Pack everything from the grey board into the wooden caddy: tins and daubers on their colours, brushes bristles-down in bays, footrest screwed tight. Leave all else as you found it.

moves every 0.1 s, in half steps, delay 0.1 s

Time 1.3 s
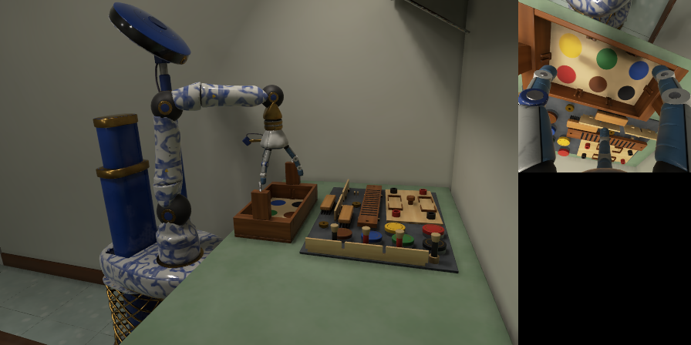C516 R510583532500600500552500585142t500418647i571541647m429541647e430521523

hold
R500498500
R500492500e500492500
R500484500e500482500
R500476500e500474500
R500468500e500468500
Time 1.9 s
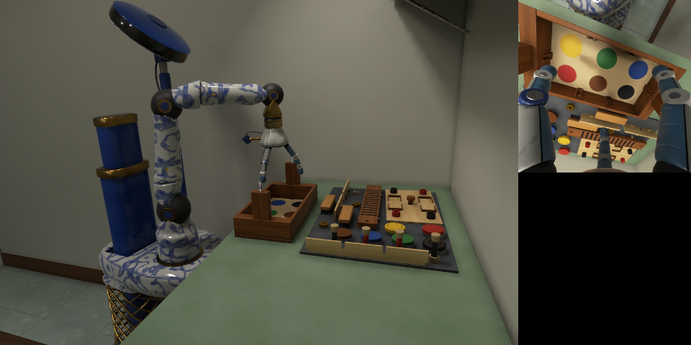C516 R510581532500600500552500585142t500418647i571541647m429541647e430519523

R500462500e500462500
R500454500e500460500
R500448500e500460500
R500452500e500460500
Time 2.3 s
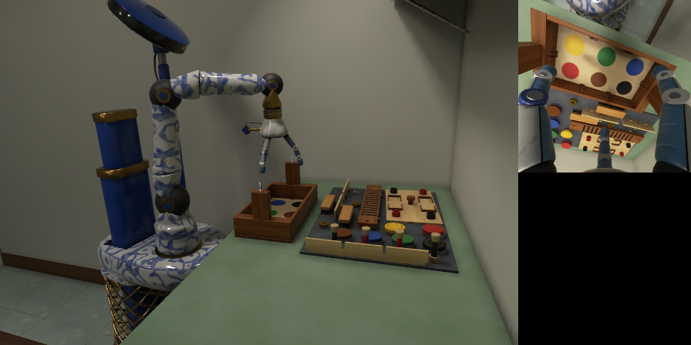C516 R510572532500600500552500585142t500418647i571541647m429541647e430512523

R500458500e500460500
R500460500e500460500
R500460500e500460500
R500462500e500460500
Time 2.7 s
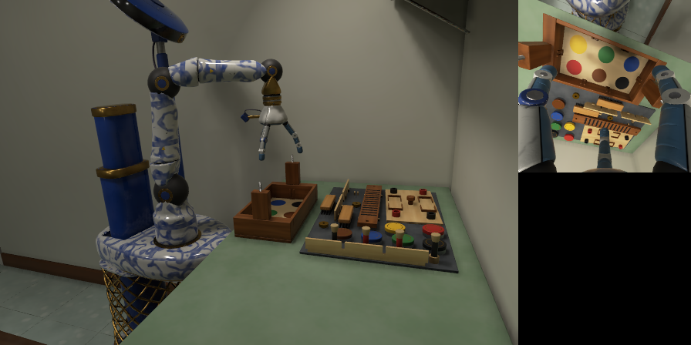C516 R510563532500600500552500585142t500418647i571541647m429541647e430503524

R500462500e500460500
R500462498e500460500
R500458498e500460500
R500458500e500460500
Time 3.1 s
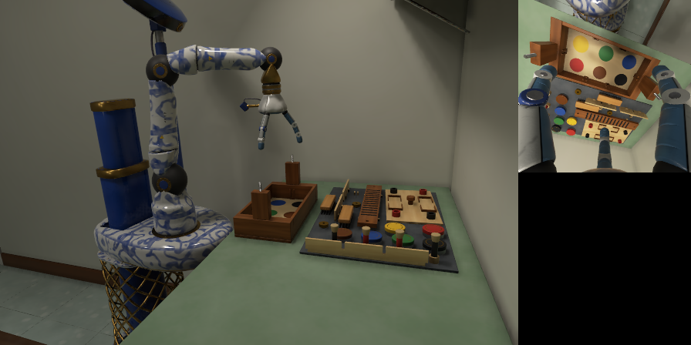C516 R510554532500600500552500585142t500418647i571541647m429541647e430494523

R500462500e500460500
R500460500e500460500
R500458500e500460500
R500460500e500460500
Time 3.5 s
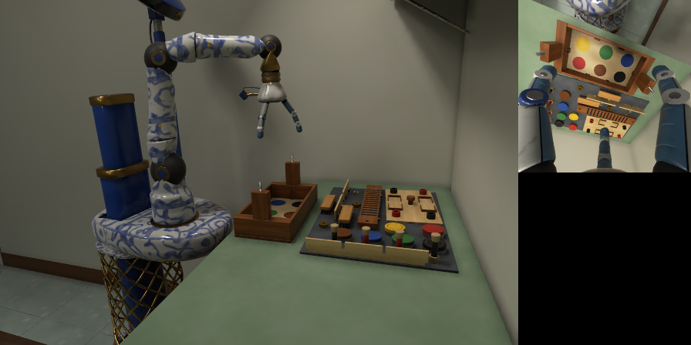C516 R510545532500600500552500585142t500418647i571541647m429541647e430485524

R500462500e500460500
R500460500e500460500
R500460500e500460500
R500458500e500460500
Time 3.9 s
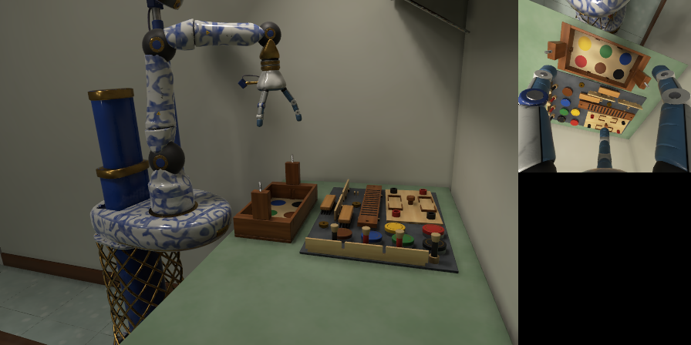C516 R511536532500600500552500585142t500418647i571541647m429541647e430476524

R500460500e500460500
R500462500e500460500
R500462498e500460500
R500460498e500460500
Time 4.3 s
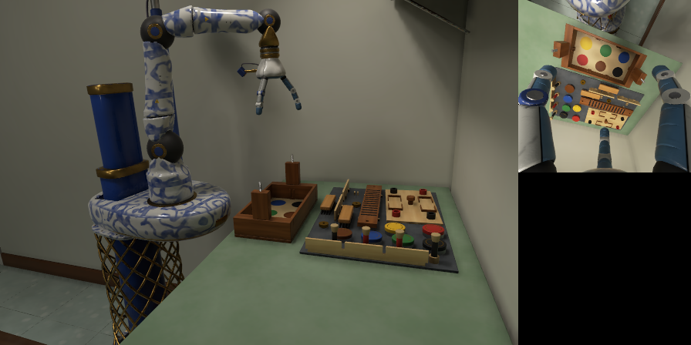C516 R511527532500600500552500585142t500418647i571541647m429541647e430467524

R500458500e500460500
R500458500e500460500
R500458500e500460500
R500460500e500460500
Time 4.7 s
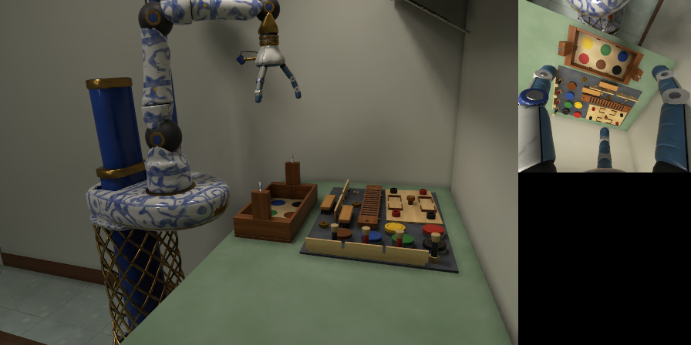C516 R511518532500600500552500585142t500418647i571541647m429541647e430459524

R498462500e500460500
R498464500e500460500
R500468500e500460500
R500474500e500464500
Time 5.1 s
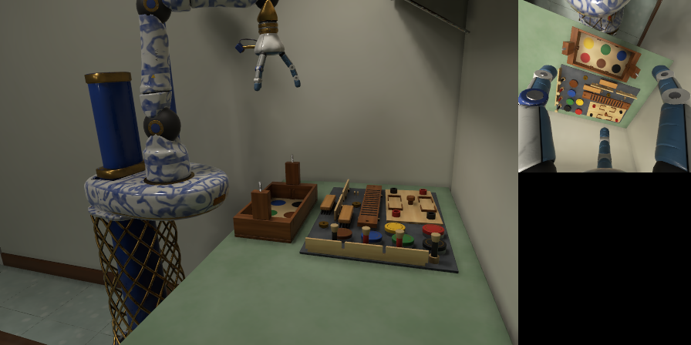C516 R510510532500600499552501585142t500418647i571541647m429541647e429450523

R500482500e500476500
R500490500
hold
hold
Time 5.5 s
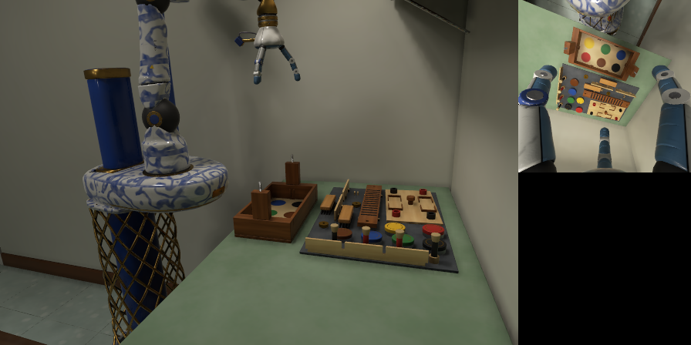C516 R510506532500600500552500585142t500418647i571541647m429541647e429444523

hold
R513520480500506500500t500503500i497499500m503499500
R528544461500512500500t500509500i493496500m507496500
R538558447500518500500t500512500i490494500m510494500
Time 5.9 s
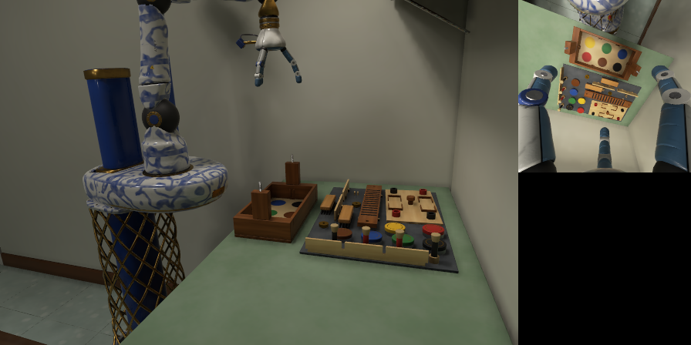C516 R512509529500600499555501584142t500420647i569540647m431540647e431445523

R541562441500520500500t500510500i491494500m509494500
R543566439500520498500t500508500i491495500m509495500
R545566436500520498500t500506500i491495500m509495500
R545566438500520498500t500505500i491495500m509495500
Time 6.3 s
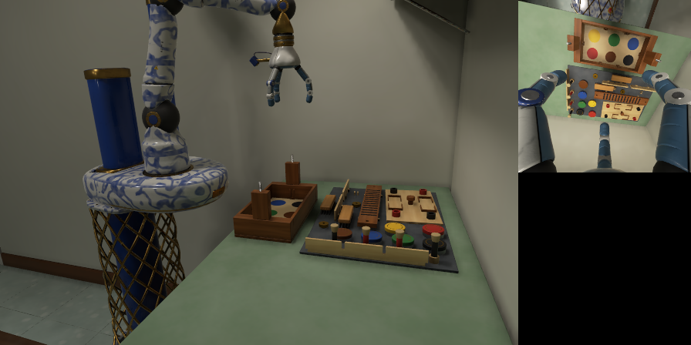C516 R521523516499600500566501575117t500433647i557533647m443533647e440446521

R545566438500520498500t500505500i491495500m509495500
R545566436500520498500t500507500i491495500m509495500
R545568436500522498500t500508500i491494500m509494500
R545568438498522498500t500508500i490494500m510494500
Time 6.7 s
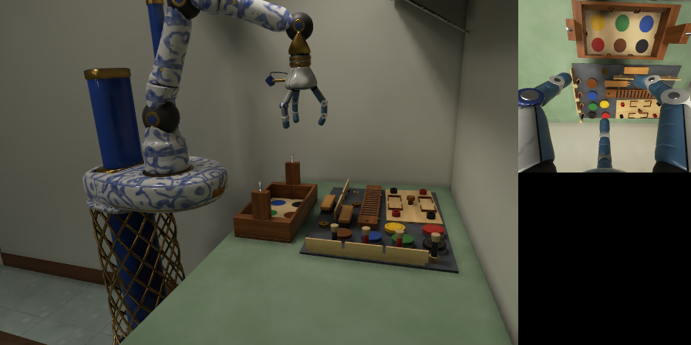C516 R530536504499600500576500565098t500439647i548528647m452528647e453450516

R543566437498520498500t500508500i490494500m510494500
R543566439500520498500t500508500i490494500m510494500
R545568436500520498500t500508500i489494500m511494500
R545568436500520498500t500509500i489494500m511494500
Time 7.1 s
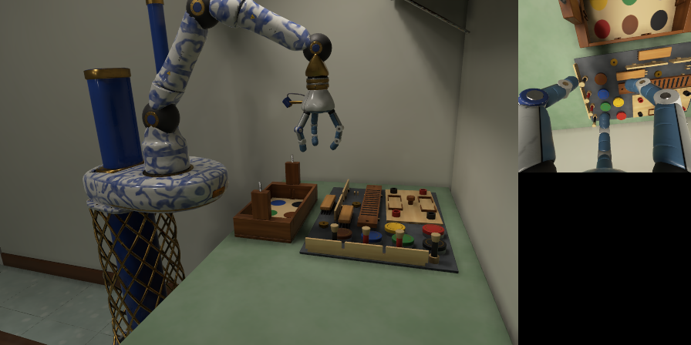C516 R541553489499600500586501551071t500450647i535520647m465520647e467457509

R545566438499522496500t500512500i489494500m511494500
R545566438497522496500t500512500i490494500m511494500
R545568438498520498500t500513499i495497499m505497499
R545568438500520498500t500513499i495497499m504497499
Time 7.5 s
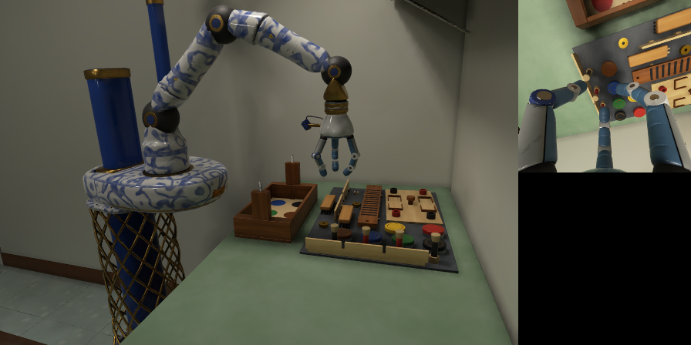C516 R550568476499600500593501537043t500464647i523513647m477513647e480469502

R545566436500520498500t500503499i495497498m505497498
R543564439500520498500t500509496i484491493m516491493
R540562445500518498500t500503500i500500501m501500500
R535552452499516496500t500502501i503502502
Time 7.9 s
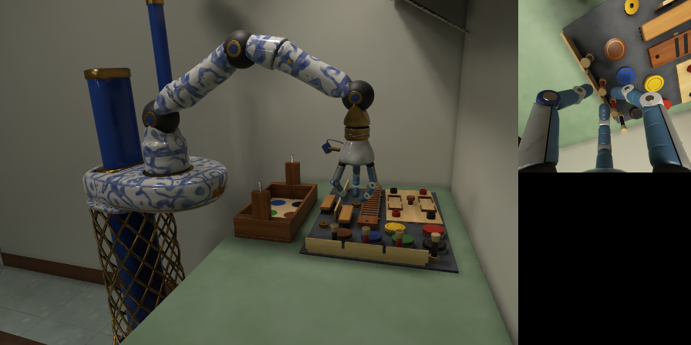C516 R560583462499600501597501523022t500474645i514508643m487508643e491486494

R528540461497512496500t500500502
R515522477498508498500t500501500i499499499m501500500
Rt500510496i487492493m513492494
Rt500501500i499500500m500499500
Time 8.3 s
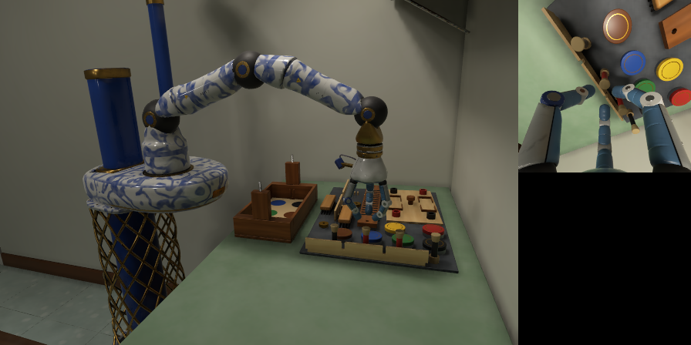C516 R564590456499600500599501515029t500475646i519511646m482511646e496499490

Rt500500501i505503502m495503502
hold
Rm495503502
R500512502
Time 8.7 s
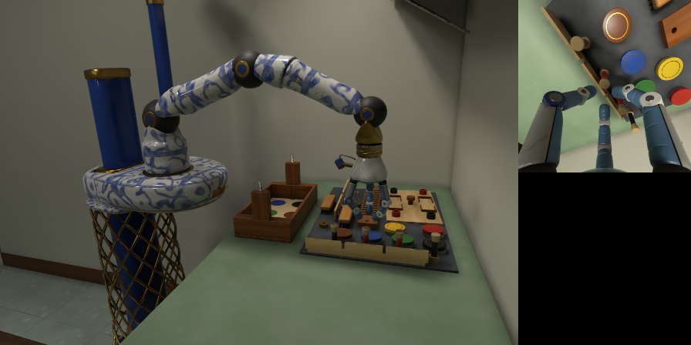C516 R564590456500600500599500515028t500477646i519511646m481511646e496498490

R498536502
R496552503
R498556500
R500550500
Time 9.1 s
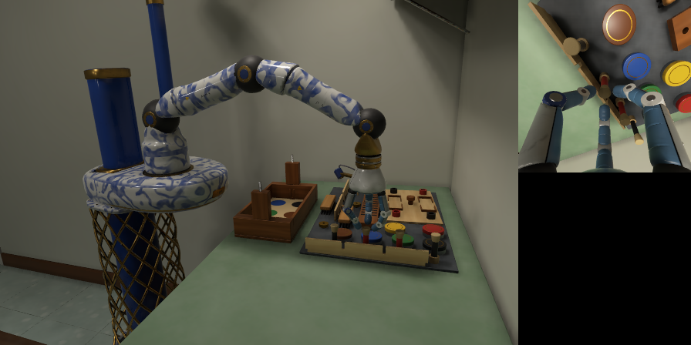C516 R564598456500600500599500515029t500477646i520511646m480511647e497501489

R500542500
R500526500
R500510500
hold
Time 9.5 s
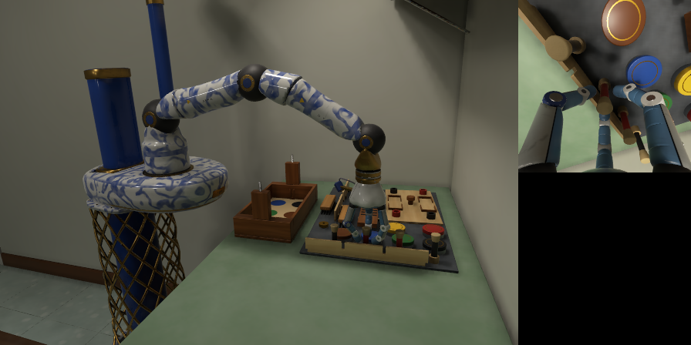C516 R564606456500600500599500515029t500477646i520512647m480511647e499507488

R498500500
hold
hold
Rt500504500i496498500m504498500
hold
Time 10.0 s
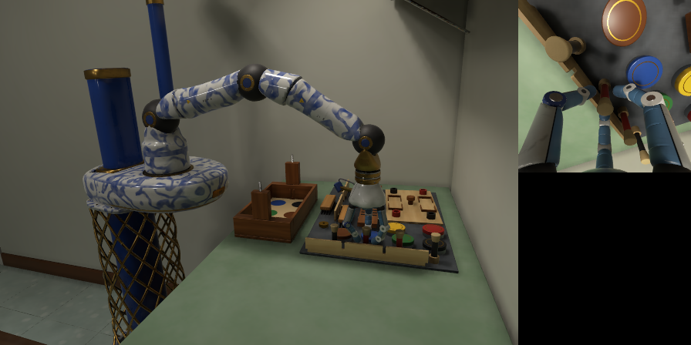C516 R564606456500600500599500515029t500477646i520512647m480511647e499507488

Rt500504500i496498500m505497500
Rt500504500i496497500m505497500
Rt500504500i496497500m505497500
Rt500504500i496497500m505497500
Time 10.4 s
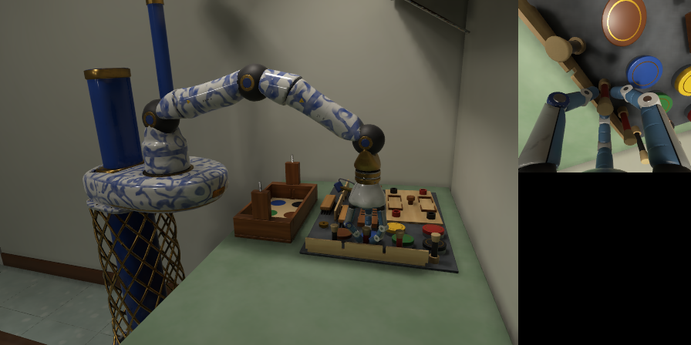C516 R564606456500600500599500515020t500482646i516509647m485509647e499507488

Rt500504500i495498500m505497500
Rt500504500i495498500m505497500
Rt500501500i498499499m502499499
Rt500505497i493495495m508495495
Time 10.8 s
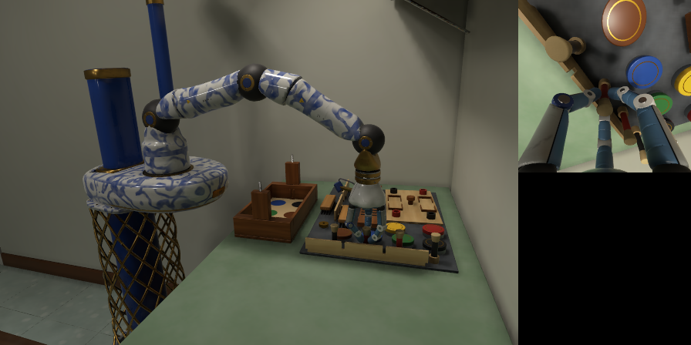C516 R564606456500600500599500515011t500486647i512507647m489506648e499507488

Rt500510494i487492491m514492490
Rt500513493i484491490m517490489
R500486500t500512494m516491490
R500462502m515491490
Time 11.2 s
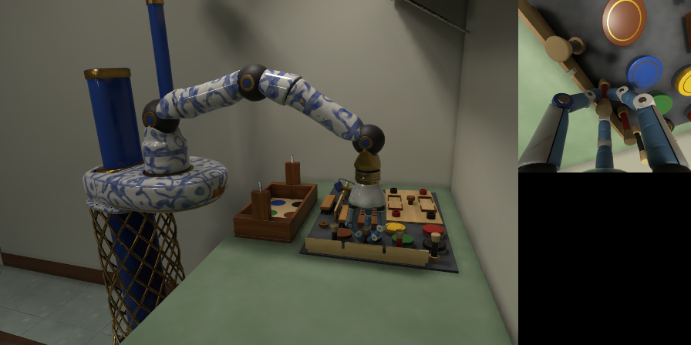C516 R564606456500600500599500515008t500487646i511506646m491505646e499507488

R502442514500504500500
R504436536500510500500
R504436552500514500500
R505440560502518502500
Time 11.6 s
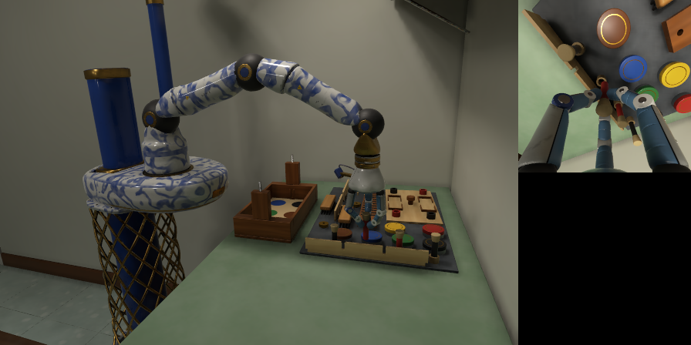C516 R564596460500600500599500512008t500487646i511506646m491505646e497499491

R507446558502518502500i486490491m513491492
R506452552500516500500
R504464538500512500500
R501484516i487488491
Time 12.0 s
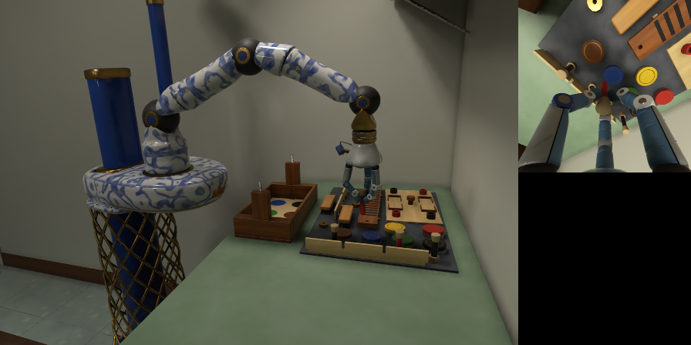C516 R566583472501600500600499499008t500486646i510507646m492506646e495489499

R500498502
hold
Ri487488491m511490492
B502502503
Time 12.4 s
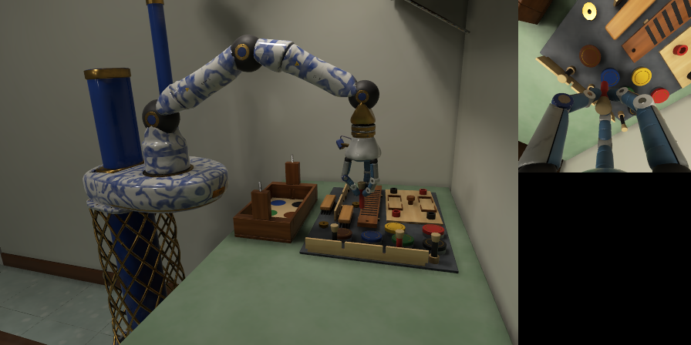C516 R566581474500600500600500496008t500486646i510507646m492506646e495488501

B509506510
B518512520
B525518529
Rt500513493i488488491 B530523535
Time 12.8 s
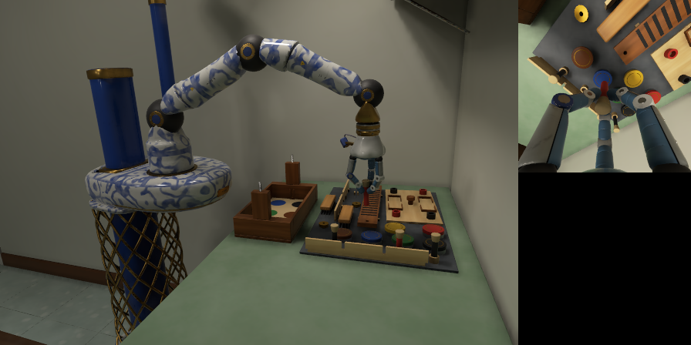C516 R572581479501600500600499499008t500486646i510506646m492505646e501488504

B533524538
B532523537
B528520532
B521516525
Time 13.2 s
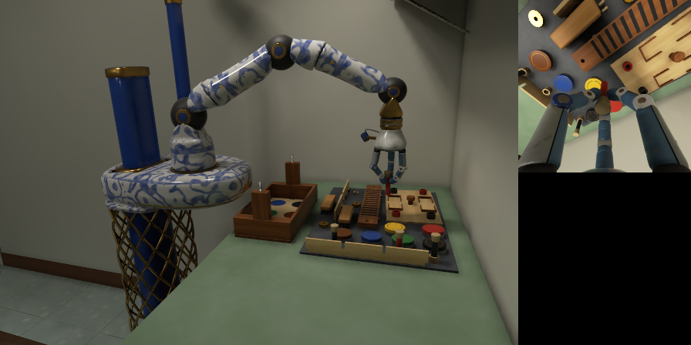C516 R594582499500600500599500511008t500485646i510506646m492505645e520488516

Rt500514493i489488492m510491493 B512509515
hold
hold
hold
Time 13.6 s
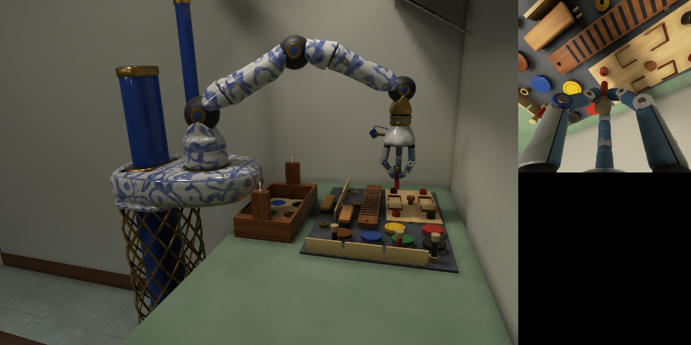C516 R603582509500600500599500515008t500485646i511506646m492505645e528488522

hold
hold
Ri489487492m509491494
hold
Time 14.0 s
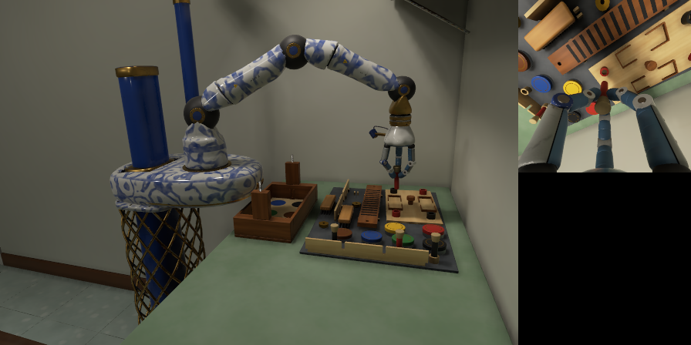C516 R603582509500600500599500515008t500485646i511506646m492505645e528488522

hold
R500516500
R502532500
R502534500t500515492m508491494
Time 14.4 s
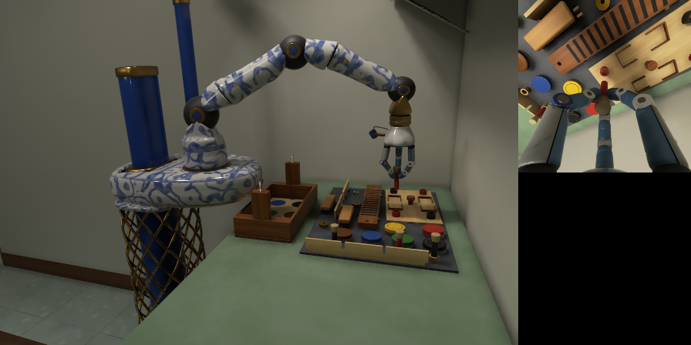C516 R602583509500600500599500515008t500485646i511505646m492505646e528489521

R502526498
R500514498
R500504500
hold
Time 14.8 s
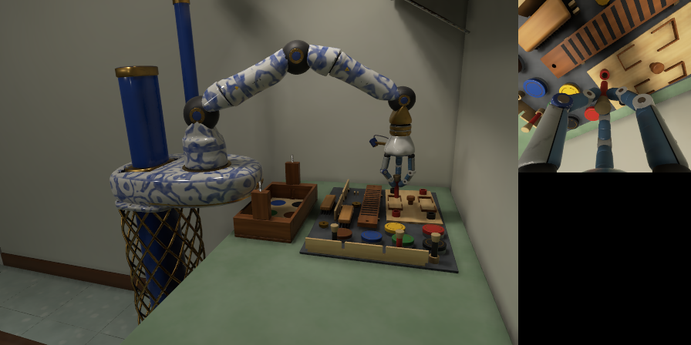C516 R603589509500600500599500515008t500485646i511505646m492505646e530492521

Ri489487492m507491495
R500502500
R502524500501500504500
R504546499501500506500
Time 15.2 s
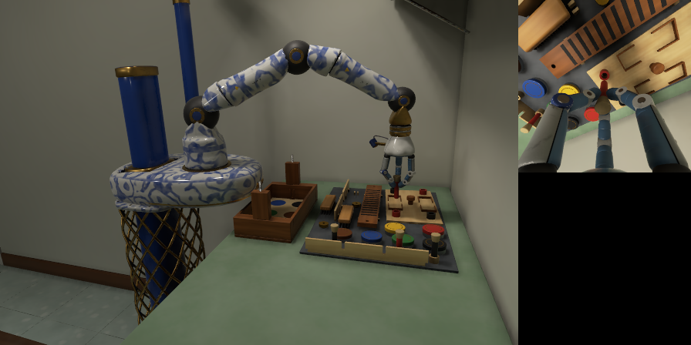C516 R603590509500600500599500515008t500485646i511505646m492504646e530492521

R504550499501500506500
R502538500501500504500
R500520500
R500506500i490487492m506491495
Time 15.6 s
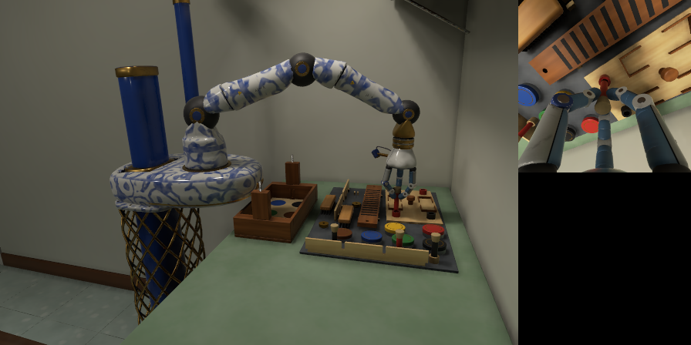C516 R603599509496600501599504515008t500485646i511505646m492504646e534501520

hold
hold
hold
hold
R500500500
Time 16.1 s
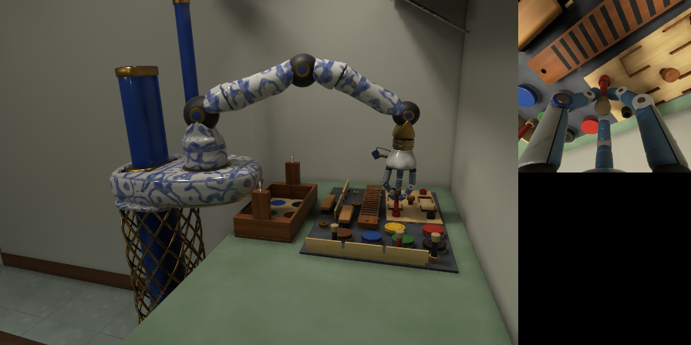C516 R604599509496600501599504515008t500485646i511505646m491504646e534501520

hold
R502504500
R502506500t500516491i490487491m507495495
R500508500
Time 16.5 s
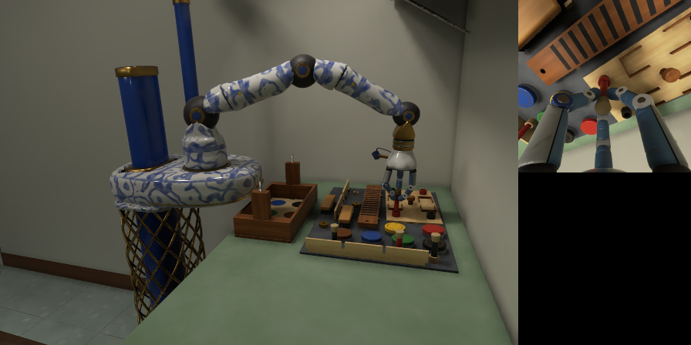C516 R604600509496600501599504515008t500485646i511505646m490502646e534502520

R498508500
R500510500
R500510500
R500508500
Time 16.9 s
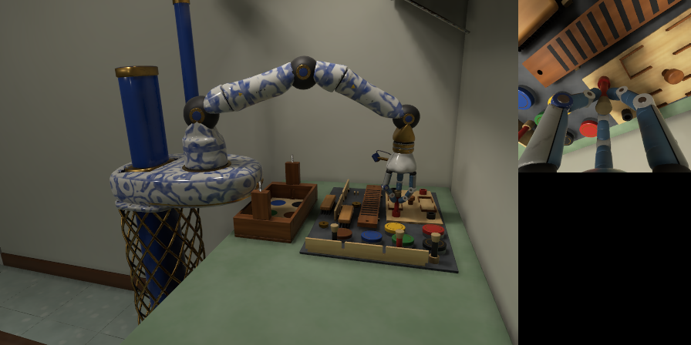C516 R604602509496600501599504515008t500486646i511505646m491503645e534503520

R500508500
R500508500i489486491m507495496
R500508498
R498506498
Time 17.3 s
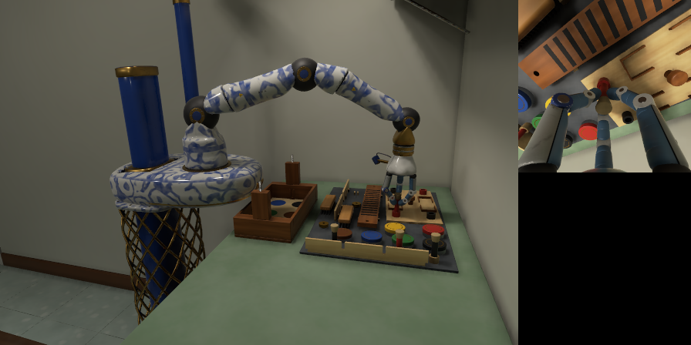C516 R604604509496600501599504515008t500486646i512505646m491503646e535504520

R498504500
hold
R500500500
hold
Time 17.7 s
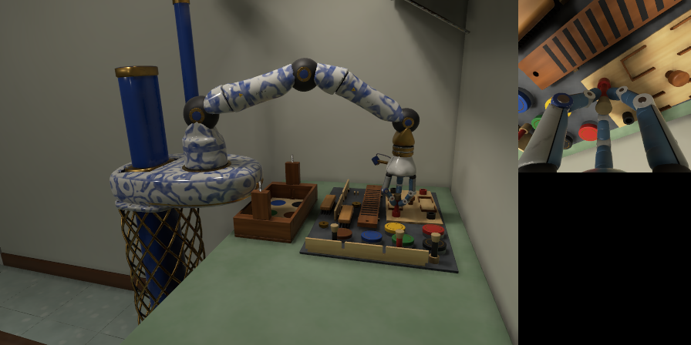C516 R604604509496600501599504515008t500486646i512505646m491503646e535504520

Ri488486491m507496497
R500500500
hold
hold
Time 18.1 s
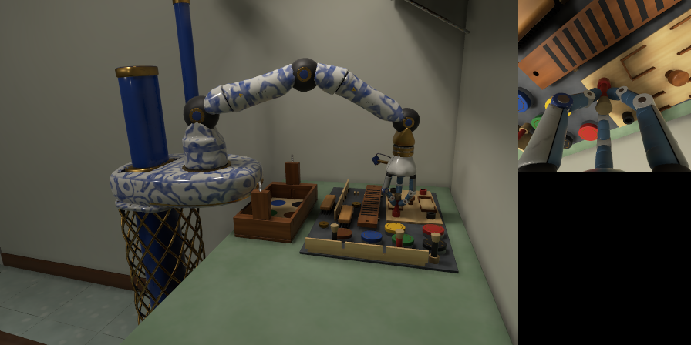C516 R604604509496600501599504515008t500486646i512505646m491503646e535504520

Rt500510495i491492494m505497497
Rt500502499i498498499m501499500
Rt500499500i501500500m499500500
Rt500499500i501500500m499501500
Rt500498500i502501500m498501500
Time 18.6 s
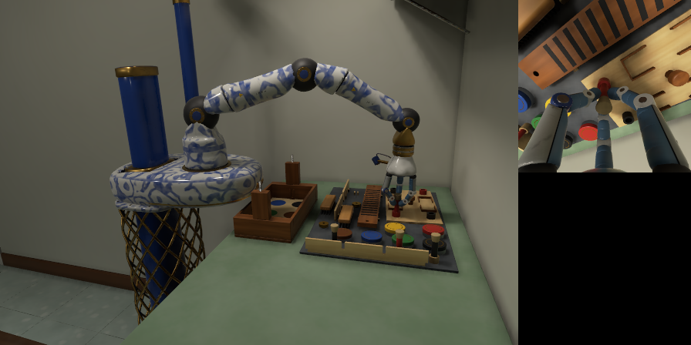C516 R604604509496600501599504515010t500485646i512506646m490504646e535504520

Rt500498500i502501500m498502500
Rt500493500i506504500m492505500
Rt500493500i506504500m491506500
Rt500496500
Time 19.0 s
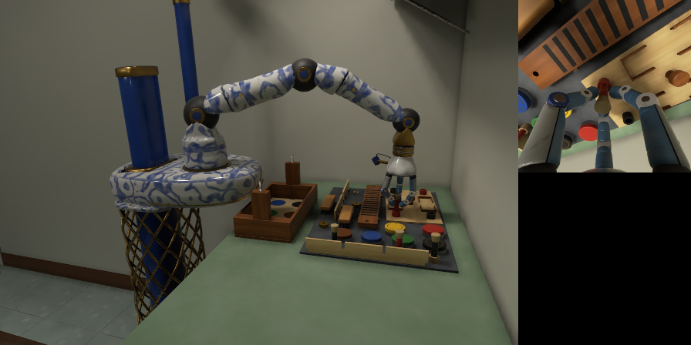C516 R604604509496600501599504515020t500480646i516509647m486507646e535505520

Rm496504500
R500492500
R500470500
R500446500
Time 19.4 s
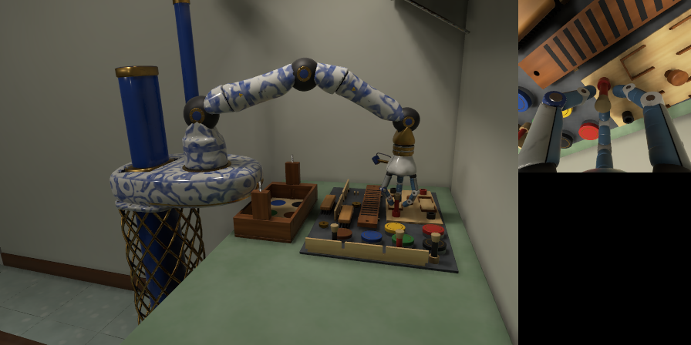C516 R604603509496600501599504515029t500477646i520511647m480511646e535504520

R500432500
R500434500
R500462500
hold
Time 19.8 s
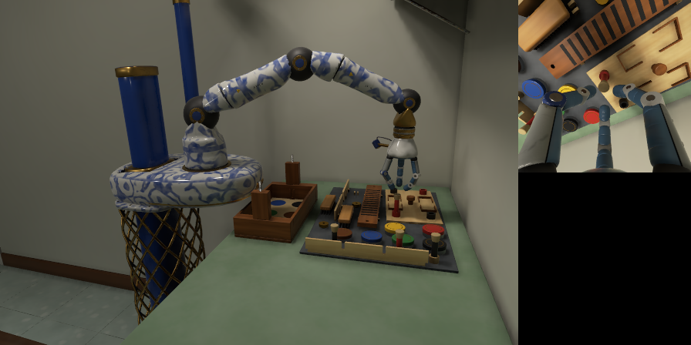C516 R604590509496600501599503515029t500477646i520511647m480511646e532497520

R500500500
hold
R501500492500498500500t500496500i504503500m496502500
R503506465499490496500t500490500i509505500m491505500
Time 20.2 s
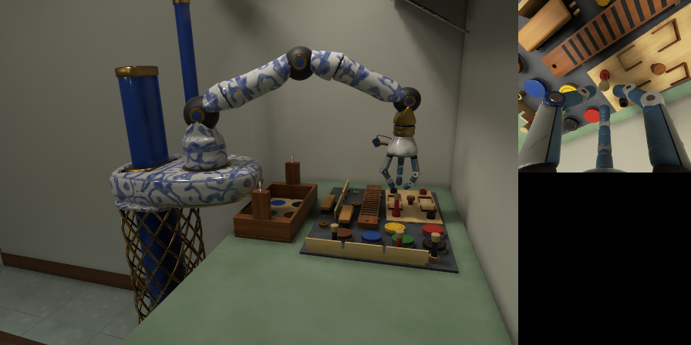C516 R604589509496600501599504516029t500477646i520511647m480511646e532496520

R504514437499482492500t500485500i513508500m487508500
R505518416500476490500t500486500i512507500m488507500
R507520406500474488500
R507522402498474488500
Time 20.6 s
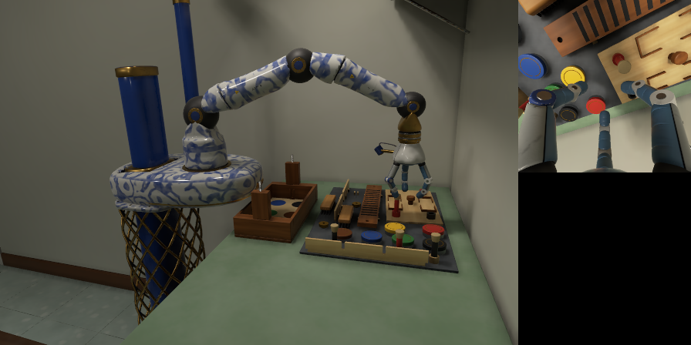C516 R605593494502600501595498530059t500462646i532519647m468519646e531498513

R507522402498472488500
R507522402496472488500
R507520404496474486500
R506520408496476486500
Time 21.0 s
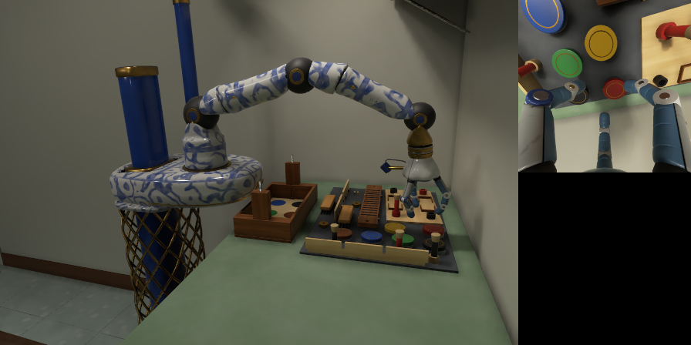C516 R607598472510600500587492549064t500460646i535520647m465520646e530504501

R505522418496478488500
R505530441497484492500
R503532465497490494500
R501520484
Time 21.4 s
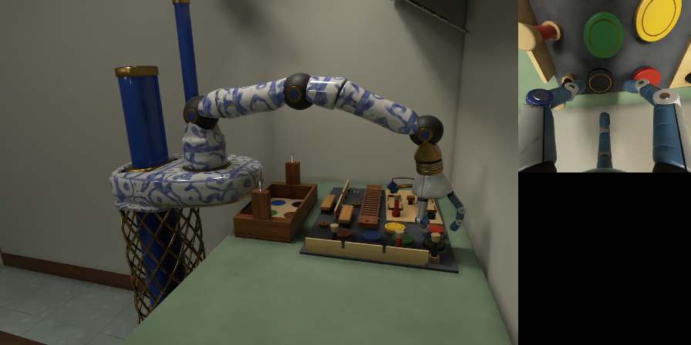C516 R608603457516599500578487562064t500460646i535520647m465520646e528514491

hold
R500500500
hold
R500504502
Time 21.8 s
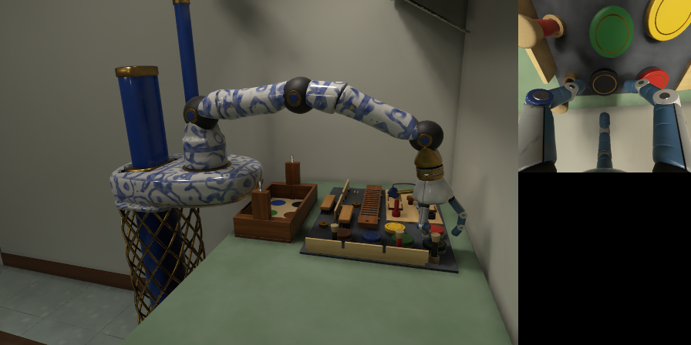C516 R608605456517599500577487563064t500460646i535520647m465520646e528517489

R498524502
R496540503
R498540502
R500528502
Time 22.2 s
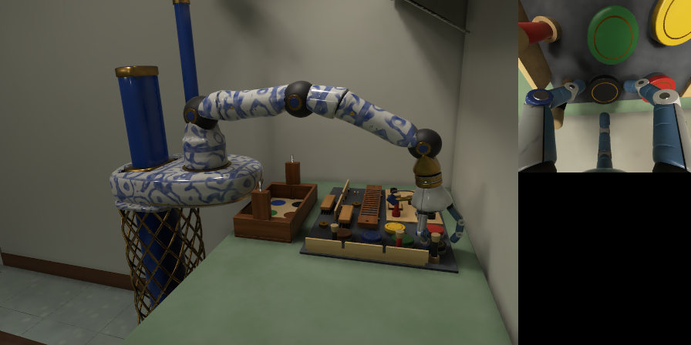C516 R608610456517599500577487563064t500460646i535520647m465520646e528519489

R500514500
R500504500
hold
hold
Rt500504500i496498500m503498500
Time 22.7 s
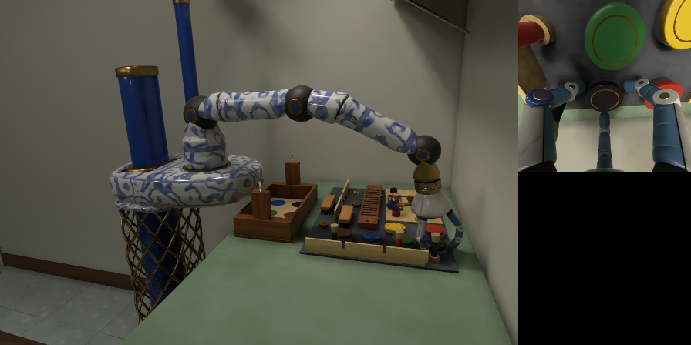C516 R608614456517599500577487563064t500460646i535520647m465520646e529522489

Rt500505500m504498500
Ri496498500
Rt500505500i496497500m504498500
Rt500505500i496497500m504498500
Rt500499500i499499500m504498500
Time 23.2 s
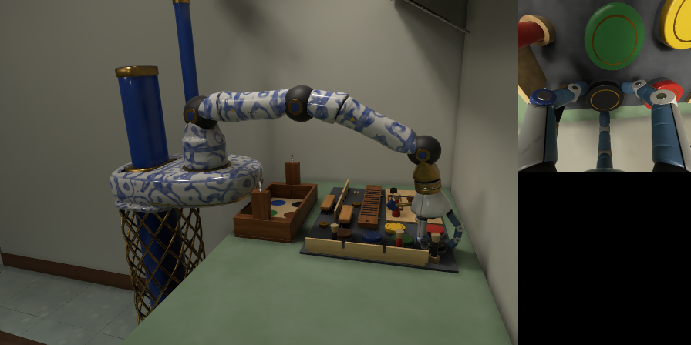C516 R608614456517599500577487563055t500465646i531518647m469518646e529522489

Rt500501500i498499500m500499500
Rt500506498i492495497m506496498
Rt500512497i485492495m513493496
Rt500514496i482490493m517491494
R498490502
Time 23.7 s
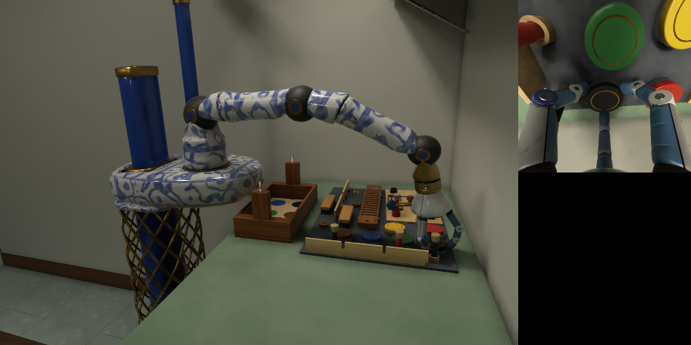C516 R608614456517599500577487563050t500467646i529517646m471516646e529522489

R491462509500496500500
R481442521498492500500
R459450547498484502500
R441468572501478504500
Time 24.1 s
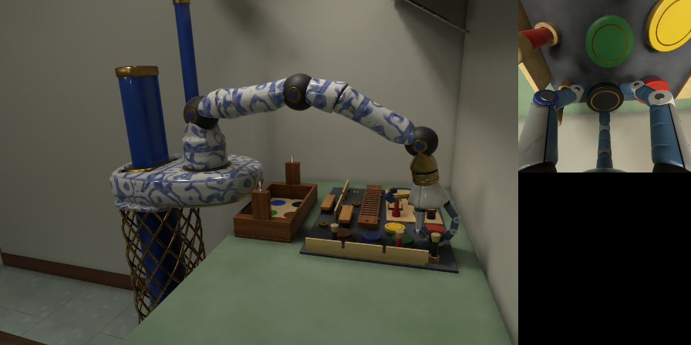C516 R606607458517598500575487565049t500468646i529517646m472516646e527512490

R432482582501474504500
R430488582500472502500
R430490584500472502500
R430490584501474504500
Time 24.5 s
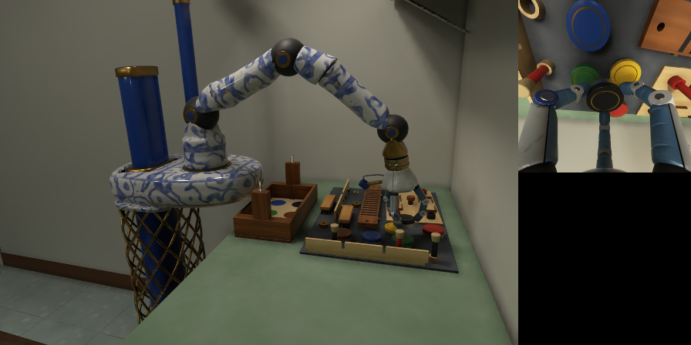C516 R592602475516599502562488578049t500468646i529517646m472516646e521490494

R430492584501474504500
R430492582501472504500
R430492584503472504500
R432492584502472502500
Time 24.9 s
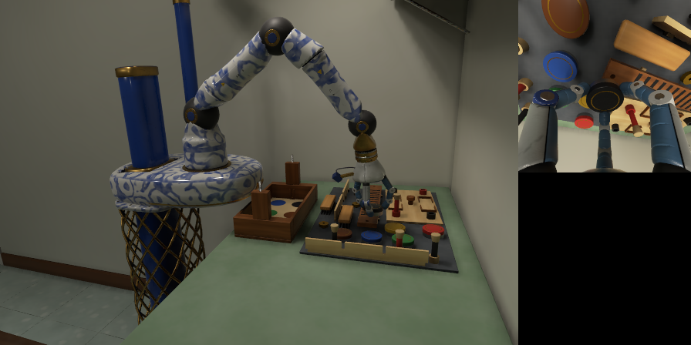C516 R576600493515599505545489589049t500468646i529517646m472516646e514477500

R432492582500474502500
R430490582500474502500
R430490584502472502500
R430492584502472502500
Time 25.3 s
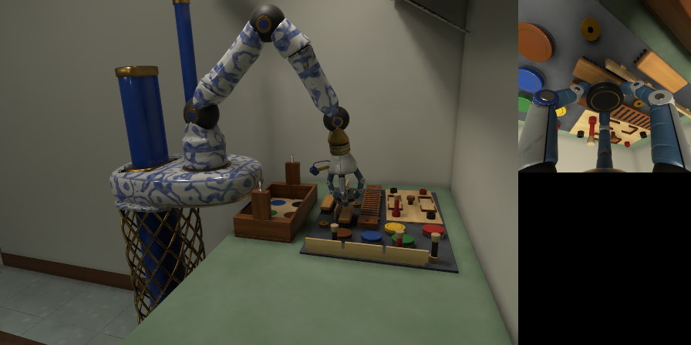C516 R563599509513599507529489595049t500468646i529517646m472516646e508468506

R432492582502472502500
R432492582502474502500
R432492582502474500500
R434492579502474500500
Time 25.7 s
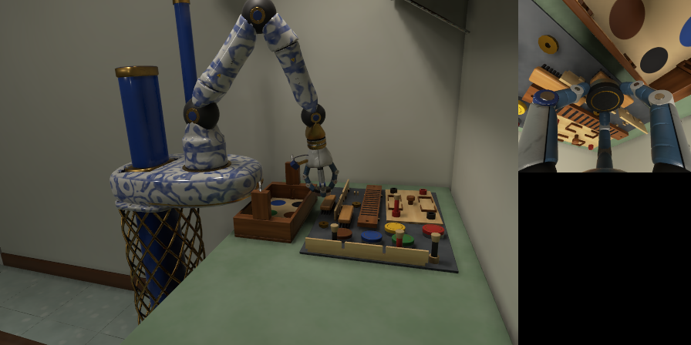C516 R546597530511599511506488599049t500468646i529517646m472516646e503462514

R439492572502476500500
R449496561502480500500
R464510544502486502500
R480518525500492502500
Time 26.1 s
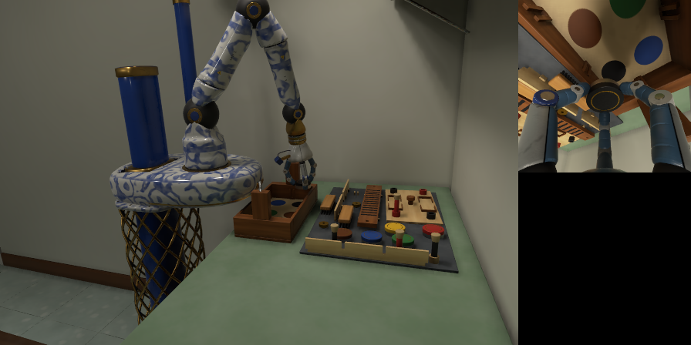C516 R532595546510599514488488599049t500468646i529517646m472516646e500458523

R492512511500496500500
Ri483491494m517492494
hold
hold
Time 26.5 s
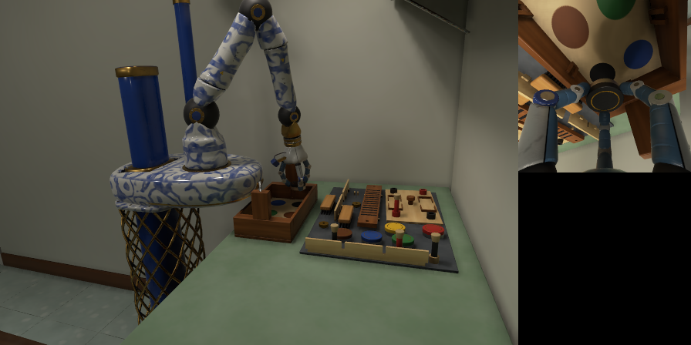C516 R530598549509599514484487598049t500468646i529517646m472516646e502459526

R500524500
R500548500
R502556500
R502552500
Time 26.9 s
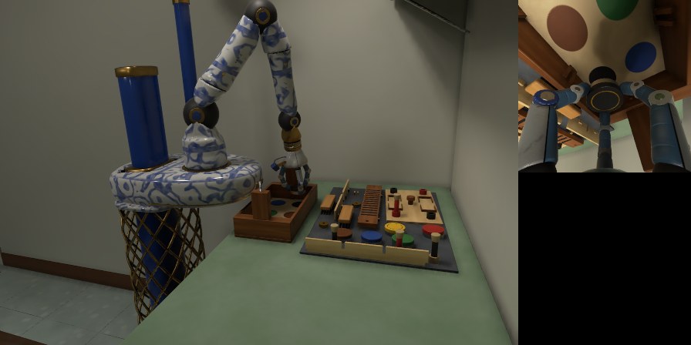C516 R530603549509599514484487598049t500468646i529517646m472517646e507463527

R500542500
R500532500
R500516500
hold
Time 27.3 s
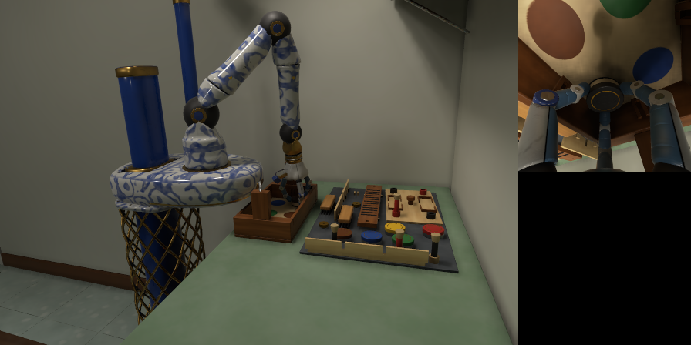C516 R530613549509599514484487598049t500468646i529517646m472517646e515471531

R498500500
hold
Rt500509497i487493496m513494496
Rt500503499i495498499m504498499
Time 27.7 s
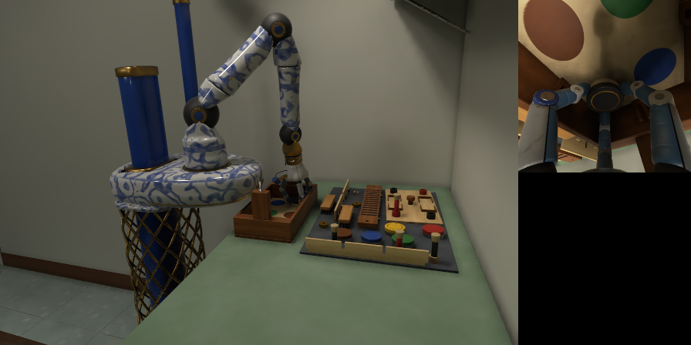C516 R530613549509599514484487598049t500468646i529517646m472517646e516471531

Rt500499500i501500500m500501500
Rt500499500i501501500m499501500
Rt500498500i502501500m499501500
Rt500498500i502501500m498501500
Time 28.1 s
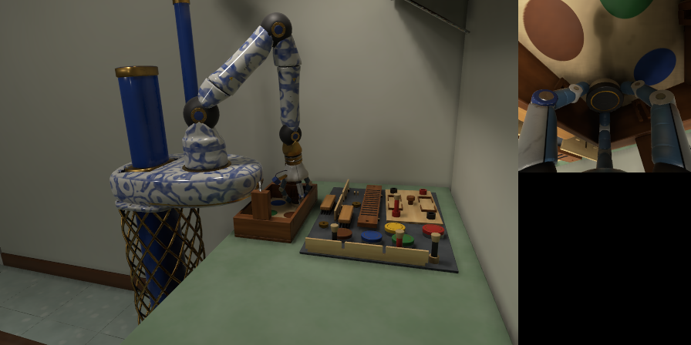C516 R530613549509599514484487598053t500466646i530518647m470517646e516471531

Rt500497500i503502500m497502500
Ri502501500
Rt500498500
Ri501500500
R500494500t500499500
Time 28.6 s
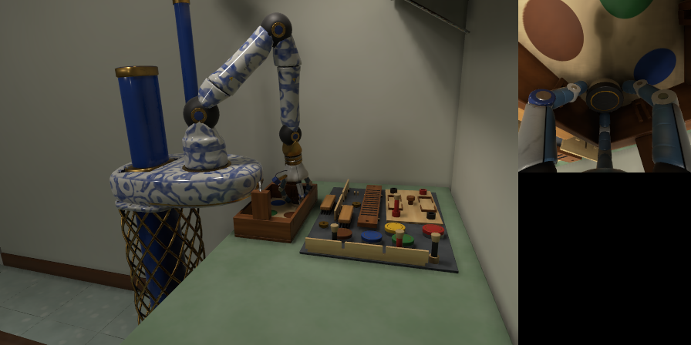C516 R530613549509599514484487598059t500462646i533519647m467519646e516471531

R500468500
R502438498
R514418488500508500500
R528416475500516502500
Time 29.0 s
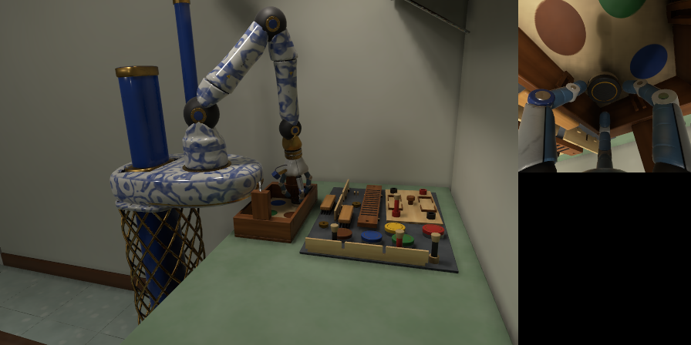C516 R530608550509599514484487598061t500462646i533519647m467520646e510465529

R548442460501524504500e458472462
R565470447501532504500e490496473
R570490444501534504500
R570498442500536502500
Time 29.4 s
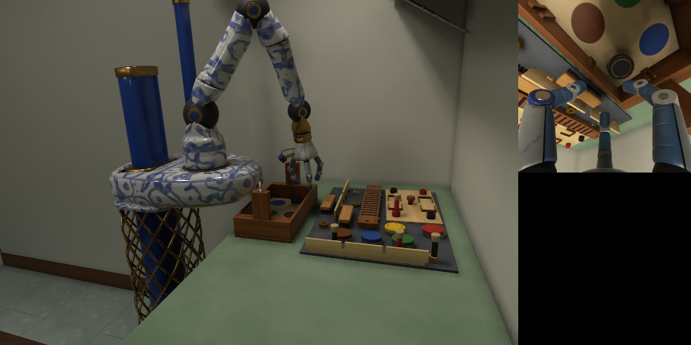C516 R540593541510599512502487599061t500462646i533519647m467520646e500458521

R568500443500536502500
R568498445498536502500
R570498442498536500500
R568500443500536500500
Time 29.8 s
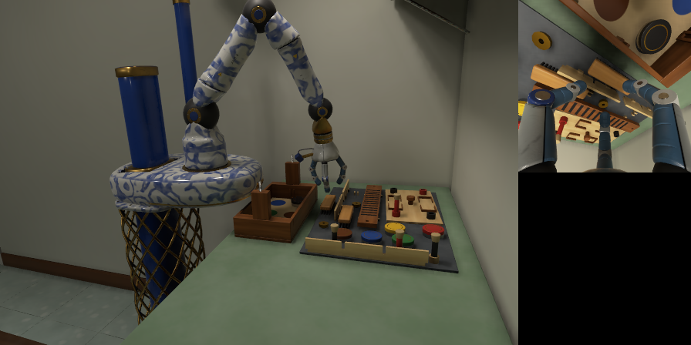C516 R555593529511599509529488595061t500462646i533519647m467520646e505462517

R568500443500536500500
R568500443500534498500
R568500445500536498500
R568500445500536500500
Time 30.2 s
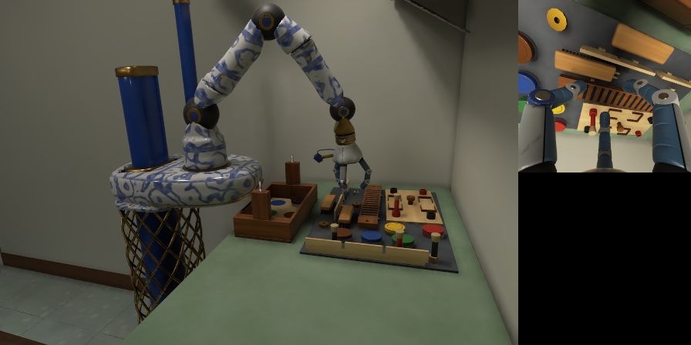C516 R568593517512599507551488585061t500462646i533519647m467520646e511468514

R568500445500536500500
R568500443500536498500
R568498445500534498500
R568498445500534498500
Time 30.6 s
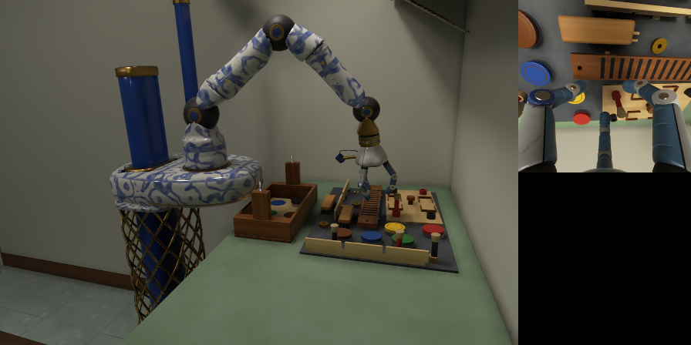C516 R584593505513599504572488568061t500462646i533519647m467520646e518476512

R568500445499536496500
R568500445501536496500
R568500445501536496500
R568504443501534496500
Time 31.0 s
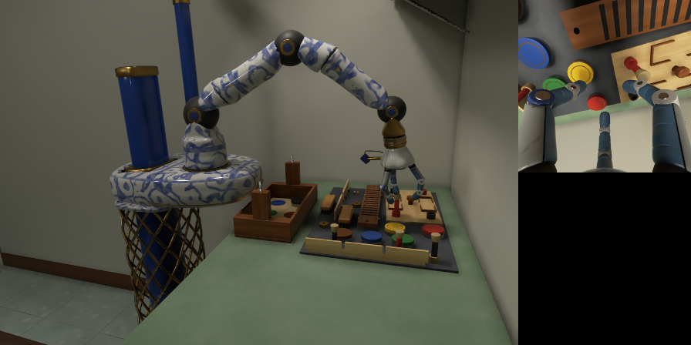C516 R599593492514599501588487546061t500462646i533519647m467520646e525487510

R565520447501532496500
R555536453499530496500
R538550470499520496500
R518552485500508498500
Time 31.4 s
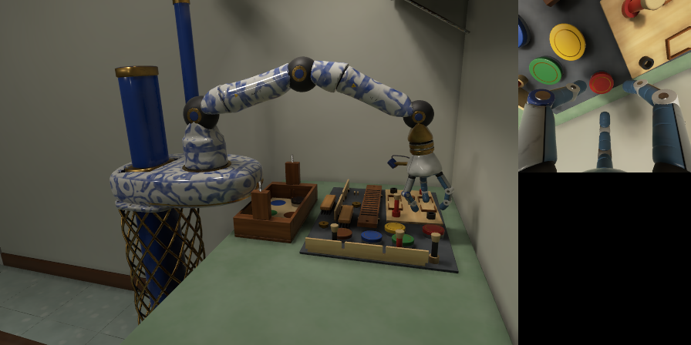C516 R614597479515599497597485519061t500462646i533519647m467520646e533507506

R505534495500502498500
R502512498
hold
hold
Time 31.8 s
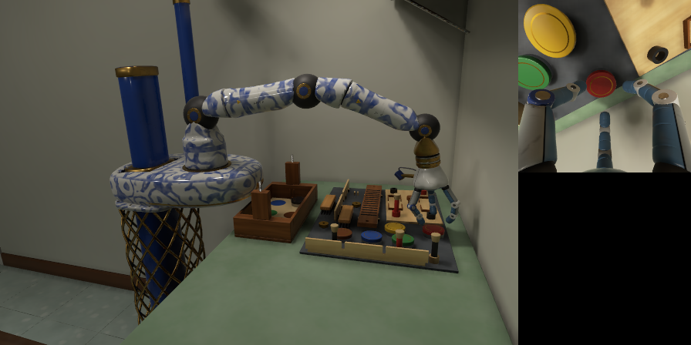C516 R617604477516599497598485516061t500462646i533519647m467520646e534515505

R498522498t500498500i502501500m498501500
R495542497
R497542496
R500530500
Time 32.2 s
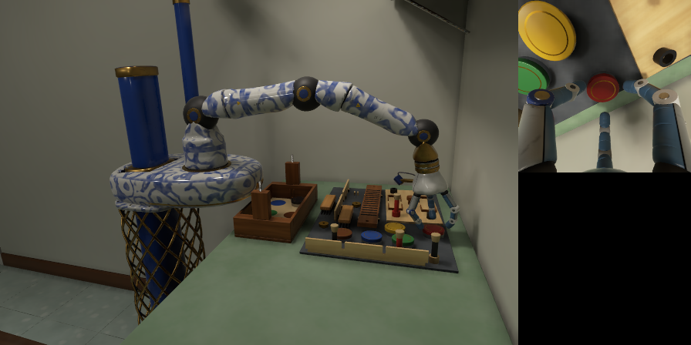C516 R616609477516599497597484516063t500460646i535520647m466520646e534518505

R500516500
R500506500
hold
hold
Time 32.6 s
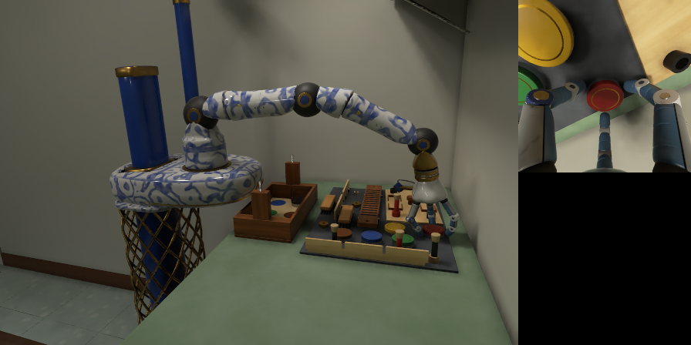C516 R616613477516599497597484516064t500460646i535520647m465520646e535521504

Rt500505500i496498500m504497500
hold
Rt500505500i496498500
Rt500505500i496498500m504498500
Rt500505500i496498500m504498500
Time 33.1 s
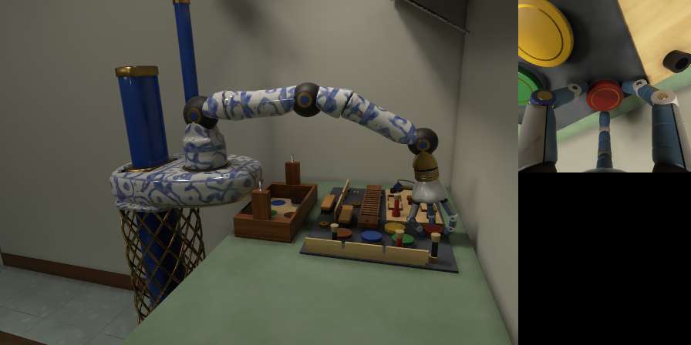C516 R616613477517599497597484516056t500464646i532518647m469518646e535521504

Rt500505500i496497500m504498500
Rt500502499i497498499m502499499
Rt500507498i491494497m508495497
Rt500512496i485491494m515491495
Rt500514495i483490493m517490494
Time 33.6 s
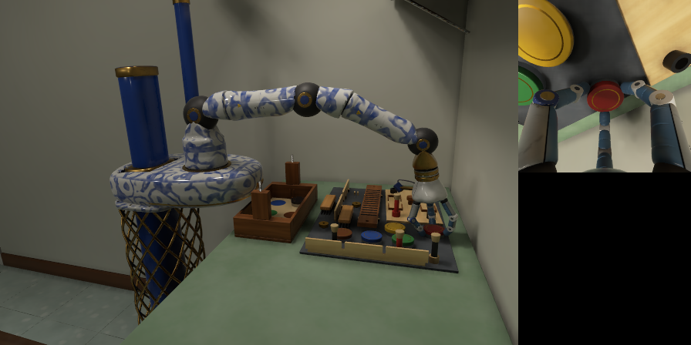C516 R616613477517599497597484516051t500467647i530517647m471517646e535521504

R496482503500502500500
R491450506
R475432518500504500500
R447436537500506500500i484490494
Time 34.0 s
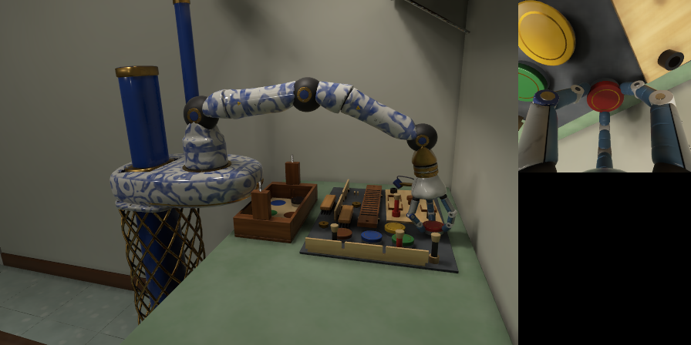C516 R616611477517599497598484515049t500468646i529517646m472516646e534515505

R425452550500510502500
R412470558500512502500e463392548
R408484561500512502500e463410550
R406488561501512504500
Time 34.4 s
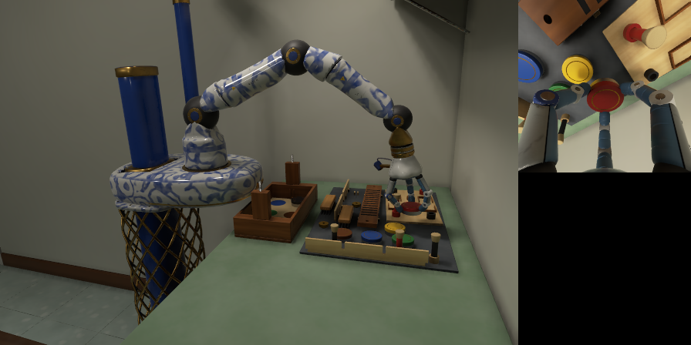C516 R601598487517598495598483508049t500468646i529517646m472516646e527490513

R406488561501512504500
R406486561500512502500
R408486561500512502500
R408488561501512504500
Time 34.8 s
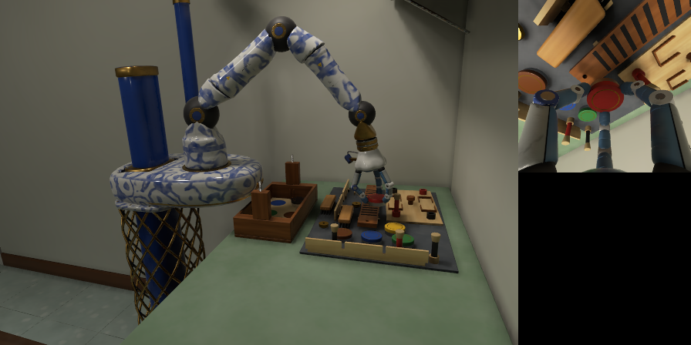C516 R581595501517598494599483500049t500468646i529517646m472516646e518473522

R408490561501512504500
R406488561500512502500
R406488561500512502500
R408488561500512502500
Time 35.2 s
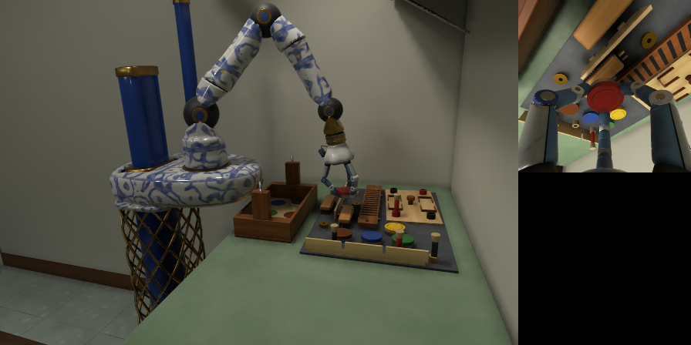C516 R560592514516598492598483491049t500468646i529517646m472517646e507463532

R414490558500512502500
R423490551500510502500
R445492535500508502500
R476496516
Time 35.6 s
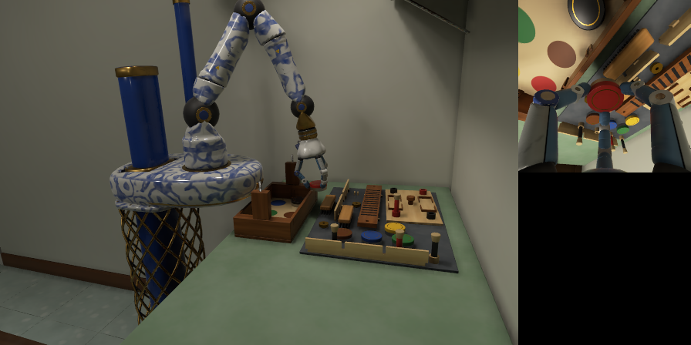C516 R542590527516598491597483483049t500468646i529517646m472517646e496456540

hold
hold
R500500500500500502500
hold
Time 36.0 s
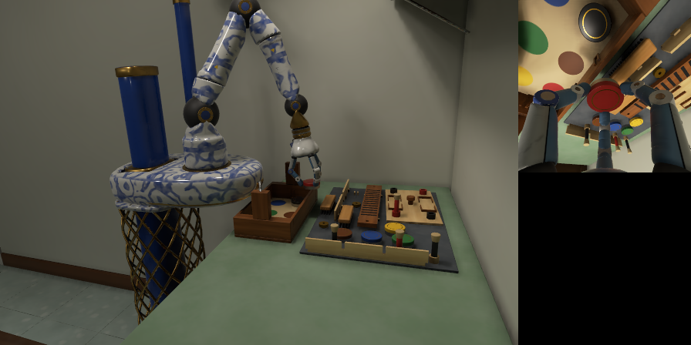C516 R539590529515598491597484481049t500468646i529517646m472517646e493455542

hold
B499498500
B495491500
B491481500
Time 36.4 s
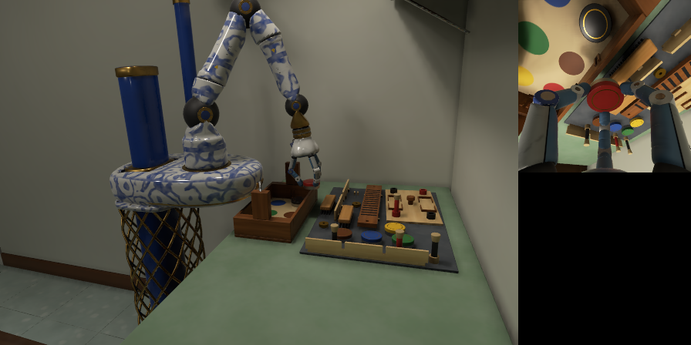C516 R538590528514599491597484481049t500468646i529517646m472517646e493455542

B487472500
B484466500
B481462500
B481460500
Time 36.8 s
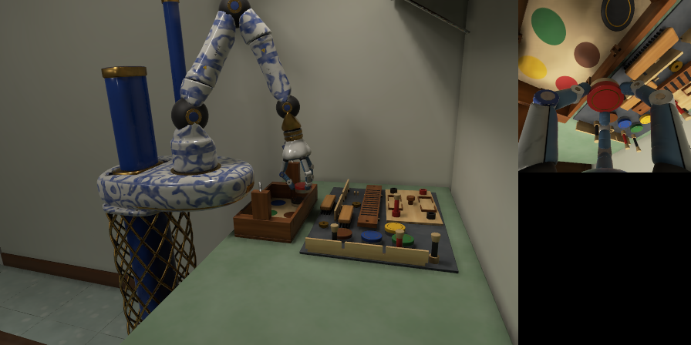C516 R529590520514599491597484481049t500468646i529517646m472517646e484455533

B482462500
B483466500
B486472500
B491481500
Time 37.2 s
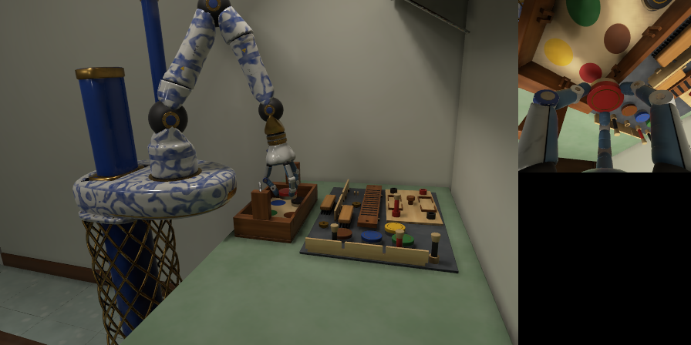C516 R516590507514599491597484481049t500468646i529517646m472517646e471455521

B496491500
hold
hold
hold
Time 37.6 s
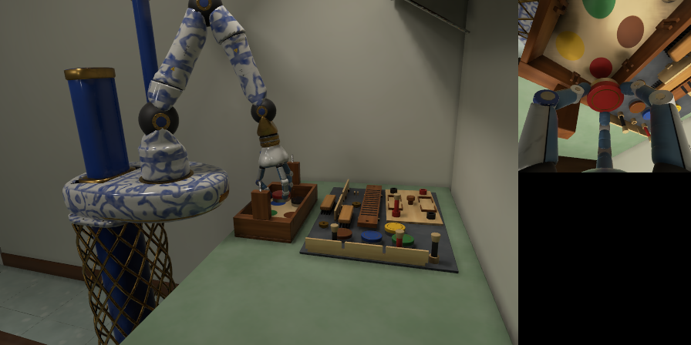C516 R512590503514599491597484481049t500468646i529517646m472517646e467455517

R500524500
R500550502
R501560504
R500558502
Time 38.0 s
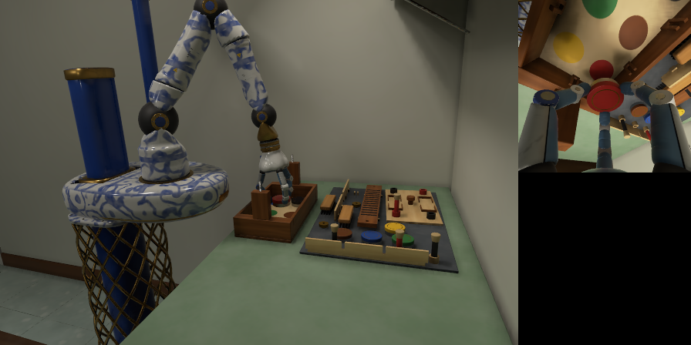C516 R512595503514599491597484481049t500468646i529517646m472517646e473458517

R498556500
R498554500
R500546500
R500534500
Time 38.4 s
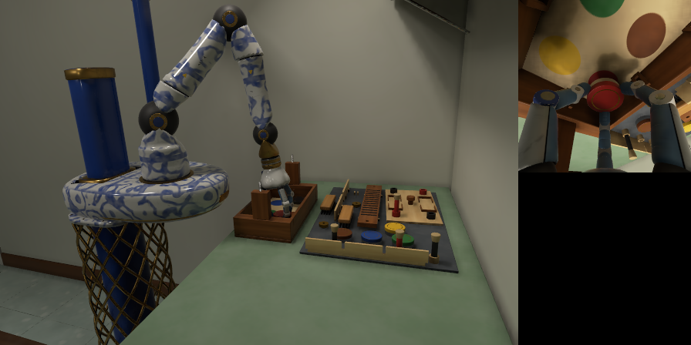C516 R512608504514599491597484481049t500468646i529517646m472517646e485467516

R498516500
R500504500
hold
hold
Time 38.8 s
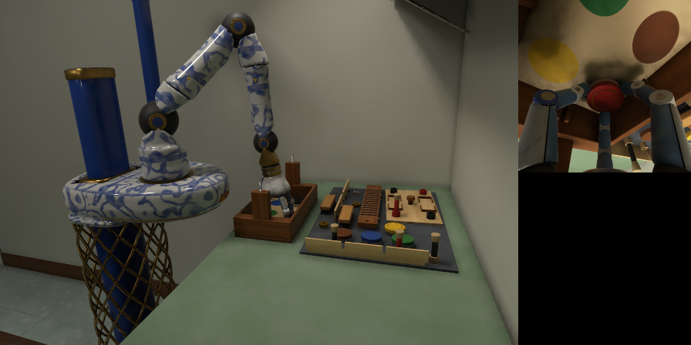C516 R512613504514599491597484481049t500468646i529517646m472517646e489471515

Rt500509497i488493496m512492496
Rt500503499i496498499m504497499
Rt500499500i501500500m499500500
Rt500499500i501501500m499501500
Rt500499500i502501500m499501500
Rt500498500i502501500m498501500
Rt500497500i503501500m498502500
Ri501501500
Rt500498500
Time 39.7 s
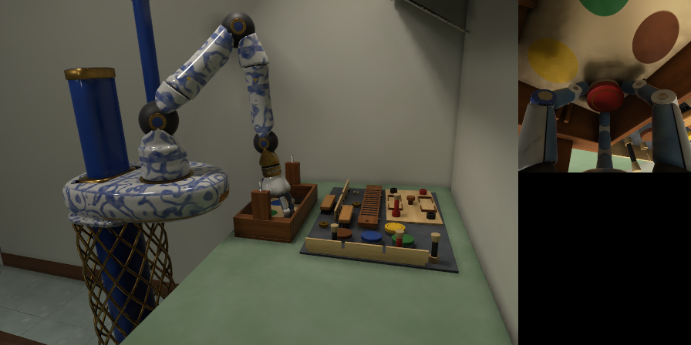C516 R512613504514599491597484481057t500464646i533519646m469519646e489471515

Rm499500500
R498494500
R498468500m499500500
R502438498
R517420495500498500500t500499500i501500500
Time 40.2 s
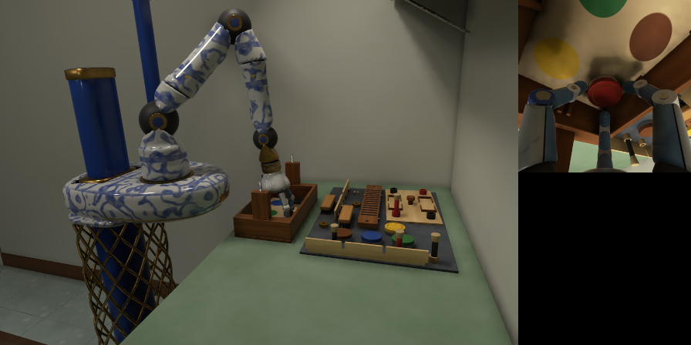C516 R512608504514599491597484481059t500463646i533519646m468519646e486468515

R539420490500496502500m499500500
R566444483500492502500
R590470478500490502500
R601490474500488502500
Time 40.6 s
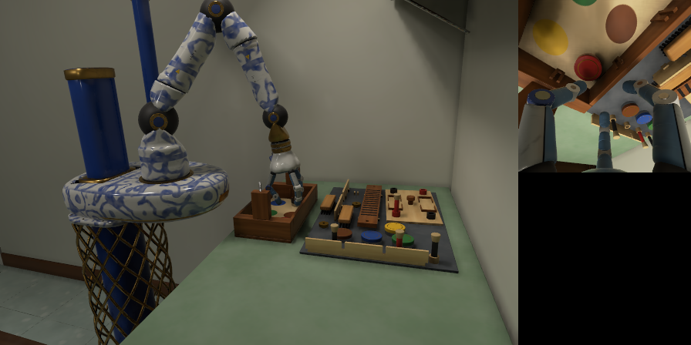C516 R523594501514599493598485485060t500462646i533519646m467519646e476460515

R601498474502488502500
R599500474502488500500
R601498472502486500500
R601498474502486500500
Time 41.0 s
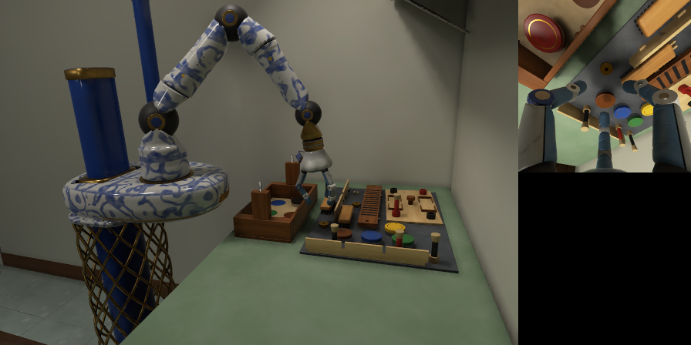C516 R545593495513599495599487494060t500462646i533519646m467519646e485467510

R599500474502488500500
R600500476502488500500
R601500474502488498500
R601500474502486498500
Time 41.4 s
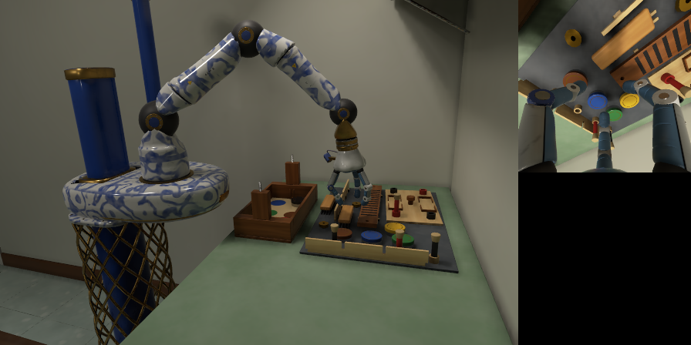C516 R564593491511599497599489503060t500462646i533519646m467519646e496478504

R599504474502486498500
R590520478502490498500
R576538480502492498500
R550550486500494498500
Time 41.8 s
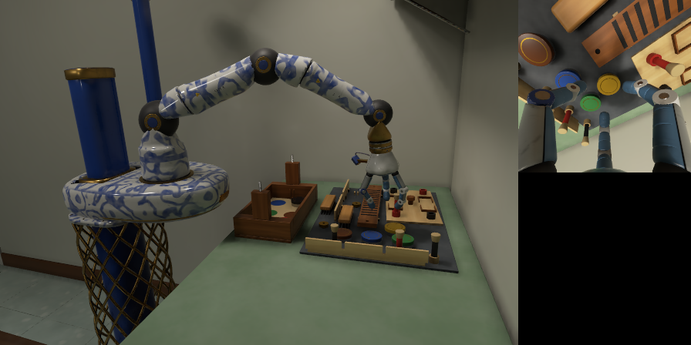C516 R587596485511599499599489512060t500462646i533519646m467519646e506497498

R525552494500496498500
R508534501
hold
hold
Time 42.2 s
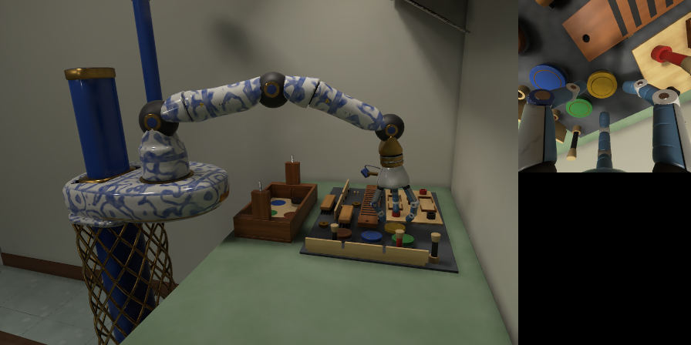C516 R592604483511599500598489515060t500462646i533519646m467519646e510513495

hold
R500522498t500498500i502501500m498501500
R497542496500500498500
R497542496
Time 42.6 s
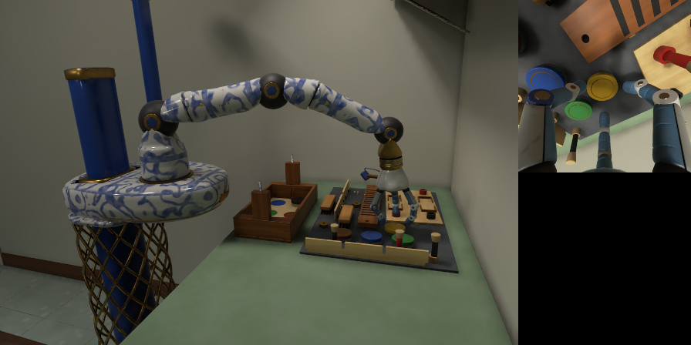C516 R592608483511599500598489515062t500461646i534520646m466519646e511513495

R500530498
R500518500
hold
hold
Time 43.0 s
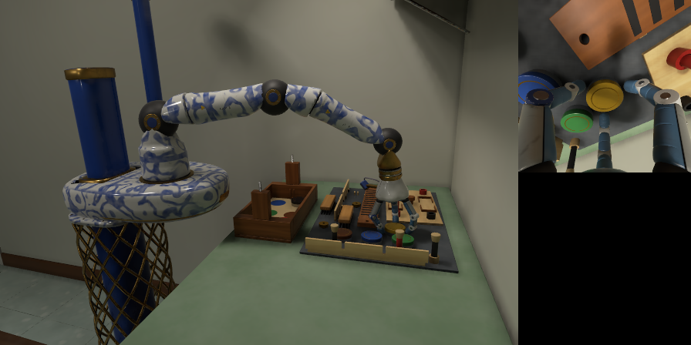C516 R592613483512599499598488515064t500460646i535520646m465520646e511518495

hold
Rt500504500i496498500m504498500
hold
Rt500504500
Rt500504500i496498500m504498500
Rt500504500i496498500m504498500
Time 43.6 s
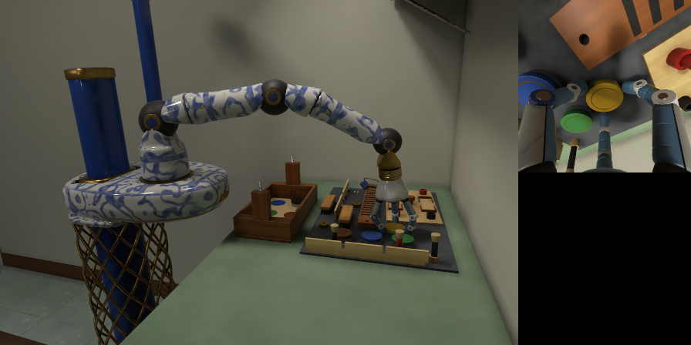C516 R592613483512599499598488515056t500464646i531518646m469518646e511517495

Rt500504500i496498500m504498500
Rt500499500i501500500m504498500
Rt500503499i496497499m504498499
Rt500508498i490493497m510494497
Rt500514496i483490494m515491494
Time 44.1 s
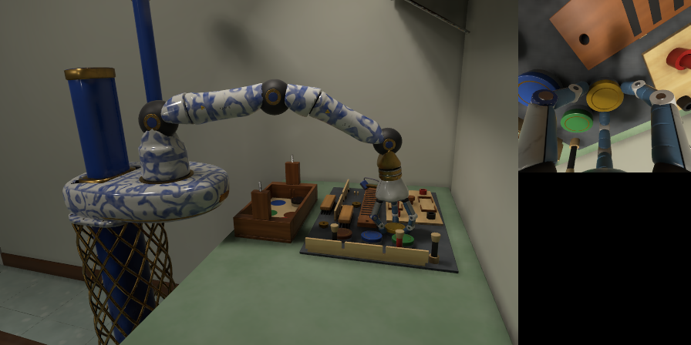C516 R592613483512599499598488515052t500465646i530518646m472517647e511517495

R496482503500502500500i483490494m515491494
R493450505500504500500t500513496
R477434520502512502500
R456440541503524504500i484491494
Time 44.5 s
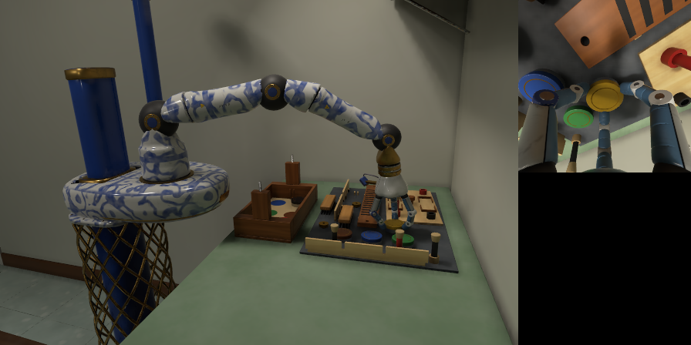C516 R592608483512599499598488514049t500467646i529517646m472515646e510512496

R440458556501532504500e472410555
R432478559501534504500
R429490562501536504500
R429494562501538504500
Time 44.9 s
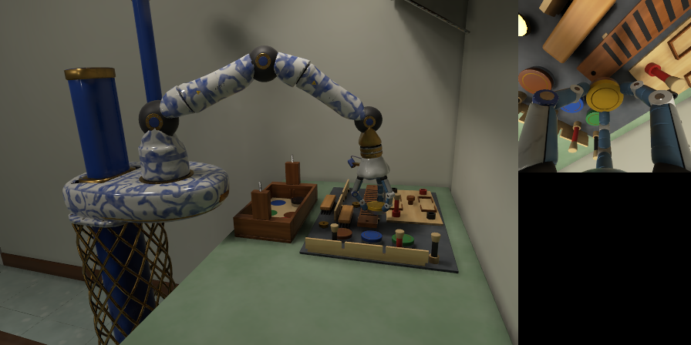C516 R580599494511599498599489492049t500467646i529517646m472515646e505493505

R430494560501538504500
R428496556501536504500
R427496548501536504500
R426494542501536504500
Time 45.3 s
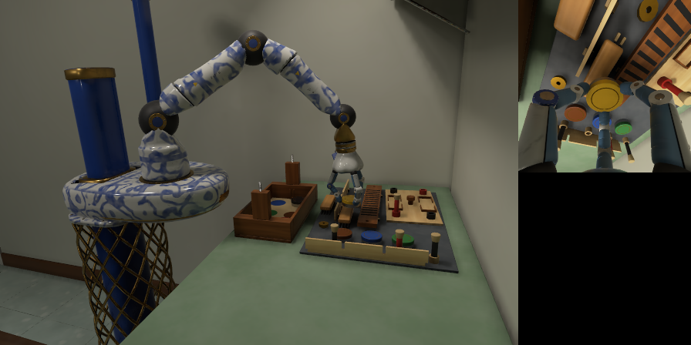C516 R564598507509599496593490464049t500467646i529517646m472515646e497482517

R422494535499536504500
R421496527498538502500
R420496521498538502500
R417494515498536502500
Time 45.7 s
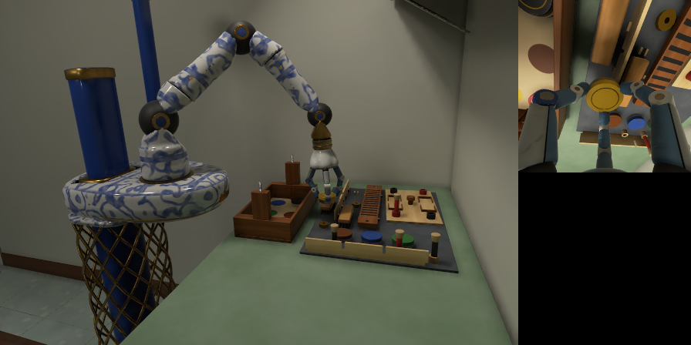C516 R547597515507600494579491440049t500467646i529517646m472515646e489474526

R416494507498536502500
R415494499498536502500
R414496491498536502500
R411496488498536502500
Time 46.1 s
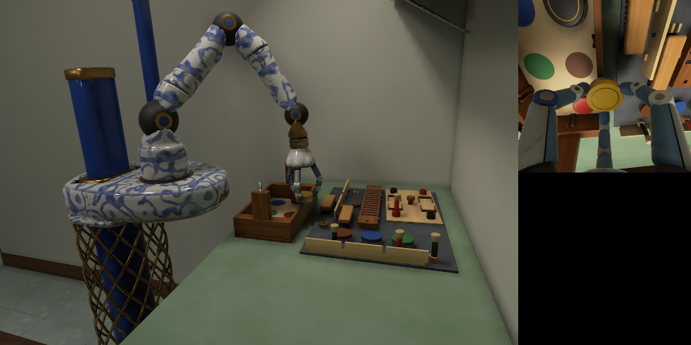C516 R529596516505600491560490420049t500467646i529517646m472515646e479467531

R410494484498536500500
R410494482498536500500
R414496483498536500500
R423496486496532501500
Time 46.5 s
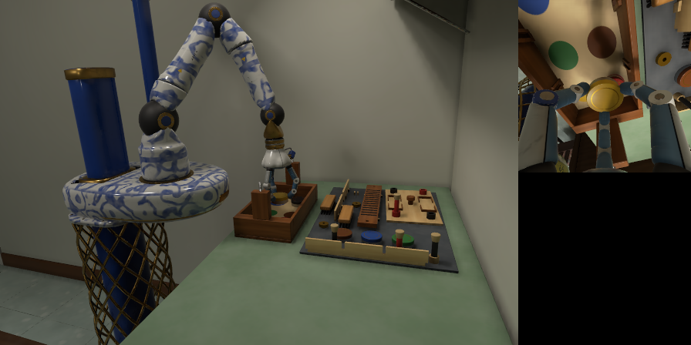C516 R509595513502599490535490407049t500467646i529517646m472515646e470461531

R438504490498524502500
R458516492498516502500
R479518493498510502500
R491508497
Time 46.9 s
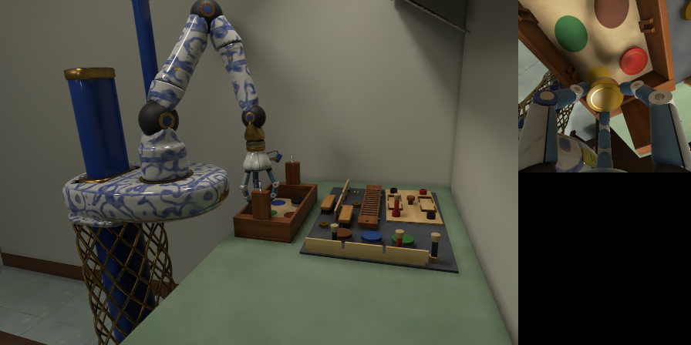C516 R495596511500599488517488402049t500467646i529517646m472515646e466458531

hold
hold
hold
R503524504
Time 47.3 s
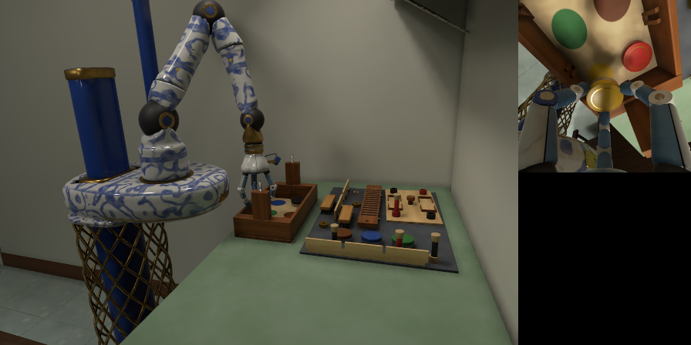C516 R494597510500599488515488402049t500467646i529517646m472515646e467459531

R503548506
R502554502
R500550500
R498542500
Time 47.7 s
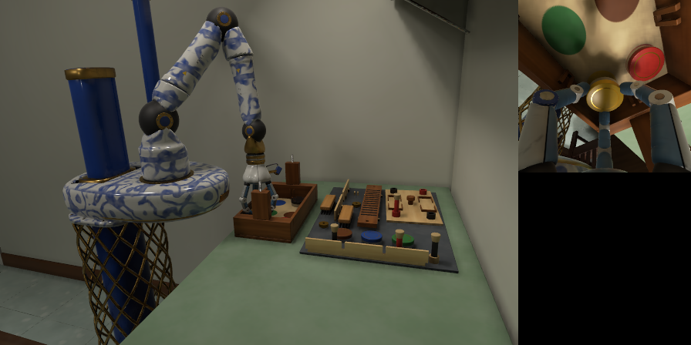C516 R494607511499599487515488402049t500467646i529517646m472515646e476465530

R500530500
R500516500i485490494m515493495
hold
hold
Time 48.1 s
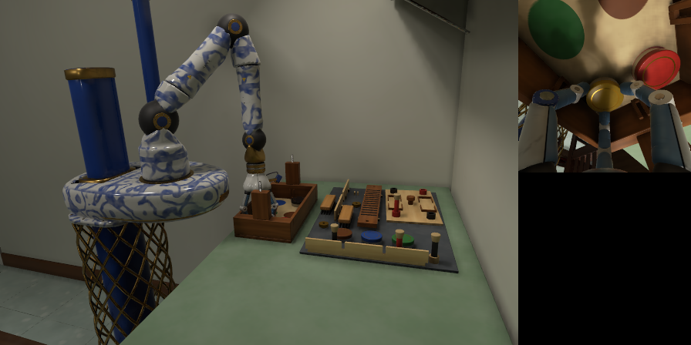C516 R494613511499599488515488402049t500467646i529517646m472516646e484470527

Rt500510497i488492496m511494496
Rt500503499i496497499m504498499
Rt500499500i500501500m499500500
Rt500499500i501501500
Rt500498500i501501500m498501500
Rt500498500i502501500m498501500
Rt500496500i503501500m497502500
hold
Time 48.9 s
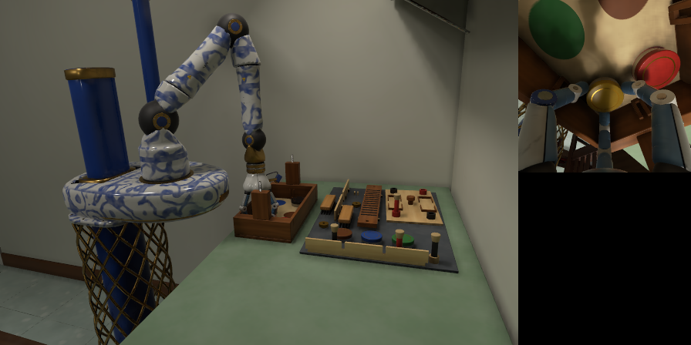C516 R494613511499599488515488402054t500465646i531518646m470517646e484470527

Rt500497500i501500500m497502500
hold
R500494500
R500468500m497502500
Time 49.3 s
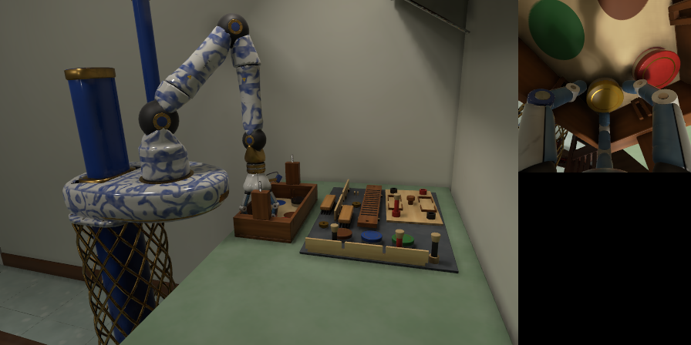C516 R494613511499599488515488402058t500461646i533519646m469517646e484470527

R504440499
R525430504500490500500t500501500
R552436508502480502500
R577462510503474504500i501501500
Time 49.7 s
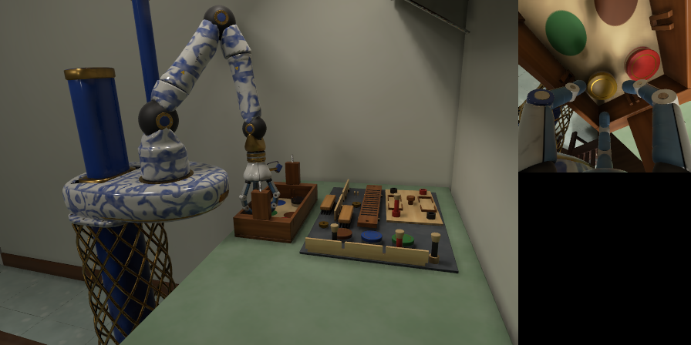C516 R496602511500599488518489402061t500461646i533519646m466519646e473463531

R593488512503468504500
R597500511503464504500e539528504
R594500507504464501500e540530498
R588498496504466501500t500499500e542526483
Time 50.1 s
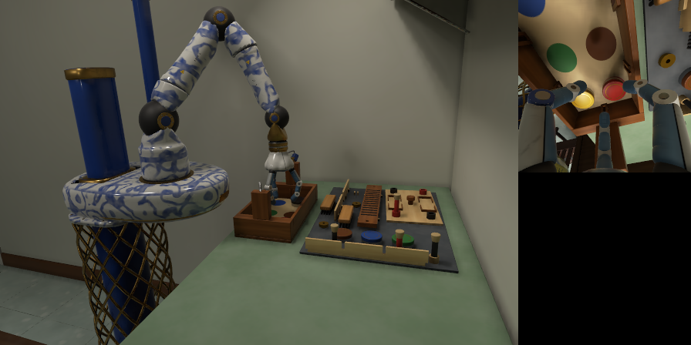C516 R515597514499600491541492409061t500462646i534519646m466519646e475465532

R583498485504466501500e542524471
R574500470506464501500e540522461
R566500457506464499500e539520453
R560500444504466499500e536516444
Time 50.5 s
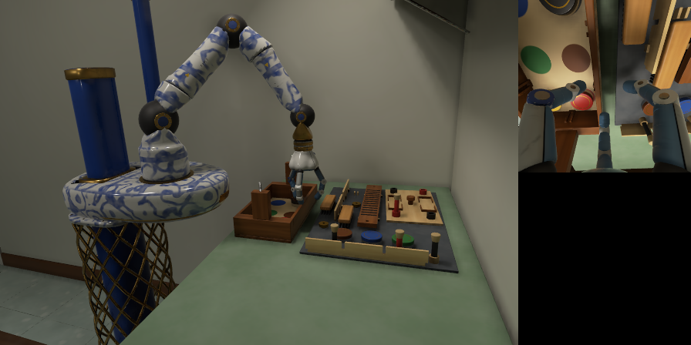C516 R533597511499600494564496423062t500461646i534520646m466519646e485471527

R554498433504466499500e533518438
R548498422506464499500e530518434
R543500414506464499500e528520431
R541506415504468499500e526524431
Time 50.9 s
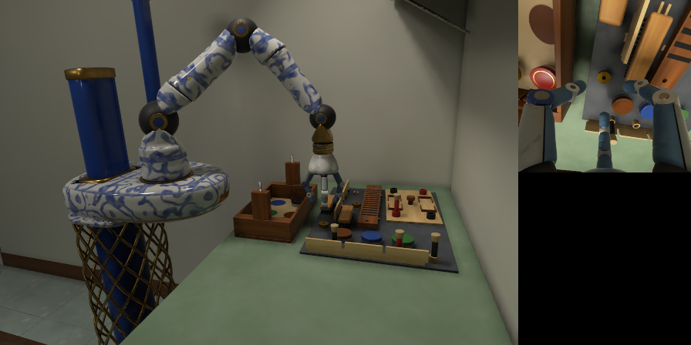C516 R545597497499600497582499443062t500461646i534520646m466519646e492475514

R536514421504470497500
R524530446502478498500
R514542472500490498500
R506530489500496500500
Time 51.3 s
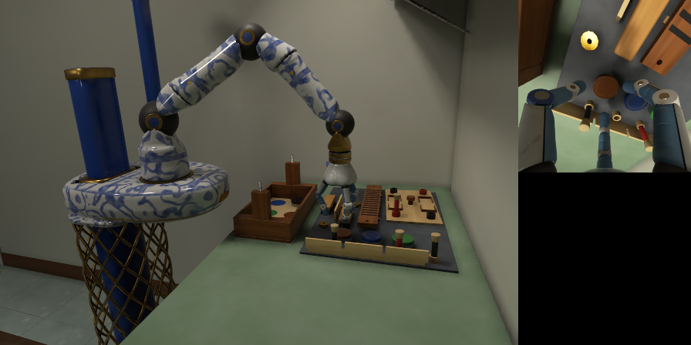C516 R553601481500600500592500462062t500461646i534520646m466519646e498481501

hold
hold
hold
R498520500t500499500i501501500m499501500
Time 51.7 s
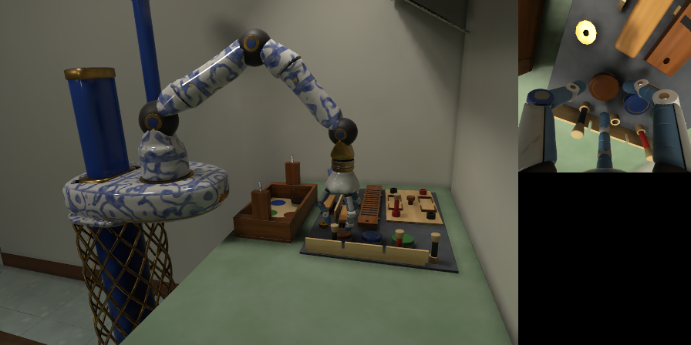C516 R554605479500600500593500464062t500461646i534520646m466519646e500484499

R497540496
R499542496
R500532500500500498500i501500500
R498516502
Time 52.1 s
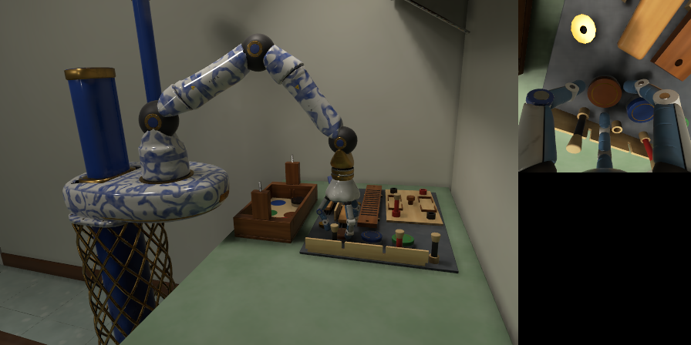C516 R553611479499600500593501464063t500460646i534520646m466520646e502488498

hold
R500500500
hold
Rt500502500i498499500m502499500
Rt500505500i496498500m504498500
hold
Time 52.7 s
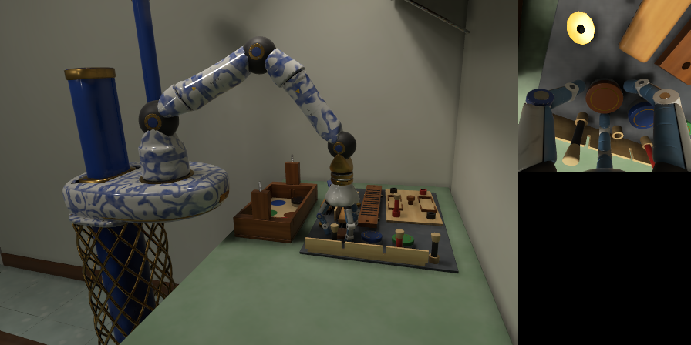C516 R553613479500600500593500464063t500460646i535520646m466520646e503490498

Rt500504500i496498500m504498500
Rt500504500i496498500m504498500
Rt500504500i496498500m503498500
Rt500501500i496498500m503498500
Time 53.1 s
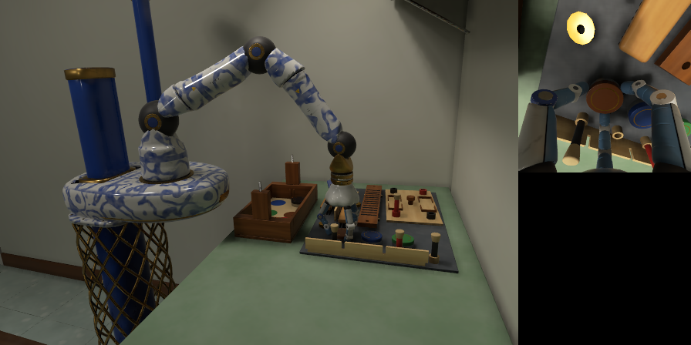C516 R553613479500600500593500464053t500466646i530517646m470518646e503490498

Rt500504499i495497499m505497499
Rt500509497i489493496m511493496
Rt500514496i483490494m517490494
R498494500t500513496
R497468505i484491494
R492440513
R475434536
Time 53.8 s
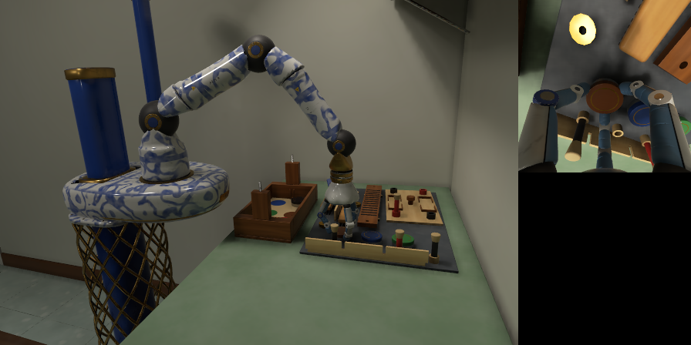C516 R553611479500600500593499464049t500468646i528516646m472516646e501487499

R459442559
R447462575
R442480584
R441488586
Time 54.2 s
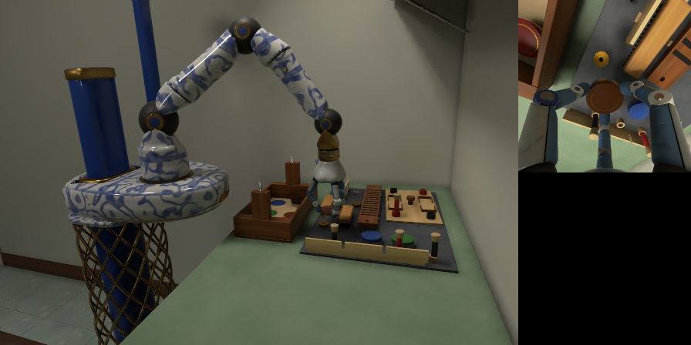C516 R547599489501600500593499464049t500468646i528516646m472516646e493475506

R441488586
R441488586
R441490586
R446490579
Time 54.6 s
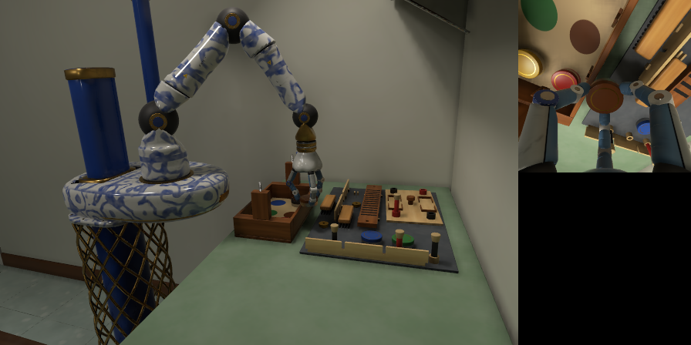C516 R532596510501600500593499464049t500468646i528516646m472516646e484467516

R454492566
R467506548
R480516529
R492512513
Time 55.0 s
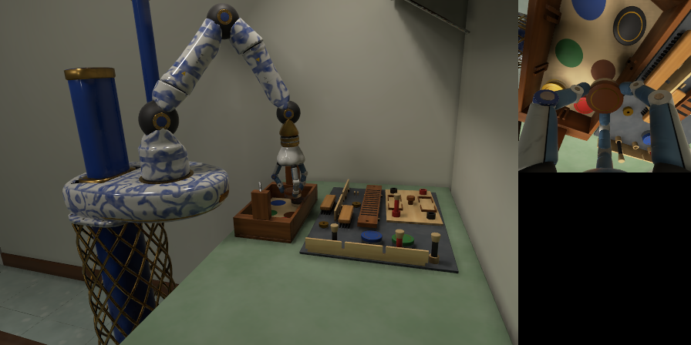C516 R522595525501600500593499464049t500468646i528516646m472516646e478464524

hold
R500500500
R500500500
R500504500
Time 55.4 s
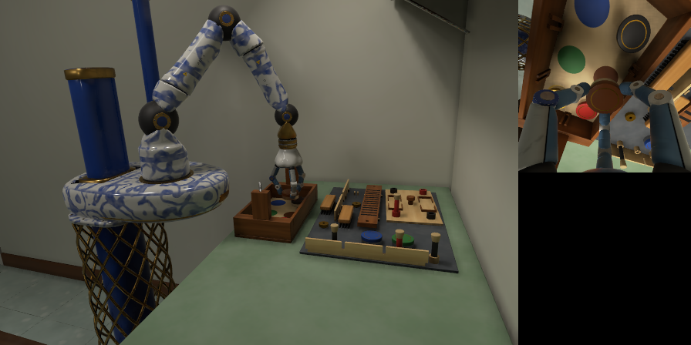C516 R521597526501600500593499464049t500468646i528516646m472516646e479465525

R502524500
R502544500
R502554502
R500552500
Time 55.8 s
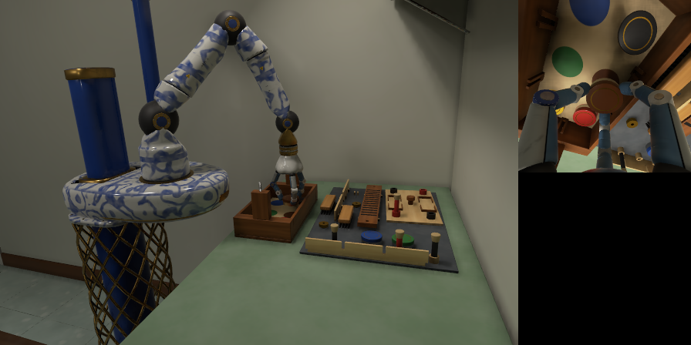C516 R522604527500600500593500464049t500468646i528516646m472516646e482468526

R500544500
R500532500
R500516500
hold
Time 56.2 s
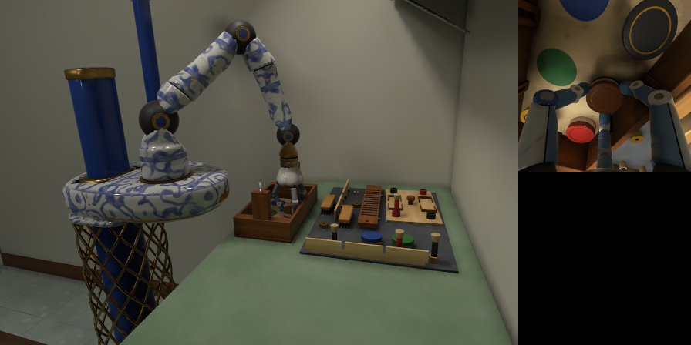C516 R522612527500600500593500464049t500468646i528516646m472516646e489475526

hold
Rt500509497i488494496m512493496
Rt500503499i496498499m504498499
Rt500499500i501500500m499500500
Rt500499500i501501500m499501500
Rt500498500i501501500m499501500
Rt500498500i502501500m498501500
Rt500496500i503502500m497502500
Rt500497500
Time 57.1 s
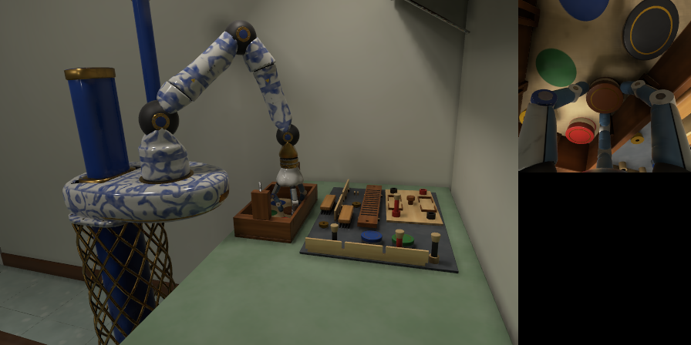C516 R522613527501600500593499464054t500465646i530518647m470518646e489475526

Ri502501500m499501500
hold
R500494500
R500466500
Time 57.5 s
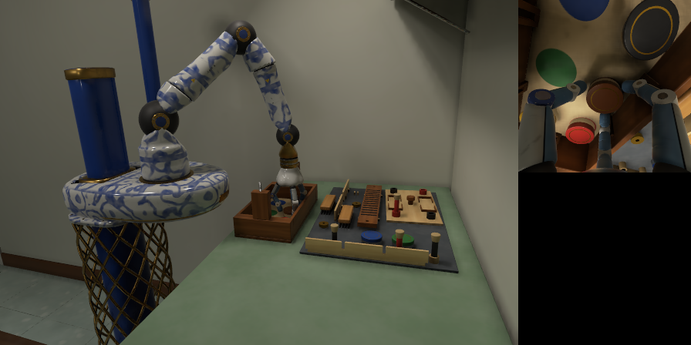C516 R522613527501600500593499464059t500462646i533518647m467519646e489475526

R503438495
R521428478500496500500
R544436461500490498500m499500500e478474479
R566462443500486498500
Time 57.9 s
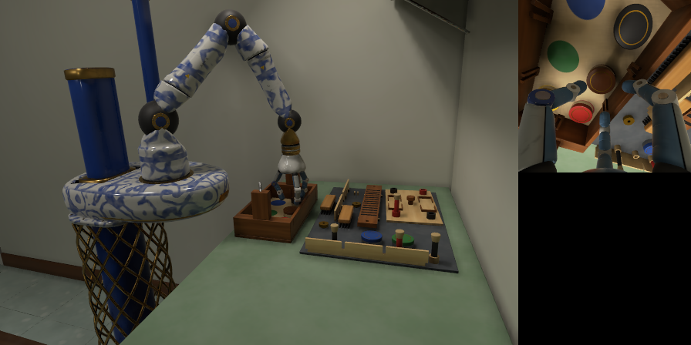C516 R523602525501600500594499465060t500462646i533519647m467519646e483468524

R577488433500484498500
R582500426499482496500
R582500426499482494500
R580500429499482494500
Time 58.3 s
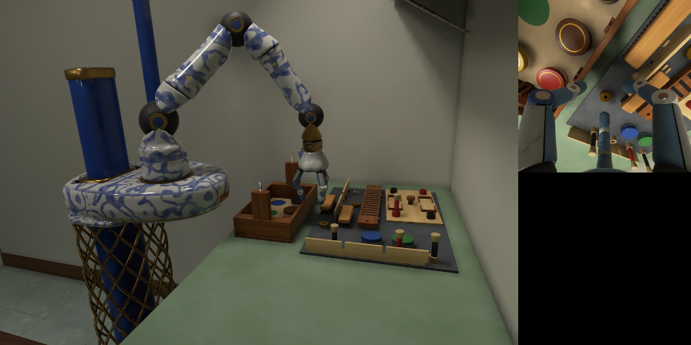C516 R542597509503600500598497478060t500462646i533519647m467519646e487470516

R580500429499484494500
R582500428497484494500i501501500
R582500428497482494500
R580500429499482494500
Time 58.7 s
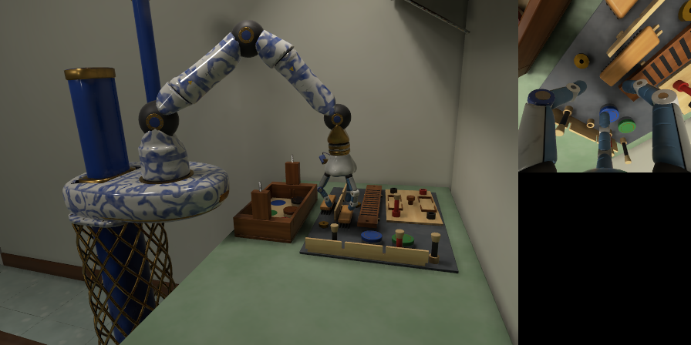C516 R560597493506600500599494491060t500462646i533519647m467519646e496478506

R580500429499482494500
R580500429499484494500
R582500428497484494500
R578504431497484494500
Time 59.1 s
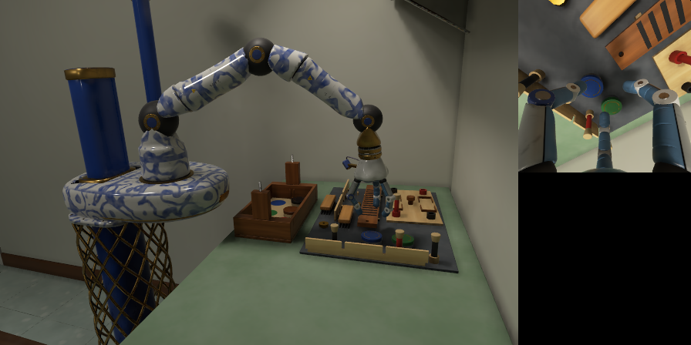C516 R577597477509600500600491504061t500462646i534519647m467519646e503491495

R571514438499484494500
R550532456499490494500
R529544477499494494500
R513532494
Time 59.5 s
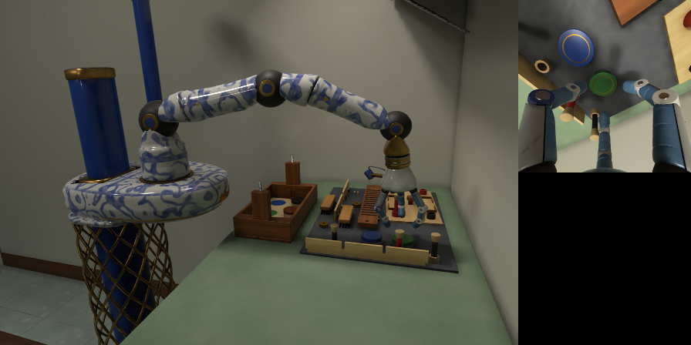C516 R590600466510599500599490514061t500462646i534519647m467519646e509511486

hold
hold
hold
R498522500t500498500i501501500m498501500
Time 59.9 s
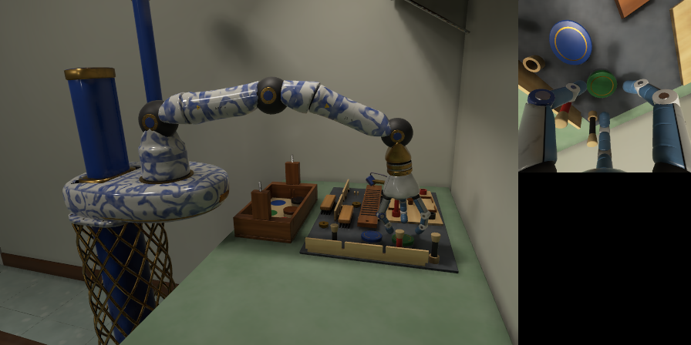C516 R591604465512599500598488515061t500462646i534519647m467519646e509516485

R496542499
R498544498
R500534500
R500518500
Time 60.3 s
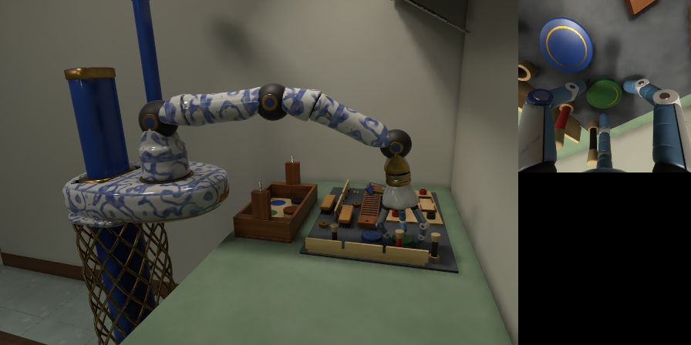C516 R591612465512599500598488515064t500460646i535520646m465520646e510520485

hold
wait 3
Rt500505500i496497500m504498500
hold
Rm504498500
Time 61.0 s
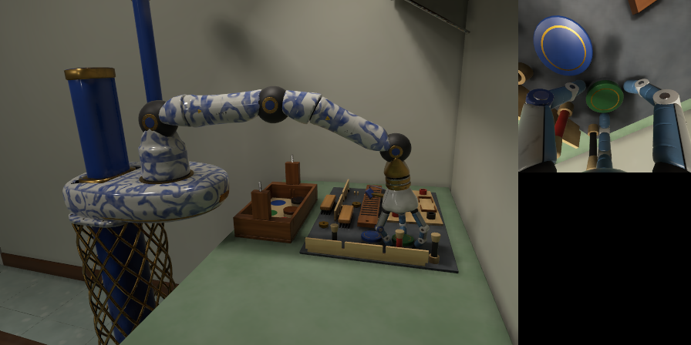C516 R591614465512599500598488515063t500461646i534520647m465520646e510521485

Rt500505500i496498500m504498500
Ri496498500m504498500
Rt500499500i496498500m504498500
Rt500502499m502498499
Rt500507498i491495497m508495497
Rt500514496i485492494m514492495
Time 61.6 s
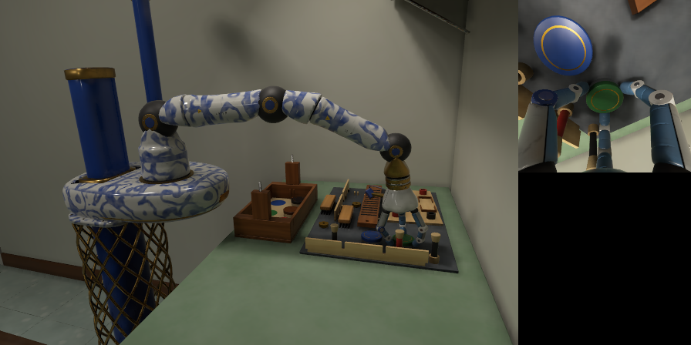C516 R591614465512599500598488515053t500465647i530517647m470517647e510521485

Rt500515496i483490493m516491494
R496482503498502500500
R493452505500504500500t500513496i485490494m516491494
R477436520500512502500
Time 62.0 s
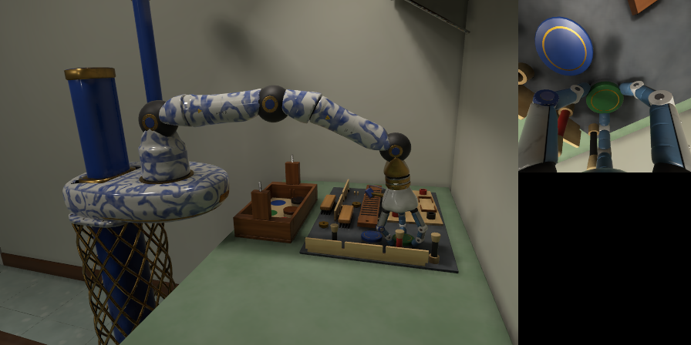C516 R591612465512599500598488515049t500468646i528517646m471517646e510520485

R453440538501524504500
R437456550501532504500
R430476556501534504500e474412555
R426490556503536504500e475430557
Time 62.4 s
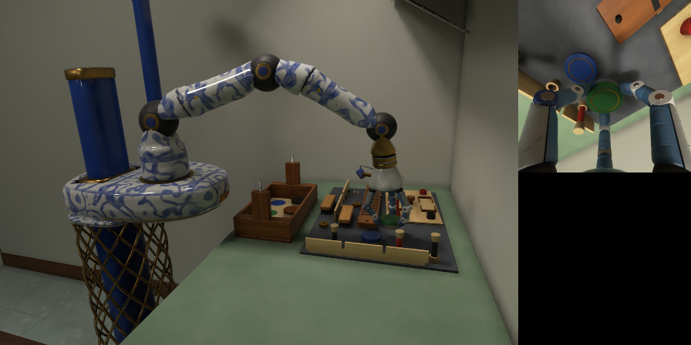C516 R582600472512599498599488499049t500468646i528516646m471517646e506498491

R426496556503538504500
R426496558501538504500
R428494558501536504500
R428494558501536504500
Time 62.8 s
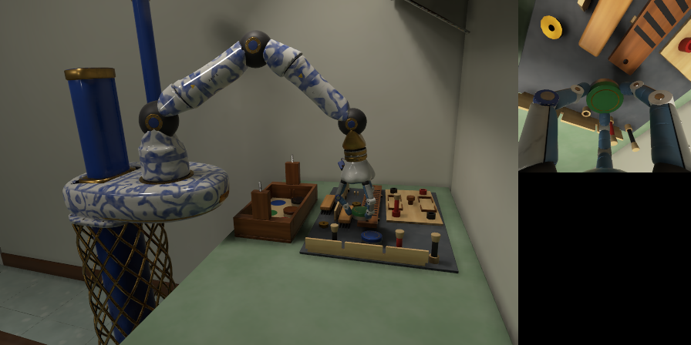C516 R566599484510599496595490471049t500468646i528516646m471517646e499484503

R428496556501538504500
R428496556501538504500
R428496558499536504500
R428494558498536502500
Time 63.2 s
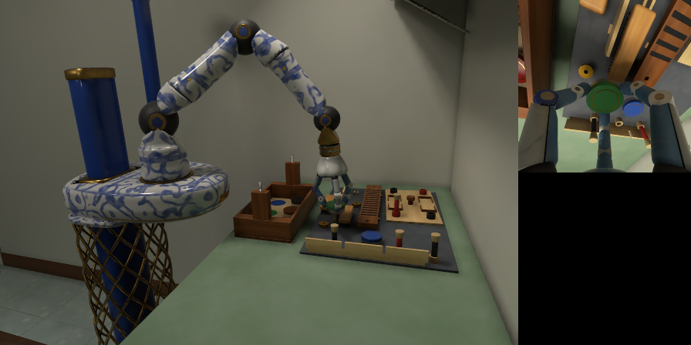C516 R550598497507600495583491445049t500468646i528516646m471517646e492475514

R428494556498536502500
R428496554500536502500
R430496556500536502500
R430494558498538502500
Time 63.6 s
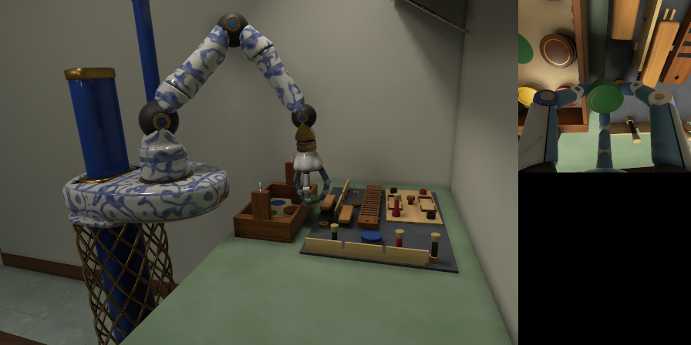C516 R534597509505600492565491425049t500468646i528516646m471517646e483469526

R428496556498538502500
R428496556498536500500
R428494556498536500500
R431494553498534502500
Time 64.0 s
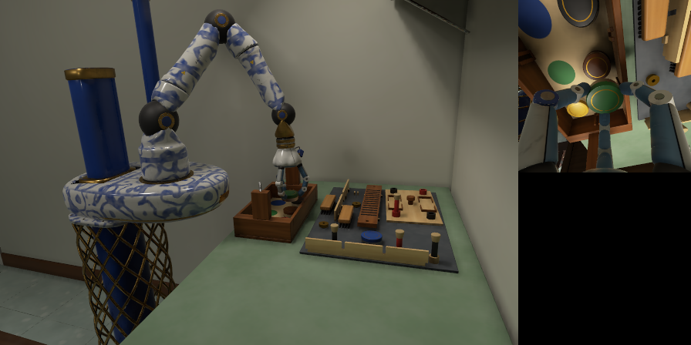C516 R518596521503599490541490409049t500468646i528516646m471517646e473465536

R439496548498530502500
R451504538498524500500
R466516526498518500500
R482518515498510500500
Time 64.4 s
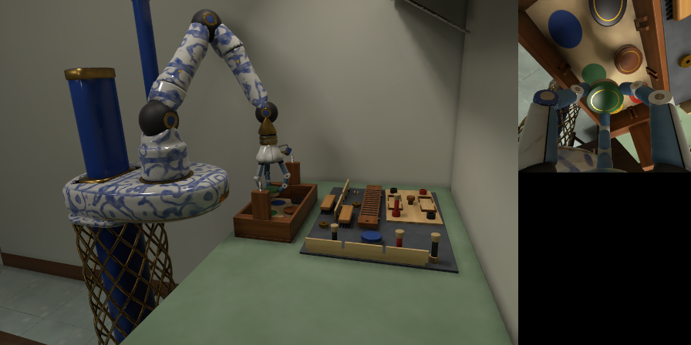C516 R505595532501599488519489403049t500468646i528516646m471517646e462463544

hold
R498500500500500502500
hold
hold
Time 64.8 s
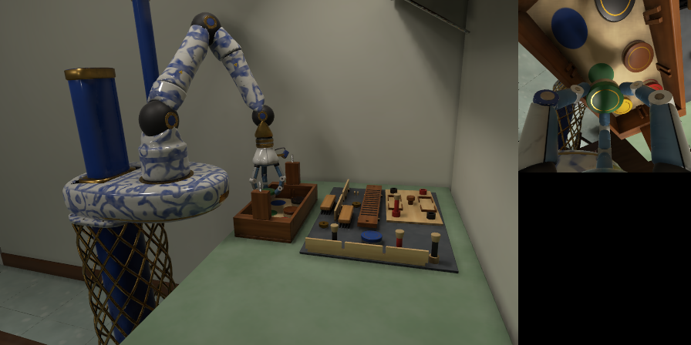C516 R502597534500599488515488402049t500468646i528516646m471517646e462465547

R502524500
R504548501
R504554501
R502550500
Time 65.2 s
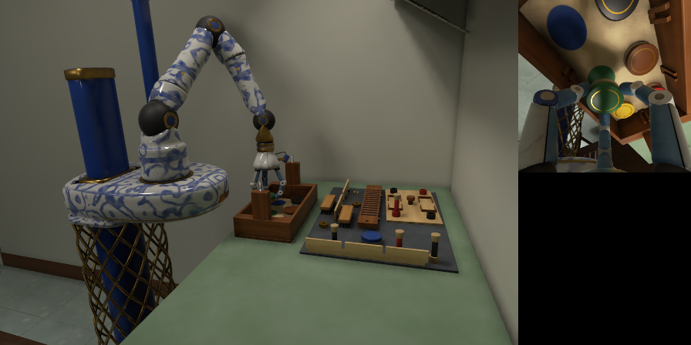C516 R503603534499599487515488402049t500468646i528516646m471517646e466468548

R500542498
R500532500
R500516502
R500504500
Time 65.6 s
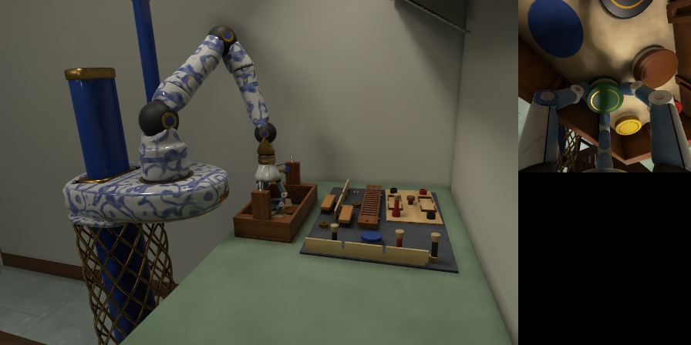C516 R503612534499599487515488402049t500468646i528516646m471517646e474475549

hold
hold
Rt500506498i492495498m508495498
Rt500499500i499500500m501500500
Ri501500500m499500500
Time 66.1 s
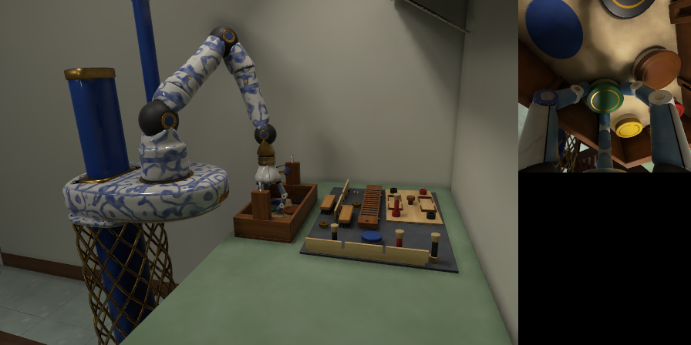C516 R503613534499599488515488402049t500468646i528517646m471517646e474475549

Rt500499500i501501500m499501500
Rt500498500i502501500m498501500
Rt500497500i502501500m497501500
Rt500497500i503501500m497501500
Rt500497500i502501500m496501500
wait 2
R498480500m496501500
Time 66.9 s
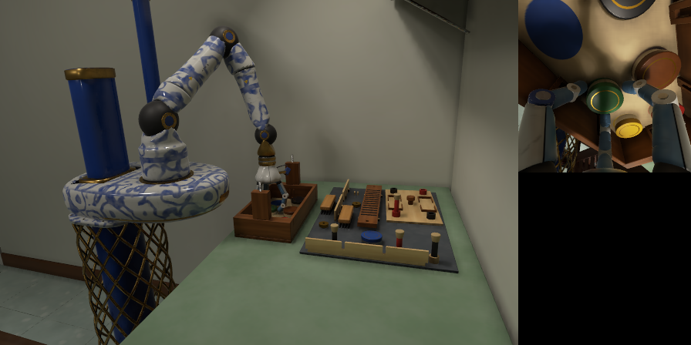C516 R503613534499599488515488402058t500462646i532519646m468519646e474475549

R498448500
R509430491500494500500
R528430473502482502500m501499500
R546448458502472502500
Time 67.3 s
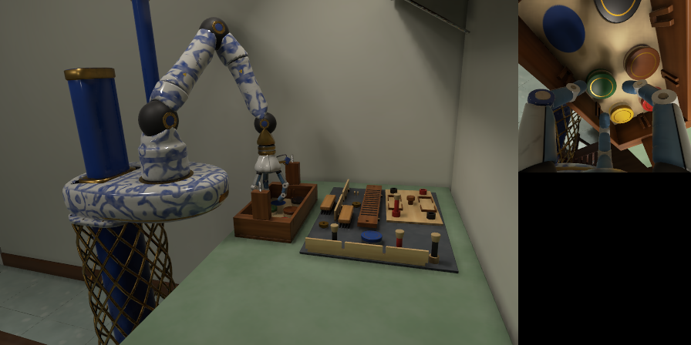C516 R505602533500599488519489402061t500462646i533519646m465520646e468469547

R555476451502466502500e526492461
R557494449502464502500i501500500
R557500449504464501500
R559500448504464501500
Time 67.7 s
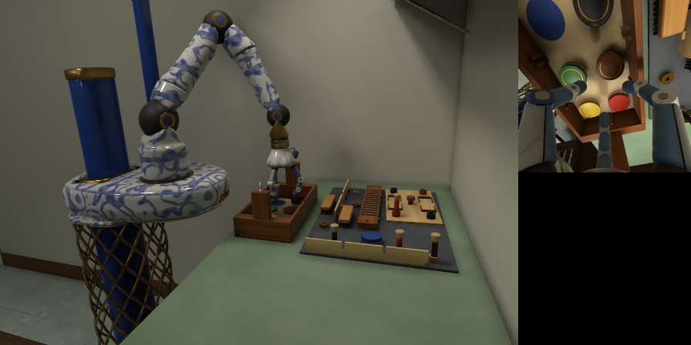C516 R516597522501600491544492410060t500462646i533519646m466519646e472465538

R559498448504462501500
R557498449504462501500
R557500449504464499500
R557500449504464499500
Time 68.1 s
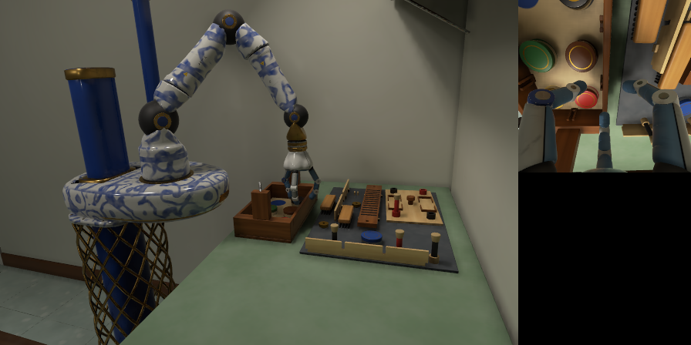C516 R529597511501600495567495426061t500462646i533519646m466519646e482467526

R557500449504464499500
R557498449504464497500
R557498449504462497500
R557500449502462498500
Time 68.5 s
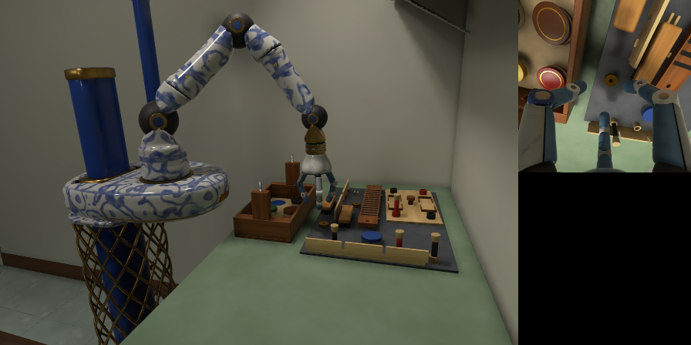C516 R542597500502600498585497448061t500462646i533519646m467519646e489471515

R557500449502464498500
R557498449504464497500
R556498447504464497500
R557500449504464497500
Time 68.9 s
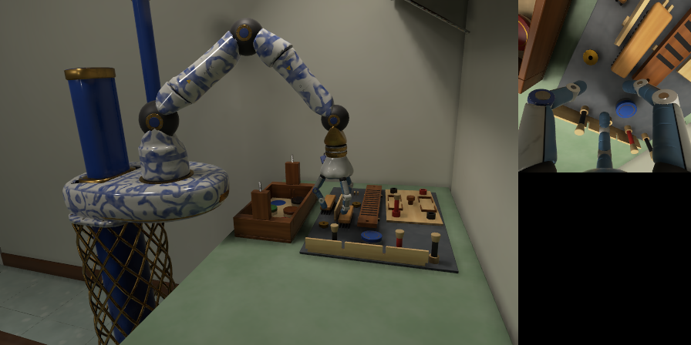C516 R554597488503600501597498474061t500462646i533519646m467519646e495477504

R557500451503464495500
R555502451503464495500
R553506451503464495500
R544522459501470496500
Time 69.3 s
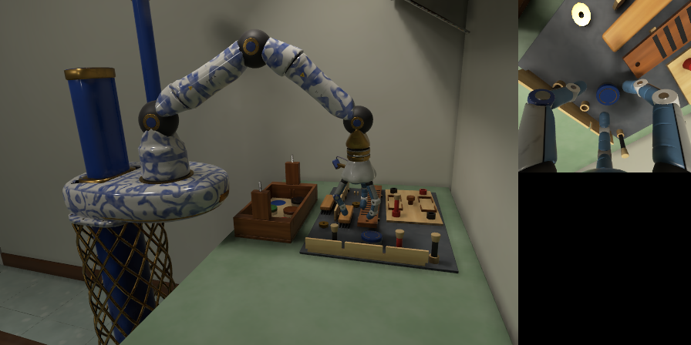C516 R567597477504600504600496502061t500462646i533519646m467519646e500486493

R530542473501482496500
R516540485500490498500
R505520495500496498500
hold
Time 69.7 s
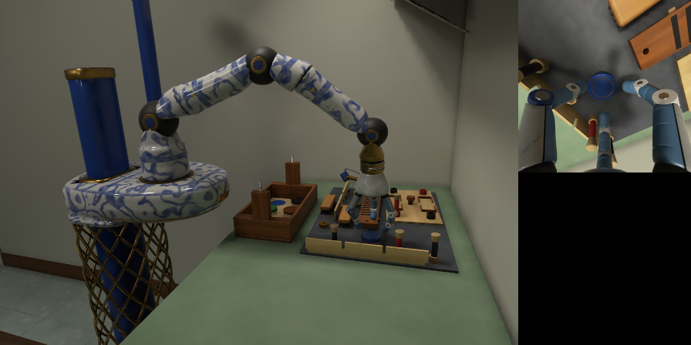C516 R572604472504600505599495515061t500462646i533519646m467519646e504497487

R500498500
hold
hold
R498520498t500498500i502501500m498501500
R496542499
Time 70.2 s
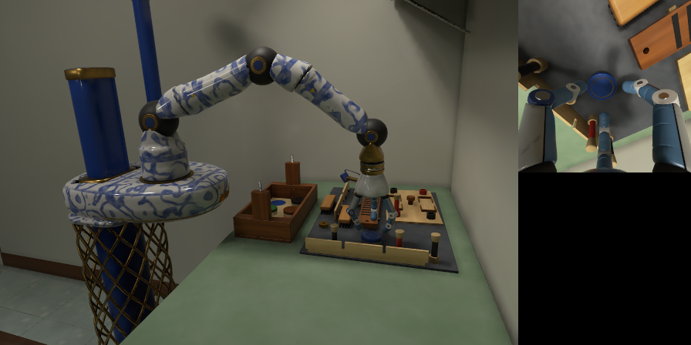C516 R573605472505600505599495515061t500462646i533519646m467519646e504497486

R498544500
R500532500
R498516500
R500504500
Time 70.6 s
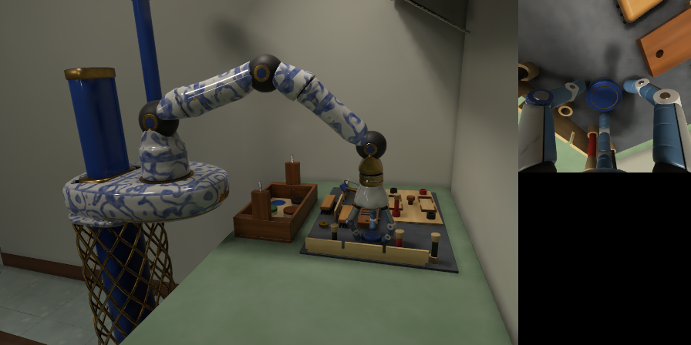C516 R572613472504600505599495515064t500460646i535520646m465520646e506502486

R500500500
hold
Rt500502500i498499500m502499500
Rt500505500i496498500m504498500
hold
Rt500504500i496498500m504498500
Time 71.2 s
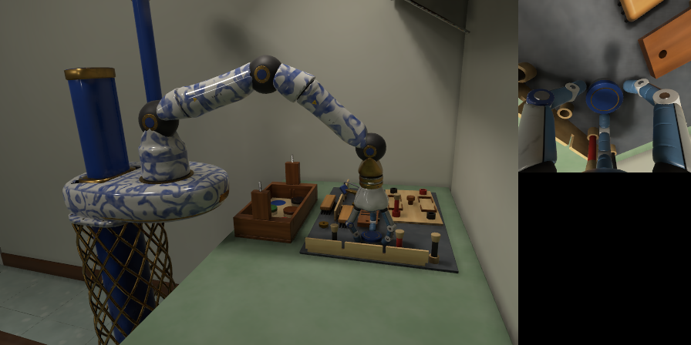C516 R572614472505600505599495515063t500461646i535519646m465520646e506502486

Rt500504500i496498500m504498500
Rt500504500i496498500
Rt500504500i496498500m503498500
Rt500502499i496498499
Rt500507498i490494497m510494497
Rt500512496i484491494m516491494
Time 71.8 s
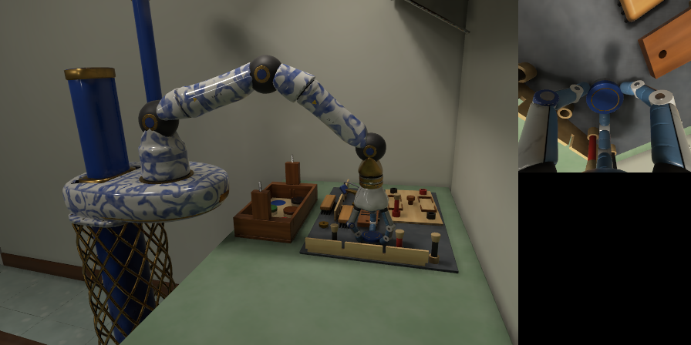C516 R572613472505600505599495515052t500467647i529517647m470517646e506502486

R500494500t500513496i484490494m517491494
R497468505i484491494m516491494
R490442514500498500500
R473436537500490500500
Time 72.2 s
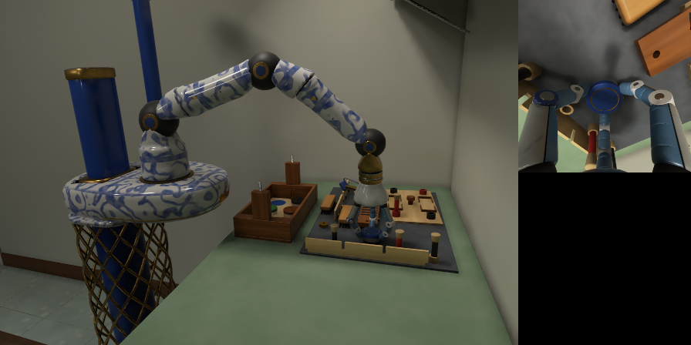C516 R572609473505600505599494515049t500468646i529516646m472517646e505500486

R457446559500484500500e472426539
R445466575498482502500e471434545
R440484584498482502500e472446541
R439492587500480502500e474454539
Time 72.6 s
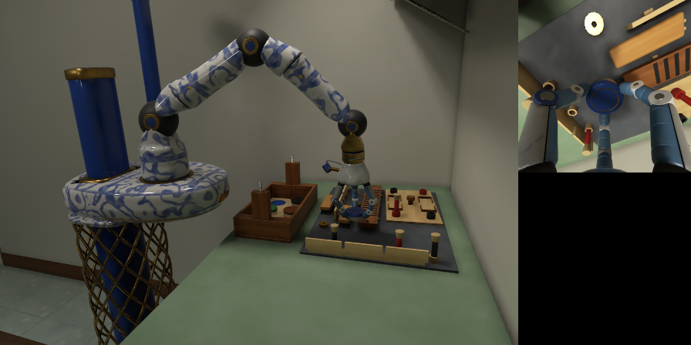C516 R562599486505600505596494526049t500468646i529516646m472516646e499485493

R437492587500478502500
R437492587500478502500
R438494585500480502500
R438494585500480502500
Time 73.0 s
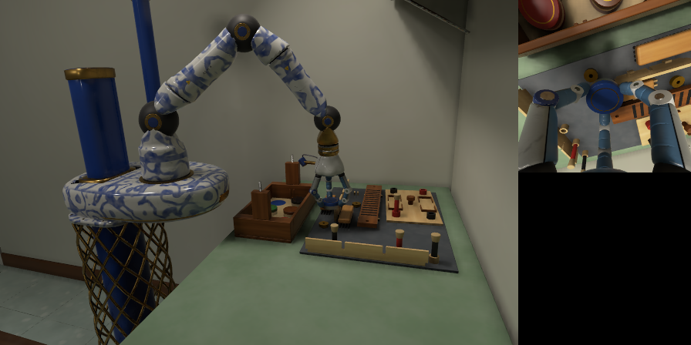C516 R550598503504600505592494539049t500468646i529516646m472516646e493475502

R439492587500480502500
R439492587500480502500
R438494585500480502500
R436494585500480502500
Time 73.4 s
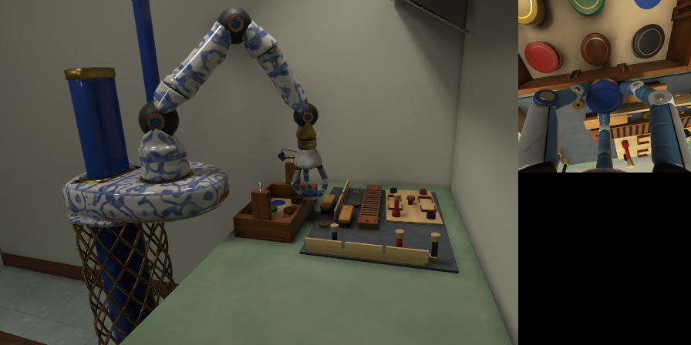C516 R535597524502600506584495555049t500468646i529516646m472516646e487469510

R438492585502480502500
R438494585502480502500
R440494582500480500500
R445494575500482500500
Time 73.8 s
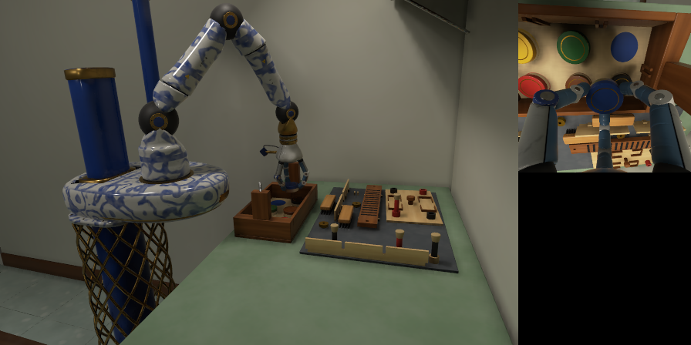C516 R521595543501600507574495567049t500468646i529516646m472516646e481465519

R452496566500484502500
R465508546500488502500
R478518530502492500500
R490514514
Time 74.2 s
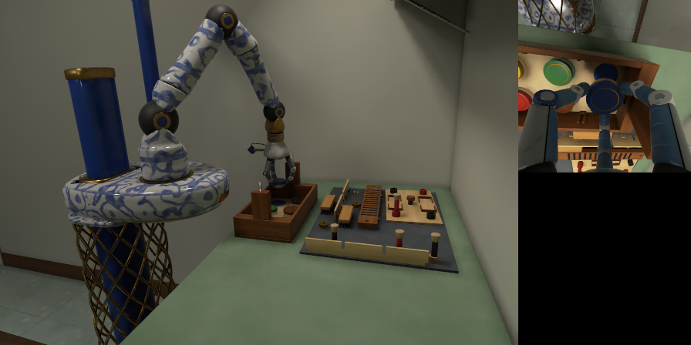C516 R512595555500600506567495574049t500468646i529516646m472516646e476464527

hold
hold
hold
hold
R502524500
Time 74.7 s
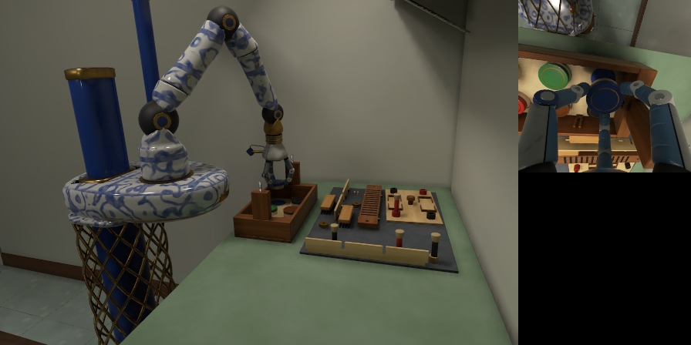C516 R511597556501600507566494575049t500468646i529516646m472516646e477464528

R504548499
R504556499
R500552498
R498544498
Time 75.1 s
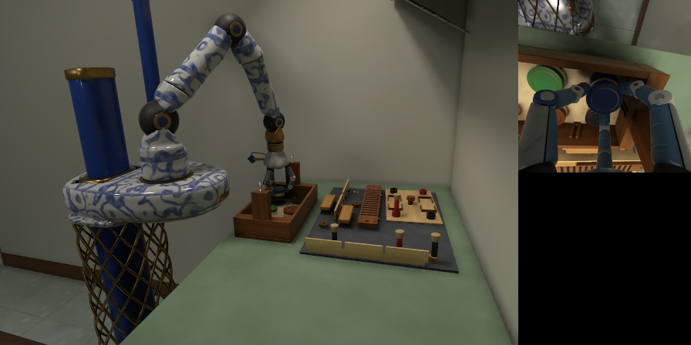C516 R512606556500600507566495575049t500468646i528516646m472516646e482470531

R500532500
R500516500i486490494m515491494
R498506500
hold
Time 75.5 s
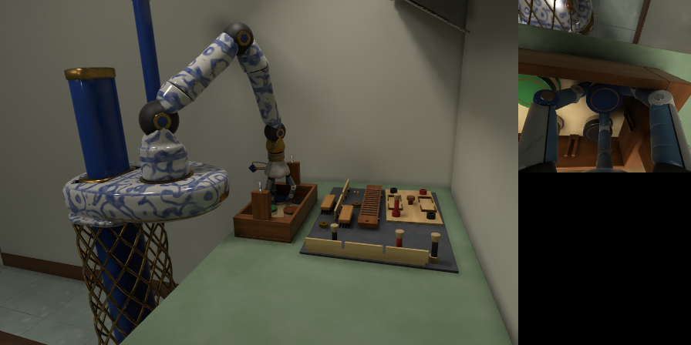C516 R512613556500600507566494575049t500468646i528517646m471516646e487475532

hold
R500500500500500500500
hold
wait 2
R500500500500500500500
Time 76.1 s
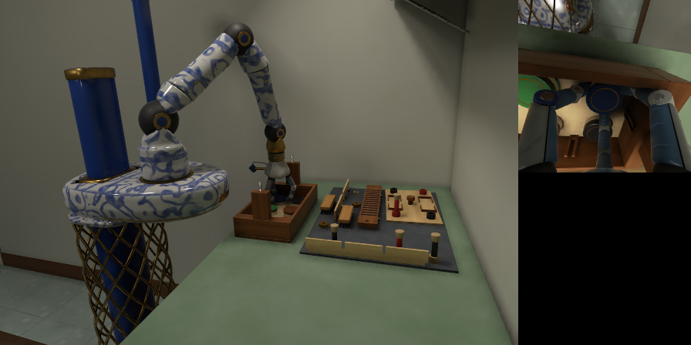C516 R512613556500600508566494575049t500468646i528516646m471516646e487475532

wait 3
Rt500509497i490493496m511494496
Rt500503499i497498499m503498499
Rt500499500i501500500m499500500
Rt500499500i501501500m499501500
Rt500498500i502501500m499501500
Rt500498500i502501500m498501500
Rt500497500i503501500m497502500
Ri504501500
Ri504501500m497502500
Ri504501500
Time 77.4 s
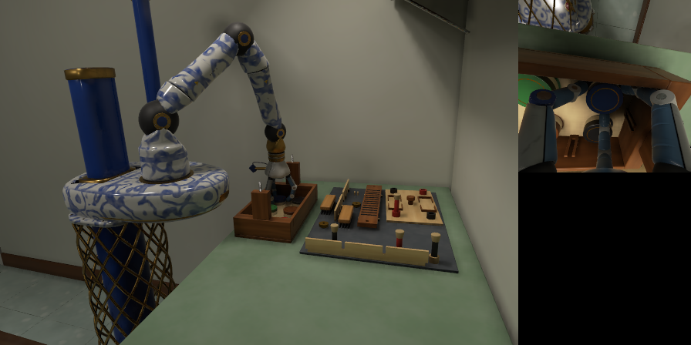C516 R512613556500600508567494574057t500463646i530518646m468518646e487475532

R498494500i504501500
R496478501m498500500
R494458501m500499500
R496444501500498498500i503500500m501499500
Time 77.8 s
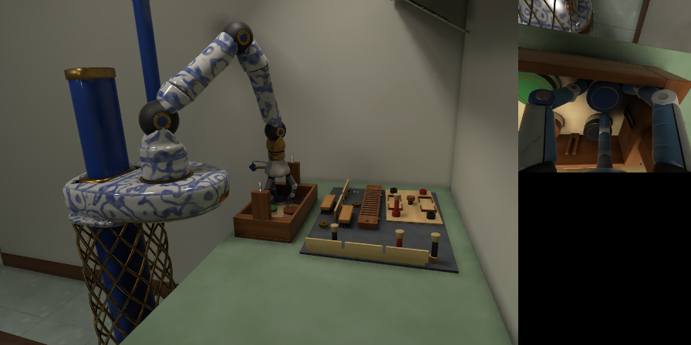C516 R512611556500600508567494574060t500462646i532519646m466519646e486474531

R498444500
R500466500i501500500
Rt500499500i499500500
R502500500m500501500
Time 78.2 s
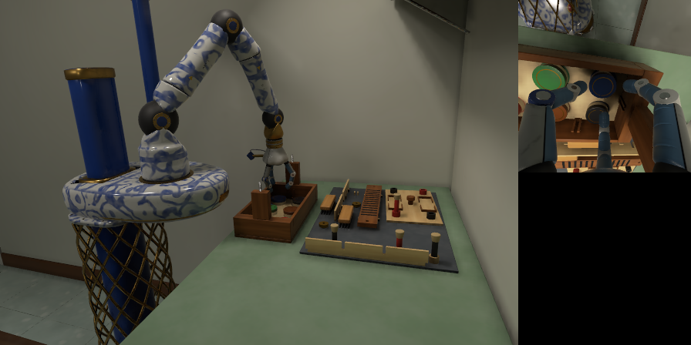C516 R511601556501600508566494575060t500462646i534519646m467518646e479467529

hold
R503496495t500503501i498499501m502499501
R517484479498498500500t500509501i493496501m507496501
R532474459498496500500t500512500i490494500m509495500
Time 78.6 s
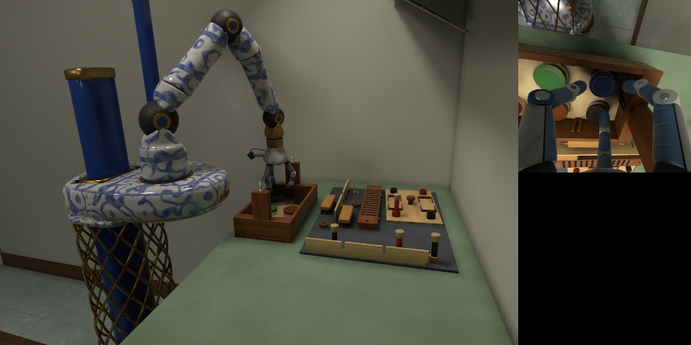C516 R512601556501600508566494575060t500462646i534519646m467519646e479466528

R549482436498492500500t500513500i489494500m510494500
R562494419498490500500i489494500m511494500
R567500414498490500500t500506500i495498500
R566500415498492498500t500504500i495497500m504497500
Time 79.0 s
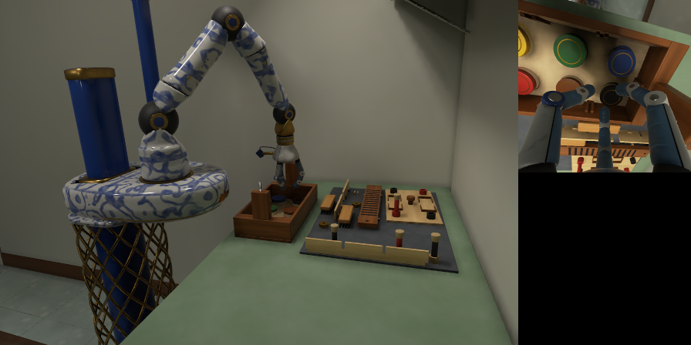C516 R522597543500600506562495578034t500476647i522513647m478513647e482466519

R564500415498492498500t500504499i497498499m502499499
R563498413498490498500t500507497i491495496m507496496
R561500409498490498500t500502499i498499499m502499499
R554500406498490498500t500499501i500500501m500500501
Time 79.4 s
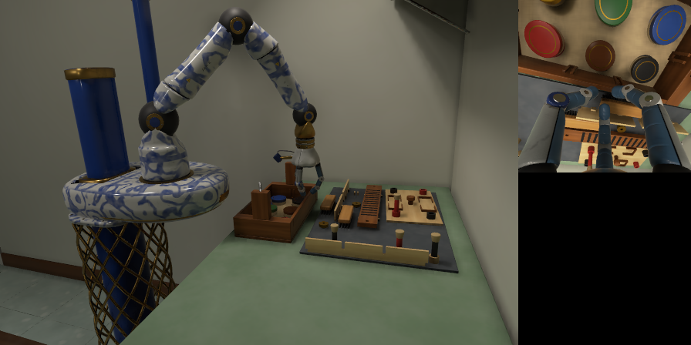C516 R534597527500600505557496582024t500481647i518510647m482510646e488470507

R550500405498490498500
R546498404498492498500t500498501
R541500400498492498500
R537500399498490498500
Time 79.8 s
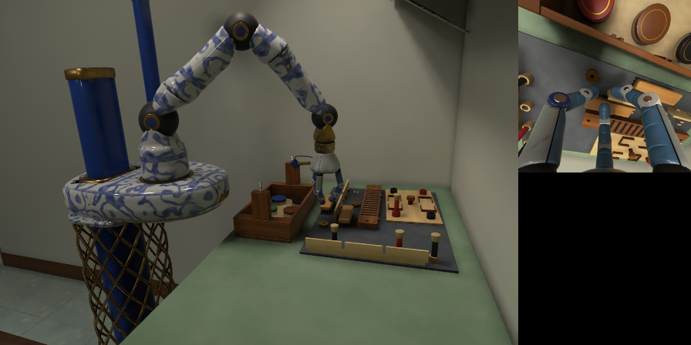C516 R547597503500600504550497587022t500481647i517510647m483510646e492474495

R532500398498490498500
R529500398498490498500
R528500396496490499500
R526498397496492499500
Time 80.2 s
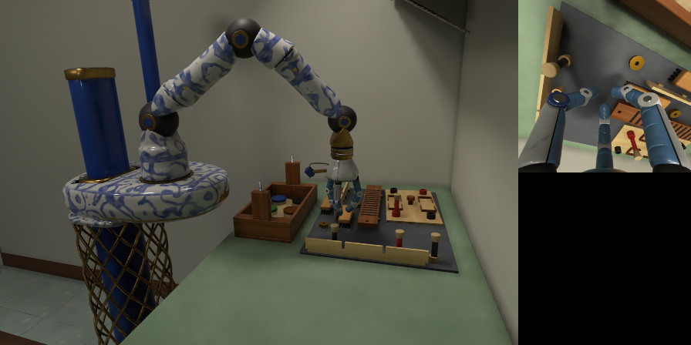C516 R555597481500600503543498590022t500481647i517510647m483510647e494480483

R525500401498492498500
R522502407498492498500
R517512426498494498500
R511520452498496498500
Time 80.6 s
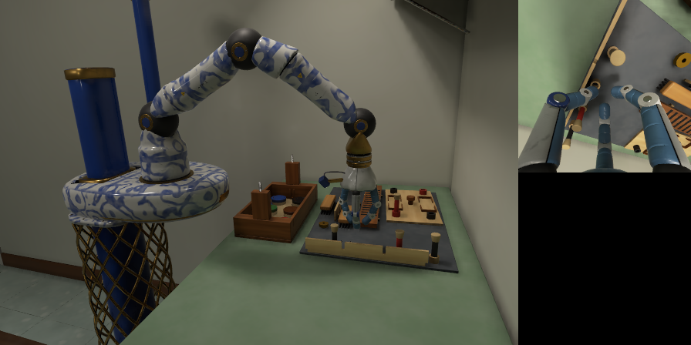C516 R560597461500600501537499593022t500481647i517510647m483510647e495488473

R504514477498498500500
hold
R500500500
hold
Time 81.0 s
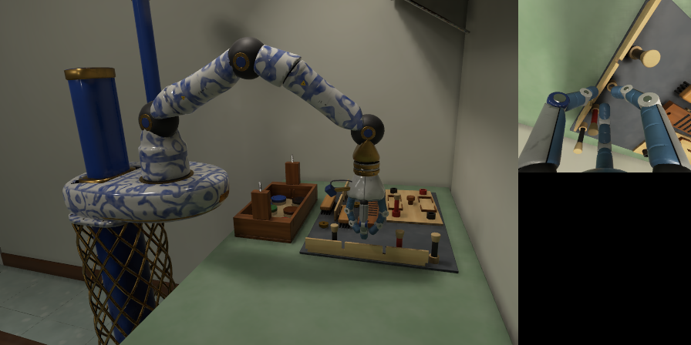C516 R562600452499600500535500594022t500481647i517510647m483510647e496492470

R500504500
R496522503
R494540503
R496542501
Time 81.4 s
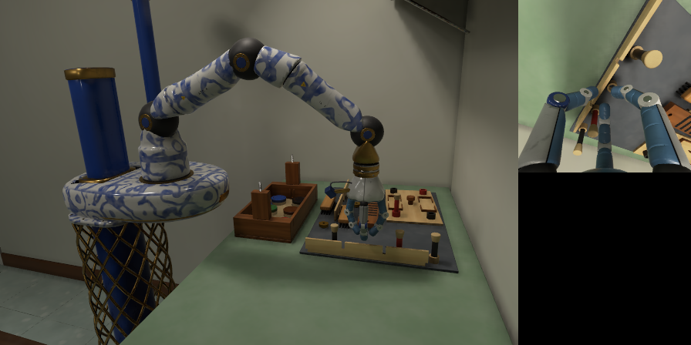C516 R561602452500600500535500594022t500481647i517510647m483510647e497493469

R498532500
R500516500
hold
hold
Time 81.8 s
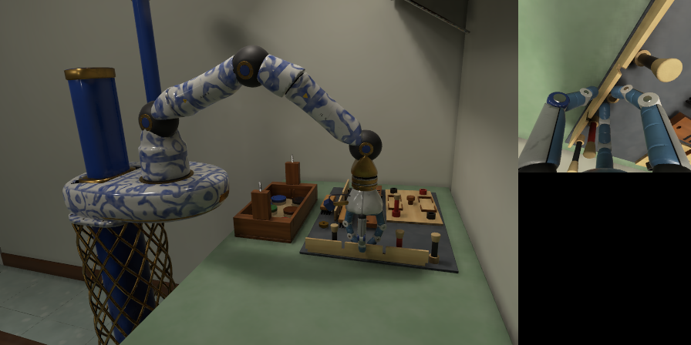C516 R561609452500600500535500594022t500481647i517510647m483510647e498497469

Rt500501500i499499500
Rt500505500i495497500m504498500
hold
Rt500505500i495497500m504497500
Rt500505500i495497500m505497500
Rt500505500i495497500
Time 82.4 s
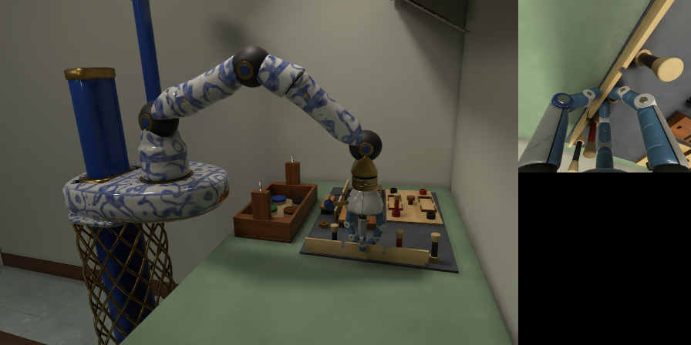C516 R561609452500600500535500594013t500485647i512507647m487508647e498497469

Rt500501500i499499500m505497500
Rm505497499
Rm506496499
Rm506496499
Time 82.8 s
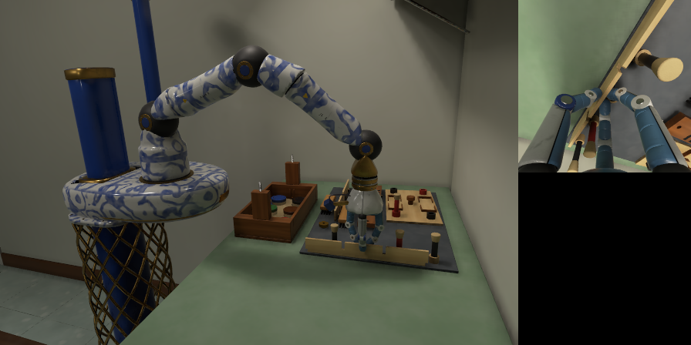C516 R561609452500600500535500594008t500487648i510507648m490506647e498497469

Rt500508496i491494495m508495495
Rt500519490i478487485m519488485
Rt500528482i469482473m528482472
Rt500529481i469482471m529481471
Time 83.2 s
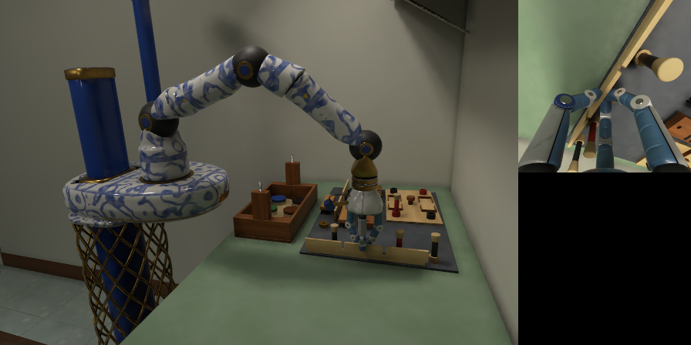C516 R561609452500600500535500594002t500487647i507505646m495505646e498497469

hold
Ri470482472
hold
hold
R498478500
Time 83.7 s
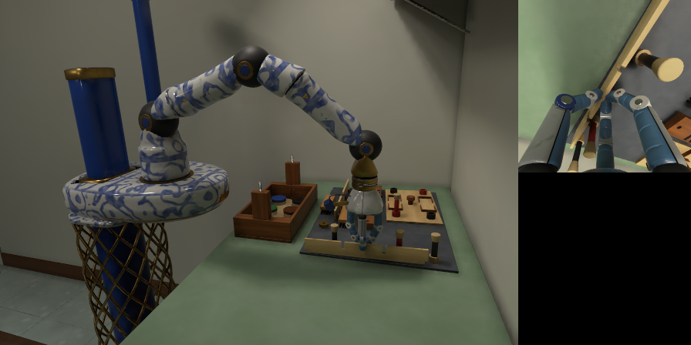C516 R561609452500600500535500594001t500489646i506504645m496505645e498497469

R498446500
R498418500500498498500e480448513
R494402503500496500500
R491396507500494500500
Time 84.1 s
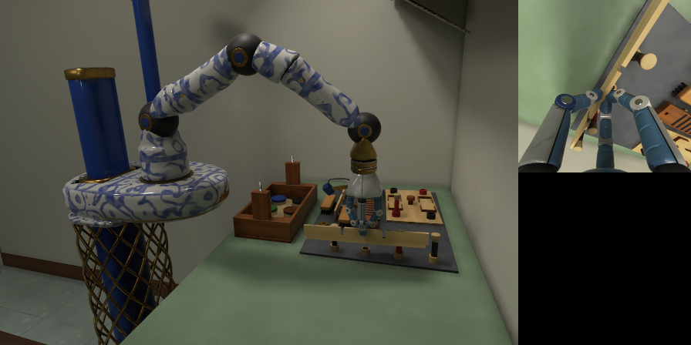C516 R560596452501600500534500594001t500489646i506504645m496505645e495490470

R485394510500492502500
R476396514502488502500
R467400519502482502500
R456412527500474502500
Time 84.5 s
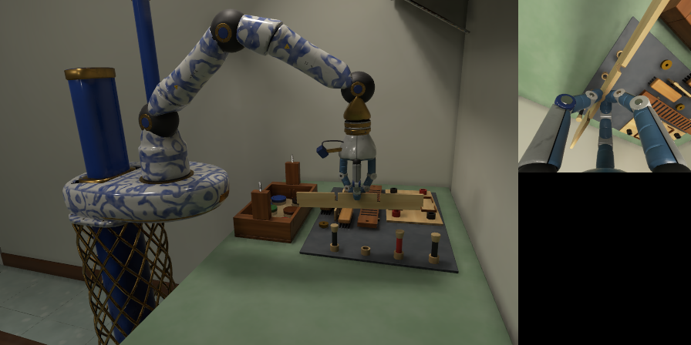C516 R556573455501600500527500596000t500489646i506504645m496505645e487476473

R445428537500468502500
R438452540500466502500
R434474541500464502500
R436488543500462502500
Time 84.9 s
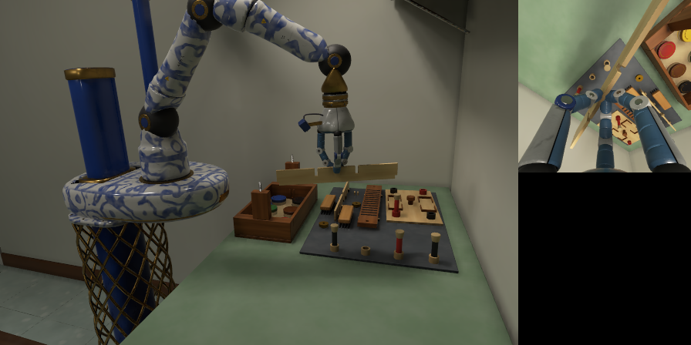C516 R544560463501600499503501600000t500489646i506504645m496505645e474462478

R440496544500462502500
R447500547502464502500
R453500550502464502500
R460498553500464502500
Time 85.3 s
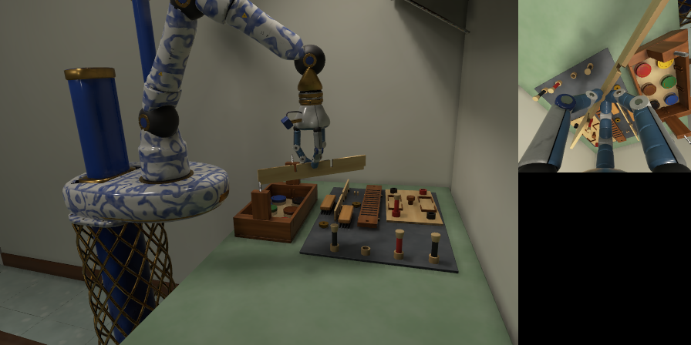C516 R533559472501600500479500598000t500489646i506504645m496505645e463455483

R464498556500464500500
R471500561500462500500
R479500562500464502500
R486500565500464502500
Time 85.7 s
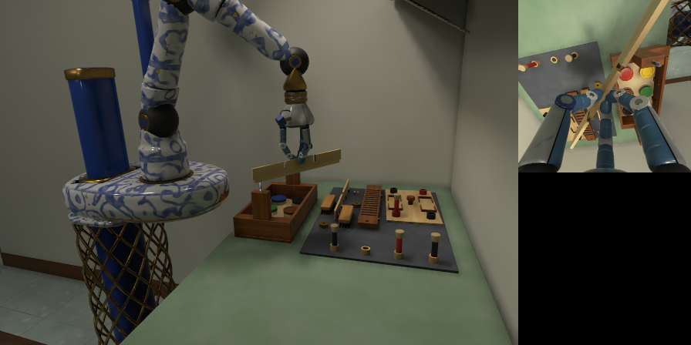C516 R524559486501600499449501586000t500489646i506504645m496505645e457451488

R493500568502464502500
R499500571502464500500
R504502574500464500500
R506510576500464500500
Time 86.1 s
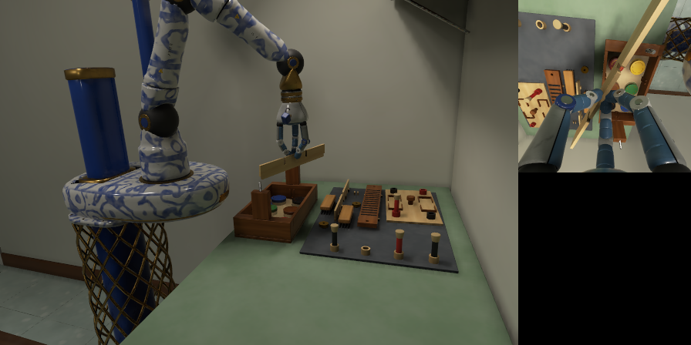C516 R523559501500600500427500569000t500489646i506504645m496505645e456450492

R508522578502464500500
R507542572502466500500
R506564566500468500500
R506584554500474500500
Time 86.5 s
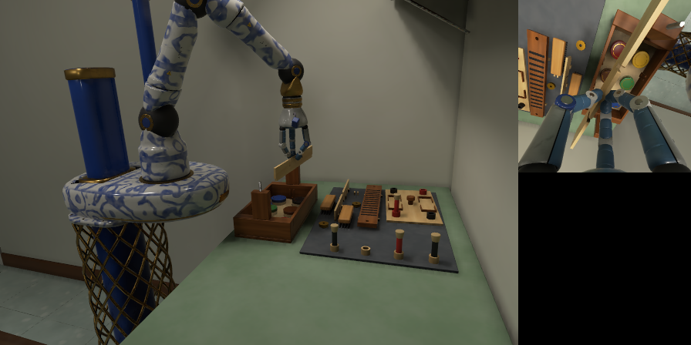C516 R525566517500600500412500547000t500489646i506504645m496505645e464453493

R504594538502482500500
R501594522502490500500
R499586508
R500558502500500498500
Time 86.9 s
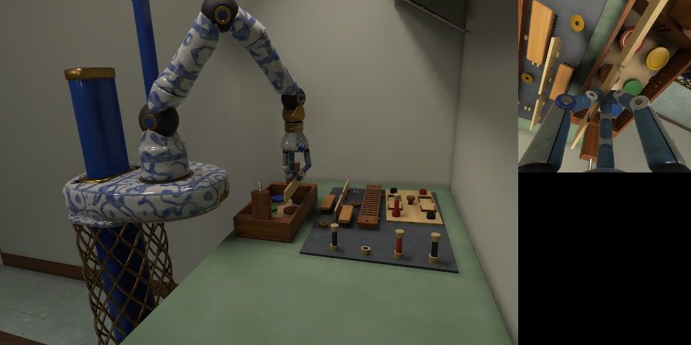C516 R526587525499600500407499536000t500489646i506504645m496505645e479462495

R500524498
hold
hold
hold
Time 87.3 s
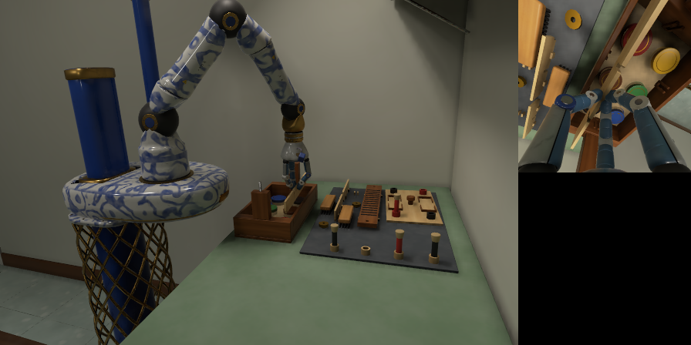C516 R526592525500600500407500536000t500489646i506504645m496505645e484466496

hold
R481498507500504500500
R460498516500508500500
R447500521
R445504521
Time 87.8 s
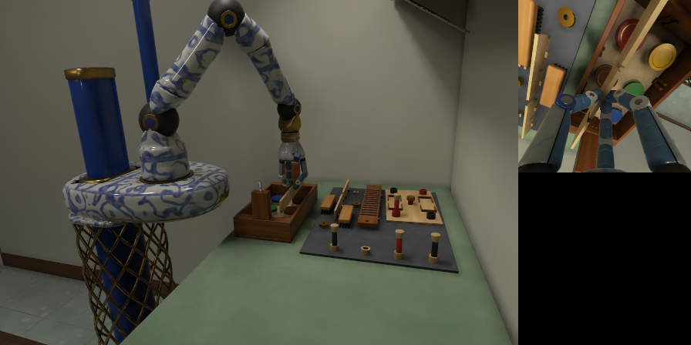C516 R522592527500600500408500538000t500489646i506504645m496505645e482464498

R456512515500500500500
R473518510
R488512504
R496504501
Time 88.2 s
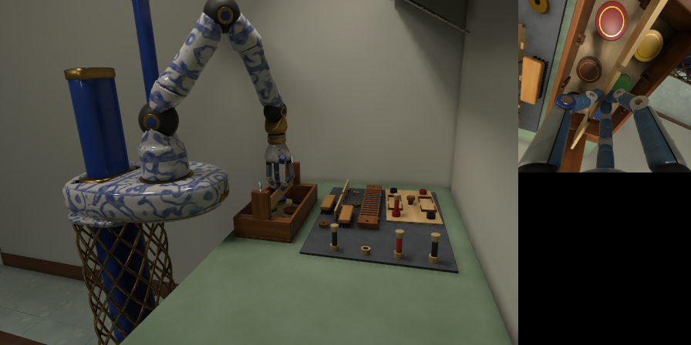C516 R512594530500600500408500539000t500489646i506504645m496505645e480462502

hold
hold
hold
R498500500498500498500
R498500502495500497500
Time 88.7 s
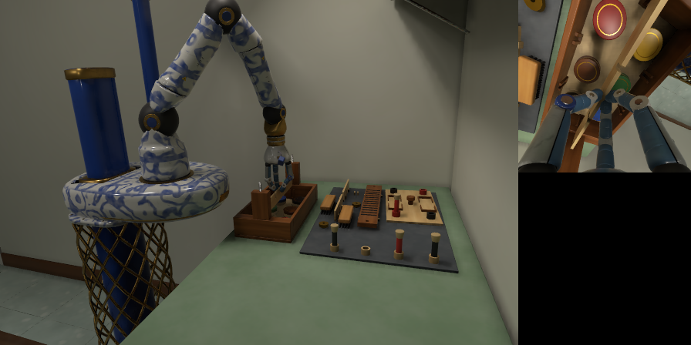C516 R512595530500600500408500539000t500489646i506504645m496505645e480462502

R500504502
R500506500
R500508498
R500508500
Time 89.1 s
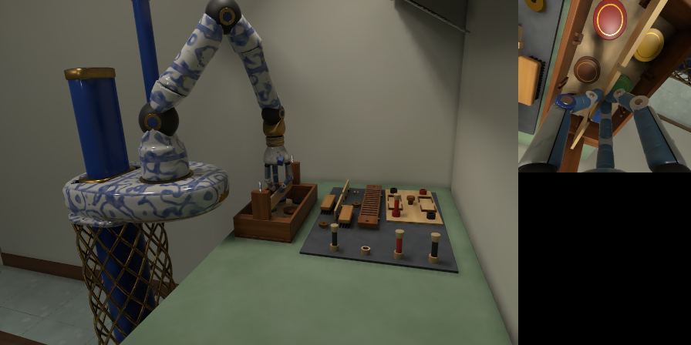C516 R512596531502600498408502539000t500489646i506504645m496505645e480462505

R500506498
R498504498
R498504500
R500502502
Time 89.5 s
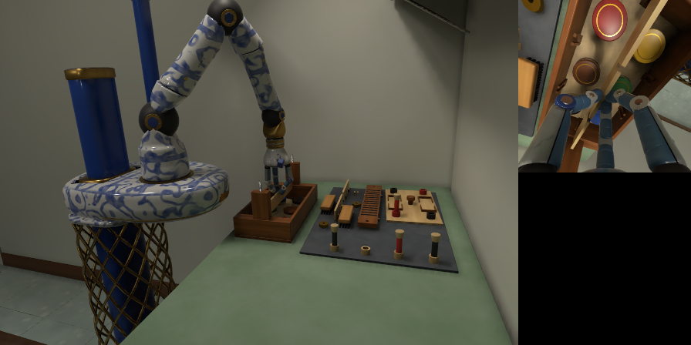C516 R511597530502600498408502539000t500489646i506504645m496505645e481463505

R502502502
R502502502
R500504502
R498506498
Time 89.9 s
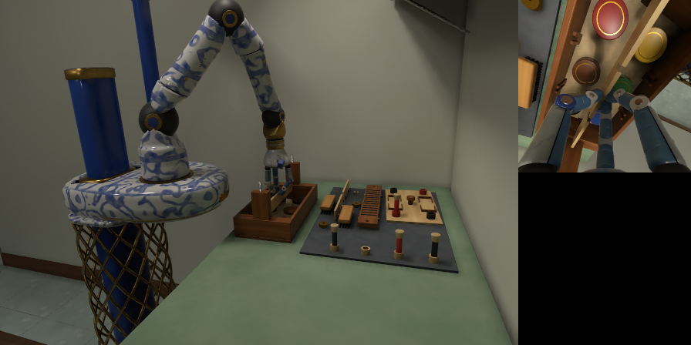C516 R512598531501600498408502539000t500489646i506504645m496505645e482464506

R498506498
R500506498
R500506498
hold
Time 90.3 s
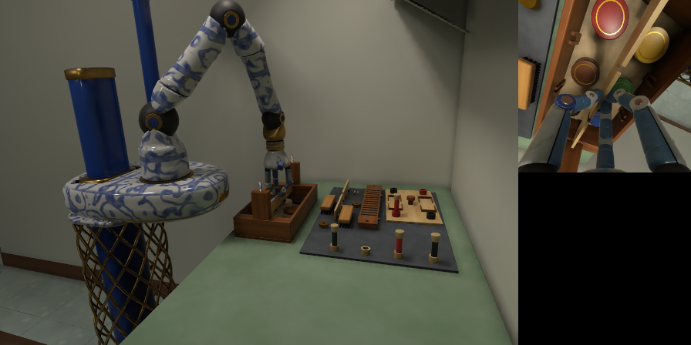C516 R511599531502600498408502539000t500489646i506504645m496505645e483464506

hold
hold
R500500500
hold
R500502500
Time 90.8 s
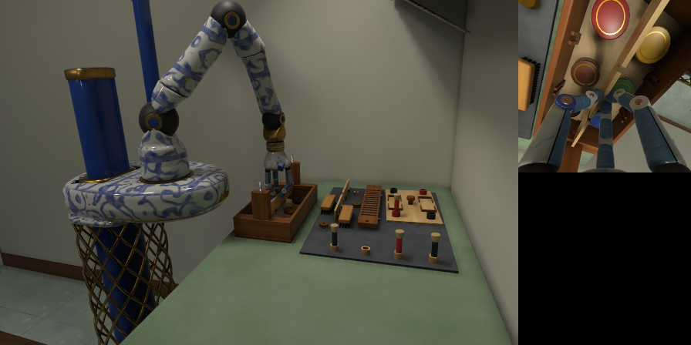C516 R512600531502600498408502539000t500489646i506504645m496505645e483465507

R500506500
R500506502
R498504502
R498504500
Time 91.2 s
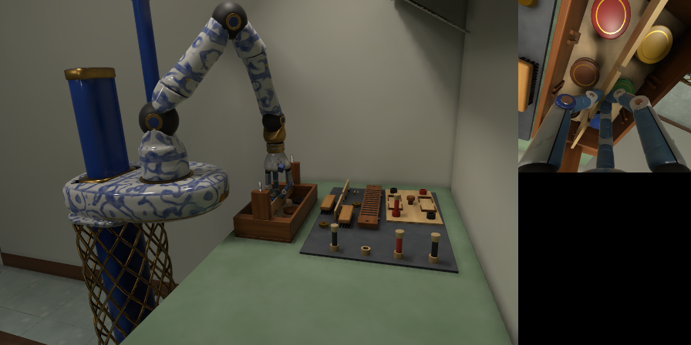C516 R512601531501600498408502539000t500489646i506504645m496505645e484465507

R500504498
R502502498
R504502499
R502502500
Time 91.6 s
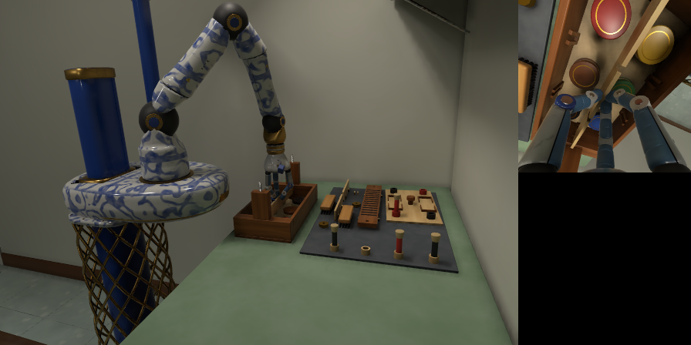C516 R512602531502600498408502539000t500489646i506505645m496505645e484466508

R500504500
R498506500
hold
hold
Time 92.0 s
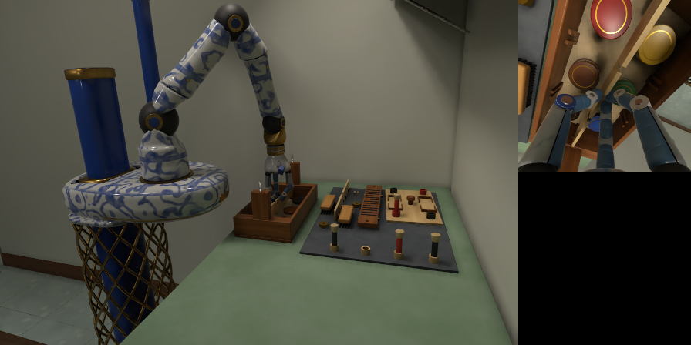C516 R512603531501600498408502539000t500489646i506505645m496505645e485467508

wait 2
R500500500
R500504500
R500508500
R500510500
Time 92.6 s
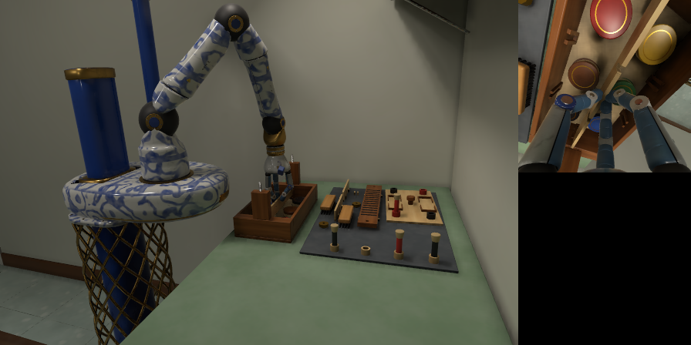C516 R512603531502600498408502539000t500489646i506505645m496505645e485467508

R500510500
R500510500
R500510500
R500510500
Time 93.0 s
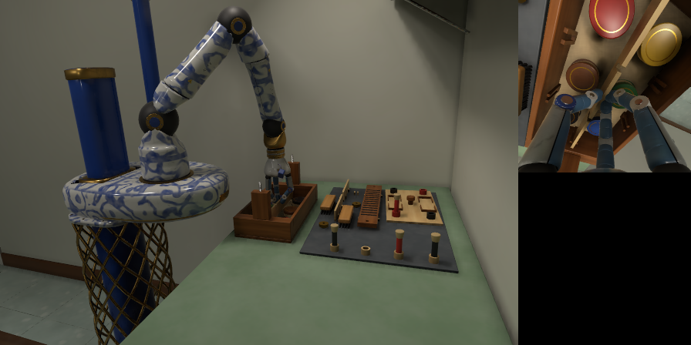C516 R512606531501600498408502539000t500489646i506505645m496505645e487468510

R500510500
R500510498
R500510500
R500508500
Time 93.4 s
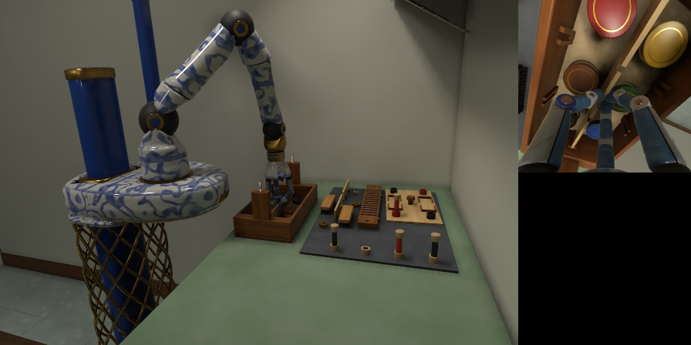C516 R512608531501600498408502539000t500489646i506505645m496505645e488470511

hold
R500500500
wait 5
Rt500514492i483490488m516489488
Rt500501500i499500500m501500500
Rt500499500i501500500m499500500
Rt500499500i501501500m499501500
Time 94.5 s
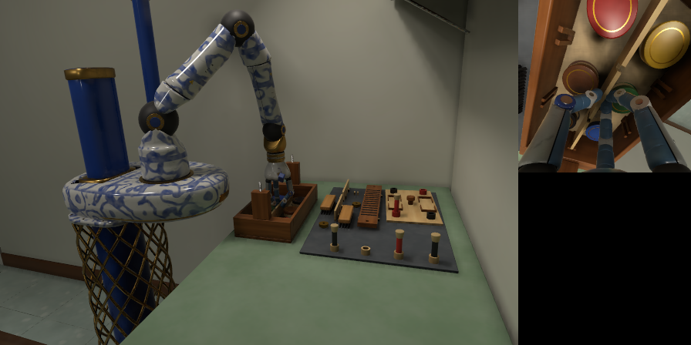C516 R512609531502600498408502539004t500487647i508506646m495506646e488470511

Rt500498499i501500499m499500499
Rt500498499i501500499m498500499
Rt500492500i507503500m490504500
Rt500493500m488504500
Rt500496500i507503501m489503501
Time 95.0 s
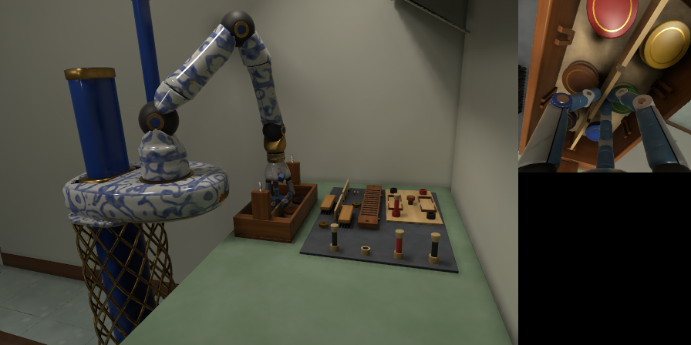C516 R512609531502600498408502539010t500484646i510507645m492507645e489470511

Rm495501501
R500482500t500501500m499500501
R502454502
R520444511
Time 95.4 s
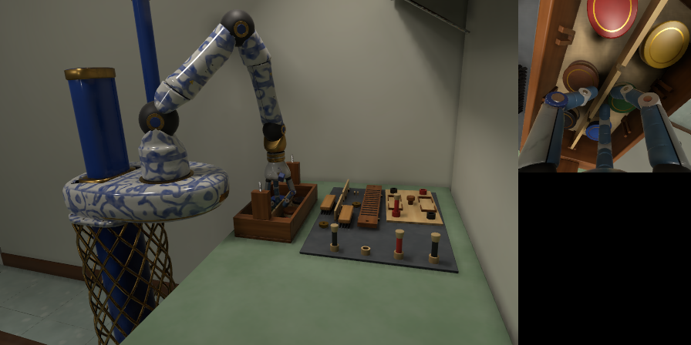C516 R512607531502600498408502539023t500480646i516510646m482510646e488469511

R550454524502500502500
R575472537504498501500
R583490541
R588498545504498499500
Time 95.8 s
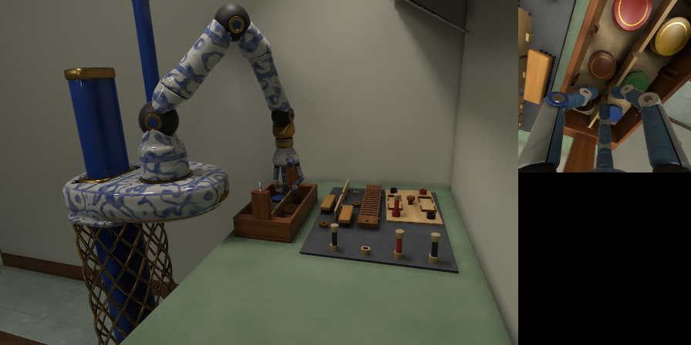C516 R519598535501600499408502539023t500480646i517510646m483510647e487468505

R588500547506498499500
R588500543504498497500
R588500545504498497500
R588500545506498497500
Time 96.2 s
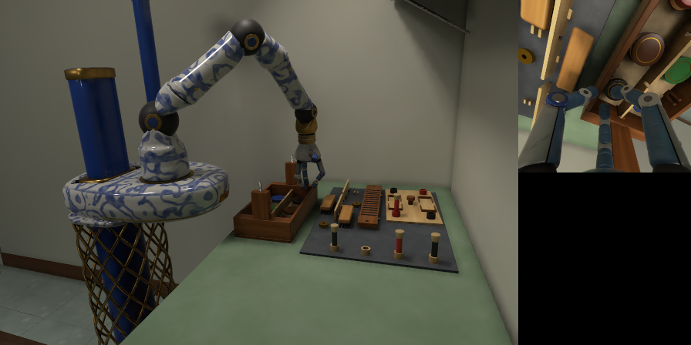C516 R541597545501600502407500537023t500480646i517510646m483510647e496478506

R590500543506498497500
R586500543504498497500
R584500543504498497500
R573506537
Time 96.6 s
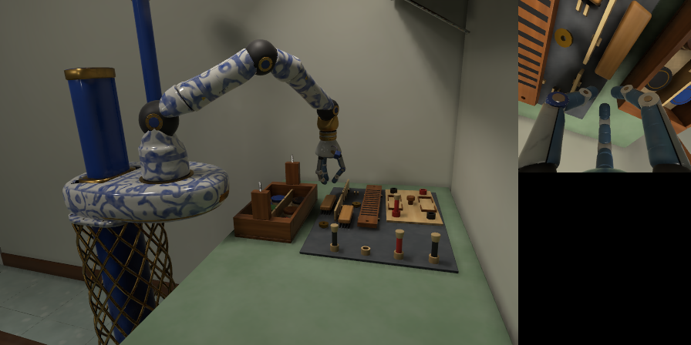C516 R558597554501600504407499536023t500480646i517510646m483510647e504492511

R555516526503498495500
R533516517
R513508508
hold
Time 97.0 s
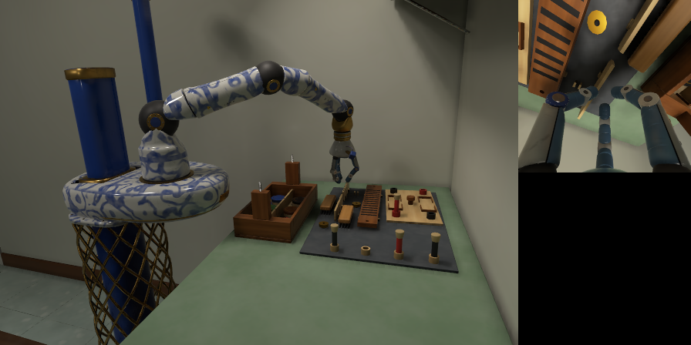C516 R572600561502600507406499534023t500480646i517510646m483510647e508506517

hold
R504520497
R506540497
R504544499
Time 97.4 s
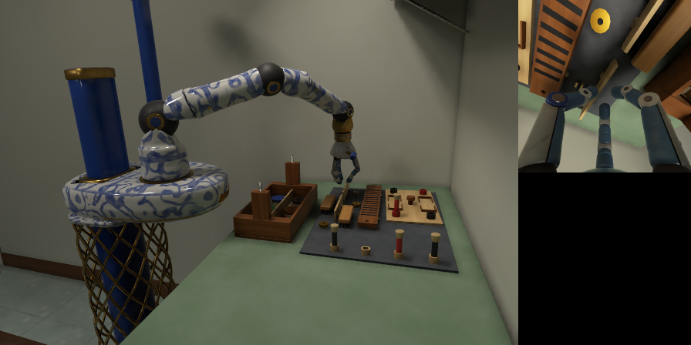C516 R573600561503600507406500534023t500480646i517510646m483510647e508507517

R500532500
R500516500
hold
hold
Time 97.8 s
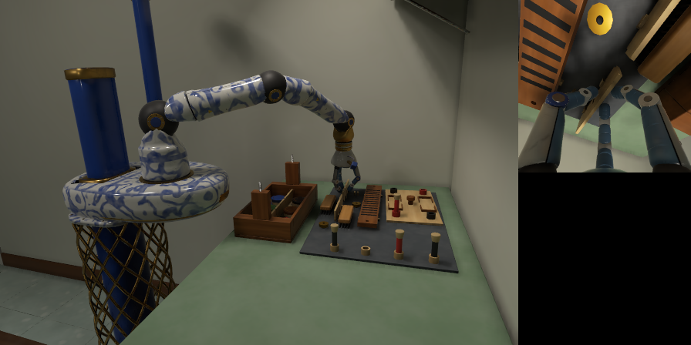C516 R573609561503600507406500534023t500480646i517510646m483510647e509512518

hold
Rt500504500i496498500m504497500
hold
Rt500504500i496498500m504497500
Rt500504500i496497500m505498500
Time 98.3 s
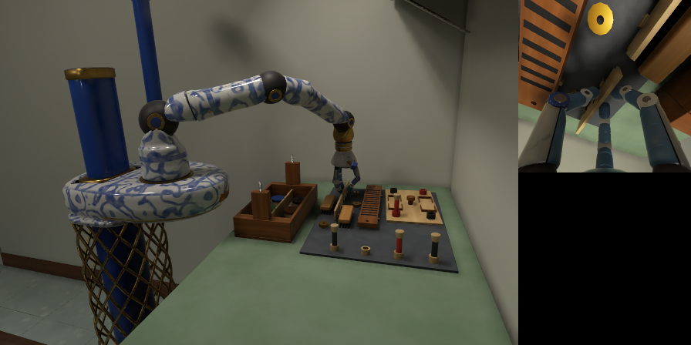C516 R574609561503600507406500534018t500483646i514509647m485508647e509512518

Rt500504500i496497500m505498500
Rt500504500i496497500m505498500
Rt500499500i495497500m505497500
Rt500499500i495497500m500499500
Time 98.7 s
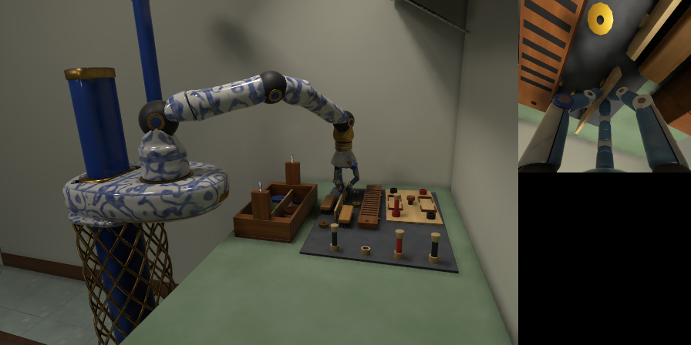C516 R574609561503600507406500534009t500487647i511506647m490507647e509512518

Ri495496499
Rt500506498i494496496m507495496
Rt500516492i482489486m520488486
Rt500526484i472483474m531482474
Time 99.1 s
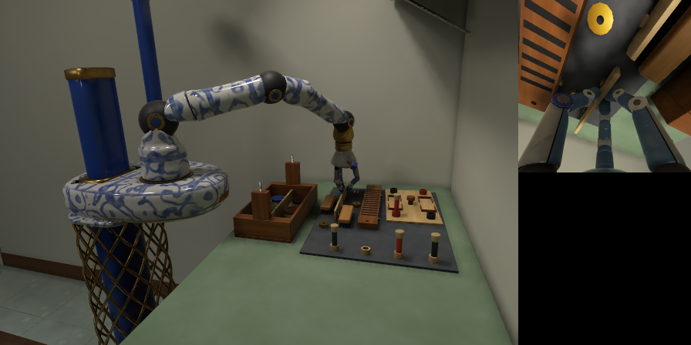C516 R574609561503600507406500534005t500485647i506504647m492505647e509512518

Rt500528482i470482471m532481471
hold
R500500498t500526483
hold
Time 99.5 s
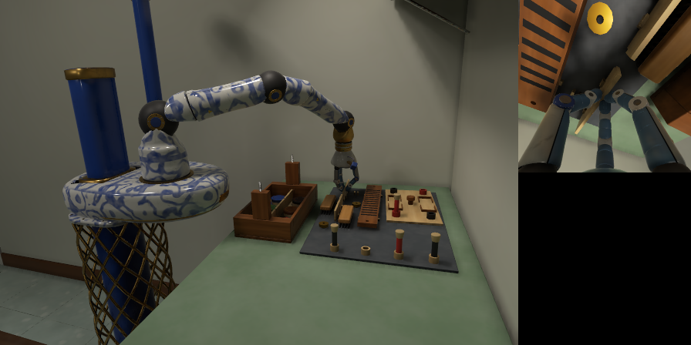C516 R573609561503600507406500534000t500488646i505504645m495504645e509512518

hold
R498466500500502500500
R494432499500506500500
R475418494498516500500
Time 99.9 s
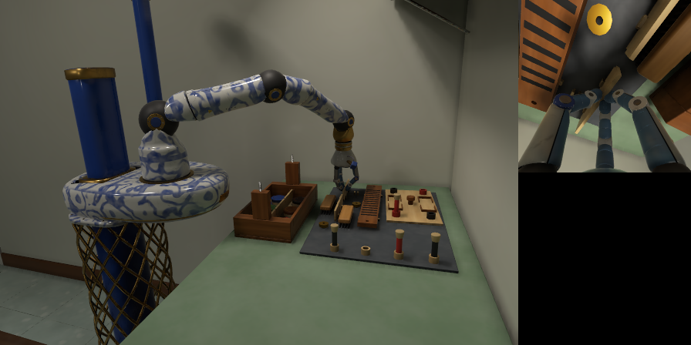C516 R573606561503600507406500535000t500488646i505504645m495504645e509510517

R458426490498528502500
R451446487498534502500
R447468486499536504500
R445484486499538504500
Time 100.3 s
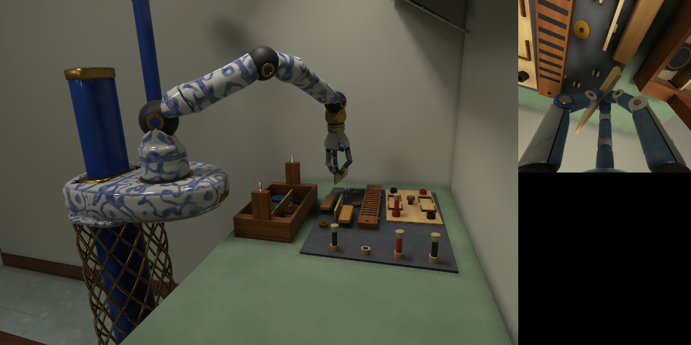C516 R566591559504600505414501552000t500488646i505504645m495504645e503492514

R447494486498538502500
R447498488498538502500
R446498488500538502500
R446498488500538502500
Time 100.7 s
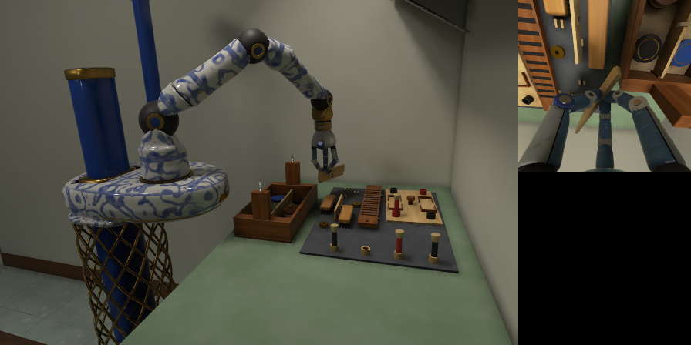C516 R554589556504600504433500574000t500488646i505504645m495504645e497481514

R447500486498536502500
R447500488498536502500
R447498488498538500500
R447498486498538500500
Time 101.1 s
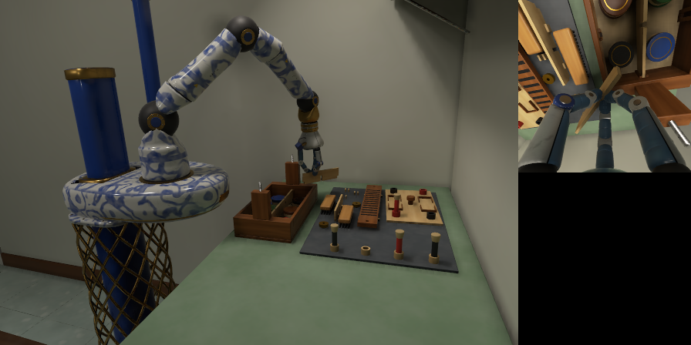C516 R544589554505600502453500588000t500488646i505504645m495504645e490473515

R447500488500536500500
R447500488500536502500
R447500486500538502500
R447500486498538500500
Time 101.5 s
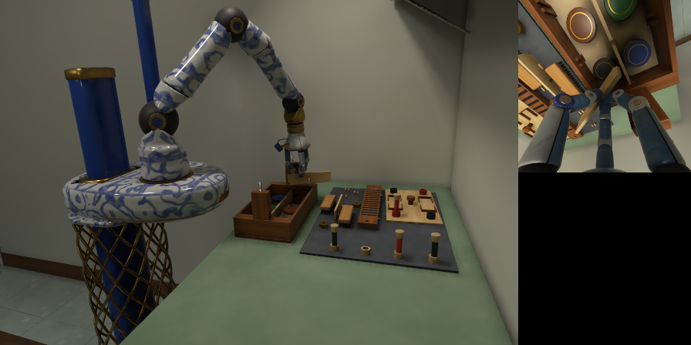C516 R531589551506600501484500599000t500488646i505504645m495504645e483466517

R446500488498536500500
R447498488500536500500
R449500488500536500500
R451504487500534500500
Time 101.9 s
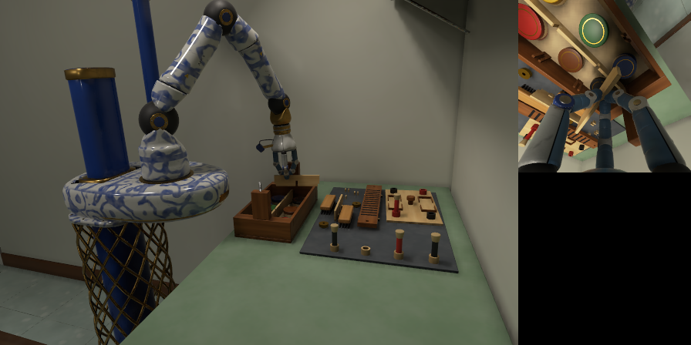C516 R519589548506600499513500599000t500488646i505504645m495504645e476461520

R458510490500530500500
R473524494500520500500
R485534496498510500500
R496524499
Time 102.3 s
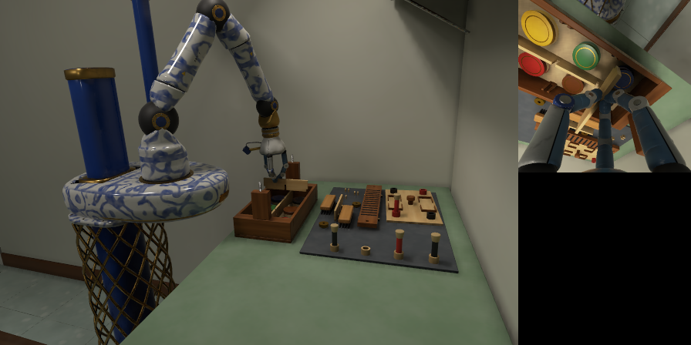C516 R510592546507600498534500594000t500488646i505504645m495504645e472459523

hold
R500500500
hold
hold
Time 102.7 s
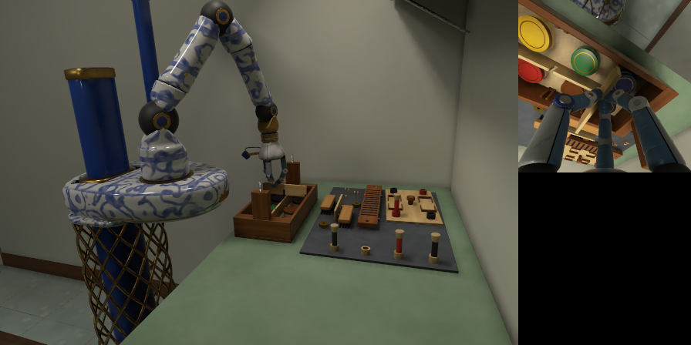C516 R510595545506600497535501594000t500488646i505504645m495504645e473461525

R498500500498500498500
R496500501495500497500
R498502500
R500504500
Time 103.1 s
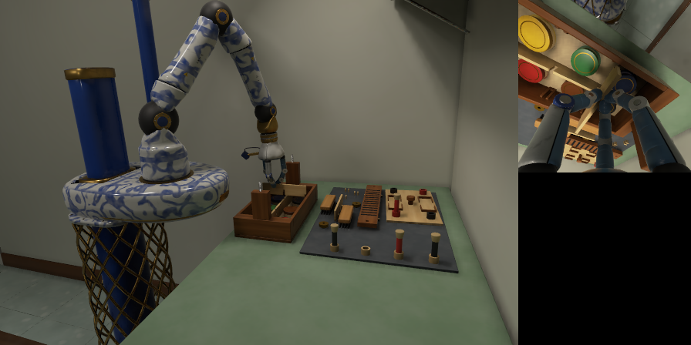C516 R509595546507600495535502594000t500488646i505504645m495504645e472461527

R502508500
R502508500
R500506500
R498504500
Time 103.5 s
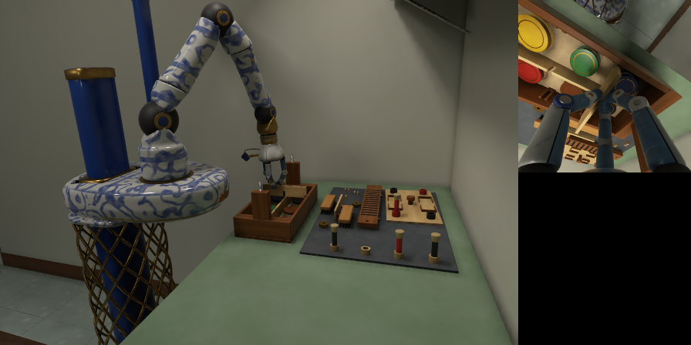C516 R510597546508600495535502594000t500488646i505504645m495504645e473462528

R496502501
R496502501
R498504500
R500506498
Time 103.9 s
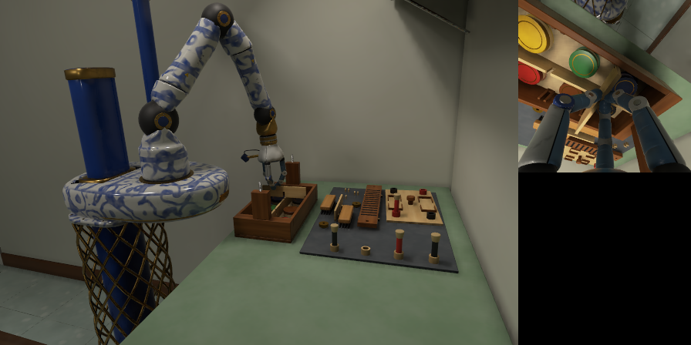C516 R509597546508600495535502594000t500488646i505504645m495504645e473462529

R500506500
R500508500
hold
hold
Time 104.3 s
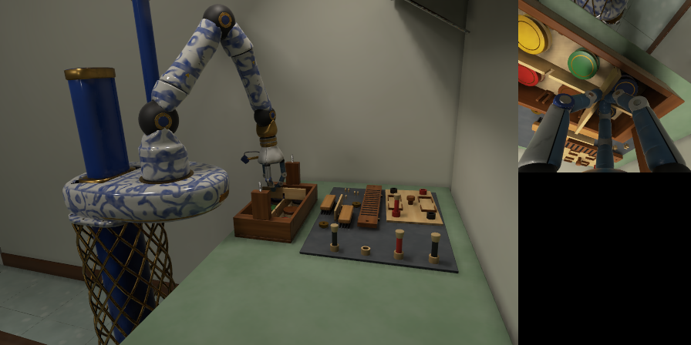C516 R509599546508600495535502594000t500488646i505504645m495504645e474463530

hold
R500500500
hold
R500502500
R500506500
R500506500
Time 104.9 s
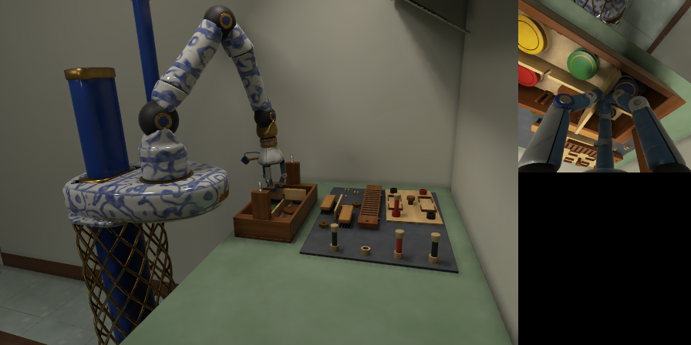C516 R509599546508600495535502594000t500488646i505504645m495504645e475463530

R500506500
R500506500
R502504502
R502502502
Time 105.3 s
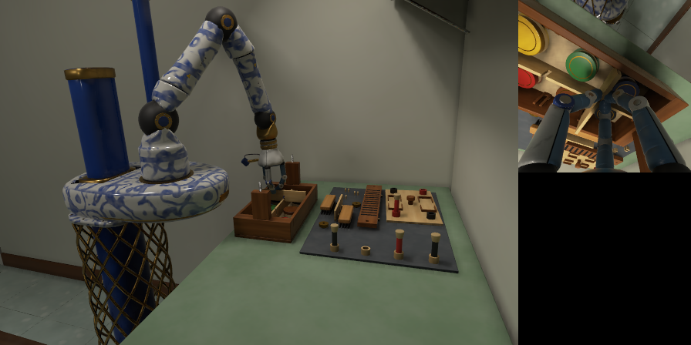C516 R509601546508600495535502594000t500488646i505504645m495504645e476464531

R500502500
R498502498
R497502496
R499504496
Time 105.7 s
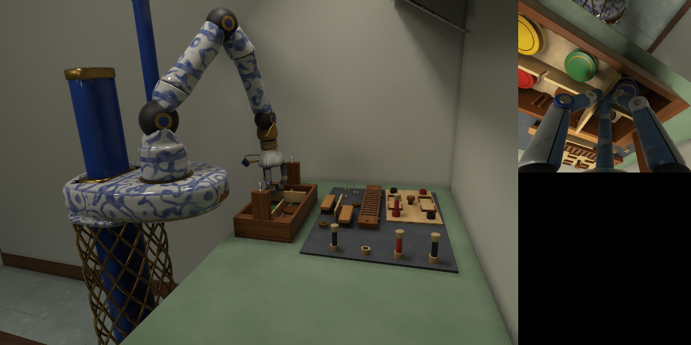C516 R509602546508600495535502594000t500488646i505504645m495504645e476465531

R500506500
hold
R500502500
hold
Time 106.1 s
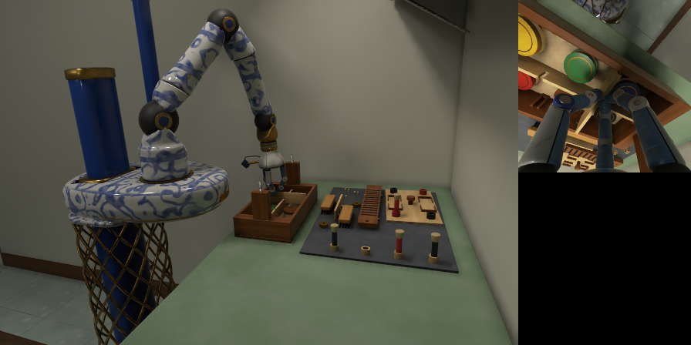C516 R509603546508600495535502594000t500488646i505504645m495504645e476466532

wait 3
R500500500
R500504500
R500508500
R500508500
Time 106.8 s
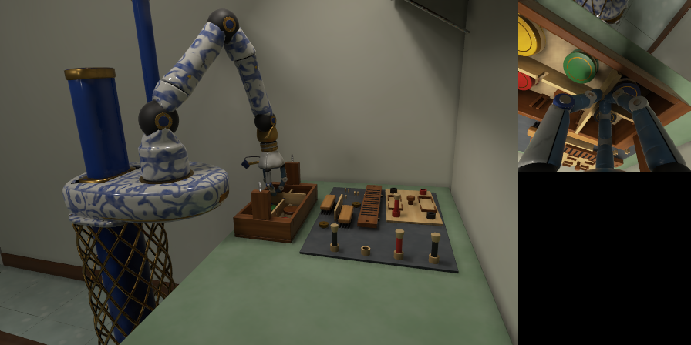C516 R509603546508600495535502594000t500488646i505504645m495504645e477466532

R500510500
R500510500
R500510500
R500510500
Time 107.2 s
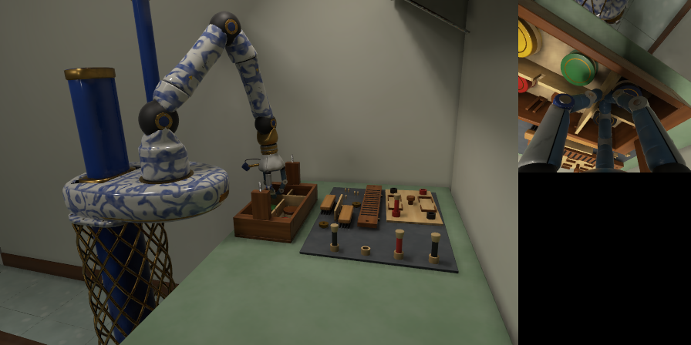C516 R509606546508600495535502594000t500488646i505504645m495504645e478468533

R500510500
R500510500
R500510500
R500508500
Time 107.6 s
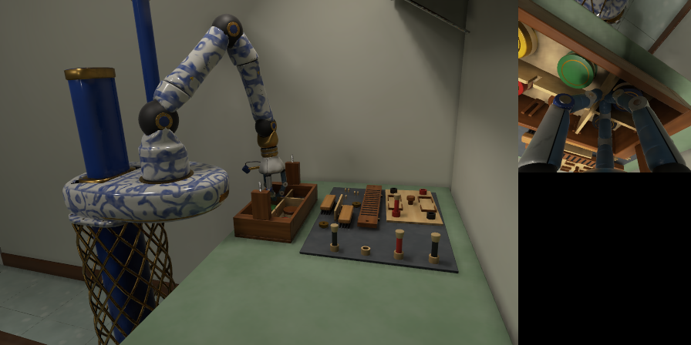C516 R509608546508600495535502594000t500488646i505504645m495504645e479469535

R500500500
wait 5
Rt500525484i472483473m529482473
Rt500512493i485491489m515491489
Rt500499500i499500500m501500500
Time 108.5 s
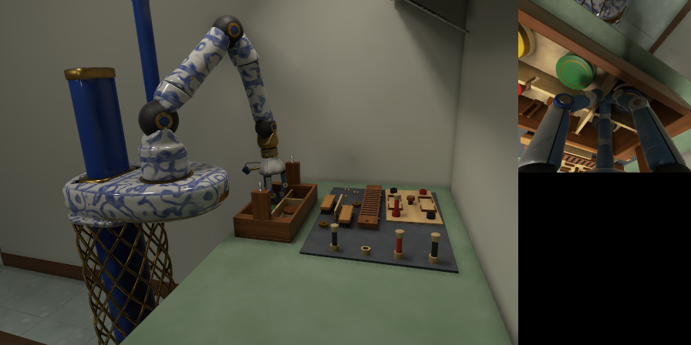C516 R509608546508600495535502594000t500488646i505504645m495504645e480470535

Ri501500500m499500500
Rt500499500i501501500m499501500
R500500498t500499499i501501499m499501499
Rt500497499i502501499m498501499
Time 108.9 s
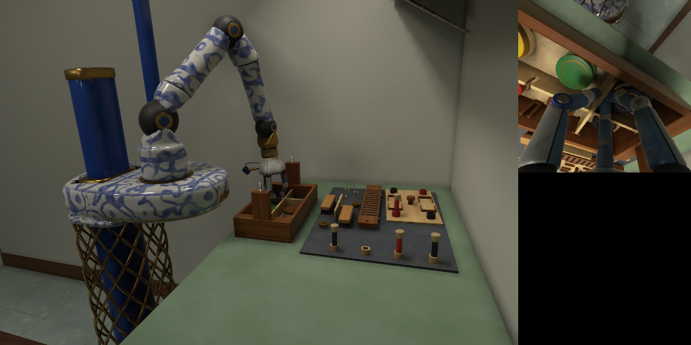C516 R509608546508600495535502594005t500485646i507505646m493505646e480470535

Rt500493500i508504500m492504500
Rt500493501i509504501m492504501
Rt500497501m492503501
Rt500501501
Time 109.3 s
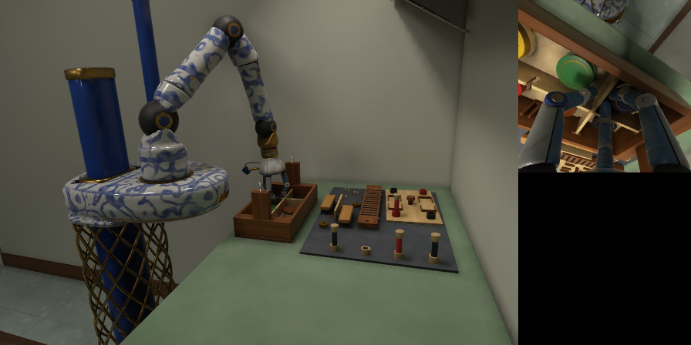C516 R509608546508600495535502594020t500479646i514509646m486509646e480470535

R500480500t500502500
R504450499500504500500
R515444496500514500500
R531458493500524502500
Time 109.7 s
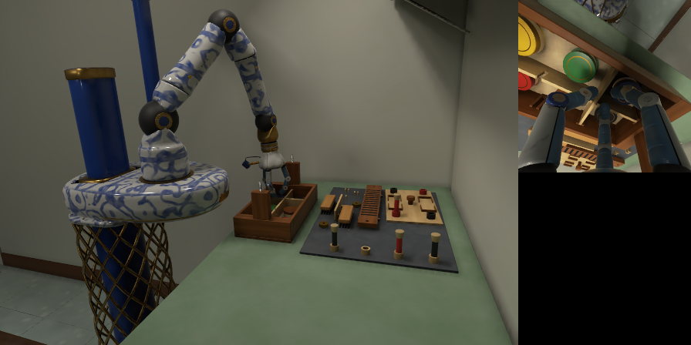C516 R510601546508600495538502593022t500480646i516510647m483510646e477466532

R541476493502532502500
R545490493502536502500
R545498491502536502500
R545500491502534500500
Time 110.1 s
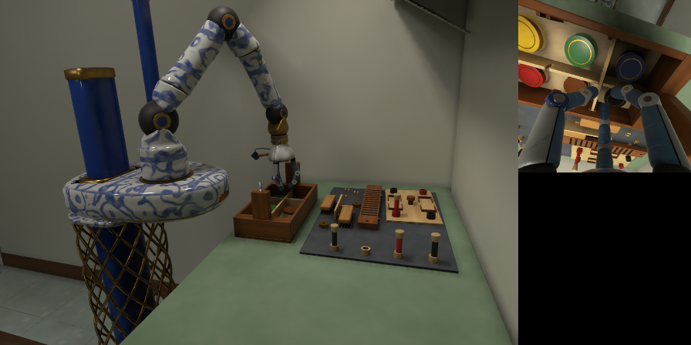C516 R519597544505600494559501581022t500481646i516510647m483510646e477465528

R543500491502534500500
R543500491502536500500
R543500491500536500500
R543500491500534500500
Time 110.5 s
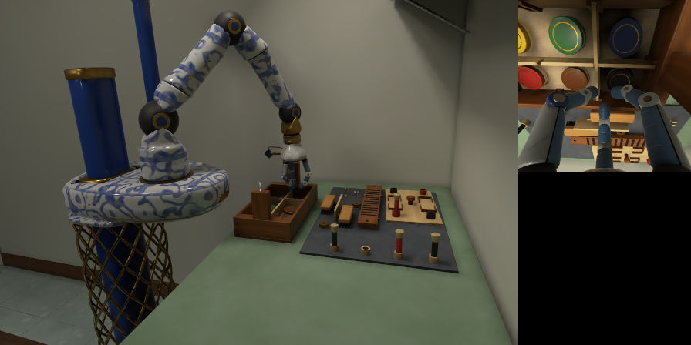C516 R529597542503600494579501562022t500481646i516510647m483510646e482468527

R543500491502534500500
R545500491502534498500
R545500491500534498500
R543498493500536500500
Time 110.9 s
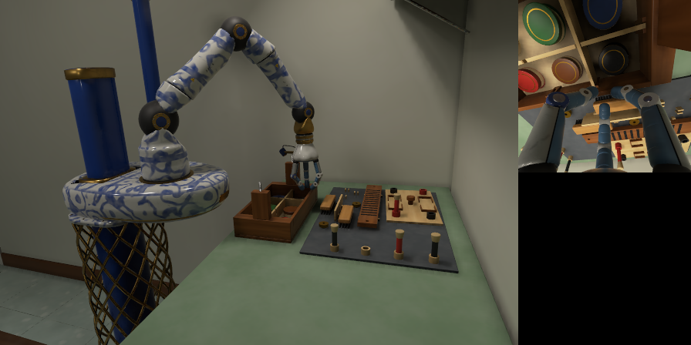C516 R537597540502600494591501542022t500481646i516510647m483510646e486472527

R543500493500536500500
R545500491500534500500
R543500491502534498500
R543500489500534498500
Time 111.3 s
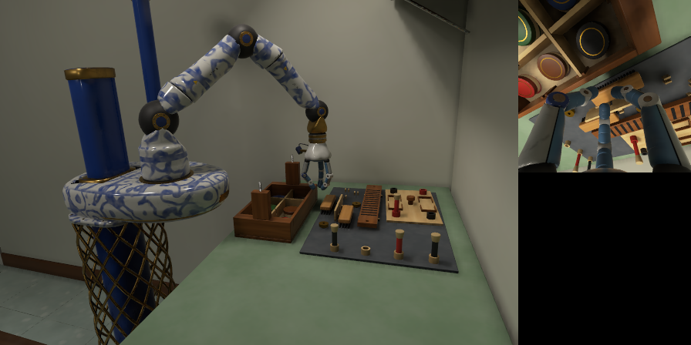C516 R548597538500600494599501513022t500481646i516510647m483510646e490478528

R543500491500534500500
R545500493500536500500
R543500491500534498500
R539500492500532498500
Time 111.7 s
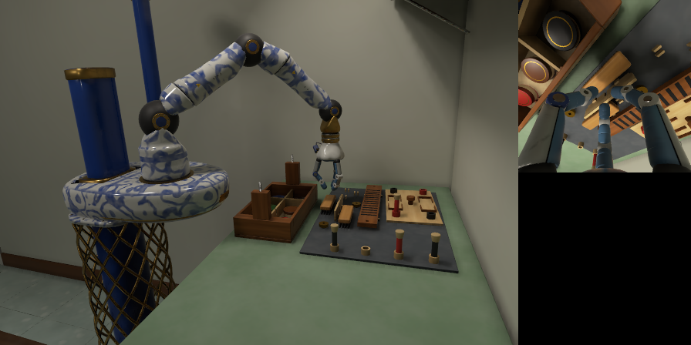C516 R558597536498600494599501486022t500481646i516510647m483510646e495484529

R535506490500528500500
R529516493500522500500
R518516497500514498500
R506508499
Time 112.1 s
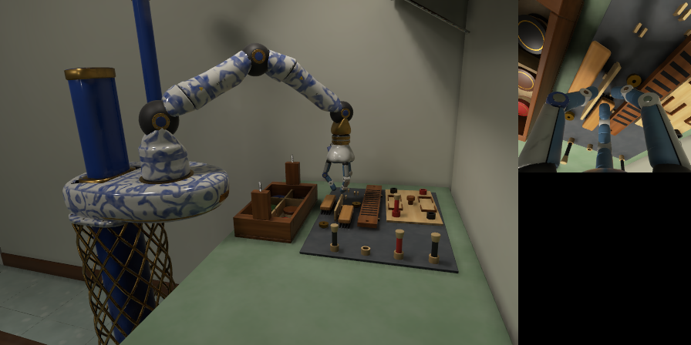C516 R565600535497600494594501467022t500481646i516510647m483510646e499491529

hold
R500498500500500500500
R500498500
hold
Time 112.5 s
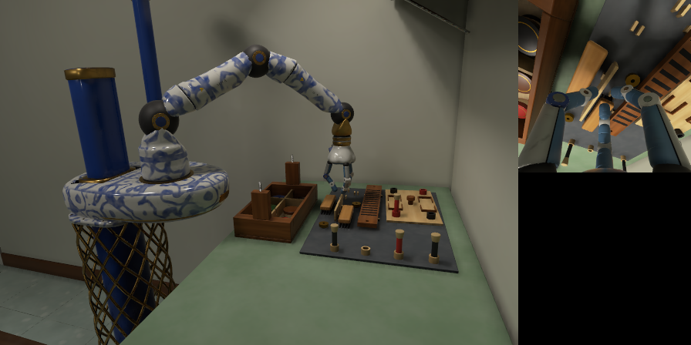C516 R565600535497600494594500466022t500481646i516510647m483510646e500492529

R500512498
R502532498
R502540498
R500534498
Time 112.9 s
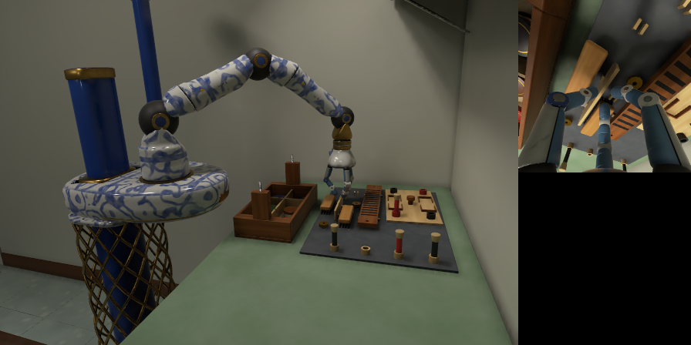C516 R565604535497600494594500466022t500481646i516510647m483510646e501494529

R500522500
R500508500
hold
hold
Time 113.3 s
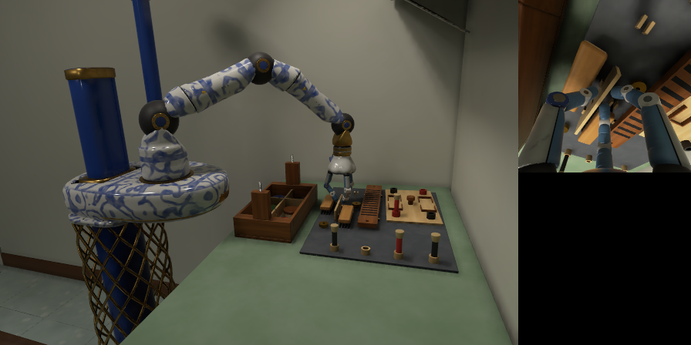C516 R565608534497600494594500466022t500481646i516510647m483510646e502498530

Rt500503500i497498500m503499500
Rt500504500i496497500m504498500
Rt500504500i496497500
Rt500504500i496497500m504497500
Rt500504500i495497500m504497500
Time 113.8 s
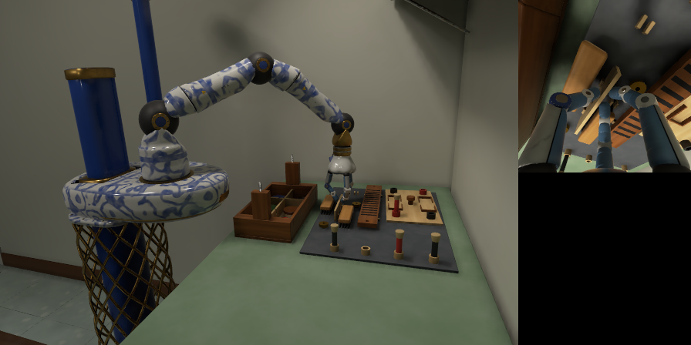C516 R565608534497600494594500466015t500484646i513508647m486508647e502497530

Rt500504500m504497500
Rt500499500i495497500m505498500
Rt500499500i495497500m500500499
Ri494496499m499500499
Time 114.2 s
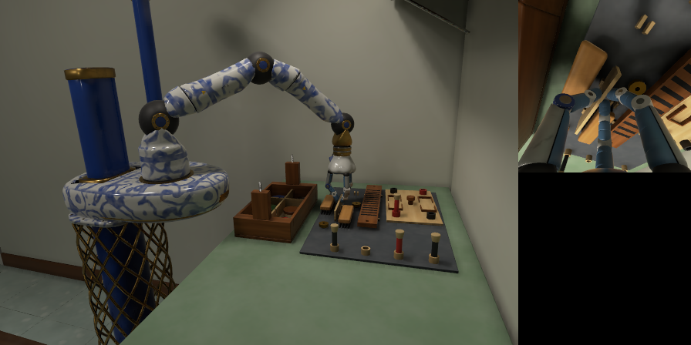C516 R565608534497600494594500466008t500486647i510506647m490506647e502497530

Rt500508497i492495495m508495496
Rt500518490i481488484m521488486
Rt500527483i472482473m531482475
Rt500528482i471481471m531482472
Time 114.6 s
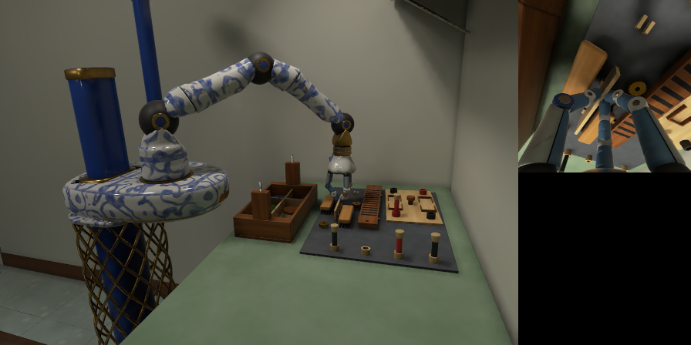C516 R565608534497600494594500466002t500487646i505504646m493504645e502497530

Rt500526483i471482471
Rm529483473
hold
Rt500526483
R500492500
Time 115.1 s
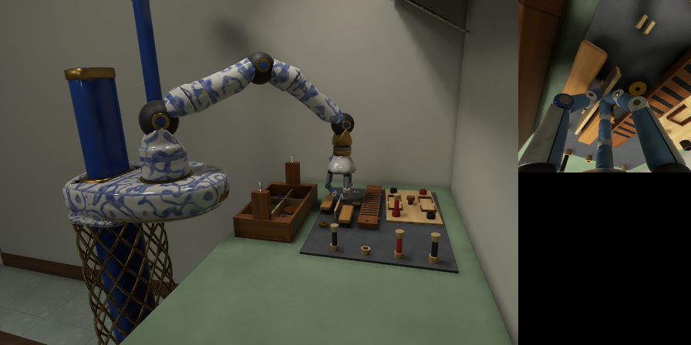C516 R565608534497600494594500466000t500488646i504504645m495504644e502497530

R498462498500502500500
R491434497500508500500
R478424491500520500500
R468432487500530500500
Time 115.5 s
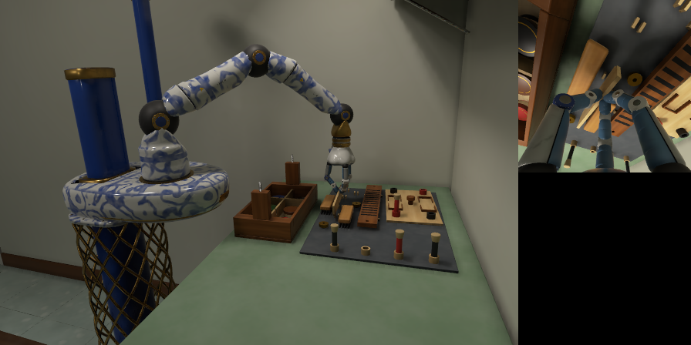C516 R564599534498600494592500461000t500488646i504504645m495504644e500492529

R461452484500536500500
R459470482500538500500
R459482484500538502500
R459490482500536502500
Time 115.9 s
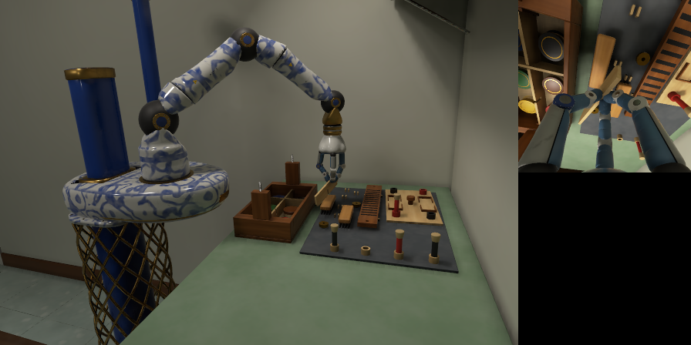C516 R556589530497600495578499438000t500488646i504504645m495504644e492480529

R459496482500536500500
R461498482500538500500
R461498484500538502500
R459500482500536502500
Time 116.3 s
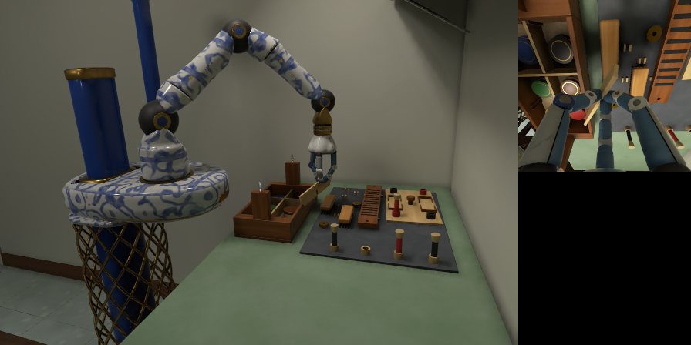C516 R548588527497600497561499421000t500488646i505503645m495505644e487474529

R459500482500536502500e479482505
R459500482500538502500m525481475e481484507
R459500484500538502500m523481477
R459500484500538502500i466486471
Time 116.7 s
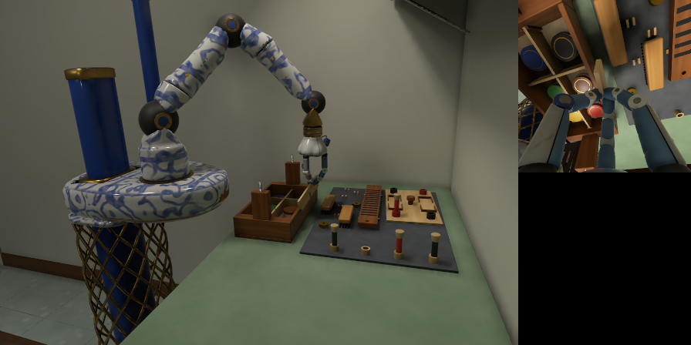C516 R538588523496600498533500405002t500488646i509500646m503506641e483470529

R459498482500538502500m519481480
R457500483501538504500t500527482i464488471m517481480
R459500482501538504500
R459500484499538504500i463489471m514481482
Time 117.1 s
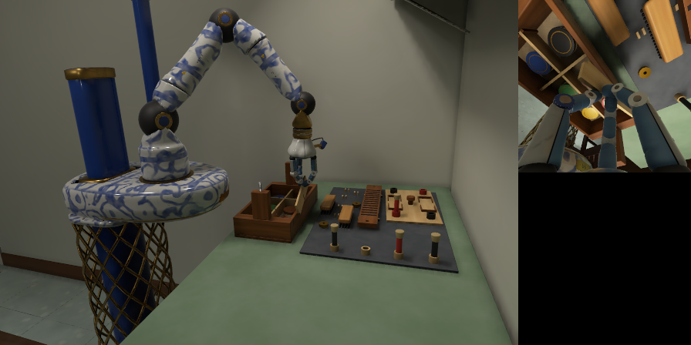C516 R530588520495600500508501400007t500488646i512497645m508506639e479466529

R459500484498538502500t500523484m511484485
R461500484500536502500t500514489m508486488
R465504483500534502500t500511492i472503483m506485491
R470514487500528502500
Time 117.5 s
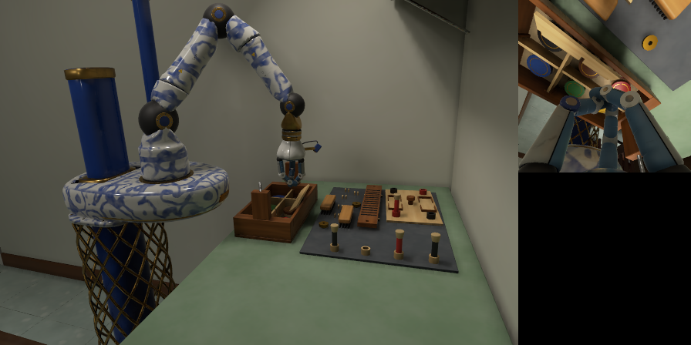C516 R520588516494600502476501403008t500502638i504483637m515504633e475463528

R481524493500518500500t500488508i500520509m480499513
R491520497t500492508i498518506m481498513
Rm480498512
hold
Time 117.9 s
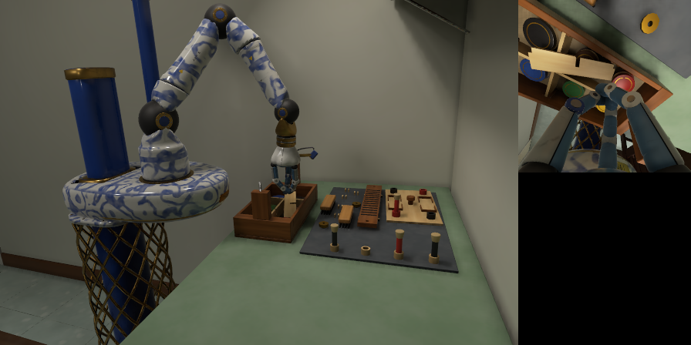C516 R516592514494600503466500406003t500499644i511490646m511505639e476463527

hold
R500500500
Rt500495502i494505500m488501506
R500496500t500492501i498507500m486502506
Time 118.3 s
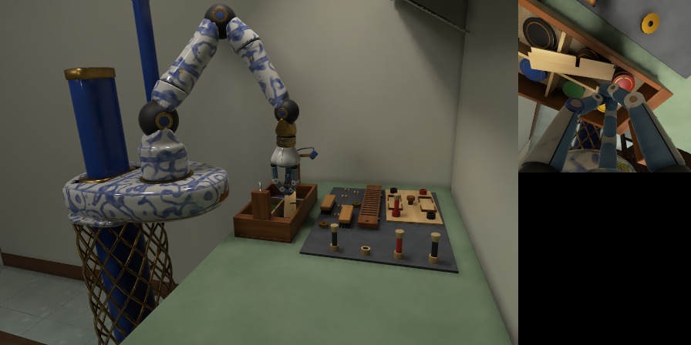C516 R516592515494600503466500406001t500499646i512493647m509507641e476463527

R500494500t500486501i503510500m481505506
Rt500484501i507512500m479507505
Rt500487501i506510500m482501502
Ri503510500
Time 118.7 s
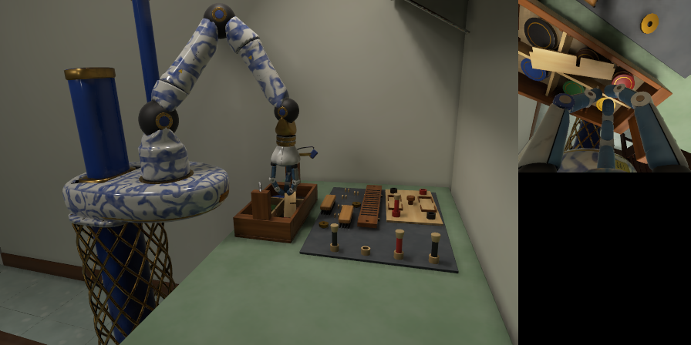C516 R516592515494600503466500406014t500485647i515502646m491511646e475463527

hold
Rt500488500i493501500m505496500
Rt500482501
Rt500480502
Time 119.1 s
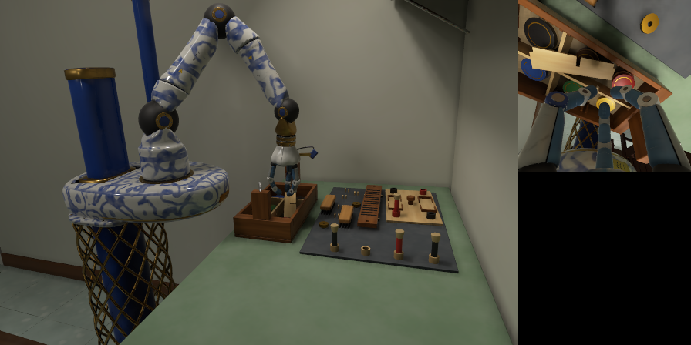C516 R516592515494600503466500406023t500475647i515508647m485508647e475463527

Rt500479501i497498500
Rt500479499
Rt500483498
hold
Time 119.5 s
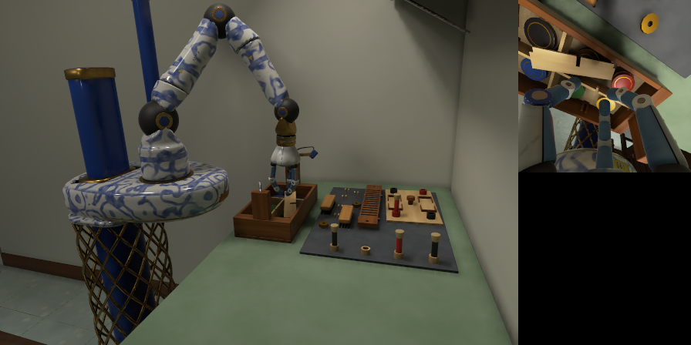C516 R516592515494600503466500406034t500449648i511506647m490506646e475463527

hold
hold
hold
R503500506502490498500
R504502512504476497500
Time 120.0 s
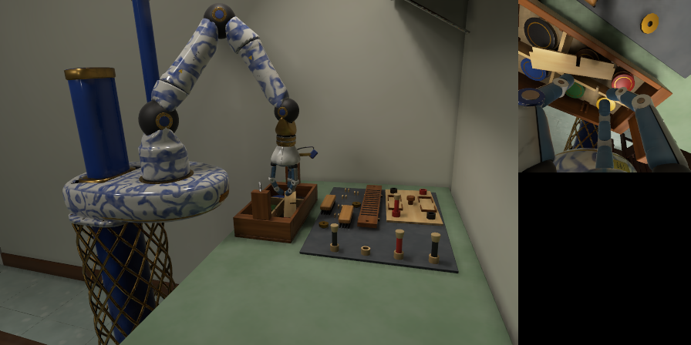C516 R516592515494600503466500406038t500442647i510506647m490506646e475463527

R506502515506468497500
R509502519505466495500
R509502521505464495500
R507502519507464495500
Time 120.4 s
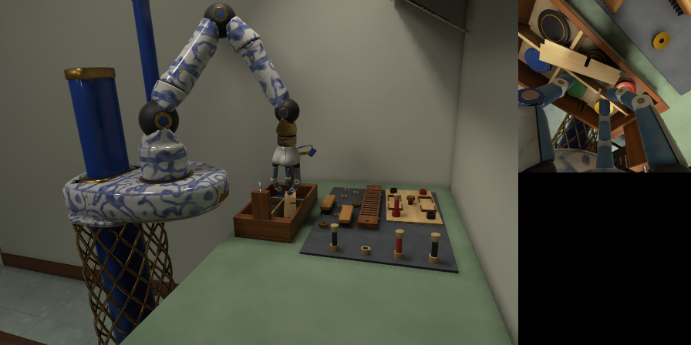C516 R518592518496600505487504401038t500442647i510506647m490506646e476462526

R507502519507464493500
R509502519505464493500
R507504519505464493500
R507504519505466493500
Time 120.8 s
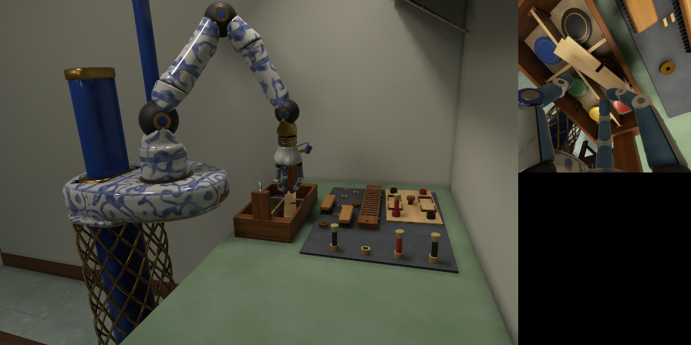C516 R520593522498600508515508402038t500442647i510506647m490506646e477462523

R507502519505466493500
R509502521505464493500
R509502519505464493500
R507502519505464493500
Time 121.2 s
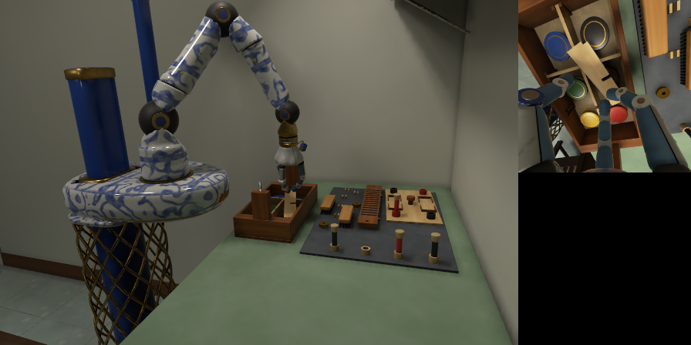C516 R521594527500599511542510410038t500442647i510506647m490506646e478463520

R507504519503464491500
R507504519503464491500
R507502519505466491500
R509502519505466491500
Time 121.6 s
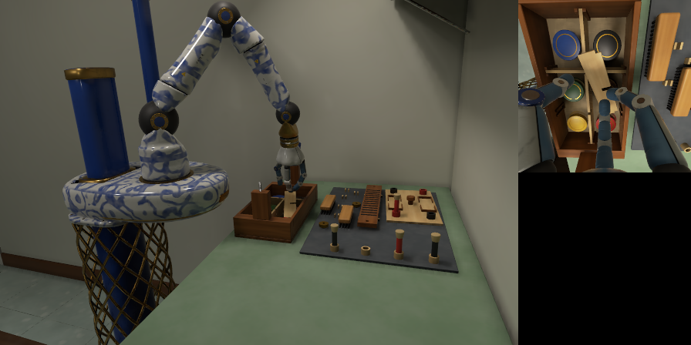C516 R523595531502599514566509425038t500442647i510506647m490506646e479463518

R507504519503464491500
R507504519503464491500
R507502519503464491500
R509502519502466489500
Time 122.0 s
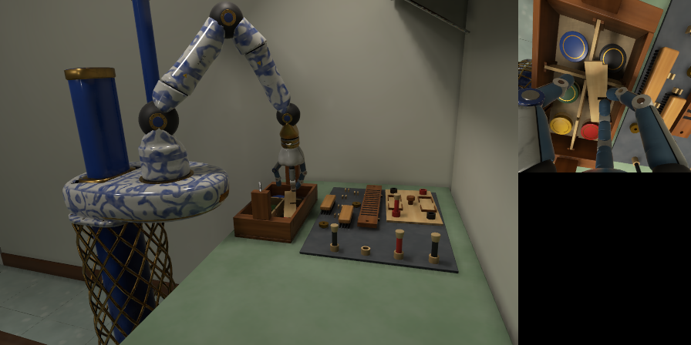C516 R525596536504598517584506446038t500442647i510506647m490506646e481464515

R507504521502466489500
R507504519502466489500
R507502517502468489500
R506502515503472491500
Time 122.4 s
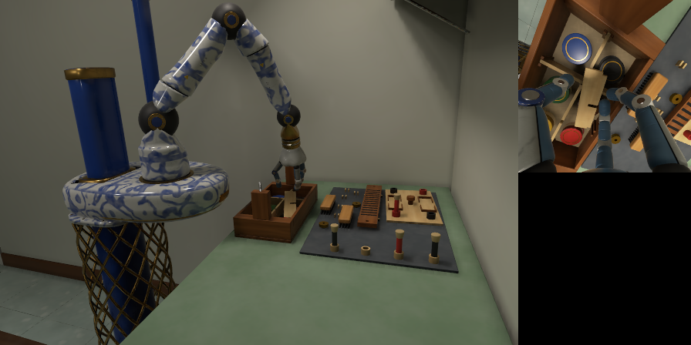C516 R527596540507598520595499470038t500442647i510506647m490506646e483465513

R506502513501476494500
R506500509501482494500
R501500506
hold
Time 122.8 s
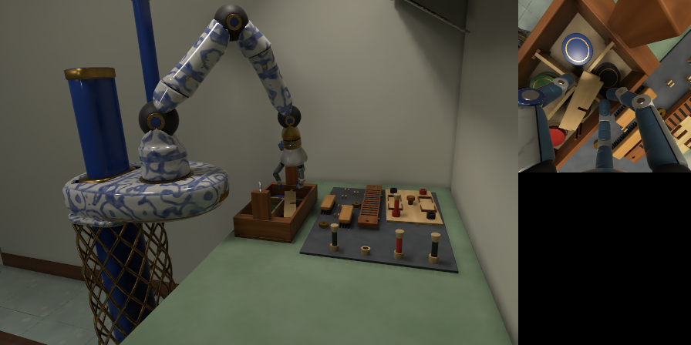C516 R528597543508597522599494488038t500442647i510506647m490506646e484466511

R500500500500500500500
hold
R500502500
R498516500
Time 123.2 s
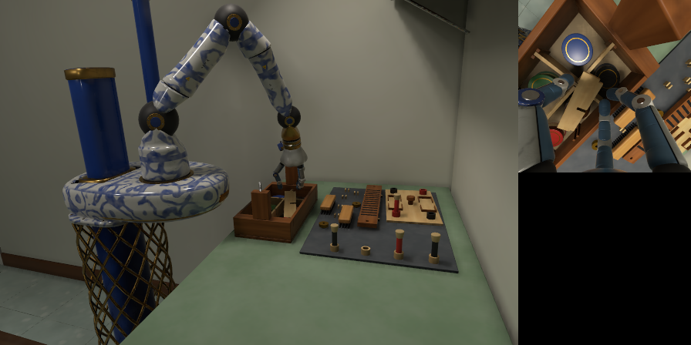C516 R528597543509597523599494489038t500442647i510506647m490506646e485466511

R498530500498498500500
R498532500
R500526500
R500514500
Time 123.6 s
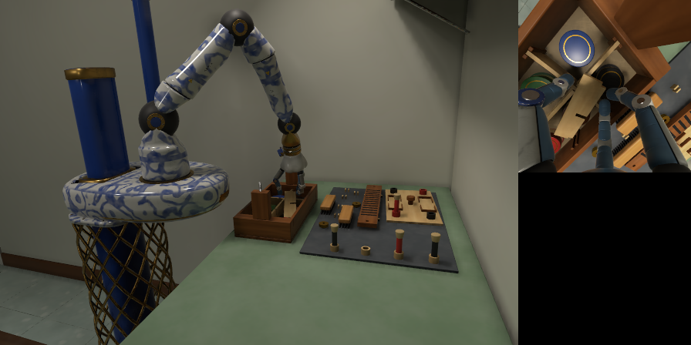C516 R528603544508597522599494490038t500442647i510506647m490506646e488470512

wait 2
R500500500
hold
R498500498
hold
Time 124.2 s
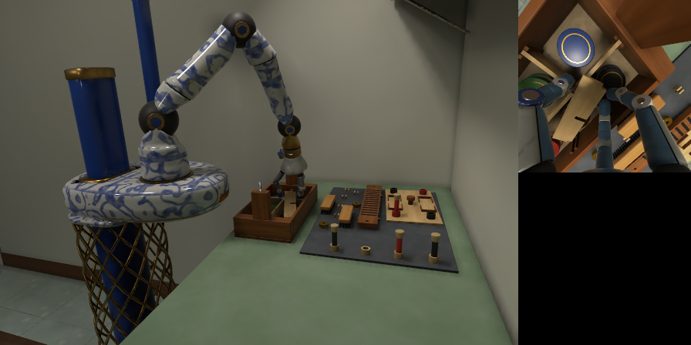C516 R528604544508597522599494490038t500442647i510506647m490506646e489471512

hold
R500500498
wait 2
Rt500513500
Rt500515500
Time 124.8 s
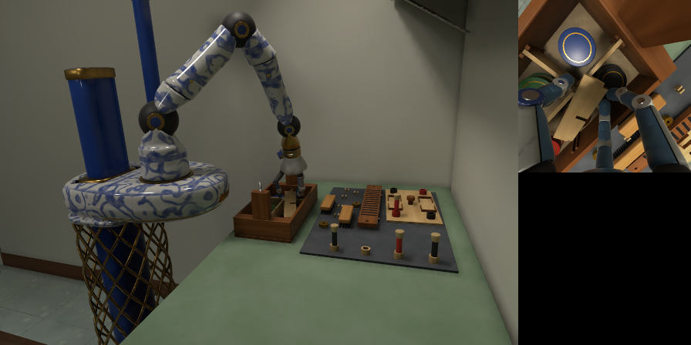C516 R528604543508597522599494490038t500442647i510506647m490506646e489471512

Rt500515500
Rt500512500
Rt500513499i500499499
Rt500513498i500497498m500497500
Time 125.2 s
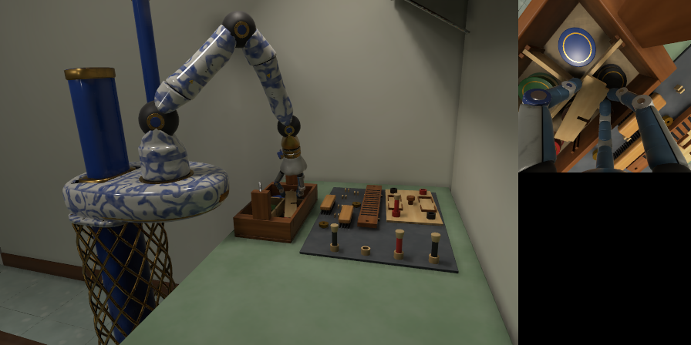C516 R528604543508597522599494490030t500455647i510507647m490507647e489471512

Rt500512498i499494498m499494500
Ri499491497m499491499
Ri498489497m500490498
Ri497489498m501490498
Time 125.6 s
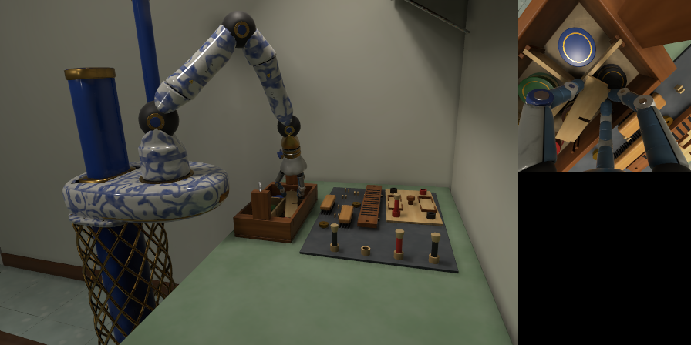C516 R528604543508597522599494490030t500458647i510509647m490508647e489471512

hold
hold
R498486502492504503500
R498472502487506506500
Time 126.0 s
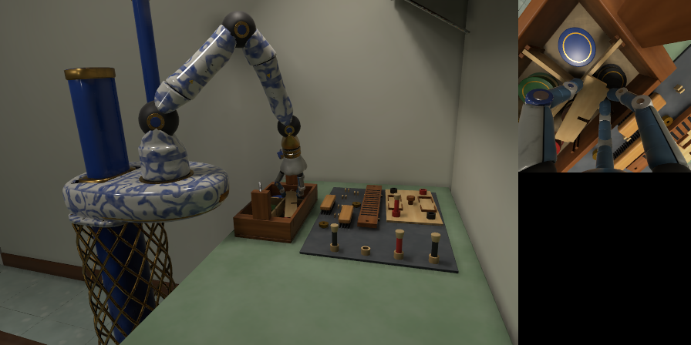C516 R528604543508597522599494490029t500456648i510507647m490507647e489471512

R499464504483504507500
R502460502479504507500
R503460504479504507500
R501462504481504507500
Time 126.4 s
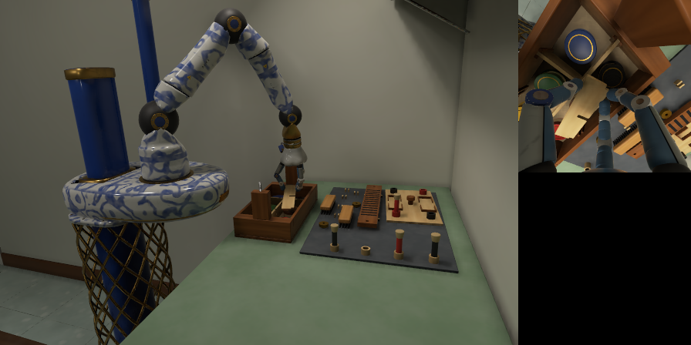C516 R528597543504599510599497487029t500456648i509507647m489506648e482467524

R500476502486502504500
hold
hold
hold
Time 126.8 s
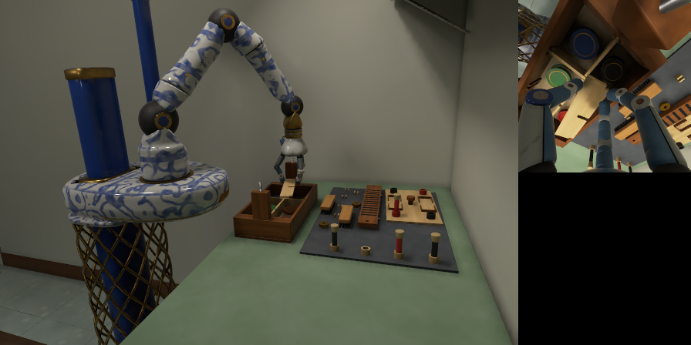C516 R528592544501600500599499485029t500456648i509507647m489506648e478466530

R500494498500488500500
R502488498500476500500
R502484498498470500500
R500484498498466498500
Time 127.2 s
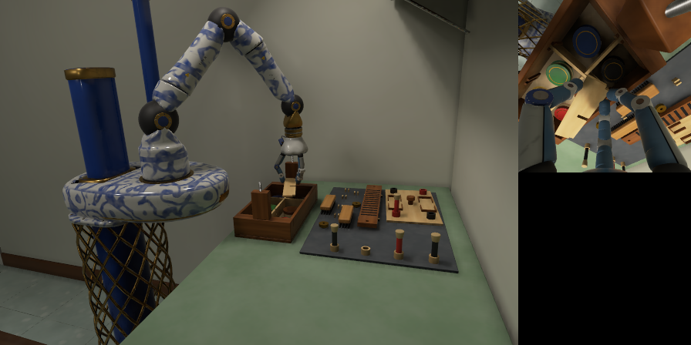C516 R528591543501600500600499494029t500456648i509507647m489506648e478465529

R500482498500464498500
R502482498500464500500
R502482498498464500500
R500482498498464500500
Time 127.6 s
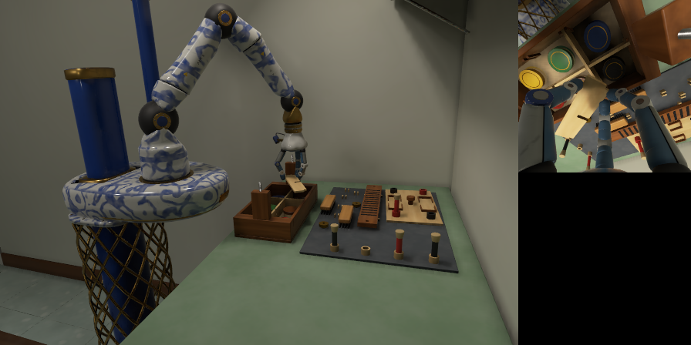C516 R528587543502600500598498521029t500456648i509507647m489506648e476463526

R500482500500464500500
R502484498500464500500
R502484498498464500500
R500482498498464500500
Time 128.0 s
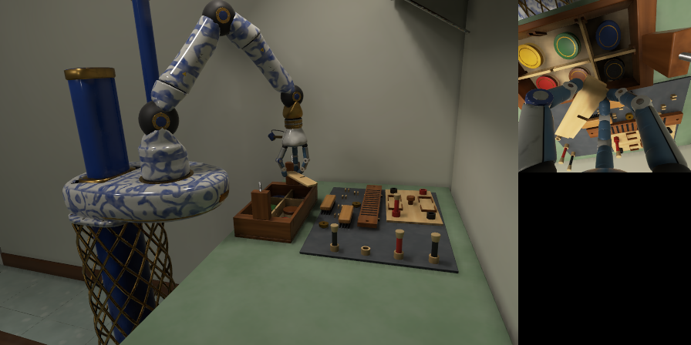C516 R528584543502600500590498544029t500456648i509507647m489506648e475461522

R500482500500464500500
R500482498500466500500
R500484498498468498500
R500488498498474498500
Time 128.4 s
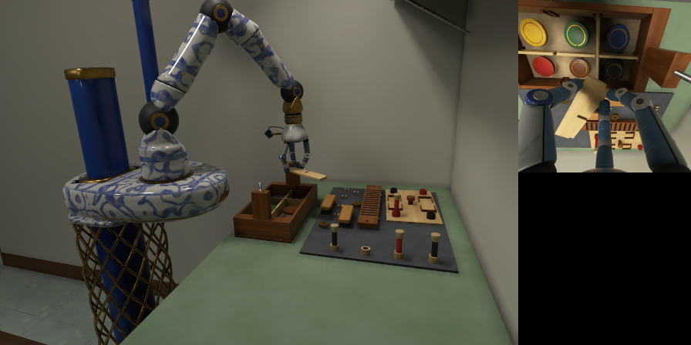C516 R528580542502600500572499569029t500456648i509507647m489506648e474459519

R502492498500484500500
hold
hold
hold
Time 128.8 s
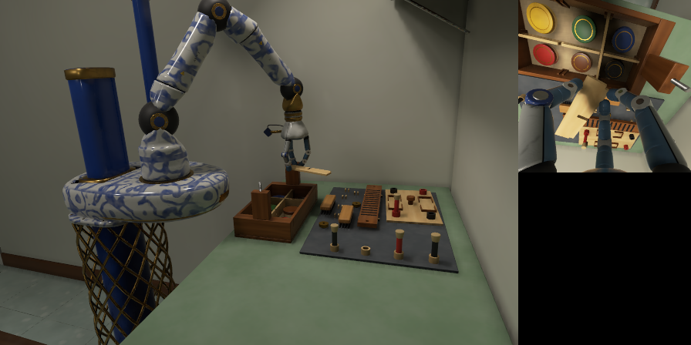C516 R529578542503600499562499578029t500456648i509507647m489506648e473459518

B501502500
B502508500
R500500502 B504518500
B507527500
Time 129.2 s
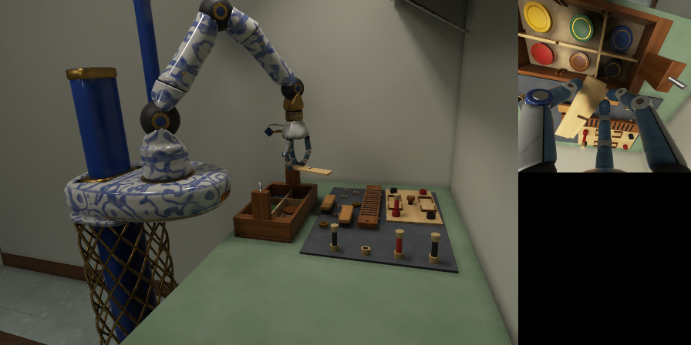C516 R530578544503600500562499578029t500456648i509507647m489506648e474459519

B509534500
B511541500
B512547500
B513551500
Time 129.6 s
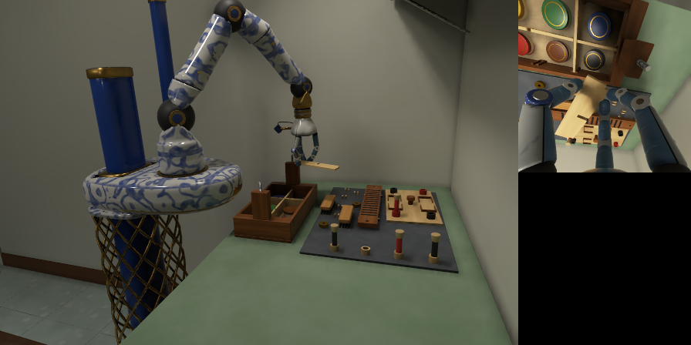C516 R539578558503600500562499578029t500456648i509507647m489506648e483459532

B513553500
B514553500
B514552500
B513550500
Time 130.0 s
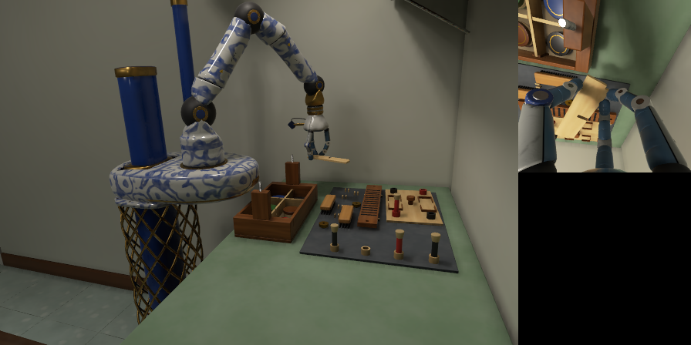C516 R553578578503600499562499578029t500456648i509507647m489506648e496459551

B511545500
B510539500
B508532500
B506524500
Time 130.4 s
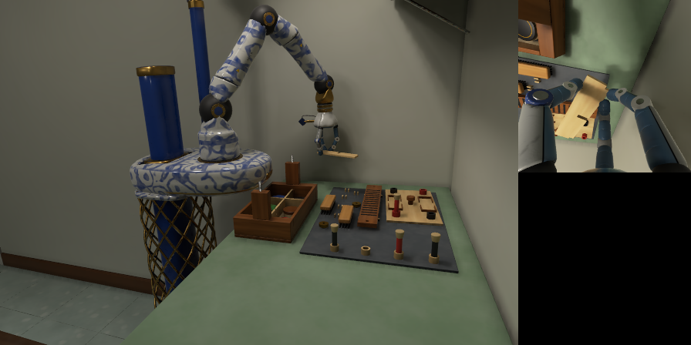C516 R564578594502600499562499578029t500456648i509507647m489506648e508459568

B504515500
hold
hold
hold
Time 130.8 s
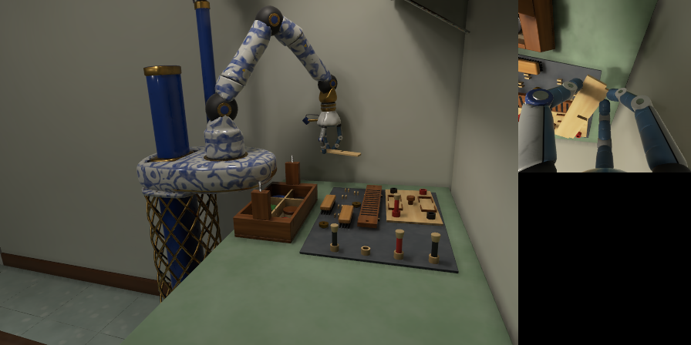C516 R567578598502600499562499578029t500456648i509507647m489506648e512459574

hold
hold
hold
R500532500500490500500
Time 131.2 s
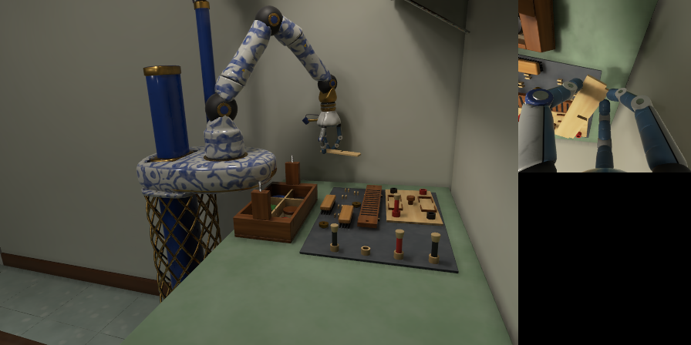C516 R567578598503600500562499578029t500456648i509507647m489506648e512459574

R500568500500478500500
R502590502500470500500
R500598502500468498500
R500592500498470498500
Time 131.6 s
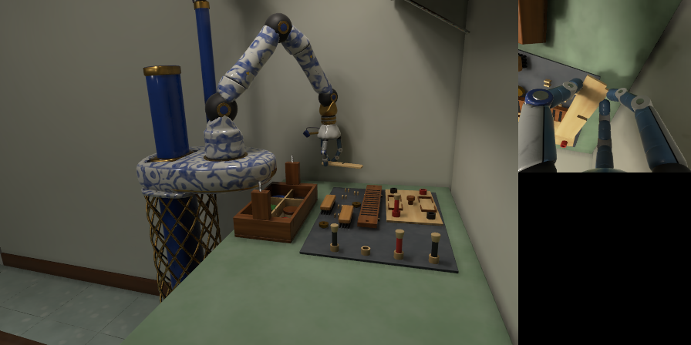C516 R567591598502600500551499586029t500456648i509507647m489506648e520465576

R500580500498474498500
R500562500500482498500
R500544500502490498500
R500522500
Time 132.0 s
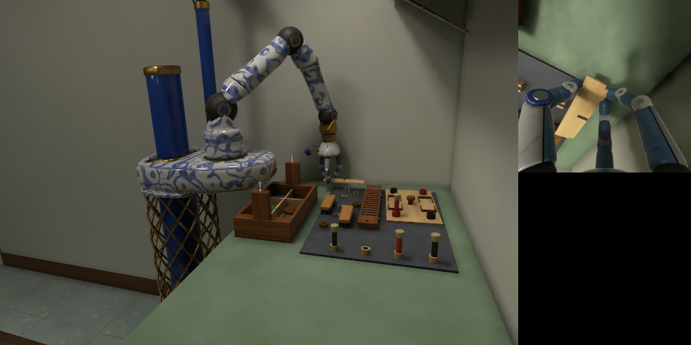C516 R567610598502600499532500595029t500456648i509507647m489506648e529476579

hold
R500500500
hold
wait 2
R500500502498502500500
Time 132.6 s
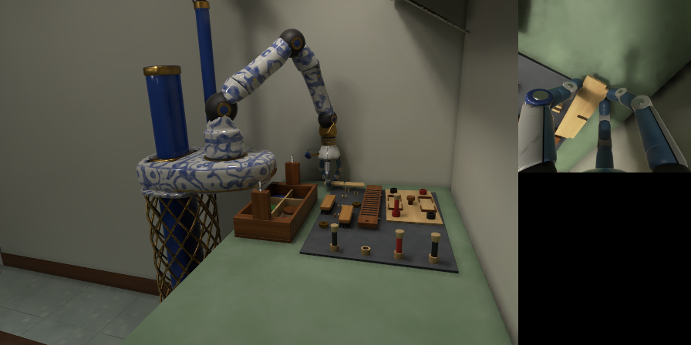C516 R567612598503600500532499595029t500456648i509507647m489506648e531478579

R500504502
R500508502
R500510500
R498510500
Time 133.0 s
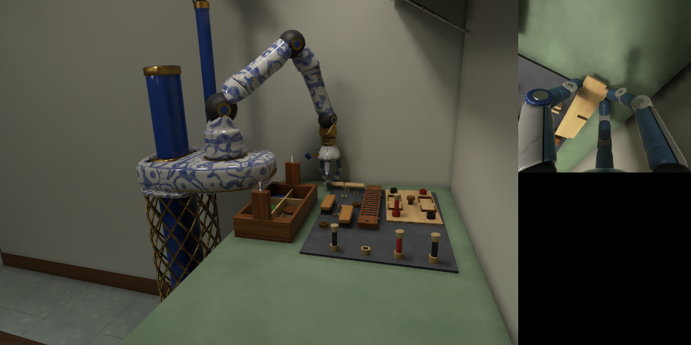C516 R568612599503600499533500595029t500456648i509507647m489506648e531478580

R498510500
R500510500
R500510500
R500508500
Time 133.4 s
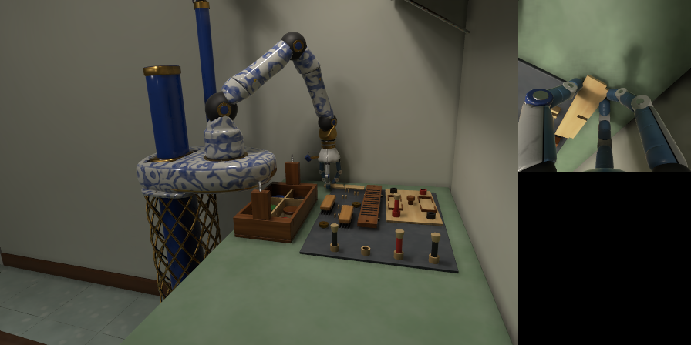C516 R567615599503600499532500595029t500456648i509507647m489506648e532480581

R500504500
R500502498
hold
hold
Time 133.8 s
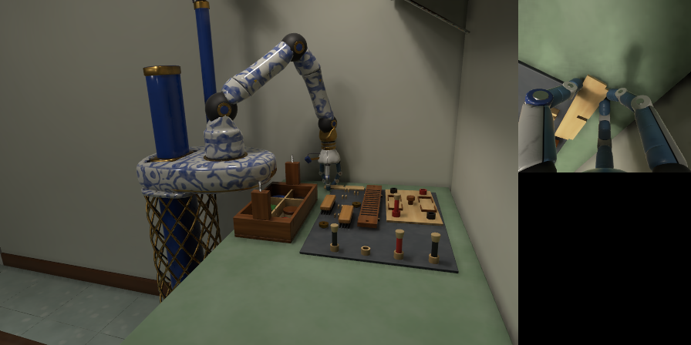C516 R567616599503600499532500595029t500456648i509507647m489506648e533481581

Rt500489500i501499499m501500499
Rt500483500i503499499m500500498
Rt500484499i504499499
Rt500486498i502500500
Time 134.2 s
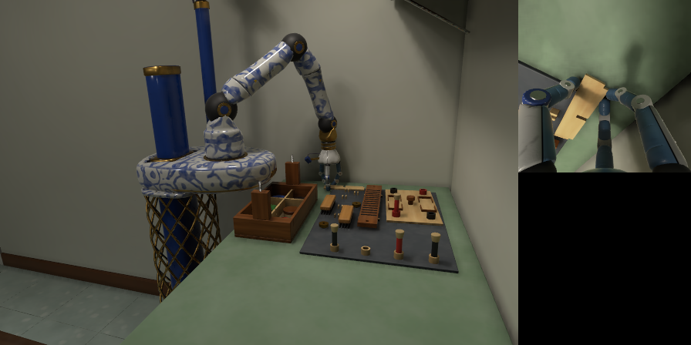C516 R567616599503600499532500595034t500448648i510505646m490506647e533481581

Rt500498499i499500500
Rt500504500m500500501
Rt500507500
hold
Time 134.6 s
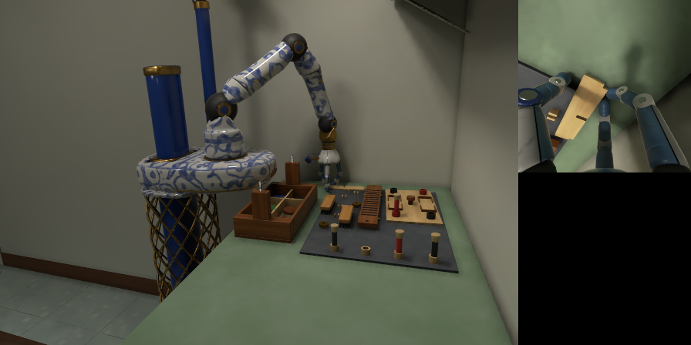C516 R567616599503600499532500595041t500439647i511505646m489506646e533481581

hold
Rt500501500
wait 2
R501492504
R501484506
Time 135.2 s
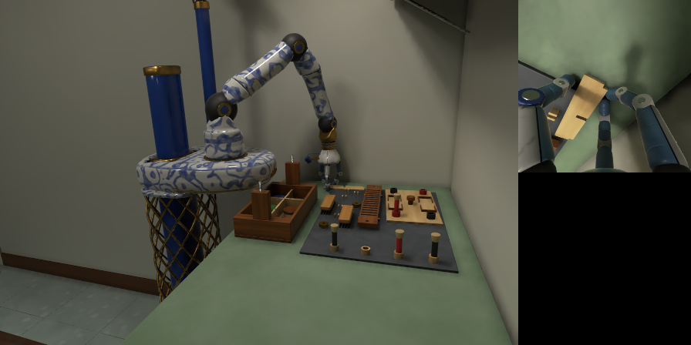C516 R567616599503600499532500595037t500444647i511505646m489506647e533481581

R501476504
R500472500
R500480500
hold
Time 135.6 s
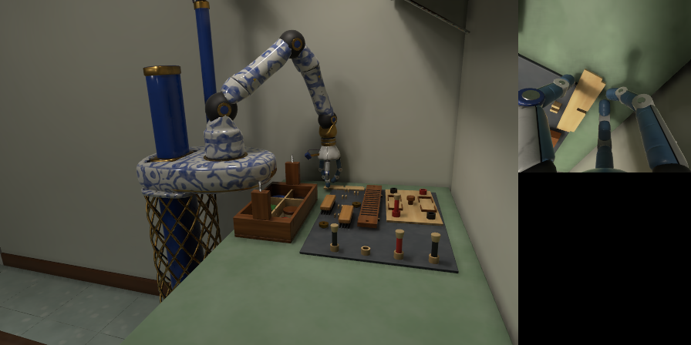C516 R568612599503600499532500595037t500444647i510505646m489506647e531478581

hold
hold
R516494483496500503500t500520500i513508501m487508501
R532488469495502505500t500514500i526516500m474515500
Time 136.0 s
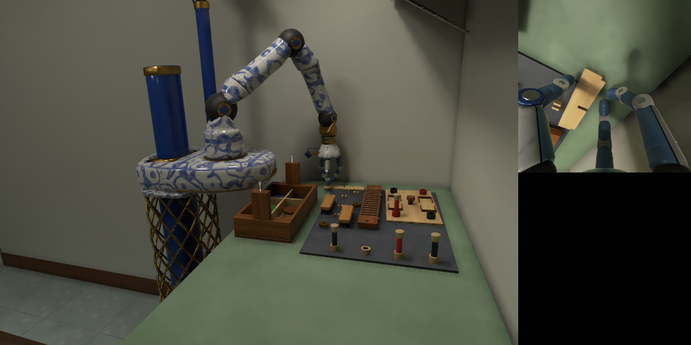C516 R568611599503600499532500595037t500444647i510505646m489506647e530477580

R538486462493502505500t500507500i527516500m473516500
R537488464493502505500
R530490471493502505500
R523492478495502505500
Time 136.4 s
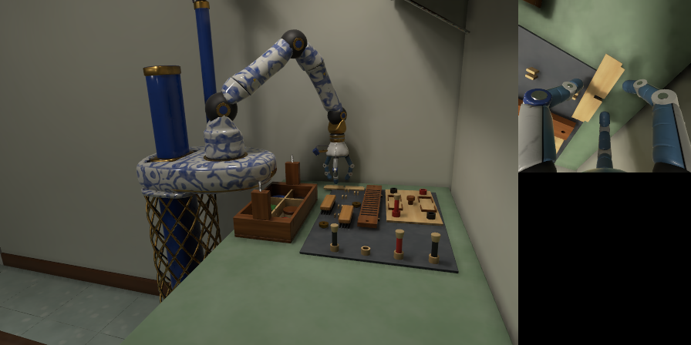C516 R574608593500600495533505594064t500456647i533519647m467519647e533479576

R512496488
R503498495
hold
hold
R503510508502498500500
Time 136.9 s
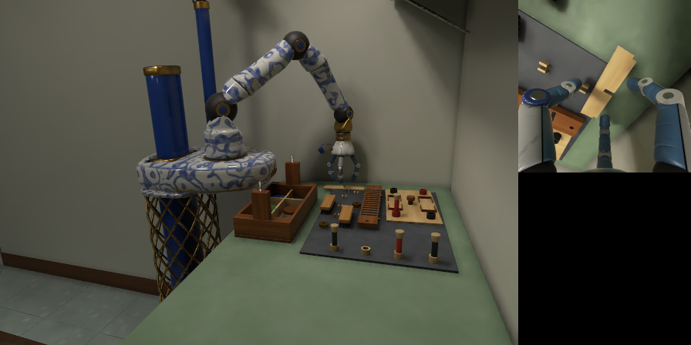C516 R578607589497600492534509594074t500454647i539522647m461523647e534480575

R504522514
R504528515504498497500
R504528514504498497500
R501526508
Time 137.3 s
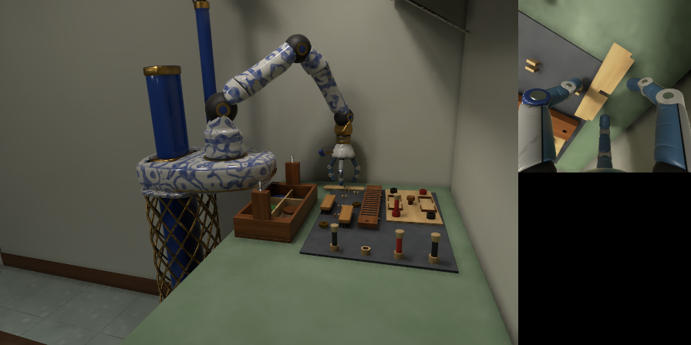C516 R579611591498600493533507594074t500454647i539522647m461523647e536483576

R500522502
R500512500
hold
hold
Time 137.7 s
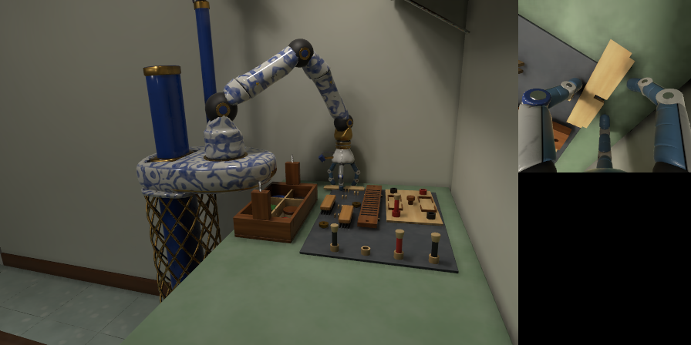C516 R579616592498600494533506594074t500454647i539522647m461523647e538486577

R500498502
R501498506
R502500510
R503500508
R503500504
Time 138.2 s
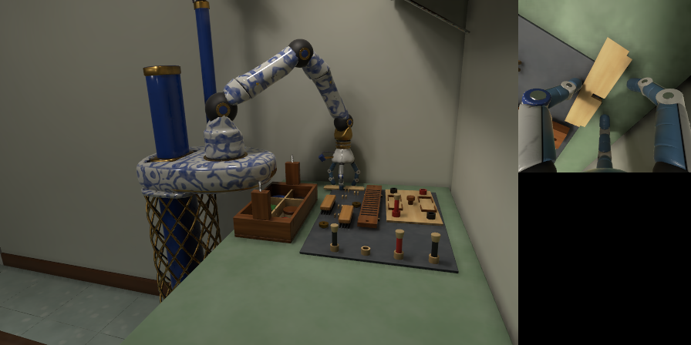C516 R579616594498600494533506594074t500454647i539522647m461523647e538487578

hold
hold
R497490496
R497482492
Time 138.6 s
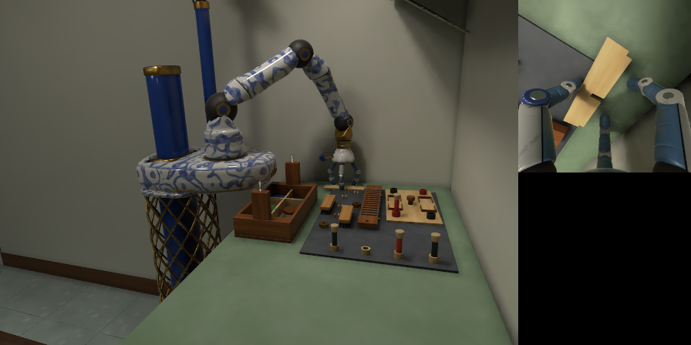C516 R580615594498600494533506594074t500454647i539522647m461523647e538487578

R496480488
R494484485498500500500
R495488481496500501500
R493494481496500503500
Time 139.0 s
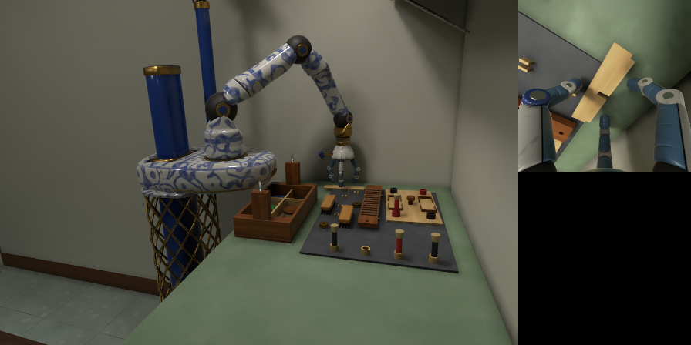C516 R579611591498600493533507594074t500454647i539522647m461523647e536483576

R496498488496500503500
R499500496
hold
hold
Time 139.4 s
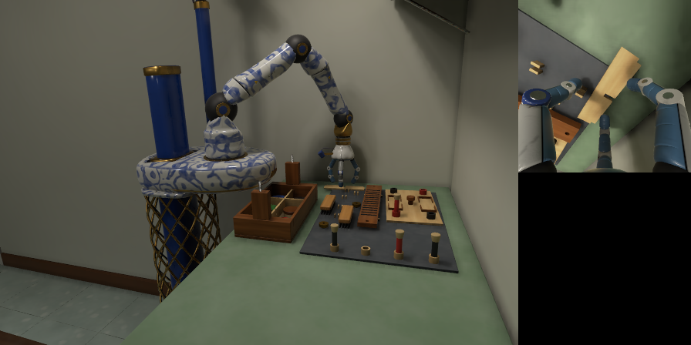C516 R578611589497600491532509594074t500454647i539522647m461523647e536483576

R502506498
R502514498500502500500
R502510498
hold
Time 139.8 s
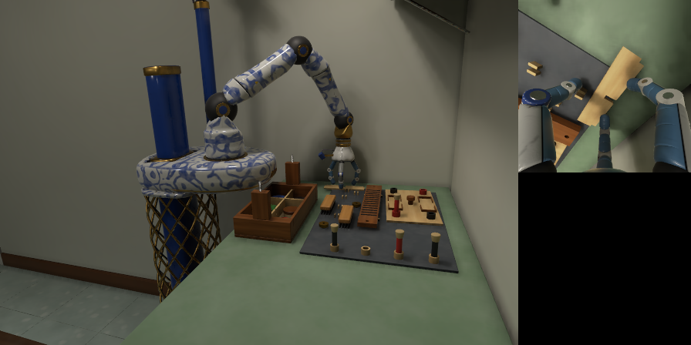C516 R578613589497600491533509594074t500454647i539522647m461523647e536484576

hold
hold
R500502500
R500504500
hold
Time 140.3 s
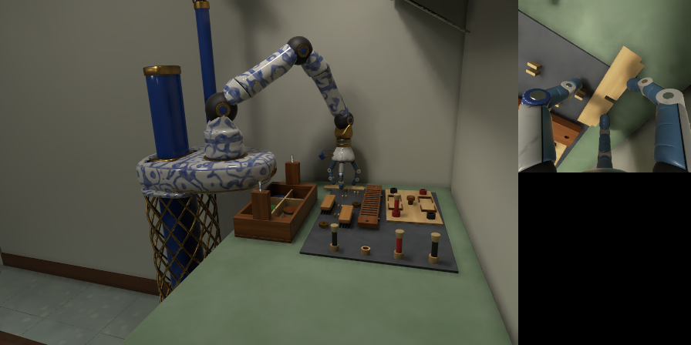C516 R578613589497600491533509594074t500454647i539522647m461523647e537484576

R500502500
R500504500
R500504502
Rm499499500
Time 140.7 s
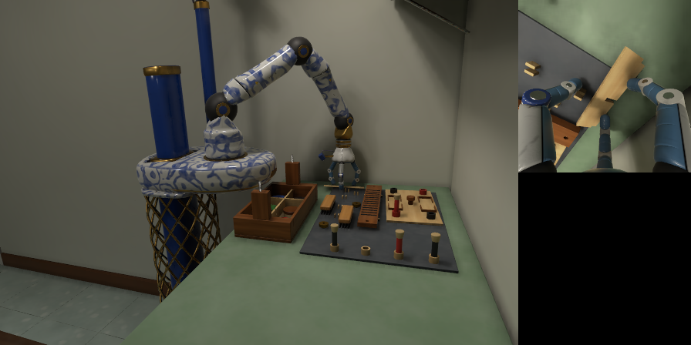C516 R579614589497600491533509594075t500454647i539523646m461523647e537485576

R500502500
R500504500
hold
R500502500i501499501
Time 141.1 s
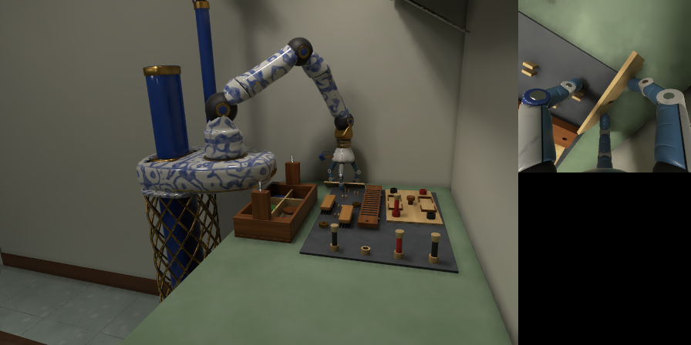C516 R579614589497600491533509594075t500454647i539523646m461523647e537485576

R500502500
hold
R500502500
Ri500498500
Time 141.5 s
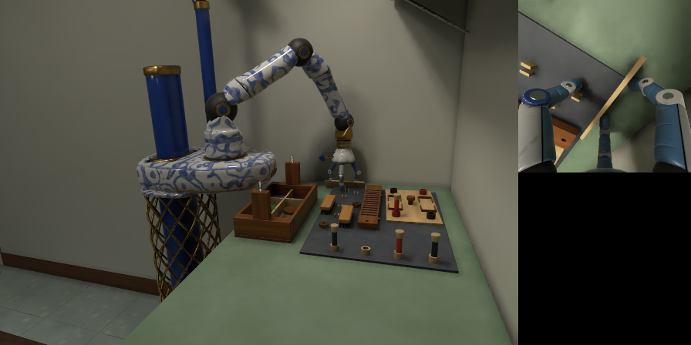C516 R579615589497600491533509594076t500454647i540524647m460523647e537486577

R500502498
R500504498i500498499m500499499
hold
Ri500497499
hold
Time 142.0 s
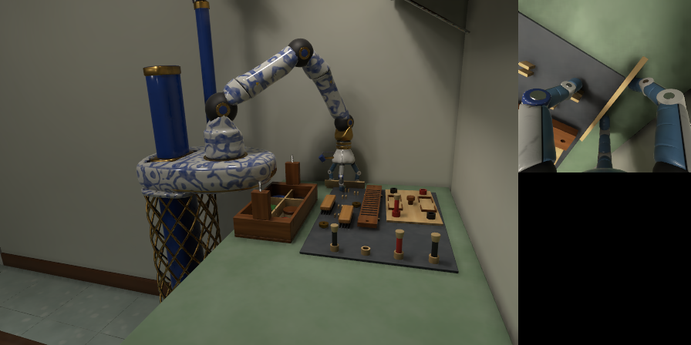C516 R579615589497600491533509594076t500454647i540524647m460523646e538486577

Ri499497500
hold
Rt500511500i499496500m501499501
Rt500505503
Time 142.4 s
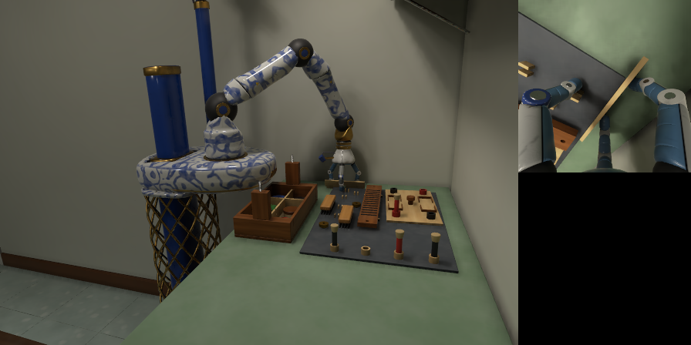C516 R579615589497600491533509594076t500455647i540524646m460523646e538486577

Rt500510501
R498500498500500500500t500514498
Rt500517496
Rt500515496
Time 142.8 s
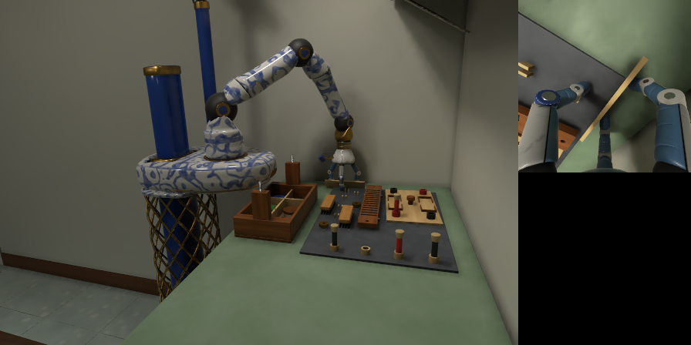C516 R579615589497600492534509594068t500466648i540524646m460523647e538486577

Rt500512497i500497500
Rt500511497
Rt500511497
hold
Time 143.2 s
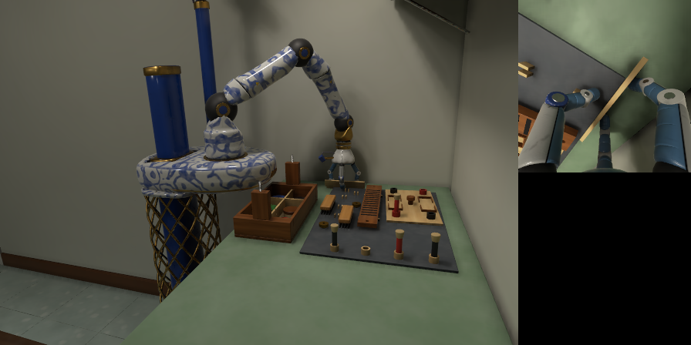C516 R579615589497600492534509594055t500485643i540524646m460523647e538486577

hold
hold
hold
R503500504510500496500
R504502510517500493500
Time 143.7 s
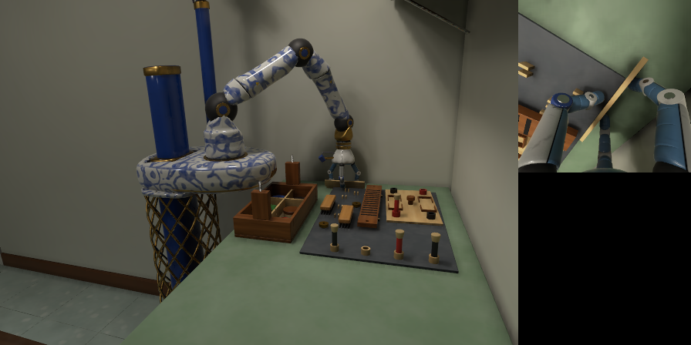C516 R579615589497600492534509594051t500491641i540524646m460523647e538486577

Rt500510496
hold
R500498502502500500500t500510496
Rt500510495
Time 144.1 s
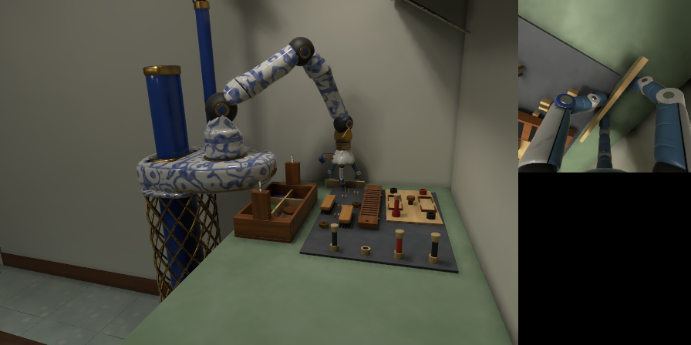C516 R579616591500600499534501594045t500498639i540521646m461522647e538485573

Rt500510495
Rt500509495
Rt500494500
Rt500493502
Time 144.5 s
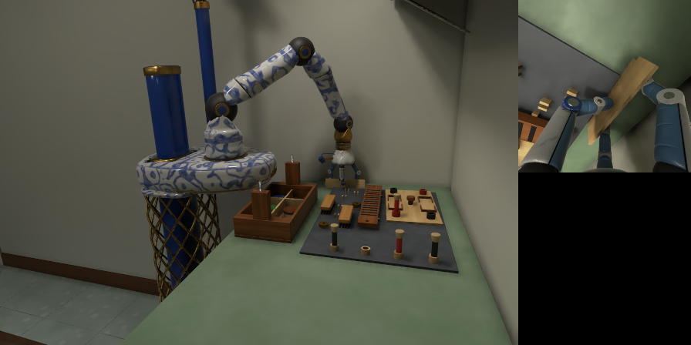C516 R579616591500600500534500594049t500506636i540523646m461524647e538485572

hold
Rt500494502
Rt500493502
hold
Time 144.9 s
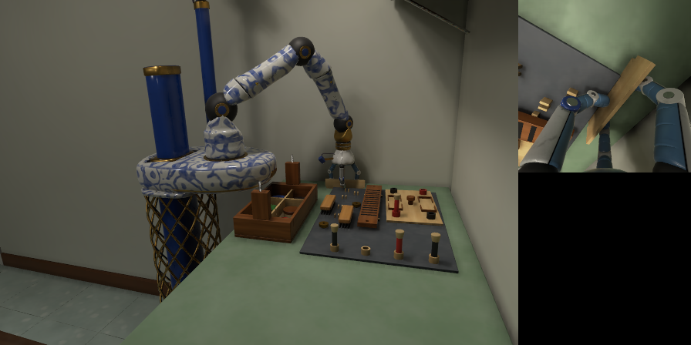C516 R579616591500600500534500594045t500499638i540521646m461522647e538485572

Rt500493501
Rt500490503
Rt500485507
Rt500487506
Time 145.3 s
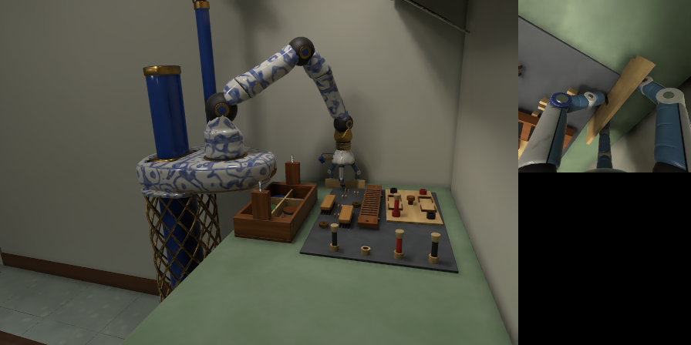C516 R579616591500600500534500594049t500492639i540521646m461522647e538485572

Rt500492504
Rt500496502
Rt500495502
Rt500494503
R500500498t500492503
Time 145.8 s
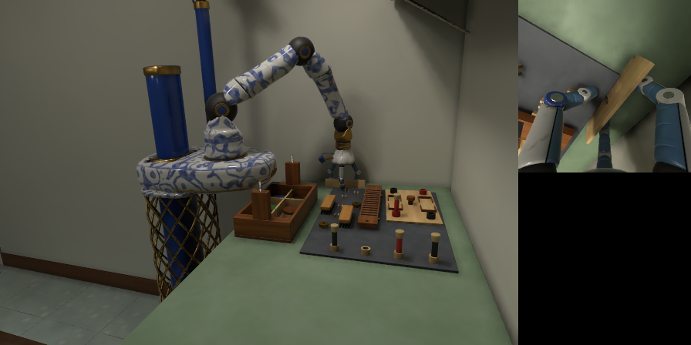C516 R579615591500600500534500594058t500479646i540521646m461522647e538485572

R500498498t500492503
R500498498t500494502
R498496498t500498500
R498496498t500503498
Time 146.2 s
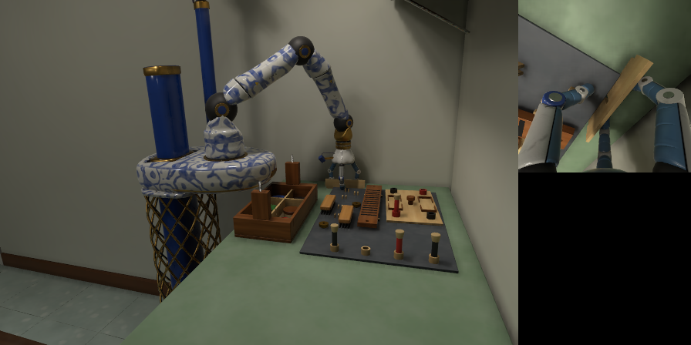C516 R579615591500600500534500594062t500473649i540521646m461522647e538485572

R500496500t500506498
R500494500
R500494498
R500494498
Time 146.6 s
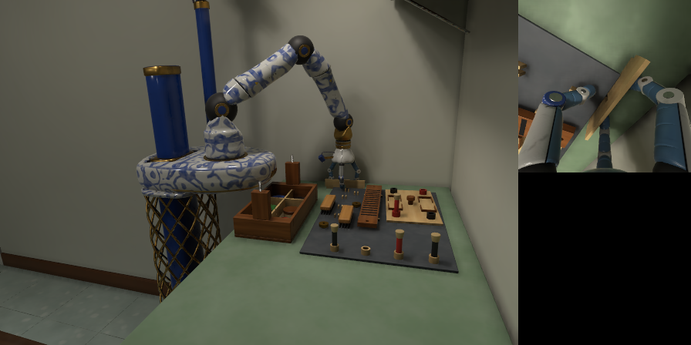C516 R579614591500600500534500594059t500477647i540521646m461522647e537484572

hold
R498496500
R498496500
hold
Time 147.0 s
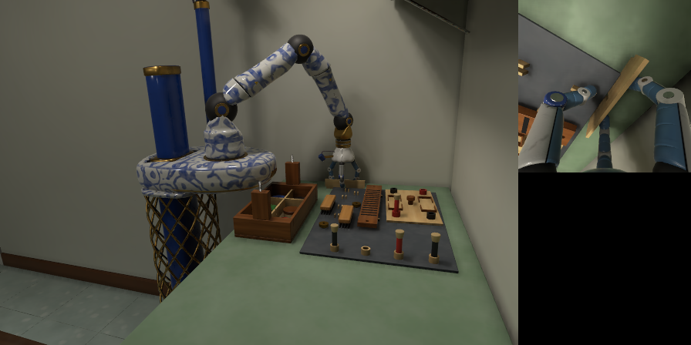C516 R579613591500600500534500594059t500478647i540521646m461522647e537483571

hold
R495496507499500496500
R488494516497500492500
R483494519496498488500
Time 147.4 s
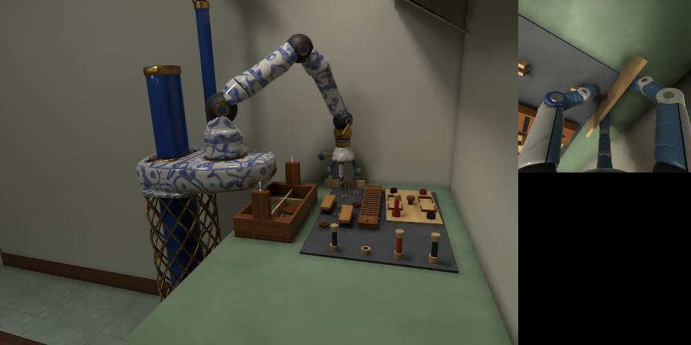C516 R578613591501600500534500594059t500478647i540521646m461522647e536482572

R478494518496498486500
R476494514494500487500
R480494513494500489500
R489496510
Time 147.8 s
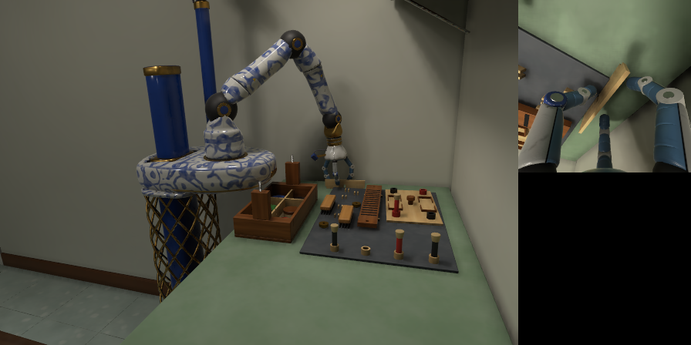C516 R574611595510599497533500594059t500478647i540521646m461522647e531478581

R496498503
hold
hold
Rt500503500i497500500m503499500
Ri492498500m508496500
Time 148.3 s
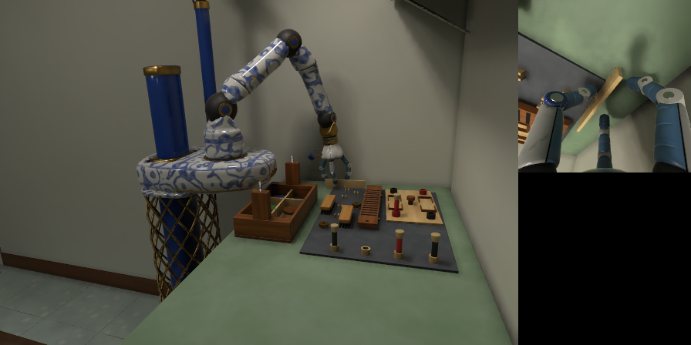C516 R573611596513599495533500594059t500478647i540521646m461522647e529477584

Ri489496500m511494500
Ri489495500m511494500
Ri490494500m511493500
Ri490494500m511493500
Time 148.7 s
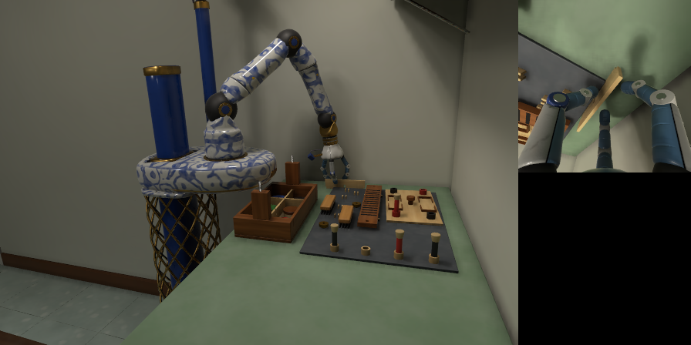C516 R573611596513599495533500594041t500481647i529517646m472517647e529477584

Ri490494500m510494500
Ri494497500m506497499
Ri495498500m504498499
Rt500502499i498499499m503498498
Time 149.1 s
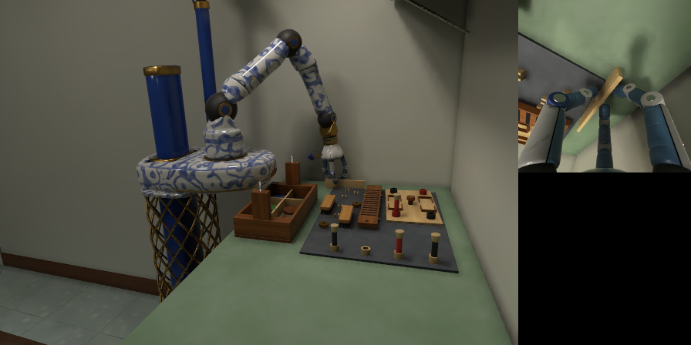C516 R573611596513599495533500594026t500481647i520511647m482510647e529477584

Rt500500499i498498500m501499500
Rt500499500
Rt500499501
Ri499500500
hold
Rt500503500i497499500m502499500
Rt500506500i496498500m504498500
Ri496498500m504498500
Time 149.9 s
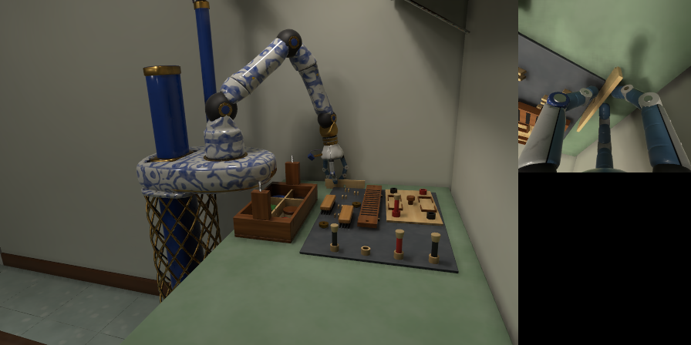C516 R573611596513599495533500594022t500481647i517510647m483509647e529477584

Rt500506500i496497500m504498500
Rt500506500i496497500m504497500
Rt500506500i496497500m504497500
Rt500500499i495497500m500499500
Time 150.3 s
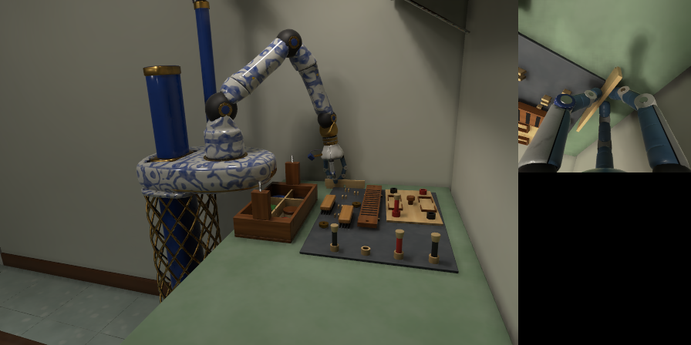C516 R573611596513599495533500594011t500488647i513507647m487507647e529477584

Rt500507496i493495496m507496496
Rt500518489i481488486m520488486
Rt500528483i473483476m530482476
Rt500529480i472481473m528481474
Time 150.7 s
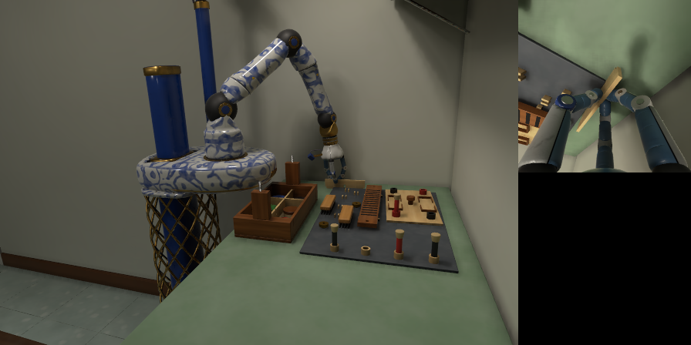C516 R573611596513599495533500594003t500489647i507506645m493506645e529477584

Rt500528481
hold
hold
R500464498
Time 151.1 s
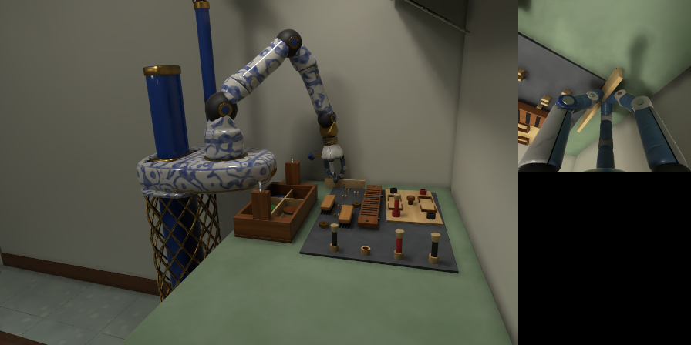C516 R573611596513599495533500594001t500491646i505506644m495506644e529477584

R501430494502504500500
R501414478502514500500
R502416461504526501500
R503436453505534503500
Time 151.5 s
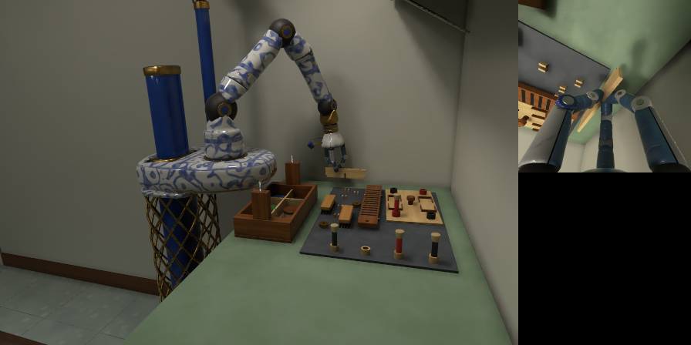C516 R573596593513599496540499592001t500491646i505506644m495506644e523469579

R504458449505536503500
R506474446504538501500
R505486444504538501500
R506492446505538503500
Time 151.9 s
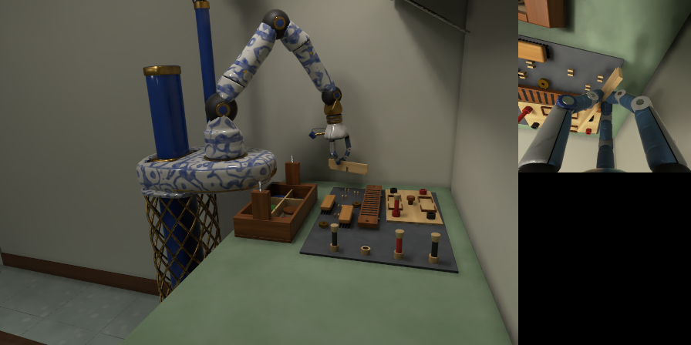C516 R574588581511599496564496577001t500491646i505506644m495506644e518462571

R504496447505538503500
R504498447504538501500
R504500447504538501500
R504500447505536503500
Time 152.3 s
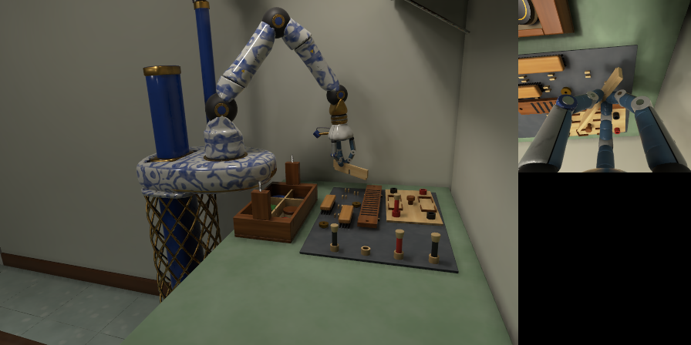C516 R575587570508600497583495555001t500491646i505506644m495506644e518462566

R504500447503536504500
R502500449502538502500
R498500452502538502500
R496498452503538504500
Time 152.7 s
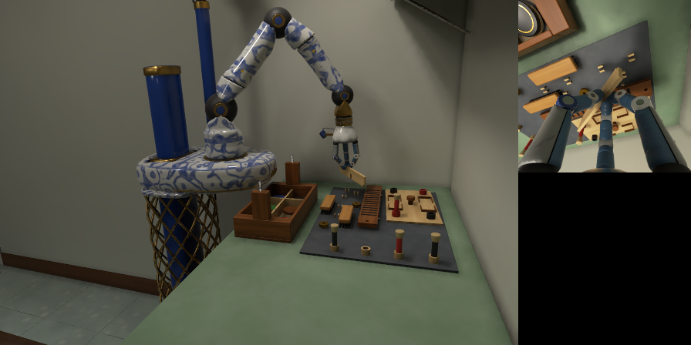C516 R575587560506600498594495533001t500491646i505506644m495506644e519462562

R495498454503538504500
R493500455502536502500
R491500457502536502500
R487500457503538504500
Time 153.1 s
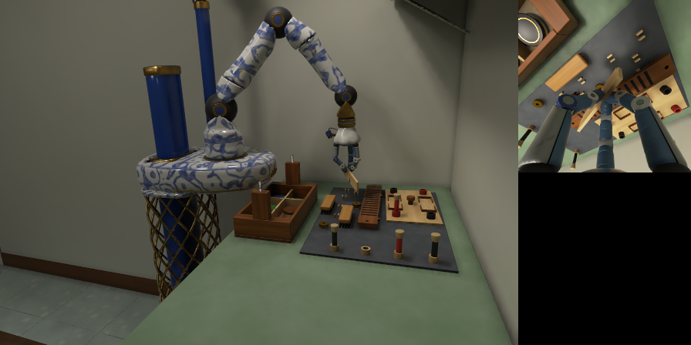C516 R574587548503600499600497501001t500491646i505506644m495506644e519463559

R484500460501538504500
R482500462500538502500
R480498465500538502500
R476498465501538504500
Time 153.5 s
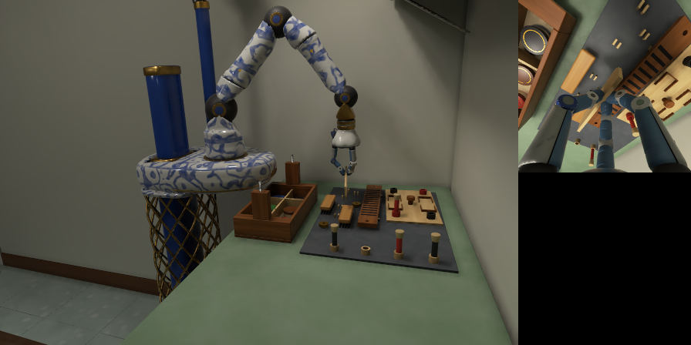C516 R570587540501600500596499472001t500491646i505506644m495506644e519462556

R475500468501536504500
R473500470501536504500
R469500472501538504500
R467500473501538504500
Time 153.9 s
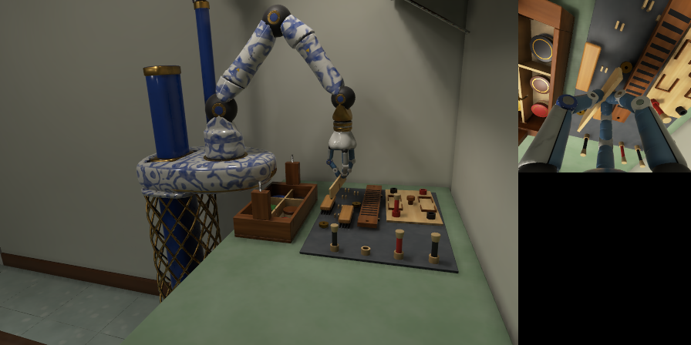C516 R564587533498600501584502446001t500491646i505506644m495506644e518462554

R465500473501538504500
R462500476499536504500
R460498478499536504500
R458498480499538504500
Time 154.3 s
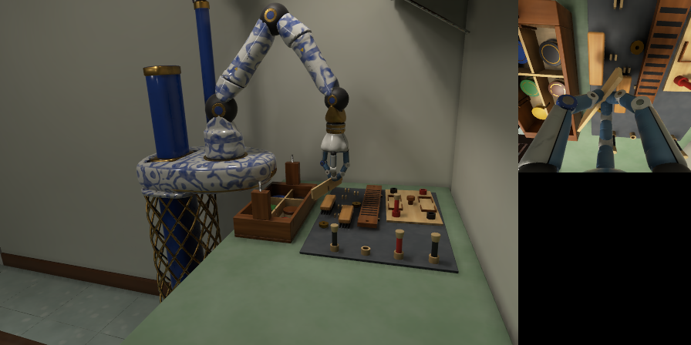C516 R556587527496600501565504424001t500491646i505506644m495506644e516461553

R454500481499538506500
R453500483499538506500
R451500485499538504500
R449500484499536504500e490494504
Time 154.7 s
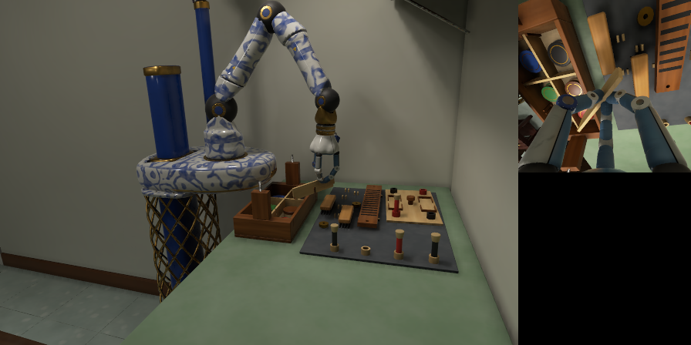C516 R546587523493600502540505408001t500491646i505506644m495506644e514459553

R449500484499536504500
R451500485497538507500
R451500485497538507500
R451500485497536505500
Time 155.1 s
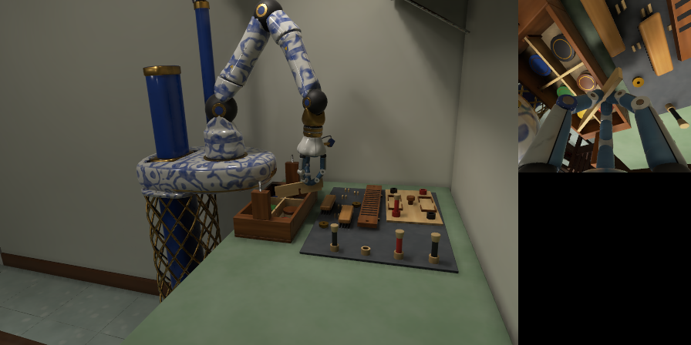C516 R535587520491600503512504401001t500491646i505506644m495506644e511457553

R449500484497538505500
R449500484497538507500
R451502485497536507500
R453510487497534505500
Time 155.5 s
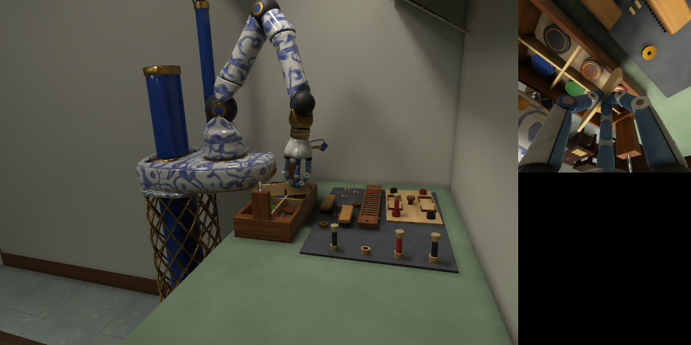C516 R523587517488599504483502401001t500491646i505506644m495506644e509456552

R460522488497528505500
R474534492499518504500
R489540496500508502500
R496526499
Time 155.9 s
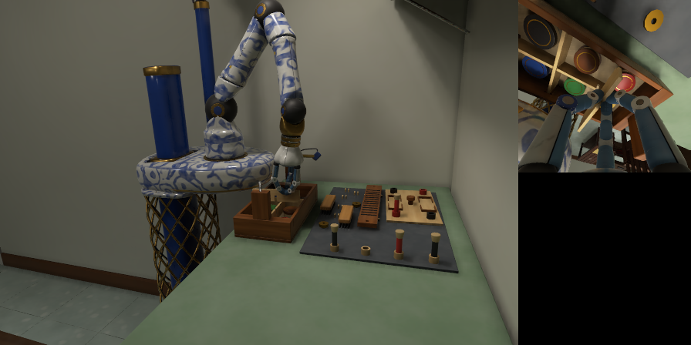C516 R516593515487599505466500406001t500491646i505506644m495506644e512458549

hold
hold
hold
R500500500500502500500
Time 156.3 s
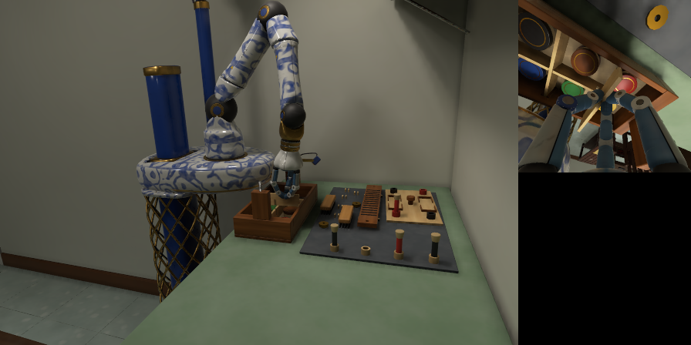C516 R516595515487599505465500406001t500491646i505506644m495506644e514460547

R498500502502502500500
R497502505506502499500
R496502503
R496504501
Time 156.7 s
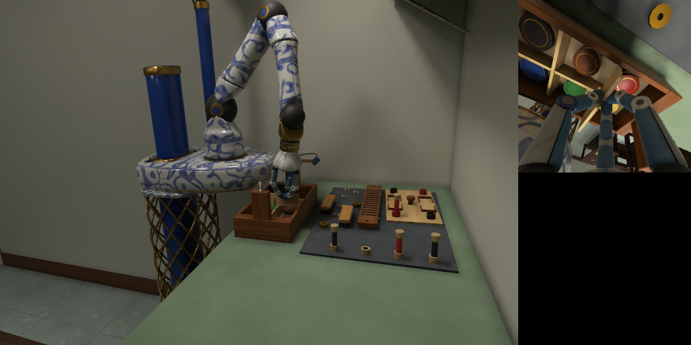C516 R515595515487599508464503407001t500491646i505506644m495506644e514460546

R498506502
R500508500
R502508500
hold
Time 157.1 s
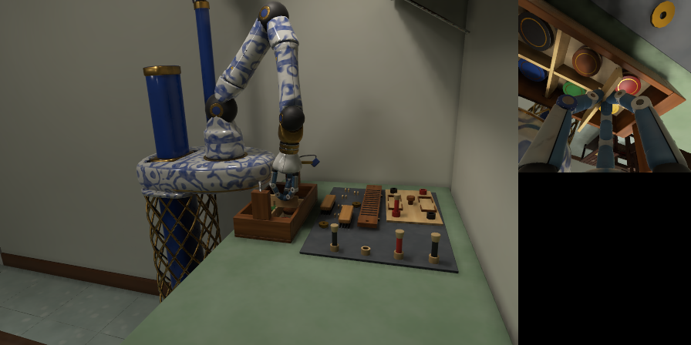C516 R515597515487599508464503407001t500491646i505506644m495506644e515461544

R502502498
R504502497
R502504500
R500504500i474481475
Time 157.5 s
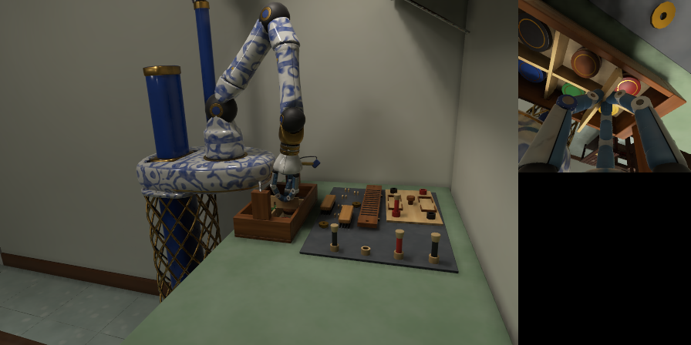C516 R516598515487599508464503407001t500491646i505506644m495506644e516462544

R500506500
R500508500
R500506500
hold
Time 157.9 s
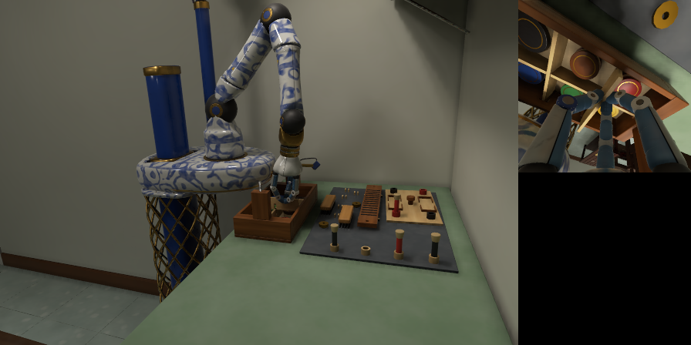C516 R515599515487599508464503407001t500491646i505506644m495506644e517463543

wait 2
R500500500
R500502500
R500504500
R500506500
R500506500
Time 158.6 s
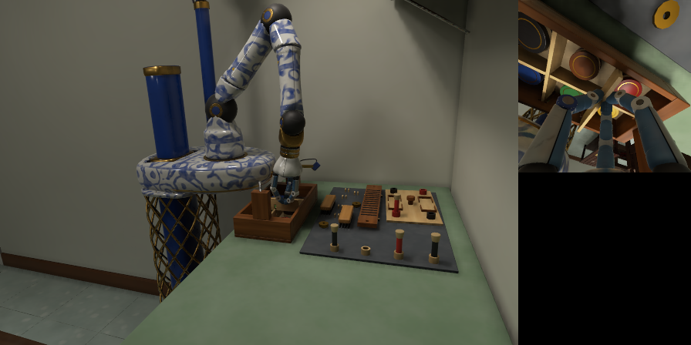C516 R515600515487599508464503407001t500491646i505506644m495506644e517463542

R500504498
R500504498
R500504498
hold
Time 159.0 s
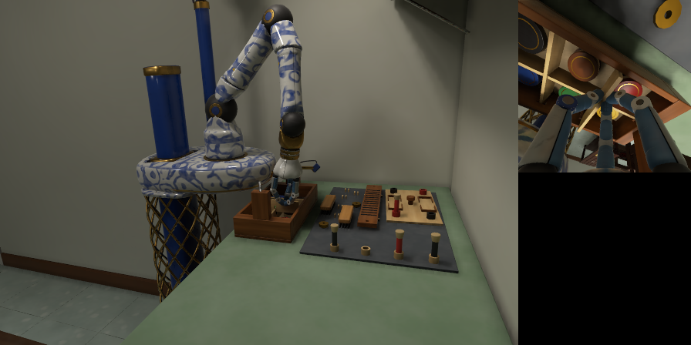C516 R515601515487599508464503407001t500491646i505506644m495506644e518464541

R500502502
hold
R500502502
R500504502
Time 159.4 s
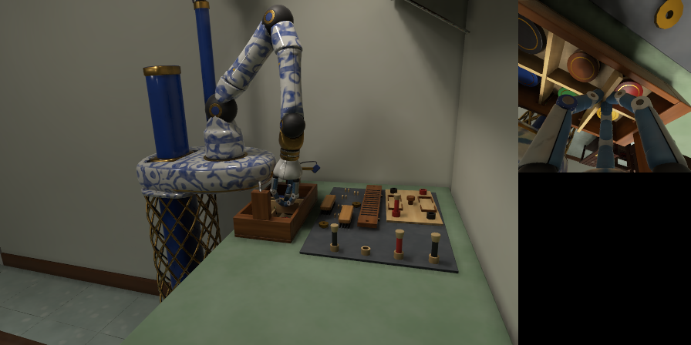C516 R515602515487599508464503407001t500491646i505506644m495506644e518464541

R500506500
R500504498
hold
hold
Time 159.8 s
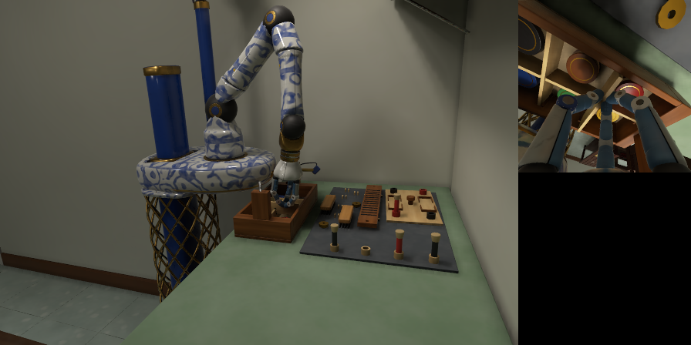C516 R515603515487599508464503407001t500491646i505506644m495506644e519465540

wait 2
R502502500
R502506500
R502510500
R500510500
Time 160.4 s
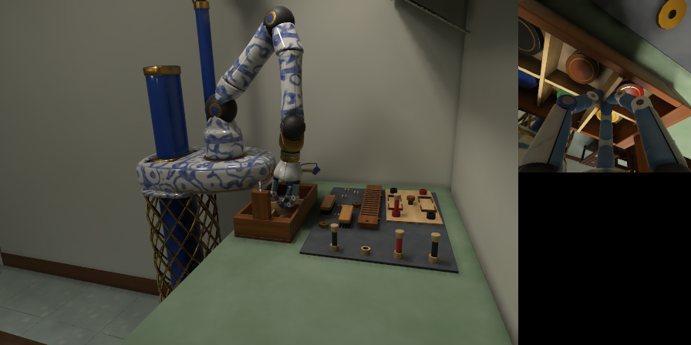C516 R515603515487599508464503407001t500491646i505506644m495506644e519465539

R500510500
R500510500
R500512498
R502512500
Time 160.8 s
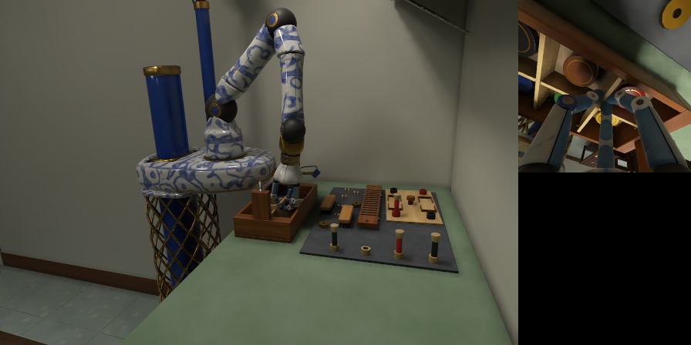C516 R515606515487599508464503407001t500491646i505506644m495506644e520467538

R502510500
R500510500
R500510500
hold
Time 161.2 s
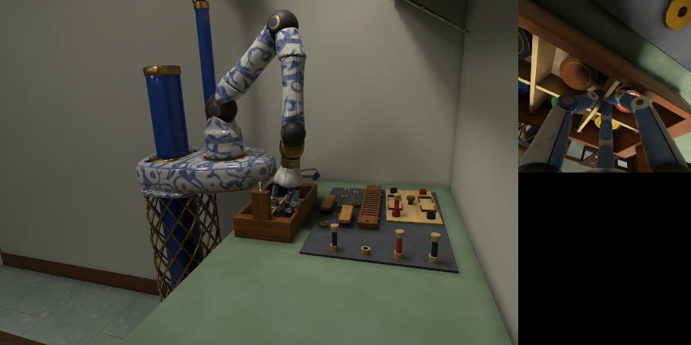C516 R515608515487599508464503407001t500491646i505506644m495506644e521469536

R500500500
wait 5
Rt500521487i479485483m521485483
R502500500t500508496i492495495m508495495
Rt500499500i501500500m499500500
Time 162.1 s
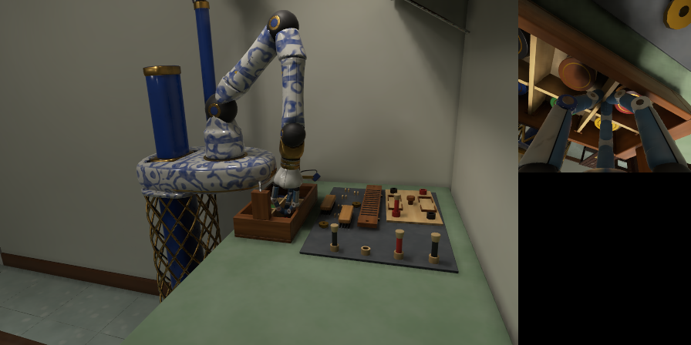C516 R515609515487599508464503407001t500491646i505506644m495506644e521469535

Rt500499500i501501500m499501500
Rt500498500i501500500m499500500
Rt500498499i501500499m499500499
Rt500494499i505502500m495502500
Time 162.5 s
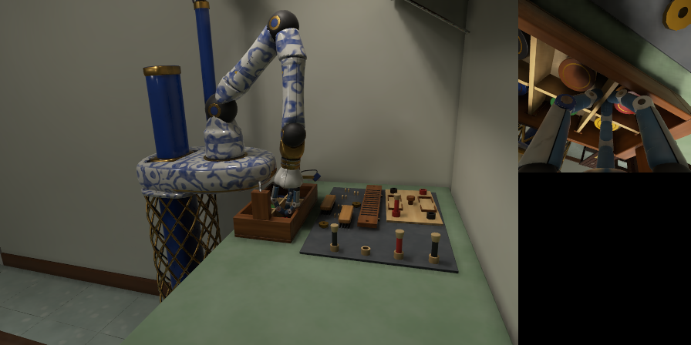C516 R516609515487599508464503407006t500488647i507508645m493508645e521469535

Rt500493500i507502501m493502501
Ri509502502m492502502
Ri510502503m494501502
R502496498i511501503
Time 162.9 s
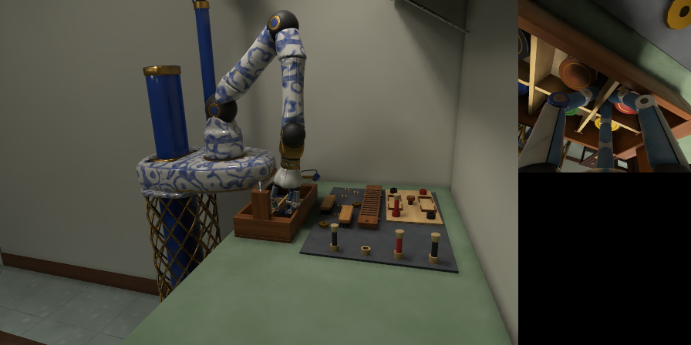C516 R515609515487599508464503407014t500482646i509509644m488509645e521469535

R502472498i512501503
R502450498i512501502
R500462500i507501501
R500486500i498500500
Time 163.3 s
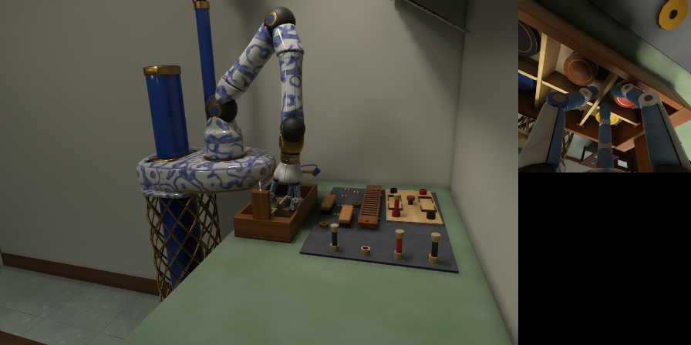C516 R516603515488599508464503407025t500480647i520510647m484510646e518465540

Ri495500499
hold
R502494500t500497500i500501499m496501500
R511472490500496498500
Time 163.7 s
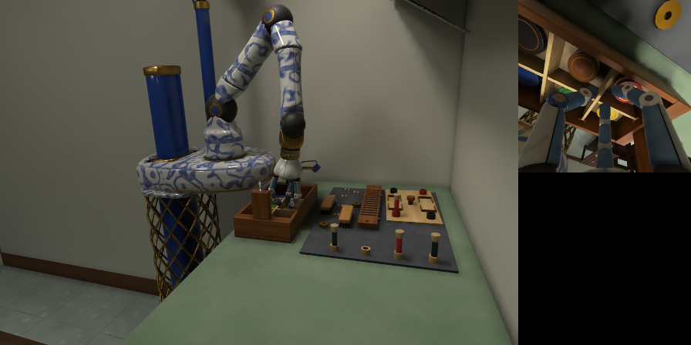C516 R516601515487599508464503407024t500480647i518510647m484510646e518464541

R523454478499490496500
R544464461499480494500i501501500
R568484443497472492500
R579496435494468491500
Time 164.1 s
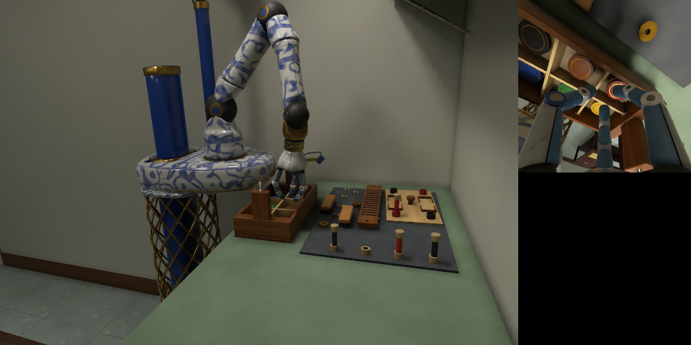C516 R521594510490599506472503404029t500477647i520511646m480511646e515461544

R579498435494468489500
R577498433494468489500
R577500433494468489500
R579500433492466489500
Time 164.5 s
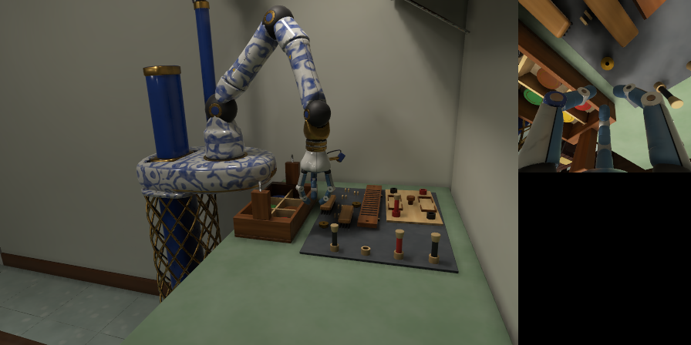C516 R539593496495600501496501400029t500477647i520511646m480511647e519466539

R579498435492466489500
R579500433490468489500
R579500433490468489500
R579500435490468489500
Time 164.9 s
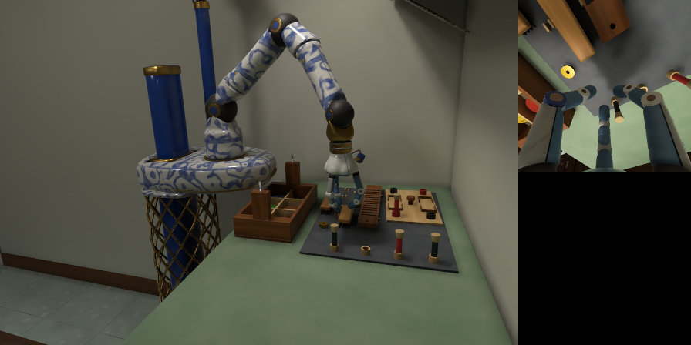C516 R556593481502600495521495402029t500477647i520511646m480511647e523472531

R577500433490468489500
R579500433489468492500
R579500433487468492500
R579500433487466492500
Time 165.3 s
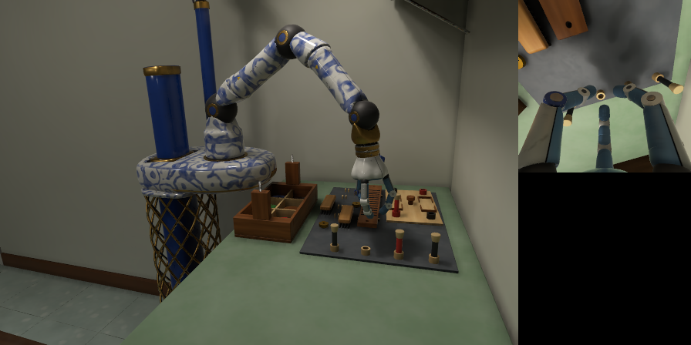C516 R573593466509599490543487411029t500477647i520511646m480511647e527482523

R577500433487468492500
R575500436487470492500
R572500440489470494500
R561500448489474496500
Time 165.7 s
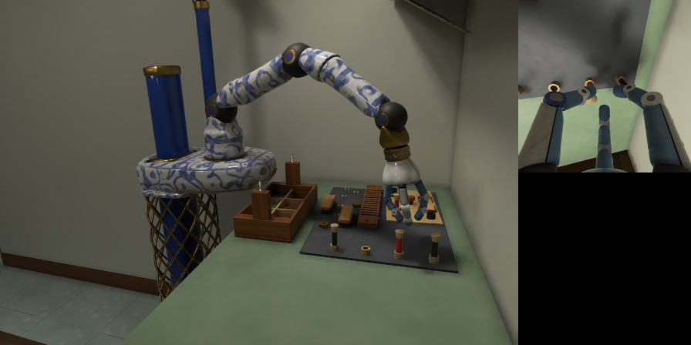C516 R590593451516597485563478425029t500477647i520511646m480511647e531496515

R548500456489482496500
R528500475493490495500
hold
hold
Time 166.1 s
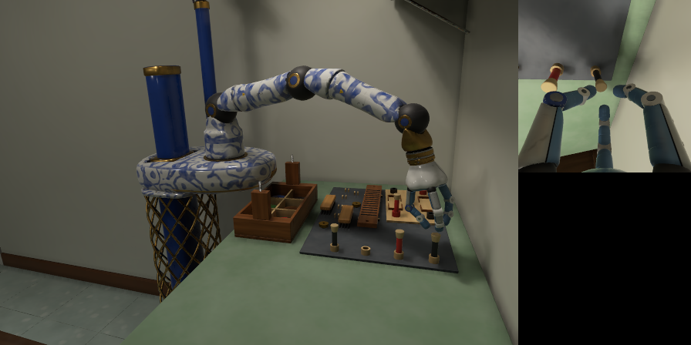C516 R601593443520596481572472437029t500477647i520511646m480511647e532510509

hold
R498524502
R497546505
R497556505
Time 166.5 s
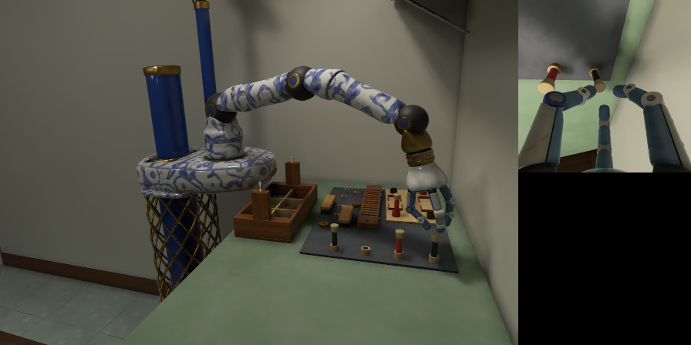C516 R601595443521596481572471437029t500477647i520511646m480511647e532511509

R498554502
R498546500
R500534500
R500518500
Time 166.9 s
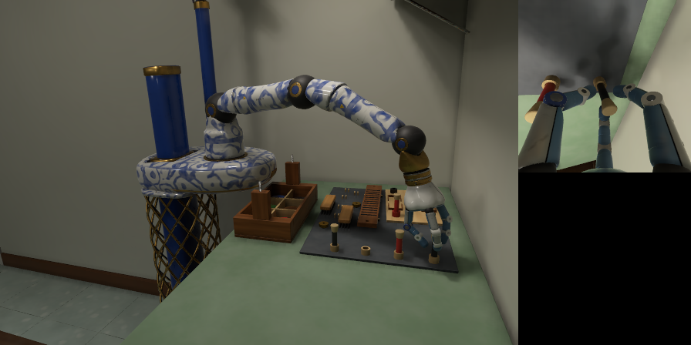C516 R600606443521596481572472437029t500477647i520511646m480511647e533517508

hold
hold
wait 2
Rt500503500i498499500m502499500
Rt500505500i496498500m504498500
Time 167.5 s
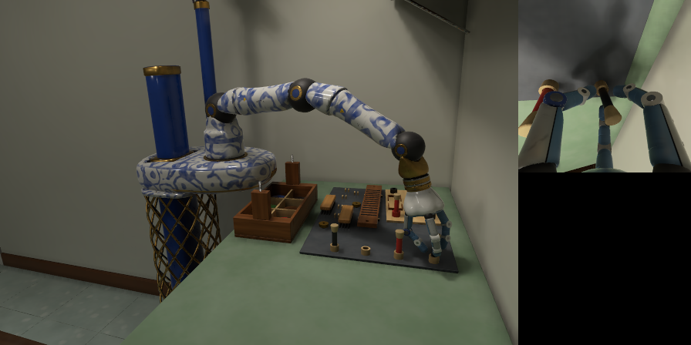C516 R600609443522596481572471437029t500477647i520511646m480511647e533518508

Rt500505500m504498500
Rt500505500i496498500m504498500
Rt500505500i496498500m504498500
Rt500505500i496498500m504498500
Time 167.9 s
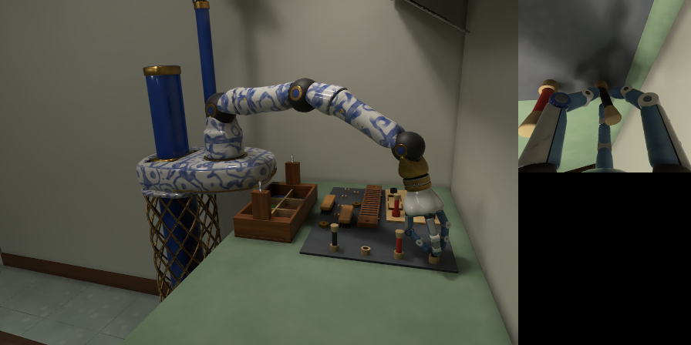C516 R600609443522596481572471437019t500483647i516509646m484509647e533518508

Rt500505500i496497500m504498500
Rt500505500i496497500m505498500
Rt500501500i498499500m502499500
Rt500504497i494497496m506496496
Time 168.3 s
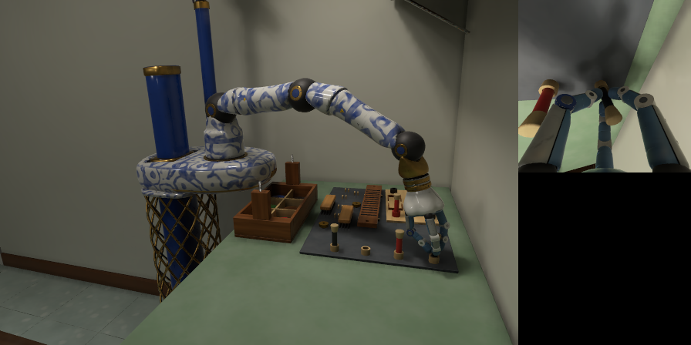C516 R600609443522596481572471437011t500488647i513507647m487507647e533518508

Rt500509494i488493492m512493492
Rt500513492i484491489m516491489
R500494500t500512494i485492491
R503468506500498500500m515492491
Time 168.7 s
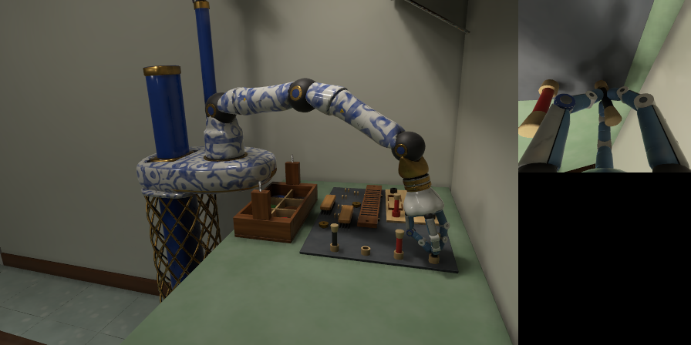C516 R600609443521596481572471437008t500489645i512506646m489506646e533518508

R509444519500496500500
R522450551500490500500
R535472583500486500500
R542482599500484502500
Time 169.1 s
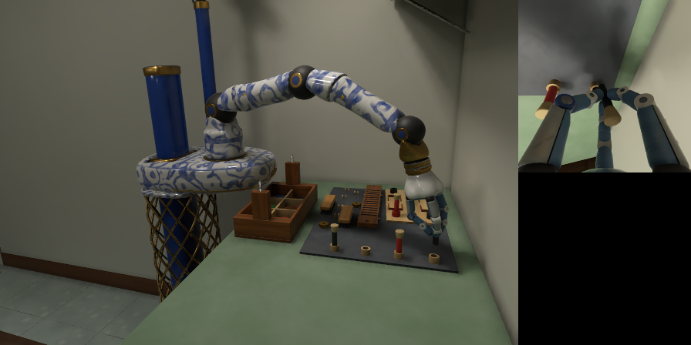C516 R604600451523596482575471441008t500489646i512506646m489506646e534510512

R542484601500482502500e521466555
R540484599502482502500e519472554
R542484599502482500500
R542484599500482500500
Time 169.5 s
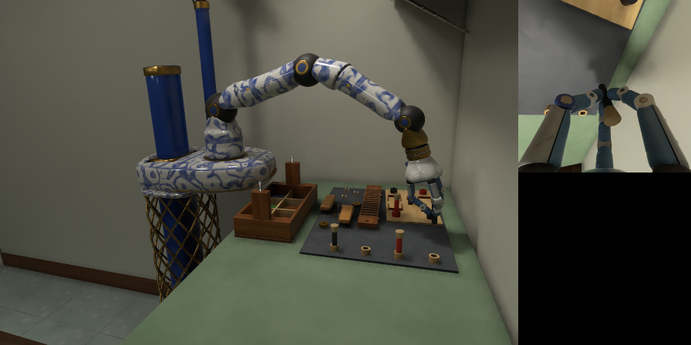C516 R613596473524596486583472451008t500489646i512506646m489506646e538501524

R542484599500482500500
R539484591502484500500
R533488580502486500500
R526490563500488500500
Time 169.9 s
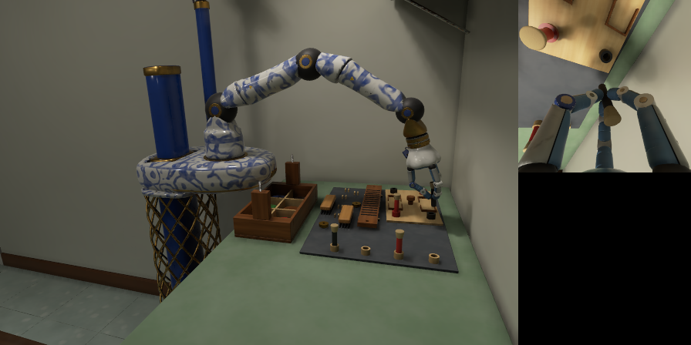C516 R621593492526596488588471461008t500489646i512506646m489506646e541497534

R519492546500490500500
R510494525
R503498508
hold
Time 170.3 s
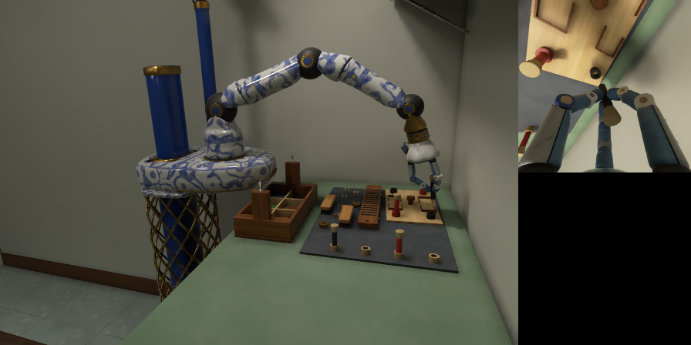C516 R626592502527596490590471468008t500489646i512506646m489506646e542496539

hold
R500524498503500504500
R499548496503500508500
R499552496503500508500i484493491
R500540498503500506500
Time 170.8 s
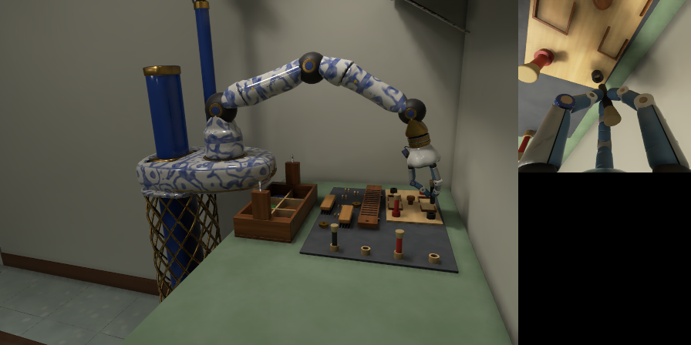C516 R626597502524597492591474467008t500489646i512506646m489506646e543501537

R498520500
R500506500
hold
R500500500
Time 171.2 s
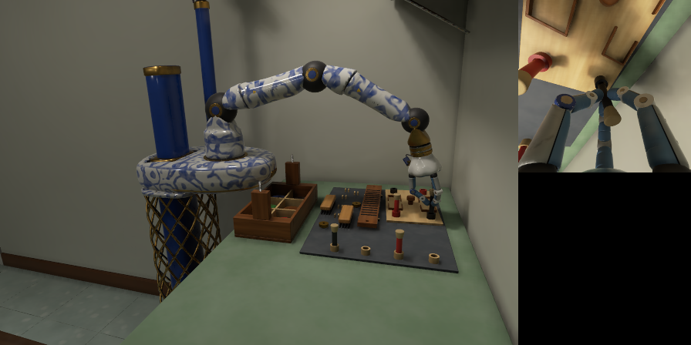C516 R625603502522597493592477467008t500489646i512506646m489506646e545506536

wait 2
R500502502
R500504502
R500508500
R500508500
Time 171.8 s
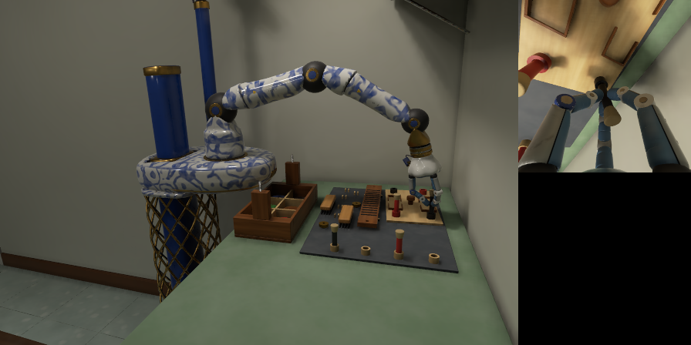C516 R626603502522597493591477467008t500489646i512506646m489506646e545507536

R500508500
R500510500
R500510500
R500508500
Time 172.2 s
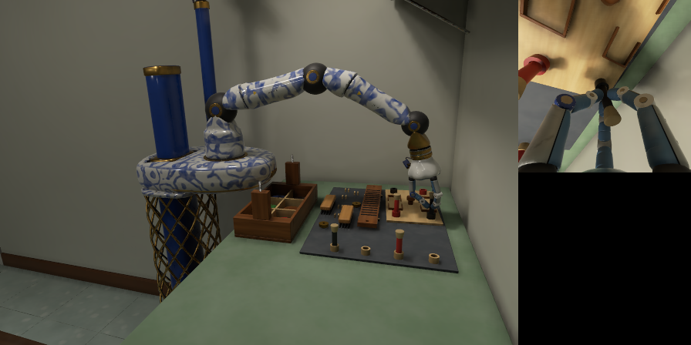C516 R626605502522597493592477467008t500489646i512506646m489506646e545508536

R500508500
R500508500
R500508500
hold
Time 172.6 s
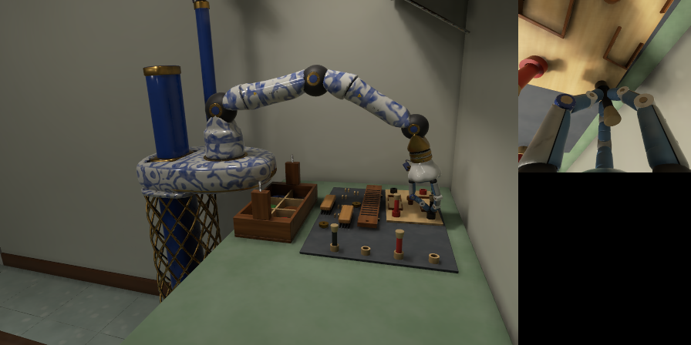C516 R626607502522597493592477467008t500489646i512506646m489506646e546510536

R500500500
hold
hold
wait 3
R498500500t500510495i486494493m513493493
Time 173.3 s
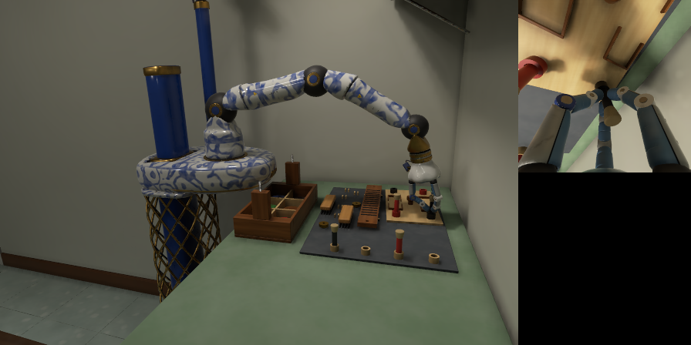C516 R626607502522597493592477467008t500489646i511507646m489506646e546510536

Rt500504498i494498497m505497497
Rt500499500i501500500m499500500
Ri501500500m499500500
Rt500498500i501500500m499501500
Rt500498500i501501500m499501500
Rt500494500i504502500m497502500
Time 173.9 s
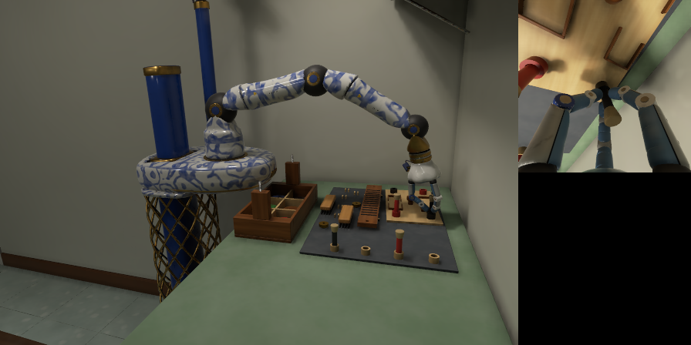C516 R626607502522597493592477467013t500488646i514508646m487507646e546509536

Rt500491500i507504500m493504500
Rt500492500m494504500
Ri503502500
R500498500
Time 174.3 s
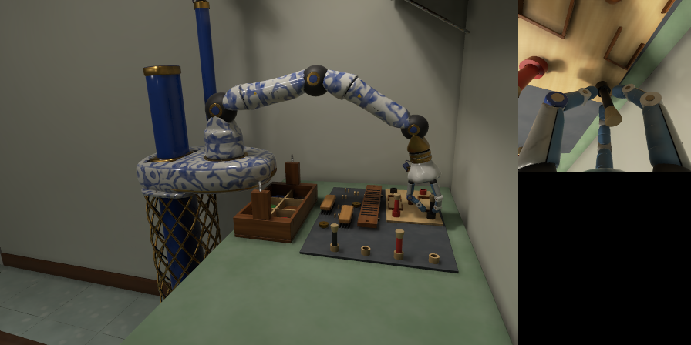C516 R626608502522597493592477467027t500479646i519511646m481511646e546510536

R500474500t500499500
R498442498
R485422492
R465422483501502504500
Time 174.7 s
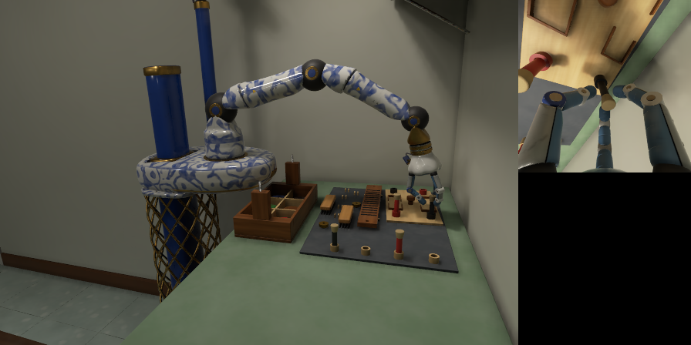C516 R625599502522597493591477467029t500478646i520511646m480512646e544505536

R439446471501506506500
R417478460503506508500
R408494454505506507500
R405500452506508509500
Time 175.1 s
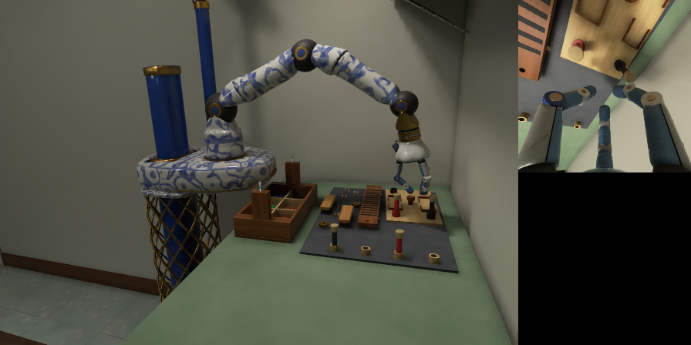C516 R610590495519598494591480463029t500477646i520511646m480512646e538490535

R406500454504508510500
R406500454504506510500
R406500454504506510500
R406500454503508508500
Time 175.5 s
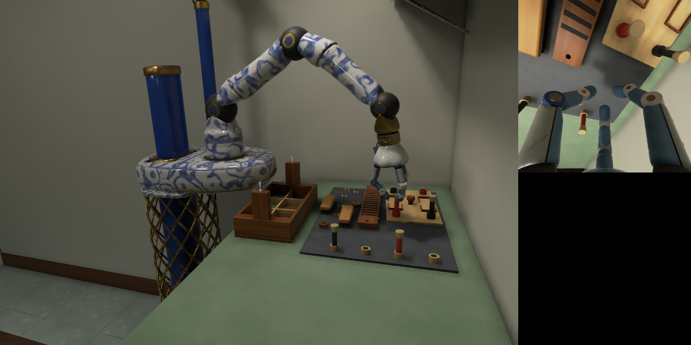C516 R590590485513599496590487458029t500477646i520511646m480512646e530482529

R406500454503508508500
R408500454504506510500
R408500454504506510500
R408500454504506510500
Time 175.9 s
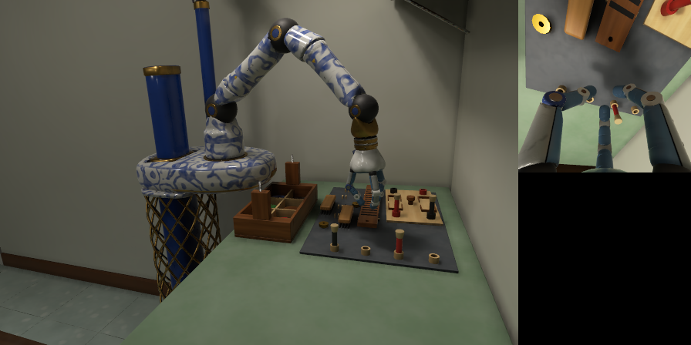C516 R569590475507600497588493453029t500477646i520511646m480512646e522476523

R410498455503506508500
R415500459503506508500
R430512467503506506500
R452524477501504504500
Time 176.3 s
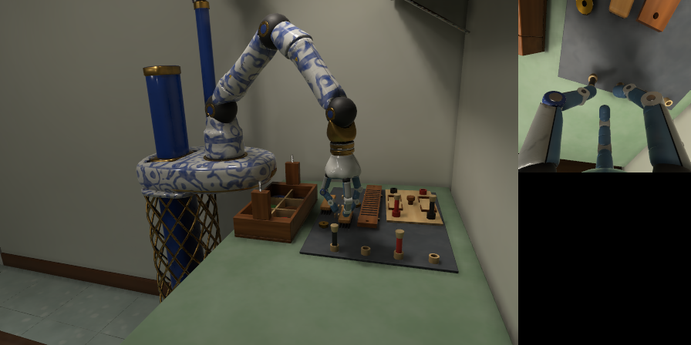C516 R549590465502600500586498449029t500477646i520511646m480512646e515474517

R476522488501502504500
hold
hold
hold
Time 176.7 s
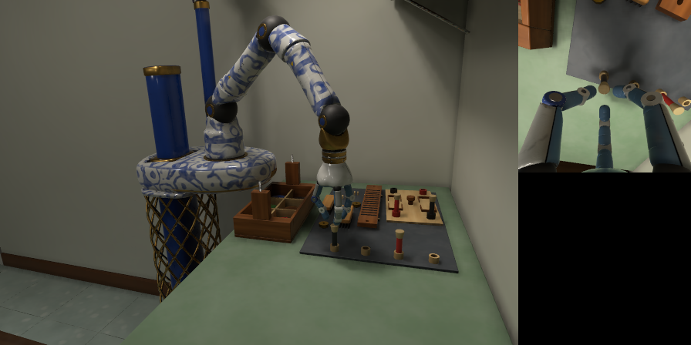C516 R545594463500600500585500448029t500477646i520511646m480512646e514475514

R498522502
R499546504
R498556502
R498554500
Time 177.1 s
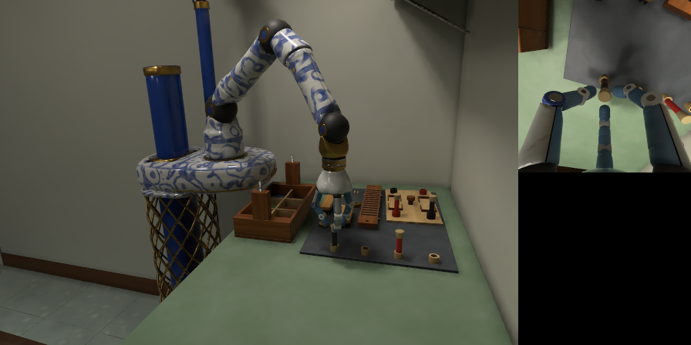C516 R544600464500600500585500448029t500477646i520511646m480512646e515478512

R500546500
R500534502
R500518502
hold
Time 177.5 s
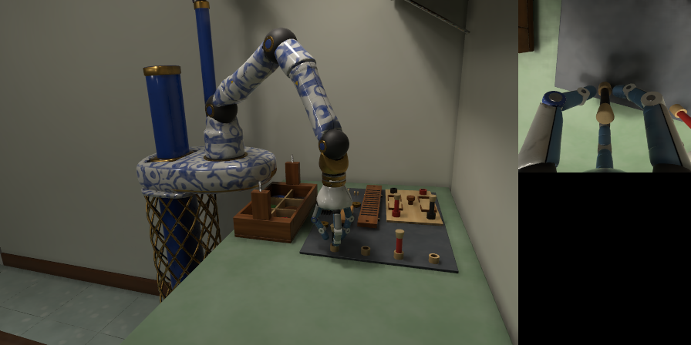C516 R544610464500600500585500448029t500477646i520511646m480512646e517484509

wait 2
Rt500503500i496498500m503498500
hold
Rt500503500m503498500
Rt500503500i496498500m504498500
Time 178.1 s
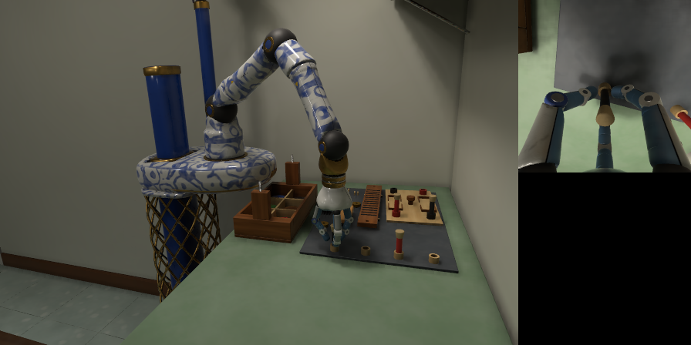C516 R544610464500600500585500448024t500480646i517510646m482510646e518484509

Rt500503500i496498500m504498500
Rt500503500m504498500
Rt500503500i496498500m504498500
Rt500503500i496498500m504498500
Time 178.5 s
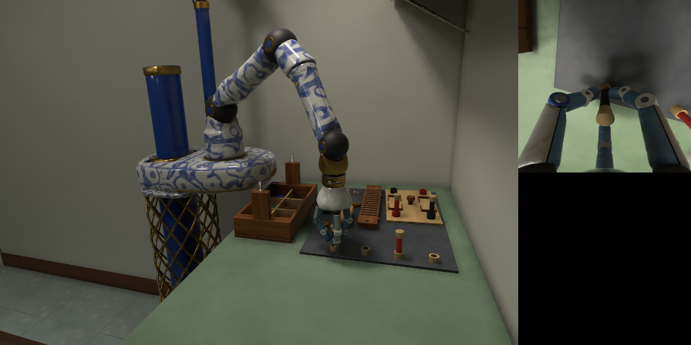C516 R544610464500600500585500448016t500483646i513508646m486508646e518484509

Rt500503501i496498500m504498500
Rt500504501i496497500m504497500
Rt500502499i496498498m503498498
Rt500506496i490494494m509494494
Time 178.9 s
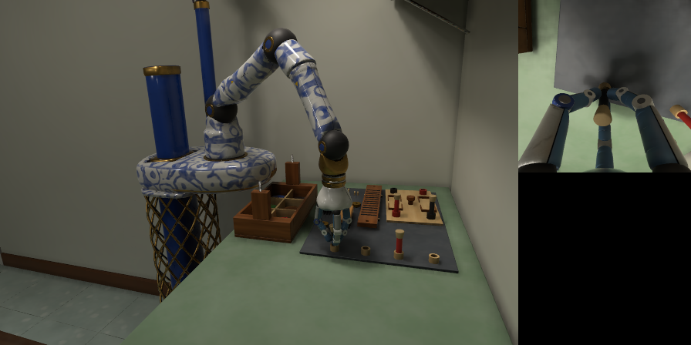C516 R544610464500600500585500448011t500486647i511507647m489507647e518484509

Rt500511493i485491489m515491490
Rt500512493i485491490m516491490
R502482502m515492491
R505454507t500511494
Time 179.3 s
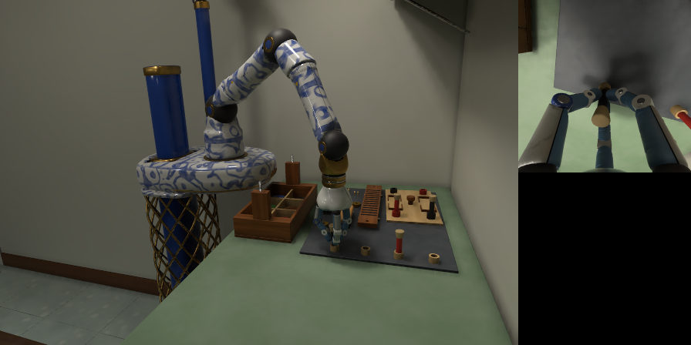C516 R544610464500600500585500448008t500486646i509506646m489506646e518484509

R521448531
R544468562
R561486581e534484559
R566490587
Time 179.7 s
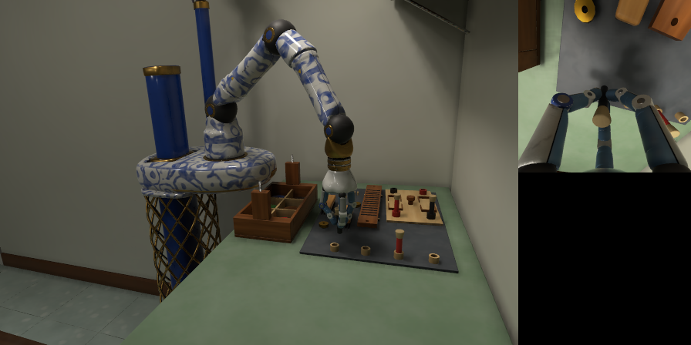C516 R551601473500600500585500448008t500486646i509506646m489506646e518478516

R564490587
R564492587
R564492587
R564492587
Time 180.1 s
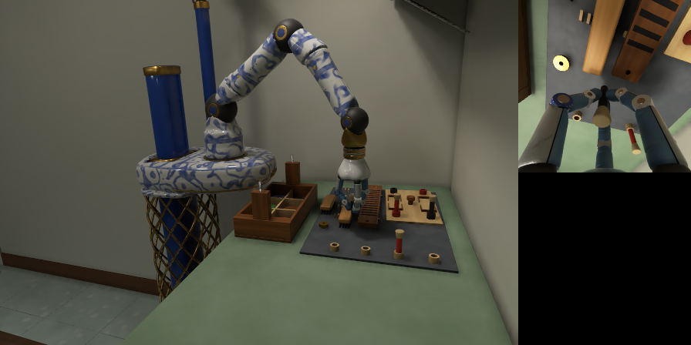C516 R566599492500600500585500448008t500486646i509506646m489506646e525476529

R564492587
R564492587
R564492587
R564492587
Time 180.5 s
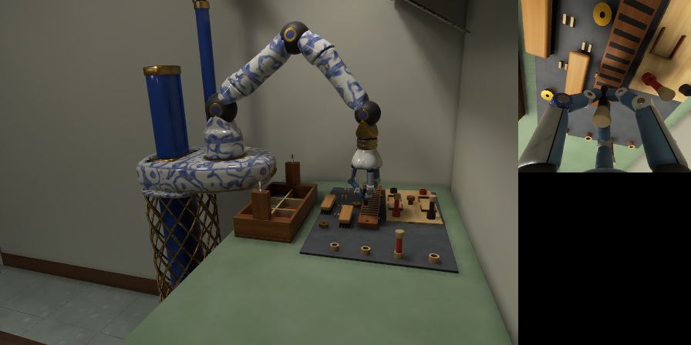C516 R580597512500600500585500448008t500486646i509506646m489506646e531477541

R564492587
R564490587
R564492587
R564492585i487491491
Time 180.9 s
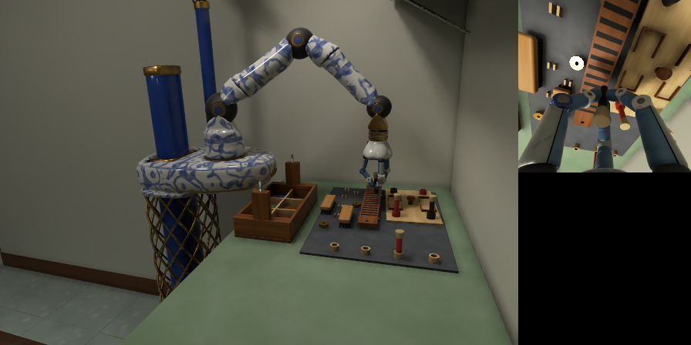C516 R595595531500600500585500448008t500486646i509506646m489506646e535480552

R562492585
R562492587
R562492583
R557492576502500500500
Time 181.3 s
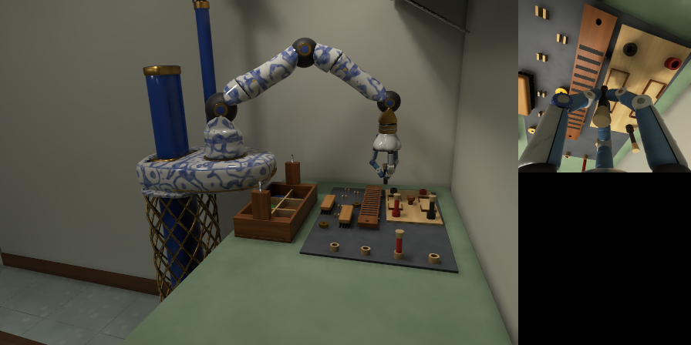C516 R607594547500600499585500448008t500486646i509506646m489506646e540487562

R546494564
R536496549
R523496533
R510498513
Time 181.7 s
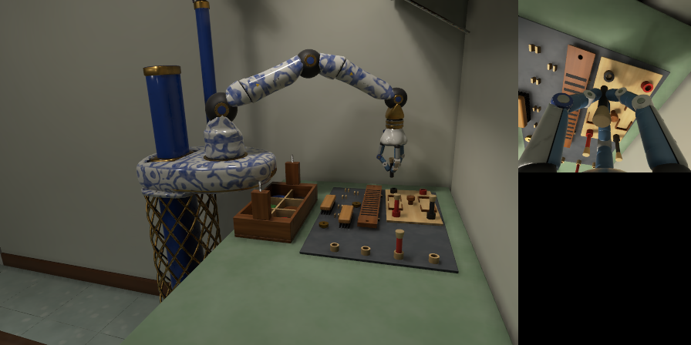C516 R618593563499600500585501448008t500486646i509506646m489506646e544496568

hold
hold
hold
R504524497498500502500
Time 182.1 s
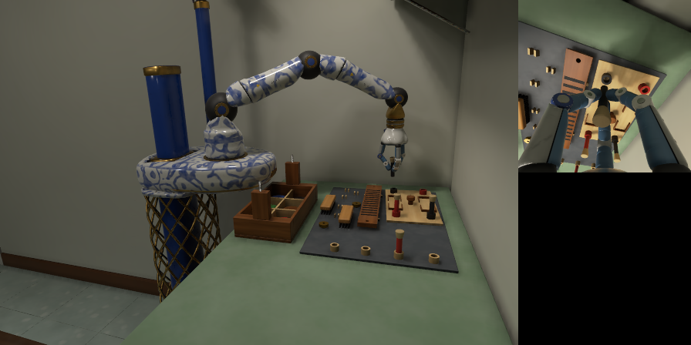C516 R619592563500600500585500448008t500486646i509506646m489506646e544497568

R507548495499500504500
R509550494499500504500
R505538495498500502500
R502520498
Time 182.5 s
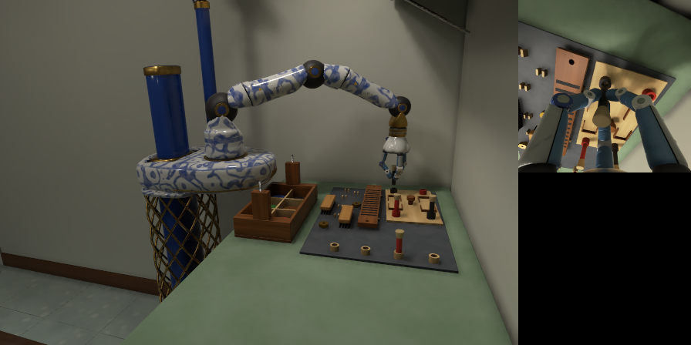C516 R620600563497600499585502448008t500486646i509506646m489506646e547505568

R502506500500500500500
hold
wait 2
R500500500
R500502502
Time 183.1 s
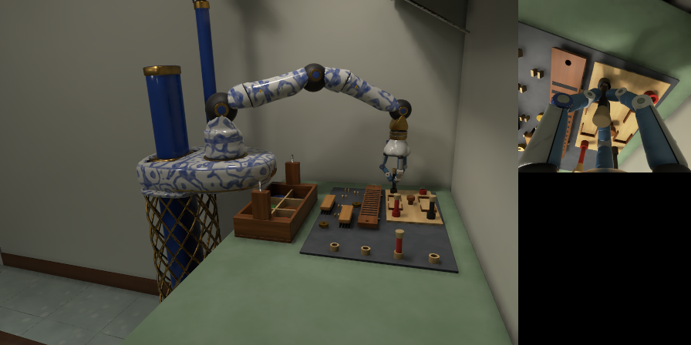C516 R621603562497600499585502448008t500486646i509506646m489506646e548508568

R500506502
R500508500
R500508498i488491492m515493491
R500508500
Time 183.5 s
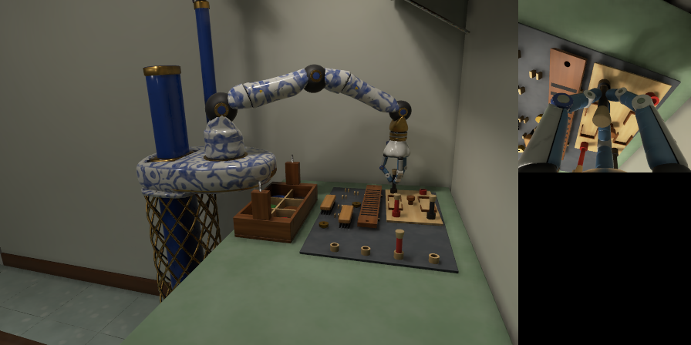C516 R621604563497600499585502448008t500486646i509506646m489506646e548509568

R500508500
R500510500
R500510500
R500508500
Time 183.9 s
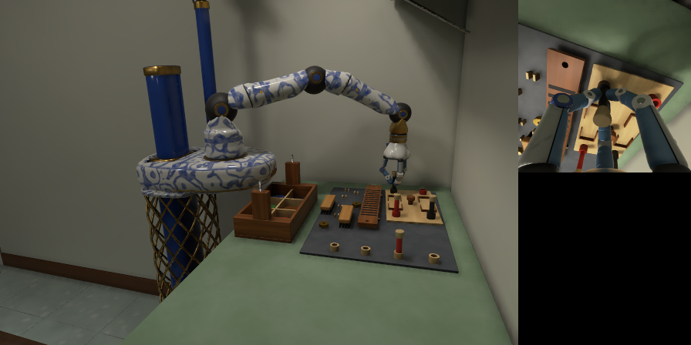C516 R621606563497600499585502448008t500486646i510505646m490506646e549510568

R500508500
R500508500
hold
R500502500
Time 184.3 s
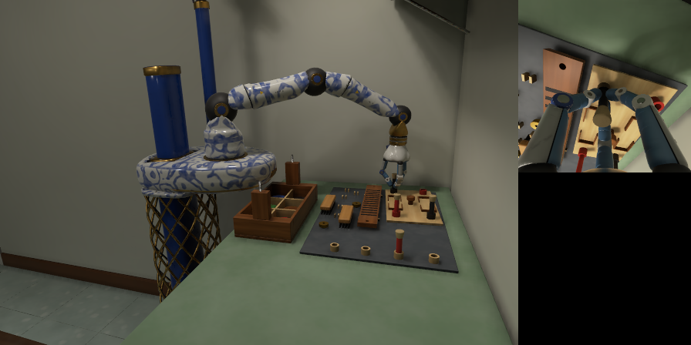C516 R621608563497600499585502448008t500486646i510505646m490506646e549511568

hold
R500500500
Rt500512494m514492492
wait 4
Rt500511494m513492492
Rt500505498i494496497m506496497
Rt500499500i500500501m500500501
Ri501501500m499501500
Rt500499500i501501500m499501500
Rt500498500i502501499m498501499
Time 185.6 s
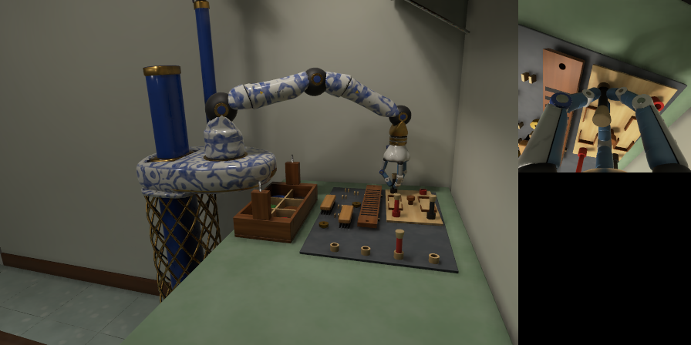C516 R621608563497600499585502448011t500485646i511506647m488507647e549511568

Rt500497499i503501499m497502499
Rt500492500i508505500m493504500
Rt500494501
Ri506504501m495503501
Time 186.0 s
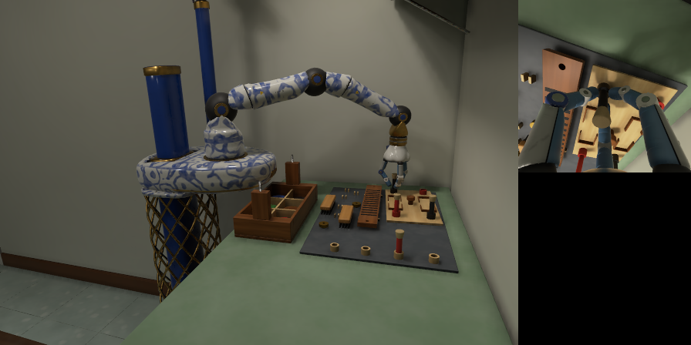C516 R621608563497600499585502448022t500479646i515509646m484509646e549511568

hold
R500478500
R500448500
R498422498
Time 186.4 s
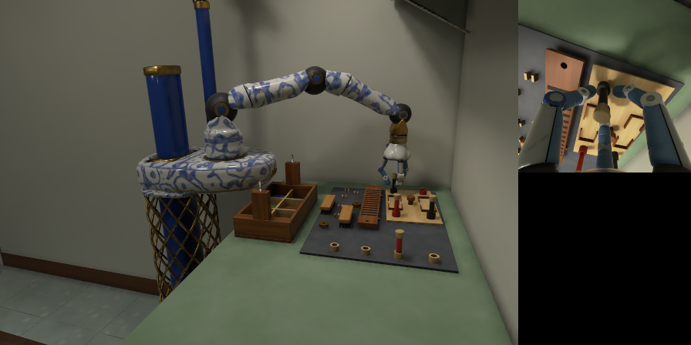C516 R621605563497600499585502448029t500477647i519511646m481511646e549510568

R499406494
R500398488500504502500
R501398478500506502500
R503410457500510500500
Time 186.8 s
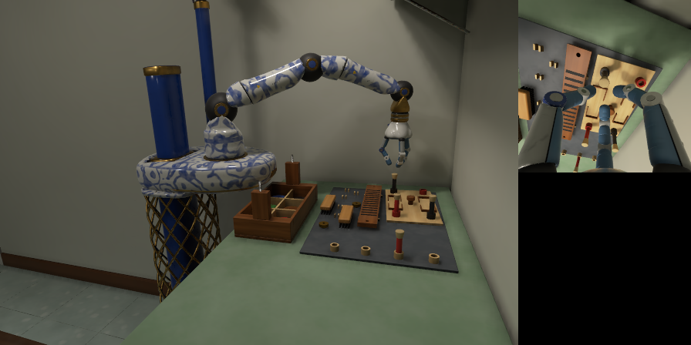C516 R621584561497600499584502446029t500477647i519511647m481511646e545499567

R506428436500518498500
R507462418500522498500
R508498408500524498500
R509538416502522498500
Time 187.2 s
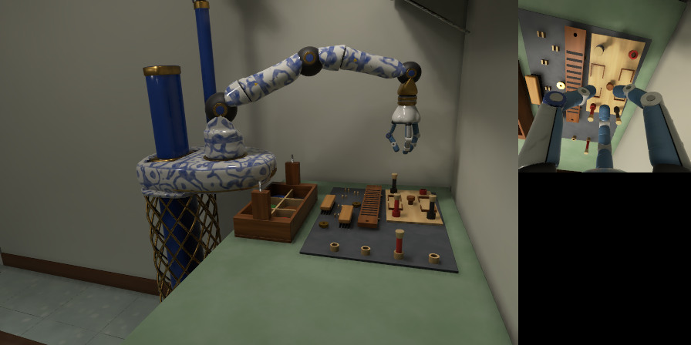C516 R622572546498600499576501435029t500477647i519511647m481511646e544494560

R506570436502518498500
R504588459500512498500
R502592475498506498500
R502584486
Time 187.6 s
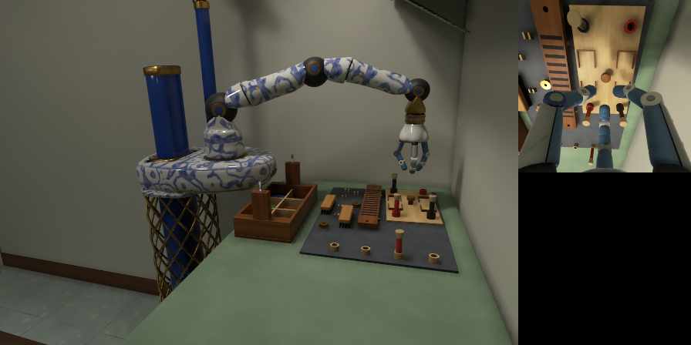C516 R623588533499600500568501427029t500477647i519511647m481511646e547503552

R501572494500502498500
R500546500
R500518500
hold
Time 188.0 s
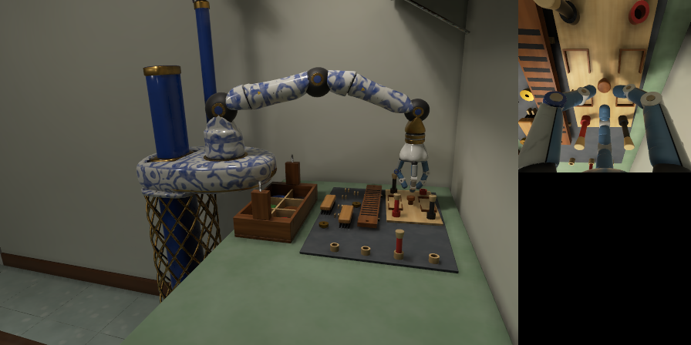C516 R623601532500600500567500426029t500477647i519511647m481511646e549511551

hold
R500502500m499500500
R498520500i501500500
R498538500
R498540500
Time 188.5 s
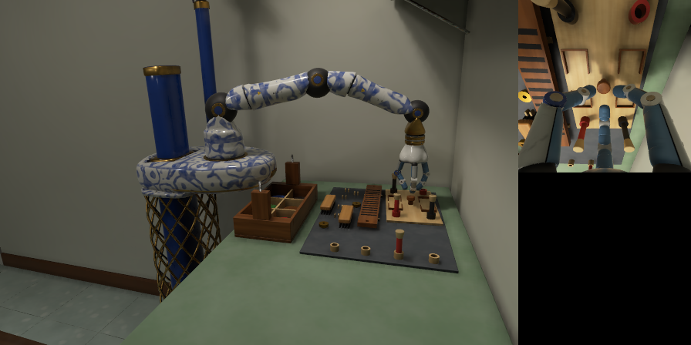C516 R623602532500600500567500426030t500477647i520511647m480511647e549512551

R500530500
R498516500
hold
hold
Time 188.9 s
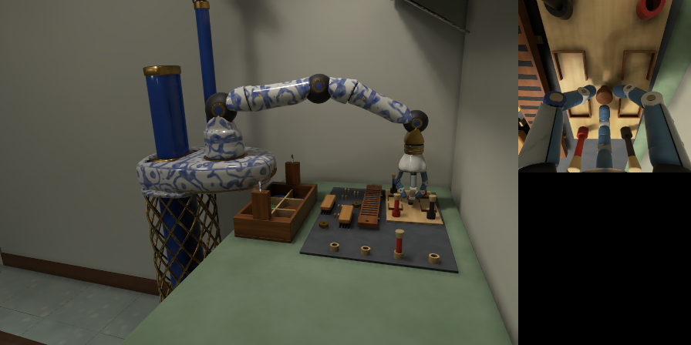C516 R623609532500600500567500426030t500477647i520511647m480511647e550516550

hold
hold
Rt500506500i496498500m504498500
hold
Rt500506500i496498500m504498500
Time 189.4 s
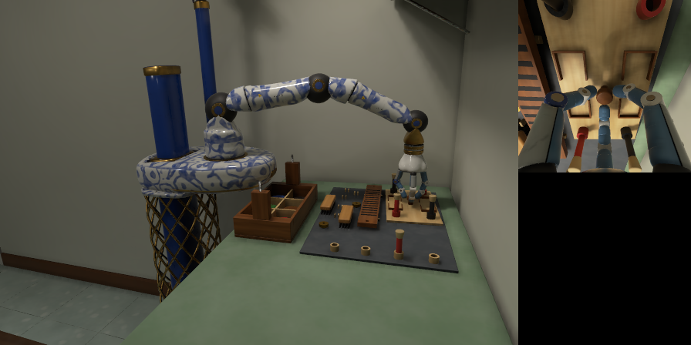C516 R623609532500600500567500426026t500480647i519511647m481511647e550516551

Rt500501500i495498500m504498500
Ri499500500m504498500
Rt500502499i499499499m501500499
Rt500513494i486492492m513493492
Rt500522489i476486485m522487485
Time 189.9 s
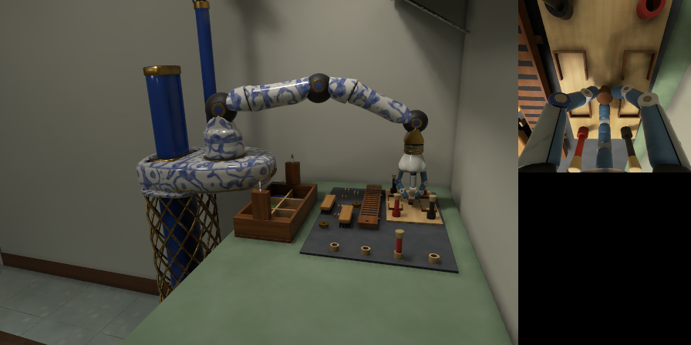C516 R623609532500600500567500426021t500481647i517510647m484509647e550516551

Rt500522488i475485483m524486484
hold
Rt500520489i476485484
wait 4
R500498498
hold
R500496500
hold
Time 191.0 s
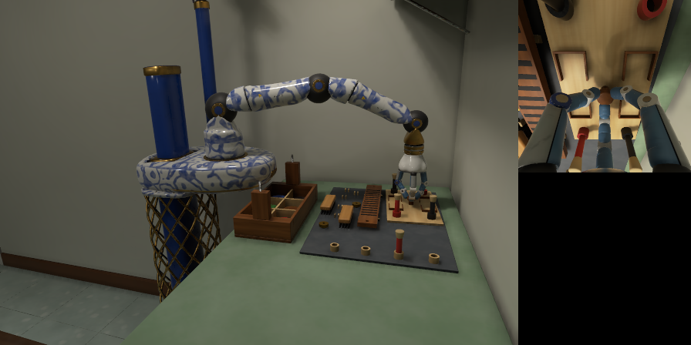C516 R623609532500600500567500426017t500484646i515510646m486508646e550516550

hold
R493468505
R483442511
R458442529t500521488i475483482m525486483
R432456545500502500500t500524486i472482479m527484480
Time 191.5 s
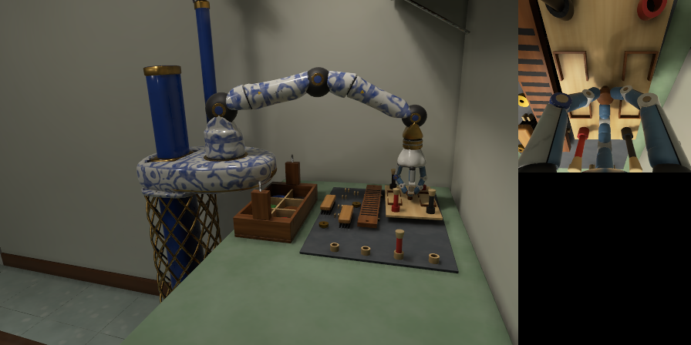C516 R622603533500600500567500426017t500484646i515510646m486508646e549509552

R420468555500504502500t500526484i469480475m530483477
R416478556t500527483i467480474m531482476e459418547
R414484556500502502500
R414482556500502502500
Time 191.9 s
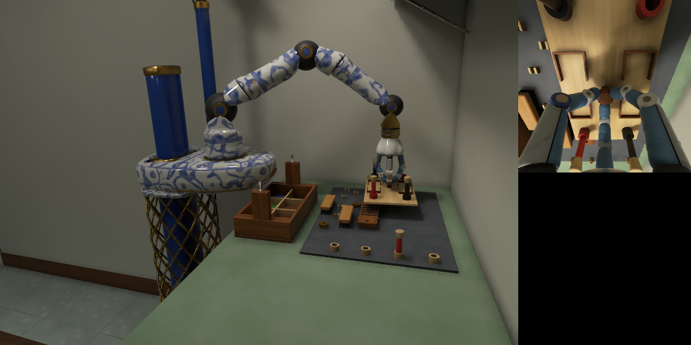C516 R608597542501600500566499425017t500484646i515509646m486508645e540487561

R414482558500504502500
R418484556
R425486550
R438488542501502504500
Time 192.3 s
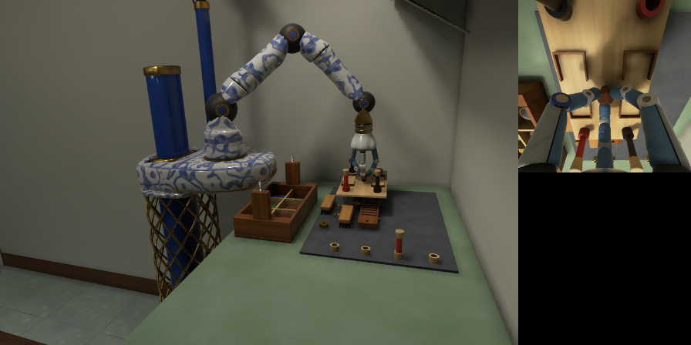C516 R587593556501600500564499423017t500484646i515509646m486508645e530473569

R463492524
R487496508
hold
hold
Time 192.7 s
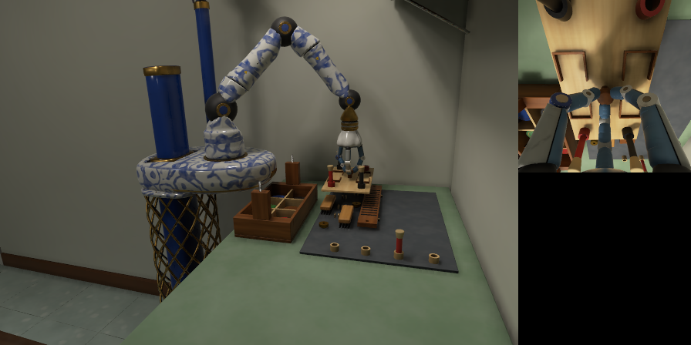C516 R578592562500600500563500423017t500484646i515509646m486508645e524468572

hold
B498495500
B496487500
B493478500
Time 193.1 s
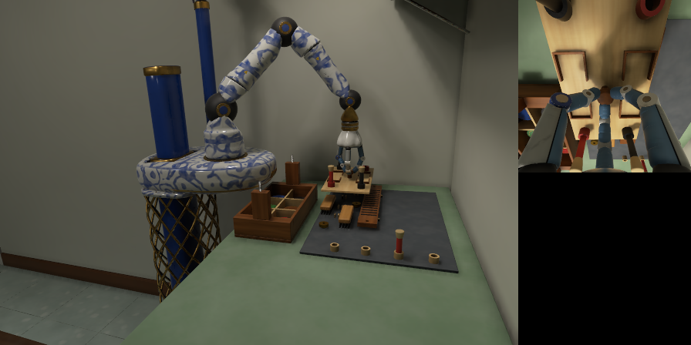C516 R578592562500600500563500423017t500484646i515509646m486508645e524469571

B490469500
B488462500
B487457499
B486454499
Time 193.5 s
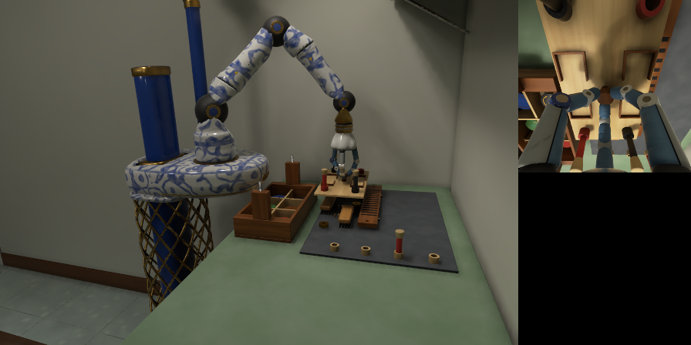C516 R569592551500600500563500423017t500484646i515509646m486508645e516469560

B485452500
B485452500
B485454500
B487458499
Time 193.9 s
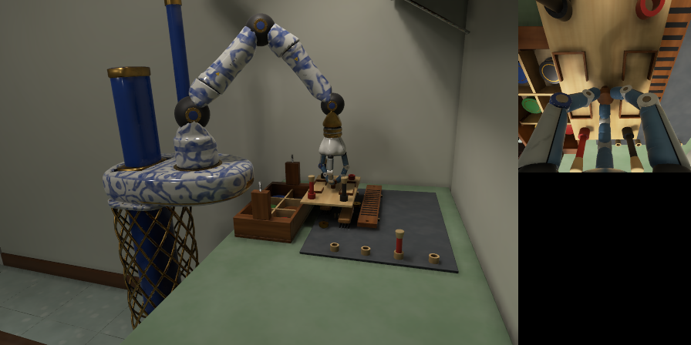C516 R556592533500600500563500423017t500484646i515509646m486508645e503469543

B489465499
B491472500
B494480500
B497490500
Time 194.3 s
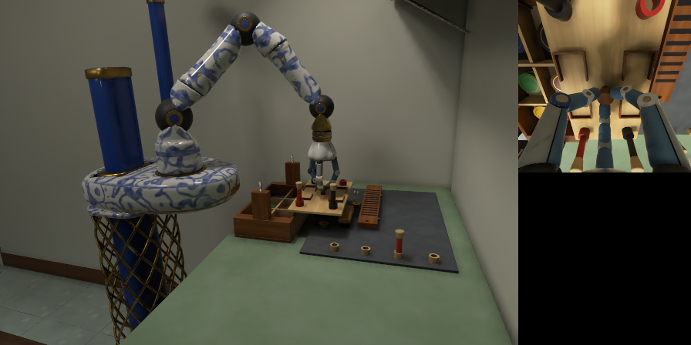C516 R546592520500600500563501423017t500484646i515509646m486508645e493469530

hold
hold
hold
hold
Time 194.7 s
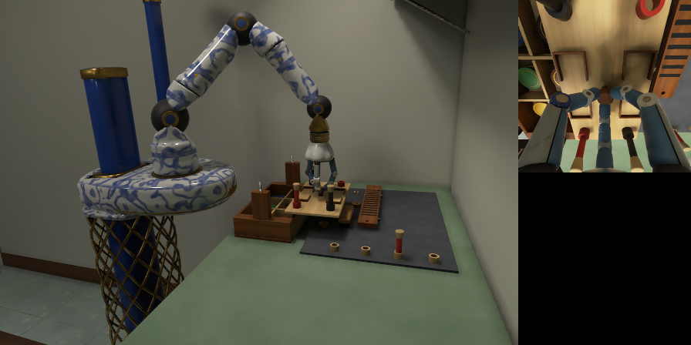C516 R545592518500600500563500423017t500484646i515509646m486508645e491469528

hold
R494498503
R467498509500502500500
R436498520500504500500
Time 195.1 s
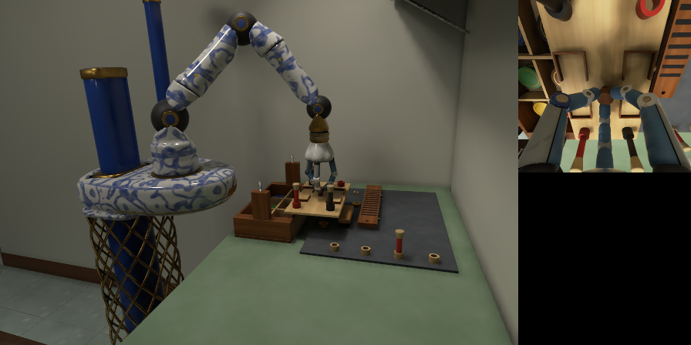C516 R544592518500600500563500423017t500484646i515509646m486508645e491468528

R414498530
R404498535
R406498535
R416500531
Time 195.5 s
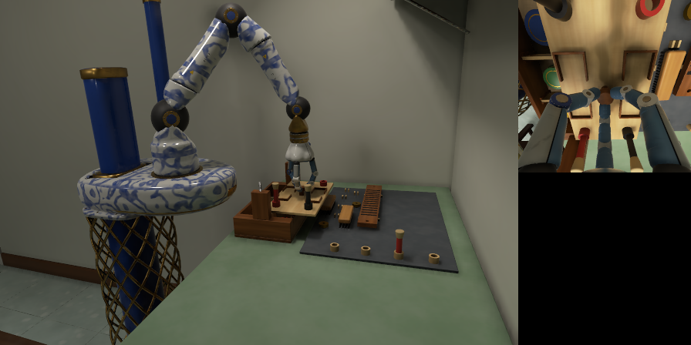C516 R530592523500600500562500421017t500484646i515509646m486508645e482461530

R435504522
R456508515
R479506509
hold
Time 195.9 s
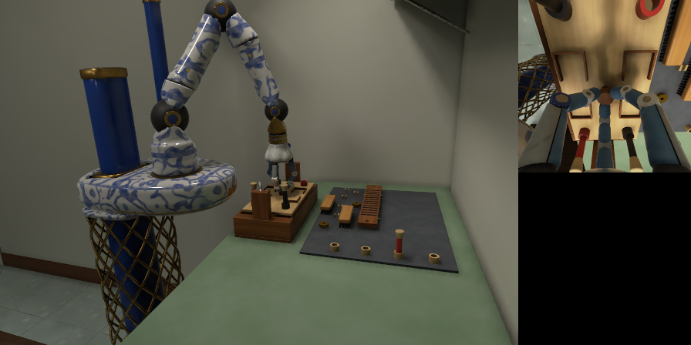C516 R512593529500600500562500421017t500484646i515509646m486508645e476458532

hold
R500498498
hold
hold
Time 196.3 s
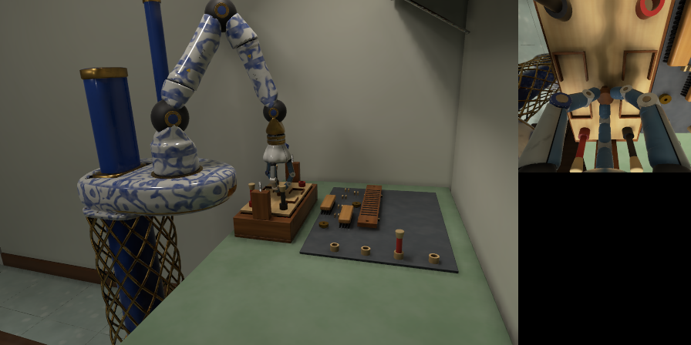C516 R512594530500600500562500421017t500484646i515509646m486508645e476458532

R500500500t501526484i467479473m530482476
R500504500500498498500
R500506500
R498508500
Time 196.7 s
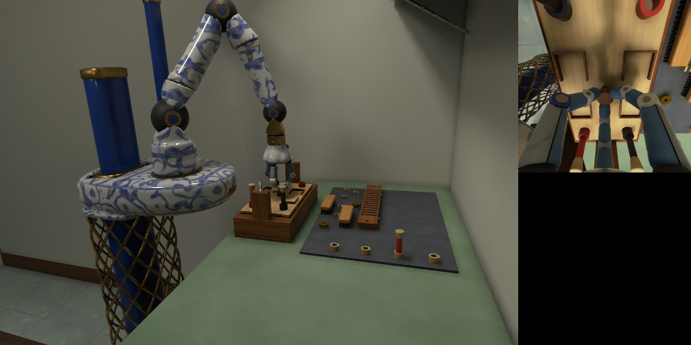C516 R512594530500600500562500422017t500484646i515509646m486508645e476458532

R500508500
R500508498
R500508498
R500508498
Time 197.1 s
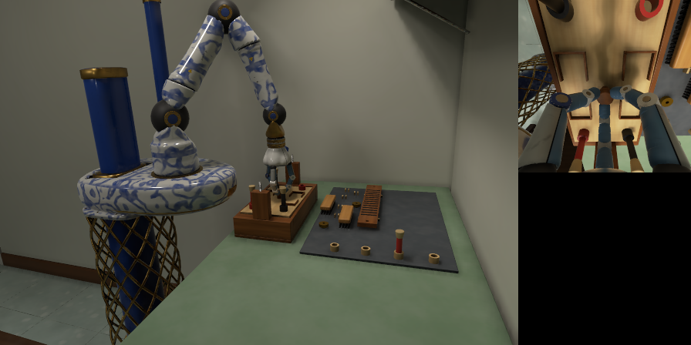C516 R512596530500600500563500422017t500484646i515509646m486508645e478459532

R500498500
R500496498
R500498498
hold
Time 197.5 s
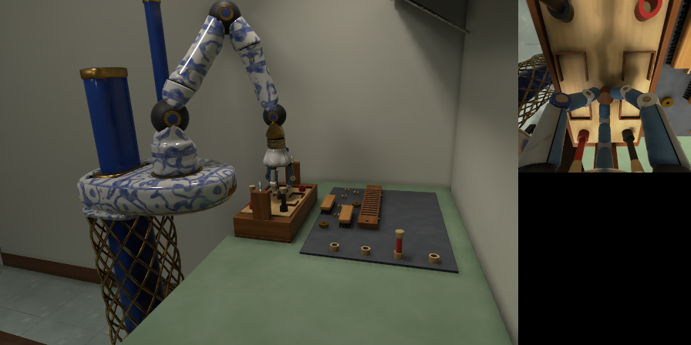C516 R512597530500600500563500422017t500484646i515509646m486508645e479460532

Rt501527484m529483478
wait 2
R498488498
R498478498
R498480500
hold
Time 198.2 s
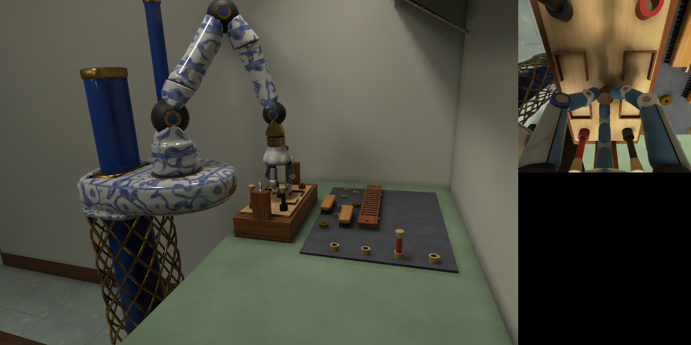C516 R512595530501600500562500422017t500484646i515509646m486508645e477458532

hold
hold
hold
R500498502502502500500
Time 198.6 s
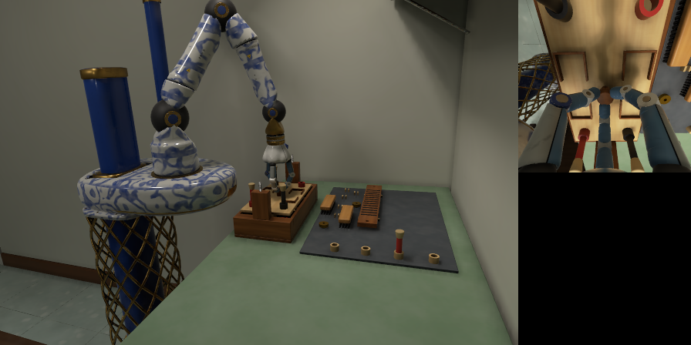C516 R512594530501600500563500422017t500484646i515509646m486508645e476458532

R503498504
R503500506502500500500
R503500508502500502500t501527483
R503502504
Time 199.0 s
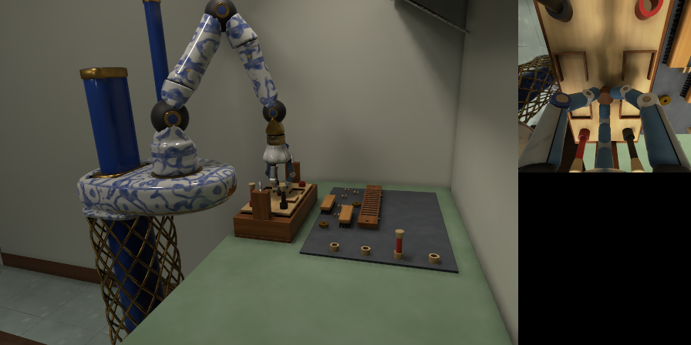C516 R512594531501600502562501422017t500484646i515509646m486508645e476458531

R502504500502500500500
R500506500
R500508500
R500508500
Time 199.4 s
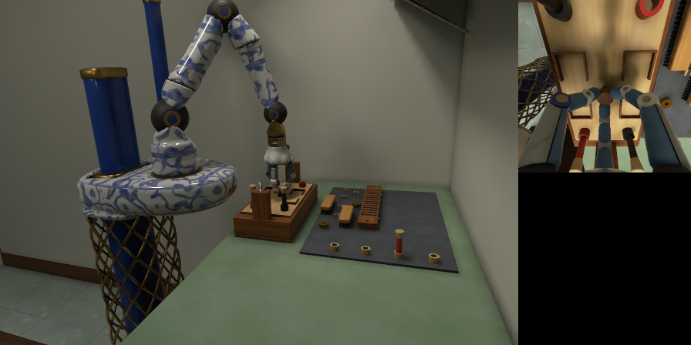C516 R512595531500600503562502422017t500484646i515509646m486508645e478459531

R500508500
R500508498
R500498500
hold
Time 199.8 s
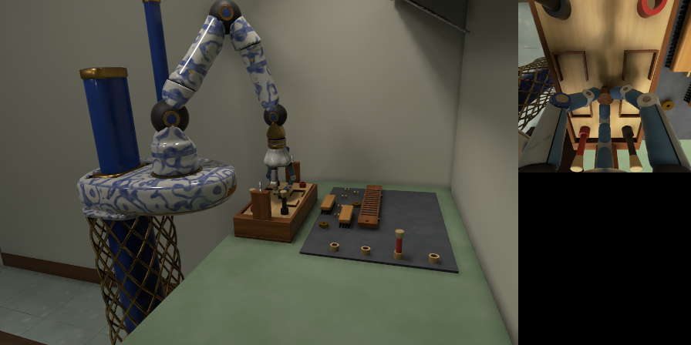C516 R512597531501600503562502422017t500484646i515509646m486508645e479460530

hold
Rt501527483i467479472m530482477
Rt501527483
Rt501527483
R500496500t501527484
R498488500t501527484
R498480498t501527484
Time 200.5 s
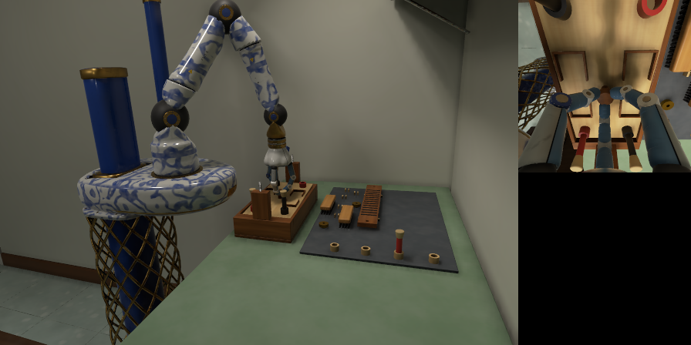C516 R512596531500600503562502422017t500484646i515509646m486508646e479459530

R500484498t501527483
R500492500t501527483
Rt501527483
Rt501527483
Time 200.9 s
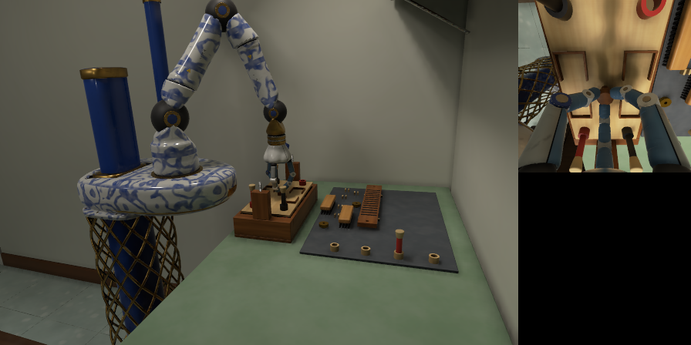C516 R512594531500600503562502422017t500484646i515509646m486508645e476458530

Rt501527483
R499498496496500501500t501527483
R497500494494500503500t501527483
R497504496t501527483
R500508498t501527483
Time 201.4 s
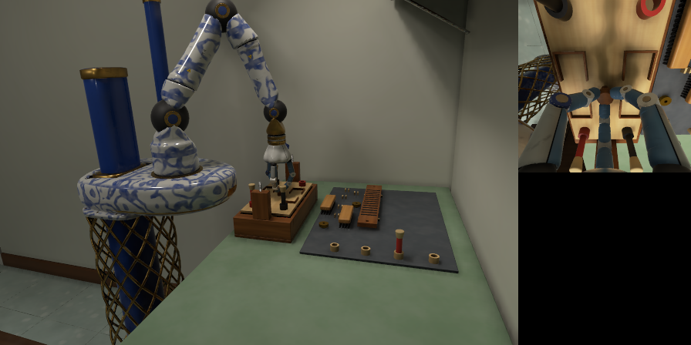C516 R512594531499600501562501421017t500484646i515509646m486508645e476458532

R500510498t501527483
R500510500t501527483
R500508500t501527483
R500508500t501527483
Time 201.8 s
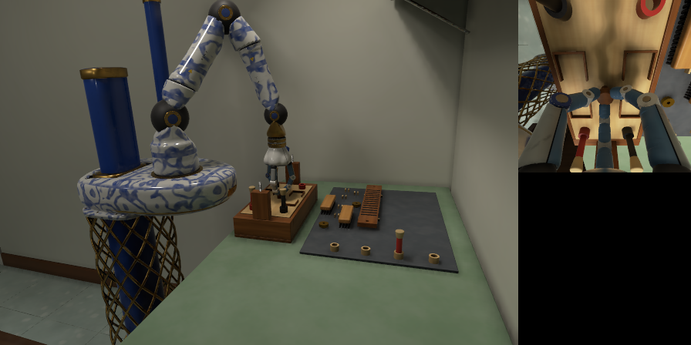C516 R512596530499600500562501422017t500484646i515509646m486508645e479460532

R500510500t501527483
R500510500t501527483
Rt501527483
R500498500t501527483
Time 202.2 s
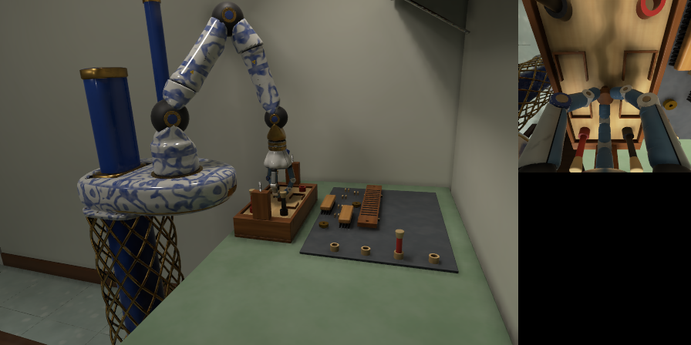C516 R512599530499600500562501421017t500484646i515509646m486508645e481461532

Rt501527483
Rt501527483
Rt501527483
Rt501527483
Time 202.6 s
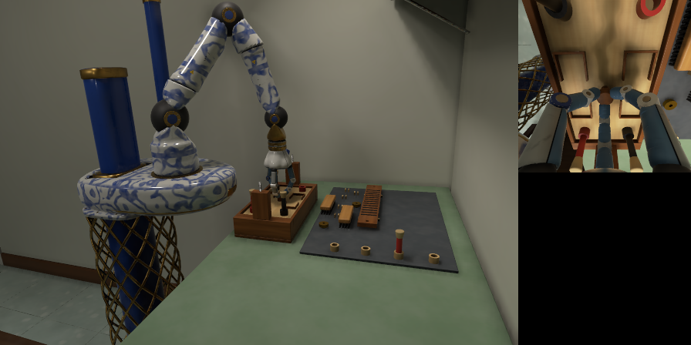C516 R512599530499600500562501422017t500484646i515509646m486508645e481461532

Rt501527483
R498500500t501521489i474483481m523486485
Rt500507497i490494495m509495496
Rt500499500i500500501m499500500
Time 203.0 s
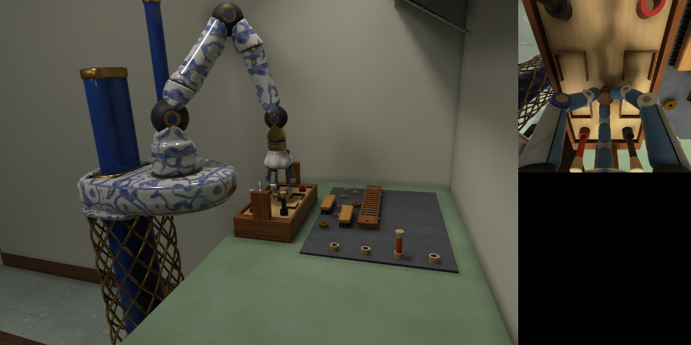C516 R512599530499600500562501422017t500484646i515509646m486508645e481461532

Rt500499500i501500500m499500500
Rt500498500i501500500m499501500
Rt500498499i501501499m499501499
Rt500496499i502501499m497502499
Rt500497500i502501499
Rm498501500
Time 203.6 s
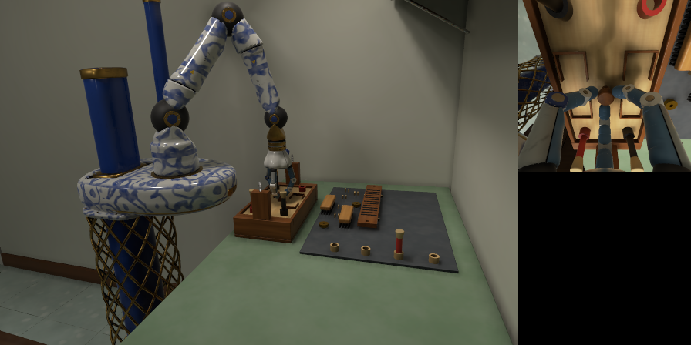C516 R512599530499600500562501422025t500479646i519511646m483510645e481461532

hold
R502494498t500499500i500500501m499500501
R505470493500498500500i500500501
R512446486t500499500m499501501
R533456462500498498500
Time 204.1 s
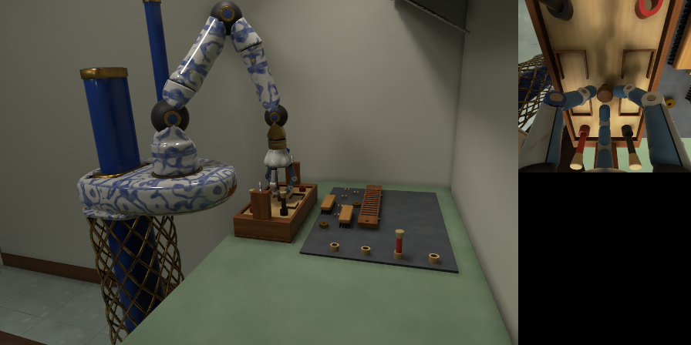C516 R512596530499600500562501422029t500478646i520512646m481511646e478459532

R557480436498496498500i501500500
R569494422498496498500t500499500
R569498422498496498500
R567500423498494498500m499500500
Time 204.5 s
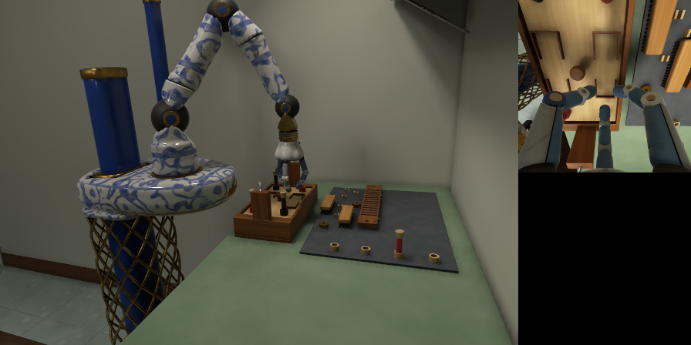C516 R523590518500600500564500423030t500477646i520512647m480512646e479459526

R569500422499494496500
R569500422499496496500
R569498422497496496500
R569498422497496496500
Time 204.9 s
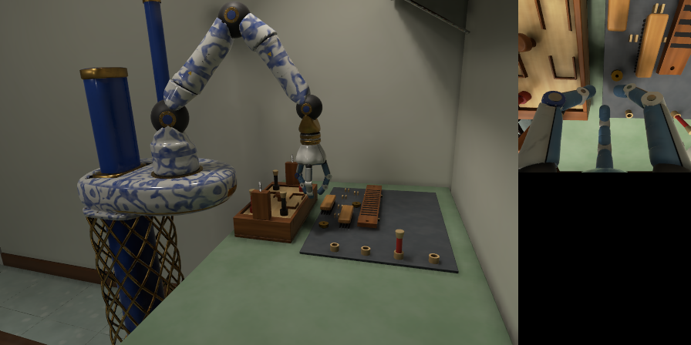C516 R538590501501600499567499426031t500476646i521512647m480512646e488465518

R569500422497496496500
R567500423497496496500
R567500423497496496500
R569500422497496494500
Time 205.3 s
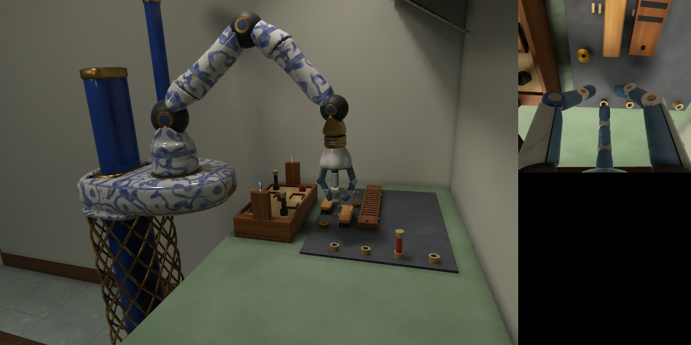C516 R553590484502600498569497428031t500476646i521512647m480512646e496473510

R569500422499494494500
R569500422499494496500
R569500422497496496500
R565500427497496496500
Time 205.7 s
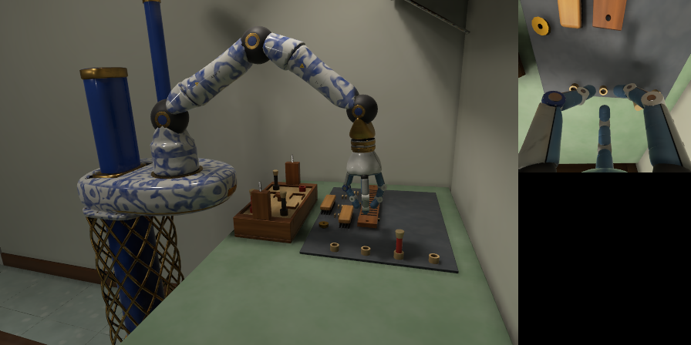C516 R568590466504600497572495431031t500476646i521512647m480512646e503485499

R560502432497496496500
R546514446
R533526464499498496500
R518520485
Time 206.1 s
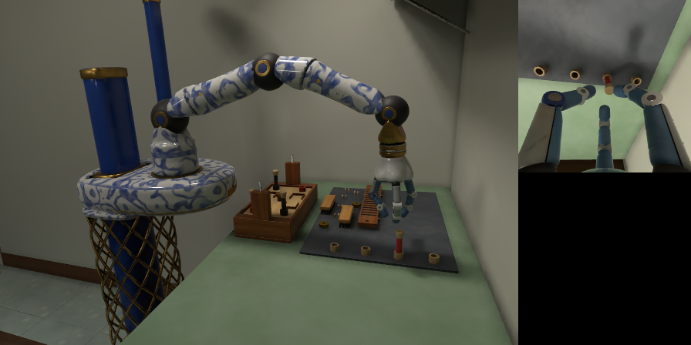C516 R581591451505600496574494433031t500476646i521512647m480512646e509503490

hold
hold
hold
R498524500i499500500
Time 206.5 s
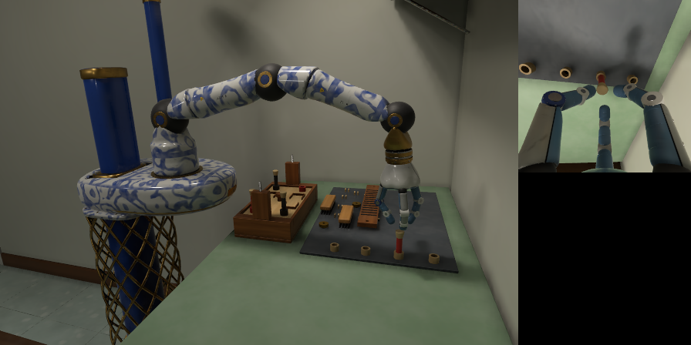C516 R583594450507600496574493433031t500476646i521512647m480512646e510507488

R496546499t500503499i495497498m504497498
R496556499t500501500i499500500m501500500
R498554500t500502500i496498499m504498499
R500546500t500499501i502501501m499501501
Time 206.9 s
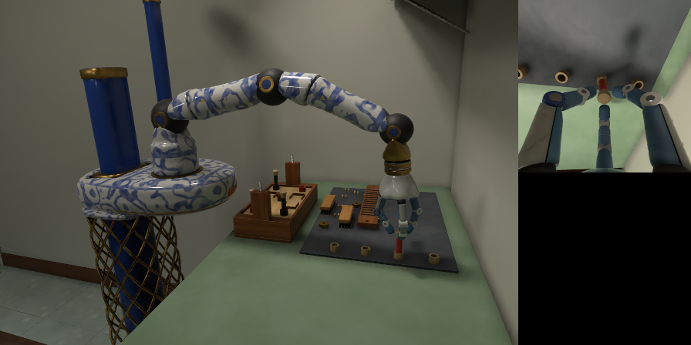C516 R582602449506600496574493433026t500478646i518510646m481510646e510511487

R500534500
R500518500m498501501
hold
hold
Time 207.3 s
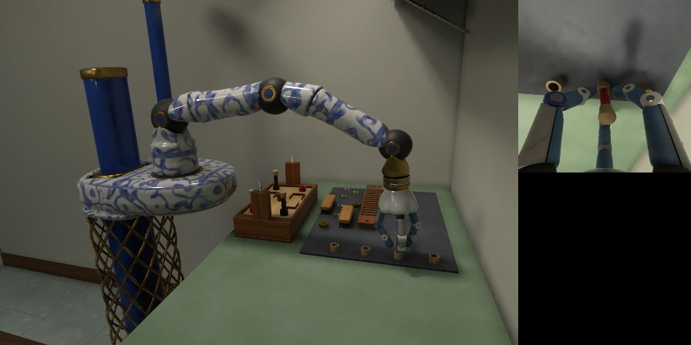C516 R582610449507600496574493433028t500477647i519511647m481511646e511516487

hold
Rt500505500i496498500m504497500
hold
Rt500505500i496497500m505497500
Rt500505500i495497500m505498500
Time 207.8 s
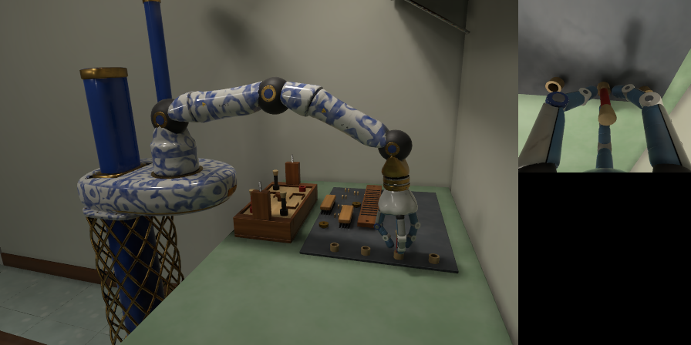C516 R582610449507600496574492433025t500479647i518511647m482510647e511516487

Rt500505500m505498500
Rt500505500i495497500m505497500
Rt500505500i495497500m505497500
Rt500501500i497499500m501499500
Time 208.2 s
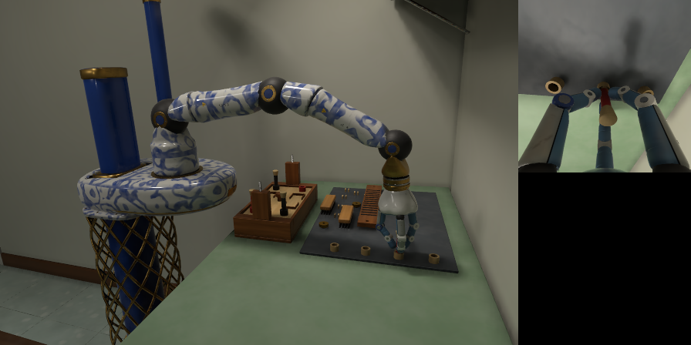C516 R582610449507600496574492433013t500486647i513508647m487508647e511516487

Rt500505497i493496496m507496496
Rt500510495i487493492m513493492
Rt500514492i483490488m517490488
Rt500513493i484491490m516491489
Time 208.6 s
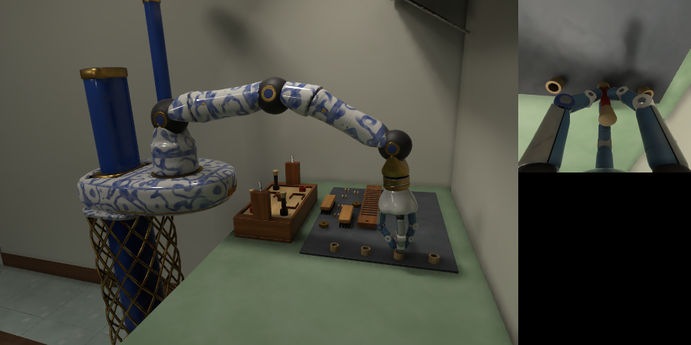C516 R582610449507600496574492433009t500487647i511506647m489506647e511516487

R499482504m516491490
R496452511
R483444535
R467460570
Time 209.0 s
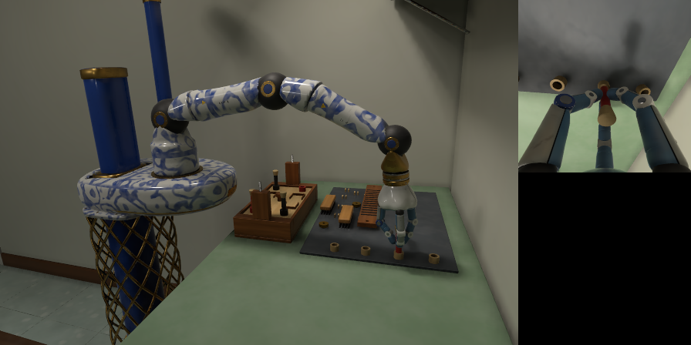C516 R582607450507600496574492433008t500488646i511506646m489506646e511511488

R456474592
R451478599
R451480599
R451480601e476438569
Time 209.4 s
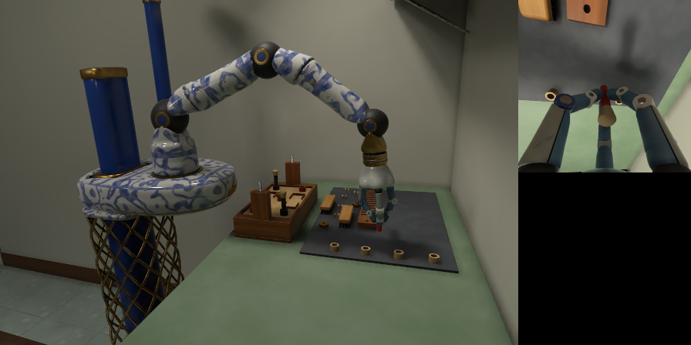C516 R573598468508600496574491434008t500488646i511506646m490506646e507491500

R453480601e474446569
R453480599e469452562
R453482599e467456558
R453482599e466460556
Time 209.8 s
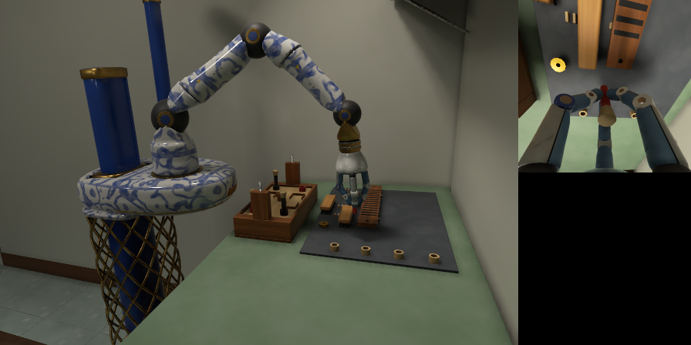C516 R564594488508600496574491434008t500488646i511506646m490506646e500478514

R453480599e464462554
R453480599e462466555
R453480599498500502500e460470553
R453482599e457474551
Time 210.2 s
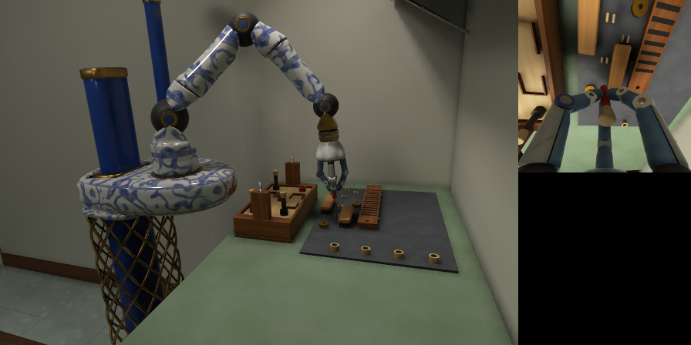C516 R552589512508600496574492433008t500488646i511506646m490506646e492469526

R453482599
R453480599
R454480594
R457484588
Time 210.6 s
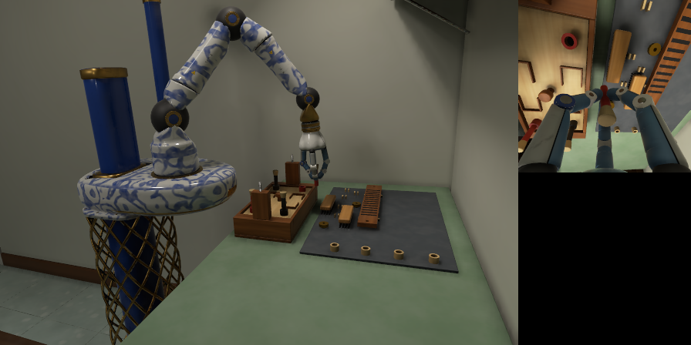C516 R542585534508600495574491434008t500488646i511506646m490506646e482463537

R465486574
R473490557
R483492535
R492496515
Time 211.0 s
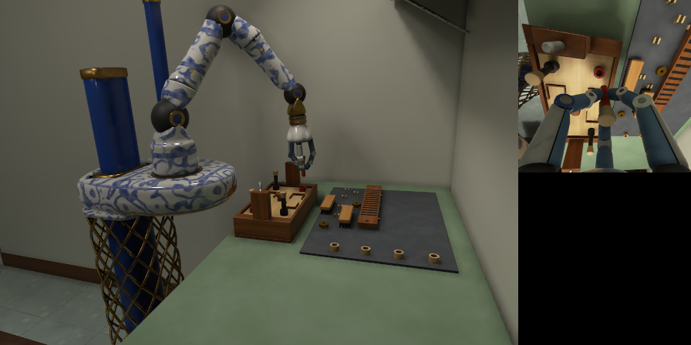C516 R534582550507600495574491434008t500488646i511506646m490506646e474461544

R498500502502500502500
hold
hold
R502524500502500502500
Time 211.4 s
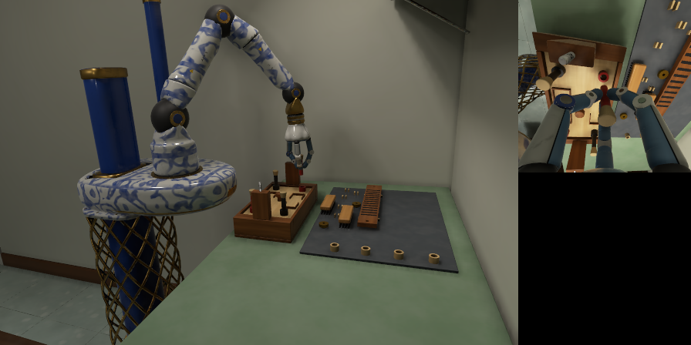C516 R533582552507600496574492433008t500488646i511506646m490506646e474460544

R504548499
R504550497504500501500
R502538498504500501500
R500520498
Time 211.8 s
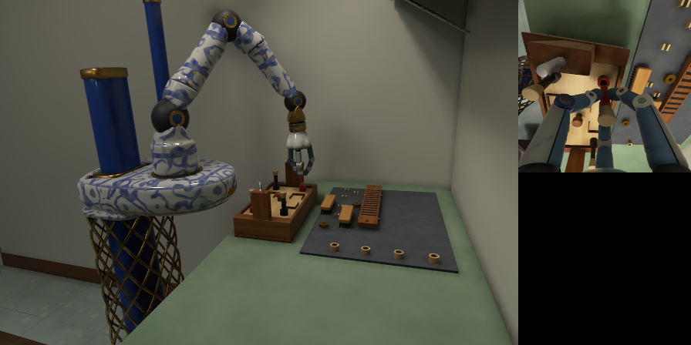C516 R534590552505600498574494433008t500488646i511506646m490506646e479464545

hold
hold
hold
Ri485490490m516492490
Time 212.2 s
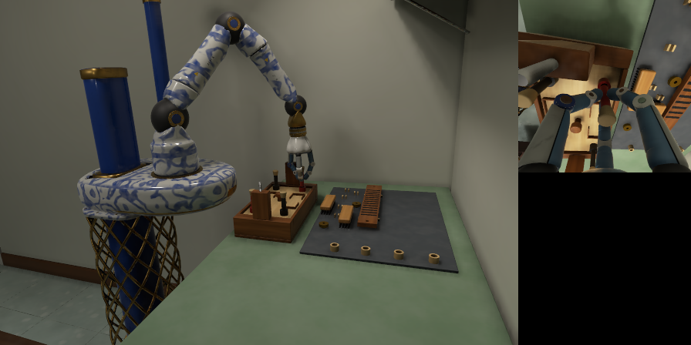C516 R534592552505600498574495433008t500488646i511506646m490506646e481466545

R500500500
R500502502
R500506502
R500510500
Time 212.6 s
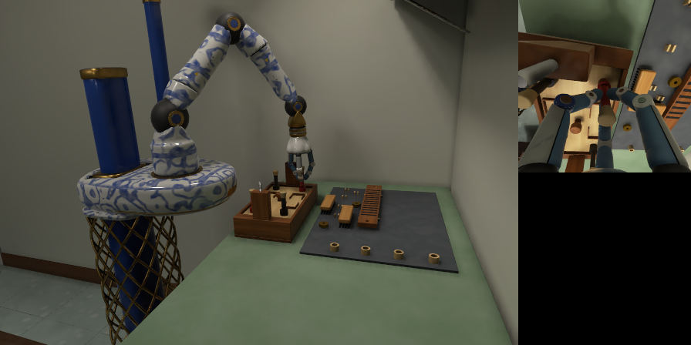C516 R534593552505600499574495433008t500488646i511506646m490506646e481466545

R500510498
R500510500
R500510500
R500512500
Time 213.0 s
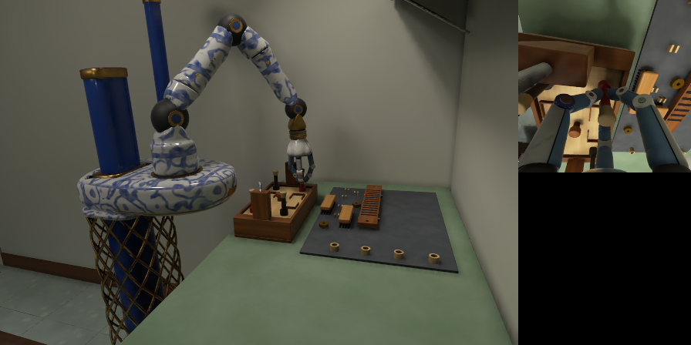C516 R534595552505600498574495433008t500488646i511506646m490506646e482467546

R500512500500500498500
R500510500
hold
R500500500
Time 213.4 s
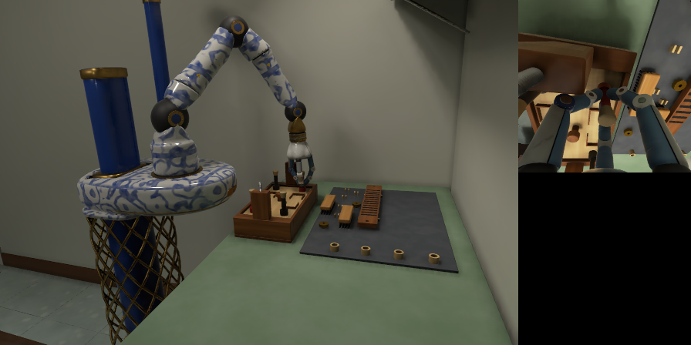C516 R534597552506600498574494433008t500488646i511506646m490506646e483468546

hold
R500500500m515491491
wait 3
Rt500509495i489493493m511494494
Rt500503499i497498499m503498499
Rt500499500i501500500m499500500
Rt500499500i501501500m499501500
Rt500498500i501501500m499501500
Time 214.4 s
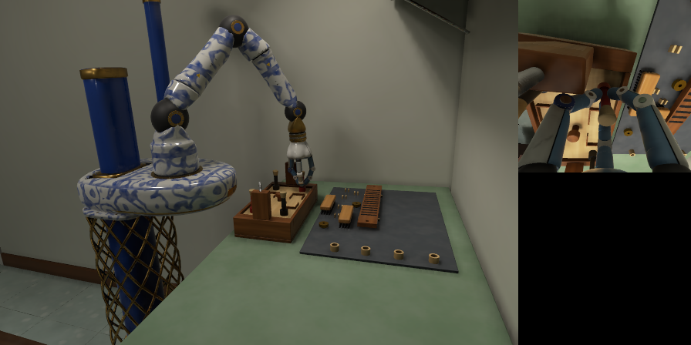C516 R534597552506600498574495433011t500487647i513507647m488507647e483468546

Rt500498500i502501500m498501500
Rt500493500i505503500m494503500
Rt500492500i507504500m493504500
hold
Ri503502500
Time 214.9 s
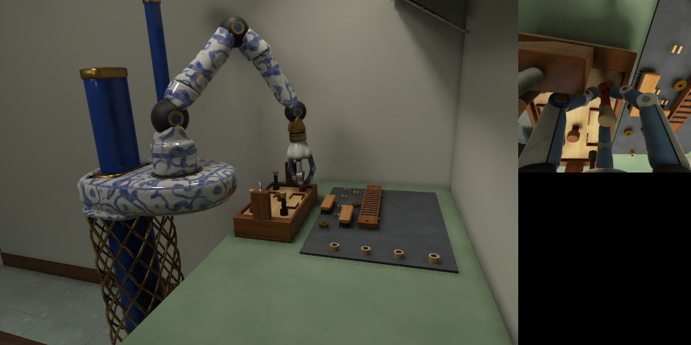C516 R534597552506600498574495433022t500481647i517509647m484509647e483468546

Rm498501500
hold
R500494498
R500472498
R500448500
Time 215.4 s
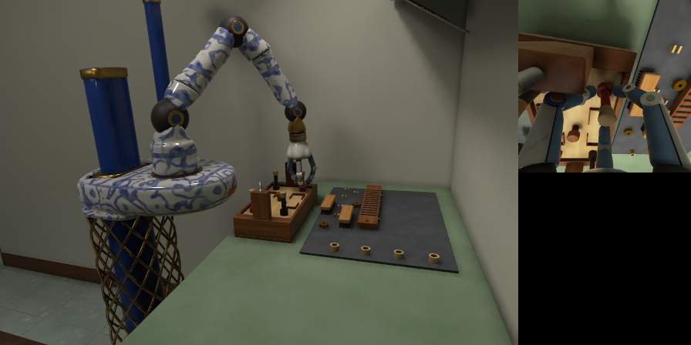C516 R534597552506600498574495433029t500477647i520511647m480512647e483468546

R498432500
R500434500
R500460500
R500488500
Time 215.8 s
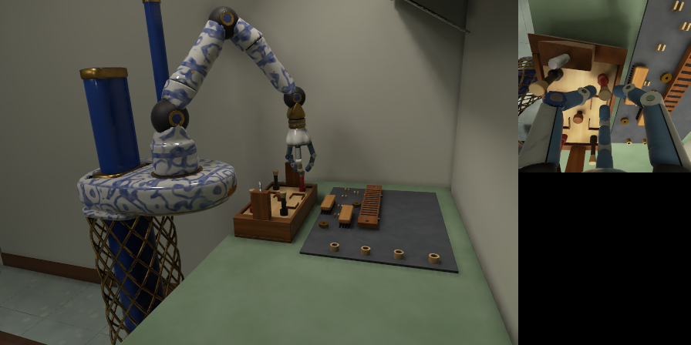C516 R534584552506600499574494433029t500477647i520511647m480512647e476461543

hold
hold
hold
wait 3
R499510466500494502500t500497500i503502500m498501500
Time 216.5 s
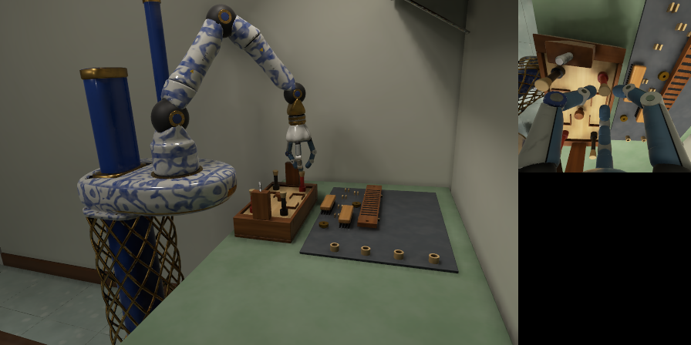C516 R534582552506600498574495433029t500477647i520511647m480512647e475461543

R499520431500488502500t500491500i508505500m493504500
R506528410500486502500t500486500i512507500m488507500
R515532400500482502500t500484500i514508500m486508500
R529536402500480502500
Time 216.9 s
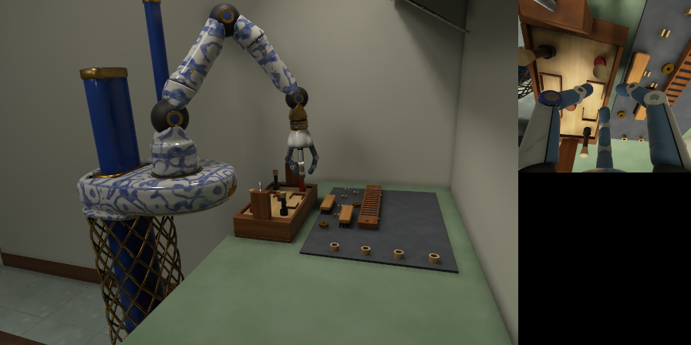C516 R534586540505600499579496439043t500470647i526515647m475515647e479461537

R544536406499480504500
R562536419498478502500
R574538432500478502500
R584534444500482502500
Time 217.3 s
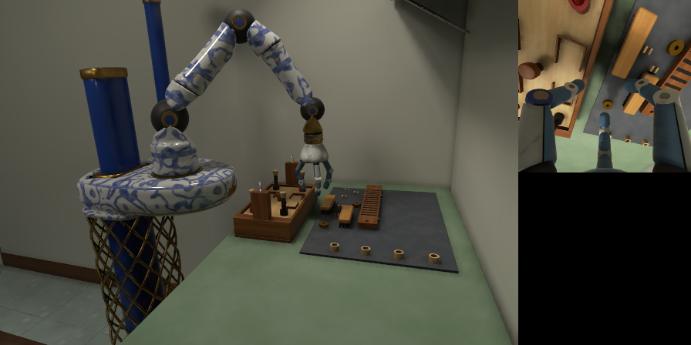C516 R541593521502600499587498450066t500459647i535520647m465520647e491468525

R587530458500484500500
R577526474500486500500
R562518484500488500500
R537510492
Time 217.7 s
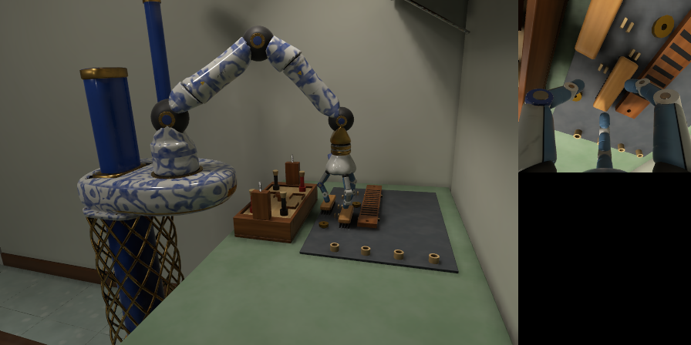C516 R561601510499600500593501464066t500458647i536521647m464521647e503482518

hold
hold
hold
R498520502
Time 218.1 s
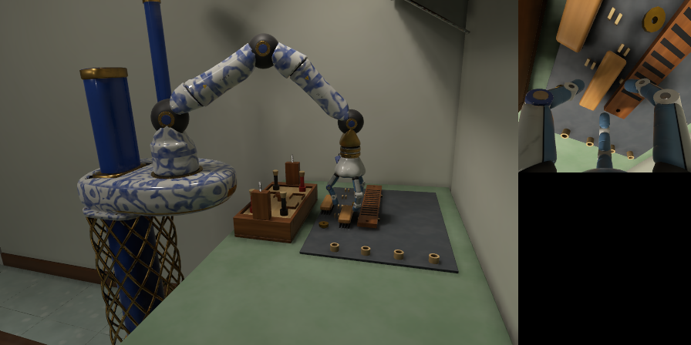C516 R566603509500600500594500467067t500458647i536521647m464521647e506486517

R494538503500498498500
R496538503
R498530500
R500516500
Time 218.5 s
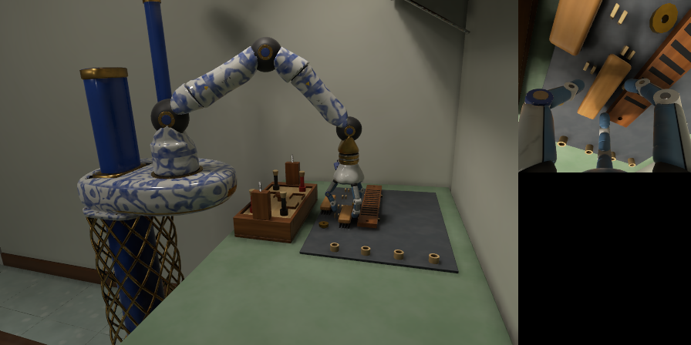C516 R565609509500600500595500467067t500458647i536521647m464521647e507489517

hold
R500500500
hold
Rt500503500i497499500m503498500
Rt500505500i495497500m504497500
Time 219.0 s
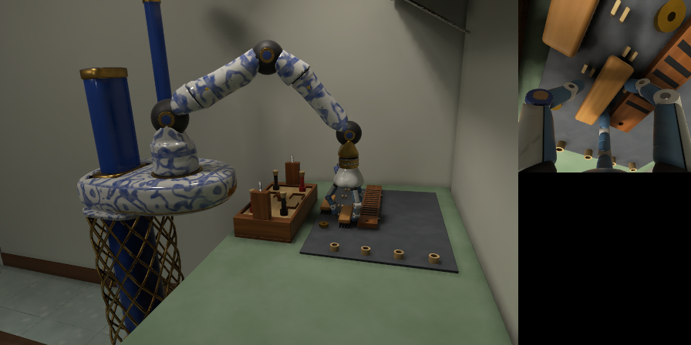C516 R565611509501600500595499467066t500458647i536521647m464521647e508491517

Rt500505500m504497500
Rt500505500i495497500m505497500
Rt500505500i495497500m505498500
Rt500505500i495497500m505498500
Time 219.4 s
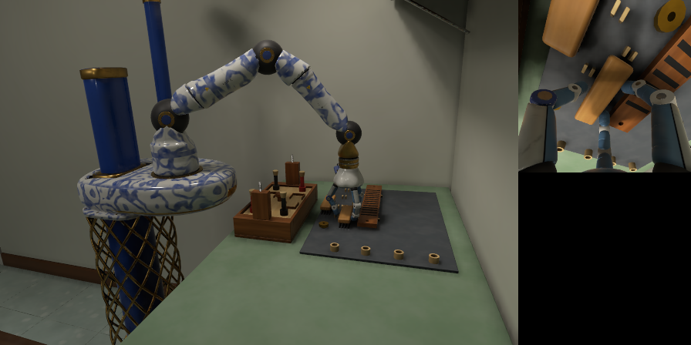C516 R565611509501600500595499467055t500464647i531518647m469517647e508490517

Rt500505500i495497500m505497500
Rt500501500i495497500m505497500
Ri495497500m500499500
Rt500500499i495496499
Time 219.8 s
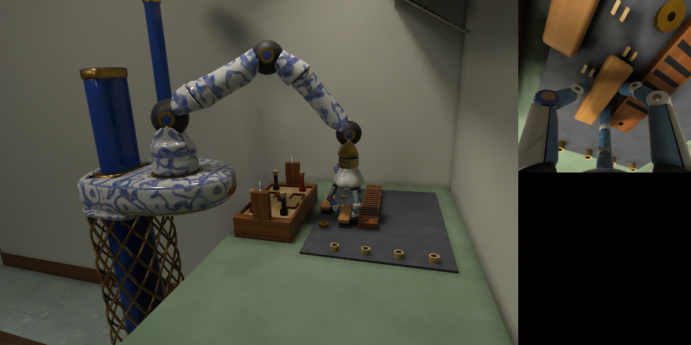C516 R565611509501600500595499467047t500466647i526516647m474516647e508490517

Ri495496499
Rt500506499i495496498m507496498
Rt500511497i491494496m512493496
Rt500515496i488492494m515491494
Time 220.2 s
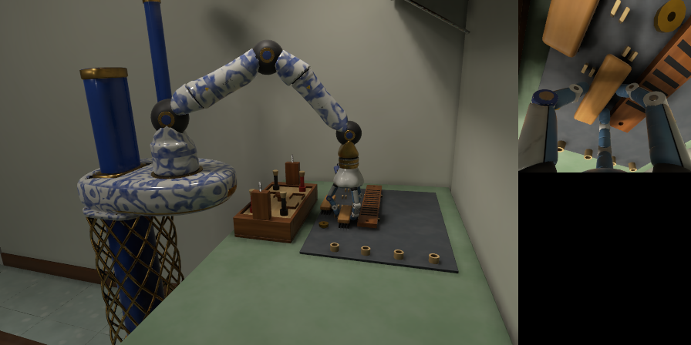C516 R565611509501600500595499467043t500466647i522514647m475515646e508490517

R498494500i489491495m510491496
R496468501t500515495i494490496m505491497
R494438503t500513496i494492497m506492497
R481418507i496492497
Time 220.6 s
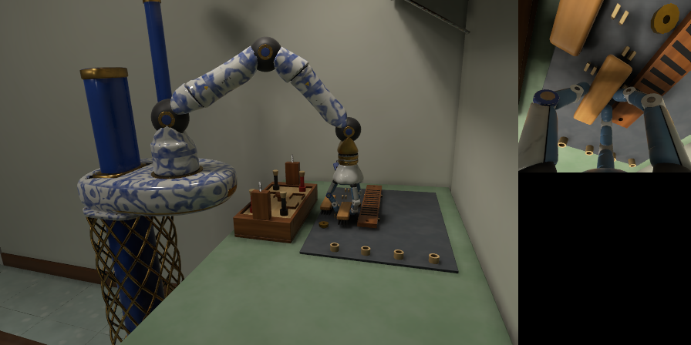C516 R565606509501600500595499467033t500467647i515514644m484514644e507488517

R464414514
R441426523500500502500
R424444530
R412466534500502502500i496491497m503492497
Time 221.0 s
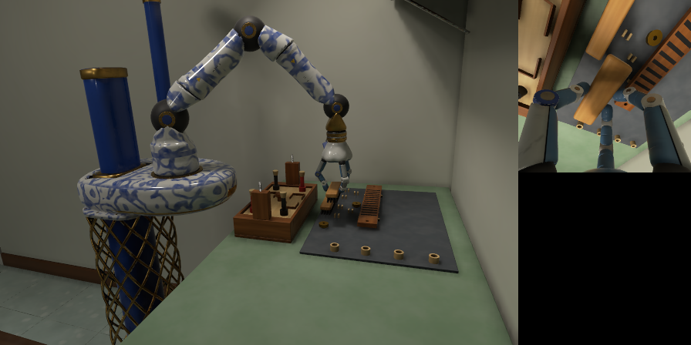C516 R557591512501600500594499467033t500467647i515514644m485514644e497474519

R406484535
R403496538
R403500538
R403500538
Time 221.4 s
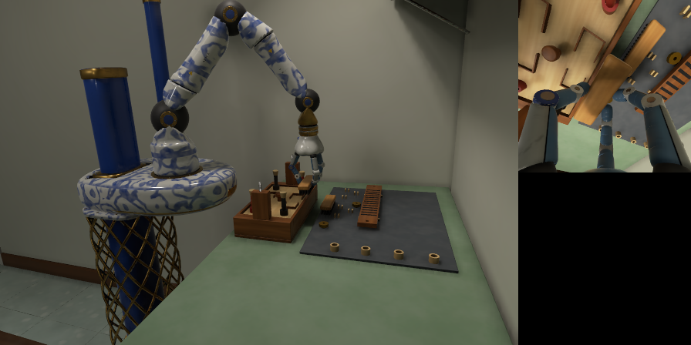C516 R535587521501600500594499466033t500467647i515514644m485514644e484462523

R403498538500502502500
R405498537
R409502537i497490497m503491498
R420514531
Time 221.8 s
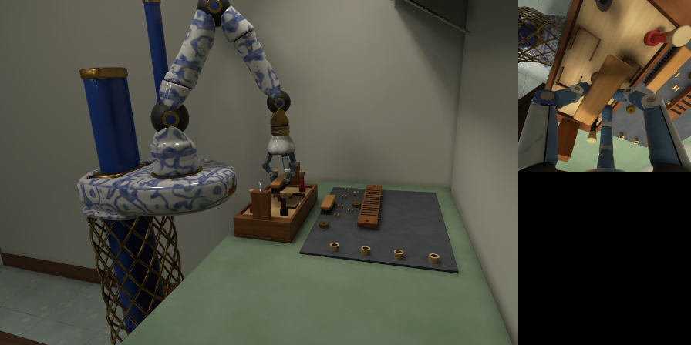C516 R514587530501600500594499466033t500467647i515514644m485514644e472455526

R437526524500502502500
R464536514i495492497m505493497
R487538506500500502500
R498524500
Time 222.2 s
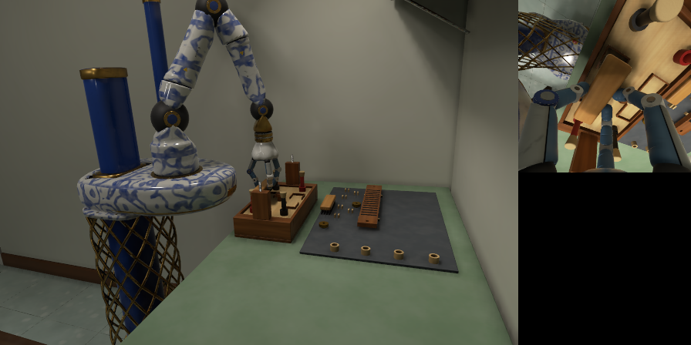C516 R502592534501600500594499465033t500466647i515513644m485513644e470454529

hold
hold
hold
hold
R504500501500500502500
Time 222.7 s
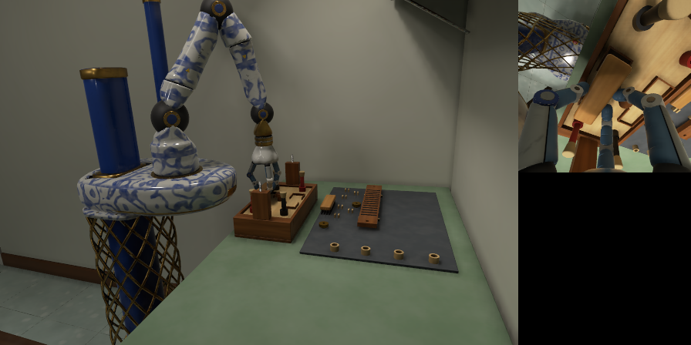C516 R502595534500600500594500465033t500467647i515513644m485513644e473456530

R508502501501502504500
R506504499
R502506500
R500508500
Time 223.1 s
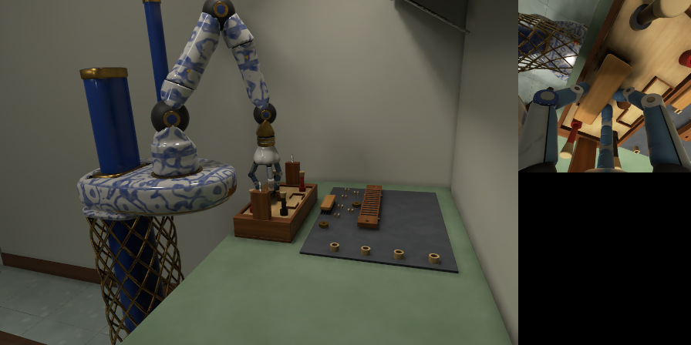C516 R503596534498600500593502464033t500467647i515513644m485513644e475457529

R500510500
R500510500
R500508500
R500508500
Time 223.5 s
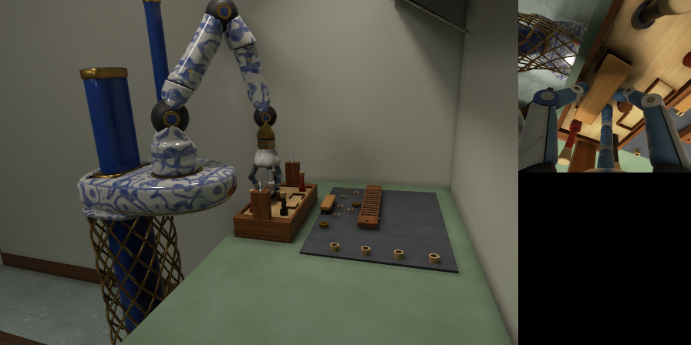C516 R503598534499600500593501464033t500467647i515513644m485513644e477458530

R500508500
hold
R500498500m504491497
hold
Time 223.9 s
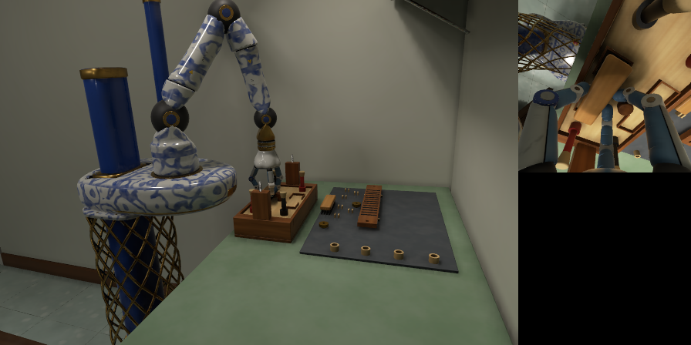C516 R503599534498600501593502464033t500467647i515514644m485514644e478459530

hold
Rm504493497
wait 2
Rt500508498i497495498m503495498
Rt500501500i499499500m500499500
Rt500499500i501500500m499500500
Rt500499500i502501500m498501500
Rt500498500i503501500m498501500
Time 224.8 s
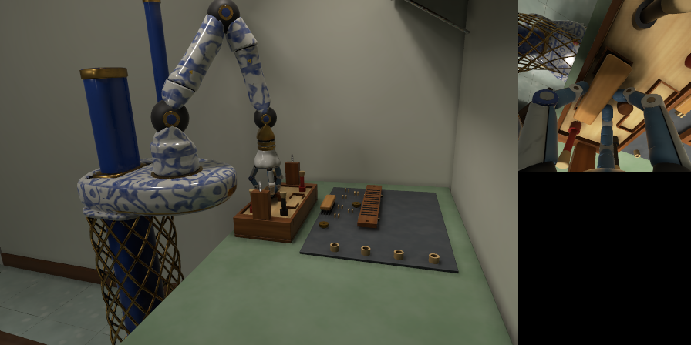C516 R503599534499600500593501464035t500465647i515514644m485514644e478459530

Ri503501500m497501500
Rt500493499i512505501m487505501
Rt500491499i517506502m483506502
Rt500494500i516505502m485505502
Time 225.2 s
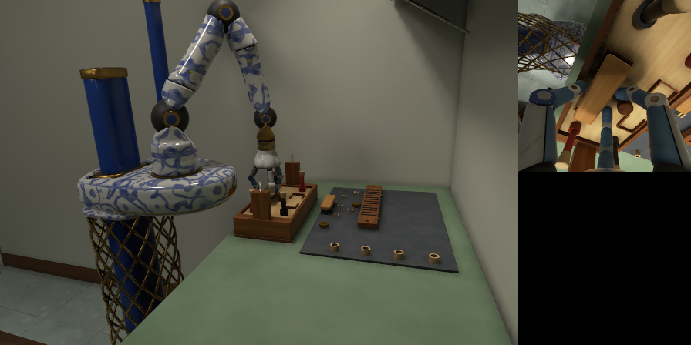C516 R503599534499600500593501464047t500460647i522517645m478517645e478459530

Rt500499500m490503501
Rt500502500i505501501m495501501
hold
R500492500498498500500i502500500
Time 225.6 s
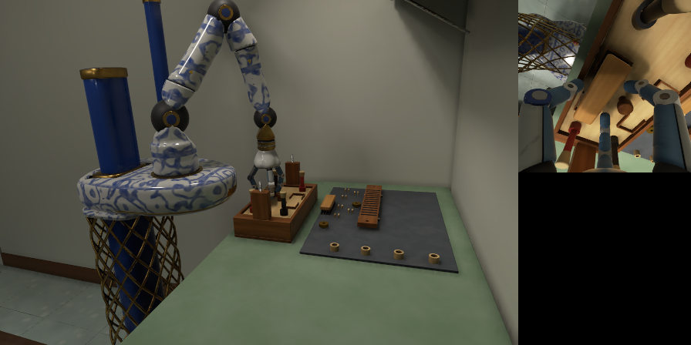C516 R503599534499600500593501464066t500457647i534521647m465521646e478459530

R504468499500492500500m499500500
R508456501500482500500
R514470500500472500500
R519486503500464500500
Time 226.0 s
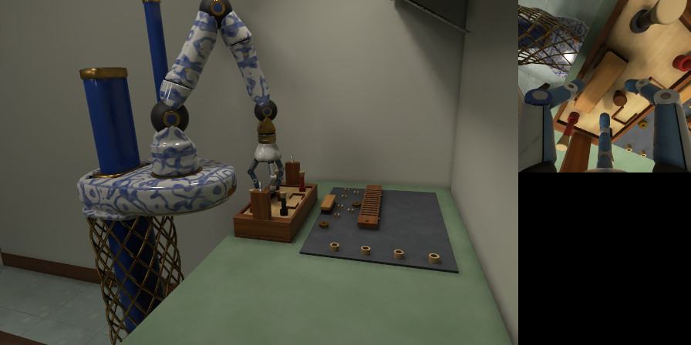C516 R504592534499600500596501473067t500458646i536521647m464521647e473456529

R523494502500462500500
R520498501500462500500
R520500501500462500500
R520500501502464500500
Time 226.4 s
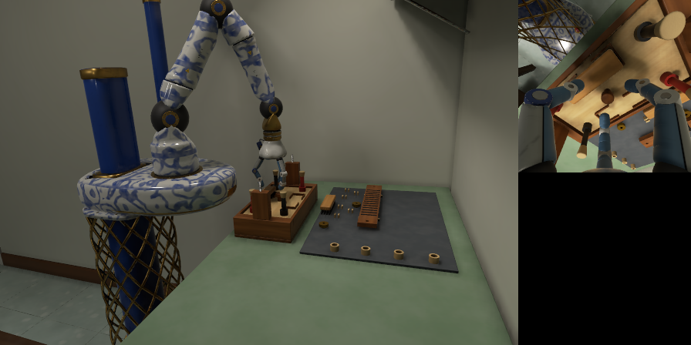C516 R509591535499600500600501502067t500458646i536521647m464521647e474456527

R518500501502464500500
R520500501500462500500
R521500503500462500500
R521500503500462500500
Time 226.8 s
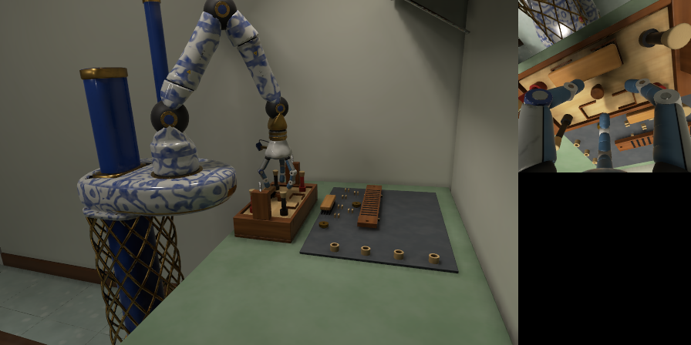C516 R514591535498600500595501530067t500458646i536521647m464521647e476457525

R520500501500464500500
R520498501502464498500
R520498501502462498500
R520500501500462500500
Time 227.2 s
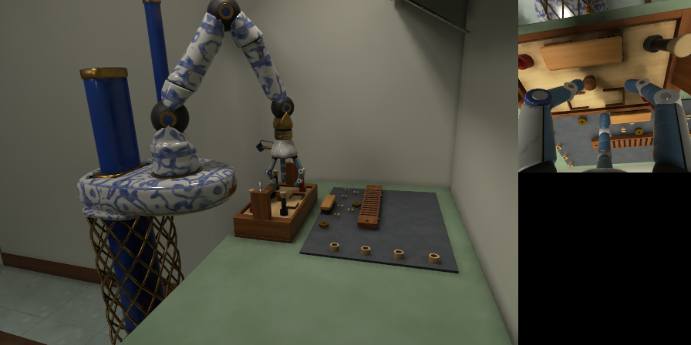C516 R518591535499600500583501556067t500458646i536521647m464521647e479458523

R519500503500462500500
R521500503502464500500
R520500501502464500500
R520500501500462498500
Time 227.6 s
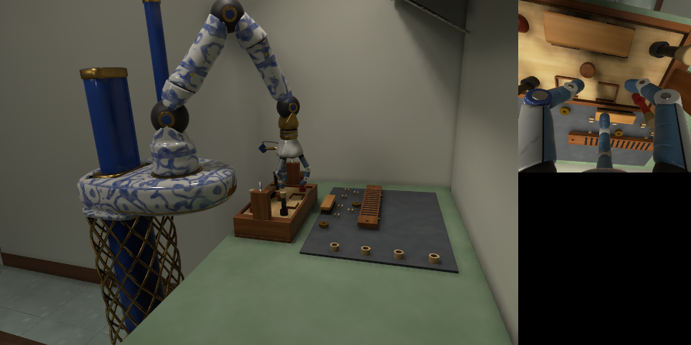C516 R523591536499600500563501577067t500458646i536521647m464521647e482460520

R520500501500462498500
R521498503500464500500
R520500501500464500500
R520500501500462500500
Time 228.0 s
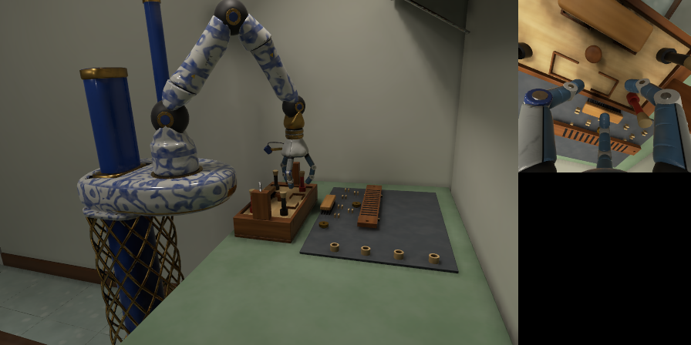C516 R527591536499600500539501592067t500458646i536521647m464521647e484462517

R518498501500462500500
R521500503502464498500
R521500503502464498500
R520500501500462500500
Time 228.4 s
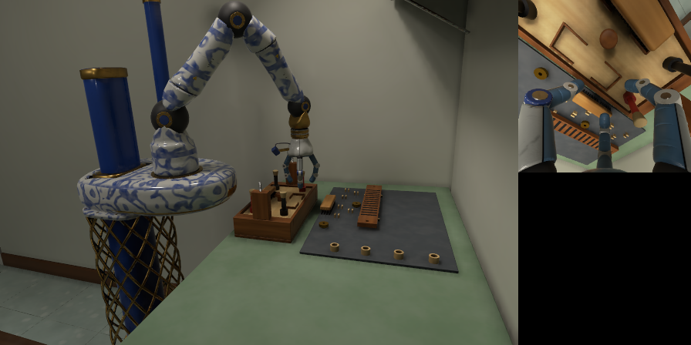C516 R532591536499600500511500599067t500458646i536521647m464521647e487464515

R520500501500462500500
R518500501500462500500
R520498501500464498500
R520500501502464498500
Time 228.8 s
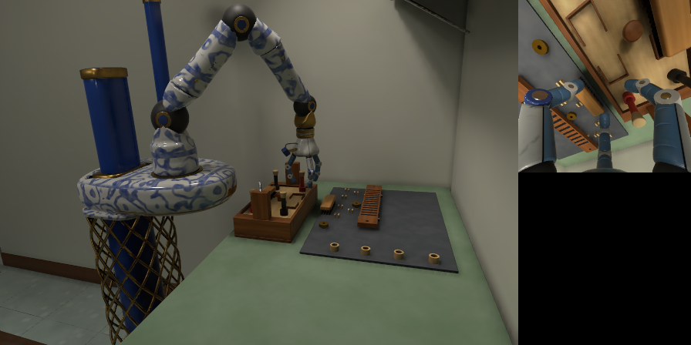C516 R536591537499600500481500598067t500458646i536521647m464521647e490467512

R521500503502462500500
R520498501500462500500
R520500501500464498500
R521500503500464498500
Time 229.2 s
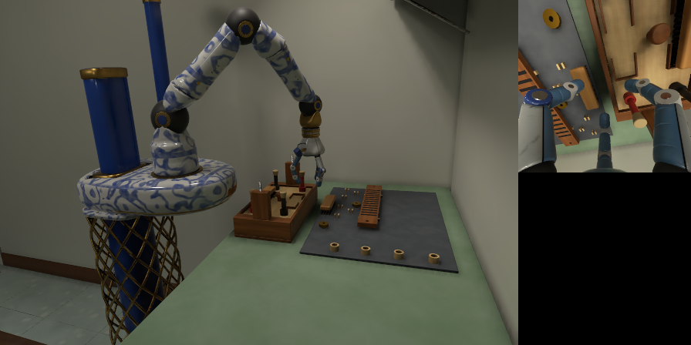C516 R541591537499600500454500589067t500458646i536521647m464521647e493469509

R518502501500462500500
R518502501500462500500
R520504501500464500500
R521506503502464500500
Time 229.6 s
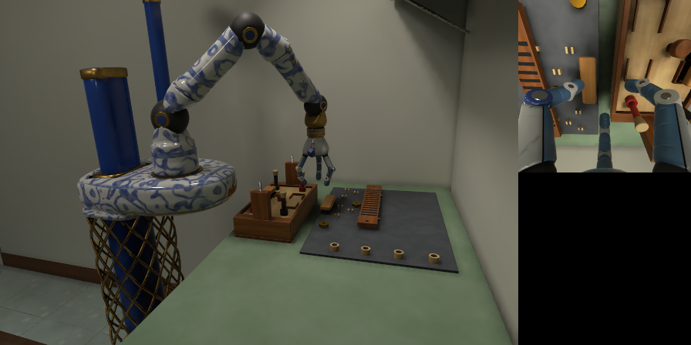C516 R545592537499600500433500574067t500458646i536521647m464521647e495473506

R521510503502462498500
R520514501500462498500
R518520501500464498500
R516530501500468498500
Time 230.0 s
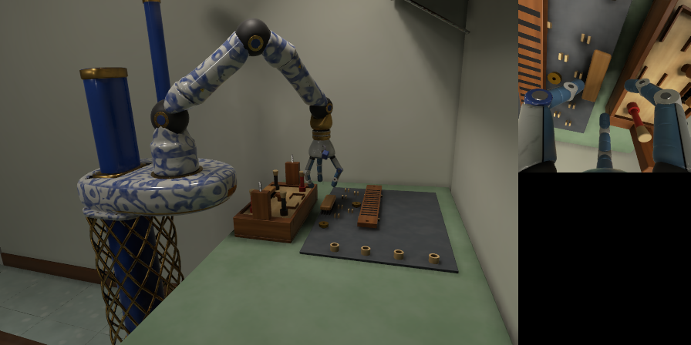C516 R550595538500600500413500549067t500458646i536521647m464521647e499478504

R514540500500476500500
R508540501500486500500
R504522499500494498500
hold
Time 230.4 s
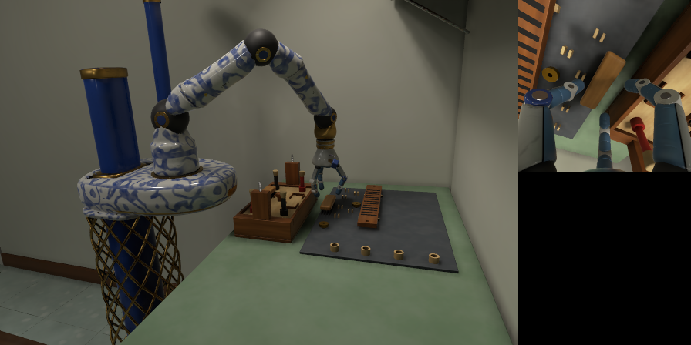C516 R552602538499600500406499535067t500458646i536521647m464521647e504484503

hold
R500500500
R500508500
R500528498
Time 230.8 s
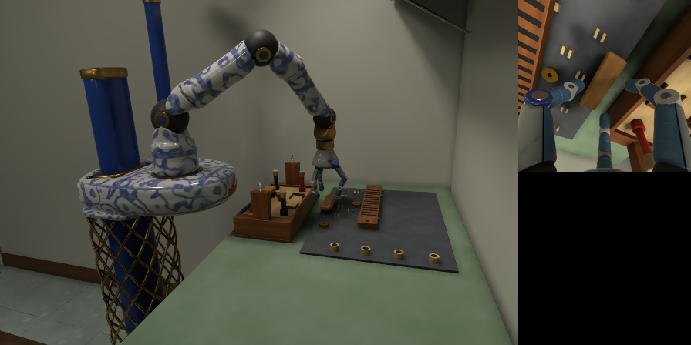C516 R552603538500600500406500535067t500458646i536521647m464521647e504485503

R500540498
R500538500
R500526500
R500512500
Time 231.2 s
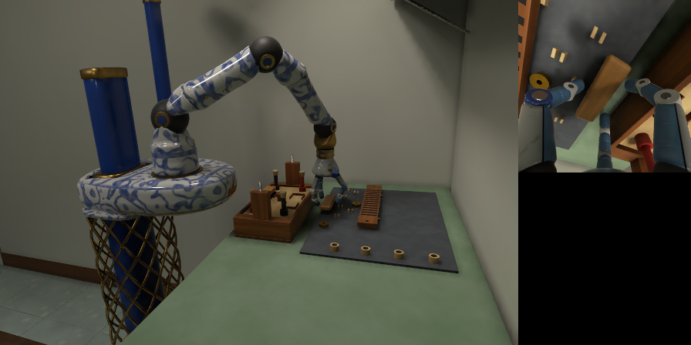C516 R552610538500600500406500535067t500458646i536521647m464521647e506489504

hold
R500500498
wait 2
Rt500502500i499499500m501499500
Rt500505500i496498500m504497500
hold
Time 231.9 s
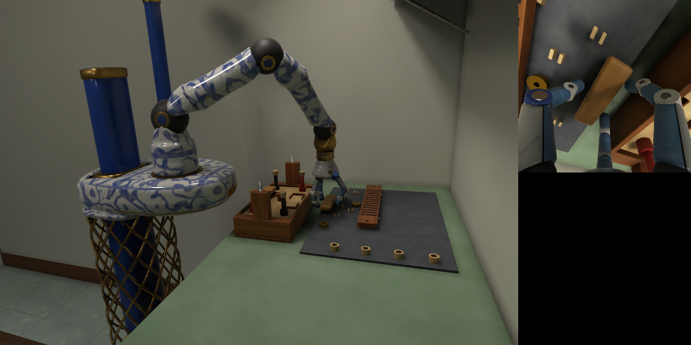C516 R552612538500600500406500535067t500458646i536521647m464521647e507490504

Rt500505500i496498500m504498500
Rt500505500i496498500m504498500
Rt500505500i496497500m504498500
Rt500505500i496497500m504498500
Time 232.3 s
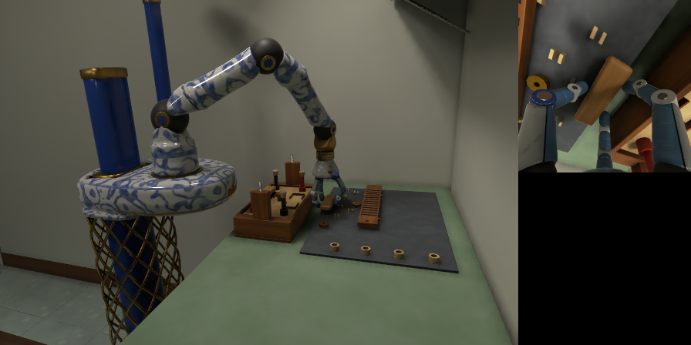C516 R552612538500600500406500535058t500464647i532519647m468518647e507490504

Rt500505500i496497500m504498500
Rt500499500i499500500m504497500
Rt500499500i501500500m504497500
Ri501500500m505497500
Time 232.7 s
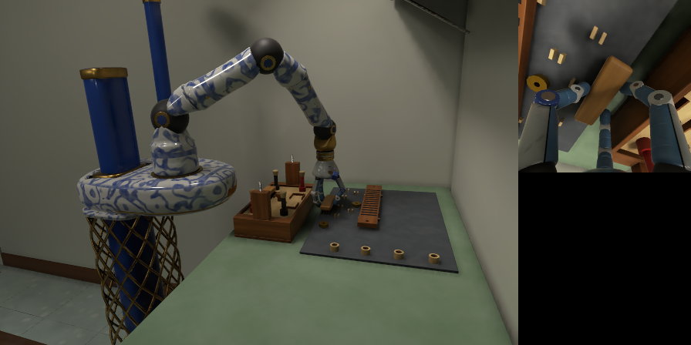C516 R552612538500600500406500535049t500467647i528517647m472517647e507490504

Rt500505499i496497499m503498499
Rt500510497i490494497m507495497
Rt500514496i485491495m510492495
R500498500i488492495m510491495
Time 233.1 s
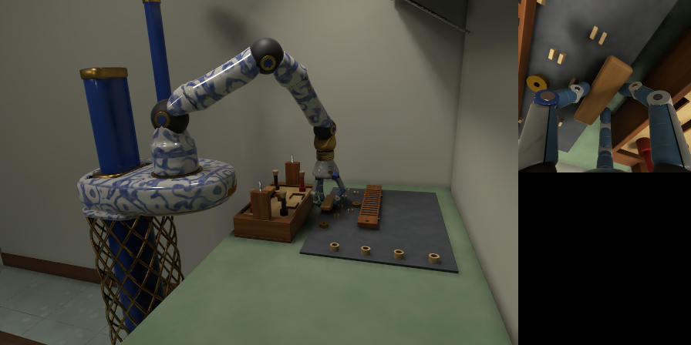C516 R552612538500600500406500535045t500467647i526516646m476515646e507490504

R500474498t500514496i493492497
R497446496i498492498m504491497
R487428484t500513496i501491499m502491498
R477424467m501490498
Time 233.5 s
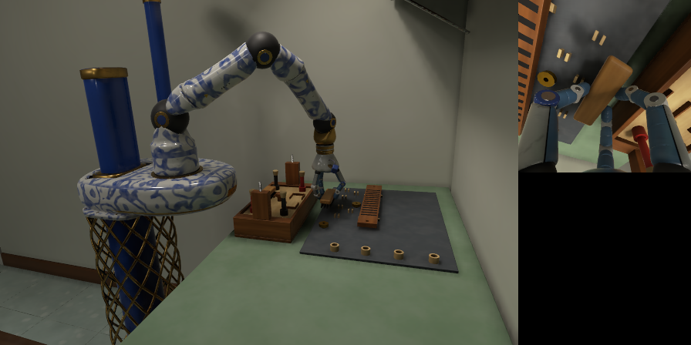C516 R552604537500600500406501535036t500468647i518515644m482514644e505486503

R461444445
R447470433i494493497m506493497
R429488448
R415494473
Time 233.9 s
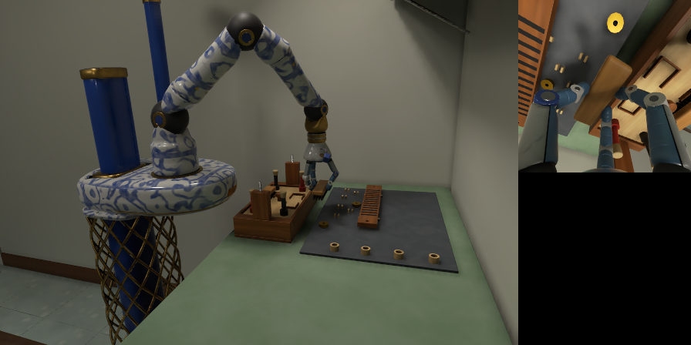C516 R544594527501600500406501535036t500467647i519514644m482514644e494474496

R415494499
R425496514
R446508515
R465518512
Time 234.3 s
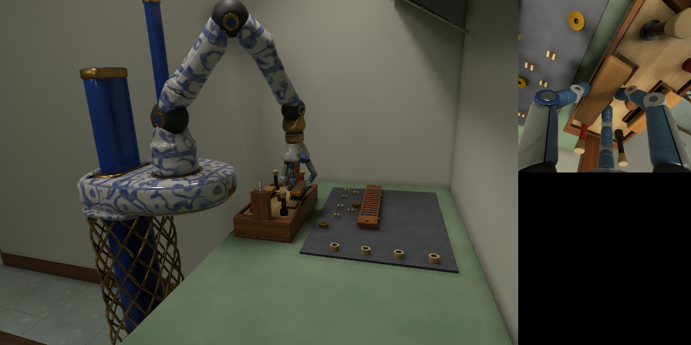C516 R525593525501600500406501535035t500467647i517514644m483514644e485465497

R485514506
R494506501
hold
Ri496492498m504492498
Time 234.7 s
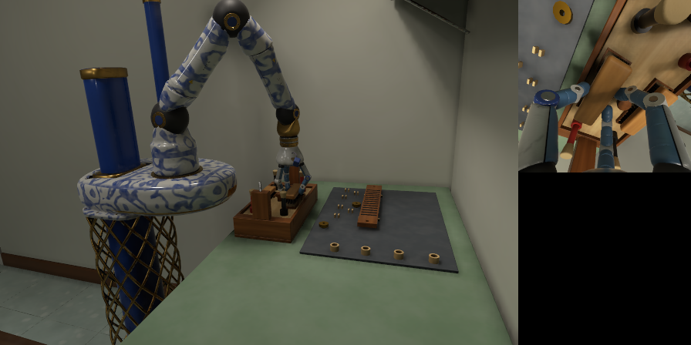C516 R522595526500600500406500535035t500467647i517514644m483514644e486465499

hold
R498500502
R496500503499502496500
R498504502
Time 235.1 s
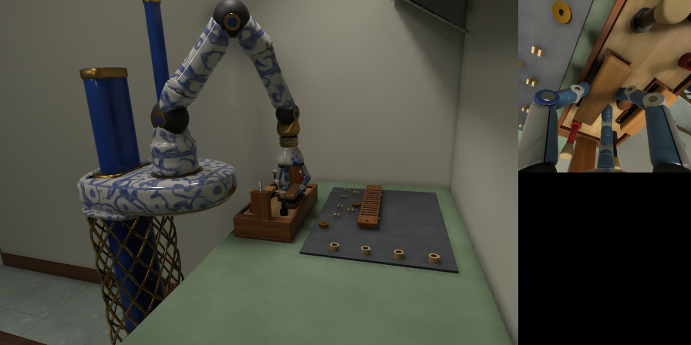C516 R522596526500600500406500535035t500467647i517514644m483514644e486465499

R498508500
R500510500i496492497m504491497
R500508500
R500508500
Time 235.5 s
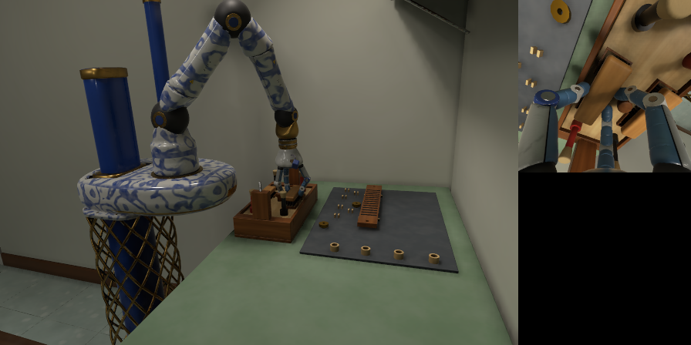C516 R521597527502600500407502536035t500467647i517514644m483514644e486465500

R500510500
R500510500i496493497m505493497
R498508500
R500498500
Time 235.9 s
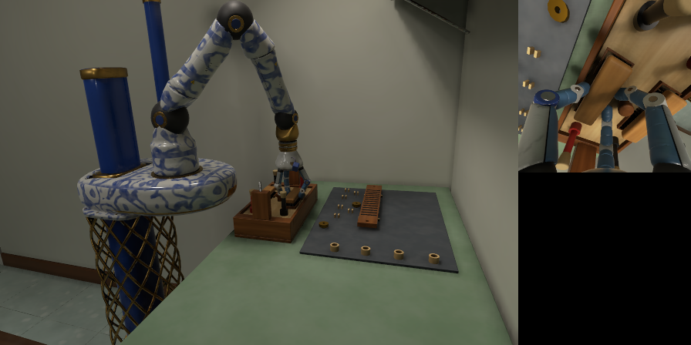C516 R522599527502600500407502536035t500467647i517514644m483514644e488467501

R500498500
hold
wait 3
Rt500510497i497495498m503494498
Rt500503499i499498499m501498499
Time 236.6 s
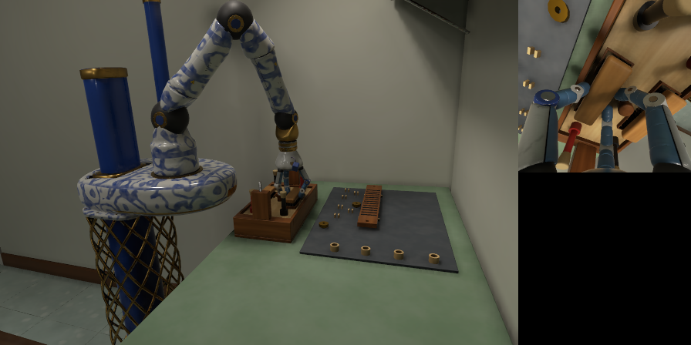C516 R521599527502600500407502536036t500467647i517515644m484515644e488467501

Rt500499500i501500500m499500500
Rt500499500i501500500m499501500
Rt500499500i502501500m498501500
Rt500498500i503501500m497501500
Rt500495500i508503501m492503501
Rt500490500i515506502m484505502
Rt500493500i514505502
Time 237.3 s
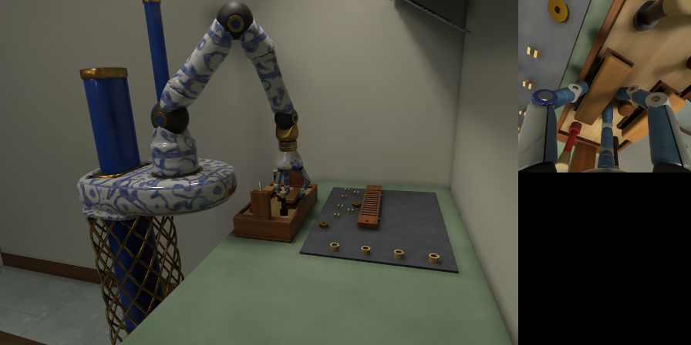C516 R521599527502600500407502536043t500463647i521516644m480517644e488467501

Rt500498500m489503502
Ri505501501m494501501
Ri503500501
R500496500
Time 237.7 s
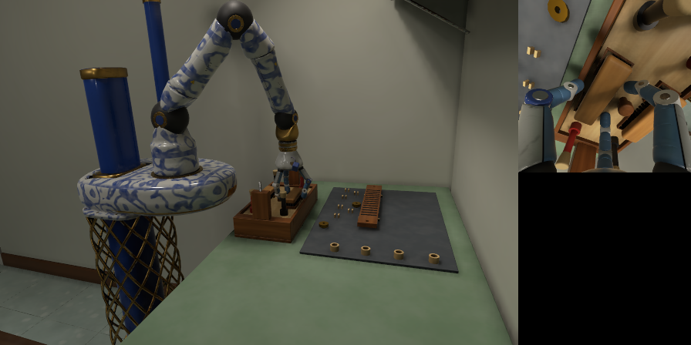C516 R521599527502600500407502536065t500458647i534521646m466521647e488467501

R498478500
R498462498
R498472498
hold
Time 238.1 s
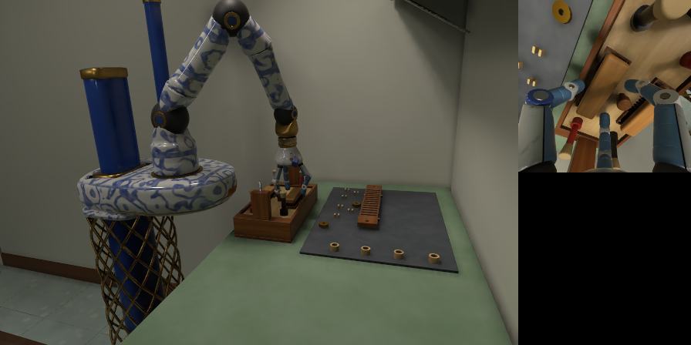C516 R521596527502600500407502535066t500458647i536521647m465521647e485464500

R502500500
hold
R504498499t500498500i502501500m497501500
R525488494t500492500i507504500m493504500
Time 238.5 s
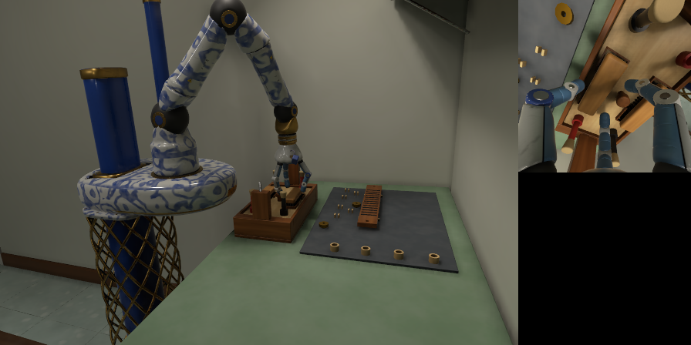C516 R521594527502600500407502536066t500458647i536521647m465521647e484464499

R549482488t500487500i512506500m488507500
R574486484
R592496481
R601500484
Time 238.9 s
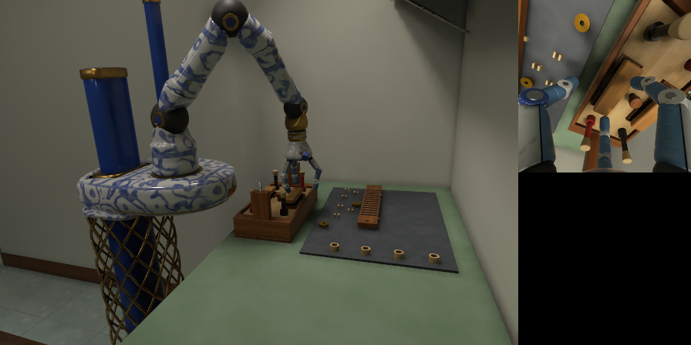C516 R529591525502600499407502535084t500449647i543525647m457525647e486466496

R601500488500500500500
R601500500500498500500
R601500510i500501500
R599500523
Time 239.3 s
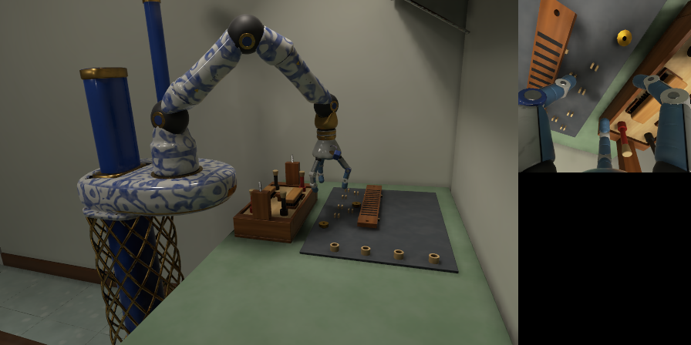C516 R554591522500600500406500535093t500445647i547527647m453527647e496478493

R596500533500500498500
R592504544
R588514547
R573536541500500498500
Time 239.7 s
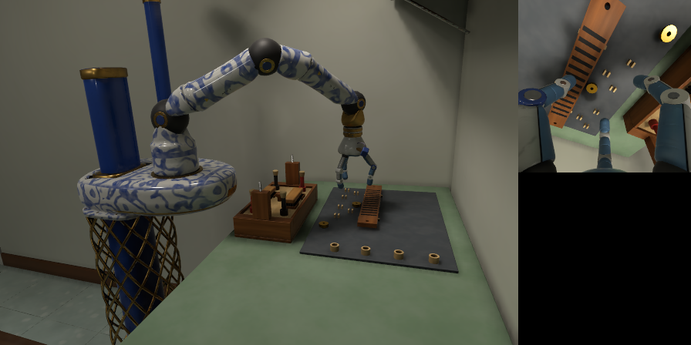C516 R575591528499600500406499535093t500445647i547528647m453527647e508493500

R558556533
R536562521
R516556510
R505534503
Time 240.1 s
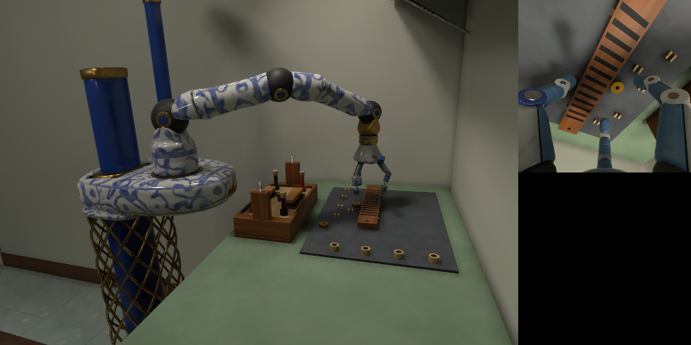C516 R587602535499600500406499535093t500445647i547528647m453527647e515511510

hold
hold
hold
R502520500
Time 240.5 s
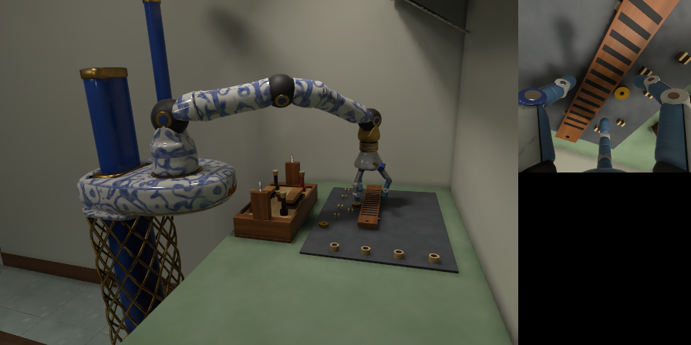C516 R588606536500600500406500535093t500445647i547528647m453527647e516514511

R502540500
R502542500
R500532500
R500516500502500500500
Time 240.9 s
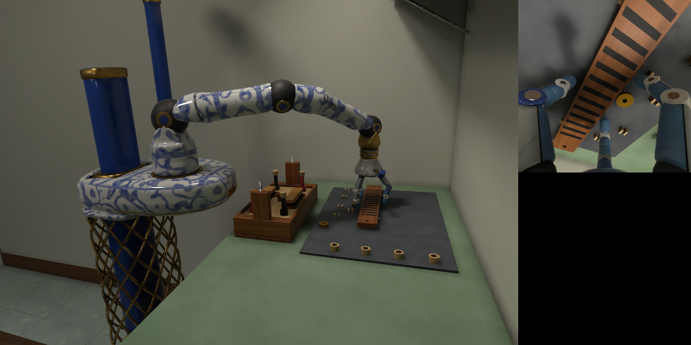C516 R588613536500600500406500535093t500445647i547528647m453527647e517519512

hold
R500500498
hold
Rt500502500i498499500m502499500
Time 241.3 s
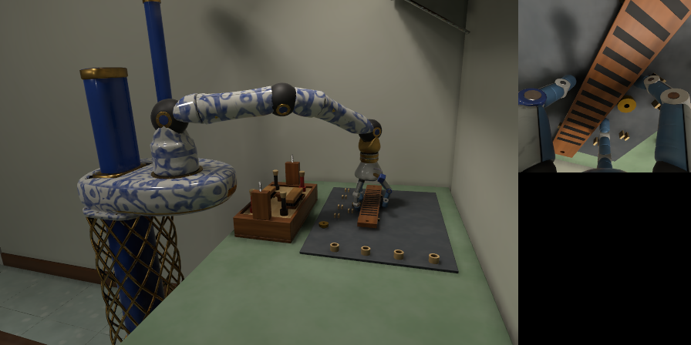C516 R588615536500600501406500535093t500445647i547528647m453527647e517521512

Rt500504500i496498500m504498500
hold
Rt500504500i496497500m504498500
Rt500504500i496497500m504497500
Rt500504500i496497500m504497500
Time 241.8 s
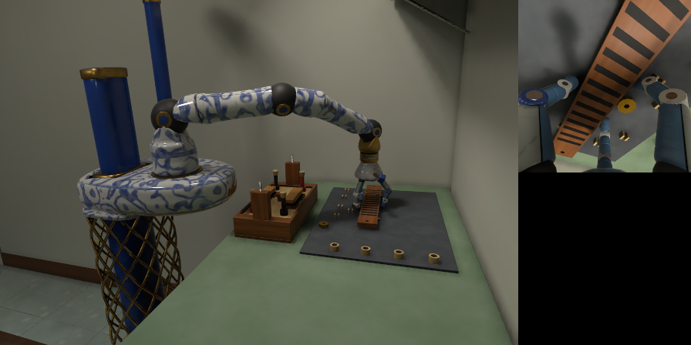C516 R588615536500600501406500535085t500449647i544526647m456526647e517521512

Rt500504500i496497500m504497500
Rt500505500i496497500m504497500
Rt500505500i500500499m504497500
Rt500500499m504497500
Ri501500500m504497500
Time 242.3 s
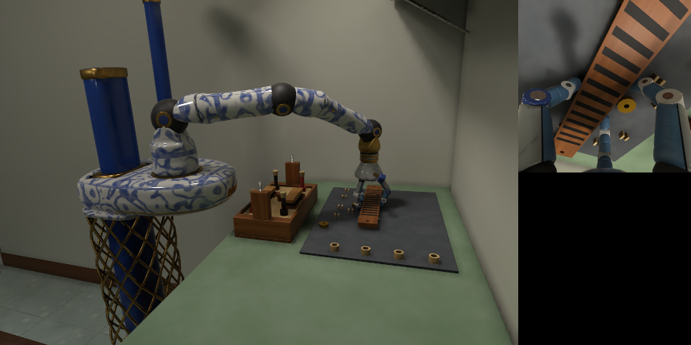C516 R588615536500600501406500535076t500454647i540524646m461523647e517520512

Rm504497499
Rt500503500i497498500m502498499
Rt500510499i489494498m508494498
Rt500516498i483490496m514490496
Rt500517497i484489496m517489495
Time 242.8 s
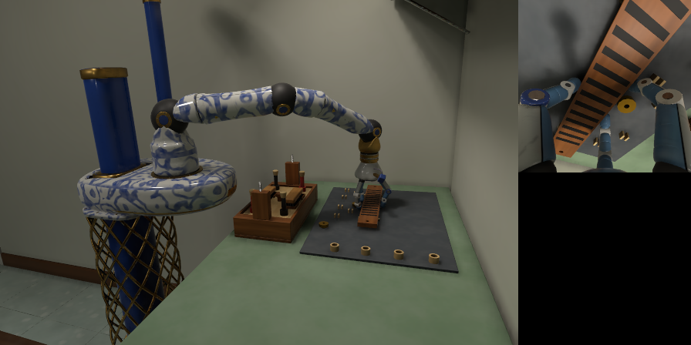C516 R588615535500600501406500535070t500454646i536522646m465521646e517521512

Rt500520496i488489496m515488495
Rt500521496i493488498m509487497
Rt500519496i496488498m504487498
Ri497487498m502486498
hold
Ri498486498m501485498
hold
R496496501i499486498m500485498
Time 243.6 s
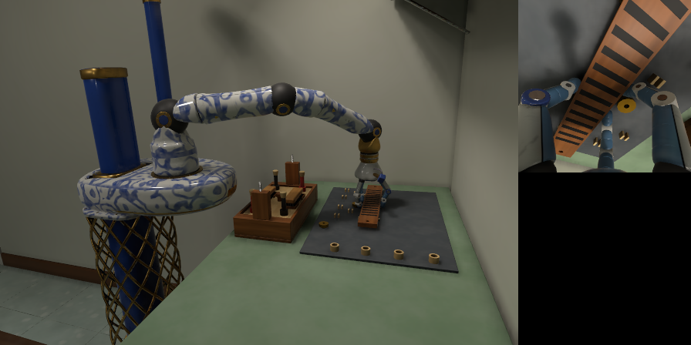C516 R588615536500600501406500535059t500454647i528520645m474520645e517520512

R479478497
R460458492i501486498m500485498
R439444487
R423442486
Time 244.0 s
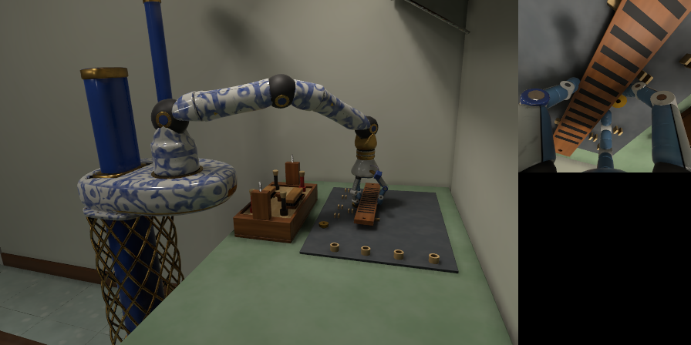C516 R584611535500600500406500535059t500453647i528519645m473518645e515512508

R417442485
R415442485
R415442485
R417442485
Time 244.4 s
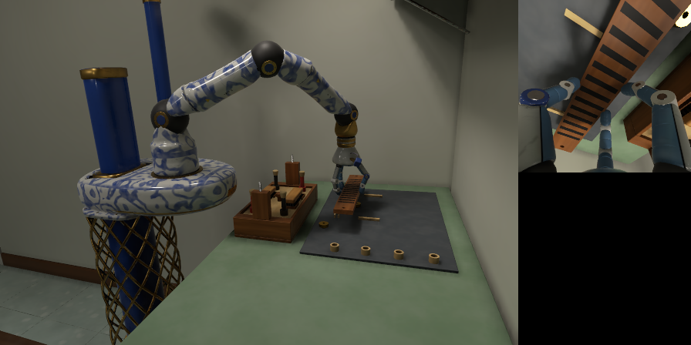C516 R567598532501600501406501535061t500452647i529518645m472518646e506490500

R417442485498500502500
R416442483
R417444485
R419446484
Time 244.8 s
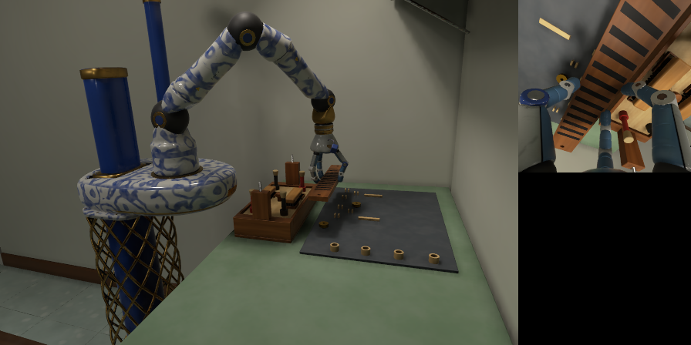C516 R548586528501600500406501535061t500452647i529518645m472518646e492472497

R425450488
R436456490
R450464490
R462472492
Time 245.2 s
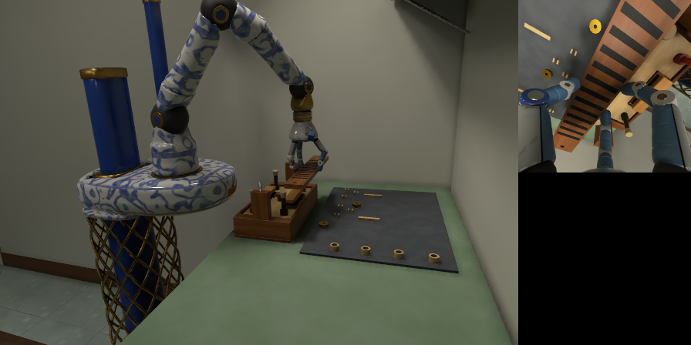C516 R532575525501600500406501535061t500452647i529518645m472518646e477460496

R479484497
hold
hold
hold
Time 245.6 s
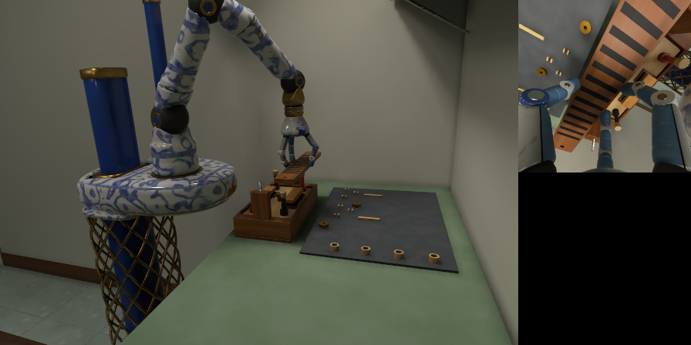C516 R527572524500600500406500535061t500452647i529518645m472518646e471456497

R483494505
R467490511
R458492515
R454496517
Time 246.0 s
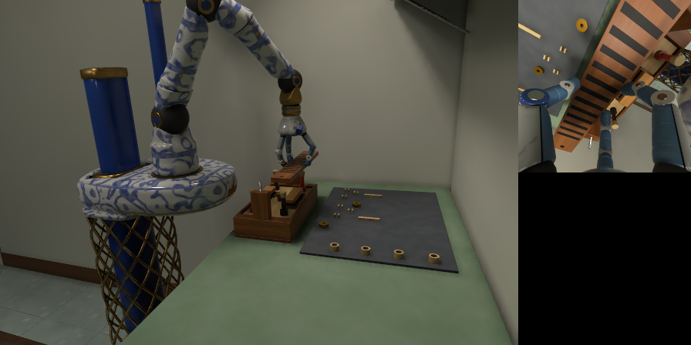C516 R523571526500600500406500535061t500452647i529518645m472518646e469454498

R452498518502500500500
R452498518
R458498515502500500500
R467500511
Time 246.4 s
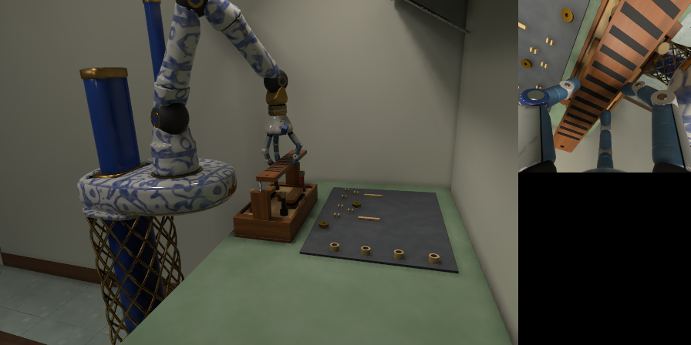C516 R513571530501600501406500535061t500452647i529518645m472518646e462451502

R481500505
hold
hold
hold
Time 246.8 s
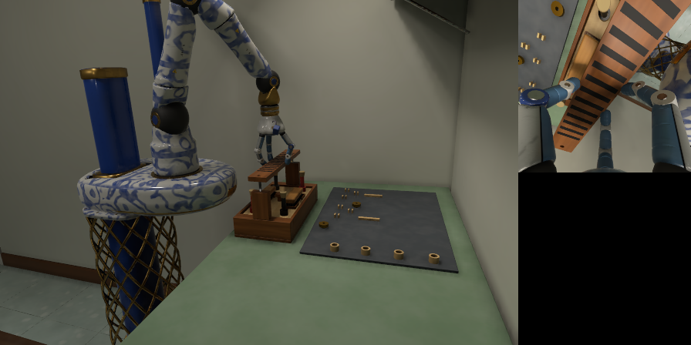C516 R508571531501600501406500535061t500452647i529518645m472518646e458449504

R500500502
hold
R500502500
R500504500
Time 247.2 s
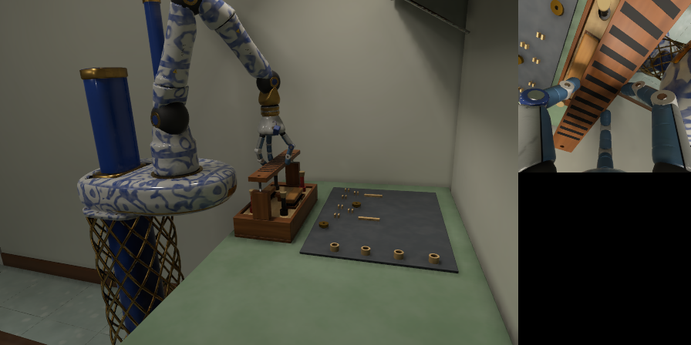C516 R509571531501600501406500535061t500452647i529518645m472518646e459449504

R502506500
R502506500
Ri501487499
R498502500
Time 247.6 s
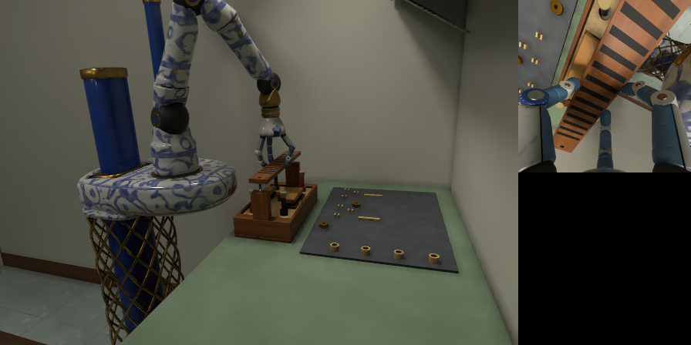C516 R509572531501600502406500535061t500452647i529518645m472518646e460450503

hold
R496500501
R498502500
R500504498
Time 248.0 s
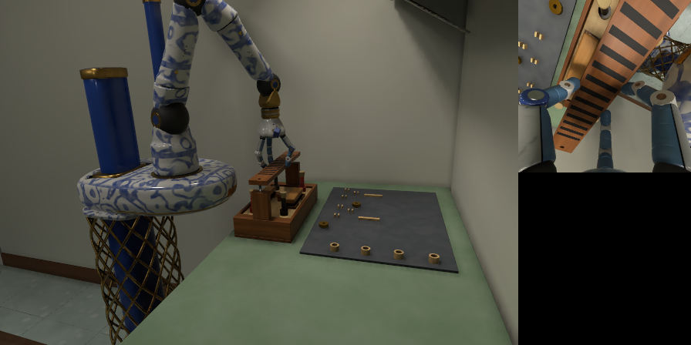C516 R509573531501600502406500535061t500452647i529518646m472518646e460450503

R502504498
R502506498
R500508498
R500508500
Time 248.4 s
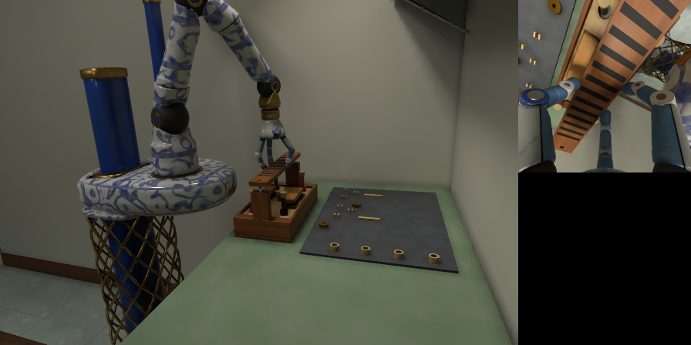C516 R509574531501600501406500535061t500452647i529518646m472518646e462451503

R500508500500500498500
R500508498
R500508498
R500508498
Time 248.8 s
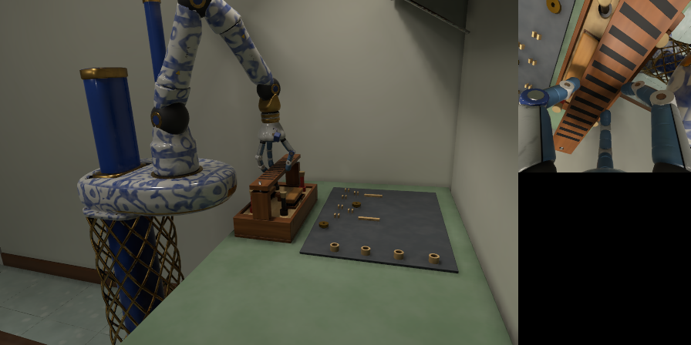C516 R509576531501600502406501535061t500452647i529518646m472518646e464451503

R500508498
R498508500
R498508500
R500508498
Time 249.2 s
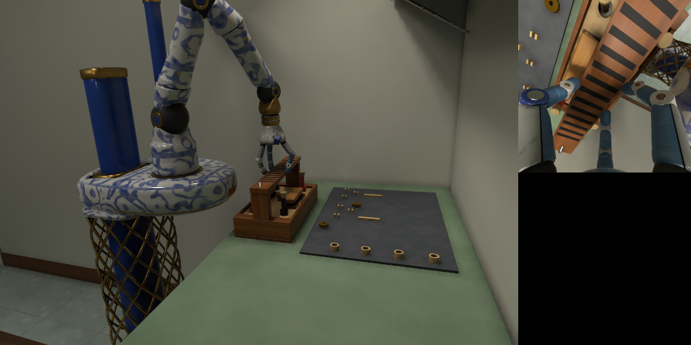C516 R509578531501600502406501535061t500452647i530518646m472518646e465452502

R500506498
R500498500
hold
hold
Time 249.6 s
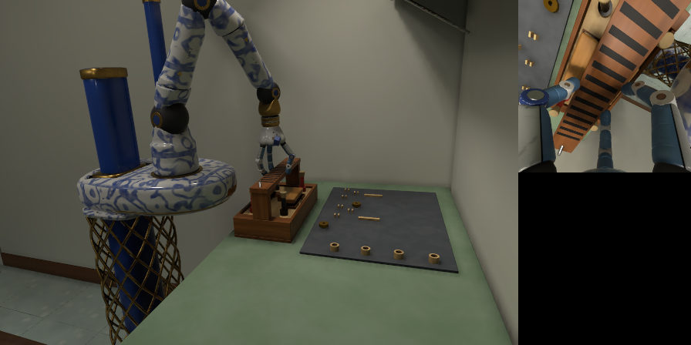C516 R509579531501600501406501535061t500452647i529518646m472518646e466452502

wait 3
R500500498t500514498i498495499m503495499
Rt500503500i500498500m500498500
Rt500499500i501500500m499500500
Rt500498500i502500500m498500500
Rt500498500i503500500m498500500
R500500500t500498500i503501500m497501500
Rt500494500i510504500m490504500
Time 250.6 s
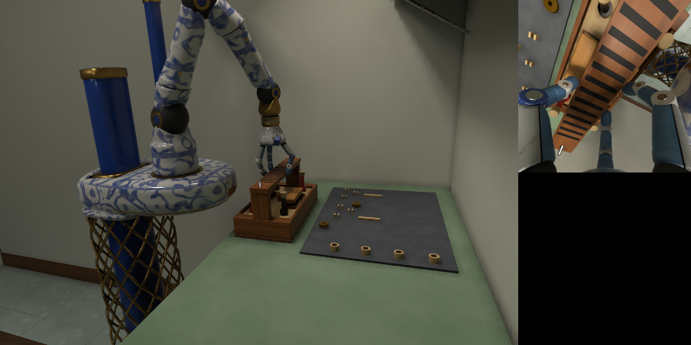C516 R509579531501600501406501535065t500449647i530520646m471520646e466452502

Rt500490500i519509500m479509500
Rt500493500i515507500m483507500
Rt500497500m490505500
Rt500502500
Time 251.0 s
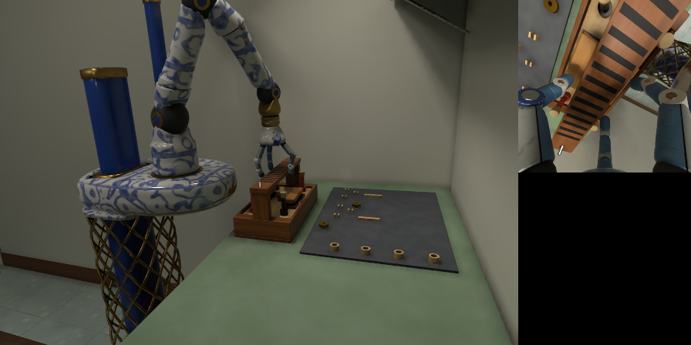C516 R509579531501600501406501535093t500441647i545526646m455526646e466452502

Rt500504500
R500494500t500504500
R500474500
R500462500
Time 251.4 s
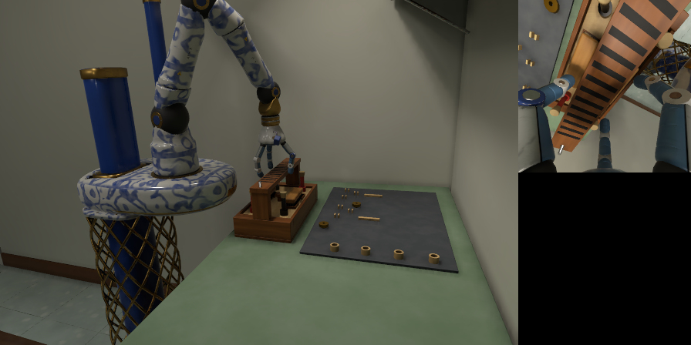C516 R509578531501600502406501535094t500444647i548528646m453528646e466452502

R500476500
R500494500
hold
hold
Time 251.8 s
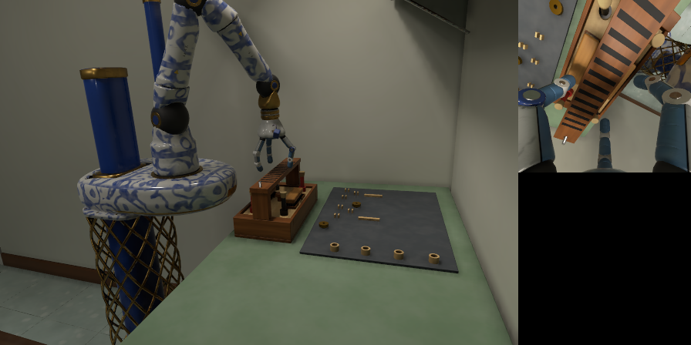C516 R509574531501600501406501535094t500445647i548528646m453528646e461450503

R529496504t500503500i496497501m504497501
R562494506t500508500i491495501m509494501
R584496507t500511500i489494500m510493500
R594498507500502500500t500510500i490494500m510494500
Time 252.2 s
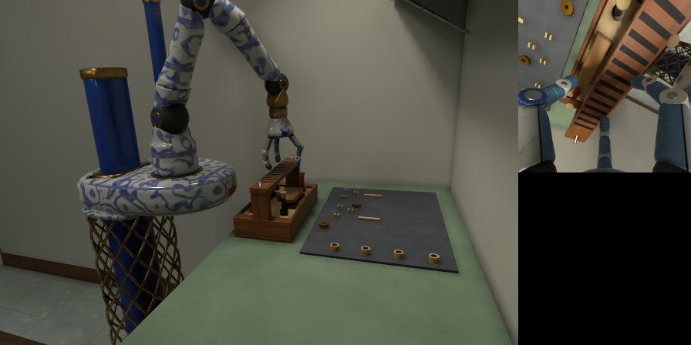C516 R517573532501600501406500535083t500449647i543525647m458524647e466452501

R601498508500502500500t500511500i490494500m511494500
R603500510t500512500i490494500m511494500
R603500510t500512500i490494500m510495500
R601502510t500505500i495497500m505497500
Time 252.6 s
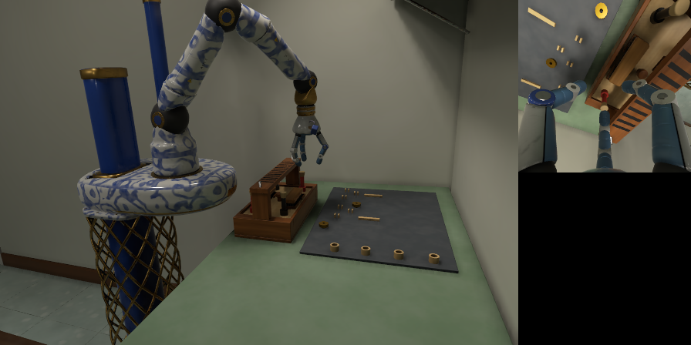C516 R540573534500600501407499536055t500464647i531518647m470517647e481462498

R601508510498502498500t500506500i496498500m503498500
R599518509t500504499i495498499m505497499
R595532509t500502500i498499500m501499500
R588548508500500498500t500501500
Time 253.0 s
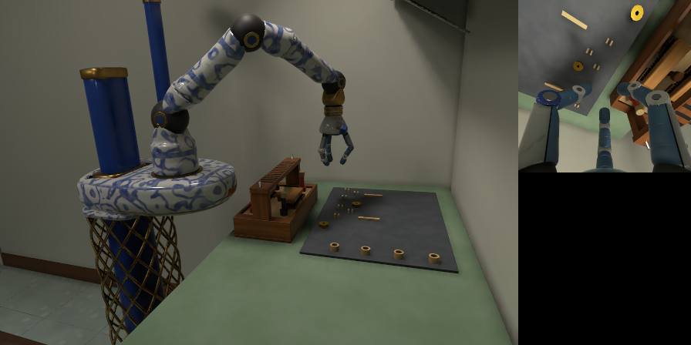C516 R559575536499600500407499537043t500470647i526515647m475515647e496475500

R574566509
R560578507
R541584504
R527586502
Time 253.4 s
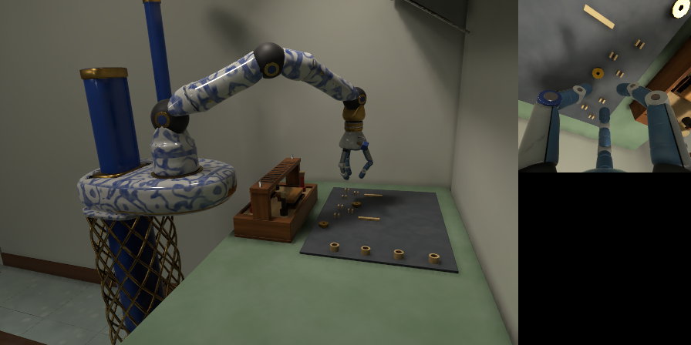C516 R576591537499600500407499537041t500471647i525514647m475514647e509493505

R514576502
R506560501
R502534500
hold
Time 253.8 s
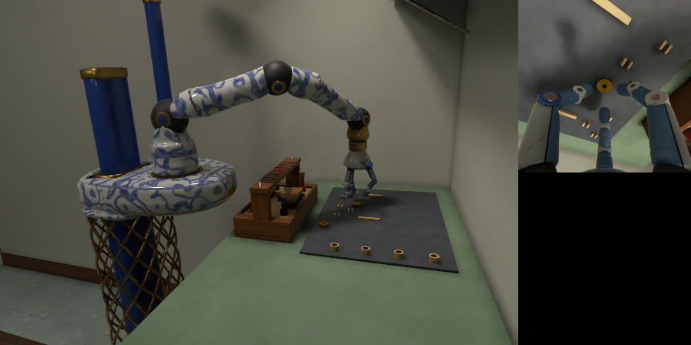C516 R579606538499600500407499537041t500471647i525514647m475514647e514505508

hold
R500500500500502500500
R500500500
hold
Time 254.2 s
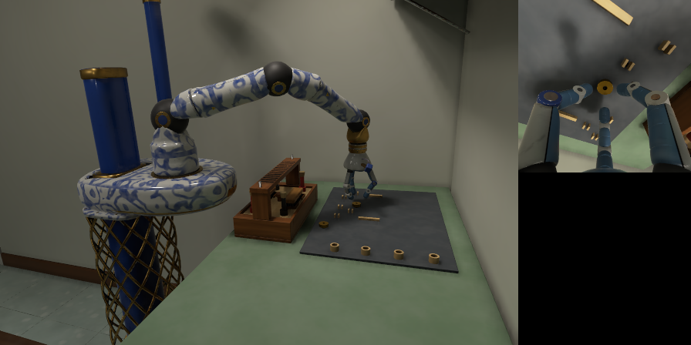C516 R579607538500600500407500537041t500471647i525514647m475514647e514506508

R498502500
R500520500
R500538500
R500538500
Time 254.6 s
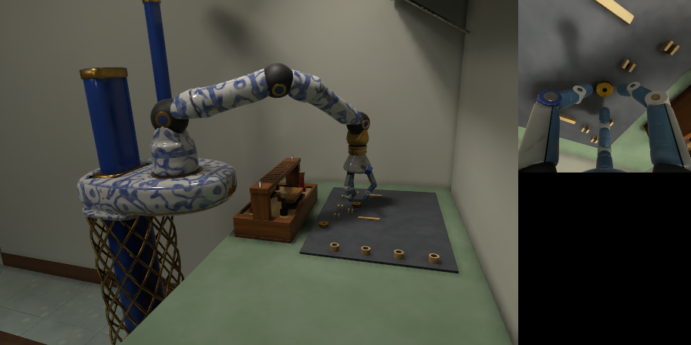C516 R579610538499600500407499537041t500471647i525514647m475514647e514507508

R500530500
R500516498
hold
R498500500
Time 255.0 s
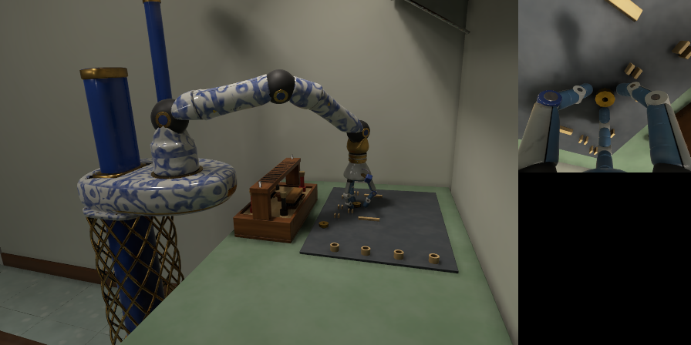C516 R579615537500600500407500537041t500471647i525514647m475514647e515511509

hold
R500500500t500503500i498499500m503499500
Rt500505500i496497500m505498500
Rt500505500m505497500
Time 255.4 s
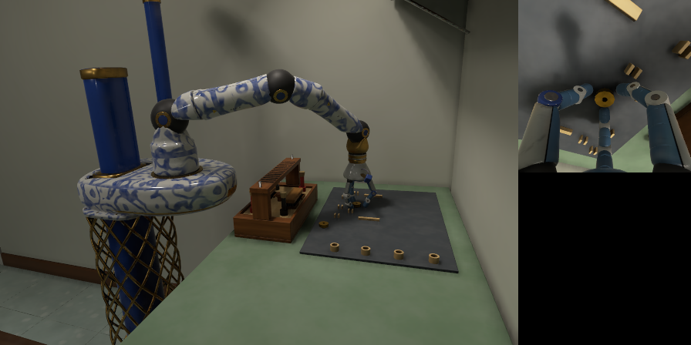C516 R579615538500600500407500537039t500472647i524514647m476514647e515511509

Rt500505500i496497500m505497500
Rt500505500i495498500m505497500
Rt500505500i495498500m505497500
Rt500505500i495498500m505497500
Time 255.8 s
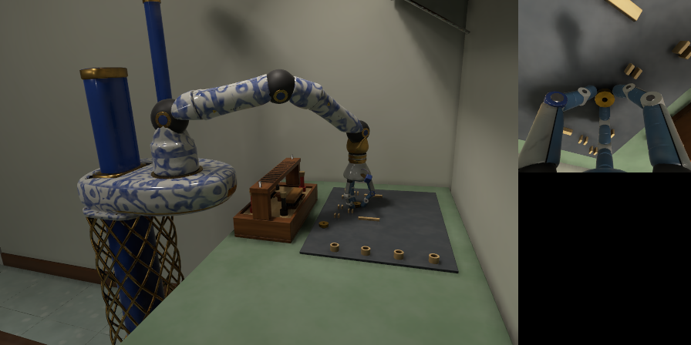C516 R579615538500600500407500537027t500479647i519511647m482511647e515511509

Rt500502499i498499499m502499499
Rt500506497i493496496m508495495
Rt500511495i486492493m515491492
R496496503t500514494i483490491m518490490
R483474511500496500500t500513494m517490491
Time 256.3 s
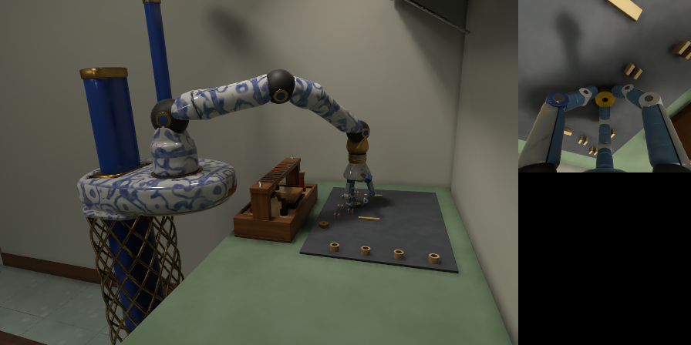C516 R579615538500600500407500537024t500480647i518510646m483510647e515511509

R465450522500494500500
R446434531500490500500i484492492
R435430539500488500500
R430430543500486502500
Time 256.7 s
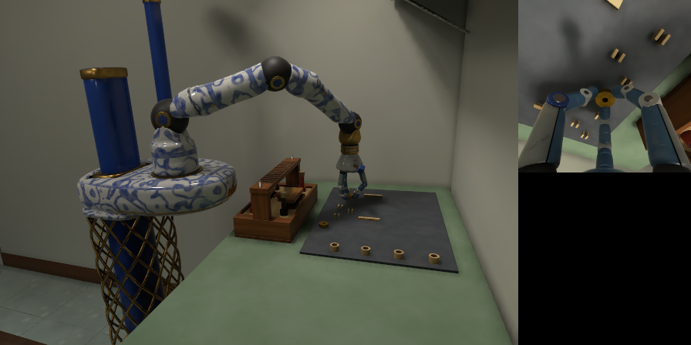C516 R572606542500600500406500533023t500481646i517510646m483510646e512500508

R428430544500486502500
R428430544500486502500
R428430544500486502500
R428428544500486502500
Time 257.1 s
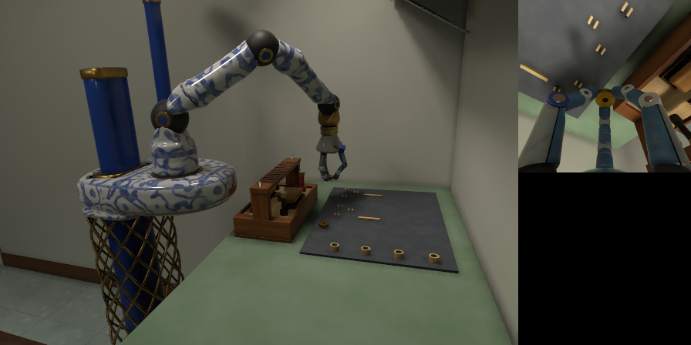C516 R557591551501600500403501523023t500481646i517510646m483510646e503483509

R428428544498486502500
R428430544498486502500
R430432543501486504500
R436436541501488504500
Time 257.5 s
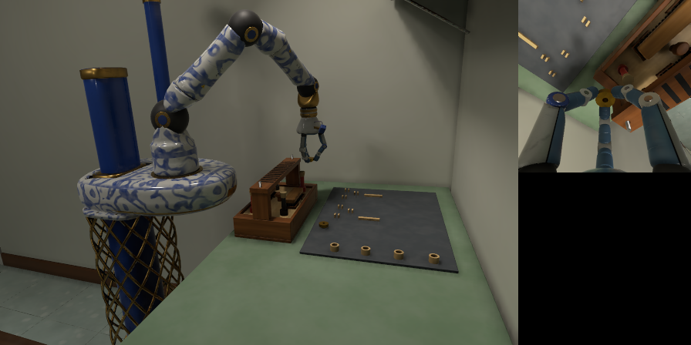C516 R541576561501600500401501513023t500481646i517510646m483510646e492469512

R445446535500490502500
R458470527500492502500
R471490519500494502500
R485500510500496502500
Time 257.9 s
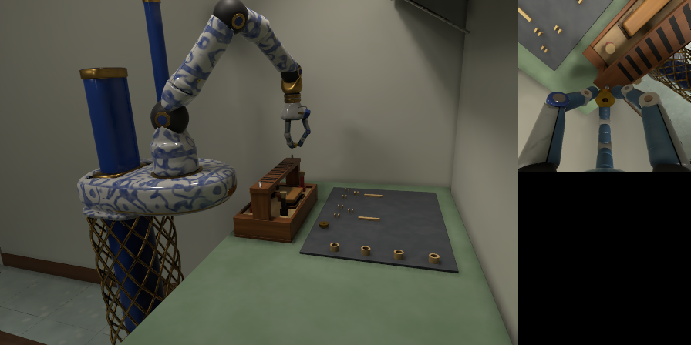C516 R529565568501600500400501505023t500481646i517510646m483510646e484462514

hold
hold
hold
R502498498
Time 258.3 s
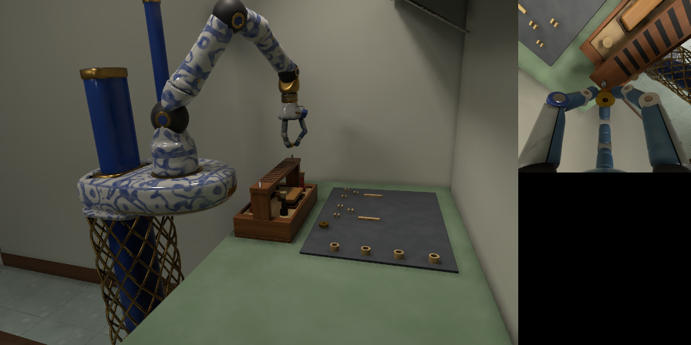C516 R527565569500600500400500504023t500481646i517510646m483510646e484461514

R505500495
R505504495
R504506497
R500508500
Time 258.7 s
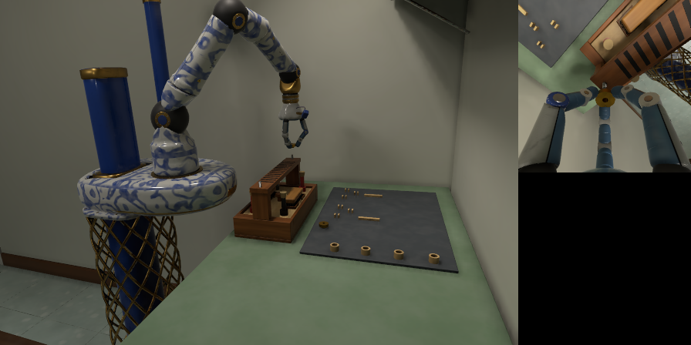C516 R528566569500600500400500504023t500481646i517510646m483510646e484462514

R500510500
R500510500
R500508500
R500508500
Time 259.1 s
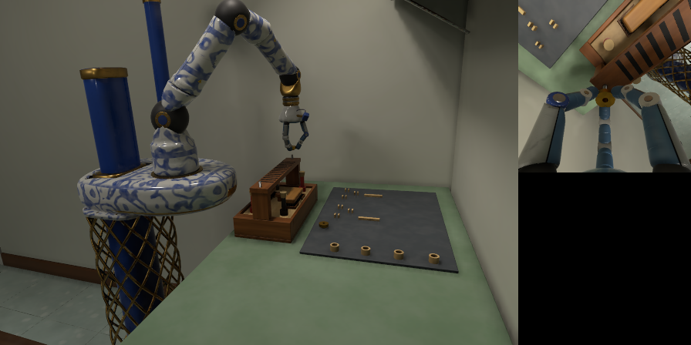C516 R528568569500600500400500503023t500481646i517510646m483510646e485463514

R500510500
R500510500
R500510498
R500510498
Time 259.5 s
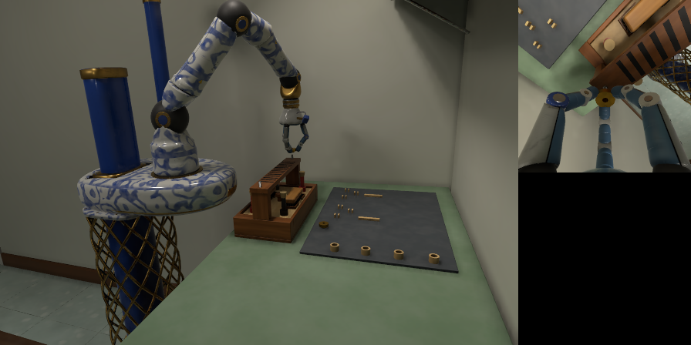C516 R528570569500600500400500503023t500481646i517510646m483510646e486464514

R500508500
R498508500
R498508500
R500510500
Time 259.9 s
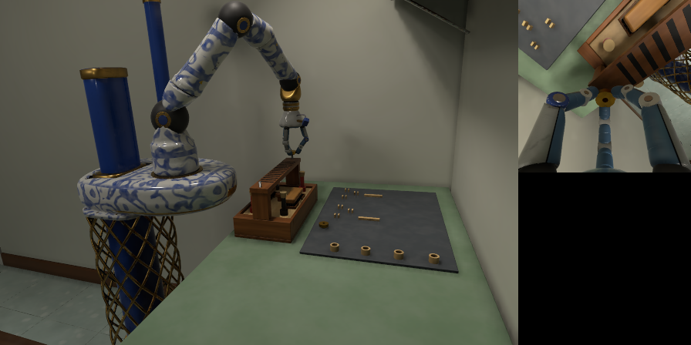C516 R528572569500600500400500504023t500481646i517510646m483510646e487464515

R500500500
hold
R500500500
hold
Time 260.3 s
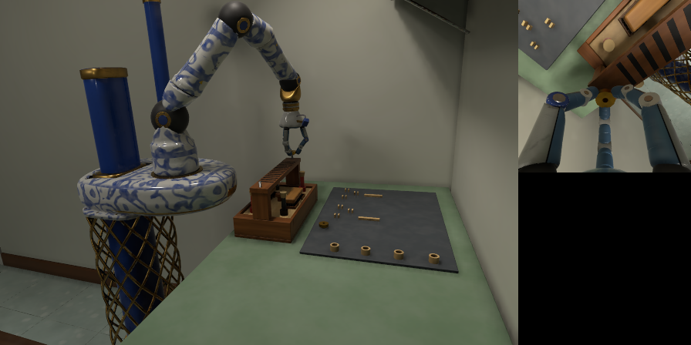C516 R528573569500600500400500504023t500481646i517510646m483510646e487464515

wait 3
R500498500
R500496500
R502496500
R502498498
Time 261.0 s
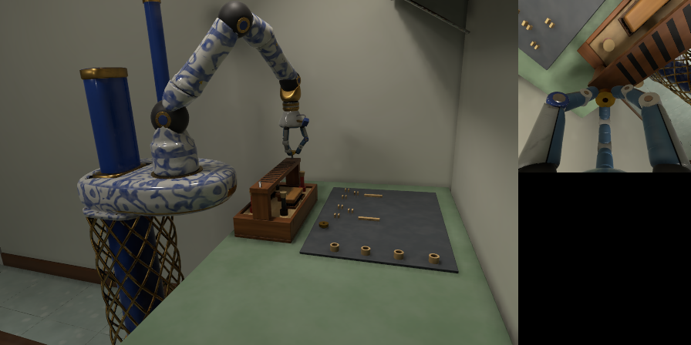C516 R528572569500600500400500503023t500481646i517510646m483510646e487464515

R502504498
R500508498
R500510500
R500498500
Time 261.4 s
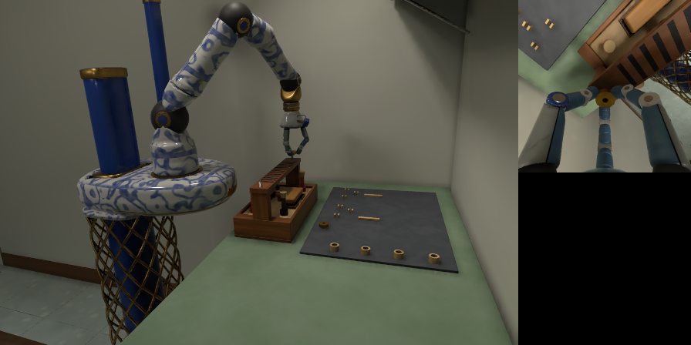C516 R528573568500600500400500503023t500481646i517510646m483510646e488464514

hold
hold
hold
hold
hold
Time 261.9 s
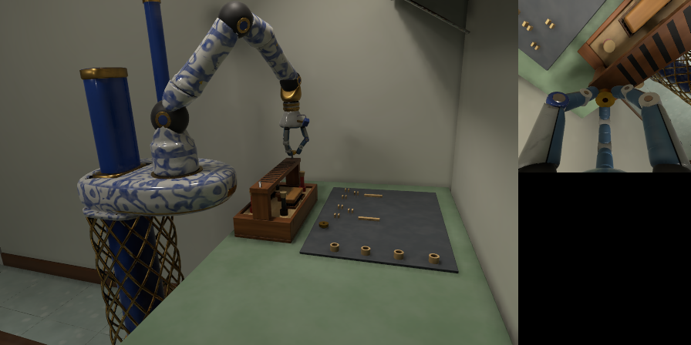C516 R528572568500600500400500503023t500481646i517510646m483510646e487464514

hold
R500496500
hold
R498498502
R497500505
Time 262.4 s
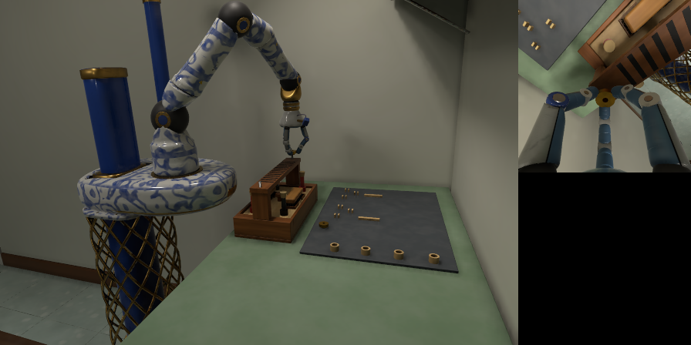C516 R528572568500600500400500503023t500481646i517510646m483510646e487464514

R497506505
R498510502
R500500500
Ri483492491m517492492
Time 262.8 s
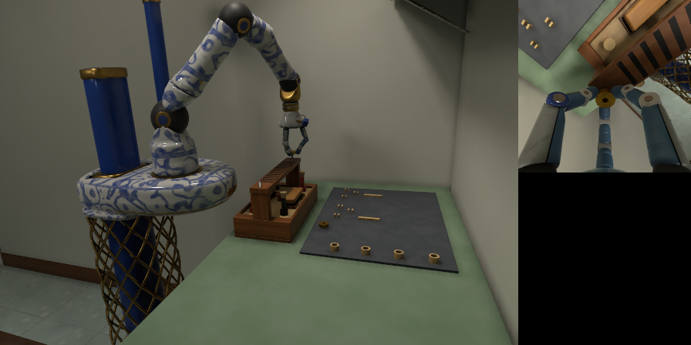C516 R528573569500600500400500504023t500481646i517510646m483510646e488465515

R500500500
hold
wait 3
R500498500t500508497i488494494m512493494
R500496500
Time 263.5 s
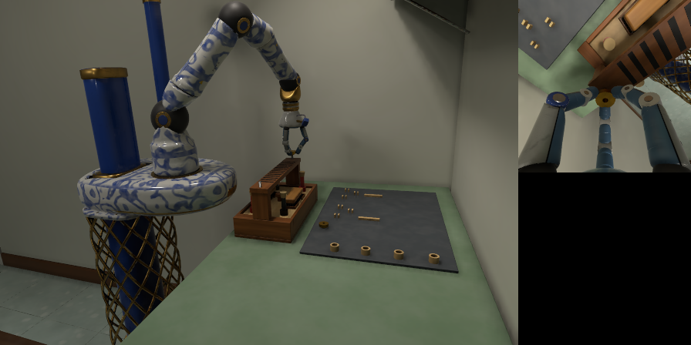C516 R528572569500600500400500503023t500481646i517510646m483510647e488464515

R500496498
R499498496
R497502496
R500508498
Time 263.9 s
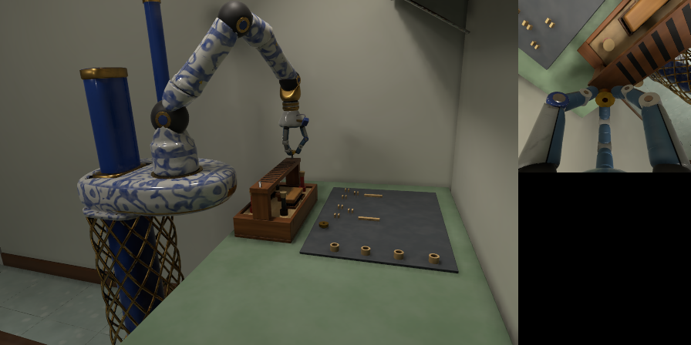C516 R528572569500600500400500503023t500480646i517510646m483510647e487464515

R500510500
R500498500t500510495i487493493m514493493
Ri486493493m514493493
hold
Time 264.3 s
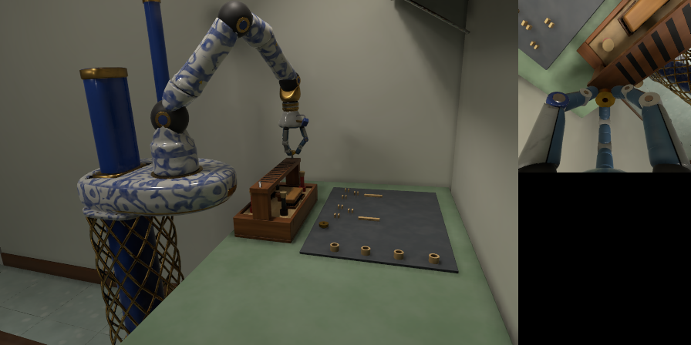C516 R528572569500600500400500503023t500481646i517510646m483510646e487464515

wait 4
R500498500
R500496500
R502496500
R504498501
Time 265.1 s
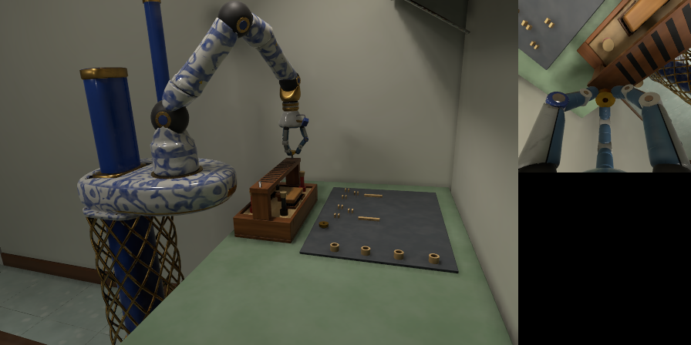C516 R528572569500600500400500503023t500481646i517510646m483510646e487464515

R504504501
R502508502
R500510500
R500498500t500511495i484492492m516491492
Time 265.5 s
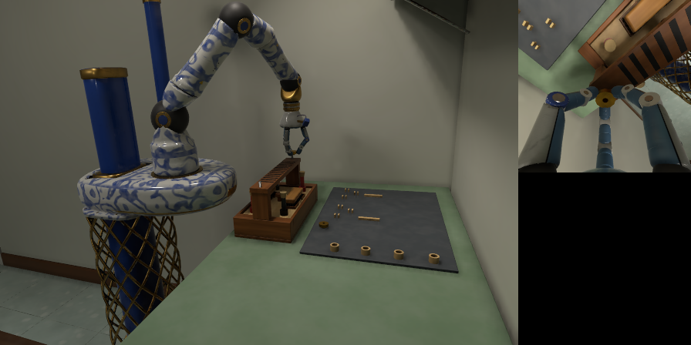C516 R528573569500600500400500504023t500481646i517510646m483510646e488465515

Rt500512495i483492491
hold
Rm517491491
hold
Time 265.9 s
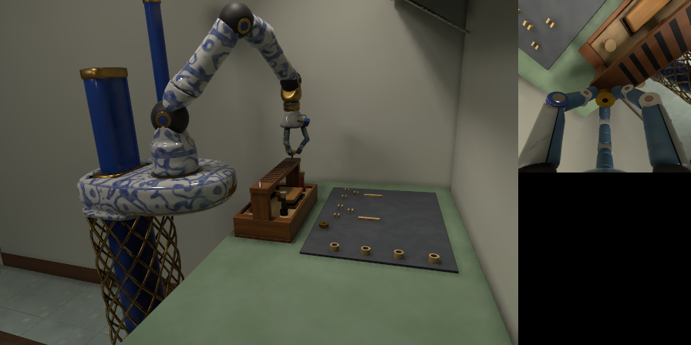C516 R528573569500600500400500504023t500481646i517510646m483510646e488465515

hold
hold
R498502500
hold
R500502500
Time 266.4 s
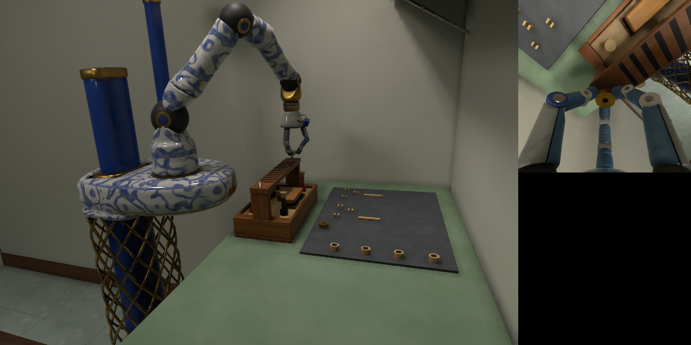C516 R528573569500600500400500504023t500481646i517510646m483510646e488465515

hold
hold
R498500500
R500498500
hold
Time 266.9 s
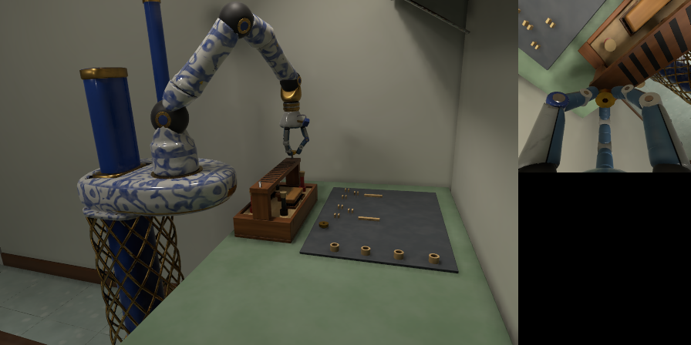C516 R528573569500600500400500503023t500481646i517510646m483510646e488465515

R502496498
R500496498
hold
R500502500
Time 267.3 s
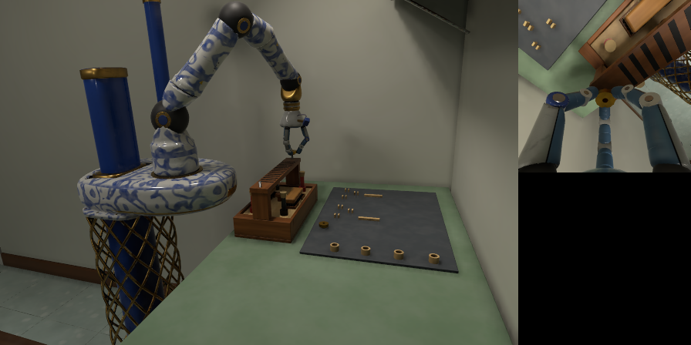C516 R528572569500600500400500503023t500481646i517510646m483510646e488464515

hold
R500502500
R498502498
R498504498
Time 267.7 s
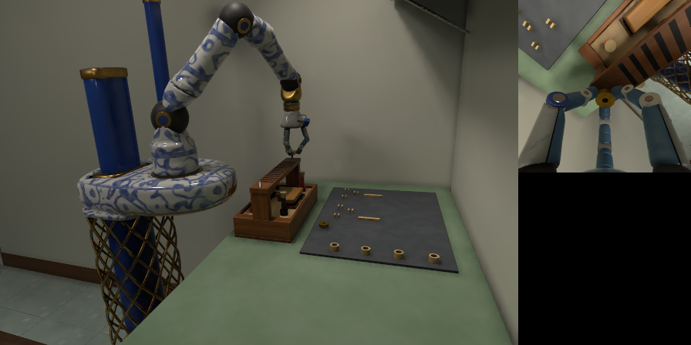C516 R528573569500600500400500504023t500481646i517510646m483510646e488465515

R500502500
hold
R496500501
R496498503
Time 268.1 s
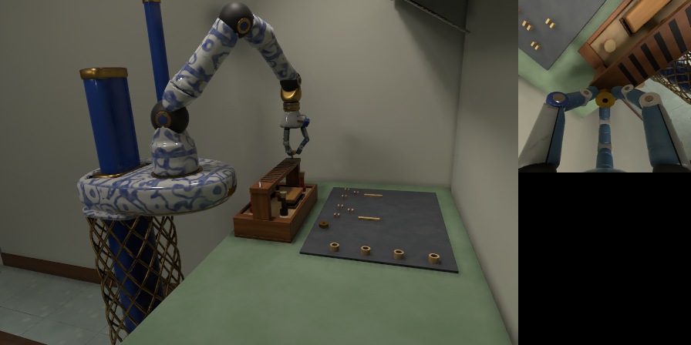C516 R528573569500600500400500504023t500481646i517510646m483510646e488465515

R498498502
R501496504i484491492
hold
R502500502
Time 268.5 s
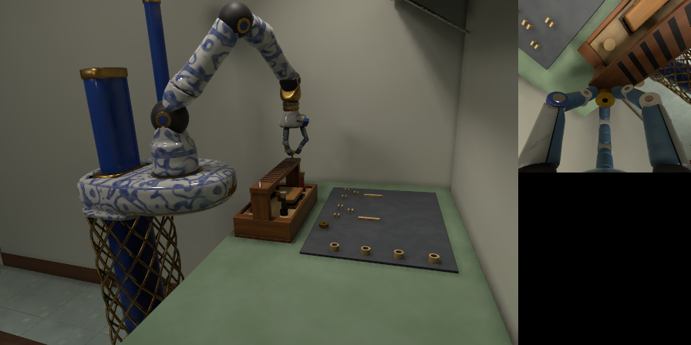C516 R528572569500600500400500504023t500481646i517510646m483510646e488464515

hold
R500502500
hold
R500502498
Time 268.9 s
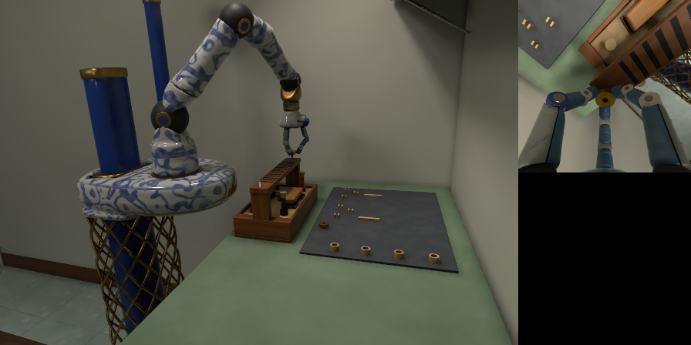C516 R528573570500600500400500503023t500481646i517510646m483510646e488465515

R500504498
hold
hold
R500500498
R502498498
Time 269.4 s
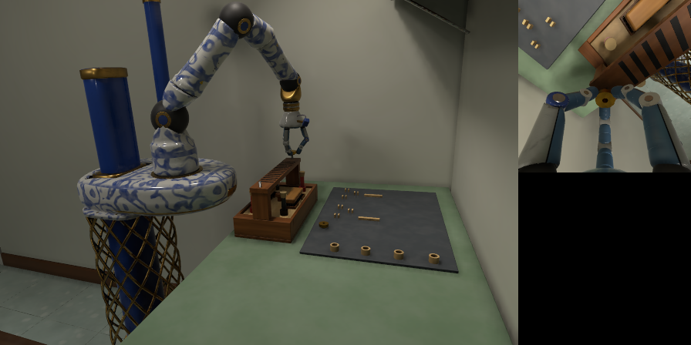C516 R528573569500600500400500503023t500481646i517510646m483510646e488465515

hold
R504498497
R504496497
hold
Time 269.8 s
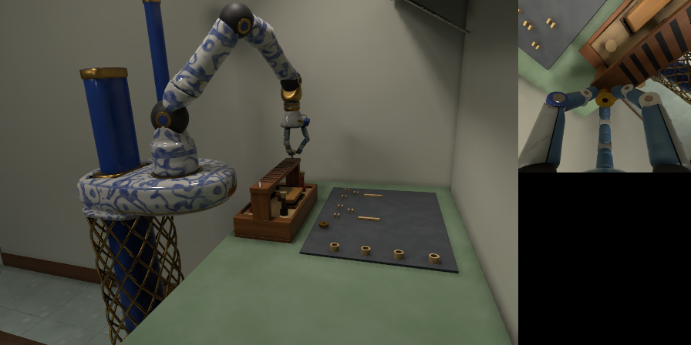C516 R529572569500600500400500503023t500481646i517510646m483510646e488465515

R500500500t500508497i488495495m512494494
R500502500
R500502500
R500502500
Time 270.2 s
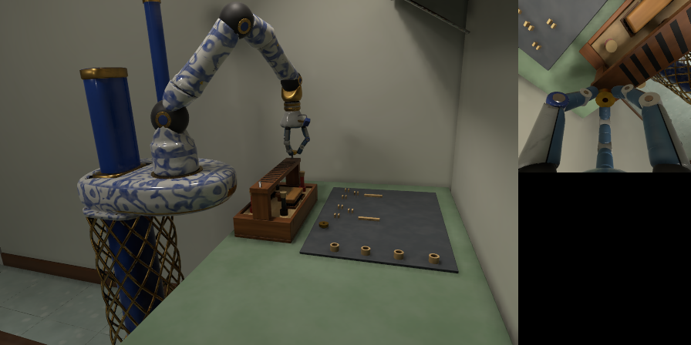C516 R529573569500600500400500503023t500480646i517510646m483510646e488465515

R500504500
R498502500
Rt500510496i486494494m514493494
R498500500t500511495i485493493m515492493
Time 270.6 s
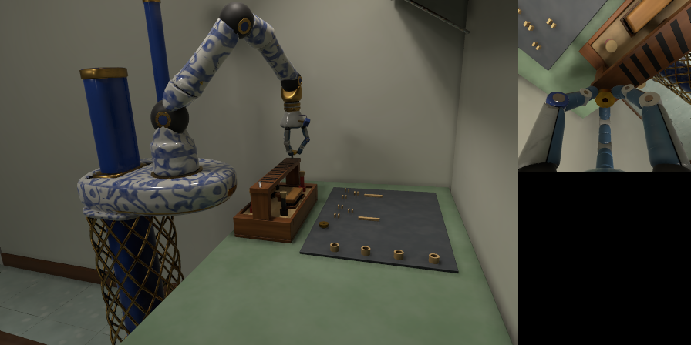C516 R529573569500600500400500504023t500480646i517510646m483510646e488465515

R498498498t500513494i483492491m517491491
Rm517491491
R497496496
R495496497t500512495
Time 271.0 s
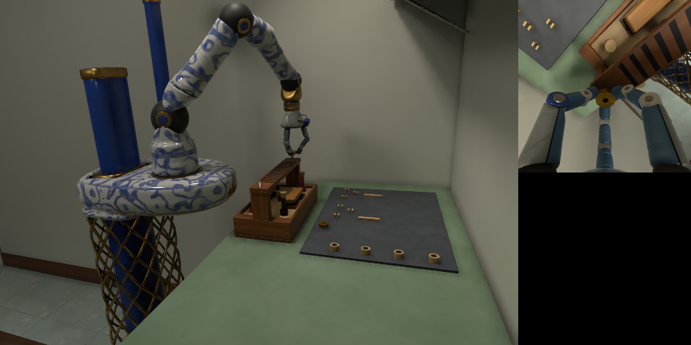C516 R529572569500600500400500503023t500481646i517510646m483510646e488465515

R498498498
R500500500
R500502500
R500502500
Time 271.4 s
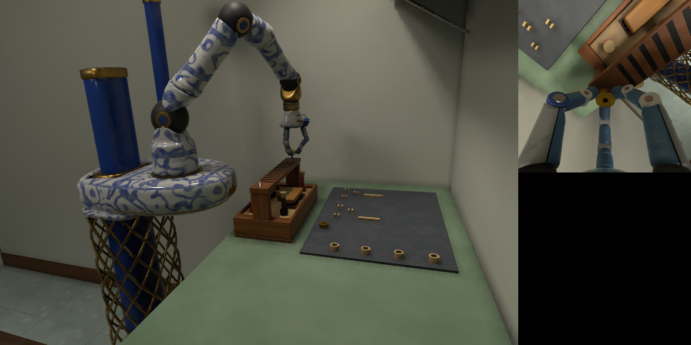C516 R528572568500600500400500503023t500481646i517510646m483510646e487464514

R500502500
R500502500
R500504500
R502502502
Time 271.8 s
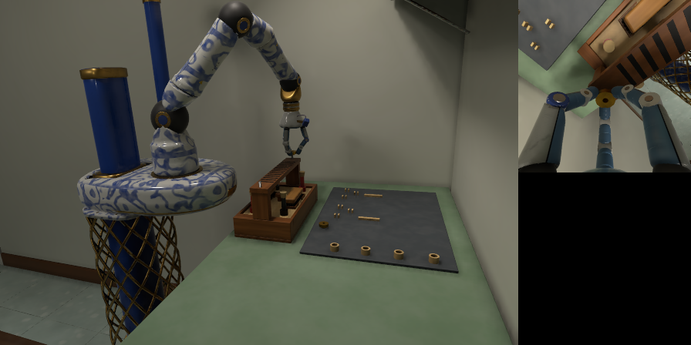C516 R528573568500600500400500503023t500481646i517510646m483510646e488464514

R502500500
R500498500
R498498500
R496498503
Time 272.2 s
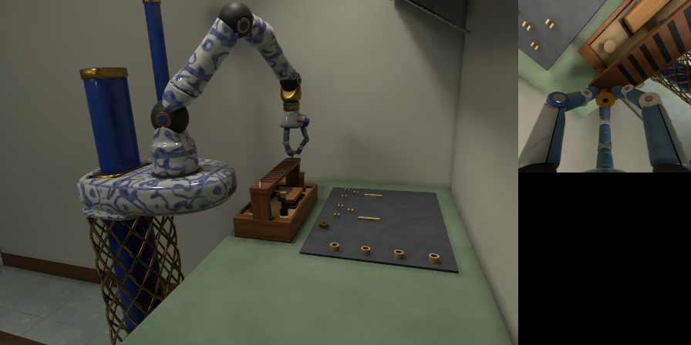C516 R528572568500600500400500503023t500481646i517510646m483510646e488464514

R496496503
hold
R500500500
R500502500
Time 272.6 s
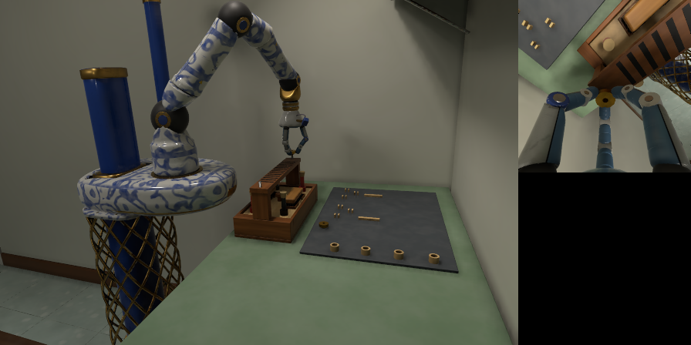C516 R528572569500600500400500503023t500481646i517510646m483510646e487464515

R500502500
R500502500
R500502500
hold
R500502498
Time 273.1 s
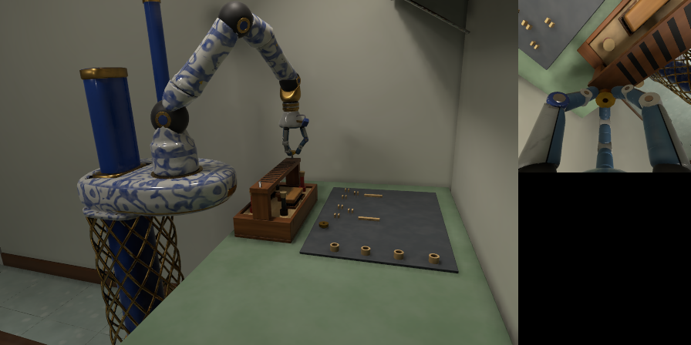C516 R528573569500600500400500503023t500481646i517510646m483510646e488464515

hold
R500498502
hold
R498498502
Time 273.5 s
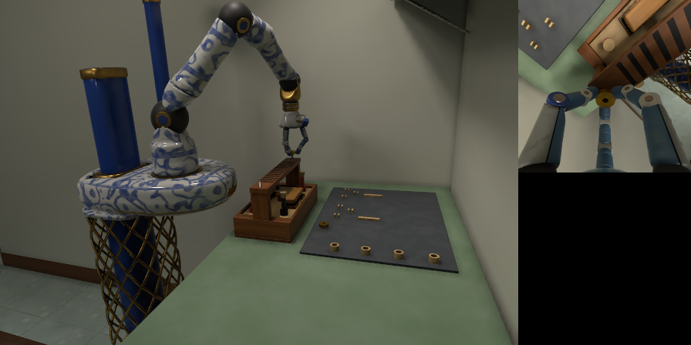C516 R528572569500600500400500503023t500481646i517510646m483510646e487464515

R498496502
R500498502
hold
R500502500
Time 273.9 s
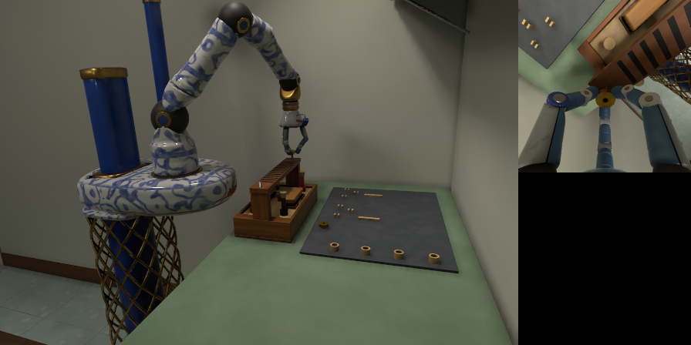C516 R528572569500600500400500503023t500481646i517510646m483510646e487464515

R500502500
R500502500
R500502500
R500502498
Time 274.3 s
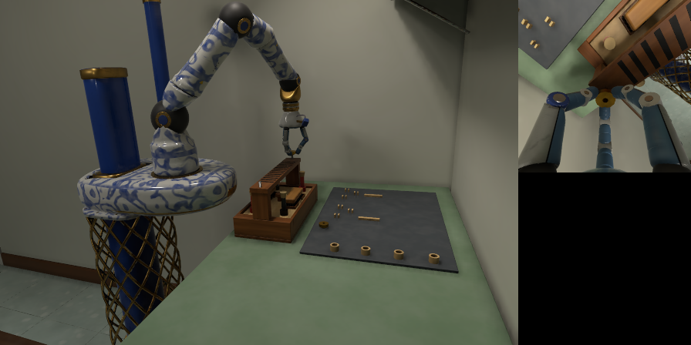C516 R528573569500600500400500503023t500481646i517510646m483510646e488465515

R500502498
R500502500
R500502500
R500502500
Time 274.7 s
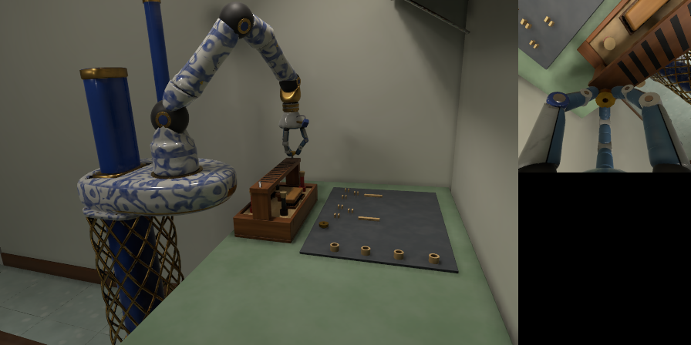C516 R528573569500600500400500503023t500481646i517510646m483510646e488465515

R500502500
R500502498
R500502498
R500502500
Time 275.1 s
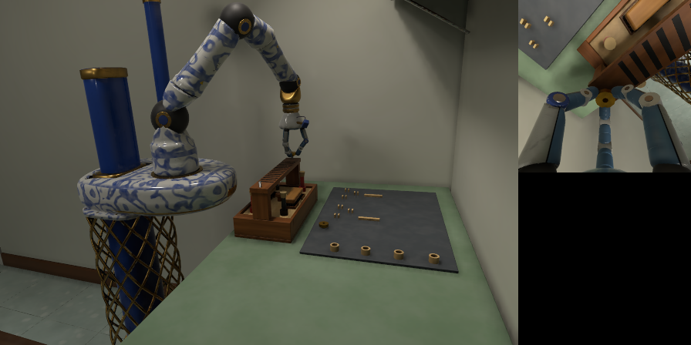C516 R528574570500600500400500503023t500481646i517510646m483510646e488465515

R500502500
R500502500
R500502498
R500502500
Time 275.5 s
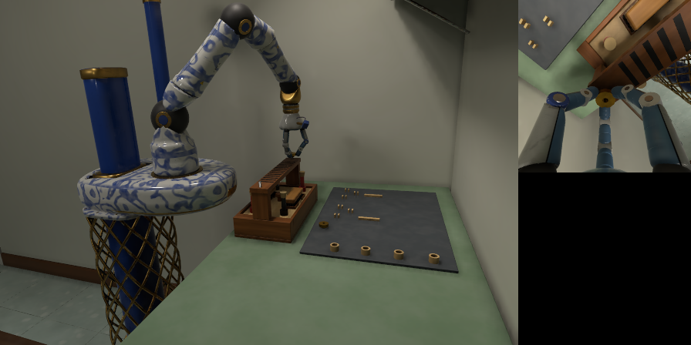C516 R528575569500600500400500503023t500481646i517510646m483510646e489465515

R500502500
R500502498
R500502498
R500502498
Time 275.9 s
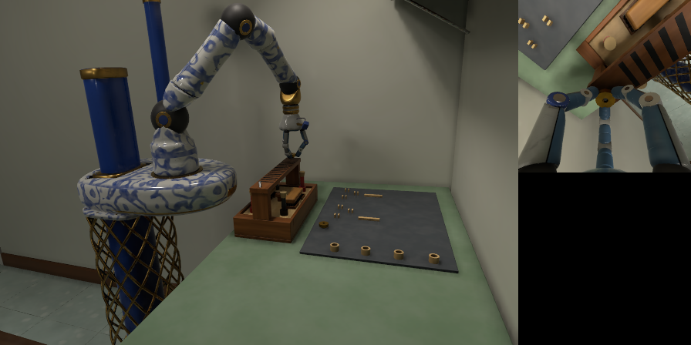C516 R528575570500600500400500503023t500481646i517510646m483510646e489466515

R500502500i485491492m518492491
R500504500
hold
hold
hold
R500502500
hold
R500500500
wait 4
R500500500500542500500
R500500498500586500500
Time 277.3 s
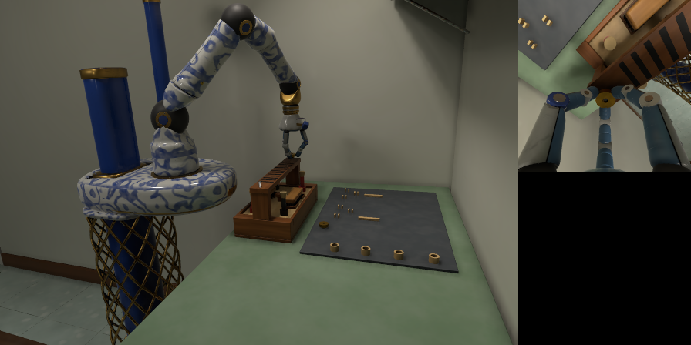C516 R528575570500600500400500504023t500481646i517510646m483510646e489466516

R498500498500600500500i483493492m516490491
R498500498500602500500
R498500500500602500500i482495492m516488491
R496500501500602502500
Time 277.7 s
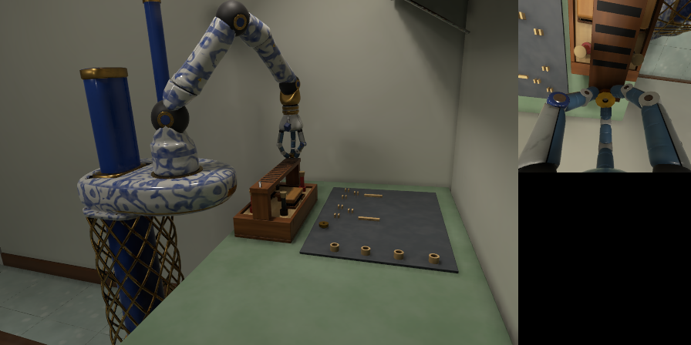C516 R528575569500600500433500575022t500482646i518509646m484512646e485463521

R496500501500600502500
R496502501498600500500
R496502503498602500500
R498500502500602502500i483495492m516489491
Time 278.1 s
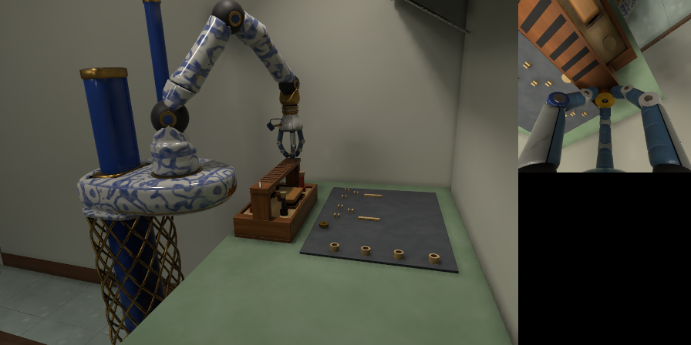C516 R527575569500600500504500600022t500481646i517509646m483511647e481461526

R498500502500600502500
R498502502500600500500
R499502504500602500500
R499502504500602500500
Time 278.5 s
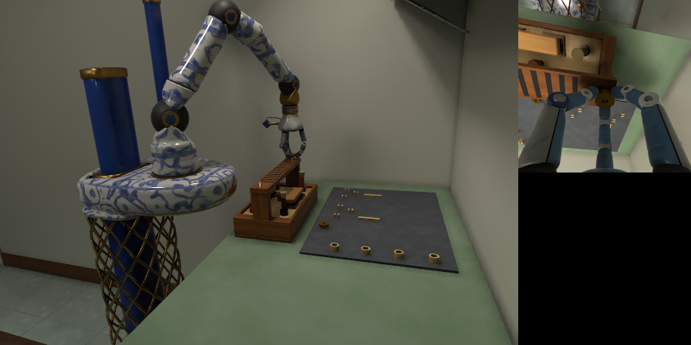C516 R527575569500600500573500568022t500481646i516510646m482510647e478459532

R499502504500600500500t499512494i484495493
R499502504500600500500
R501502504500602502500
R501502504500602502500
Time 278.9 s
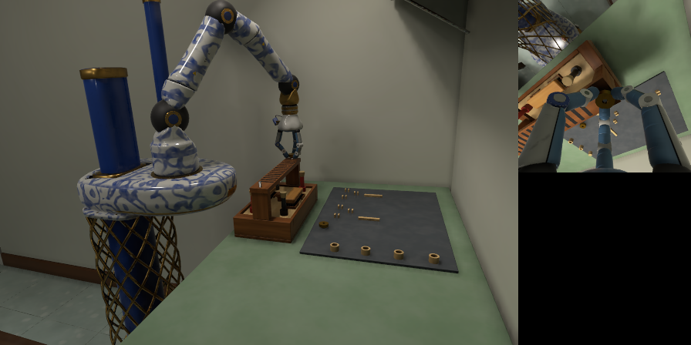C516 R527575570500600500600500498022t500482646i515511646m481511647e476459537

R501502504500600500500
R501502504500600500500
R500502502500602500500
R502502502500602500500t499510495m519489490
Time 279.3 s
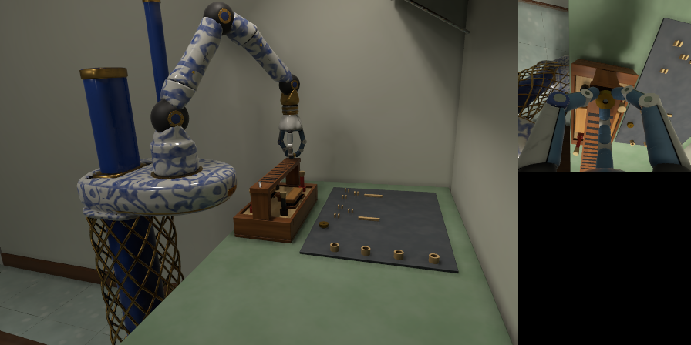C516 R527575570500600500570500428022t500482645i515511646m481511647e473459541

R500502502500600500500
R500502502500600500500
R500502502500602500500
R500502502500594500500
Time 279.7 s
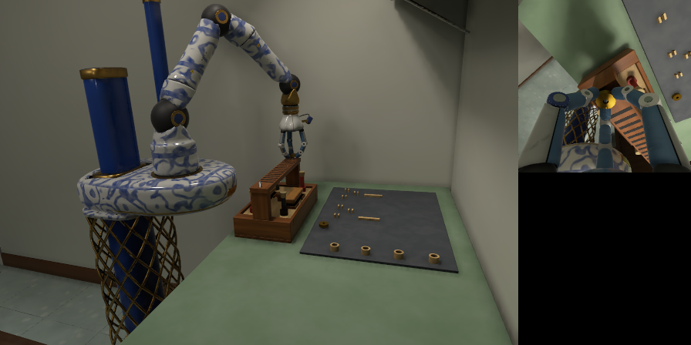C516 R528575570500600500500500400023t500483645i516511646m482512647e471460546

R500502502500558500500
R500502502500520500500
hold
hold
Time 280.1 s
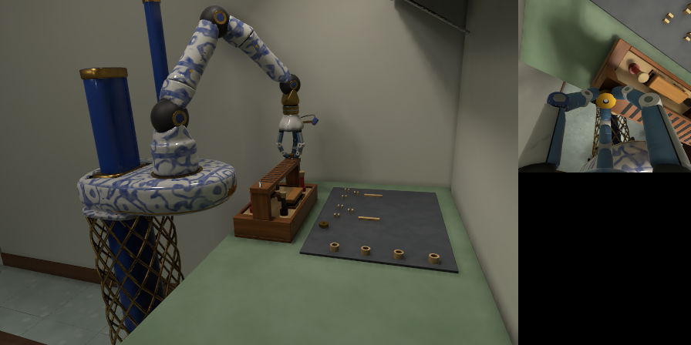C516 R528575570500600500464500407023t500483645i516511646m482512647e469460549

R498500500t500505498i492496497m509494496
R496498499500492500500t500499500i499500500m501500500
R496498499500454500500i501501500m499501500
R498500500502414500500t500499500i501501500m498501500
R500500500502398500500t500499500i501500500m498502500
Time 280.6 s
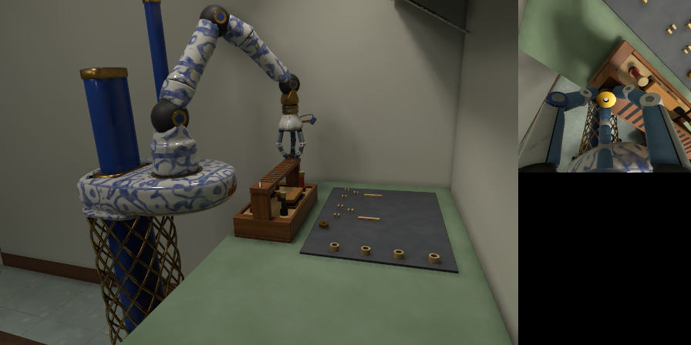C516 R527575570500600500487500401026t500481646i518513647m481512647e469460548

R500498498500394500500t500497500i502500500m498502500
R500498500500394500500i502501499m498502500
R500500500500394500500i502501499
R500500498500396500500t500498500m499500500
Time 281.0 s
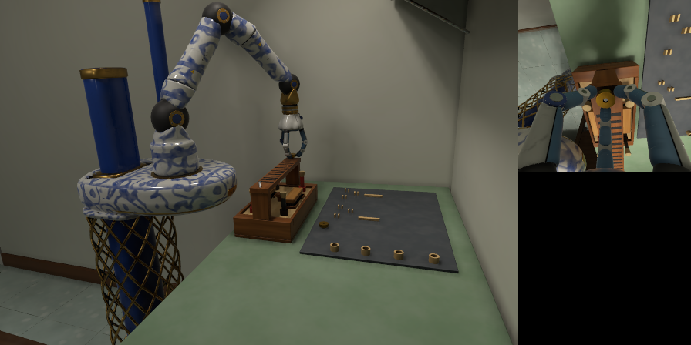C516 R527575570500600500554500416031t500478646i520513647m479514647e472459543

R500500500500396500500t500497500i502500500
R500500500500396500500t500497501m499499500
R500500500500396500500
R500500498502394500500
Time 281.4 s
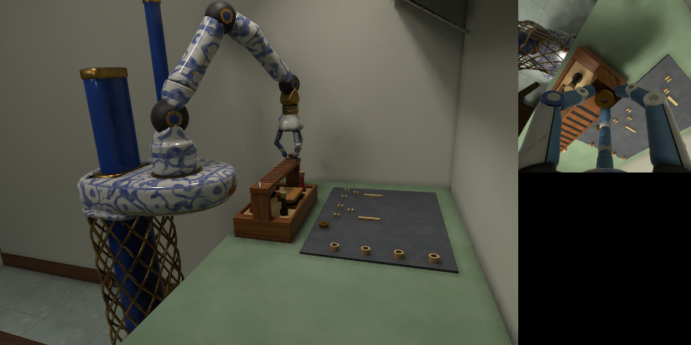C516 R527575570500600499600500491035t500475646i522514646m478514647e475459538

R500498498502394500500
R500498500500396500500
R500500500500396500500
R500500500500396500500
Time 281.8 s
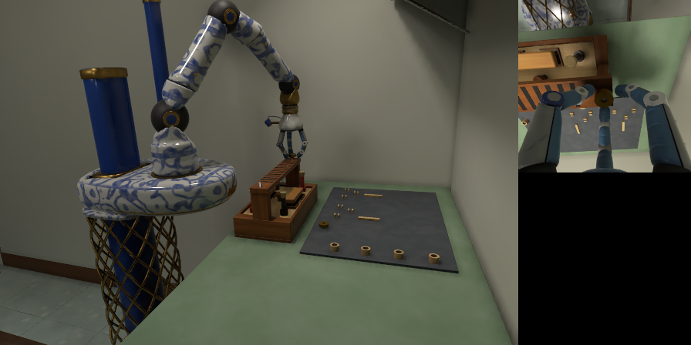C516 R527575570500600500576500565035t500474647i522513646m478513647e478459533

R500500500500396500500
R500500500500394500500
R500500500500394500500
R500500498500396498500
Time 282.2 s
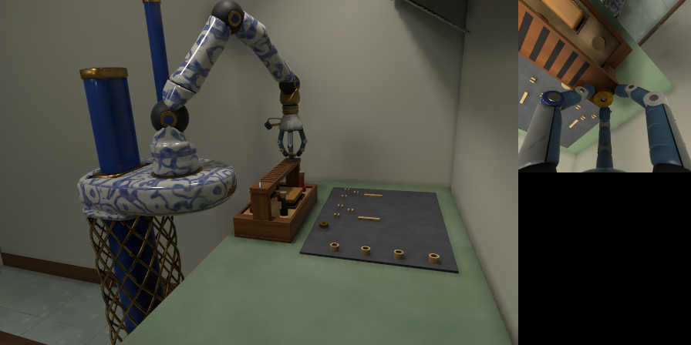C516 R527575570500600500505500600035t500474647i522513646m478513647e481460528

R500500500500396498500
R500500500500396500500
R502498500500396500500
R500498498500396500500
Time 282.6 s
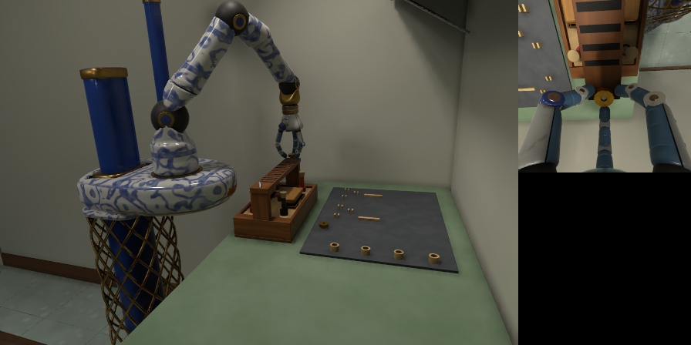C516 R527575570500600500432500573035t500474647i522513646m478513647e484462522

R500500498500396500500
R500500500500394500500
R500500500500402500500
R500500500500440500500
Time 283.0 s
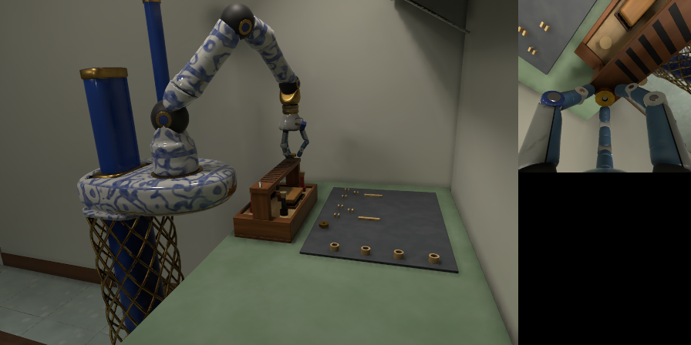C516 R527575570500600500401500512035t500474647i522513646m478513647e489465516

R500500500502480500500
hold
hold
Rt500503500i499498501m503498500
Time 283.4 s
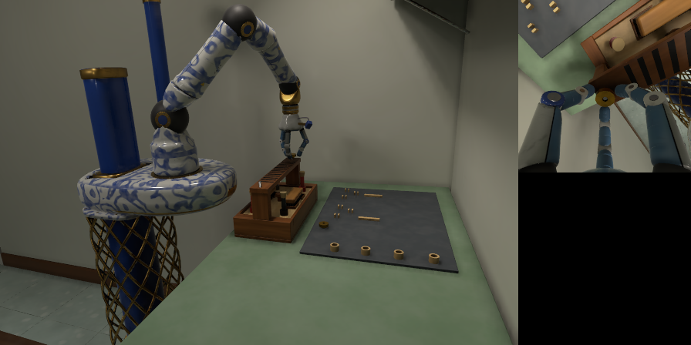C516 R527575570500600500401500485035t500474647i522513646m478513647e490467514

Rt500505500i497497501m505497500
Rt500505500i496497500
Rt500505500i495497500m505497500
Rt500505500i494497500m505497500
Rt500502499i496498498m503498498
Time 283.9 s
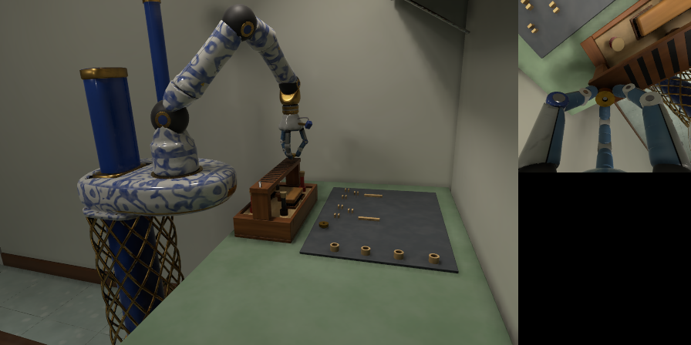C516 R527575570500600500401500485026t500480647i519511648m482511648e490467514

Rt500507497i490494495m509494495
Rt500512494i485491491m515491491
R500500500500506500500t500514493i483490490m517490490
R500498500500544500500t500513494
R500498500500584500500i484490491m516490491
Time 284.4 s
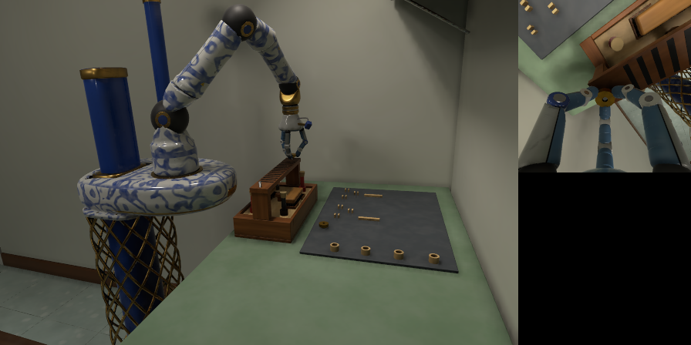C516 R527575570500600500400500492023t500481646i518510646m484510646e490467514

R500498500498602500500
R500498500498604500500
R500498500500604500500
R500498500500604500500
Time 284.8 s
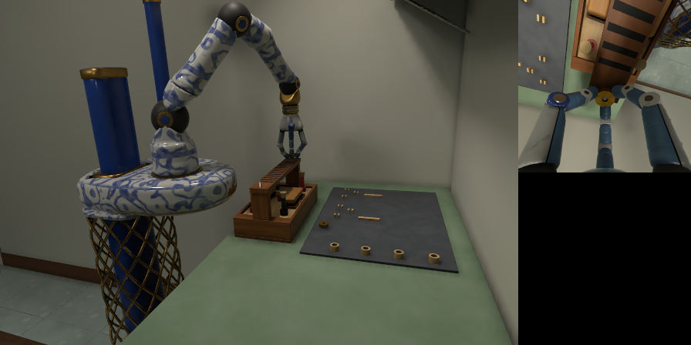C516 R528575570500600500416500555023t500481646i518510646m484511646e486463520

R500498500500604502500m514489492
R500498500500604502500
R498498500500604500500
R498498500500604500500
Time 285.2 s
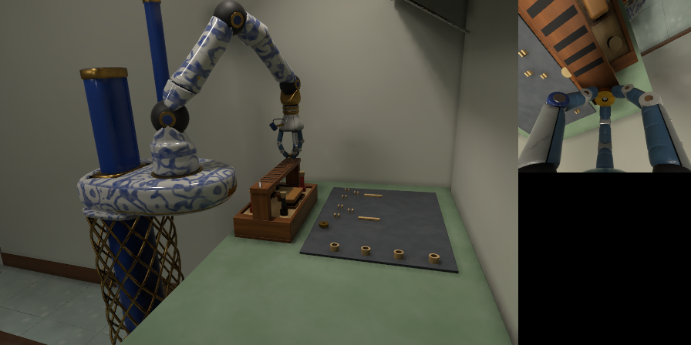C516 R528575570500600500491500600023t500481646i518510646m484510646e483461525

R500500500500604500500
R498500500500606500500
R498498500500606500500
R498498502500604502500
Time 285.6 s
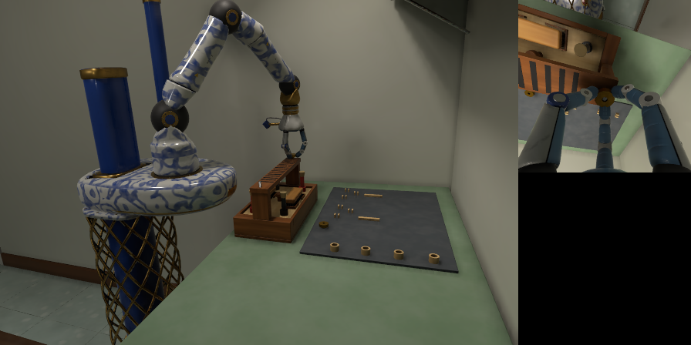C516 R528575569500600500565500576023t500481646i518510646m484510646e479460531

R500500502500604502500
R500500502500604500500
R498498502500604500500
R498500502500604500500t500513494i485491492m515489492
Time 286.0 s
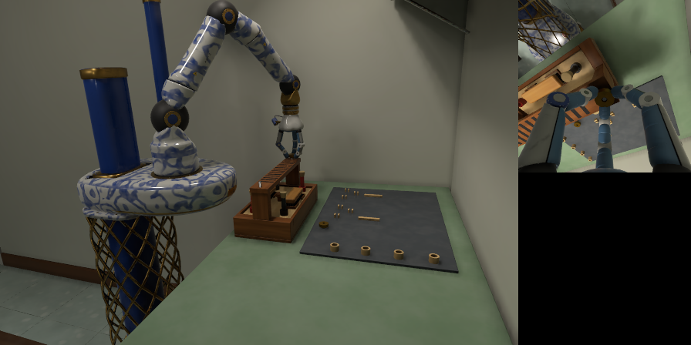C516 R527575569500600500600500506023t500481646i517510646m483510646e477459535

R498500502500604500500
R498500502500604500500
R500500502500604500500
R498500502500604500500
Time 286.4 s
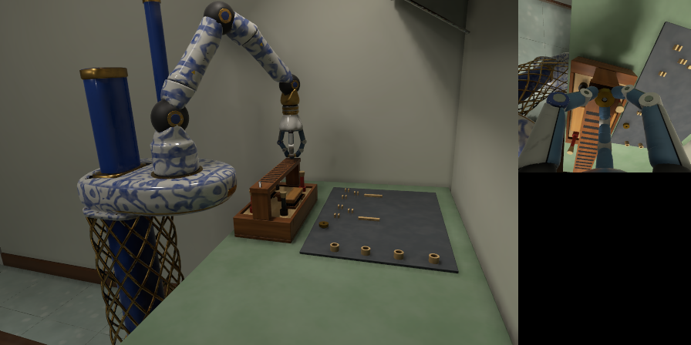C516 R527575569500600500574500433023t500481646i517510646m483510647e474459540

R498500502500604500500
R498500502500604500500
R500500502500604500500
R500500502500596502500
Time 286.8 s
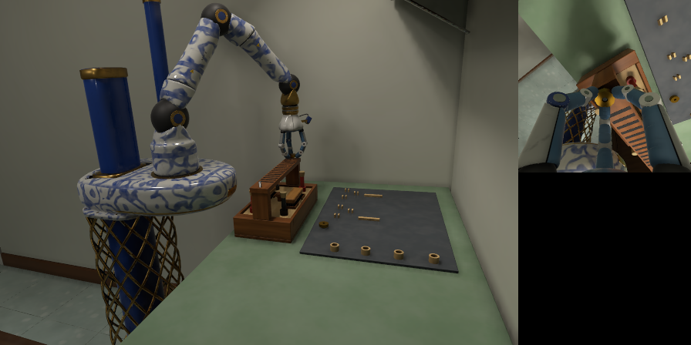C516 R527575569500600500504500400023t500481646i517511646m483510647e471459545

R500500502500560500500
R500500502500522500500
hold
hold
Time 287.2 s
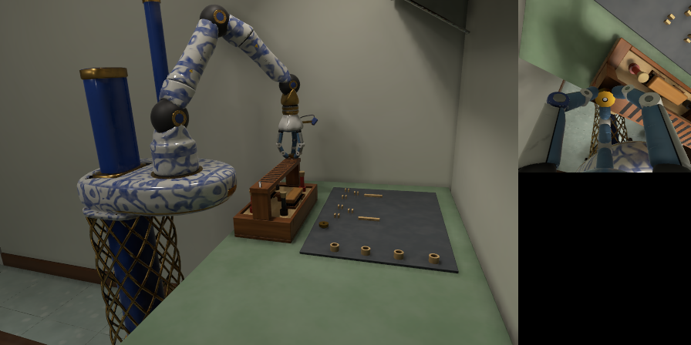C516 R527575570500600500467500406023t500481646i517511646m484510647e469460548

Rt500506497i492494496m508494496
Rt500499500i499500500m501500500
Ri501500500m499500500
Rt500498500i501501500m499500500
Rt500498500i501500500m498500500
Rt500497500i502501500m498501500
Rt500496500i503501499m496501499
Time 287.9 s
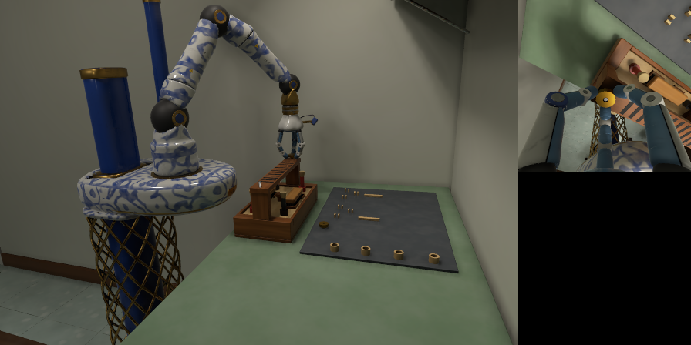C516 R527575570500600500467500406028t500479646i520513647m482512647e469460548

Ri503501499
Ri501500500
Rt500499500
R500500498500476500500
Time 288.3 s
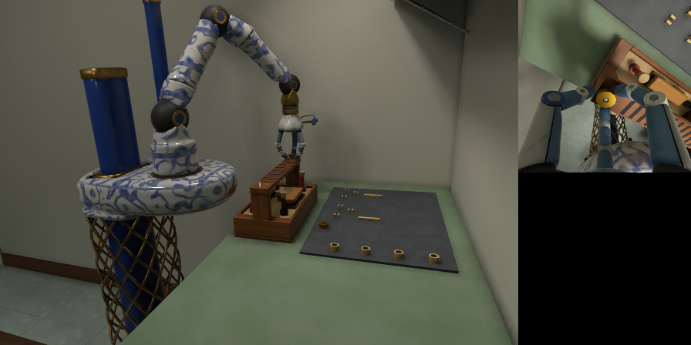C516 R527576570500600500467500406034t500475646i522513646m478513646e469460548

R500500498500434500500
R500498500500404498500
R500498500500396498500
R500500500500396500500
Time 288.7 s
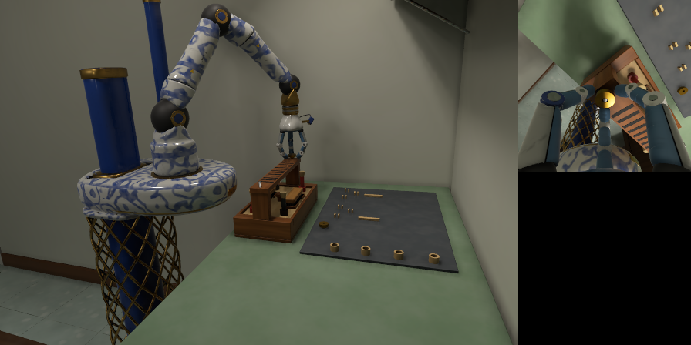C516 R527576570500600500510500400035t500475646i522513647m478513646e471459545

R500500500500396500500
R500500500500396500500
R500498500500396500500
R500500500500396500500
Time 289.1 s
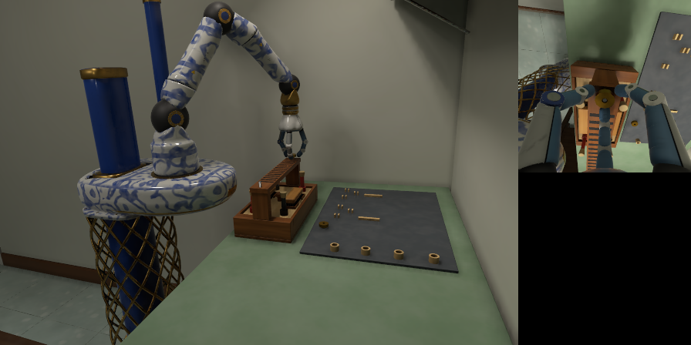C516 R527576570500600500578500438035t500475646i522513647m478513646e473459541

R500500498500396500500
R500500498500396500500
R500498500500396500500
R500500500500396500500
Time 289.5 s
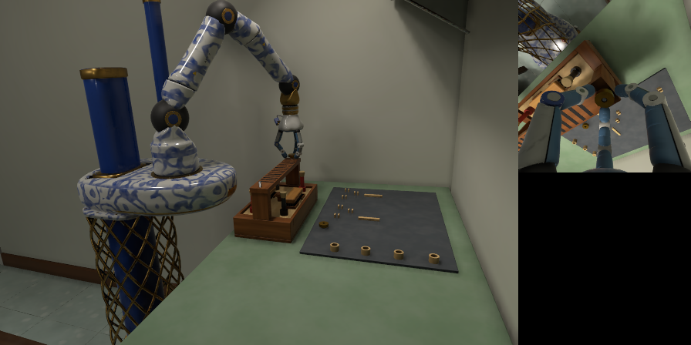C516 R527576570500600500599500513035t500475646i522513647m478513646e476459536

R500500500500396500500
R500500500500396500500
R500498500500396500500
R500498498500396500500
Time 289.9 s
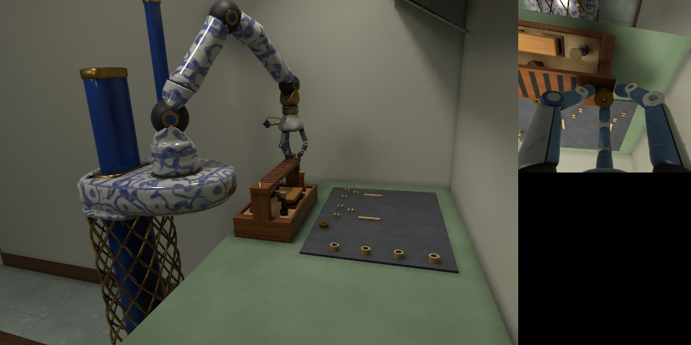C516 R527576570501600500560500580035t500475646i522513647m478513646e479460531

R500500498500396500500e511506482
R500500500500396500500
R500500500500396500500
R500500498500396500500
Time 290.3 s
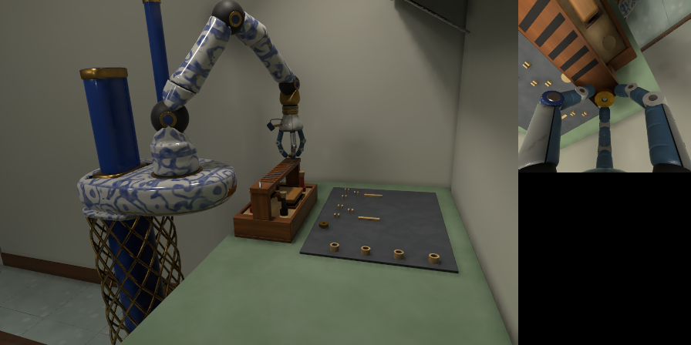C516 R527575570500600500485500599035t500475646i522513647m478513646e482461526

R500500500500396500500
R500500500500396500500
R500500500500396500500
R500500500500396500500
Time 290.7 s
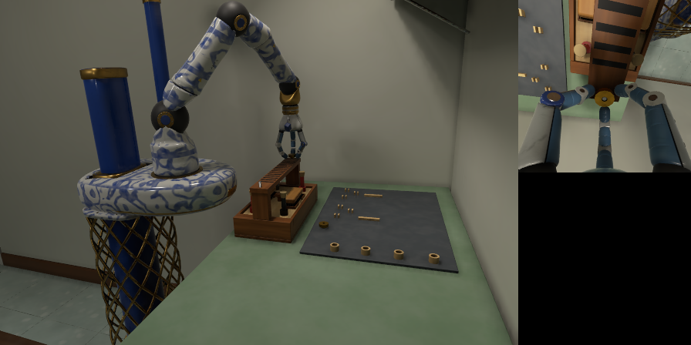C516 R527576570500600500419500558035t500475646i522513647m478513646e486463520

R500500500500396500500
R500498500502420500500
R500498500502462500500
hold
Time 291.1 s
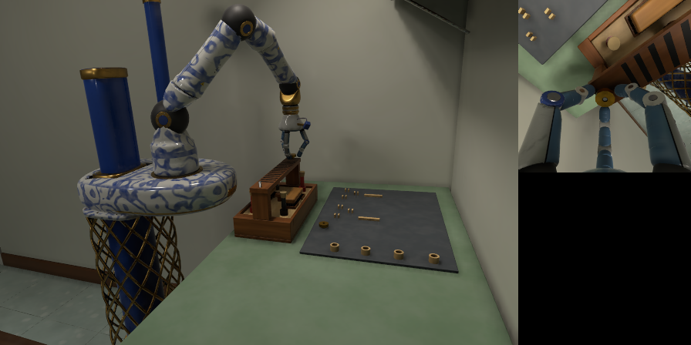C516 R527575570500600500401500489035t500475646i522513647m478513646e490466515

hold
Rt500502500i498498500m501499500
R500500498t500504500i496497500m503498500
Rt500504500i496497500
Rt500504501i495497500m503498501
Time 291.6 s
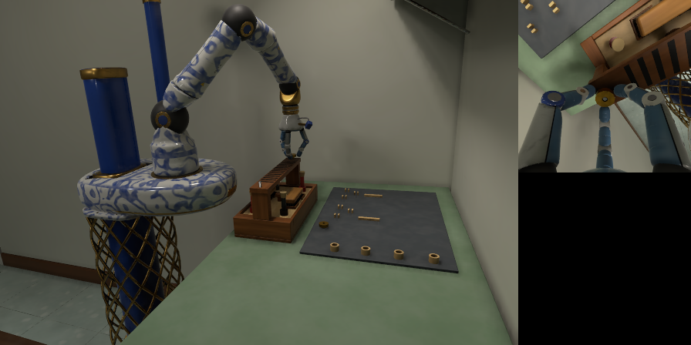C516 R527575570500600500401500485032t500476646i521512647m479512646e490467514

Rt500504501i495497500m503498501
Rt500499500i499500500m504498500
Rt500502499i498499499m501499499
Rt500507497i492495496m507496497
Rt500512495i486492493m511494494
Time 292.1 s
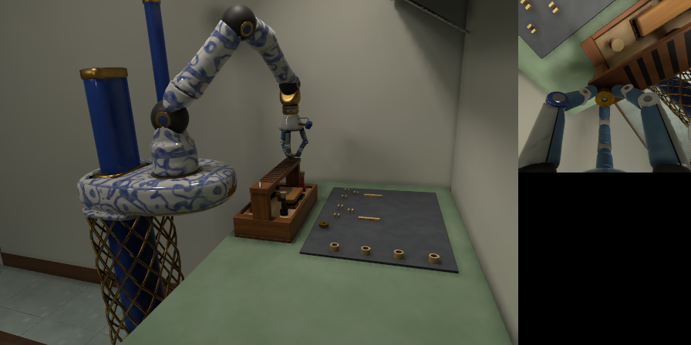C516 R527575570500600500401500486026t500479647i518510647m481511647e490466514

Rm512493494
R498500500500506500500
R498500500500544500500t500510496
R498500500500584500500m511494495
R498500500500602500500t500511496i486492493m512494495
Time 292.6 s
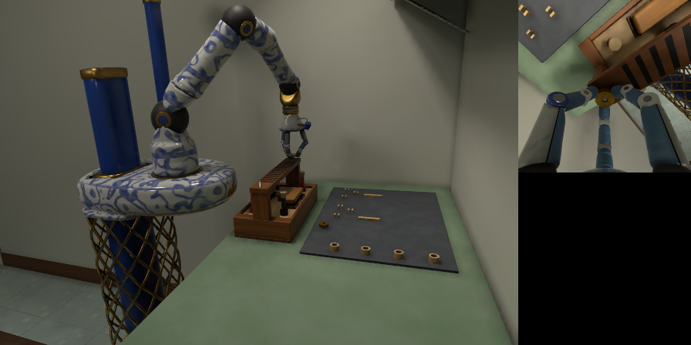C516 R527576570500600500400500500023t500481646i517510647m482510646e489466515

R500500500500604502500t500512495i484491492m513493494
R500500500500604502500t500514494i483490491m515492492
R498500500498604500500i482490490m516492492
R498500502498604500500
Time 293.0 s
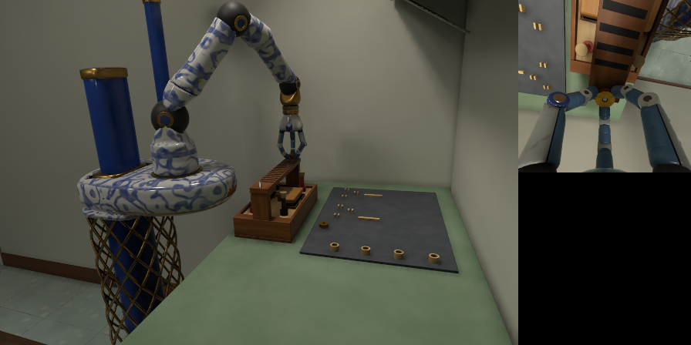C516 R528576569500600500429500570023t500481647i517510647m483510646e485463521

R498500502500606500500
R498500502500606500500
R500500502500604500500
R500500502500604500500
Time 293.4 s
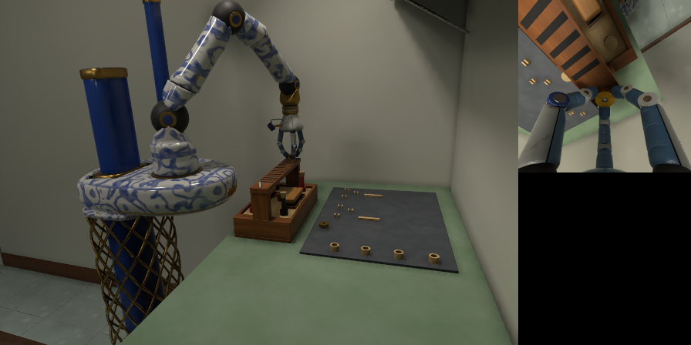C516 R527576569500600500502500600022t500481647i517509647m483510646e481461527

R500500502500604500500
R500500502500604500500
R500500502500604500500
R500500502500604500500
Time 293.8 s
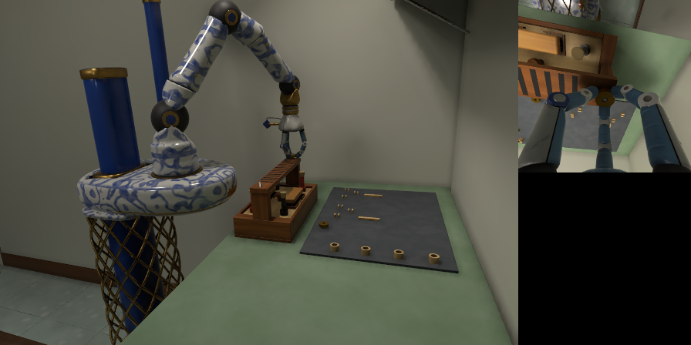C516 R527576569500600499573500569022t500481647i517509647m483509646e478460532

R500500502500604500500
R500500502500604500500
R500500502500606500500
R500500502500606500500
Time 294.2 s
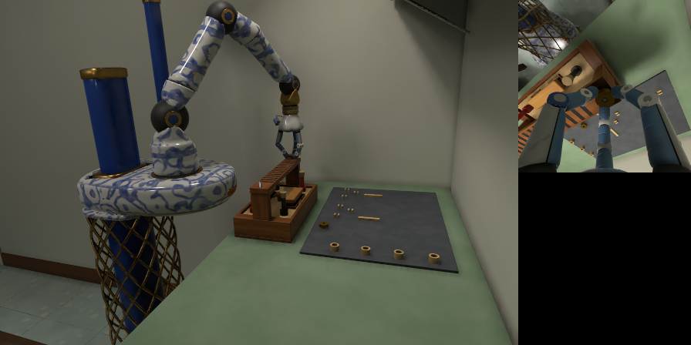C516 R527576569500600500600500496022t500481647i517510647m483509646e476459537

R500500502500604500500
R500500502500604500500
R500500500500604500500
R500500500500604500500
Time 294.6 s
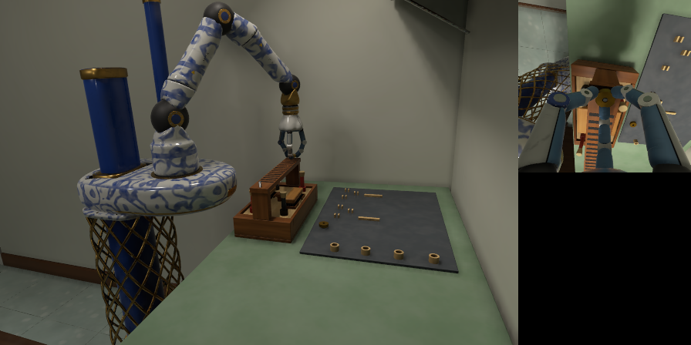C516 R527576570500600500566500425022t500481647i517510647m483510646e473459542

R500502500500604500500
R500502500500604500500
R500500500498598500500
R500500500498560500500
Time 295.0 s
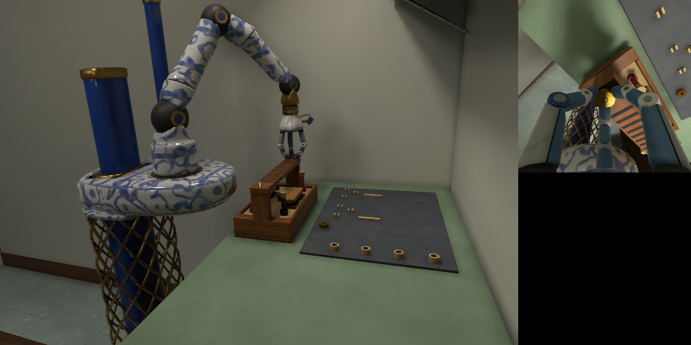C516 R527576570500600500503500400022t500481647i517510647m483510646e470460547

R500502500500520500500
Rt500511495i485490492m513493493
R500500500500500500500t500509496i487492494m511495495
Rt500511496i486491493m513494494
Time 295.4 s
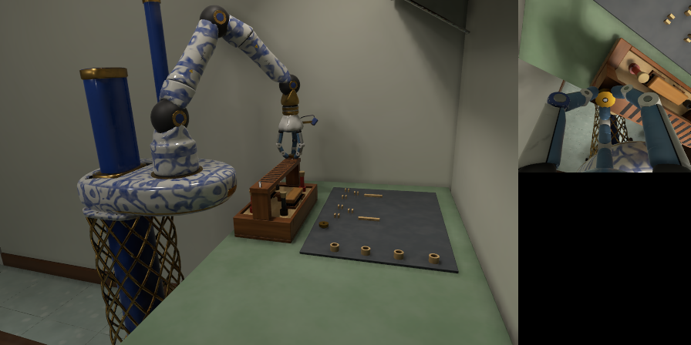C516 R527576570500600500466500406023t500481647i517510647m483510646e469460549

Rt500509496i488493494m510495495
Rt500503499i496497498m504498499
Rt500499500i501500500m499500500
Rt500499500i501500500m499500500
Rt500498500i501501500m498501500
Rt500498500i502501500m498501500
Rt500495500i504502500m496502500
hold
Rm498501500
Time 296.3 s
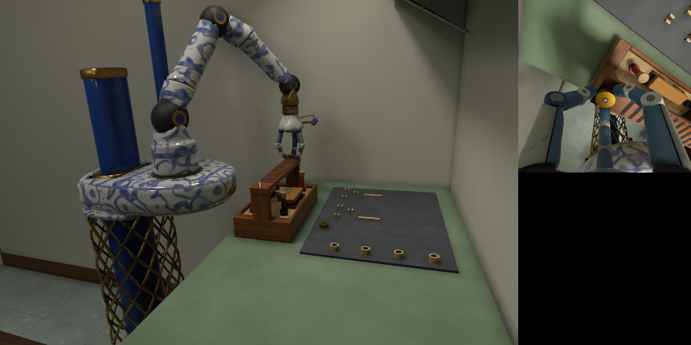C516 R527576570500600500466500406032t500476647i521512647m479512647e469460549

Ri500501500
R500500500500492500500
R500500500500456500500
R500500498500416500500
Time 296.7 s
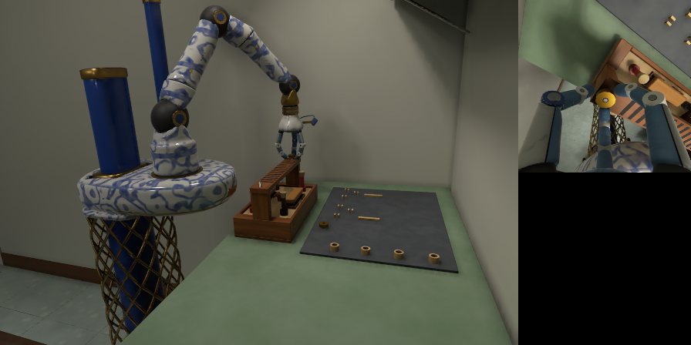C516 R527576570500600500473500404035t500474647i522513647m478513647e469460548

R500498498500398500500
R500498500500396500500
R500500500502396500500
R500500500502396500500
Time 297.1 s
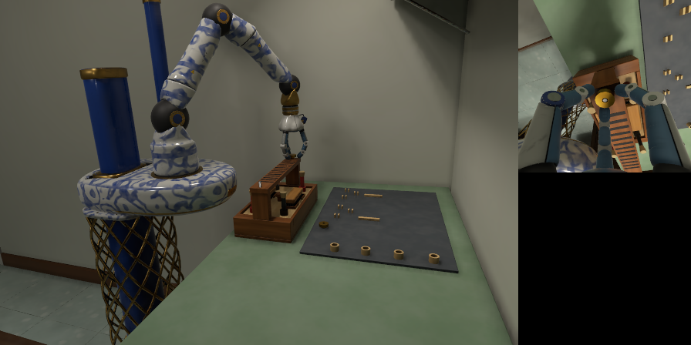C516 R527576570500600499538500408035t500474647i522513647m478513647e472459544

R500498498500396500500
R500498500500396500500
R500500500500396500500
R500500500500396500500
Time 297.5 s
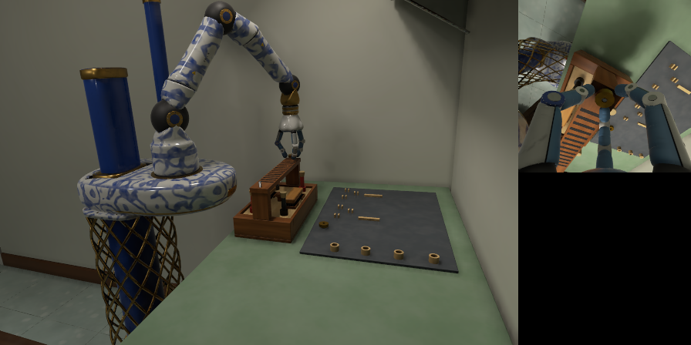C516 R527576570500600500596500472035t500474647i522513647m478513647e474459539

R500500500502396500500
R500500500502396500500
R500500498500396500500
R500500498500396500500
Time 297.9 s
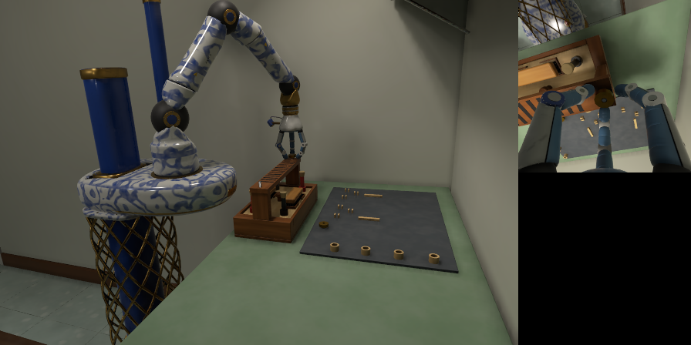C516 R527576570500600500587500549035t500474647i522513647m478513647e477460534

R500498500500396500500
R500500500500396500500
R500500500500396500500
R500500500500396500500
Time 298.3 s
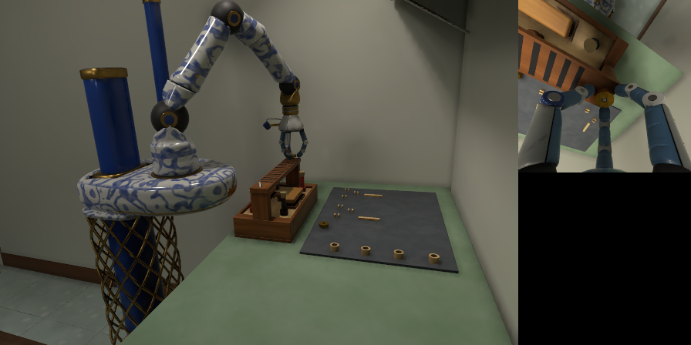C516 R527576570500600500525500597035t500474647i522513647m478513647e481460529

R500498500500396500500
R500500500502396500500
R500500500502396500500
R500500498500396498500
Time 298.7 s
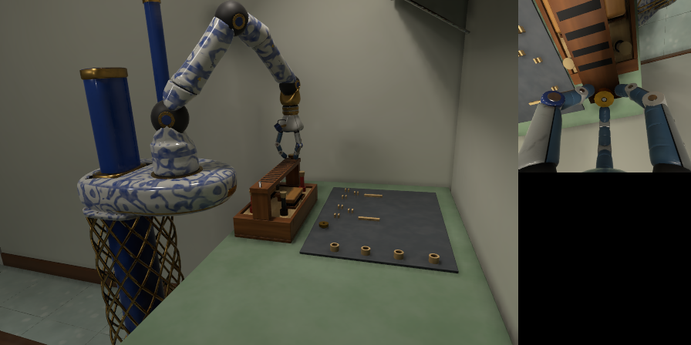C516 R527576570500600500448500586035t500474647i522513647m478513647e484462523

R500500498500396498500
R500500500500396500500
R500500500500396500500
R500500500500404500500
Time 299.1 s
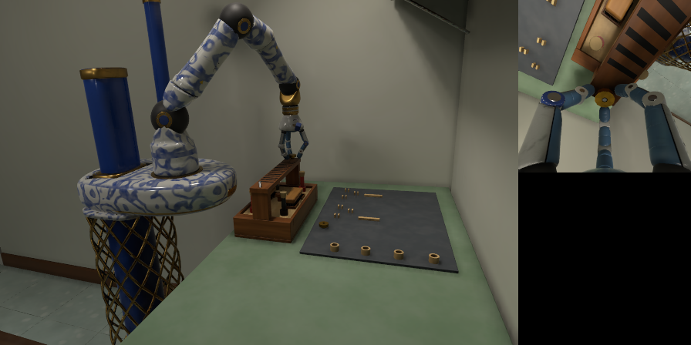C516 R527576570500600500405500532035t500474647i522513647m478513647e488465517

R500500500500440500500
hold
hold
hold
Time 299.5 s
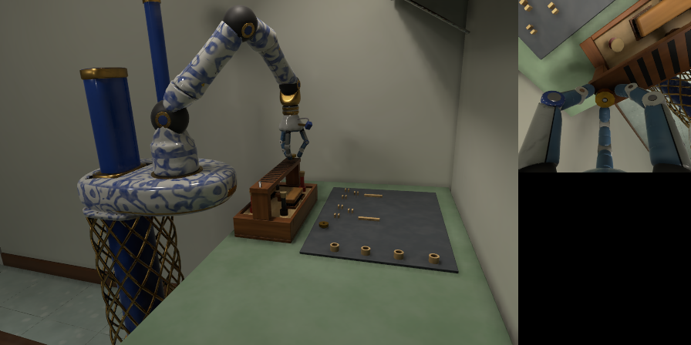C516 R527576570500600500401500486035t500474647i522513647m478513647e490467514

Rt500504500i496497500m503499500
Rt500506500i495496500m504497500
Rt500506500i494496500m504497500
Rt500506500i494497499m504497500
Rt500501500i499499499m505498500
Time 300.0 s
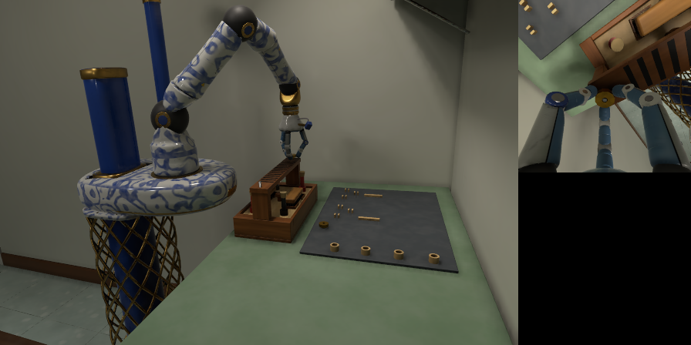C516 R527576570500600500401500487027t500479647i519511648m481511647e490467514

Rt500504498i494497497m504498498
Rt500509496i488493494m510495495
Rt500511495i485491493m512493494
R498498500500506500500
R498498500500542500500i486493493m511493494
R498498500500582500500
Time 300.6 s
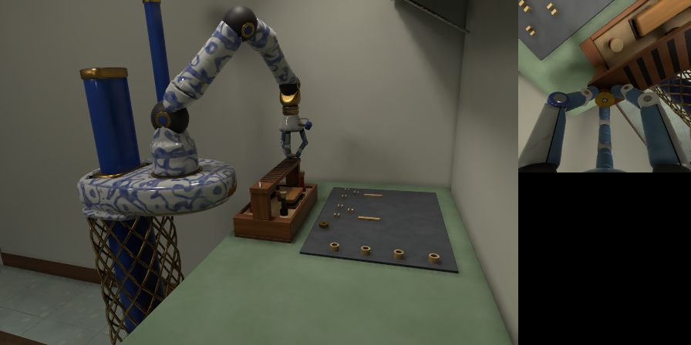C516 R527576570500600500401500488023t500481647i518509647m483510647e490467514

R498498500500602500500i485493493m512493494
R498498500500604500500t500512495i484493492m513492493
R500498500500604500500t500513494i482492491m515491492
R500498502500604500500t500514493i481492490m516490491
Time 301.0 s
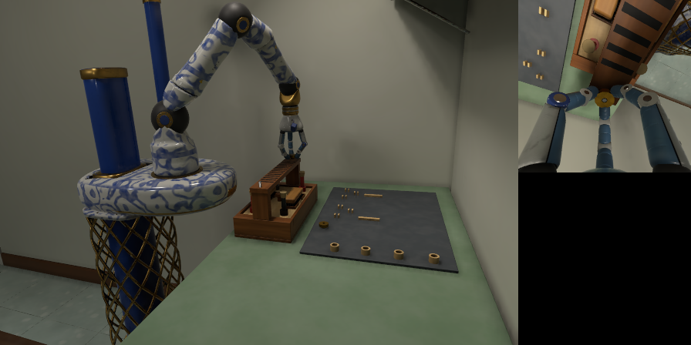C516 R527576569500600500417500555023t500481647i517509647m483510646e486464519

R498498502500604500500
R498498502500604500500
R500498502500604500500
R500498502500604502500
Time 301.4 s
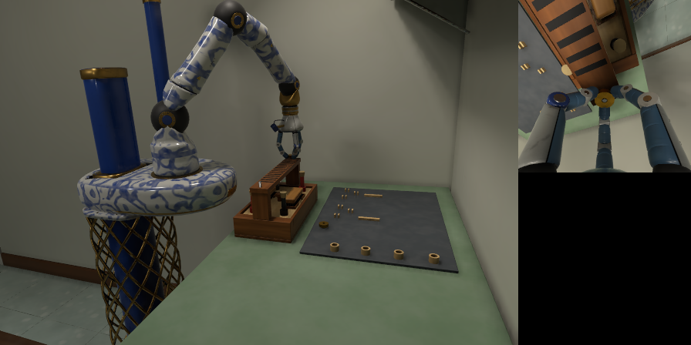C516 R527576569500600500481500598022t500481646i517509647m483510646e483461525

R500498502500604500500
R500498502500604500500
R500498502500604500500
R500500502500604500500
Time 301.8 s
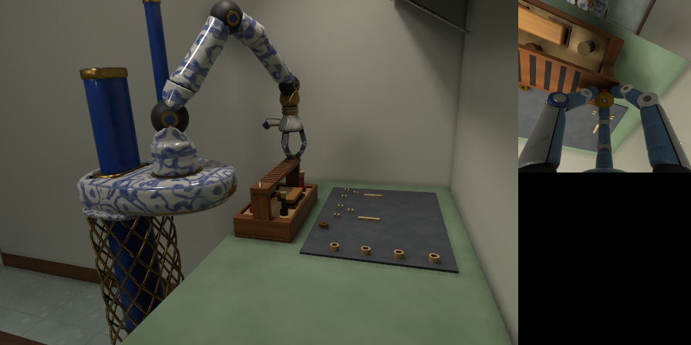C516 R527576570500600500549500587022t500481646i517509647m482509646e479460531

R500500500500604500500
R500498500500604500500i483492491
R502498500500604500500
R500500500500604500500
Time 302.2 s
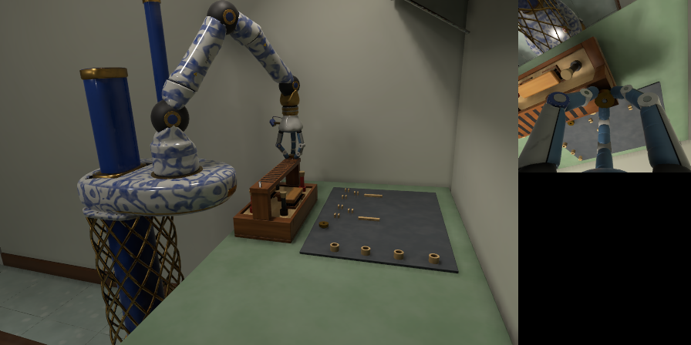C516 R527576570500600500599500516022t500481646i516510647m482510646e477459536

R500500500500604500500
R500500500500604500500
R500500500500604500500
R500500500500604500500
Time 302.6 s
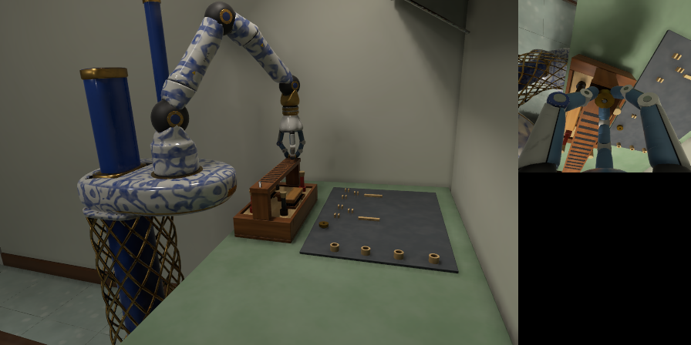C516 R527576570500600500581500441022t500481646i516510647m482510646e474459541

R500500500500604500500
R498500500500604500500
R498500500500604500500
R498500500500596502500
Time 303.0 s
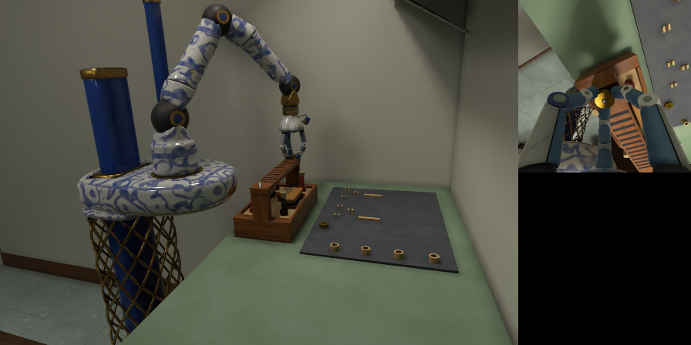C516 R528576570500600500514500401022t500482646i517510647m482510646e471460545

R498500500500560502500e491502520
hold
hold
R498500500500500500500
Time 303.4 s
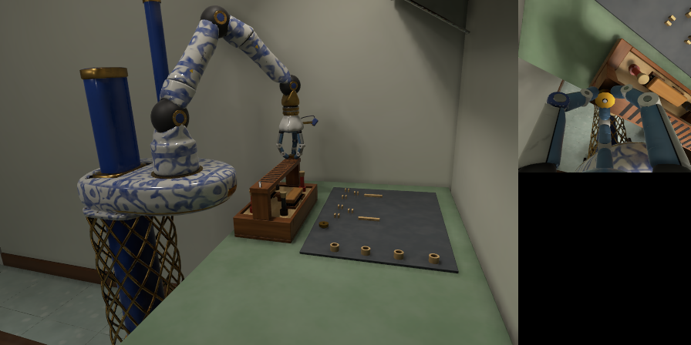C516 R528576570500600500468500405022t500482646i517509647m483510646e469460549

hold
R498500500500498500500
Rt500509496i486494494m513492493
Rt500503499i495498498m505497498
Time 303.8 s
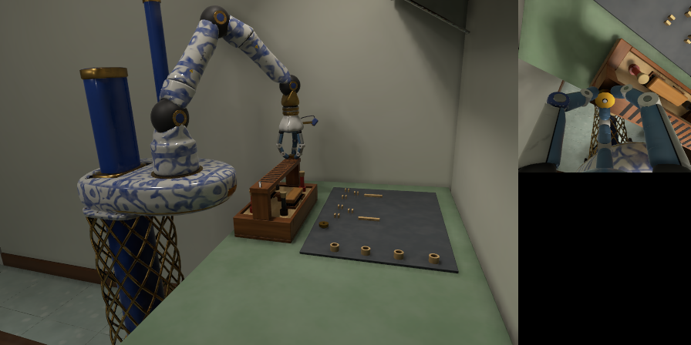C516 R528576570500600500467500405022t500482646i517509647m483510646e469460549

Rt500499500i501500500m499500500
Rt500499500i501501500m499501500
Rt500498500i501501500m498501500
Rt500498500i502501500m498501500
Rt500496500i504502500m496502500
Rt500496500i504503500m497501500
hold
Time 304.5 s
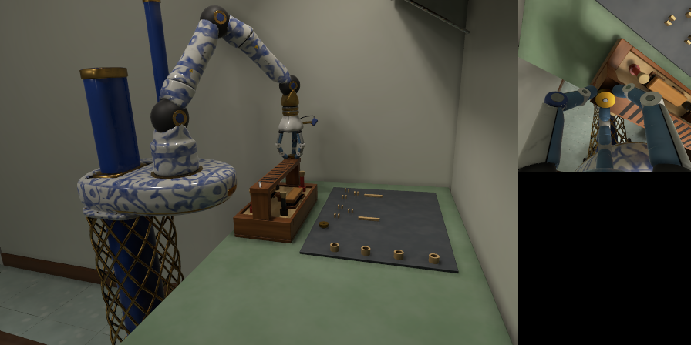C516 R527576570500600500468500405030t500478647i520511647m480512647e469460549

Ri503503500
R500500498500492500500t500499500
R500500498500456500500
R500500500500418500500
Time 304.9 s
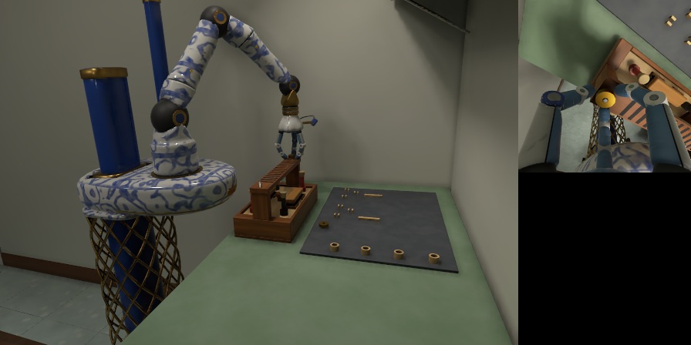C516 R527576570500600500470500404035t500475647i523514646m478512647e469460549

R500500500500400500500
R500500500500396500500i500499500
R500500500502396500500
R502498500502396500500m500501500
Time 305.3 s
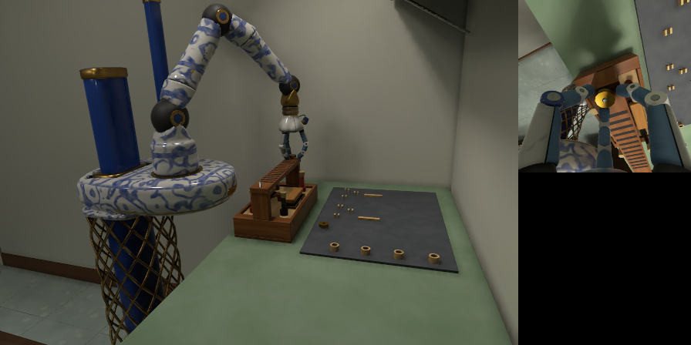C516 R527576570500600499530500405036t500474647i524515646m478512647e472459545

R502498500500396500500i499499500
R500500500500396500500
R500500500502396500500
R500500498502396500500
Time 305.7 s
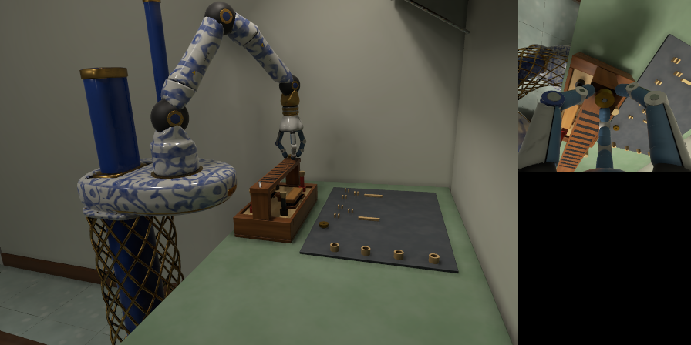C516 R527576570500600500593500464036t500474647i523513646m478513647e475459540

R500500500500396500500
R500500500500398500500
R500498500500398500500
R500498498500396500500
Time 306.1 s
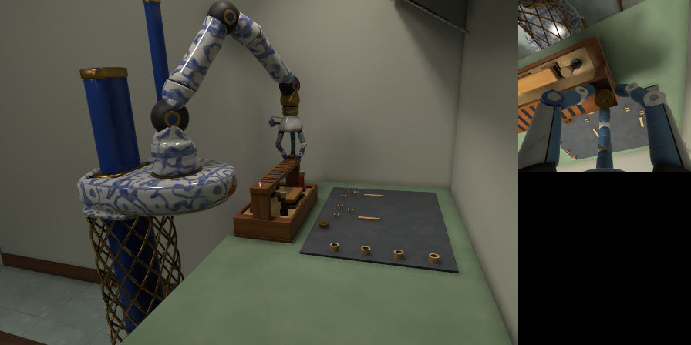C516 R527576570500600500591500541036t500474647i523513646m478513647e478460534

R500500500500396500500
R500500500500396500500
R500500500500396500500
R500500500502396500500
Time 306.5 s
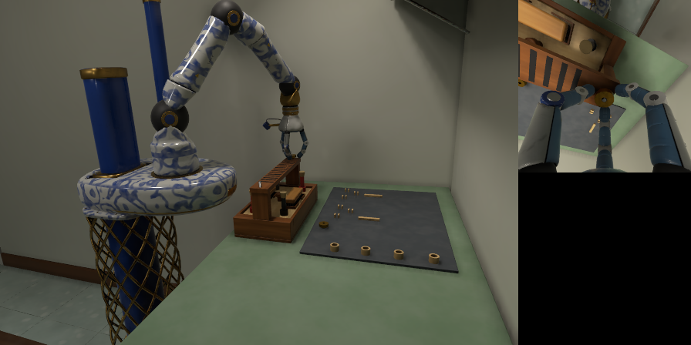C516 R527576570500600500534500594036t500474647i523513646m478513647e481460529

R500500500502396500500
R500500498500398500500
R500500498500398500500
R500500500500396498500
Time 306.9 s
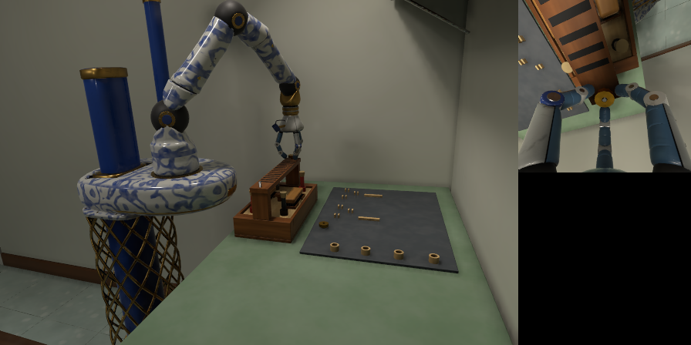C516 R527576570500600500457500590036t500474647i523513646m478513647e484462524

R500500500500396498500
R500498500500396500500
R500500498500396500500
R500500498500404500500
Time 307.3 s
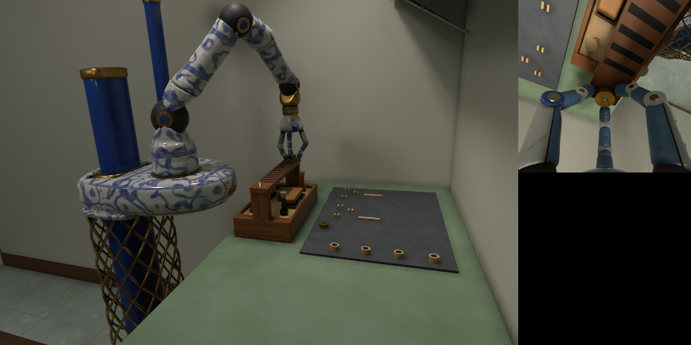C516 R527576570500600500405500532036t500474647i523513646m478513647e488465518

R500500500500442500500
R500500500500480500500
hold
hold
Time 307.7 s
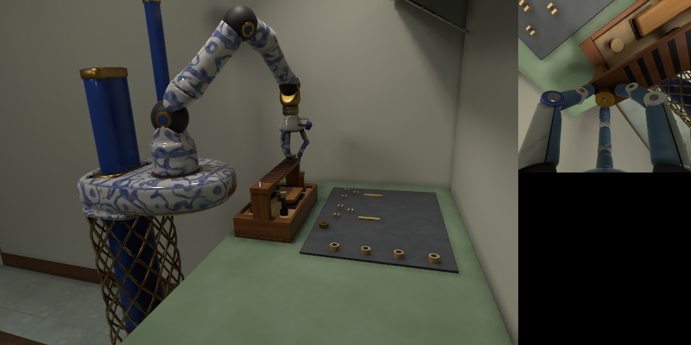C516 R528576570500600500401500487036t500474647i523513646m478513647e490467514

Rt500503500i498499500m502498500
Rt500505500i496498500m504497500
Rt500505500
Rt500505500i496498500m504498500
Rt500505500i496498500m501500500
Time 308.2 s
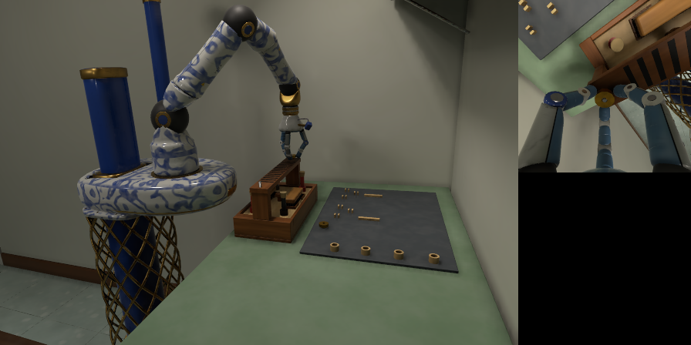C516 R527576570500600500401500487029t500478647i520512646m480511647e490467514

Rt500500499i496498500
Rt500502499i500499500m502499499
Rt500507497i494496497m509495496
Rt500511496i490493494m513492494
Rt500511496i489494494
R500498500500508500500
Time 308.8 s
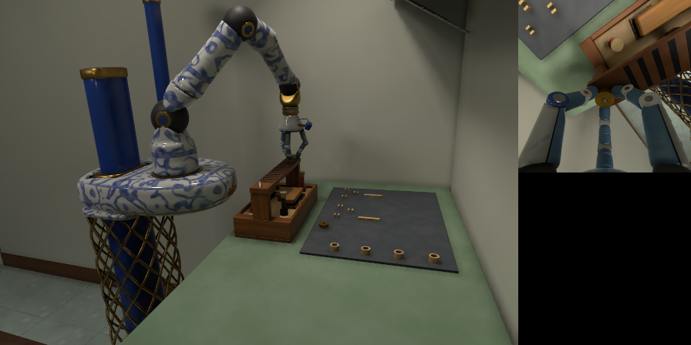C516 R527576570500600500401500487025t500480647i517510646m482511646e490467514

R500498500500542500500i489494495
R498500498500580500500m512492494
R498498498500598500500t500511495i488493493m513491493
R498498498500602500500t500512495i486492493m515491493
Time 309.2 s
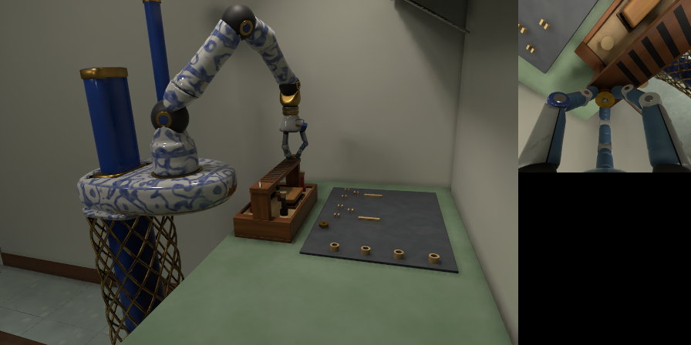C516 R527576570500600500400500509023t500481647i517510646m482511646e489465517

R498500500500602500500t500514494i485491492m516490492
R498500500500600500500
R498498500500600502500
R498500500500602502500
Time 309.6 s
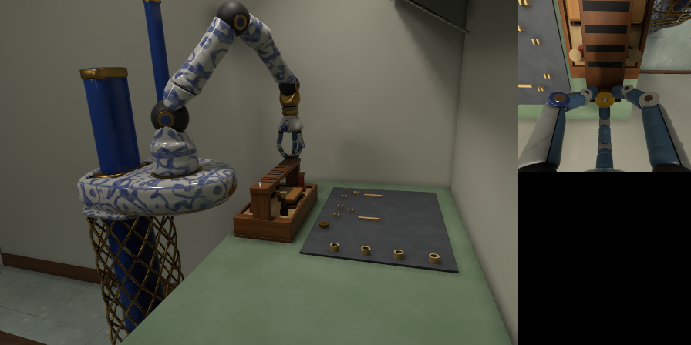C516 R527576569501600500443500582023t500481647i517510646m483510646e485462523

R498500500500602500500
R498500500500600500500
R498500500500600502500
R498500500500600502500
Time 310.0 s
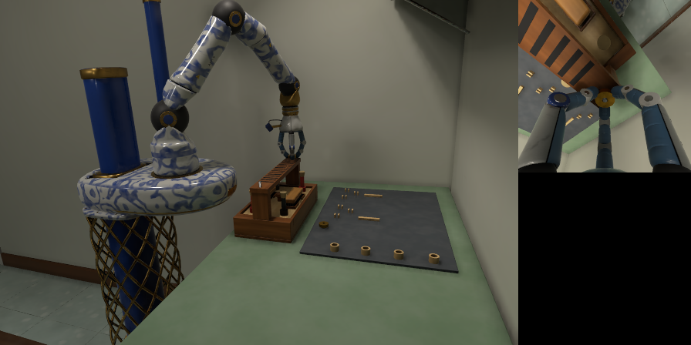C516 R527576569500600500507500600023t500481647i517510646m483510646e481461528

R498500502500602500500
R498500502500602500500
R498500502500600500500
R498500502500600500500
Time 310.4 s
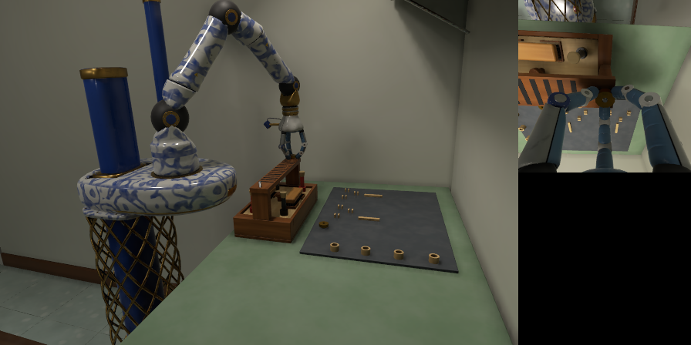C516 R527576569500600500581500559023t500482647i517510646m483510646e478460533

R500500502500602500500
R500500502500602500500
R500500502500600500500
R500500502500594500500
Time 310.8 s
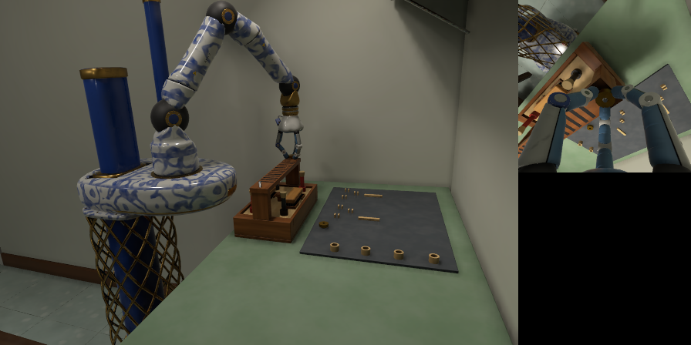C516 R527576569500600499599500486023t500482647i517510646m483511646e476459538

R500500502500558500500
hold
hold
R500500502502500498500
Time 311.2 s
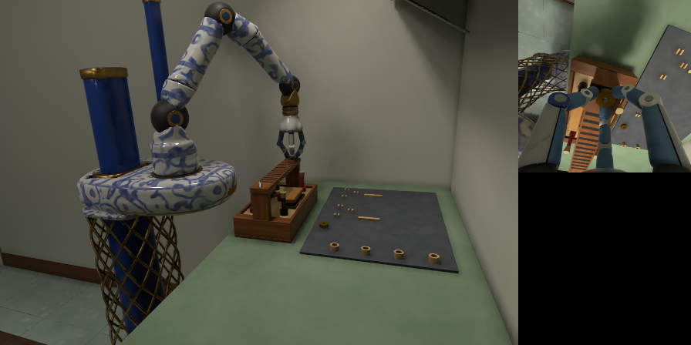C516 R527576569499600500583500444023t500482647i517510646m483511646e474459541

hold
R500500502500500500500
Ri484492492
hold
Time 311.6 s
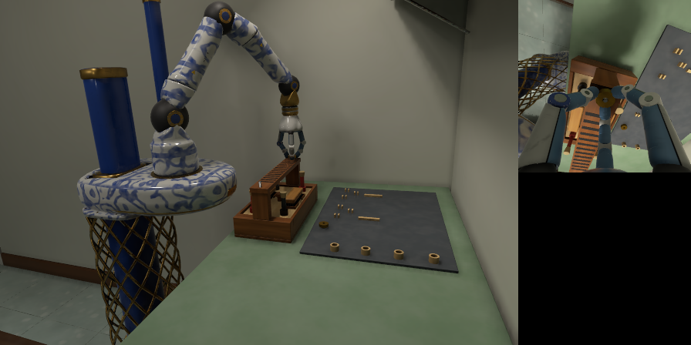C516 R527576570500600500583500444023t500482647i517510646m483511646e474459541

Rt500510496i488494494m512492494
R502500500t500503498i496497498m504497498
Rt500499500i501500500m499500500
Rt500499500m499501500
Rt500499500i502501500m499501500
Rt500498500i502501500m498501500
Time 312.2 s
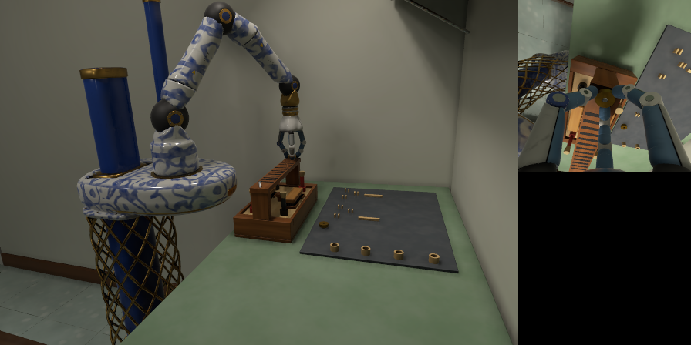C516 R527576570500600500583500444027t500479647i519511646m481512647e474459541

Rt500494500i504502500m496502500
Rt500494500i503502500m496502500
Rt500494500i502501500m496502500
Rm496502500
R500500500500492500500
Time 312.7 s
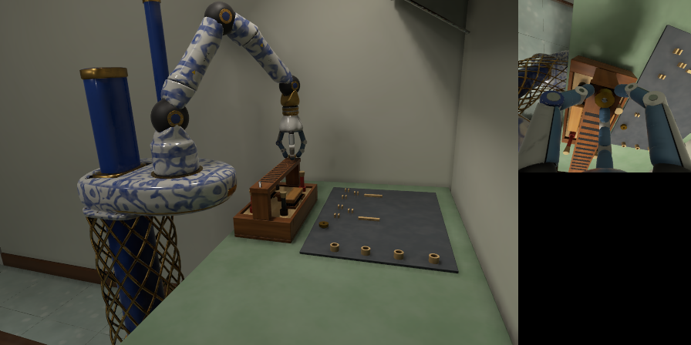C516 R527576570500600500583500444036t500473647i522513646m477513646e474459541

R500500500500456500500t500501500
R500500498500416500500t500502500
R500500498500398500500m500500501
R500500500500396500500
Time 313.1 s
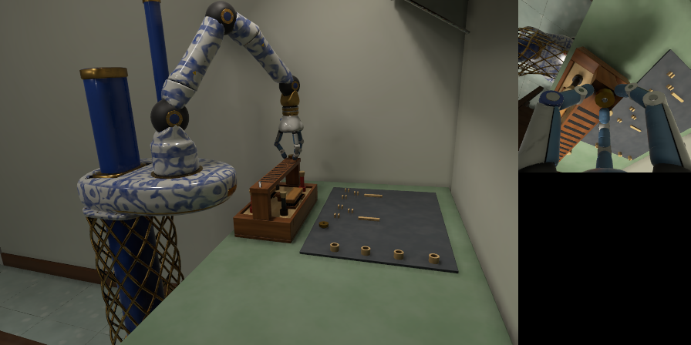C516 R527576569500600500599500484038t500473647i522513646m475514646e475459539

R500500500502396500500
R500500500502396500500m503499500
R500502500500396500500
R500502500500394500500m503500500
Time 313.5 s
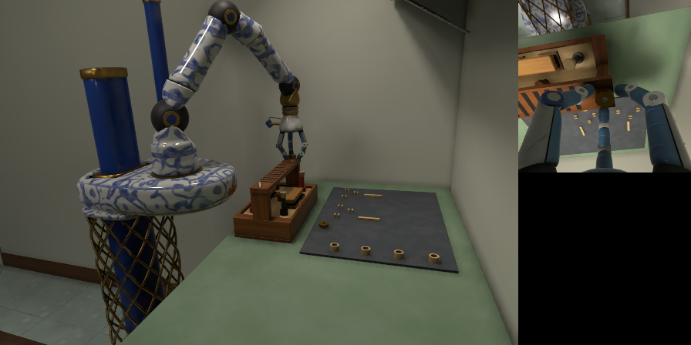C516 R527576569500600500580500560036t500474647i522513646m476513647e478459533

R500500500500394500500
R500500498500404500500
R500500498500440500500
R500500500
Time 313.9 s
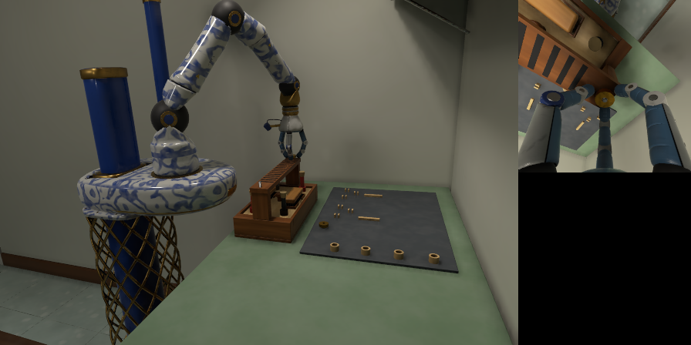C516 R527576569500600500520500598035t500474647i522513646m479513647e481461528

hold
Rm499500500
Rt500503500i498499500m502498500
Rt500505500i496498500m504497500
Rt500505500
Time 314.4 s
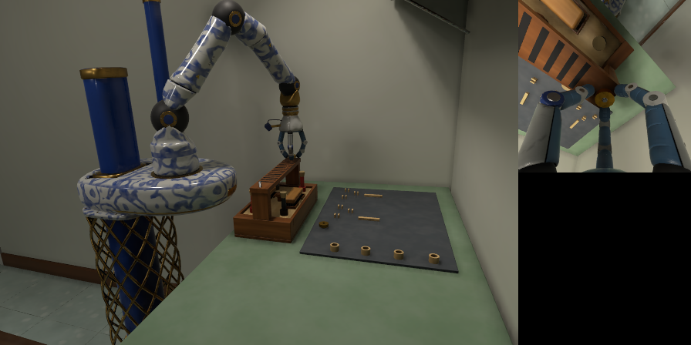C516 R527576569500600500516500599034t500474647i522513646m479512647e482461528

Rt500505500i496498500m504498500
Rt500505500i496498500m505498500
Rt500501500i499499500m501499500
Rt500511495i487492493m514492493
Rt500521488i474485483m526485482
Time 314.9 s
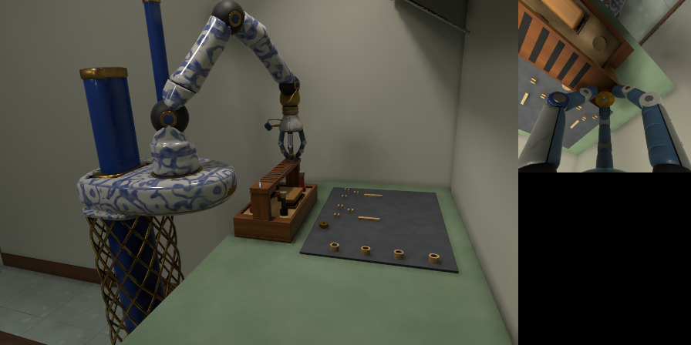C516 R527576569500600500516500599026t500479647i519511647m482510647e481461528

R500502500500504500500t500528482i467481474m534480473
R500500500500532500500t500527484i468482476m533481474
R500498502500562500500
R500498502500576500500t500525485i467485477
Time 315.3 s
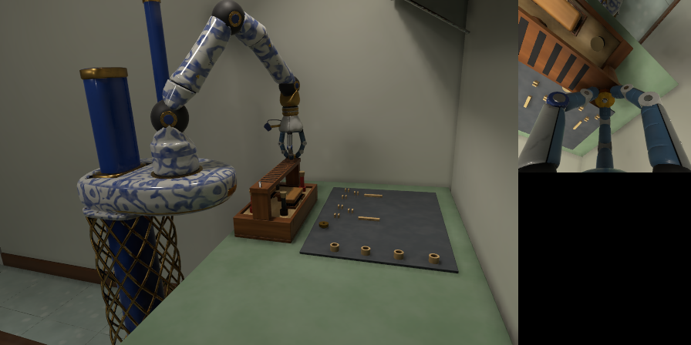C516 R527577569500600500526500596021t500482646i517508645m484511646e481461528

R500498502500574500500m531479475
R500498502500560500500
R500498502500546500500
R500498502500540500500
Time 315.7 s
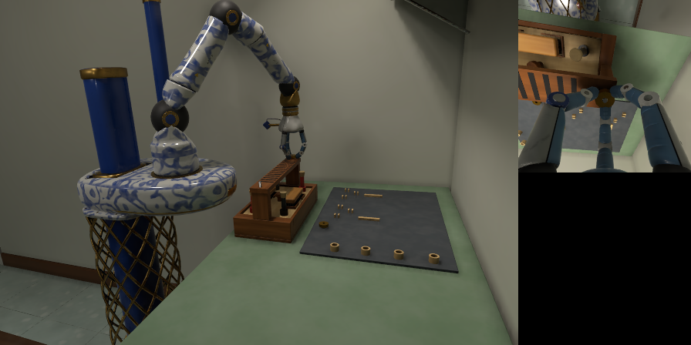C516 R527577569500600500571500570021t500482646i517508645m484510646e479460532

R500498502500538500500i467486477m531479475
R500498502502538500500
R500498502502538500500
R500498502500538500500
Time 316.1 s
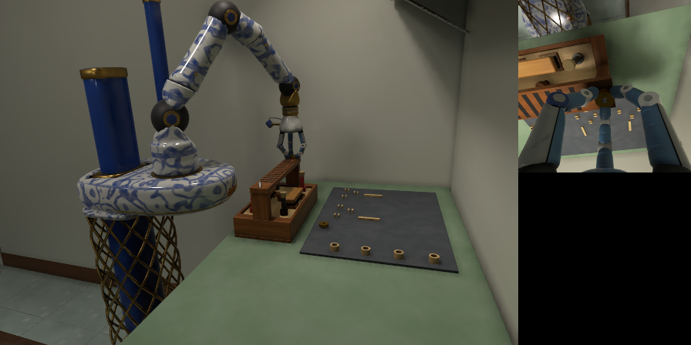C516 R527577569500600500587500549021t500482646i517508645m484510646e478460534

R502498502500538500500i466487477
R502498502500538500500
R502498502500538500500m530478475
R502498502500538500500
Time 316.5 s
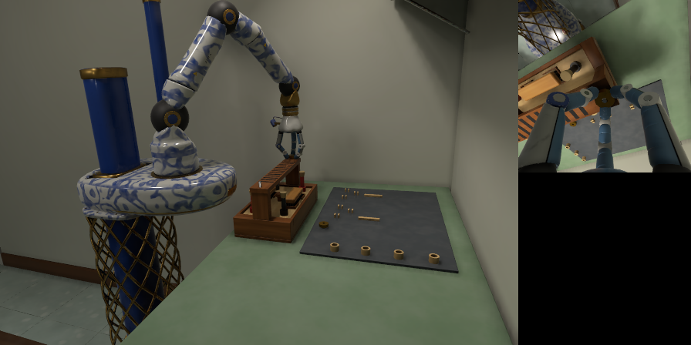C516 R527577570500600500597500523021t500482646i517508645m484510646e477459536

R502498502500538500500
R502498502502538500500
R502498502502538500500i466489477
R502498502500528500500
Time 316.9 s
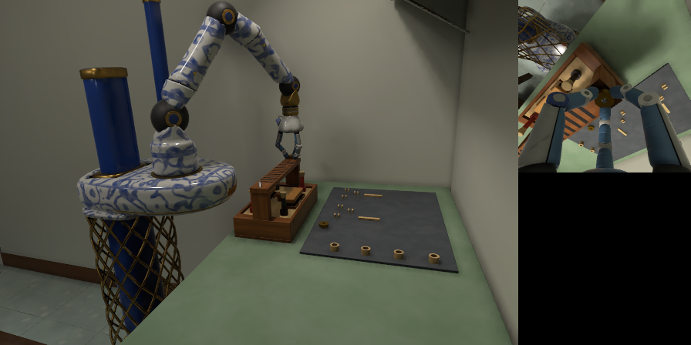C516 R527577570500600500600500490021t500482646i517508645m484510646e476459538

R502498502500518500500
R502498500500514500500m530476475
R502498500500514500500
R502498500500514500500i465491477m529475475
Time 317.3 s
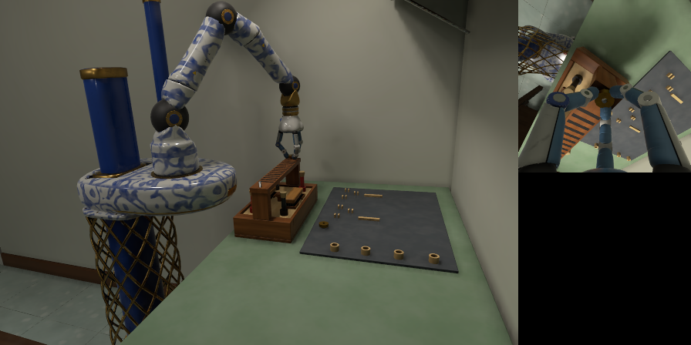C516 R527576570500600500597500474021t500482646i517507645m484511646e475459539

R502498502502514500500
R500500500500498500500
hold
hold
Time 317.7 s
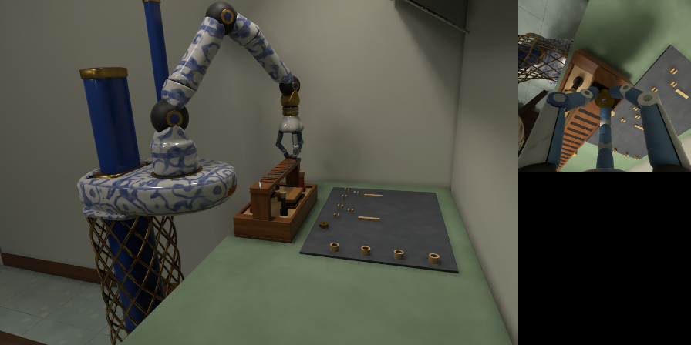C516 R527577570500600499595500469021t500482646i517507645m484511646e475459539

Ri465492477m529475475
hold
Rt500521489i470491482m526480481
Rt500508497i488497495m510491495
Rt500499500i501500500m500500501
Rt500499500m499500500
Rt500499500i501501500m499501500
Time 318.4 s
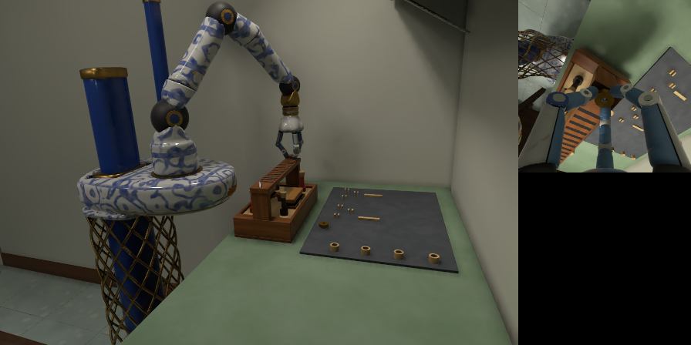C516 R527576570500600499596500471024t500480646i519508646m483511647e475459539

Rt500499499i501502499m498501499
Rt500495500i503504500m495502500
Rt500492500i506506500m492503500
Ri505505501m491503501
Rt500493501m492503501
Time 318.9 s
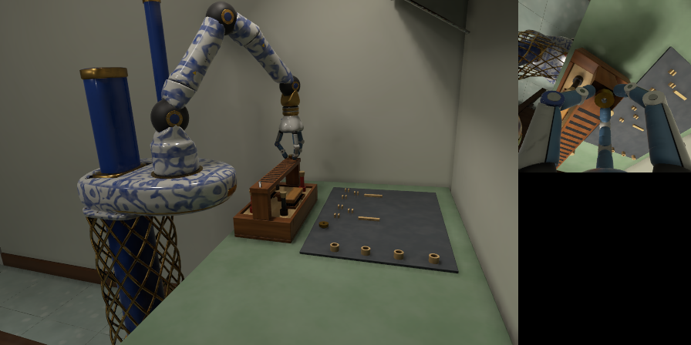C516 R527576570500600499596500470033t500476646i522511646m479513646e475459539

R500496498t500498501m494502501
R501476494500496500500m495502501
R502454489500490500500t500501500m500500501
R505460479500478500500m503499500
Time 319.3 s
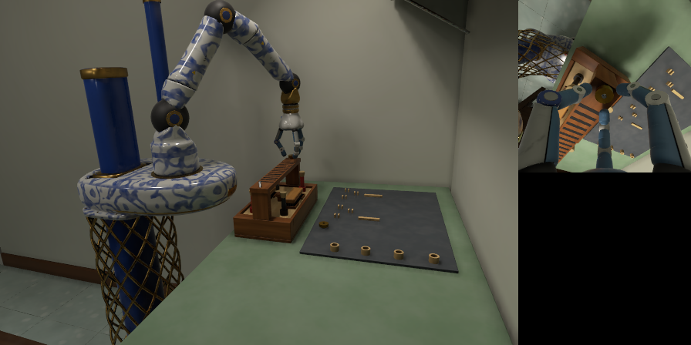C516 R528573569500600499596500473044t500470647i525514646m471516647e474459538

R509480466500468500500
R510492462500466500500
R510496462500464500500
R508500462500464500500
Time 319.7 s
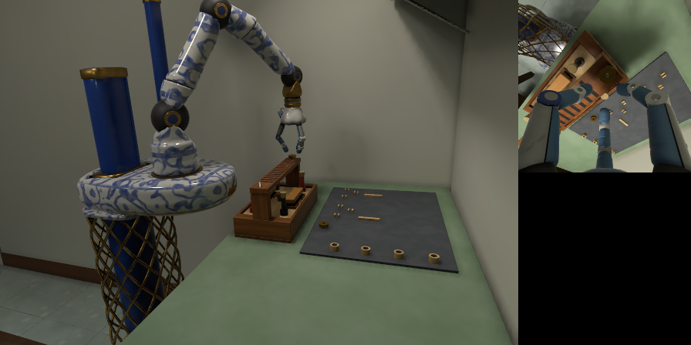C516 R529568562500600500600500496042t500471647i525514646m474515647e472456533

R508502462500464502500
R510500462500464500500
R510500462500464500500
R509500464500464500500
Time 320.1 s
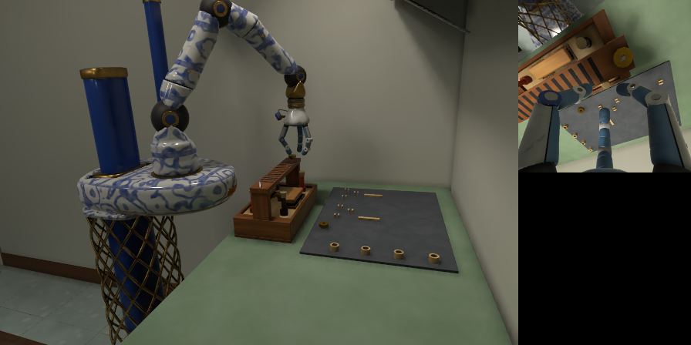C516 R531569554500600500597500524042t500471647i525514646m474515647e473455528

R510500462498464500500
R510498462498464500500
R508498462500464500500
R508500462500464500500
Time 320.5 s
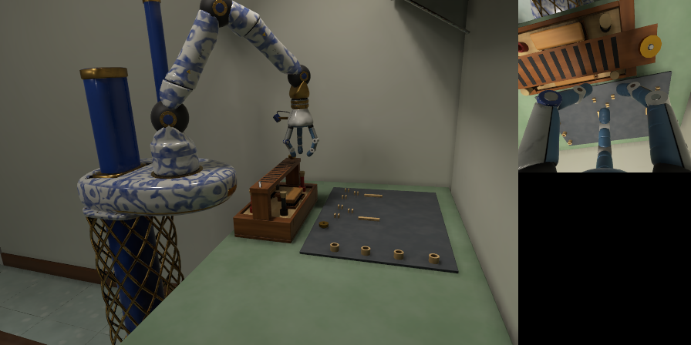C516 R533569545499600499587501549042t500471647i525514646m474515647e474455524

R510500462500464500500
R510500462500464500500
R509500464500464500500
R508500462500466500500
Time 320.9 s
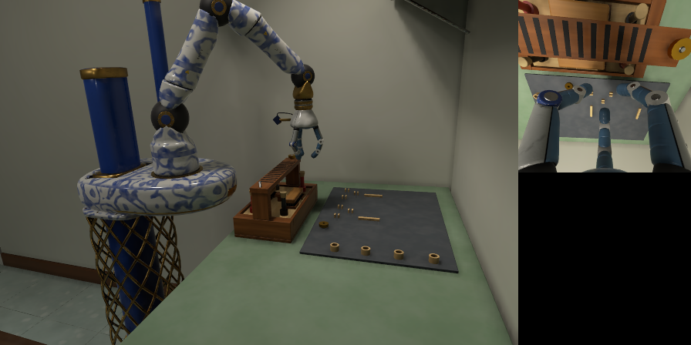C516 R535569538499600500572501569042t500471647i525514646m474515647e475455519

R510500462500466500500
R510502462500464500500
R508504462500464498500
R508504462500464498500
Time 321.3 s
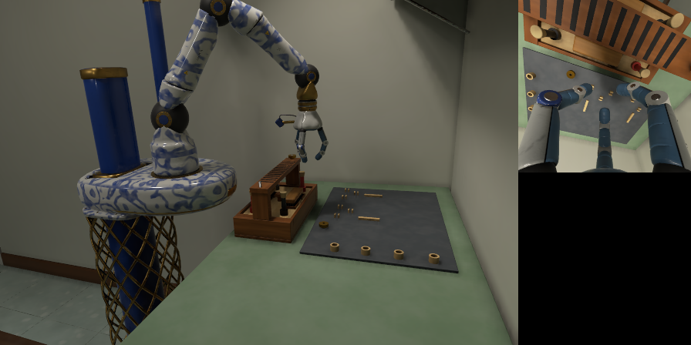C516 R538569529499600500548500588042t500471647i525514646m474515647e476456514

R510506462500464500500
R510508462498464500500
R511510464500464500500
R509514464500464500500
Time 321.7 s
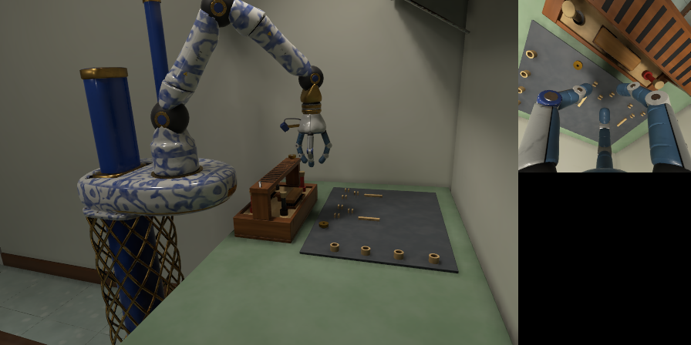C516 R539570521499600500525500597042t500471647i525514646m474515647e477457509

R508516462500464498500
R508520462500466498500
R508524462500466500500
R510530462500464500500
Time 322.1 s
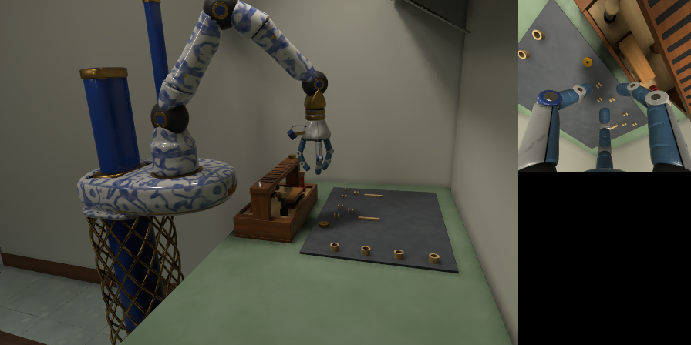C516 R541575512500600500494500600042t500471647i525514646m474515647e480459504

R510540462498464498500
R508554462498464498500
R509566464500466500500
R507580468500472500500
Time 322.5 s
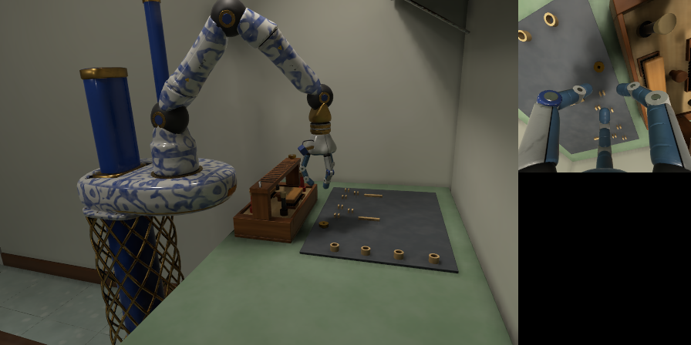C516 R544585504499600500467500594042t500471647i525514646m474515647e485465497

R506588477500478498500
R504580487500488498500
R501564496500494498500
R500538498
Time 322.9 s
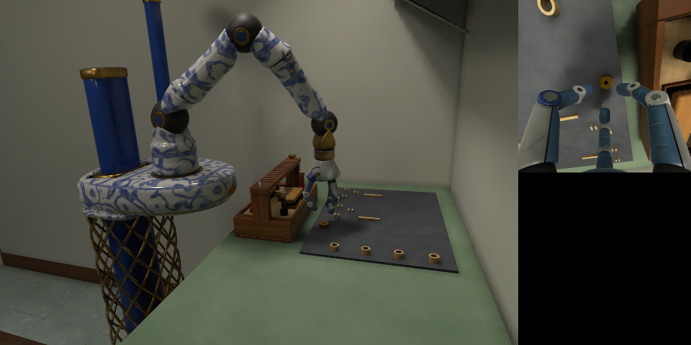C516 R545603500499600500454499589042t500471647i525514646m474515647e494476491

hold
hold
hold
R496520503
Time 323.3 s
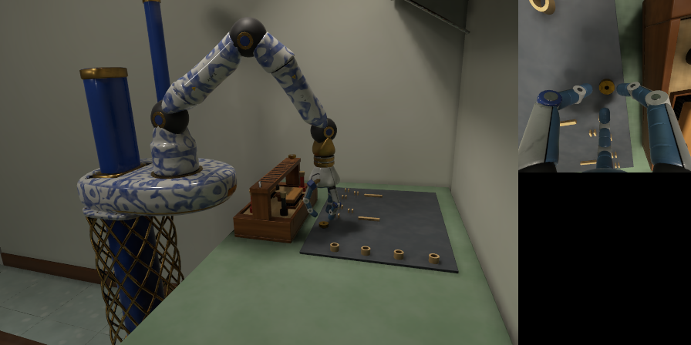C516 R545606499500600500453500588042t500471647i525514646m474515647e496479491

R494540503
R496540501
R498532500
hold
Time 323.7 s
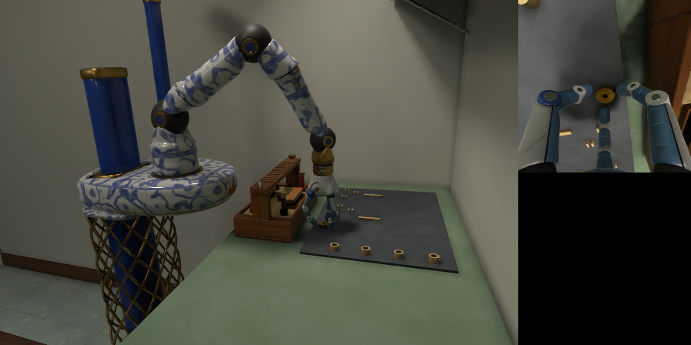C516 R544613500500600500453500588042t500471647i525514646m474515647e499482492

R500504500
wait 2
R500500500t500505500i496498500m505497500
hold
Rt500505500i496498500
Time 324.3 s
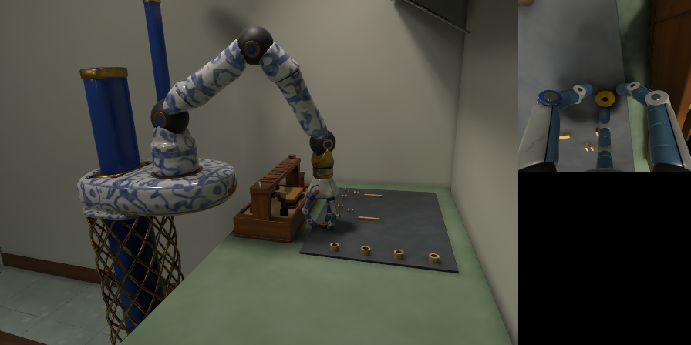C516 R544615500500600500453500588042t500471647i525514646m474515647e500484492

Rt500505500i496498500m505497500
Rt500505500i496498500m505497500
Rt500505500i496498500m505497500
Rt500506500i496498500m505497500
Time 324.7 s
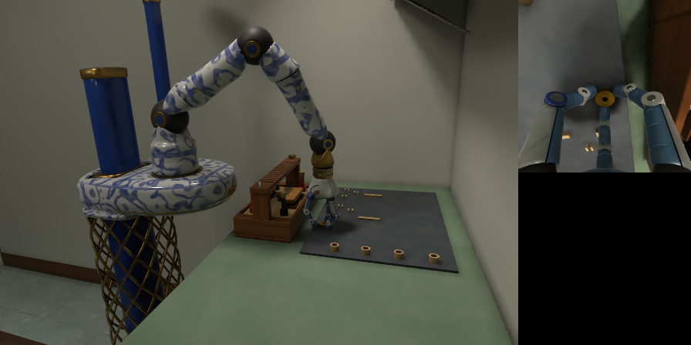C516 R544615500500600500453500588028t500479647i520511646m481511647e500484492

Rt500503499i498498499m504498498
Rt500507497i491495496m510494495
Rt500512494i485491492m516491491
R498484500t500514493i483490491m517490490
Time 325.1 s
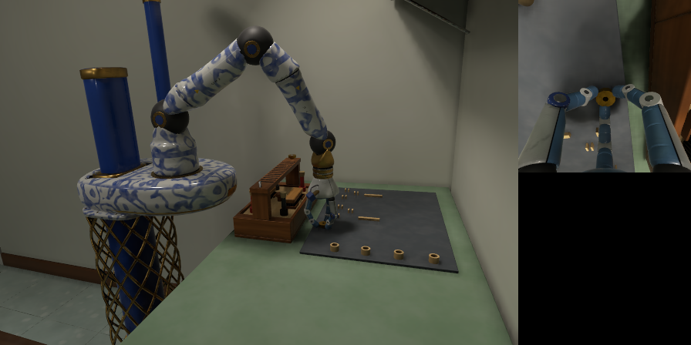C516 R544615500500600500453500588024t500481647i518511647m483510647e500484492

R496452499
R489426498t500510495i486492493m513492493
R481410497t500508496i487493493m512494494
R468408493t500510495i486492492m513493493
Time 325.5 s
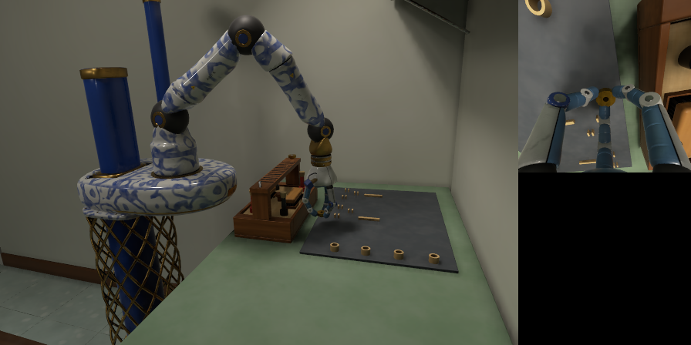C516 R542603500501600500453501588023t500481646i518511646m484509646e495477492

R454410491t500512494i484491491m515492492
R442418489m516492491
R431428487
R423436486
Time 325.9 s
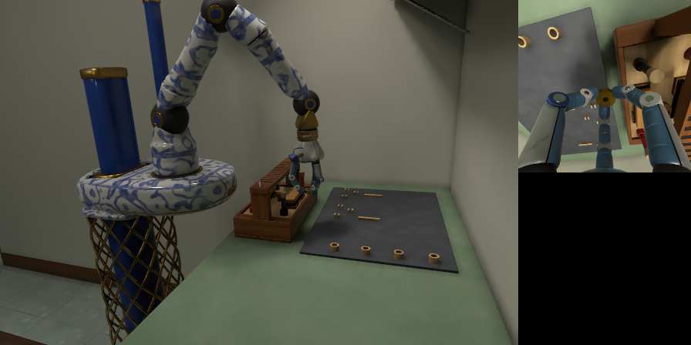C516 R532584498501600500453501588022t500481646i518511646m484509646e479462492

R417442485
R414446483
R414448483
R419452484
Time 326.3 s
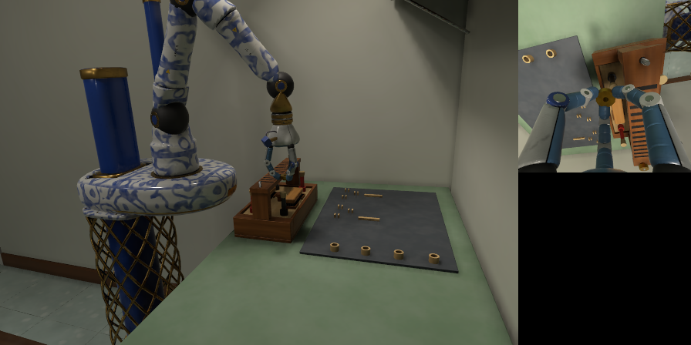C516 R516573494501600500453501588022t500481646i518510646m484509646e460451497

R427456485
R442470489
R460492492500498502500
R477504494t500510496i486491493m514494494
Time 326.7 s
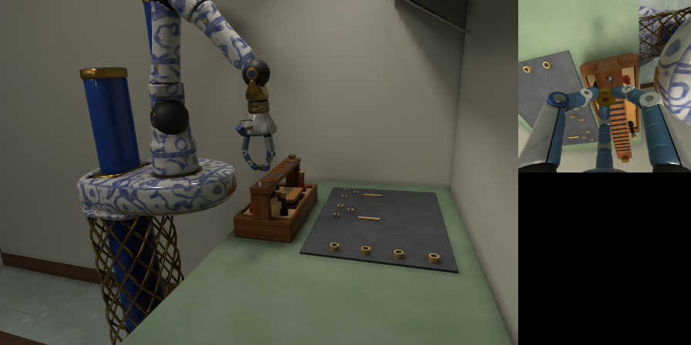C516 R500564492501600500454501589022t500481646i518510646m484509646e444445510

Rt500509496i488492494m512495494
R498500498t500508497i489493495m512496495
hold
R500500500
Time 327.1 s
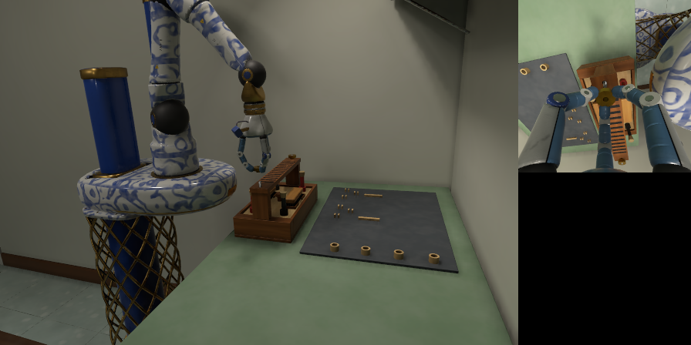C516 R497565491500600500453500588023t500481646i518510646m484510646e442445511

hold
hold
R502504500
R502508500
R502508500
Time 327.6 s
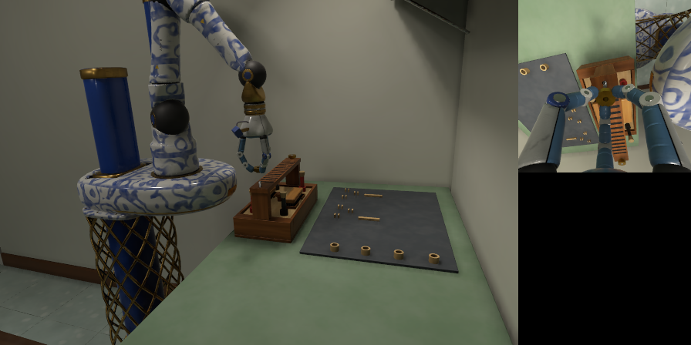C516 R497565491500600500453500588023t500481646i518510646m484510646e443445510

R500508500
R498510500
R500510500i487494494m511495495
R500510500
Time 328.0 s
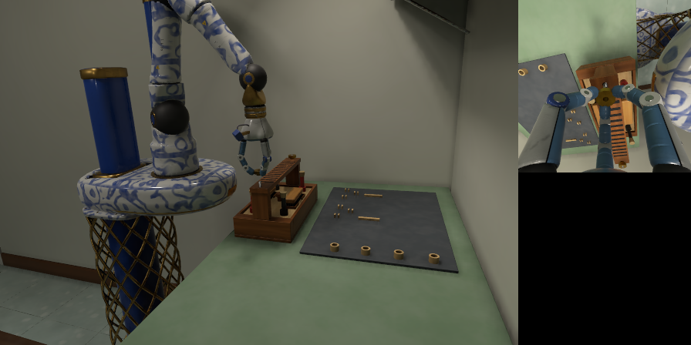C516 R497567491500600500453500588023t500481646i518510646m484510646e444445508

R500510500
R500510500
R500510500
R500510500
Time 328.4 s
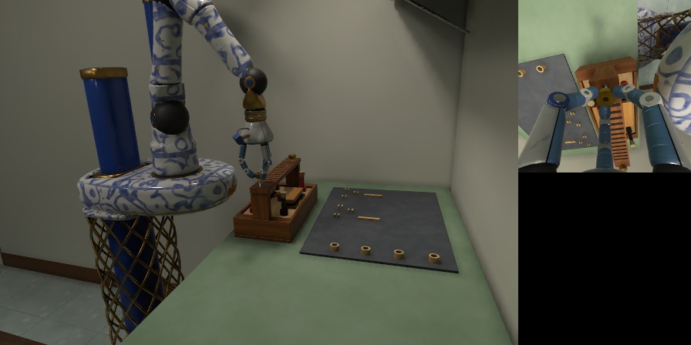C516 R497570491500600500453500588023t500481646i518511646m484510646e446446506

R500510500
R498508500
R500508500
R500510500
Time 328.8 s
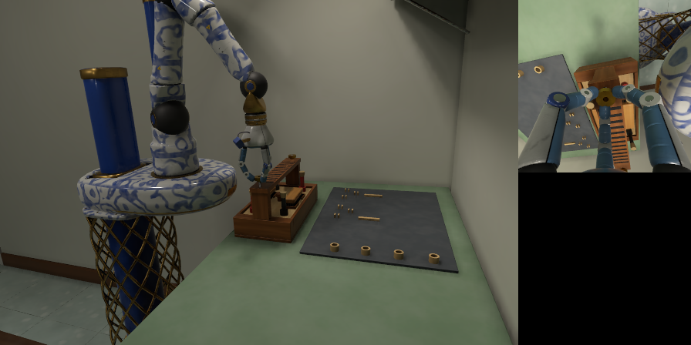C516 R497572491500600500453500588023t500481646i518511646m484510646e447446504

R500512500i487492493m512494494
R500510500i488493494m511495495
R500508500
R500506500i487493493m513495494
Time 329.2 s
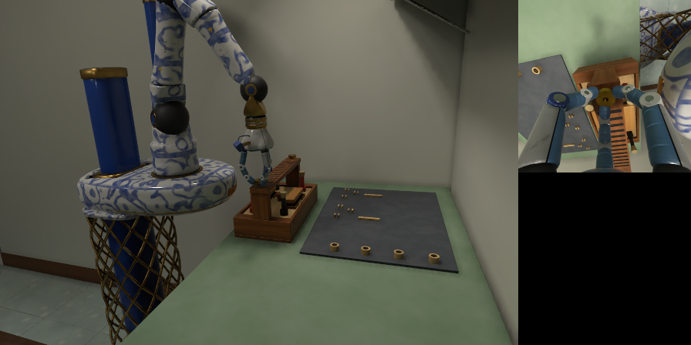C516 R497574491500600500453500588023t500481646i518511646m483510646e449447502

R500500500i488493494m512495495
Rt501509496i487492493m513494494
hold
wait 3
R498500498500508500500
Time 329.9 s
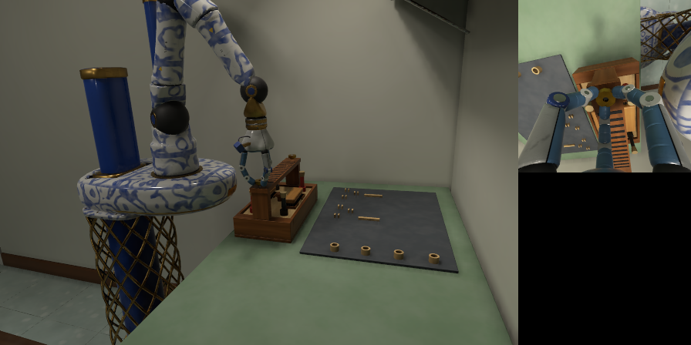C516 R498575491500600500453500588023t500481646i518511646m483510646e450447502

R498500498500546500500t501508497i488493494m512495495
R498500498500584500500t501509496i487493494m513495494
R498500500500602500500t501510496i486492493m514494493
R496500501500606500500t501511495i484491492m516492492
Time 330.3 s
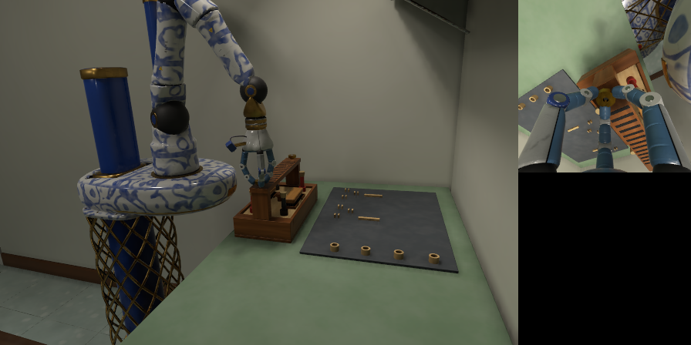C516 R497575491500600500494500600023t500481646i518510646m483510646e450447503

R496500501500606500500t501512494i483491491
R496500503500604502500
R496500503502604502500
R498500502502606500500
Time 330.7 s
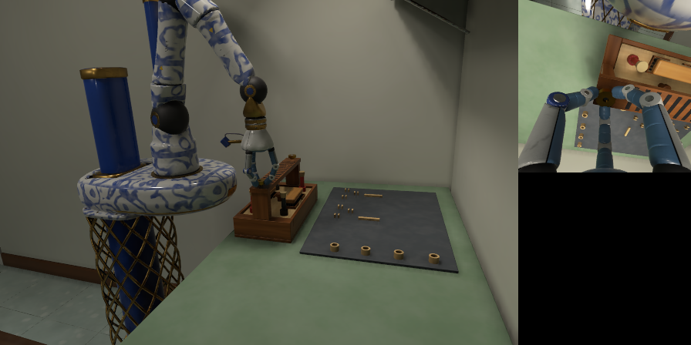C516 R497575491500600499568501574023t500482646i517511646m483510646e450447505

R499500504500606500500
R499500504500606500500
R499500504500604500500
R501500504502604502500
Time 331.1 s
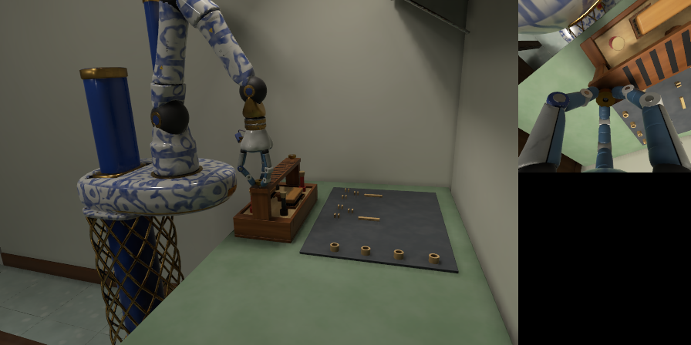C516 R497575491500600499600500502023t500482646i517511646m483510646e451447506

R501500504502606500500
R503500504500606500500m518493491
R503500504500604500500
R503500504502604500500
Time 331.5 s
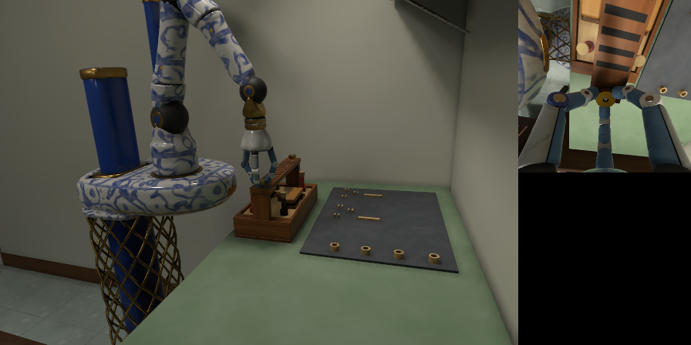C516 R497575491500600500578500437023t500482646i517511646m483510647e451447507

R505500503502606500500
R504500501500606500500
R504500501500604500500
R504500501500604500500
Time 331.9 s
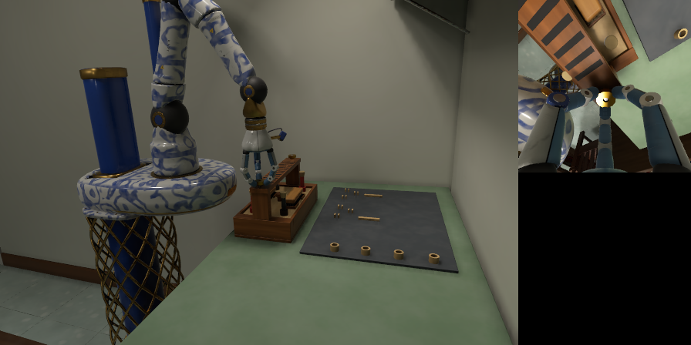C516 R497575492500600500499500400023t500482646i517511646m483511646e452447508

R504500499500606500500
R504500499500606500500
R504500499500604500500
R504500497500604498500
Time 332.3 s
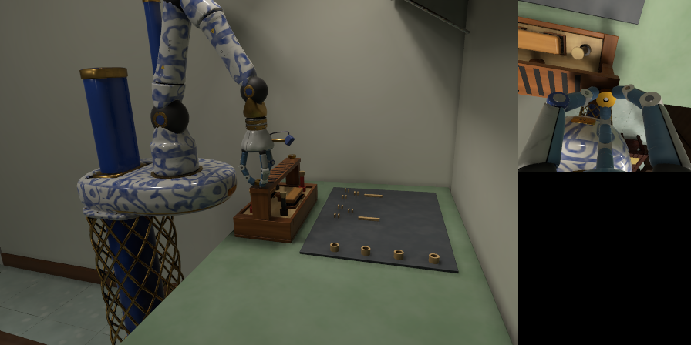C516 R497575492500600500427500431023t500482646i518511646m484511646e452447509

R502500498500606498500t501511495m517491491
R502500498500598500500
R502500498500560500500
R502500498500520500500
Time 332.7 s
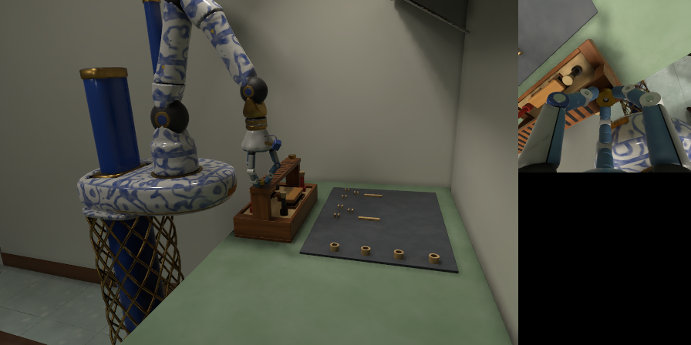C516 R498575491500600500400500498023t500482646i518511646m484511646e453447510

R502500498500504500500
hold
hold
R500498500t500508497i487493494m513493494
R498496500500490500500t500503499i495498498m504498498
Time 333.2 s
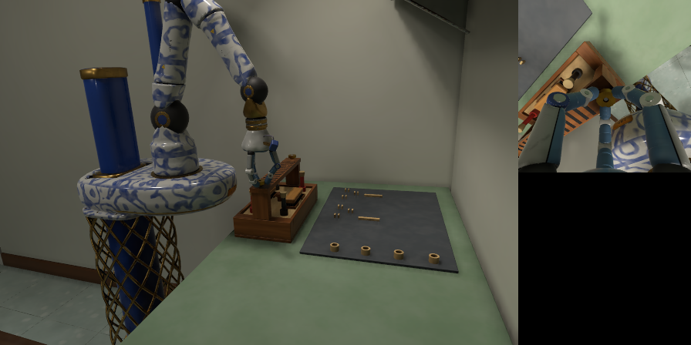C516 R498575491500600500400500502023t500482646i518511646m484511646e453447510

R498498498500452500500t500499500i500501500m499500500
R498498498500414500500i501501500m499501500
R498498500500396500500t500499500i502500500m500502500
R500498500500392500500t500498500i503500500m500502500
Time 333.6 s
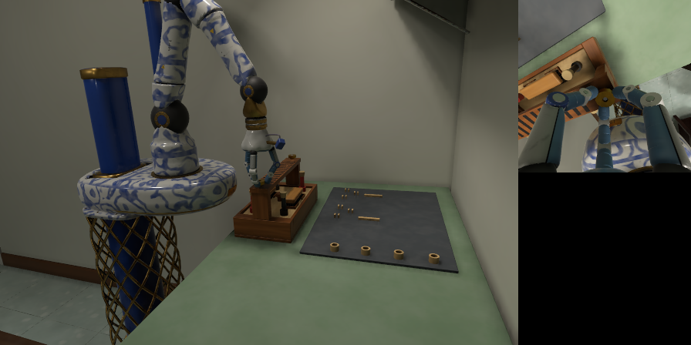C516 R497575491500600500405500468026t500480646i518512646m481510647e452447510

R500500500500392500500t500497499i503501499m498502499
R500500500500392498500t500497499
R500500500500394498500i501500500m499501500
R500500500500394500500i499500500
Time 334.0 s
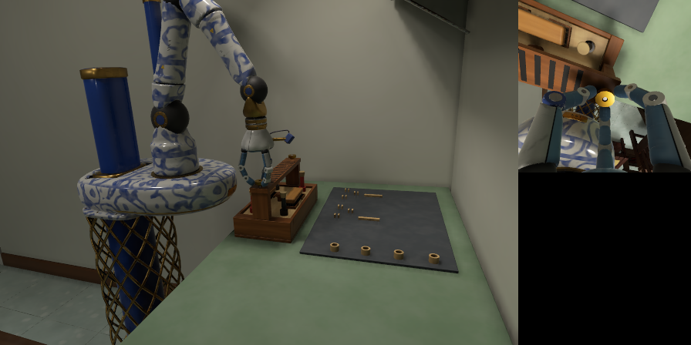C516 R497575491500600500459500409031t500477646i521513646m480512646e452447509

R500500500500392500500t500499501i500500501m499501501
R500500500500392500500t500499501m499500500
R500500498500392500500t500499501i501500501
R500500498500394500500t500499500
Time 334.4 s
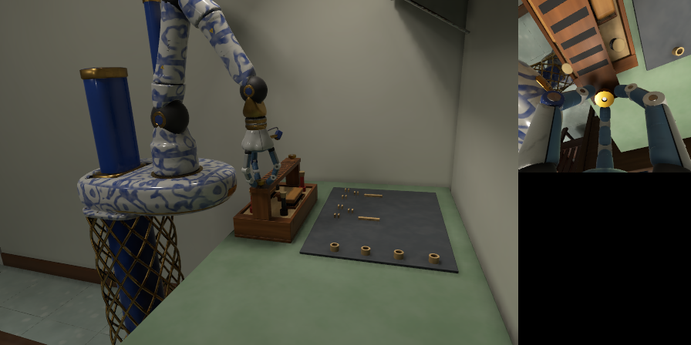C516 R497575491500600500538500408033t500475646i521513646m479513647e452447508

R500500500500394500500m499500500
R500498500500392500500
R500498500500392500500
R500500500500392500500
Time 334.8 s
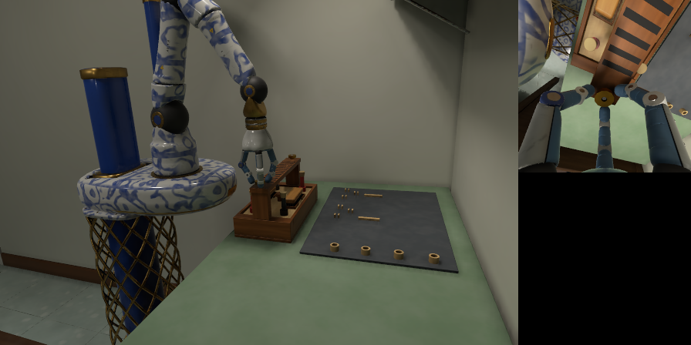C516 R497575491500600500594500465035t500474646i522513647m478513647e451447507

R500500500500394500500
R500500500500394500500
R500500500500392500500
R500500500500392498500
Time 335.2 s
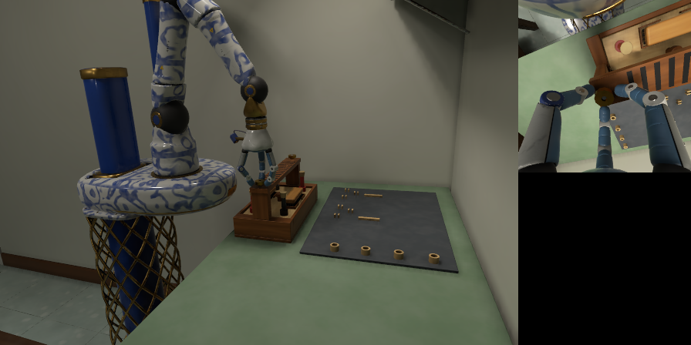C516 R497575491500600500590500544035t500474646i522513647m478513647e451447506

R500500500500392498500
R500500500500394500500e496500488
R500500500498394500500
R500498500498392500500
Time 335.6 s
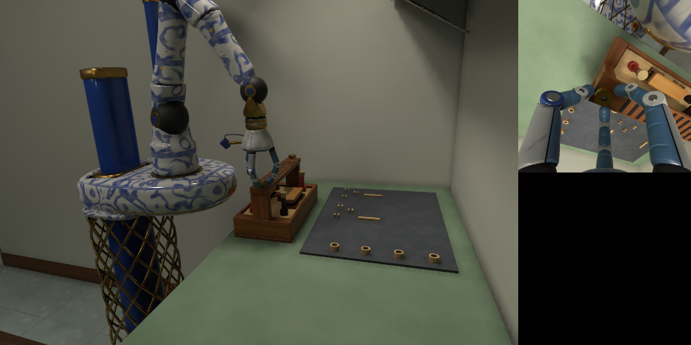C516 R497575491500600500538500593035t500474646i522513647m478513647e450447504

R498498500500392500500
R500500500500394500500
R500500500500394500500
R500500500500400500500
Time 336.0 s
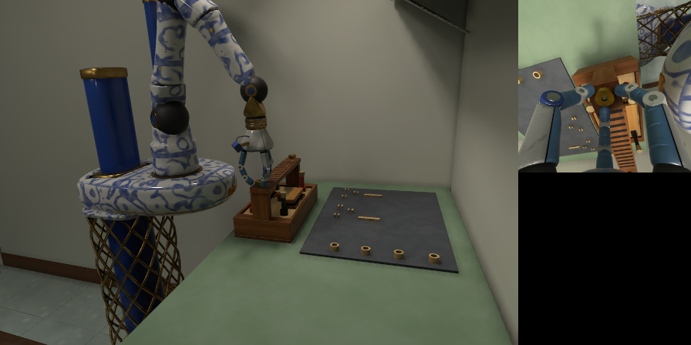C516 R497575491500600500450500586035t500474646i522513647m478513647e450447503

R500500500500438500500
R500500500500478500500
hold
hold
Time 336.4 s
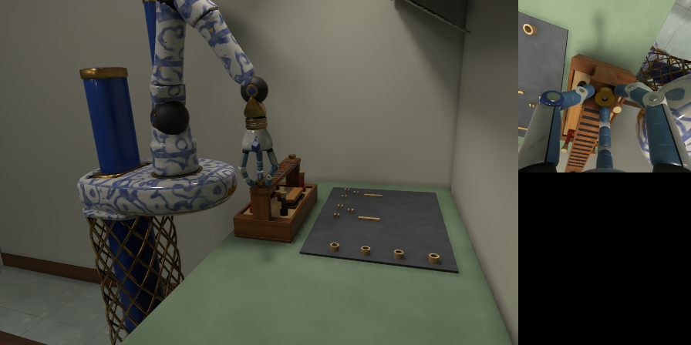C516 R497575491500600500415500553035t500474646i522513647m478513647e450447502

Rt500502500i497498500m503498500
Rt500504500i496497500m504497500
Rt500504500i495497500m504497500
Rt500504500i495497500m505497500
Rt500504500i495497500m505498500
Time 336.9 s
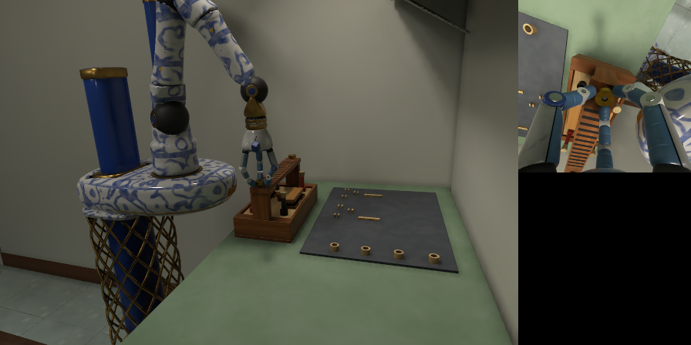C516 R497575491500600500415500553028t500478646i519511647m481511647e449447502

Rt500501500i498499499m502499499
Rt500505498i492496496m507496496
Rt500509495i486492492m513493492
R500500500500508500500t500513494i482490490m517491491
R500498500500546500500
R500498500500586500500t500511495
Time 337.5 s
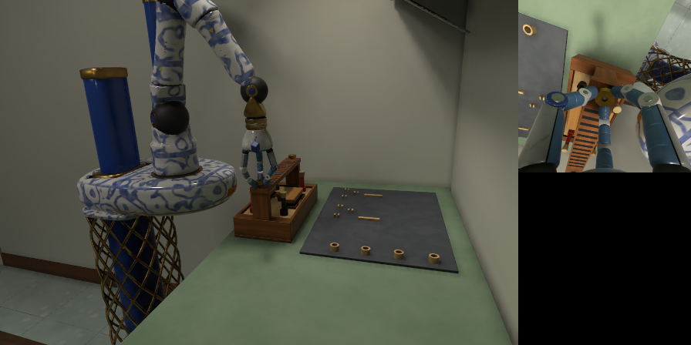C516 R497575491500600500416500555023t500480646i517510647m483509646e450447502

R500498500500604500500
R500498498500606500500
R500498498500608500500
R500498500500608500500
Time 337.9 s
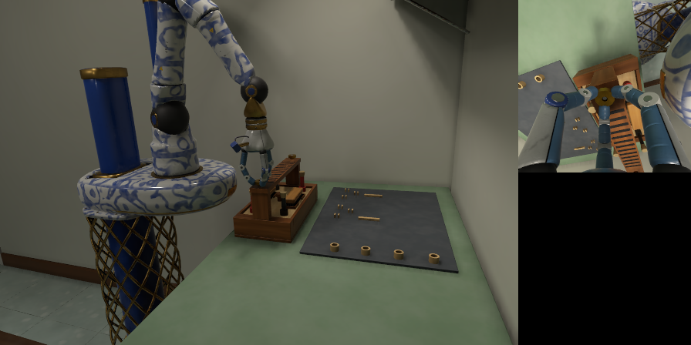C516 R497575491500600500474500596023t500480646i517510647m483509646e450447503

R500498500500608500500
R500498500500608500500
R498498500500608500500
R498498500500606500500
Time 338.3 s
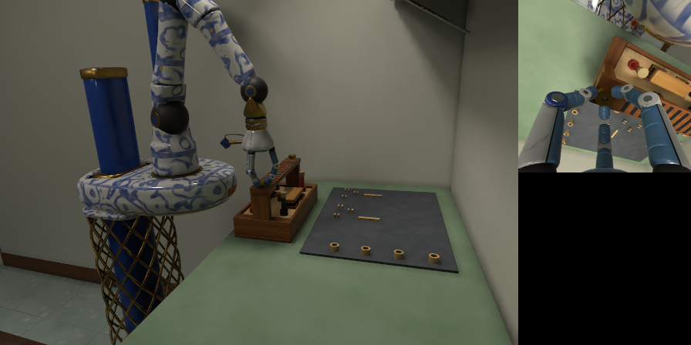C516 R497575491500600500553500585023t500480646i517509647m483509646e451447505

R498498500500606500500
R500498500502608500500
R500498500502608500500
R500498500500608500500
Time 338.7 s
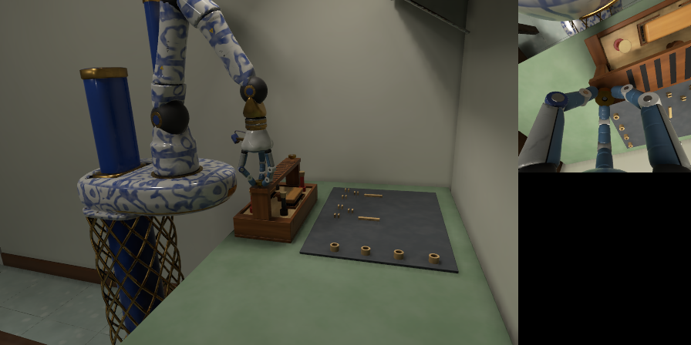C516 R497575491500600500598500519023t500480646i517509647m483509646e451447506

R500498502500608500500
R500498502500608500500
R500498502500608500500
R500498502500606500500
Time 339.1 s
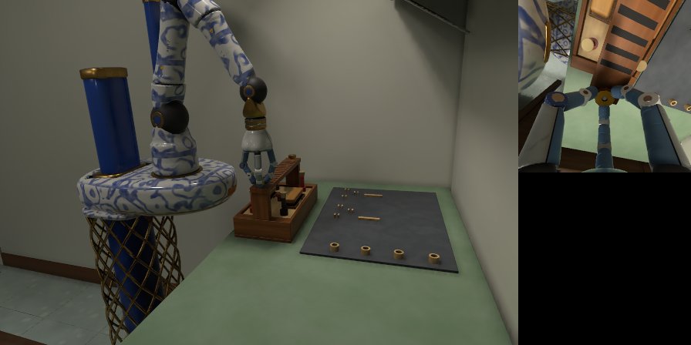C516 R497575491500600500581500441023t500480646i517509647m483509646e451447507

R500498502500606500500
R500498500502608500500
R500498500502608500500
R500498502500608500500
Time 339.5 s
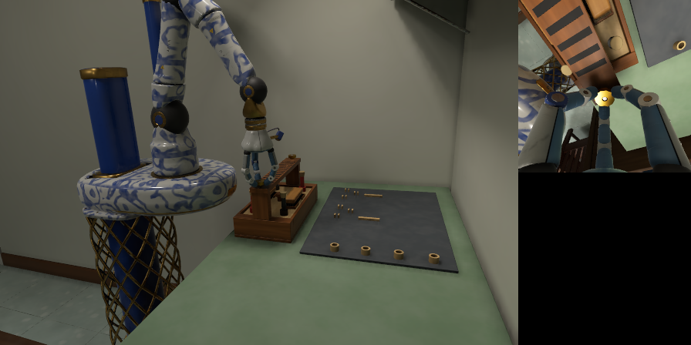C516 R497575491500600500523500403023t500480646i517510646m483509646e452447508

R502498502500608500500
R502498500500608500500
R502498500500608500500
R502500500500608500500
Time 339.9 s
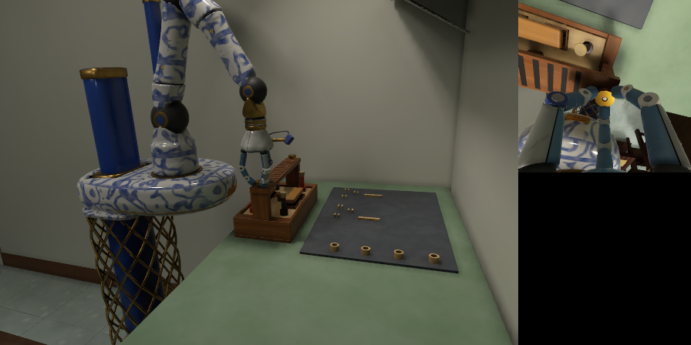C516 R497575491500600500436500424023t500480646i517510646m483509646e452447509

R502500500500606500500
R502498500500600500500
R500498500500562500500
R500498500500522500500
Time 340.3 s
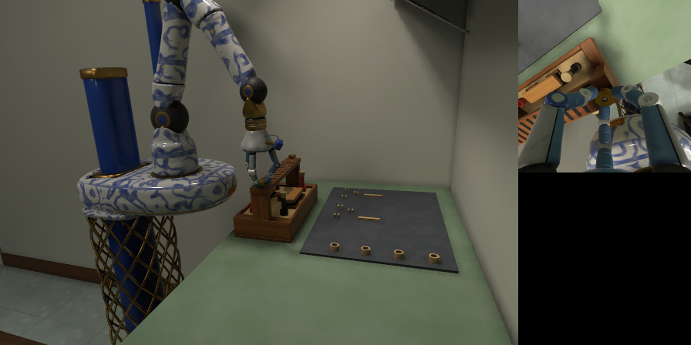C516 R497575491500600500400500493023t500480646i517510647m483509646e453447511

hold
hold
hold
hold
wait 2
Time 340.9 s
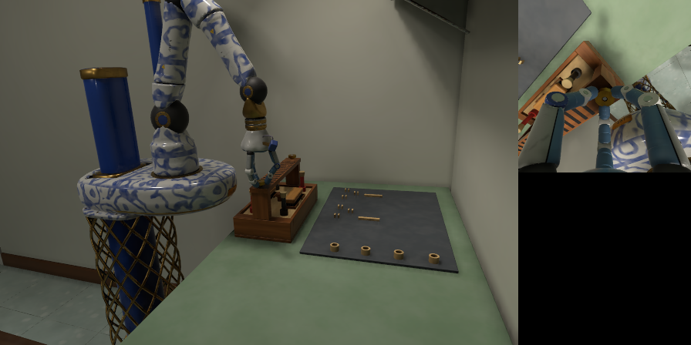C516 R497575491500600500400500502024t500480646i518510647m483510647e453447511

hold
Rt500506498i491495496m508496497
Rt500501500i499500500m501500500
Rt500499500i501500500m499500500
Rt500498500i501501500m499501500
Rt500498499i501501499m498501499
Rt500497499i502501499m498501499
Rt500498500m498501500
R500498500i503501500m497501500
R500498500500476500500i502501500m498501500
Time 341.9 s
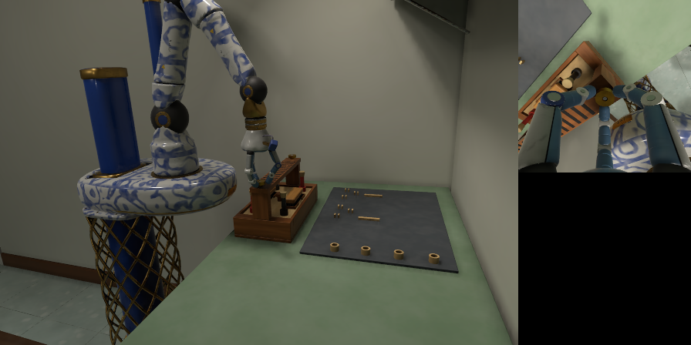C516 R497575491500600500400500502030t500477645i520511646m480511646e453447511

R500500500500432500500t500499500
R500500500500402500500m499501500
R500500498500394500500
R500500498500392500500
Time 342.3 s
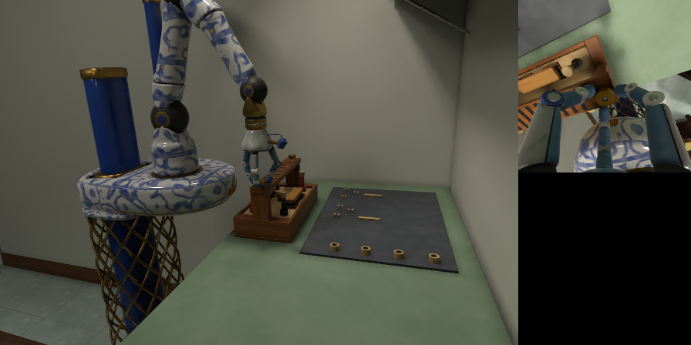C516 R497575491500600500409500459034t500475646i522512646m478512646e452447510

R500500500500392500500
R500498500500392500500t500499500
R500498500500392500500
R500500500500394498500
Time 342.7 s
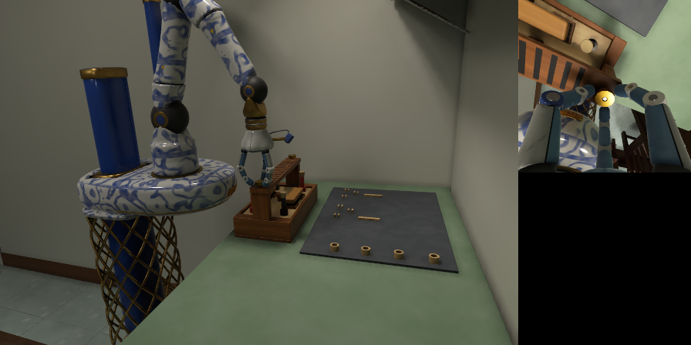C516 R497575491500600500468500405034t500475646i522512646m478512646e452447509

R500500500500394498500
R500500500500392500500
R500500500500392500500
R500500500500394500500
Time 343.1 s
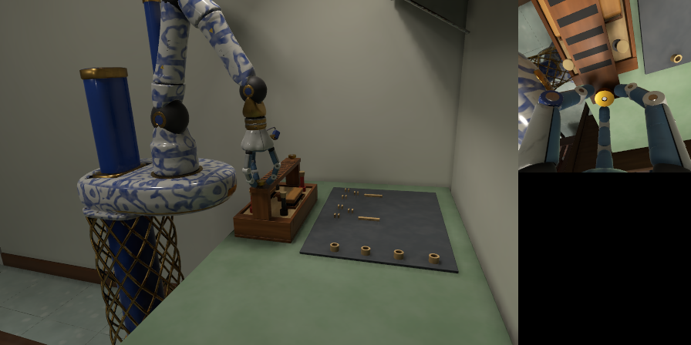C516 R497575491500600500547500412035t500474646i522512646m478512646e452447508

R500500500500394500500
R500500500500392500500
R500500498500392500500
R500498500500392500500
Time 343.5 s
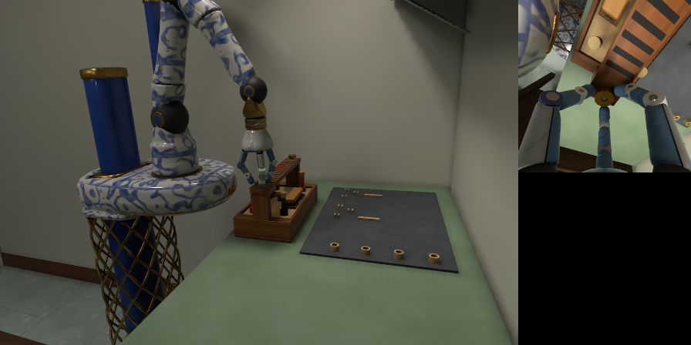C516 R497575491500600500597500474035t500474646i522512646m478513646e451447507

R500498500500394500500
R500500500498394500500e496500488
R500500500498392500500
R500500500500392500500
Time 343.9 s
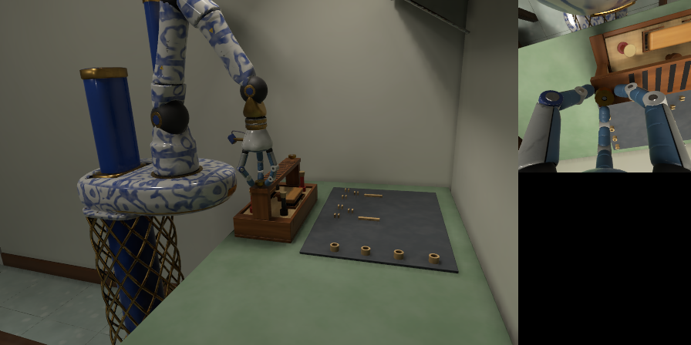C516 R497575491500600500585500553035t500474646i522512646m478513646e451447505

R500500500500394500500
R500500500500394500500
R500500500500392500500
R500498500500392500500
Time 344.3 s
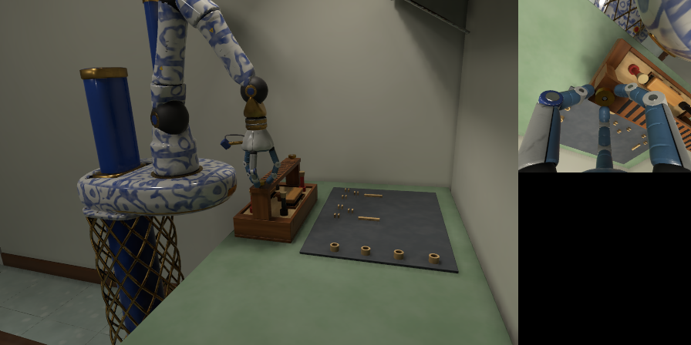C516 R497575491500600500520500598035t500474646i522512646m478513646e450447504

R500498500500392500500
R500500500500394498500
R500500500500394498500
R500500500500418500500
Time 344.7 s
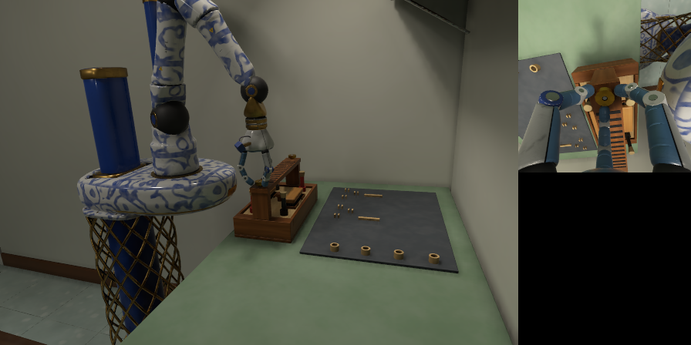C516 R497575491500600500442500581035t500474646i522512646m478513646e450447502

R500500500500460500500
hold
hold
hold
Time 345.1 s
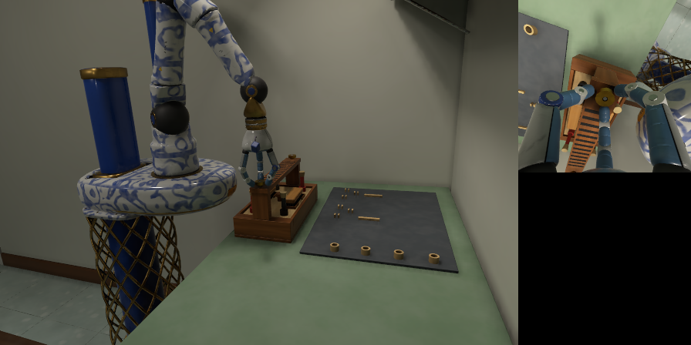C516 R497575491500600500415500553035t500474646i522512646m478513646e449447501

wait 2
R498500500
hold
R500500500
hold
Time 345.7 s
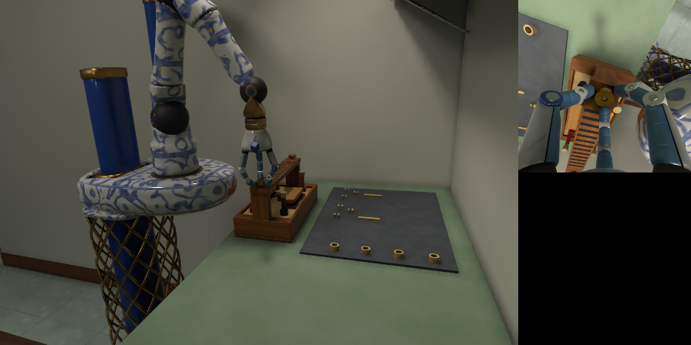C516 R497575491500600500416500554035t500474646i522512646m478513646e449447502

hold
Rt500503500i496498500m504498500
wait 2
Rt500503501i496498500m504498500
Rt500503501i500501500m504498500
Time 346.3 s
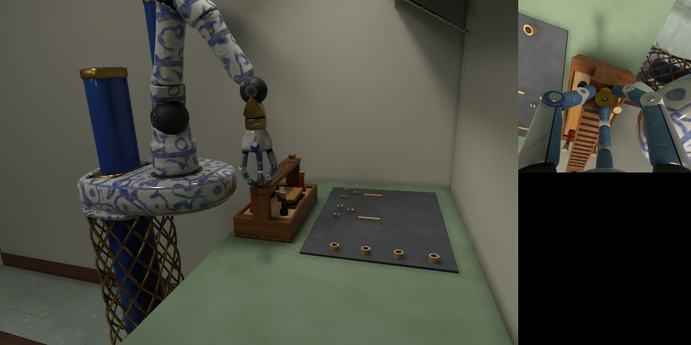C516 R497575491500600500416500554029t500477646i519511646m481511646e449447501

Rt500504501i501500500m500501500
Rt500505500m499501500
Rt500503498i495497498m505497498
Rt500507496i489494495m512493495
hold
R500500500500524500500t500508496i489494495m512493494
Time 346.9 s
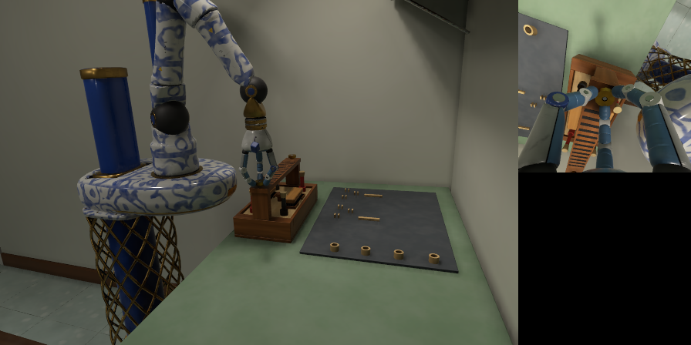C516 R497575491500600500416500554024t500480646i518510646m483510646e449447501

R500500500500568500500i489494495m512492494
R500500500500598500500
R500500500500606500500t500510496i487494494m512491493
R500500500500608500500t500511495i485493493m514490492
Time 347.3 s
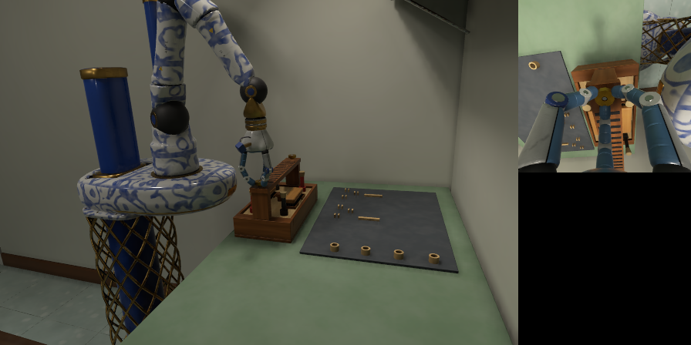C516 R497575491500600500455500590023t500480646i518510646m484510646e450447502

R500500500500608502500t500513494i484492492m515489491
R500498500500606502500
R500498500500606500500
R500500500500608500500
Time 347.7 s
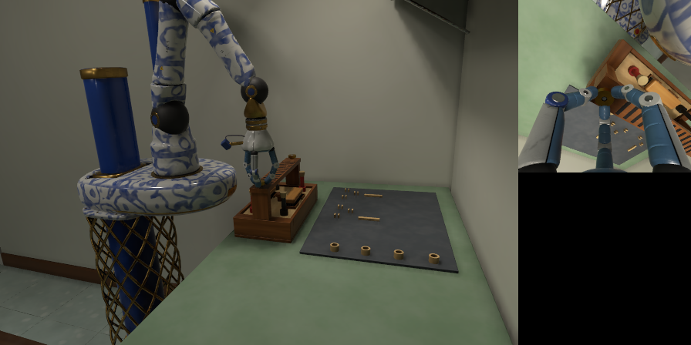C516 R497575491499600500535500594023t500480646i517510646m483510646e451447504

R500500500500608500500
R500498500500608500500
R500498500500608500500
R500500500502608500500
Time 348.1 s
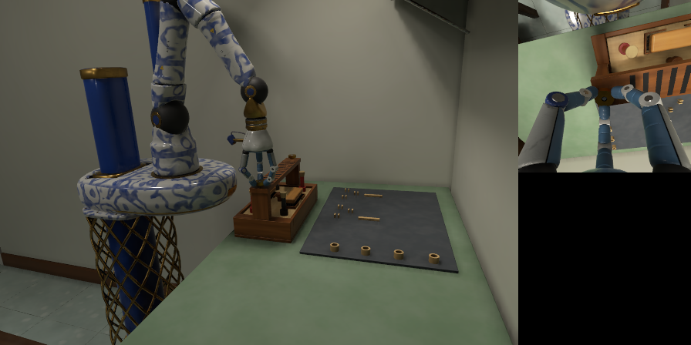C516 R497575491500600500592500538023t500480646i517510646m483510646e451447505

R500500500500606500500
R500500500500606500500
R500500500500608500500
R500498500500608500500
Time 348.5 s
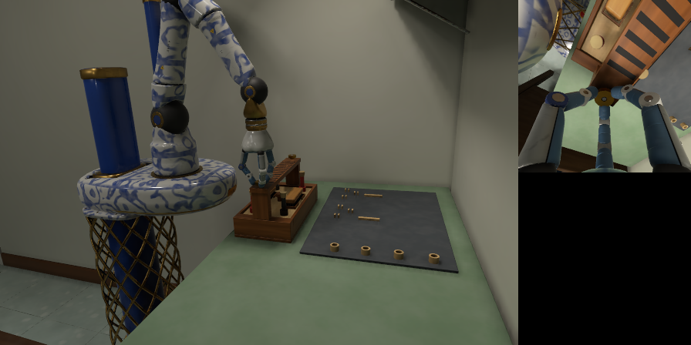C516 R497575491500600500591500459023t500480646i517510646m483509646e452447507

R500500502500608500500
R500500502500608500500
R500498500500606500500
R500500500500606500500t500512495m515488492
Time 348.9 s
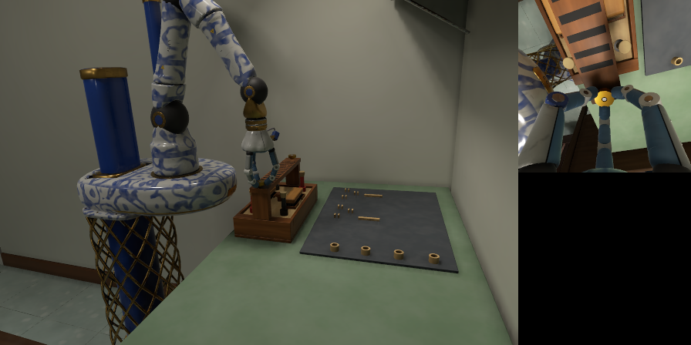C516 R497575491500600500532500405023t500480646i517510646m483510646e452447508

R500500500500608500500
R500500500500608500500
R500500502500608500500
R500500502500608500500
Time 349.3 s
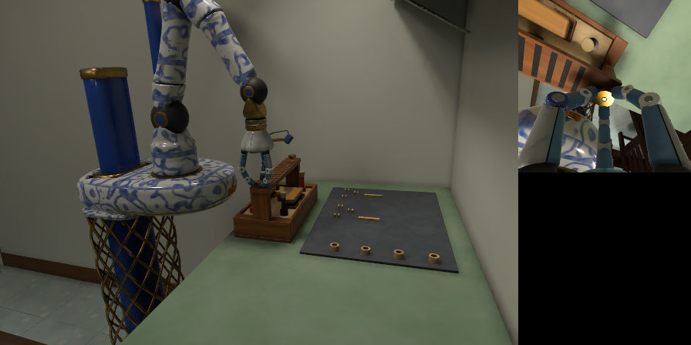C516 R497575491500600500462500408023t500480646i516510646m483509646e453447509

R500500502500606500500
R500500502500606500500
R500500500500608500500
R502500500500584500500
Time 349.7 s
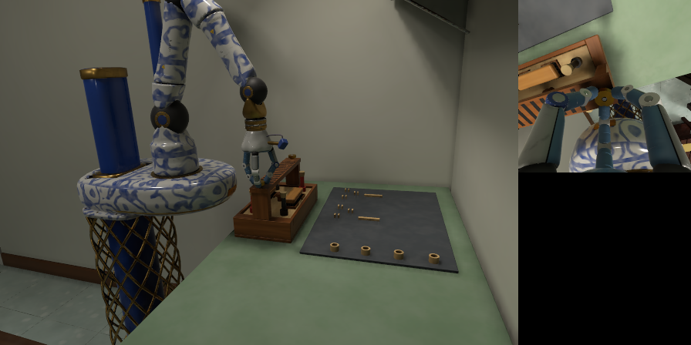C516 R497575491500600500403500474023t500480646i517510646m483509646e453447510

R502500502498540500500
hold
hold
hold
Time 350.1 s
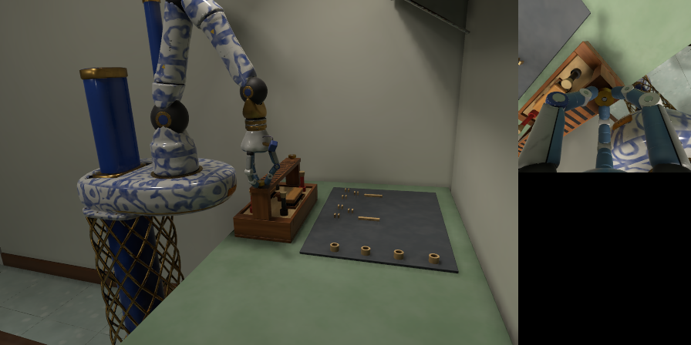C516 R497575491500600500400500503023t500480646i517510646m483509646e453447511

Rt500506498i493495497m508494496
R500500500t500501500i499500500m501500500
Rt500499500i501500500m499500500
Rt500498500i501501500m499501500
Rt500498499i501501499m498501499
Rt500497500i502501500m498501500
Ri503502500m497501500
Ri502501500m498501500
R500500500500476500500t500499500m498501500
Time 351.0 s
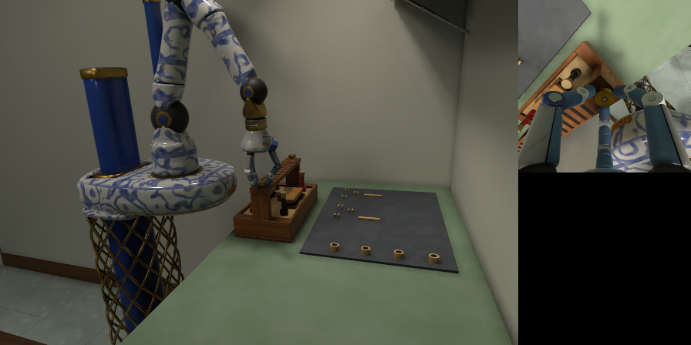C516 R497575491500600499400500502031t500476646i520513646m479511647e453447511

R500500500500432500500t500499500i501500500m499501500
R500498500500402500500t500499500
R500498500500394500500t500499500
R500500500500392500500
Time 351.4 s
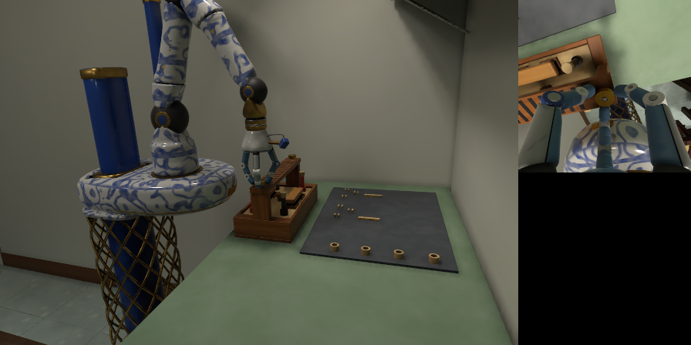C516 R497575491500600499413500450034t500475646i521513646m478512646e453447510

R500500498500392500500
R500500498500394500500
R500500500500394500500
R500500500500392500500
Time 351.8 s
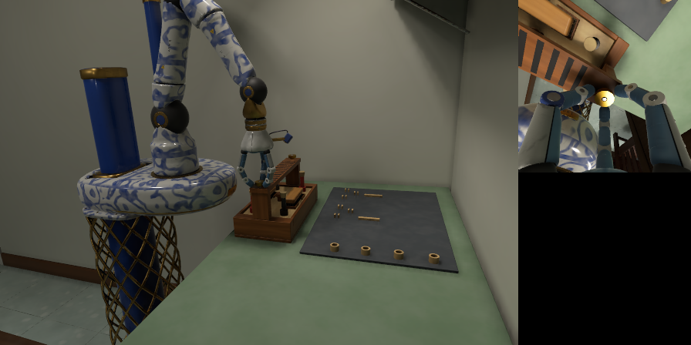C516 R497575491500600500477500403034t500475646i521513646m478512646e453447509

R500500500500392500500
R500500500500392500500
R500498500500392500500
R500498500500394500500
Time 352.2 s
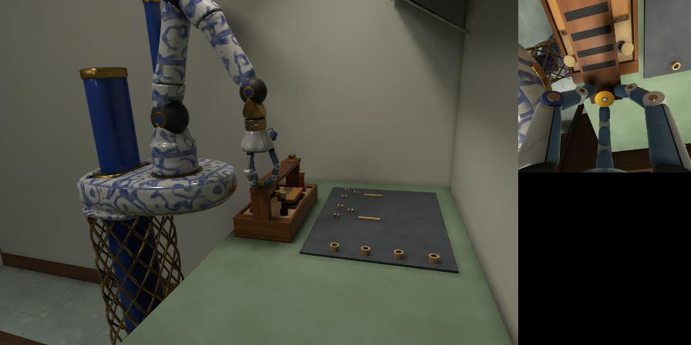C516 R497575491500600500556500417034t500475646i521513646m478512646e452447508

R500500500500394500500
R500500500500392500500
R500500500500392500500
R500500500500392500500
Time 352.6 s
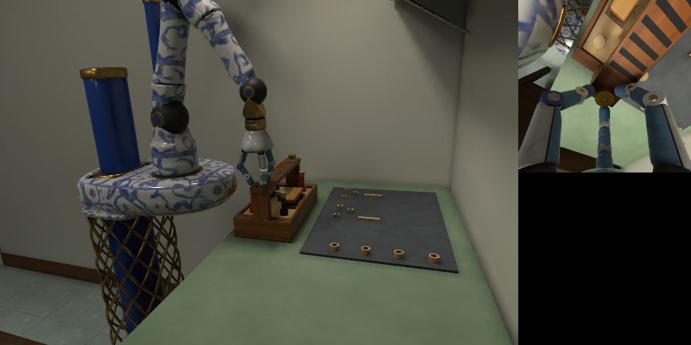C516 R497575491500600500599500484034t500475646i521513646m478512646e452447507

R500500500500392500500
R500500500500394500500
R500500500498394500500e496500486
R500500500498392500500
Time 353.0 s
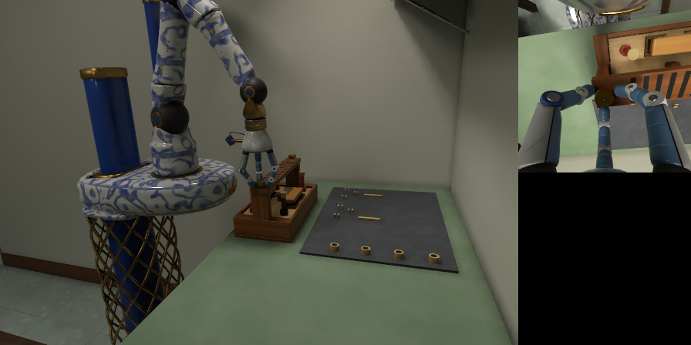C516 R497575491500600501585500553034t500475646i521513646m478512646e451447506

R500498498500392500500
R500498500500394500500
R500500500500394500500
R500500500500392500500
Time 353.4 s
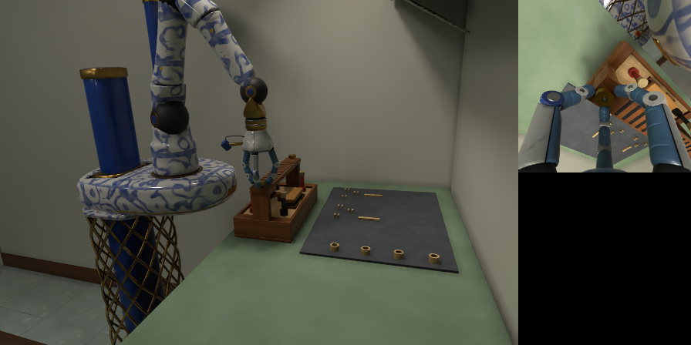C516 R497575491500600500509500600034t500475646i521513646m478512646e451447503

R500500500500392500500
R500500500500394500500
R500500500500394500500
R500500500500418498500
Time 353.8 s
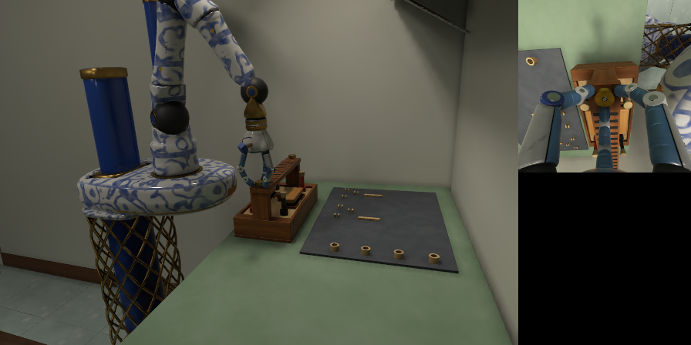C516 R497575491499600500433500575034t500475646i521513646m478512646e450447501

R500498498500460498500
hold
R500500500
hold
Rt500505500i497498500m504498500
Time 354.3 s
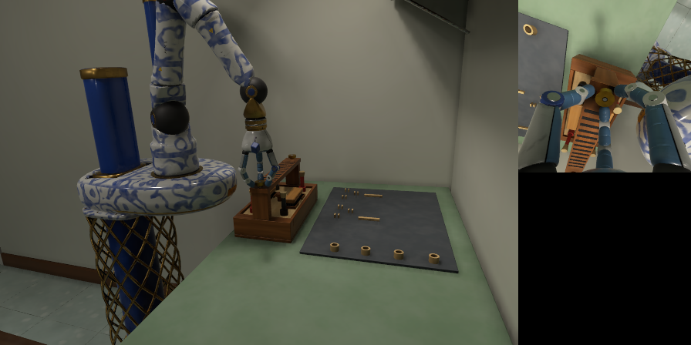C516 R497575491500600500415500553034t500475646i521513646m478512646e450447501

hold
Rm504498500
Rt500505500i497498500m504498500
Rt500499500i496498500m504498500
Rt500502499i498499499m503498499
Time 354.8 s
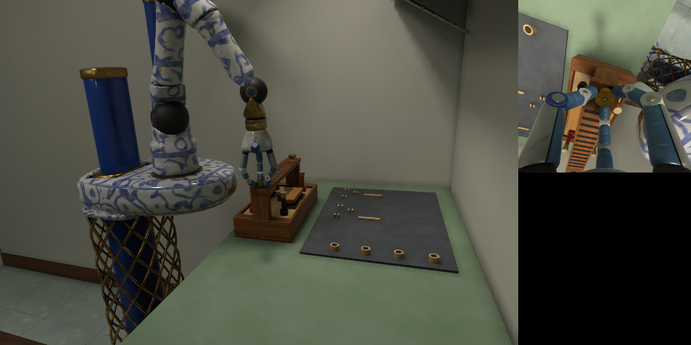C516 R497575491500600500416500554026t500479647i519511647m482510647e450447501

Rt500507497i492495496m509495495
Rt500512495i487492493m514492492
R500500500500524500500t500513494i485491492m516491491
R498500500500568500500
R498498500500598500500
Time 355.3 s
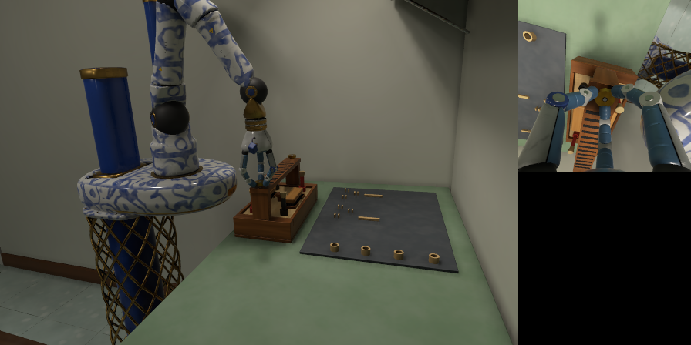C516 R497576491500600500424500565023t500481646i518509646m484510646e450447501

R500498500500606502500i485494493m515490492
R500500500500606502500
R500500500500608500500
R500498500500608500500
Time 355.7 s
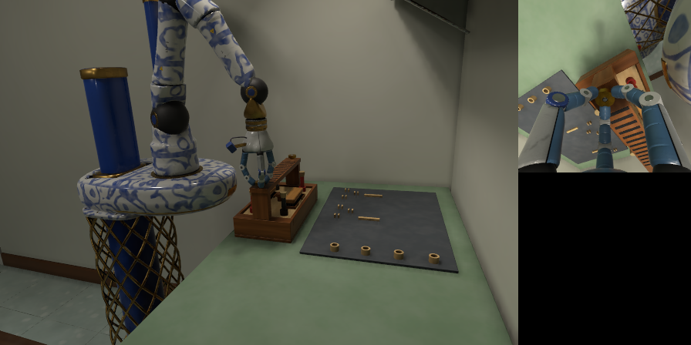C516 R497576491500600500494500600023t500481646i518509646m484510646e451447503

R500498500500606500500
R500500500500606500500
R500500500500608500500
R500498500500608500500
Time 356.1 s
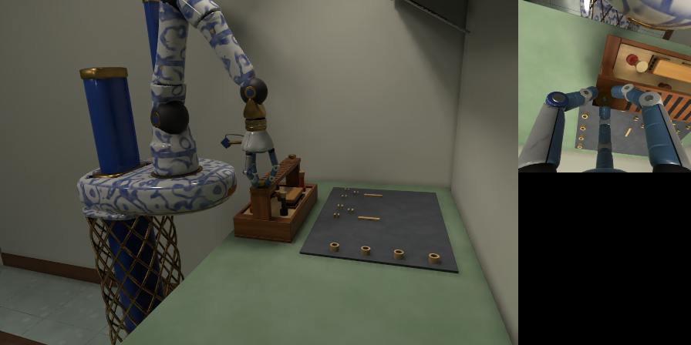C516 R497576491500600500569500572023t500481646i518509646m483510646e451447504

R500498500500608500500i484494492m514489491
R500500500502608500500
R500500500502606500500
R500498500500606500500
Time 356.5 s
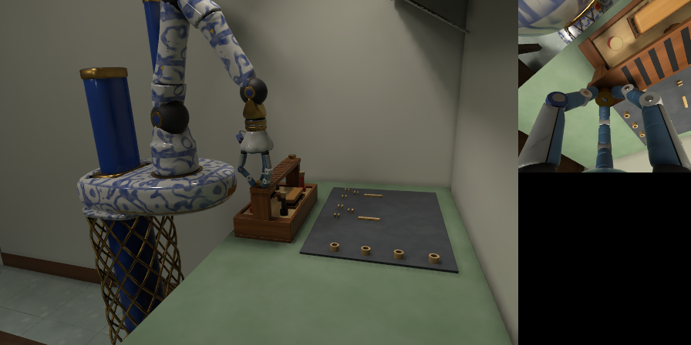C516 R497576491500600500600500499023t500481646i517510646m483510646e452447506

R500498500500608500500
R500500500500608500500
R500500500500608500500
R500498498500606500500
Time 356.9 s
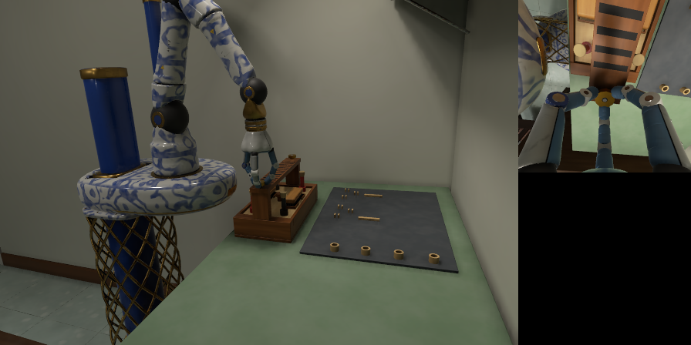C516 R497576491500600500568500426023t500481646i517510646m483509646e452447507

R500498498500606500500
R500500500500608500500
R500500500500608500500
R500498500500606500500
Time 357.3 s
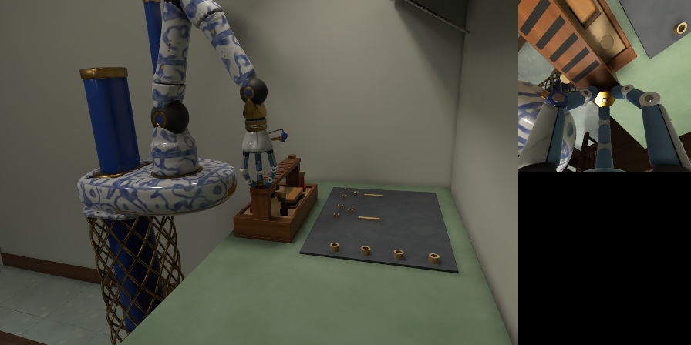C516 R497576491500600500492500400023t500481646i517510645m483509646e453447508

R500498500500606500500
R500500500500608500500
R498500500500608500500
R498498500500608500500
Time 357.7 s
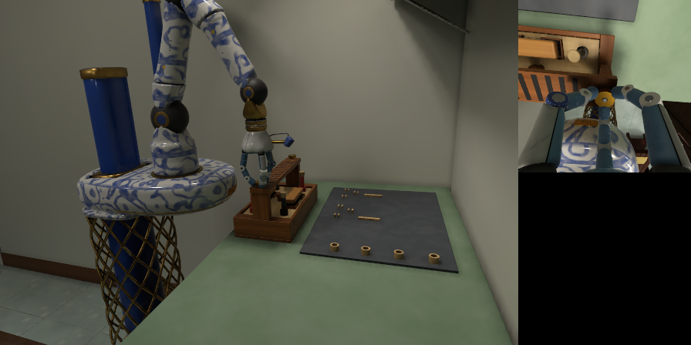C516 R497576491500600500422500437023t500481646i517510645m483509646e453447510

R500498500500606500500
R500500500500582500500
R500498500500540500500
hold
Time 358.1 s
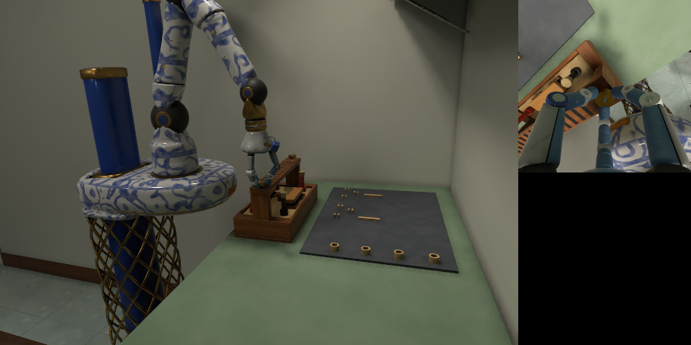C516 R497576491500600500400500500023t500481646i517510645m483509646e454447511

Ri485494493m515491492
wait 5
Rt500506498i492497497m508495497
Rt500499500i499500500m501500500
R498498500i501500500m499500500
Rt500498500i501501500m499501500
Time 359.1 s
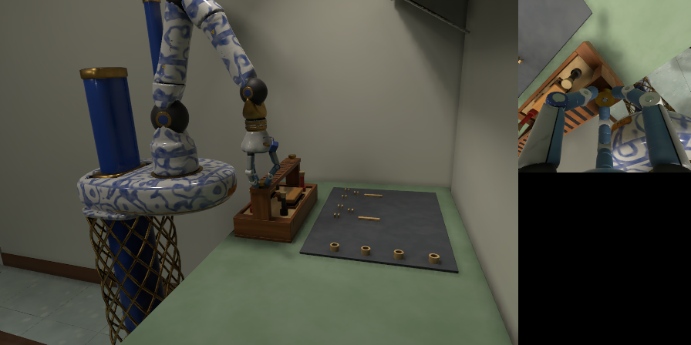C516 R497576491500600500400500501024t500480646i518510646m482510647e454447511

Ri502501499m498501499
Rt500498499i502502499m498501499
hold
Ri501501500
R500500500500476500500t500499501i501500501m499501501
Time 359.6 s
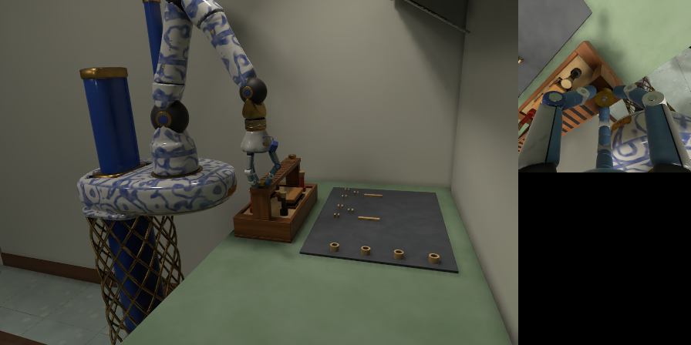C516 R497576491500600500400500501030t500477646i520512645m480511646e453447511

R500500500500434500500t500498501i501500501m499501501
R500500500500404500500m499501501
R500498500500396500500m499501500
R500498500500396500500i501501500
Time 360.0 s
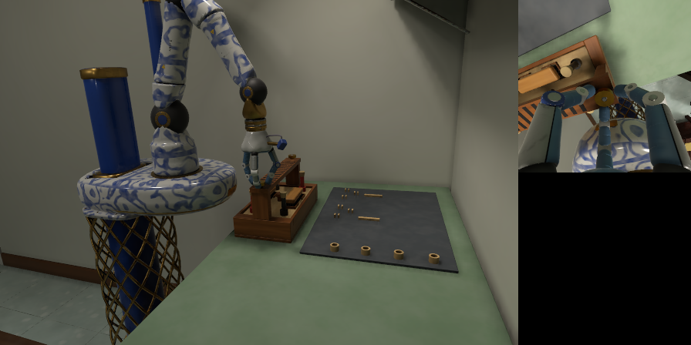C516 R497576491500600500405500468033t500475646i521512646m479512646e453447510

R500500500500394500500
R500500500500394500500
R500500500500396500500
R500500500500396500500
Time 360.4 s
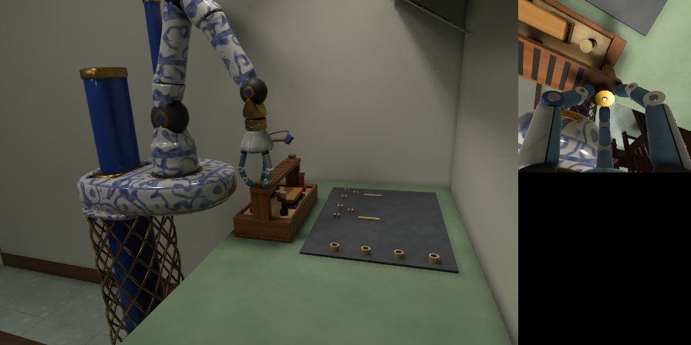C516 R497576491500600500467500406035t500475646i522513646m478513646e453447509

R500500500500394500500
R500500500500394500500
R500498500500396500500
R500498500500396500500
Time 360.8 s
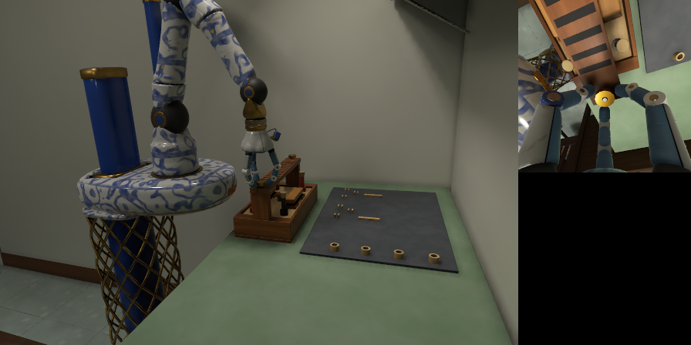C516 R497576491500600500545500411035t500475646i522513646m478513646e452447508

R500500498500394500500
R500500500500394500500
R500500500500394500500
R500500500500394500500
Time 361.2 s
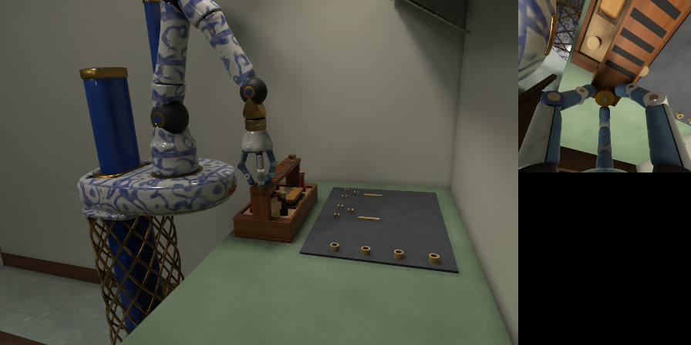C516 R497576491500600500595500470035t500475646i522513646m478513646e452447507

R500500500500396500500
R500500500500396500500
R500500500500394500500
R500500500500394500500
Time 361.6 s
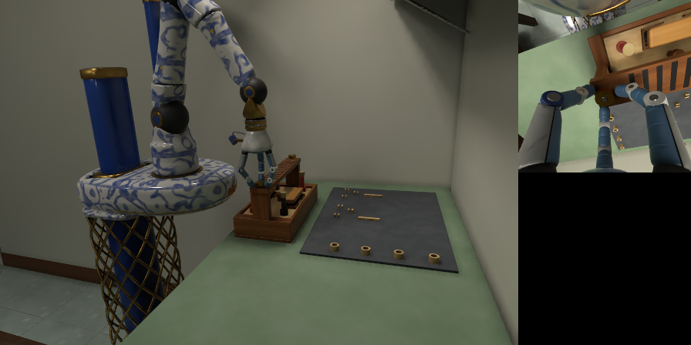C516 R497576491500600500592500539035t500475646i522513646m478513646e452447506

R500498500500396500500
R500498500500396500500
R500500500500394500500
R500500500500394500500e494502487
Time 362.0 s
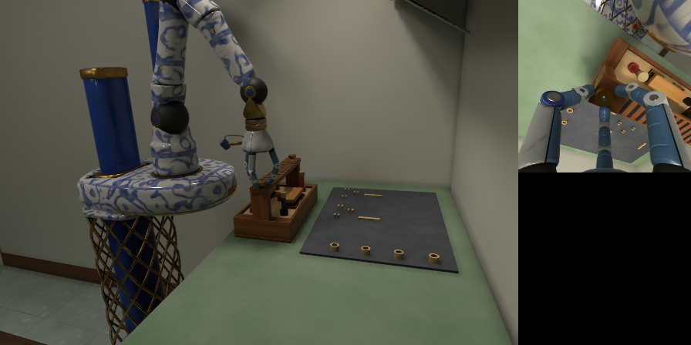C516 R497575491500600500527500596035t500475646i522513646m478513646e451447504

R500500500498396500500
R500500498500420498500
R500500500500462500500
R500498500500490500500
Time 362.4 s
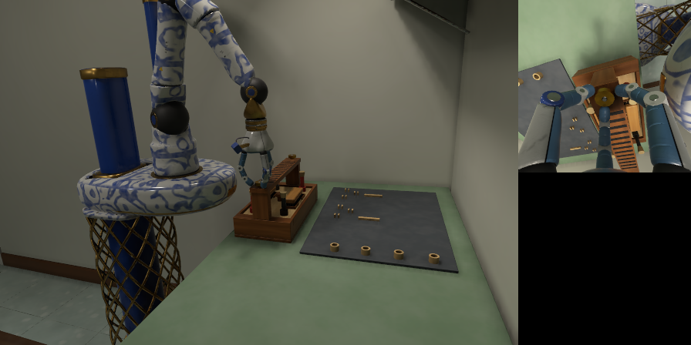C516 R497576491500600500460500592035t500475646i522513646m478513646e450447502

hold
hold
hold
hold
Rt500502500i498499500m502499500
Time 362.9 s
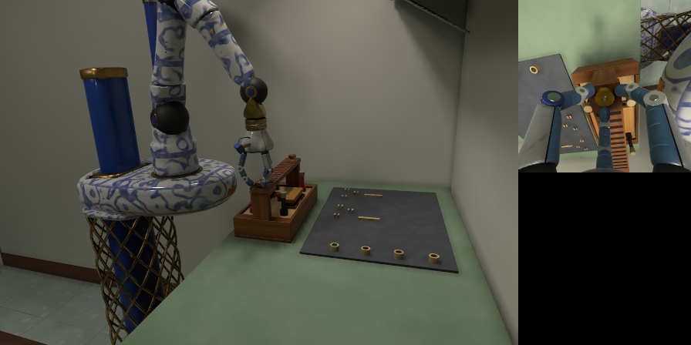C516 R497575491500600500451500587035t500475646i522513646m478513646e450447502

Rt500505500i497498500m504498500
Ri497498500
Rt500505500i497498500m504498500
Rt500505500i497498500m504498500
Rt500499500i496498500m500499500
Rt500505498i495497498m506496497
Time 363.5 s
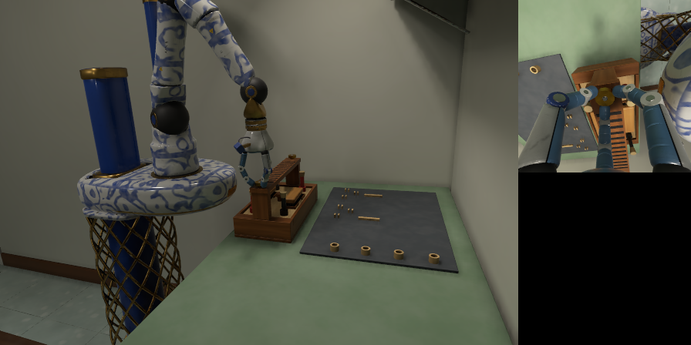C516 R497575491500600500451500587026t500479647i518511647m481511647e450447502

Rt500516492i482489490m519489489
Rt500526486i472484480m530483479
Rt500521489i477486485m524486485
R498500500500508500500t500520490
R498500500500542500500
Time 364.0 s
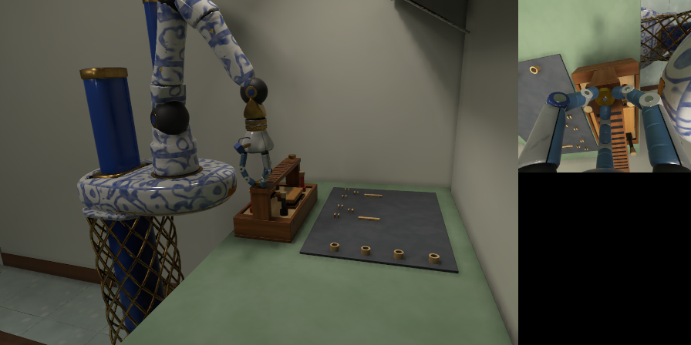C516 R497576491500600500452500588022t500482646i517510645m484511646e450447502

R500500500500578500500m522485485
R500498500500596500500t500522488i475485483m525483482
R500498500500598500500t500525486i472483480m528481479
R500500500500598500500t500527484i470481477m530479476
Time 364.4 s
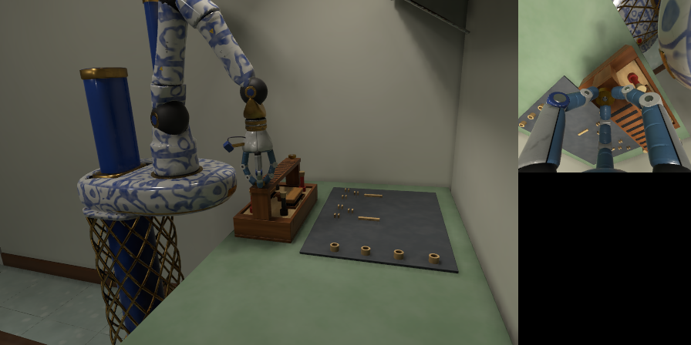C516 R497576491500600500509500600022t500482646i517510645m484511646e450447503

R500498500502598500500
R500498500502598500500
R500498500500600502500
R500498502500600502500
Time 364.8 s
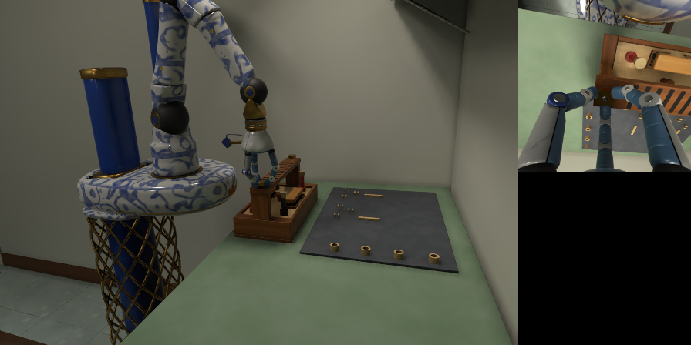C516 R497576491500600500574500567021t500482646i516510645m484510645e451447505

R500498502500598500500
R500498500500598498500
R500498500500598500500
R500498502502598500500
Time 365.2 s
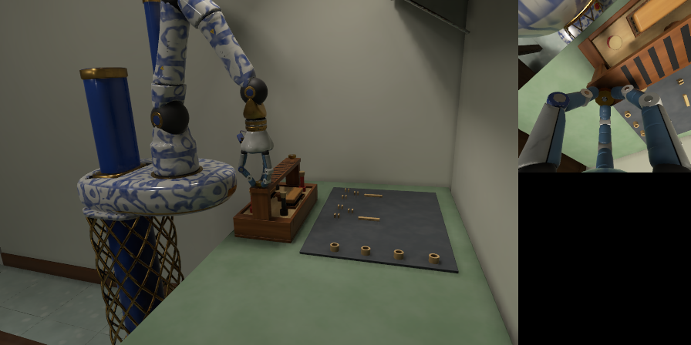C516 R497576491500600500600500498021t500482646i516510645m484510646e452447506

R500498502502594500500
R500498500500574500500
R500498500500550500500
R500498502500540500500
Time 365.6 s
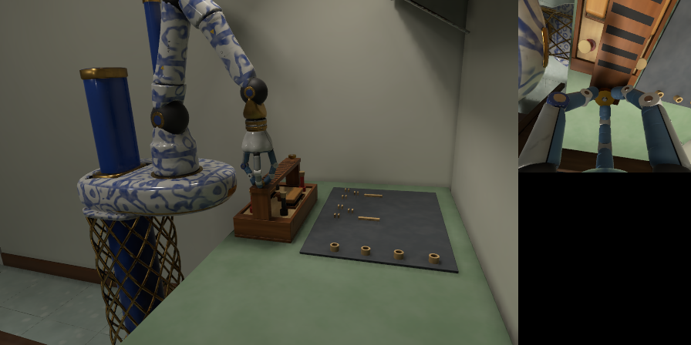C516 R497576491500600500583501444021t500482646i516510645m484510645e452447507

R500498500500538500500t500525486i474482481m527480480
R500498500500536500500t500527483i471481477m529479476
R500498502500536498500
R500498502500538498500t500525486i474482481m526480480
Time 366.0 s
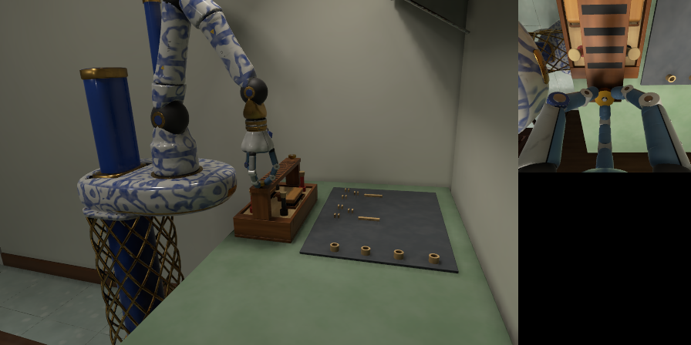C516 R497576491500600500560501420021t500482646i516510645m484510646e452447507

R500498500500538500500t500527483i471480477m529478476
R502498500500538500500t500527484
R502498502500538500500
R500498502500538500500
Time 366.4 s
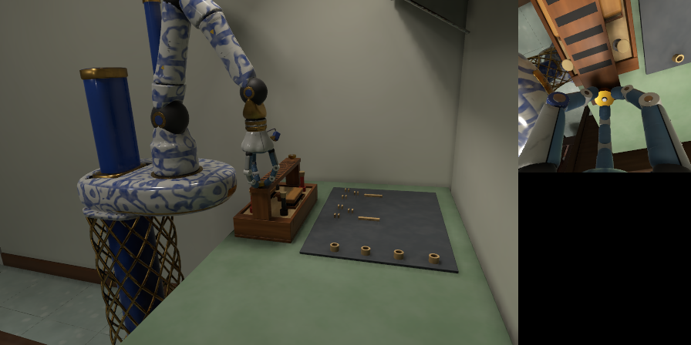C516 R497576491500600500534500406021t500482646i516510645m484510646e452447508

R500498500500536500500
R500498500500536500500
R500498502500538500500
R502498502500538500500
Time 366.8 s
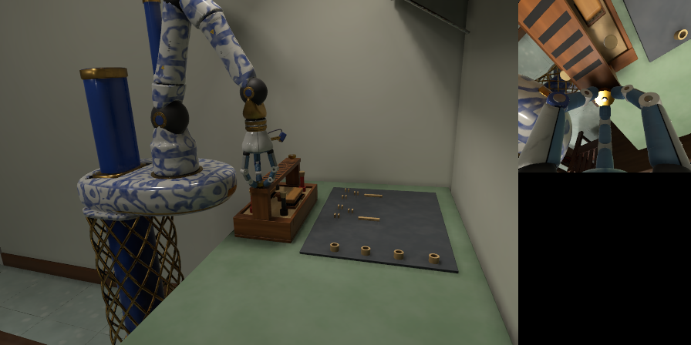C516 R497576491500600500510500401021t500482646i516510645m484510645e453447508

R502498500500538500500
R502498500500538500500
R502498502500538500500m528477477
R502498502500538500500
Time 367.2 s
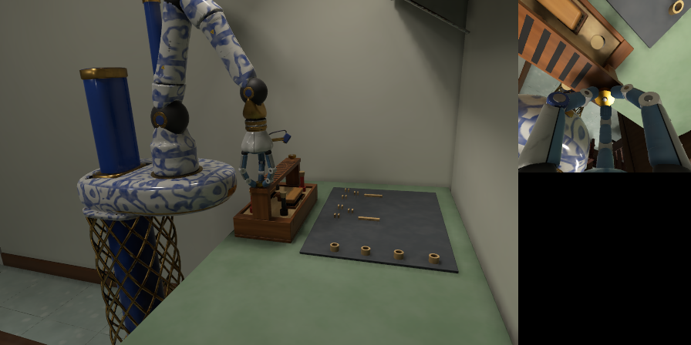C516 R497576491500600500481500402021t500482646i517509645m485511645e453447509

R502498500500536498500i469483477m527475477
R502498500498528498500
R502498500498520500500m525474477
R504498499500514500500
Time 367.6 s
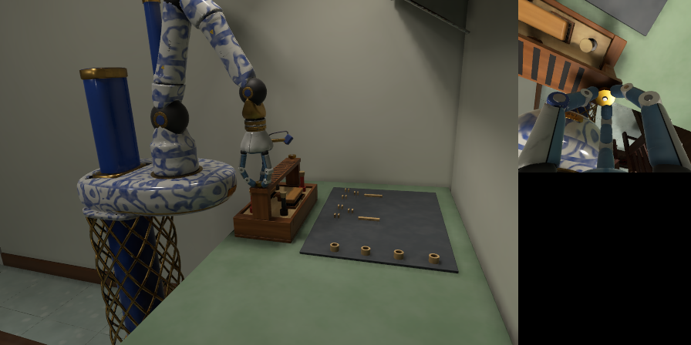C516 R497576491500600500457500410021t500481646i518508645m486512645e453447509

R500500500500498500500
Ri467486477m524473477
hold
hold
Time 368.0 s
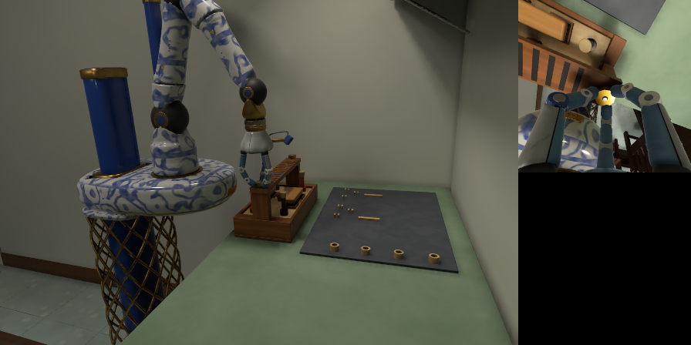C516 R497576491500600500456500410021t500482646i518508645m486511645e453447509

hold
Rt500524486i471487481m522476481
Rt500510495i487494494m510490494
Rt500499500i500500501m500501500
Rt500499500i501501500m499501500
Rt500499500i501501500m498500500
Rt500499500m498500500
Rt500496500i503502500m496501500
Rt500488500i509507500m489504500
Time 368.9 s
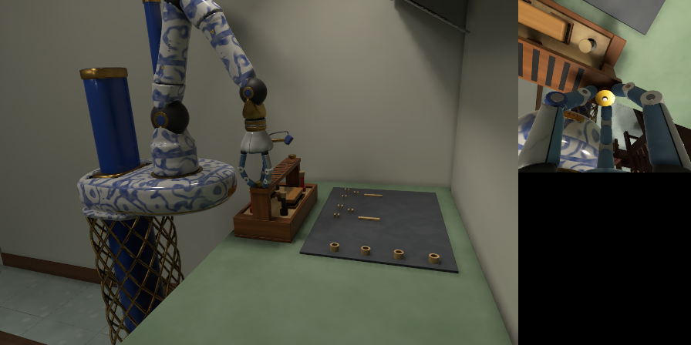C516 R497576491500600500455500410028t500478646i521509646m483513646e453447509

Ri509508500m489504500
Ri505505500
Rm496501500
Ri500501500
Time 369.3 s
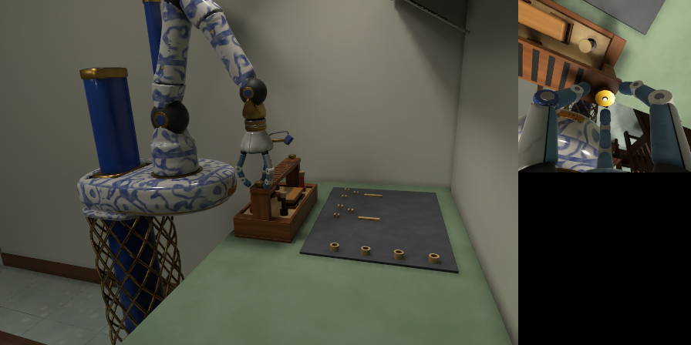C516 R497576491500600500455500411049t500467646i529516646m473517646e453447509

R500498500
R500478500
R500452500
R506432497
R513422494
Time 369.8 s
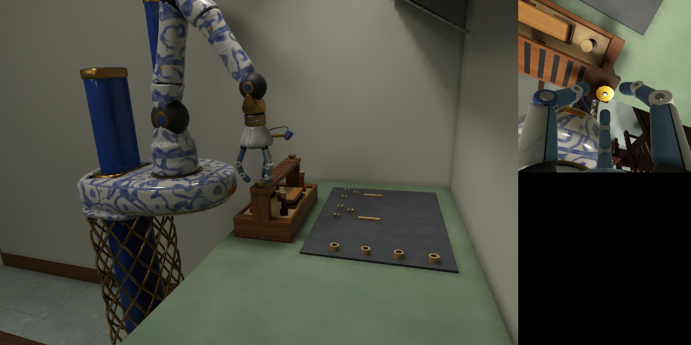C516 R497571491500600500455500411050t500467646i528517646m472517646e448446511

R525424492
R535430488
R537444488
R531458489
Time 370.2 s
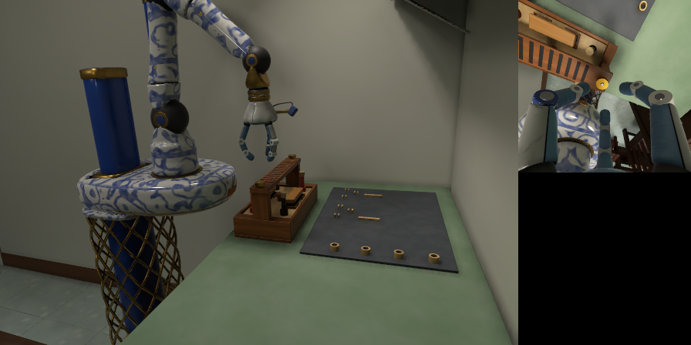C516 R501556490501600500455500411050t500467646i528517646m472517646e439445513

R519474493
R508490497
hold
hold
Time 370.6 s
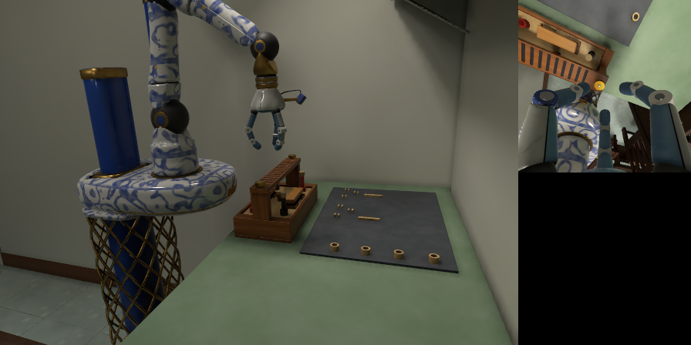C516 R506548488500600500455500411050t500467646i528517646m472517646e440445513

hold
hold
R500502500
hold
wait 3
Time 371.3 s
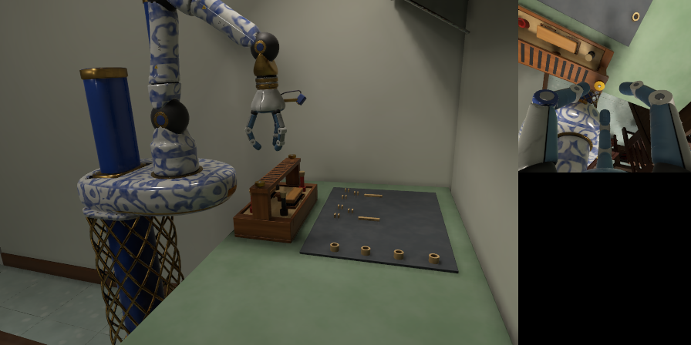C516 R506549488500600500455500411050t500467646i528517646m472517646e440445513

hold
hold
hold
hold
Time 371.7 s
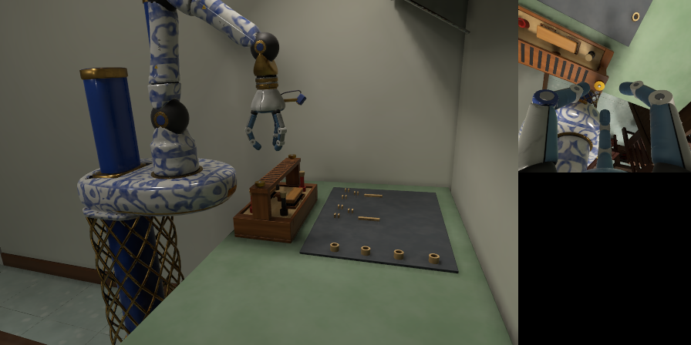C516 R506549488500600500455500411050t500467646i528517646m472517646e440445513

hold
hold
hold
hold
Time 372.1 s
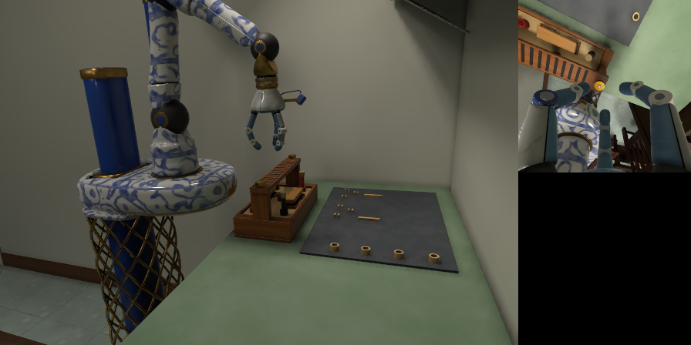C516 R506549488500600500455500411050t500467646i528517646m472517646e440445513

done
